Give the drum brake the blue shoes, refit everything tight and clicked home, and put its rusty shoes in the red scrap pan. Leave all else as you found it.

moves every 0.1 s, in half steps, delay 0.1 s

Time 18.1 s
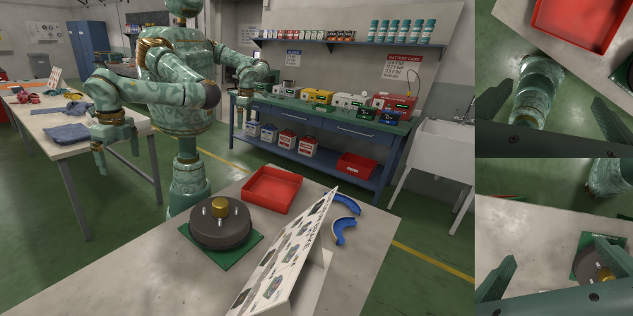C527 R421582402500600500534500594110e480538443 L513584507499600500466499406110e535532577

hold
L502496507
L506492517500498500500
R499498502 L514486537500496500500
L524478561500494500500
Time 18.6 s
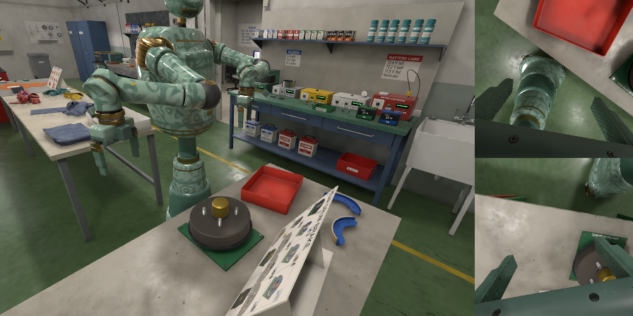C527 R421582402500600500534500594110e480538443 L515583511500600499467499405110e537530581

L530472580500494500500
L534468590500492500500e523480592
L535466595502492501500e517478596
L537464595502492501500e511472596
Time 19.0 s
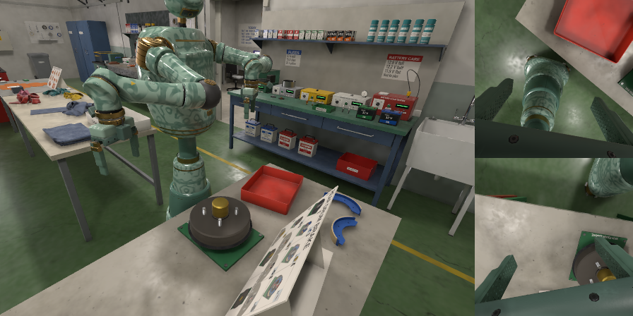C527 R421582402500600500534500594110e480538443 L522576529500600499473499404110e542525600

L537464595502492501500e505468600
L537464595502492501500e496472599
L537464595502492501500e488474598
L536466597502492501500e480476597
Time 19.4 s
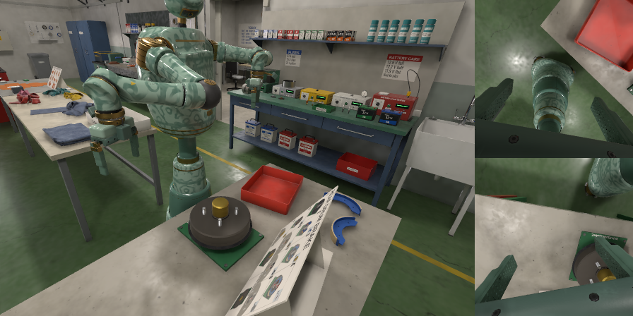C527 R421582402500600500534500594110e480538443 L530569549500600499478499402110e541520621

L536466597502490501500e473476599
L535466595502490501500e467478592
L535464595502492501500e461482592
L537464595503492499500
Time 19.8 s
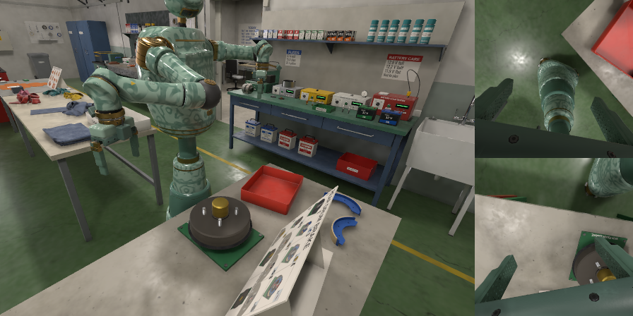C527 R421582402500600500534500594110e480538443 L537562569500600499485499401110e534515642

L537464595502492501500
L537464595502492501500
L536466597502492501500
L536466597502492501500
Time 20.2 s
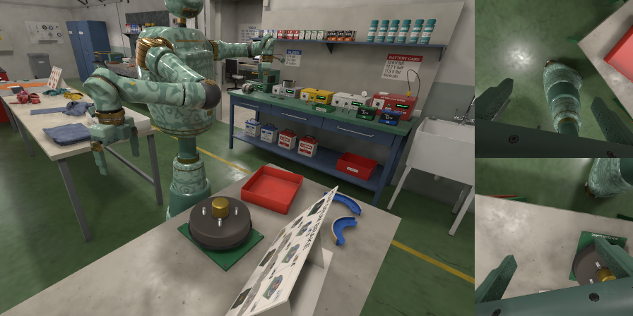C527 R421582402500600500534500594110e480538443 L545554589500600499490499400110e522512658

L536466591502492501500
L533468583503492499500
L526476566503494499500
L517484545500496500500
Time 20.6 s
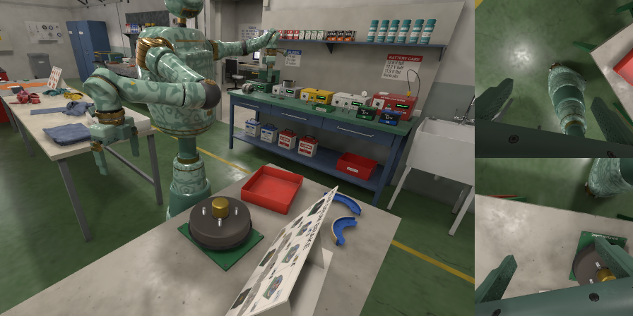C527 R421582402500600500534500594110e480538443 L551548606500600500496500400110e513510666

L510492525
hold
hold
hold
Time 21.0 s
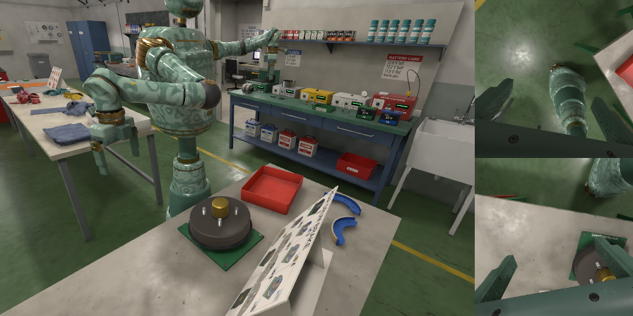C527 R421582402500600500534500594110e480538443 L553547609500600499496499400110e512510667

hold
R497498501501498503500
R493494502502492505500
R489490502505486510500e499510504 L500498500
R481482504506480517500e495520507
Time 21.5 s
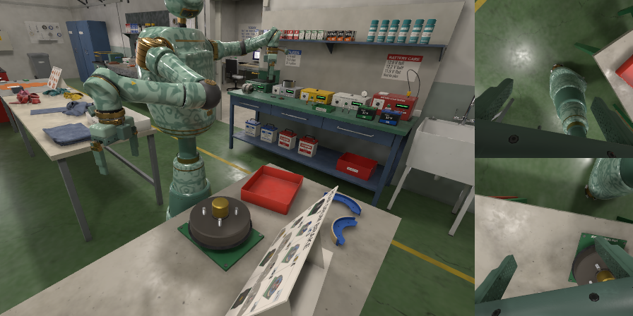C527 R420581402497600501530500595110e480539443 L553547609500600500496500400110e512510667

R474476505510472523500e496526509
R471468508515466529500e494528511
R469460509521460536500e492534514
R469448509526456540500e492538516
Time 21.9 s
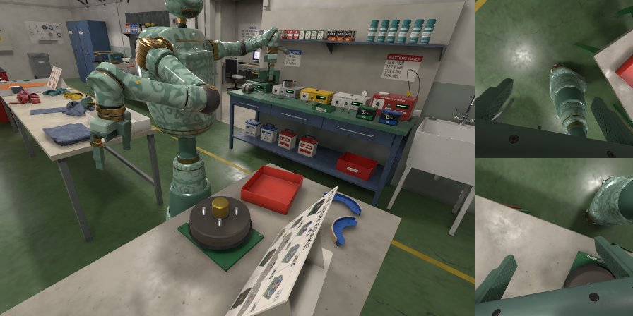C527 R415575404478597507509495599110e479545446 L553547609500600500496500400110e512510667

R470438510532454544500e488542519
R476428512539452549500e487546523
R486416514545450556500e483552528
R498406516551450558500e482558532
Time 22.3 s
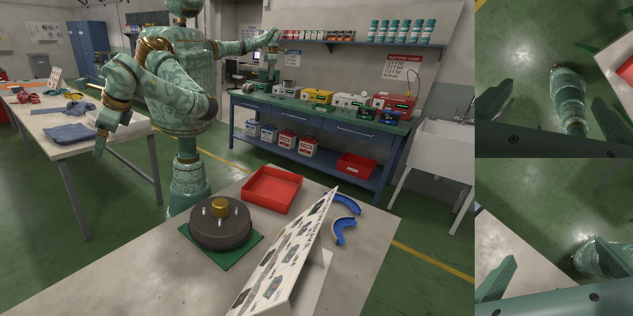C527 R409561406443580516481468593110e477554450 L553547609500600500496500400110e512510667

R516398519558454563500e476558534
R536394522564462569500e471560538
R561394530568468573500e465562542
R588400540571478576500e459562546
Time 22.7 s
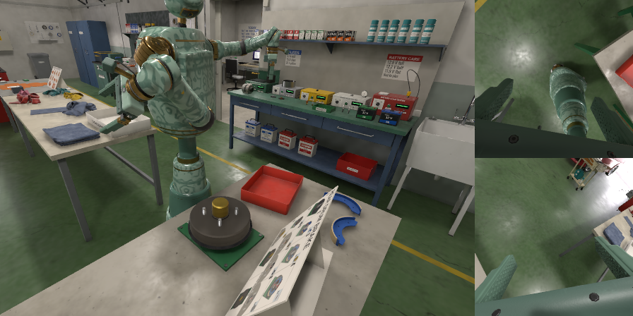C527 R415539410408536517482424562110e471566458 L553547609500600500496500400110e512510667

R614410554568488579500e455562551
R638422572563498582500e451558550
R655434593550510583500e449550545
R665442618526520578500e453536527
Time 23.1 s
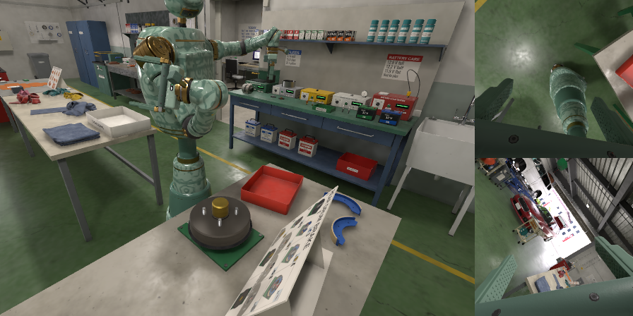C527 R441521423405472512530407520110e461578469 L553547609500600500496500400110e512510667

R664446644494526566500e467518502
R651448666461524552500e488496474
R632450681431516536500e515474450
R612458688412506522500e541452438
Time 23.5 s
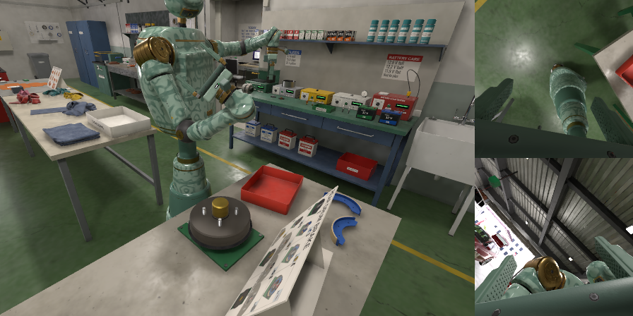C527 R474510455428438532569430521110e459578466 L553547609500600500496500400110e512510667

R593468687404498515500e560434444
R576478687403494512500e572422457
R562492686405494509500e578416474
R548506683408494506500e581410490
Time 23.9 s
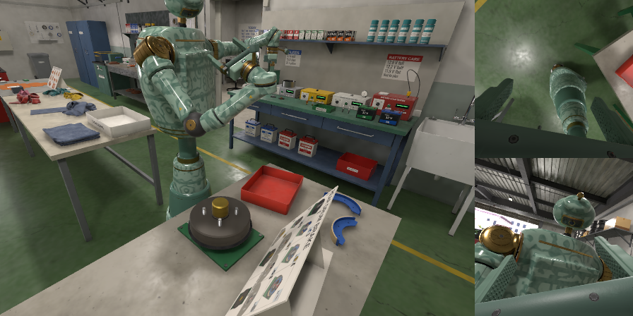C527 R493505494430465563572465560110e474563458 L553547609500600500496500400110e512510667

R537522672409498504500e575404499
R528542656408506499500e566402501
R525562636410512496500e556402504
R526578612412516490500e547402507
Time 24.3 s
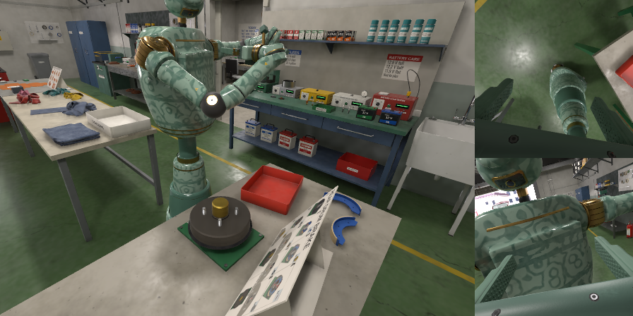C527 R500511529429509570571510570110e489543459 L553547609500600500496500400110e512510667

R531590587416522485500e539404510
R537594559420526480500e531402510
R547594533425528478500e524406511
R555588508430528476500e517410513
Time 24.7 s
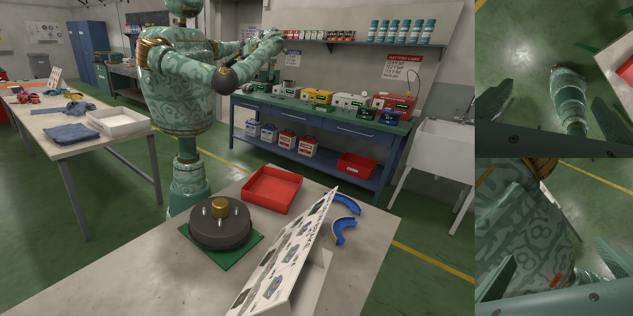C527 R507530546443556560582537544110e496523462 L553547609500600500496500400110e512510667

R558580488435530473500e509414510
R562568472440530471500e505418510
R564554460447526469500e501426513
R565542452454524470500e501436515
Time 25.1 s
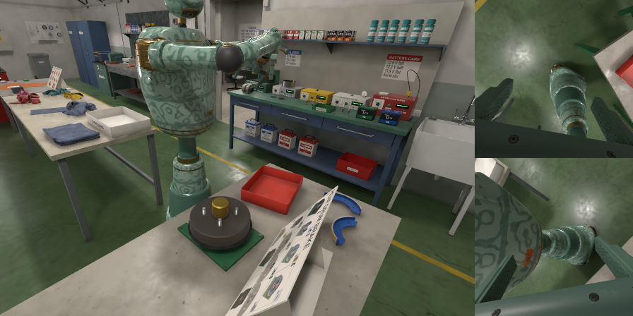C527 R520547543466587536594533510110e497507465 L553547609500600500496500400110e512510667

R560532448459522472500e496440511
R556520449465520474500e494446511
R549512450470516478500e494456511
R540504455476514480500e495464509
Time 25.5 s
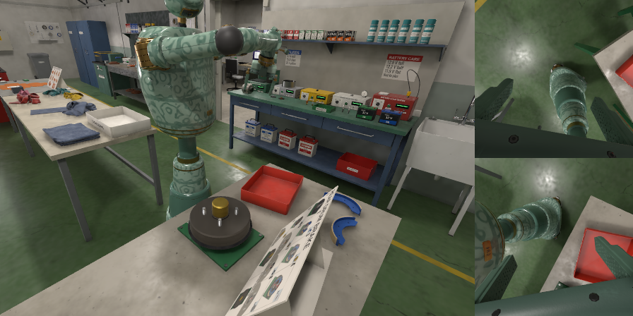C527 R533553532488598514598514488110e496496467 L553547609500600500496500400110e512510667

R533502463480512484500e495472507
R523500472485508488500e497480507
R515498482490504492500e498486506
R507498492495502496500
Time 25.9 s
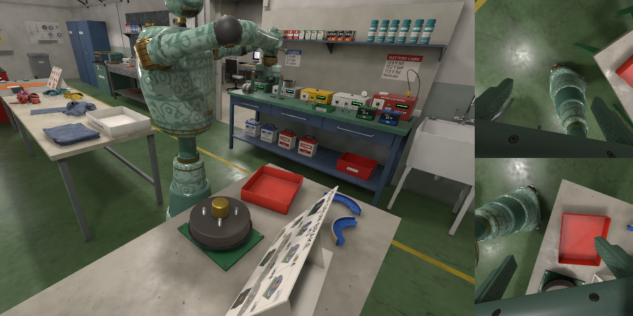C527 R539554525499600501598501480110e495491468 L553547609500600500496500400110e512510667

hold
R498500499
hold
hold
hold
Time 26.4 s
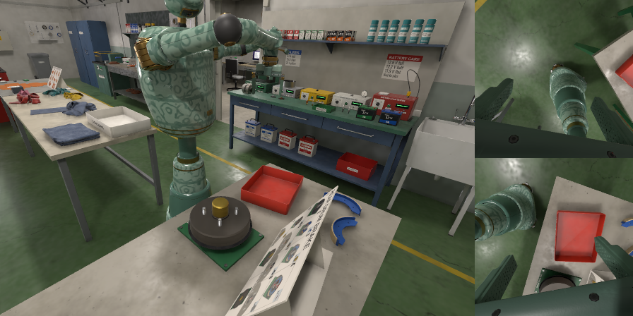C527 R540553524500600500598500479110e495491469 L553547609500600500496500400110e512510667

hold
R498498499
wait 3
R498502499 L498502499
R498508499e500506500 L498508499e503512499
R500518500e499514502 L500518500e503522499
R499528502e501524503 L500528500e503530499
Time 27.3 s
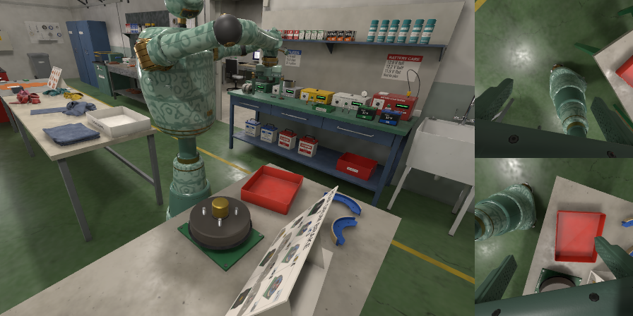C527 R540556524500600500598500479110e495492469 L553549609500600500496500400110e512513667

R500536500e502532501 L500536500e502538501
R500544500e503540499 L500544500e502544501
R498554499e503546497 L498554499e502548501
R498552499e503546497 L498552499e502546501
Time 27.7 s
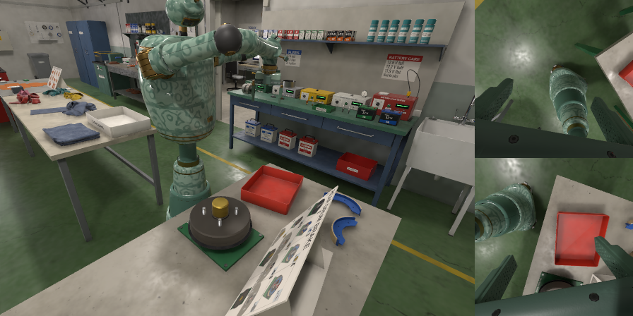C527 R540565525500600500598500479110e496501468 L553559609500600500496500400110e512522667

R500548500e503544497 L500548500e502546501
R500544500e503542497 L499544502e503546499
R500542500e503542497 L497542501e503544499
R498544499e506544496 L498544499e503546499
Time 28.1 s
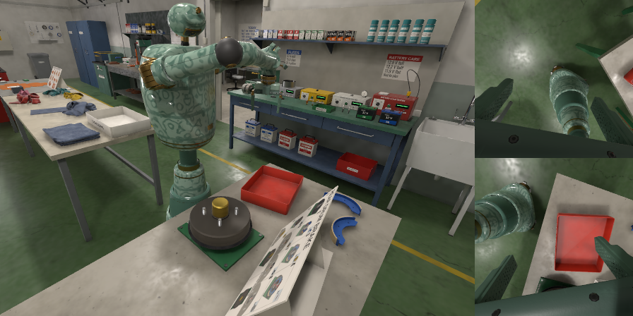C527 R540575524500600500598500479110e497510468 L553569609500600500496500400110e512531668

R498540499e505538498 L498540499e504540500
R500536500e505536498 L500538500502500501500e504538500
R500534500e505534498 L500532500e504536500
R498532499e503530497 L498530499e503532499
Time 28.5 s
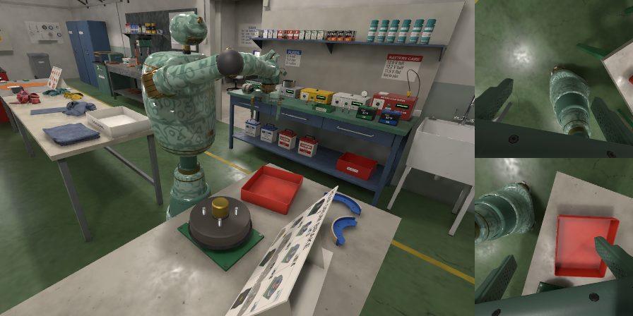C527 R540584524500600500598500479110e498518467 L553577609500600500496500400110e513540667

R498534499e503532497 L498534499e502534501
R498538499e506540496 L500540500e502542501
R500540500e506540496 L500540500e502542501
R500540500e508540497 L500540500e502542501
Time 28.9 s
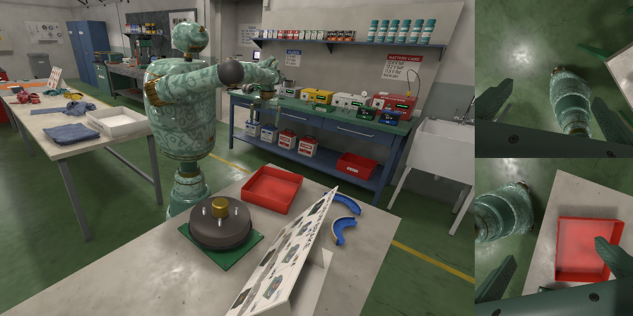C527 R540592524500600500598500479110e499526466 L553586609500600500496500400110e513548668

R498536499e505534498 L500534500e502538501
R498538499e506538496 L498538499e502540501
R500542500e508544495 L498542499e502546501
R500540500e508542495 L500542500e502546501
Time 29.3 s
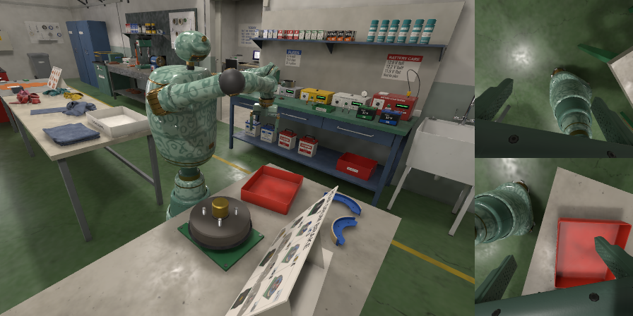C527 R540601524500600500598500479110e501534465 L553594609500600500496500400110e514557668

R498536499e508534497 L500536500e503538503
R498536499e508536497 L498536499e502540501
R498540499e508540495 L498540499e501544503
R500540500e508540495 L498540499e501544503
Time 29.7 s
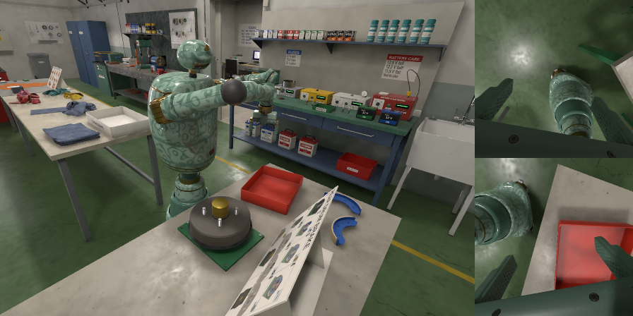C527 R540609524500600500598500479110e502542464 L553603609500600500496500400110e515566668

R500532500e508534495 L500532500e504542501
R497520501e506524496 L497520501e504536501
R497510501 L497510501e501522503
hold
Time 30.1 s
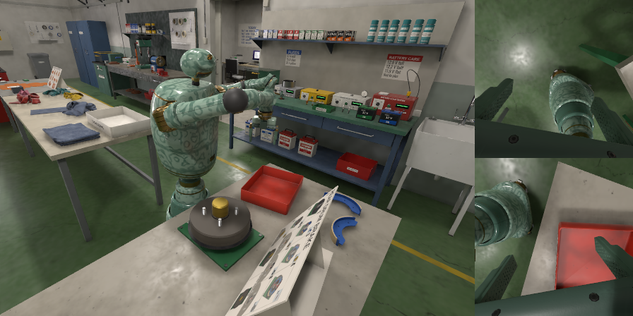C527 R540614525500600500598500479110e503548464 L553607609500600500496500400110e515573668

R498500499
hold
hold
hold
B501499498
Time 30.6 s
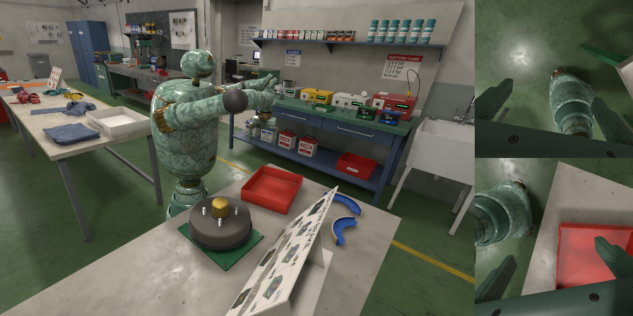C527 R540614524500600500598500479110e503548463 L553607609500600500496500400110e515573668

B503496490
B505490478
B508485466
B512480454
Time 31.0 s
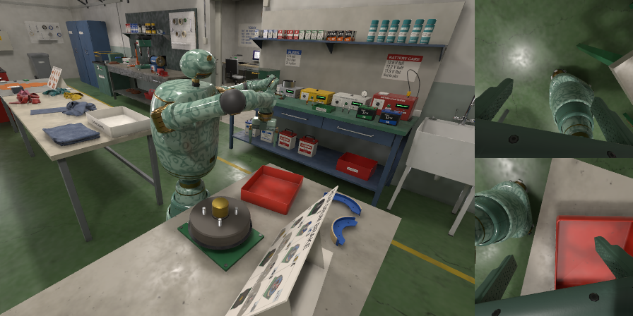C527 R539614515500600500596500474110e499548456 L557608598500600500490500400110e523573659

B514475444
B515471436
B517468429
B518466424
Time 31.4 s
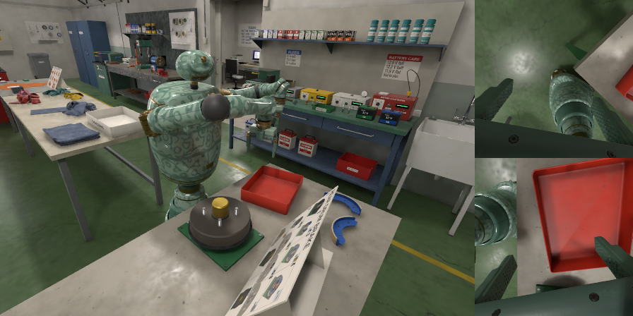C527 R532614483500600500590500456110e482548433 L565608562500600500472500404110e543573628

B518464421
B519464421
B519465423
L497498501498500499500 B517467427
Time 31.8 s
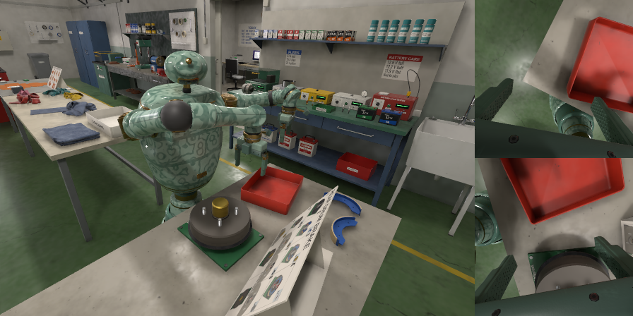C527 R516614446500600500577500437110e455548409 L566608515500600501451500413110e560573585

B516470432
B515473440
B512477450
B510482460
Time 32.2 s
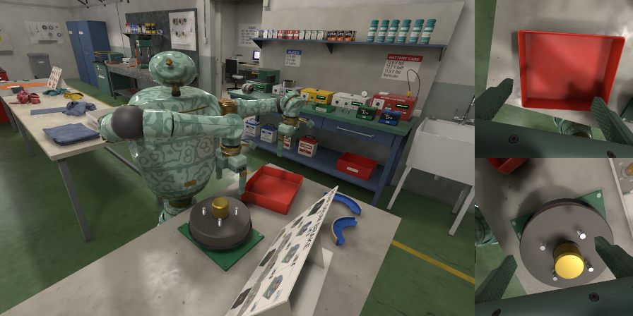C527 R497614421500600500565500424110e431548395 L559607480500600500436500423110e566573550

B507488472
B504494485
hold
hold
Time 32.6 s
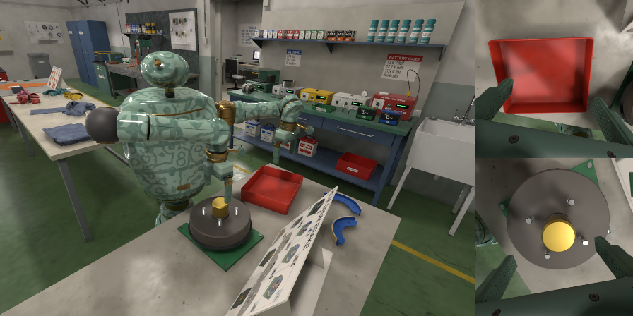C527 R491614414500600500561500420110e424548392 L556607470500600500432500427110e566573539

hold
hold
hold
hold
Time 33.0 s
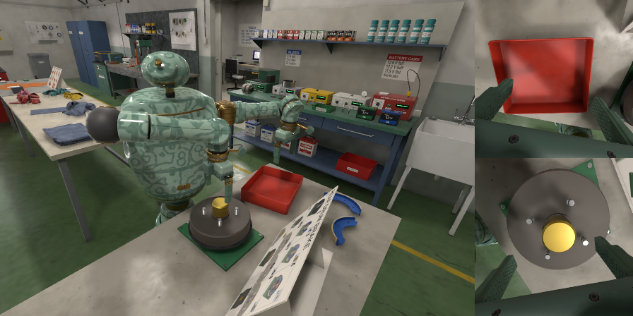C527 R491614414500600500561500421110e424548392 L556607470500600500432500427110e566573539

hold
R502508501500500500464
R505520498
R508534497
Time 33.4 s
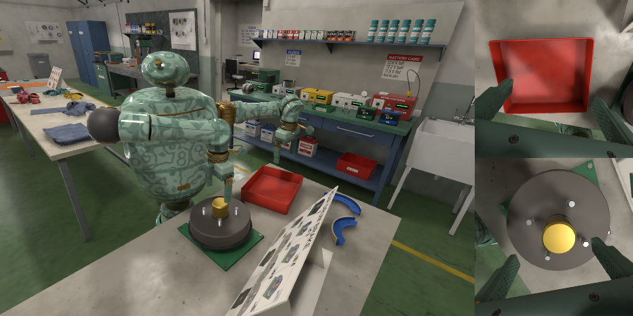C527 R492616414500600500561500421074e425549392 L556607470500600500432500427110e566573539

R510546495
R508546497
R504540500
R500532500
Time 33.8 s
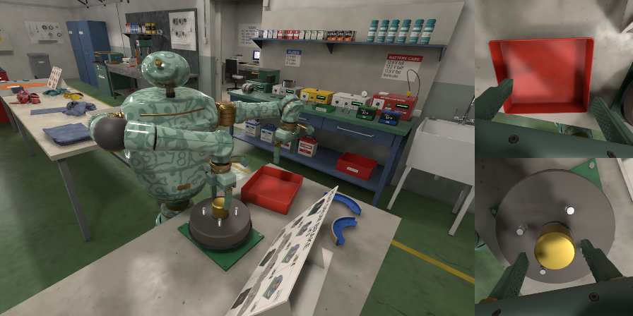C527 R493625413500600500561500421074e427554391 L556607470500600500432500427110e566573539

R499524502
R499512502
hold
hold
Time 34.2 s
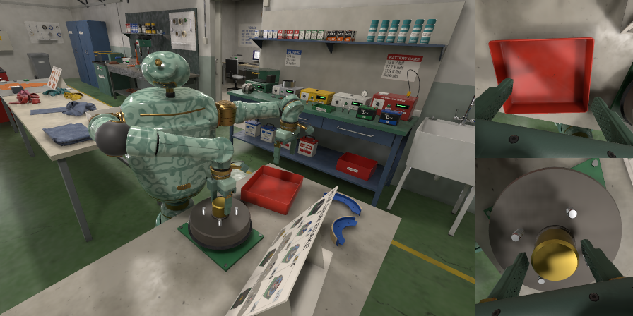C527 R493629414500600500561500421074e428557391 L556607470500600500432500427110e566573539

R498498499501500498460
R498498499501500498460
R499498502500500500460
R497500503500500500490
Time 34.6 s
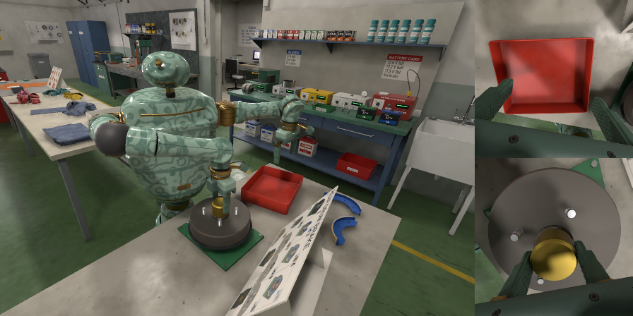C527 R494629413500600500561500421056e427557391 L556608470500600500432500427110e566573540

R497500503500500500490
R497500503500500500490
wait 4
R497494503
R497488503
R497482503
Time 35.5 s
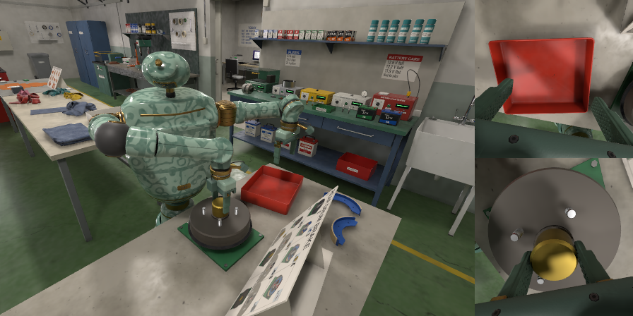C527 R493628413500600500561500421056e427556391 L556608470500600500432500427110e566573539

R497478501
R497464501
R500452500500502500500
R501448498499508502500
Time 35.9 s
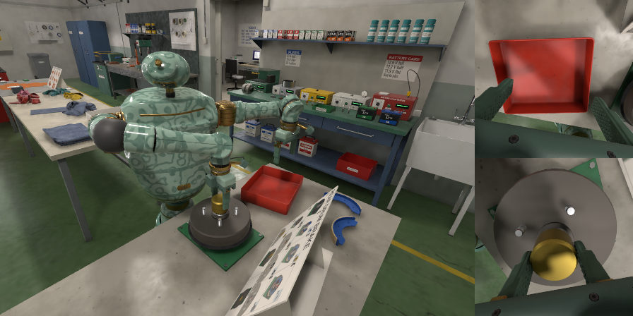C527 R493622413501600501561500421056e426552391 L556607470500600500432500427110e566573540

R498448493499516502500
R495460479500526500500
R493478461500532500500
R491498445500536500500
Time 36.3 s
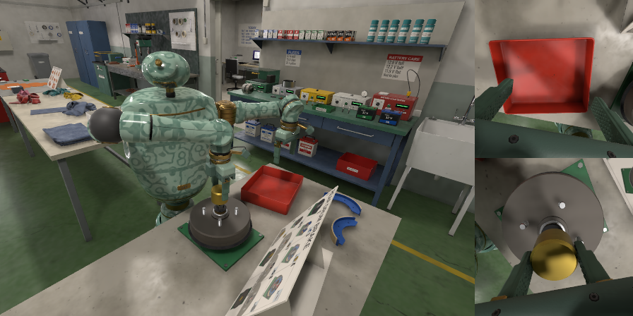C527 R493613410500600500548500413056e424548391 L556607470500600500432500427110e566573540

R491510434498536499500
R490516430498536499500
R488516429500536500500
R488518431500536500500
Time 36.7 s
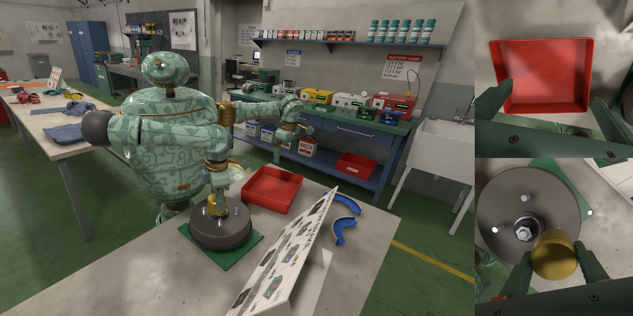C527 R491615396500600500524500403056e420551388 L556607470500600500432500427110e566573540

R490518432498536499500
R490520436498536499500
R491522439500536500500
R492526443500536500500
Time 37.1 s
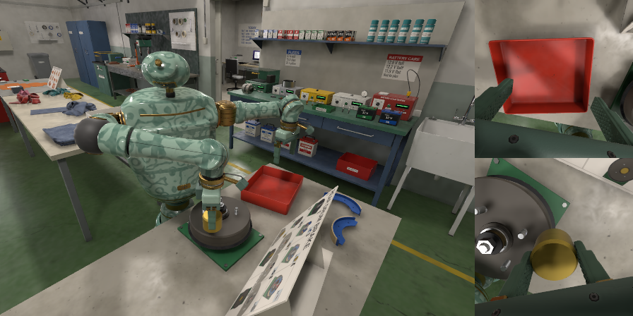C527 R489620382500600501497501400056e418555386 L556607470500600500432500427110e566573540

R491532450498536499500
R494536455498536499500
R494538459500536500500
R495542464500536500500
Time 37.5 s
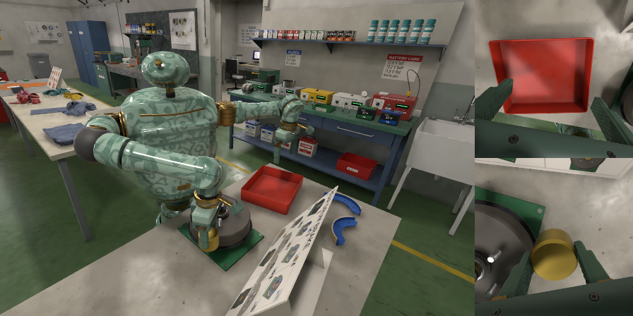C527 R487627371500600501470501405056e418561385 L556607470500600500432500427110e566573540

R495546468498536499500
R497550475498536499500
R497554480498536499500
R498558484500536500500
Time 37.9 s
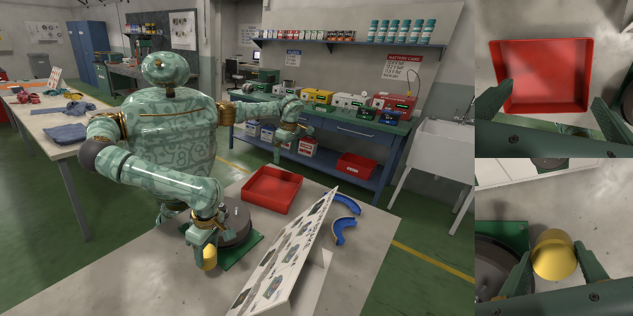C527 R487638365500600501446501416056e419568384 L556607470500600500432500427110e566573540

R499560487500534500500
R498556493500532500500
R499550497498526499500
R500536500498516499500
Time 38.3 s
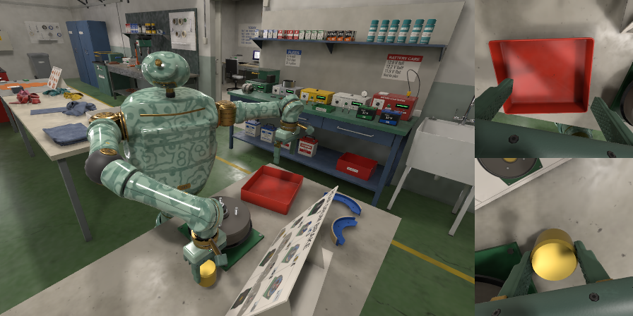C527 R486650362500600501427501432056e421577385 L556607470500600500432500427110e566573539

R500522500
R499510502500500500500
hold
hold
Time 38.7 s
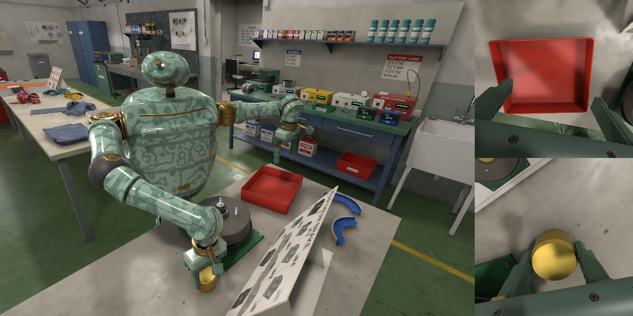C527 R486654362501600500424501435056e421578385 L556608470500600500432500427110e566573539

R500498500500500500500
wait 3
R499500502500500500518
hold
hold
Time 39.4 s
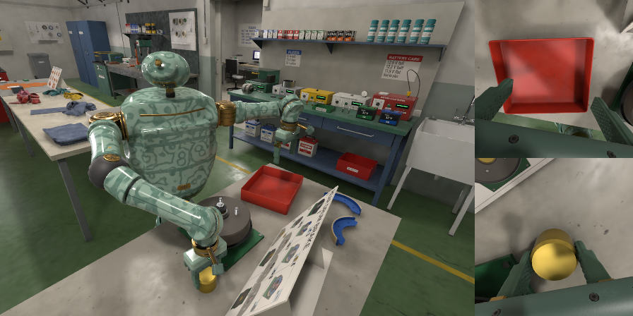C527 R486655362501600500424501435074e421578385 L556607470500600500432500427110e566573539

hold
R498498499
R498488499
R498478499
R499460502500504500500
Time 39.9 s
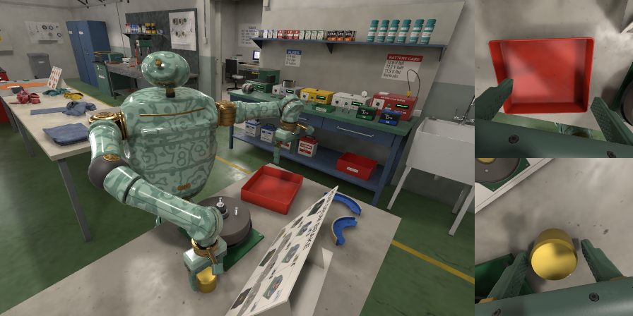C527 R486653362501600500424501435074e421577385 L556608470500600500432500427110e566573539

R499444504500510500500
R500440506500520500500
R499446515499532502464
R502454524501536503500
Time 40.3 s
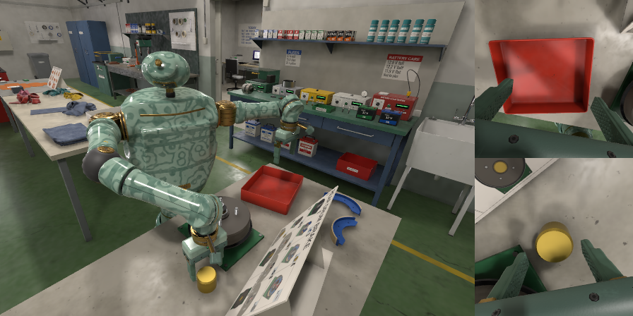C527 R486642363501600500417501444071e419570384 L556607470500600500432500427110e566573539

R504460534502538501500
R506466545500538500500
R506470552500538500500
R507474556500538500500
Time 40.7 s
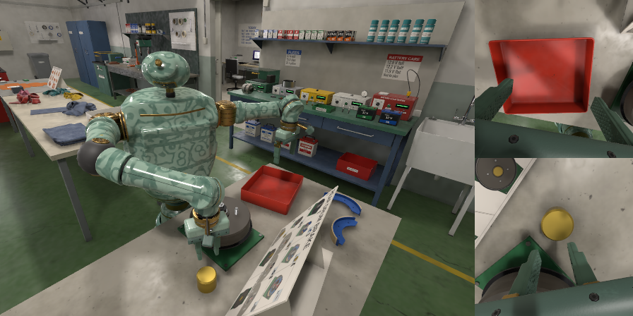C527 R487634371500600500405500469038e418565384 L556608470500600500432500427110e566573539

R506476558500538500500
R506476558502538501500
R507474556502538501500
R508474557500538500500
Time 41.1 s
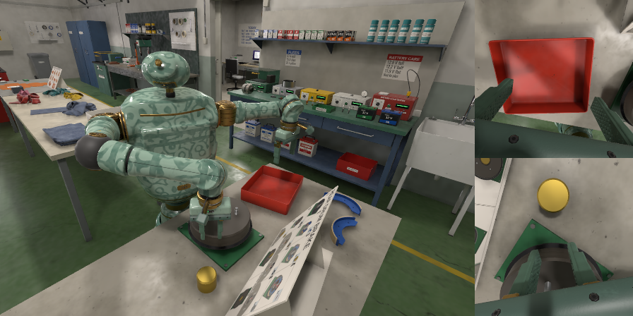C527 R489629383501600500400501497038e418562385 L556607470500600500432500427110e566573539

R508476559500538500500
R508474559502538501500
R507474556502538501500
R507474556500538500500
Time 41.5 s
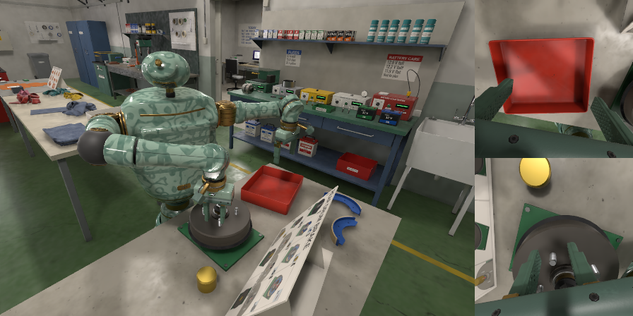C527 R491623395501600500403501526038e420559386 L556607470500600500432500427110e566573539

R508476557500538500500
R508476557502538501500
R507478554502538501500
R504492546500538500500
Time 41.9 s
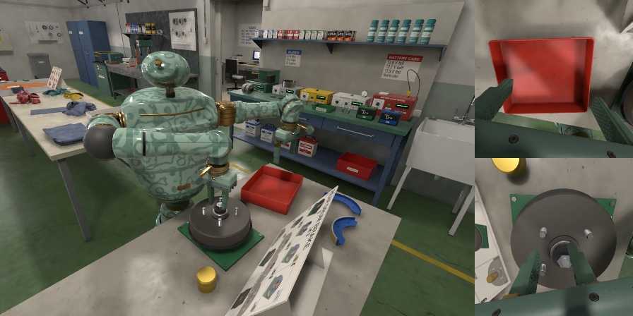C527 R492618407501600500414500552038e423557388 L556607470500600500432500427110e566573539

R504506536500536500500
R502518522500530500500
R502522511500522500500
R500516504500514500500
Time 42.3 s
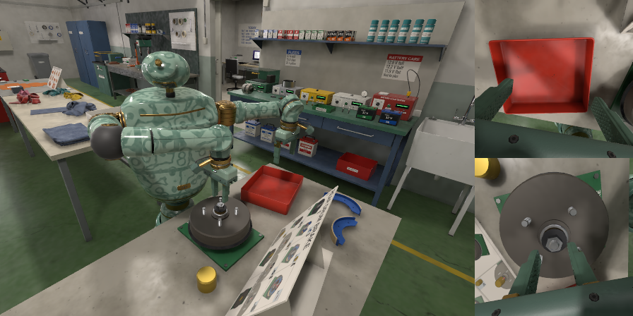C527 R493620413501600500429501571038e426560389 L556607470500600500432500427110e566573539

hold
hold
R498500499500506500500
R498502499500512500500
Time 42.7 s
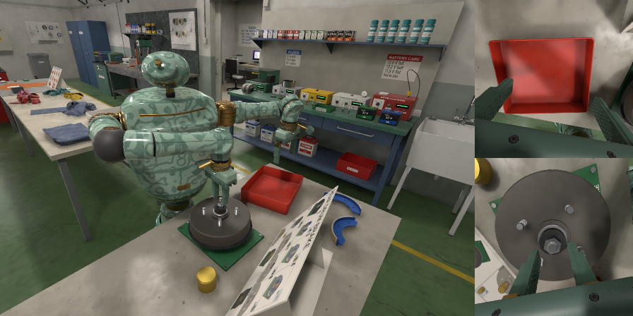C527 R493622414501600500433501574038e426560389 L556607470500600500432500427110e566573539

R498506499500522500500
R498506499500530500500
R498506499500534500500
R498508499500534500500
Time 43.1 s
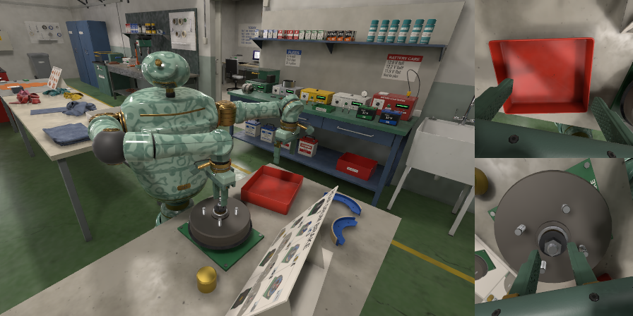C527 R493623413500600500447500585038e426562389 L556607470500600500432500427110e566573540

R500512500500534500500
R499514502500530500500
R499518502500520500500
R497520501
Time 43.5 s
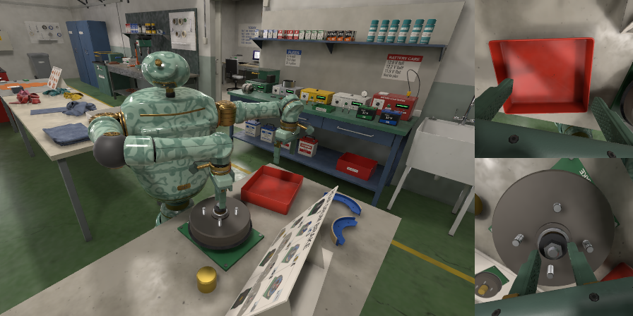C527 R493626413500600500468500595038e426565388 L556607470500600500432500427110e566573540

R498514499500502500500
hold
hold
R499498502501500498462
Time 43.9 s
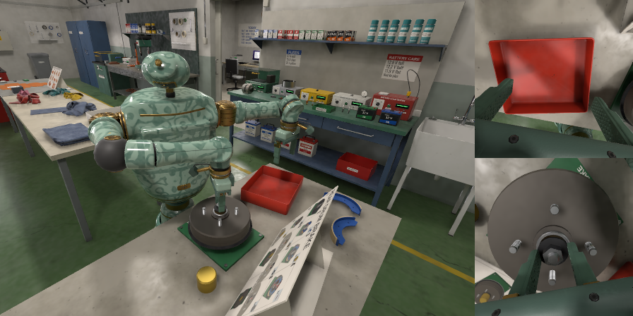C527 R493628413500600500470500595038e426566388 L556607470500600500432500427110e566573539

hold
R500498500500500500500
hold
hold
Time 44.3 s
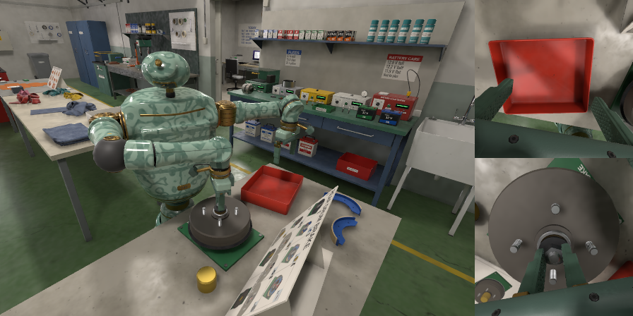C527 R493628413501600500470500596023e426566388 L556608470500600500432500427110e566573539

hold
R499498504500456500500
R499498504500414500500
R499498504502394501500
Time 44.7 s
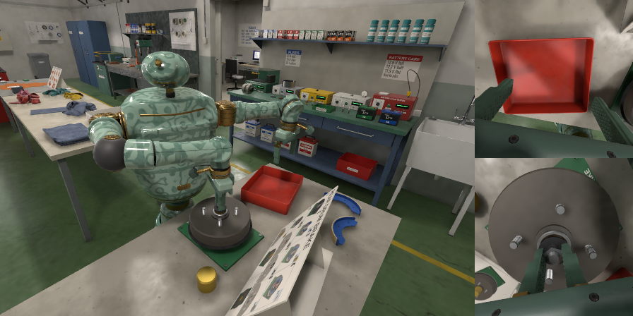C527 R493628413501600500444500583023e426565388 L556608470500600500432500427110e566573539

R499498504502392501500
R497498503500394500500
R497500503500394500500
R497500503499394502500
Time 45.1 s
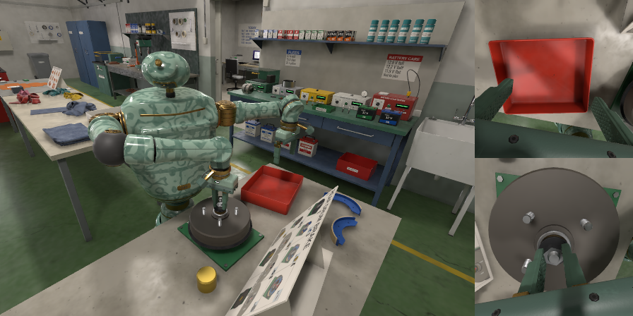C527 R493628413501600500402501520023e426561389 L556608470500600500432500427110e566573539

R497500503499394502500
R497500503500394500500
R497500503500394500500
R497500503499394502500
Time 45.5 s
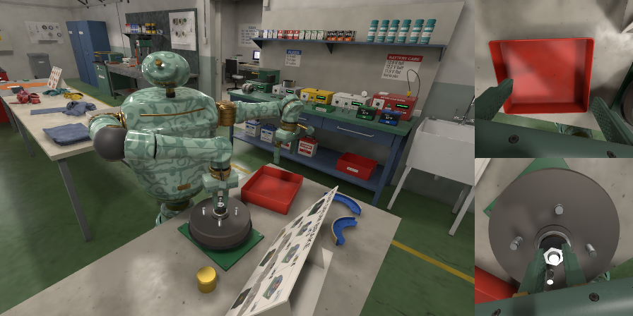C527 R493628413501600500416501446023e427558390 L556608470500600500432500427110e566573540

R495500502500392500500
R495500502500392500500
R495500502499394502500
R495500502499394502500
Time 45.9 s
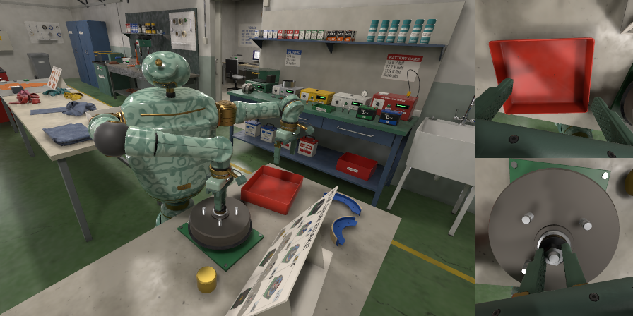C527 R494628413501600500478500402023e427556391 L556608470500600500432500427110e566573540

R495500502500394500500
R495500502499394502500
R495500502499394502500
R496500500500394500500
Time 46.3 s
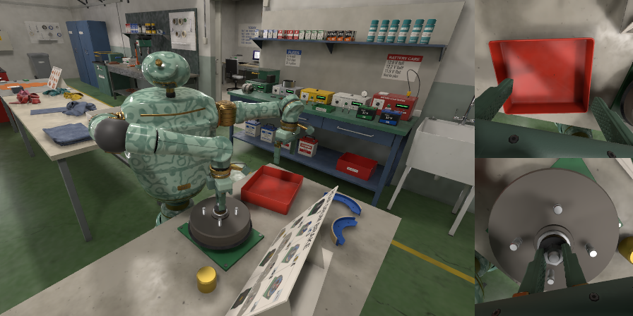C527 R494628413501600500553499415023e427554391 L556608470500600500432500427110e566573539

R496500500500394500500
R496500500499394502500
R496500500499394502500
R496500500500394500500
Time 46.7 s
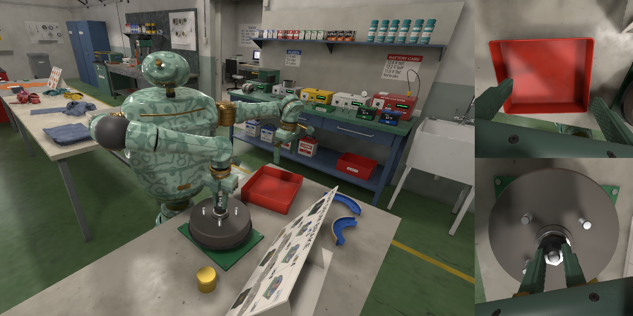C527 R493628413501600500597499476023e427553392 L556608470500600500432500427110e566573540

R496500500500394500500
R496500500500394500500
R496500500500394500500
R496500500500394500500
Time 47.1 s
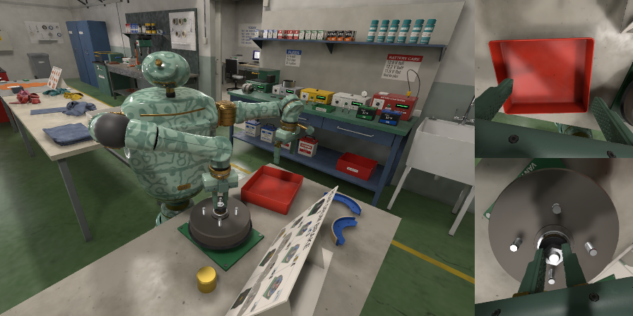C527 R493628413501600500586499551023e427551392 L556608470500600500432500427110e566573540

R496500500500400500500
R497500501500436500500
hold
hold
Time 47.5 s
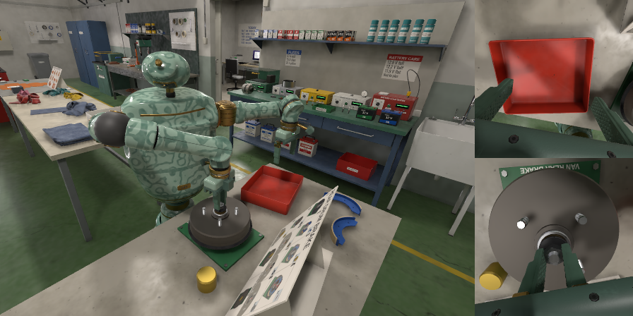C527 R493628413501600500554499584023e427551393 L556608470500600500432500427110e566573539

R497500501500498500500
hold
hold
R497500501500500500514
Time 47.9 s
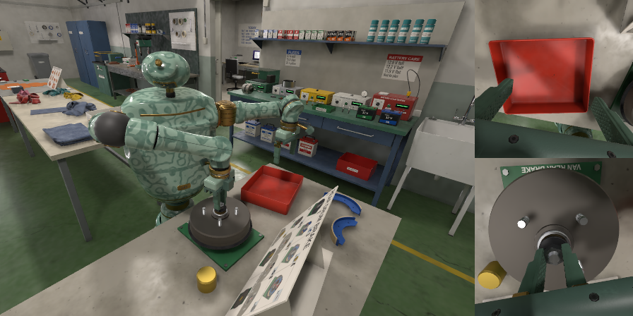C527 R493628413501600500553499585023e427551393 L556608470500600500432500427110e566573539

hold
hold
hold
R500500500500508500500
R498498499500544500500
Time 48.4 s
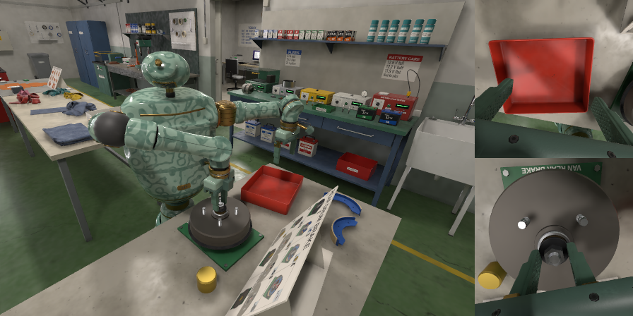C527 R493628413501600500554499584037e427551393 L556607470500600500432500427110e566573539

R498498499500584500500
R500500500500606500500
R500500500500610500500
R499498502500610500500
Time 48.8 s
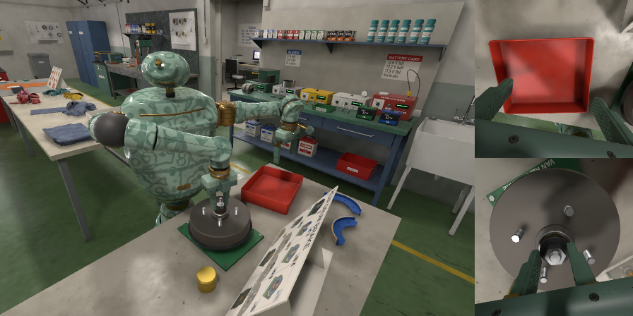C527 R493628413501600500593499538037e427552392 L556607470500600500432500427110e566573540

R499498502500608500500
R500500500500608500500
R500500500500610500500
R497500501500610500500
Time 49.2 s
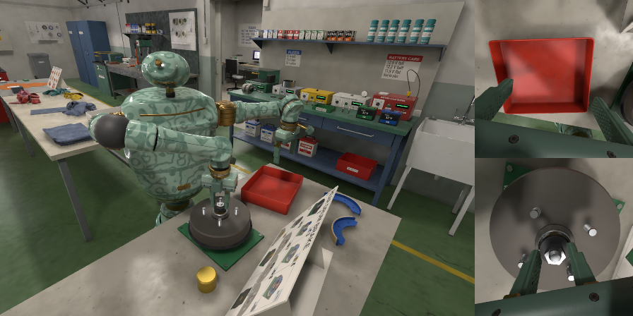C527 R493628413501600500591500460037e427553392 L556607470500600500432500427110e566573539

R497498501500608500500
R500498500498608499500
R500498500498610499500
R499500502500610500500
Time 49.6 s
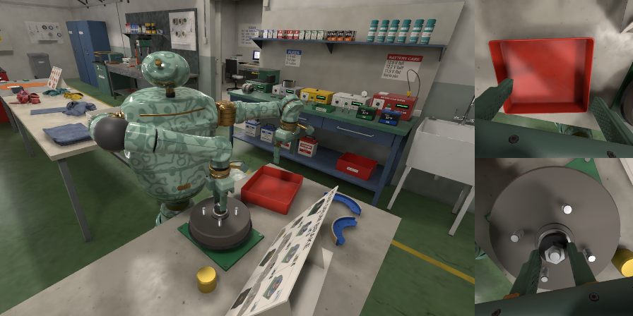C527 R493628413501600500535500406037e427554391 L556607470500600500432500427110e566573539

R499500502500610500500
R500500500500610500500
R498498499500608500500e500514496
R498498499500608500500
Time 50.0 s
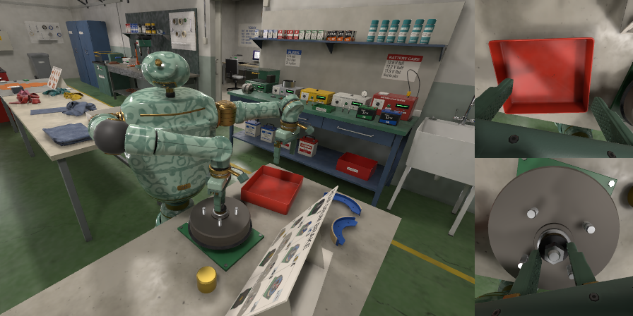C527 R493628413500600500456500410037e427556390 L556607470500600500432500427110e566573540

R499500502500608500500
R499500502499610502500
R500498500499610502500
R499500502500608500500
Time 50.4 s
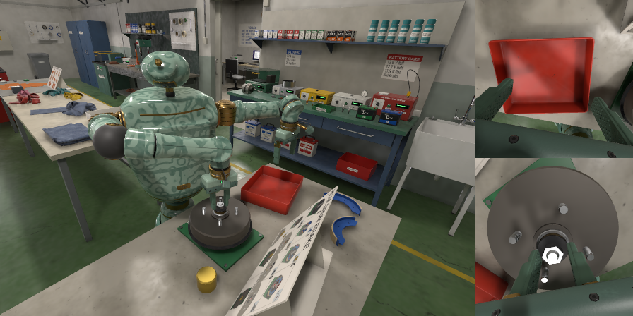C527 R493628413500600500405500470037e426559390 L556608470500600500432500427110e566573540

R499500502498608499500
R499498502500610500500
R500498500500610500500
R498500499500608500500
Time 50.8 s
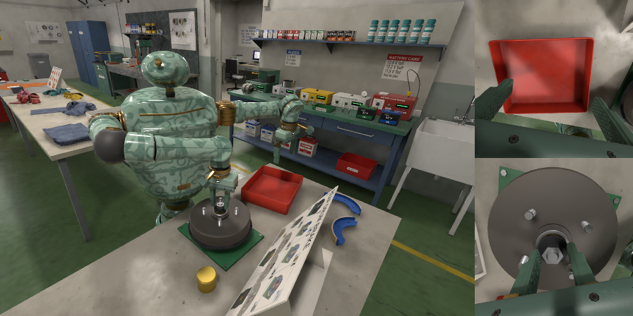C527 R493628413501600501412500548037e426562389 L556607470500600500432500427110e566573540

R500500500500602500500
R499500502500564500500
R499500502500524500500
hold
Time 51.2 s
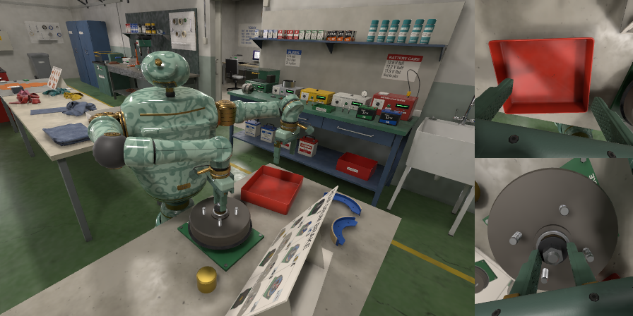C527 R493628413501600500453500588037e426564388 L556607470500600500432500427110e566573540

hold
R500498500500498500463
hold
hold
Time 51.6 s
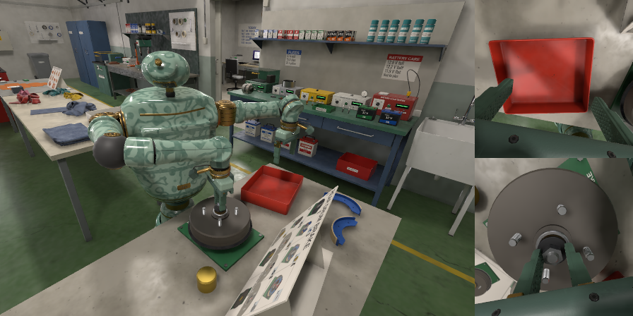C527 R493628413501600501453500589023e426564388 L556608470500600500432500427110e566573540

hold
R497498503500492500500
R497498503500456500500
R497498503500416500500
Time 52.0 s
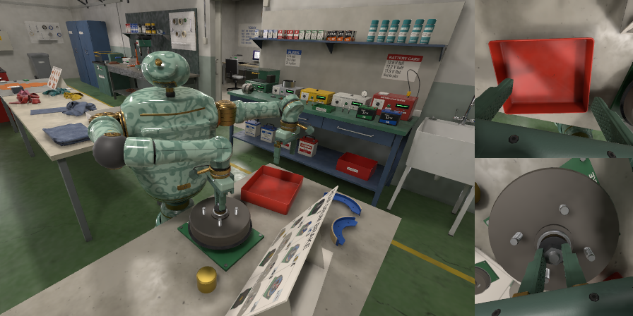C527 R493628413501600500443500582023e426563388 L556608470500600500432500427110e566573540

R497498503500394500500
R497498503500390500500
R497498503500388500500
R497498503500388500500
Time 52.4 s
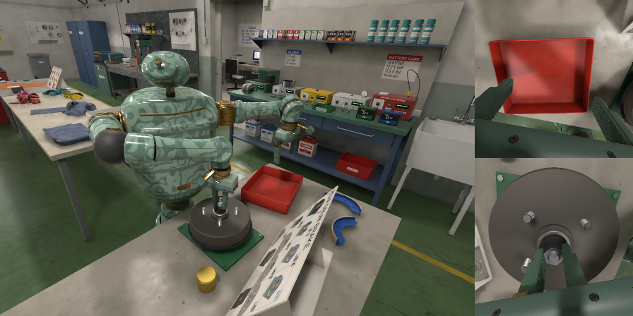C527 R493628413501600500402500517023e426560389 L556608470500600500432500427110e566573540

R497498503500388500500
R497498503500390500500
R497498503500390500500
R497498503500388500500
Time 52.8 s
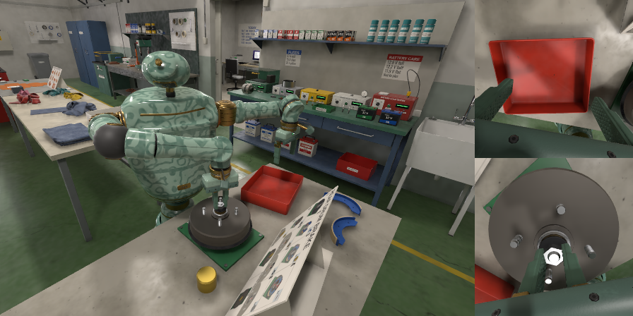C527 R493628413500600500419500441023e427557390 L556608470500600500432500427110e566573540

R495498502500388500500
R495498502500390500500
R495498502500390500500
R495498502500388500500
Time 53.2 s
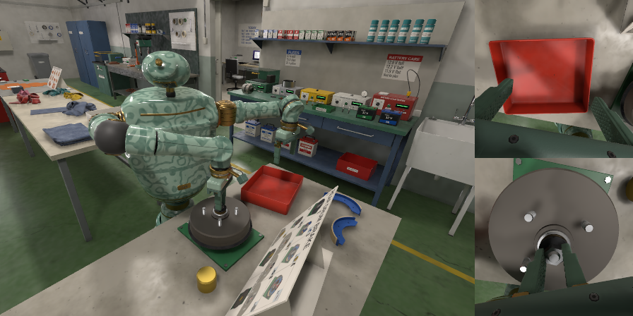C527 R494628413501600500486500401023e427555391 L556608470500600500432500427110e566573540

R495498502502388501500
R495498502502390501500
R496498500500390500500
R496498500500388500500
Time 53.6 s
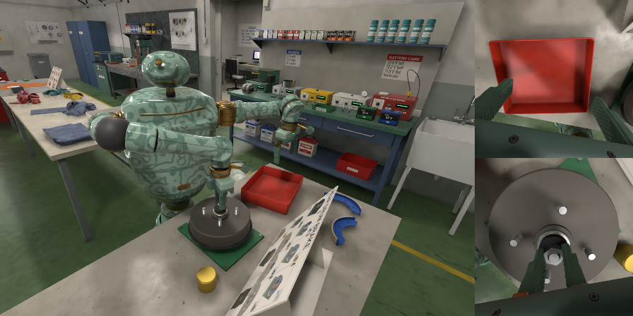C527 R494628413501600500562499422023e427553392 L556608470500600500432500427110e566573540

R496498500501388503500
R496498500501390503500
R496498500500390500500
R496498500500390500500
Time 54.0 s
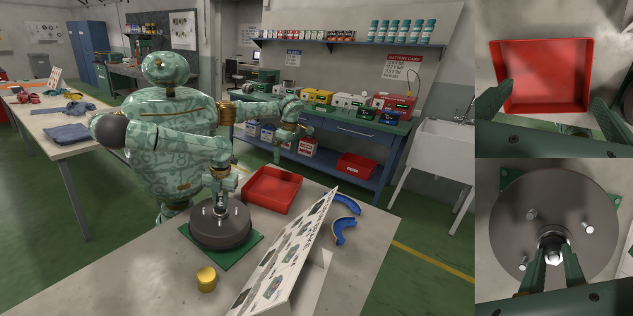C527 R493627413501600500600499491023e427552392 L556608470500600500432500427110e566573540

R496498500501388503500
R496498500499388502500
R496498500500390500500
R496498500500398500500
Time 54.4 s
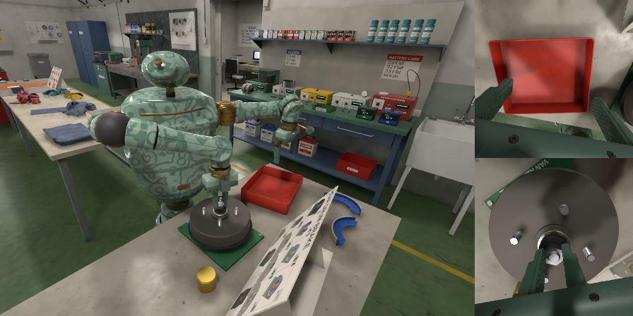C527 R493627413501600500575499566023e427551392 L556608470500600500432500427110e566573540

R496498500499434502500
hold
hold
hold
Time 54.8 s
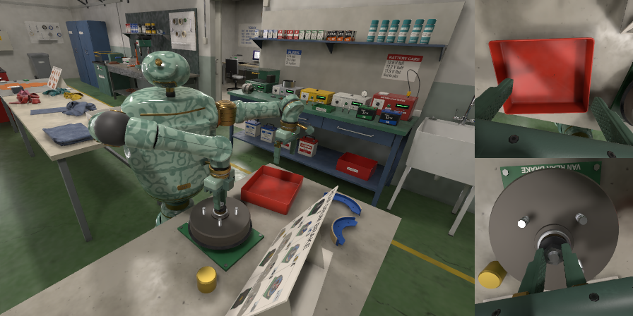C527 R493627413501600500553499585023e427550393 L556608470500600500432500427110e566573540

R497498501500500500500
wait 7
R497498501500500500514
hold
hold
R500500500
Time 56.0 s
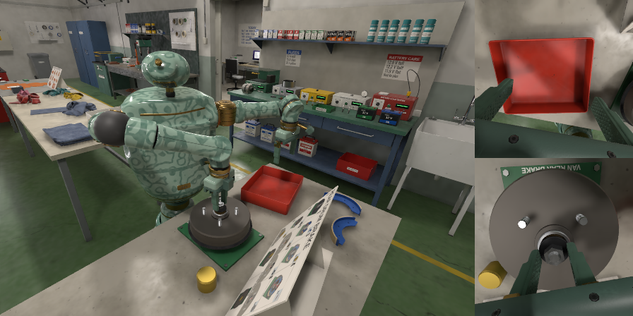C527 R493627413501600500553499585037e427550393 L556607470500600500432500427110e566573540

R500500500500510500500
R500500500499548502500
R497500501499588502500
R497500501500606500500
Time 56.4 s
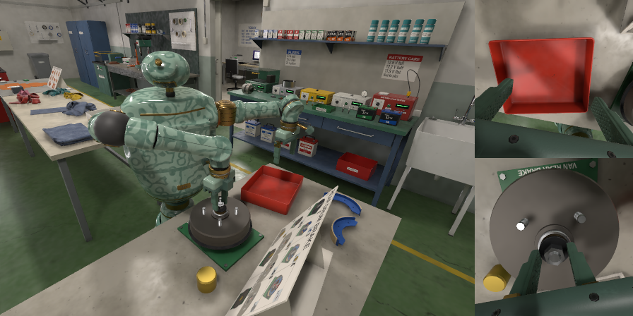C527 R493627413500600500572500570037e428551393 L556607470500600500432500427110e566573540

R500498500500610500500
R500498500500610500500
R499500502498608499500
R497500501498608499500
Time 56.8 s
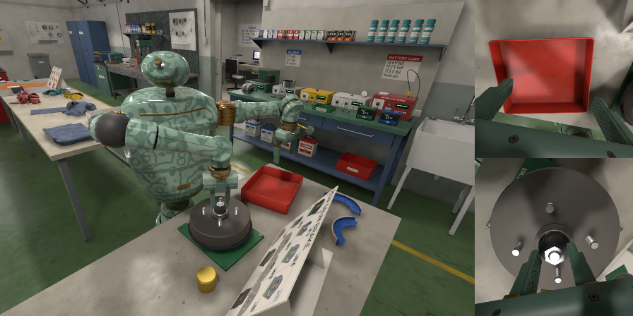C527 R493627413500600500600500497037e427552392 L556607470500600500432500427110e566573540

R499498502500610500500
R500498500500610500500
R500500500500610500500
R497500501498610499500
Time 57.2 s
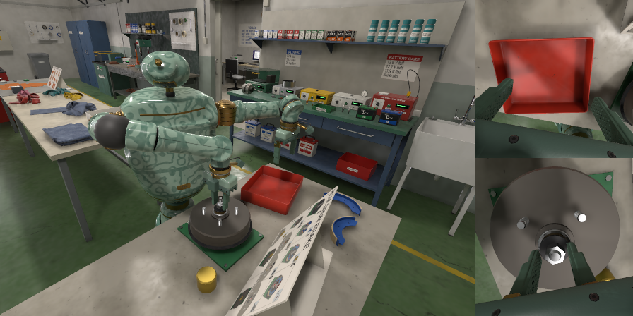C527 R493627413500600500567500426037e427553392 L556607470500600500432500427110e566573540

R497500501498610499500
R500498500498608499500
R500498500500608500500
R500498500500608500500
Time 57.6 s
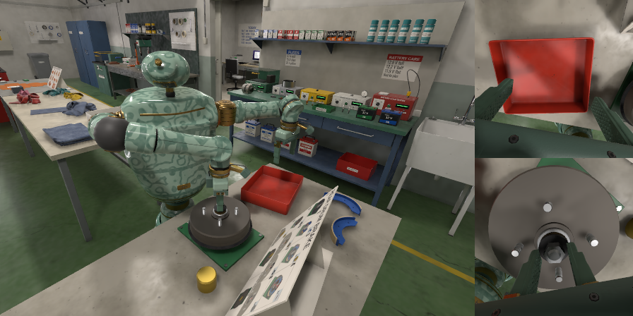C527 R493627413500600500493500400037e427554391 L556607470500600500432500427110e566573540

R500500500500610500500
R499500502498610499500
R499500502498610499500
R499498502500610500500
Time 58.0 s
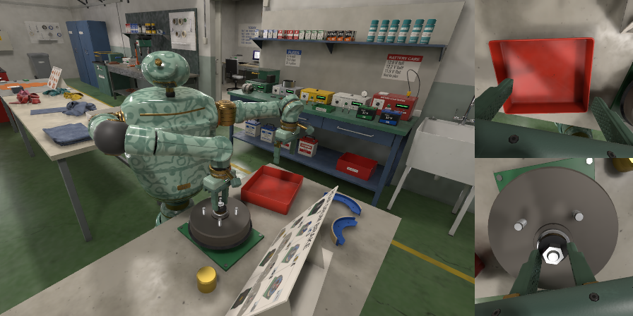C527 R493627413500600500423500436037e427556391 L556607470500600500432500427110e566573540

R498498499500610500500
R498500499500608500500
R499500502500608500500
R499500502500608500500
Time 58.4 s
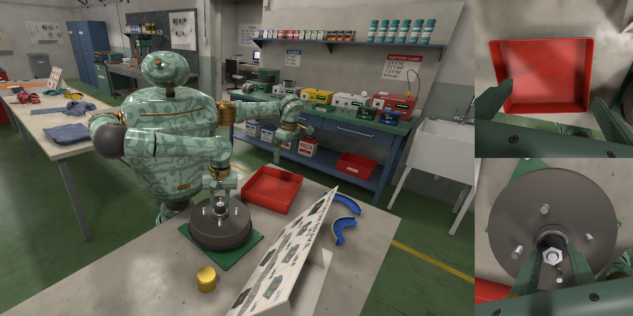C527 R493627413500600500401500511037e426559390 L556607470500600500432500427110e566573540

R500500500500608500500
R499498502500610500500
R500498500500600500500
R497500501499560502500
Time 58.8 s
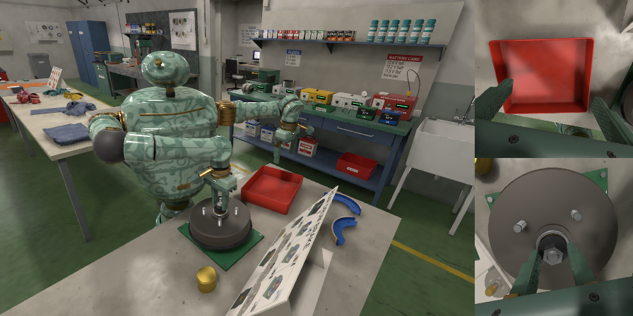C527 R493627413501600500439500579037e426562389 L556607470500600500432500427110e566573540

R500500500500520500500
hold
R500498500500500500500
R497498501500500500463
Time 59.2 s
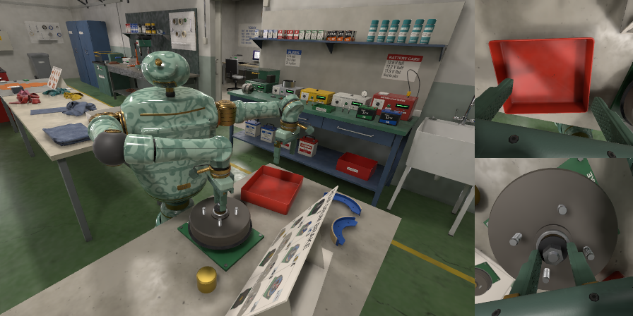C527 R493627413501600500454500589037e426562389 L556607470500600500432500427110e566573540

hold
hold
hold
hold
hold
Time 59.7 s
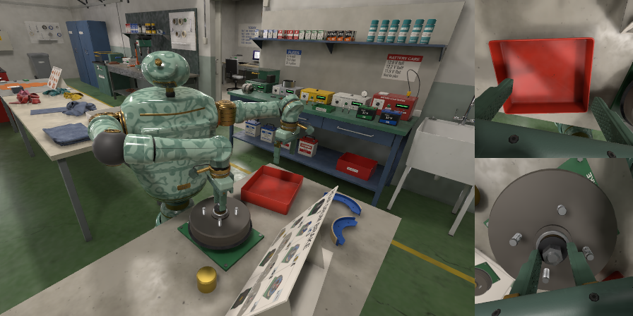C527 R493627413501600500454500589025e426562389 L556607470500600500432500427110e566573540

hold
hold
R499500504500490500500
R499500504500450500500
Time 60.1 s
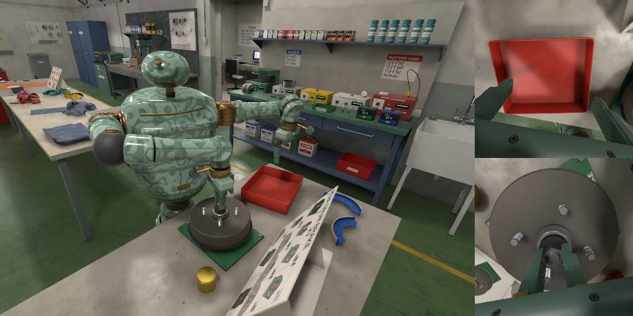C527 R493627413501600500451500587023e426562389 L556608470500600500432500427110e566573540

R499500504500412500500
R499500504500394500500
R499500504500390500500
R499500504500388500500
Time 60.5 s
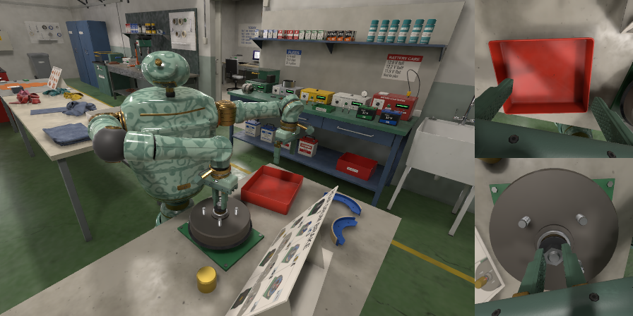C527 R493627413501600500406500535023e426559389 L556608470500600500432500427110e566573540

R497500503500388500500
R496500505500388500500
R496500505500390500500
R496500505500390500500
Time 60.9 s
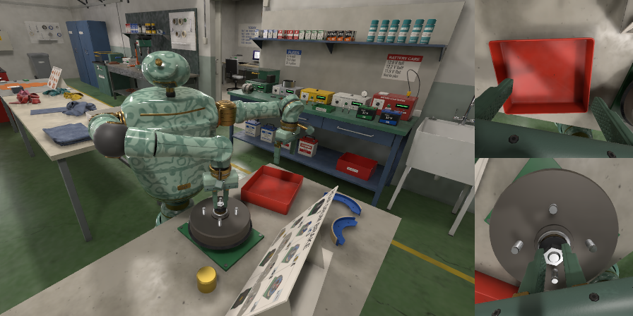C527 R493627413501600500410500456023e427556390 L556608470500600500432500427110e566573540

R496500505500390500500
R494500504500388500500
R494500504502388501500
R495500502502390501500
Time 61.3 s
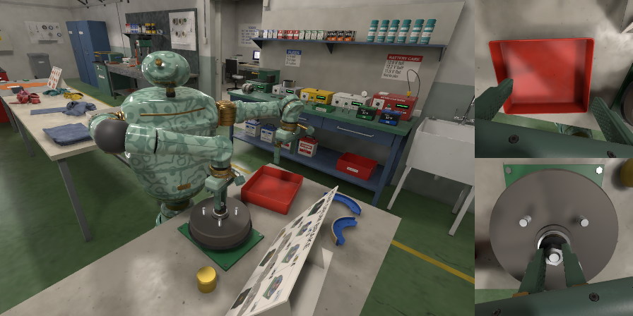C527 R494627413501600500469500405023e427554391 L556608470500600500432500427110e566573540

R495500502500390500500
R493500502500388500500
R493500502501388503500
R493500502499390502500
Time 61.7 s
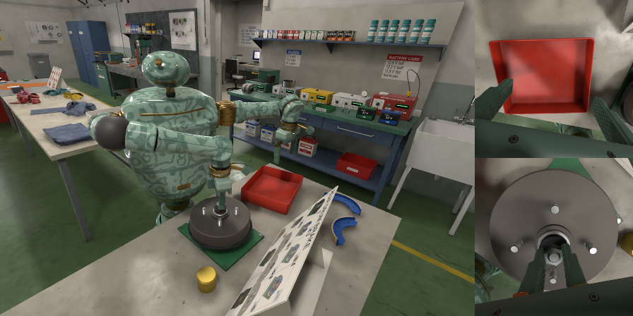C527 R494627413501600500548500412023e427553392 L556608470500600500432500427110e566573540

R494500500500390500500
R494500500501390503500
R494500500499390502500
R494500500500390500500
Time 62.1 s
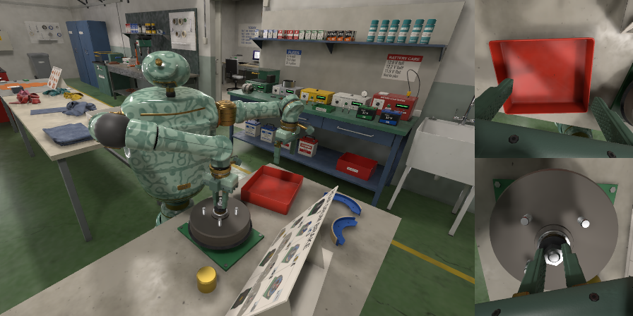C527 R493627413501600500596499473023e427551392 L556608470500600500432500427110e566573540

R496500499499390502500
R496500499499390502500
R496500499500390500500
R496500499500390500500
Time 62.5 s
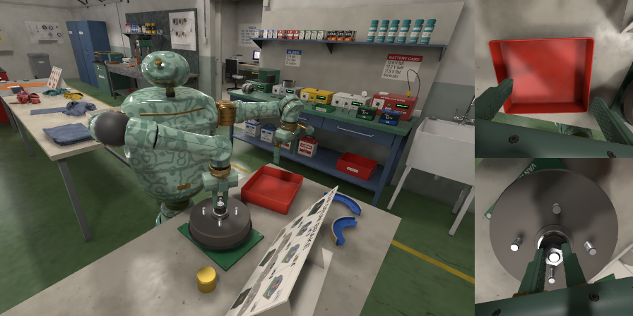C527 R493627413501600500586499551023e427550393 L556608470500600500432500427110e566573540

R496500499499400502500
R498500499499438502500
R498500499500478500500
hold
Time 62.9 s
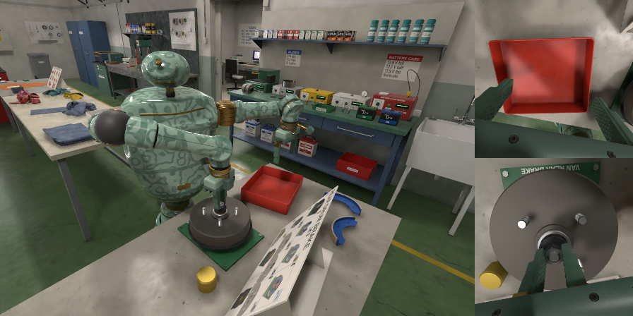C527 R493627413501600500553499585023e427550393 L556607470500600500432500427110e566573540

hold
R498500499500500500514
hold
hold
hold
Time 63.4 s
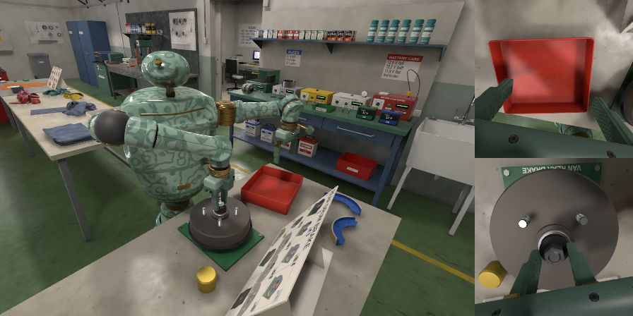C527 R493627413501600500553499585037e427550393 L556607470500600500432500427110e566573540

R499498502500512500500
R499498502500550500500
R499500502500588500500
R500500500500606500500
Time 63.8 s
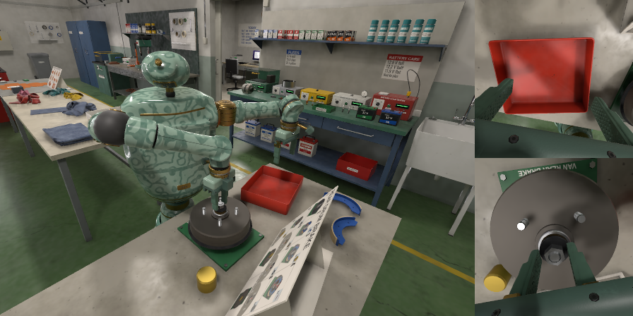C527 R493627413501600500572499570037e427550393 L556607470500600500432500427110e566573540

R500500500500608500500
R498498499500608500500
R497498501499610502500
R499498502499610502500
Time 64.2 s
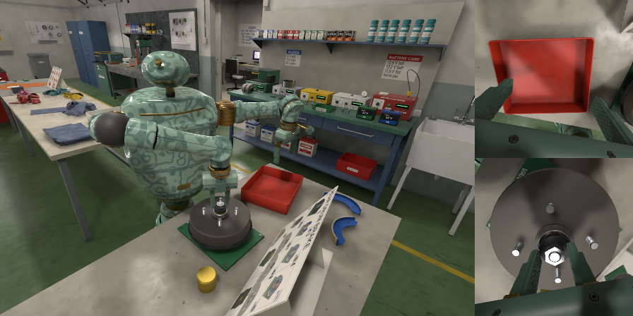C527 R493627413501600500600499497037e427551392 L556607470500600500432500427110e566573540

R500500500498610499500
R500500500498608499500
R499500502500608500500
R499498502500610500500
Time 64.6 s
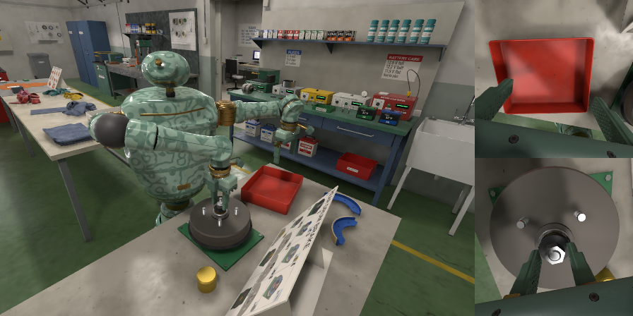C527 R493627413500600500567500426037e427552392 L556607470500600500432500427110e566573540

R498498499498610499500
R498500499498610499500
R499500502500610500500
R499500502500608500500
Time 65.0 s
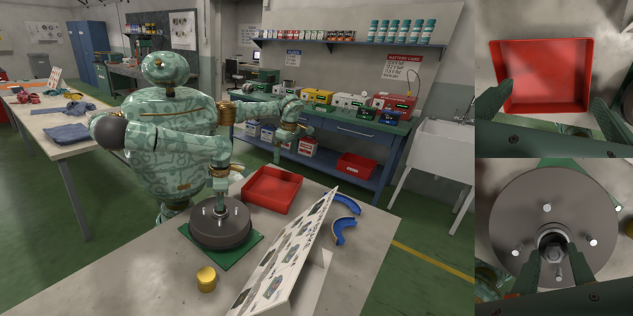C527 R493627413500600500492500400037e427554391 L556607470500600500432500427110e566573540

R500498500500608500500
R500498500500608500500e498514495
R500500500498610499500
R499500502498610499500
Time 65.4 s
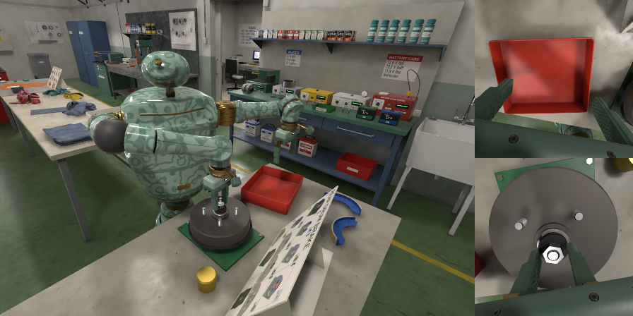C527 R493627413500600501423501436037e427556390 L556607470500600500432500427110e566572540

R499500502500610500500
R499500502500608500500
R498498499500608500500
R497498501500608500500
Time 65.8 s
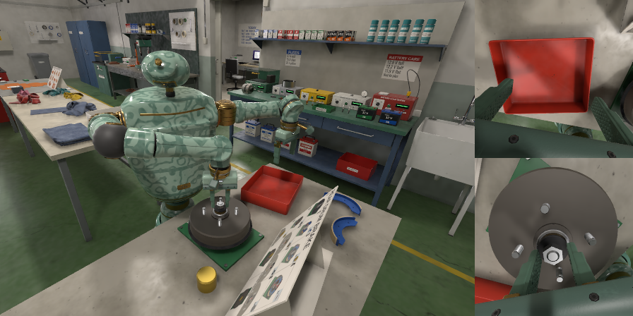C527 R493627413501600500401501511037e426558390 L556608470500600500432500427110e566573540

R499500502500610500500
R499500502500610500500
R500498500500600500500
R500500500500560500500
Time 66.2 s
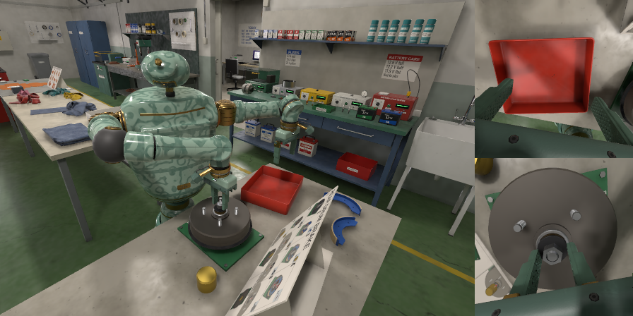C527 R493627413501600500439500579037e426561389 L556607470500600500432500427110e566573540

R500500500500520500500
hold
R497498501500500500463
hold
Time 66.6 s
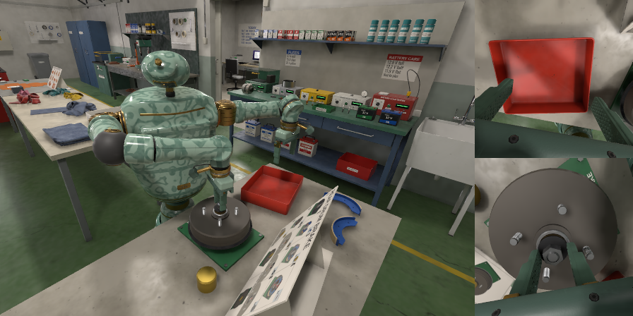C527 R493627413501600500453500589037e426562389 L556607470500600500432500427110e566573540

R499498502
hold
hold
R499498504502472501500
R499498504502428501500
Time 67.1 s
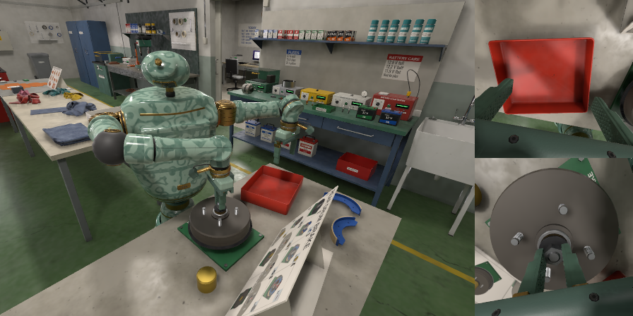C527 R493627413501600500452501588023e426561389 L556608470500600500432500427110e566573540

R497498503502398501500
R497498503500390500500
R497498503499390502500
R497498503501390503500
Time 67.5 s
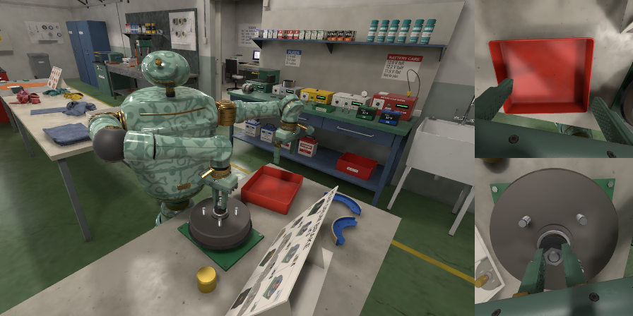C527 R493627413501600500406501535023e426558390 L556608470500600500432500427110e566573540

R497498503502388501500
R497498503500388500500
R497498503499390502500
R497498503499390502500
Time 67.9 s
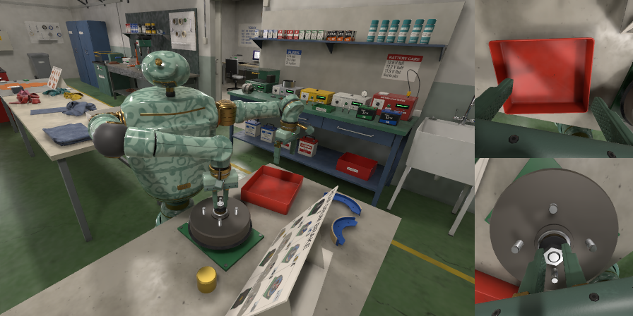C527 R493627413501600500410501456023e427556391 L556608470500600500432500427110e566573540

R495498502500388500500
R495498502500388500500
R495498502499390502500
R495498502499390502500
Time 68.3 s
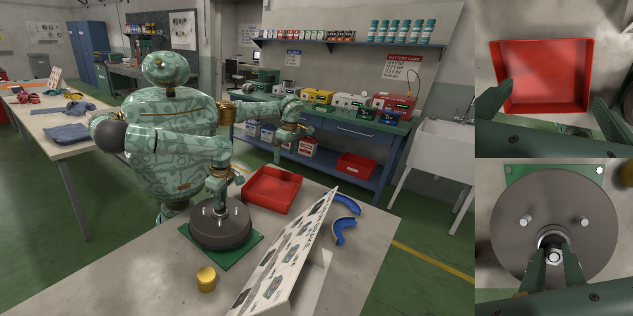C527 R494627413501600500469500405023e427554391 L556608470500600500432500427110e566573540

R495498502500390500500
R495498502500390500500
R495498502499388502500
R496498500499388502500
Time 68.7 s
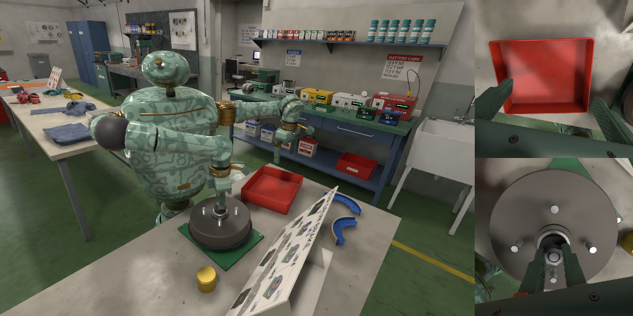C527 R494627413501600500547500412023e427552392 L556608470500600500432500427110e566573540

R496498500500390500500
R496498500500390500500
R496498500500390500500
R496498500500388500500
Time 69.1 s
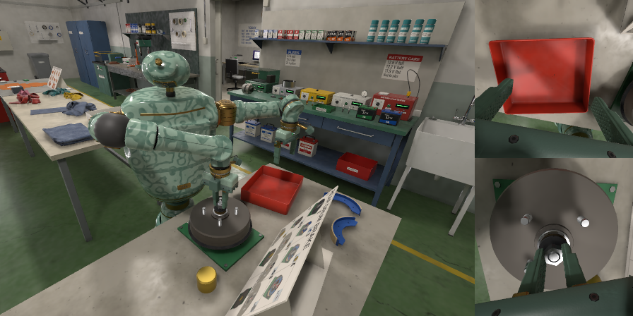C527 R493627413501600500596499473023e427551392 L556608470500600500432500427110e566573540

R496498500500388500500
R496498500500390500500
R496498500500390500500
R496498500500390500500
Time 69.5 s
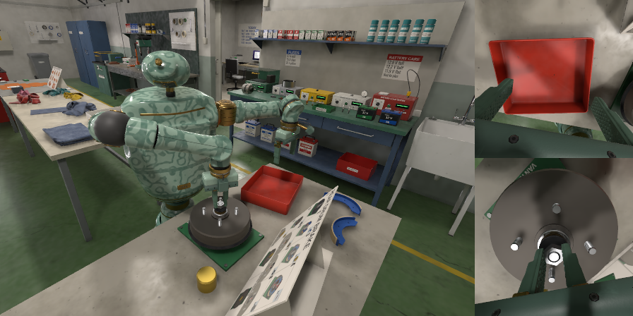C527 R493627413501600500586499550023e427550393 L556608470500600500432500427110e566573540

R496498500500416500500
R497500501500460500500
hold
hold
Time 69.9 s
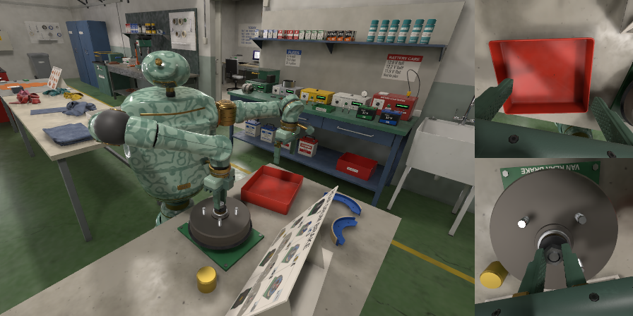C527 R493627413501600500554499584023e427550393 L556608470500600500432500427110e566572540

R497500501500500500514
hold
hold
hold
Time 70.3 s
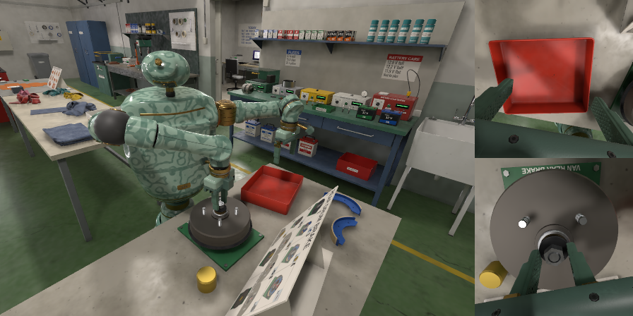C527 R493627413501600500554499584037e427550393 L556607470500600500432500427110e566573540

R500498500
R500498500500526500500
R498498499500570500500
R498500499500600500500
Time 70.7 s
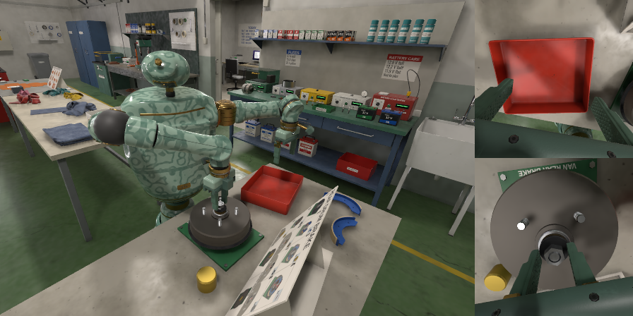C527 R493627413501600500572499570037e427550393 L556607470500600500432500427110e566573540

R500500500500608500500
R500498500500610500500
R499498502500610500500
R499500502500608500500
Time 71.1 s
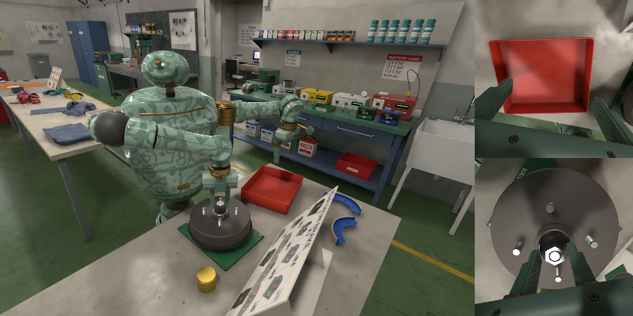C527 R493627413501600500600499496037e427551392 L556607470500600500432500427110e566573540

R499500502500608500500
R500498500500610500500
R498498499498610499500
R498500499498608499500
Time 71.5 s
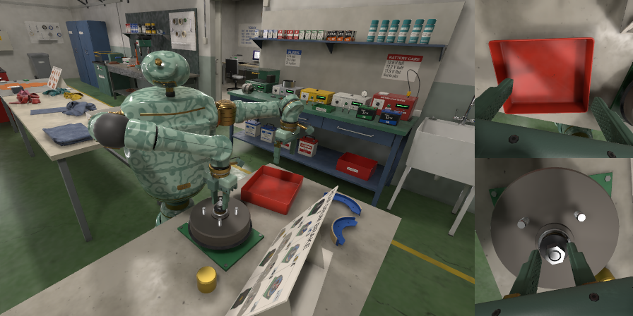C527 R493627413501600500567500426037e427552392 L556607470500600500432500427110e566573540

R499500502500608500500
R499500502500610500500
R500498500500610500500
R500498500500610500500
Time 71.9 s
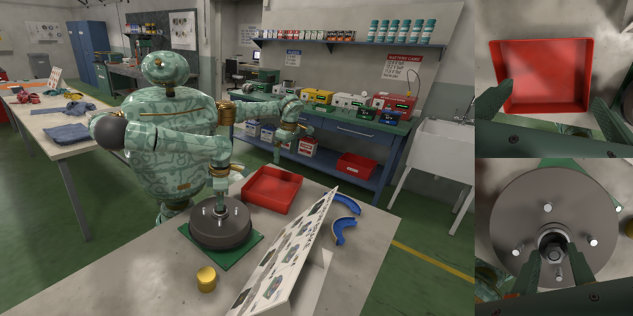C527 R493627413500600500493500400037e427553391 L556608470500600500432500427110e566573540

R499498502500610500500
R497500501500608500500
R498500499499608502500
R500500500499610502500
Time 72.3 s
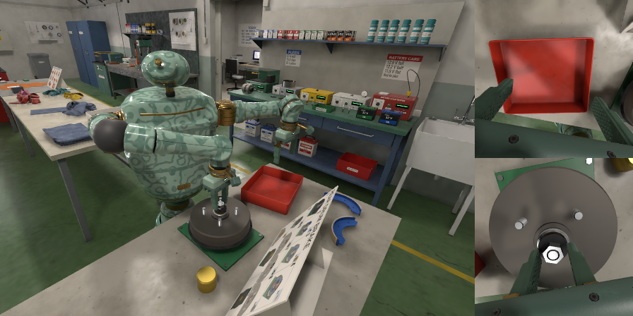C527 R493627413500600500423500436037e427555391 L556607470500600500432500427110e566573540

R501498503498610499500
R499498502498608499500
R497500501500608500500
R499500502500610500500
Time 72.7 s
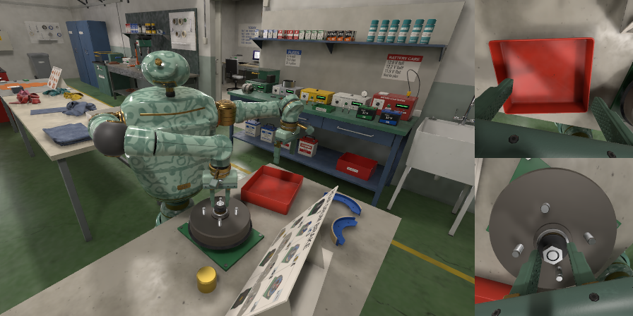C527 R493627413500600500401500511037e426557390 L556607470500600500432500427110e566573540

R500500500500610500500
R500498500500608500500
R498500499500608500500
R499498502500582500500
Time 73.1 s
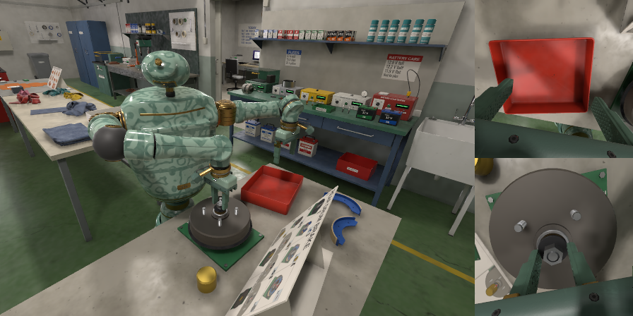C527 R493627413501600500439500579037e426560389 L556607470500600500432500427110e566573540

R499500502500538500500
hold
hold
R498498499500500500463
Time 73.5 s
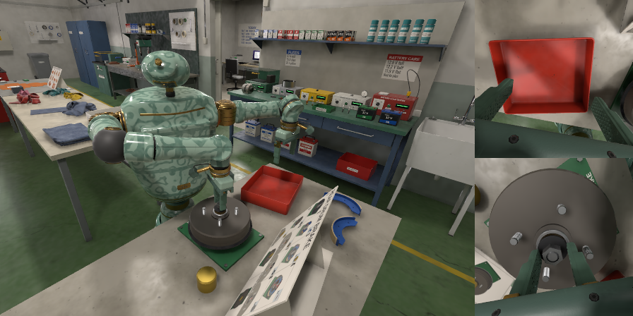C527 R493627413501600500454500589037e426560389 L556607470500600500432500427110e566573540

hold
hold
hold
R499500504500490500500
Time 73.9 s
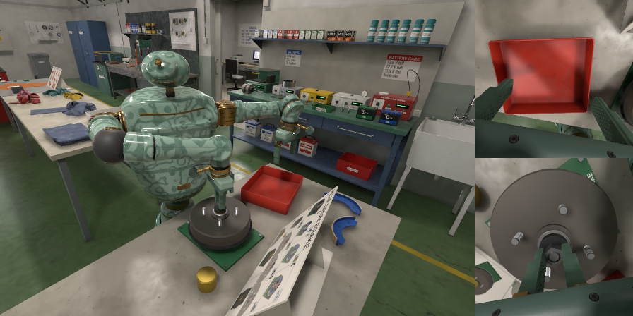C527 R493627413501600500454500589023e426560389 L556608470500600500432500427110e566573540

R499498504500452500500
R499498504500416500500
R499498504500398500500
R499500504500394500500
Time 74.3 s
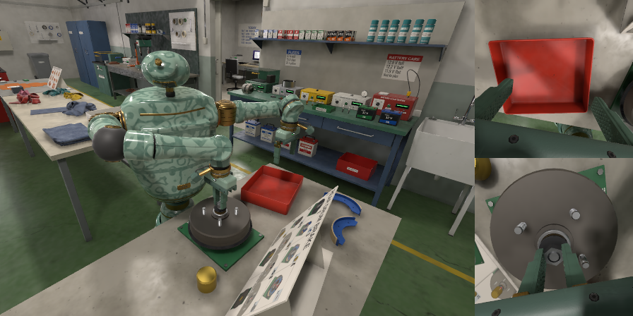C527 R493627413501600500417501555023e426559389 L556608470500600500432500427110e566573540

R497500503500394500500
R497500503500394500500
R497500503500394500500
R496500505500394500500
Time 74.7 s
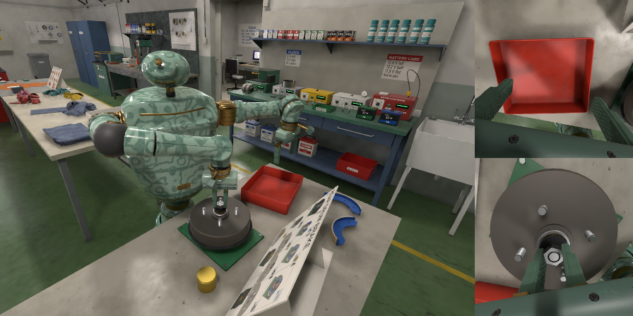C527 R493627413501600500402501482023e426556390 L556608470500600500432500427110e566573540

R496500505500394500500
R496500505500394500500
R494500504500394500500
R495500502500394500500
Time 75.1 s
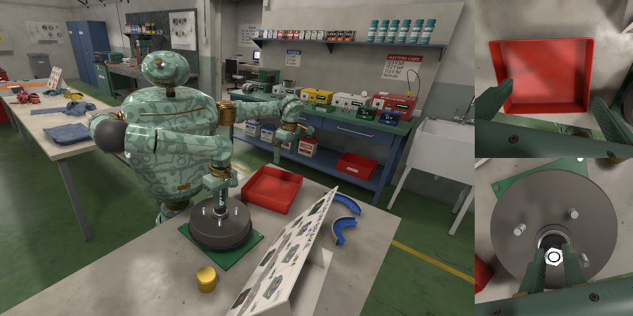C527 R494627413501600500442501418023e427554391 L556608470500600500432500427110e566573540

R495500502499396502500
R495500502499396502500
R495500502500394500500
R493500502499394502500
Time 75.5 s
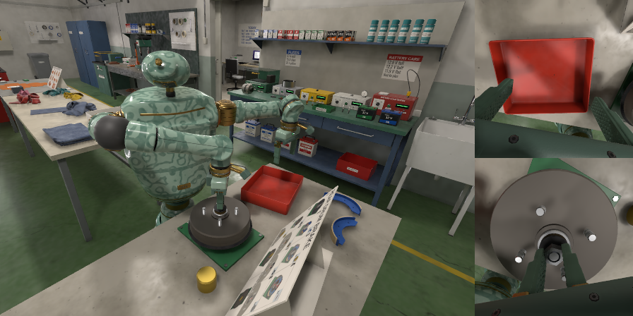C527 R494626413501600500515500401023e427553392 L556608470500600500432500427110e566573540

R493500502499394502500
R494500500500394500500
R494500500499396502500
R494500500499396502500
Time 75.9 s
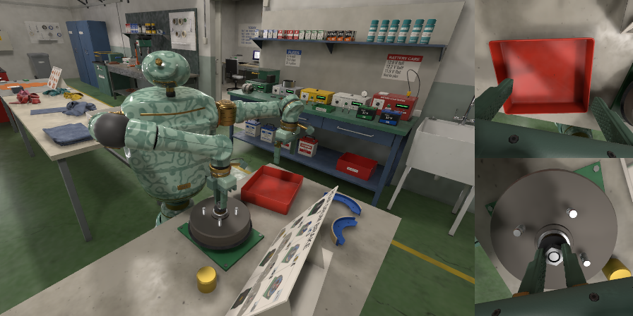C527 R494626413501600500579499439023e427551392 L556608470500600500432500427110e566573540

R494500500500394500500
R496498500499404502500
R496494499499442502500
R496492499500478500500
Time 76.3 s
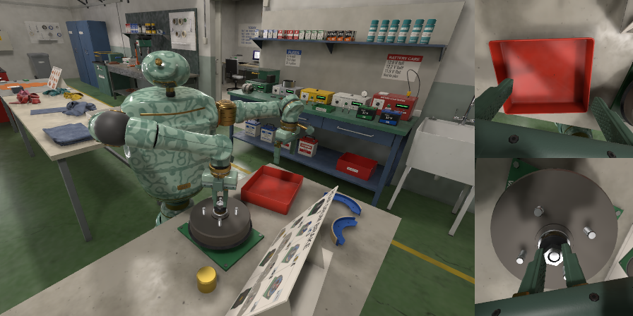C527 R493626413501600500600499497023e427550393 L556608470500600500432500427110e566573540

hold
hold
R498496499
R498484499
R495472496500502500500
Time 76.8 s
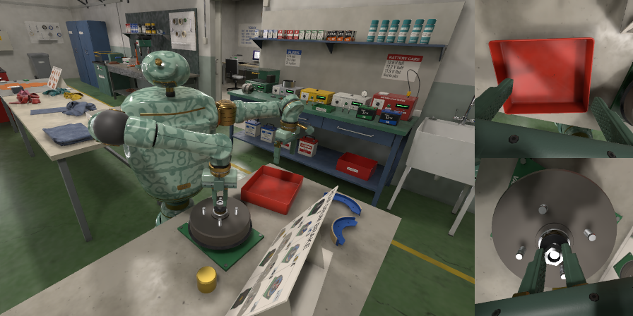C527 R493625413501600500600499499023e427549393 L556608470500600500432500427110e566573540

R484468479500506500500
R473474458500510500500
R461500434500512500500
R453528420500512500500
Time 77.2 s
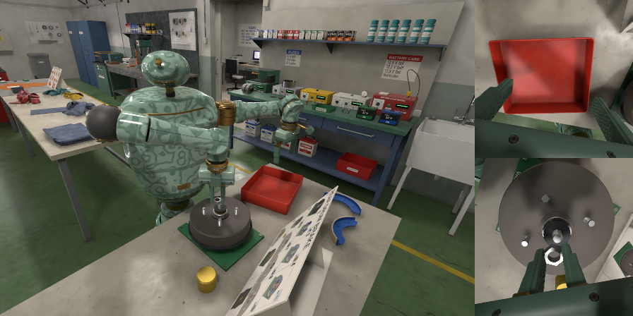C527 R489620407501600500600499494023e420547390 L556607470500600500432500427110e566572540

R447544414499512502500
R447546414499512502500
R450544412500512500500
R449546414500510500500
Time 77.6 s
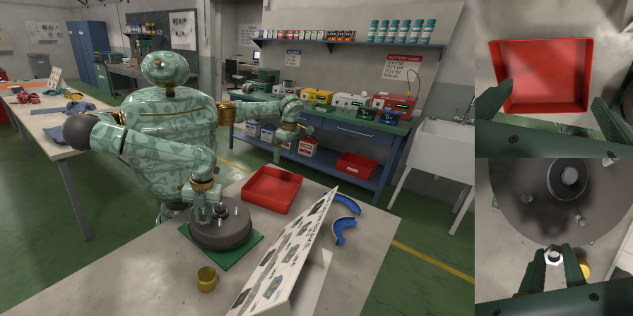C527 R479629389500600500599500485023e409553383 L556607470500600500432500427110e566573540

R452552418498512499500
R456562425498512499500
R464578442500512500500
R474588456500512500500
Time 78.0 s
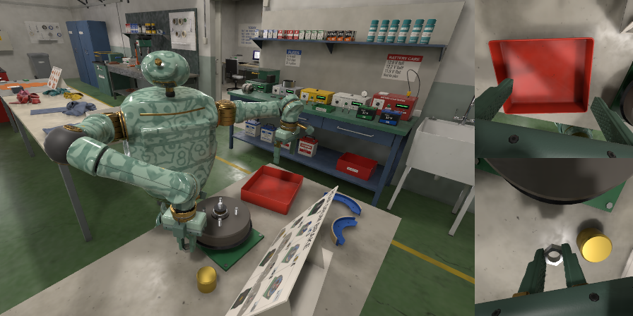C527 R469641371501600500597499477023e402562380 L556607470500600500432500427110e566572540

R486580475498512499500
R495562490498508499500
R499542497
R499528502
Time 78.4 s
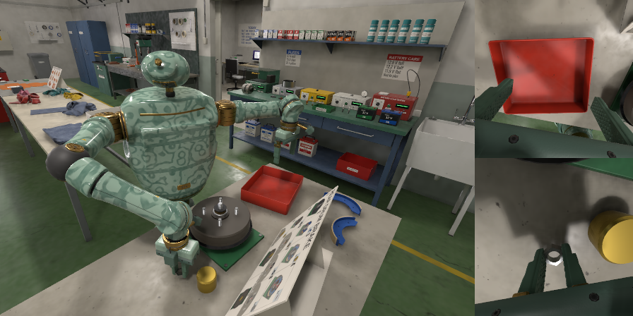C527 R466657367500600500595500470023e403571379 L556607470500600500432500427110e566573540

R499512502
hold
hold
R500500500
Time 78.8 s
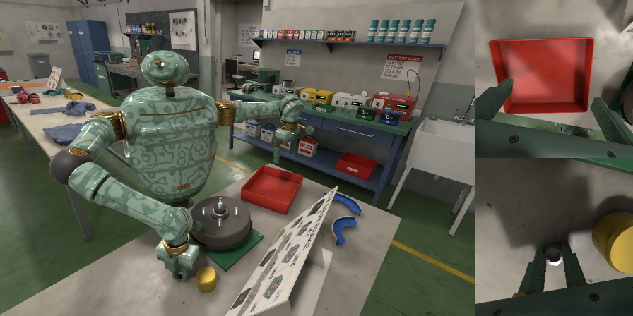C527 R466659367500600500595500470023e403571379 L556608470500600500432500427110e566572540

hold
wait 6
R500500500500500500515
hold
hold
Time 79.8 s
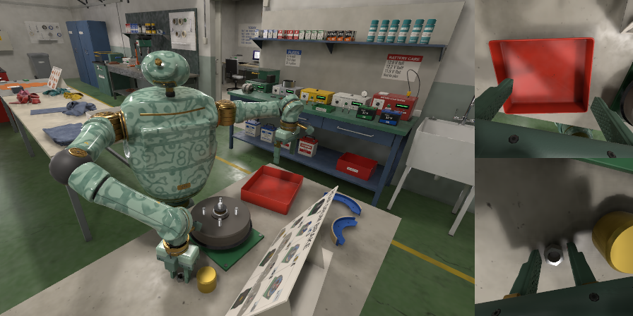C527 R466660366500600500595500470038e403572379 L556608470500600500432500427110e566573540

R499490502
R499480502
R501458503500504500500
R500434504500508500500
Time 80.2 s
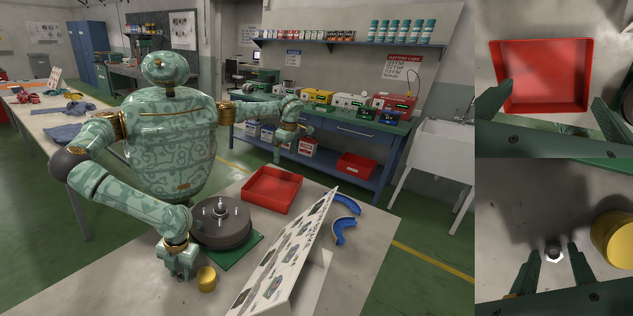C527 R466655367500600500595500469038e403569379 L556607470500600500432500427110e566573540

R507414515500514500500
R515406529500518500519
R526412549500520500500
R537426565499520502500
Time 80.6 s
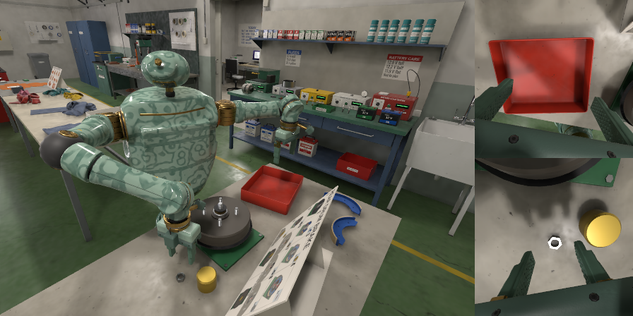C527 R470637373501600500591499458057e402558380 L556607470500600500432500427110e566572540

R545444579501518503500
R550460588502518501500
R551468590500518500500
R552472593500516500500
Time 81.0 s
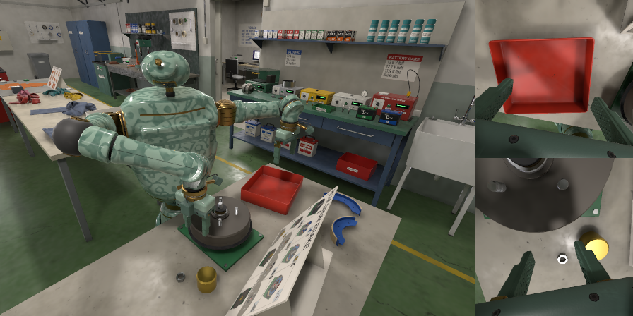C527 R480627390500600500584499446057e411552384 L556608470500600500432500427110e566573540

R552474593500516500500
R552476593500516500500
R545492579501516498500
R532520557501516498500
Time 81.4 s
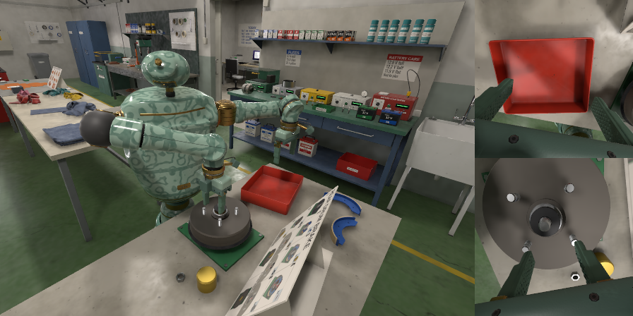C527 R491623409500600499577499436057e424550391 L556607470500600500432500427110e566572540

R518536532503512499500
R508534512
R501522503500500500500
hold
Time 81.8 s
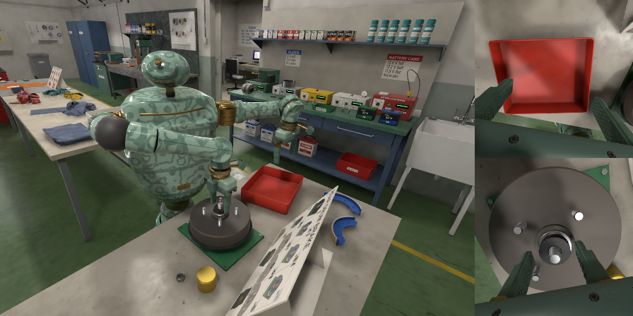C527 R493629413500600500573500432057e428554392 L556608470500600500432500427110e566573540

hold
R498498499500500500460
R498500499500500500460
R500500500500500500460
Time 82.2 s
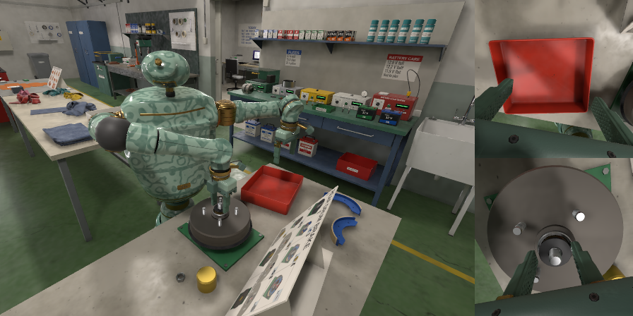C527 R493629413500600500573500432043e428554392 L556608470500600500432500427110e566572540

R497500501500500500490
R497500501500500500490
R497500501500500500490
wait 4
R497488501
R497476501
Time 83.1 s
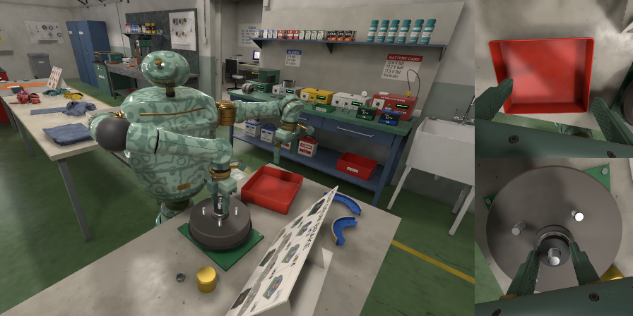C527 R493629413500600500573500432043e427553392 L556608470500600500432500427110e566573540

R497460501
R494454500
R469462490
R444478479
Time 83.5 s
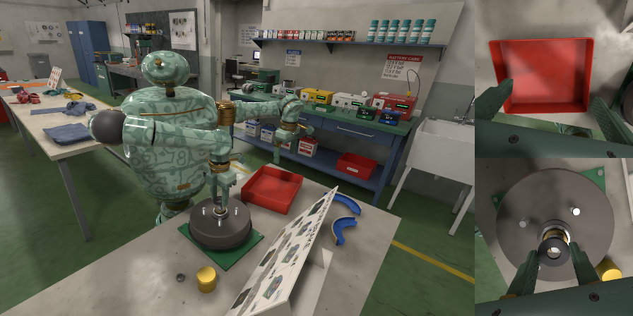C527 R491621413500600500574500432043e424548391 L556608470500600500432500427110e566572540

R423502473
R413522469
R410534468
R411540468
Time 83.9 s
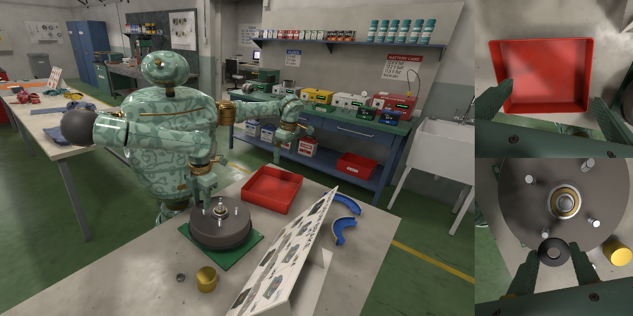C527 R473624406501600500574499432043e408548384 L556607470500600500432500427110e566573540

R414548472
R420558474
R432570476
R445580481
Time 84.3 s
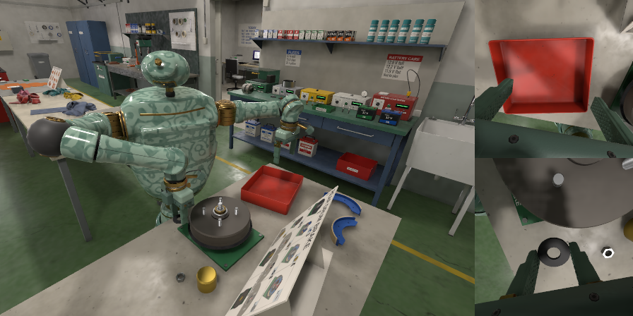C527 R457637400500600500574500432043e393555380 L556607470500600500432500427110e566573540

R462586488
R475586493
R486572497
R494554500
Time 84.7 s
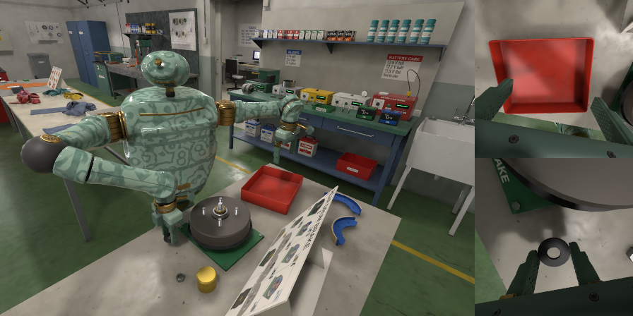C527 R451654398500600500574500432043e391565378 L556607470500600500432500427110e566573540

R498536499
R500522500
R500510500
hold
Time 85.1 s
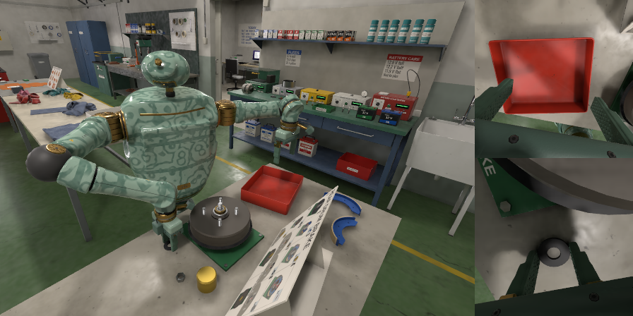C527 R451660398500600500573500432043e392568378 L556607470500600500432500427110e566572540

hold
hold
R500500500
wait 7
R500500500500500500514
hold
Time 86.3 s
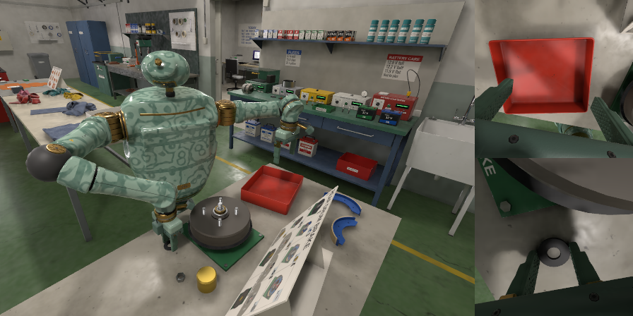C527 R451660398500600500573500432054e392568378 L556607470500600500432500427110e566573540

hold
hold
R500498500
R500488500
R500474500
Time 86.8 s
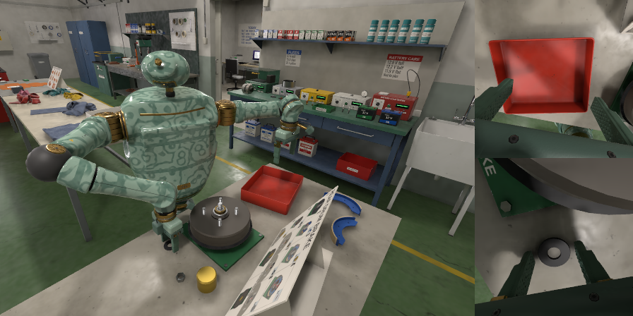C527 R451659398500600500573500432057e392568378 L556607470500600500432500427110e566573540

R501450503
R507428505
R519412507
R530408511500500500496
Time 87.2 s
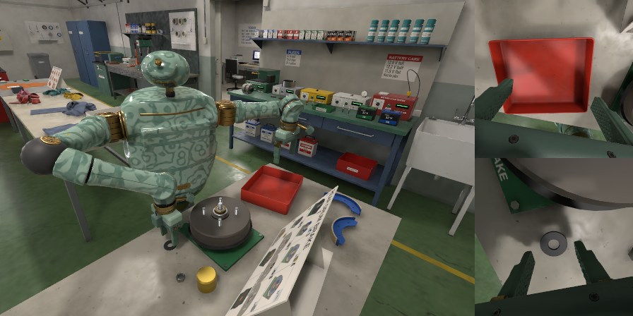C527 R452647398500600500573500432057e390559379 L556607470500600500432500427110e566573540

R547414518
R562424523
R575438527
R585452530
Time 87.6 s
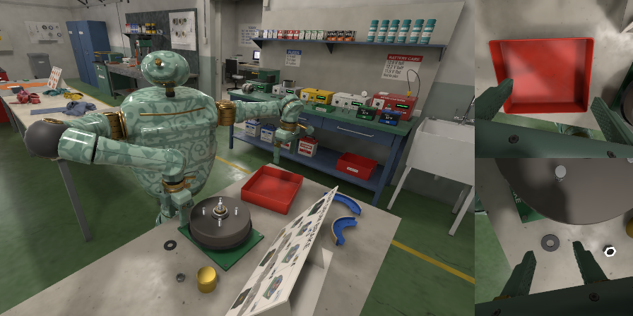C527 R463630402500600500573500432053e400551382 L556607470500600500432500427110e566573540

R590468534
R593478536
R594488534
R585500530
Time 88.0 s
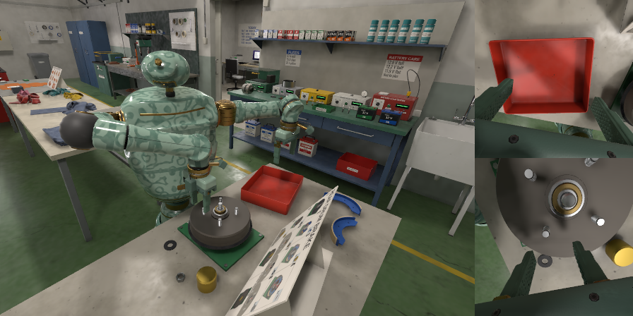C527 R482623409500600500573500432053e419550388 L556607470500600500432500427110e566573540

R558522522
R530538511
R509540504
R503528499
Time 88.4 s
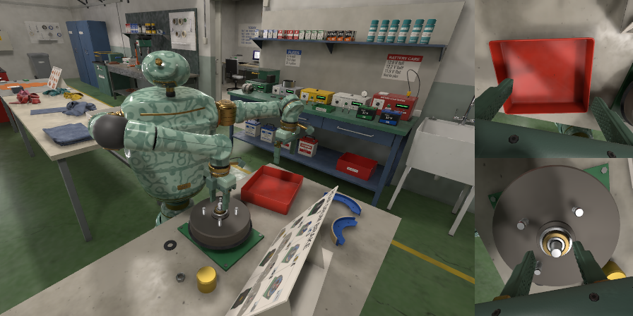C527 R493628413500600500573500432053e428554392 L556608470500600500432500427110e566573540

R500514500
hold
hold
R498500499500500500460
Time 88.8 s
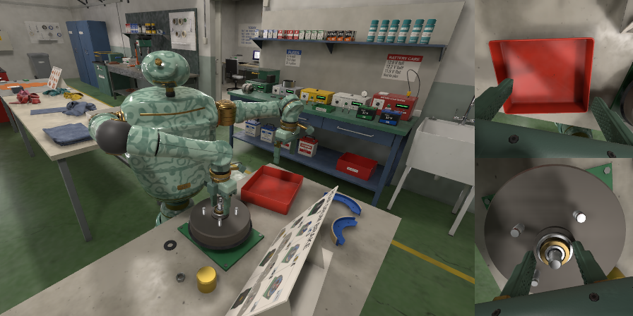C527 R493631413500600500573500432053e428556391 L556607470500600500432500427110e566573540

R500500500500500500460
R499498502500500500460
R497498503500500500490
R497498501500500500490
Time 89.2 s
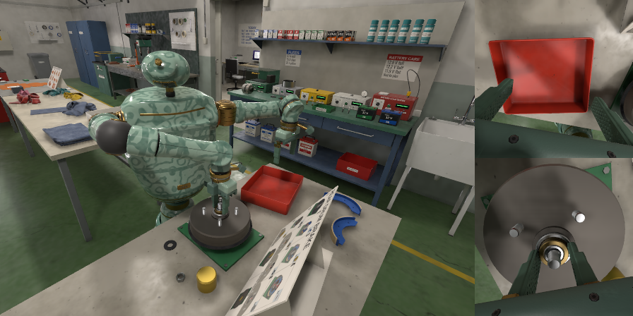C527 R493631413500600500573500432039e428556391 L556608470500600500432500427110e566573540

R497498501500500500490
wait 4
R499486502
R497472501
R497456501
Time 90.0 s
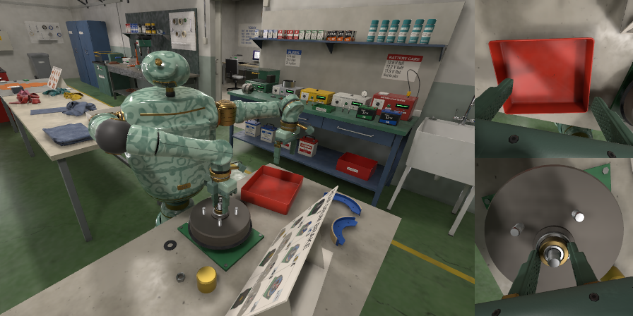C527 R493629413500600500573500432039e427554392 L556608470500600500432500427110e566573540

R497446501
R494438498
R488440491
R464460465
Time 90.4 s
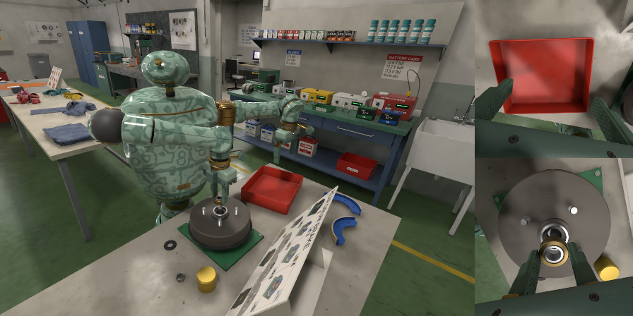C527 R492617412500600500573500432039e424547392 L556607470500600500432500427110e566572540

R442484439
R428510425
R426530425
R432550431
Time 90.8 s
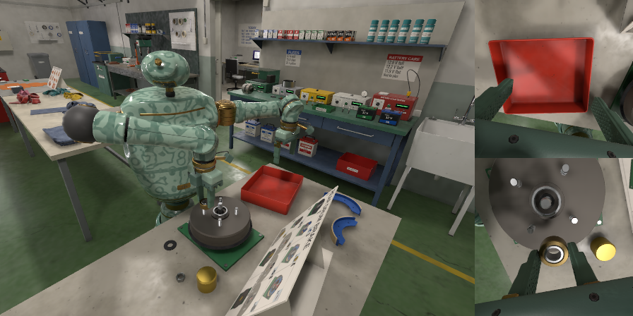C527 R478618398501600500573499432039e409547385 L556607470500600500432500427110e566573540

R442566439
R453582450500500500500
R461592462
R473600475
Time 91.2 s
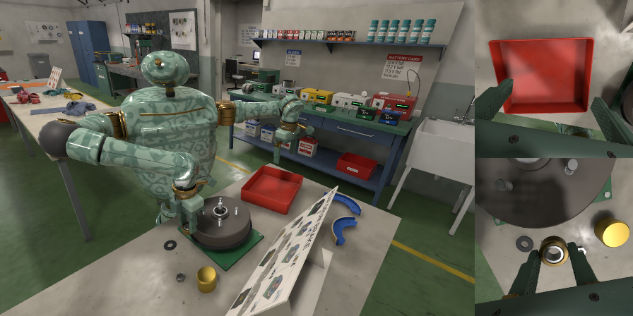C527 R468635387500600500573500432039e400556380 L556607470500600500432500427110e566573540

R482600485
R490586492
R495566496
R498544499
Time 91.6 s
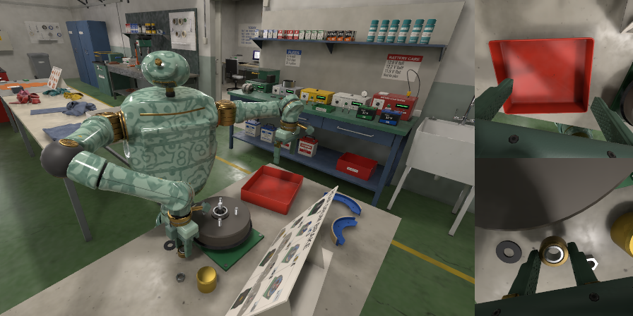C527 R465654384500600500573500432039e401568379 L556607470500600500432500427110e566573540

R500526500
hold
R499502502
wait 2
R500498500
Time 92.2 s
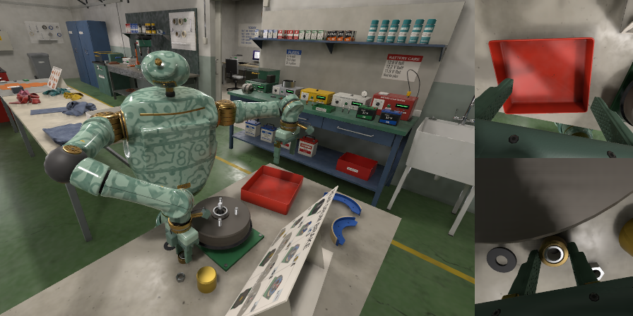C527 R465657384500600500573500432039e401570379 L556608470500600500432500427110e566572540

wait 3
R499498502500500500514 L500486500500502500500
R499500502 L498472499498506499500
L490464492495518496500
L483466483494530493500
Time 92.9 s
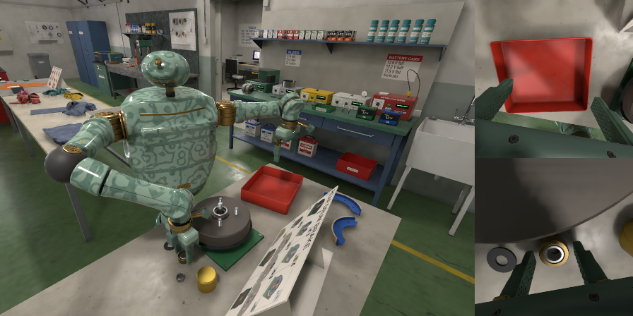C527 R465657384500600500573500432053e401570379 L556604470500600499430499429110e567572538

L471482470492536493500
R500498500 L459502461492536493497
R500490500 L451514456491536495500
R499476502501500498500 L448518452491536496500
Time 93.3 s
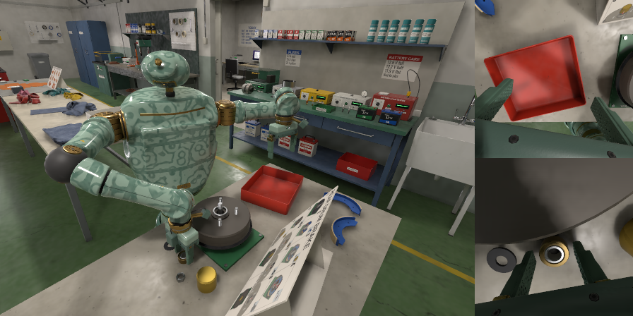C527 R465657384500600500573500432053e401569379 L549602463505600493414500449107e569572530

R502454505504500495500 L448518452489536496500
R506432507510500491500 L448518452489536496500
R515416516516500487500 L447518454488536498500
R524410526519500484540 L446518452490536498500
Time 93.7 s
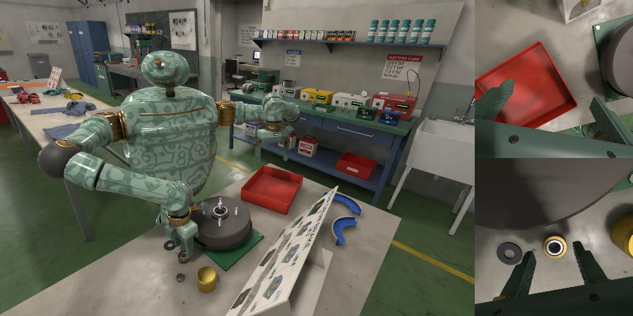C527 R466646385505600505573499432053e396564378 L538606453505599484403501474107e570576519

R536414540520500482540 L446516452489538500500
R547422550520500482540 L445518453487538499500
R556432560520500482520 L445518453487536499500e491542445
R561444564520500482500 L445518453489536502500
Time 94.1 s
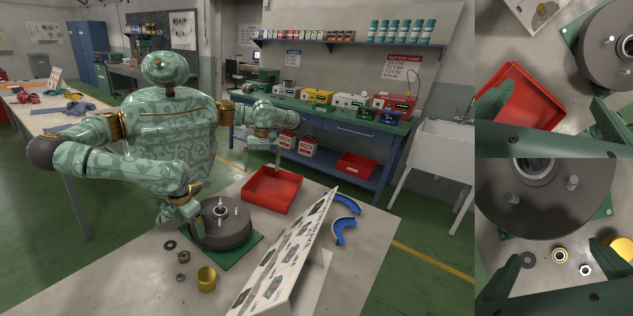C527 R475628394518597518573499432106e395561379 L527610442500597476400501502107e569583507

R558468561520500482500 L445518453489536502500
R550490553519500484500 L445518453489536502500
R532508534513500488500 L445518453489536502500
R513518516509500493500 L444518455490536505500e472554451
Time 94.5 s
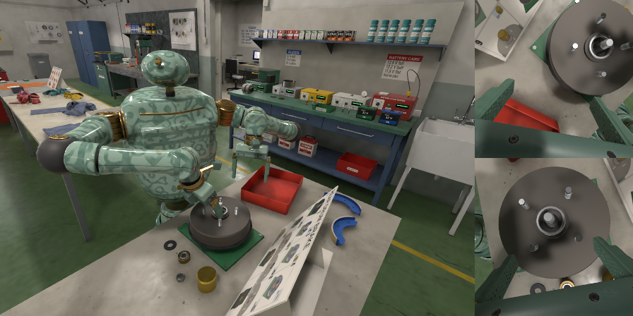C527 R486622406529591531573500432107e400565379 L515614432491595469404500528107e565592495

R502516505 L444518455490536505500
L446520456490536505500
L452526463489536507500
L463534473491534507500
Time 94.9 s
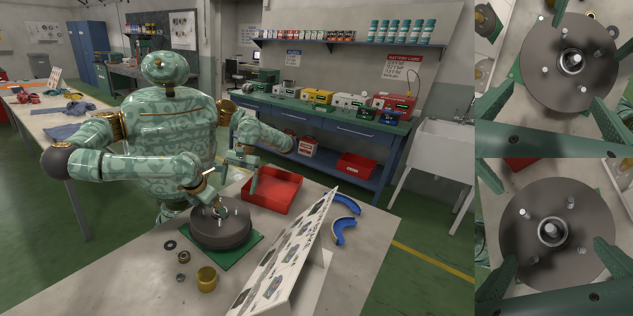C527 R487625407531589533573500432107e400567379 L503618422479592466415500553107e558603487

L478536485492528505500
L489530496494520504500e479546511
L496516500
L497506501498504499500
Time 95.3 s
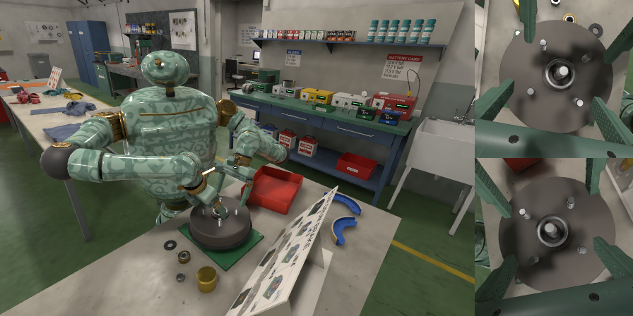C527 R487625407531589533573500432107e400567379 L499625419470589467426500568107e554613488

hold
L500500500500500500500
hold
R499500502 L499500502
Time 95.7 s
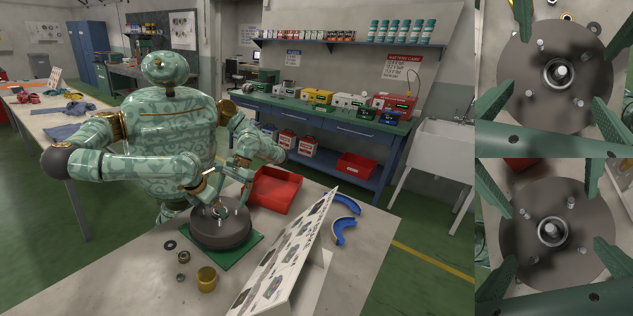C527 R487625407531589533573500432107e400567379 L499625419470589467427500568107e554613488

R500508500 L496506505499498502500
R500518500501500498500 L493516508
R500528500 L495526507
R498534499 L497532503502500501500
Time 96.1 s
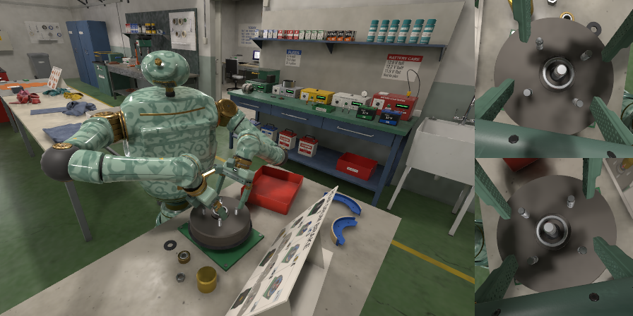C527 R487628407531589534573500432107e400570378 L498627420469589466426500567107e553616490

R500532500 L499530502
R500524500 L499524502
R500512500 L499514502
hold
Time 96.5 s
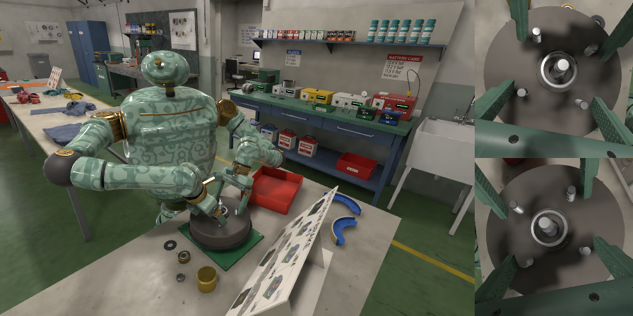C527 R487634407531589534573500432107e400573378 L498633420469589467426499567107e551619492

hold
R499498502500500500460 L499498502500500500460
R499498502500500500460 L499498502500500500460
R499498502500500500460 L499498502500500500460
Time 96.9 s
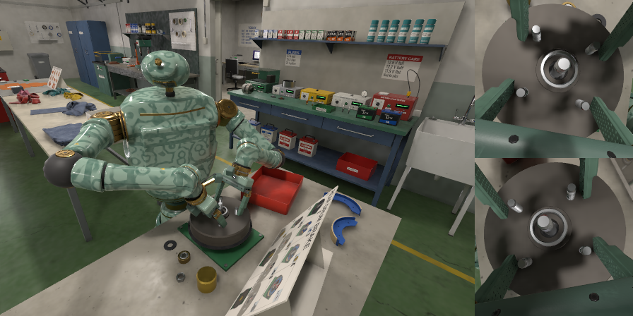C527 R487634407531589534573500432091e400573378 L498633420469589467426499567091e551619492

R499498502500500500490 L497498501500500500490
R499498502500500500490 L497498501500500500490
R499498502500500500490 L497498501500500500490
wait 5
R499488502 L497488501
R499478502 L497478501
R499466502 L500466500e507484488
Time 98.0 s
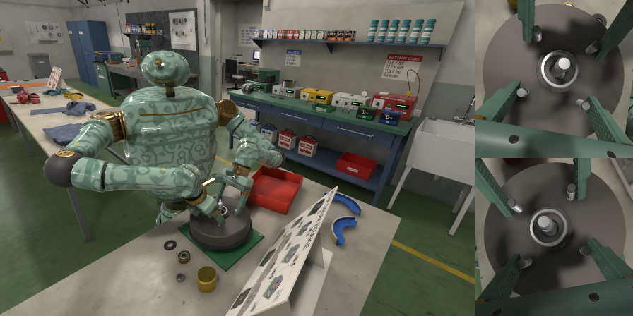C527 R487634407531589534573500432092e400572378 L498633420469589467426499567092e552618491

R499454502 L499454502
R497436501 L500434504
R498426499 L499426502
R498420499 L502420501
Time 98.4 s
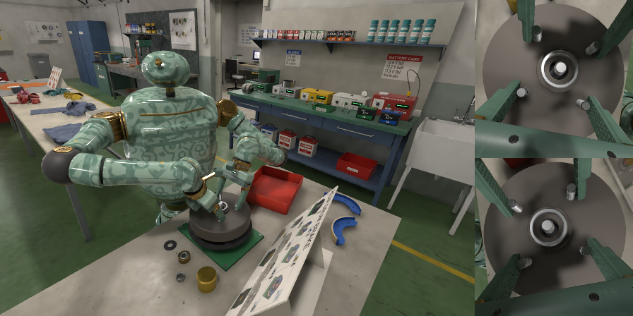C527 R487625407531589534574500432092e399567379 L498625420469590468426498567092e555610487

R496420499 L499418502
R494416498 L497414501e513448473
R488420493 L491418495495498502500e503454469
R467438475 L471436476e489462455
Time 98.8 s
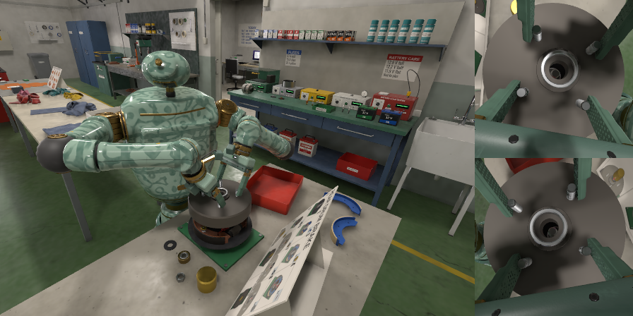C527 R487610406531589534574500432092e398559379 L498610420469590468426498567092e557599480

R444462457 L447458459e472474438
R429482445 L433478447e458488431
R425490444 L429486445e449494431
R427494444 L431490446497500501500e445496436
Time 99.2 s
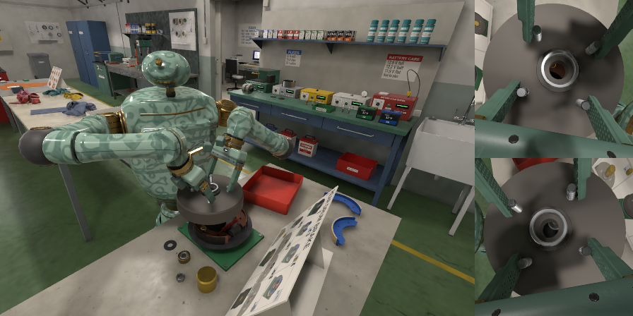C527 R476605396531589534574500432092e385558379 L487605410469589468426499567092e548596466

R426494446 L430490448e441496441
R426494446 L430490448e438496444
R427494444 L428490447e436494450
R427494444 L431490446e434494454
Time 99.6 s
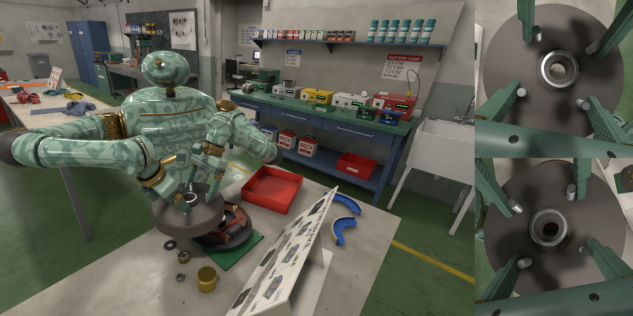C527 R461606384531589534574500432092e372559380 L472605398469589468426499567092e535595453

R429494445 L430490448e431492457
R428494447 L430490448e429490462
R426494446 L430488448e425488465
R428494447 L430488448e422486468
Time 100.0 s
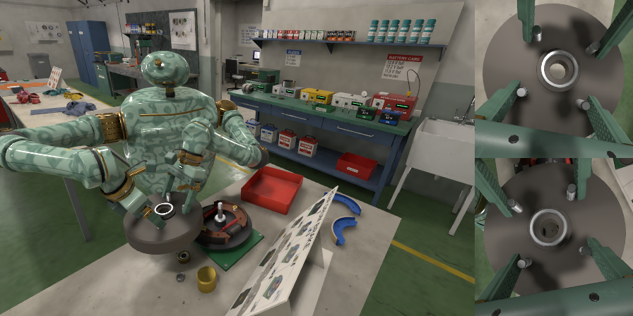C527 R445607371531589534574500432092e361560383 L457606385469589468426498567092e518594444

R428496447 L432492448e422486475
R434502449 L435498452e426484480
R439514453 L441510458e439480485
R453534467 L454528470e460488493
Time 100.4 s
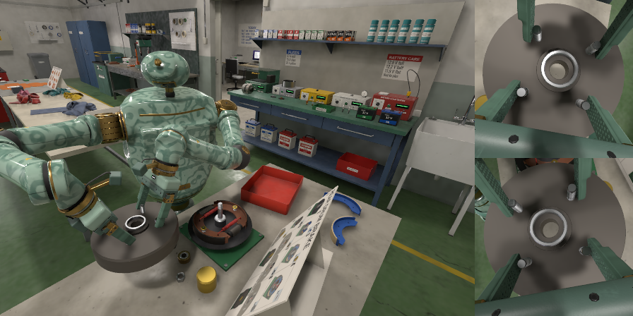C527 R431609359531589534574500433092e356562384 L442609373468589468426498567092e502591440

R470550478 L471544480e477506500
R486560492500502500500 L487554495e490526505
R496562500 L497556503e498536510
R499562504 L499556508e502536511
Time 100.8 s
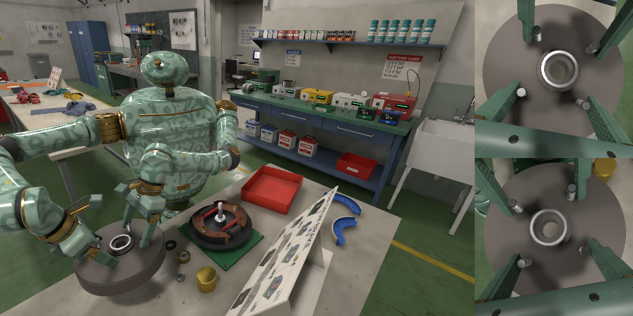C527 R425623355532589534574499432092e354568384 L437622368469589467426499568092e498596440

R498562506 L499556508e502534511
R499562504 L497558507e499534513
R500558504 L500554506e498532512
R500544504 L499540508e499522508
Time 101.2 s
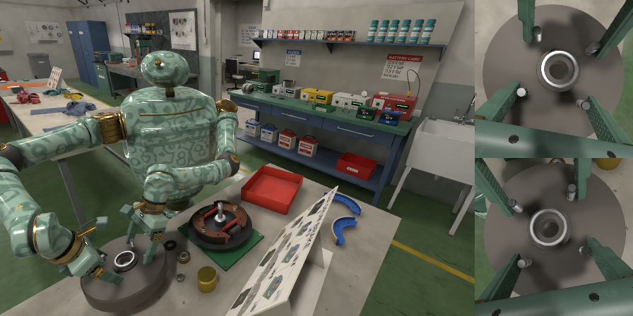C527 R425638355532589534574499432092e356574384 L436637368468589467426499567092e498604443

R500528504 L499524508e498514506
R499514504 L497510507e497508503
R499508504 L497506507e497504501
R499506502 L498502506e497502501
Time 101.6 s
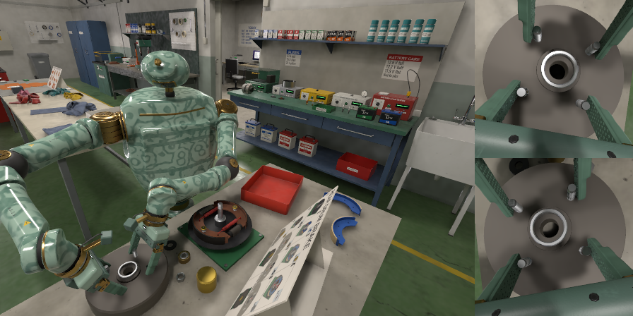C527 R425646355532589534574500432092e357576383 L436645369468589467426499567092e497607445

R501504503 L500500506e498504499
L500498506e498502499
Le501500498
R499502502
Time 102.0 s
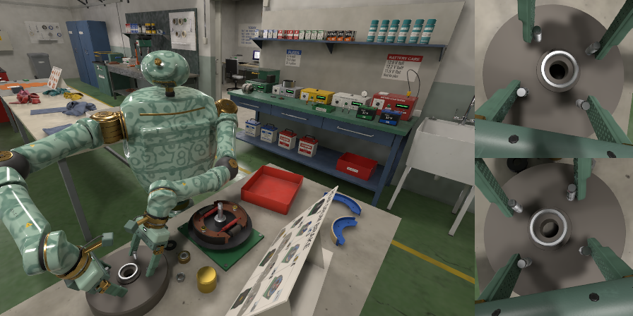C527 R425647355531589533574499432092e357577383 L436646369468589466426499567092e497607445

hold
L501490503
hold
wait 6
L501490503500500500515
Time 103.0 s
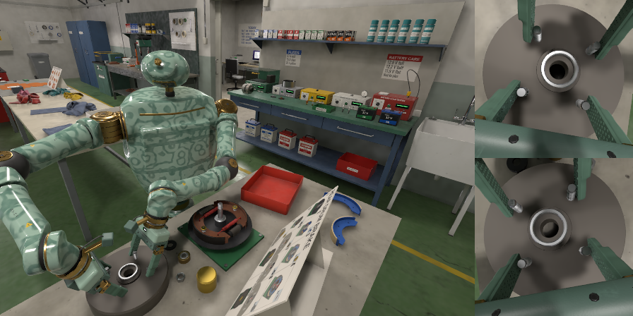C527 R425647355532589533574499432092e357577383 L436646368469589467426499567092e497607445

L499498502
R499502502500502500515
R500510504 L501502503
R500510504 L501488503
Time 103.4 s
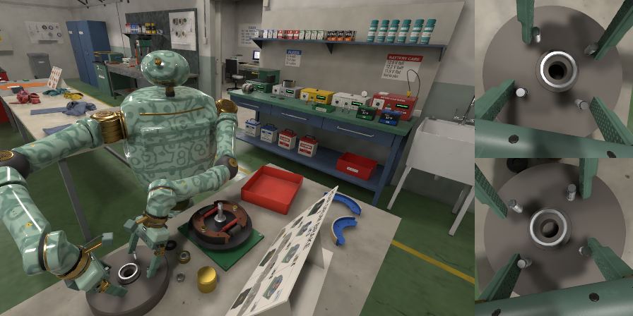C527 R425647355532589533573499432107e357577383 L436646369468589466426499567107e497607445

L500466504501496498500
L505444504501492498500
L521436517503484497500
L549440536506474496500
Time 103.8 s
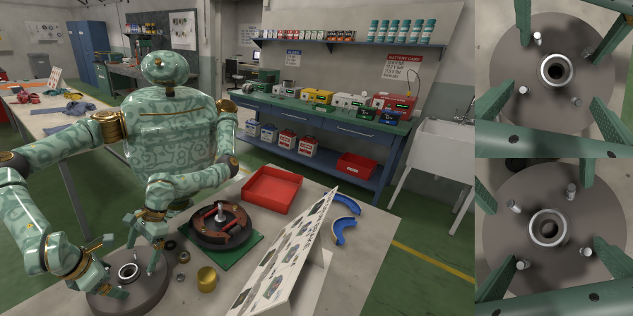C527 R425648355532589533573499432107e357577383 L437637370471589466423499564107e499604443

R499496502 L570456552508470495500
R499482502 L583472564508470495500
R501460503499500502500 L588484568510472495500
R502438505499498504500 L587488569510472495500
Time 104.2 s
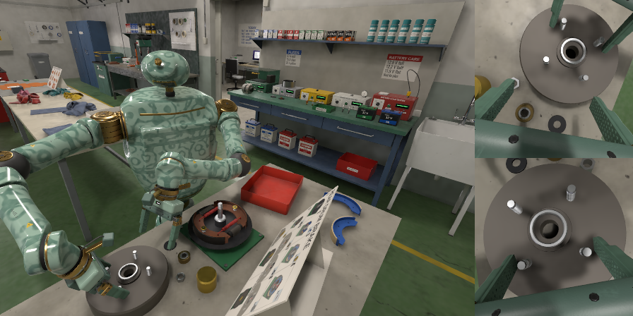C527 R425646355532589533573500432107e357575383 L452629381481592465411499546107e516603447

R519436524495498507500 L587488569510472495500
R542446548494498511460 L589488570510472495500
R562460568492498514460 L591488571511470498500
R570470576494500515460 L588488572511470498500
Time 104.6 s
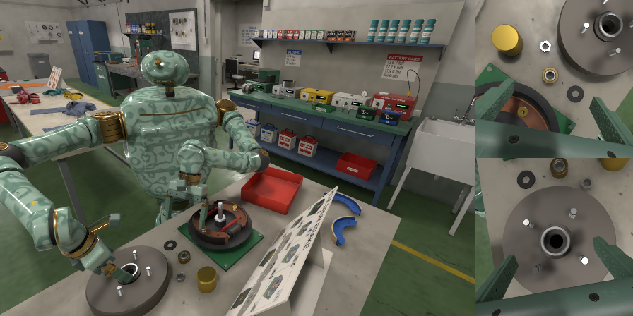C527 R431634362526592530574501433088e358570383 L470627396490594467404499527107e534598454

R571476578495500513460 L588488572511472498500e576466548
R571478578493498512460 L586488571511472498500e574468554
R571476578493498512483 L586488571511472498500e572464559
R573476579493498512500 L587488574511472500500e569462567
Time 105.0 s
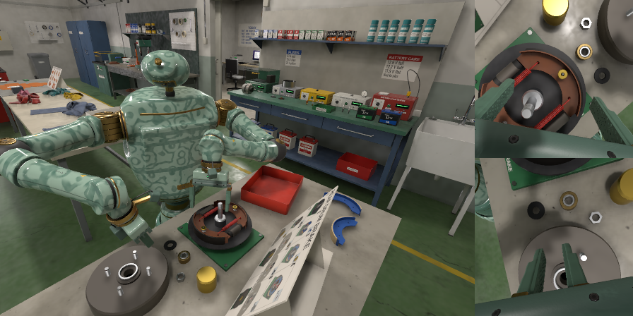C527 R447629378516595526574505433018e370565379 L488624410497596472400499506107e550591466

R571476578493498512500 L586486573511472500500e564464574
R571478578495498513500 L585488575513470501500e557466580
R571478578495500513500 L583488574513470501500e552468584
R571476578494500511500 L582486576510470502500e548470593
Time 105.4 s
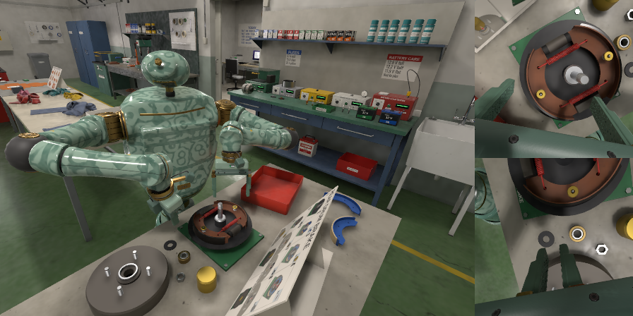C527 R462624395506597521574510433018e390560378 L506621426502598479401499485107e562585483

R571476578494498511500 L582486576510472502500e541472599
R573476579493498512500 L582486578510472502500e533474605
R568492575492498514500 L582488578509472504500
R562518568492498514500 L580488577509470504500
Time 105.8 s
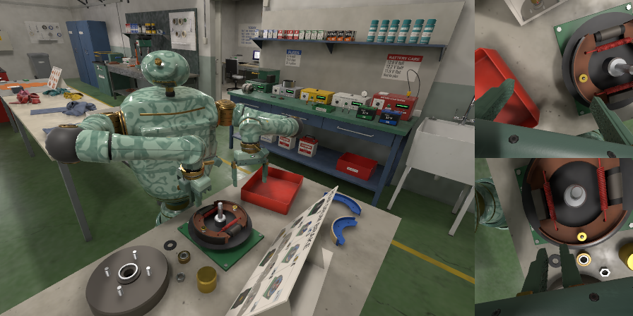C527 R477619412497599516573513433018e413555384 L523618442504599485406499466107e569580505

R545544549493500512500 L577488579511470504500
R522564526495500509500 L577486579511472504500
R503564508 L576486580509472504500
R498548499500500500500 L575486580509472504500
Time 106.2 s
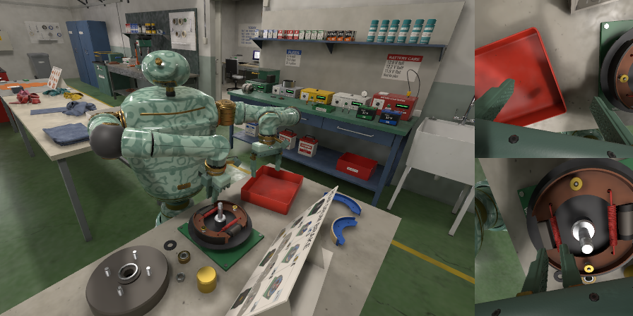C527 R485630421488599512572517433018e426560389 L540616458503600492415498447107e569575529

R498526499500500500500 L567502572509470505500
L554524561509470505500
L537536542507476505500
L516534519506484502500
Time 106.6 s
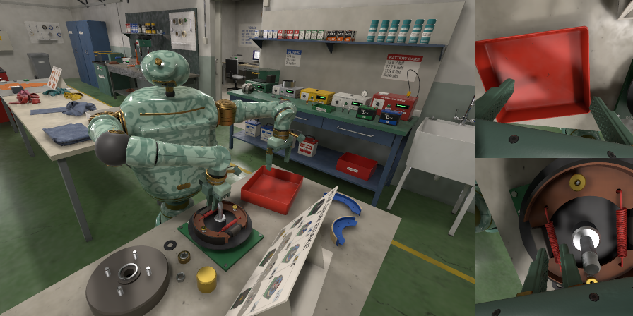C527 R485635420488599512572517433018e427563389 L552618472500600498428499430107e564573545

L502522505502492501500
L499510502500496500500
hold
hold
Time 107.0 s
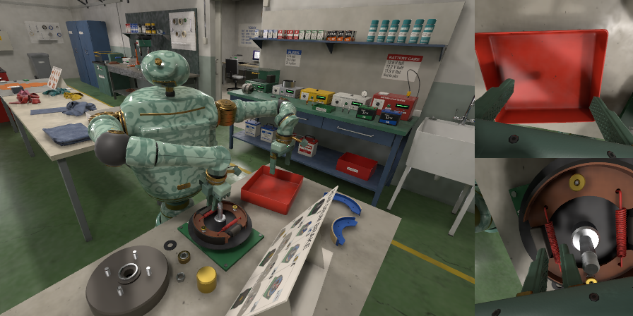C527 R485635420488599512572517433018e427563389 L554622473499600499433499426107e564573546

hold
hold
L498498499
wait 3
R499506502
R499516504
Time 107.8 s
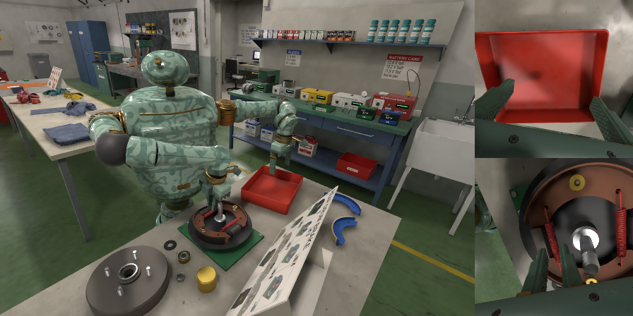C527 R485635420488599512572517433018e427563389 L553622473499600499433499426107e564573545

R496524505
R495528507
R496524505
R497518503
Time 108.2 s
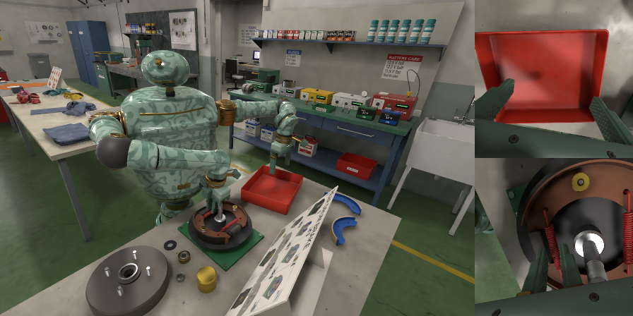C527 R485640421488599512572517433018e427566389 L553622473499600499433499426107e564573545

hold
hold
hold
R500498500500500500482
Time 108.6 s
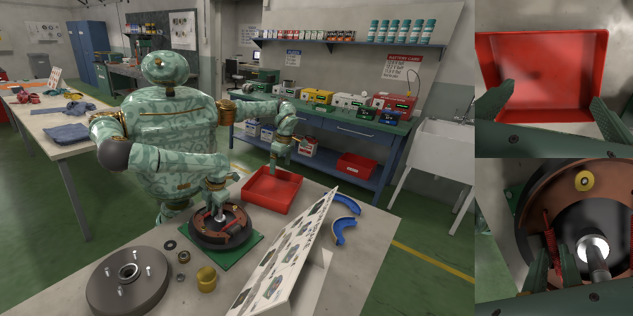C527 R484642422488599512572517433018e427567389 L553622473499600499433499426107e564573545

hold
hold
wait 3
R497494501
R497488501
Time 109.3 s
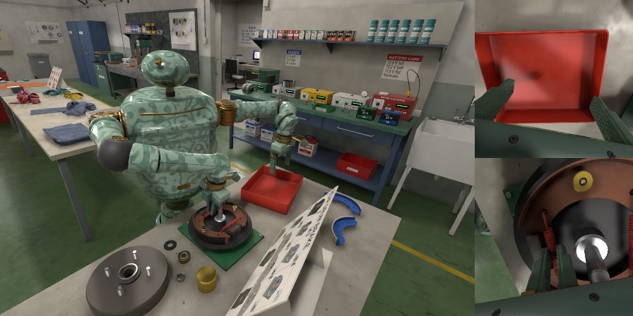C527 R485642421488599512572517433011e427567389 L554622473499600500433499426107e564573545

R497482501
R497474501 L497496501
R498466499
R494454493498500499500
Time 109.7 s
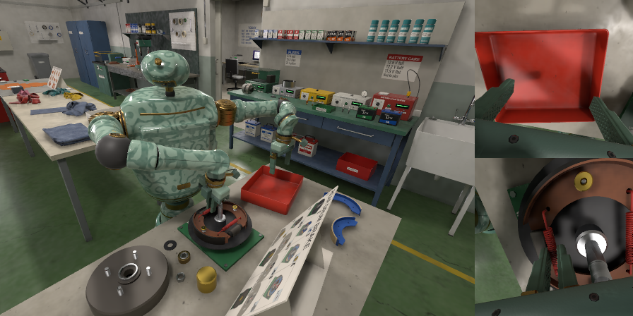C527 R484637421488599512572517433011e427564389 L553622473499600499433499426107e564573545

R475456469494500493500
R453466444491500490500
R438484427491500490500
R433500419492500493500
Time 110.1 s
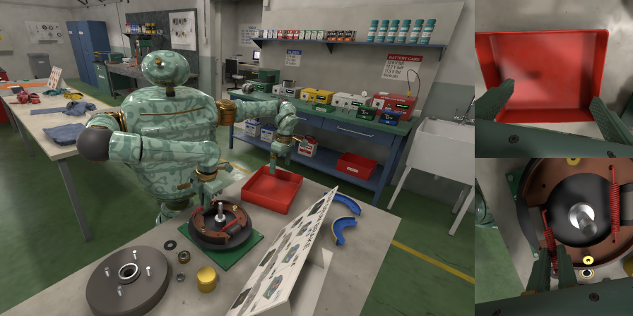C527 R476630411494600506573508432011e414557384 L553622473499600499433499426107e564573545

R429506415492500493500
R429506415490500492500
R429504417490500492500
R429506415490500492500
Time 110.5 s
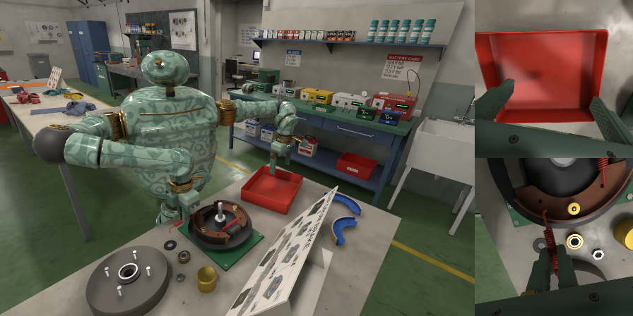C527 R461631393501600500574499432011e393557379 L553622473499600499433499426107e564573545

R428506413491500490500
R429506415491498490500
R429504415490498492500
R431506418490500492500
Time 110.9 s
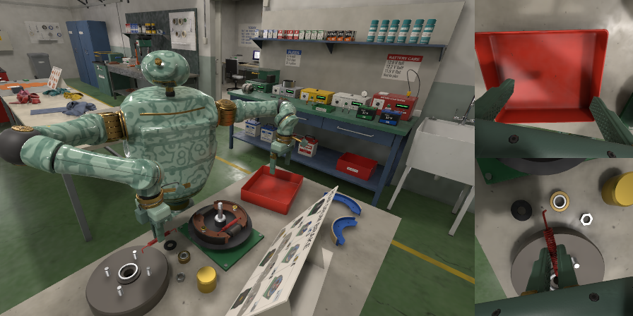C527 R446632374508599494574490433011e373559380 L553622473499600499433499426107e564573545

R434514419489500489500
R440526426489500489500
R459540450490500492500
R480548475494500493500
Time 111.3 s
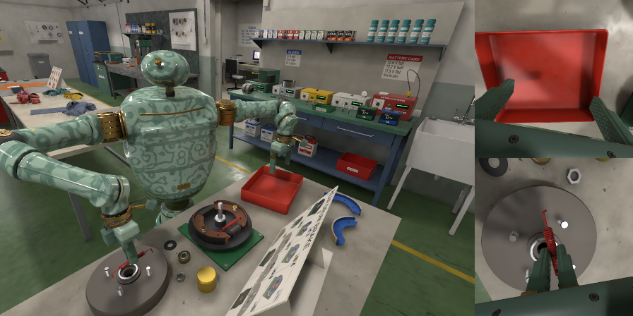C527 R434638360515598487573480434011e359564383 L553622473499600499433499426107e564573545

R495540492
R498526499
R501512503498500499500
hold
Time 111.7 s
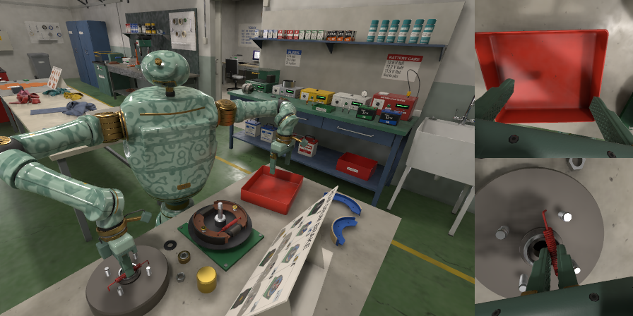C527 R433644358517597485572478435011e358567383 L553622473499600499433499426107e564573545

hold
hold
R499500502500500500510
R499500502500500500507
R500500500
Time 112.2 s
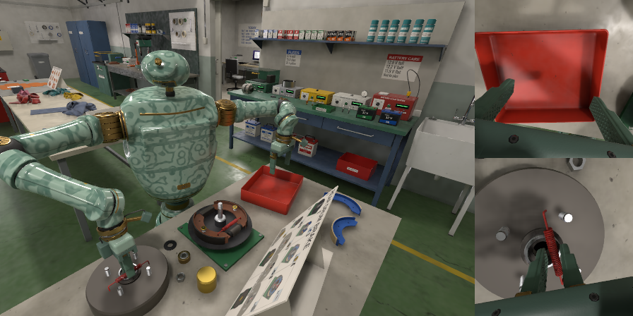C527 R433644359517597485572477435018e358567383 L553622473499600500433499426107e564573545

hold
R500492500
R499482502e499484502
R505464504
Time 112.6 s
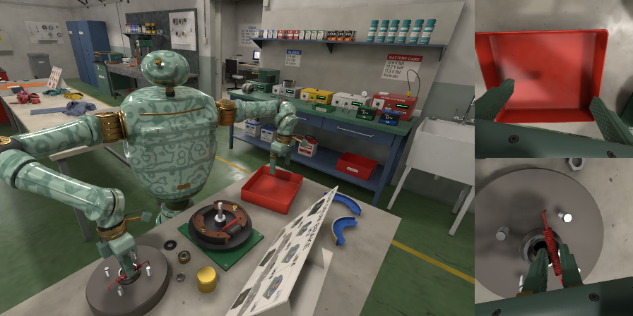C527 R433643359517597485572477435018e358566383 L553622473499600499433499426107e564573545

R517442513
R537442527501500503500
R565460544
R581478557
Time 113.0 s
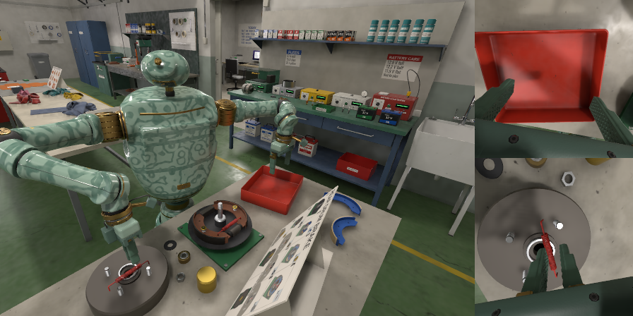C527 R441632364516598485573478435018e364560382 L553622473499600500433499426107e564573545

R586484561502502501500
R586484561
R586484561502500501500
R586484561
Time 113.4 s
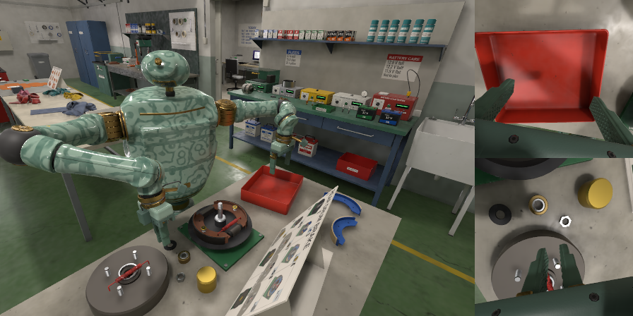C527 R460629377515598486572480434018e382557379 L553622473499600500433499426107e564573545

R584484560502500501500
R584482560
R586484561
R586484561500500500500
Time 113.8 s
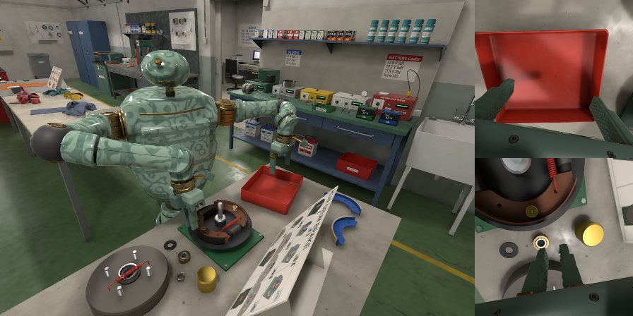C527 R478626390514598487572481434018e402556381 L553622473499600500433499426107e564573545

R586484561
R585488558502500501500
R583496557
R564518546
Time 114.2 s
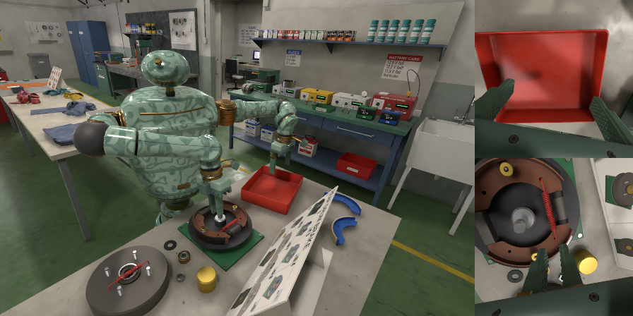C527 R496624402513598488572483433018e422555388 L553622473499600500433499426107e564573545

R535546526
R512556509
R500544500
R498524499
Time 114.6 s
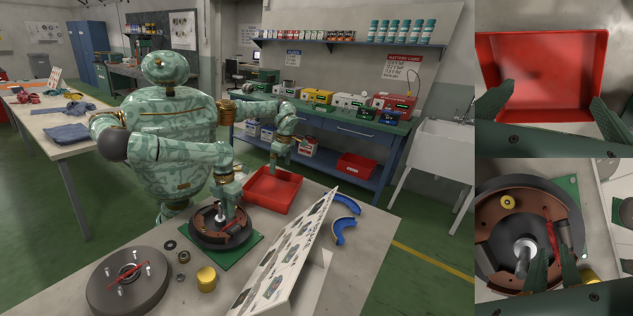C527 R501633406513598488572482433018e428561390 L553622473499600500433499426107e564573545

R498510499
R498502499500500500500
hold
hold
R503506499
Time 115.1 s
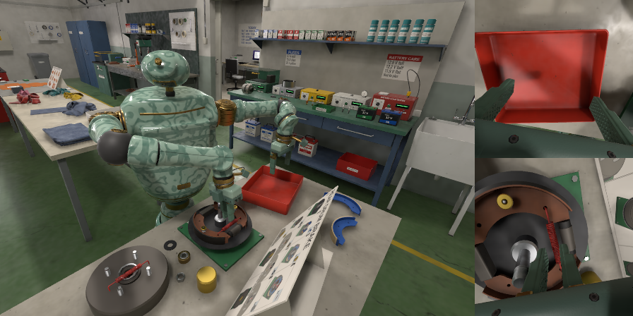C527 R501635406513598488572482433018e428562390 L553622473499600499433499426107e564573545

R503514499
R503524497
R503528497
R503524499
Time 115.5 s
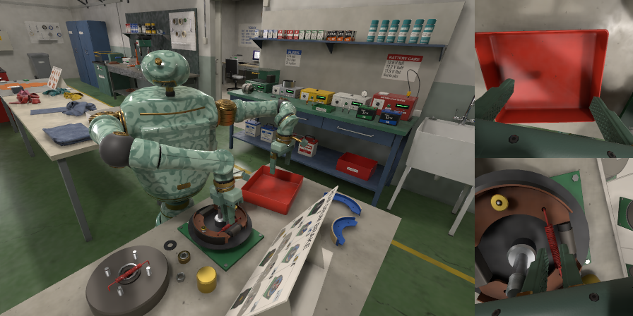C527 R502639405513598488572482433018e429565390 L553622473499600499433499426107e564573545

R502516501
R502508501
hold
hold
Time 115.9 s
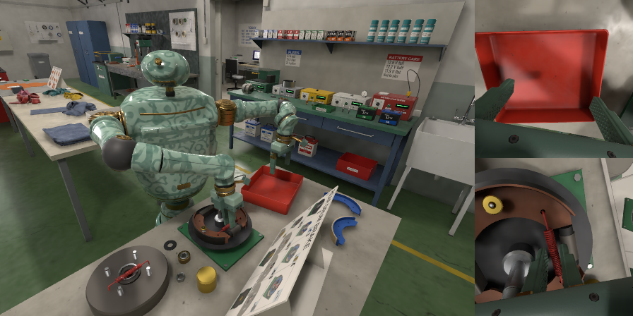C527 R502642405513598488572482433018e430567390 L553622473499600499433499426107e564573545

R500500500500500500482
hold
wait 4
R497494501
R497490501
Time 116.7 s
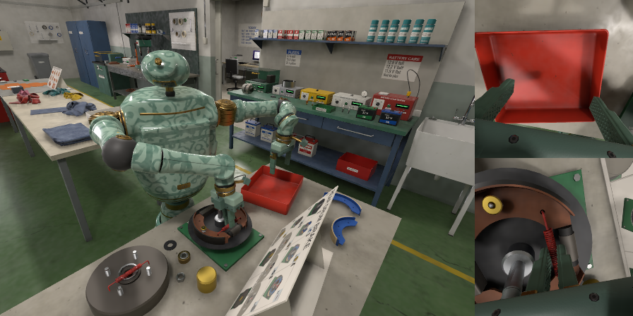C527 R502642405513598488572482433011e430567390 L554622473499600500433499426107e564573545

R497482501
R497472501
R497462501
R498448499501502503500
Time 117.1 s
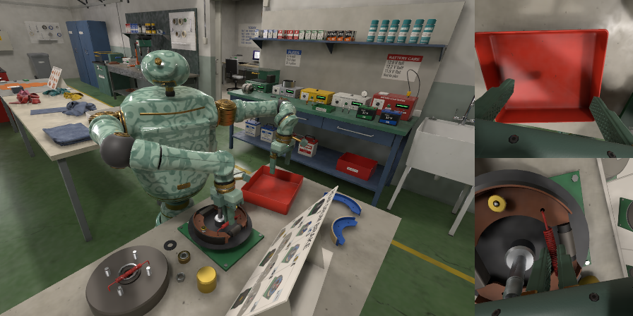C527 R502637405513598488572482433011e429563390 L553622473499600499433499426107e564573545

R489428494504502506500
R473414487508500507500
R448422474511498511500
R425444461510500512500
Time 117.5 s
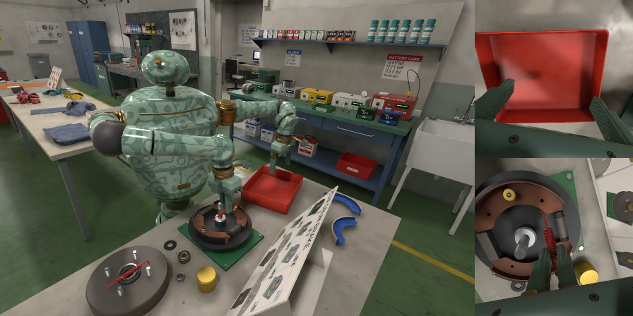C527 R496621402508599493573489433011e423554389 L553622473499600499433499426107e564573545

R411472453511500511500
R404496449509500510500
R401510445507500509500
R401516445507500509500
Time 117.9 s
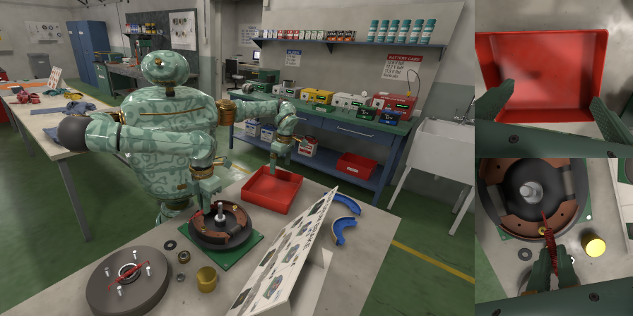C527 R477618391502600499574498432011e406551383 L553622473499600499433499426107e564573545

R400518447507500509500
R400518447507500509500
R401516445507500509500
R401516445507500509500
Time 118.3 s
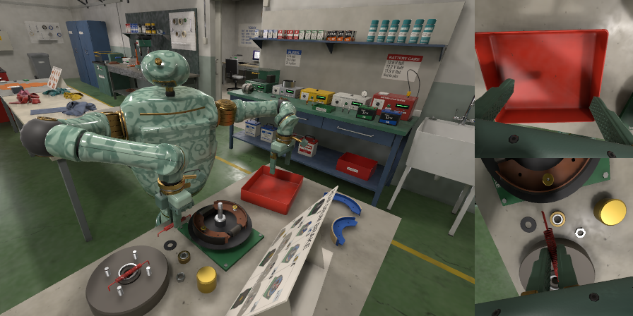C527 R457621380497600505574506432011e388553380 L553622473499600499433499426107e564573545

R401518445507500509500
R402520448507500509500
R408532450507500511500
R416548455508498512500
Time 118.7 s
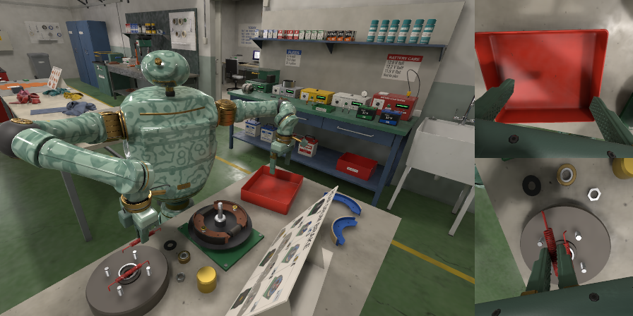C527 R437626369491599510573514433011e374555380 L553622473499600499433499426107e564573545

R439564468507498509500
R464570482505500508500
R483558494502500505500
R494540498501500503500
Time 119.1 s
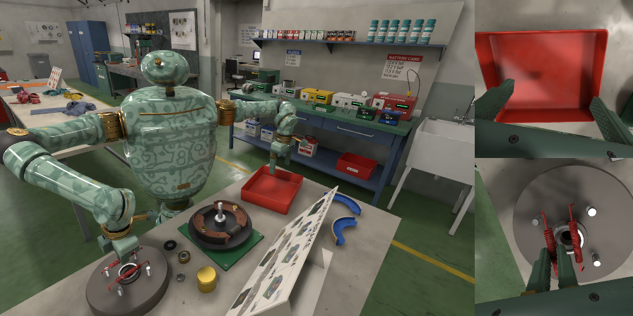C527 R428639364485598515572521434011e373561379 L553622473499600500433499426107e564573545

R500528500
R499522502
R499512502
hold
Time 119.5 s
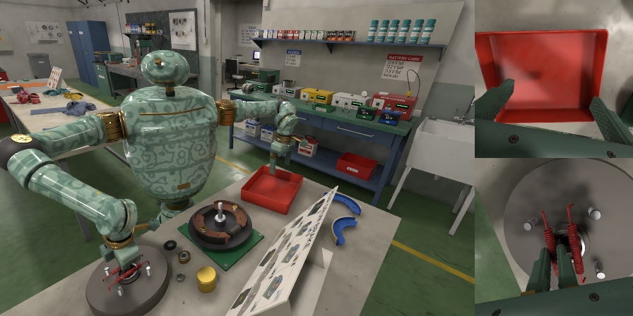C527 R428644364484598515572522434011e374564379 L553622473499600499433499426107e564573545

hold
R500500500500500500510
R500500500500500500506
hold
hold
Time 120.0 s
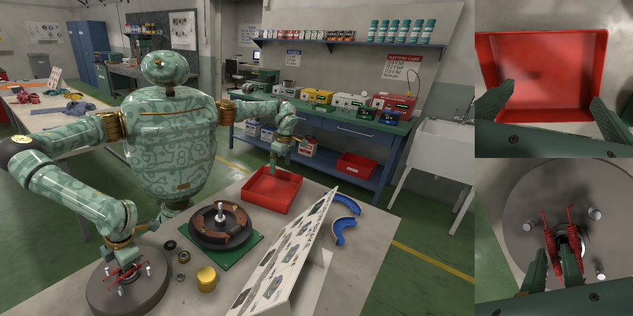C527 R428644364484598515572522434017e374564379 L553622473499600499433499426107e564573545

R499496502
R499486502
R502472501
R514454509499500497500
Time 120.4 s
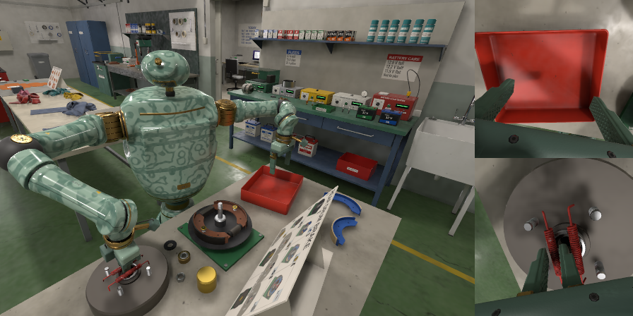C527 R428643364484598515572521434017e374562379 L553622473499600500433499426107e564573545

R531442520496500494500
R556458538494500493500
R578480553494500493512
R591494560494500493500
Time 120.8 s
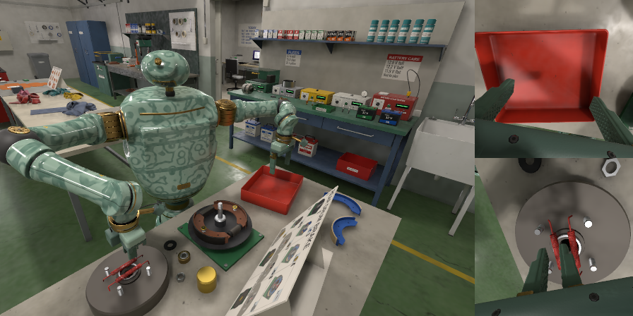C527 R437633370488599511573516434017e378559379 L553622473499600499433499426107e564573545

R592496563494502493500
R590496562494502493500
R590496562494500493500
R592496563495500492500
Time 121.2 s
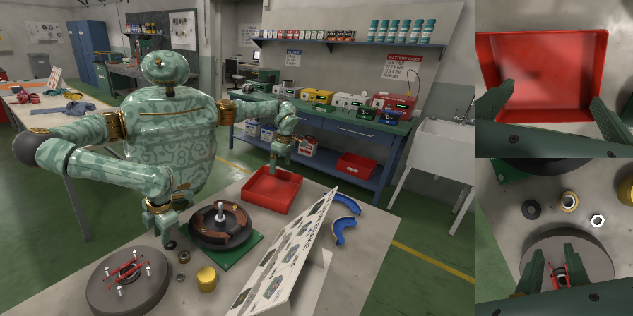C527 R456632383492599507573510433029e393559379 L553622473499600500433499426107e564573545

R592496563495500492500
R588502561495500492500
R580512554495500492500
R555530536494500493500
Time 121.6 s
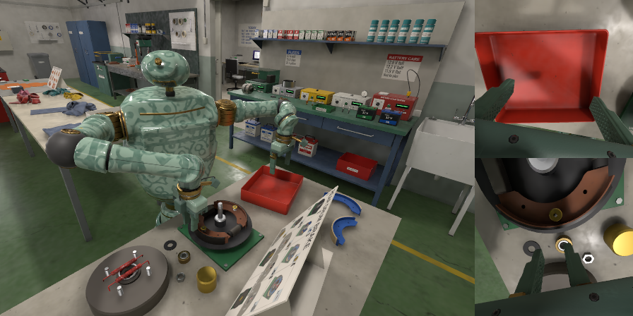C527 R475633396497600503574504432029e410561382 L553622473499600500433499426107e564573545

R528542517496500494500
R507542505
R500530500
R500516500
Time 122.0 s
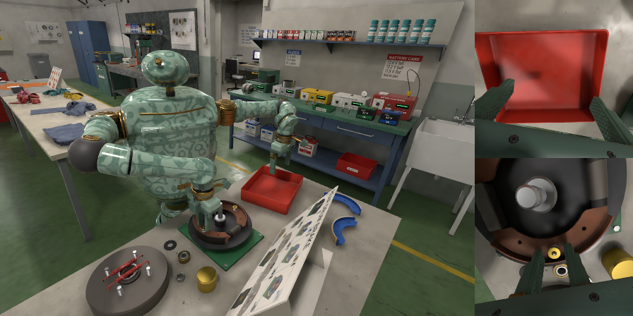C527 R480641399500600500574500432029e414566382 L553622473499600500433499426107e564573545

R499506502
hold
hold
R498498499500500500471
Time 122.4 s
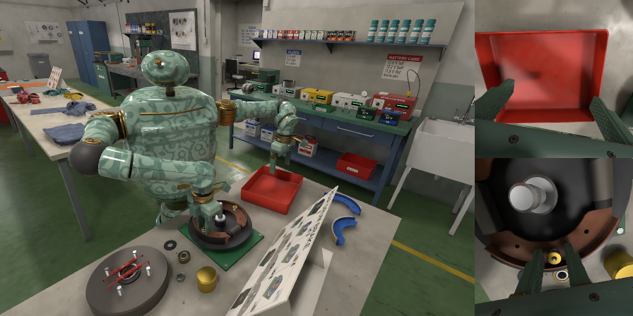C527 R481642399500600500574500432029e414566382 L553622473499600499433499426107e564573545

hold
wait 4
R500494500
R500488500
R500482500
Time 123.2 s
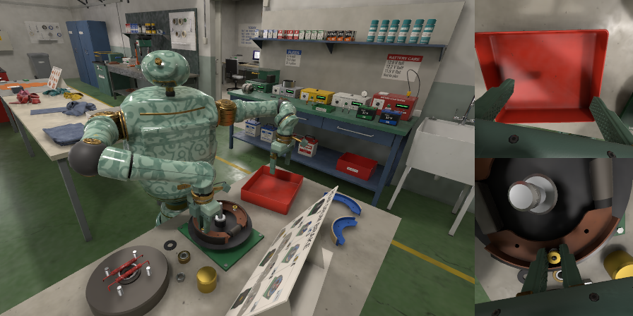C527 R481642399500600501574500432018e414566382 L554622473499600500433499426107e564573545

R499478502
R499470502
R498460495
R491466467
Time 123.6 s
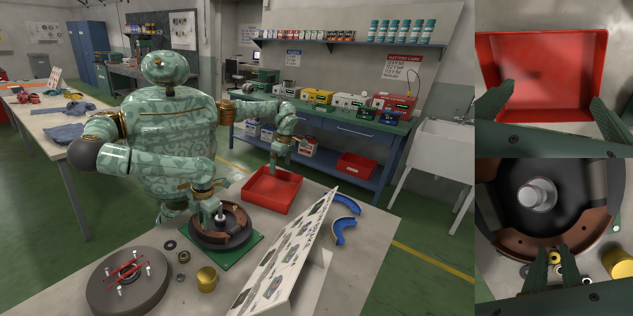C527 R481636399500600500574500432018e413562383 L553622473499600500433499426107e564573545

R485482439
R480508418
R477528408
R476538405
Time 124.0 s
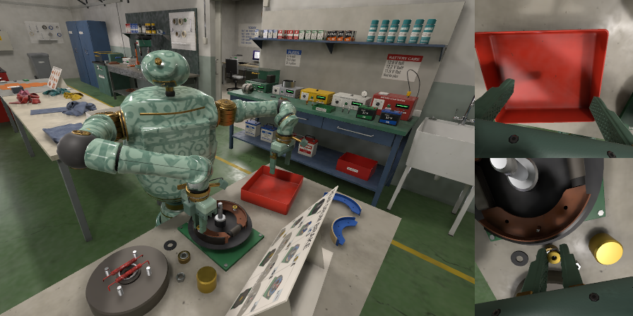C527 R477634385500600501574500432018e407563381 L553622473499600499433499426107e564573545

R477538403
R479538404
R479538404
R480548413
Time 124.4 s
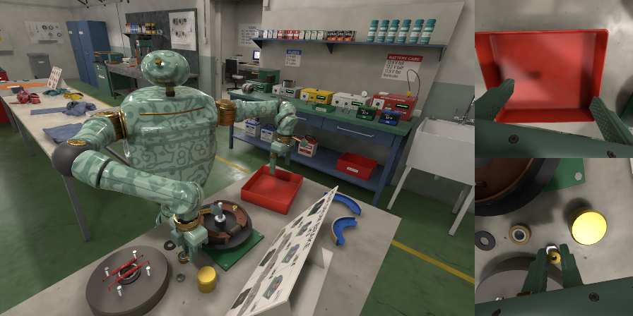C527 R473643365500600501574501432018e406569380 L553622473499600499433499426107e564573545

R484556425
R488558453
R495552479
R500540494
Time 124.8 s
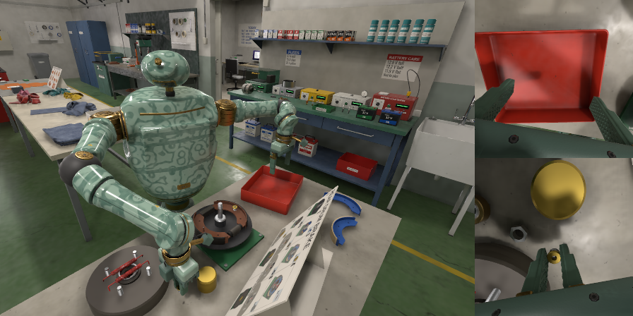C527 R469654352500600501573501432018e408577380 L553622473499600500433499426107e564573545

R501526498
hold
R499502502
hold
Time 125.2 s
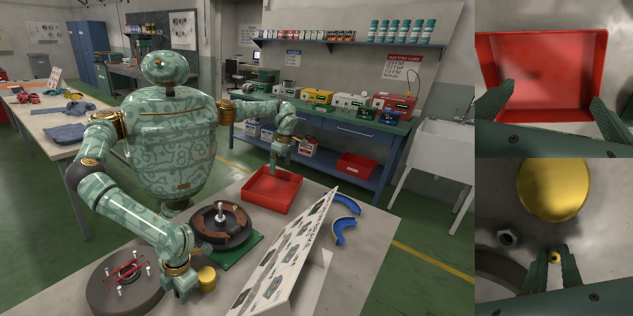C527 R469659351500600500574500432018e409579381 L553622473499600499433499426107e564573545

hold
R500500500
hold
hold
hold
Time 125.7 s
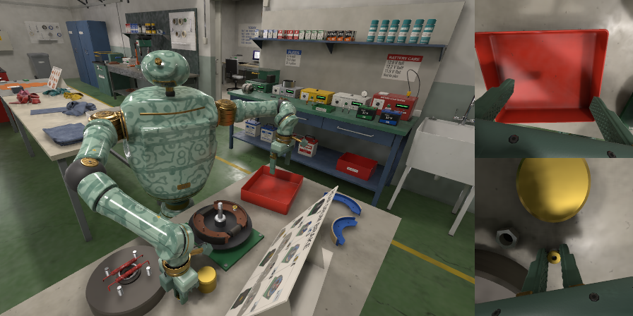C527 R469659351500600500574500432018e409579381 L553622473499600499433499426107e564573545

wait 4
R500500500500500500511
hold
hold
hold
R499496502
R499486502
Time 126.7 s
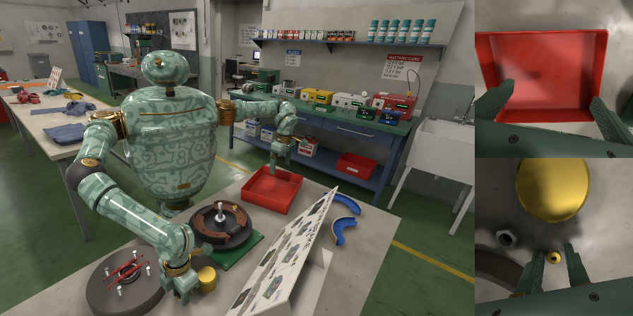C527 R470659351500600500574500432029e409579381 L553622473499600499433499426107e564573545

R499470502
R500444504
R502422507
R506408517
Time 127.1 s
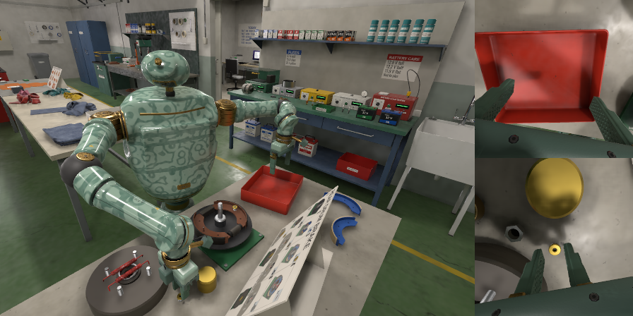C527 R470648352500600500574500432029e407572380 L553622473499600500433499426107e564573545

R513404533
R522410549
R529422565
R537440578
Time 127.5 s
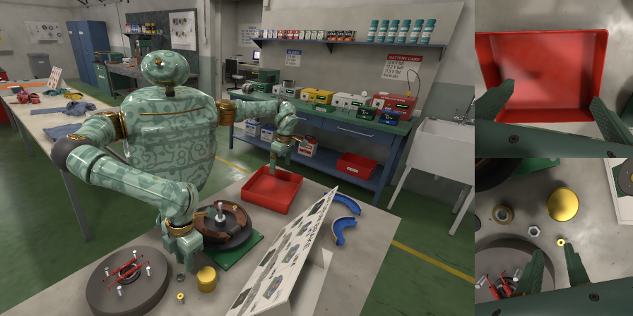C527 R474629361500600500574500432029e406560381 L553622473499600500433499426107e564573545

R541456588
R545470594
R547480597
R547486597
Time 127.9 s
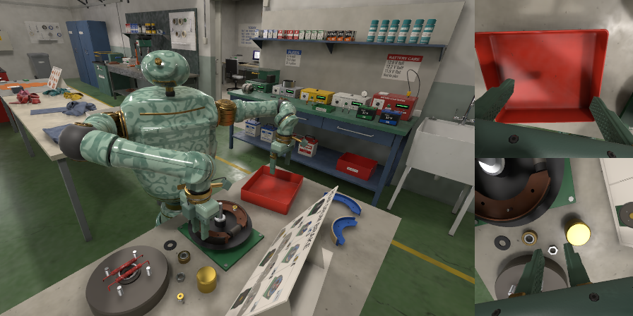C527 R484622381500600500574500432029e413555384 L553622473499600500433499426107e564573545

R545486596
R545486596
R547488597
R547490597
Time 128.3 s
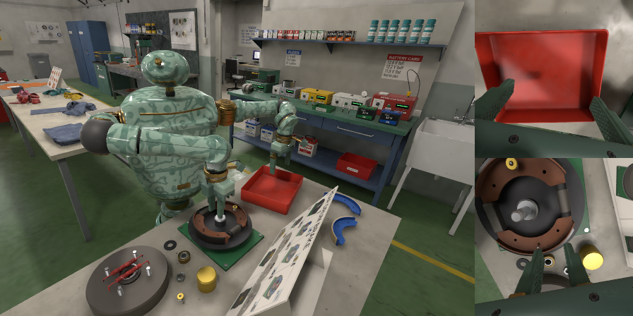C527 R494620401500600500574500432029e424554389 L553622473499600500433499426107e564573545

R545496596
R544514594
R541538584
R532564563
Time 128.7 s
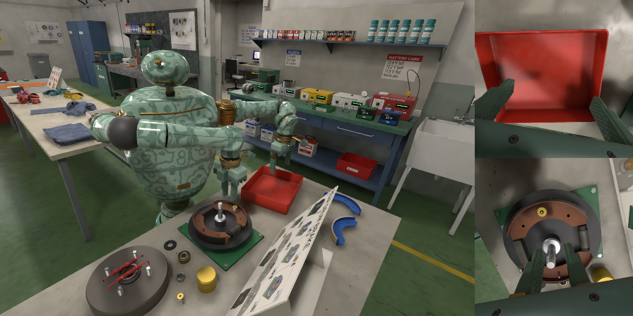C527 R503623421500600500574500432029e436556398 L553622473499600500433499426107e564573545

R520578542
R509574523
R502560507
R500542500
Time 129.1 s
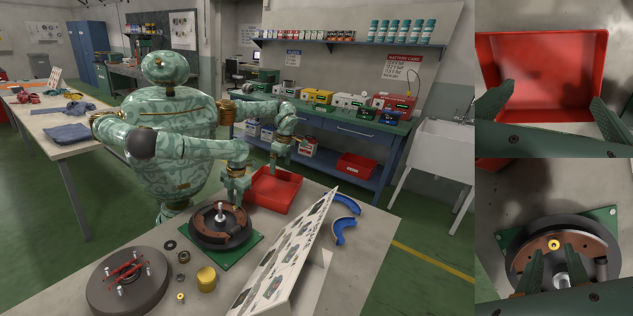C527 R506638427500600501574501432029e441565400 L553622473499600500433499426107e564573545

R500528500
hold
R498504499
R498500499498500499471
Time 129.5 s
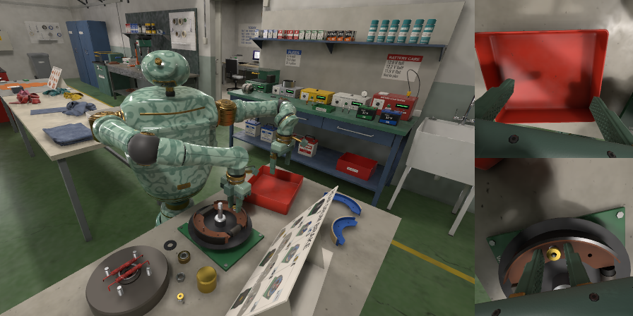C527 R506642427500600501574500432029e442568400 L553622473499600499433499426107e564573545

hold
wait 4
R499494502
R499488502
R499482502
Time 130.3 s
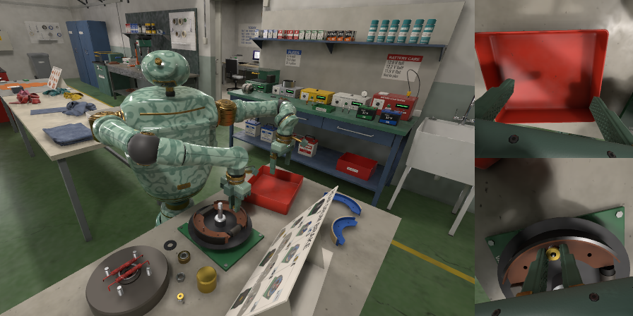C527 R506642427500600500574500432018e442567400 L554622473499600500433499426107e564573545

R497478501
R498470499
R496454499
R489434496
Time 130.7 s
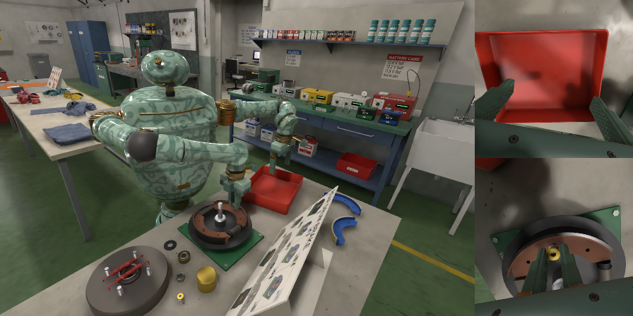C527 R506636427500600500574500432018e441563400 L553622473499600499433499426107e564573545

R475422493
R453426484
R428446475
R411474470e420484450
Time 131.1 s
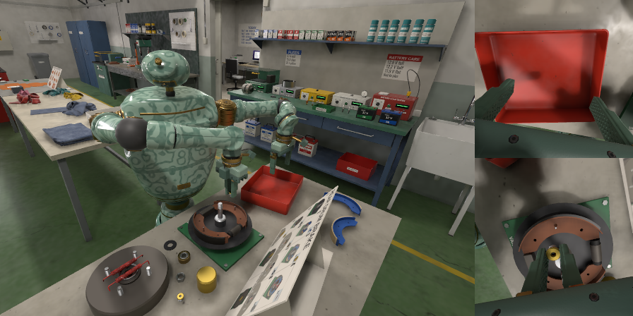C527 R499621424501600500574499432018e431553395 L554622473499600499433499426107e564573545

R403500467
R401516467
R401522469
R401526469
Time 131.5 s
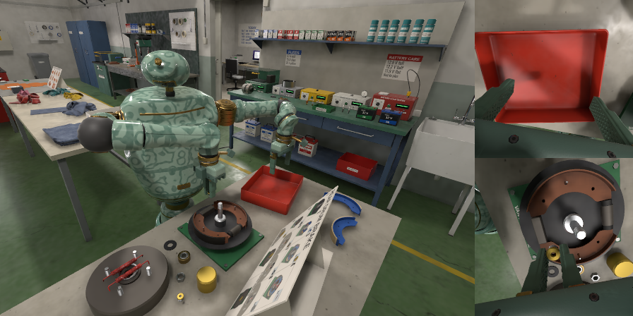C527 R479621417501600500574499432018e413553385 L553622473499600499433499426107e564573545

R401526469
R401526469
R401528467
R405536468501500503500
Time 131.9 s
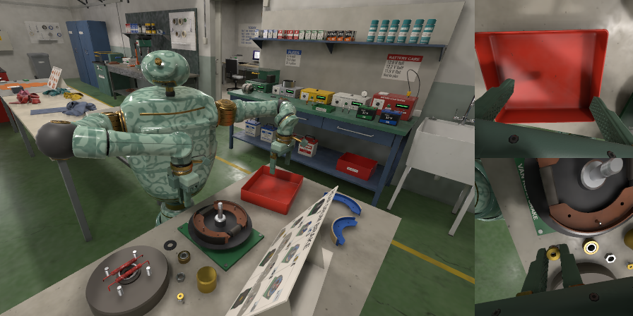C527 R458626410501600500574499432018e392555380 L553622473499600499433499426107e564573545

R410546472
R422562475
R433576479
R451586483
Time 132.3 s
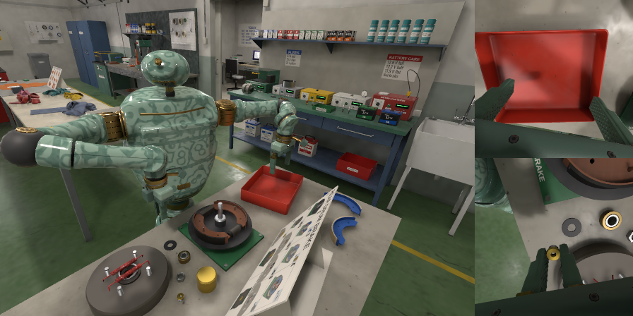C527 R441638404500600500574500432018e375562379 L553622473499600499433499426107e564573545

R468588490
R482576495
R494558500
R497538501
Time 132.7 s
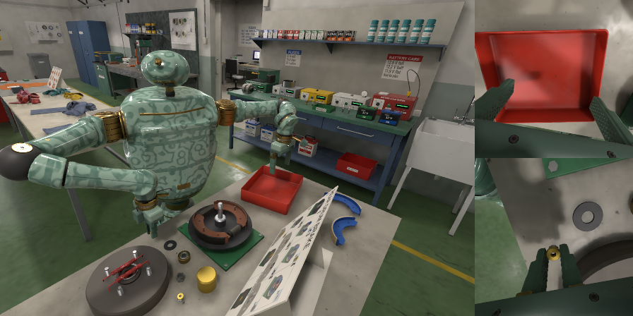C527 R434655402500600500574500432018e373572378 L553622473499600499433499426107e564573545

R499524502
R500510500
R500504500
hold
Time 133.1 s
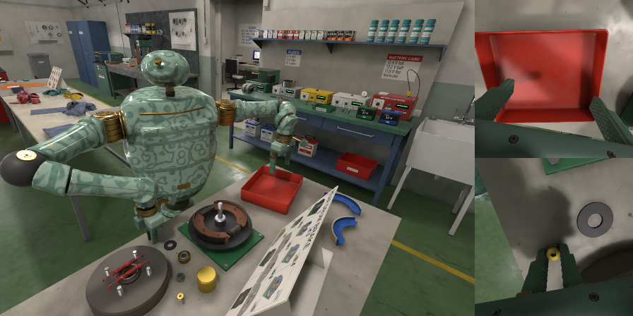C527 R434659402500600500574500432018e374573378 L553622473499600499433499426107e564573545

hold
R500500500
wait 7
R500500500500500500511 L500488500
L496476499
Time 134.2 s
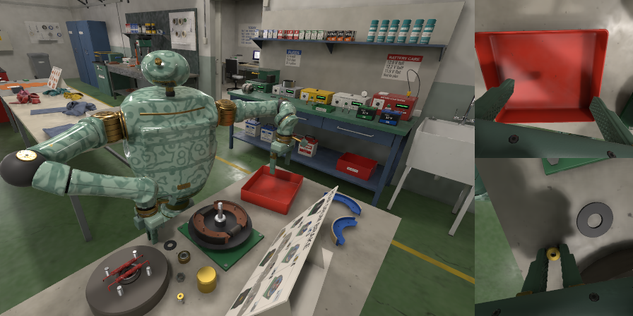C527 R434659402500600500574500432029e374573378 L553621473499600500433499426107e564573545

L484464485
L468462471
L449480453
R500498500 L434504438500500500460
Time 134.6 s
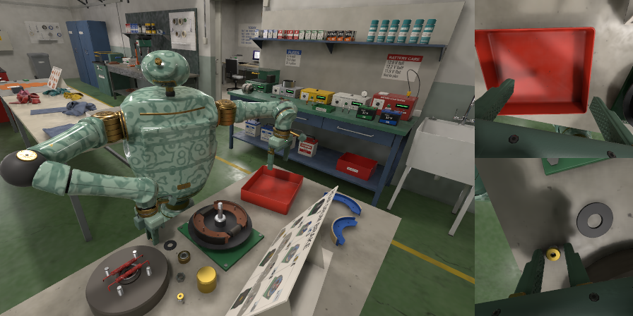C527 R435659402500600500574500432029e374573378 L547615467499600499433499426107e567574536

R500488500 L427516434500500500460
R498474499 L426516431500500500463
R498448495 L425516433
R498424489 L425516433
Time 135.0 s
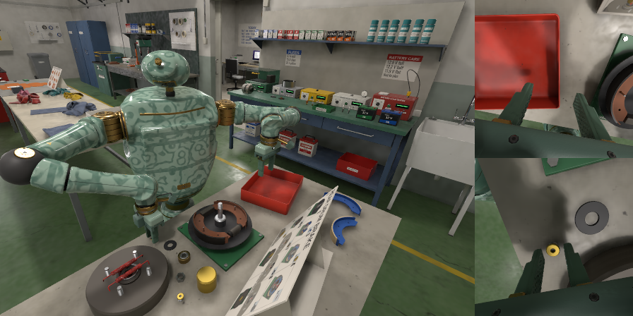C527 R434653401500600500574500432029e372570379 L532618453500600500433500426057e570577513

R499412468 L425516433
R499414446 L428516432
R498426422 L426516431
R498440409 L427518434
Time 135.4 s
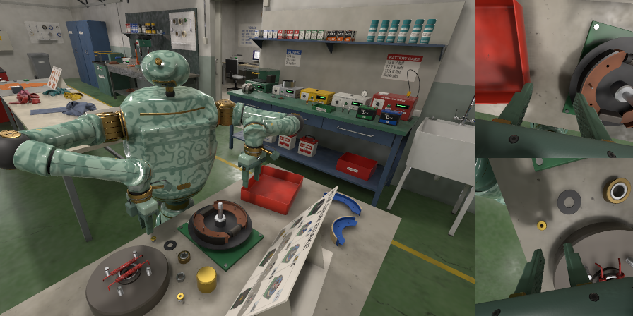C527 R434636391500600500574500432029e366560381 L516622438500600501433500426057e566578490

R498448403 L438528442e465524423
R497450401 L452536456e468534443
R498450399 L473536475
R499452401 L488528491
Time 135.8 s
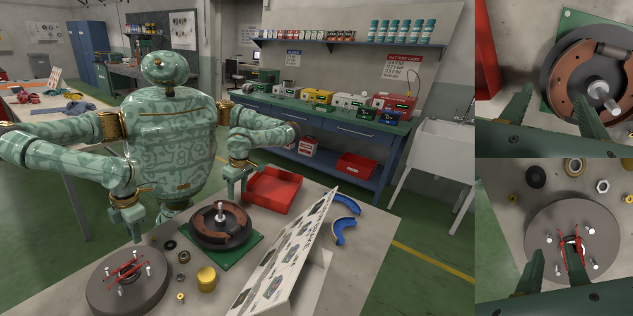C527 R434625369500600501574500432029e365555383 L506628429500600501433500426057e559583477

R499464408 L498516499
R499480418 L500506500
R498502448
R500520477
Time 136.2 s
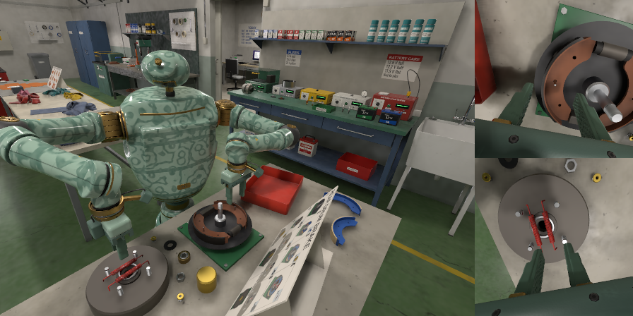C527 R434620353500600501574501432029e369554382 L506631428499600500433500426057e559585477

R500518496498500499500
hold
hold
hold
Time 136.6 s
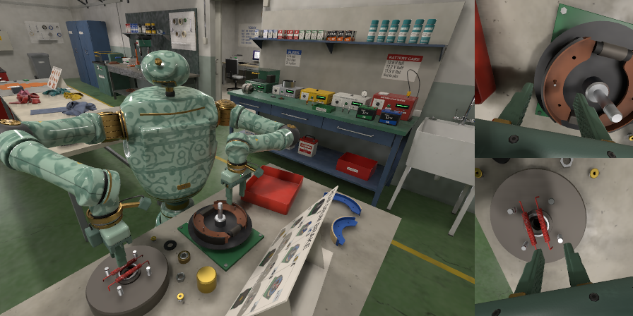C527 R434623352500600500574500432029e369555381 L506631428499600500433499426057e559585477

hold
hold
hold
L501500503
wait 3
R500500500 L499508502
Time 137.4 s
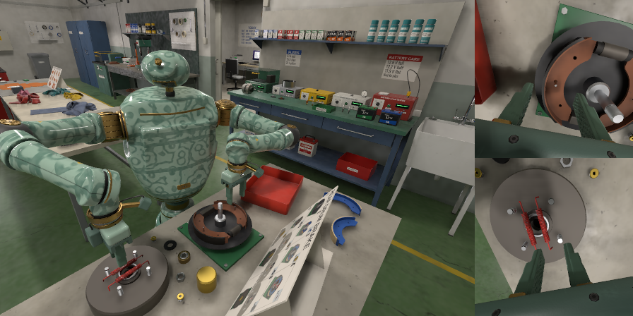C527 R434623352500600500574500432029e369555381 L506631429499600500433499426057e559585478

L499518502
L499534502
L497546501
L497548501498502499500
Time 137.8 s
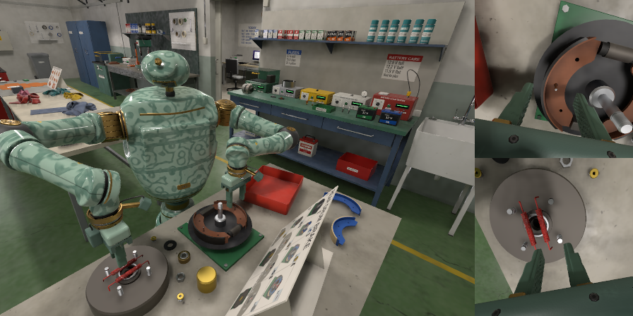C527 R434623352500600500574500432029e369555381 L506638429499600500433500426057e559590478

L499542502e495538509
L499532502e495532509
L499522502
L499512502
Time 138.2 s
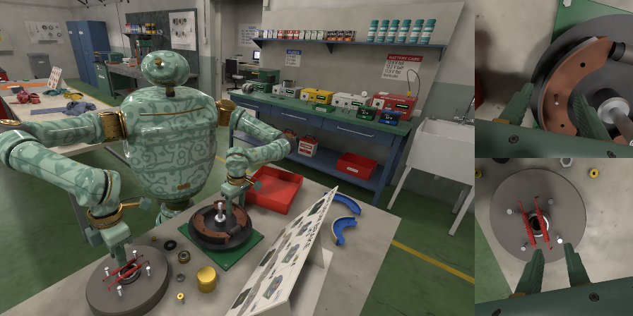C527 R434623352500600500574500432029e369555381 L506645429499600499432499427057e558596480

hold
hold
L500498500500500500460
L500498500500500500460
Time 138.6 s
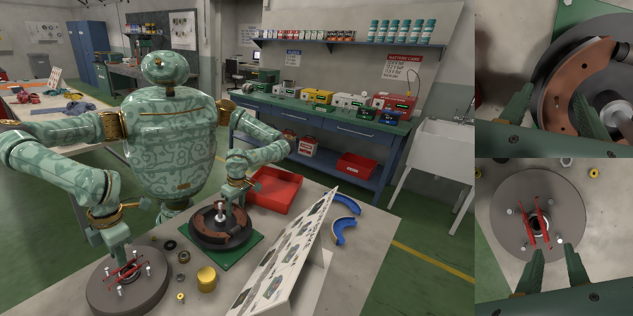C527 R434623352500600500574500432029e369555381 L506645429499600499432499427051e558596480

L499498502500500500460
L499500502500500500490
L499500502500500500490
L499500502500500500490
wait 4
L499494502
L499488502
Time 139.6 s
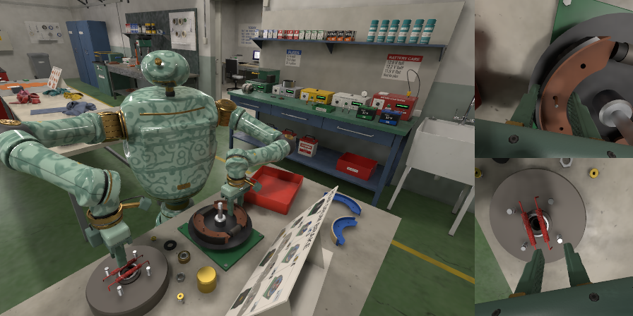C527 R434623352500600500574500432029e369555381 L506645429499600499432499426040e558596480

L500474500
L502464501
R499498502 L500454500
L503446503500498500500
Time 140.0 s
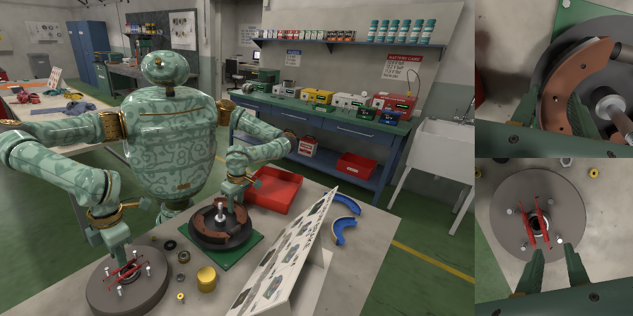C527 R434623352500600500574500432029e369555381 L506640429499600499432499427040e559591479

L518444520500496500500
L539448538500492500500e529466543
L560468557500492500500
L572490570502492501500
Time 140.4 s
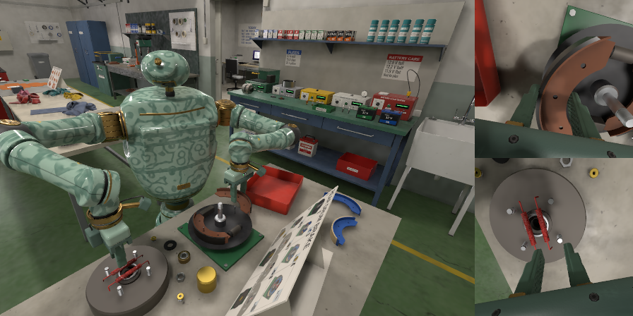C527 R434623352500600500574500432029e369555381 L511630434499600499435499424040e564584488

L578500577502490501500
L579502579500490500500
L579504579501492498500
L578504581503492499500
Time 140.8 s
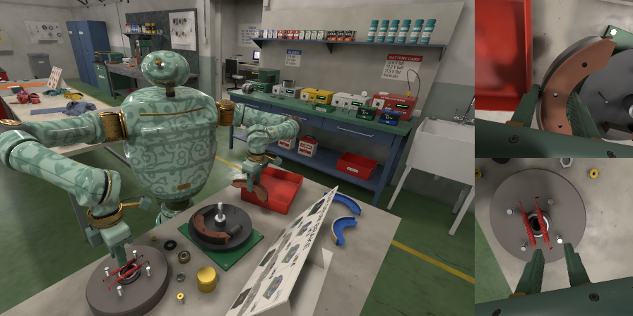C527 R434623352500600500574500432029e369555381 L527630450499600499440498420040e569582513

L575502584503490499500
L569502588500490500500
L566502591500492500500
L561502594501492498500
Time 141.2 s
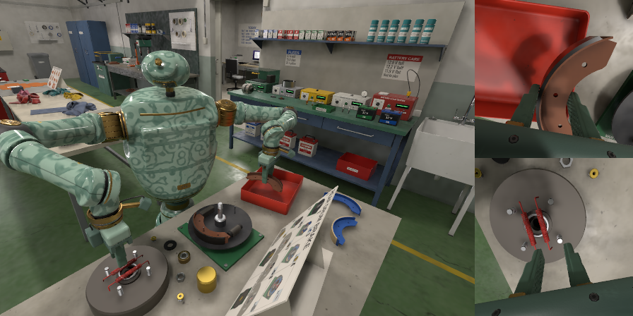C527 R434623352500600500574500432029e369555381 L543631468499600499445498416040e566577540

L555502596501490498500
L548504598502492501500
L539512590502492501500
L527522576501492498500
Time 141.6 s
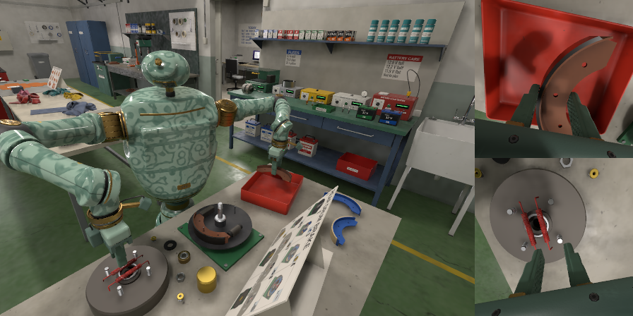C527 R434623352500600500574500432029e369555381 L554632488499600499450499413040e554567562

L515526546501494498500
L506524519500496500500
L500514504
L500504500
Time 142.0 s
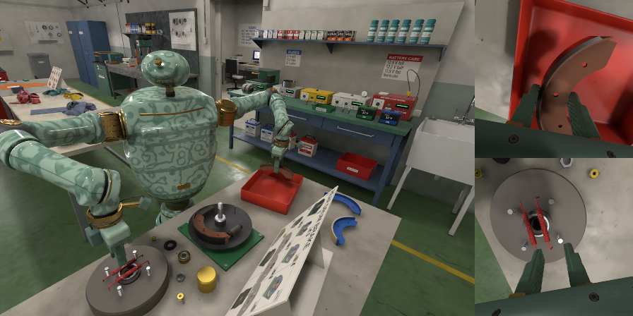C527 R434623352500600500574500432029e369555381 L557638496499600499454499411040e550565566

hold
hold
L500506500
L500518500
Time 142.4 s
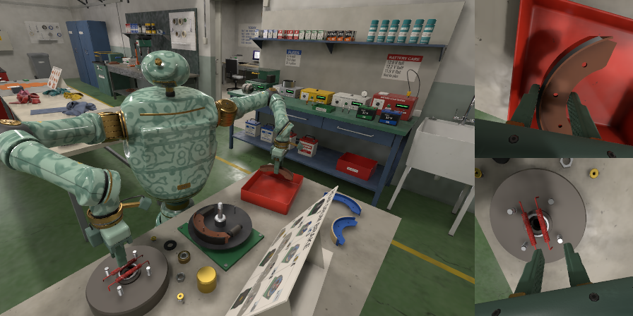C527 R434623352500600500574500432029e369555381 L557639496499600499454499411040e551565566

L497534501500498500500
L497546501
L499552502
L500550500
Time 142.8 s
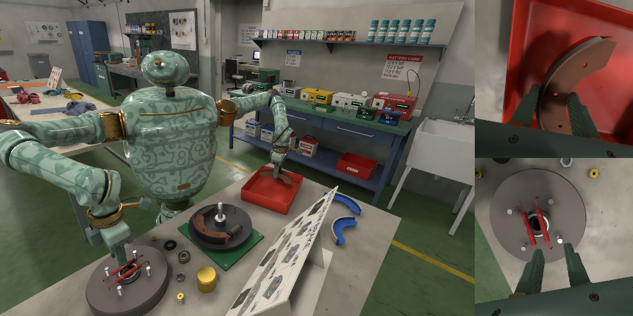C527 R434623352500600500574500432029e369555381 L557647496499600500455499411040e553567564

L500540500
L497530501
L499520502
L499514502
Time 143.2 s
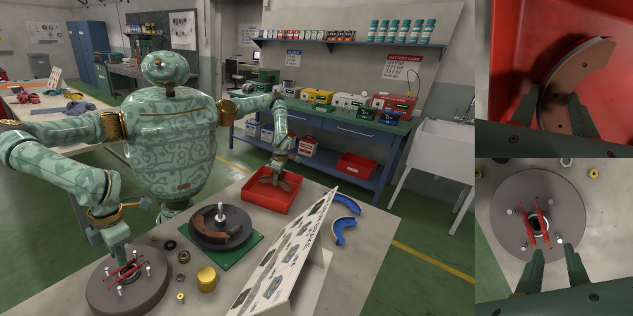C527 R434623352500600500574500432029e369555381 L557656496499600499455499411040e555568561

hold
L499508502
hold
hold
L500498500500500500500
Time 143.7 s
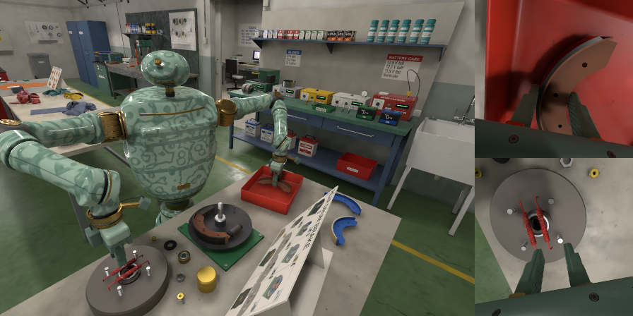C527 R433623352500600500574500432029e369555381 L557656496499600499455499411040e555568561

hold
hold
hold
L499500502500500500516
hold
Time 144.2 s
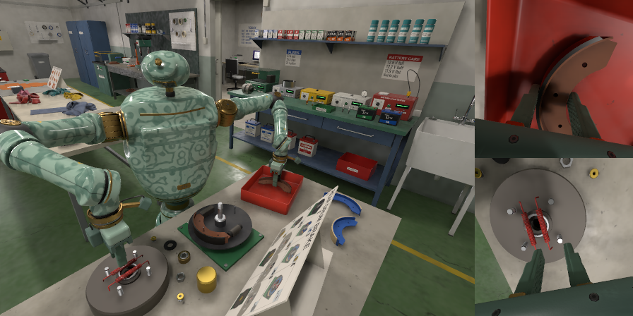C527 R434623352500600500574500432029e369555381 L557656496499600499455499411040e555568561

hold
hold
L500498500
L500492500
L498482499503500499500
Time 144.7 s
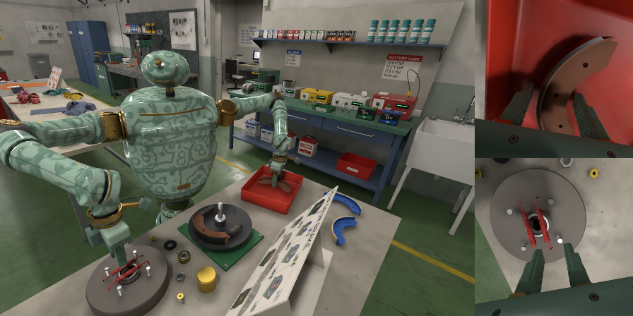C527 R434623352500600500574500432029e369555381 L557656496499600499455499411056e555568561

L497462501
L499440502
L500440500
L500456500
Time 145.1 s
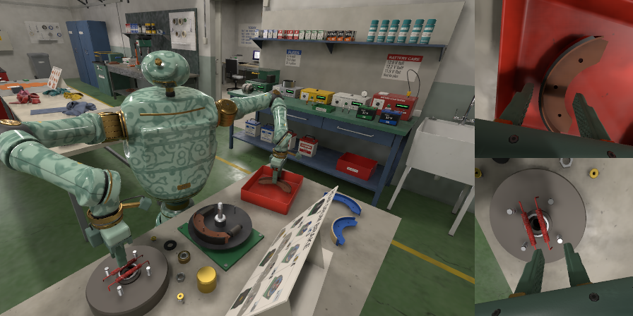C527 R434623352500600500574500432029e369555381 L557647496500600500455500411056e552565564

L500476500
hold
hold
hold
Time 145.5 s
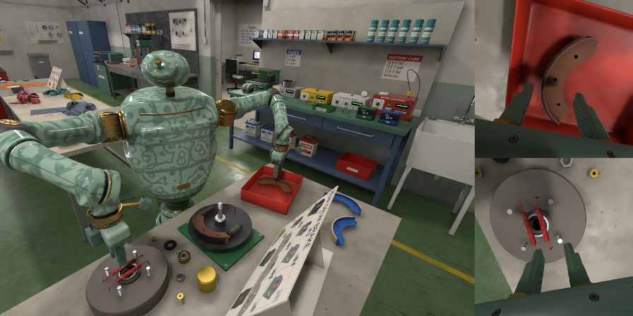C527 R434623352500600500574500432029e369555381 L557643496500600500454500411056e552565565

B501502499
B505509496
B509516493
L504502500499500502500 B510518493
hold
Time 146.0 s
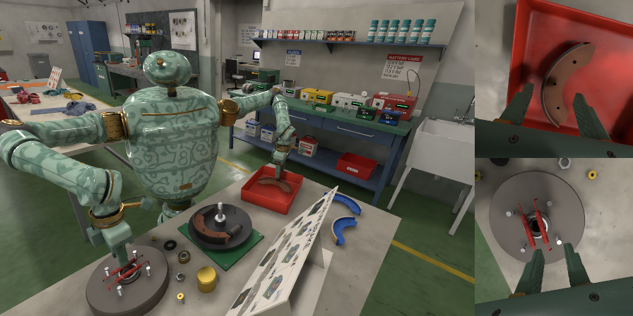C527 R437623352500600500573500431029e373555382 L562643494500600500453500412056e559565563

L497498501
hold
hold
hold
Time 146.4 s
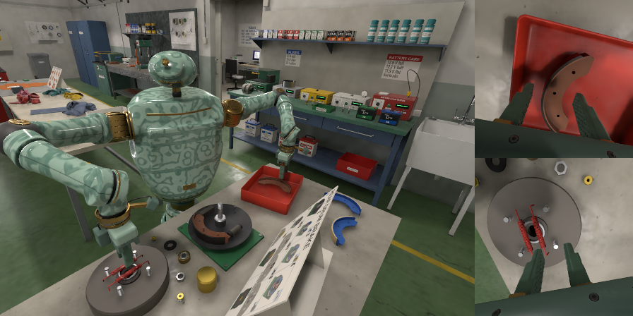C527 R437623352501600500572500431029e374555383 L563642494499600500453499412056e560565563

hold
hold
hold
hold
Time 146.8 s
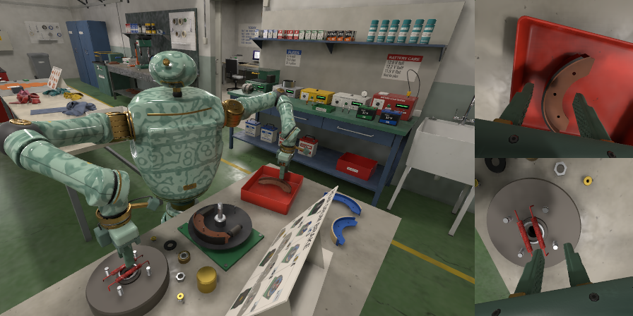C527 R438623352500600500572500431029e374555383 L564643494499600500453499412056e560565563

hold
L500488500
L503474499500502500500
L521460491500506500500
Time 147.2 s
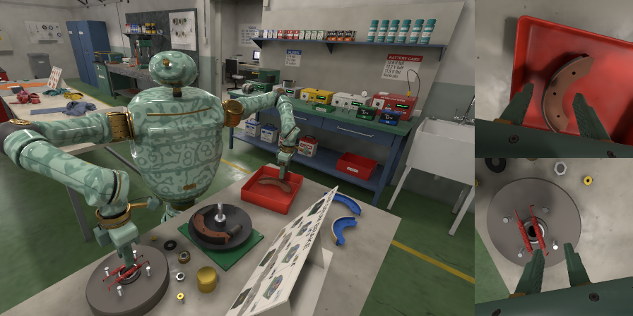C527 R438623352500600500572500431029e374555383 L564641494499600500453499412056e559564563

L543458482500510500500
L570476469500512500500
L588496461500512500503
L595506457500512500500
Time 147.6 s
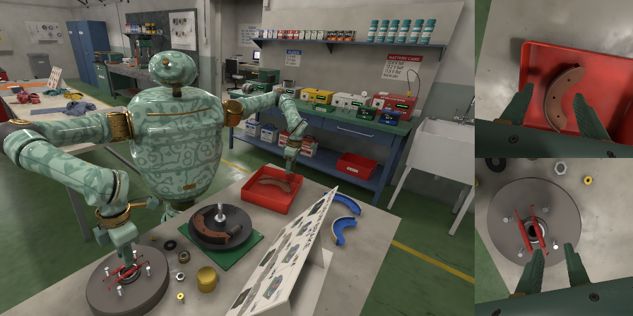C527 R438623352500600500572500431029e374555383 L575635489499600500447499416056e563567558

L595506457500512500500
L595506457501512498500
L595506457501512498500
L598506456499512497500
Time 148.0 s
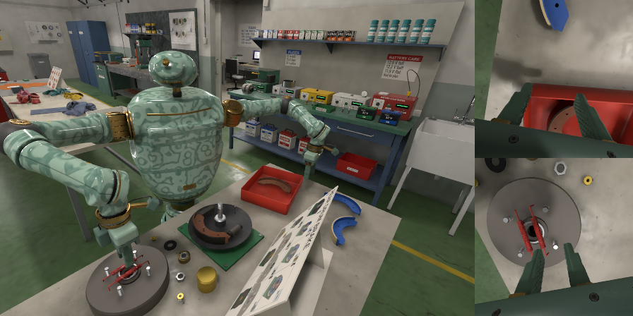C527 R438623352500600500572500431029e374555383 L595636480498600500439499421059e571574545

L598508456499512497500
L598508456499512497500
L595508457500512496500e520526407
L585516462501510496500
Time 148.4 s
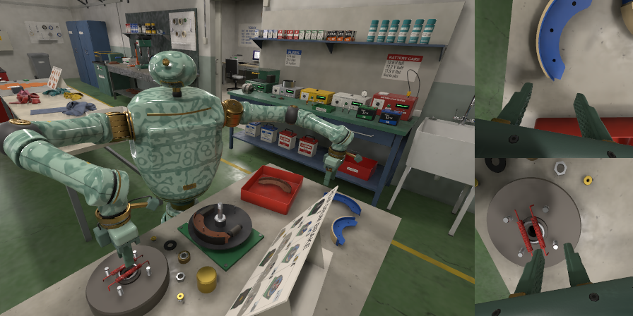C527 R438623352500600500572500431029e374555383 L616638471498600499432498426059e576581528

L568526468501510496500
L541532483500508496500
L517528494500506496500
L504516501
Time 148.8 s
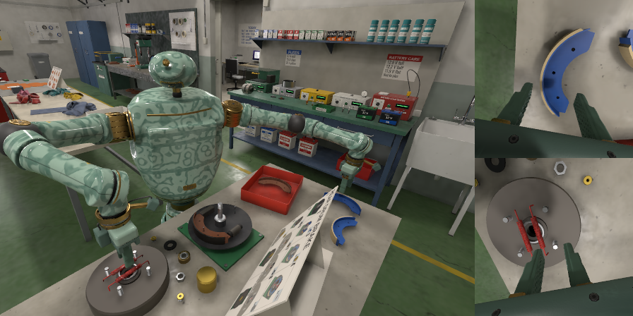C527 R438623352500600500572500431029e374555383 L628643465498600500428499431059e576585516

L502506501
hold
hold
L499506502500498500500
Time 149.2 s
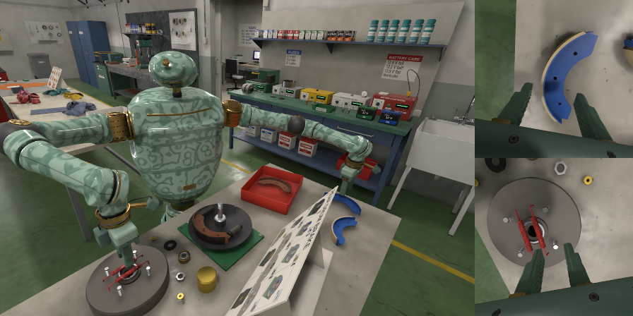C527 R438623352500600500572500431029e374555383 L628645465499600500427499432059e576585515

L499516502500494500500
L501532503500490500500
L503542503500490500500
L502542501500492500500
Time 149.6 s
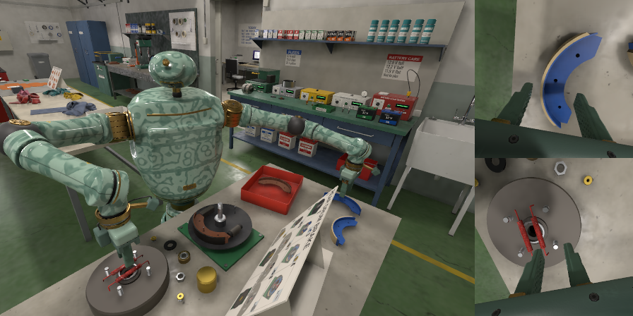C527 R438623352500600500572500431029e374555383 L629650465499600500431499428059e576588514

L500538500
L499530502
L497520501
L498510499
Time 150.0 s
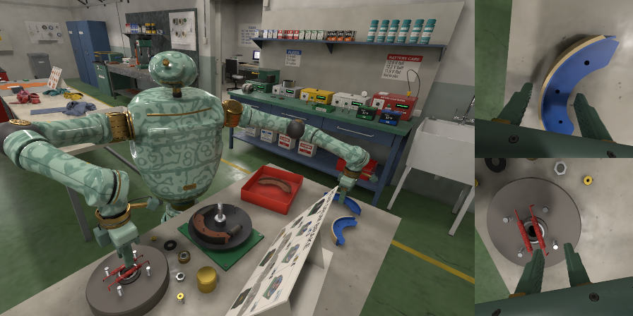C527 R438623352500600500572500431029e374555383 L629657465499600500433499426059e575591513

hold
hold
L499498502500500500460
L499498502500500500460
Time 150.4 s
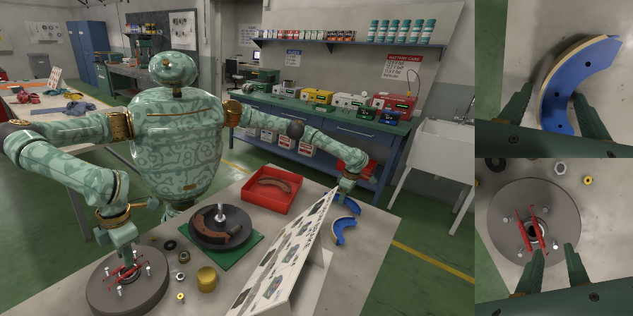C527 R438623352500600500572500431029e374555383 L629658465499600500433499426059e575591513

L500498500500500500460
L500500500500500500490
L500500500500500500490
L499500502500500500490
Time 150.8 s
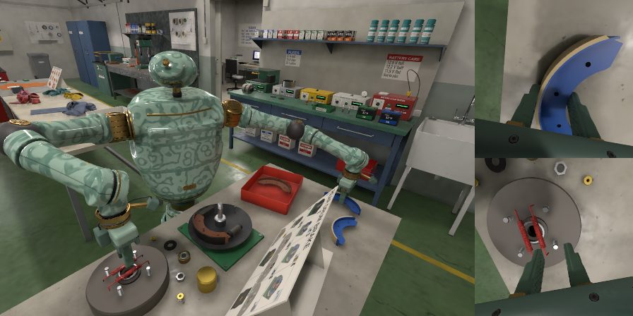C527 R438623352500600500572500431029e374555383 L629658465499600500433499426039e575591513

hold
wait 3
L500488500
L498472499
L491444496
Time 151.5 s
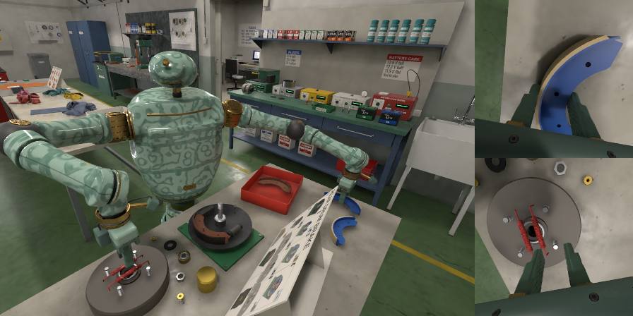C527 R438623352500600500572500431029e374555383 L629657465499600500433499426039e576590513

L477424493
L451424488
L427440479
L409462474
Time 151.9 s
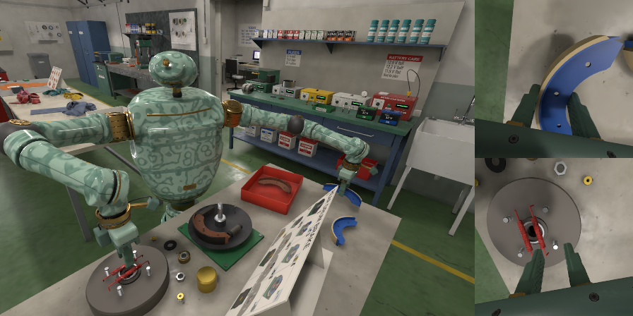C527 R438623352500600500572500431029e374555383 L622643463500600500433500426039e576584521

L400478470
L396486471499500502500
L396486471
L396486471
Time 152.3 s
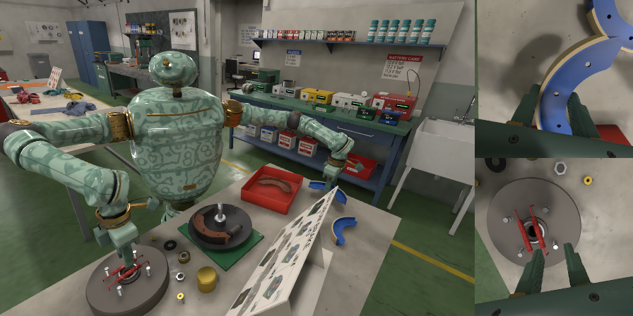C527 R438623352500600500572500431029e374555383 L601639457500600500433500426039e576583526

L394486468499498502500
L394486468e502494484
L396486469
L396486469
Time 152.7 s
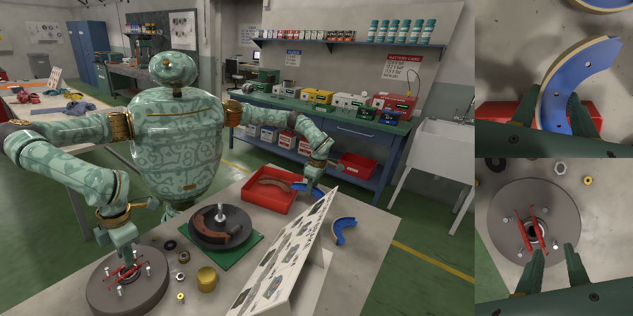C527 R438623352500600500572500431029e374555383 L579636451500600500433500425039e576582523

L394488468
L396488469
L396486469
L396486471
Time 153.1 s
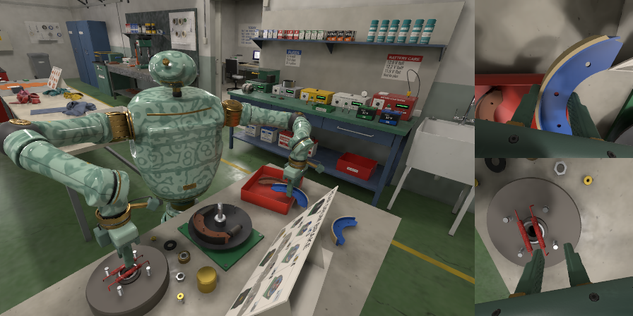C527 R438623352500600500572500431029e374555383 L558634444499600500433500425039e577583513

L396486469
L398486470
L398486470498500499500
L397486472
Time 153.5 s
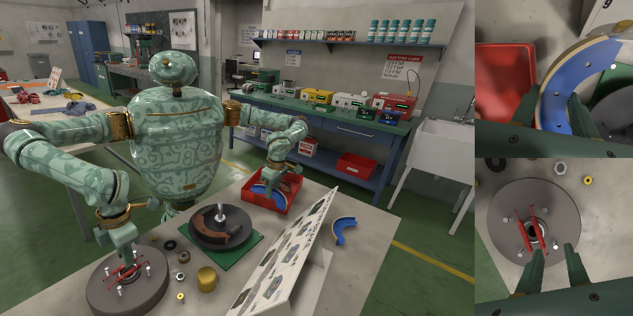C527 R438623352500600500572500431029e374555383 L536632437500600500433500425039e575582496

L397486472
L397486472499500502500
L402492471
L425514478e464514437
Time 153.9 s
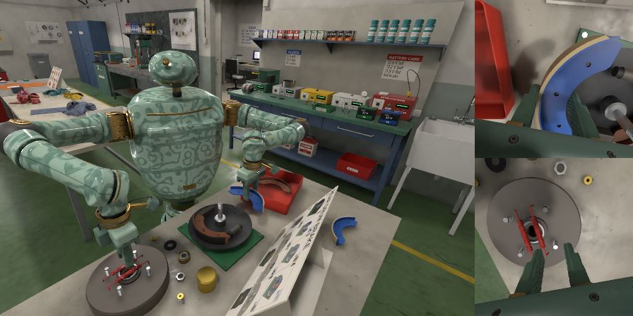C527 R438623352500600500572500431029e374555383 L514630431500600500434500425039e567579477

L454536487
L480540497499498502500
L494530500
L499516502
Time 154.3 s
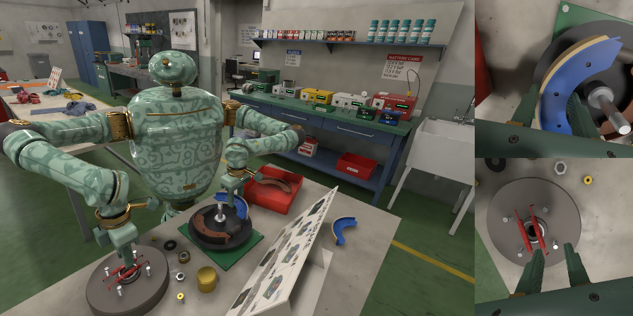C527 R438623352500600500572500431029e374555383 L505637428499600500434500425039e564585472

hold
hold
hold
L502498501
L502502501
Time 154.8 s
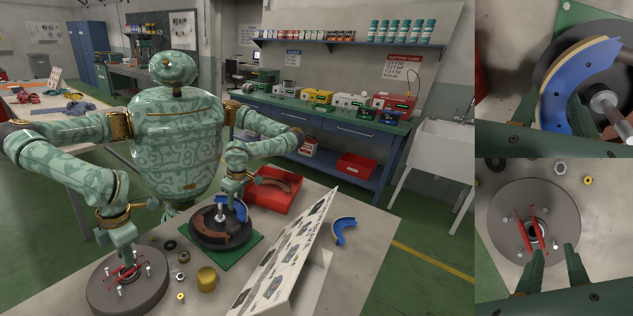C527 R438623352500600500572500431029e374555383 L505638428499600500434500425039e564586473

L502506501
L502508501
L500508500498500499500
L499508502
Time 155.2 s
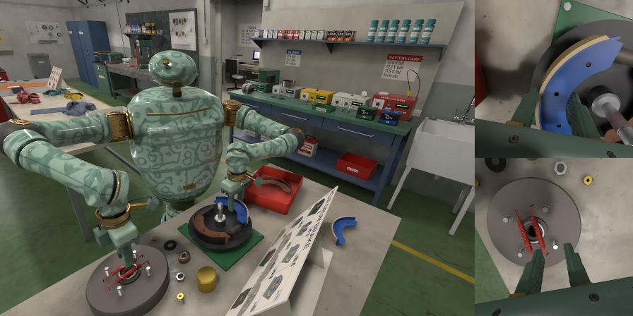C527 R438623352500600500572500431029e374555383 L506640428499600500434499425039e564587473

L501514503
L500498500
hold
hold
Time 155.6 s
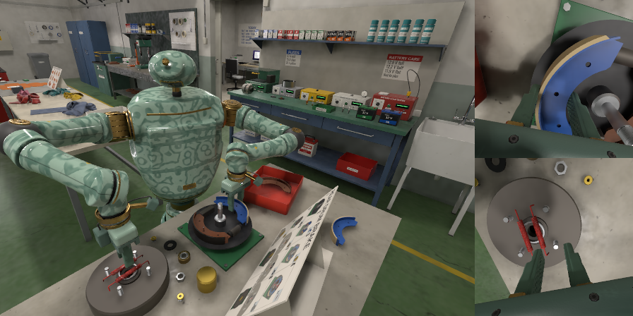C527 R438623352500600500572500431029e374555383 L506640428499600500434499425039e564587473

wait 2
L499498502
hold
L499502502
L499506502
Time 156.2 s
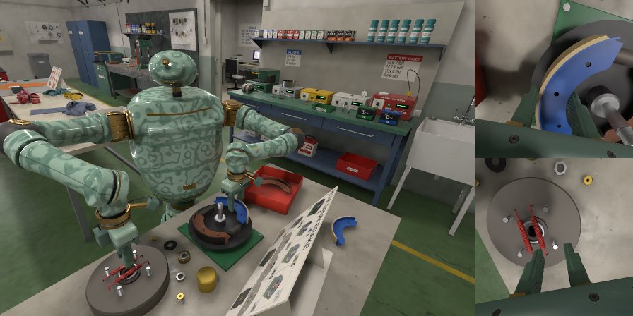C527 R438623352500600500572500431029e374555383 L506640428499600499434499425039e564587473

L499510502
L499514502
L499498502
hold
L500498500
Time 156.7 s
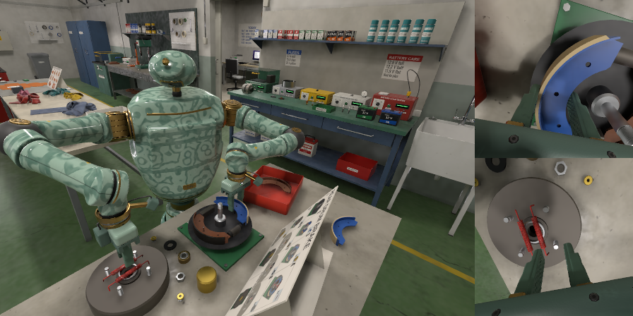C527 R438623352500600500572500431029e374555383 L506639428499600499434499425039e564586473

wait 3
L499500502
L499502502
L499506502
L499512502
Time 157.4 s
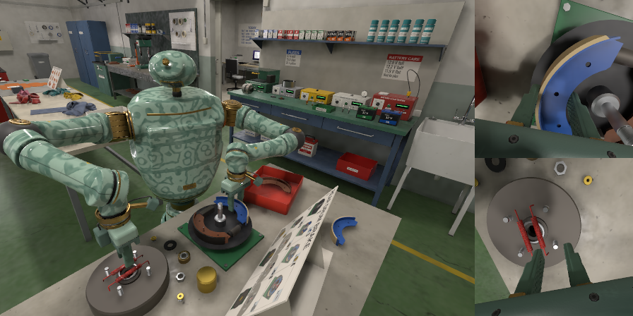C527 R438623352500600500572500431029e374555383 L506640428499600499434499425039e564586473

L499516502
L499498502
hold
L500498500
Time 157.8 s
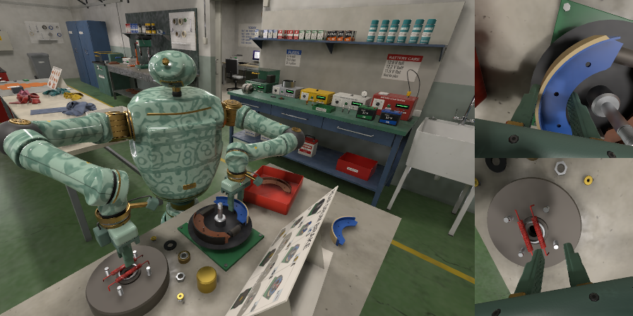C527 R438623352500600500572500431029e374555383 L506639428499600499434499425039e564586473

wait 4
L499500502
L499502502
hold
L499504502
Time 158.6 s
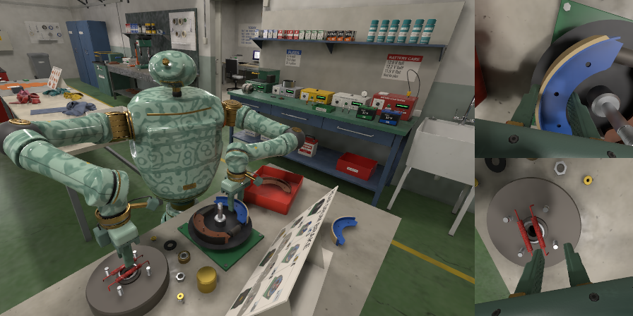C527 R438623352500600500572500431029e374555383 L506640428499600499434499425039e564586473

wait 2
L500502500
hold
L497504501
hold
L499502504
hold
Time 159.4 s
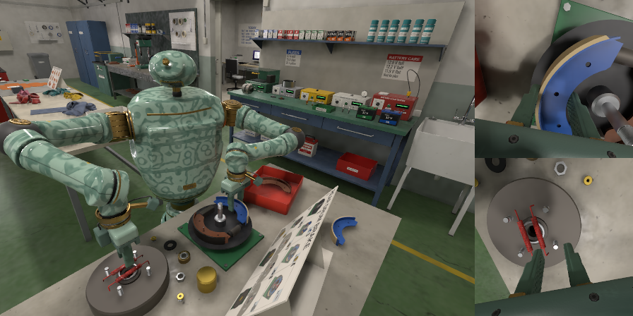C527 R438623352500600500572500431029e374555383 L506640428500600499434499425039e564586473

L501504503
hold
L503502503
L504504501
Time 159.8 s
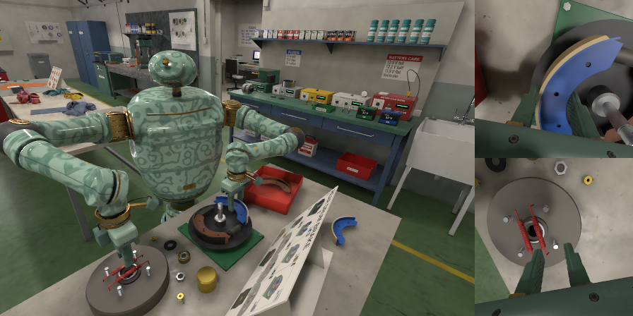C527 R438623352500600500572500431029e374555383 L506640429499600499434499425039e564586473

L503504499
L501504496
L502502494
L500502496
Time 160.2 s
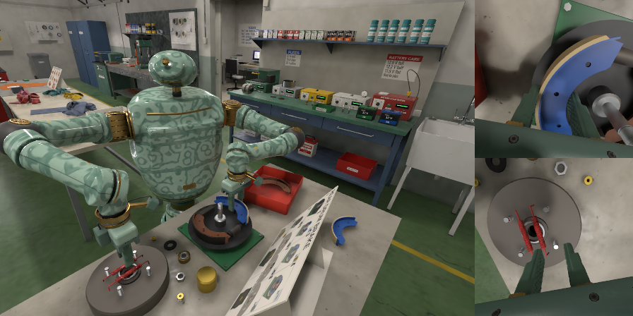C527 R438623352500600500572500431029e374555383 L506640428499600500434499425039e564586473

L497504497
L494502500
L495502502
L494502504
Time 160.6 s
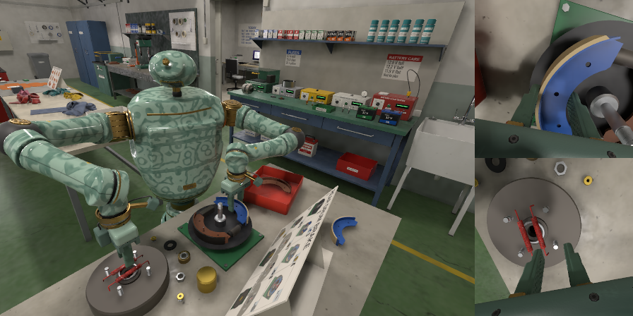C527 R438623352500600500572500431029e374555383 L506640428500600499434499425039e564586472

hold
L498502506
L499502508
hold
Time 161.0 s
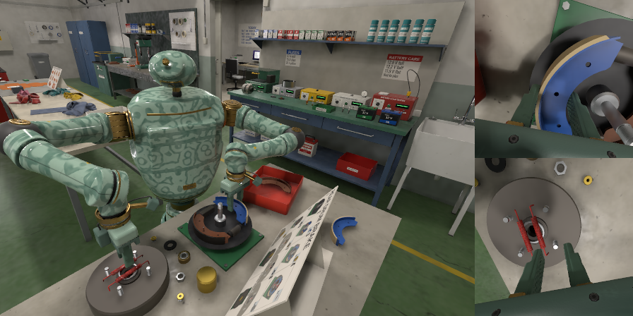C527 R438623352500600500572500431029e374555383 L505640429499600499434499425039e564586473

L502504505
L503504503
L506502502
L507502503
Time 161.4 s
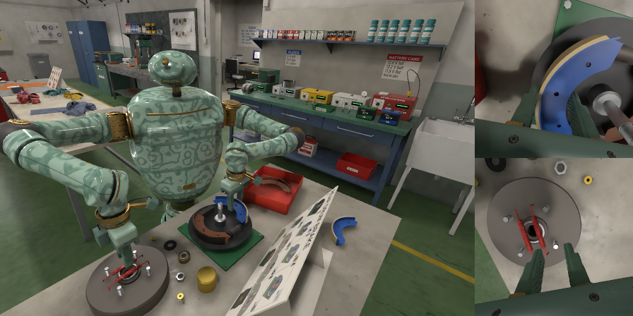C527 R438623352500600500572500431029e374555383 L505640429499600499434499425039e564586473

L506504500
L504504500
L503502497
L504502495
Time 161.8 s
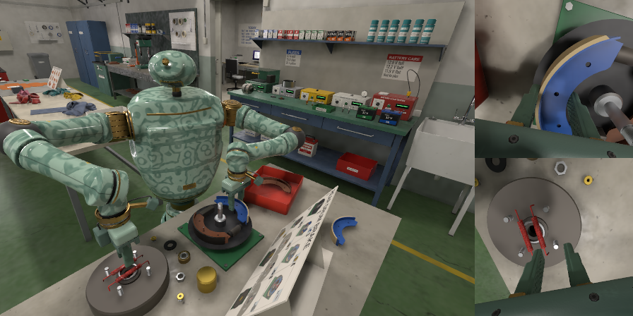C527 R438623352500600500572500431029e374555383 L506640429499600499434499425039e565586474

hold
L501504496
L500502496
hold
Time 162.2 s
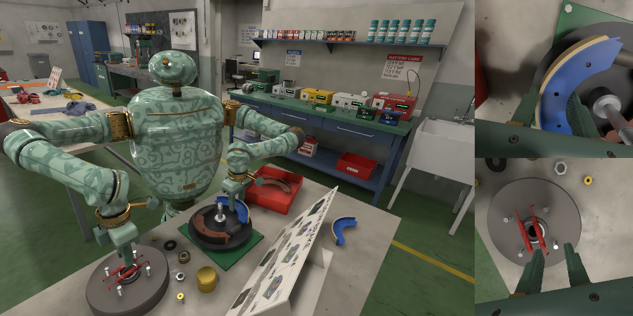C527 R438623352500600500572500431029e374555383 L507640428499600500434499425039e564586473

L498502495
hold
L497502497
L496504499
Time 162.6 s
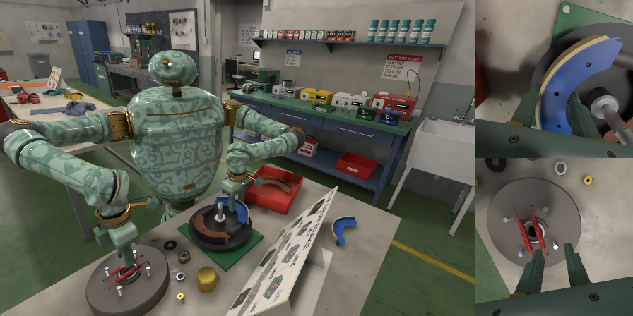C527 R438623352500600500572500431029e374555383 L506640428499600500434499425039e564586473

L496502500
L496502500
L493502502
hold
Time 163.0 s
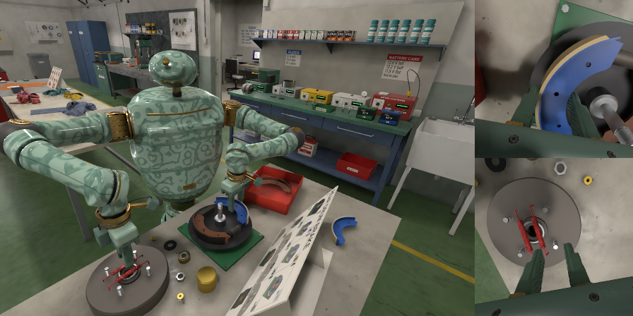C527 R438623352500600500572500431029e374555383 L506640427500600499434499425039e564586472

L495502502
L496502505
hold
hold
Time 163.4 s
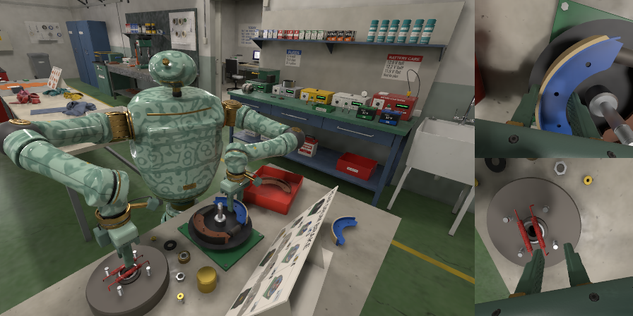C527 R438623352500600500572500431029e374555383 L505640428500600499434499425039e564586472

L496502505
L497502507
hold
L500502504
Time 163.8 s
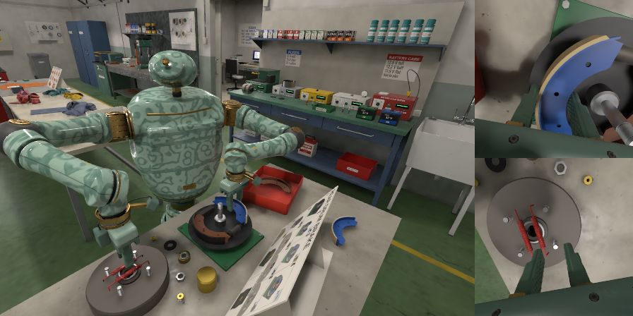C527 R438623352500600500572500431029e374555383 L505640428500600499434499425039e564586472

L502502505
L502504505
L502502505
L504502506
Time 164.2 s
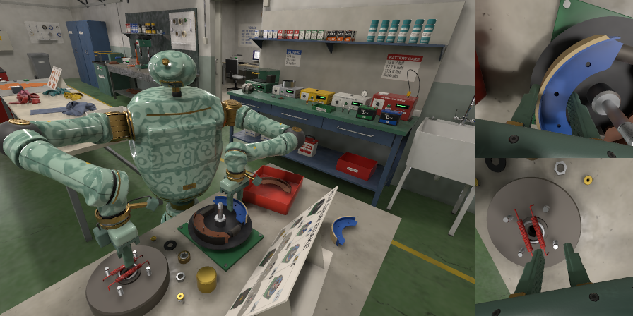C527 R438623352500600500572500431029e374555383 L505640429499600499434499425039e564586473

L505504504
L504502501
hold
L504502500
L506502500
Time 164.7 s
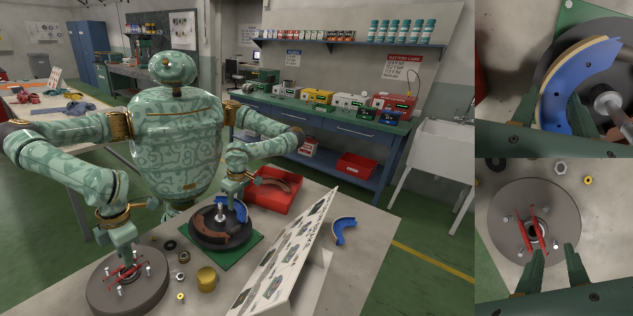C527 R438623352500600500572500431029e374555383 L505640429499600499434499425039e564586473

L506502500
L504502500
L505502498
hold
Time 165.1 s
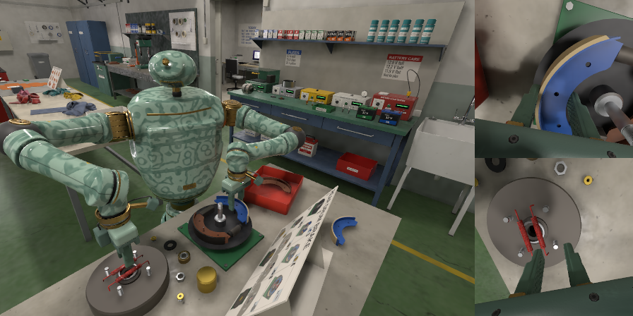C527 R438623352500600500572500431029e374555383 L506640429499600499434499425039e565586474

L503502497
hold
L503502497
L501502496
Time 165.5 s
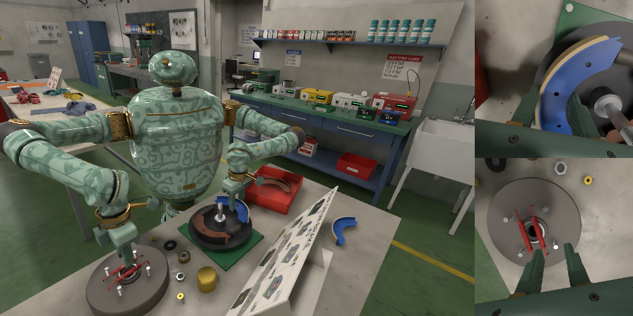C527 R438623352500600500572500431029e374555383 L507640429499600500434499425039e565586474

L501502496
L500502496
L500502496
L500502496
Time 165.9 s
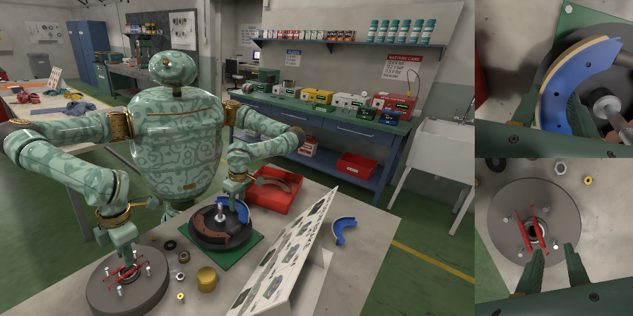C527 R438623352500600500572500431029e374555383 L507640428499600500434499425039e564586473

hold
L497502497
L497502497
L495502496
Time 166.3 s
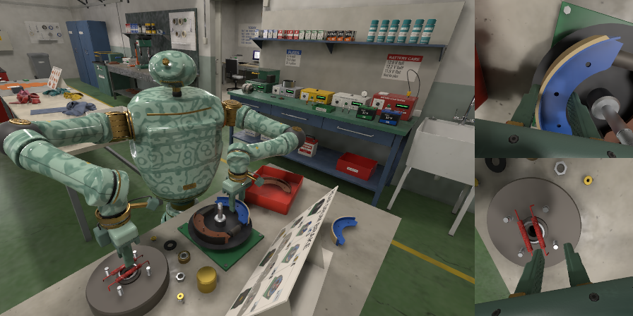C527 R438623352500600500572500431029e374555383 L507640428499600500434499425039e564585473

L496502499
L496502500
hold
hold
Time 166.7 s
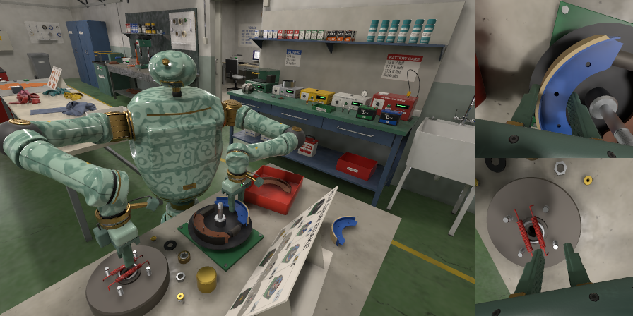C527 R438623352500600500572500431029e374555383 L506640427500600499434499425039e564585472

L496500500
L493502502
hold
L495502502
L497502503
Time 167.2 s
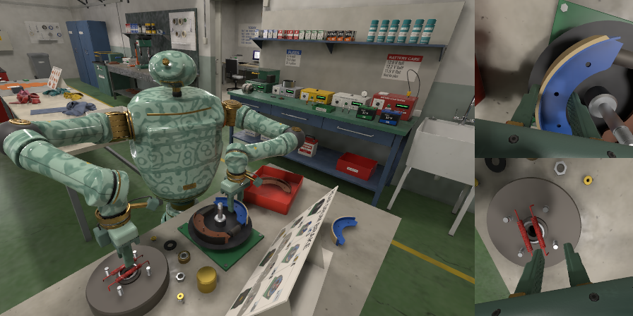C527 R438623352500600500572500431029e374555383 L505640427500600499434499425039e563585472

L497502503
L496502505
hold
L498502506
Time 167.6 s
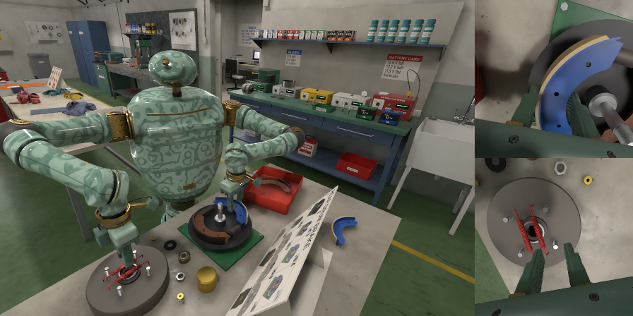C527 R438623352500600500572500431029e374555383 L505640428500600499434499425039e563585472

hold
hold
L499502504
L498502506
L500502506
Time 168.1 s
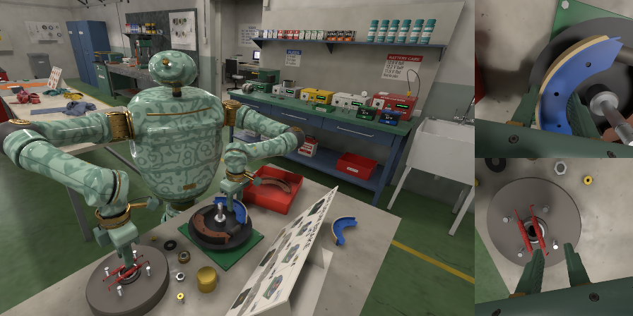C527 R438623352500600500572500431029e374555383 L505640428500600499434499425039e564585472

L502502507
hold
L502502505
hold
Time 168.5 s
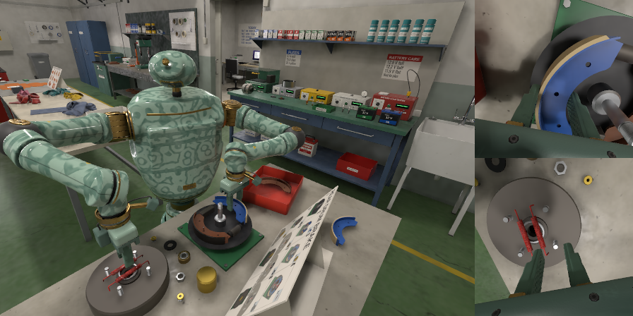C527 R438623352500600500572500431029e374555383 L505640429499600499434499425039e564585473

L503502503
L505502504
L506502502
L506502502
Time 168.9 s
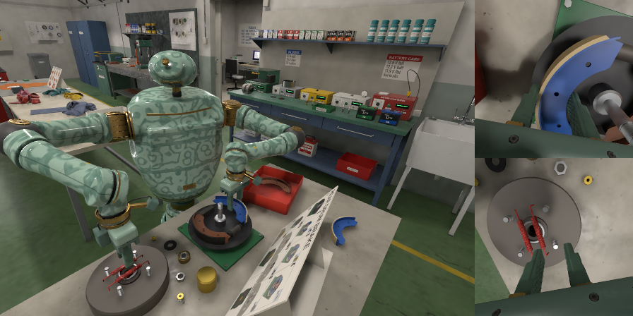C527 R438623352500600500572500431029e374555383 L505640429499600499434499425039e564585473

hold
L506504500
hold
L504502500
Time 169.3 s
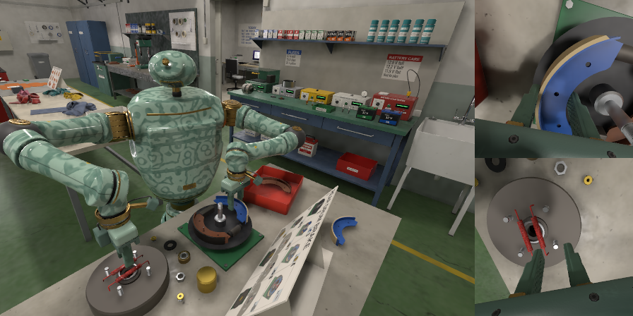C527 R438623352500600500572500431029e374555383 L506640429499600499434499425039e565585474

L505502498
hold
L504502500
L504502500
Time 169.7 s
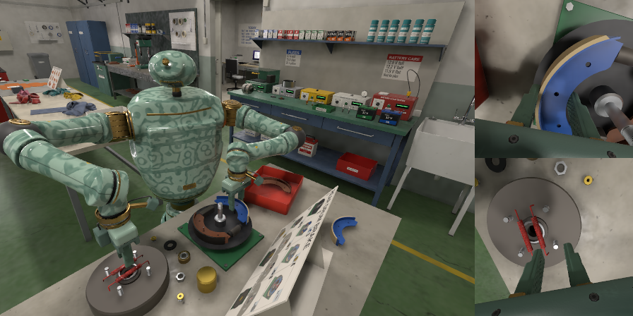C527 R438623352500600500572500431029e374555383 L506640429499600500434499425039e565585474

L503502497
L503502497
L503502497
L501502496
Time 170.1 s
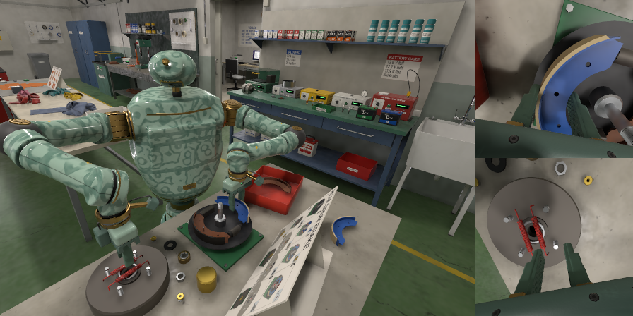C527 R438623352500600500572500431029e374555383 L507640429499600500434499425039e565585474

L502502494
hold
L499502497
L497502497
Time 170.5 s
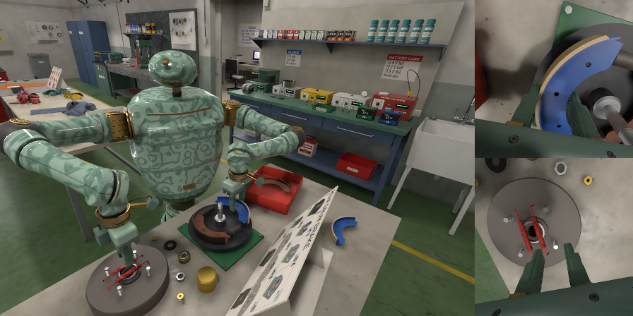C527 R438623352500600500572500431029e374555383 L507640428499600500434499425039e565585474

L498502495
hold
L497502497
L494500498
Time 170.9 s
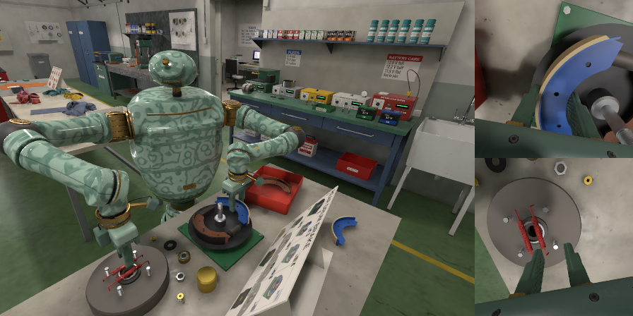C527 R438623352500600500572500431029e374555383 L507640428499600500434499425039e564585473

L496502499
hold
L496502499
hold
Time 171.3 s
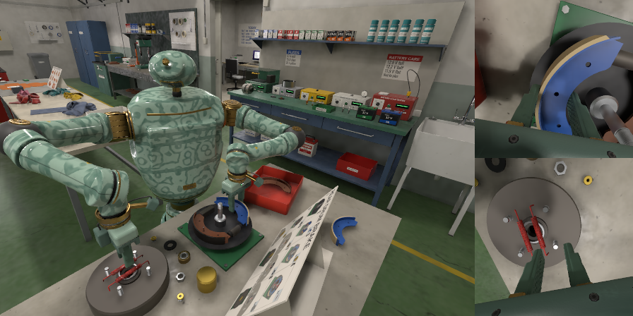C527 R438623352500600500572500431029e374555383 L506640427499600500434499425039e564585472

L497500501
L497502503
hold
L494502504
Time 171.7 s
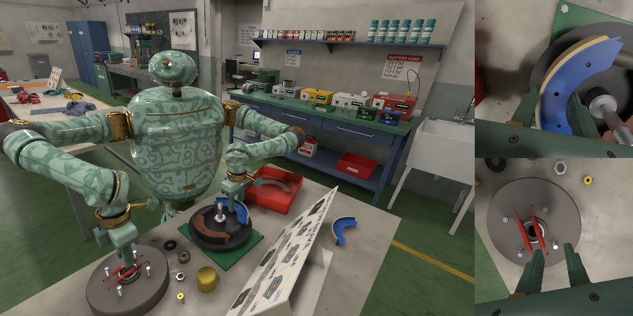C527 R438623352500600500572500431029e374555383 L506640427500600499434499425039e564585472

hold
L498502506
L498502506
hold
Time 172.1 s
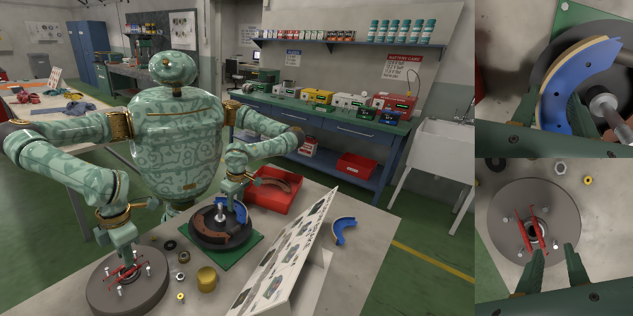C527 R438623352500600500572500431029e374555383 L505640428499600499434499425039e564585472

L502502507
hold
L504502506
L504502501
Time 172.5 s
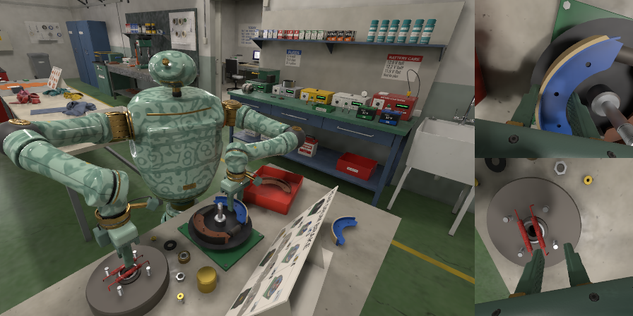C527 R438623352500600500572500431029e374555383 L505640429499600499434499425039e564585473

L504502500500502500500
L503502497500504500500
hold
L503502499501496498500
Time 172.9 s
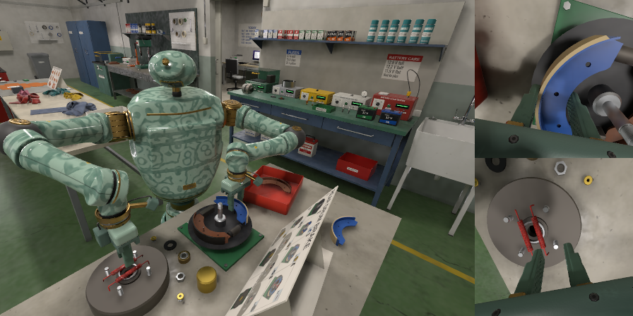C527 R438623352500600500572500431029e374555383 L506640429499600500433499426039e564585473

L503502497499492497500
L501502496498496499500
L501502498500504500500
L500502500500508500500
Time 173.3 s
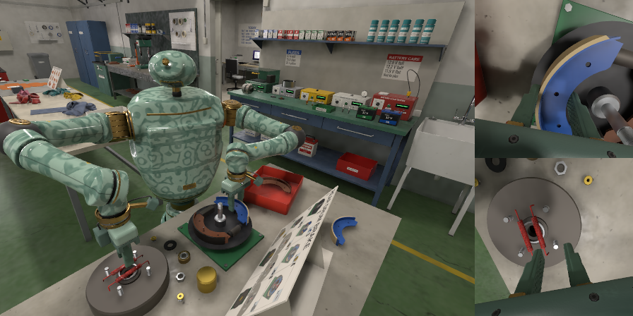C527 R438623352500600500572500431029e374555383 L506640428499600499435499424039e564585473

hold
L498502499500498500500
L498502499500492500500
L497502501
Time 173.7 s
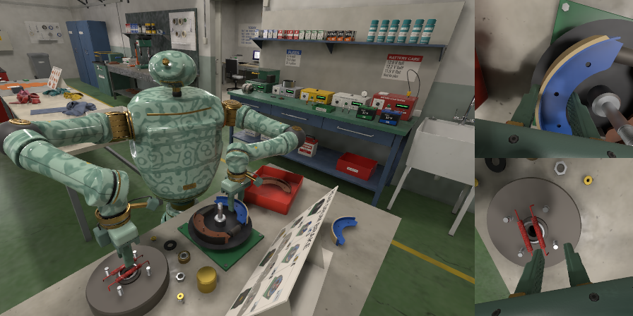C527 R438623352500600500572500431029e374555383 L506640428499600500434500425039e564585472

L497502501500500500500
L497502501500506500500
L497500503500506500500
L497502503500502500500
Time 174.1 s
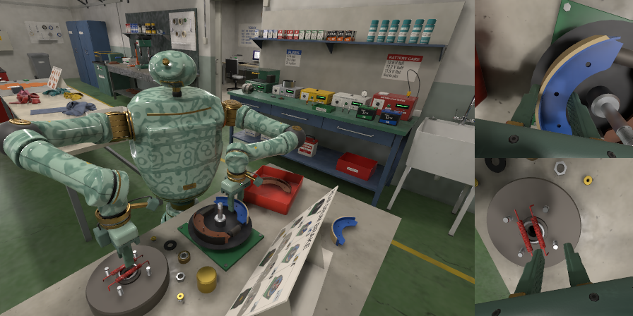C527 R438623352500600500572500431029e374555383 L506640428500600500433500425039e564584472

L499502504500496500500
L500502504499494502500
L501502503499498502500
L501502503500504500500
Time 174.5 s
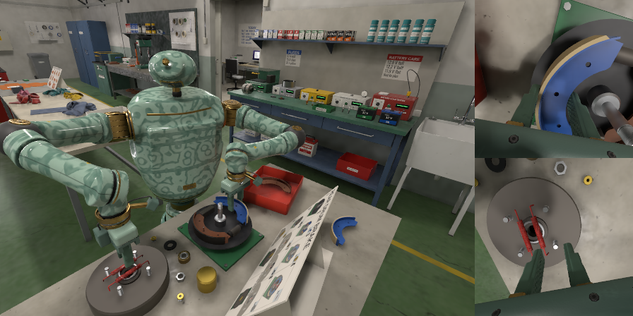C527 R438623352500600500572500431029e374555383 L506640429499600499435499424039e564585473

L502502501501506498500
L504502501
L504502501500498500500
hold
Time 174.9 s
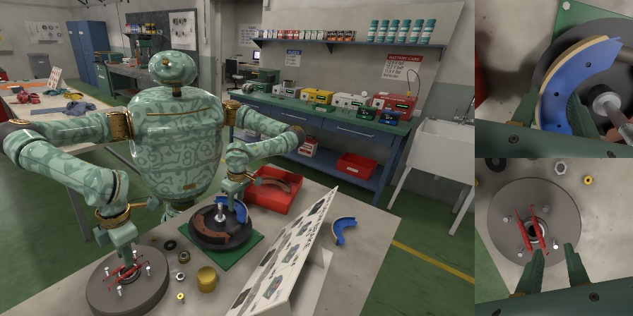C527 R438623352500600500572500431029e374555383 L506640429499600500433499426039e564585473

hold
hold
L502496501
L502492501
L500492500500498500500
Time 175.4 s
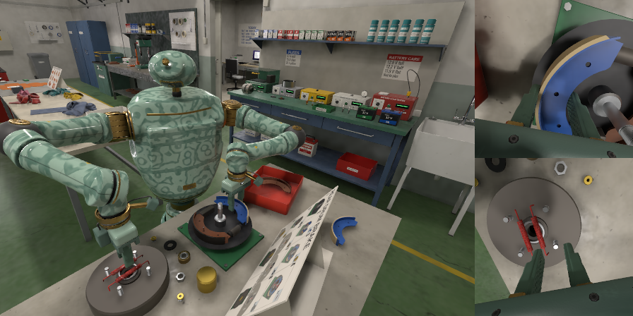C527 R438623352500600500572500431029e374555383 L506640429499600500434499425039e565584473

hold
hold
hold
hold
L497500501500498500500
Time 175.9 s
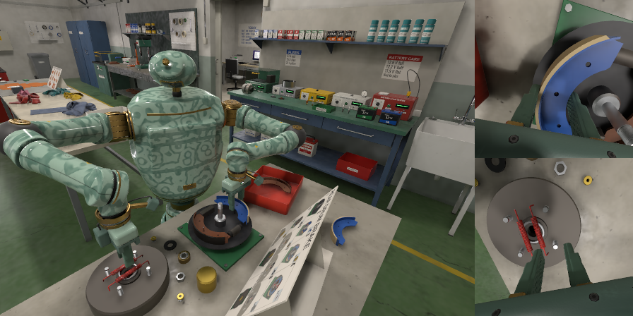C527 R438623352500600500572500431029e374555383 L506639429499600500435499424039e565584473

L497502503500496500500
L494506504500494500500
L494506504498494499500
L493508506500494500500
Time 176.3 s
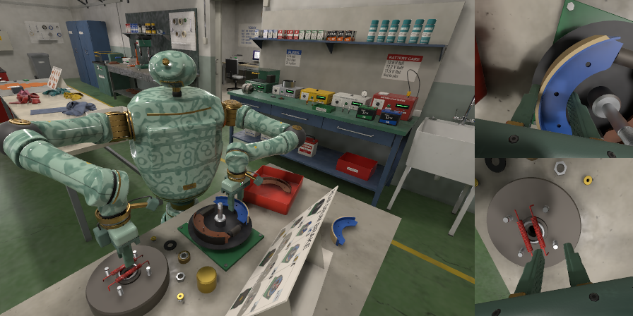C527 R438623352500600500572500431029e374555383 L506640429500600499437499422039e564584473

L502498501500500500500
hold
hold
hold
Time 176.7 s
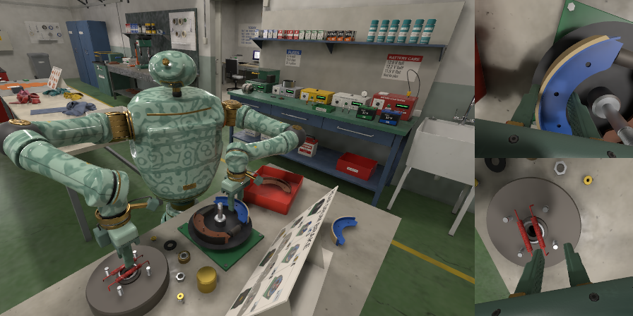C527 R438623352500600500572500431029e374555383 L506640429500600499437499422039e564584473

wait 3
L499502502500498500500
L497506501
L497510503500496500500
L500498500500500500500
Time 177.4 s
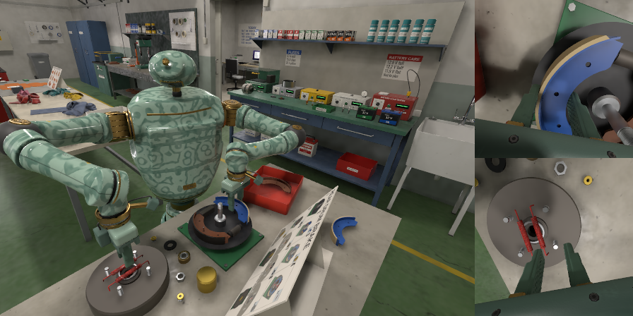C527 R438623352500600500572500431029e374555383 L506640429500600499438499421039e564584473

L500498500502500501500
hold
hold
hold
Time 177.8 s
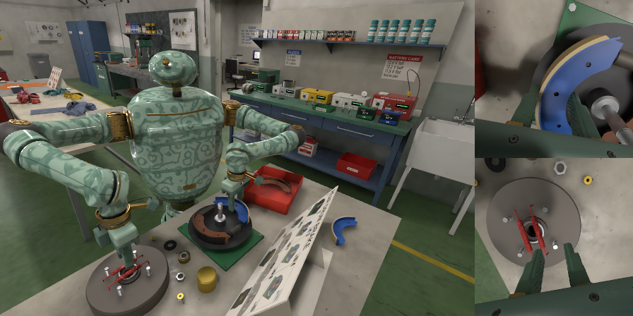C527 R438623352500600500572500431029e374555383 L506640429499600500439499421039e564583473

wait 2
L499500502500498500500
L499504502
L499508504500498500500
L497512503500498500500
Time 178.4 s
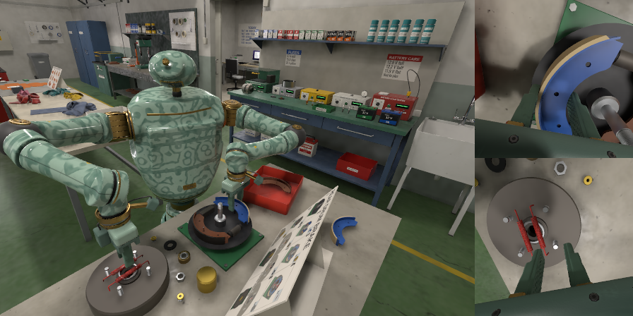C527 R438623352500600500572500431029e374555383 L506640429499600499440499420039e564583473

L500498500500500500500
hold
L500498500
hold
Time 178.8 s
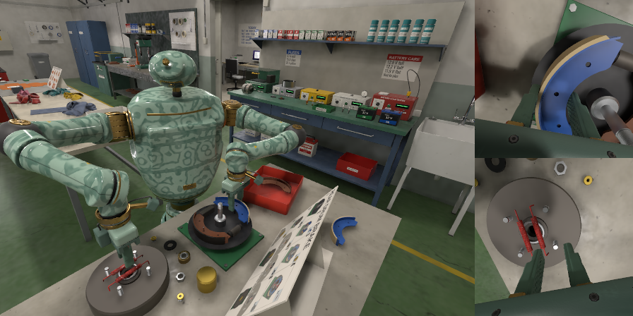C527 R438623352500600500572500431029e374555383 L506640429499600499440499420039e564583473

hold
hold
L499498502500498500500
L501500503
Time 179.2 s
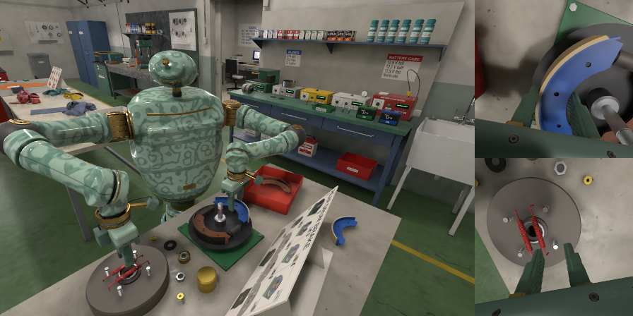C527 R438623352500600500572500431029e374555383 L506640429499600499440499420039e564583473

hold
L500502500
L500504500
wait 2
L500502500
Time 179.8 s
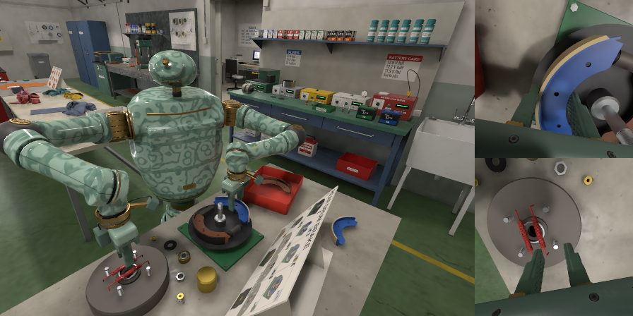C527 R438623352500600500572500431029e374555383 L506640429499600499440499420039e564583473

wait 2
L498504499
hold
L499502502
L500502504
L501502503
L501504503
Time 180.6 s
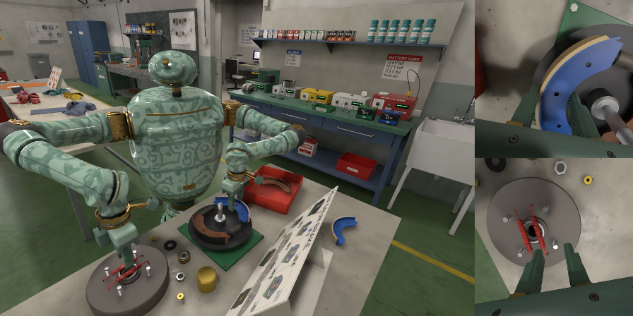C527 R438623352500600500572500431029e374555383 L506640429499600499440499420039e565583473

L504504501
hold
L503502499
hold
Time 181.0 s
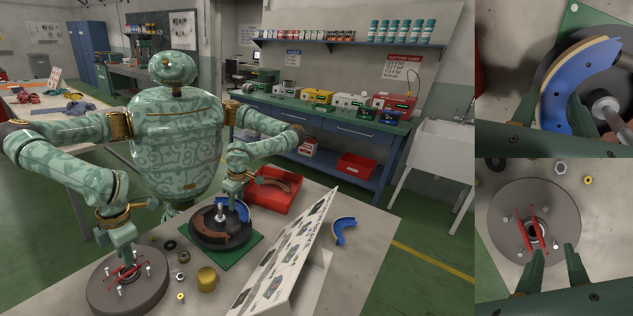C527 R438623352500600500572500431029e374555383 L506640429499600499440499420039e565583473

L501504496
L499504497
L497504497
L496502499
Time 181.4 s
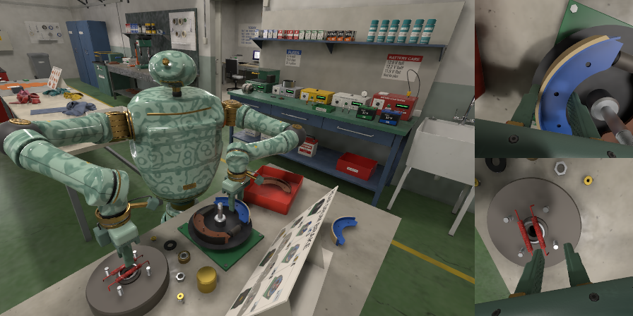C527 R438623352500600500572500431029e374555383 L506640429499600499440499420039e564583473

L494502500
L493502502
L496502505
L499502508
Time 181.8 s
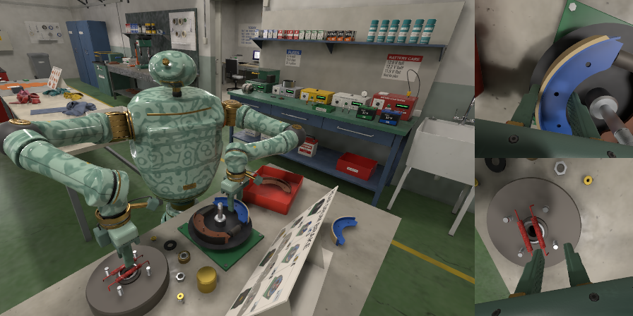C527 R438623352500600500572500431029e374555383 L505640429500600499440499420039e564583472

hold
L502502505
L502502505
L505502504
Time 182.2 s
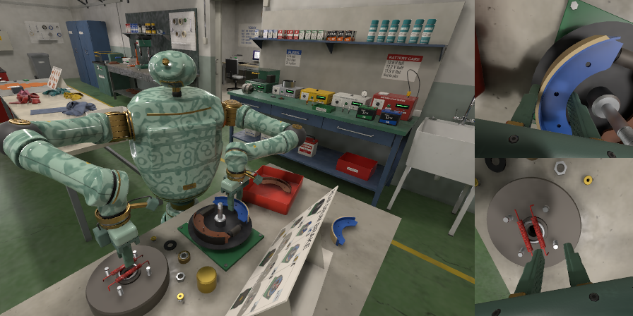C527 R438623352500600500572500431029e374555383 L505640429499600499440499420039e565583473

L506502502
hold
L504504500
L505504498
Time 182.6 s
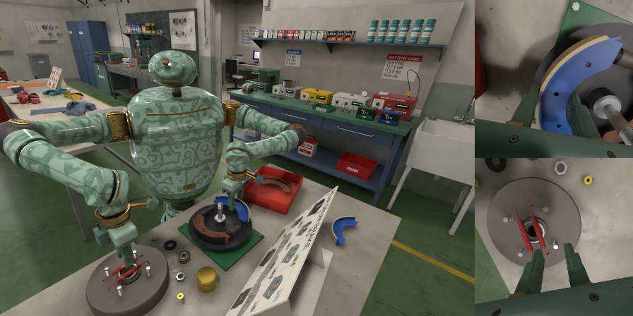C527 R438623352500600500572500431029e374555383 L506640430499600499440499420039e565583473

L505502498
L505502498
L504502495
hold
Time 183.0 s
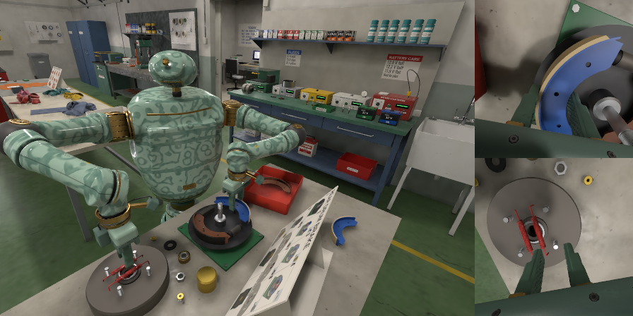C527 R438623352500600500572500431029e374555383 L507640429499600499440499420039e565583474

L501502496
L500502496
L497502497
L497502497
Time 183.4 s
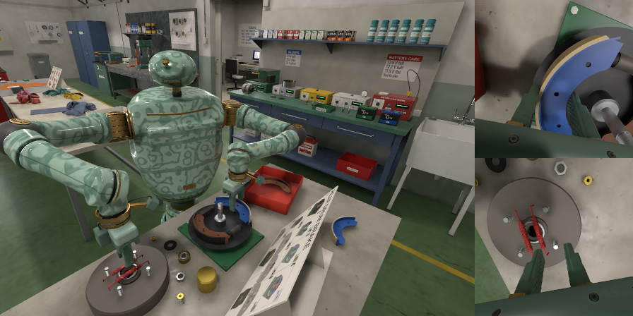C527 R438623352500600500572500431029e374555383 L507640428499600500440499420039e565583473

L494502498
hold
L494502500
hold
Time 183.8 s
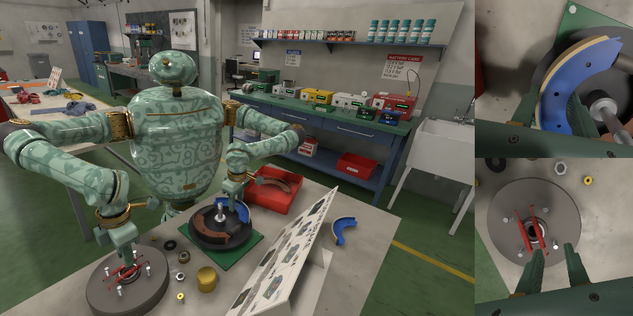C527 R438623352500600500572500431029e374555383 L506640428500600499440499420039e564583472

hold
L495502502
hold
L497502503
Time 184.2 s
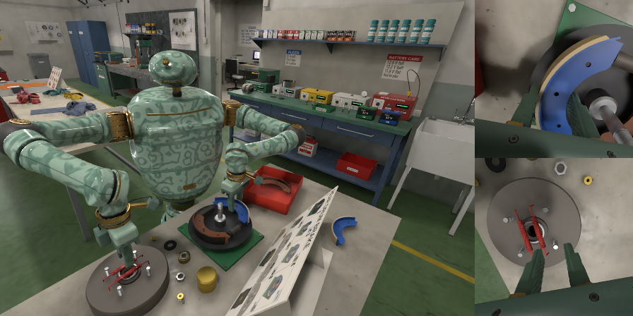C527 R438623352500600500572500431029e374555383 L505640428500600499440499420039e564583472

L496502505
hold
L498502506
L498502506
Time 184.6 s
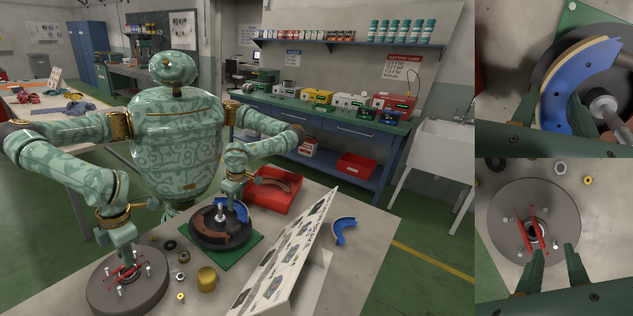C527 R438623352500600500572500431029e374555383 L505640429500600499440499420039e564583472

L500502506
L500502506
hold
L502504505
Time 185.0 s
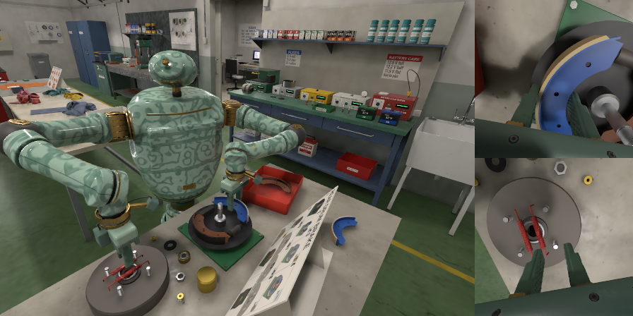C527 R438623352500600500572500431029e374555383 L505640429499600499440499420039e564583472

hold
L502502501
hold
hold
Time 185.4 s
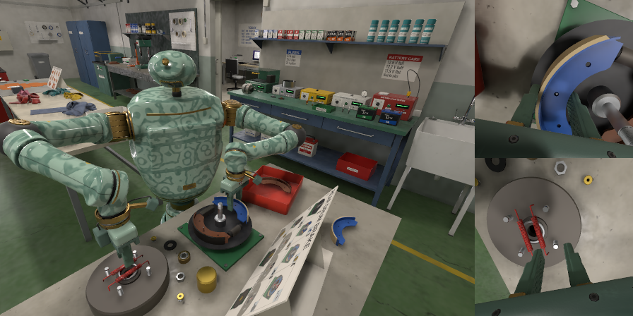C527 R438623352500600500572500431029e374555383 L505641429499600499440499420039e564583472

L502498501
L500500500
hold
L500500500
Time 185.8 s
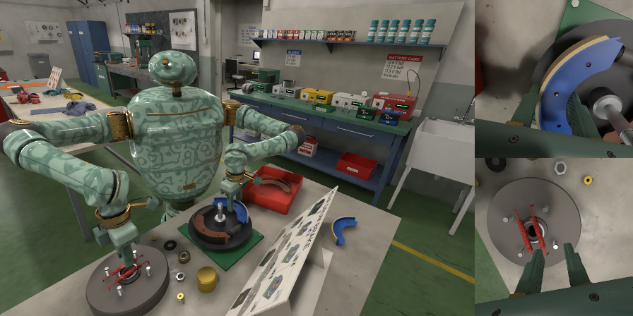C527 R438623352500600500572500431029e374555383 L505641429499600500440499420039e564584472

L500502500
L500504500
L500504500
L500504500
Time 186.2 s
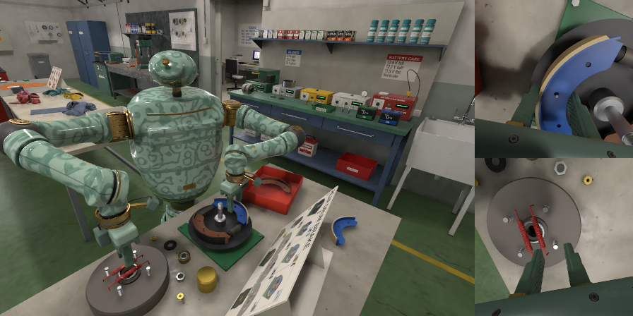C527 R438623352500600500572500431029e374555383 L505642429499600500440499420039e564584472

L500504500500502500500
L500502500
L499502502
L499504502
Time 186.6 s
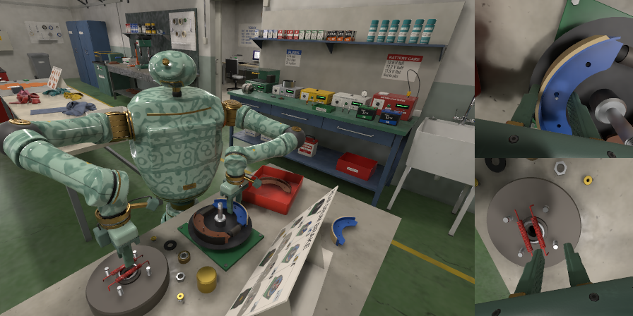C527 R438623352500600500572500431029e374555383 L505643429499600500440499420039e564585472

L499504502
L500504500
L500504500
L499504502
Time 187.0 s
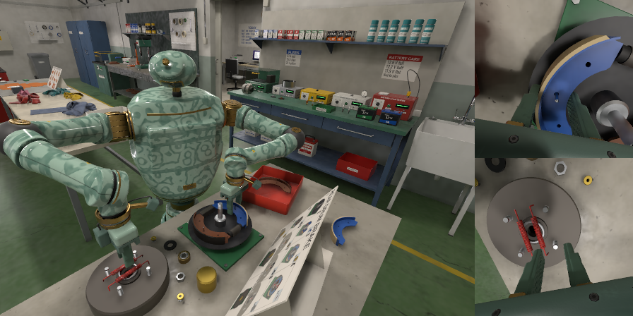C527 R438623352500600500572500431029e374555383 L505645429499600500440499420039e564586472

L499504502
L499504502
L499504502500500500500
L499504502500500500500
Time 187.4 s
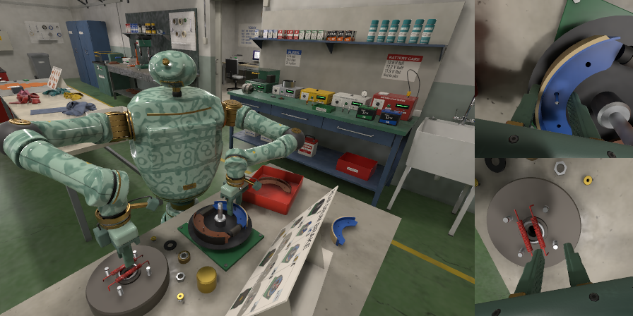C527 R438623352500600500572500431029e374555383 L505645429499600500440499420039e564587473

L499506502
L499504502501500503500
hold
hold
L499504502502500501500
L500498500500500500500
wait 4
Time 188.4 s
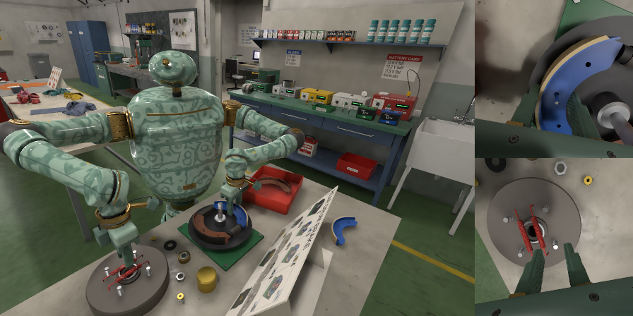C527 R438623352500600500572500431029e374555383 L505645429498600500440499420039e564587473

L500500500500500500518
hold
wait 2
L499498502
L499488502
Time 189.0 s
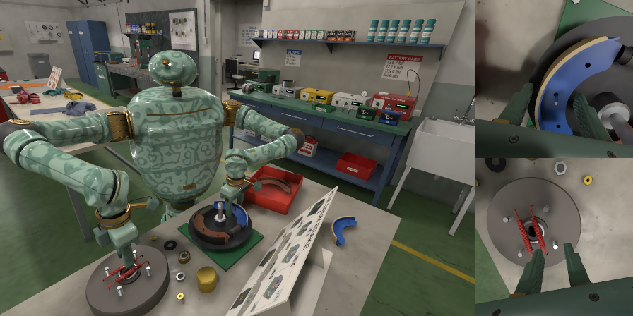C527 R438623352500600500572500431029e374555383 L505645429498600500440499420057e564587473

L499474502
L500456500
L499438497
L493420491500502500500
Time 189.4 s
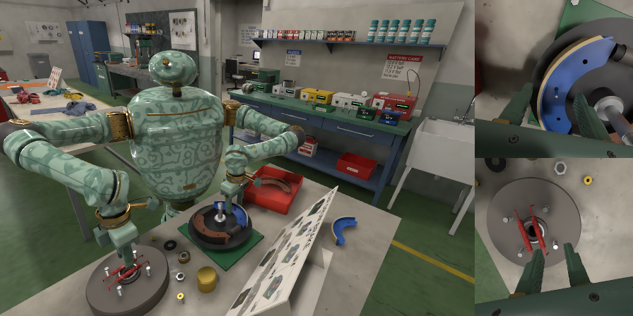C527 R438623352500600500572500431029e374555383 L505639429498600500440499420057e564580472

L482410480500504500500
L465416463500504500500e469444458
L452432445500506500500
L440460432
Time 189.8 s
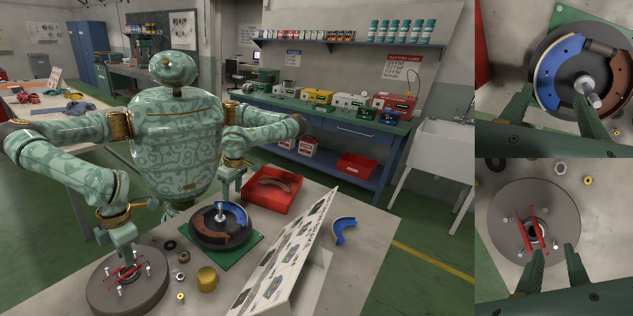C527 R438623352500600500572500431029e374555383 L500621423498600500438499422057e558568464

L434484426500504500500
L434510426500504500500e426510436
L437532429498506499500e426532442
L449558442e438552455
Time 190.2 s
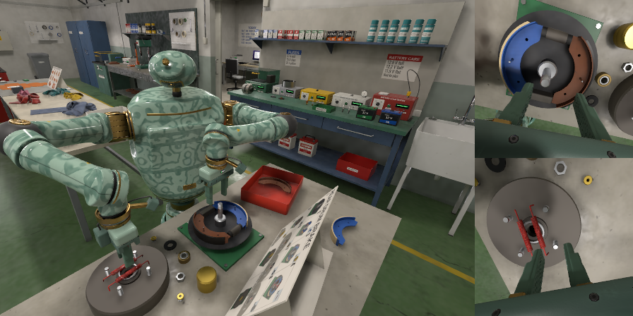C527 R438623352500600500572500431029e374555383 L486619408499600501435500424057e543568450

L463580458498504499500e455564472
L477584476498504499500e472564485
L489574489e486556497
L497560497
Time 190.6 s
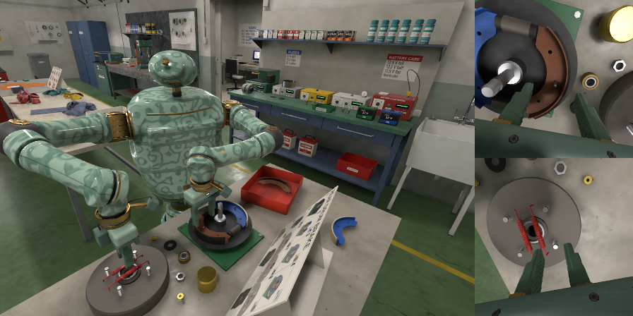C527 R438623352500600500572500431029e374555383 L479635400499600501433500426057e535581445

L500546500497502501500
L501536503
L501528503
L499516502
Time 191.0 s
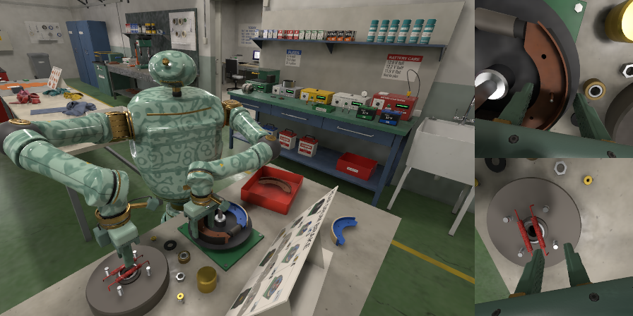C527 R438623352500600500572500431029e374555383 L479644399499600500432499427057e535586446

hold
L499500502
L499500502500500500460
L499500502500500500460
L500498500500500500460
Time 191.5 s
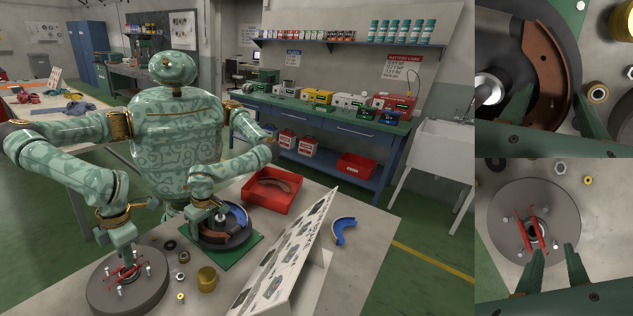C527 R438623352500600500572500431029e374555383 L479646399499600500432499427057e535587446

hold
hold
L499500502500500500460
L499500502500500500490
L499500502500500500490
L499500502500500500490
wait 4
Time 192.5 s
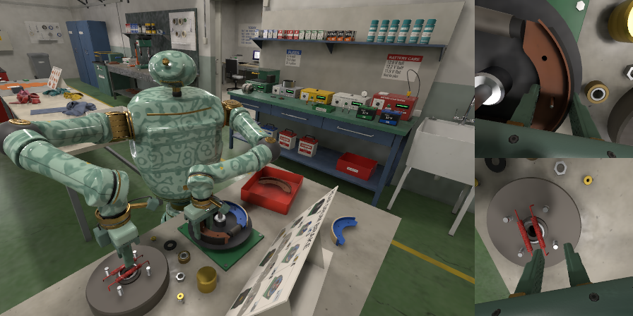C527 R438623352500600500572500431029e374555383 L479645399499600500432499427040e535587446

L499494502
L500488500
L500476500
L500466500
L501452503
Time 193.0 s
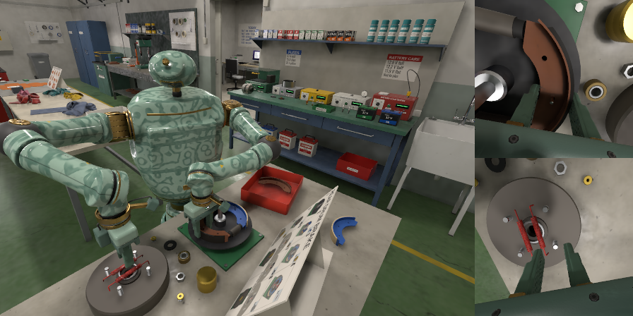C527 R438623352500600500572500431029e374555383 L479641399499600500432499427040e535584446

L501442503
L504430506500496500500
L511420511500494500500e513448505
L526416527500492500500
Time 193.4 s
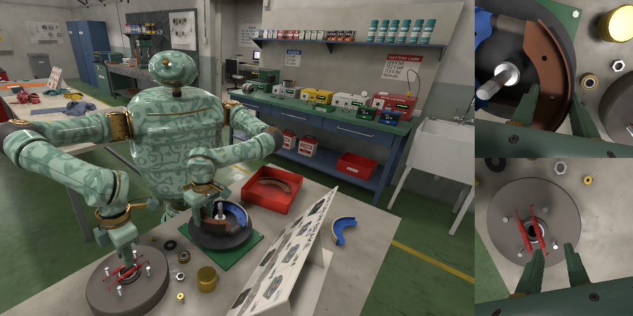C527 R438623352500600500572500431029e374555383 L480628400499600499434499425040e538574446

L542424546500492500500
L559450565501492498500
L570478576503492499500
L573500579502492501500e577502568
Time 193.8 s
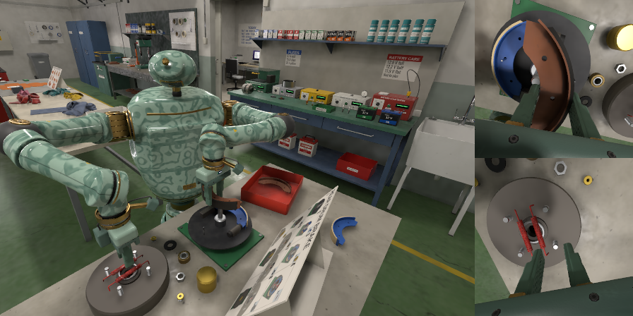C527 R438623352500600500572500431029e374555383 L491617413500600499438499421040e551565456

L575510580502492501500e576514576
L575514580503494499500e568514579
L572514581503494499500
L572514581503492499500
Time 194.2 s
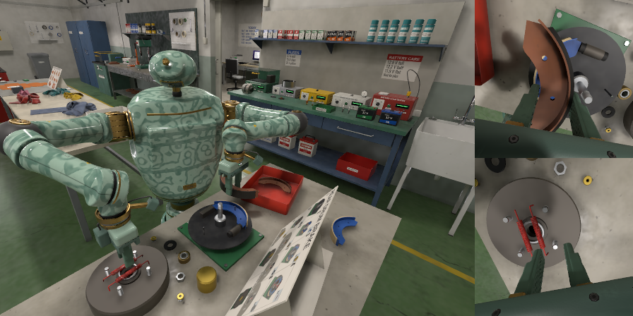C527 R438623352500600500572500431029e374555383 L507620429499600499442499418040e565568474

L574514582502492501500
L574516582502494501500
L574516582503494499500
L574516582503494499500
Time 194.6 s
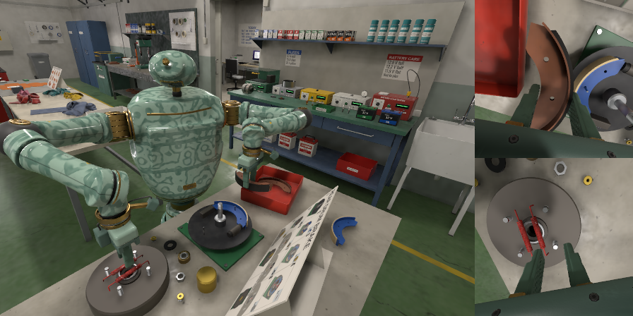C527 R438623352500600500572500431029e374555383 L522623446499600499446499416040e575570497

L572516581503494499500
L573518579503492499500
L570524576503492499500
L556542562500492500500
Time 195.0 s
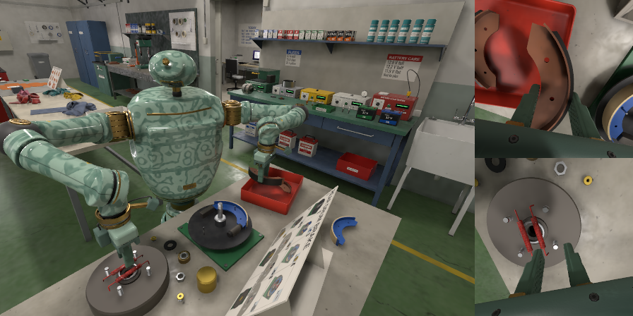C527 R438623352500600500572500431029e374555383 L537627462499600500451499413040e577573524

L539558545500494500500
L520554525503496499500
L508536512
L501516503500498500500
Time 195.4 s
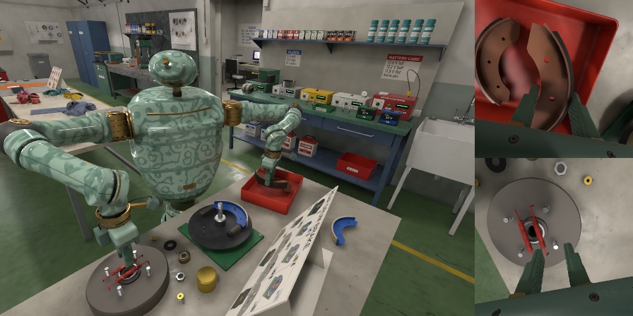C527 R438623352500600500572500431029e374555383 L543638468499600500454500411040e575576533

hold
hold
hold
L501506503
L503516503
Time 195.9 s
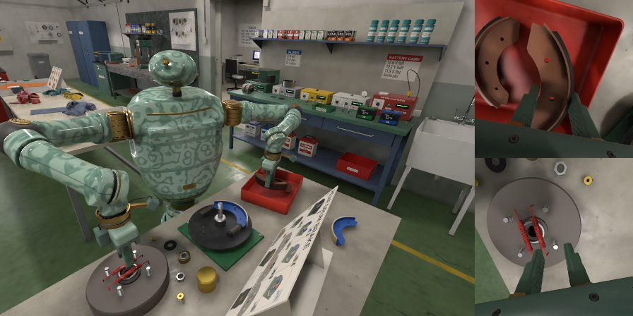C527 R438623352500600500572500431029e374555383 L543639468499600500454499411040e575577534

L501532503
L499546502
L499554502
L499552502
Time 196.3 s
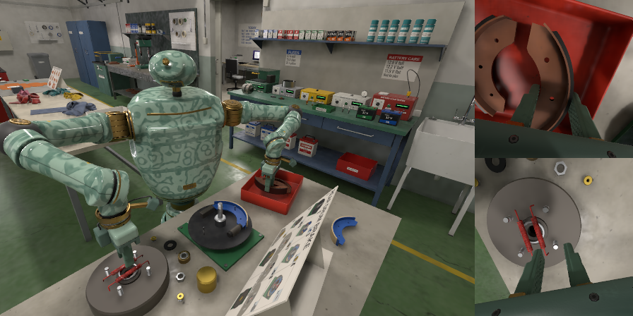C527 R438623352500600500572500431029e374555383 L543648468499600500454500411040e575579533

L499540502
L499528502
L499518502
L499514502
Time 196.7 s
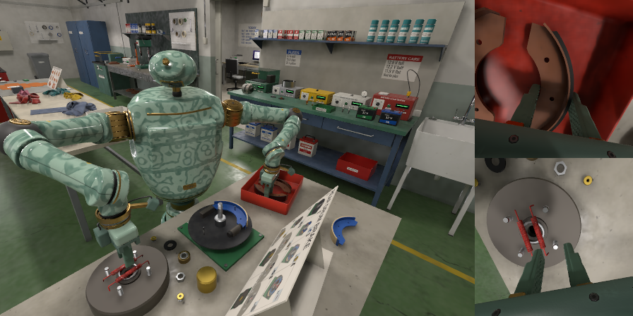C527 R438623352500600500572500431029e374555383 L543656468499600500454499411040e575582531

L499512502
hold
hold
L502498501500500500500
hold
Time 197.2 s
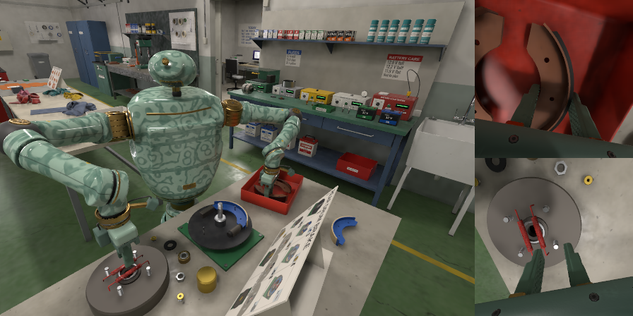C527 R438623352500600500572500431029e374555383 L543656468499600500454500411040e575582531

hold
hold
hold
hold
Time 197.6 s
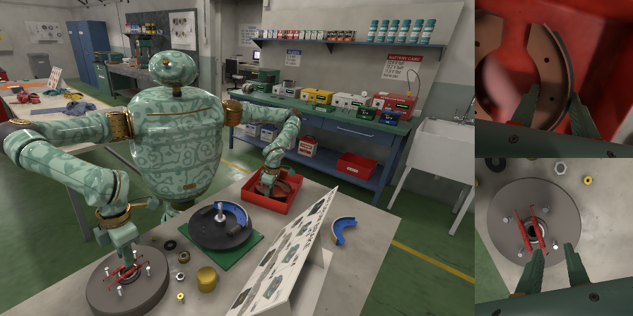C527 R438623352500600500572500431029e374555383 L544656468499600500454500411040e575582531

hold
hold
hold
L500498500500500500516
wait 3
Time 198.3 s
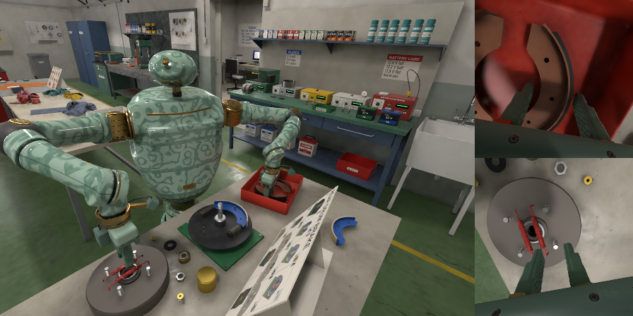C527 R438623352500600500572500431029e374555383 L544656468499600500454500411056e575582531

L497498501
L497492501
L497476501500502500500
L497454501
L503444499500510500500
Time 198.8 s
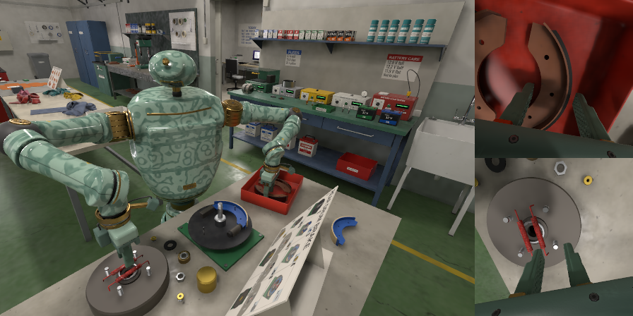C527 R438623352500600500572500431029e374555383 L543651468499600500454500411056e575580532

L506446496500524500500
L515454489500534500500
L526466482500538500500
L535478475500536500503
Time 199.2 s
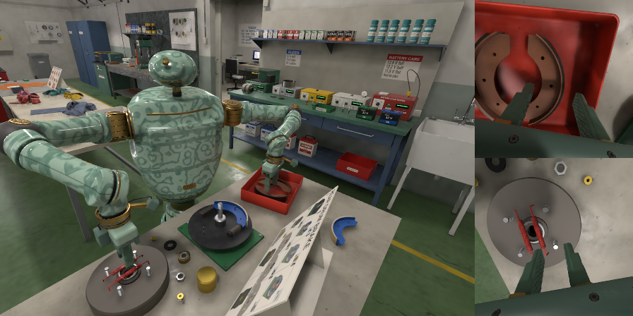C527 R438623352500600500572500431029e374555383 L547641466499600500435499424056e575577533

L542488469500536500500
L548494465500536500500
L550498463500536500500
L552498464500536500500
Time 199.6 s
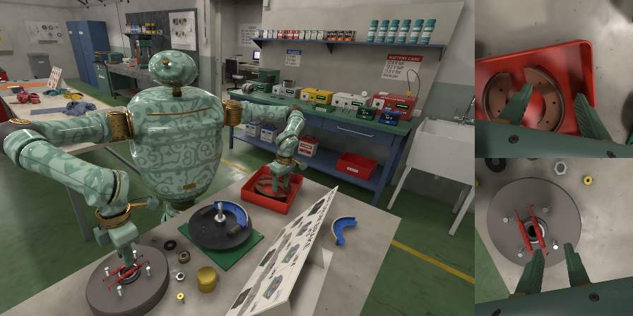C527 R438623352500600500572500431029e374555383 L556639459499600500417499444059e576578529

L552498464501536498500
L553498462499536497500
L551498462498538499500
L550498463500538500500
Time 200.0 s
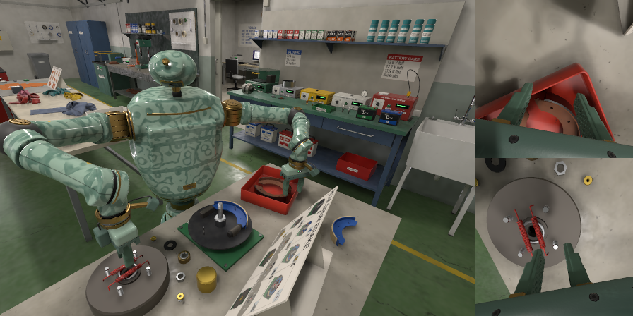C527 R438623352500600500572500431029e374555383 L568639451499600500405499468059e576579523

L550498463500536500500
L550498463499536497500
L551498462499536497500
L551498462498536499500
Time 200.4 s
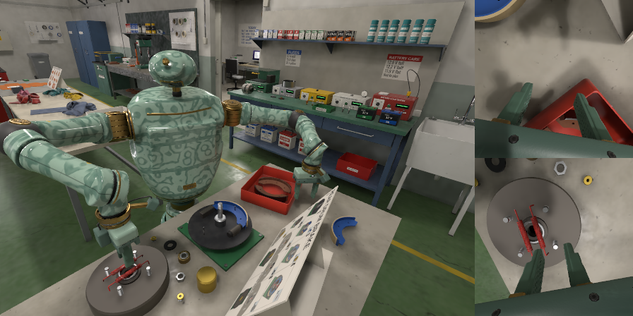C527 R438623352500600500572500431029e374555383 L579639443499600500400499495059e577581515

L550498463498536499500
L552498464499536497500
L553498462501536498500
L551496462501536498500
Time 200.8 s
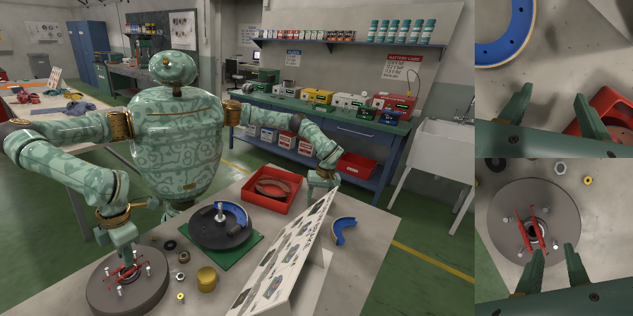C527 R438623352500600500572500431029e374555383 L590639435499600500402499522059e576582506

L551496462498536499500
L550498463498536499500
L550500463499536497500
L545506466499536497500
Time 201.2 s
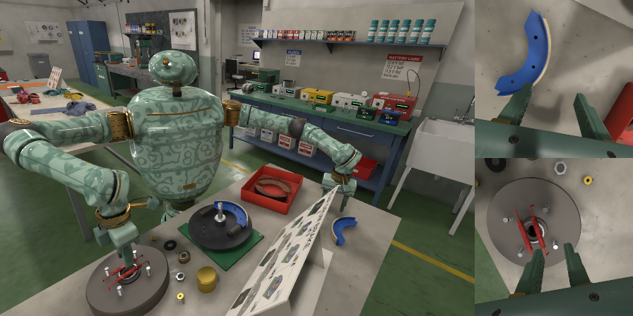C527 R438623352500600500572500431029e374555383 L601638427498600500412498547059e574584494

L536516473499536497500
L523524483499532497500
L511526493499526497500
L505520498499516497500
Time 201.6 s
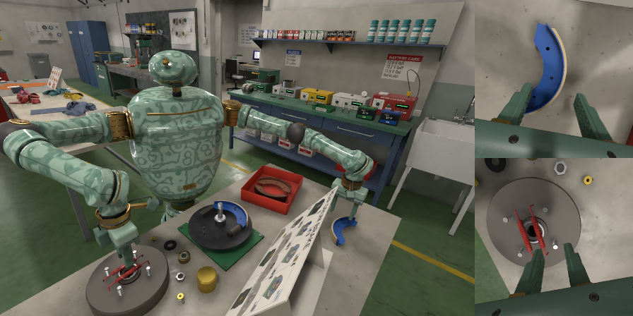C527 R438623352500600500572500431029e374555383 L606643423498600500425499566059e571586486

hold
hold
hold
hold
L497508501
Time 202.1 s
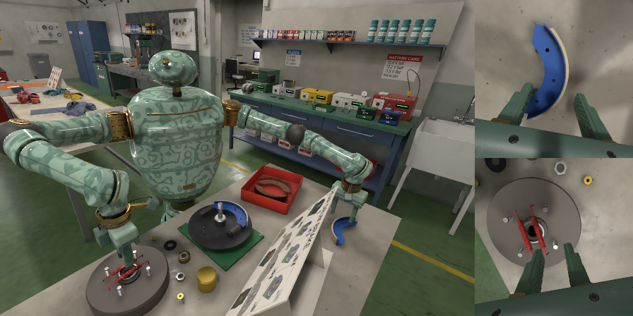C527 R438623352500600500572500431029e374555383 L606644422499600500427500568059e570587486

L497518501
L497532501e498508499
L496542500500498500500
L496544500
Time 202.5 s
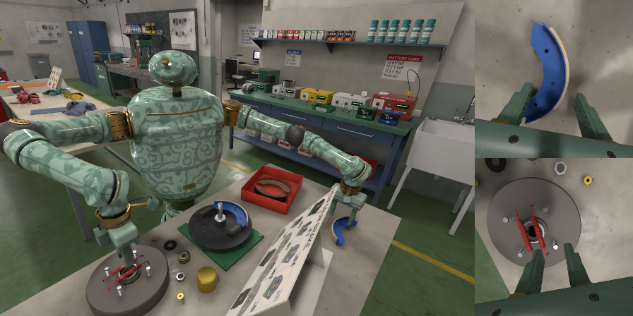C527 R438623352500600500572500431029e374555383 L606649422499600500427500568059e570589485

L497538501
L499528502
L501520503
L500510500
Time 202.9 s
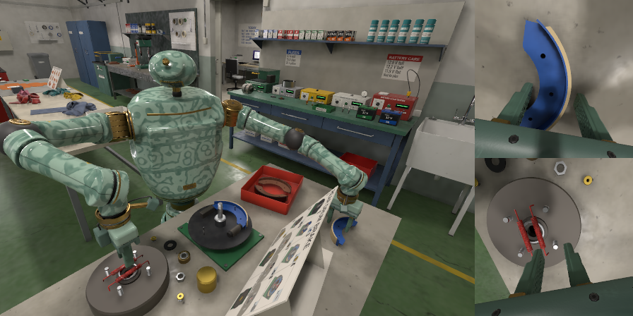C527 R438623352500600500572500431029e374555383 L605657423499600500426500567059e569592484

hold
hold
L499500502500500500460
L499500502500500500460
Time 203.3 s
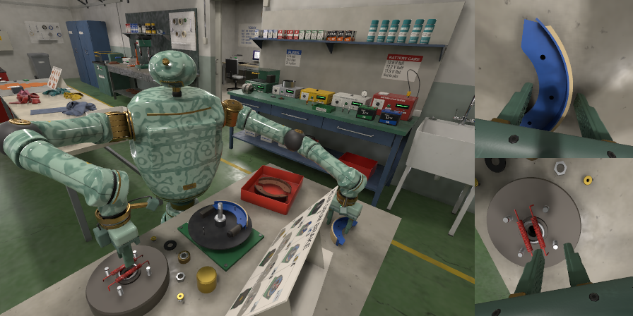C527 R438623352500600500572500431029e374555383 L605658422499600500426500567059e569592484

L499498502500500500460
L500498500500500500490
L500498500500500500490
L499498502500500500490
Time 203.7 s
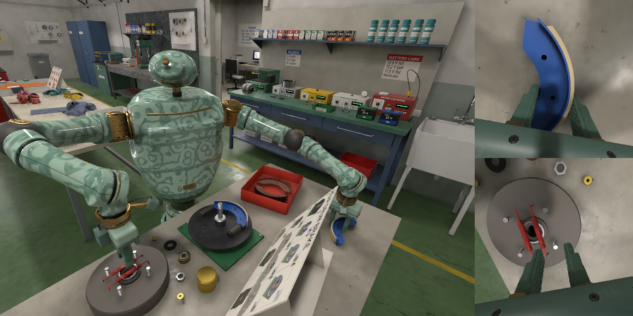C527 R438623352500600500572500431029e374555383 L606658422499600500426500567040e569592484

hold
hold
hold
hold
L500486500
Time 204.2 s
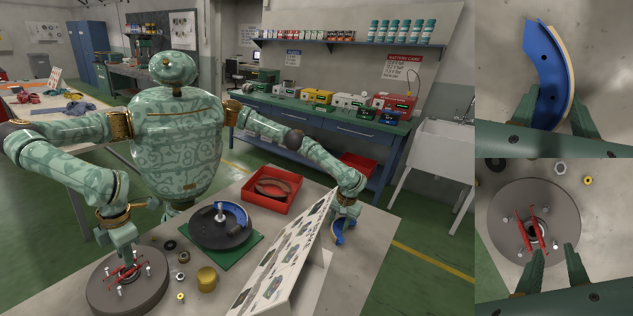C527 R438623352500600500572500431029e374555383 L605658423499600500426500567040e569592484

L497468501500496500500
L486442508500486500500
L472422517500478500500
L449428532500474500500
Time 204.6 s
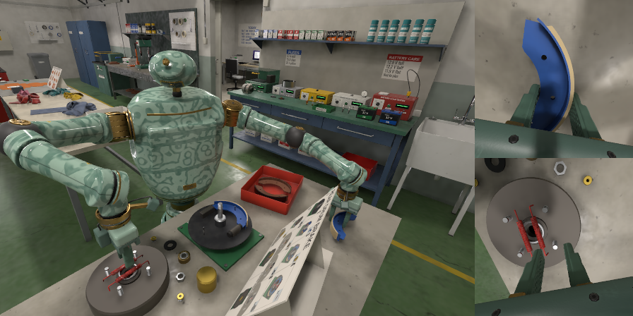C527 R438623352500600500572500431029e374555383 L603648424500600500420500561040e572588490

L425448546499474502500
L410466556499476502500
L404472560501476503500e515474578
L401474557501476503500e510474559
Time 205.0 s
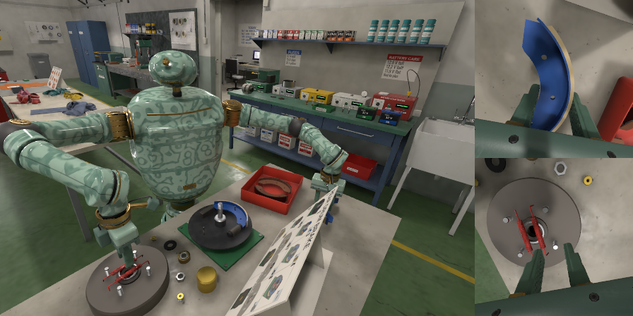C527 R438623352500600500572500431029e374555383 L585639435501600499411501545040e576583508

L399474551501476503500e505478549
L398474543501476503500
L397474536501474503500
L393472523501472503500
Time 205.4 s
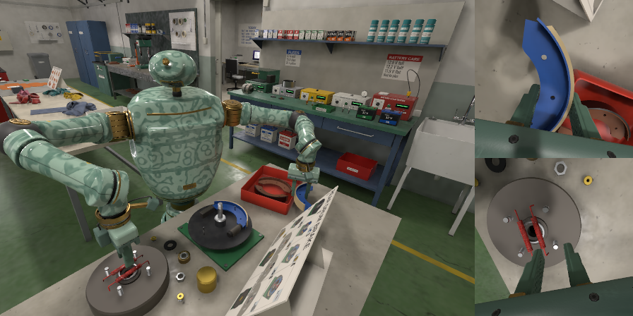C527 R438623352500600500572500431029e374555383 L564634444500600499404500528040e577579516

L391470512501472503500
L391468499502472501500
L391470488500470500500
L392470474499470502500
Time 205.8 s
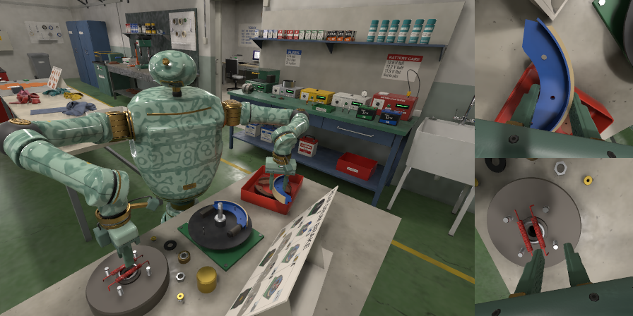C527 R438623352500600500572500431029e374555383 L542628444500600500400500506040e577576508

L395470462499472502500
L401468452499472502500
L405470445500472500500
L408470437500474500500
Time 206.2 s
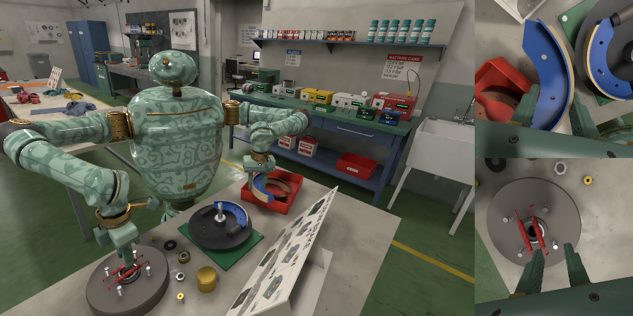C527 R438623352500600500572500431029e374555383 L521623435500600500401500485040e572569487

L410470432499474502500
L414470429497474501500
L416472429497474501500
L416474429497474501500
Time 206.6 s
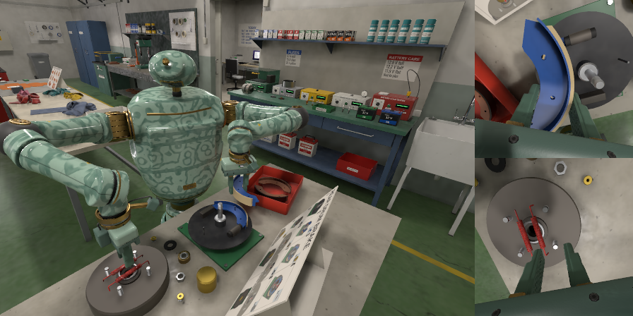C527 R438623352500600500572500431029e374555383 L503617420500600500406500467040e559561466

L414480429499472502500e423480426
L417496432498468499500
L422518436498466499500
L436548448497464501500
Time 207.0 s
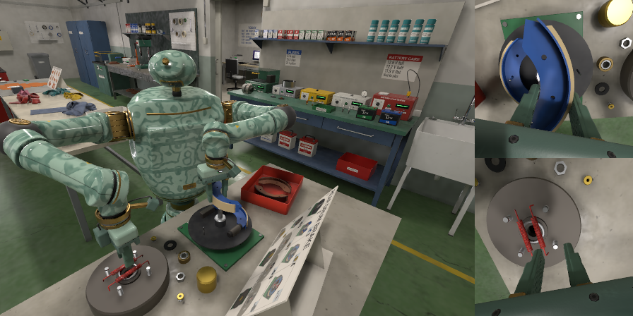C527 R438623352500600500572500431029e374555383 L486617405500600501416501446040e542558451

L454570463497464501500
L474580479497468501500
L486574491497474501500
L494556498499486502500
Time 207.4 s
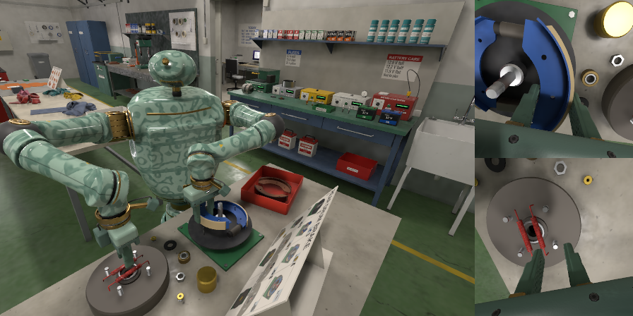C527 R438623352500600500572500431029e374555383 L479633400500600500431500428040e535567445

L498536499
L500518500
hold
hold
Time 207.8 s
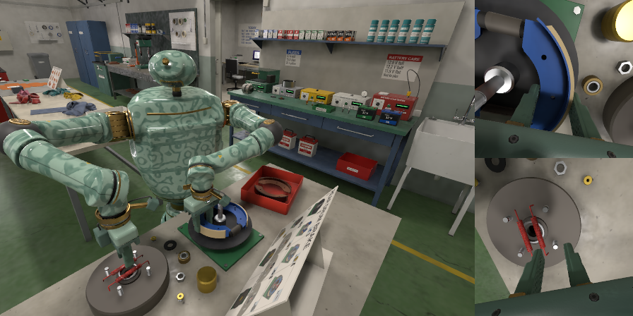C527 R438623352500600500572500431029e374555383 L479638400499600500432499427040e535570445

hold
L499498502
L497502501499498497500
L496506500
L496506500
L497508501
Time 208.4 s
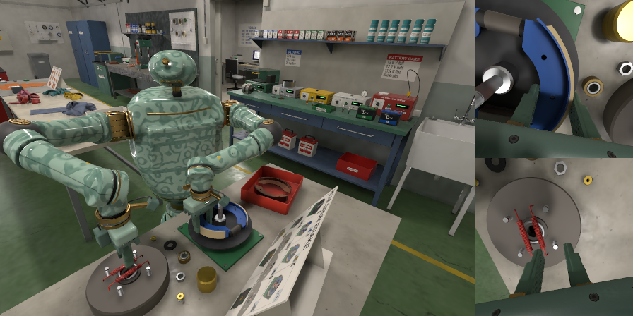C527 R438623352500600500572500431029e374555383 L479639400500600500432500426040e534571445

L498508499
L498508499
L498508499e502516501
L497508501e502516501
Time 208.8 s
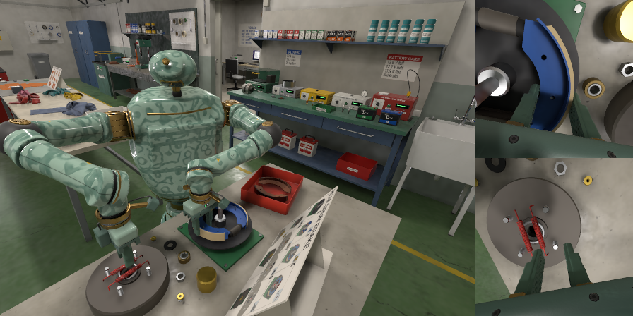C527 R438623352500600500572500431029e374555383 L479642400500600500432500426040e534573445

L498508499e502510501
L498508499e500506500
L497508501e500506500
L499508502e502506501
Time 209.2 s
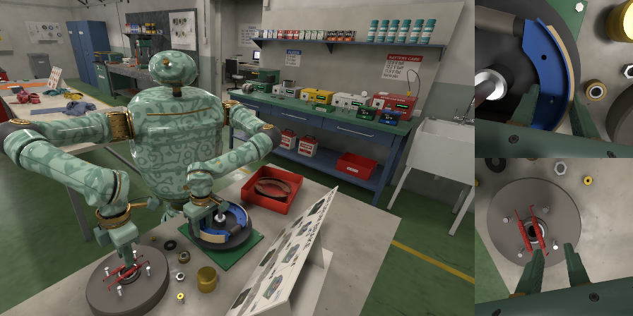C527 R438623352500600500572500431029e374555383 L479644399500600500433500426040e534575444

L499508502e502506501
L499504502e500504500
L499500502
hold
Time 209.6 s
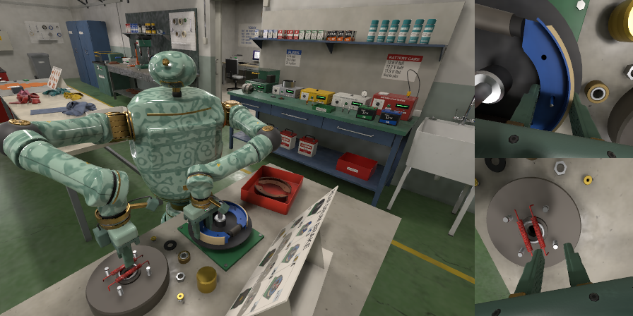C527 R438623352500600500572500431029e374555383 L478645400500600500432500426040e534576445

hold
L499498502500500500500
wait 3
L500498500500500500518
hold
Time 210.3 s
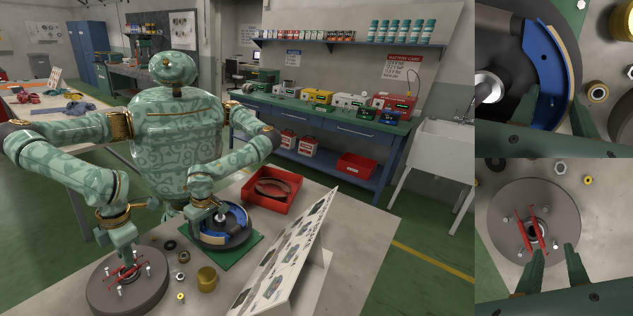C527 R438623352500600500572500431029e374555383 L478645400499600500433500426041e534576445

hold
L499500502
L499496502
L499484502
R499494502 L500468500500502500500
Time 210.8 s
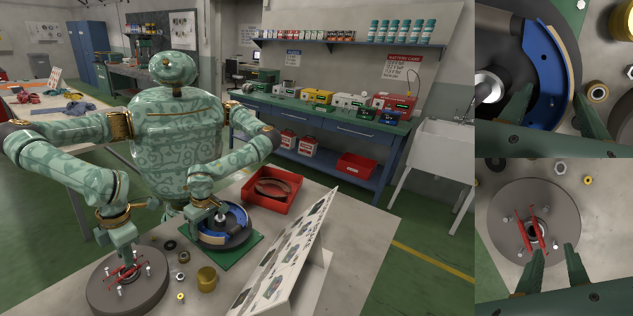C527 R438623352500600500572500431029e374555383 L478645400499600500433500426058e534575445

R499484502 L502446501500506500500
R508476501 L505430504500514500500
R532474499 L509418510500526500500
R558488499 L518416515500534500500
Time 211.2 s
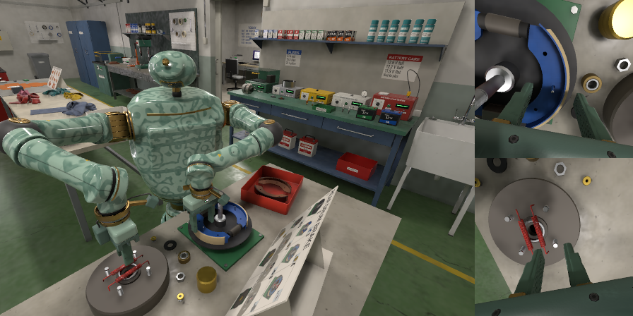C527 R439619352501600500572500431029e376553382 L479633400499600500427499432058e536566446

R577518499 L529424524500536500500
R586544499500498500500 L540438535500536500500
R584560498 L550452543501538498500
R575572499 L560466551503538499500e559494546
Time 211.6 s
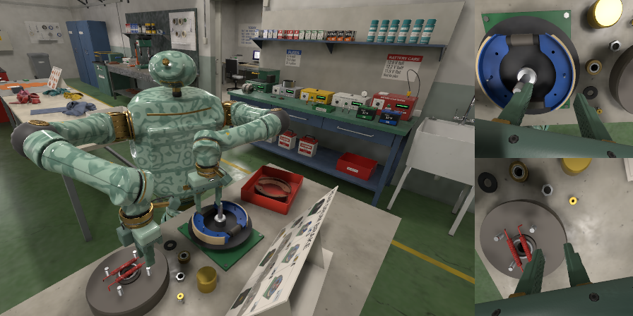C527 R456624352500600501573501432029e393558380 L486618406499600499412499453058e545559453

R562584500 L569480560503538499500e569508556
R549588500 L575492567502538501500e573516566
R532588499 L581500569502536501500e575520578
R517576500 L584502573501536498500e569522584
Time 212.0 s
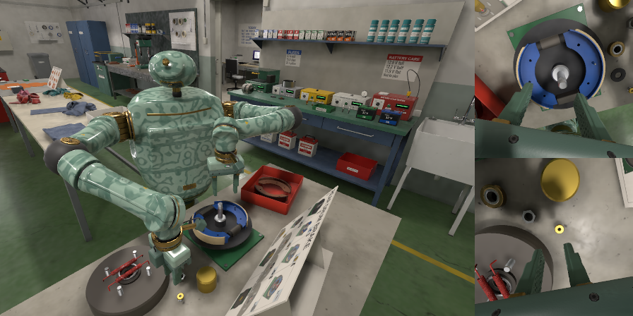C527 R468642351500600501573501432029e406569379 L501614418499600499402499480058e560562467

R506554502 L583504574501536498500
R502530501 L583504574503536499500
R500514500 L585504575503536499500
L586504573503536499500
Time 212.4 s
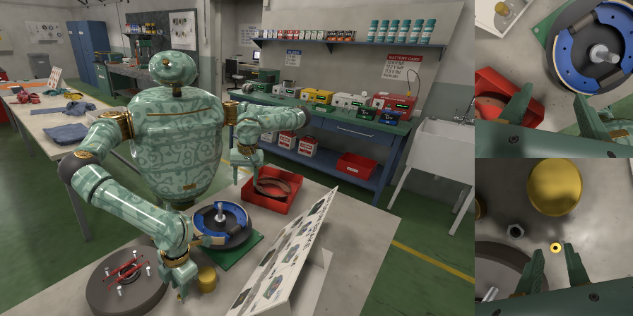C527 R470652351500600500573500432029e408574380 L518614434499600499400499506058e572567488

L584504573503536499500
R497498501 L583506574503536499500
L583504574503536499500
L585504575503536499500
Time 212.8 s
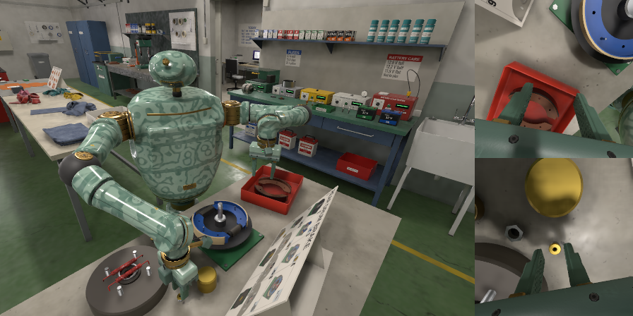C527 R469653351500600500573500432029e407574379 L536615449499600499405499532058e577571512

L586504573503536499500
L580508571501536498500
L572518564500536500500
L556528549502532501500
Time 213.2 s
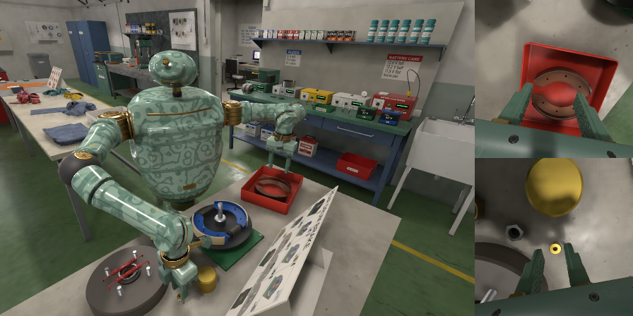C527 R469653351500600500573500432029e407574379 L553617463499600499417500556058e574573535

L531532527503522499500
L511526511501512498500
L501514503
hold
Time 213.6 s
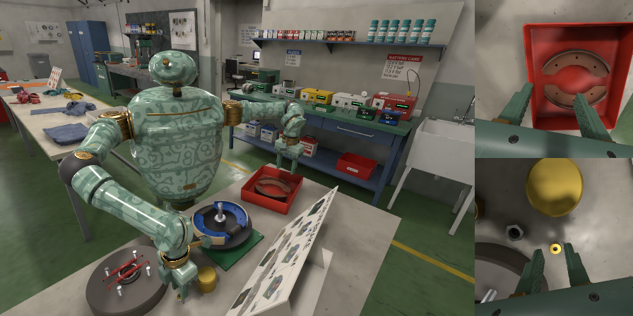C527 R469653351500600500573500432029e407574379 L559622468499600499426499568058e573574540

hold
hold
R500506500
R500512500500498500500
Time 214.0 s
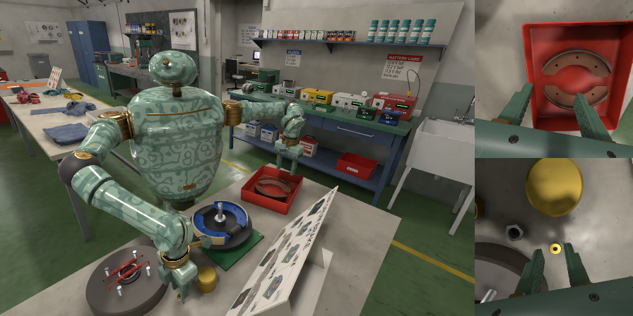C527 R469653351500600500573500432029e408574379 L559623468499600499426500567058e573574540

R500520500
R500524500
R500524500
R500518500
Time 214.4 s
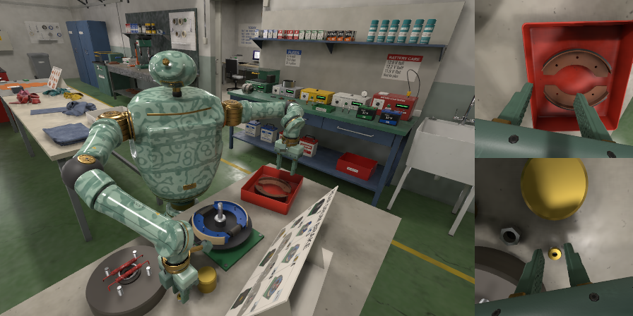C527 R469658351500600500574500432029e409577380 L559623468499600499426500567058e573574540

hold
hold
R500498500501500498471
hold
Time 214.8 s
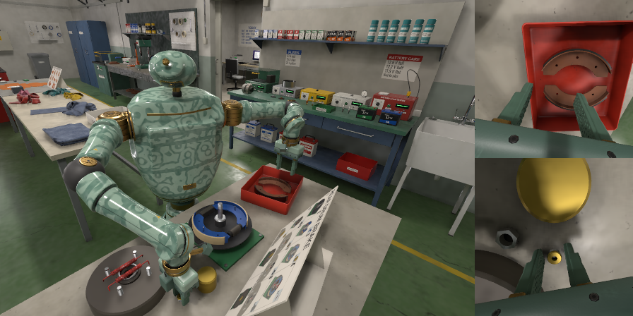C527 R470659351500600500574500432023e409578380 L559623468499600499426500567058e573574540

hold
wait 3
R499488502
R499476502
R501454509
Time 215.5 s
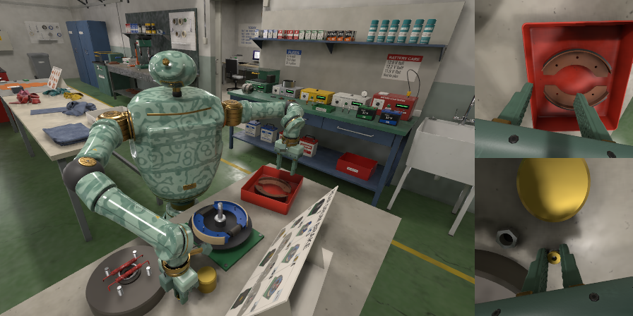C527 R470657351501600501574500432018e408577380 L559623468499600499426500567058e573574540

R504438523
R509436549499500502500
R515446572
R519456586
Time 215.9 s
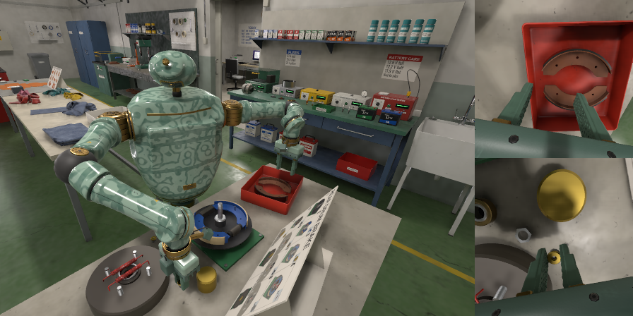C527 R471646358501600500574499432018e405568379 L559623468499600499426500567058e573574540

R519462591
R518466593
R520466593
R519464595
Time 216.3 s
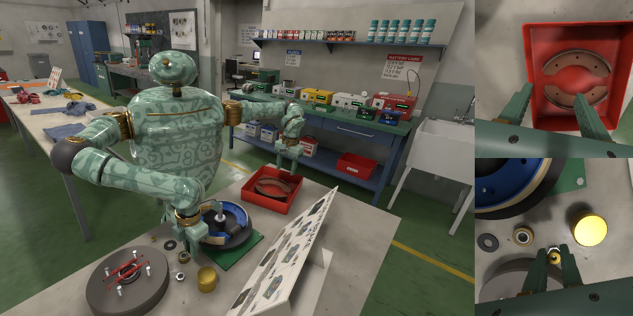C527 R475638377501600500574499432018e407562380 L559623468499600499426500567058e573574540

R520466593
R518482582
R515500568
R508514541
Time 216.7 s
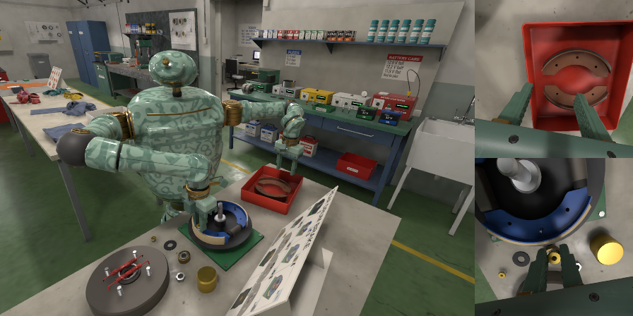C527 R479632395500600500574500432018e412560382 L559623468499600499426500567058e573574540

R504520519
R500514504
hold
hold
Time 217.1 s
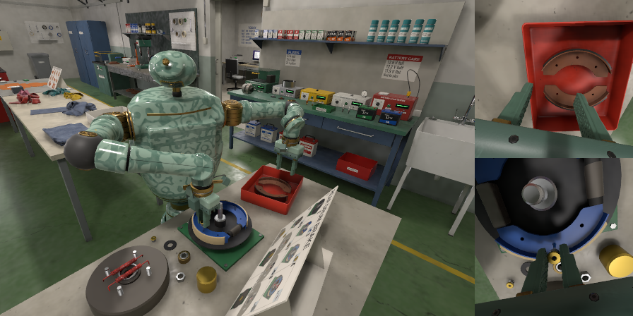C527 R480636399500600500574500432018e413561382 L559623468499600499426500567058e573574540

hold
R500504500
R500508500
R500510500498500499500
R500510500
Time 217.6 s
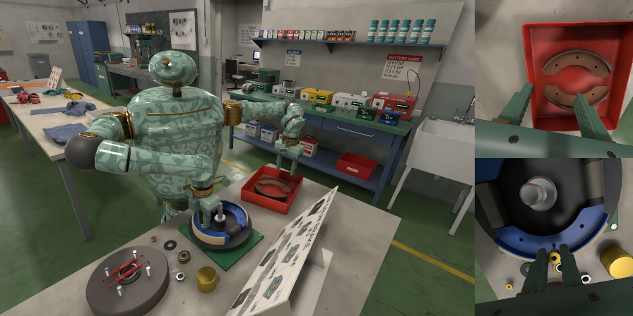C527 R480637399500600500574500432018e413562382 L559623468499600499426500567058e573574540

R499510502
R499510502
R499510502
R500510500
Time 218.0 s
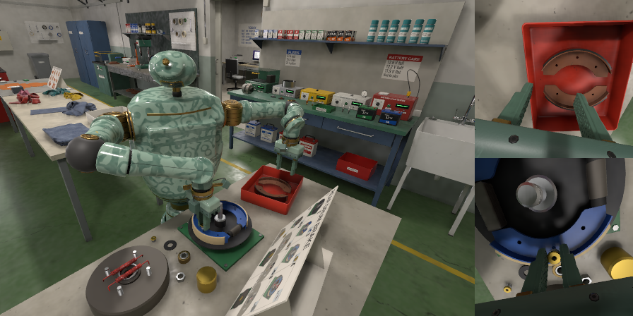C527 R480639399501600500574499432018e414564382 L559623468499600499426500567058e573574540

R500510500
R500512500
R497512501
R498512499
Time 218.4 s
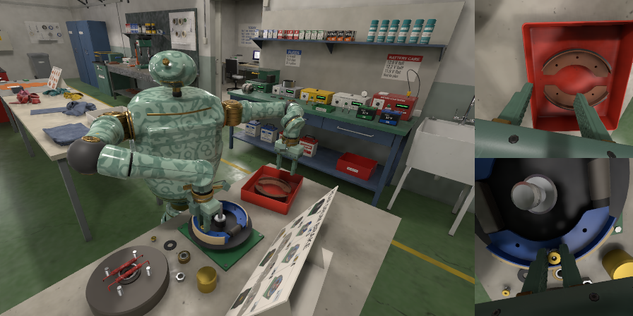C527 R481642399501600500574499432018e414565381 L559623468499600499426500567058e573574540

R498512499
R498516499
R498520499
R498522499
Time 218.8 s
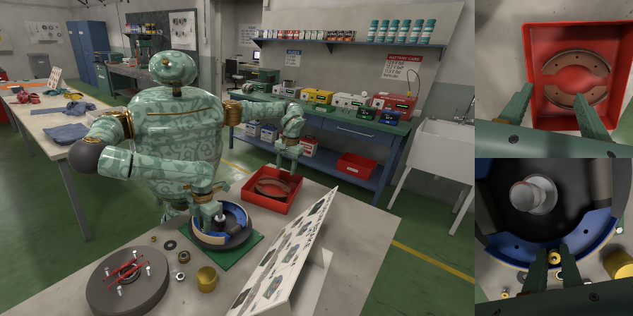C527 R481642399501600499574499432018e414565381 L559623469499600499426500567058e573573540

hold
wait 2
R498512499
R498508499
R498504499
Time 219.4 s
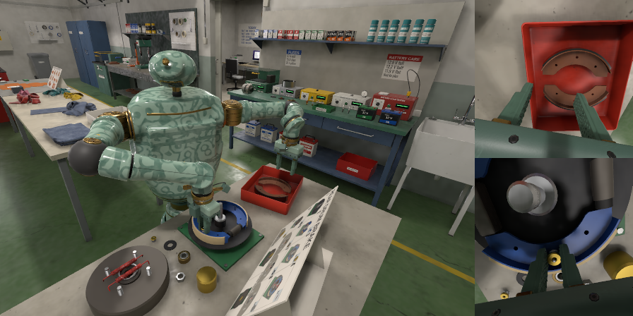C527 R481643399501600499574499432018e414566381 L559623469499600499426500567058e573574540

R498500499502500501510
R498498499502500501508 L500498500
hold
hold
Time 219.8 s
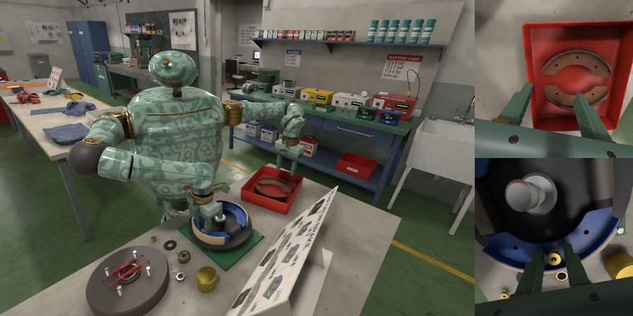C527 R480643399501600500574500432026e414566381 L559623468499600499426500567058e573574540

hold
R500490500
R497476501
R493456502
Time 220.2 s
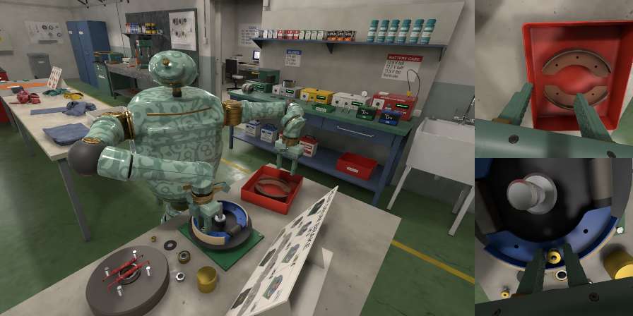C527 R480640399501600500574500432026e414564381 L559622468499600499426500567058e573574540

R484448502
R454466502
R423494505499500502503
R406514505
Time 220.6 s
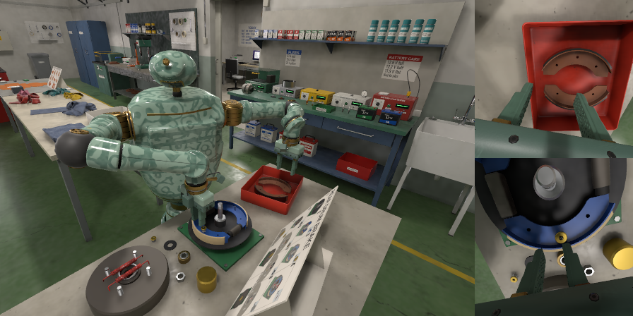C527 R471634400501600500574499432029e405559380 L559623468499600499426500567058e573574540

R402524505
R404526506
R403526508
R403528508
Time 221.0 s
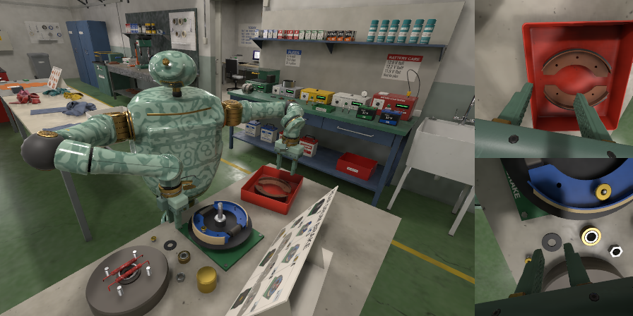C527 R451639401501600500574499432029e386561379 L559623468499600499426500567058e573574540

R409532508
R430544505
R451554505
R475546503500500500500
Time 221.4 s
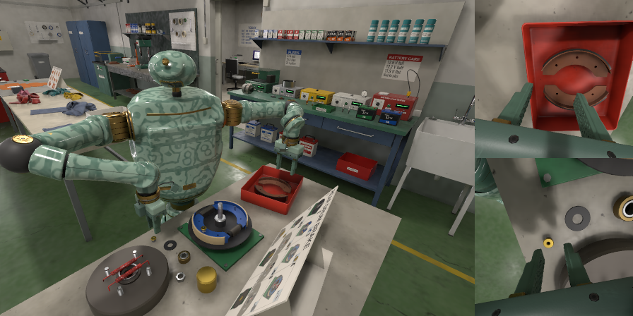C527 R436648402501600500574499432029e372567381 L559622468499600499426500567058e573574540

R491530501
R497514501
hold
R500500500
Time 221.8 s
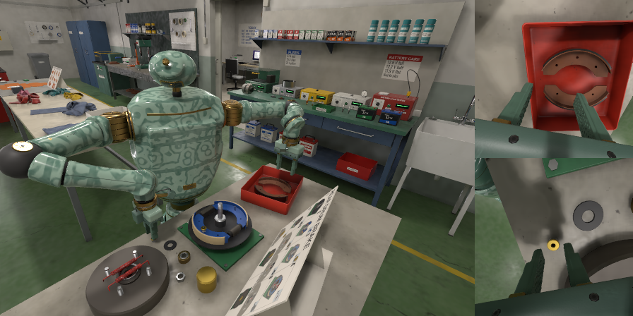C527 R434652402501600500574499432029e371569381 L559622468499600499426500567058e573574540

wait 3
R500506500
R500512500
R499520502
R499526502
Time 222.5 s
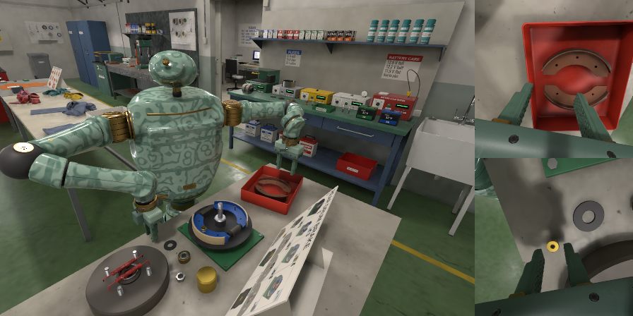C527 R435654402501600500573499432029e372571381 L559622468499600499426500567058e573574540

R499524502
R499516502
R499508502
R500502500
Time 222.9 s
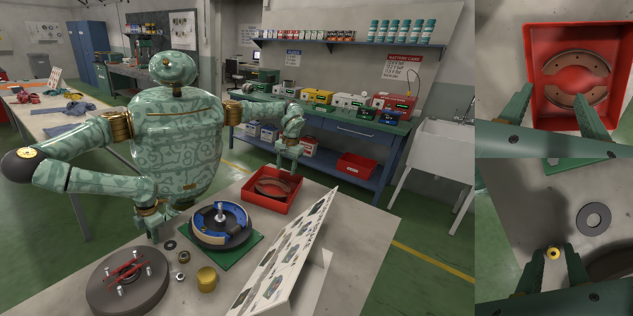C527 R434659402500600500574499432029e373573381 L559622468499600499426500567058e573574540

hold
R500498500502500501471
hold
R500500500500500500500
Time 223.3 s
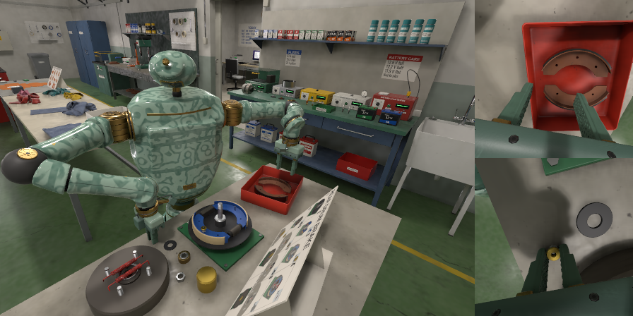C527 R435659402500600500573500432018e373573381 L559622468499600499426500567058e573574540

hold
hold
hold
R497486501
R499470502
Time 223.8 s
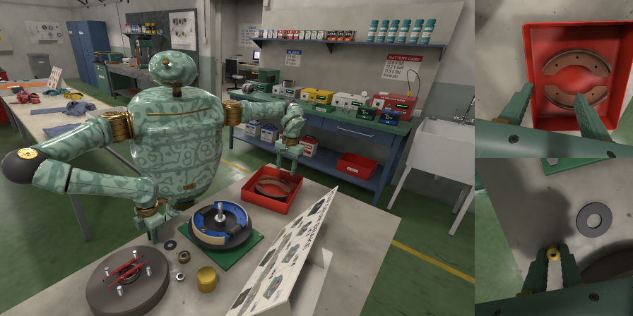C527 R435658402500600500574500432018e373572381 L559623468499600499426500567058e573574540

R504442501
R512422502
R524408509
R542406514
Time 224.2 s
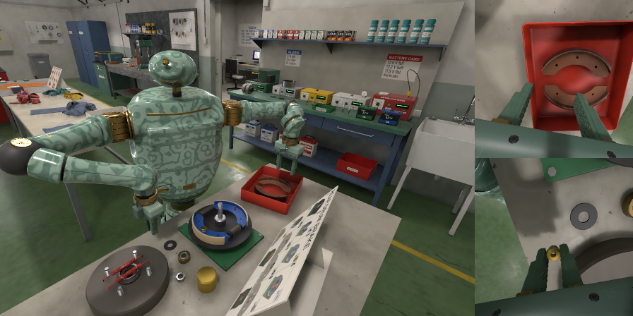C527 R437643403501600500573499432018e372564381 L559622468499600499426500567058e573574540

R562416522e562446494
R577430527
R591448530
R597462533
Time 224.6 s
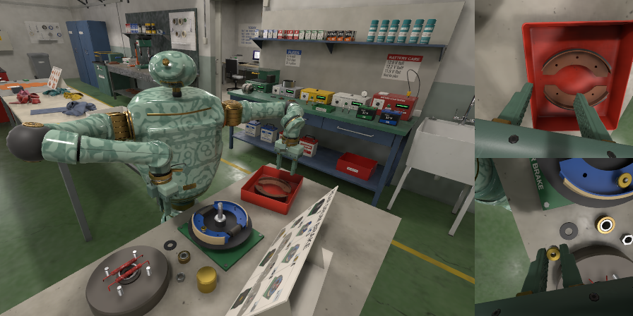C527 R453627408500600500574500432018e389555380 L559623468499600499426500567058e573574540

R600470534
R602474535
R602476535
R602476535
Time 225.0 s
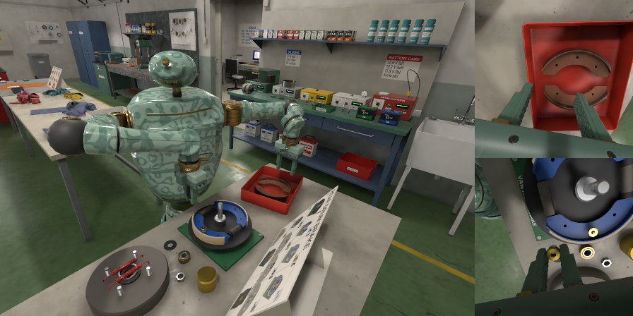C527 R474622415500600500574501432018e412552383 L559622468499600499426500567058e573574540

R602480535
R602486535
R597510533
R589536530499500497500
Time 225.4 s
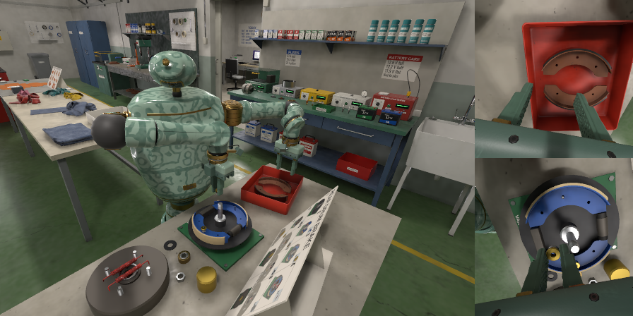C527 R495619423499600501573501432018e432552392 L559622468499600499426500567058e573574540

R565562520
R538574512
R518562505
R506542500
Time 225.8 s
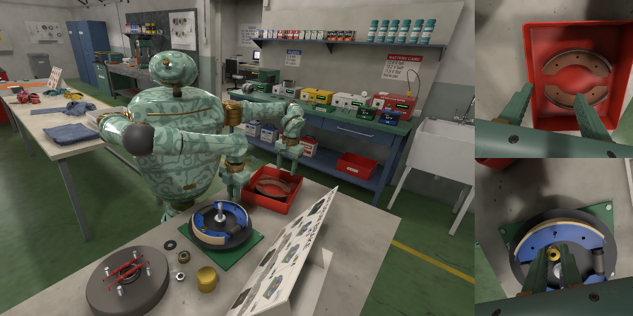C527 R505633426500600500573500432018e442561397 L559623468499600499426500567058e573574540

R500522500
R498508499
hold
hold
R500500500
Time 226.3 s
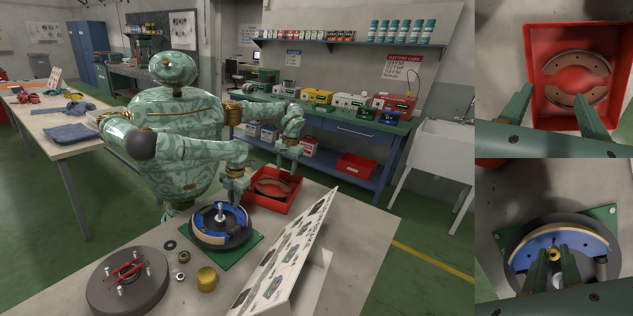C527 R505635426500600500573500432018e442563396 L559622468499600499426500567058e573574540

R502504501
R503506503
R501508503
R501510503
R499512502
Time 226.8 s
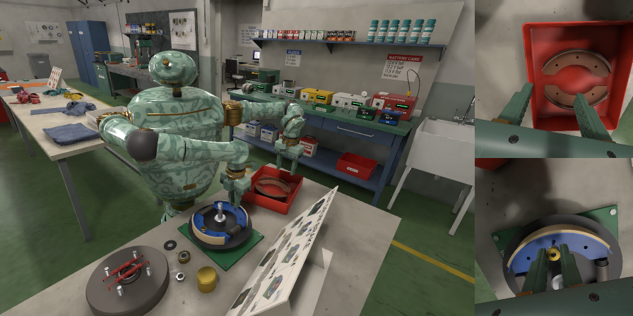C527 R506637426500600500573500432018e443564397 L559623468499600499426500567058e573574540

R500510500
R500510500
R500510500
R498510499
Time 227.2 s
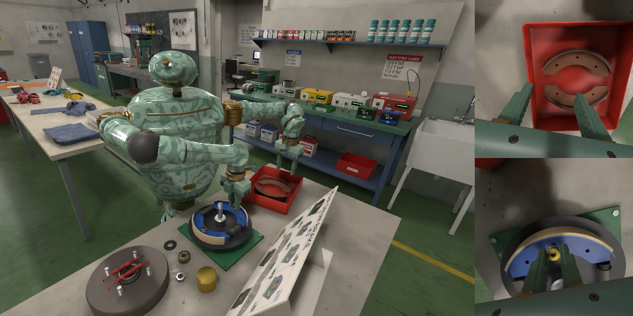C527 R506640426500600500573500432018e443565397 L559623468499600499426500567058e573574540

R498510499
R497512501
R498516499
R498514499
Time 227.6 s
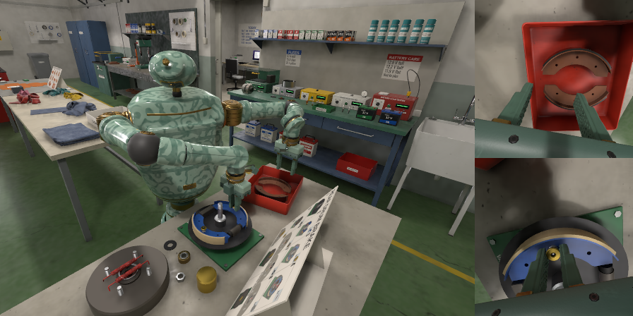C527 R506642427500600500574500432018e443567397 L559623469499600499426500567058e573574540

R498514499
R498520499
R498522499
hold
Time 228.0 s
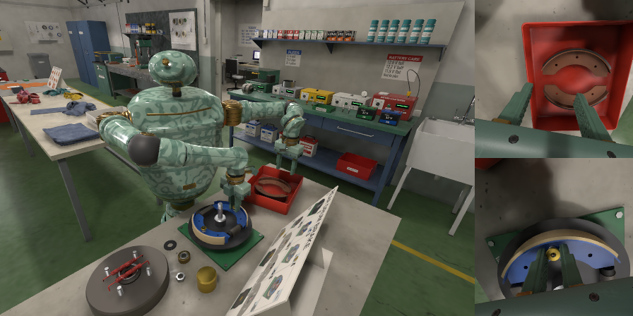C527 R506642427501600500573499432018e443567397 L559622469499600499426500567058e573574540

R498518499
hold
hold
R498512499
R498508499
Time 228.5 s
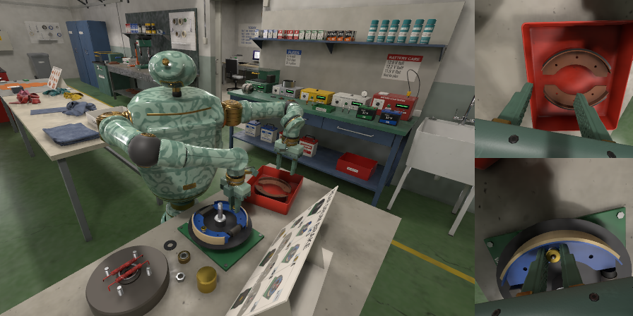C527 R506643427501600500573500432018e444567397 L559622469499600499426500567058e573574540

R498504499
R498500499500500500510
R498500499500500500508
hold
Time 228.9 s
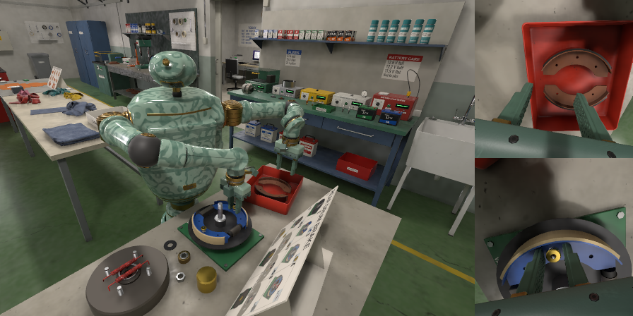C527 R506643427501600500574500432026e443567397 L559622468499600499426500567058e573574540

hold
R498498499
R498488499
R500474500
R500452500
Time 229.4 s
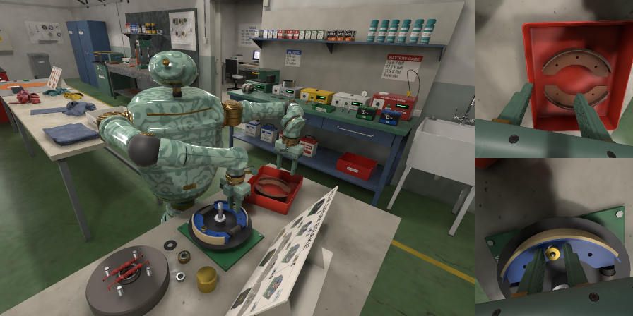C527 R506640426501600500573500432026e443566397 L559622468499600499426500567058e573574540

R494434498
R483418489
R470416478499500502491
R451432460
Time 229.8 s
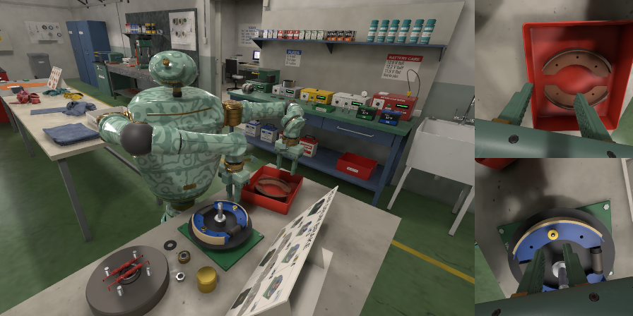C527 R503624424501600500574499432017e438555395 L559622468499600499426500567058e573574540

R433456447
R421482438
R416502434
R418514435
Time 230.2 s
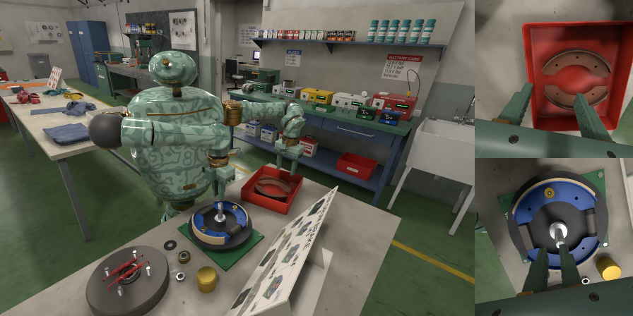C527 R487619411501600500573499432017e421551387 L559622468499600499426500567058e573574540

R418518435
R417518436
R415518436
R418518435
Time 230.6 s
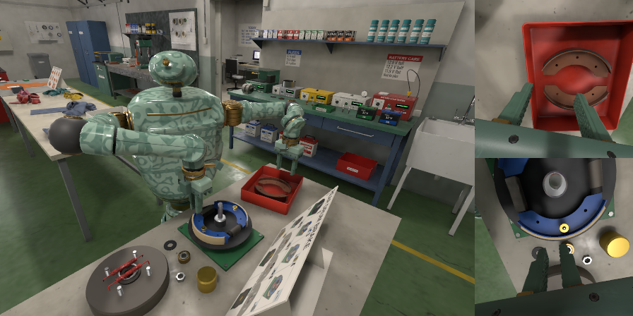C527 R470623398501600500574499432017e402552382 L559622468499600499426500567058e573574540

R418518435
R417518436
R417516436
R420516435
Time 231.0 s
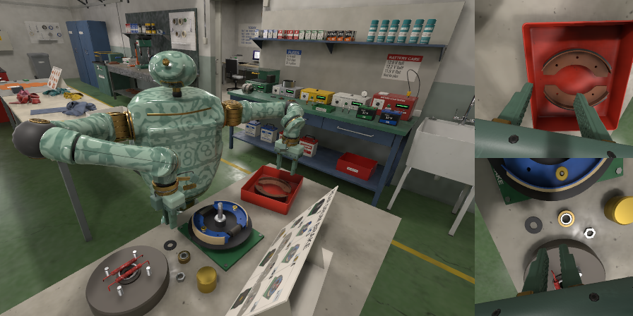C527 R453627384501600500574499432017e383554381 L559622468499600499426500567058e573574540

R420518435
R418518435
R421518438500500500500
R431526446
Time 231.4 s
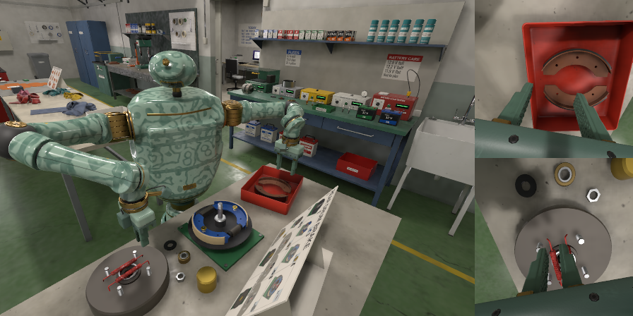C527 R436631370501600500574499432017e367558384 L559622468499600499426500567058e573574540

R444536455
R468536473
R486528491
R496514499
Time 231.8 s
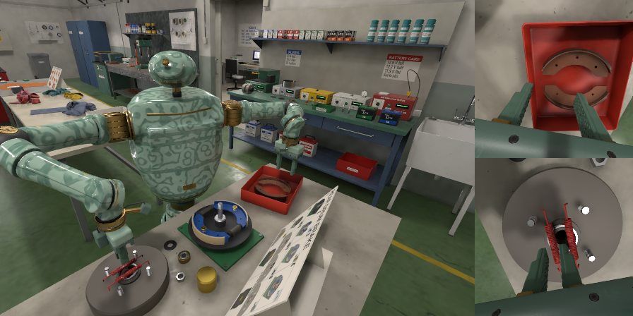C527 R428638363501600500574500432017e362562385 L559622468499600499426500567058e573574540

hold
hold
R501506503
R502514501500498500500
R500518500
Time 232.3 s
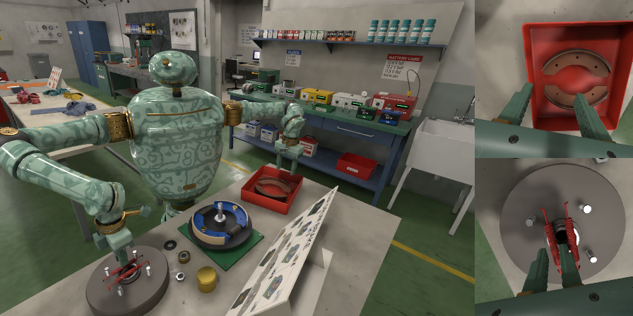C527 R428639364501600500574500432017e363563385 L559622468499600499426500567058e573574540

R499518502
R499518502
R499514502
R500508500
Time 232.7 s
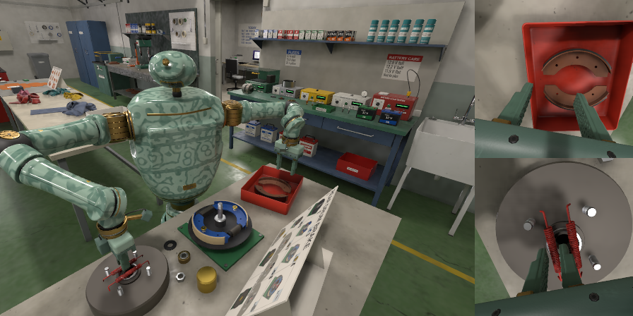C527 R428643364500600500574500433017e363564384 L559622468499600499426500567058e573574540

hold
hold
R499498502500500500483
hold
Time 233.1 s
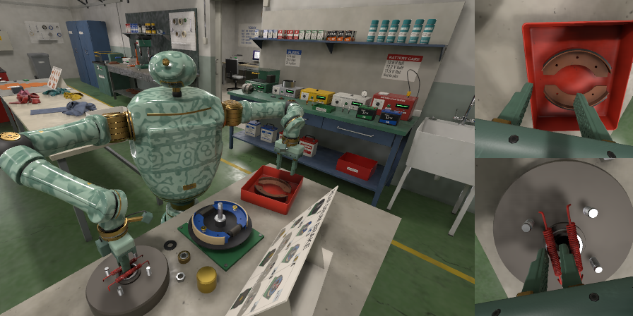C527 R428644364501600500574500433015e363564384 L559622468499600499426500567058e573574540

hold
hold
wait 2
R498488499
R500474500
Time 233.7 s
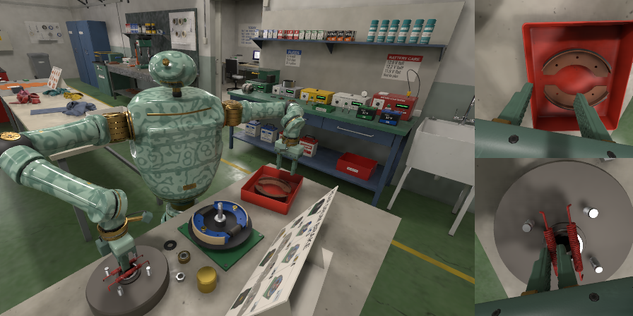C527 R428643364500600500574500433010e363564384 L559623468499600499426500567058e573574540

R509456505
R521444512498500499500
R548450525497500497500
R575468539495500496500
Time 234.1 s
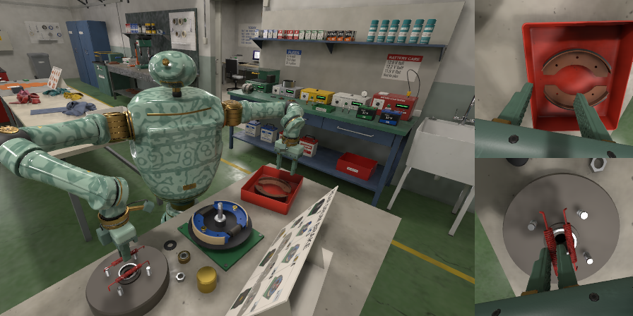C527 R433633366502600499574498433010e365560384 L559622468499600499426500567058e573574540

R590484549495500496500
R594492551498500495500
R593496553498500495500
R593496553496500494500
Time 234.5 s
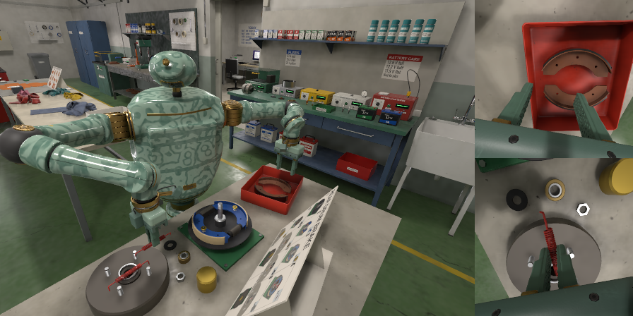C527 R453631377504600496574494433010e381558380 L559623468499600499426500567058e573574540

R594494551496500494500
R594496551498500495500
R594496551496500494500e593496503
R594494551496500494500e593496510
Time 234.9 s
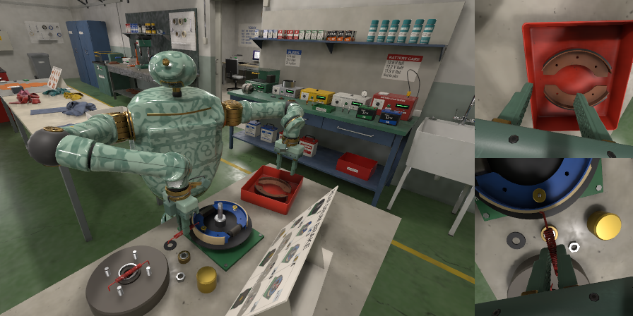C527 R473630388507599493573490433010e400558380 L559623468499600499426500567058e573574540

R594494551496500494500e589498514
R594494551496500494500
R592498550496500494500
R589500547496500494500
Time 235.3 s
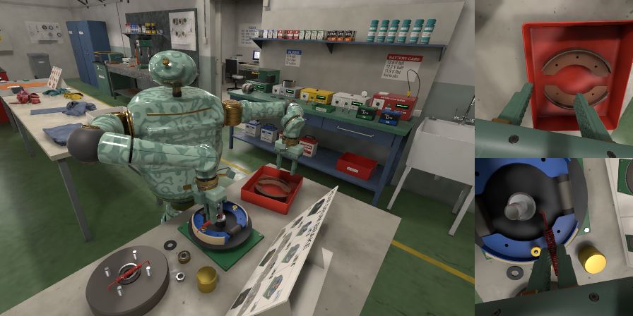C527 R493629399510599490573486433010e420558385 L559623468499600499426500567058e573574540

R568520535
R543540523498500495500
R520542510
R504532501
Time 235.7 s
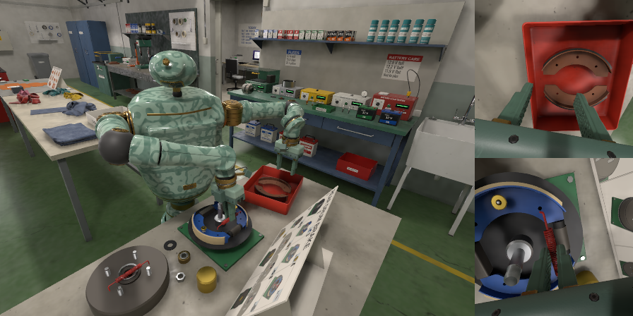C527 R503636404513599489572483433010e430563389 L559623468499600499426500567058e573574540

R499516497
R498506499
hold
hold
hold
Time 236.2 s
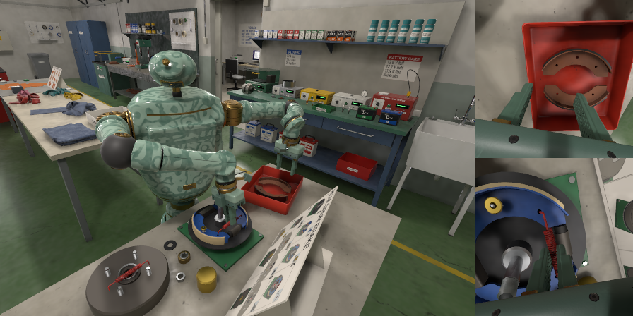C527 R503638404513598489572483433010e430564388 L559622468499600499426500567058e573574540

R497502501498502499500
R497506501
R497510501500502500500
R497510501
R497510501
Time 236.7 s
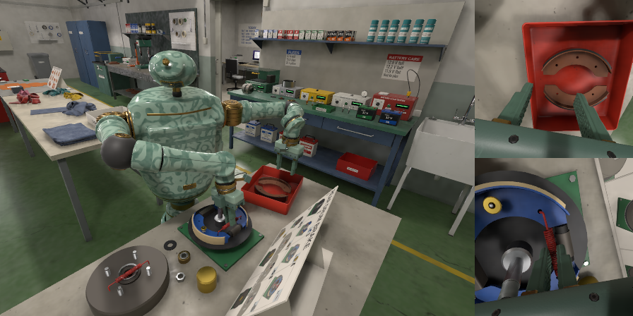C527 R503640404513598488571482432010e431565388 L559623468499600499426500567058e573574540

R499510504
R499512504
R499516502
R500516500
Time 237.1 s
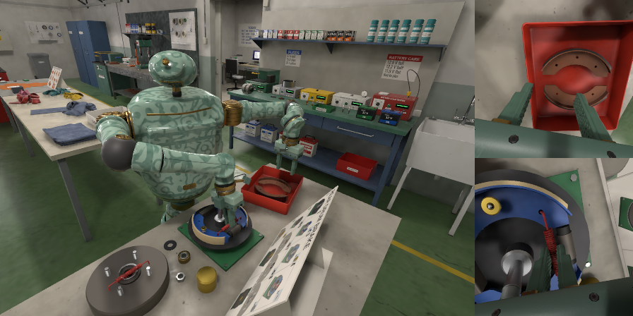C527 R502641405514598487571482432010e431566388 L559622469499600499426500567058e573574540

R498518499
R499522497
R499526497
R501524498
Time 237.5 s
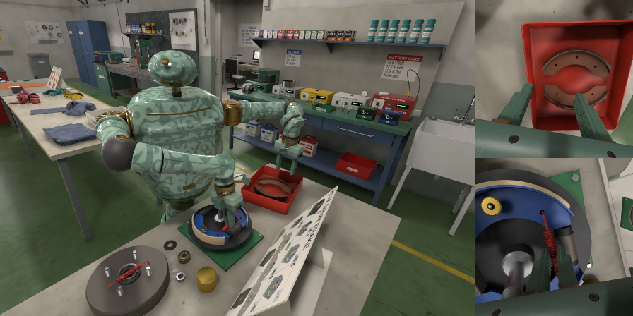C527 R502642405514598488571481432011e431567388 L558622469499600499426500567058e573574540

hold
hold
R501516498
R501510498
R501504498
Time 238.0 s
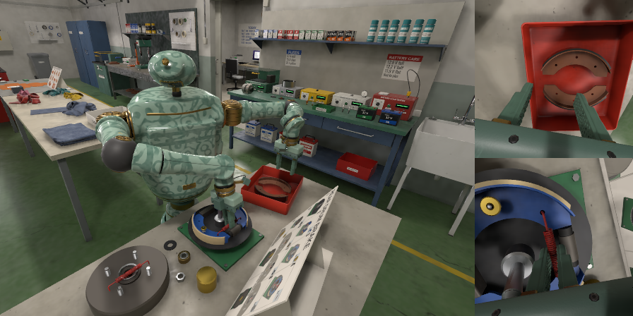C527 R502642405514598488571481432011e431567388 L559622469499600499426500567058e573574540

R501500498501500503510
R501498498499500502506
hold
R501502498
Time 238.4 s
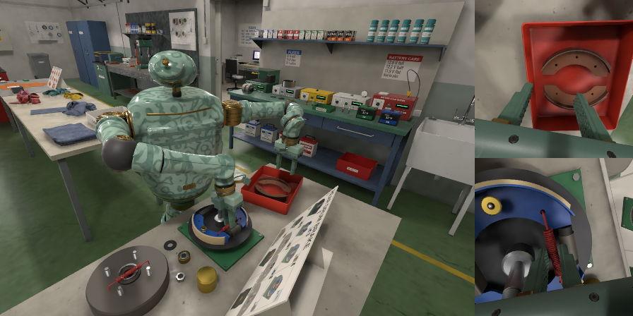C527 R502642405513598487572482432016e431566388 L559622468499600499426500567058e573574540

R500500500
R501490498
R501478498
R500458500
R497442501
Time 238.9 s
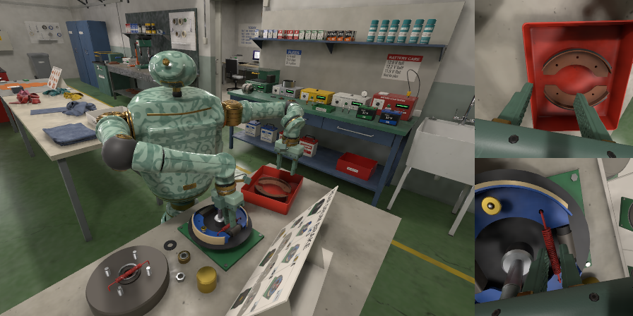C527 R503639404513598488572482432017e430563388 L559623468499600499426500567058e573574540

R497434501
R491436496502500501500
R467450479503500503500
R440470460504500506500
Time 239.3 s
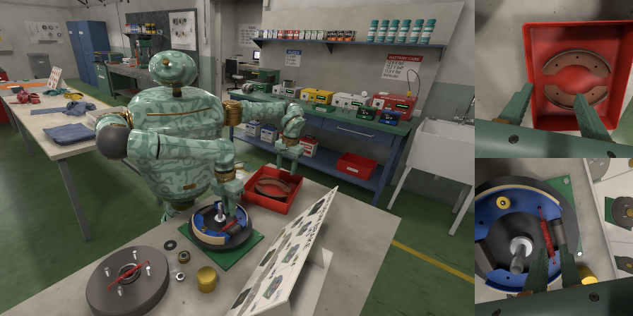C527 R501625404513598488572482432017e426555388 L559623468499600499426500567058e573574540

R423492449505500504500
R416506445505500504500
R412512445504500506500
R414512444504500506500
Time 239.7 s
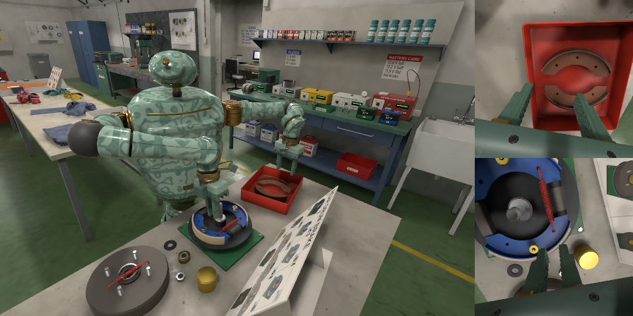C527 R485624393510599491572487432017e409554382 L559622468499600499426500567058e573574540

R414514444504500506500
R414514444505498504500
R412512443503498503500
R414512444502500505500
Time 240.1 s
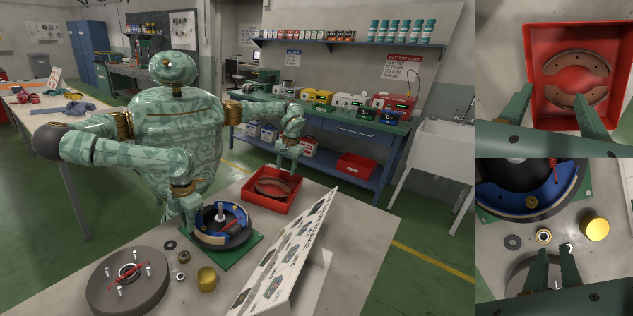C527 R467627381507600495573491432017e391556380 L559622468499600499426500567058e573574540

R414512444504500506500
R414512444504500506500
R414512444502500505500
R416514445502500505500
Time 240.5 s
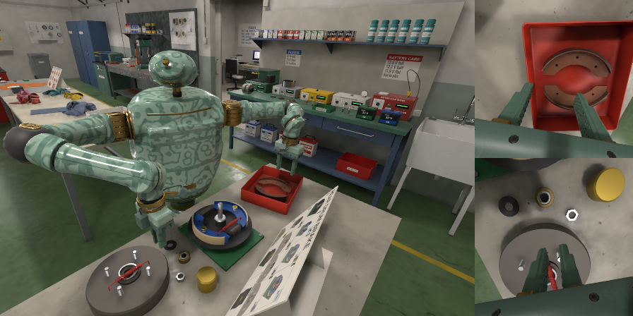C527 R448630368504600497574495432017e376558382 L559622468499600499426500567058e573574540

R426522453504500506500
R441532463
R465534478501500503500
R486528491501500503500
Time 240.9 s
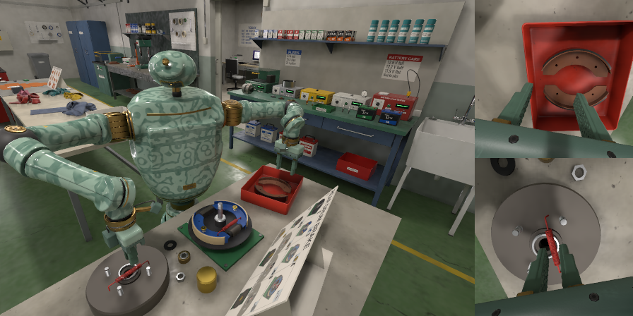C527 R434635359501600500574499432017e368561383 L559622468499600499426500567058e573574540

R496514499
hold
R499500502
hold
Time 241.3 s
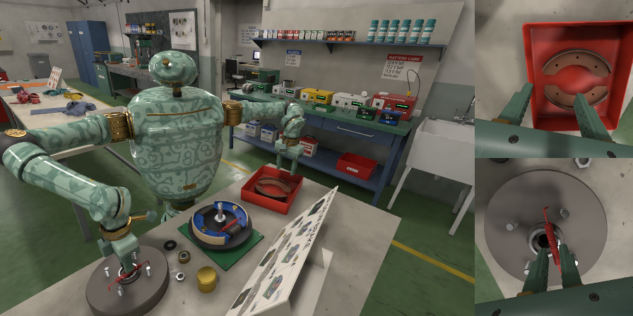C527 R433638358500600500574500432017e369562383 L559622468499600499426500567058e573574540

hold
R502506501
R502512501
R499516502
R499518502
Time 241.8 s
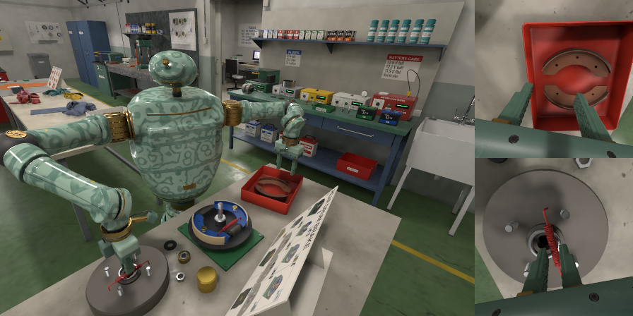C527 R434640358500600500574500432017e369563382 L559622468499600499426500567058e573574540

R499518502500498500500
R500516500
R500508500
hold
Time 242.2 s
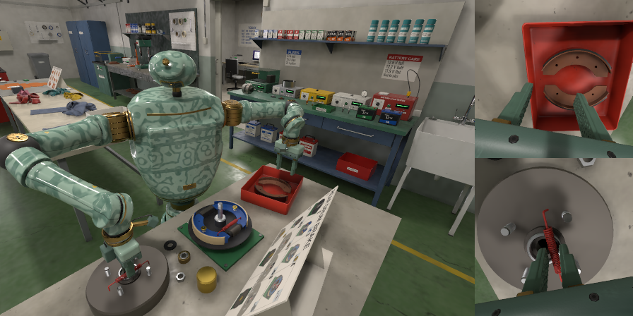C527 R433644358500600500574500433017e370565382 L559622468499600499426500567058e573574540

hold
R499500502500500500483
hold
hold
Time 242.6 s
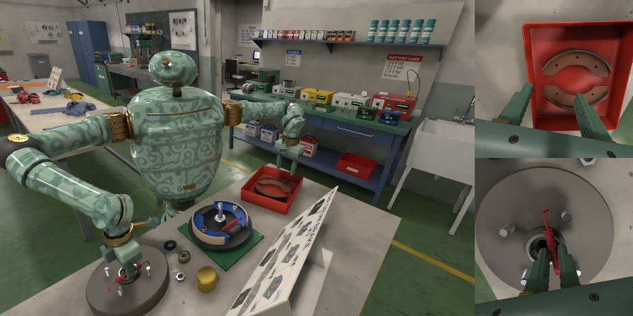C527 R433644359500600500574500433010e370565382 L559622468499600499426500567058e573574540

hold
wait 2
R500486500
R501472503
R513458518502500501500
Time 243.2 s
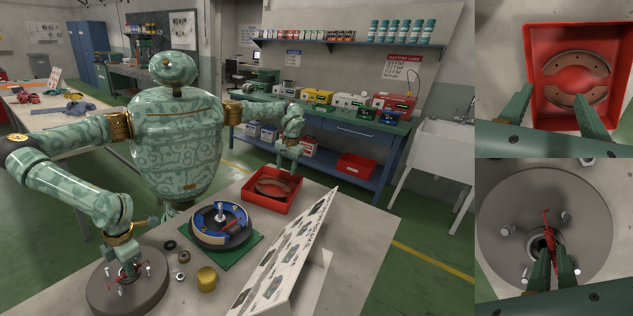C527 R434641359500600500574500433010e369563382 L559623468499600499426500567058e573574540

R527452536503500503500
R547462561504502506500
R562480579504502506500
R568490586505500504500
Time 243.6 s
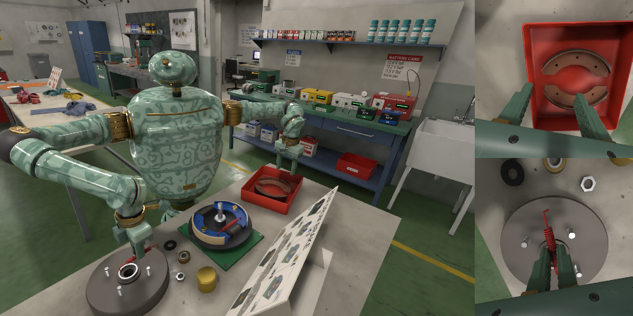C527 R443634370497600502574504432010e376559381 L559622468499600499426500567058e573574540

R568490586506500502500
R568490586505500504500
R568492586505500504500
R569490588505500504500
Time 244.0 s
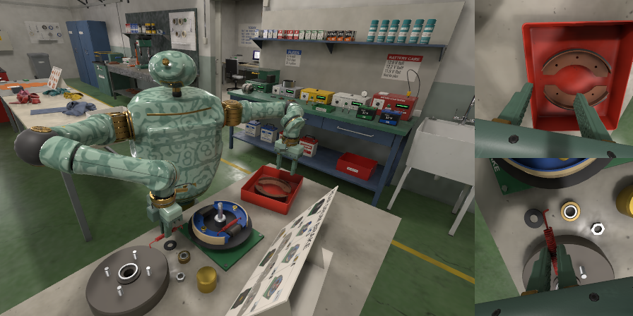C527 R457632389494600505573508433010e392558380 L559622468499600499426500567058e573574540

R570490586505500504500
R568490586505502504500
R568492586506502502500
R568492586504500501500
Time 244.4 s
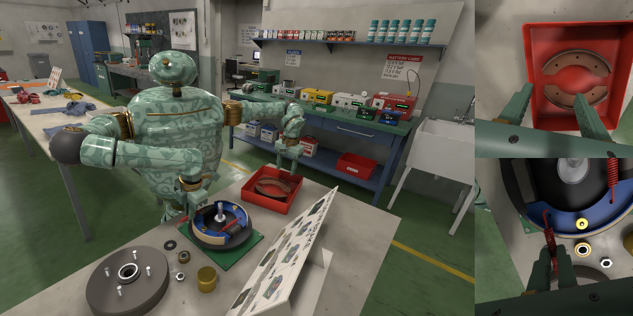C527 R472630407490599509572513432010e411558382 L559622468499600499426500567058e573574540

R567496583503500503500
R552516567505500504500
R533538543
R516542519503500499500
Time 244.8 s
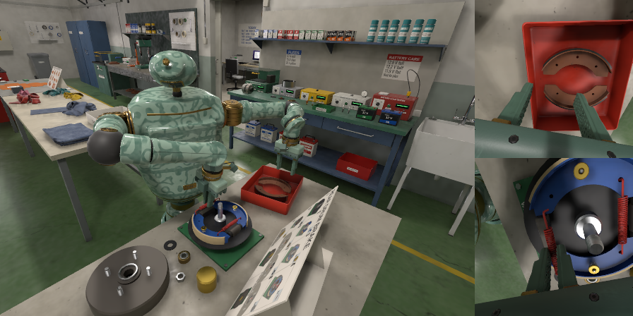C527 R483633421487599511572517433010e426562387 L559623469499600499426500567058e573574540

R504532506
R499518502
R498506499500500500500
hold
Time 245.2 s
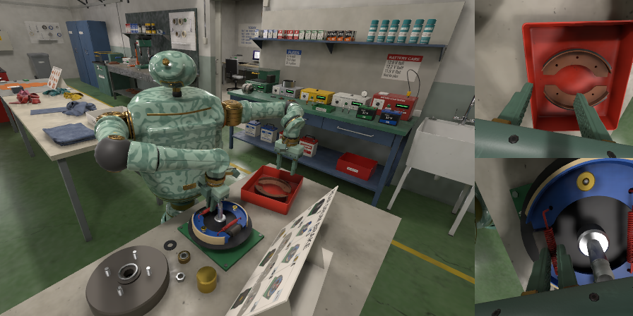C527 R484638422488599512572517433010e427565387 L559622468499600499426500567058e573574540

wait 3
R499500502
R499504502
R502508501
R503510499
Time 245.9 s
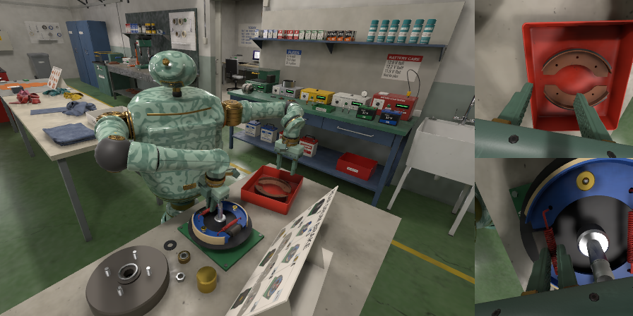C527 R484639422488599512572517433010e428566387 L559623468499600499426500567058e573574540

R503510499
R500510500
R500512500
R500514500
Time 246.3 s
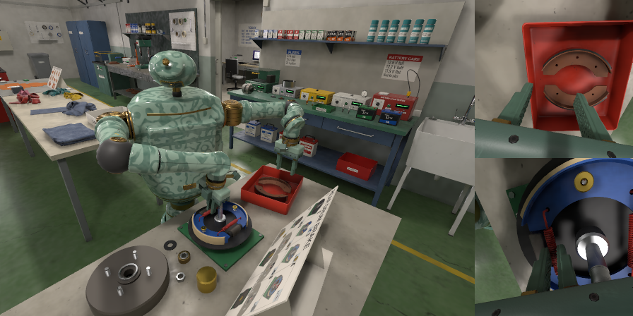C527 R484640422487598512572518433010e428567387 L559622468499600499426500567058e573574540

R497514501
R497516503
R497522503
R497524503
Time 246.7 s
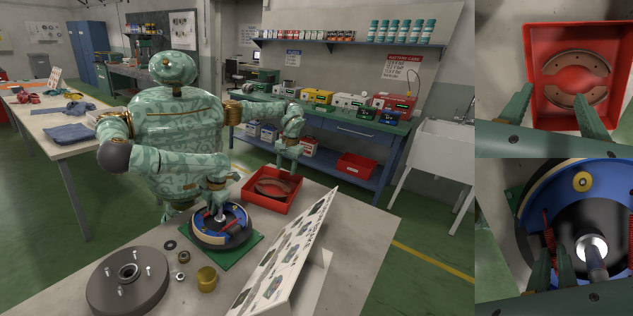C527 R484641421488598512572517433010e428567387 L559622468499600499426500567058e573573540

R499526504
hold
hold
R497516501
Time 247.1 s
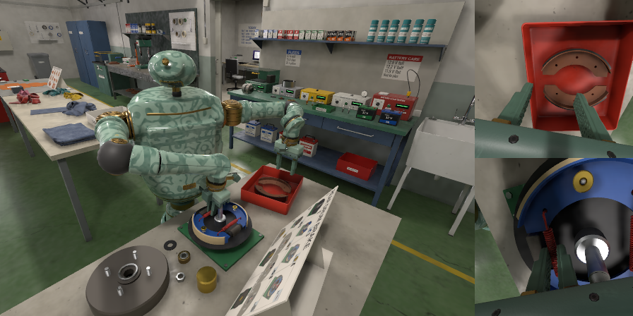C527 R484642421487598512572518433011e429568387 L558622468499600499426500567058e573574540

R497510501
R497504503
R497500503498500499510 L500496500
R497498503498500499506 L499486502
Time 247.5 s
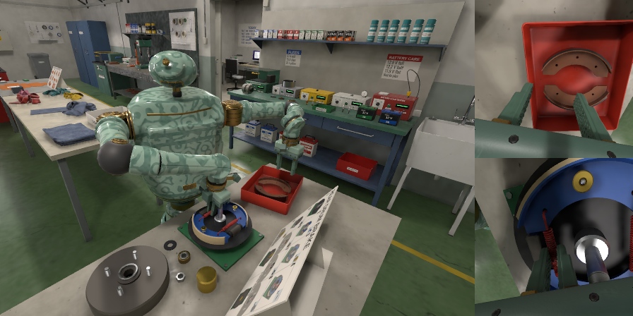C527 R485642421487598512572518433011e429568387 L559623468499600499426499567058e573574540

L496474499
L477464483497500503500
L456462464494500504500
L434478447493502506500
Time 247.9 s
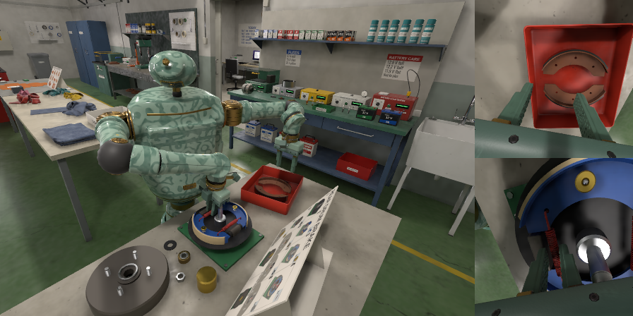C527 R484642422487598512572517433017e428567387 L556617466498600498426500567058e574573536

R500498500 L420500435493502506540
R500488500 L413512431493500506540
R500474500 L411514430493500506534
R500456500 L410512432493500508500
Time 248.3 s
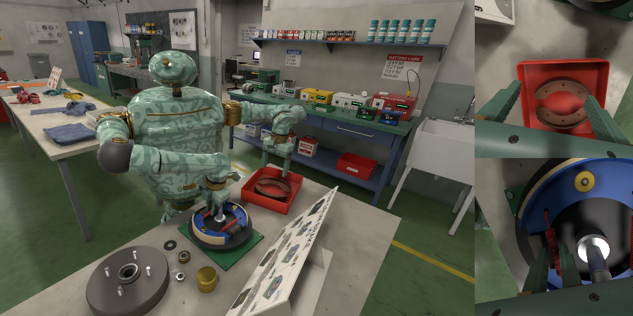C527 R484640422487598512572517433017e428566387 L539616452494600493426500568107e577575516

R500442500 L410512432493500508500
R497434501503500499500 L411512430493500508500
R495432496503500497500 L411512430493500508500
R480434480505500491500 L411512430491500507500
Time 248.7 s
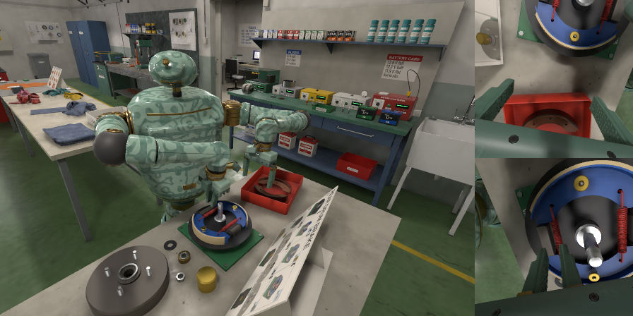C527 R484628422488598513572517433017e425558387 L521619438489599489426499568107e574577494

R464442460508502486540 L411512430492500505500
R447470441508502486540 L411514430492500505500
R436498431507502488540 L411514430491500507500
R433514428506500489540 L411512430491500507500e445528419
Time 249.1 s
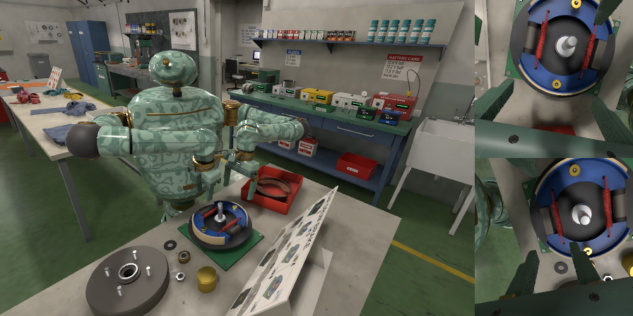C527 R476619412498598517573513433068e406556381 L502622423485598484426500568107e566580474

R433518428506500489538 L413512431493500508500
R433518428507502488500 L411512430493500508500
R432518427507502488500 L411512430491500507500
R434516426504500489500 L413512431492500505500
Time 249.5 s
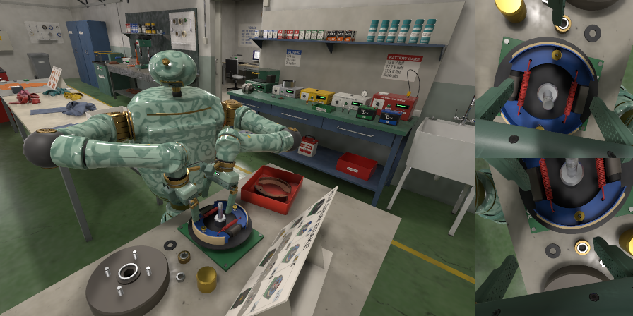C527 R462622396507597522573510433107e384561379 L484624408480596480427499568107e552584458

R434516426504500489500 L413512431492500505500
R433516428506502489500 L413512431491500507500e420526450
R433518428506502489500 L413512431491500507500e418528456
R434518426506502489500 L413512431491498507500e414524461
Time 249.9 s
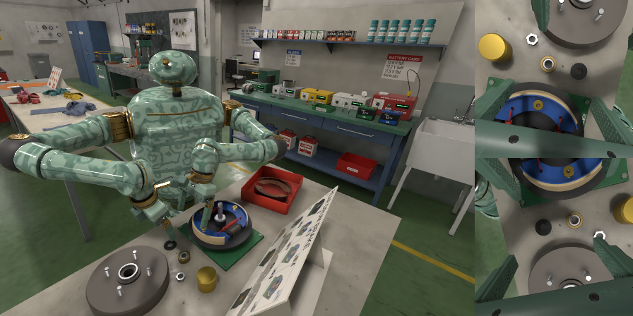C527 R447626380516595526574507433107e368566382 L465627393476594476427499568107e535588446

R434516426505502487500 L415512431491498507500
R434514426505502487500 L413512431491500507500
R435518428504500489500 L415514431492500505500
R444526438506500489500 L425522437492500505500
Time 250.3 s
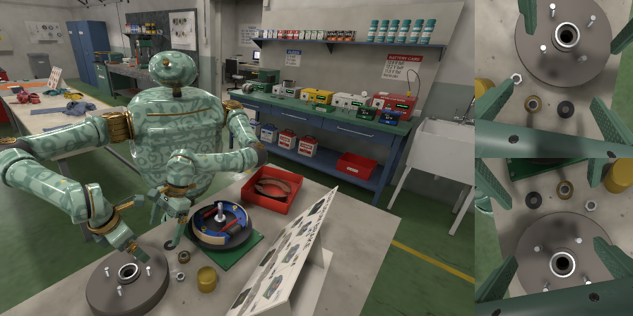C527 R433630364525592530574503432107e359570386 L447629378472592471427498568107e515591440

R456536451506502489500 L438532449490500505500
R476534472503502493500 L463534469492500505500
R491528490500500496500 L486530486
R500516500 L501518496
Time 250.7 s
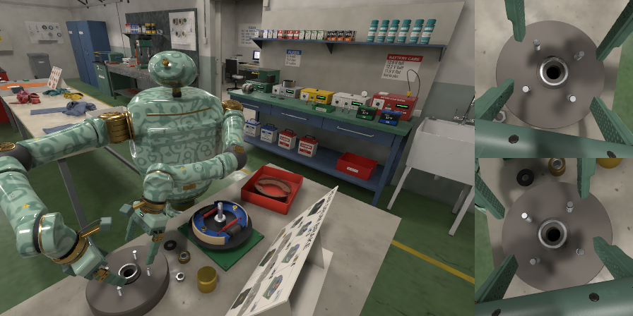C527 R425637355531589534573500432107e358573386 L435635369469589468427499568107e503594439

R502504501500500500500
hold
hold
hold
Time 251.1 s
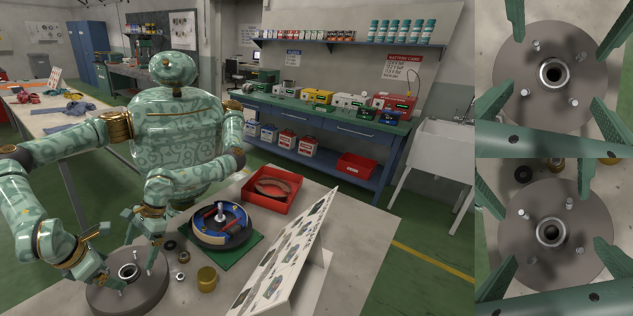C527 R425638355531589534573500432107e359574386 L436637369468589467427499568107e504595439

hold
hold
R502498501
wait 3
R497510501 L499510502
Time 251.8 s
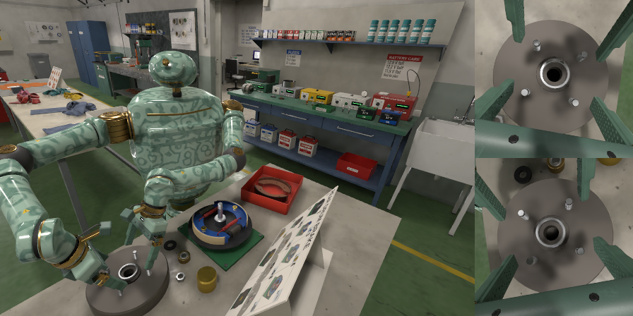C527 R426638355531589534573500432107e359574386 L436637369468589467426499568107e504595439

R497520503 L502522501498500499500
R497530503e503506499 L502530501
R499532502 L500534500
R500530500 L499532502
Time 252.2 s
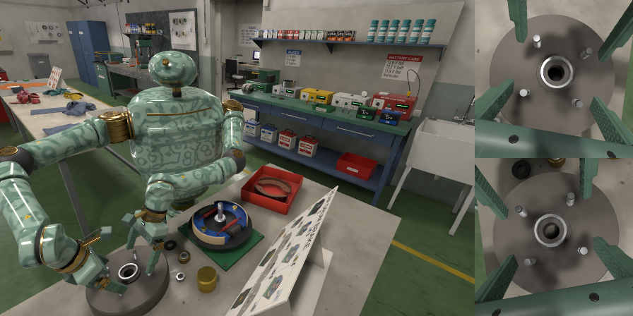C527 R425644355531589534574500432107e359575385 L436643369469589466426500568107e503598440

R500524500 L499526502
R499514502
L499504502
hold
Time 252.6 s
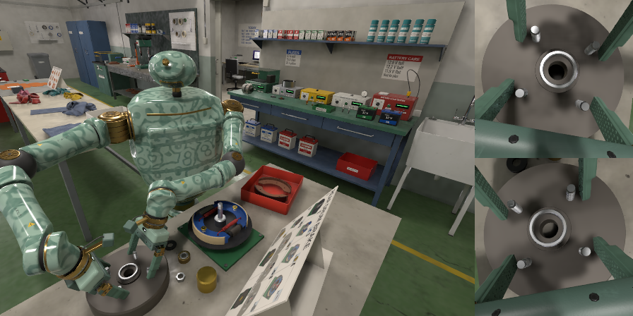C527 R425647355531589534573500432107e360577385 L436647369469589466426500568107e503600441

hold
R500498500500502500460 L500498500500498500460
R500498500500502500460 L500498500500498500460
R500498500500500500460 L499498502500500500460
R500498500498500499490 L499498504499500502490
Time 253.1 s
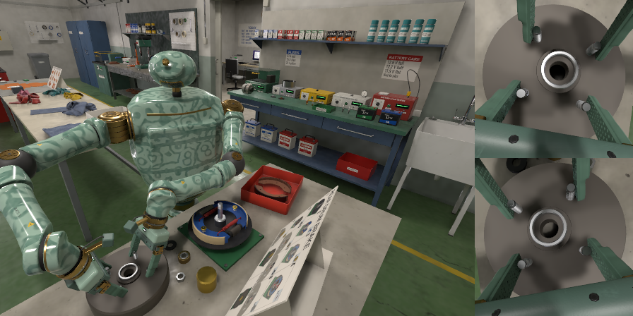C527 R425647355531589534573500432092e360577385 L436647368469589466426500567091e503600441

R500498500498500499490 L499498504499500502490
R500498500498500499490 L499498504500500500490
hold
hold
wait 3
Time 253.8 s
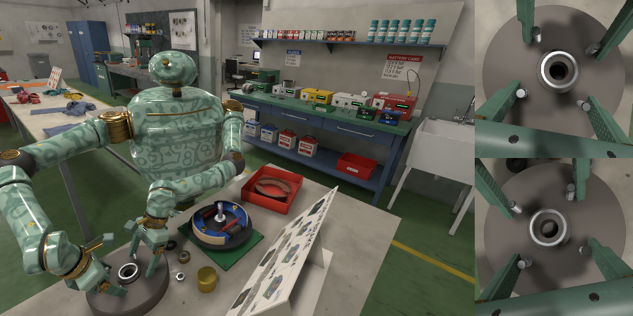C527 R425647355531589533573500432092e360577385 L436647369469589466426500567092e503600441

hold
hold
R499498497
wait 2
R499488497 L499486502
R498474499 L499474502
R498454499 L499454502
R501432503 L500432504
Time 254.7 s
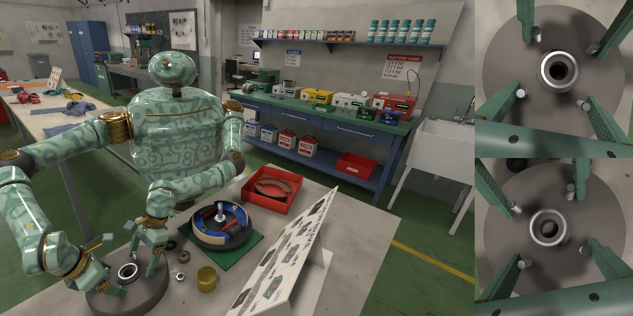C527 R425646354531589534573500432092e359576386 L436645368469589466426499567092e503598440

R501418503 L503408510
R500402500 L502400507
R497400497 L501400503
R498404499 L502404505
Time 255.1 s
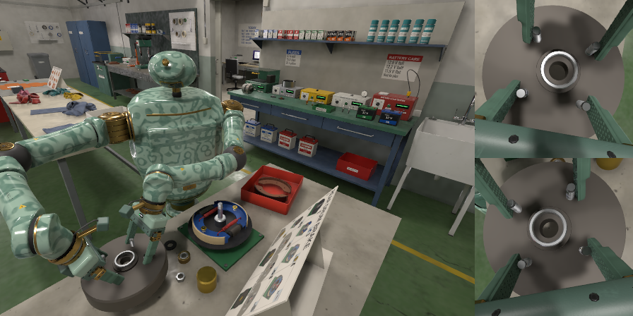C527 R425630355531589534574500432092e357569387 L436629368469589467426499567092e504589438

R501406503 L505406508
R507406509 L512406513
R524416522e506464500 L528416528
R542430535 L546430541
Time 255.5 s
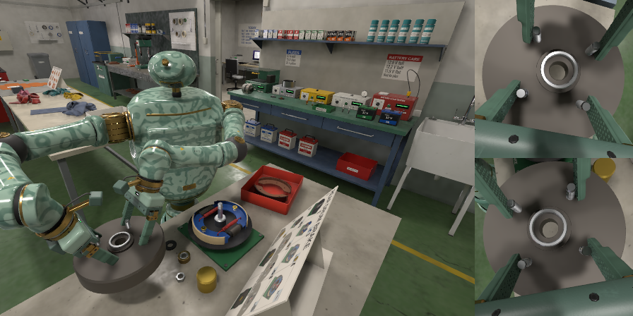C527 R426613356531589534573500432092e357563387 L437612369469589467426499567092e507580437

R558452550 L563452554
R566472557 L571472561
R568482558 L572484564499500502500
R567484560 L570486563
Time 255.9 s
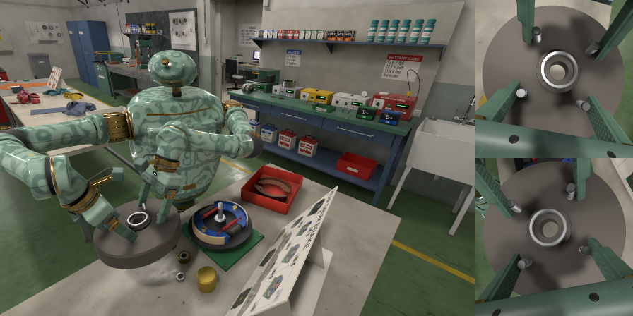C527 R439606366532589533573499432092e361561386 L450605380469589466426500567092e525580441

R567484560 L571486566
R566484562 L571486566
R567484560e546488485 L571486566
R567486560e553488486 L571488566
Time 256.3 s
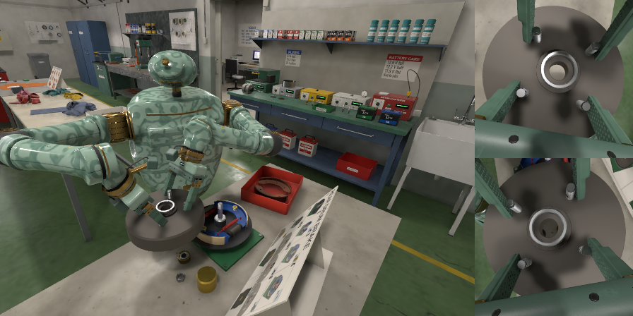C527 R454605379532589533573499432092e370560383 L465605393469589466426500567092e542580449

R568484558e556486487 L572486564
R567484560 L571486566
R567484560 L569486565
R567484560 L569488565
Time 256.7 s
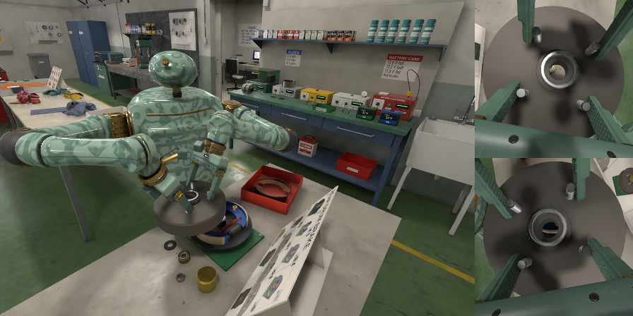C527 R469605391532589533573500432092e382559380 L480604405469589466426500567092e557581462

R568484558 L570488563
R564490556 L568492562
R551508545 L553510552
R535528532 L537532538
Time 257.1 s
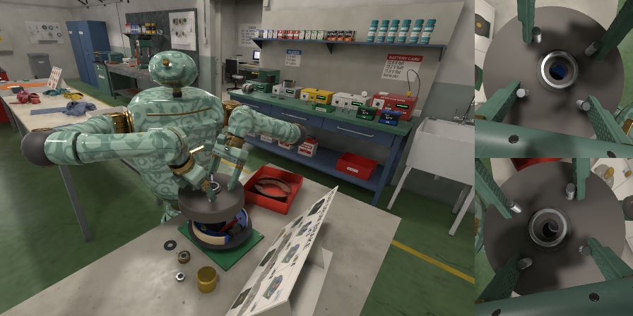C527 R484605404532589533573500432092e396559379 L495604417469589466426500567092e567582478

R513538516500500500500 L517542522e511546534
R500538504 L505542510e500544517
R496532500 L498536506e496532509
R496526500 L498530506e499520508
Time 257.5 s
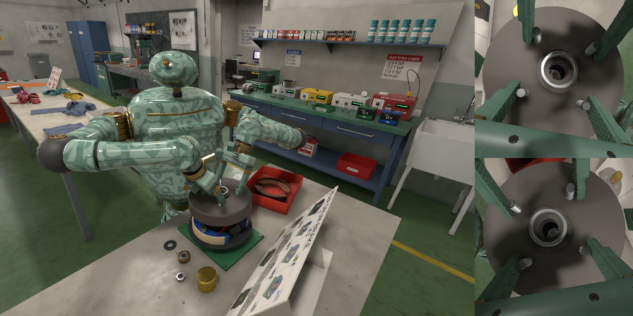C527 R487615407531589534573500432092e399564379 L498615420468588465426500567092e568592483

R497522501 L500526506e499518508
R497524501 L500528506e499518508
R496518499 L499524504e498516506
R496512499 L498518506e498512506
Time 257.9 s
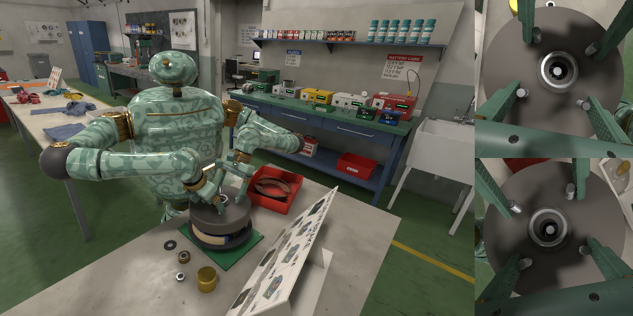C527 R487623407531589534573500432092e399568378 L498623420468588465426500567092e567598485

R496500500 L498506506e499502502
R497490501 Le503496499
hold
R498486499
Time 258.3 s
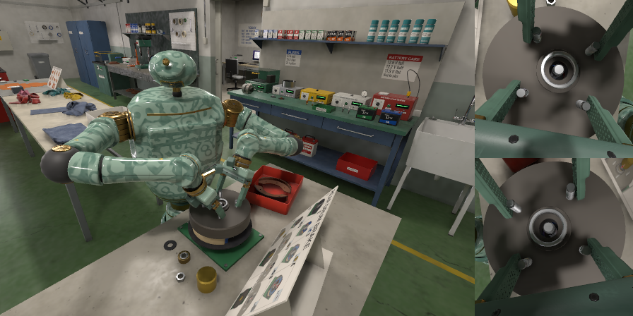C527 R487626407531589534573500432092e399569378 L498625420468588465426499567092e567599486

hold
R498490499 L500494504
R498494499 L500498504
R498496499 L500502504
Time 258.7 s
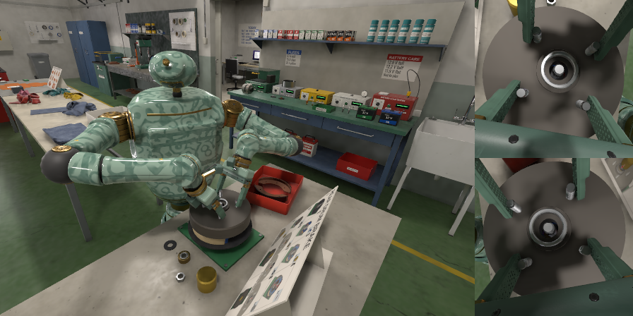C527 R487626407531589534573500432092e399570378 L498626420468588465426500567092e567599486

R496496499 L499502504
R496496499 L498502506
R497496501 L498500506
R498496499 L500502506
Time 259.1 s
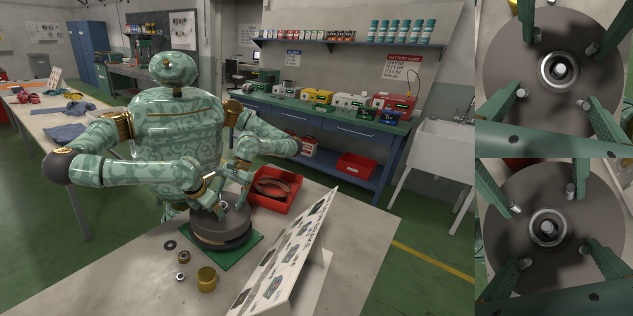C527 R487629406531589534573500432092e400571378 L498628420468588465426500567092e567601486

R498496499 L500502506
R498496499 L498502506
R496496499 L498500506
R496496499 L498500506
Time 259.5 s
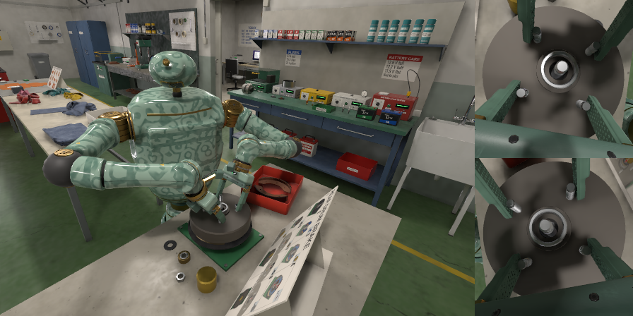C527 R488631406531589534573500432092e400572378 L498630420468588465426499567092e566602487

R498496499 L498502506
R498496499 L500502506
R497496501 L500502506
R498496499 L500500506
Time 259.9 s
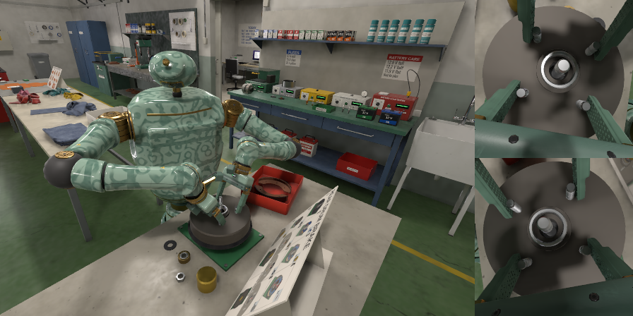C527 R488633406531589533573500432092e400574378 L498633420468588465426500567092e566604488

R498496499 L500502506
R498496499 L500500506
R498498499 L498502506
L498504506
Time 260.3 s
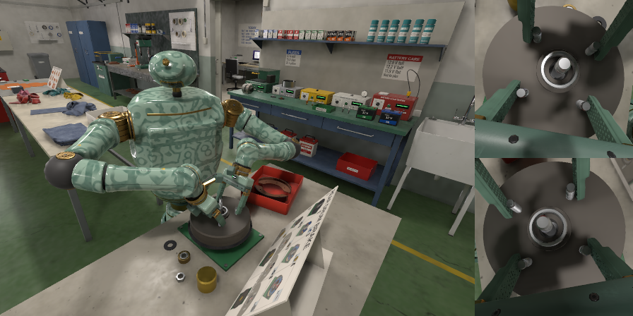C527 R487634406531589533573500432092e400574378 L498634420468588465426500567092e566604489

hold
hold
R498492499500500500500 L501490503500500500500
hold
hold
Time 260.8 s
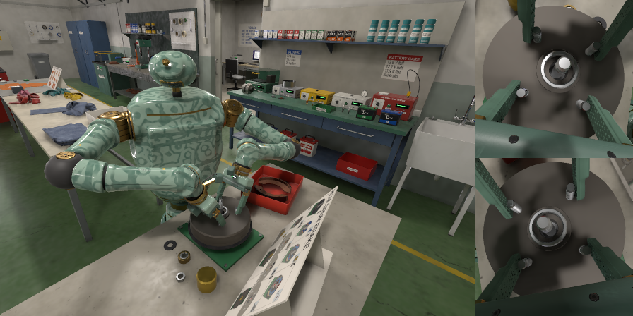C527 R488634406531589533573500432092e400574378 L498634420468588465425500567092e566604489

hold
R497490501 L500488504500500500500
hold
hold
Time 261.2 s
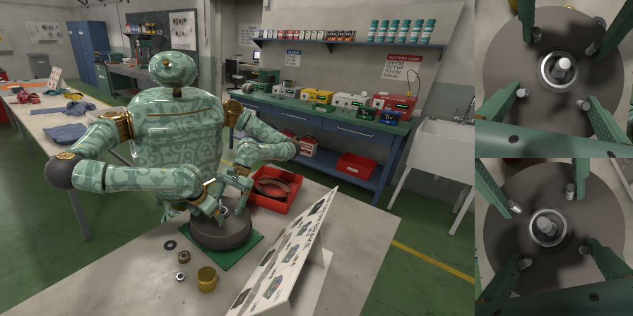C527 R488634406531589534573500432092e400574378 L498634420468588465425499567092e566604489

hold
R499498504500500500515 L499498504500500500515
hold
hold
L500502500500500500500
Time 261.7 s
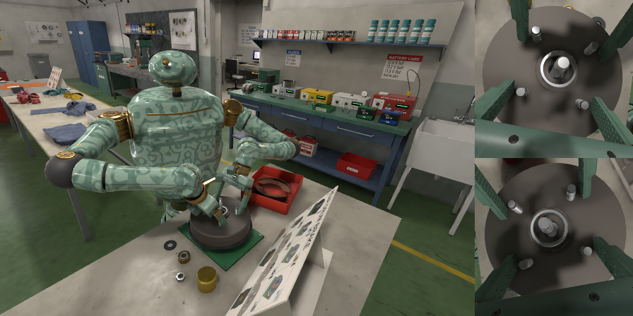C527 R487634407531589533573500432107e400574378 L498633421468588465425500567107e566604489

R500498500 L498500499
R498492499 L497494501501502498500
R498480499498500499500 L497484501503502497500
R496460499497500501500 L499462502
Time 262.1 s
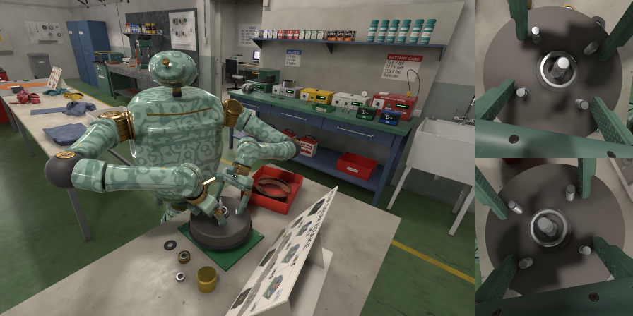C527 R487632406531589533573500432107e400573378 L498632421469589466426500567107e566603487

R490450492493500506500 L510444508503500497500
R472468472487500512500 L536446529507500492500
R451498454480500518500 L561458549513500488500
R439526440480500520500 L575474561513500488500
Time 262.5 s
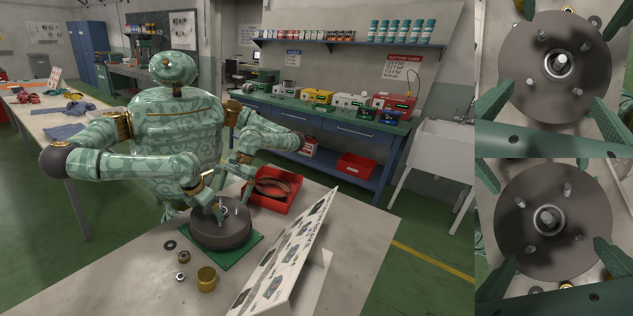C527 R482626401524594525573499432107e398565379 L505622426473592470426500567107e571592490

R433546434480500520460 L584486566513500488500
R437562435480500520460 L588492568513500488500
R444570444477500521460 L588492568515502489500
R460576459478500519500 L587492569514502490500
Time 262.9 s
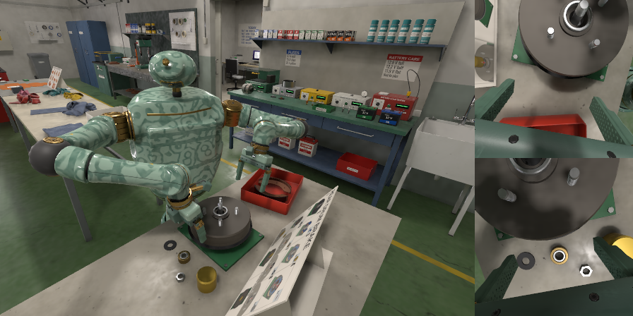C527 R469639388510599511573500432107e394565378 L523620440481596479426500568107e576584508

R475572476481500516500 L587492569513500488500
R485556488487500512460 L587492569513500488500
R493534495491500507486 L587492569513500488500
R498516499 L587492569513500488500
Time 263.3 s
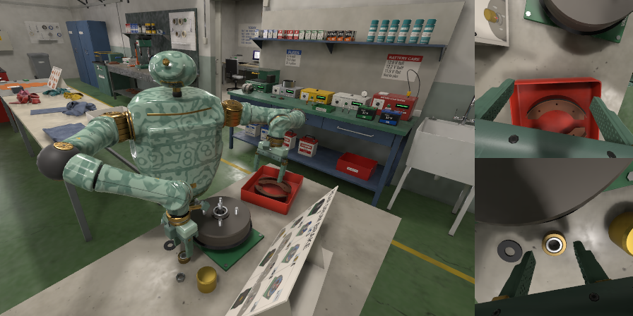C527 R465651384501600501573500432053e399568378 L541618454488599488426500568107e576578527

L585494569513500488500
L577504561513500488500
L562518549513500488500
L538526529510500491500
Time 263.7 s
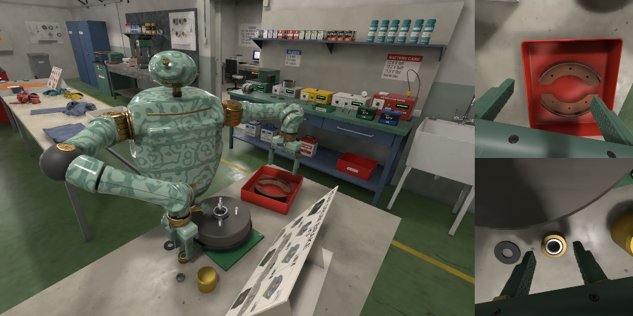C527 R465651384501600500573499432053e399568378 L557619467496600496427500568107e573574540

L517526513507500494500
L504516506
hold
hold
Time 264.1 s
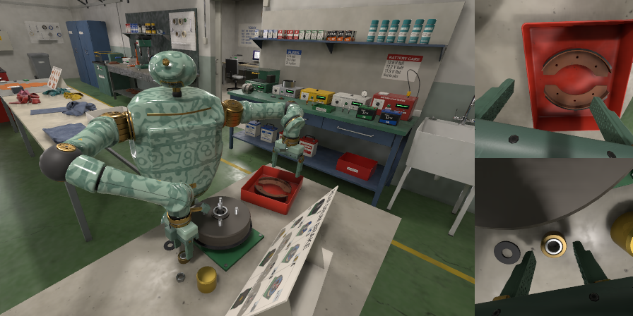C527 R465651384501600500573499432053e399568378 L559623469499600499427500568107e573575540

L500498500
hold
hold
L500498500
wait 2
R500500500
R500510500
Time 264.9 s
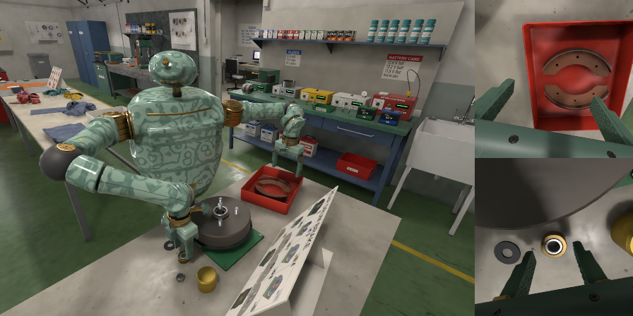C527 R465651384501600500573499432053e399568378 L559622468499600499427500568107e573575540

R499520502
R497526501
R500524500
R500516500
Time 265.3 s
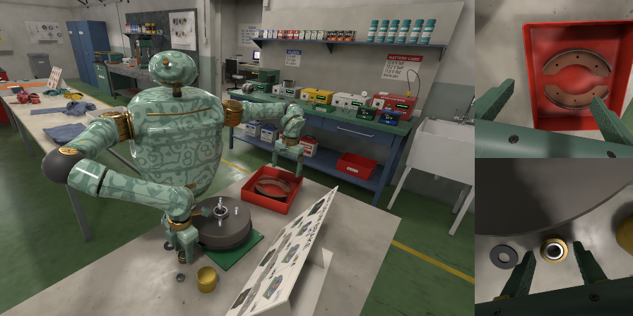C527 R465656384501600500573500432053e400571378 L559622468499600499427500568107e573575540

hold
hold
R499498502500500500460
R500498500499500502460
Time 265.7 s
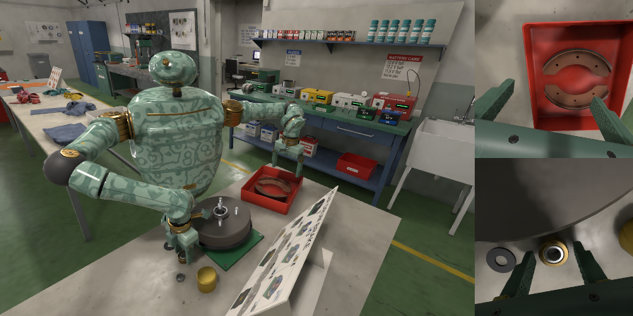C527 R465657384501600500573499432051e400572378 L559622468499600499427500568107e573575540

R500498500499500502460
R500498500500500500490
R499500502501500498490
R499500502500500500490 L498498499
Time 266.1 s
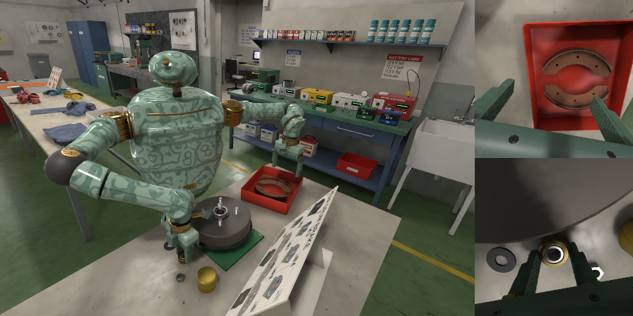C527 R465657384500600500573500432039e400572378 L559622468499600499427500568107e573575540

hold
L500500500
hold
hold
hold
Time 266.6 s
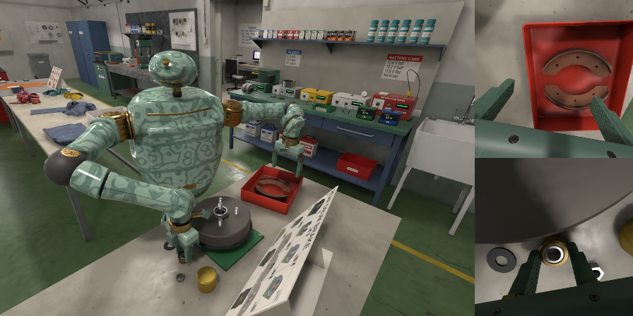C527 R465657384500600500573500432039e401572378 L559622468499600499427500568107e573575540

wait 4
R498488499
R500472500
R501446503
R504422506
R512408513
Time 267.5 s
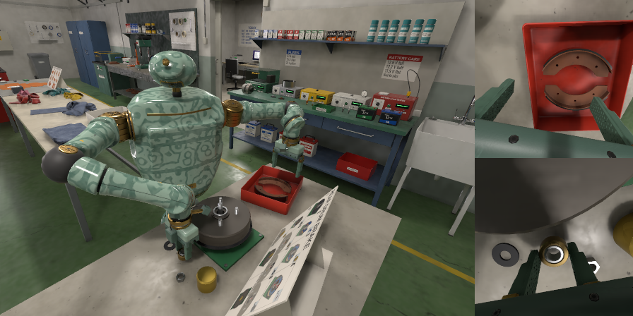C527 R466649384500600500573500432039e399566379 L559622468499600499427500568107e573575540

R519402522
R530406533
R541414544
R552426554
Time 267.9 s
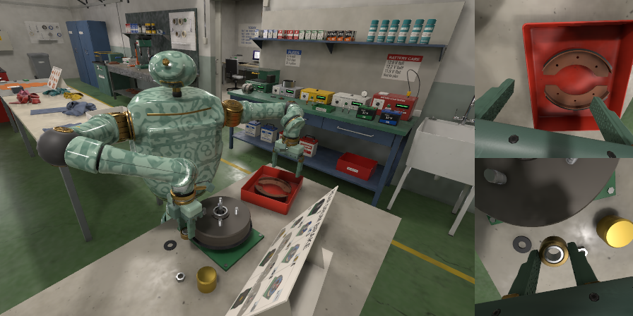C527 R471629390500600500573500432039e403555381 L559622468499600499427500568107e573575540

R558438561
R564452567
R567466571
R562488567
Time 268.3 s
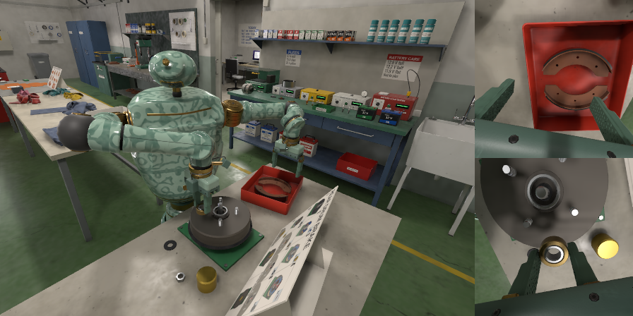C527 R484617403500600500573500432039e417549386 L559622468499600499427500568107e573575540

R553506557
R533520536
R514524514
R501516503
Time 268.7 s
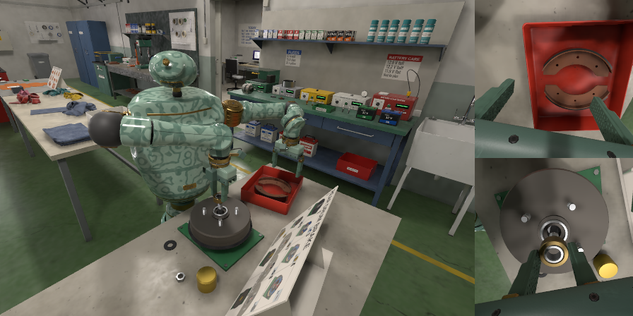C527 R493619413500600500573500432039e427551389 L559622468499600499427500568107e573575540

hold
hold
hold
R498500499
R498504499
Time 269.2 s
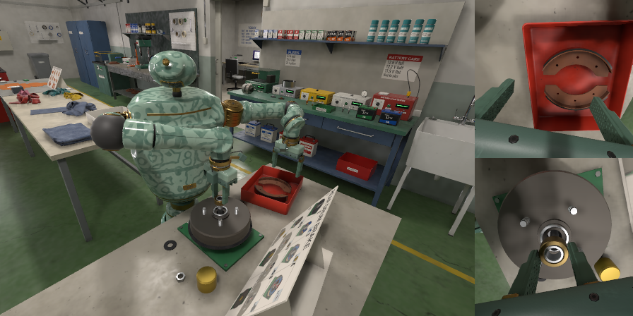C527 R493620413500600500573500432039e427552389 L559622468499600499427500568107e573575540

R500508500
R500508500
R500508500
R499510502
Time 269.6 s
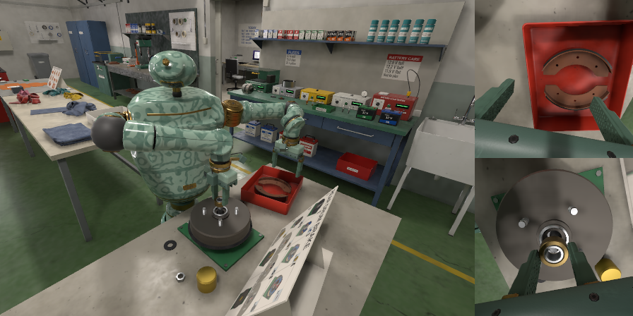C527 R493622413500600500573500432039e427553389 L559622468499600499427500568107e573575540

R499510502
R499510502
R500510500
R500510500
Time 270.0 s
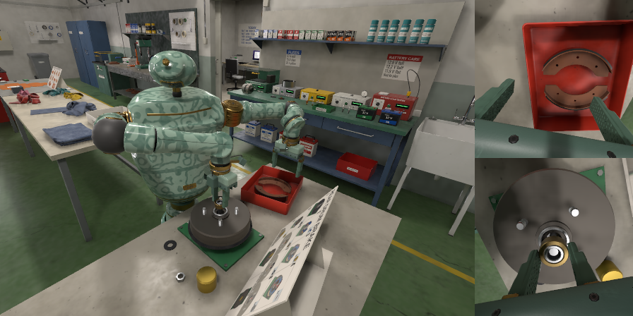C527 R493625413500600500573500432039e427554389 L559622468499600499427500568107e573575540

R498510499
R498510499
R500510500
R500510500
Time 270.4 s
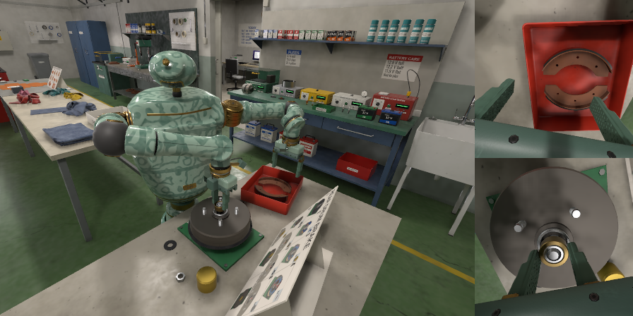C527 R493627413500600500573500432039e428556389 L559622468499600499427500568107e573575540

R500510500
R497510501
R498510499
R500510500
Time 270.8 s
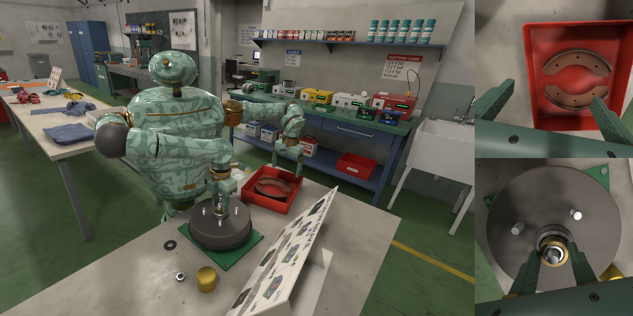C527 R493630413500600500573500432039e428557388 L559622468499600499427500568107e573575540

R500508500
R500508500
R500506500
hold
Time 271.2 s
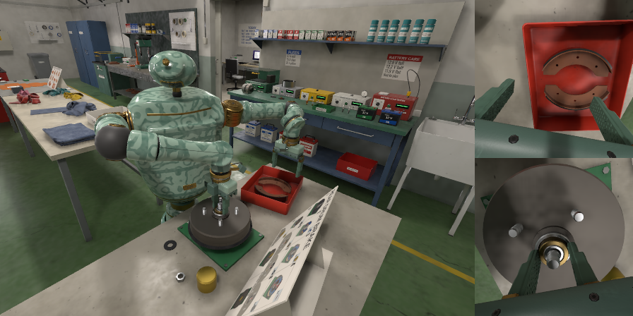C527 R493631413500600500573500432039e428558388 L559622468499600499427500568107e573575540

hold
R500500500500500500500
hold
hold
hold
R500498500
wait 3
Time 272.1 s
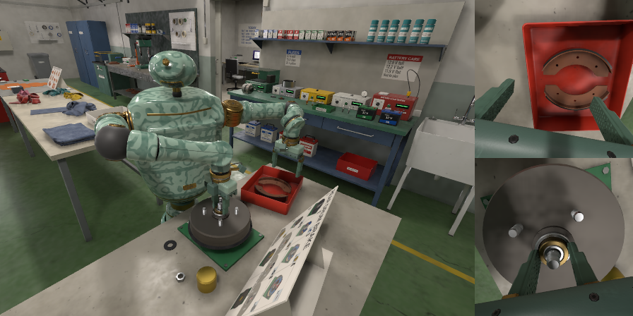C527 R493631413500600500573500432039e428558388 L559622468499600499427500568107e573575540

R500498500500500500514
R500500500
hold
R497494501
R497484501
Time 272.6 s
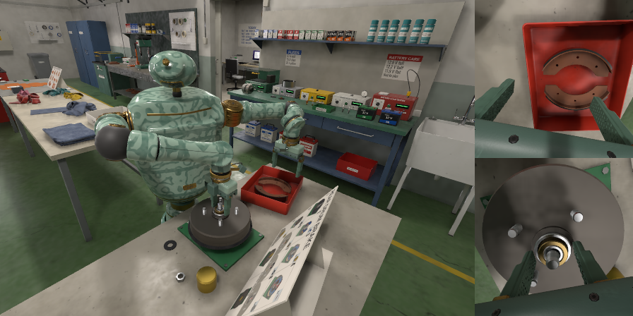C527 R494631413500600500573500432053e428558388 L559622468499600499427500568107e573575540

R486468497
R469454490
R443464481
R417492471500500500504
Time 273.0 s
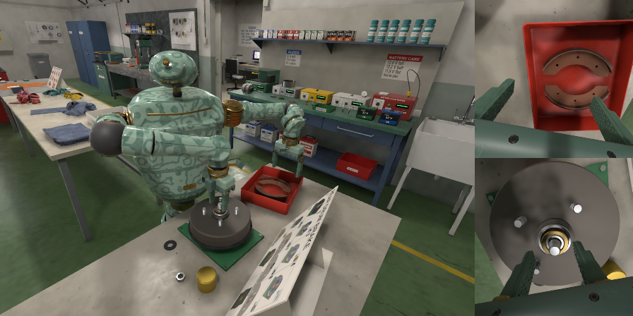C527 R489624411501600500573499432053e421553386 L559622468499600499427500568107e573575540

R401514467
R398522465
R403530467
R409544470
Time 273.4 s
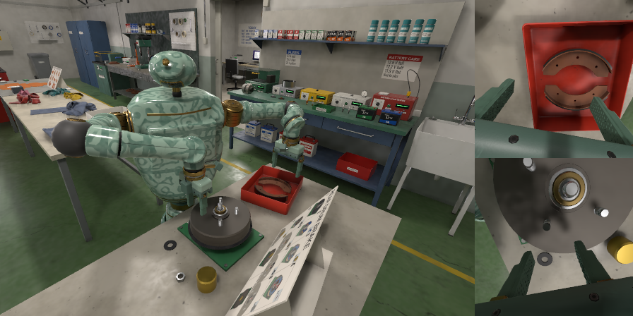C527 R469627404501600500573499432057e400554381 L559622468499600499427500568107e573575540

R420562474
R434576477
R453584484
R471584491
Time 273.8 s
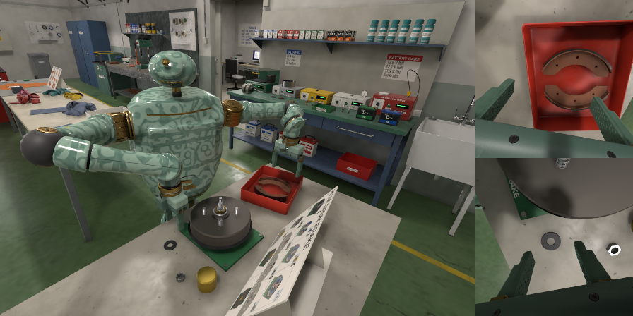C527 R453641398501600500573499432057e388562379 L559622468499600499427500568107e573575540

R486570497
R494548500
R497524501
hold
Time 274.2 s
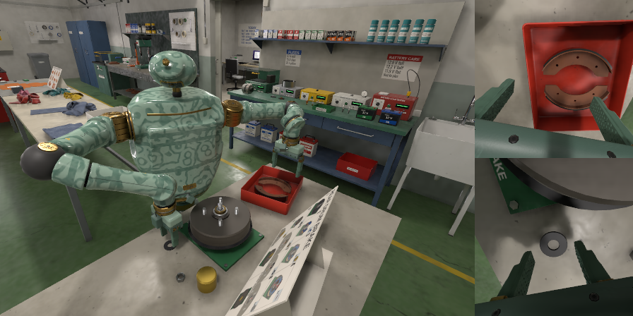C527 R451654398500600500573500432057e388569378 L559622468499600499427500568107e573575540

hold
R500500500
hold
R500502500
R499510502
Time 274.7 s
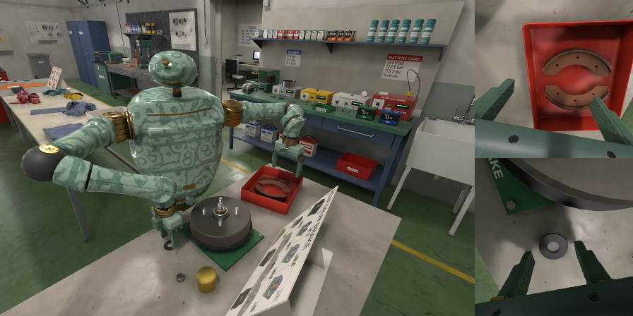C527 R451655398500600500573500432057e389569378 L559622468499600499427500568107e573575540

R499518502
R498522499
R498522499
hold
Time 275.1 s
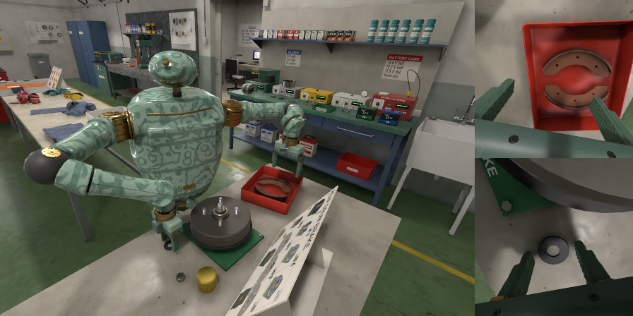C527 R450660398500600500573500432057e389572378 L559622468499600499427500568107e573575540

R500504500
hold
R500502500502498501460
R500502500502498501460
R499502502500500500460
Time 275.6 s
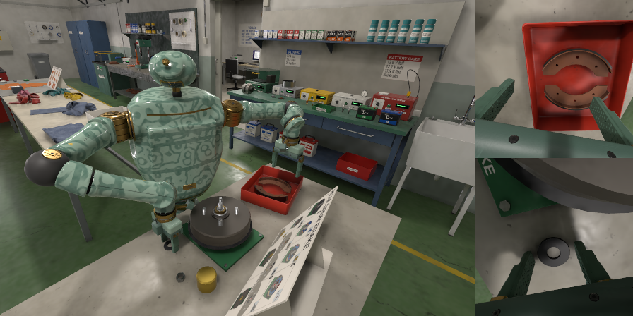C527 R451660397500600500574500432043e389572378 L559622468499600499427500568107e573575540

R499502502500500500490
R499502502500500500490
R499502502500500500490
hold
hold
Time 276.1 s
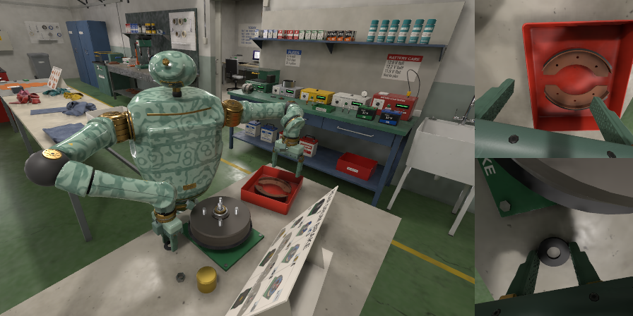C527 R451660398501600500574500432043e389572378 L559622468499600499427500568107e573575540

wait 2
R500490500
R500472500
R504444501
R509420505
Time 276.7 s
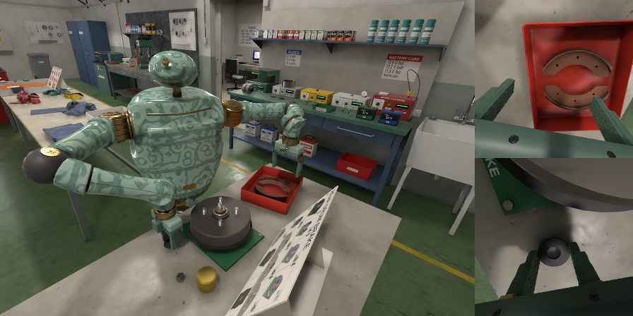C527 R451654398501600500574499432043e388569378 L559622468499600499427500568107e573575540

R522406509
R537404514
R555412519
R570422524
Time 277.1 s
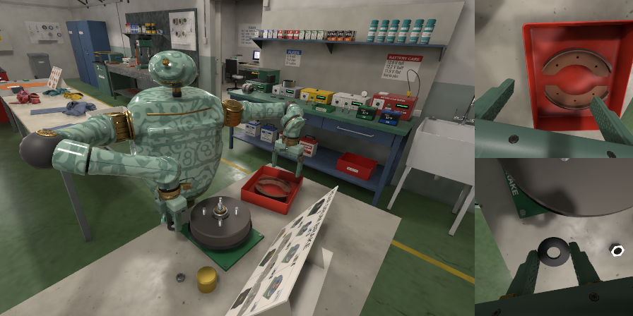C527 R458634400501600500574499432043e393558380 L559622468499600499427500568107e573575540

R581438529
R589450532
R594458534500500500500
R594464534
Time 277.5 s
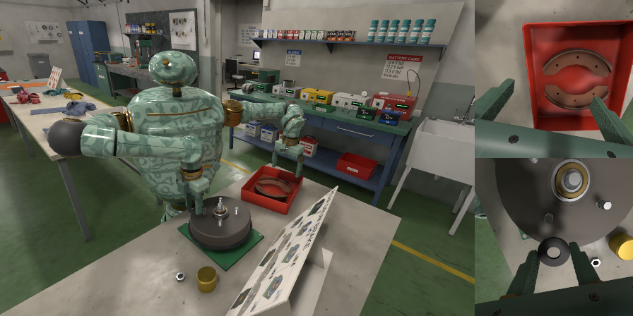C527 R477623407500600500574500432043e411552383 L559622468499600499427500568107e573575540

R589478532
R577492529
R549510518
R519522505
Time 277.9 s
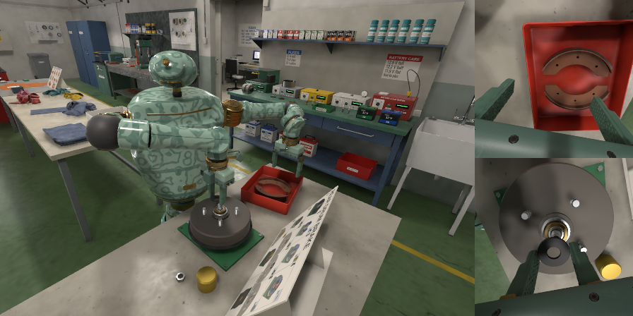C527 R493621413500600500574501432043e426552389 L559622468499600499427500568107e573575540

R503518499
hold
hold
hold
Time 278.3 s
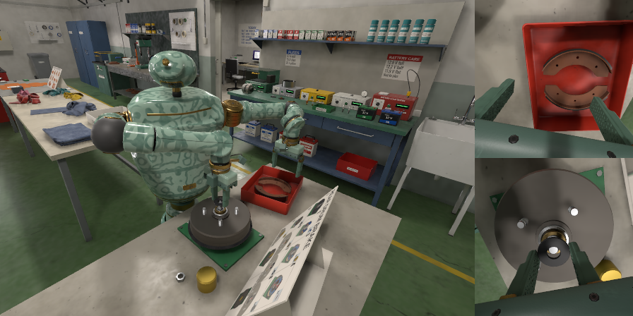C527 R493623413500600500574500432043e427553389 L559622468499600499427500568107e573575540

R498502499
R498504499
R499508502
R499508502
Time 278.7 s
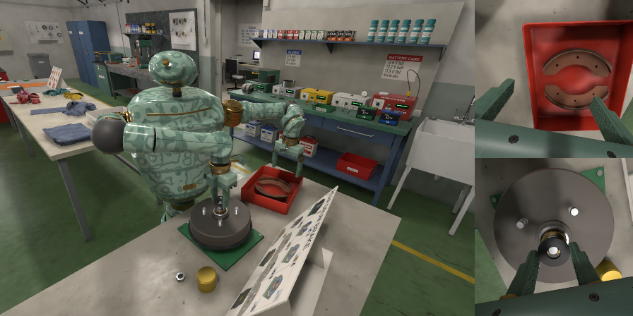C527 R493624413500600500574500432043e427554389 L559622468499600499427500568107e573575540

R500508500
R500508500
R500510500
R499510502
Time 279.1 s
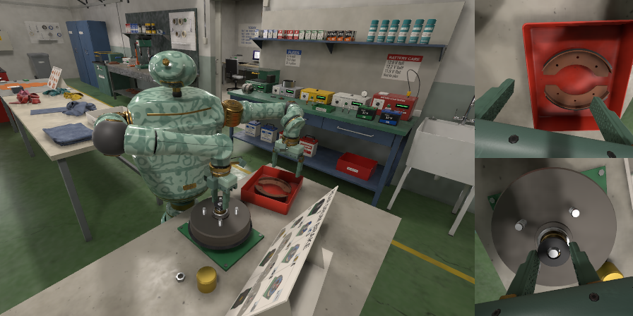C527 R493626413500600500574500432043e427555389 L559622468499600499427500568107e573575540

R499508502
R500508500
R500510500
R500510500
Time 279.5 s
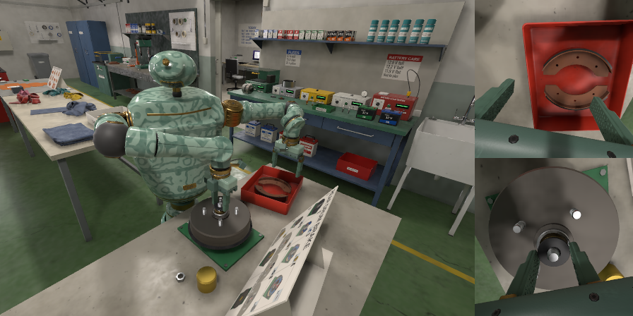C527 R493628413500600500574500432043e428556388 L559622468499600499427500568107e573575540

R499508502
R500508500
R500506500
R500504500
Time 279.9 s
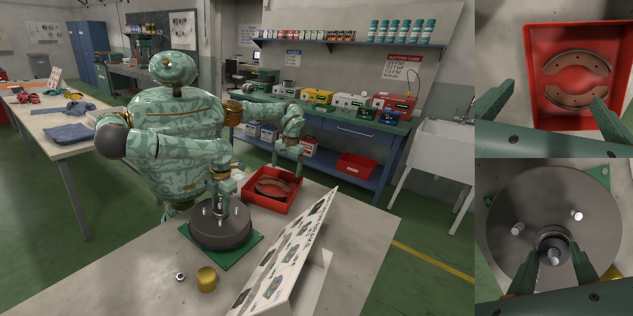C527 R493630413500600500574500432043e428557388 L559622468499600499427500568107e573575540

hold
hold
R500500500
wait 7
R500500500500500500514
hold
hold
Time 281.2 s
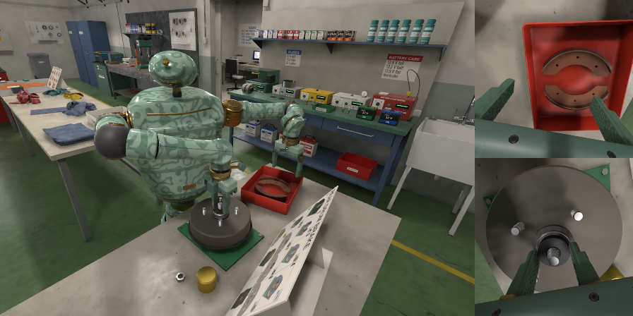C527 R493630413500600500574500432057e428557388 L559622468499600499427500568107e573575540

hold
R499496502
R499488502
R497480497500498500500
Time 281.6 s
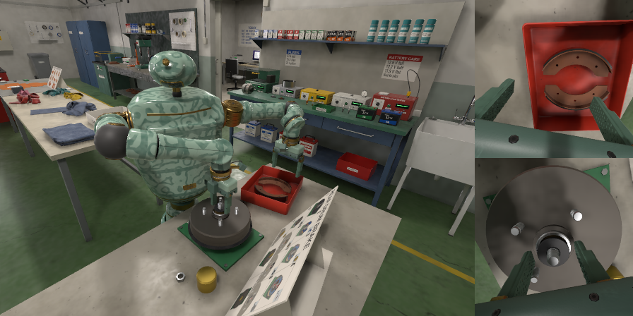C527 R494629413500600500574500432057e428557388 L559622468499600499427500568107e573575540

R488468481500492500500
R476464461500486500500
R463482441500484500500
R452506424500486500481
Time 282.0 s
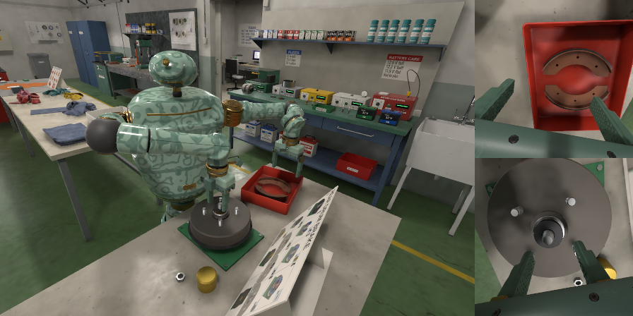C527 R489623405500600500579500439057e421553386 L559622468499600499427500568107e573575540

R448518416500486500500
R449518414500484500500
R450518417500484500500
R450522419500484500500
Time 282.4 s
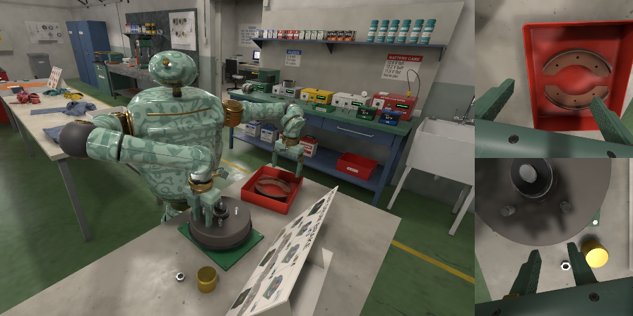C527 R478627387501600501586500448038e408555382 L559622468499600499427500568107e573575540

R451532419500484500500
R456542425500482500500
R462560436498482499500
R472572451498482499500
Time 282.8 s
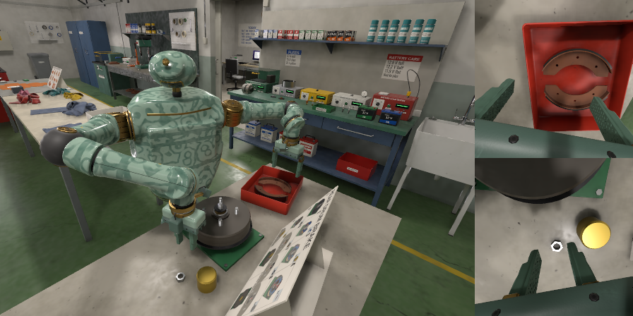C527 R469636371501600501592500460038e400560380 L559622468499600499427500568107e573575540

R480576469497484501500
R489570483498486499500
R496552494500490500500
R499532497
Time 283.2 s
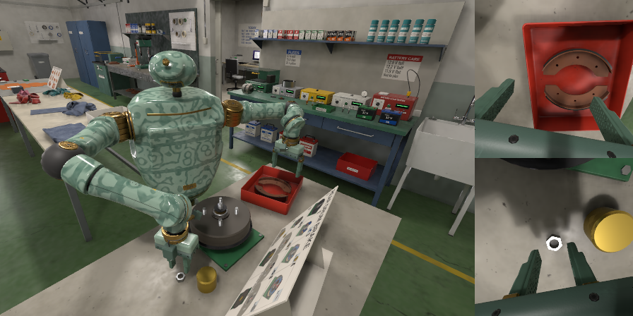C527 R466651367500600501595500469038e401569379 L559622468499600499427500568107e573575540

R500514500
R500502500498500499500
hold
hold
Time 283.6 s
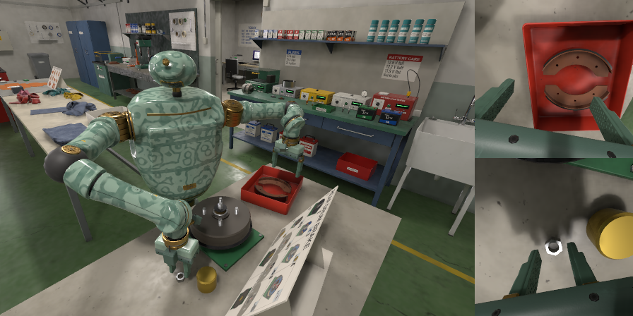C527 R466653366500600500595500470038e401570379 L559622468499600499427500568107e573575540

R499512502
R499524502
R499530502
R500526500
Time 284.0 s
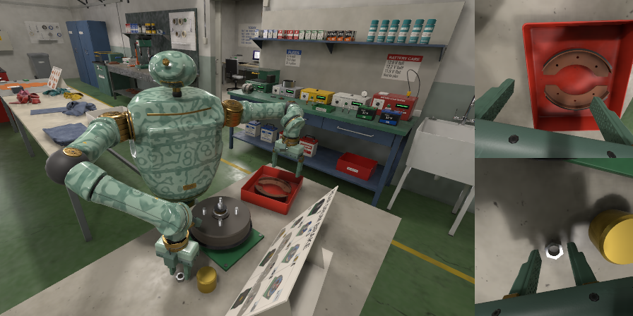C527 R466657366500600500595500470038e402572379 L559622468499600499427500568107e573575540

R499516502
R500506500
hold
hold
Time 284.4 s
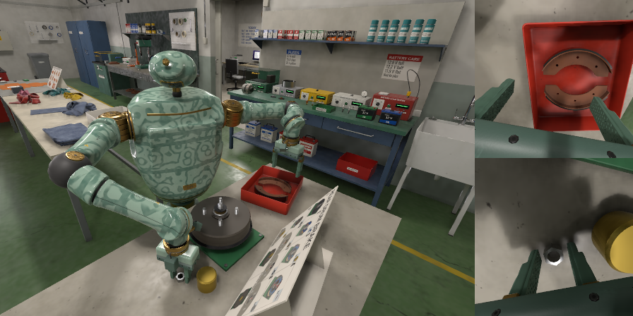C527 R466659366500600500595500470038e402574379 L559622468499600499427500568107e573575540

R499498502500500500462
hold
hold
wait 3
R500488500
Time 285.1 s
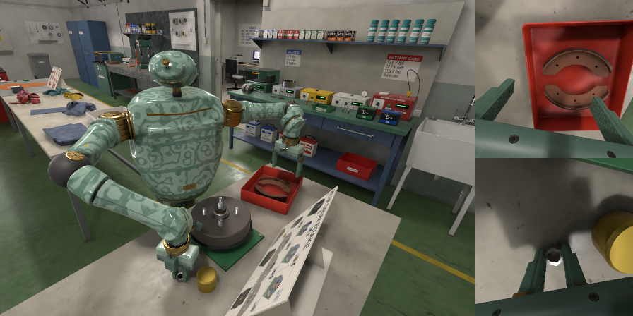C527 R466659367500600500595500470023e402574379 L559622468499600499427500568107e573575540

R500472500500496500500
R501452503500486500500
R502436507500474500500
R504428512500468500500
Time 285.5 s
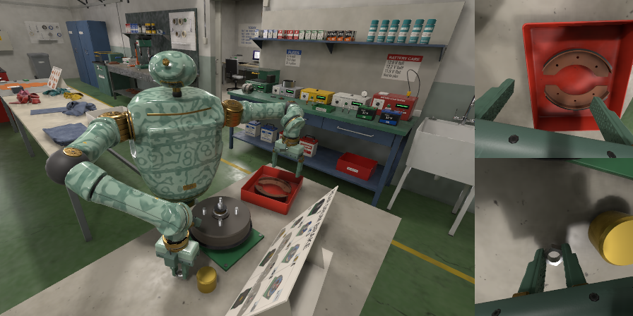C527 R466652367501600500597499477023e401568379 L559622468499600499427500568107e573575540

R508428518502466501500
R513434527502464501500
R520438533500464500500
R523446541500466500500
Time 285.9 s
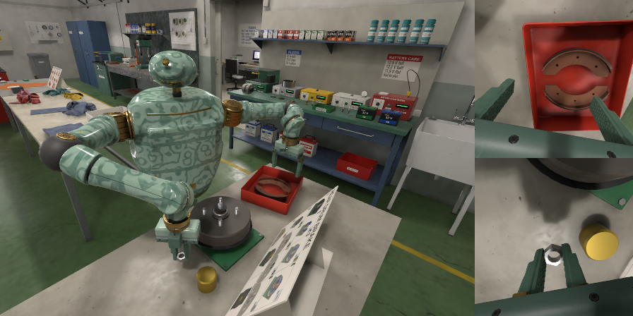C527 R469638371501600500600499503023e401559380 L559622468499600499427500568107e573575540

R525452546500466500500
R529458552501464503500
R534462558502464501500
R537468565500466500500
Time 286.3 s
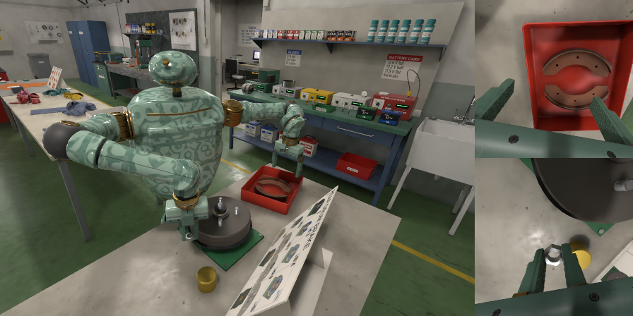C527 R475628381500600500596500528023e406553382 L559622468499600499427500568107e573575540

R539474571500466500500
R542474574500464500500
R542476574500464500500
R542476574500464500500
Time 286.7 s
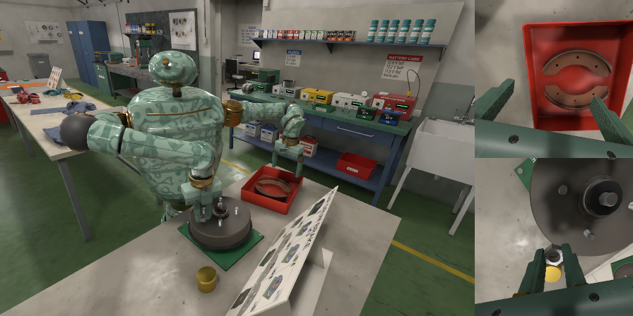C527 R483622396500600500585500552023e416549386 L559622468499600499427500568107e573575540

R539478571501466498500
R534490562503466499500
R528508549502466501500
R516520530500474500500
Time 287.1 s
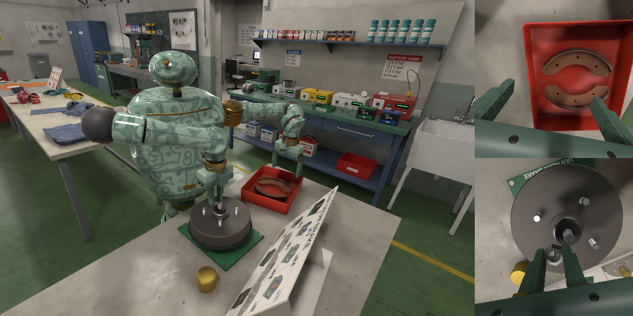C527 R491619410500600500569500572023e426547390 L559622468499600499427500568107e573575540

R506522513501484498500
R501514503501492498500
hold
hold
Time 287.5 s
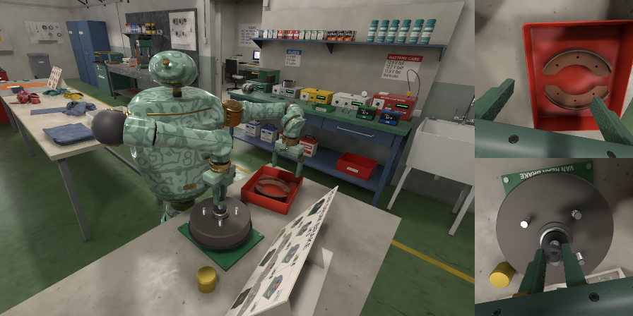C527 R493623413501600500561499580023e427549390 L559622468499600499427500568107e573575540

hold
R497500501
R498504499
R500510500
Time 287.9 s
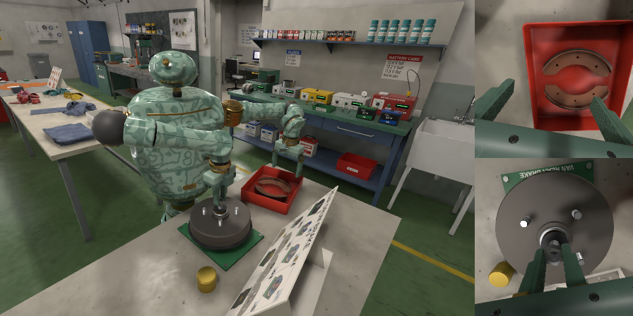C527 R493623413501600500561499579023e427549390 L559622468499600499427500568107e573575540

R500512500
R500510500
R500510500
R500510500
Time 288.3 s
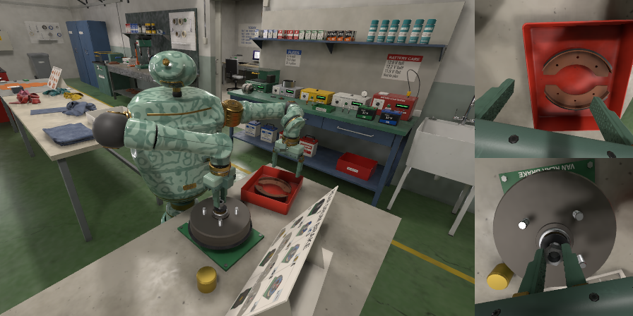C527 R493625413501600500561499579023e428551390 L559622468499600499427500568107e573575540

R500510500
R498508499
R500500500
hold
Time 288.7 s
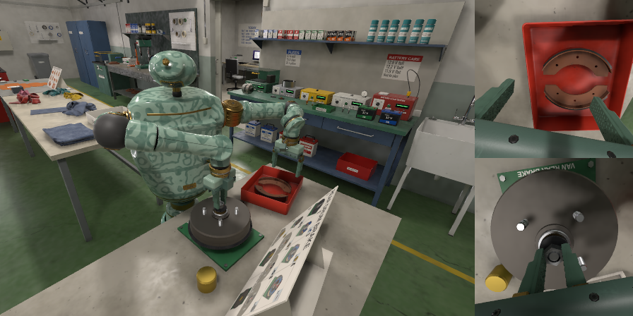C527 R493627413500600500561499579023e428551390 L559622469499600499427500568107e573575540

hold
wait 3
R499500497
R498502499500508500500
R498502499500544500500
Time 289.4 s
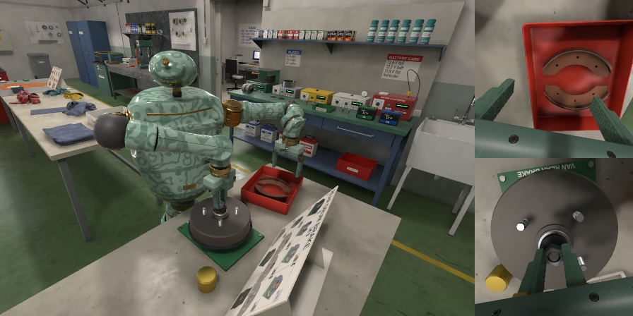C527 R493627413500600500561499579023e428551390 L559622468499600499427500568107e573575540

R498502499500584500500
R498502499500604500500
R498502499500608500500
R498502499499608502500
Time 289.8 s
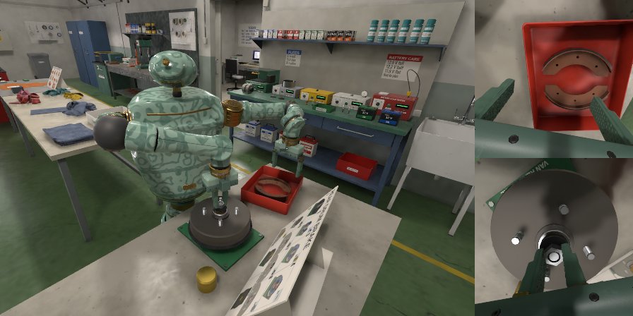C527 R493627413501600500595499531023e428553389 L559622468499600499427500568107e573575540

R498502499499608502500
R498502499499608502500
R496502499499608502500
R496502499499608502500
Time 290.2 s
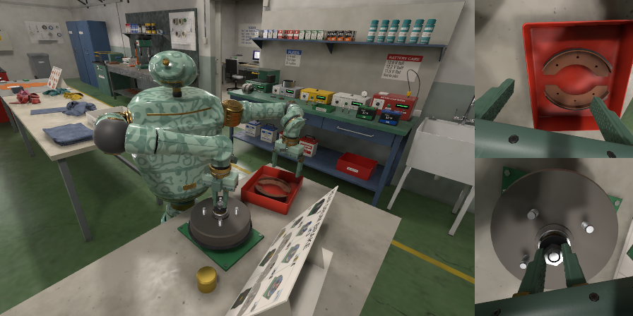C527 R493627413501600500589500455023e428555389 L559622468499600499427500568107e573575540

R496502499499608502500
R496502499499608502500
R496502500499608502500
R496502500499608502500e498518495
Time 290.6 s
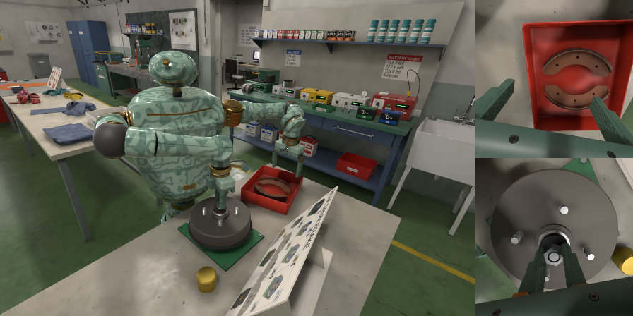C527 R494627413501600500532500405023e427557388 L559622468499600499427500568107e573575540

R496502500499608502500
R496502500499608502500
R496502500499608502500
R495502502499608502500
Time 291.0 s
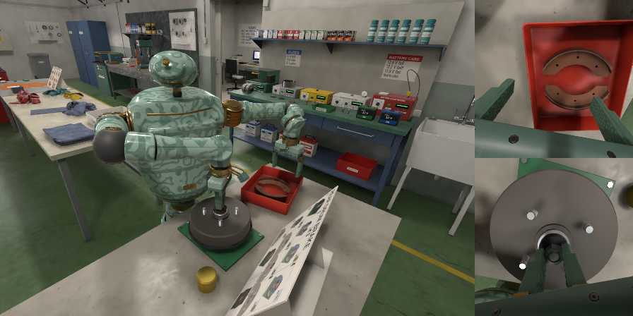C527 R494627413501600500455500411023e427561387 L559622468499600499427500568107e573575540

R497502503500608500500
R497502503502608501500
R497500503502608501500
R497500503502608501500
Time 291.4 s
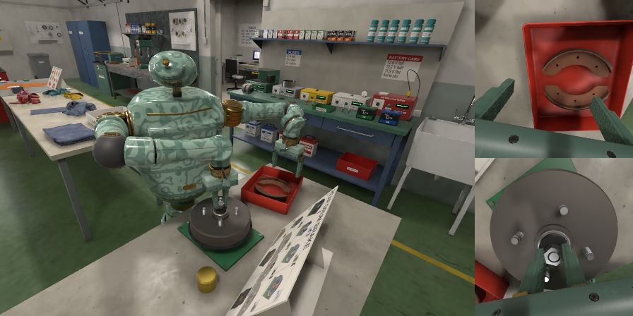C527 R493627413501600500405501469023e427565386 L559622468499600499427500568107e573575540

R497500503502608501500e501528498
R499500504502606501500
R499500504502608501500
R499500504502608501500
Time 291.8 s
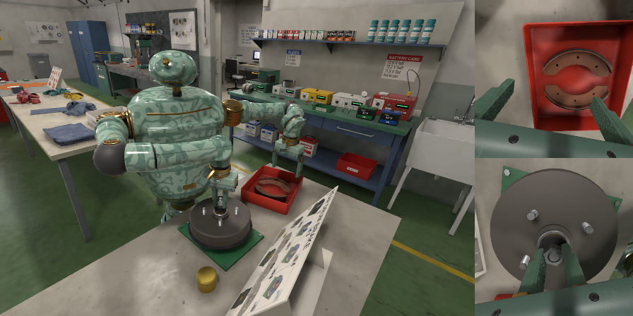C527 R493627413501600500411501545023e426570386 L559622468499600499427500568107e573575540

R499500504502600501500
R499500504500564500500
hold
R501500503502504501500
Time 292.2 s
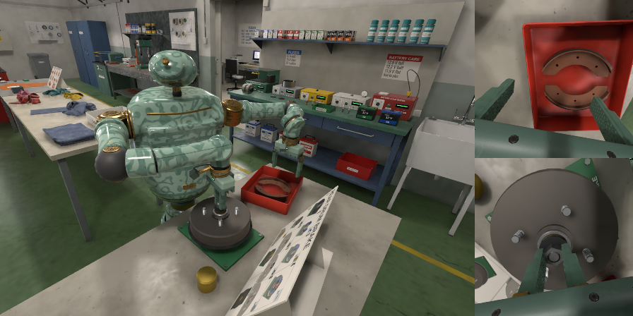C527 R493627413501600499450501586023e426573386 L559622468499600499427500568107e573575540

hold
hold
R501500503500500500514
hold
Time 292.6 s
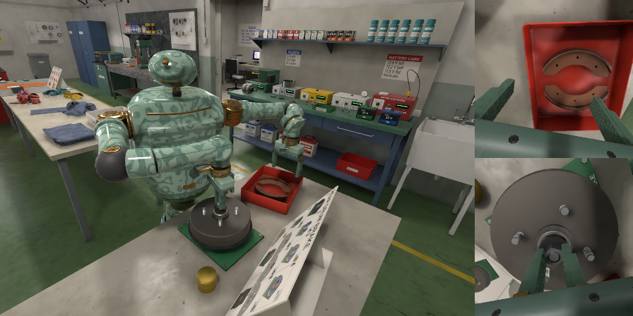C527 R493627413500600500450501587023e427573386 L559622468499600499427500568107e573575540

hold
hold
R497500501502492501500
R497500501502454501500
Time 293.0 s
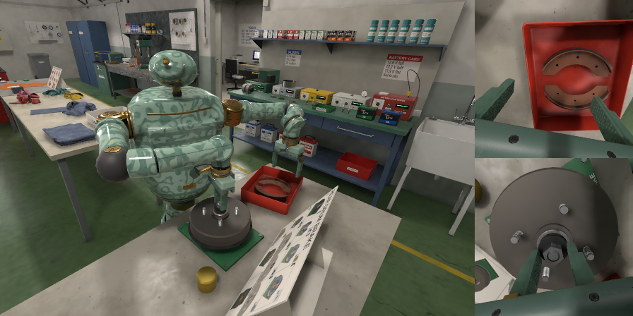C527 R493627413500600500450500586037e427573386 L559622468499600499427500568107e573575540

R498498499500414500500
R498498499500396500500
R500498500501392498500
R500500500501390498500
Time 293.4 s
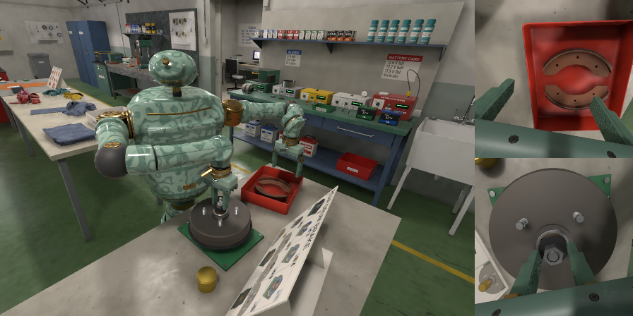C527 R493627413500600500409500542037e427568386 L559622468499600499427500568107e573575540

R498500499500390500500
R500498500500392500500
R500498500500392500500
R499498502500390500500
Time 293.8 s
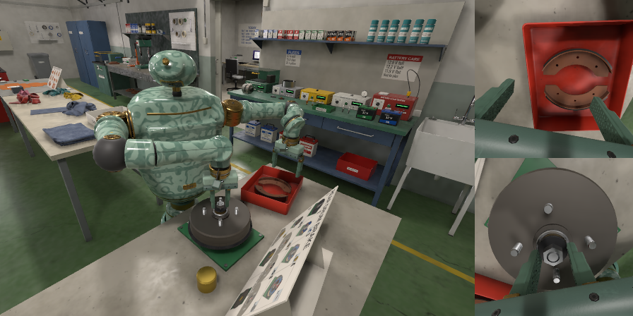C527 R493627413500600500407500463037e427563387 L559622468499600499427500568107e573575540

R497500501500390500500
R500500500501390498500
R500498500501392498500
R497498501500392500500e501488503
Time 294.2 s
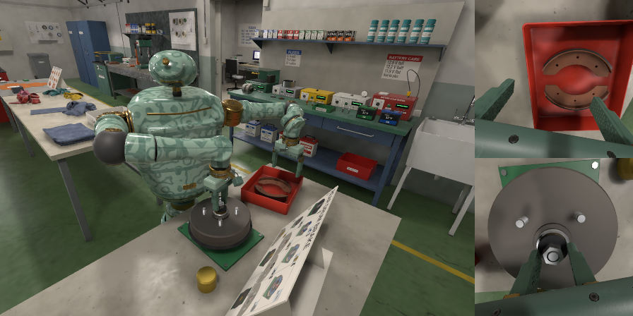C527 R493627413501600500463500407037e427559387 L559622468499600499427500568107e573575540

R497500501500392500500
R500500500500390500500
R500498500500390500500
R499498502500390500500
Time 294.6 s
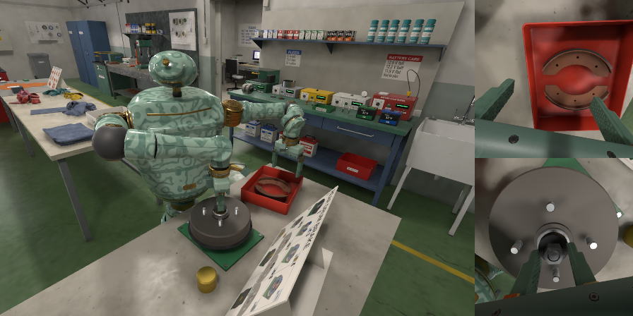C527 R493627413501600500541500409037e427556388 L559622468499600499427500568107e573575540

R500498500500390500500
R498500499502392501500
R500500500502392501500
R500500500500392500500
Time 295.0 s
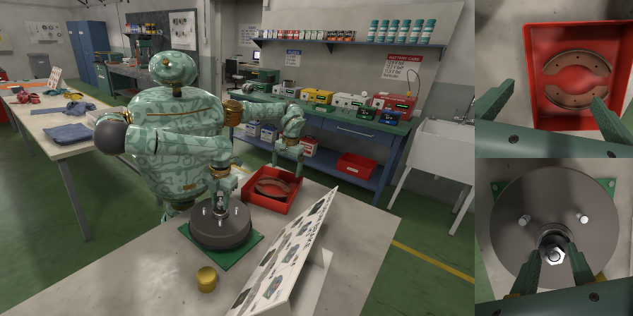C527 R493627413500600500594500466037e428554389 L559622468499600499427500568107e573575540

R498500499500392500500
R497498501500390500500
R499498502500390500500
R500498500500392500500
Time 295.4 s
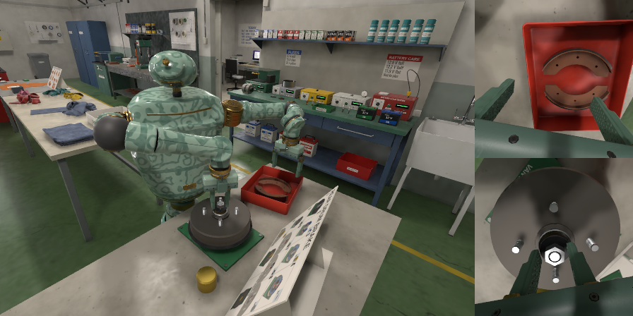C527 R493627413501600500589500545037e428552390 L559622468499600499427500568107e573575540

R500500500500398500500
R500500500500434500500
hold
hold
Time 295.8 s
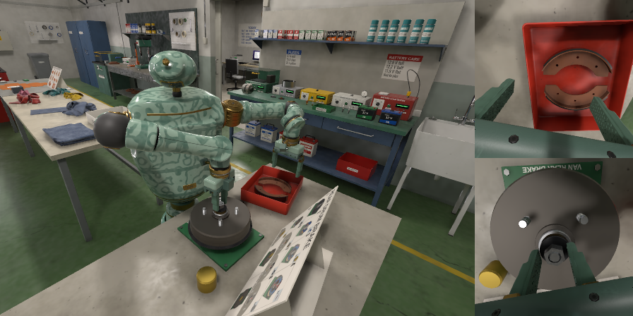C527 R493627413501600500550500587037e428551390 L559622468499600499427500568107e573575540

hold
R497498501500500500463
hold
hold
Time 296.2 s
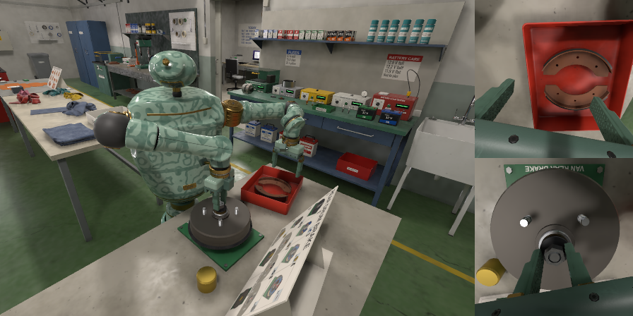C527 R493627413501600500549500587023e428551390 L559622468499600499427500568107e573575540

hold
R498500499500524500500
R498500499500568500500
R498500499500598500500
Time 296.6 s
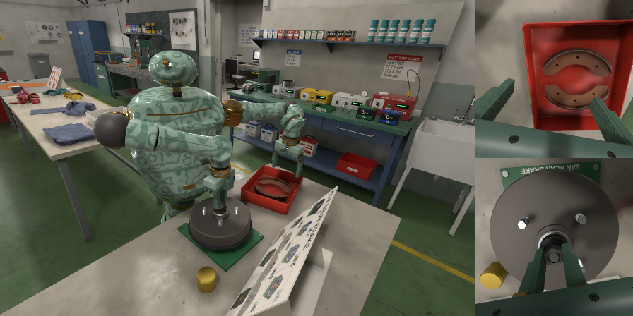C527 R493627413501600500567499574023e428551390 L559622468499600499427500568107e573575540

R498500499500610500500
R498500499500612500500
R498500499500610500500
R498500499500610500500e500514496
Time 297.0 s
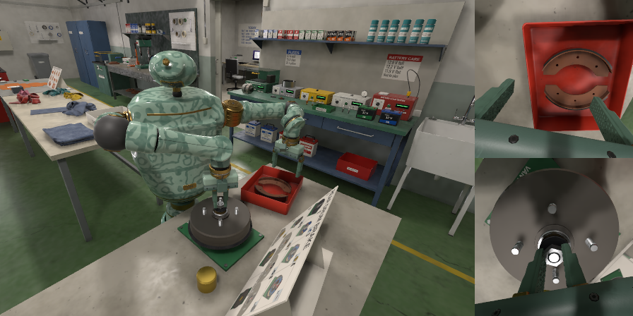C527 R493627413501600500600499504023e428553390 L559622468499600499427500568107e573575540

R496500499499612502500
R496500499500612500500
R496500499500610500500
R496500499499610502500
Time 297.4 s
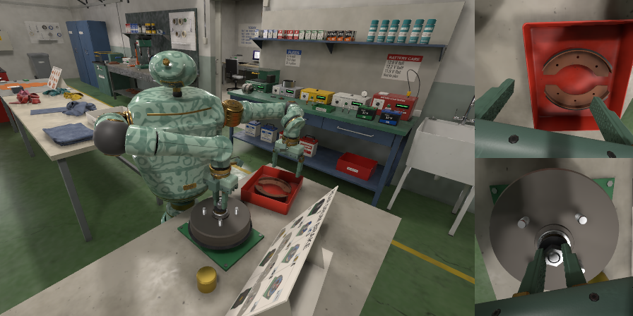C527 R494627413501600500572500430023e428555389 L559623468499600499427500568107e573575540

R496500499499610502500
R496500500500610500500
R496498500500612500500e498518495
R496498500499612502500
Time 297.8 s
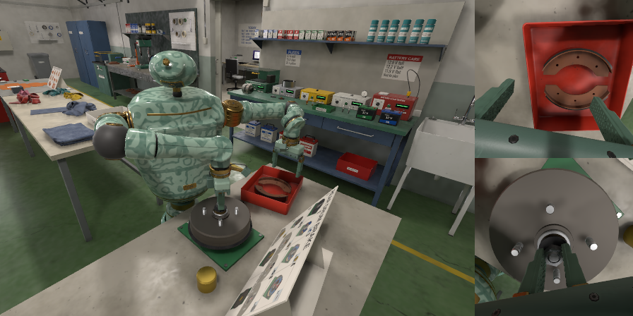C527 R494627413501600500499500400023e427558388 L559623468499600499427500568107e573575540

R496498500500610500500
R496498500500610500500
R495498502501610503500
R497498503502610501500
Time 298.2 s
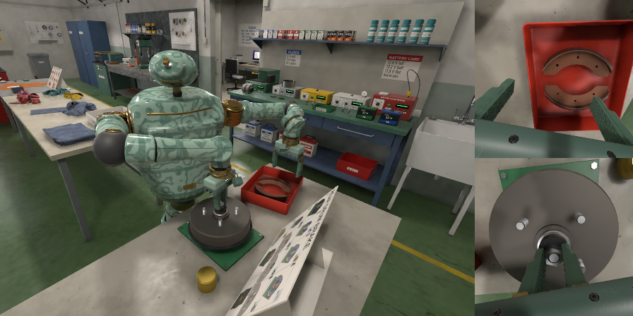C527 R493627413501600500427501431023e427562387 L559623468499600499427500568107e573575540

R497498503500610500500
R497498503500610500500
R497498503502610501500
R499498504502610501500e500532496
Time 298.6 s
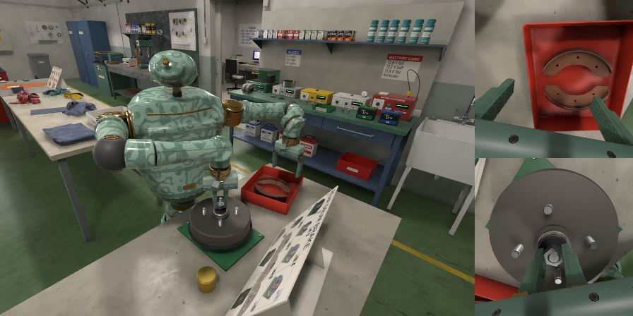C527 R493628413501600500400501504023e427566386 L559622468499600499427500568107e573575540

R499498504500610500500
R499498504500610500500
R499498504502610501500
R499498504500586500500
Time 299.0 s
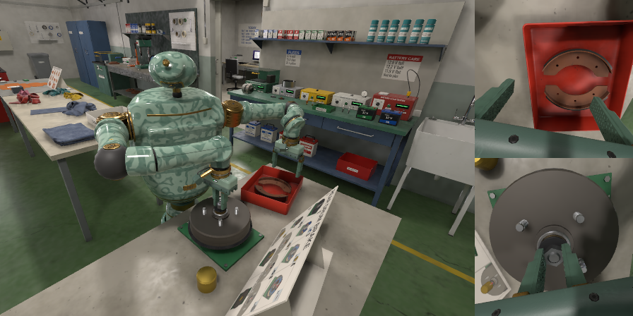C527 R493628413500600500434500575023e426572386 L559622468499600499427500568107e573575540

R499498502500544500500
hold
hold
hold
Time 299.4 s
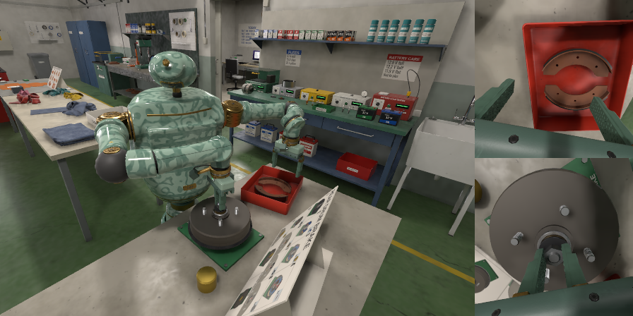C527 R493628413500600500450501587023e427573386 L559622468499600499427500568107e573575540

hold
R500496504
hold
hold
hold
R500496504500500500514
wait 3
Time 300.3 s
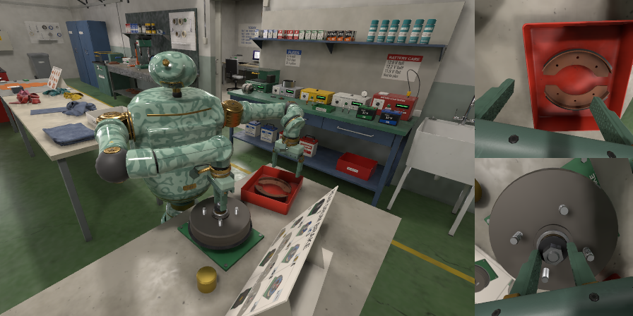C527 R493627413500600500450501587037e427573386 L559622468499600499427500568107e573575540

R499500497502476501500
R498500499502434501500
R498500499500402500500
R499500502501392498500
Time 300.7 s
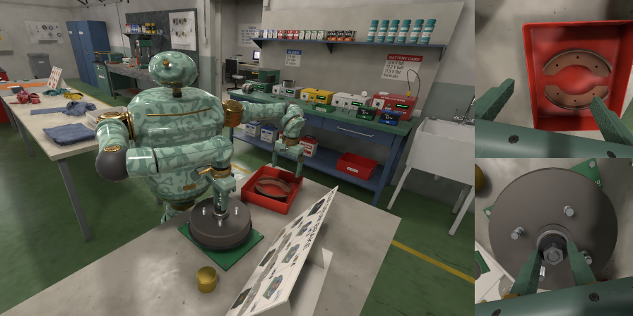C527 R493627413500600500425500567037e427570386 L559622468499600499427500568107e573575540

R500498500501390498500
R500498500500390500500
R498500499500392500500
R497500501500392500500
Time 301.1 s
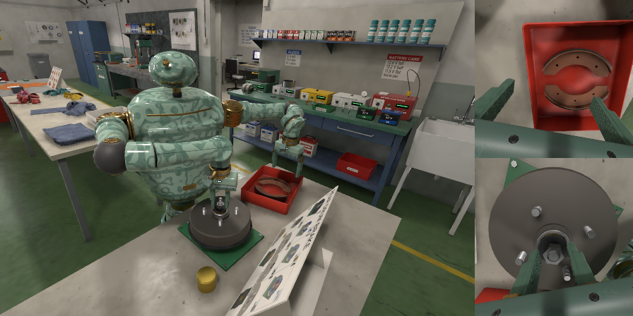C527 R493627413500600500400500492037e427565386 L559622468499600499427500568107e573575540

R499498502500390500500
R500498500500390500500
R500500500501392498500
R498500499501392498500
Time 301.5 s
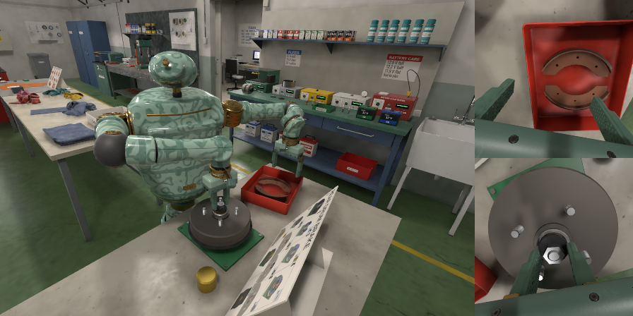C527 R493627413500600500436500423037e427561387 L559622468499600499427500568107e573575540

R498498499500390500500
R500500500500390500500
R499500502500390500500
R499500502500392500500
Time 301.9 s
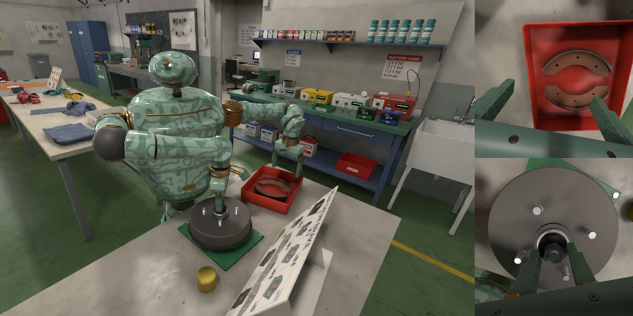C527 R493628413501600500512500401037e427557388 L559622468499600499427500568107e573575540

R500498500500392500500
R500498500502392501500
R498500499502390501500
R498500499500390500500
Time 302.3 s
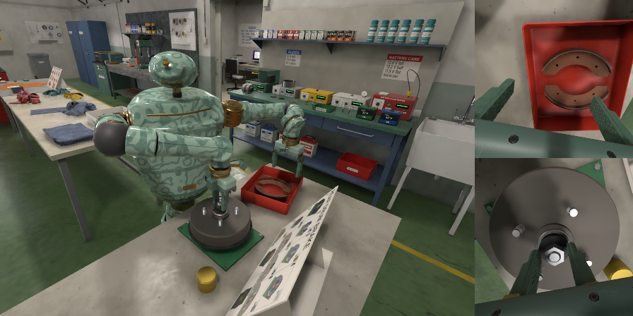C527 R493628413500600500580500439037e428555389 L559622468499600499427500568107e573575540

R499498502500390500500
R499498502500390500500
R500500500500392500500
R498500499500392500500
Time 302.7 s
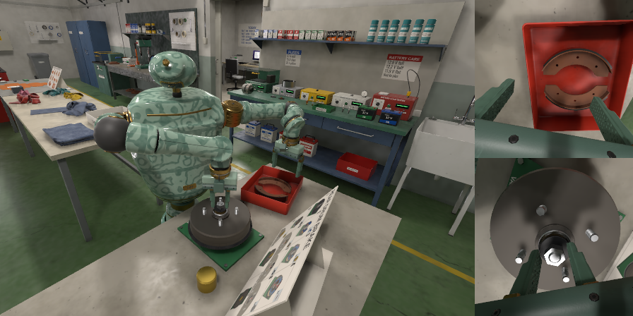C527 R493628413500600500599500516037e428552390 L559622468499600499427500568107e573575540

R497500501502392501500
R499498502502390501500
R500498500500414500500
R500500500500458500500
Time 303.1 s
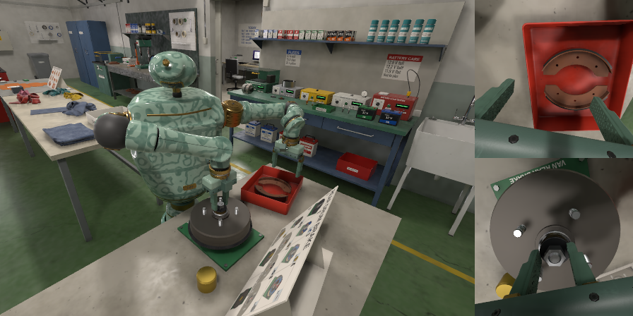C527 R493628413500600500558500581037e428551390 L559622468499600499427500568107e573575540

hold
R499498502500500500500
R500498500500500500463
hold
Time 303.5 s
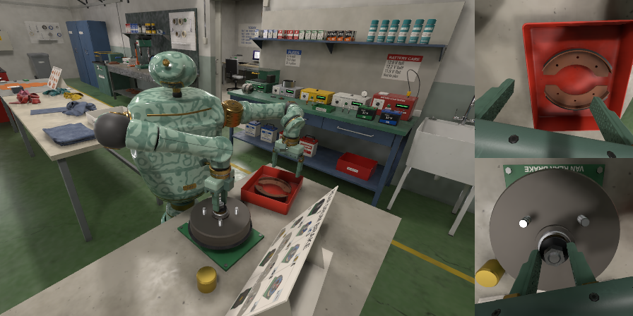C527 R493628413500600500550500587037e428551390 L559622468499600499427500568107e573575540

hold
hold
R498500499500508500500
R498500499500546500500
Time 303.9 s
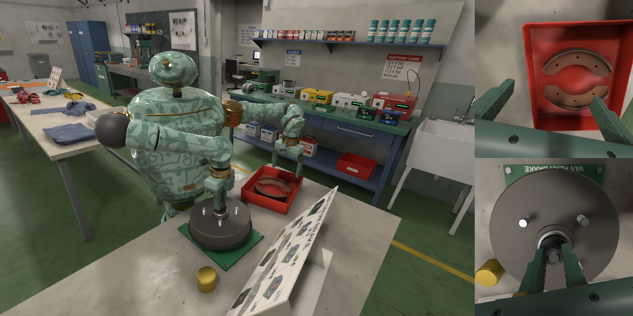C527 R493628413500600500550500587023e428551390 L559622468499600499427500568107e573575540

R498500499500586500500
R498500499500606500500
R498500499500608500500
R498500499500610500500
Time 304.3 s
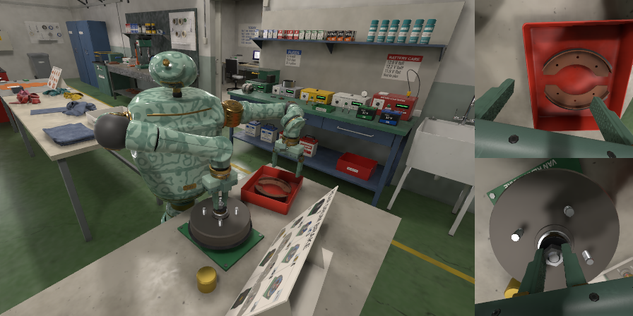C527 R493628413501600501591499542023e428552390 L559622468499600499427500568107e573575540

R498500499499610502500
R498500499499610502500e501516496
R498500499499610502500
R497500501499610502500
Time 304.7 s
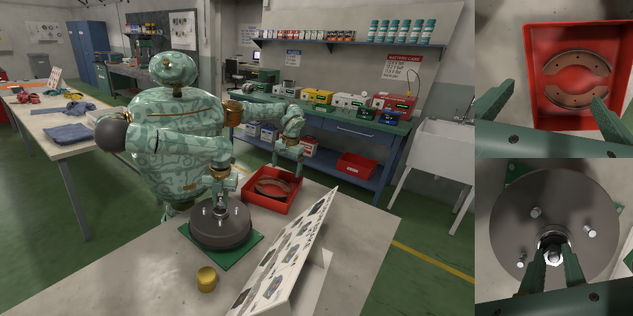C527 R493628413501600501593500464023e428555389 L559622468499600499427500568107e573575540

R497500501499610502500
R497500501499608502500
R497500501499608502500
R497500501499610502500
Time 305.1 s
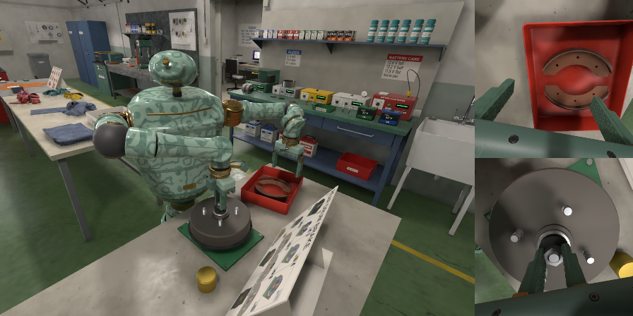C527 R494628413501600500538500408023e427557388 L559622468499600499427500568107e573575540

R497500501499610502500
R497500501499610502500
R497500503499608502500
R497500503499608502500
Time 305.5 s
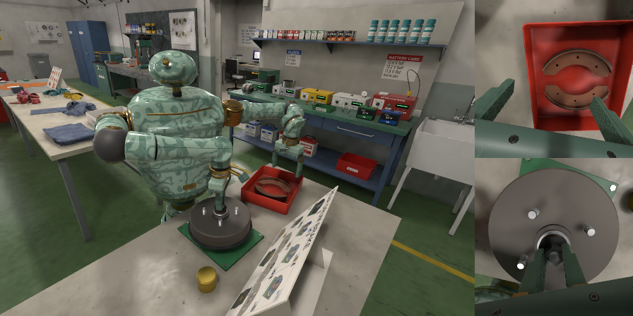C527 R493628413501600500460500409023e427560387 L559622468499600499427500568107e573575540

R497500503502610501500
R497500503502610501500
R497500503499608502500e500526496
R499498504500608500500
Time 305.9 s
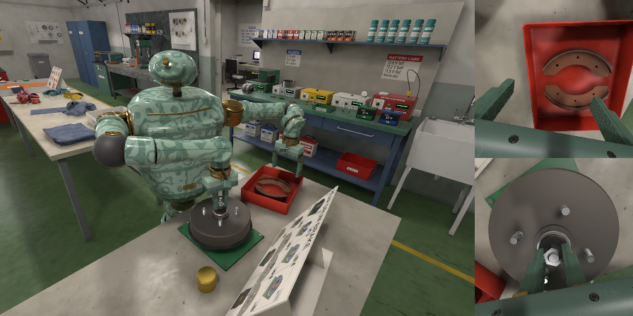C527 R493628413501600500406501466023e427565386 L559622468499600499427500568107e573575540

R499498504502610501500
R499498504502610501500
R499498504500610500500
R499498504500608500500
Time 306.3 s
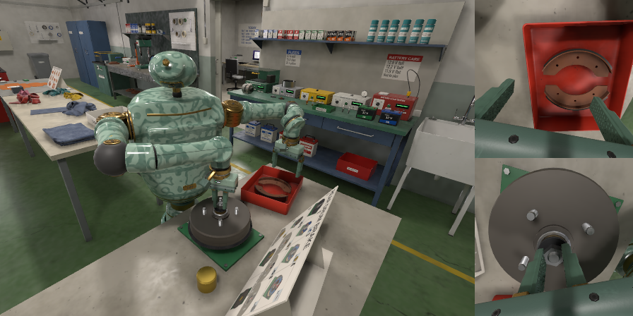C527 R493628413501600500410501544023e427570386 L559622468499600499427500568107e573575540

R499498504502602501500
R500498504502564501500
R500498504500524500500
hold
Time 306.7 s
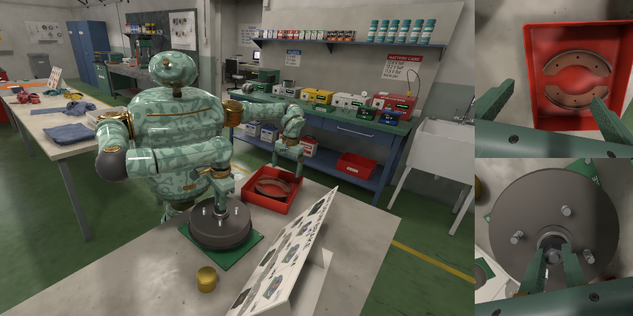C527 R493628413500600500450500586023e427573386 L559622468499600499427500568107e573575540

hold
R499498502500500500500
hold
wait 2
R499498502500498500514
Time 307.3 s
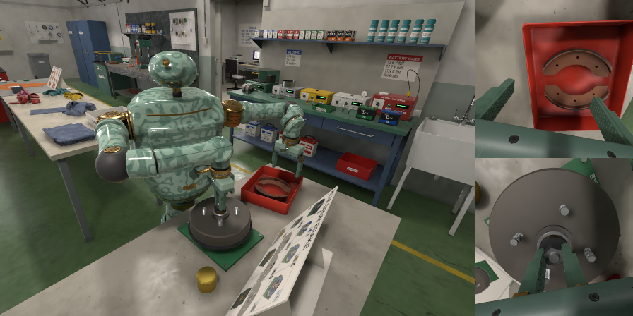C527 R493628413500600500451500587023e427573386 L559622468499600499427500568107e573575540

hold
R499498502500500500500
hold
R500500500500496500500
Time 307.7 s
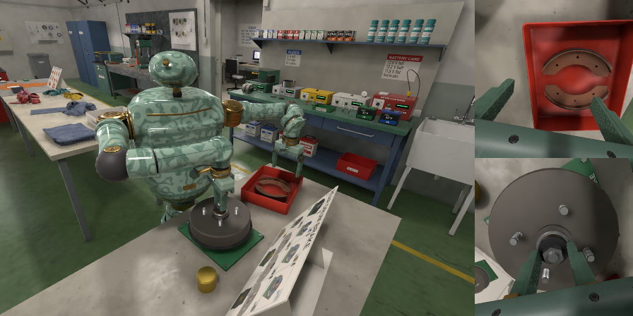C527 R493628413500600500450500587037e427573386 L559622468499600499427500568107e573575540

R500500500500462500500
R499500502500420500500
R499498502501396498500
R499498502502392501500
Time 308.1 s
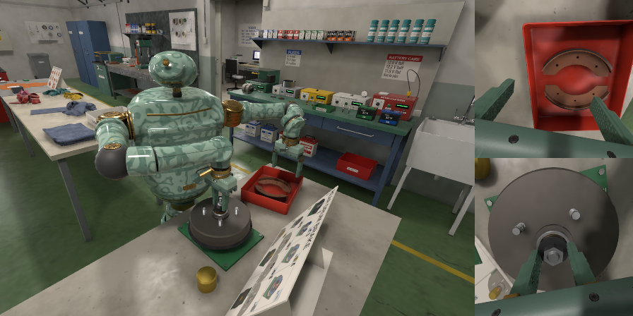C527 R493628413501600500416501554037e427570386 L559622468499600499427500568107e573575540

R500498500500392500500
R500500500500390500500
R497500501500390500500
R498498499500390500500
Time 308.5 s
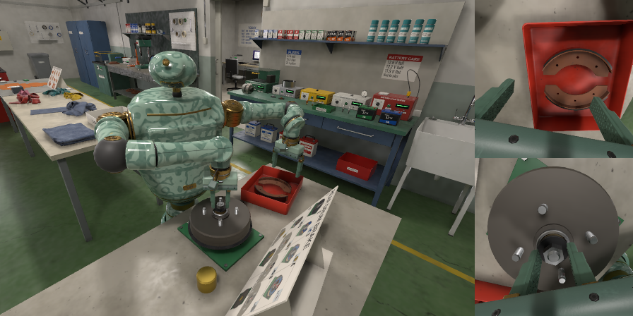C527 R493628413500600500403500476037e427564386 L559622468499600499427500568107e573575540

R500498500500392500500
R500498500500392500500
R499500502502392501500
R499500502503390499500
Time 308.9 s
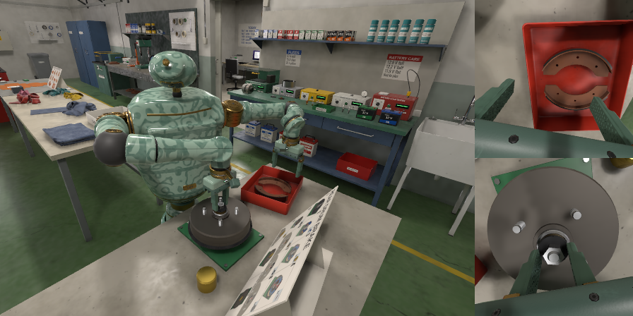C527 R493628413500600500449500414037e427560387 L559622468499600499427500568107e573575540

R498500499501390498500
R498498499500392500500
R500498500500390500500
R499500502500390500500
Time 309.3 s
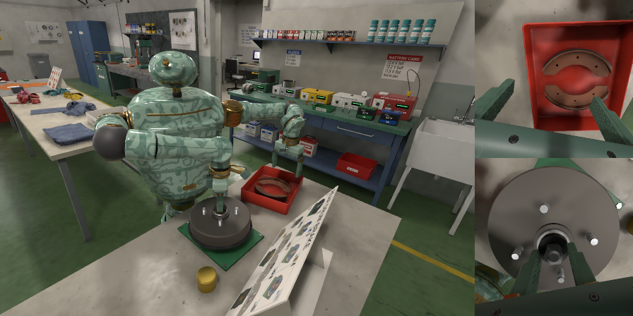C527 R493628413500600500528500404037e428557388 L559622468499600499427500568107e573575540

R500498500500392500500
R498498499500392500500
R500498500500390500500
R499500502502390501500
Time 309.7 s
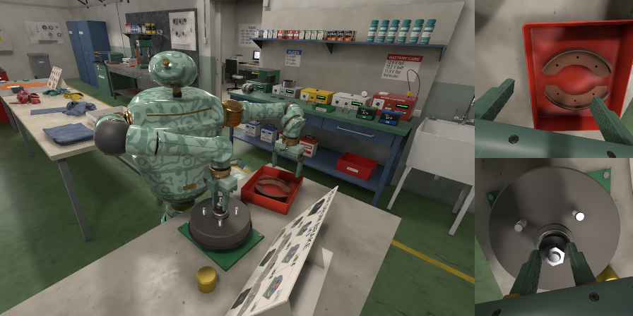C527 R493628413500600500588499453037e428554389 L559622468499600499427500568107e573575540

R499500502502392501500
R498500499500392500500
R498498499500390500500
R500498500500390500500
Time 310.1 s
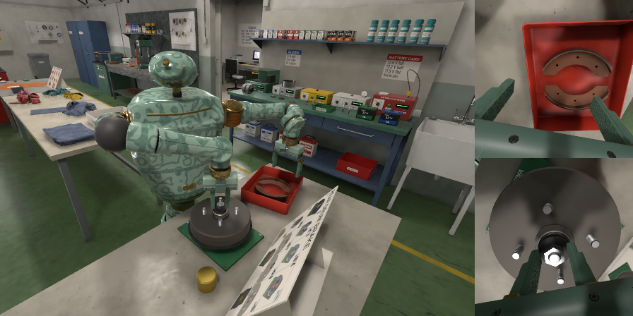C527 R493628413500600500595500531037e428552390 L559622468499600499427500568107e573575540

R499500502502390501500
R499500502502394501500
R500498500500428500500
R500498500500470500500
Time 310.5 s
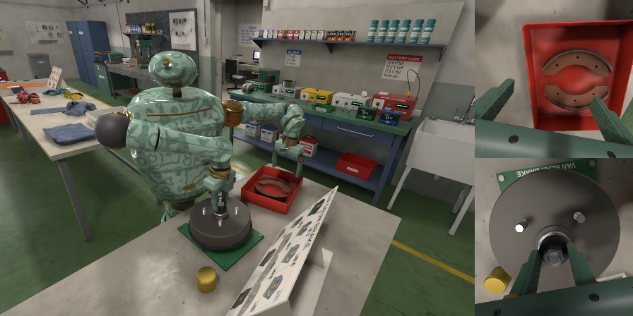C527 R493628413500600500552500585037e429551391 L559622468499600499427500568107e573575540

hold
hold
R498500499500500500463
hold
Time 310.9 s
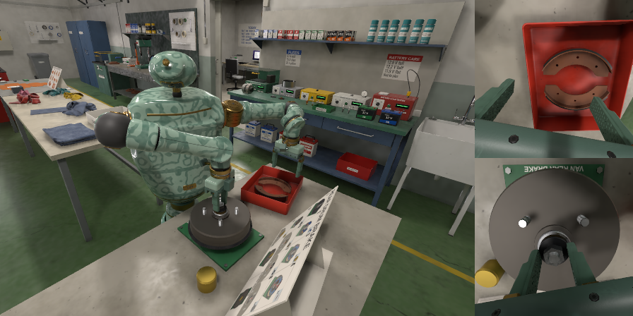C527 R493628413500600500549500587023e429551391 L559622468499600499427500568107e573575540

hold
hold
R500500500500504500500
R500500500498536499500
R500500500498578499500
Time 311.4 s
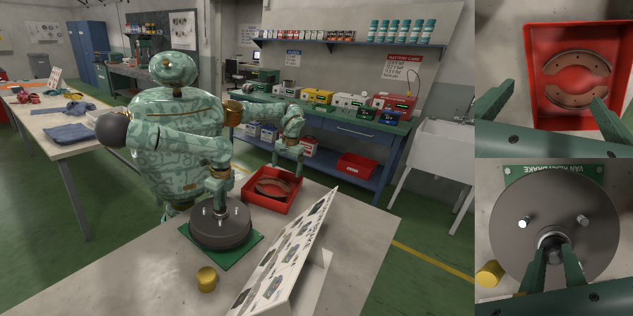C527 R493628413500600500558500581023e429551390 L559622468499600499427500568107e573575540

R500500500500604500500
R498500499500610500500
R498500499498610499500
R498500499498608499500
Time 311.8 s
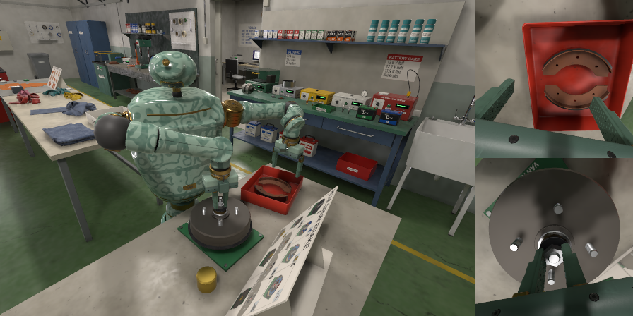C527 R493628413501600500599499517023e428552390 L559622468499600499427500568107e573575540

R498500499500608500500e500514496
R498500499499610502500
R497500501499610502500
R497500501499610502500
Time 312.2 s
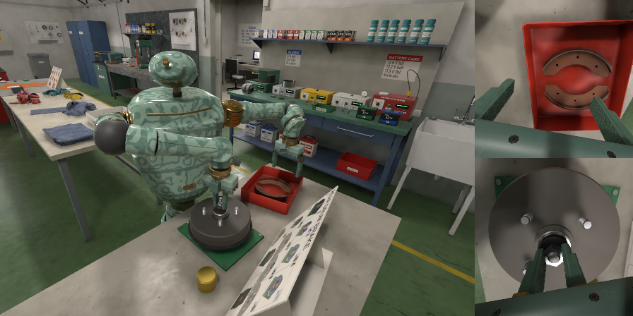C527 R493628413501600500581500441023e428555389 L559622468499600499427500568107e573575540

R497500501499610502500
R497500501499610502500
R497500501499608502500
R497500501499608502500e500518496
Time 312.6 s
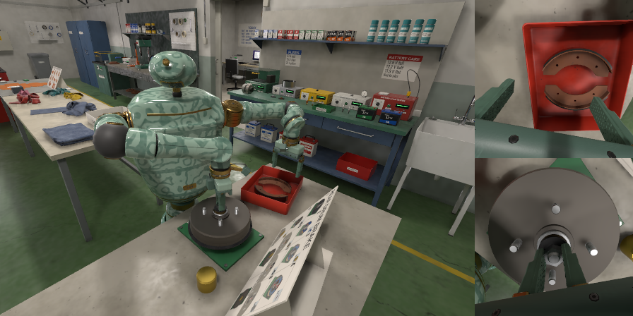C527 R494628413501600500513500401023e428557388 L559622468499600499427500568107e573575540

R497500501499610502500
R497498503499610502500
R497498503500608500500
R497498503502608501500
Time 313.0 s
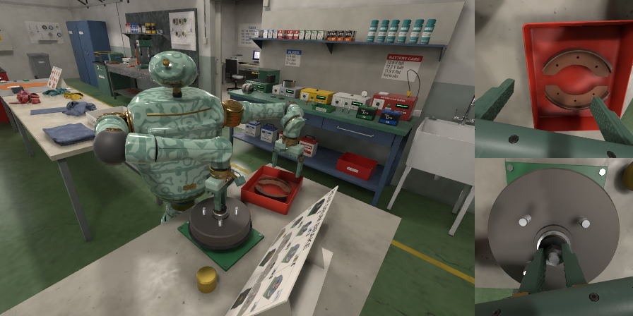C527 R493628413501600500438501422023e427561387 L559622468499600499427500568107e573575540

R497498503502610501500
R497498503500610500500
R499498504502610501500
R499498504502608501500
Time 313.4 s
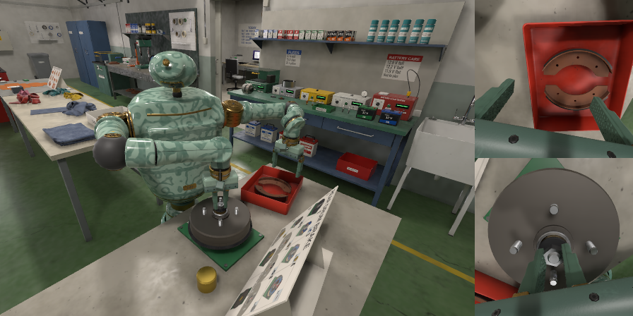C527 R493628413501600500400501491023e427565386 L559622468499600499427500568107e573575540

R499498504500608500500
R499498504500610500500
R499498504502610501500
R500498504502606501500e501532498
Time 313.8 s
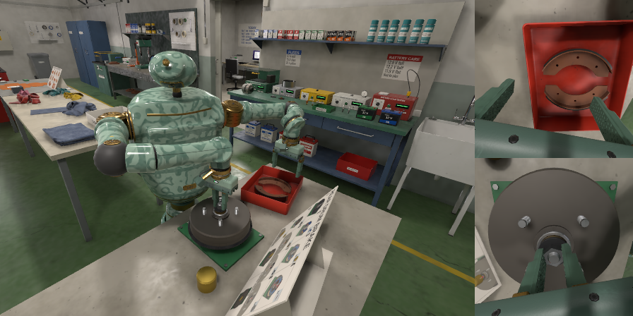C527 R493628413500600500425500566023e427569386 L559622468499600499427500568107e573575540

R500498504500572500500
R500498504500530500500
hold
hold
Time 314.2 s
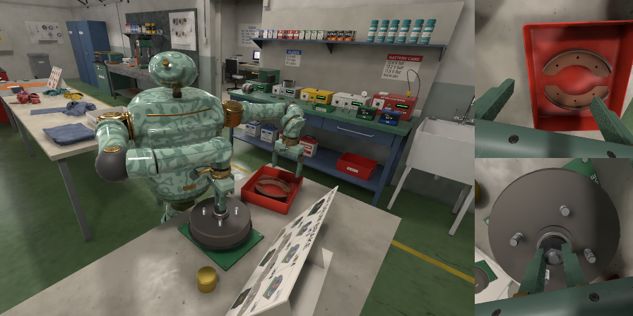C527 R493628413500600500450500587023e427572386 L559622468499600499427500568107e573575540

R499498502500500500500
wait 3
R499498502500498500514
hold
hold
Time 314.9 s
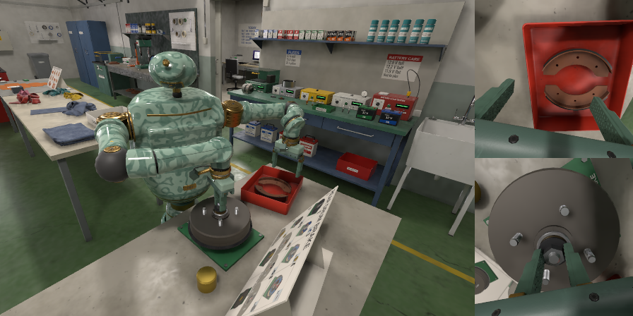C527 R493628413500600500450500587037e427572386 L559622468499600499427500568107e573575540

R500500500500472500500
R499500502500428500500
R499498502500400500500
R499498502500392500500
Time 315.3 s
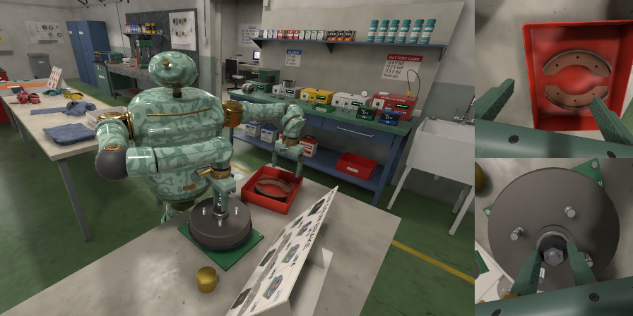C527 R493628413500600500424500565037e427569386 L559622468499600499427500568107e573575540

R500500500502392501500
R500500500502390501500
R498498499500390500500
R497498501501392498500
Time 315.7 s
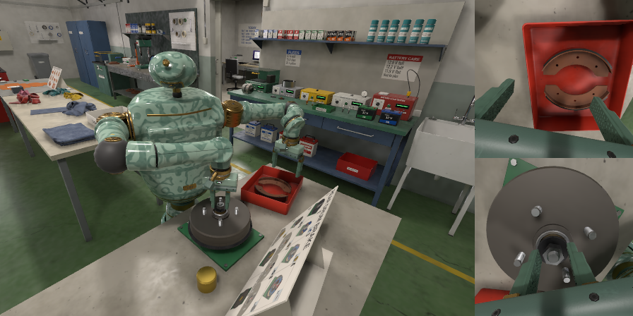C527 R493628413500600500400500490037e427564386 L559622468499600499427500568107e573575540

R499500502501392498500
R500498500500390500500
R500498500500390500500
R500498500500392500500
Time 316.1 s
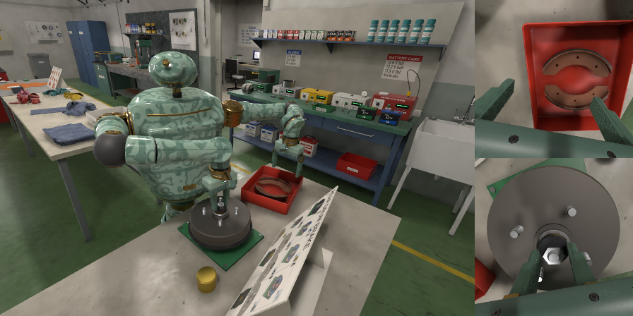C527 R493628413500600500438500421037e427560387 L559622468499600499427500568107e573575540

R498500499500392500500
R497500501500390500500
R499500502500390500500
R500498500502392501500
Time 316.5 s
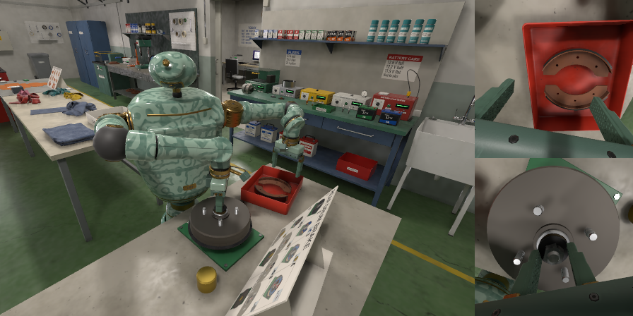C527 R493628413500600500514500401037e428557388 L559622468499600499427500568107e573575540

R500498500502392501500
R498500499500392500500
R500498500501390498500
R500498500500390500500
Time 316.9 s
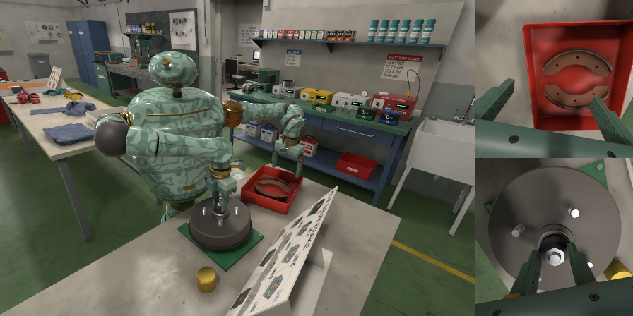C527 R493628413500600500581500441037e428554389 L559622468499600499427500568107e573575540

R498500499500392500500
R499500502502392501500
R499498502502390501500
R500498500500390500500
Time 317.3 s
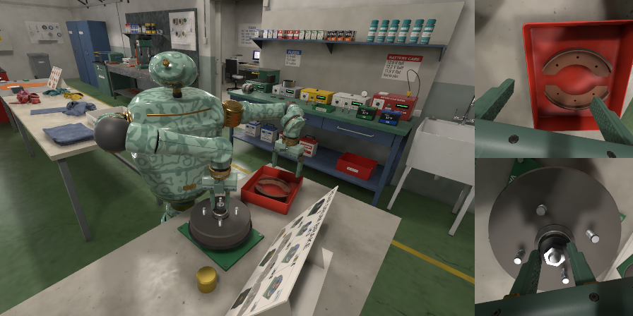C527 R493628413500600500598500518037e428552390 L559622468499600499427500568107e573575540

R498500499500392500500
R497500501500392500500
R499498502500418500500
R500498500500462500500
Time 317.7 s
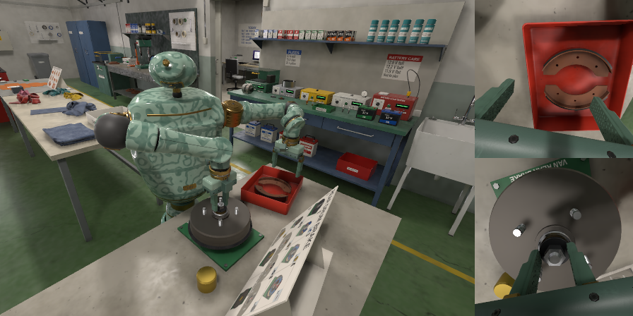C527 R493628413501600500557500582037e429551390 L559622468499600499427500568107e573575540

R500500500
hold
hold
hold
hold
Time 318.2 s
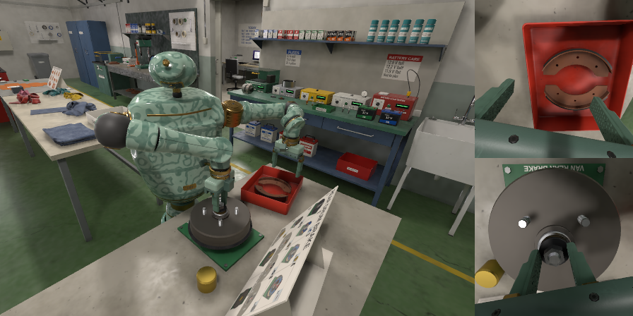C527 R493628413500600500550500587037e429551390 L559622468499600499427500568107e573575540

R499498502500500500463
hold
hold
hold
R500498500500506500500
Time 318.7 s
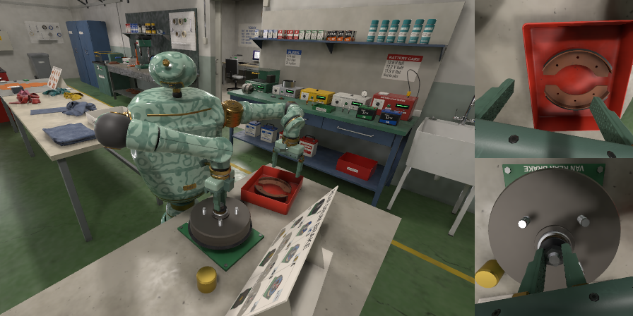C527 R493628413500600500550500587023e429551390 L559622468499600499427500568107e573575540

R500498500500544500500
R500498500500582500500
R500498500500602500500
R498498499500606500500
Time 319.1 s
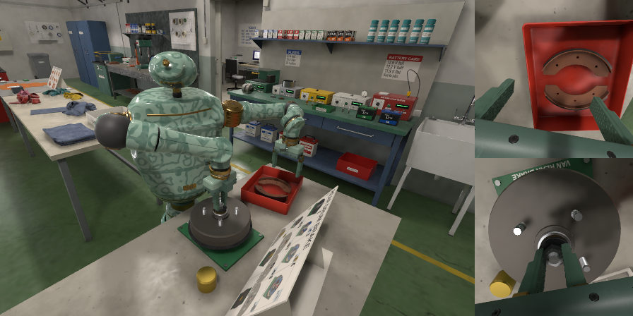C527 R493628413500600500580500560023e429552390 L559622468499600499427500568107e573575540

R498498499500606500500
R498498499500606500500
R498498499500606500500e500514496
R498498499499606502500
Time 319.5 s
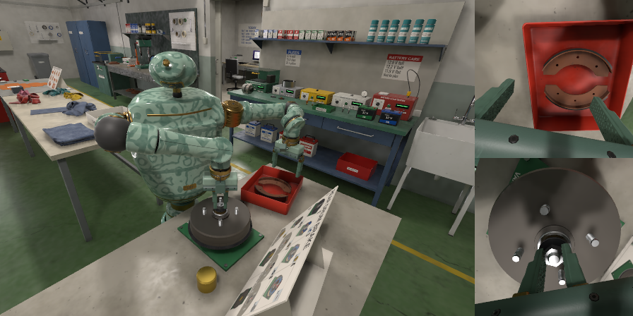C527 R493628413501600501599499487023e428554389 L559622468499600499427500568107e573575540

R498498499499606502500
R497498501499606502500
R497498501499606502500
R497498501499606502500
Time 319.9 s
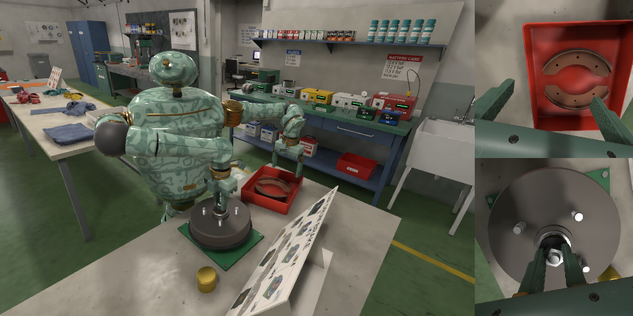C527 R494628413501600500561500421023e428556388 L559622468499600499427500568107e573575540

R496498500499606502500
R496498500499606502500
R497498501499606502500
R497498503499606502500
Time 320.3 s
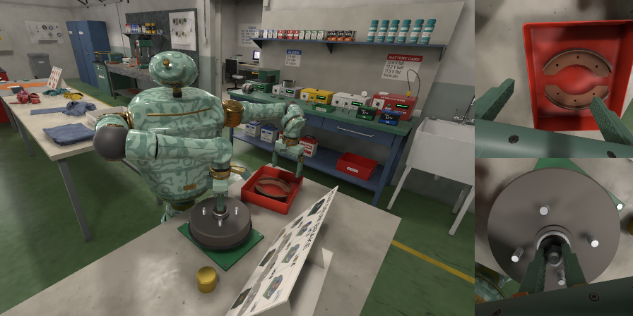C527 R494629413501600500488500401023e427559388 L559623468499600499427500568107e573575540

R497498503499606502500
R497498503500606500500e498522495
R497498503500606500500
R497498503500600500500
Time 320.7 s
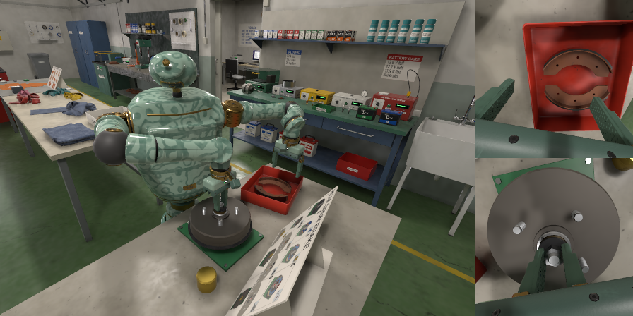C527 R493629413501600500421500438023e427563387 L559622468499600499427500568107e573575540

R499498504502568501500
R499498504502536501500
R499498504500526500500
R499498504500530500500
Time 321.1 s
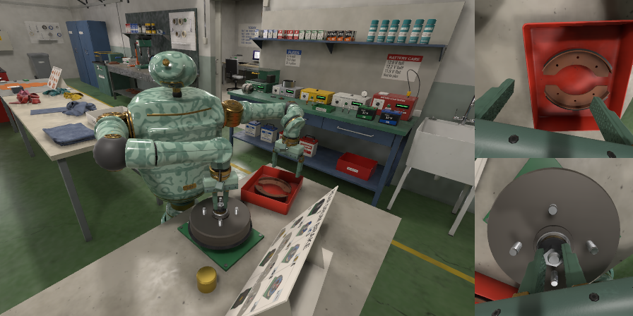C527 R493629413501600500402501478023e427565386 L559622468499600499427500568107e573575540

R499498504502532501500
R499498504500534500500
R499498504500534500500
R499498504500534500500
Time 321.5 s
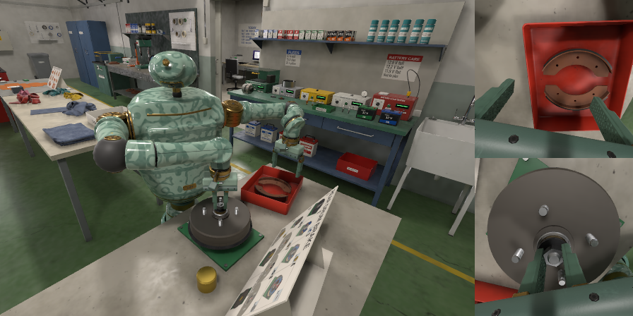C527 R493629413501600500400501501023e427566386 L559622468499600499427500568107e573575540

R499498504500528500500
R499498504500520500500
hold
hold
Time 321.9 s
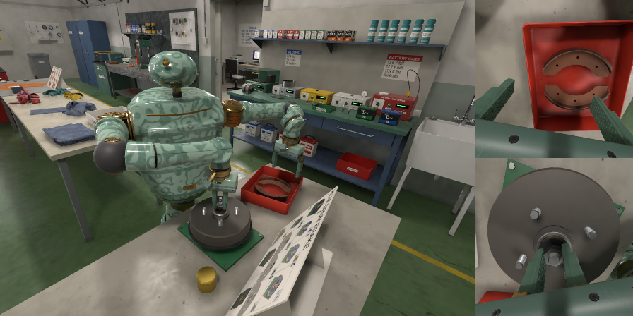C527 R493629413501600500401501517023e427567386 L559622468499600499427500568107e573575540

R499498504500502500500
R499498504500496500515
hold
hold
hold
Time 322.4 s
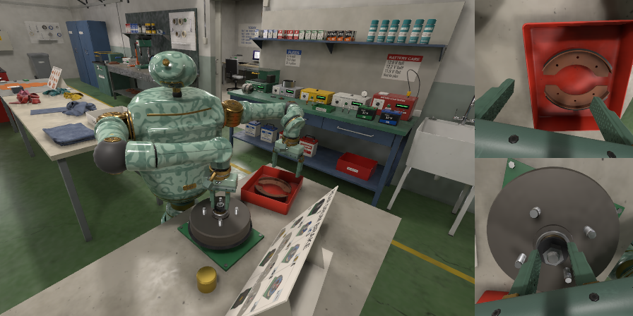C527 R493629413501600500401501515038e427566386 L559622468499600499427500568107e573575540

R500498500
R500486500
R500472500500498500500
R498456493500492500500
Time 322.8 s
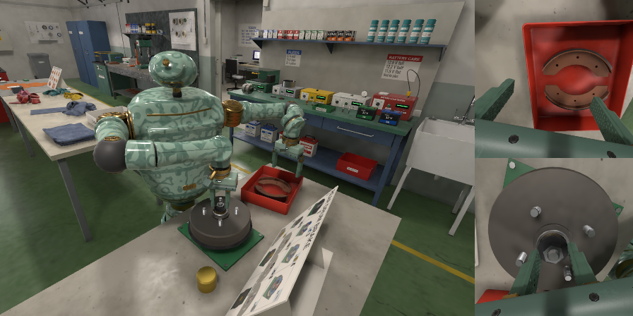C527 R493626413501600500401501514038e427565386 L559622468499600499427500568107e573575540

R495450479502484501500
R491476450500476500500
R489510423500472500536
R487532405500470500500
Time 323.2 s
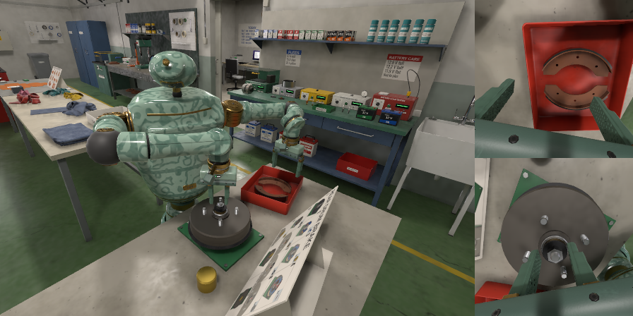C527 R492621403501600500400501499047e422561385 L559622468499600499427500568107e573575540

R486540403500470500500
R486542403500470500500
R486540403500470500500
R486540403498470499500
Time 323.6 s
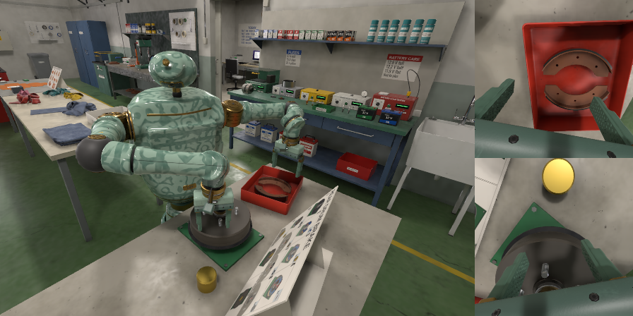C527 R489630382500600501403500476074e418565383 L559622468499600499427500568107e573575540

R485542404499470497500
R486548418498472499500
R491552434498474499500
R495546462498480499500
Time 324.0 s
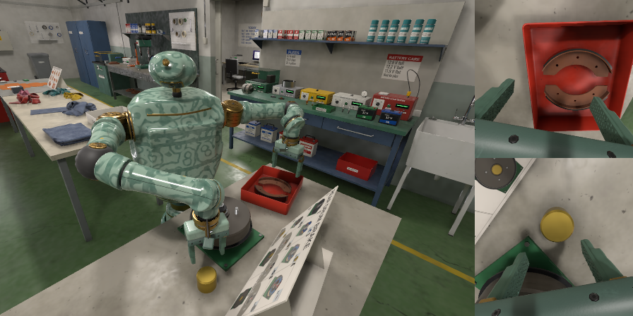C527 R486640365500600501410500457074e418571382 L559622468499600499427500568107e573575540

R499532485498488499500
R501516498
hold
hold
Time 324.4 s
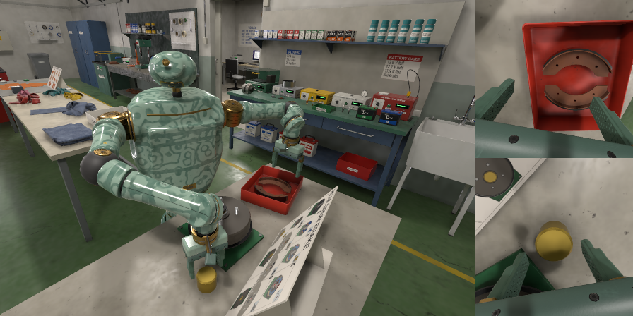C527 R486644362500600500412500452074e419573382 L559622468499600499427500568107e573575540

hold
R500510500
R498522499
R497532501
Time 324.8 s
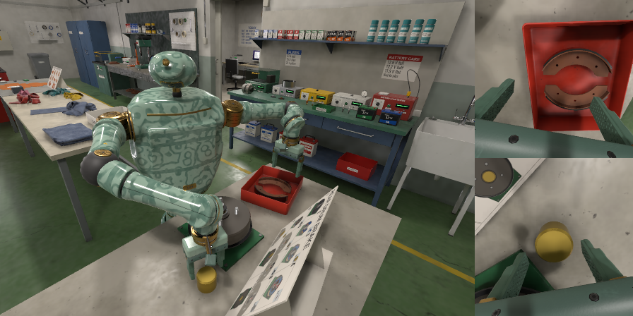C527 R486647362500600500412500452074e419575382 L559622468499600499427500568107e573575540

R498536499
R499534502
R500526500
R499514502
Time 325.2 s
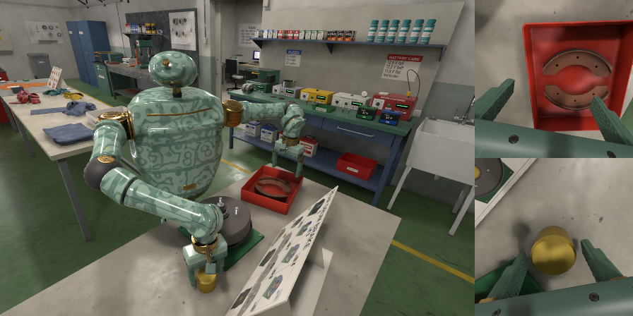C527 R486654362500600500412500452074e420579383 L559622468499600499427500568107e573575540

hold
hold
hold
R498498499501498498460
R498498499501498498460
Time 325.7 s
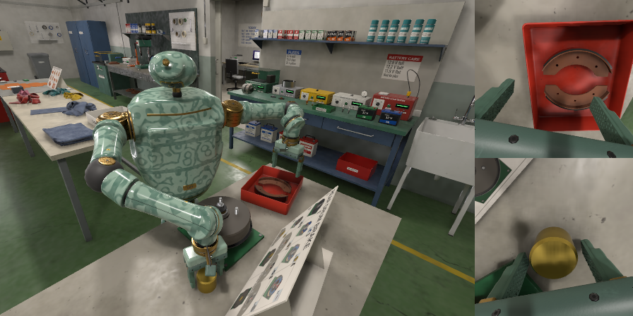C527 R486654362500600500412500452074e420579383 L559622468499600499427500568107e573575540

R500500500500500500460
R502500501500500500490
R500500500500500500490
R499500502500500500490
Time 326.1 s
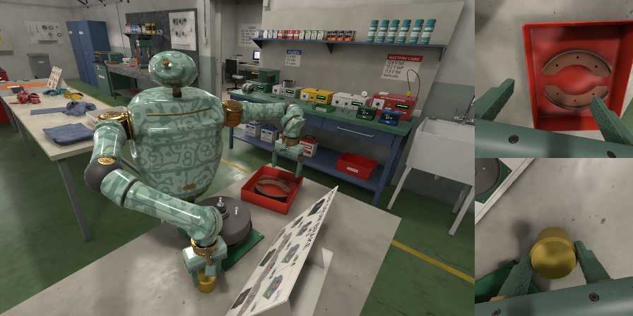C527 R486654362501600500413501451057e420579383 L559622468499600499427500568107e573575540

hold
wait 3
R498488499
R500472500
R501448503
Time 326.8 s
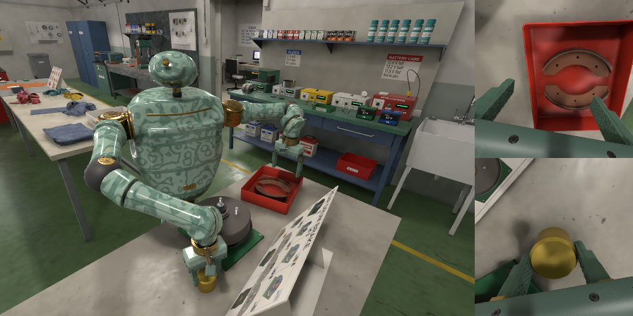C527 R486653362501600500413501451057e419578383 L559622468499600499427500568107e573575540

R499428508
R501412520
R503406531
R506410545
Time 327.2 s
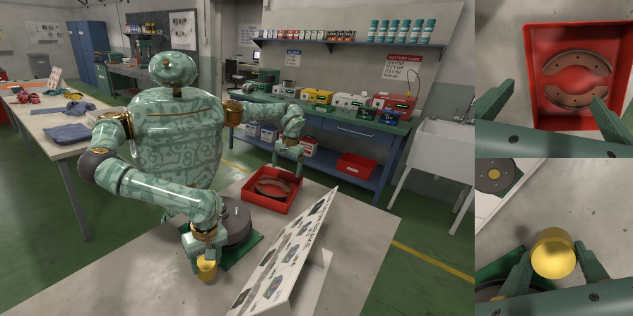C527 R486637365501600500413501451057e417567382 L559622468499600499427500568107e573575540

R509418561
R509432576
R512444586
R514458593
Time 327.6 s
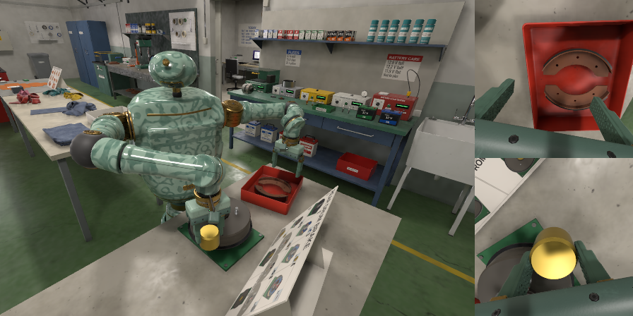C527 R488621379501600500413501451057e417558383 L559622468499600499427500568107e573575540

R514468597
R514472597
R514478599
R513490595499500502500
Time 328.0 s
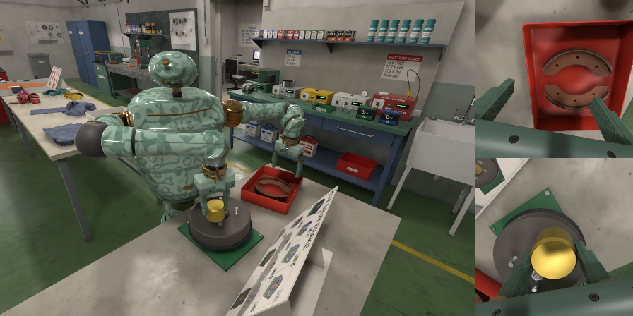C527 R491614399501600500413501451058e421554386 L559622468499600499427500568107e573575540

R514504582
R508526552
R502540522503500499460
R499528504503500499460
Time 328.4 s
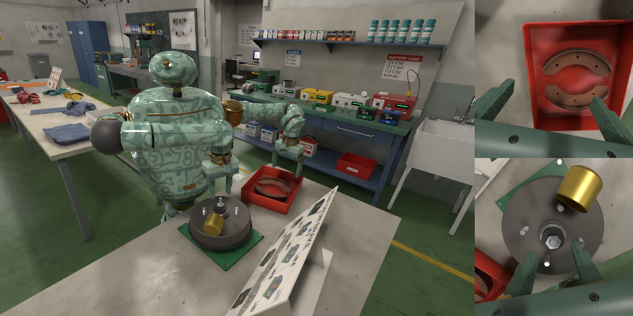C527 R494617413500600499413500451047e427557388 L559622468499600499427500568107e573575540

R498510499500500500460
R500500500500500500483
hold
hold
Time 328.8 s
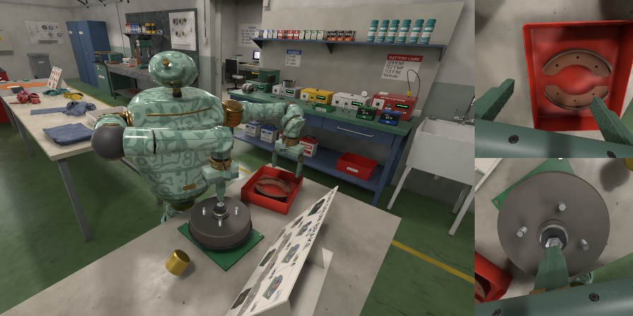C527 R494620413500600500413500451000e427557388 L559622468499600499427500568107e573575540

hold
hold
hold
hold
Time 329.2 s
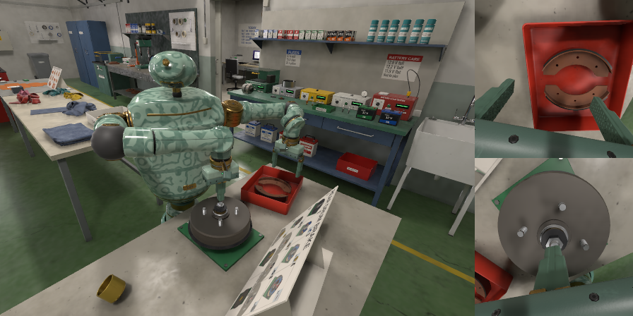C527 R494620413500600500413500451000e427557388 L559622468499600499427500568107e573575540

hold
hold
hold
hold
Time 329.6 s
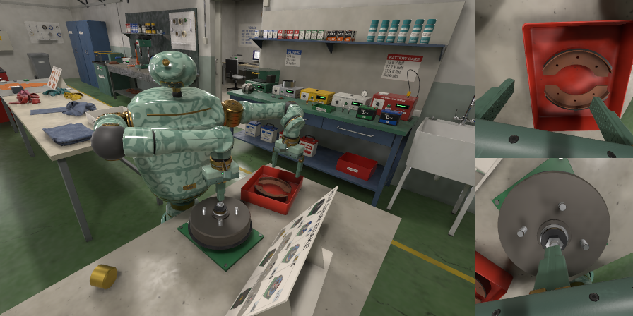C527 R494620413500600500413500451000e427557388 L559622468499600499427500568107e573575540

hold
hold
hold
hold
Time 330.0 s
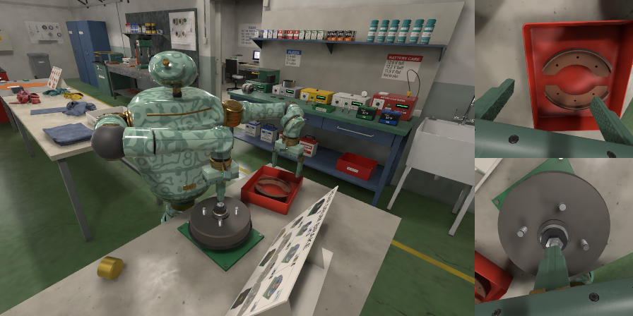C527 R494620413500600500413500451000e427557388 L559622468499600499427500568107e573575540

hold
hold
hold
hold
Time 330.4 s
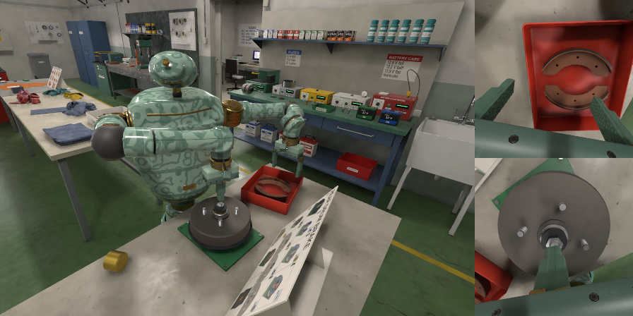C527 R494620413500600500413500451000e427557388 L559622468499600499427500568107e573575540

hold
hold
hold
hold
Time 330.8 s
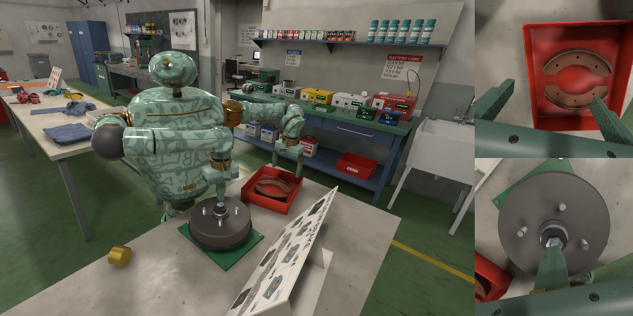C527 R494620413500600500413500451000e427557388 L559622468499600499427500568107e573575540

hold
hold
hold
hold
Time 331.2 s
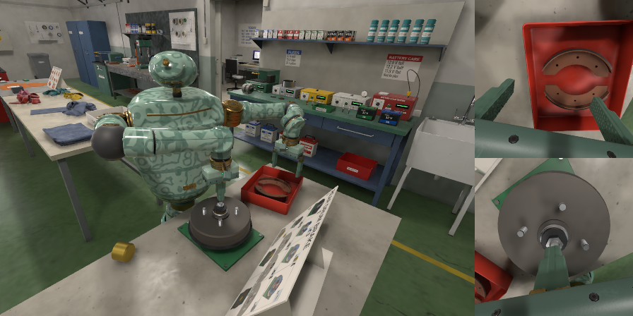C527 R494620413500600500413500451000e427557388 L559622468499600499427500568107e573575540

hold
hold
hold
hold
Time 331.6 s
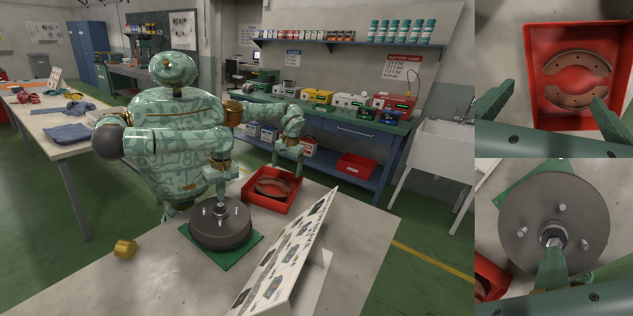C527 R494620413500600500413500451000e427557388 L559622468499600499427500568107e573575540

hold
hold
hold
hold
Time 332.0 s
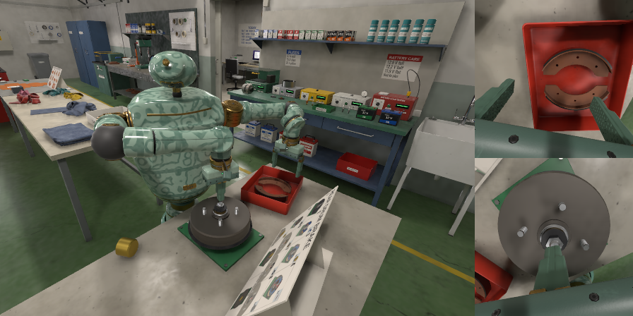C527 R494620413500600500413500451000e427557388 L559622468499600499427500568107e573575540

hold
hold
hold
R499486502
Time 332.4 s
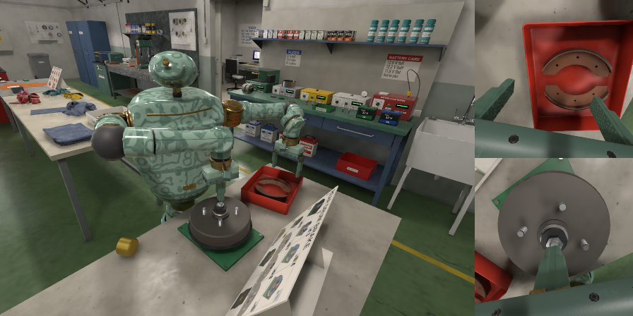C527 R494620413500600500413500451000e427557388 L559622468499600499427500568107e573575540

R496474500502496501500
R479468494509488505500
R456472486515478510500
R430498476518474513500
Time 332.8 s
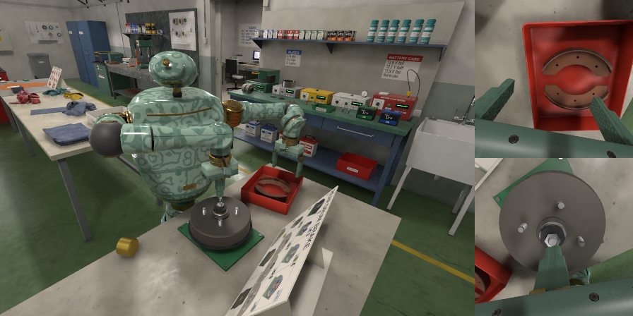C527 R491615412498600504416500446000e423554387 L559622468499600499427500568107e573575540

R410524468518472513540
R402538465518472515540
R400538464518472515540
R398540463517472517540
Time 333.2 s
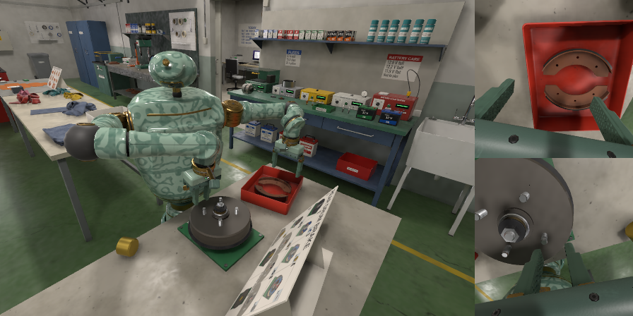C527 R472620405486598515429501430054e409557381 L559622468499600499427500568107e573575540

R399540462514472518539
R397538461512472519500
R397538461512472519500
R398538459511472521500
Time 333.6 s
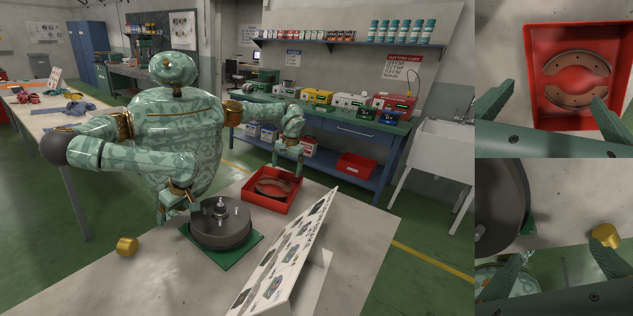C527 R451628397470593521444501417095e397558380 L559622468499600499427500568107e573575540

R400538460511472521500
R412544462509474521500
R428548470507474520500
R456544481504480517500
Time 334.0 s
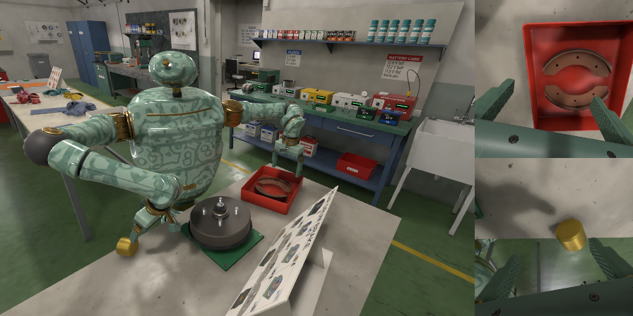C527 R431637389453586521462501408095e393560379 L559622468499600499427500568107e573575540

R480532490500488511500
R494518498500494504500
hold
hold
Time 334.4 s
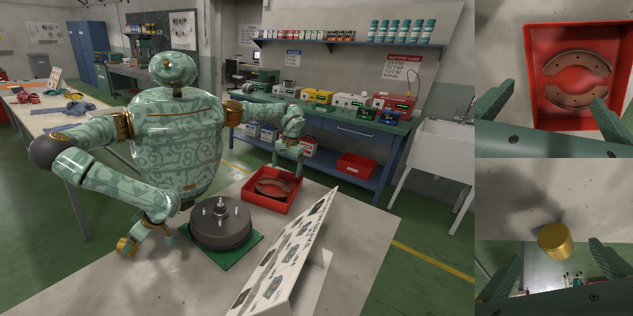C527 R427643387446582518469501405095e395562379 L559622468499600499427500568107e573575540

hold
R493504502498494499487
R485510505500490500500
R476516508500488500500
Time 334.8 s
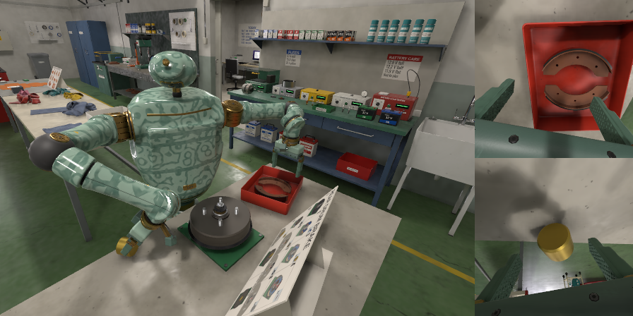C527 R426644387446582516472500404082e394562379 L559622468499600499427500568107e573575540

R471522508500486500500
R474526507
R479528505
R481528506
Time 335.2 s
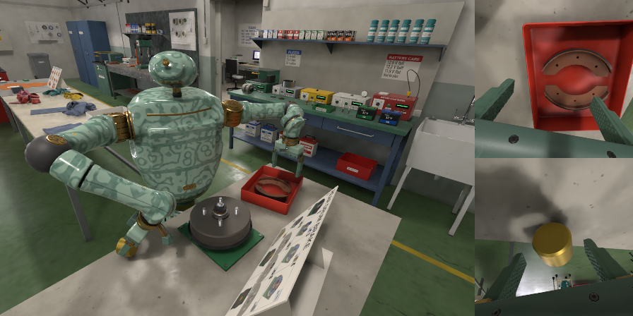C527 R421649389444582512479500402082e392564379 L559622468499600499427500568107e573575540

R481528506
R483524504
R488518504
R493508502
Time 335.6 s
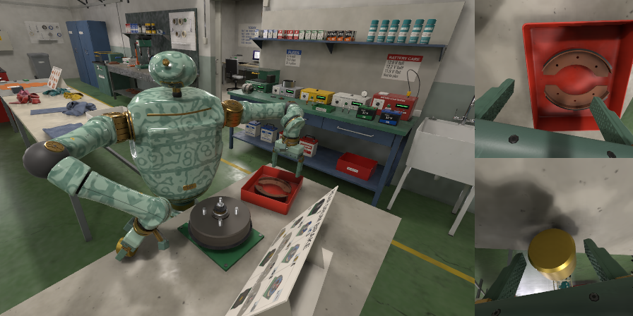C527 R417655390444582513479501402082e390567378 L559622468499600499427500568107e573575540

hold
hold
R500500500500498500460
R500500500500500500460
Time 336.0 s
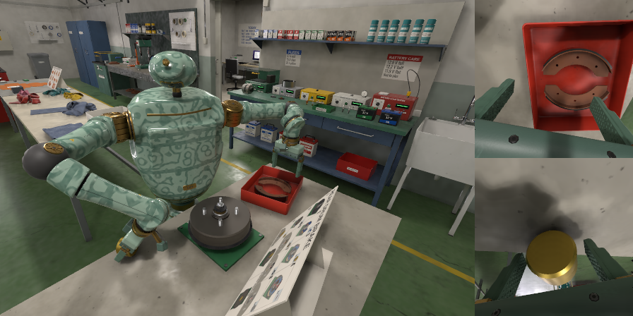C527 R417655390444582513479501402076e390568378 L559622468499600499427500568107e573575540

R499500502500500500460
R499500502500500500490
R500498500500500500490
R500498500500500500490
hold
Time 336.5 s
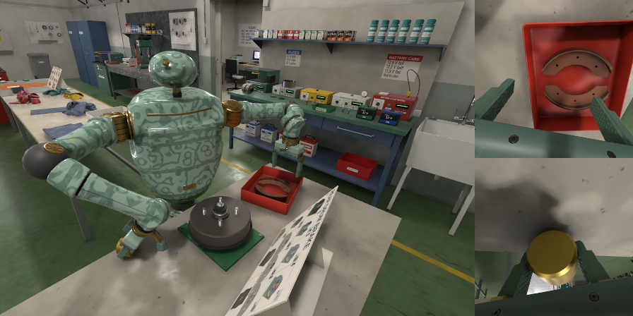C527 R417655390444582512479501402057e390568378 L559622468499600499427500568107e573575540

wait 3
R500488500
R500476500499500497500
R506470500496500488500
R515472499494500476500
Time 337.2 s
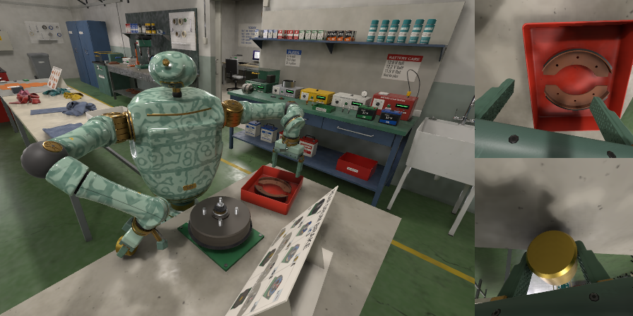C527 R417652390446583512479500402057e387565379 L559622468499600499427500568107e573575540

R520484499493500467500
R520494497495500464500
R520500497493500463500
R523500496493500463500
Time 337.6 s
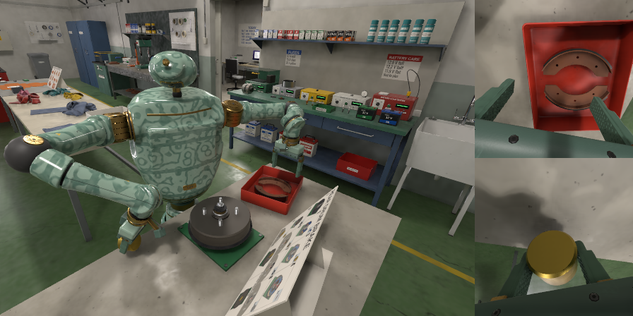C527 R421649389467594507480501402057e374565381 L559622468499600499427500568107e573575540

R522500498493502463500
R522502498493502463500
R522502498493500463500
R525500497491500462500
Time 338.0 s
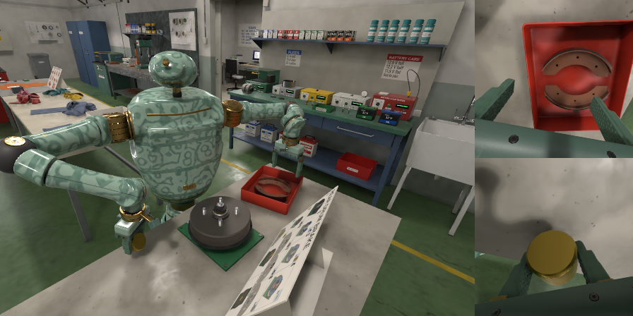C527 R426650388493600502479501402057e362568384 L559622468499600499427500568107e573575540

R524498498491500462500
R522498498493500463500
R522498498493500463500
R523496496493500463500
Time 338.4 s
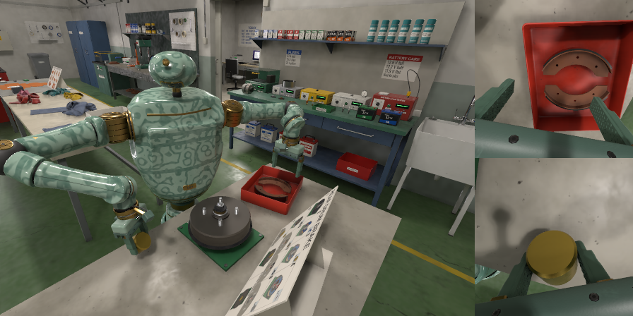C527 R431650388520598496479500402057e351573390 L559622468499600499427500568107e573575540

R522496498493500463500
R522496498491500462500
R522496498491500462500
R522494498493500463500
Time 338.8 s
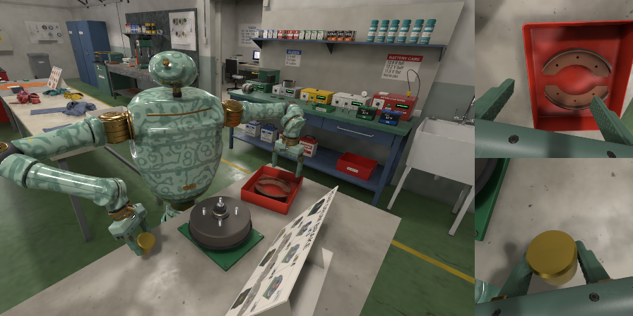C527 R436649387545589490479500402057e342577396 L559622468499600499427500568107e573575540

R522494498493500463500
R520496497493502461500
R520498497492502460500
R520502497491500462500
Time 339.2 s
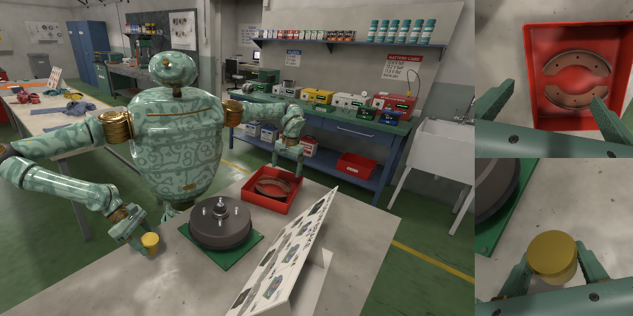C527 R441648386567572485479500402057e337581401 L559622468499600499427500568107e573575540

R516510498494500470500
R511520500497500480500
R506524502498500489500
R501526503
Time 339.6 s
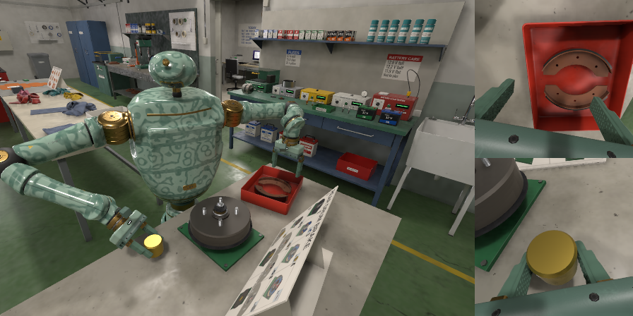C527 R444651386580558483479500402057e337586403 L559622468499600499427500568107e573575540

R499524502
R500520500
R500512500
hold
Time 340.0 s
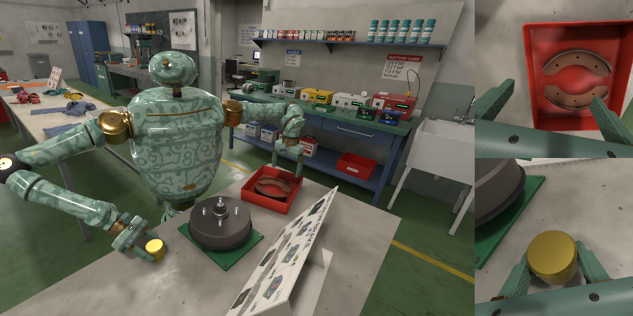C527 R444656386580557483479500402057e337591404 L559622468499600499427500568107e573575540

hold
hold
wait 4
R500504500
R500506500
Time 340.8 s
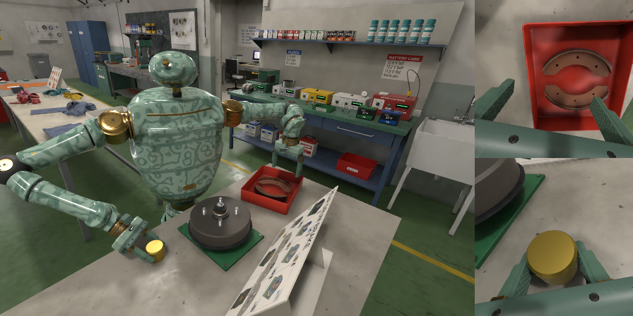C527 R444656386580557483479500402057e337591404 L559622468499600499427500568107e573575540

hold
R500508500502500501517
hold
R501502498501500498500
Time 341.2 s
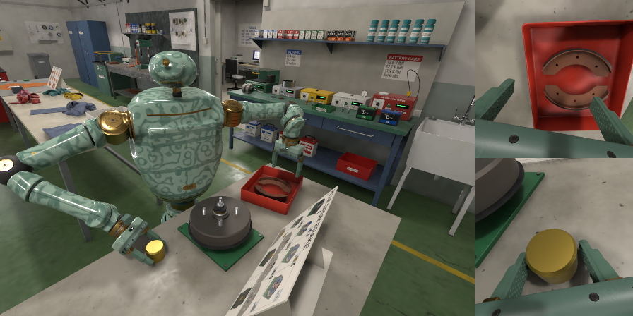C527 R444657386580558483479500402074e337591404 L559622468499600499427500568107e573575540

R500498500
R499498502500500500500
R500496500502500507500
R500494500503500514500
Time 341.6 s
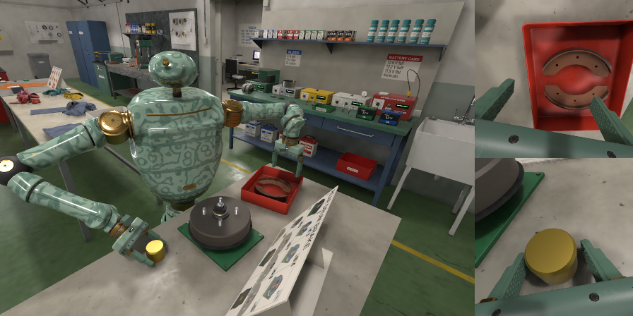C527 R444657386579559483479500402074e337591404 L559622468499600499427500568107e573575540

R500490500505500526500e513488483
R497488501507500533500e517486479
R497486503509498538500
R495486502509498538500
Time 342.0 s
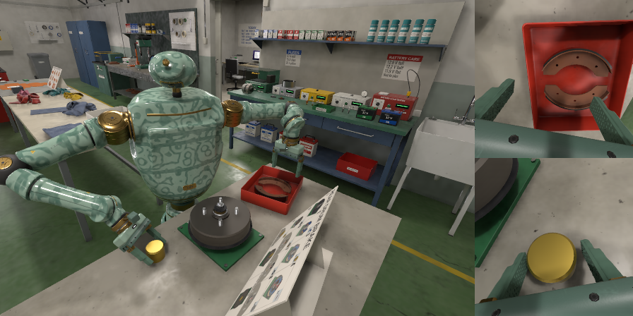C527 R444654385565575486479500402074e341588399 L559622468499600499427500568107e573575540

R495486502509498538500
R496484500507500537500
R496482500507500539500
R496482500507500539500
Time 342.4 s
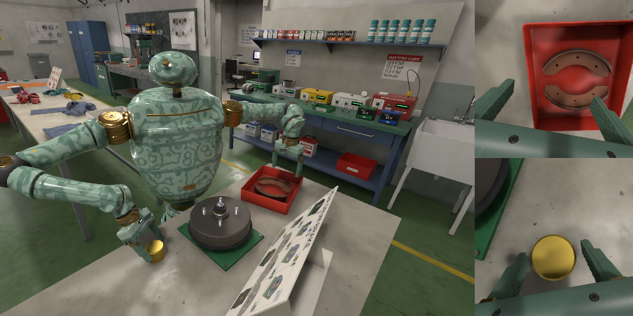C527 R442651386542590491479500402074e349585392 L559622468499600499427500568107e573575540

R496482500507500537500
R494482500507500537500
R494482500507500537500
R496482499507500537500
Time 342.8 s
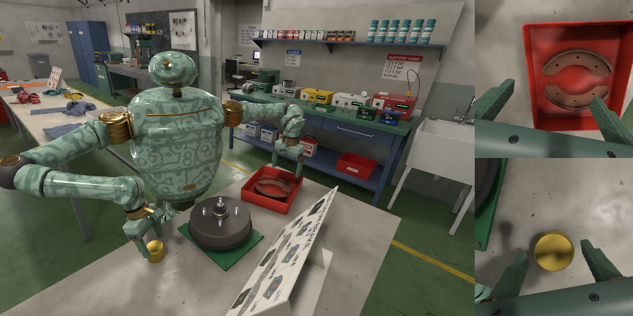C527 R441647386517598497480501402074e361580385 L559622468499600499427500568107e573575540

R496484499506500530500
R498488499505500521500
R498494499502502511500
hold
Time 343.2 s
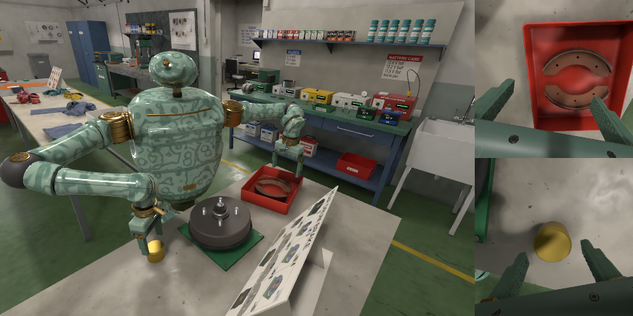C527 R441645386501600501479501402074e370577381 L559622468499600499427500568107e573575540

hold
R501508503
R503520503498498499500
R501532503
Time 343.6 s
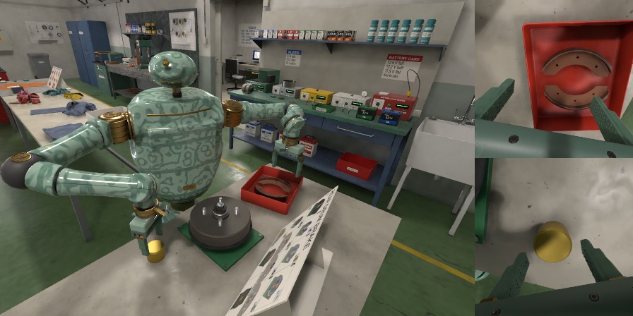C527 R441647386501600500479500402074e371578381 L559622468499600499427500568107e573575540

R502536501
R502532501
R500524500
hold
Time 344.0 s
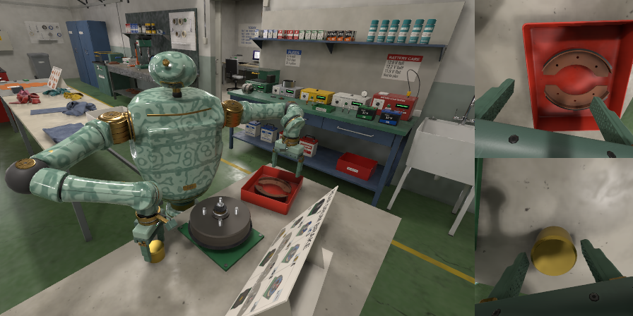C527 R441654386501600500480500402074e372581381 L559622468499600499427500568107e573575540

R499504502
hold
R500500500500500500460
R498498499500500500460
R498498499500500500460
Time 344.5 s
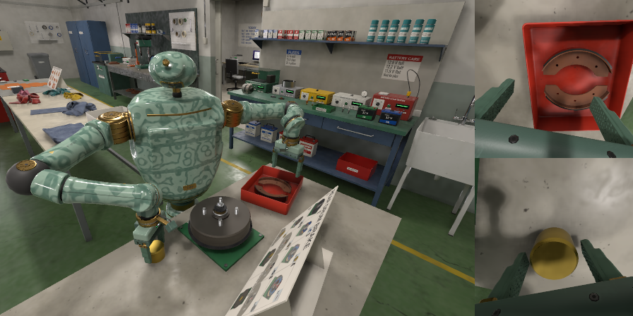C527 R441655386501600500480500402057e372582381 L559622468499600499427500568107e573575540

R499498502500500500490
R499498502500500500490
R500500500500500500490
R500500500
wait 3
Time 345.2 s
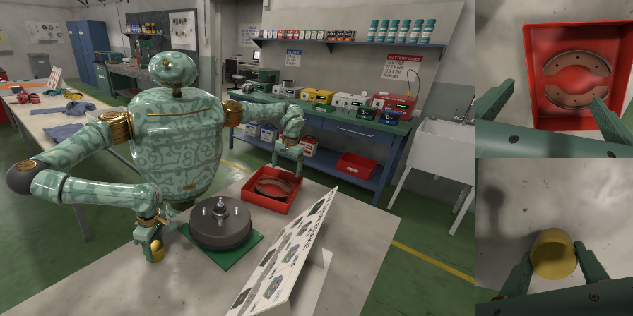C527 R441655386501600500480500402057e372582381 L559622468499600499427500568107e573575540

hold
R500486500
R500470500
R503446503
R509424505
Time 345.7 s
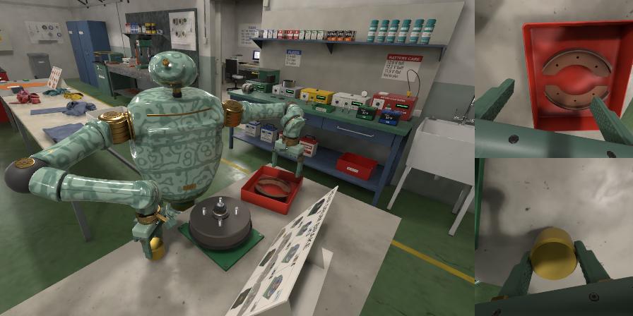C527 R442649387501600500480500402057e371579381 L559622468499600499427500568107e573575540

R523412513
R540410519
R558420528
R572432536
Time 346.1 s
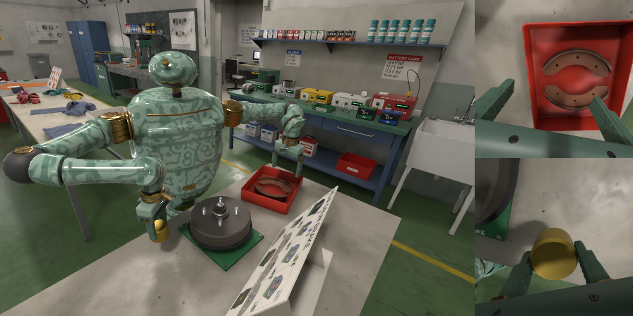C527 R449630391501600500480500402057e378570379 L559622468499600499427500568107e573575540

R582448542
R585460545500500500500
R587464546
R590464545
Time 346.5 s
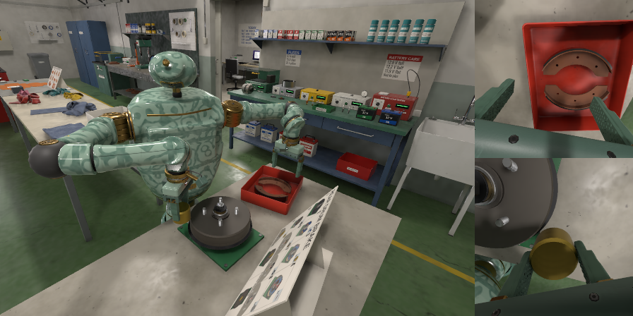C527 R468621400500600500480500402057e399565379 L559622468499600499427500568107e573575540

R590466545
R589468547
R585476545
R577490540
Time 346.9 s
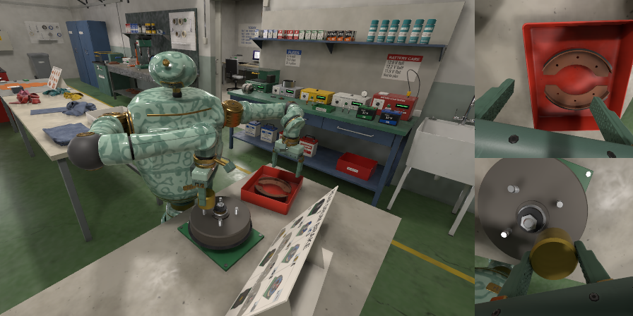C527 R486614410500600500480500402057e420561384 L559622468499600499427500568107e573575540

R550516526
R522538510
R504542500
R499530497
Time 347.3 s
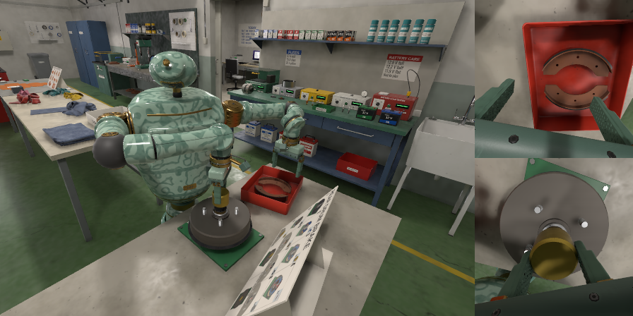C527 R494620413500600500480500402057e427565386 L559622468499600499427500568107e573575540

R498516499
hold
hold
hold
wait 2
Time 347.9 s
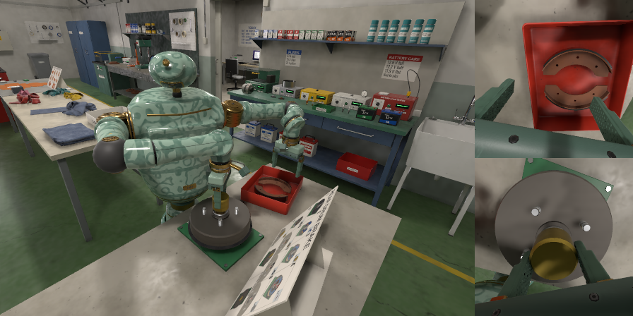C527 R493622413501600500480500402057e427566386 L559622468499600499427500568107e573575540

R499502502
R499506502
R497508501
R497510501
R497510501
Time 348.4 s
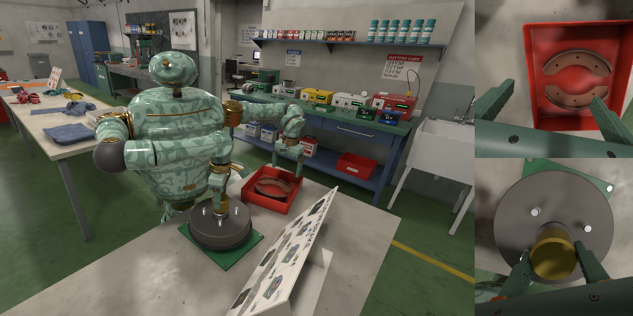C527 R493624413501600500480500402057e426567386 L559622468499600499427500568107e573575540

R499510502
R499508502
R499508502
R500508500
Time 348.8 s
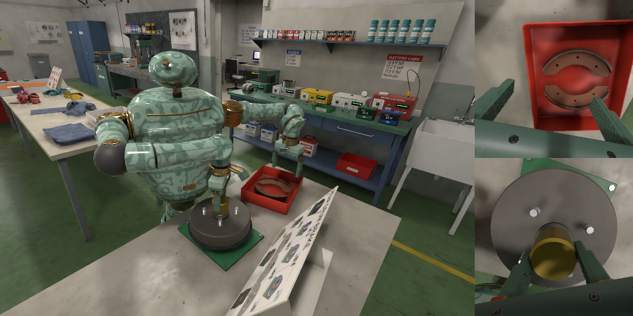C527 R493627413501600500480500402057e427568386 L559622468499600499427500568107e573575540

R500510500
R500510500
R499508502
R497508501
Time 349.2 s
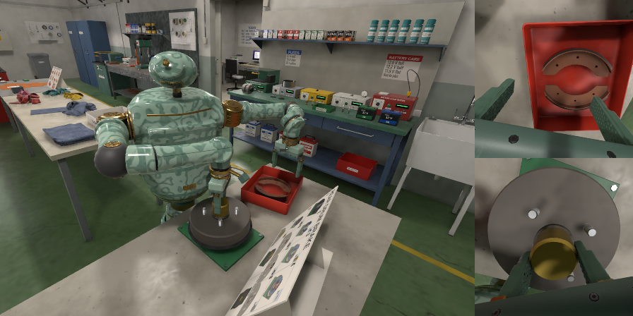C527 R493629413501600500480500402057e427570386 L559622468499600499427500568107e573575540

R497510501
R497514501
R498518499
hold
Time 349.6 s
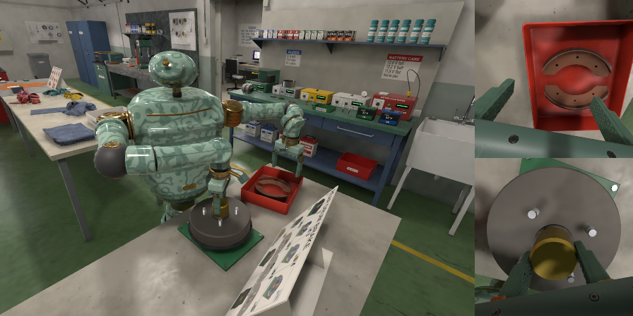C527 R493629413501600500480500402057e427570386 L559622468499600499427500568107e573575540

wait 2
R499512502
R499508502
R499502502
R499500502499500502517
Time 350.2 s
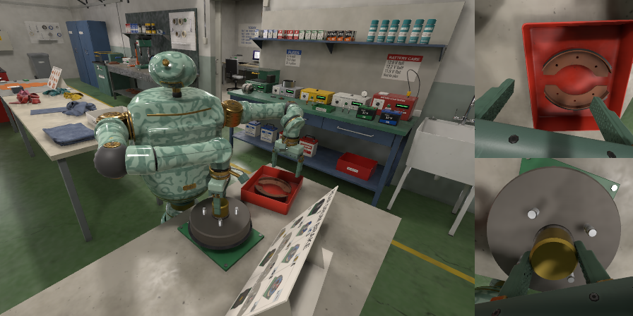C527 R493629413501600500480500402057e427570386 L559622468499600499427500568107e573575540

R499498502
hold
R498498499
R498498499
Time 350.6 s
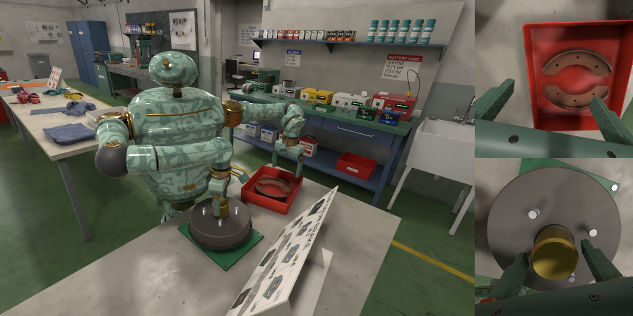C527 R493629413500600500480500402074e427569386 L559622468499600499427500568107e573575540

R498486499
R500472500
R500452500
R498436499
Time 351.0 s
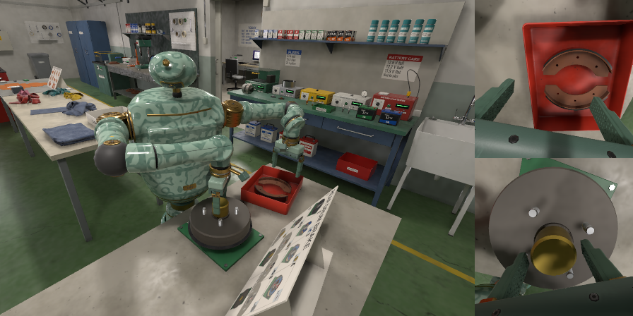C527 R493625413500600500480500402074e427566386 L559622468499600499427500568107e573575540

R494428493
R489430485
R478440468
R467452453
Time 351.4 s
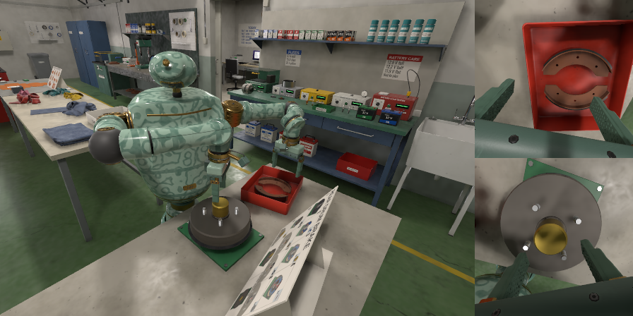C527 R492610411501600500480500402074e423557386 L559622468499600499427500568107e573575540

R462460443
R459466439
R459468439
R462470443
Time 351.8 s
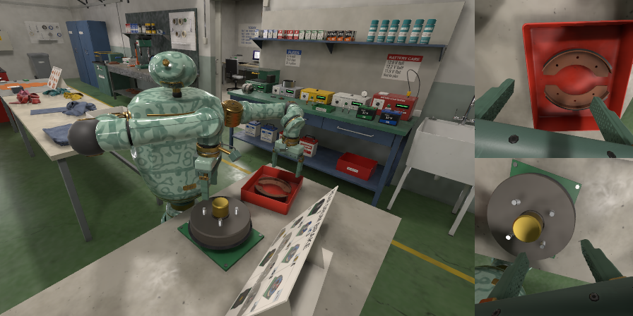C527 R484602398501600500480500402074e412552384 L559622468499600499427500568107e573575540

R470476454
R481484471
R490490486
hold
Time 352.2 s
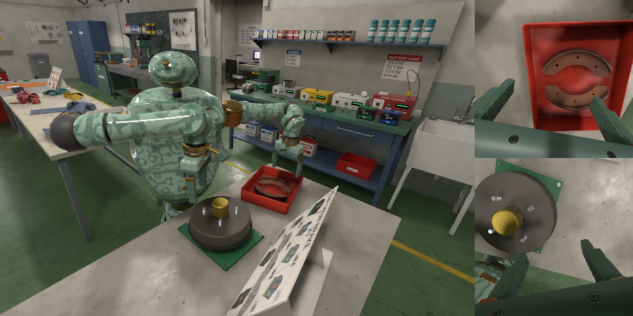C527 R478598390501600500480500402074e407549383 L559622468499600499427500568107e573575540

hold
hold
hold
hold
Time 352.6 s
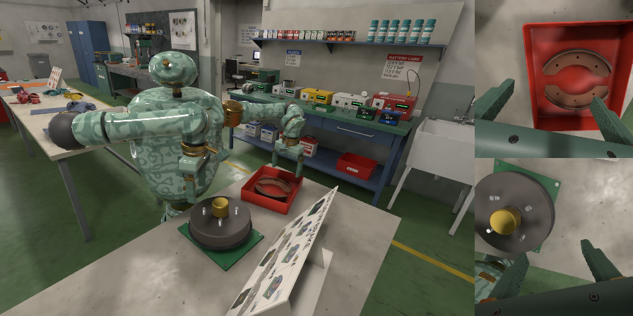C527 R478597389500600500480500402074e407549383 L559622468499600499427500568107e573575540

hold
hold
hold
hold
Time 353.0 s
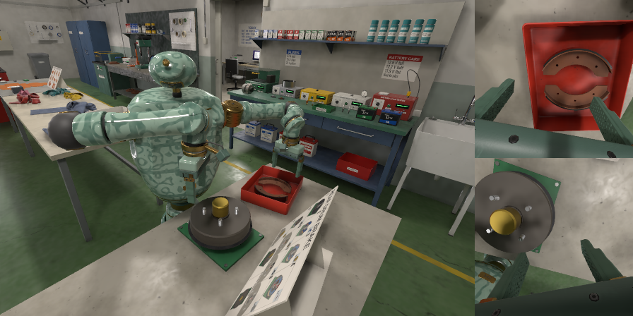C527 R478597389500600500480500402074e407549383 L559622468499600499427500568107e573575540

done
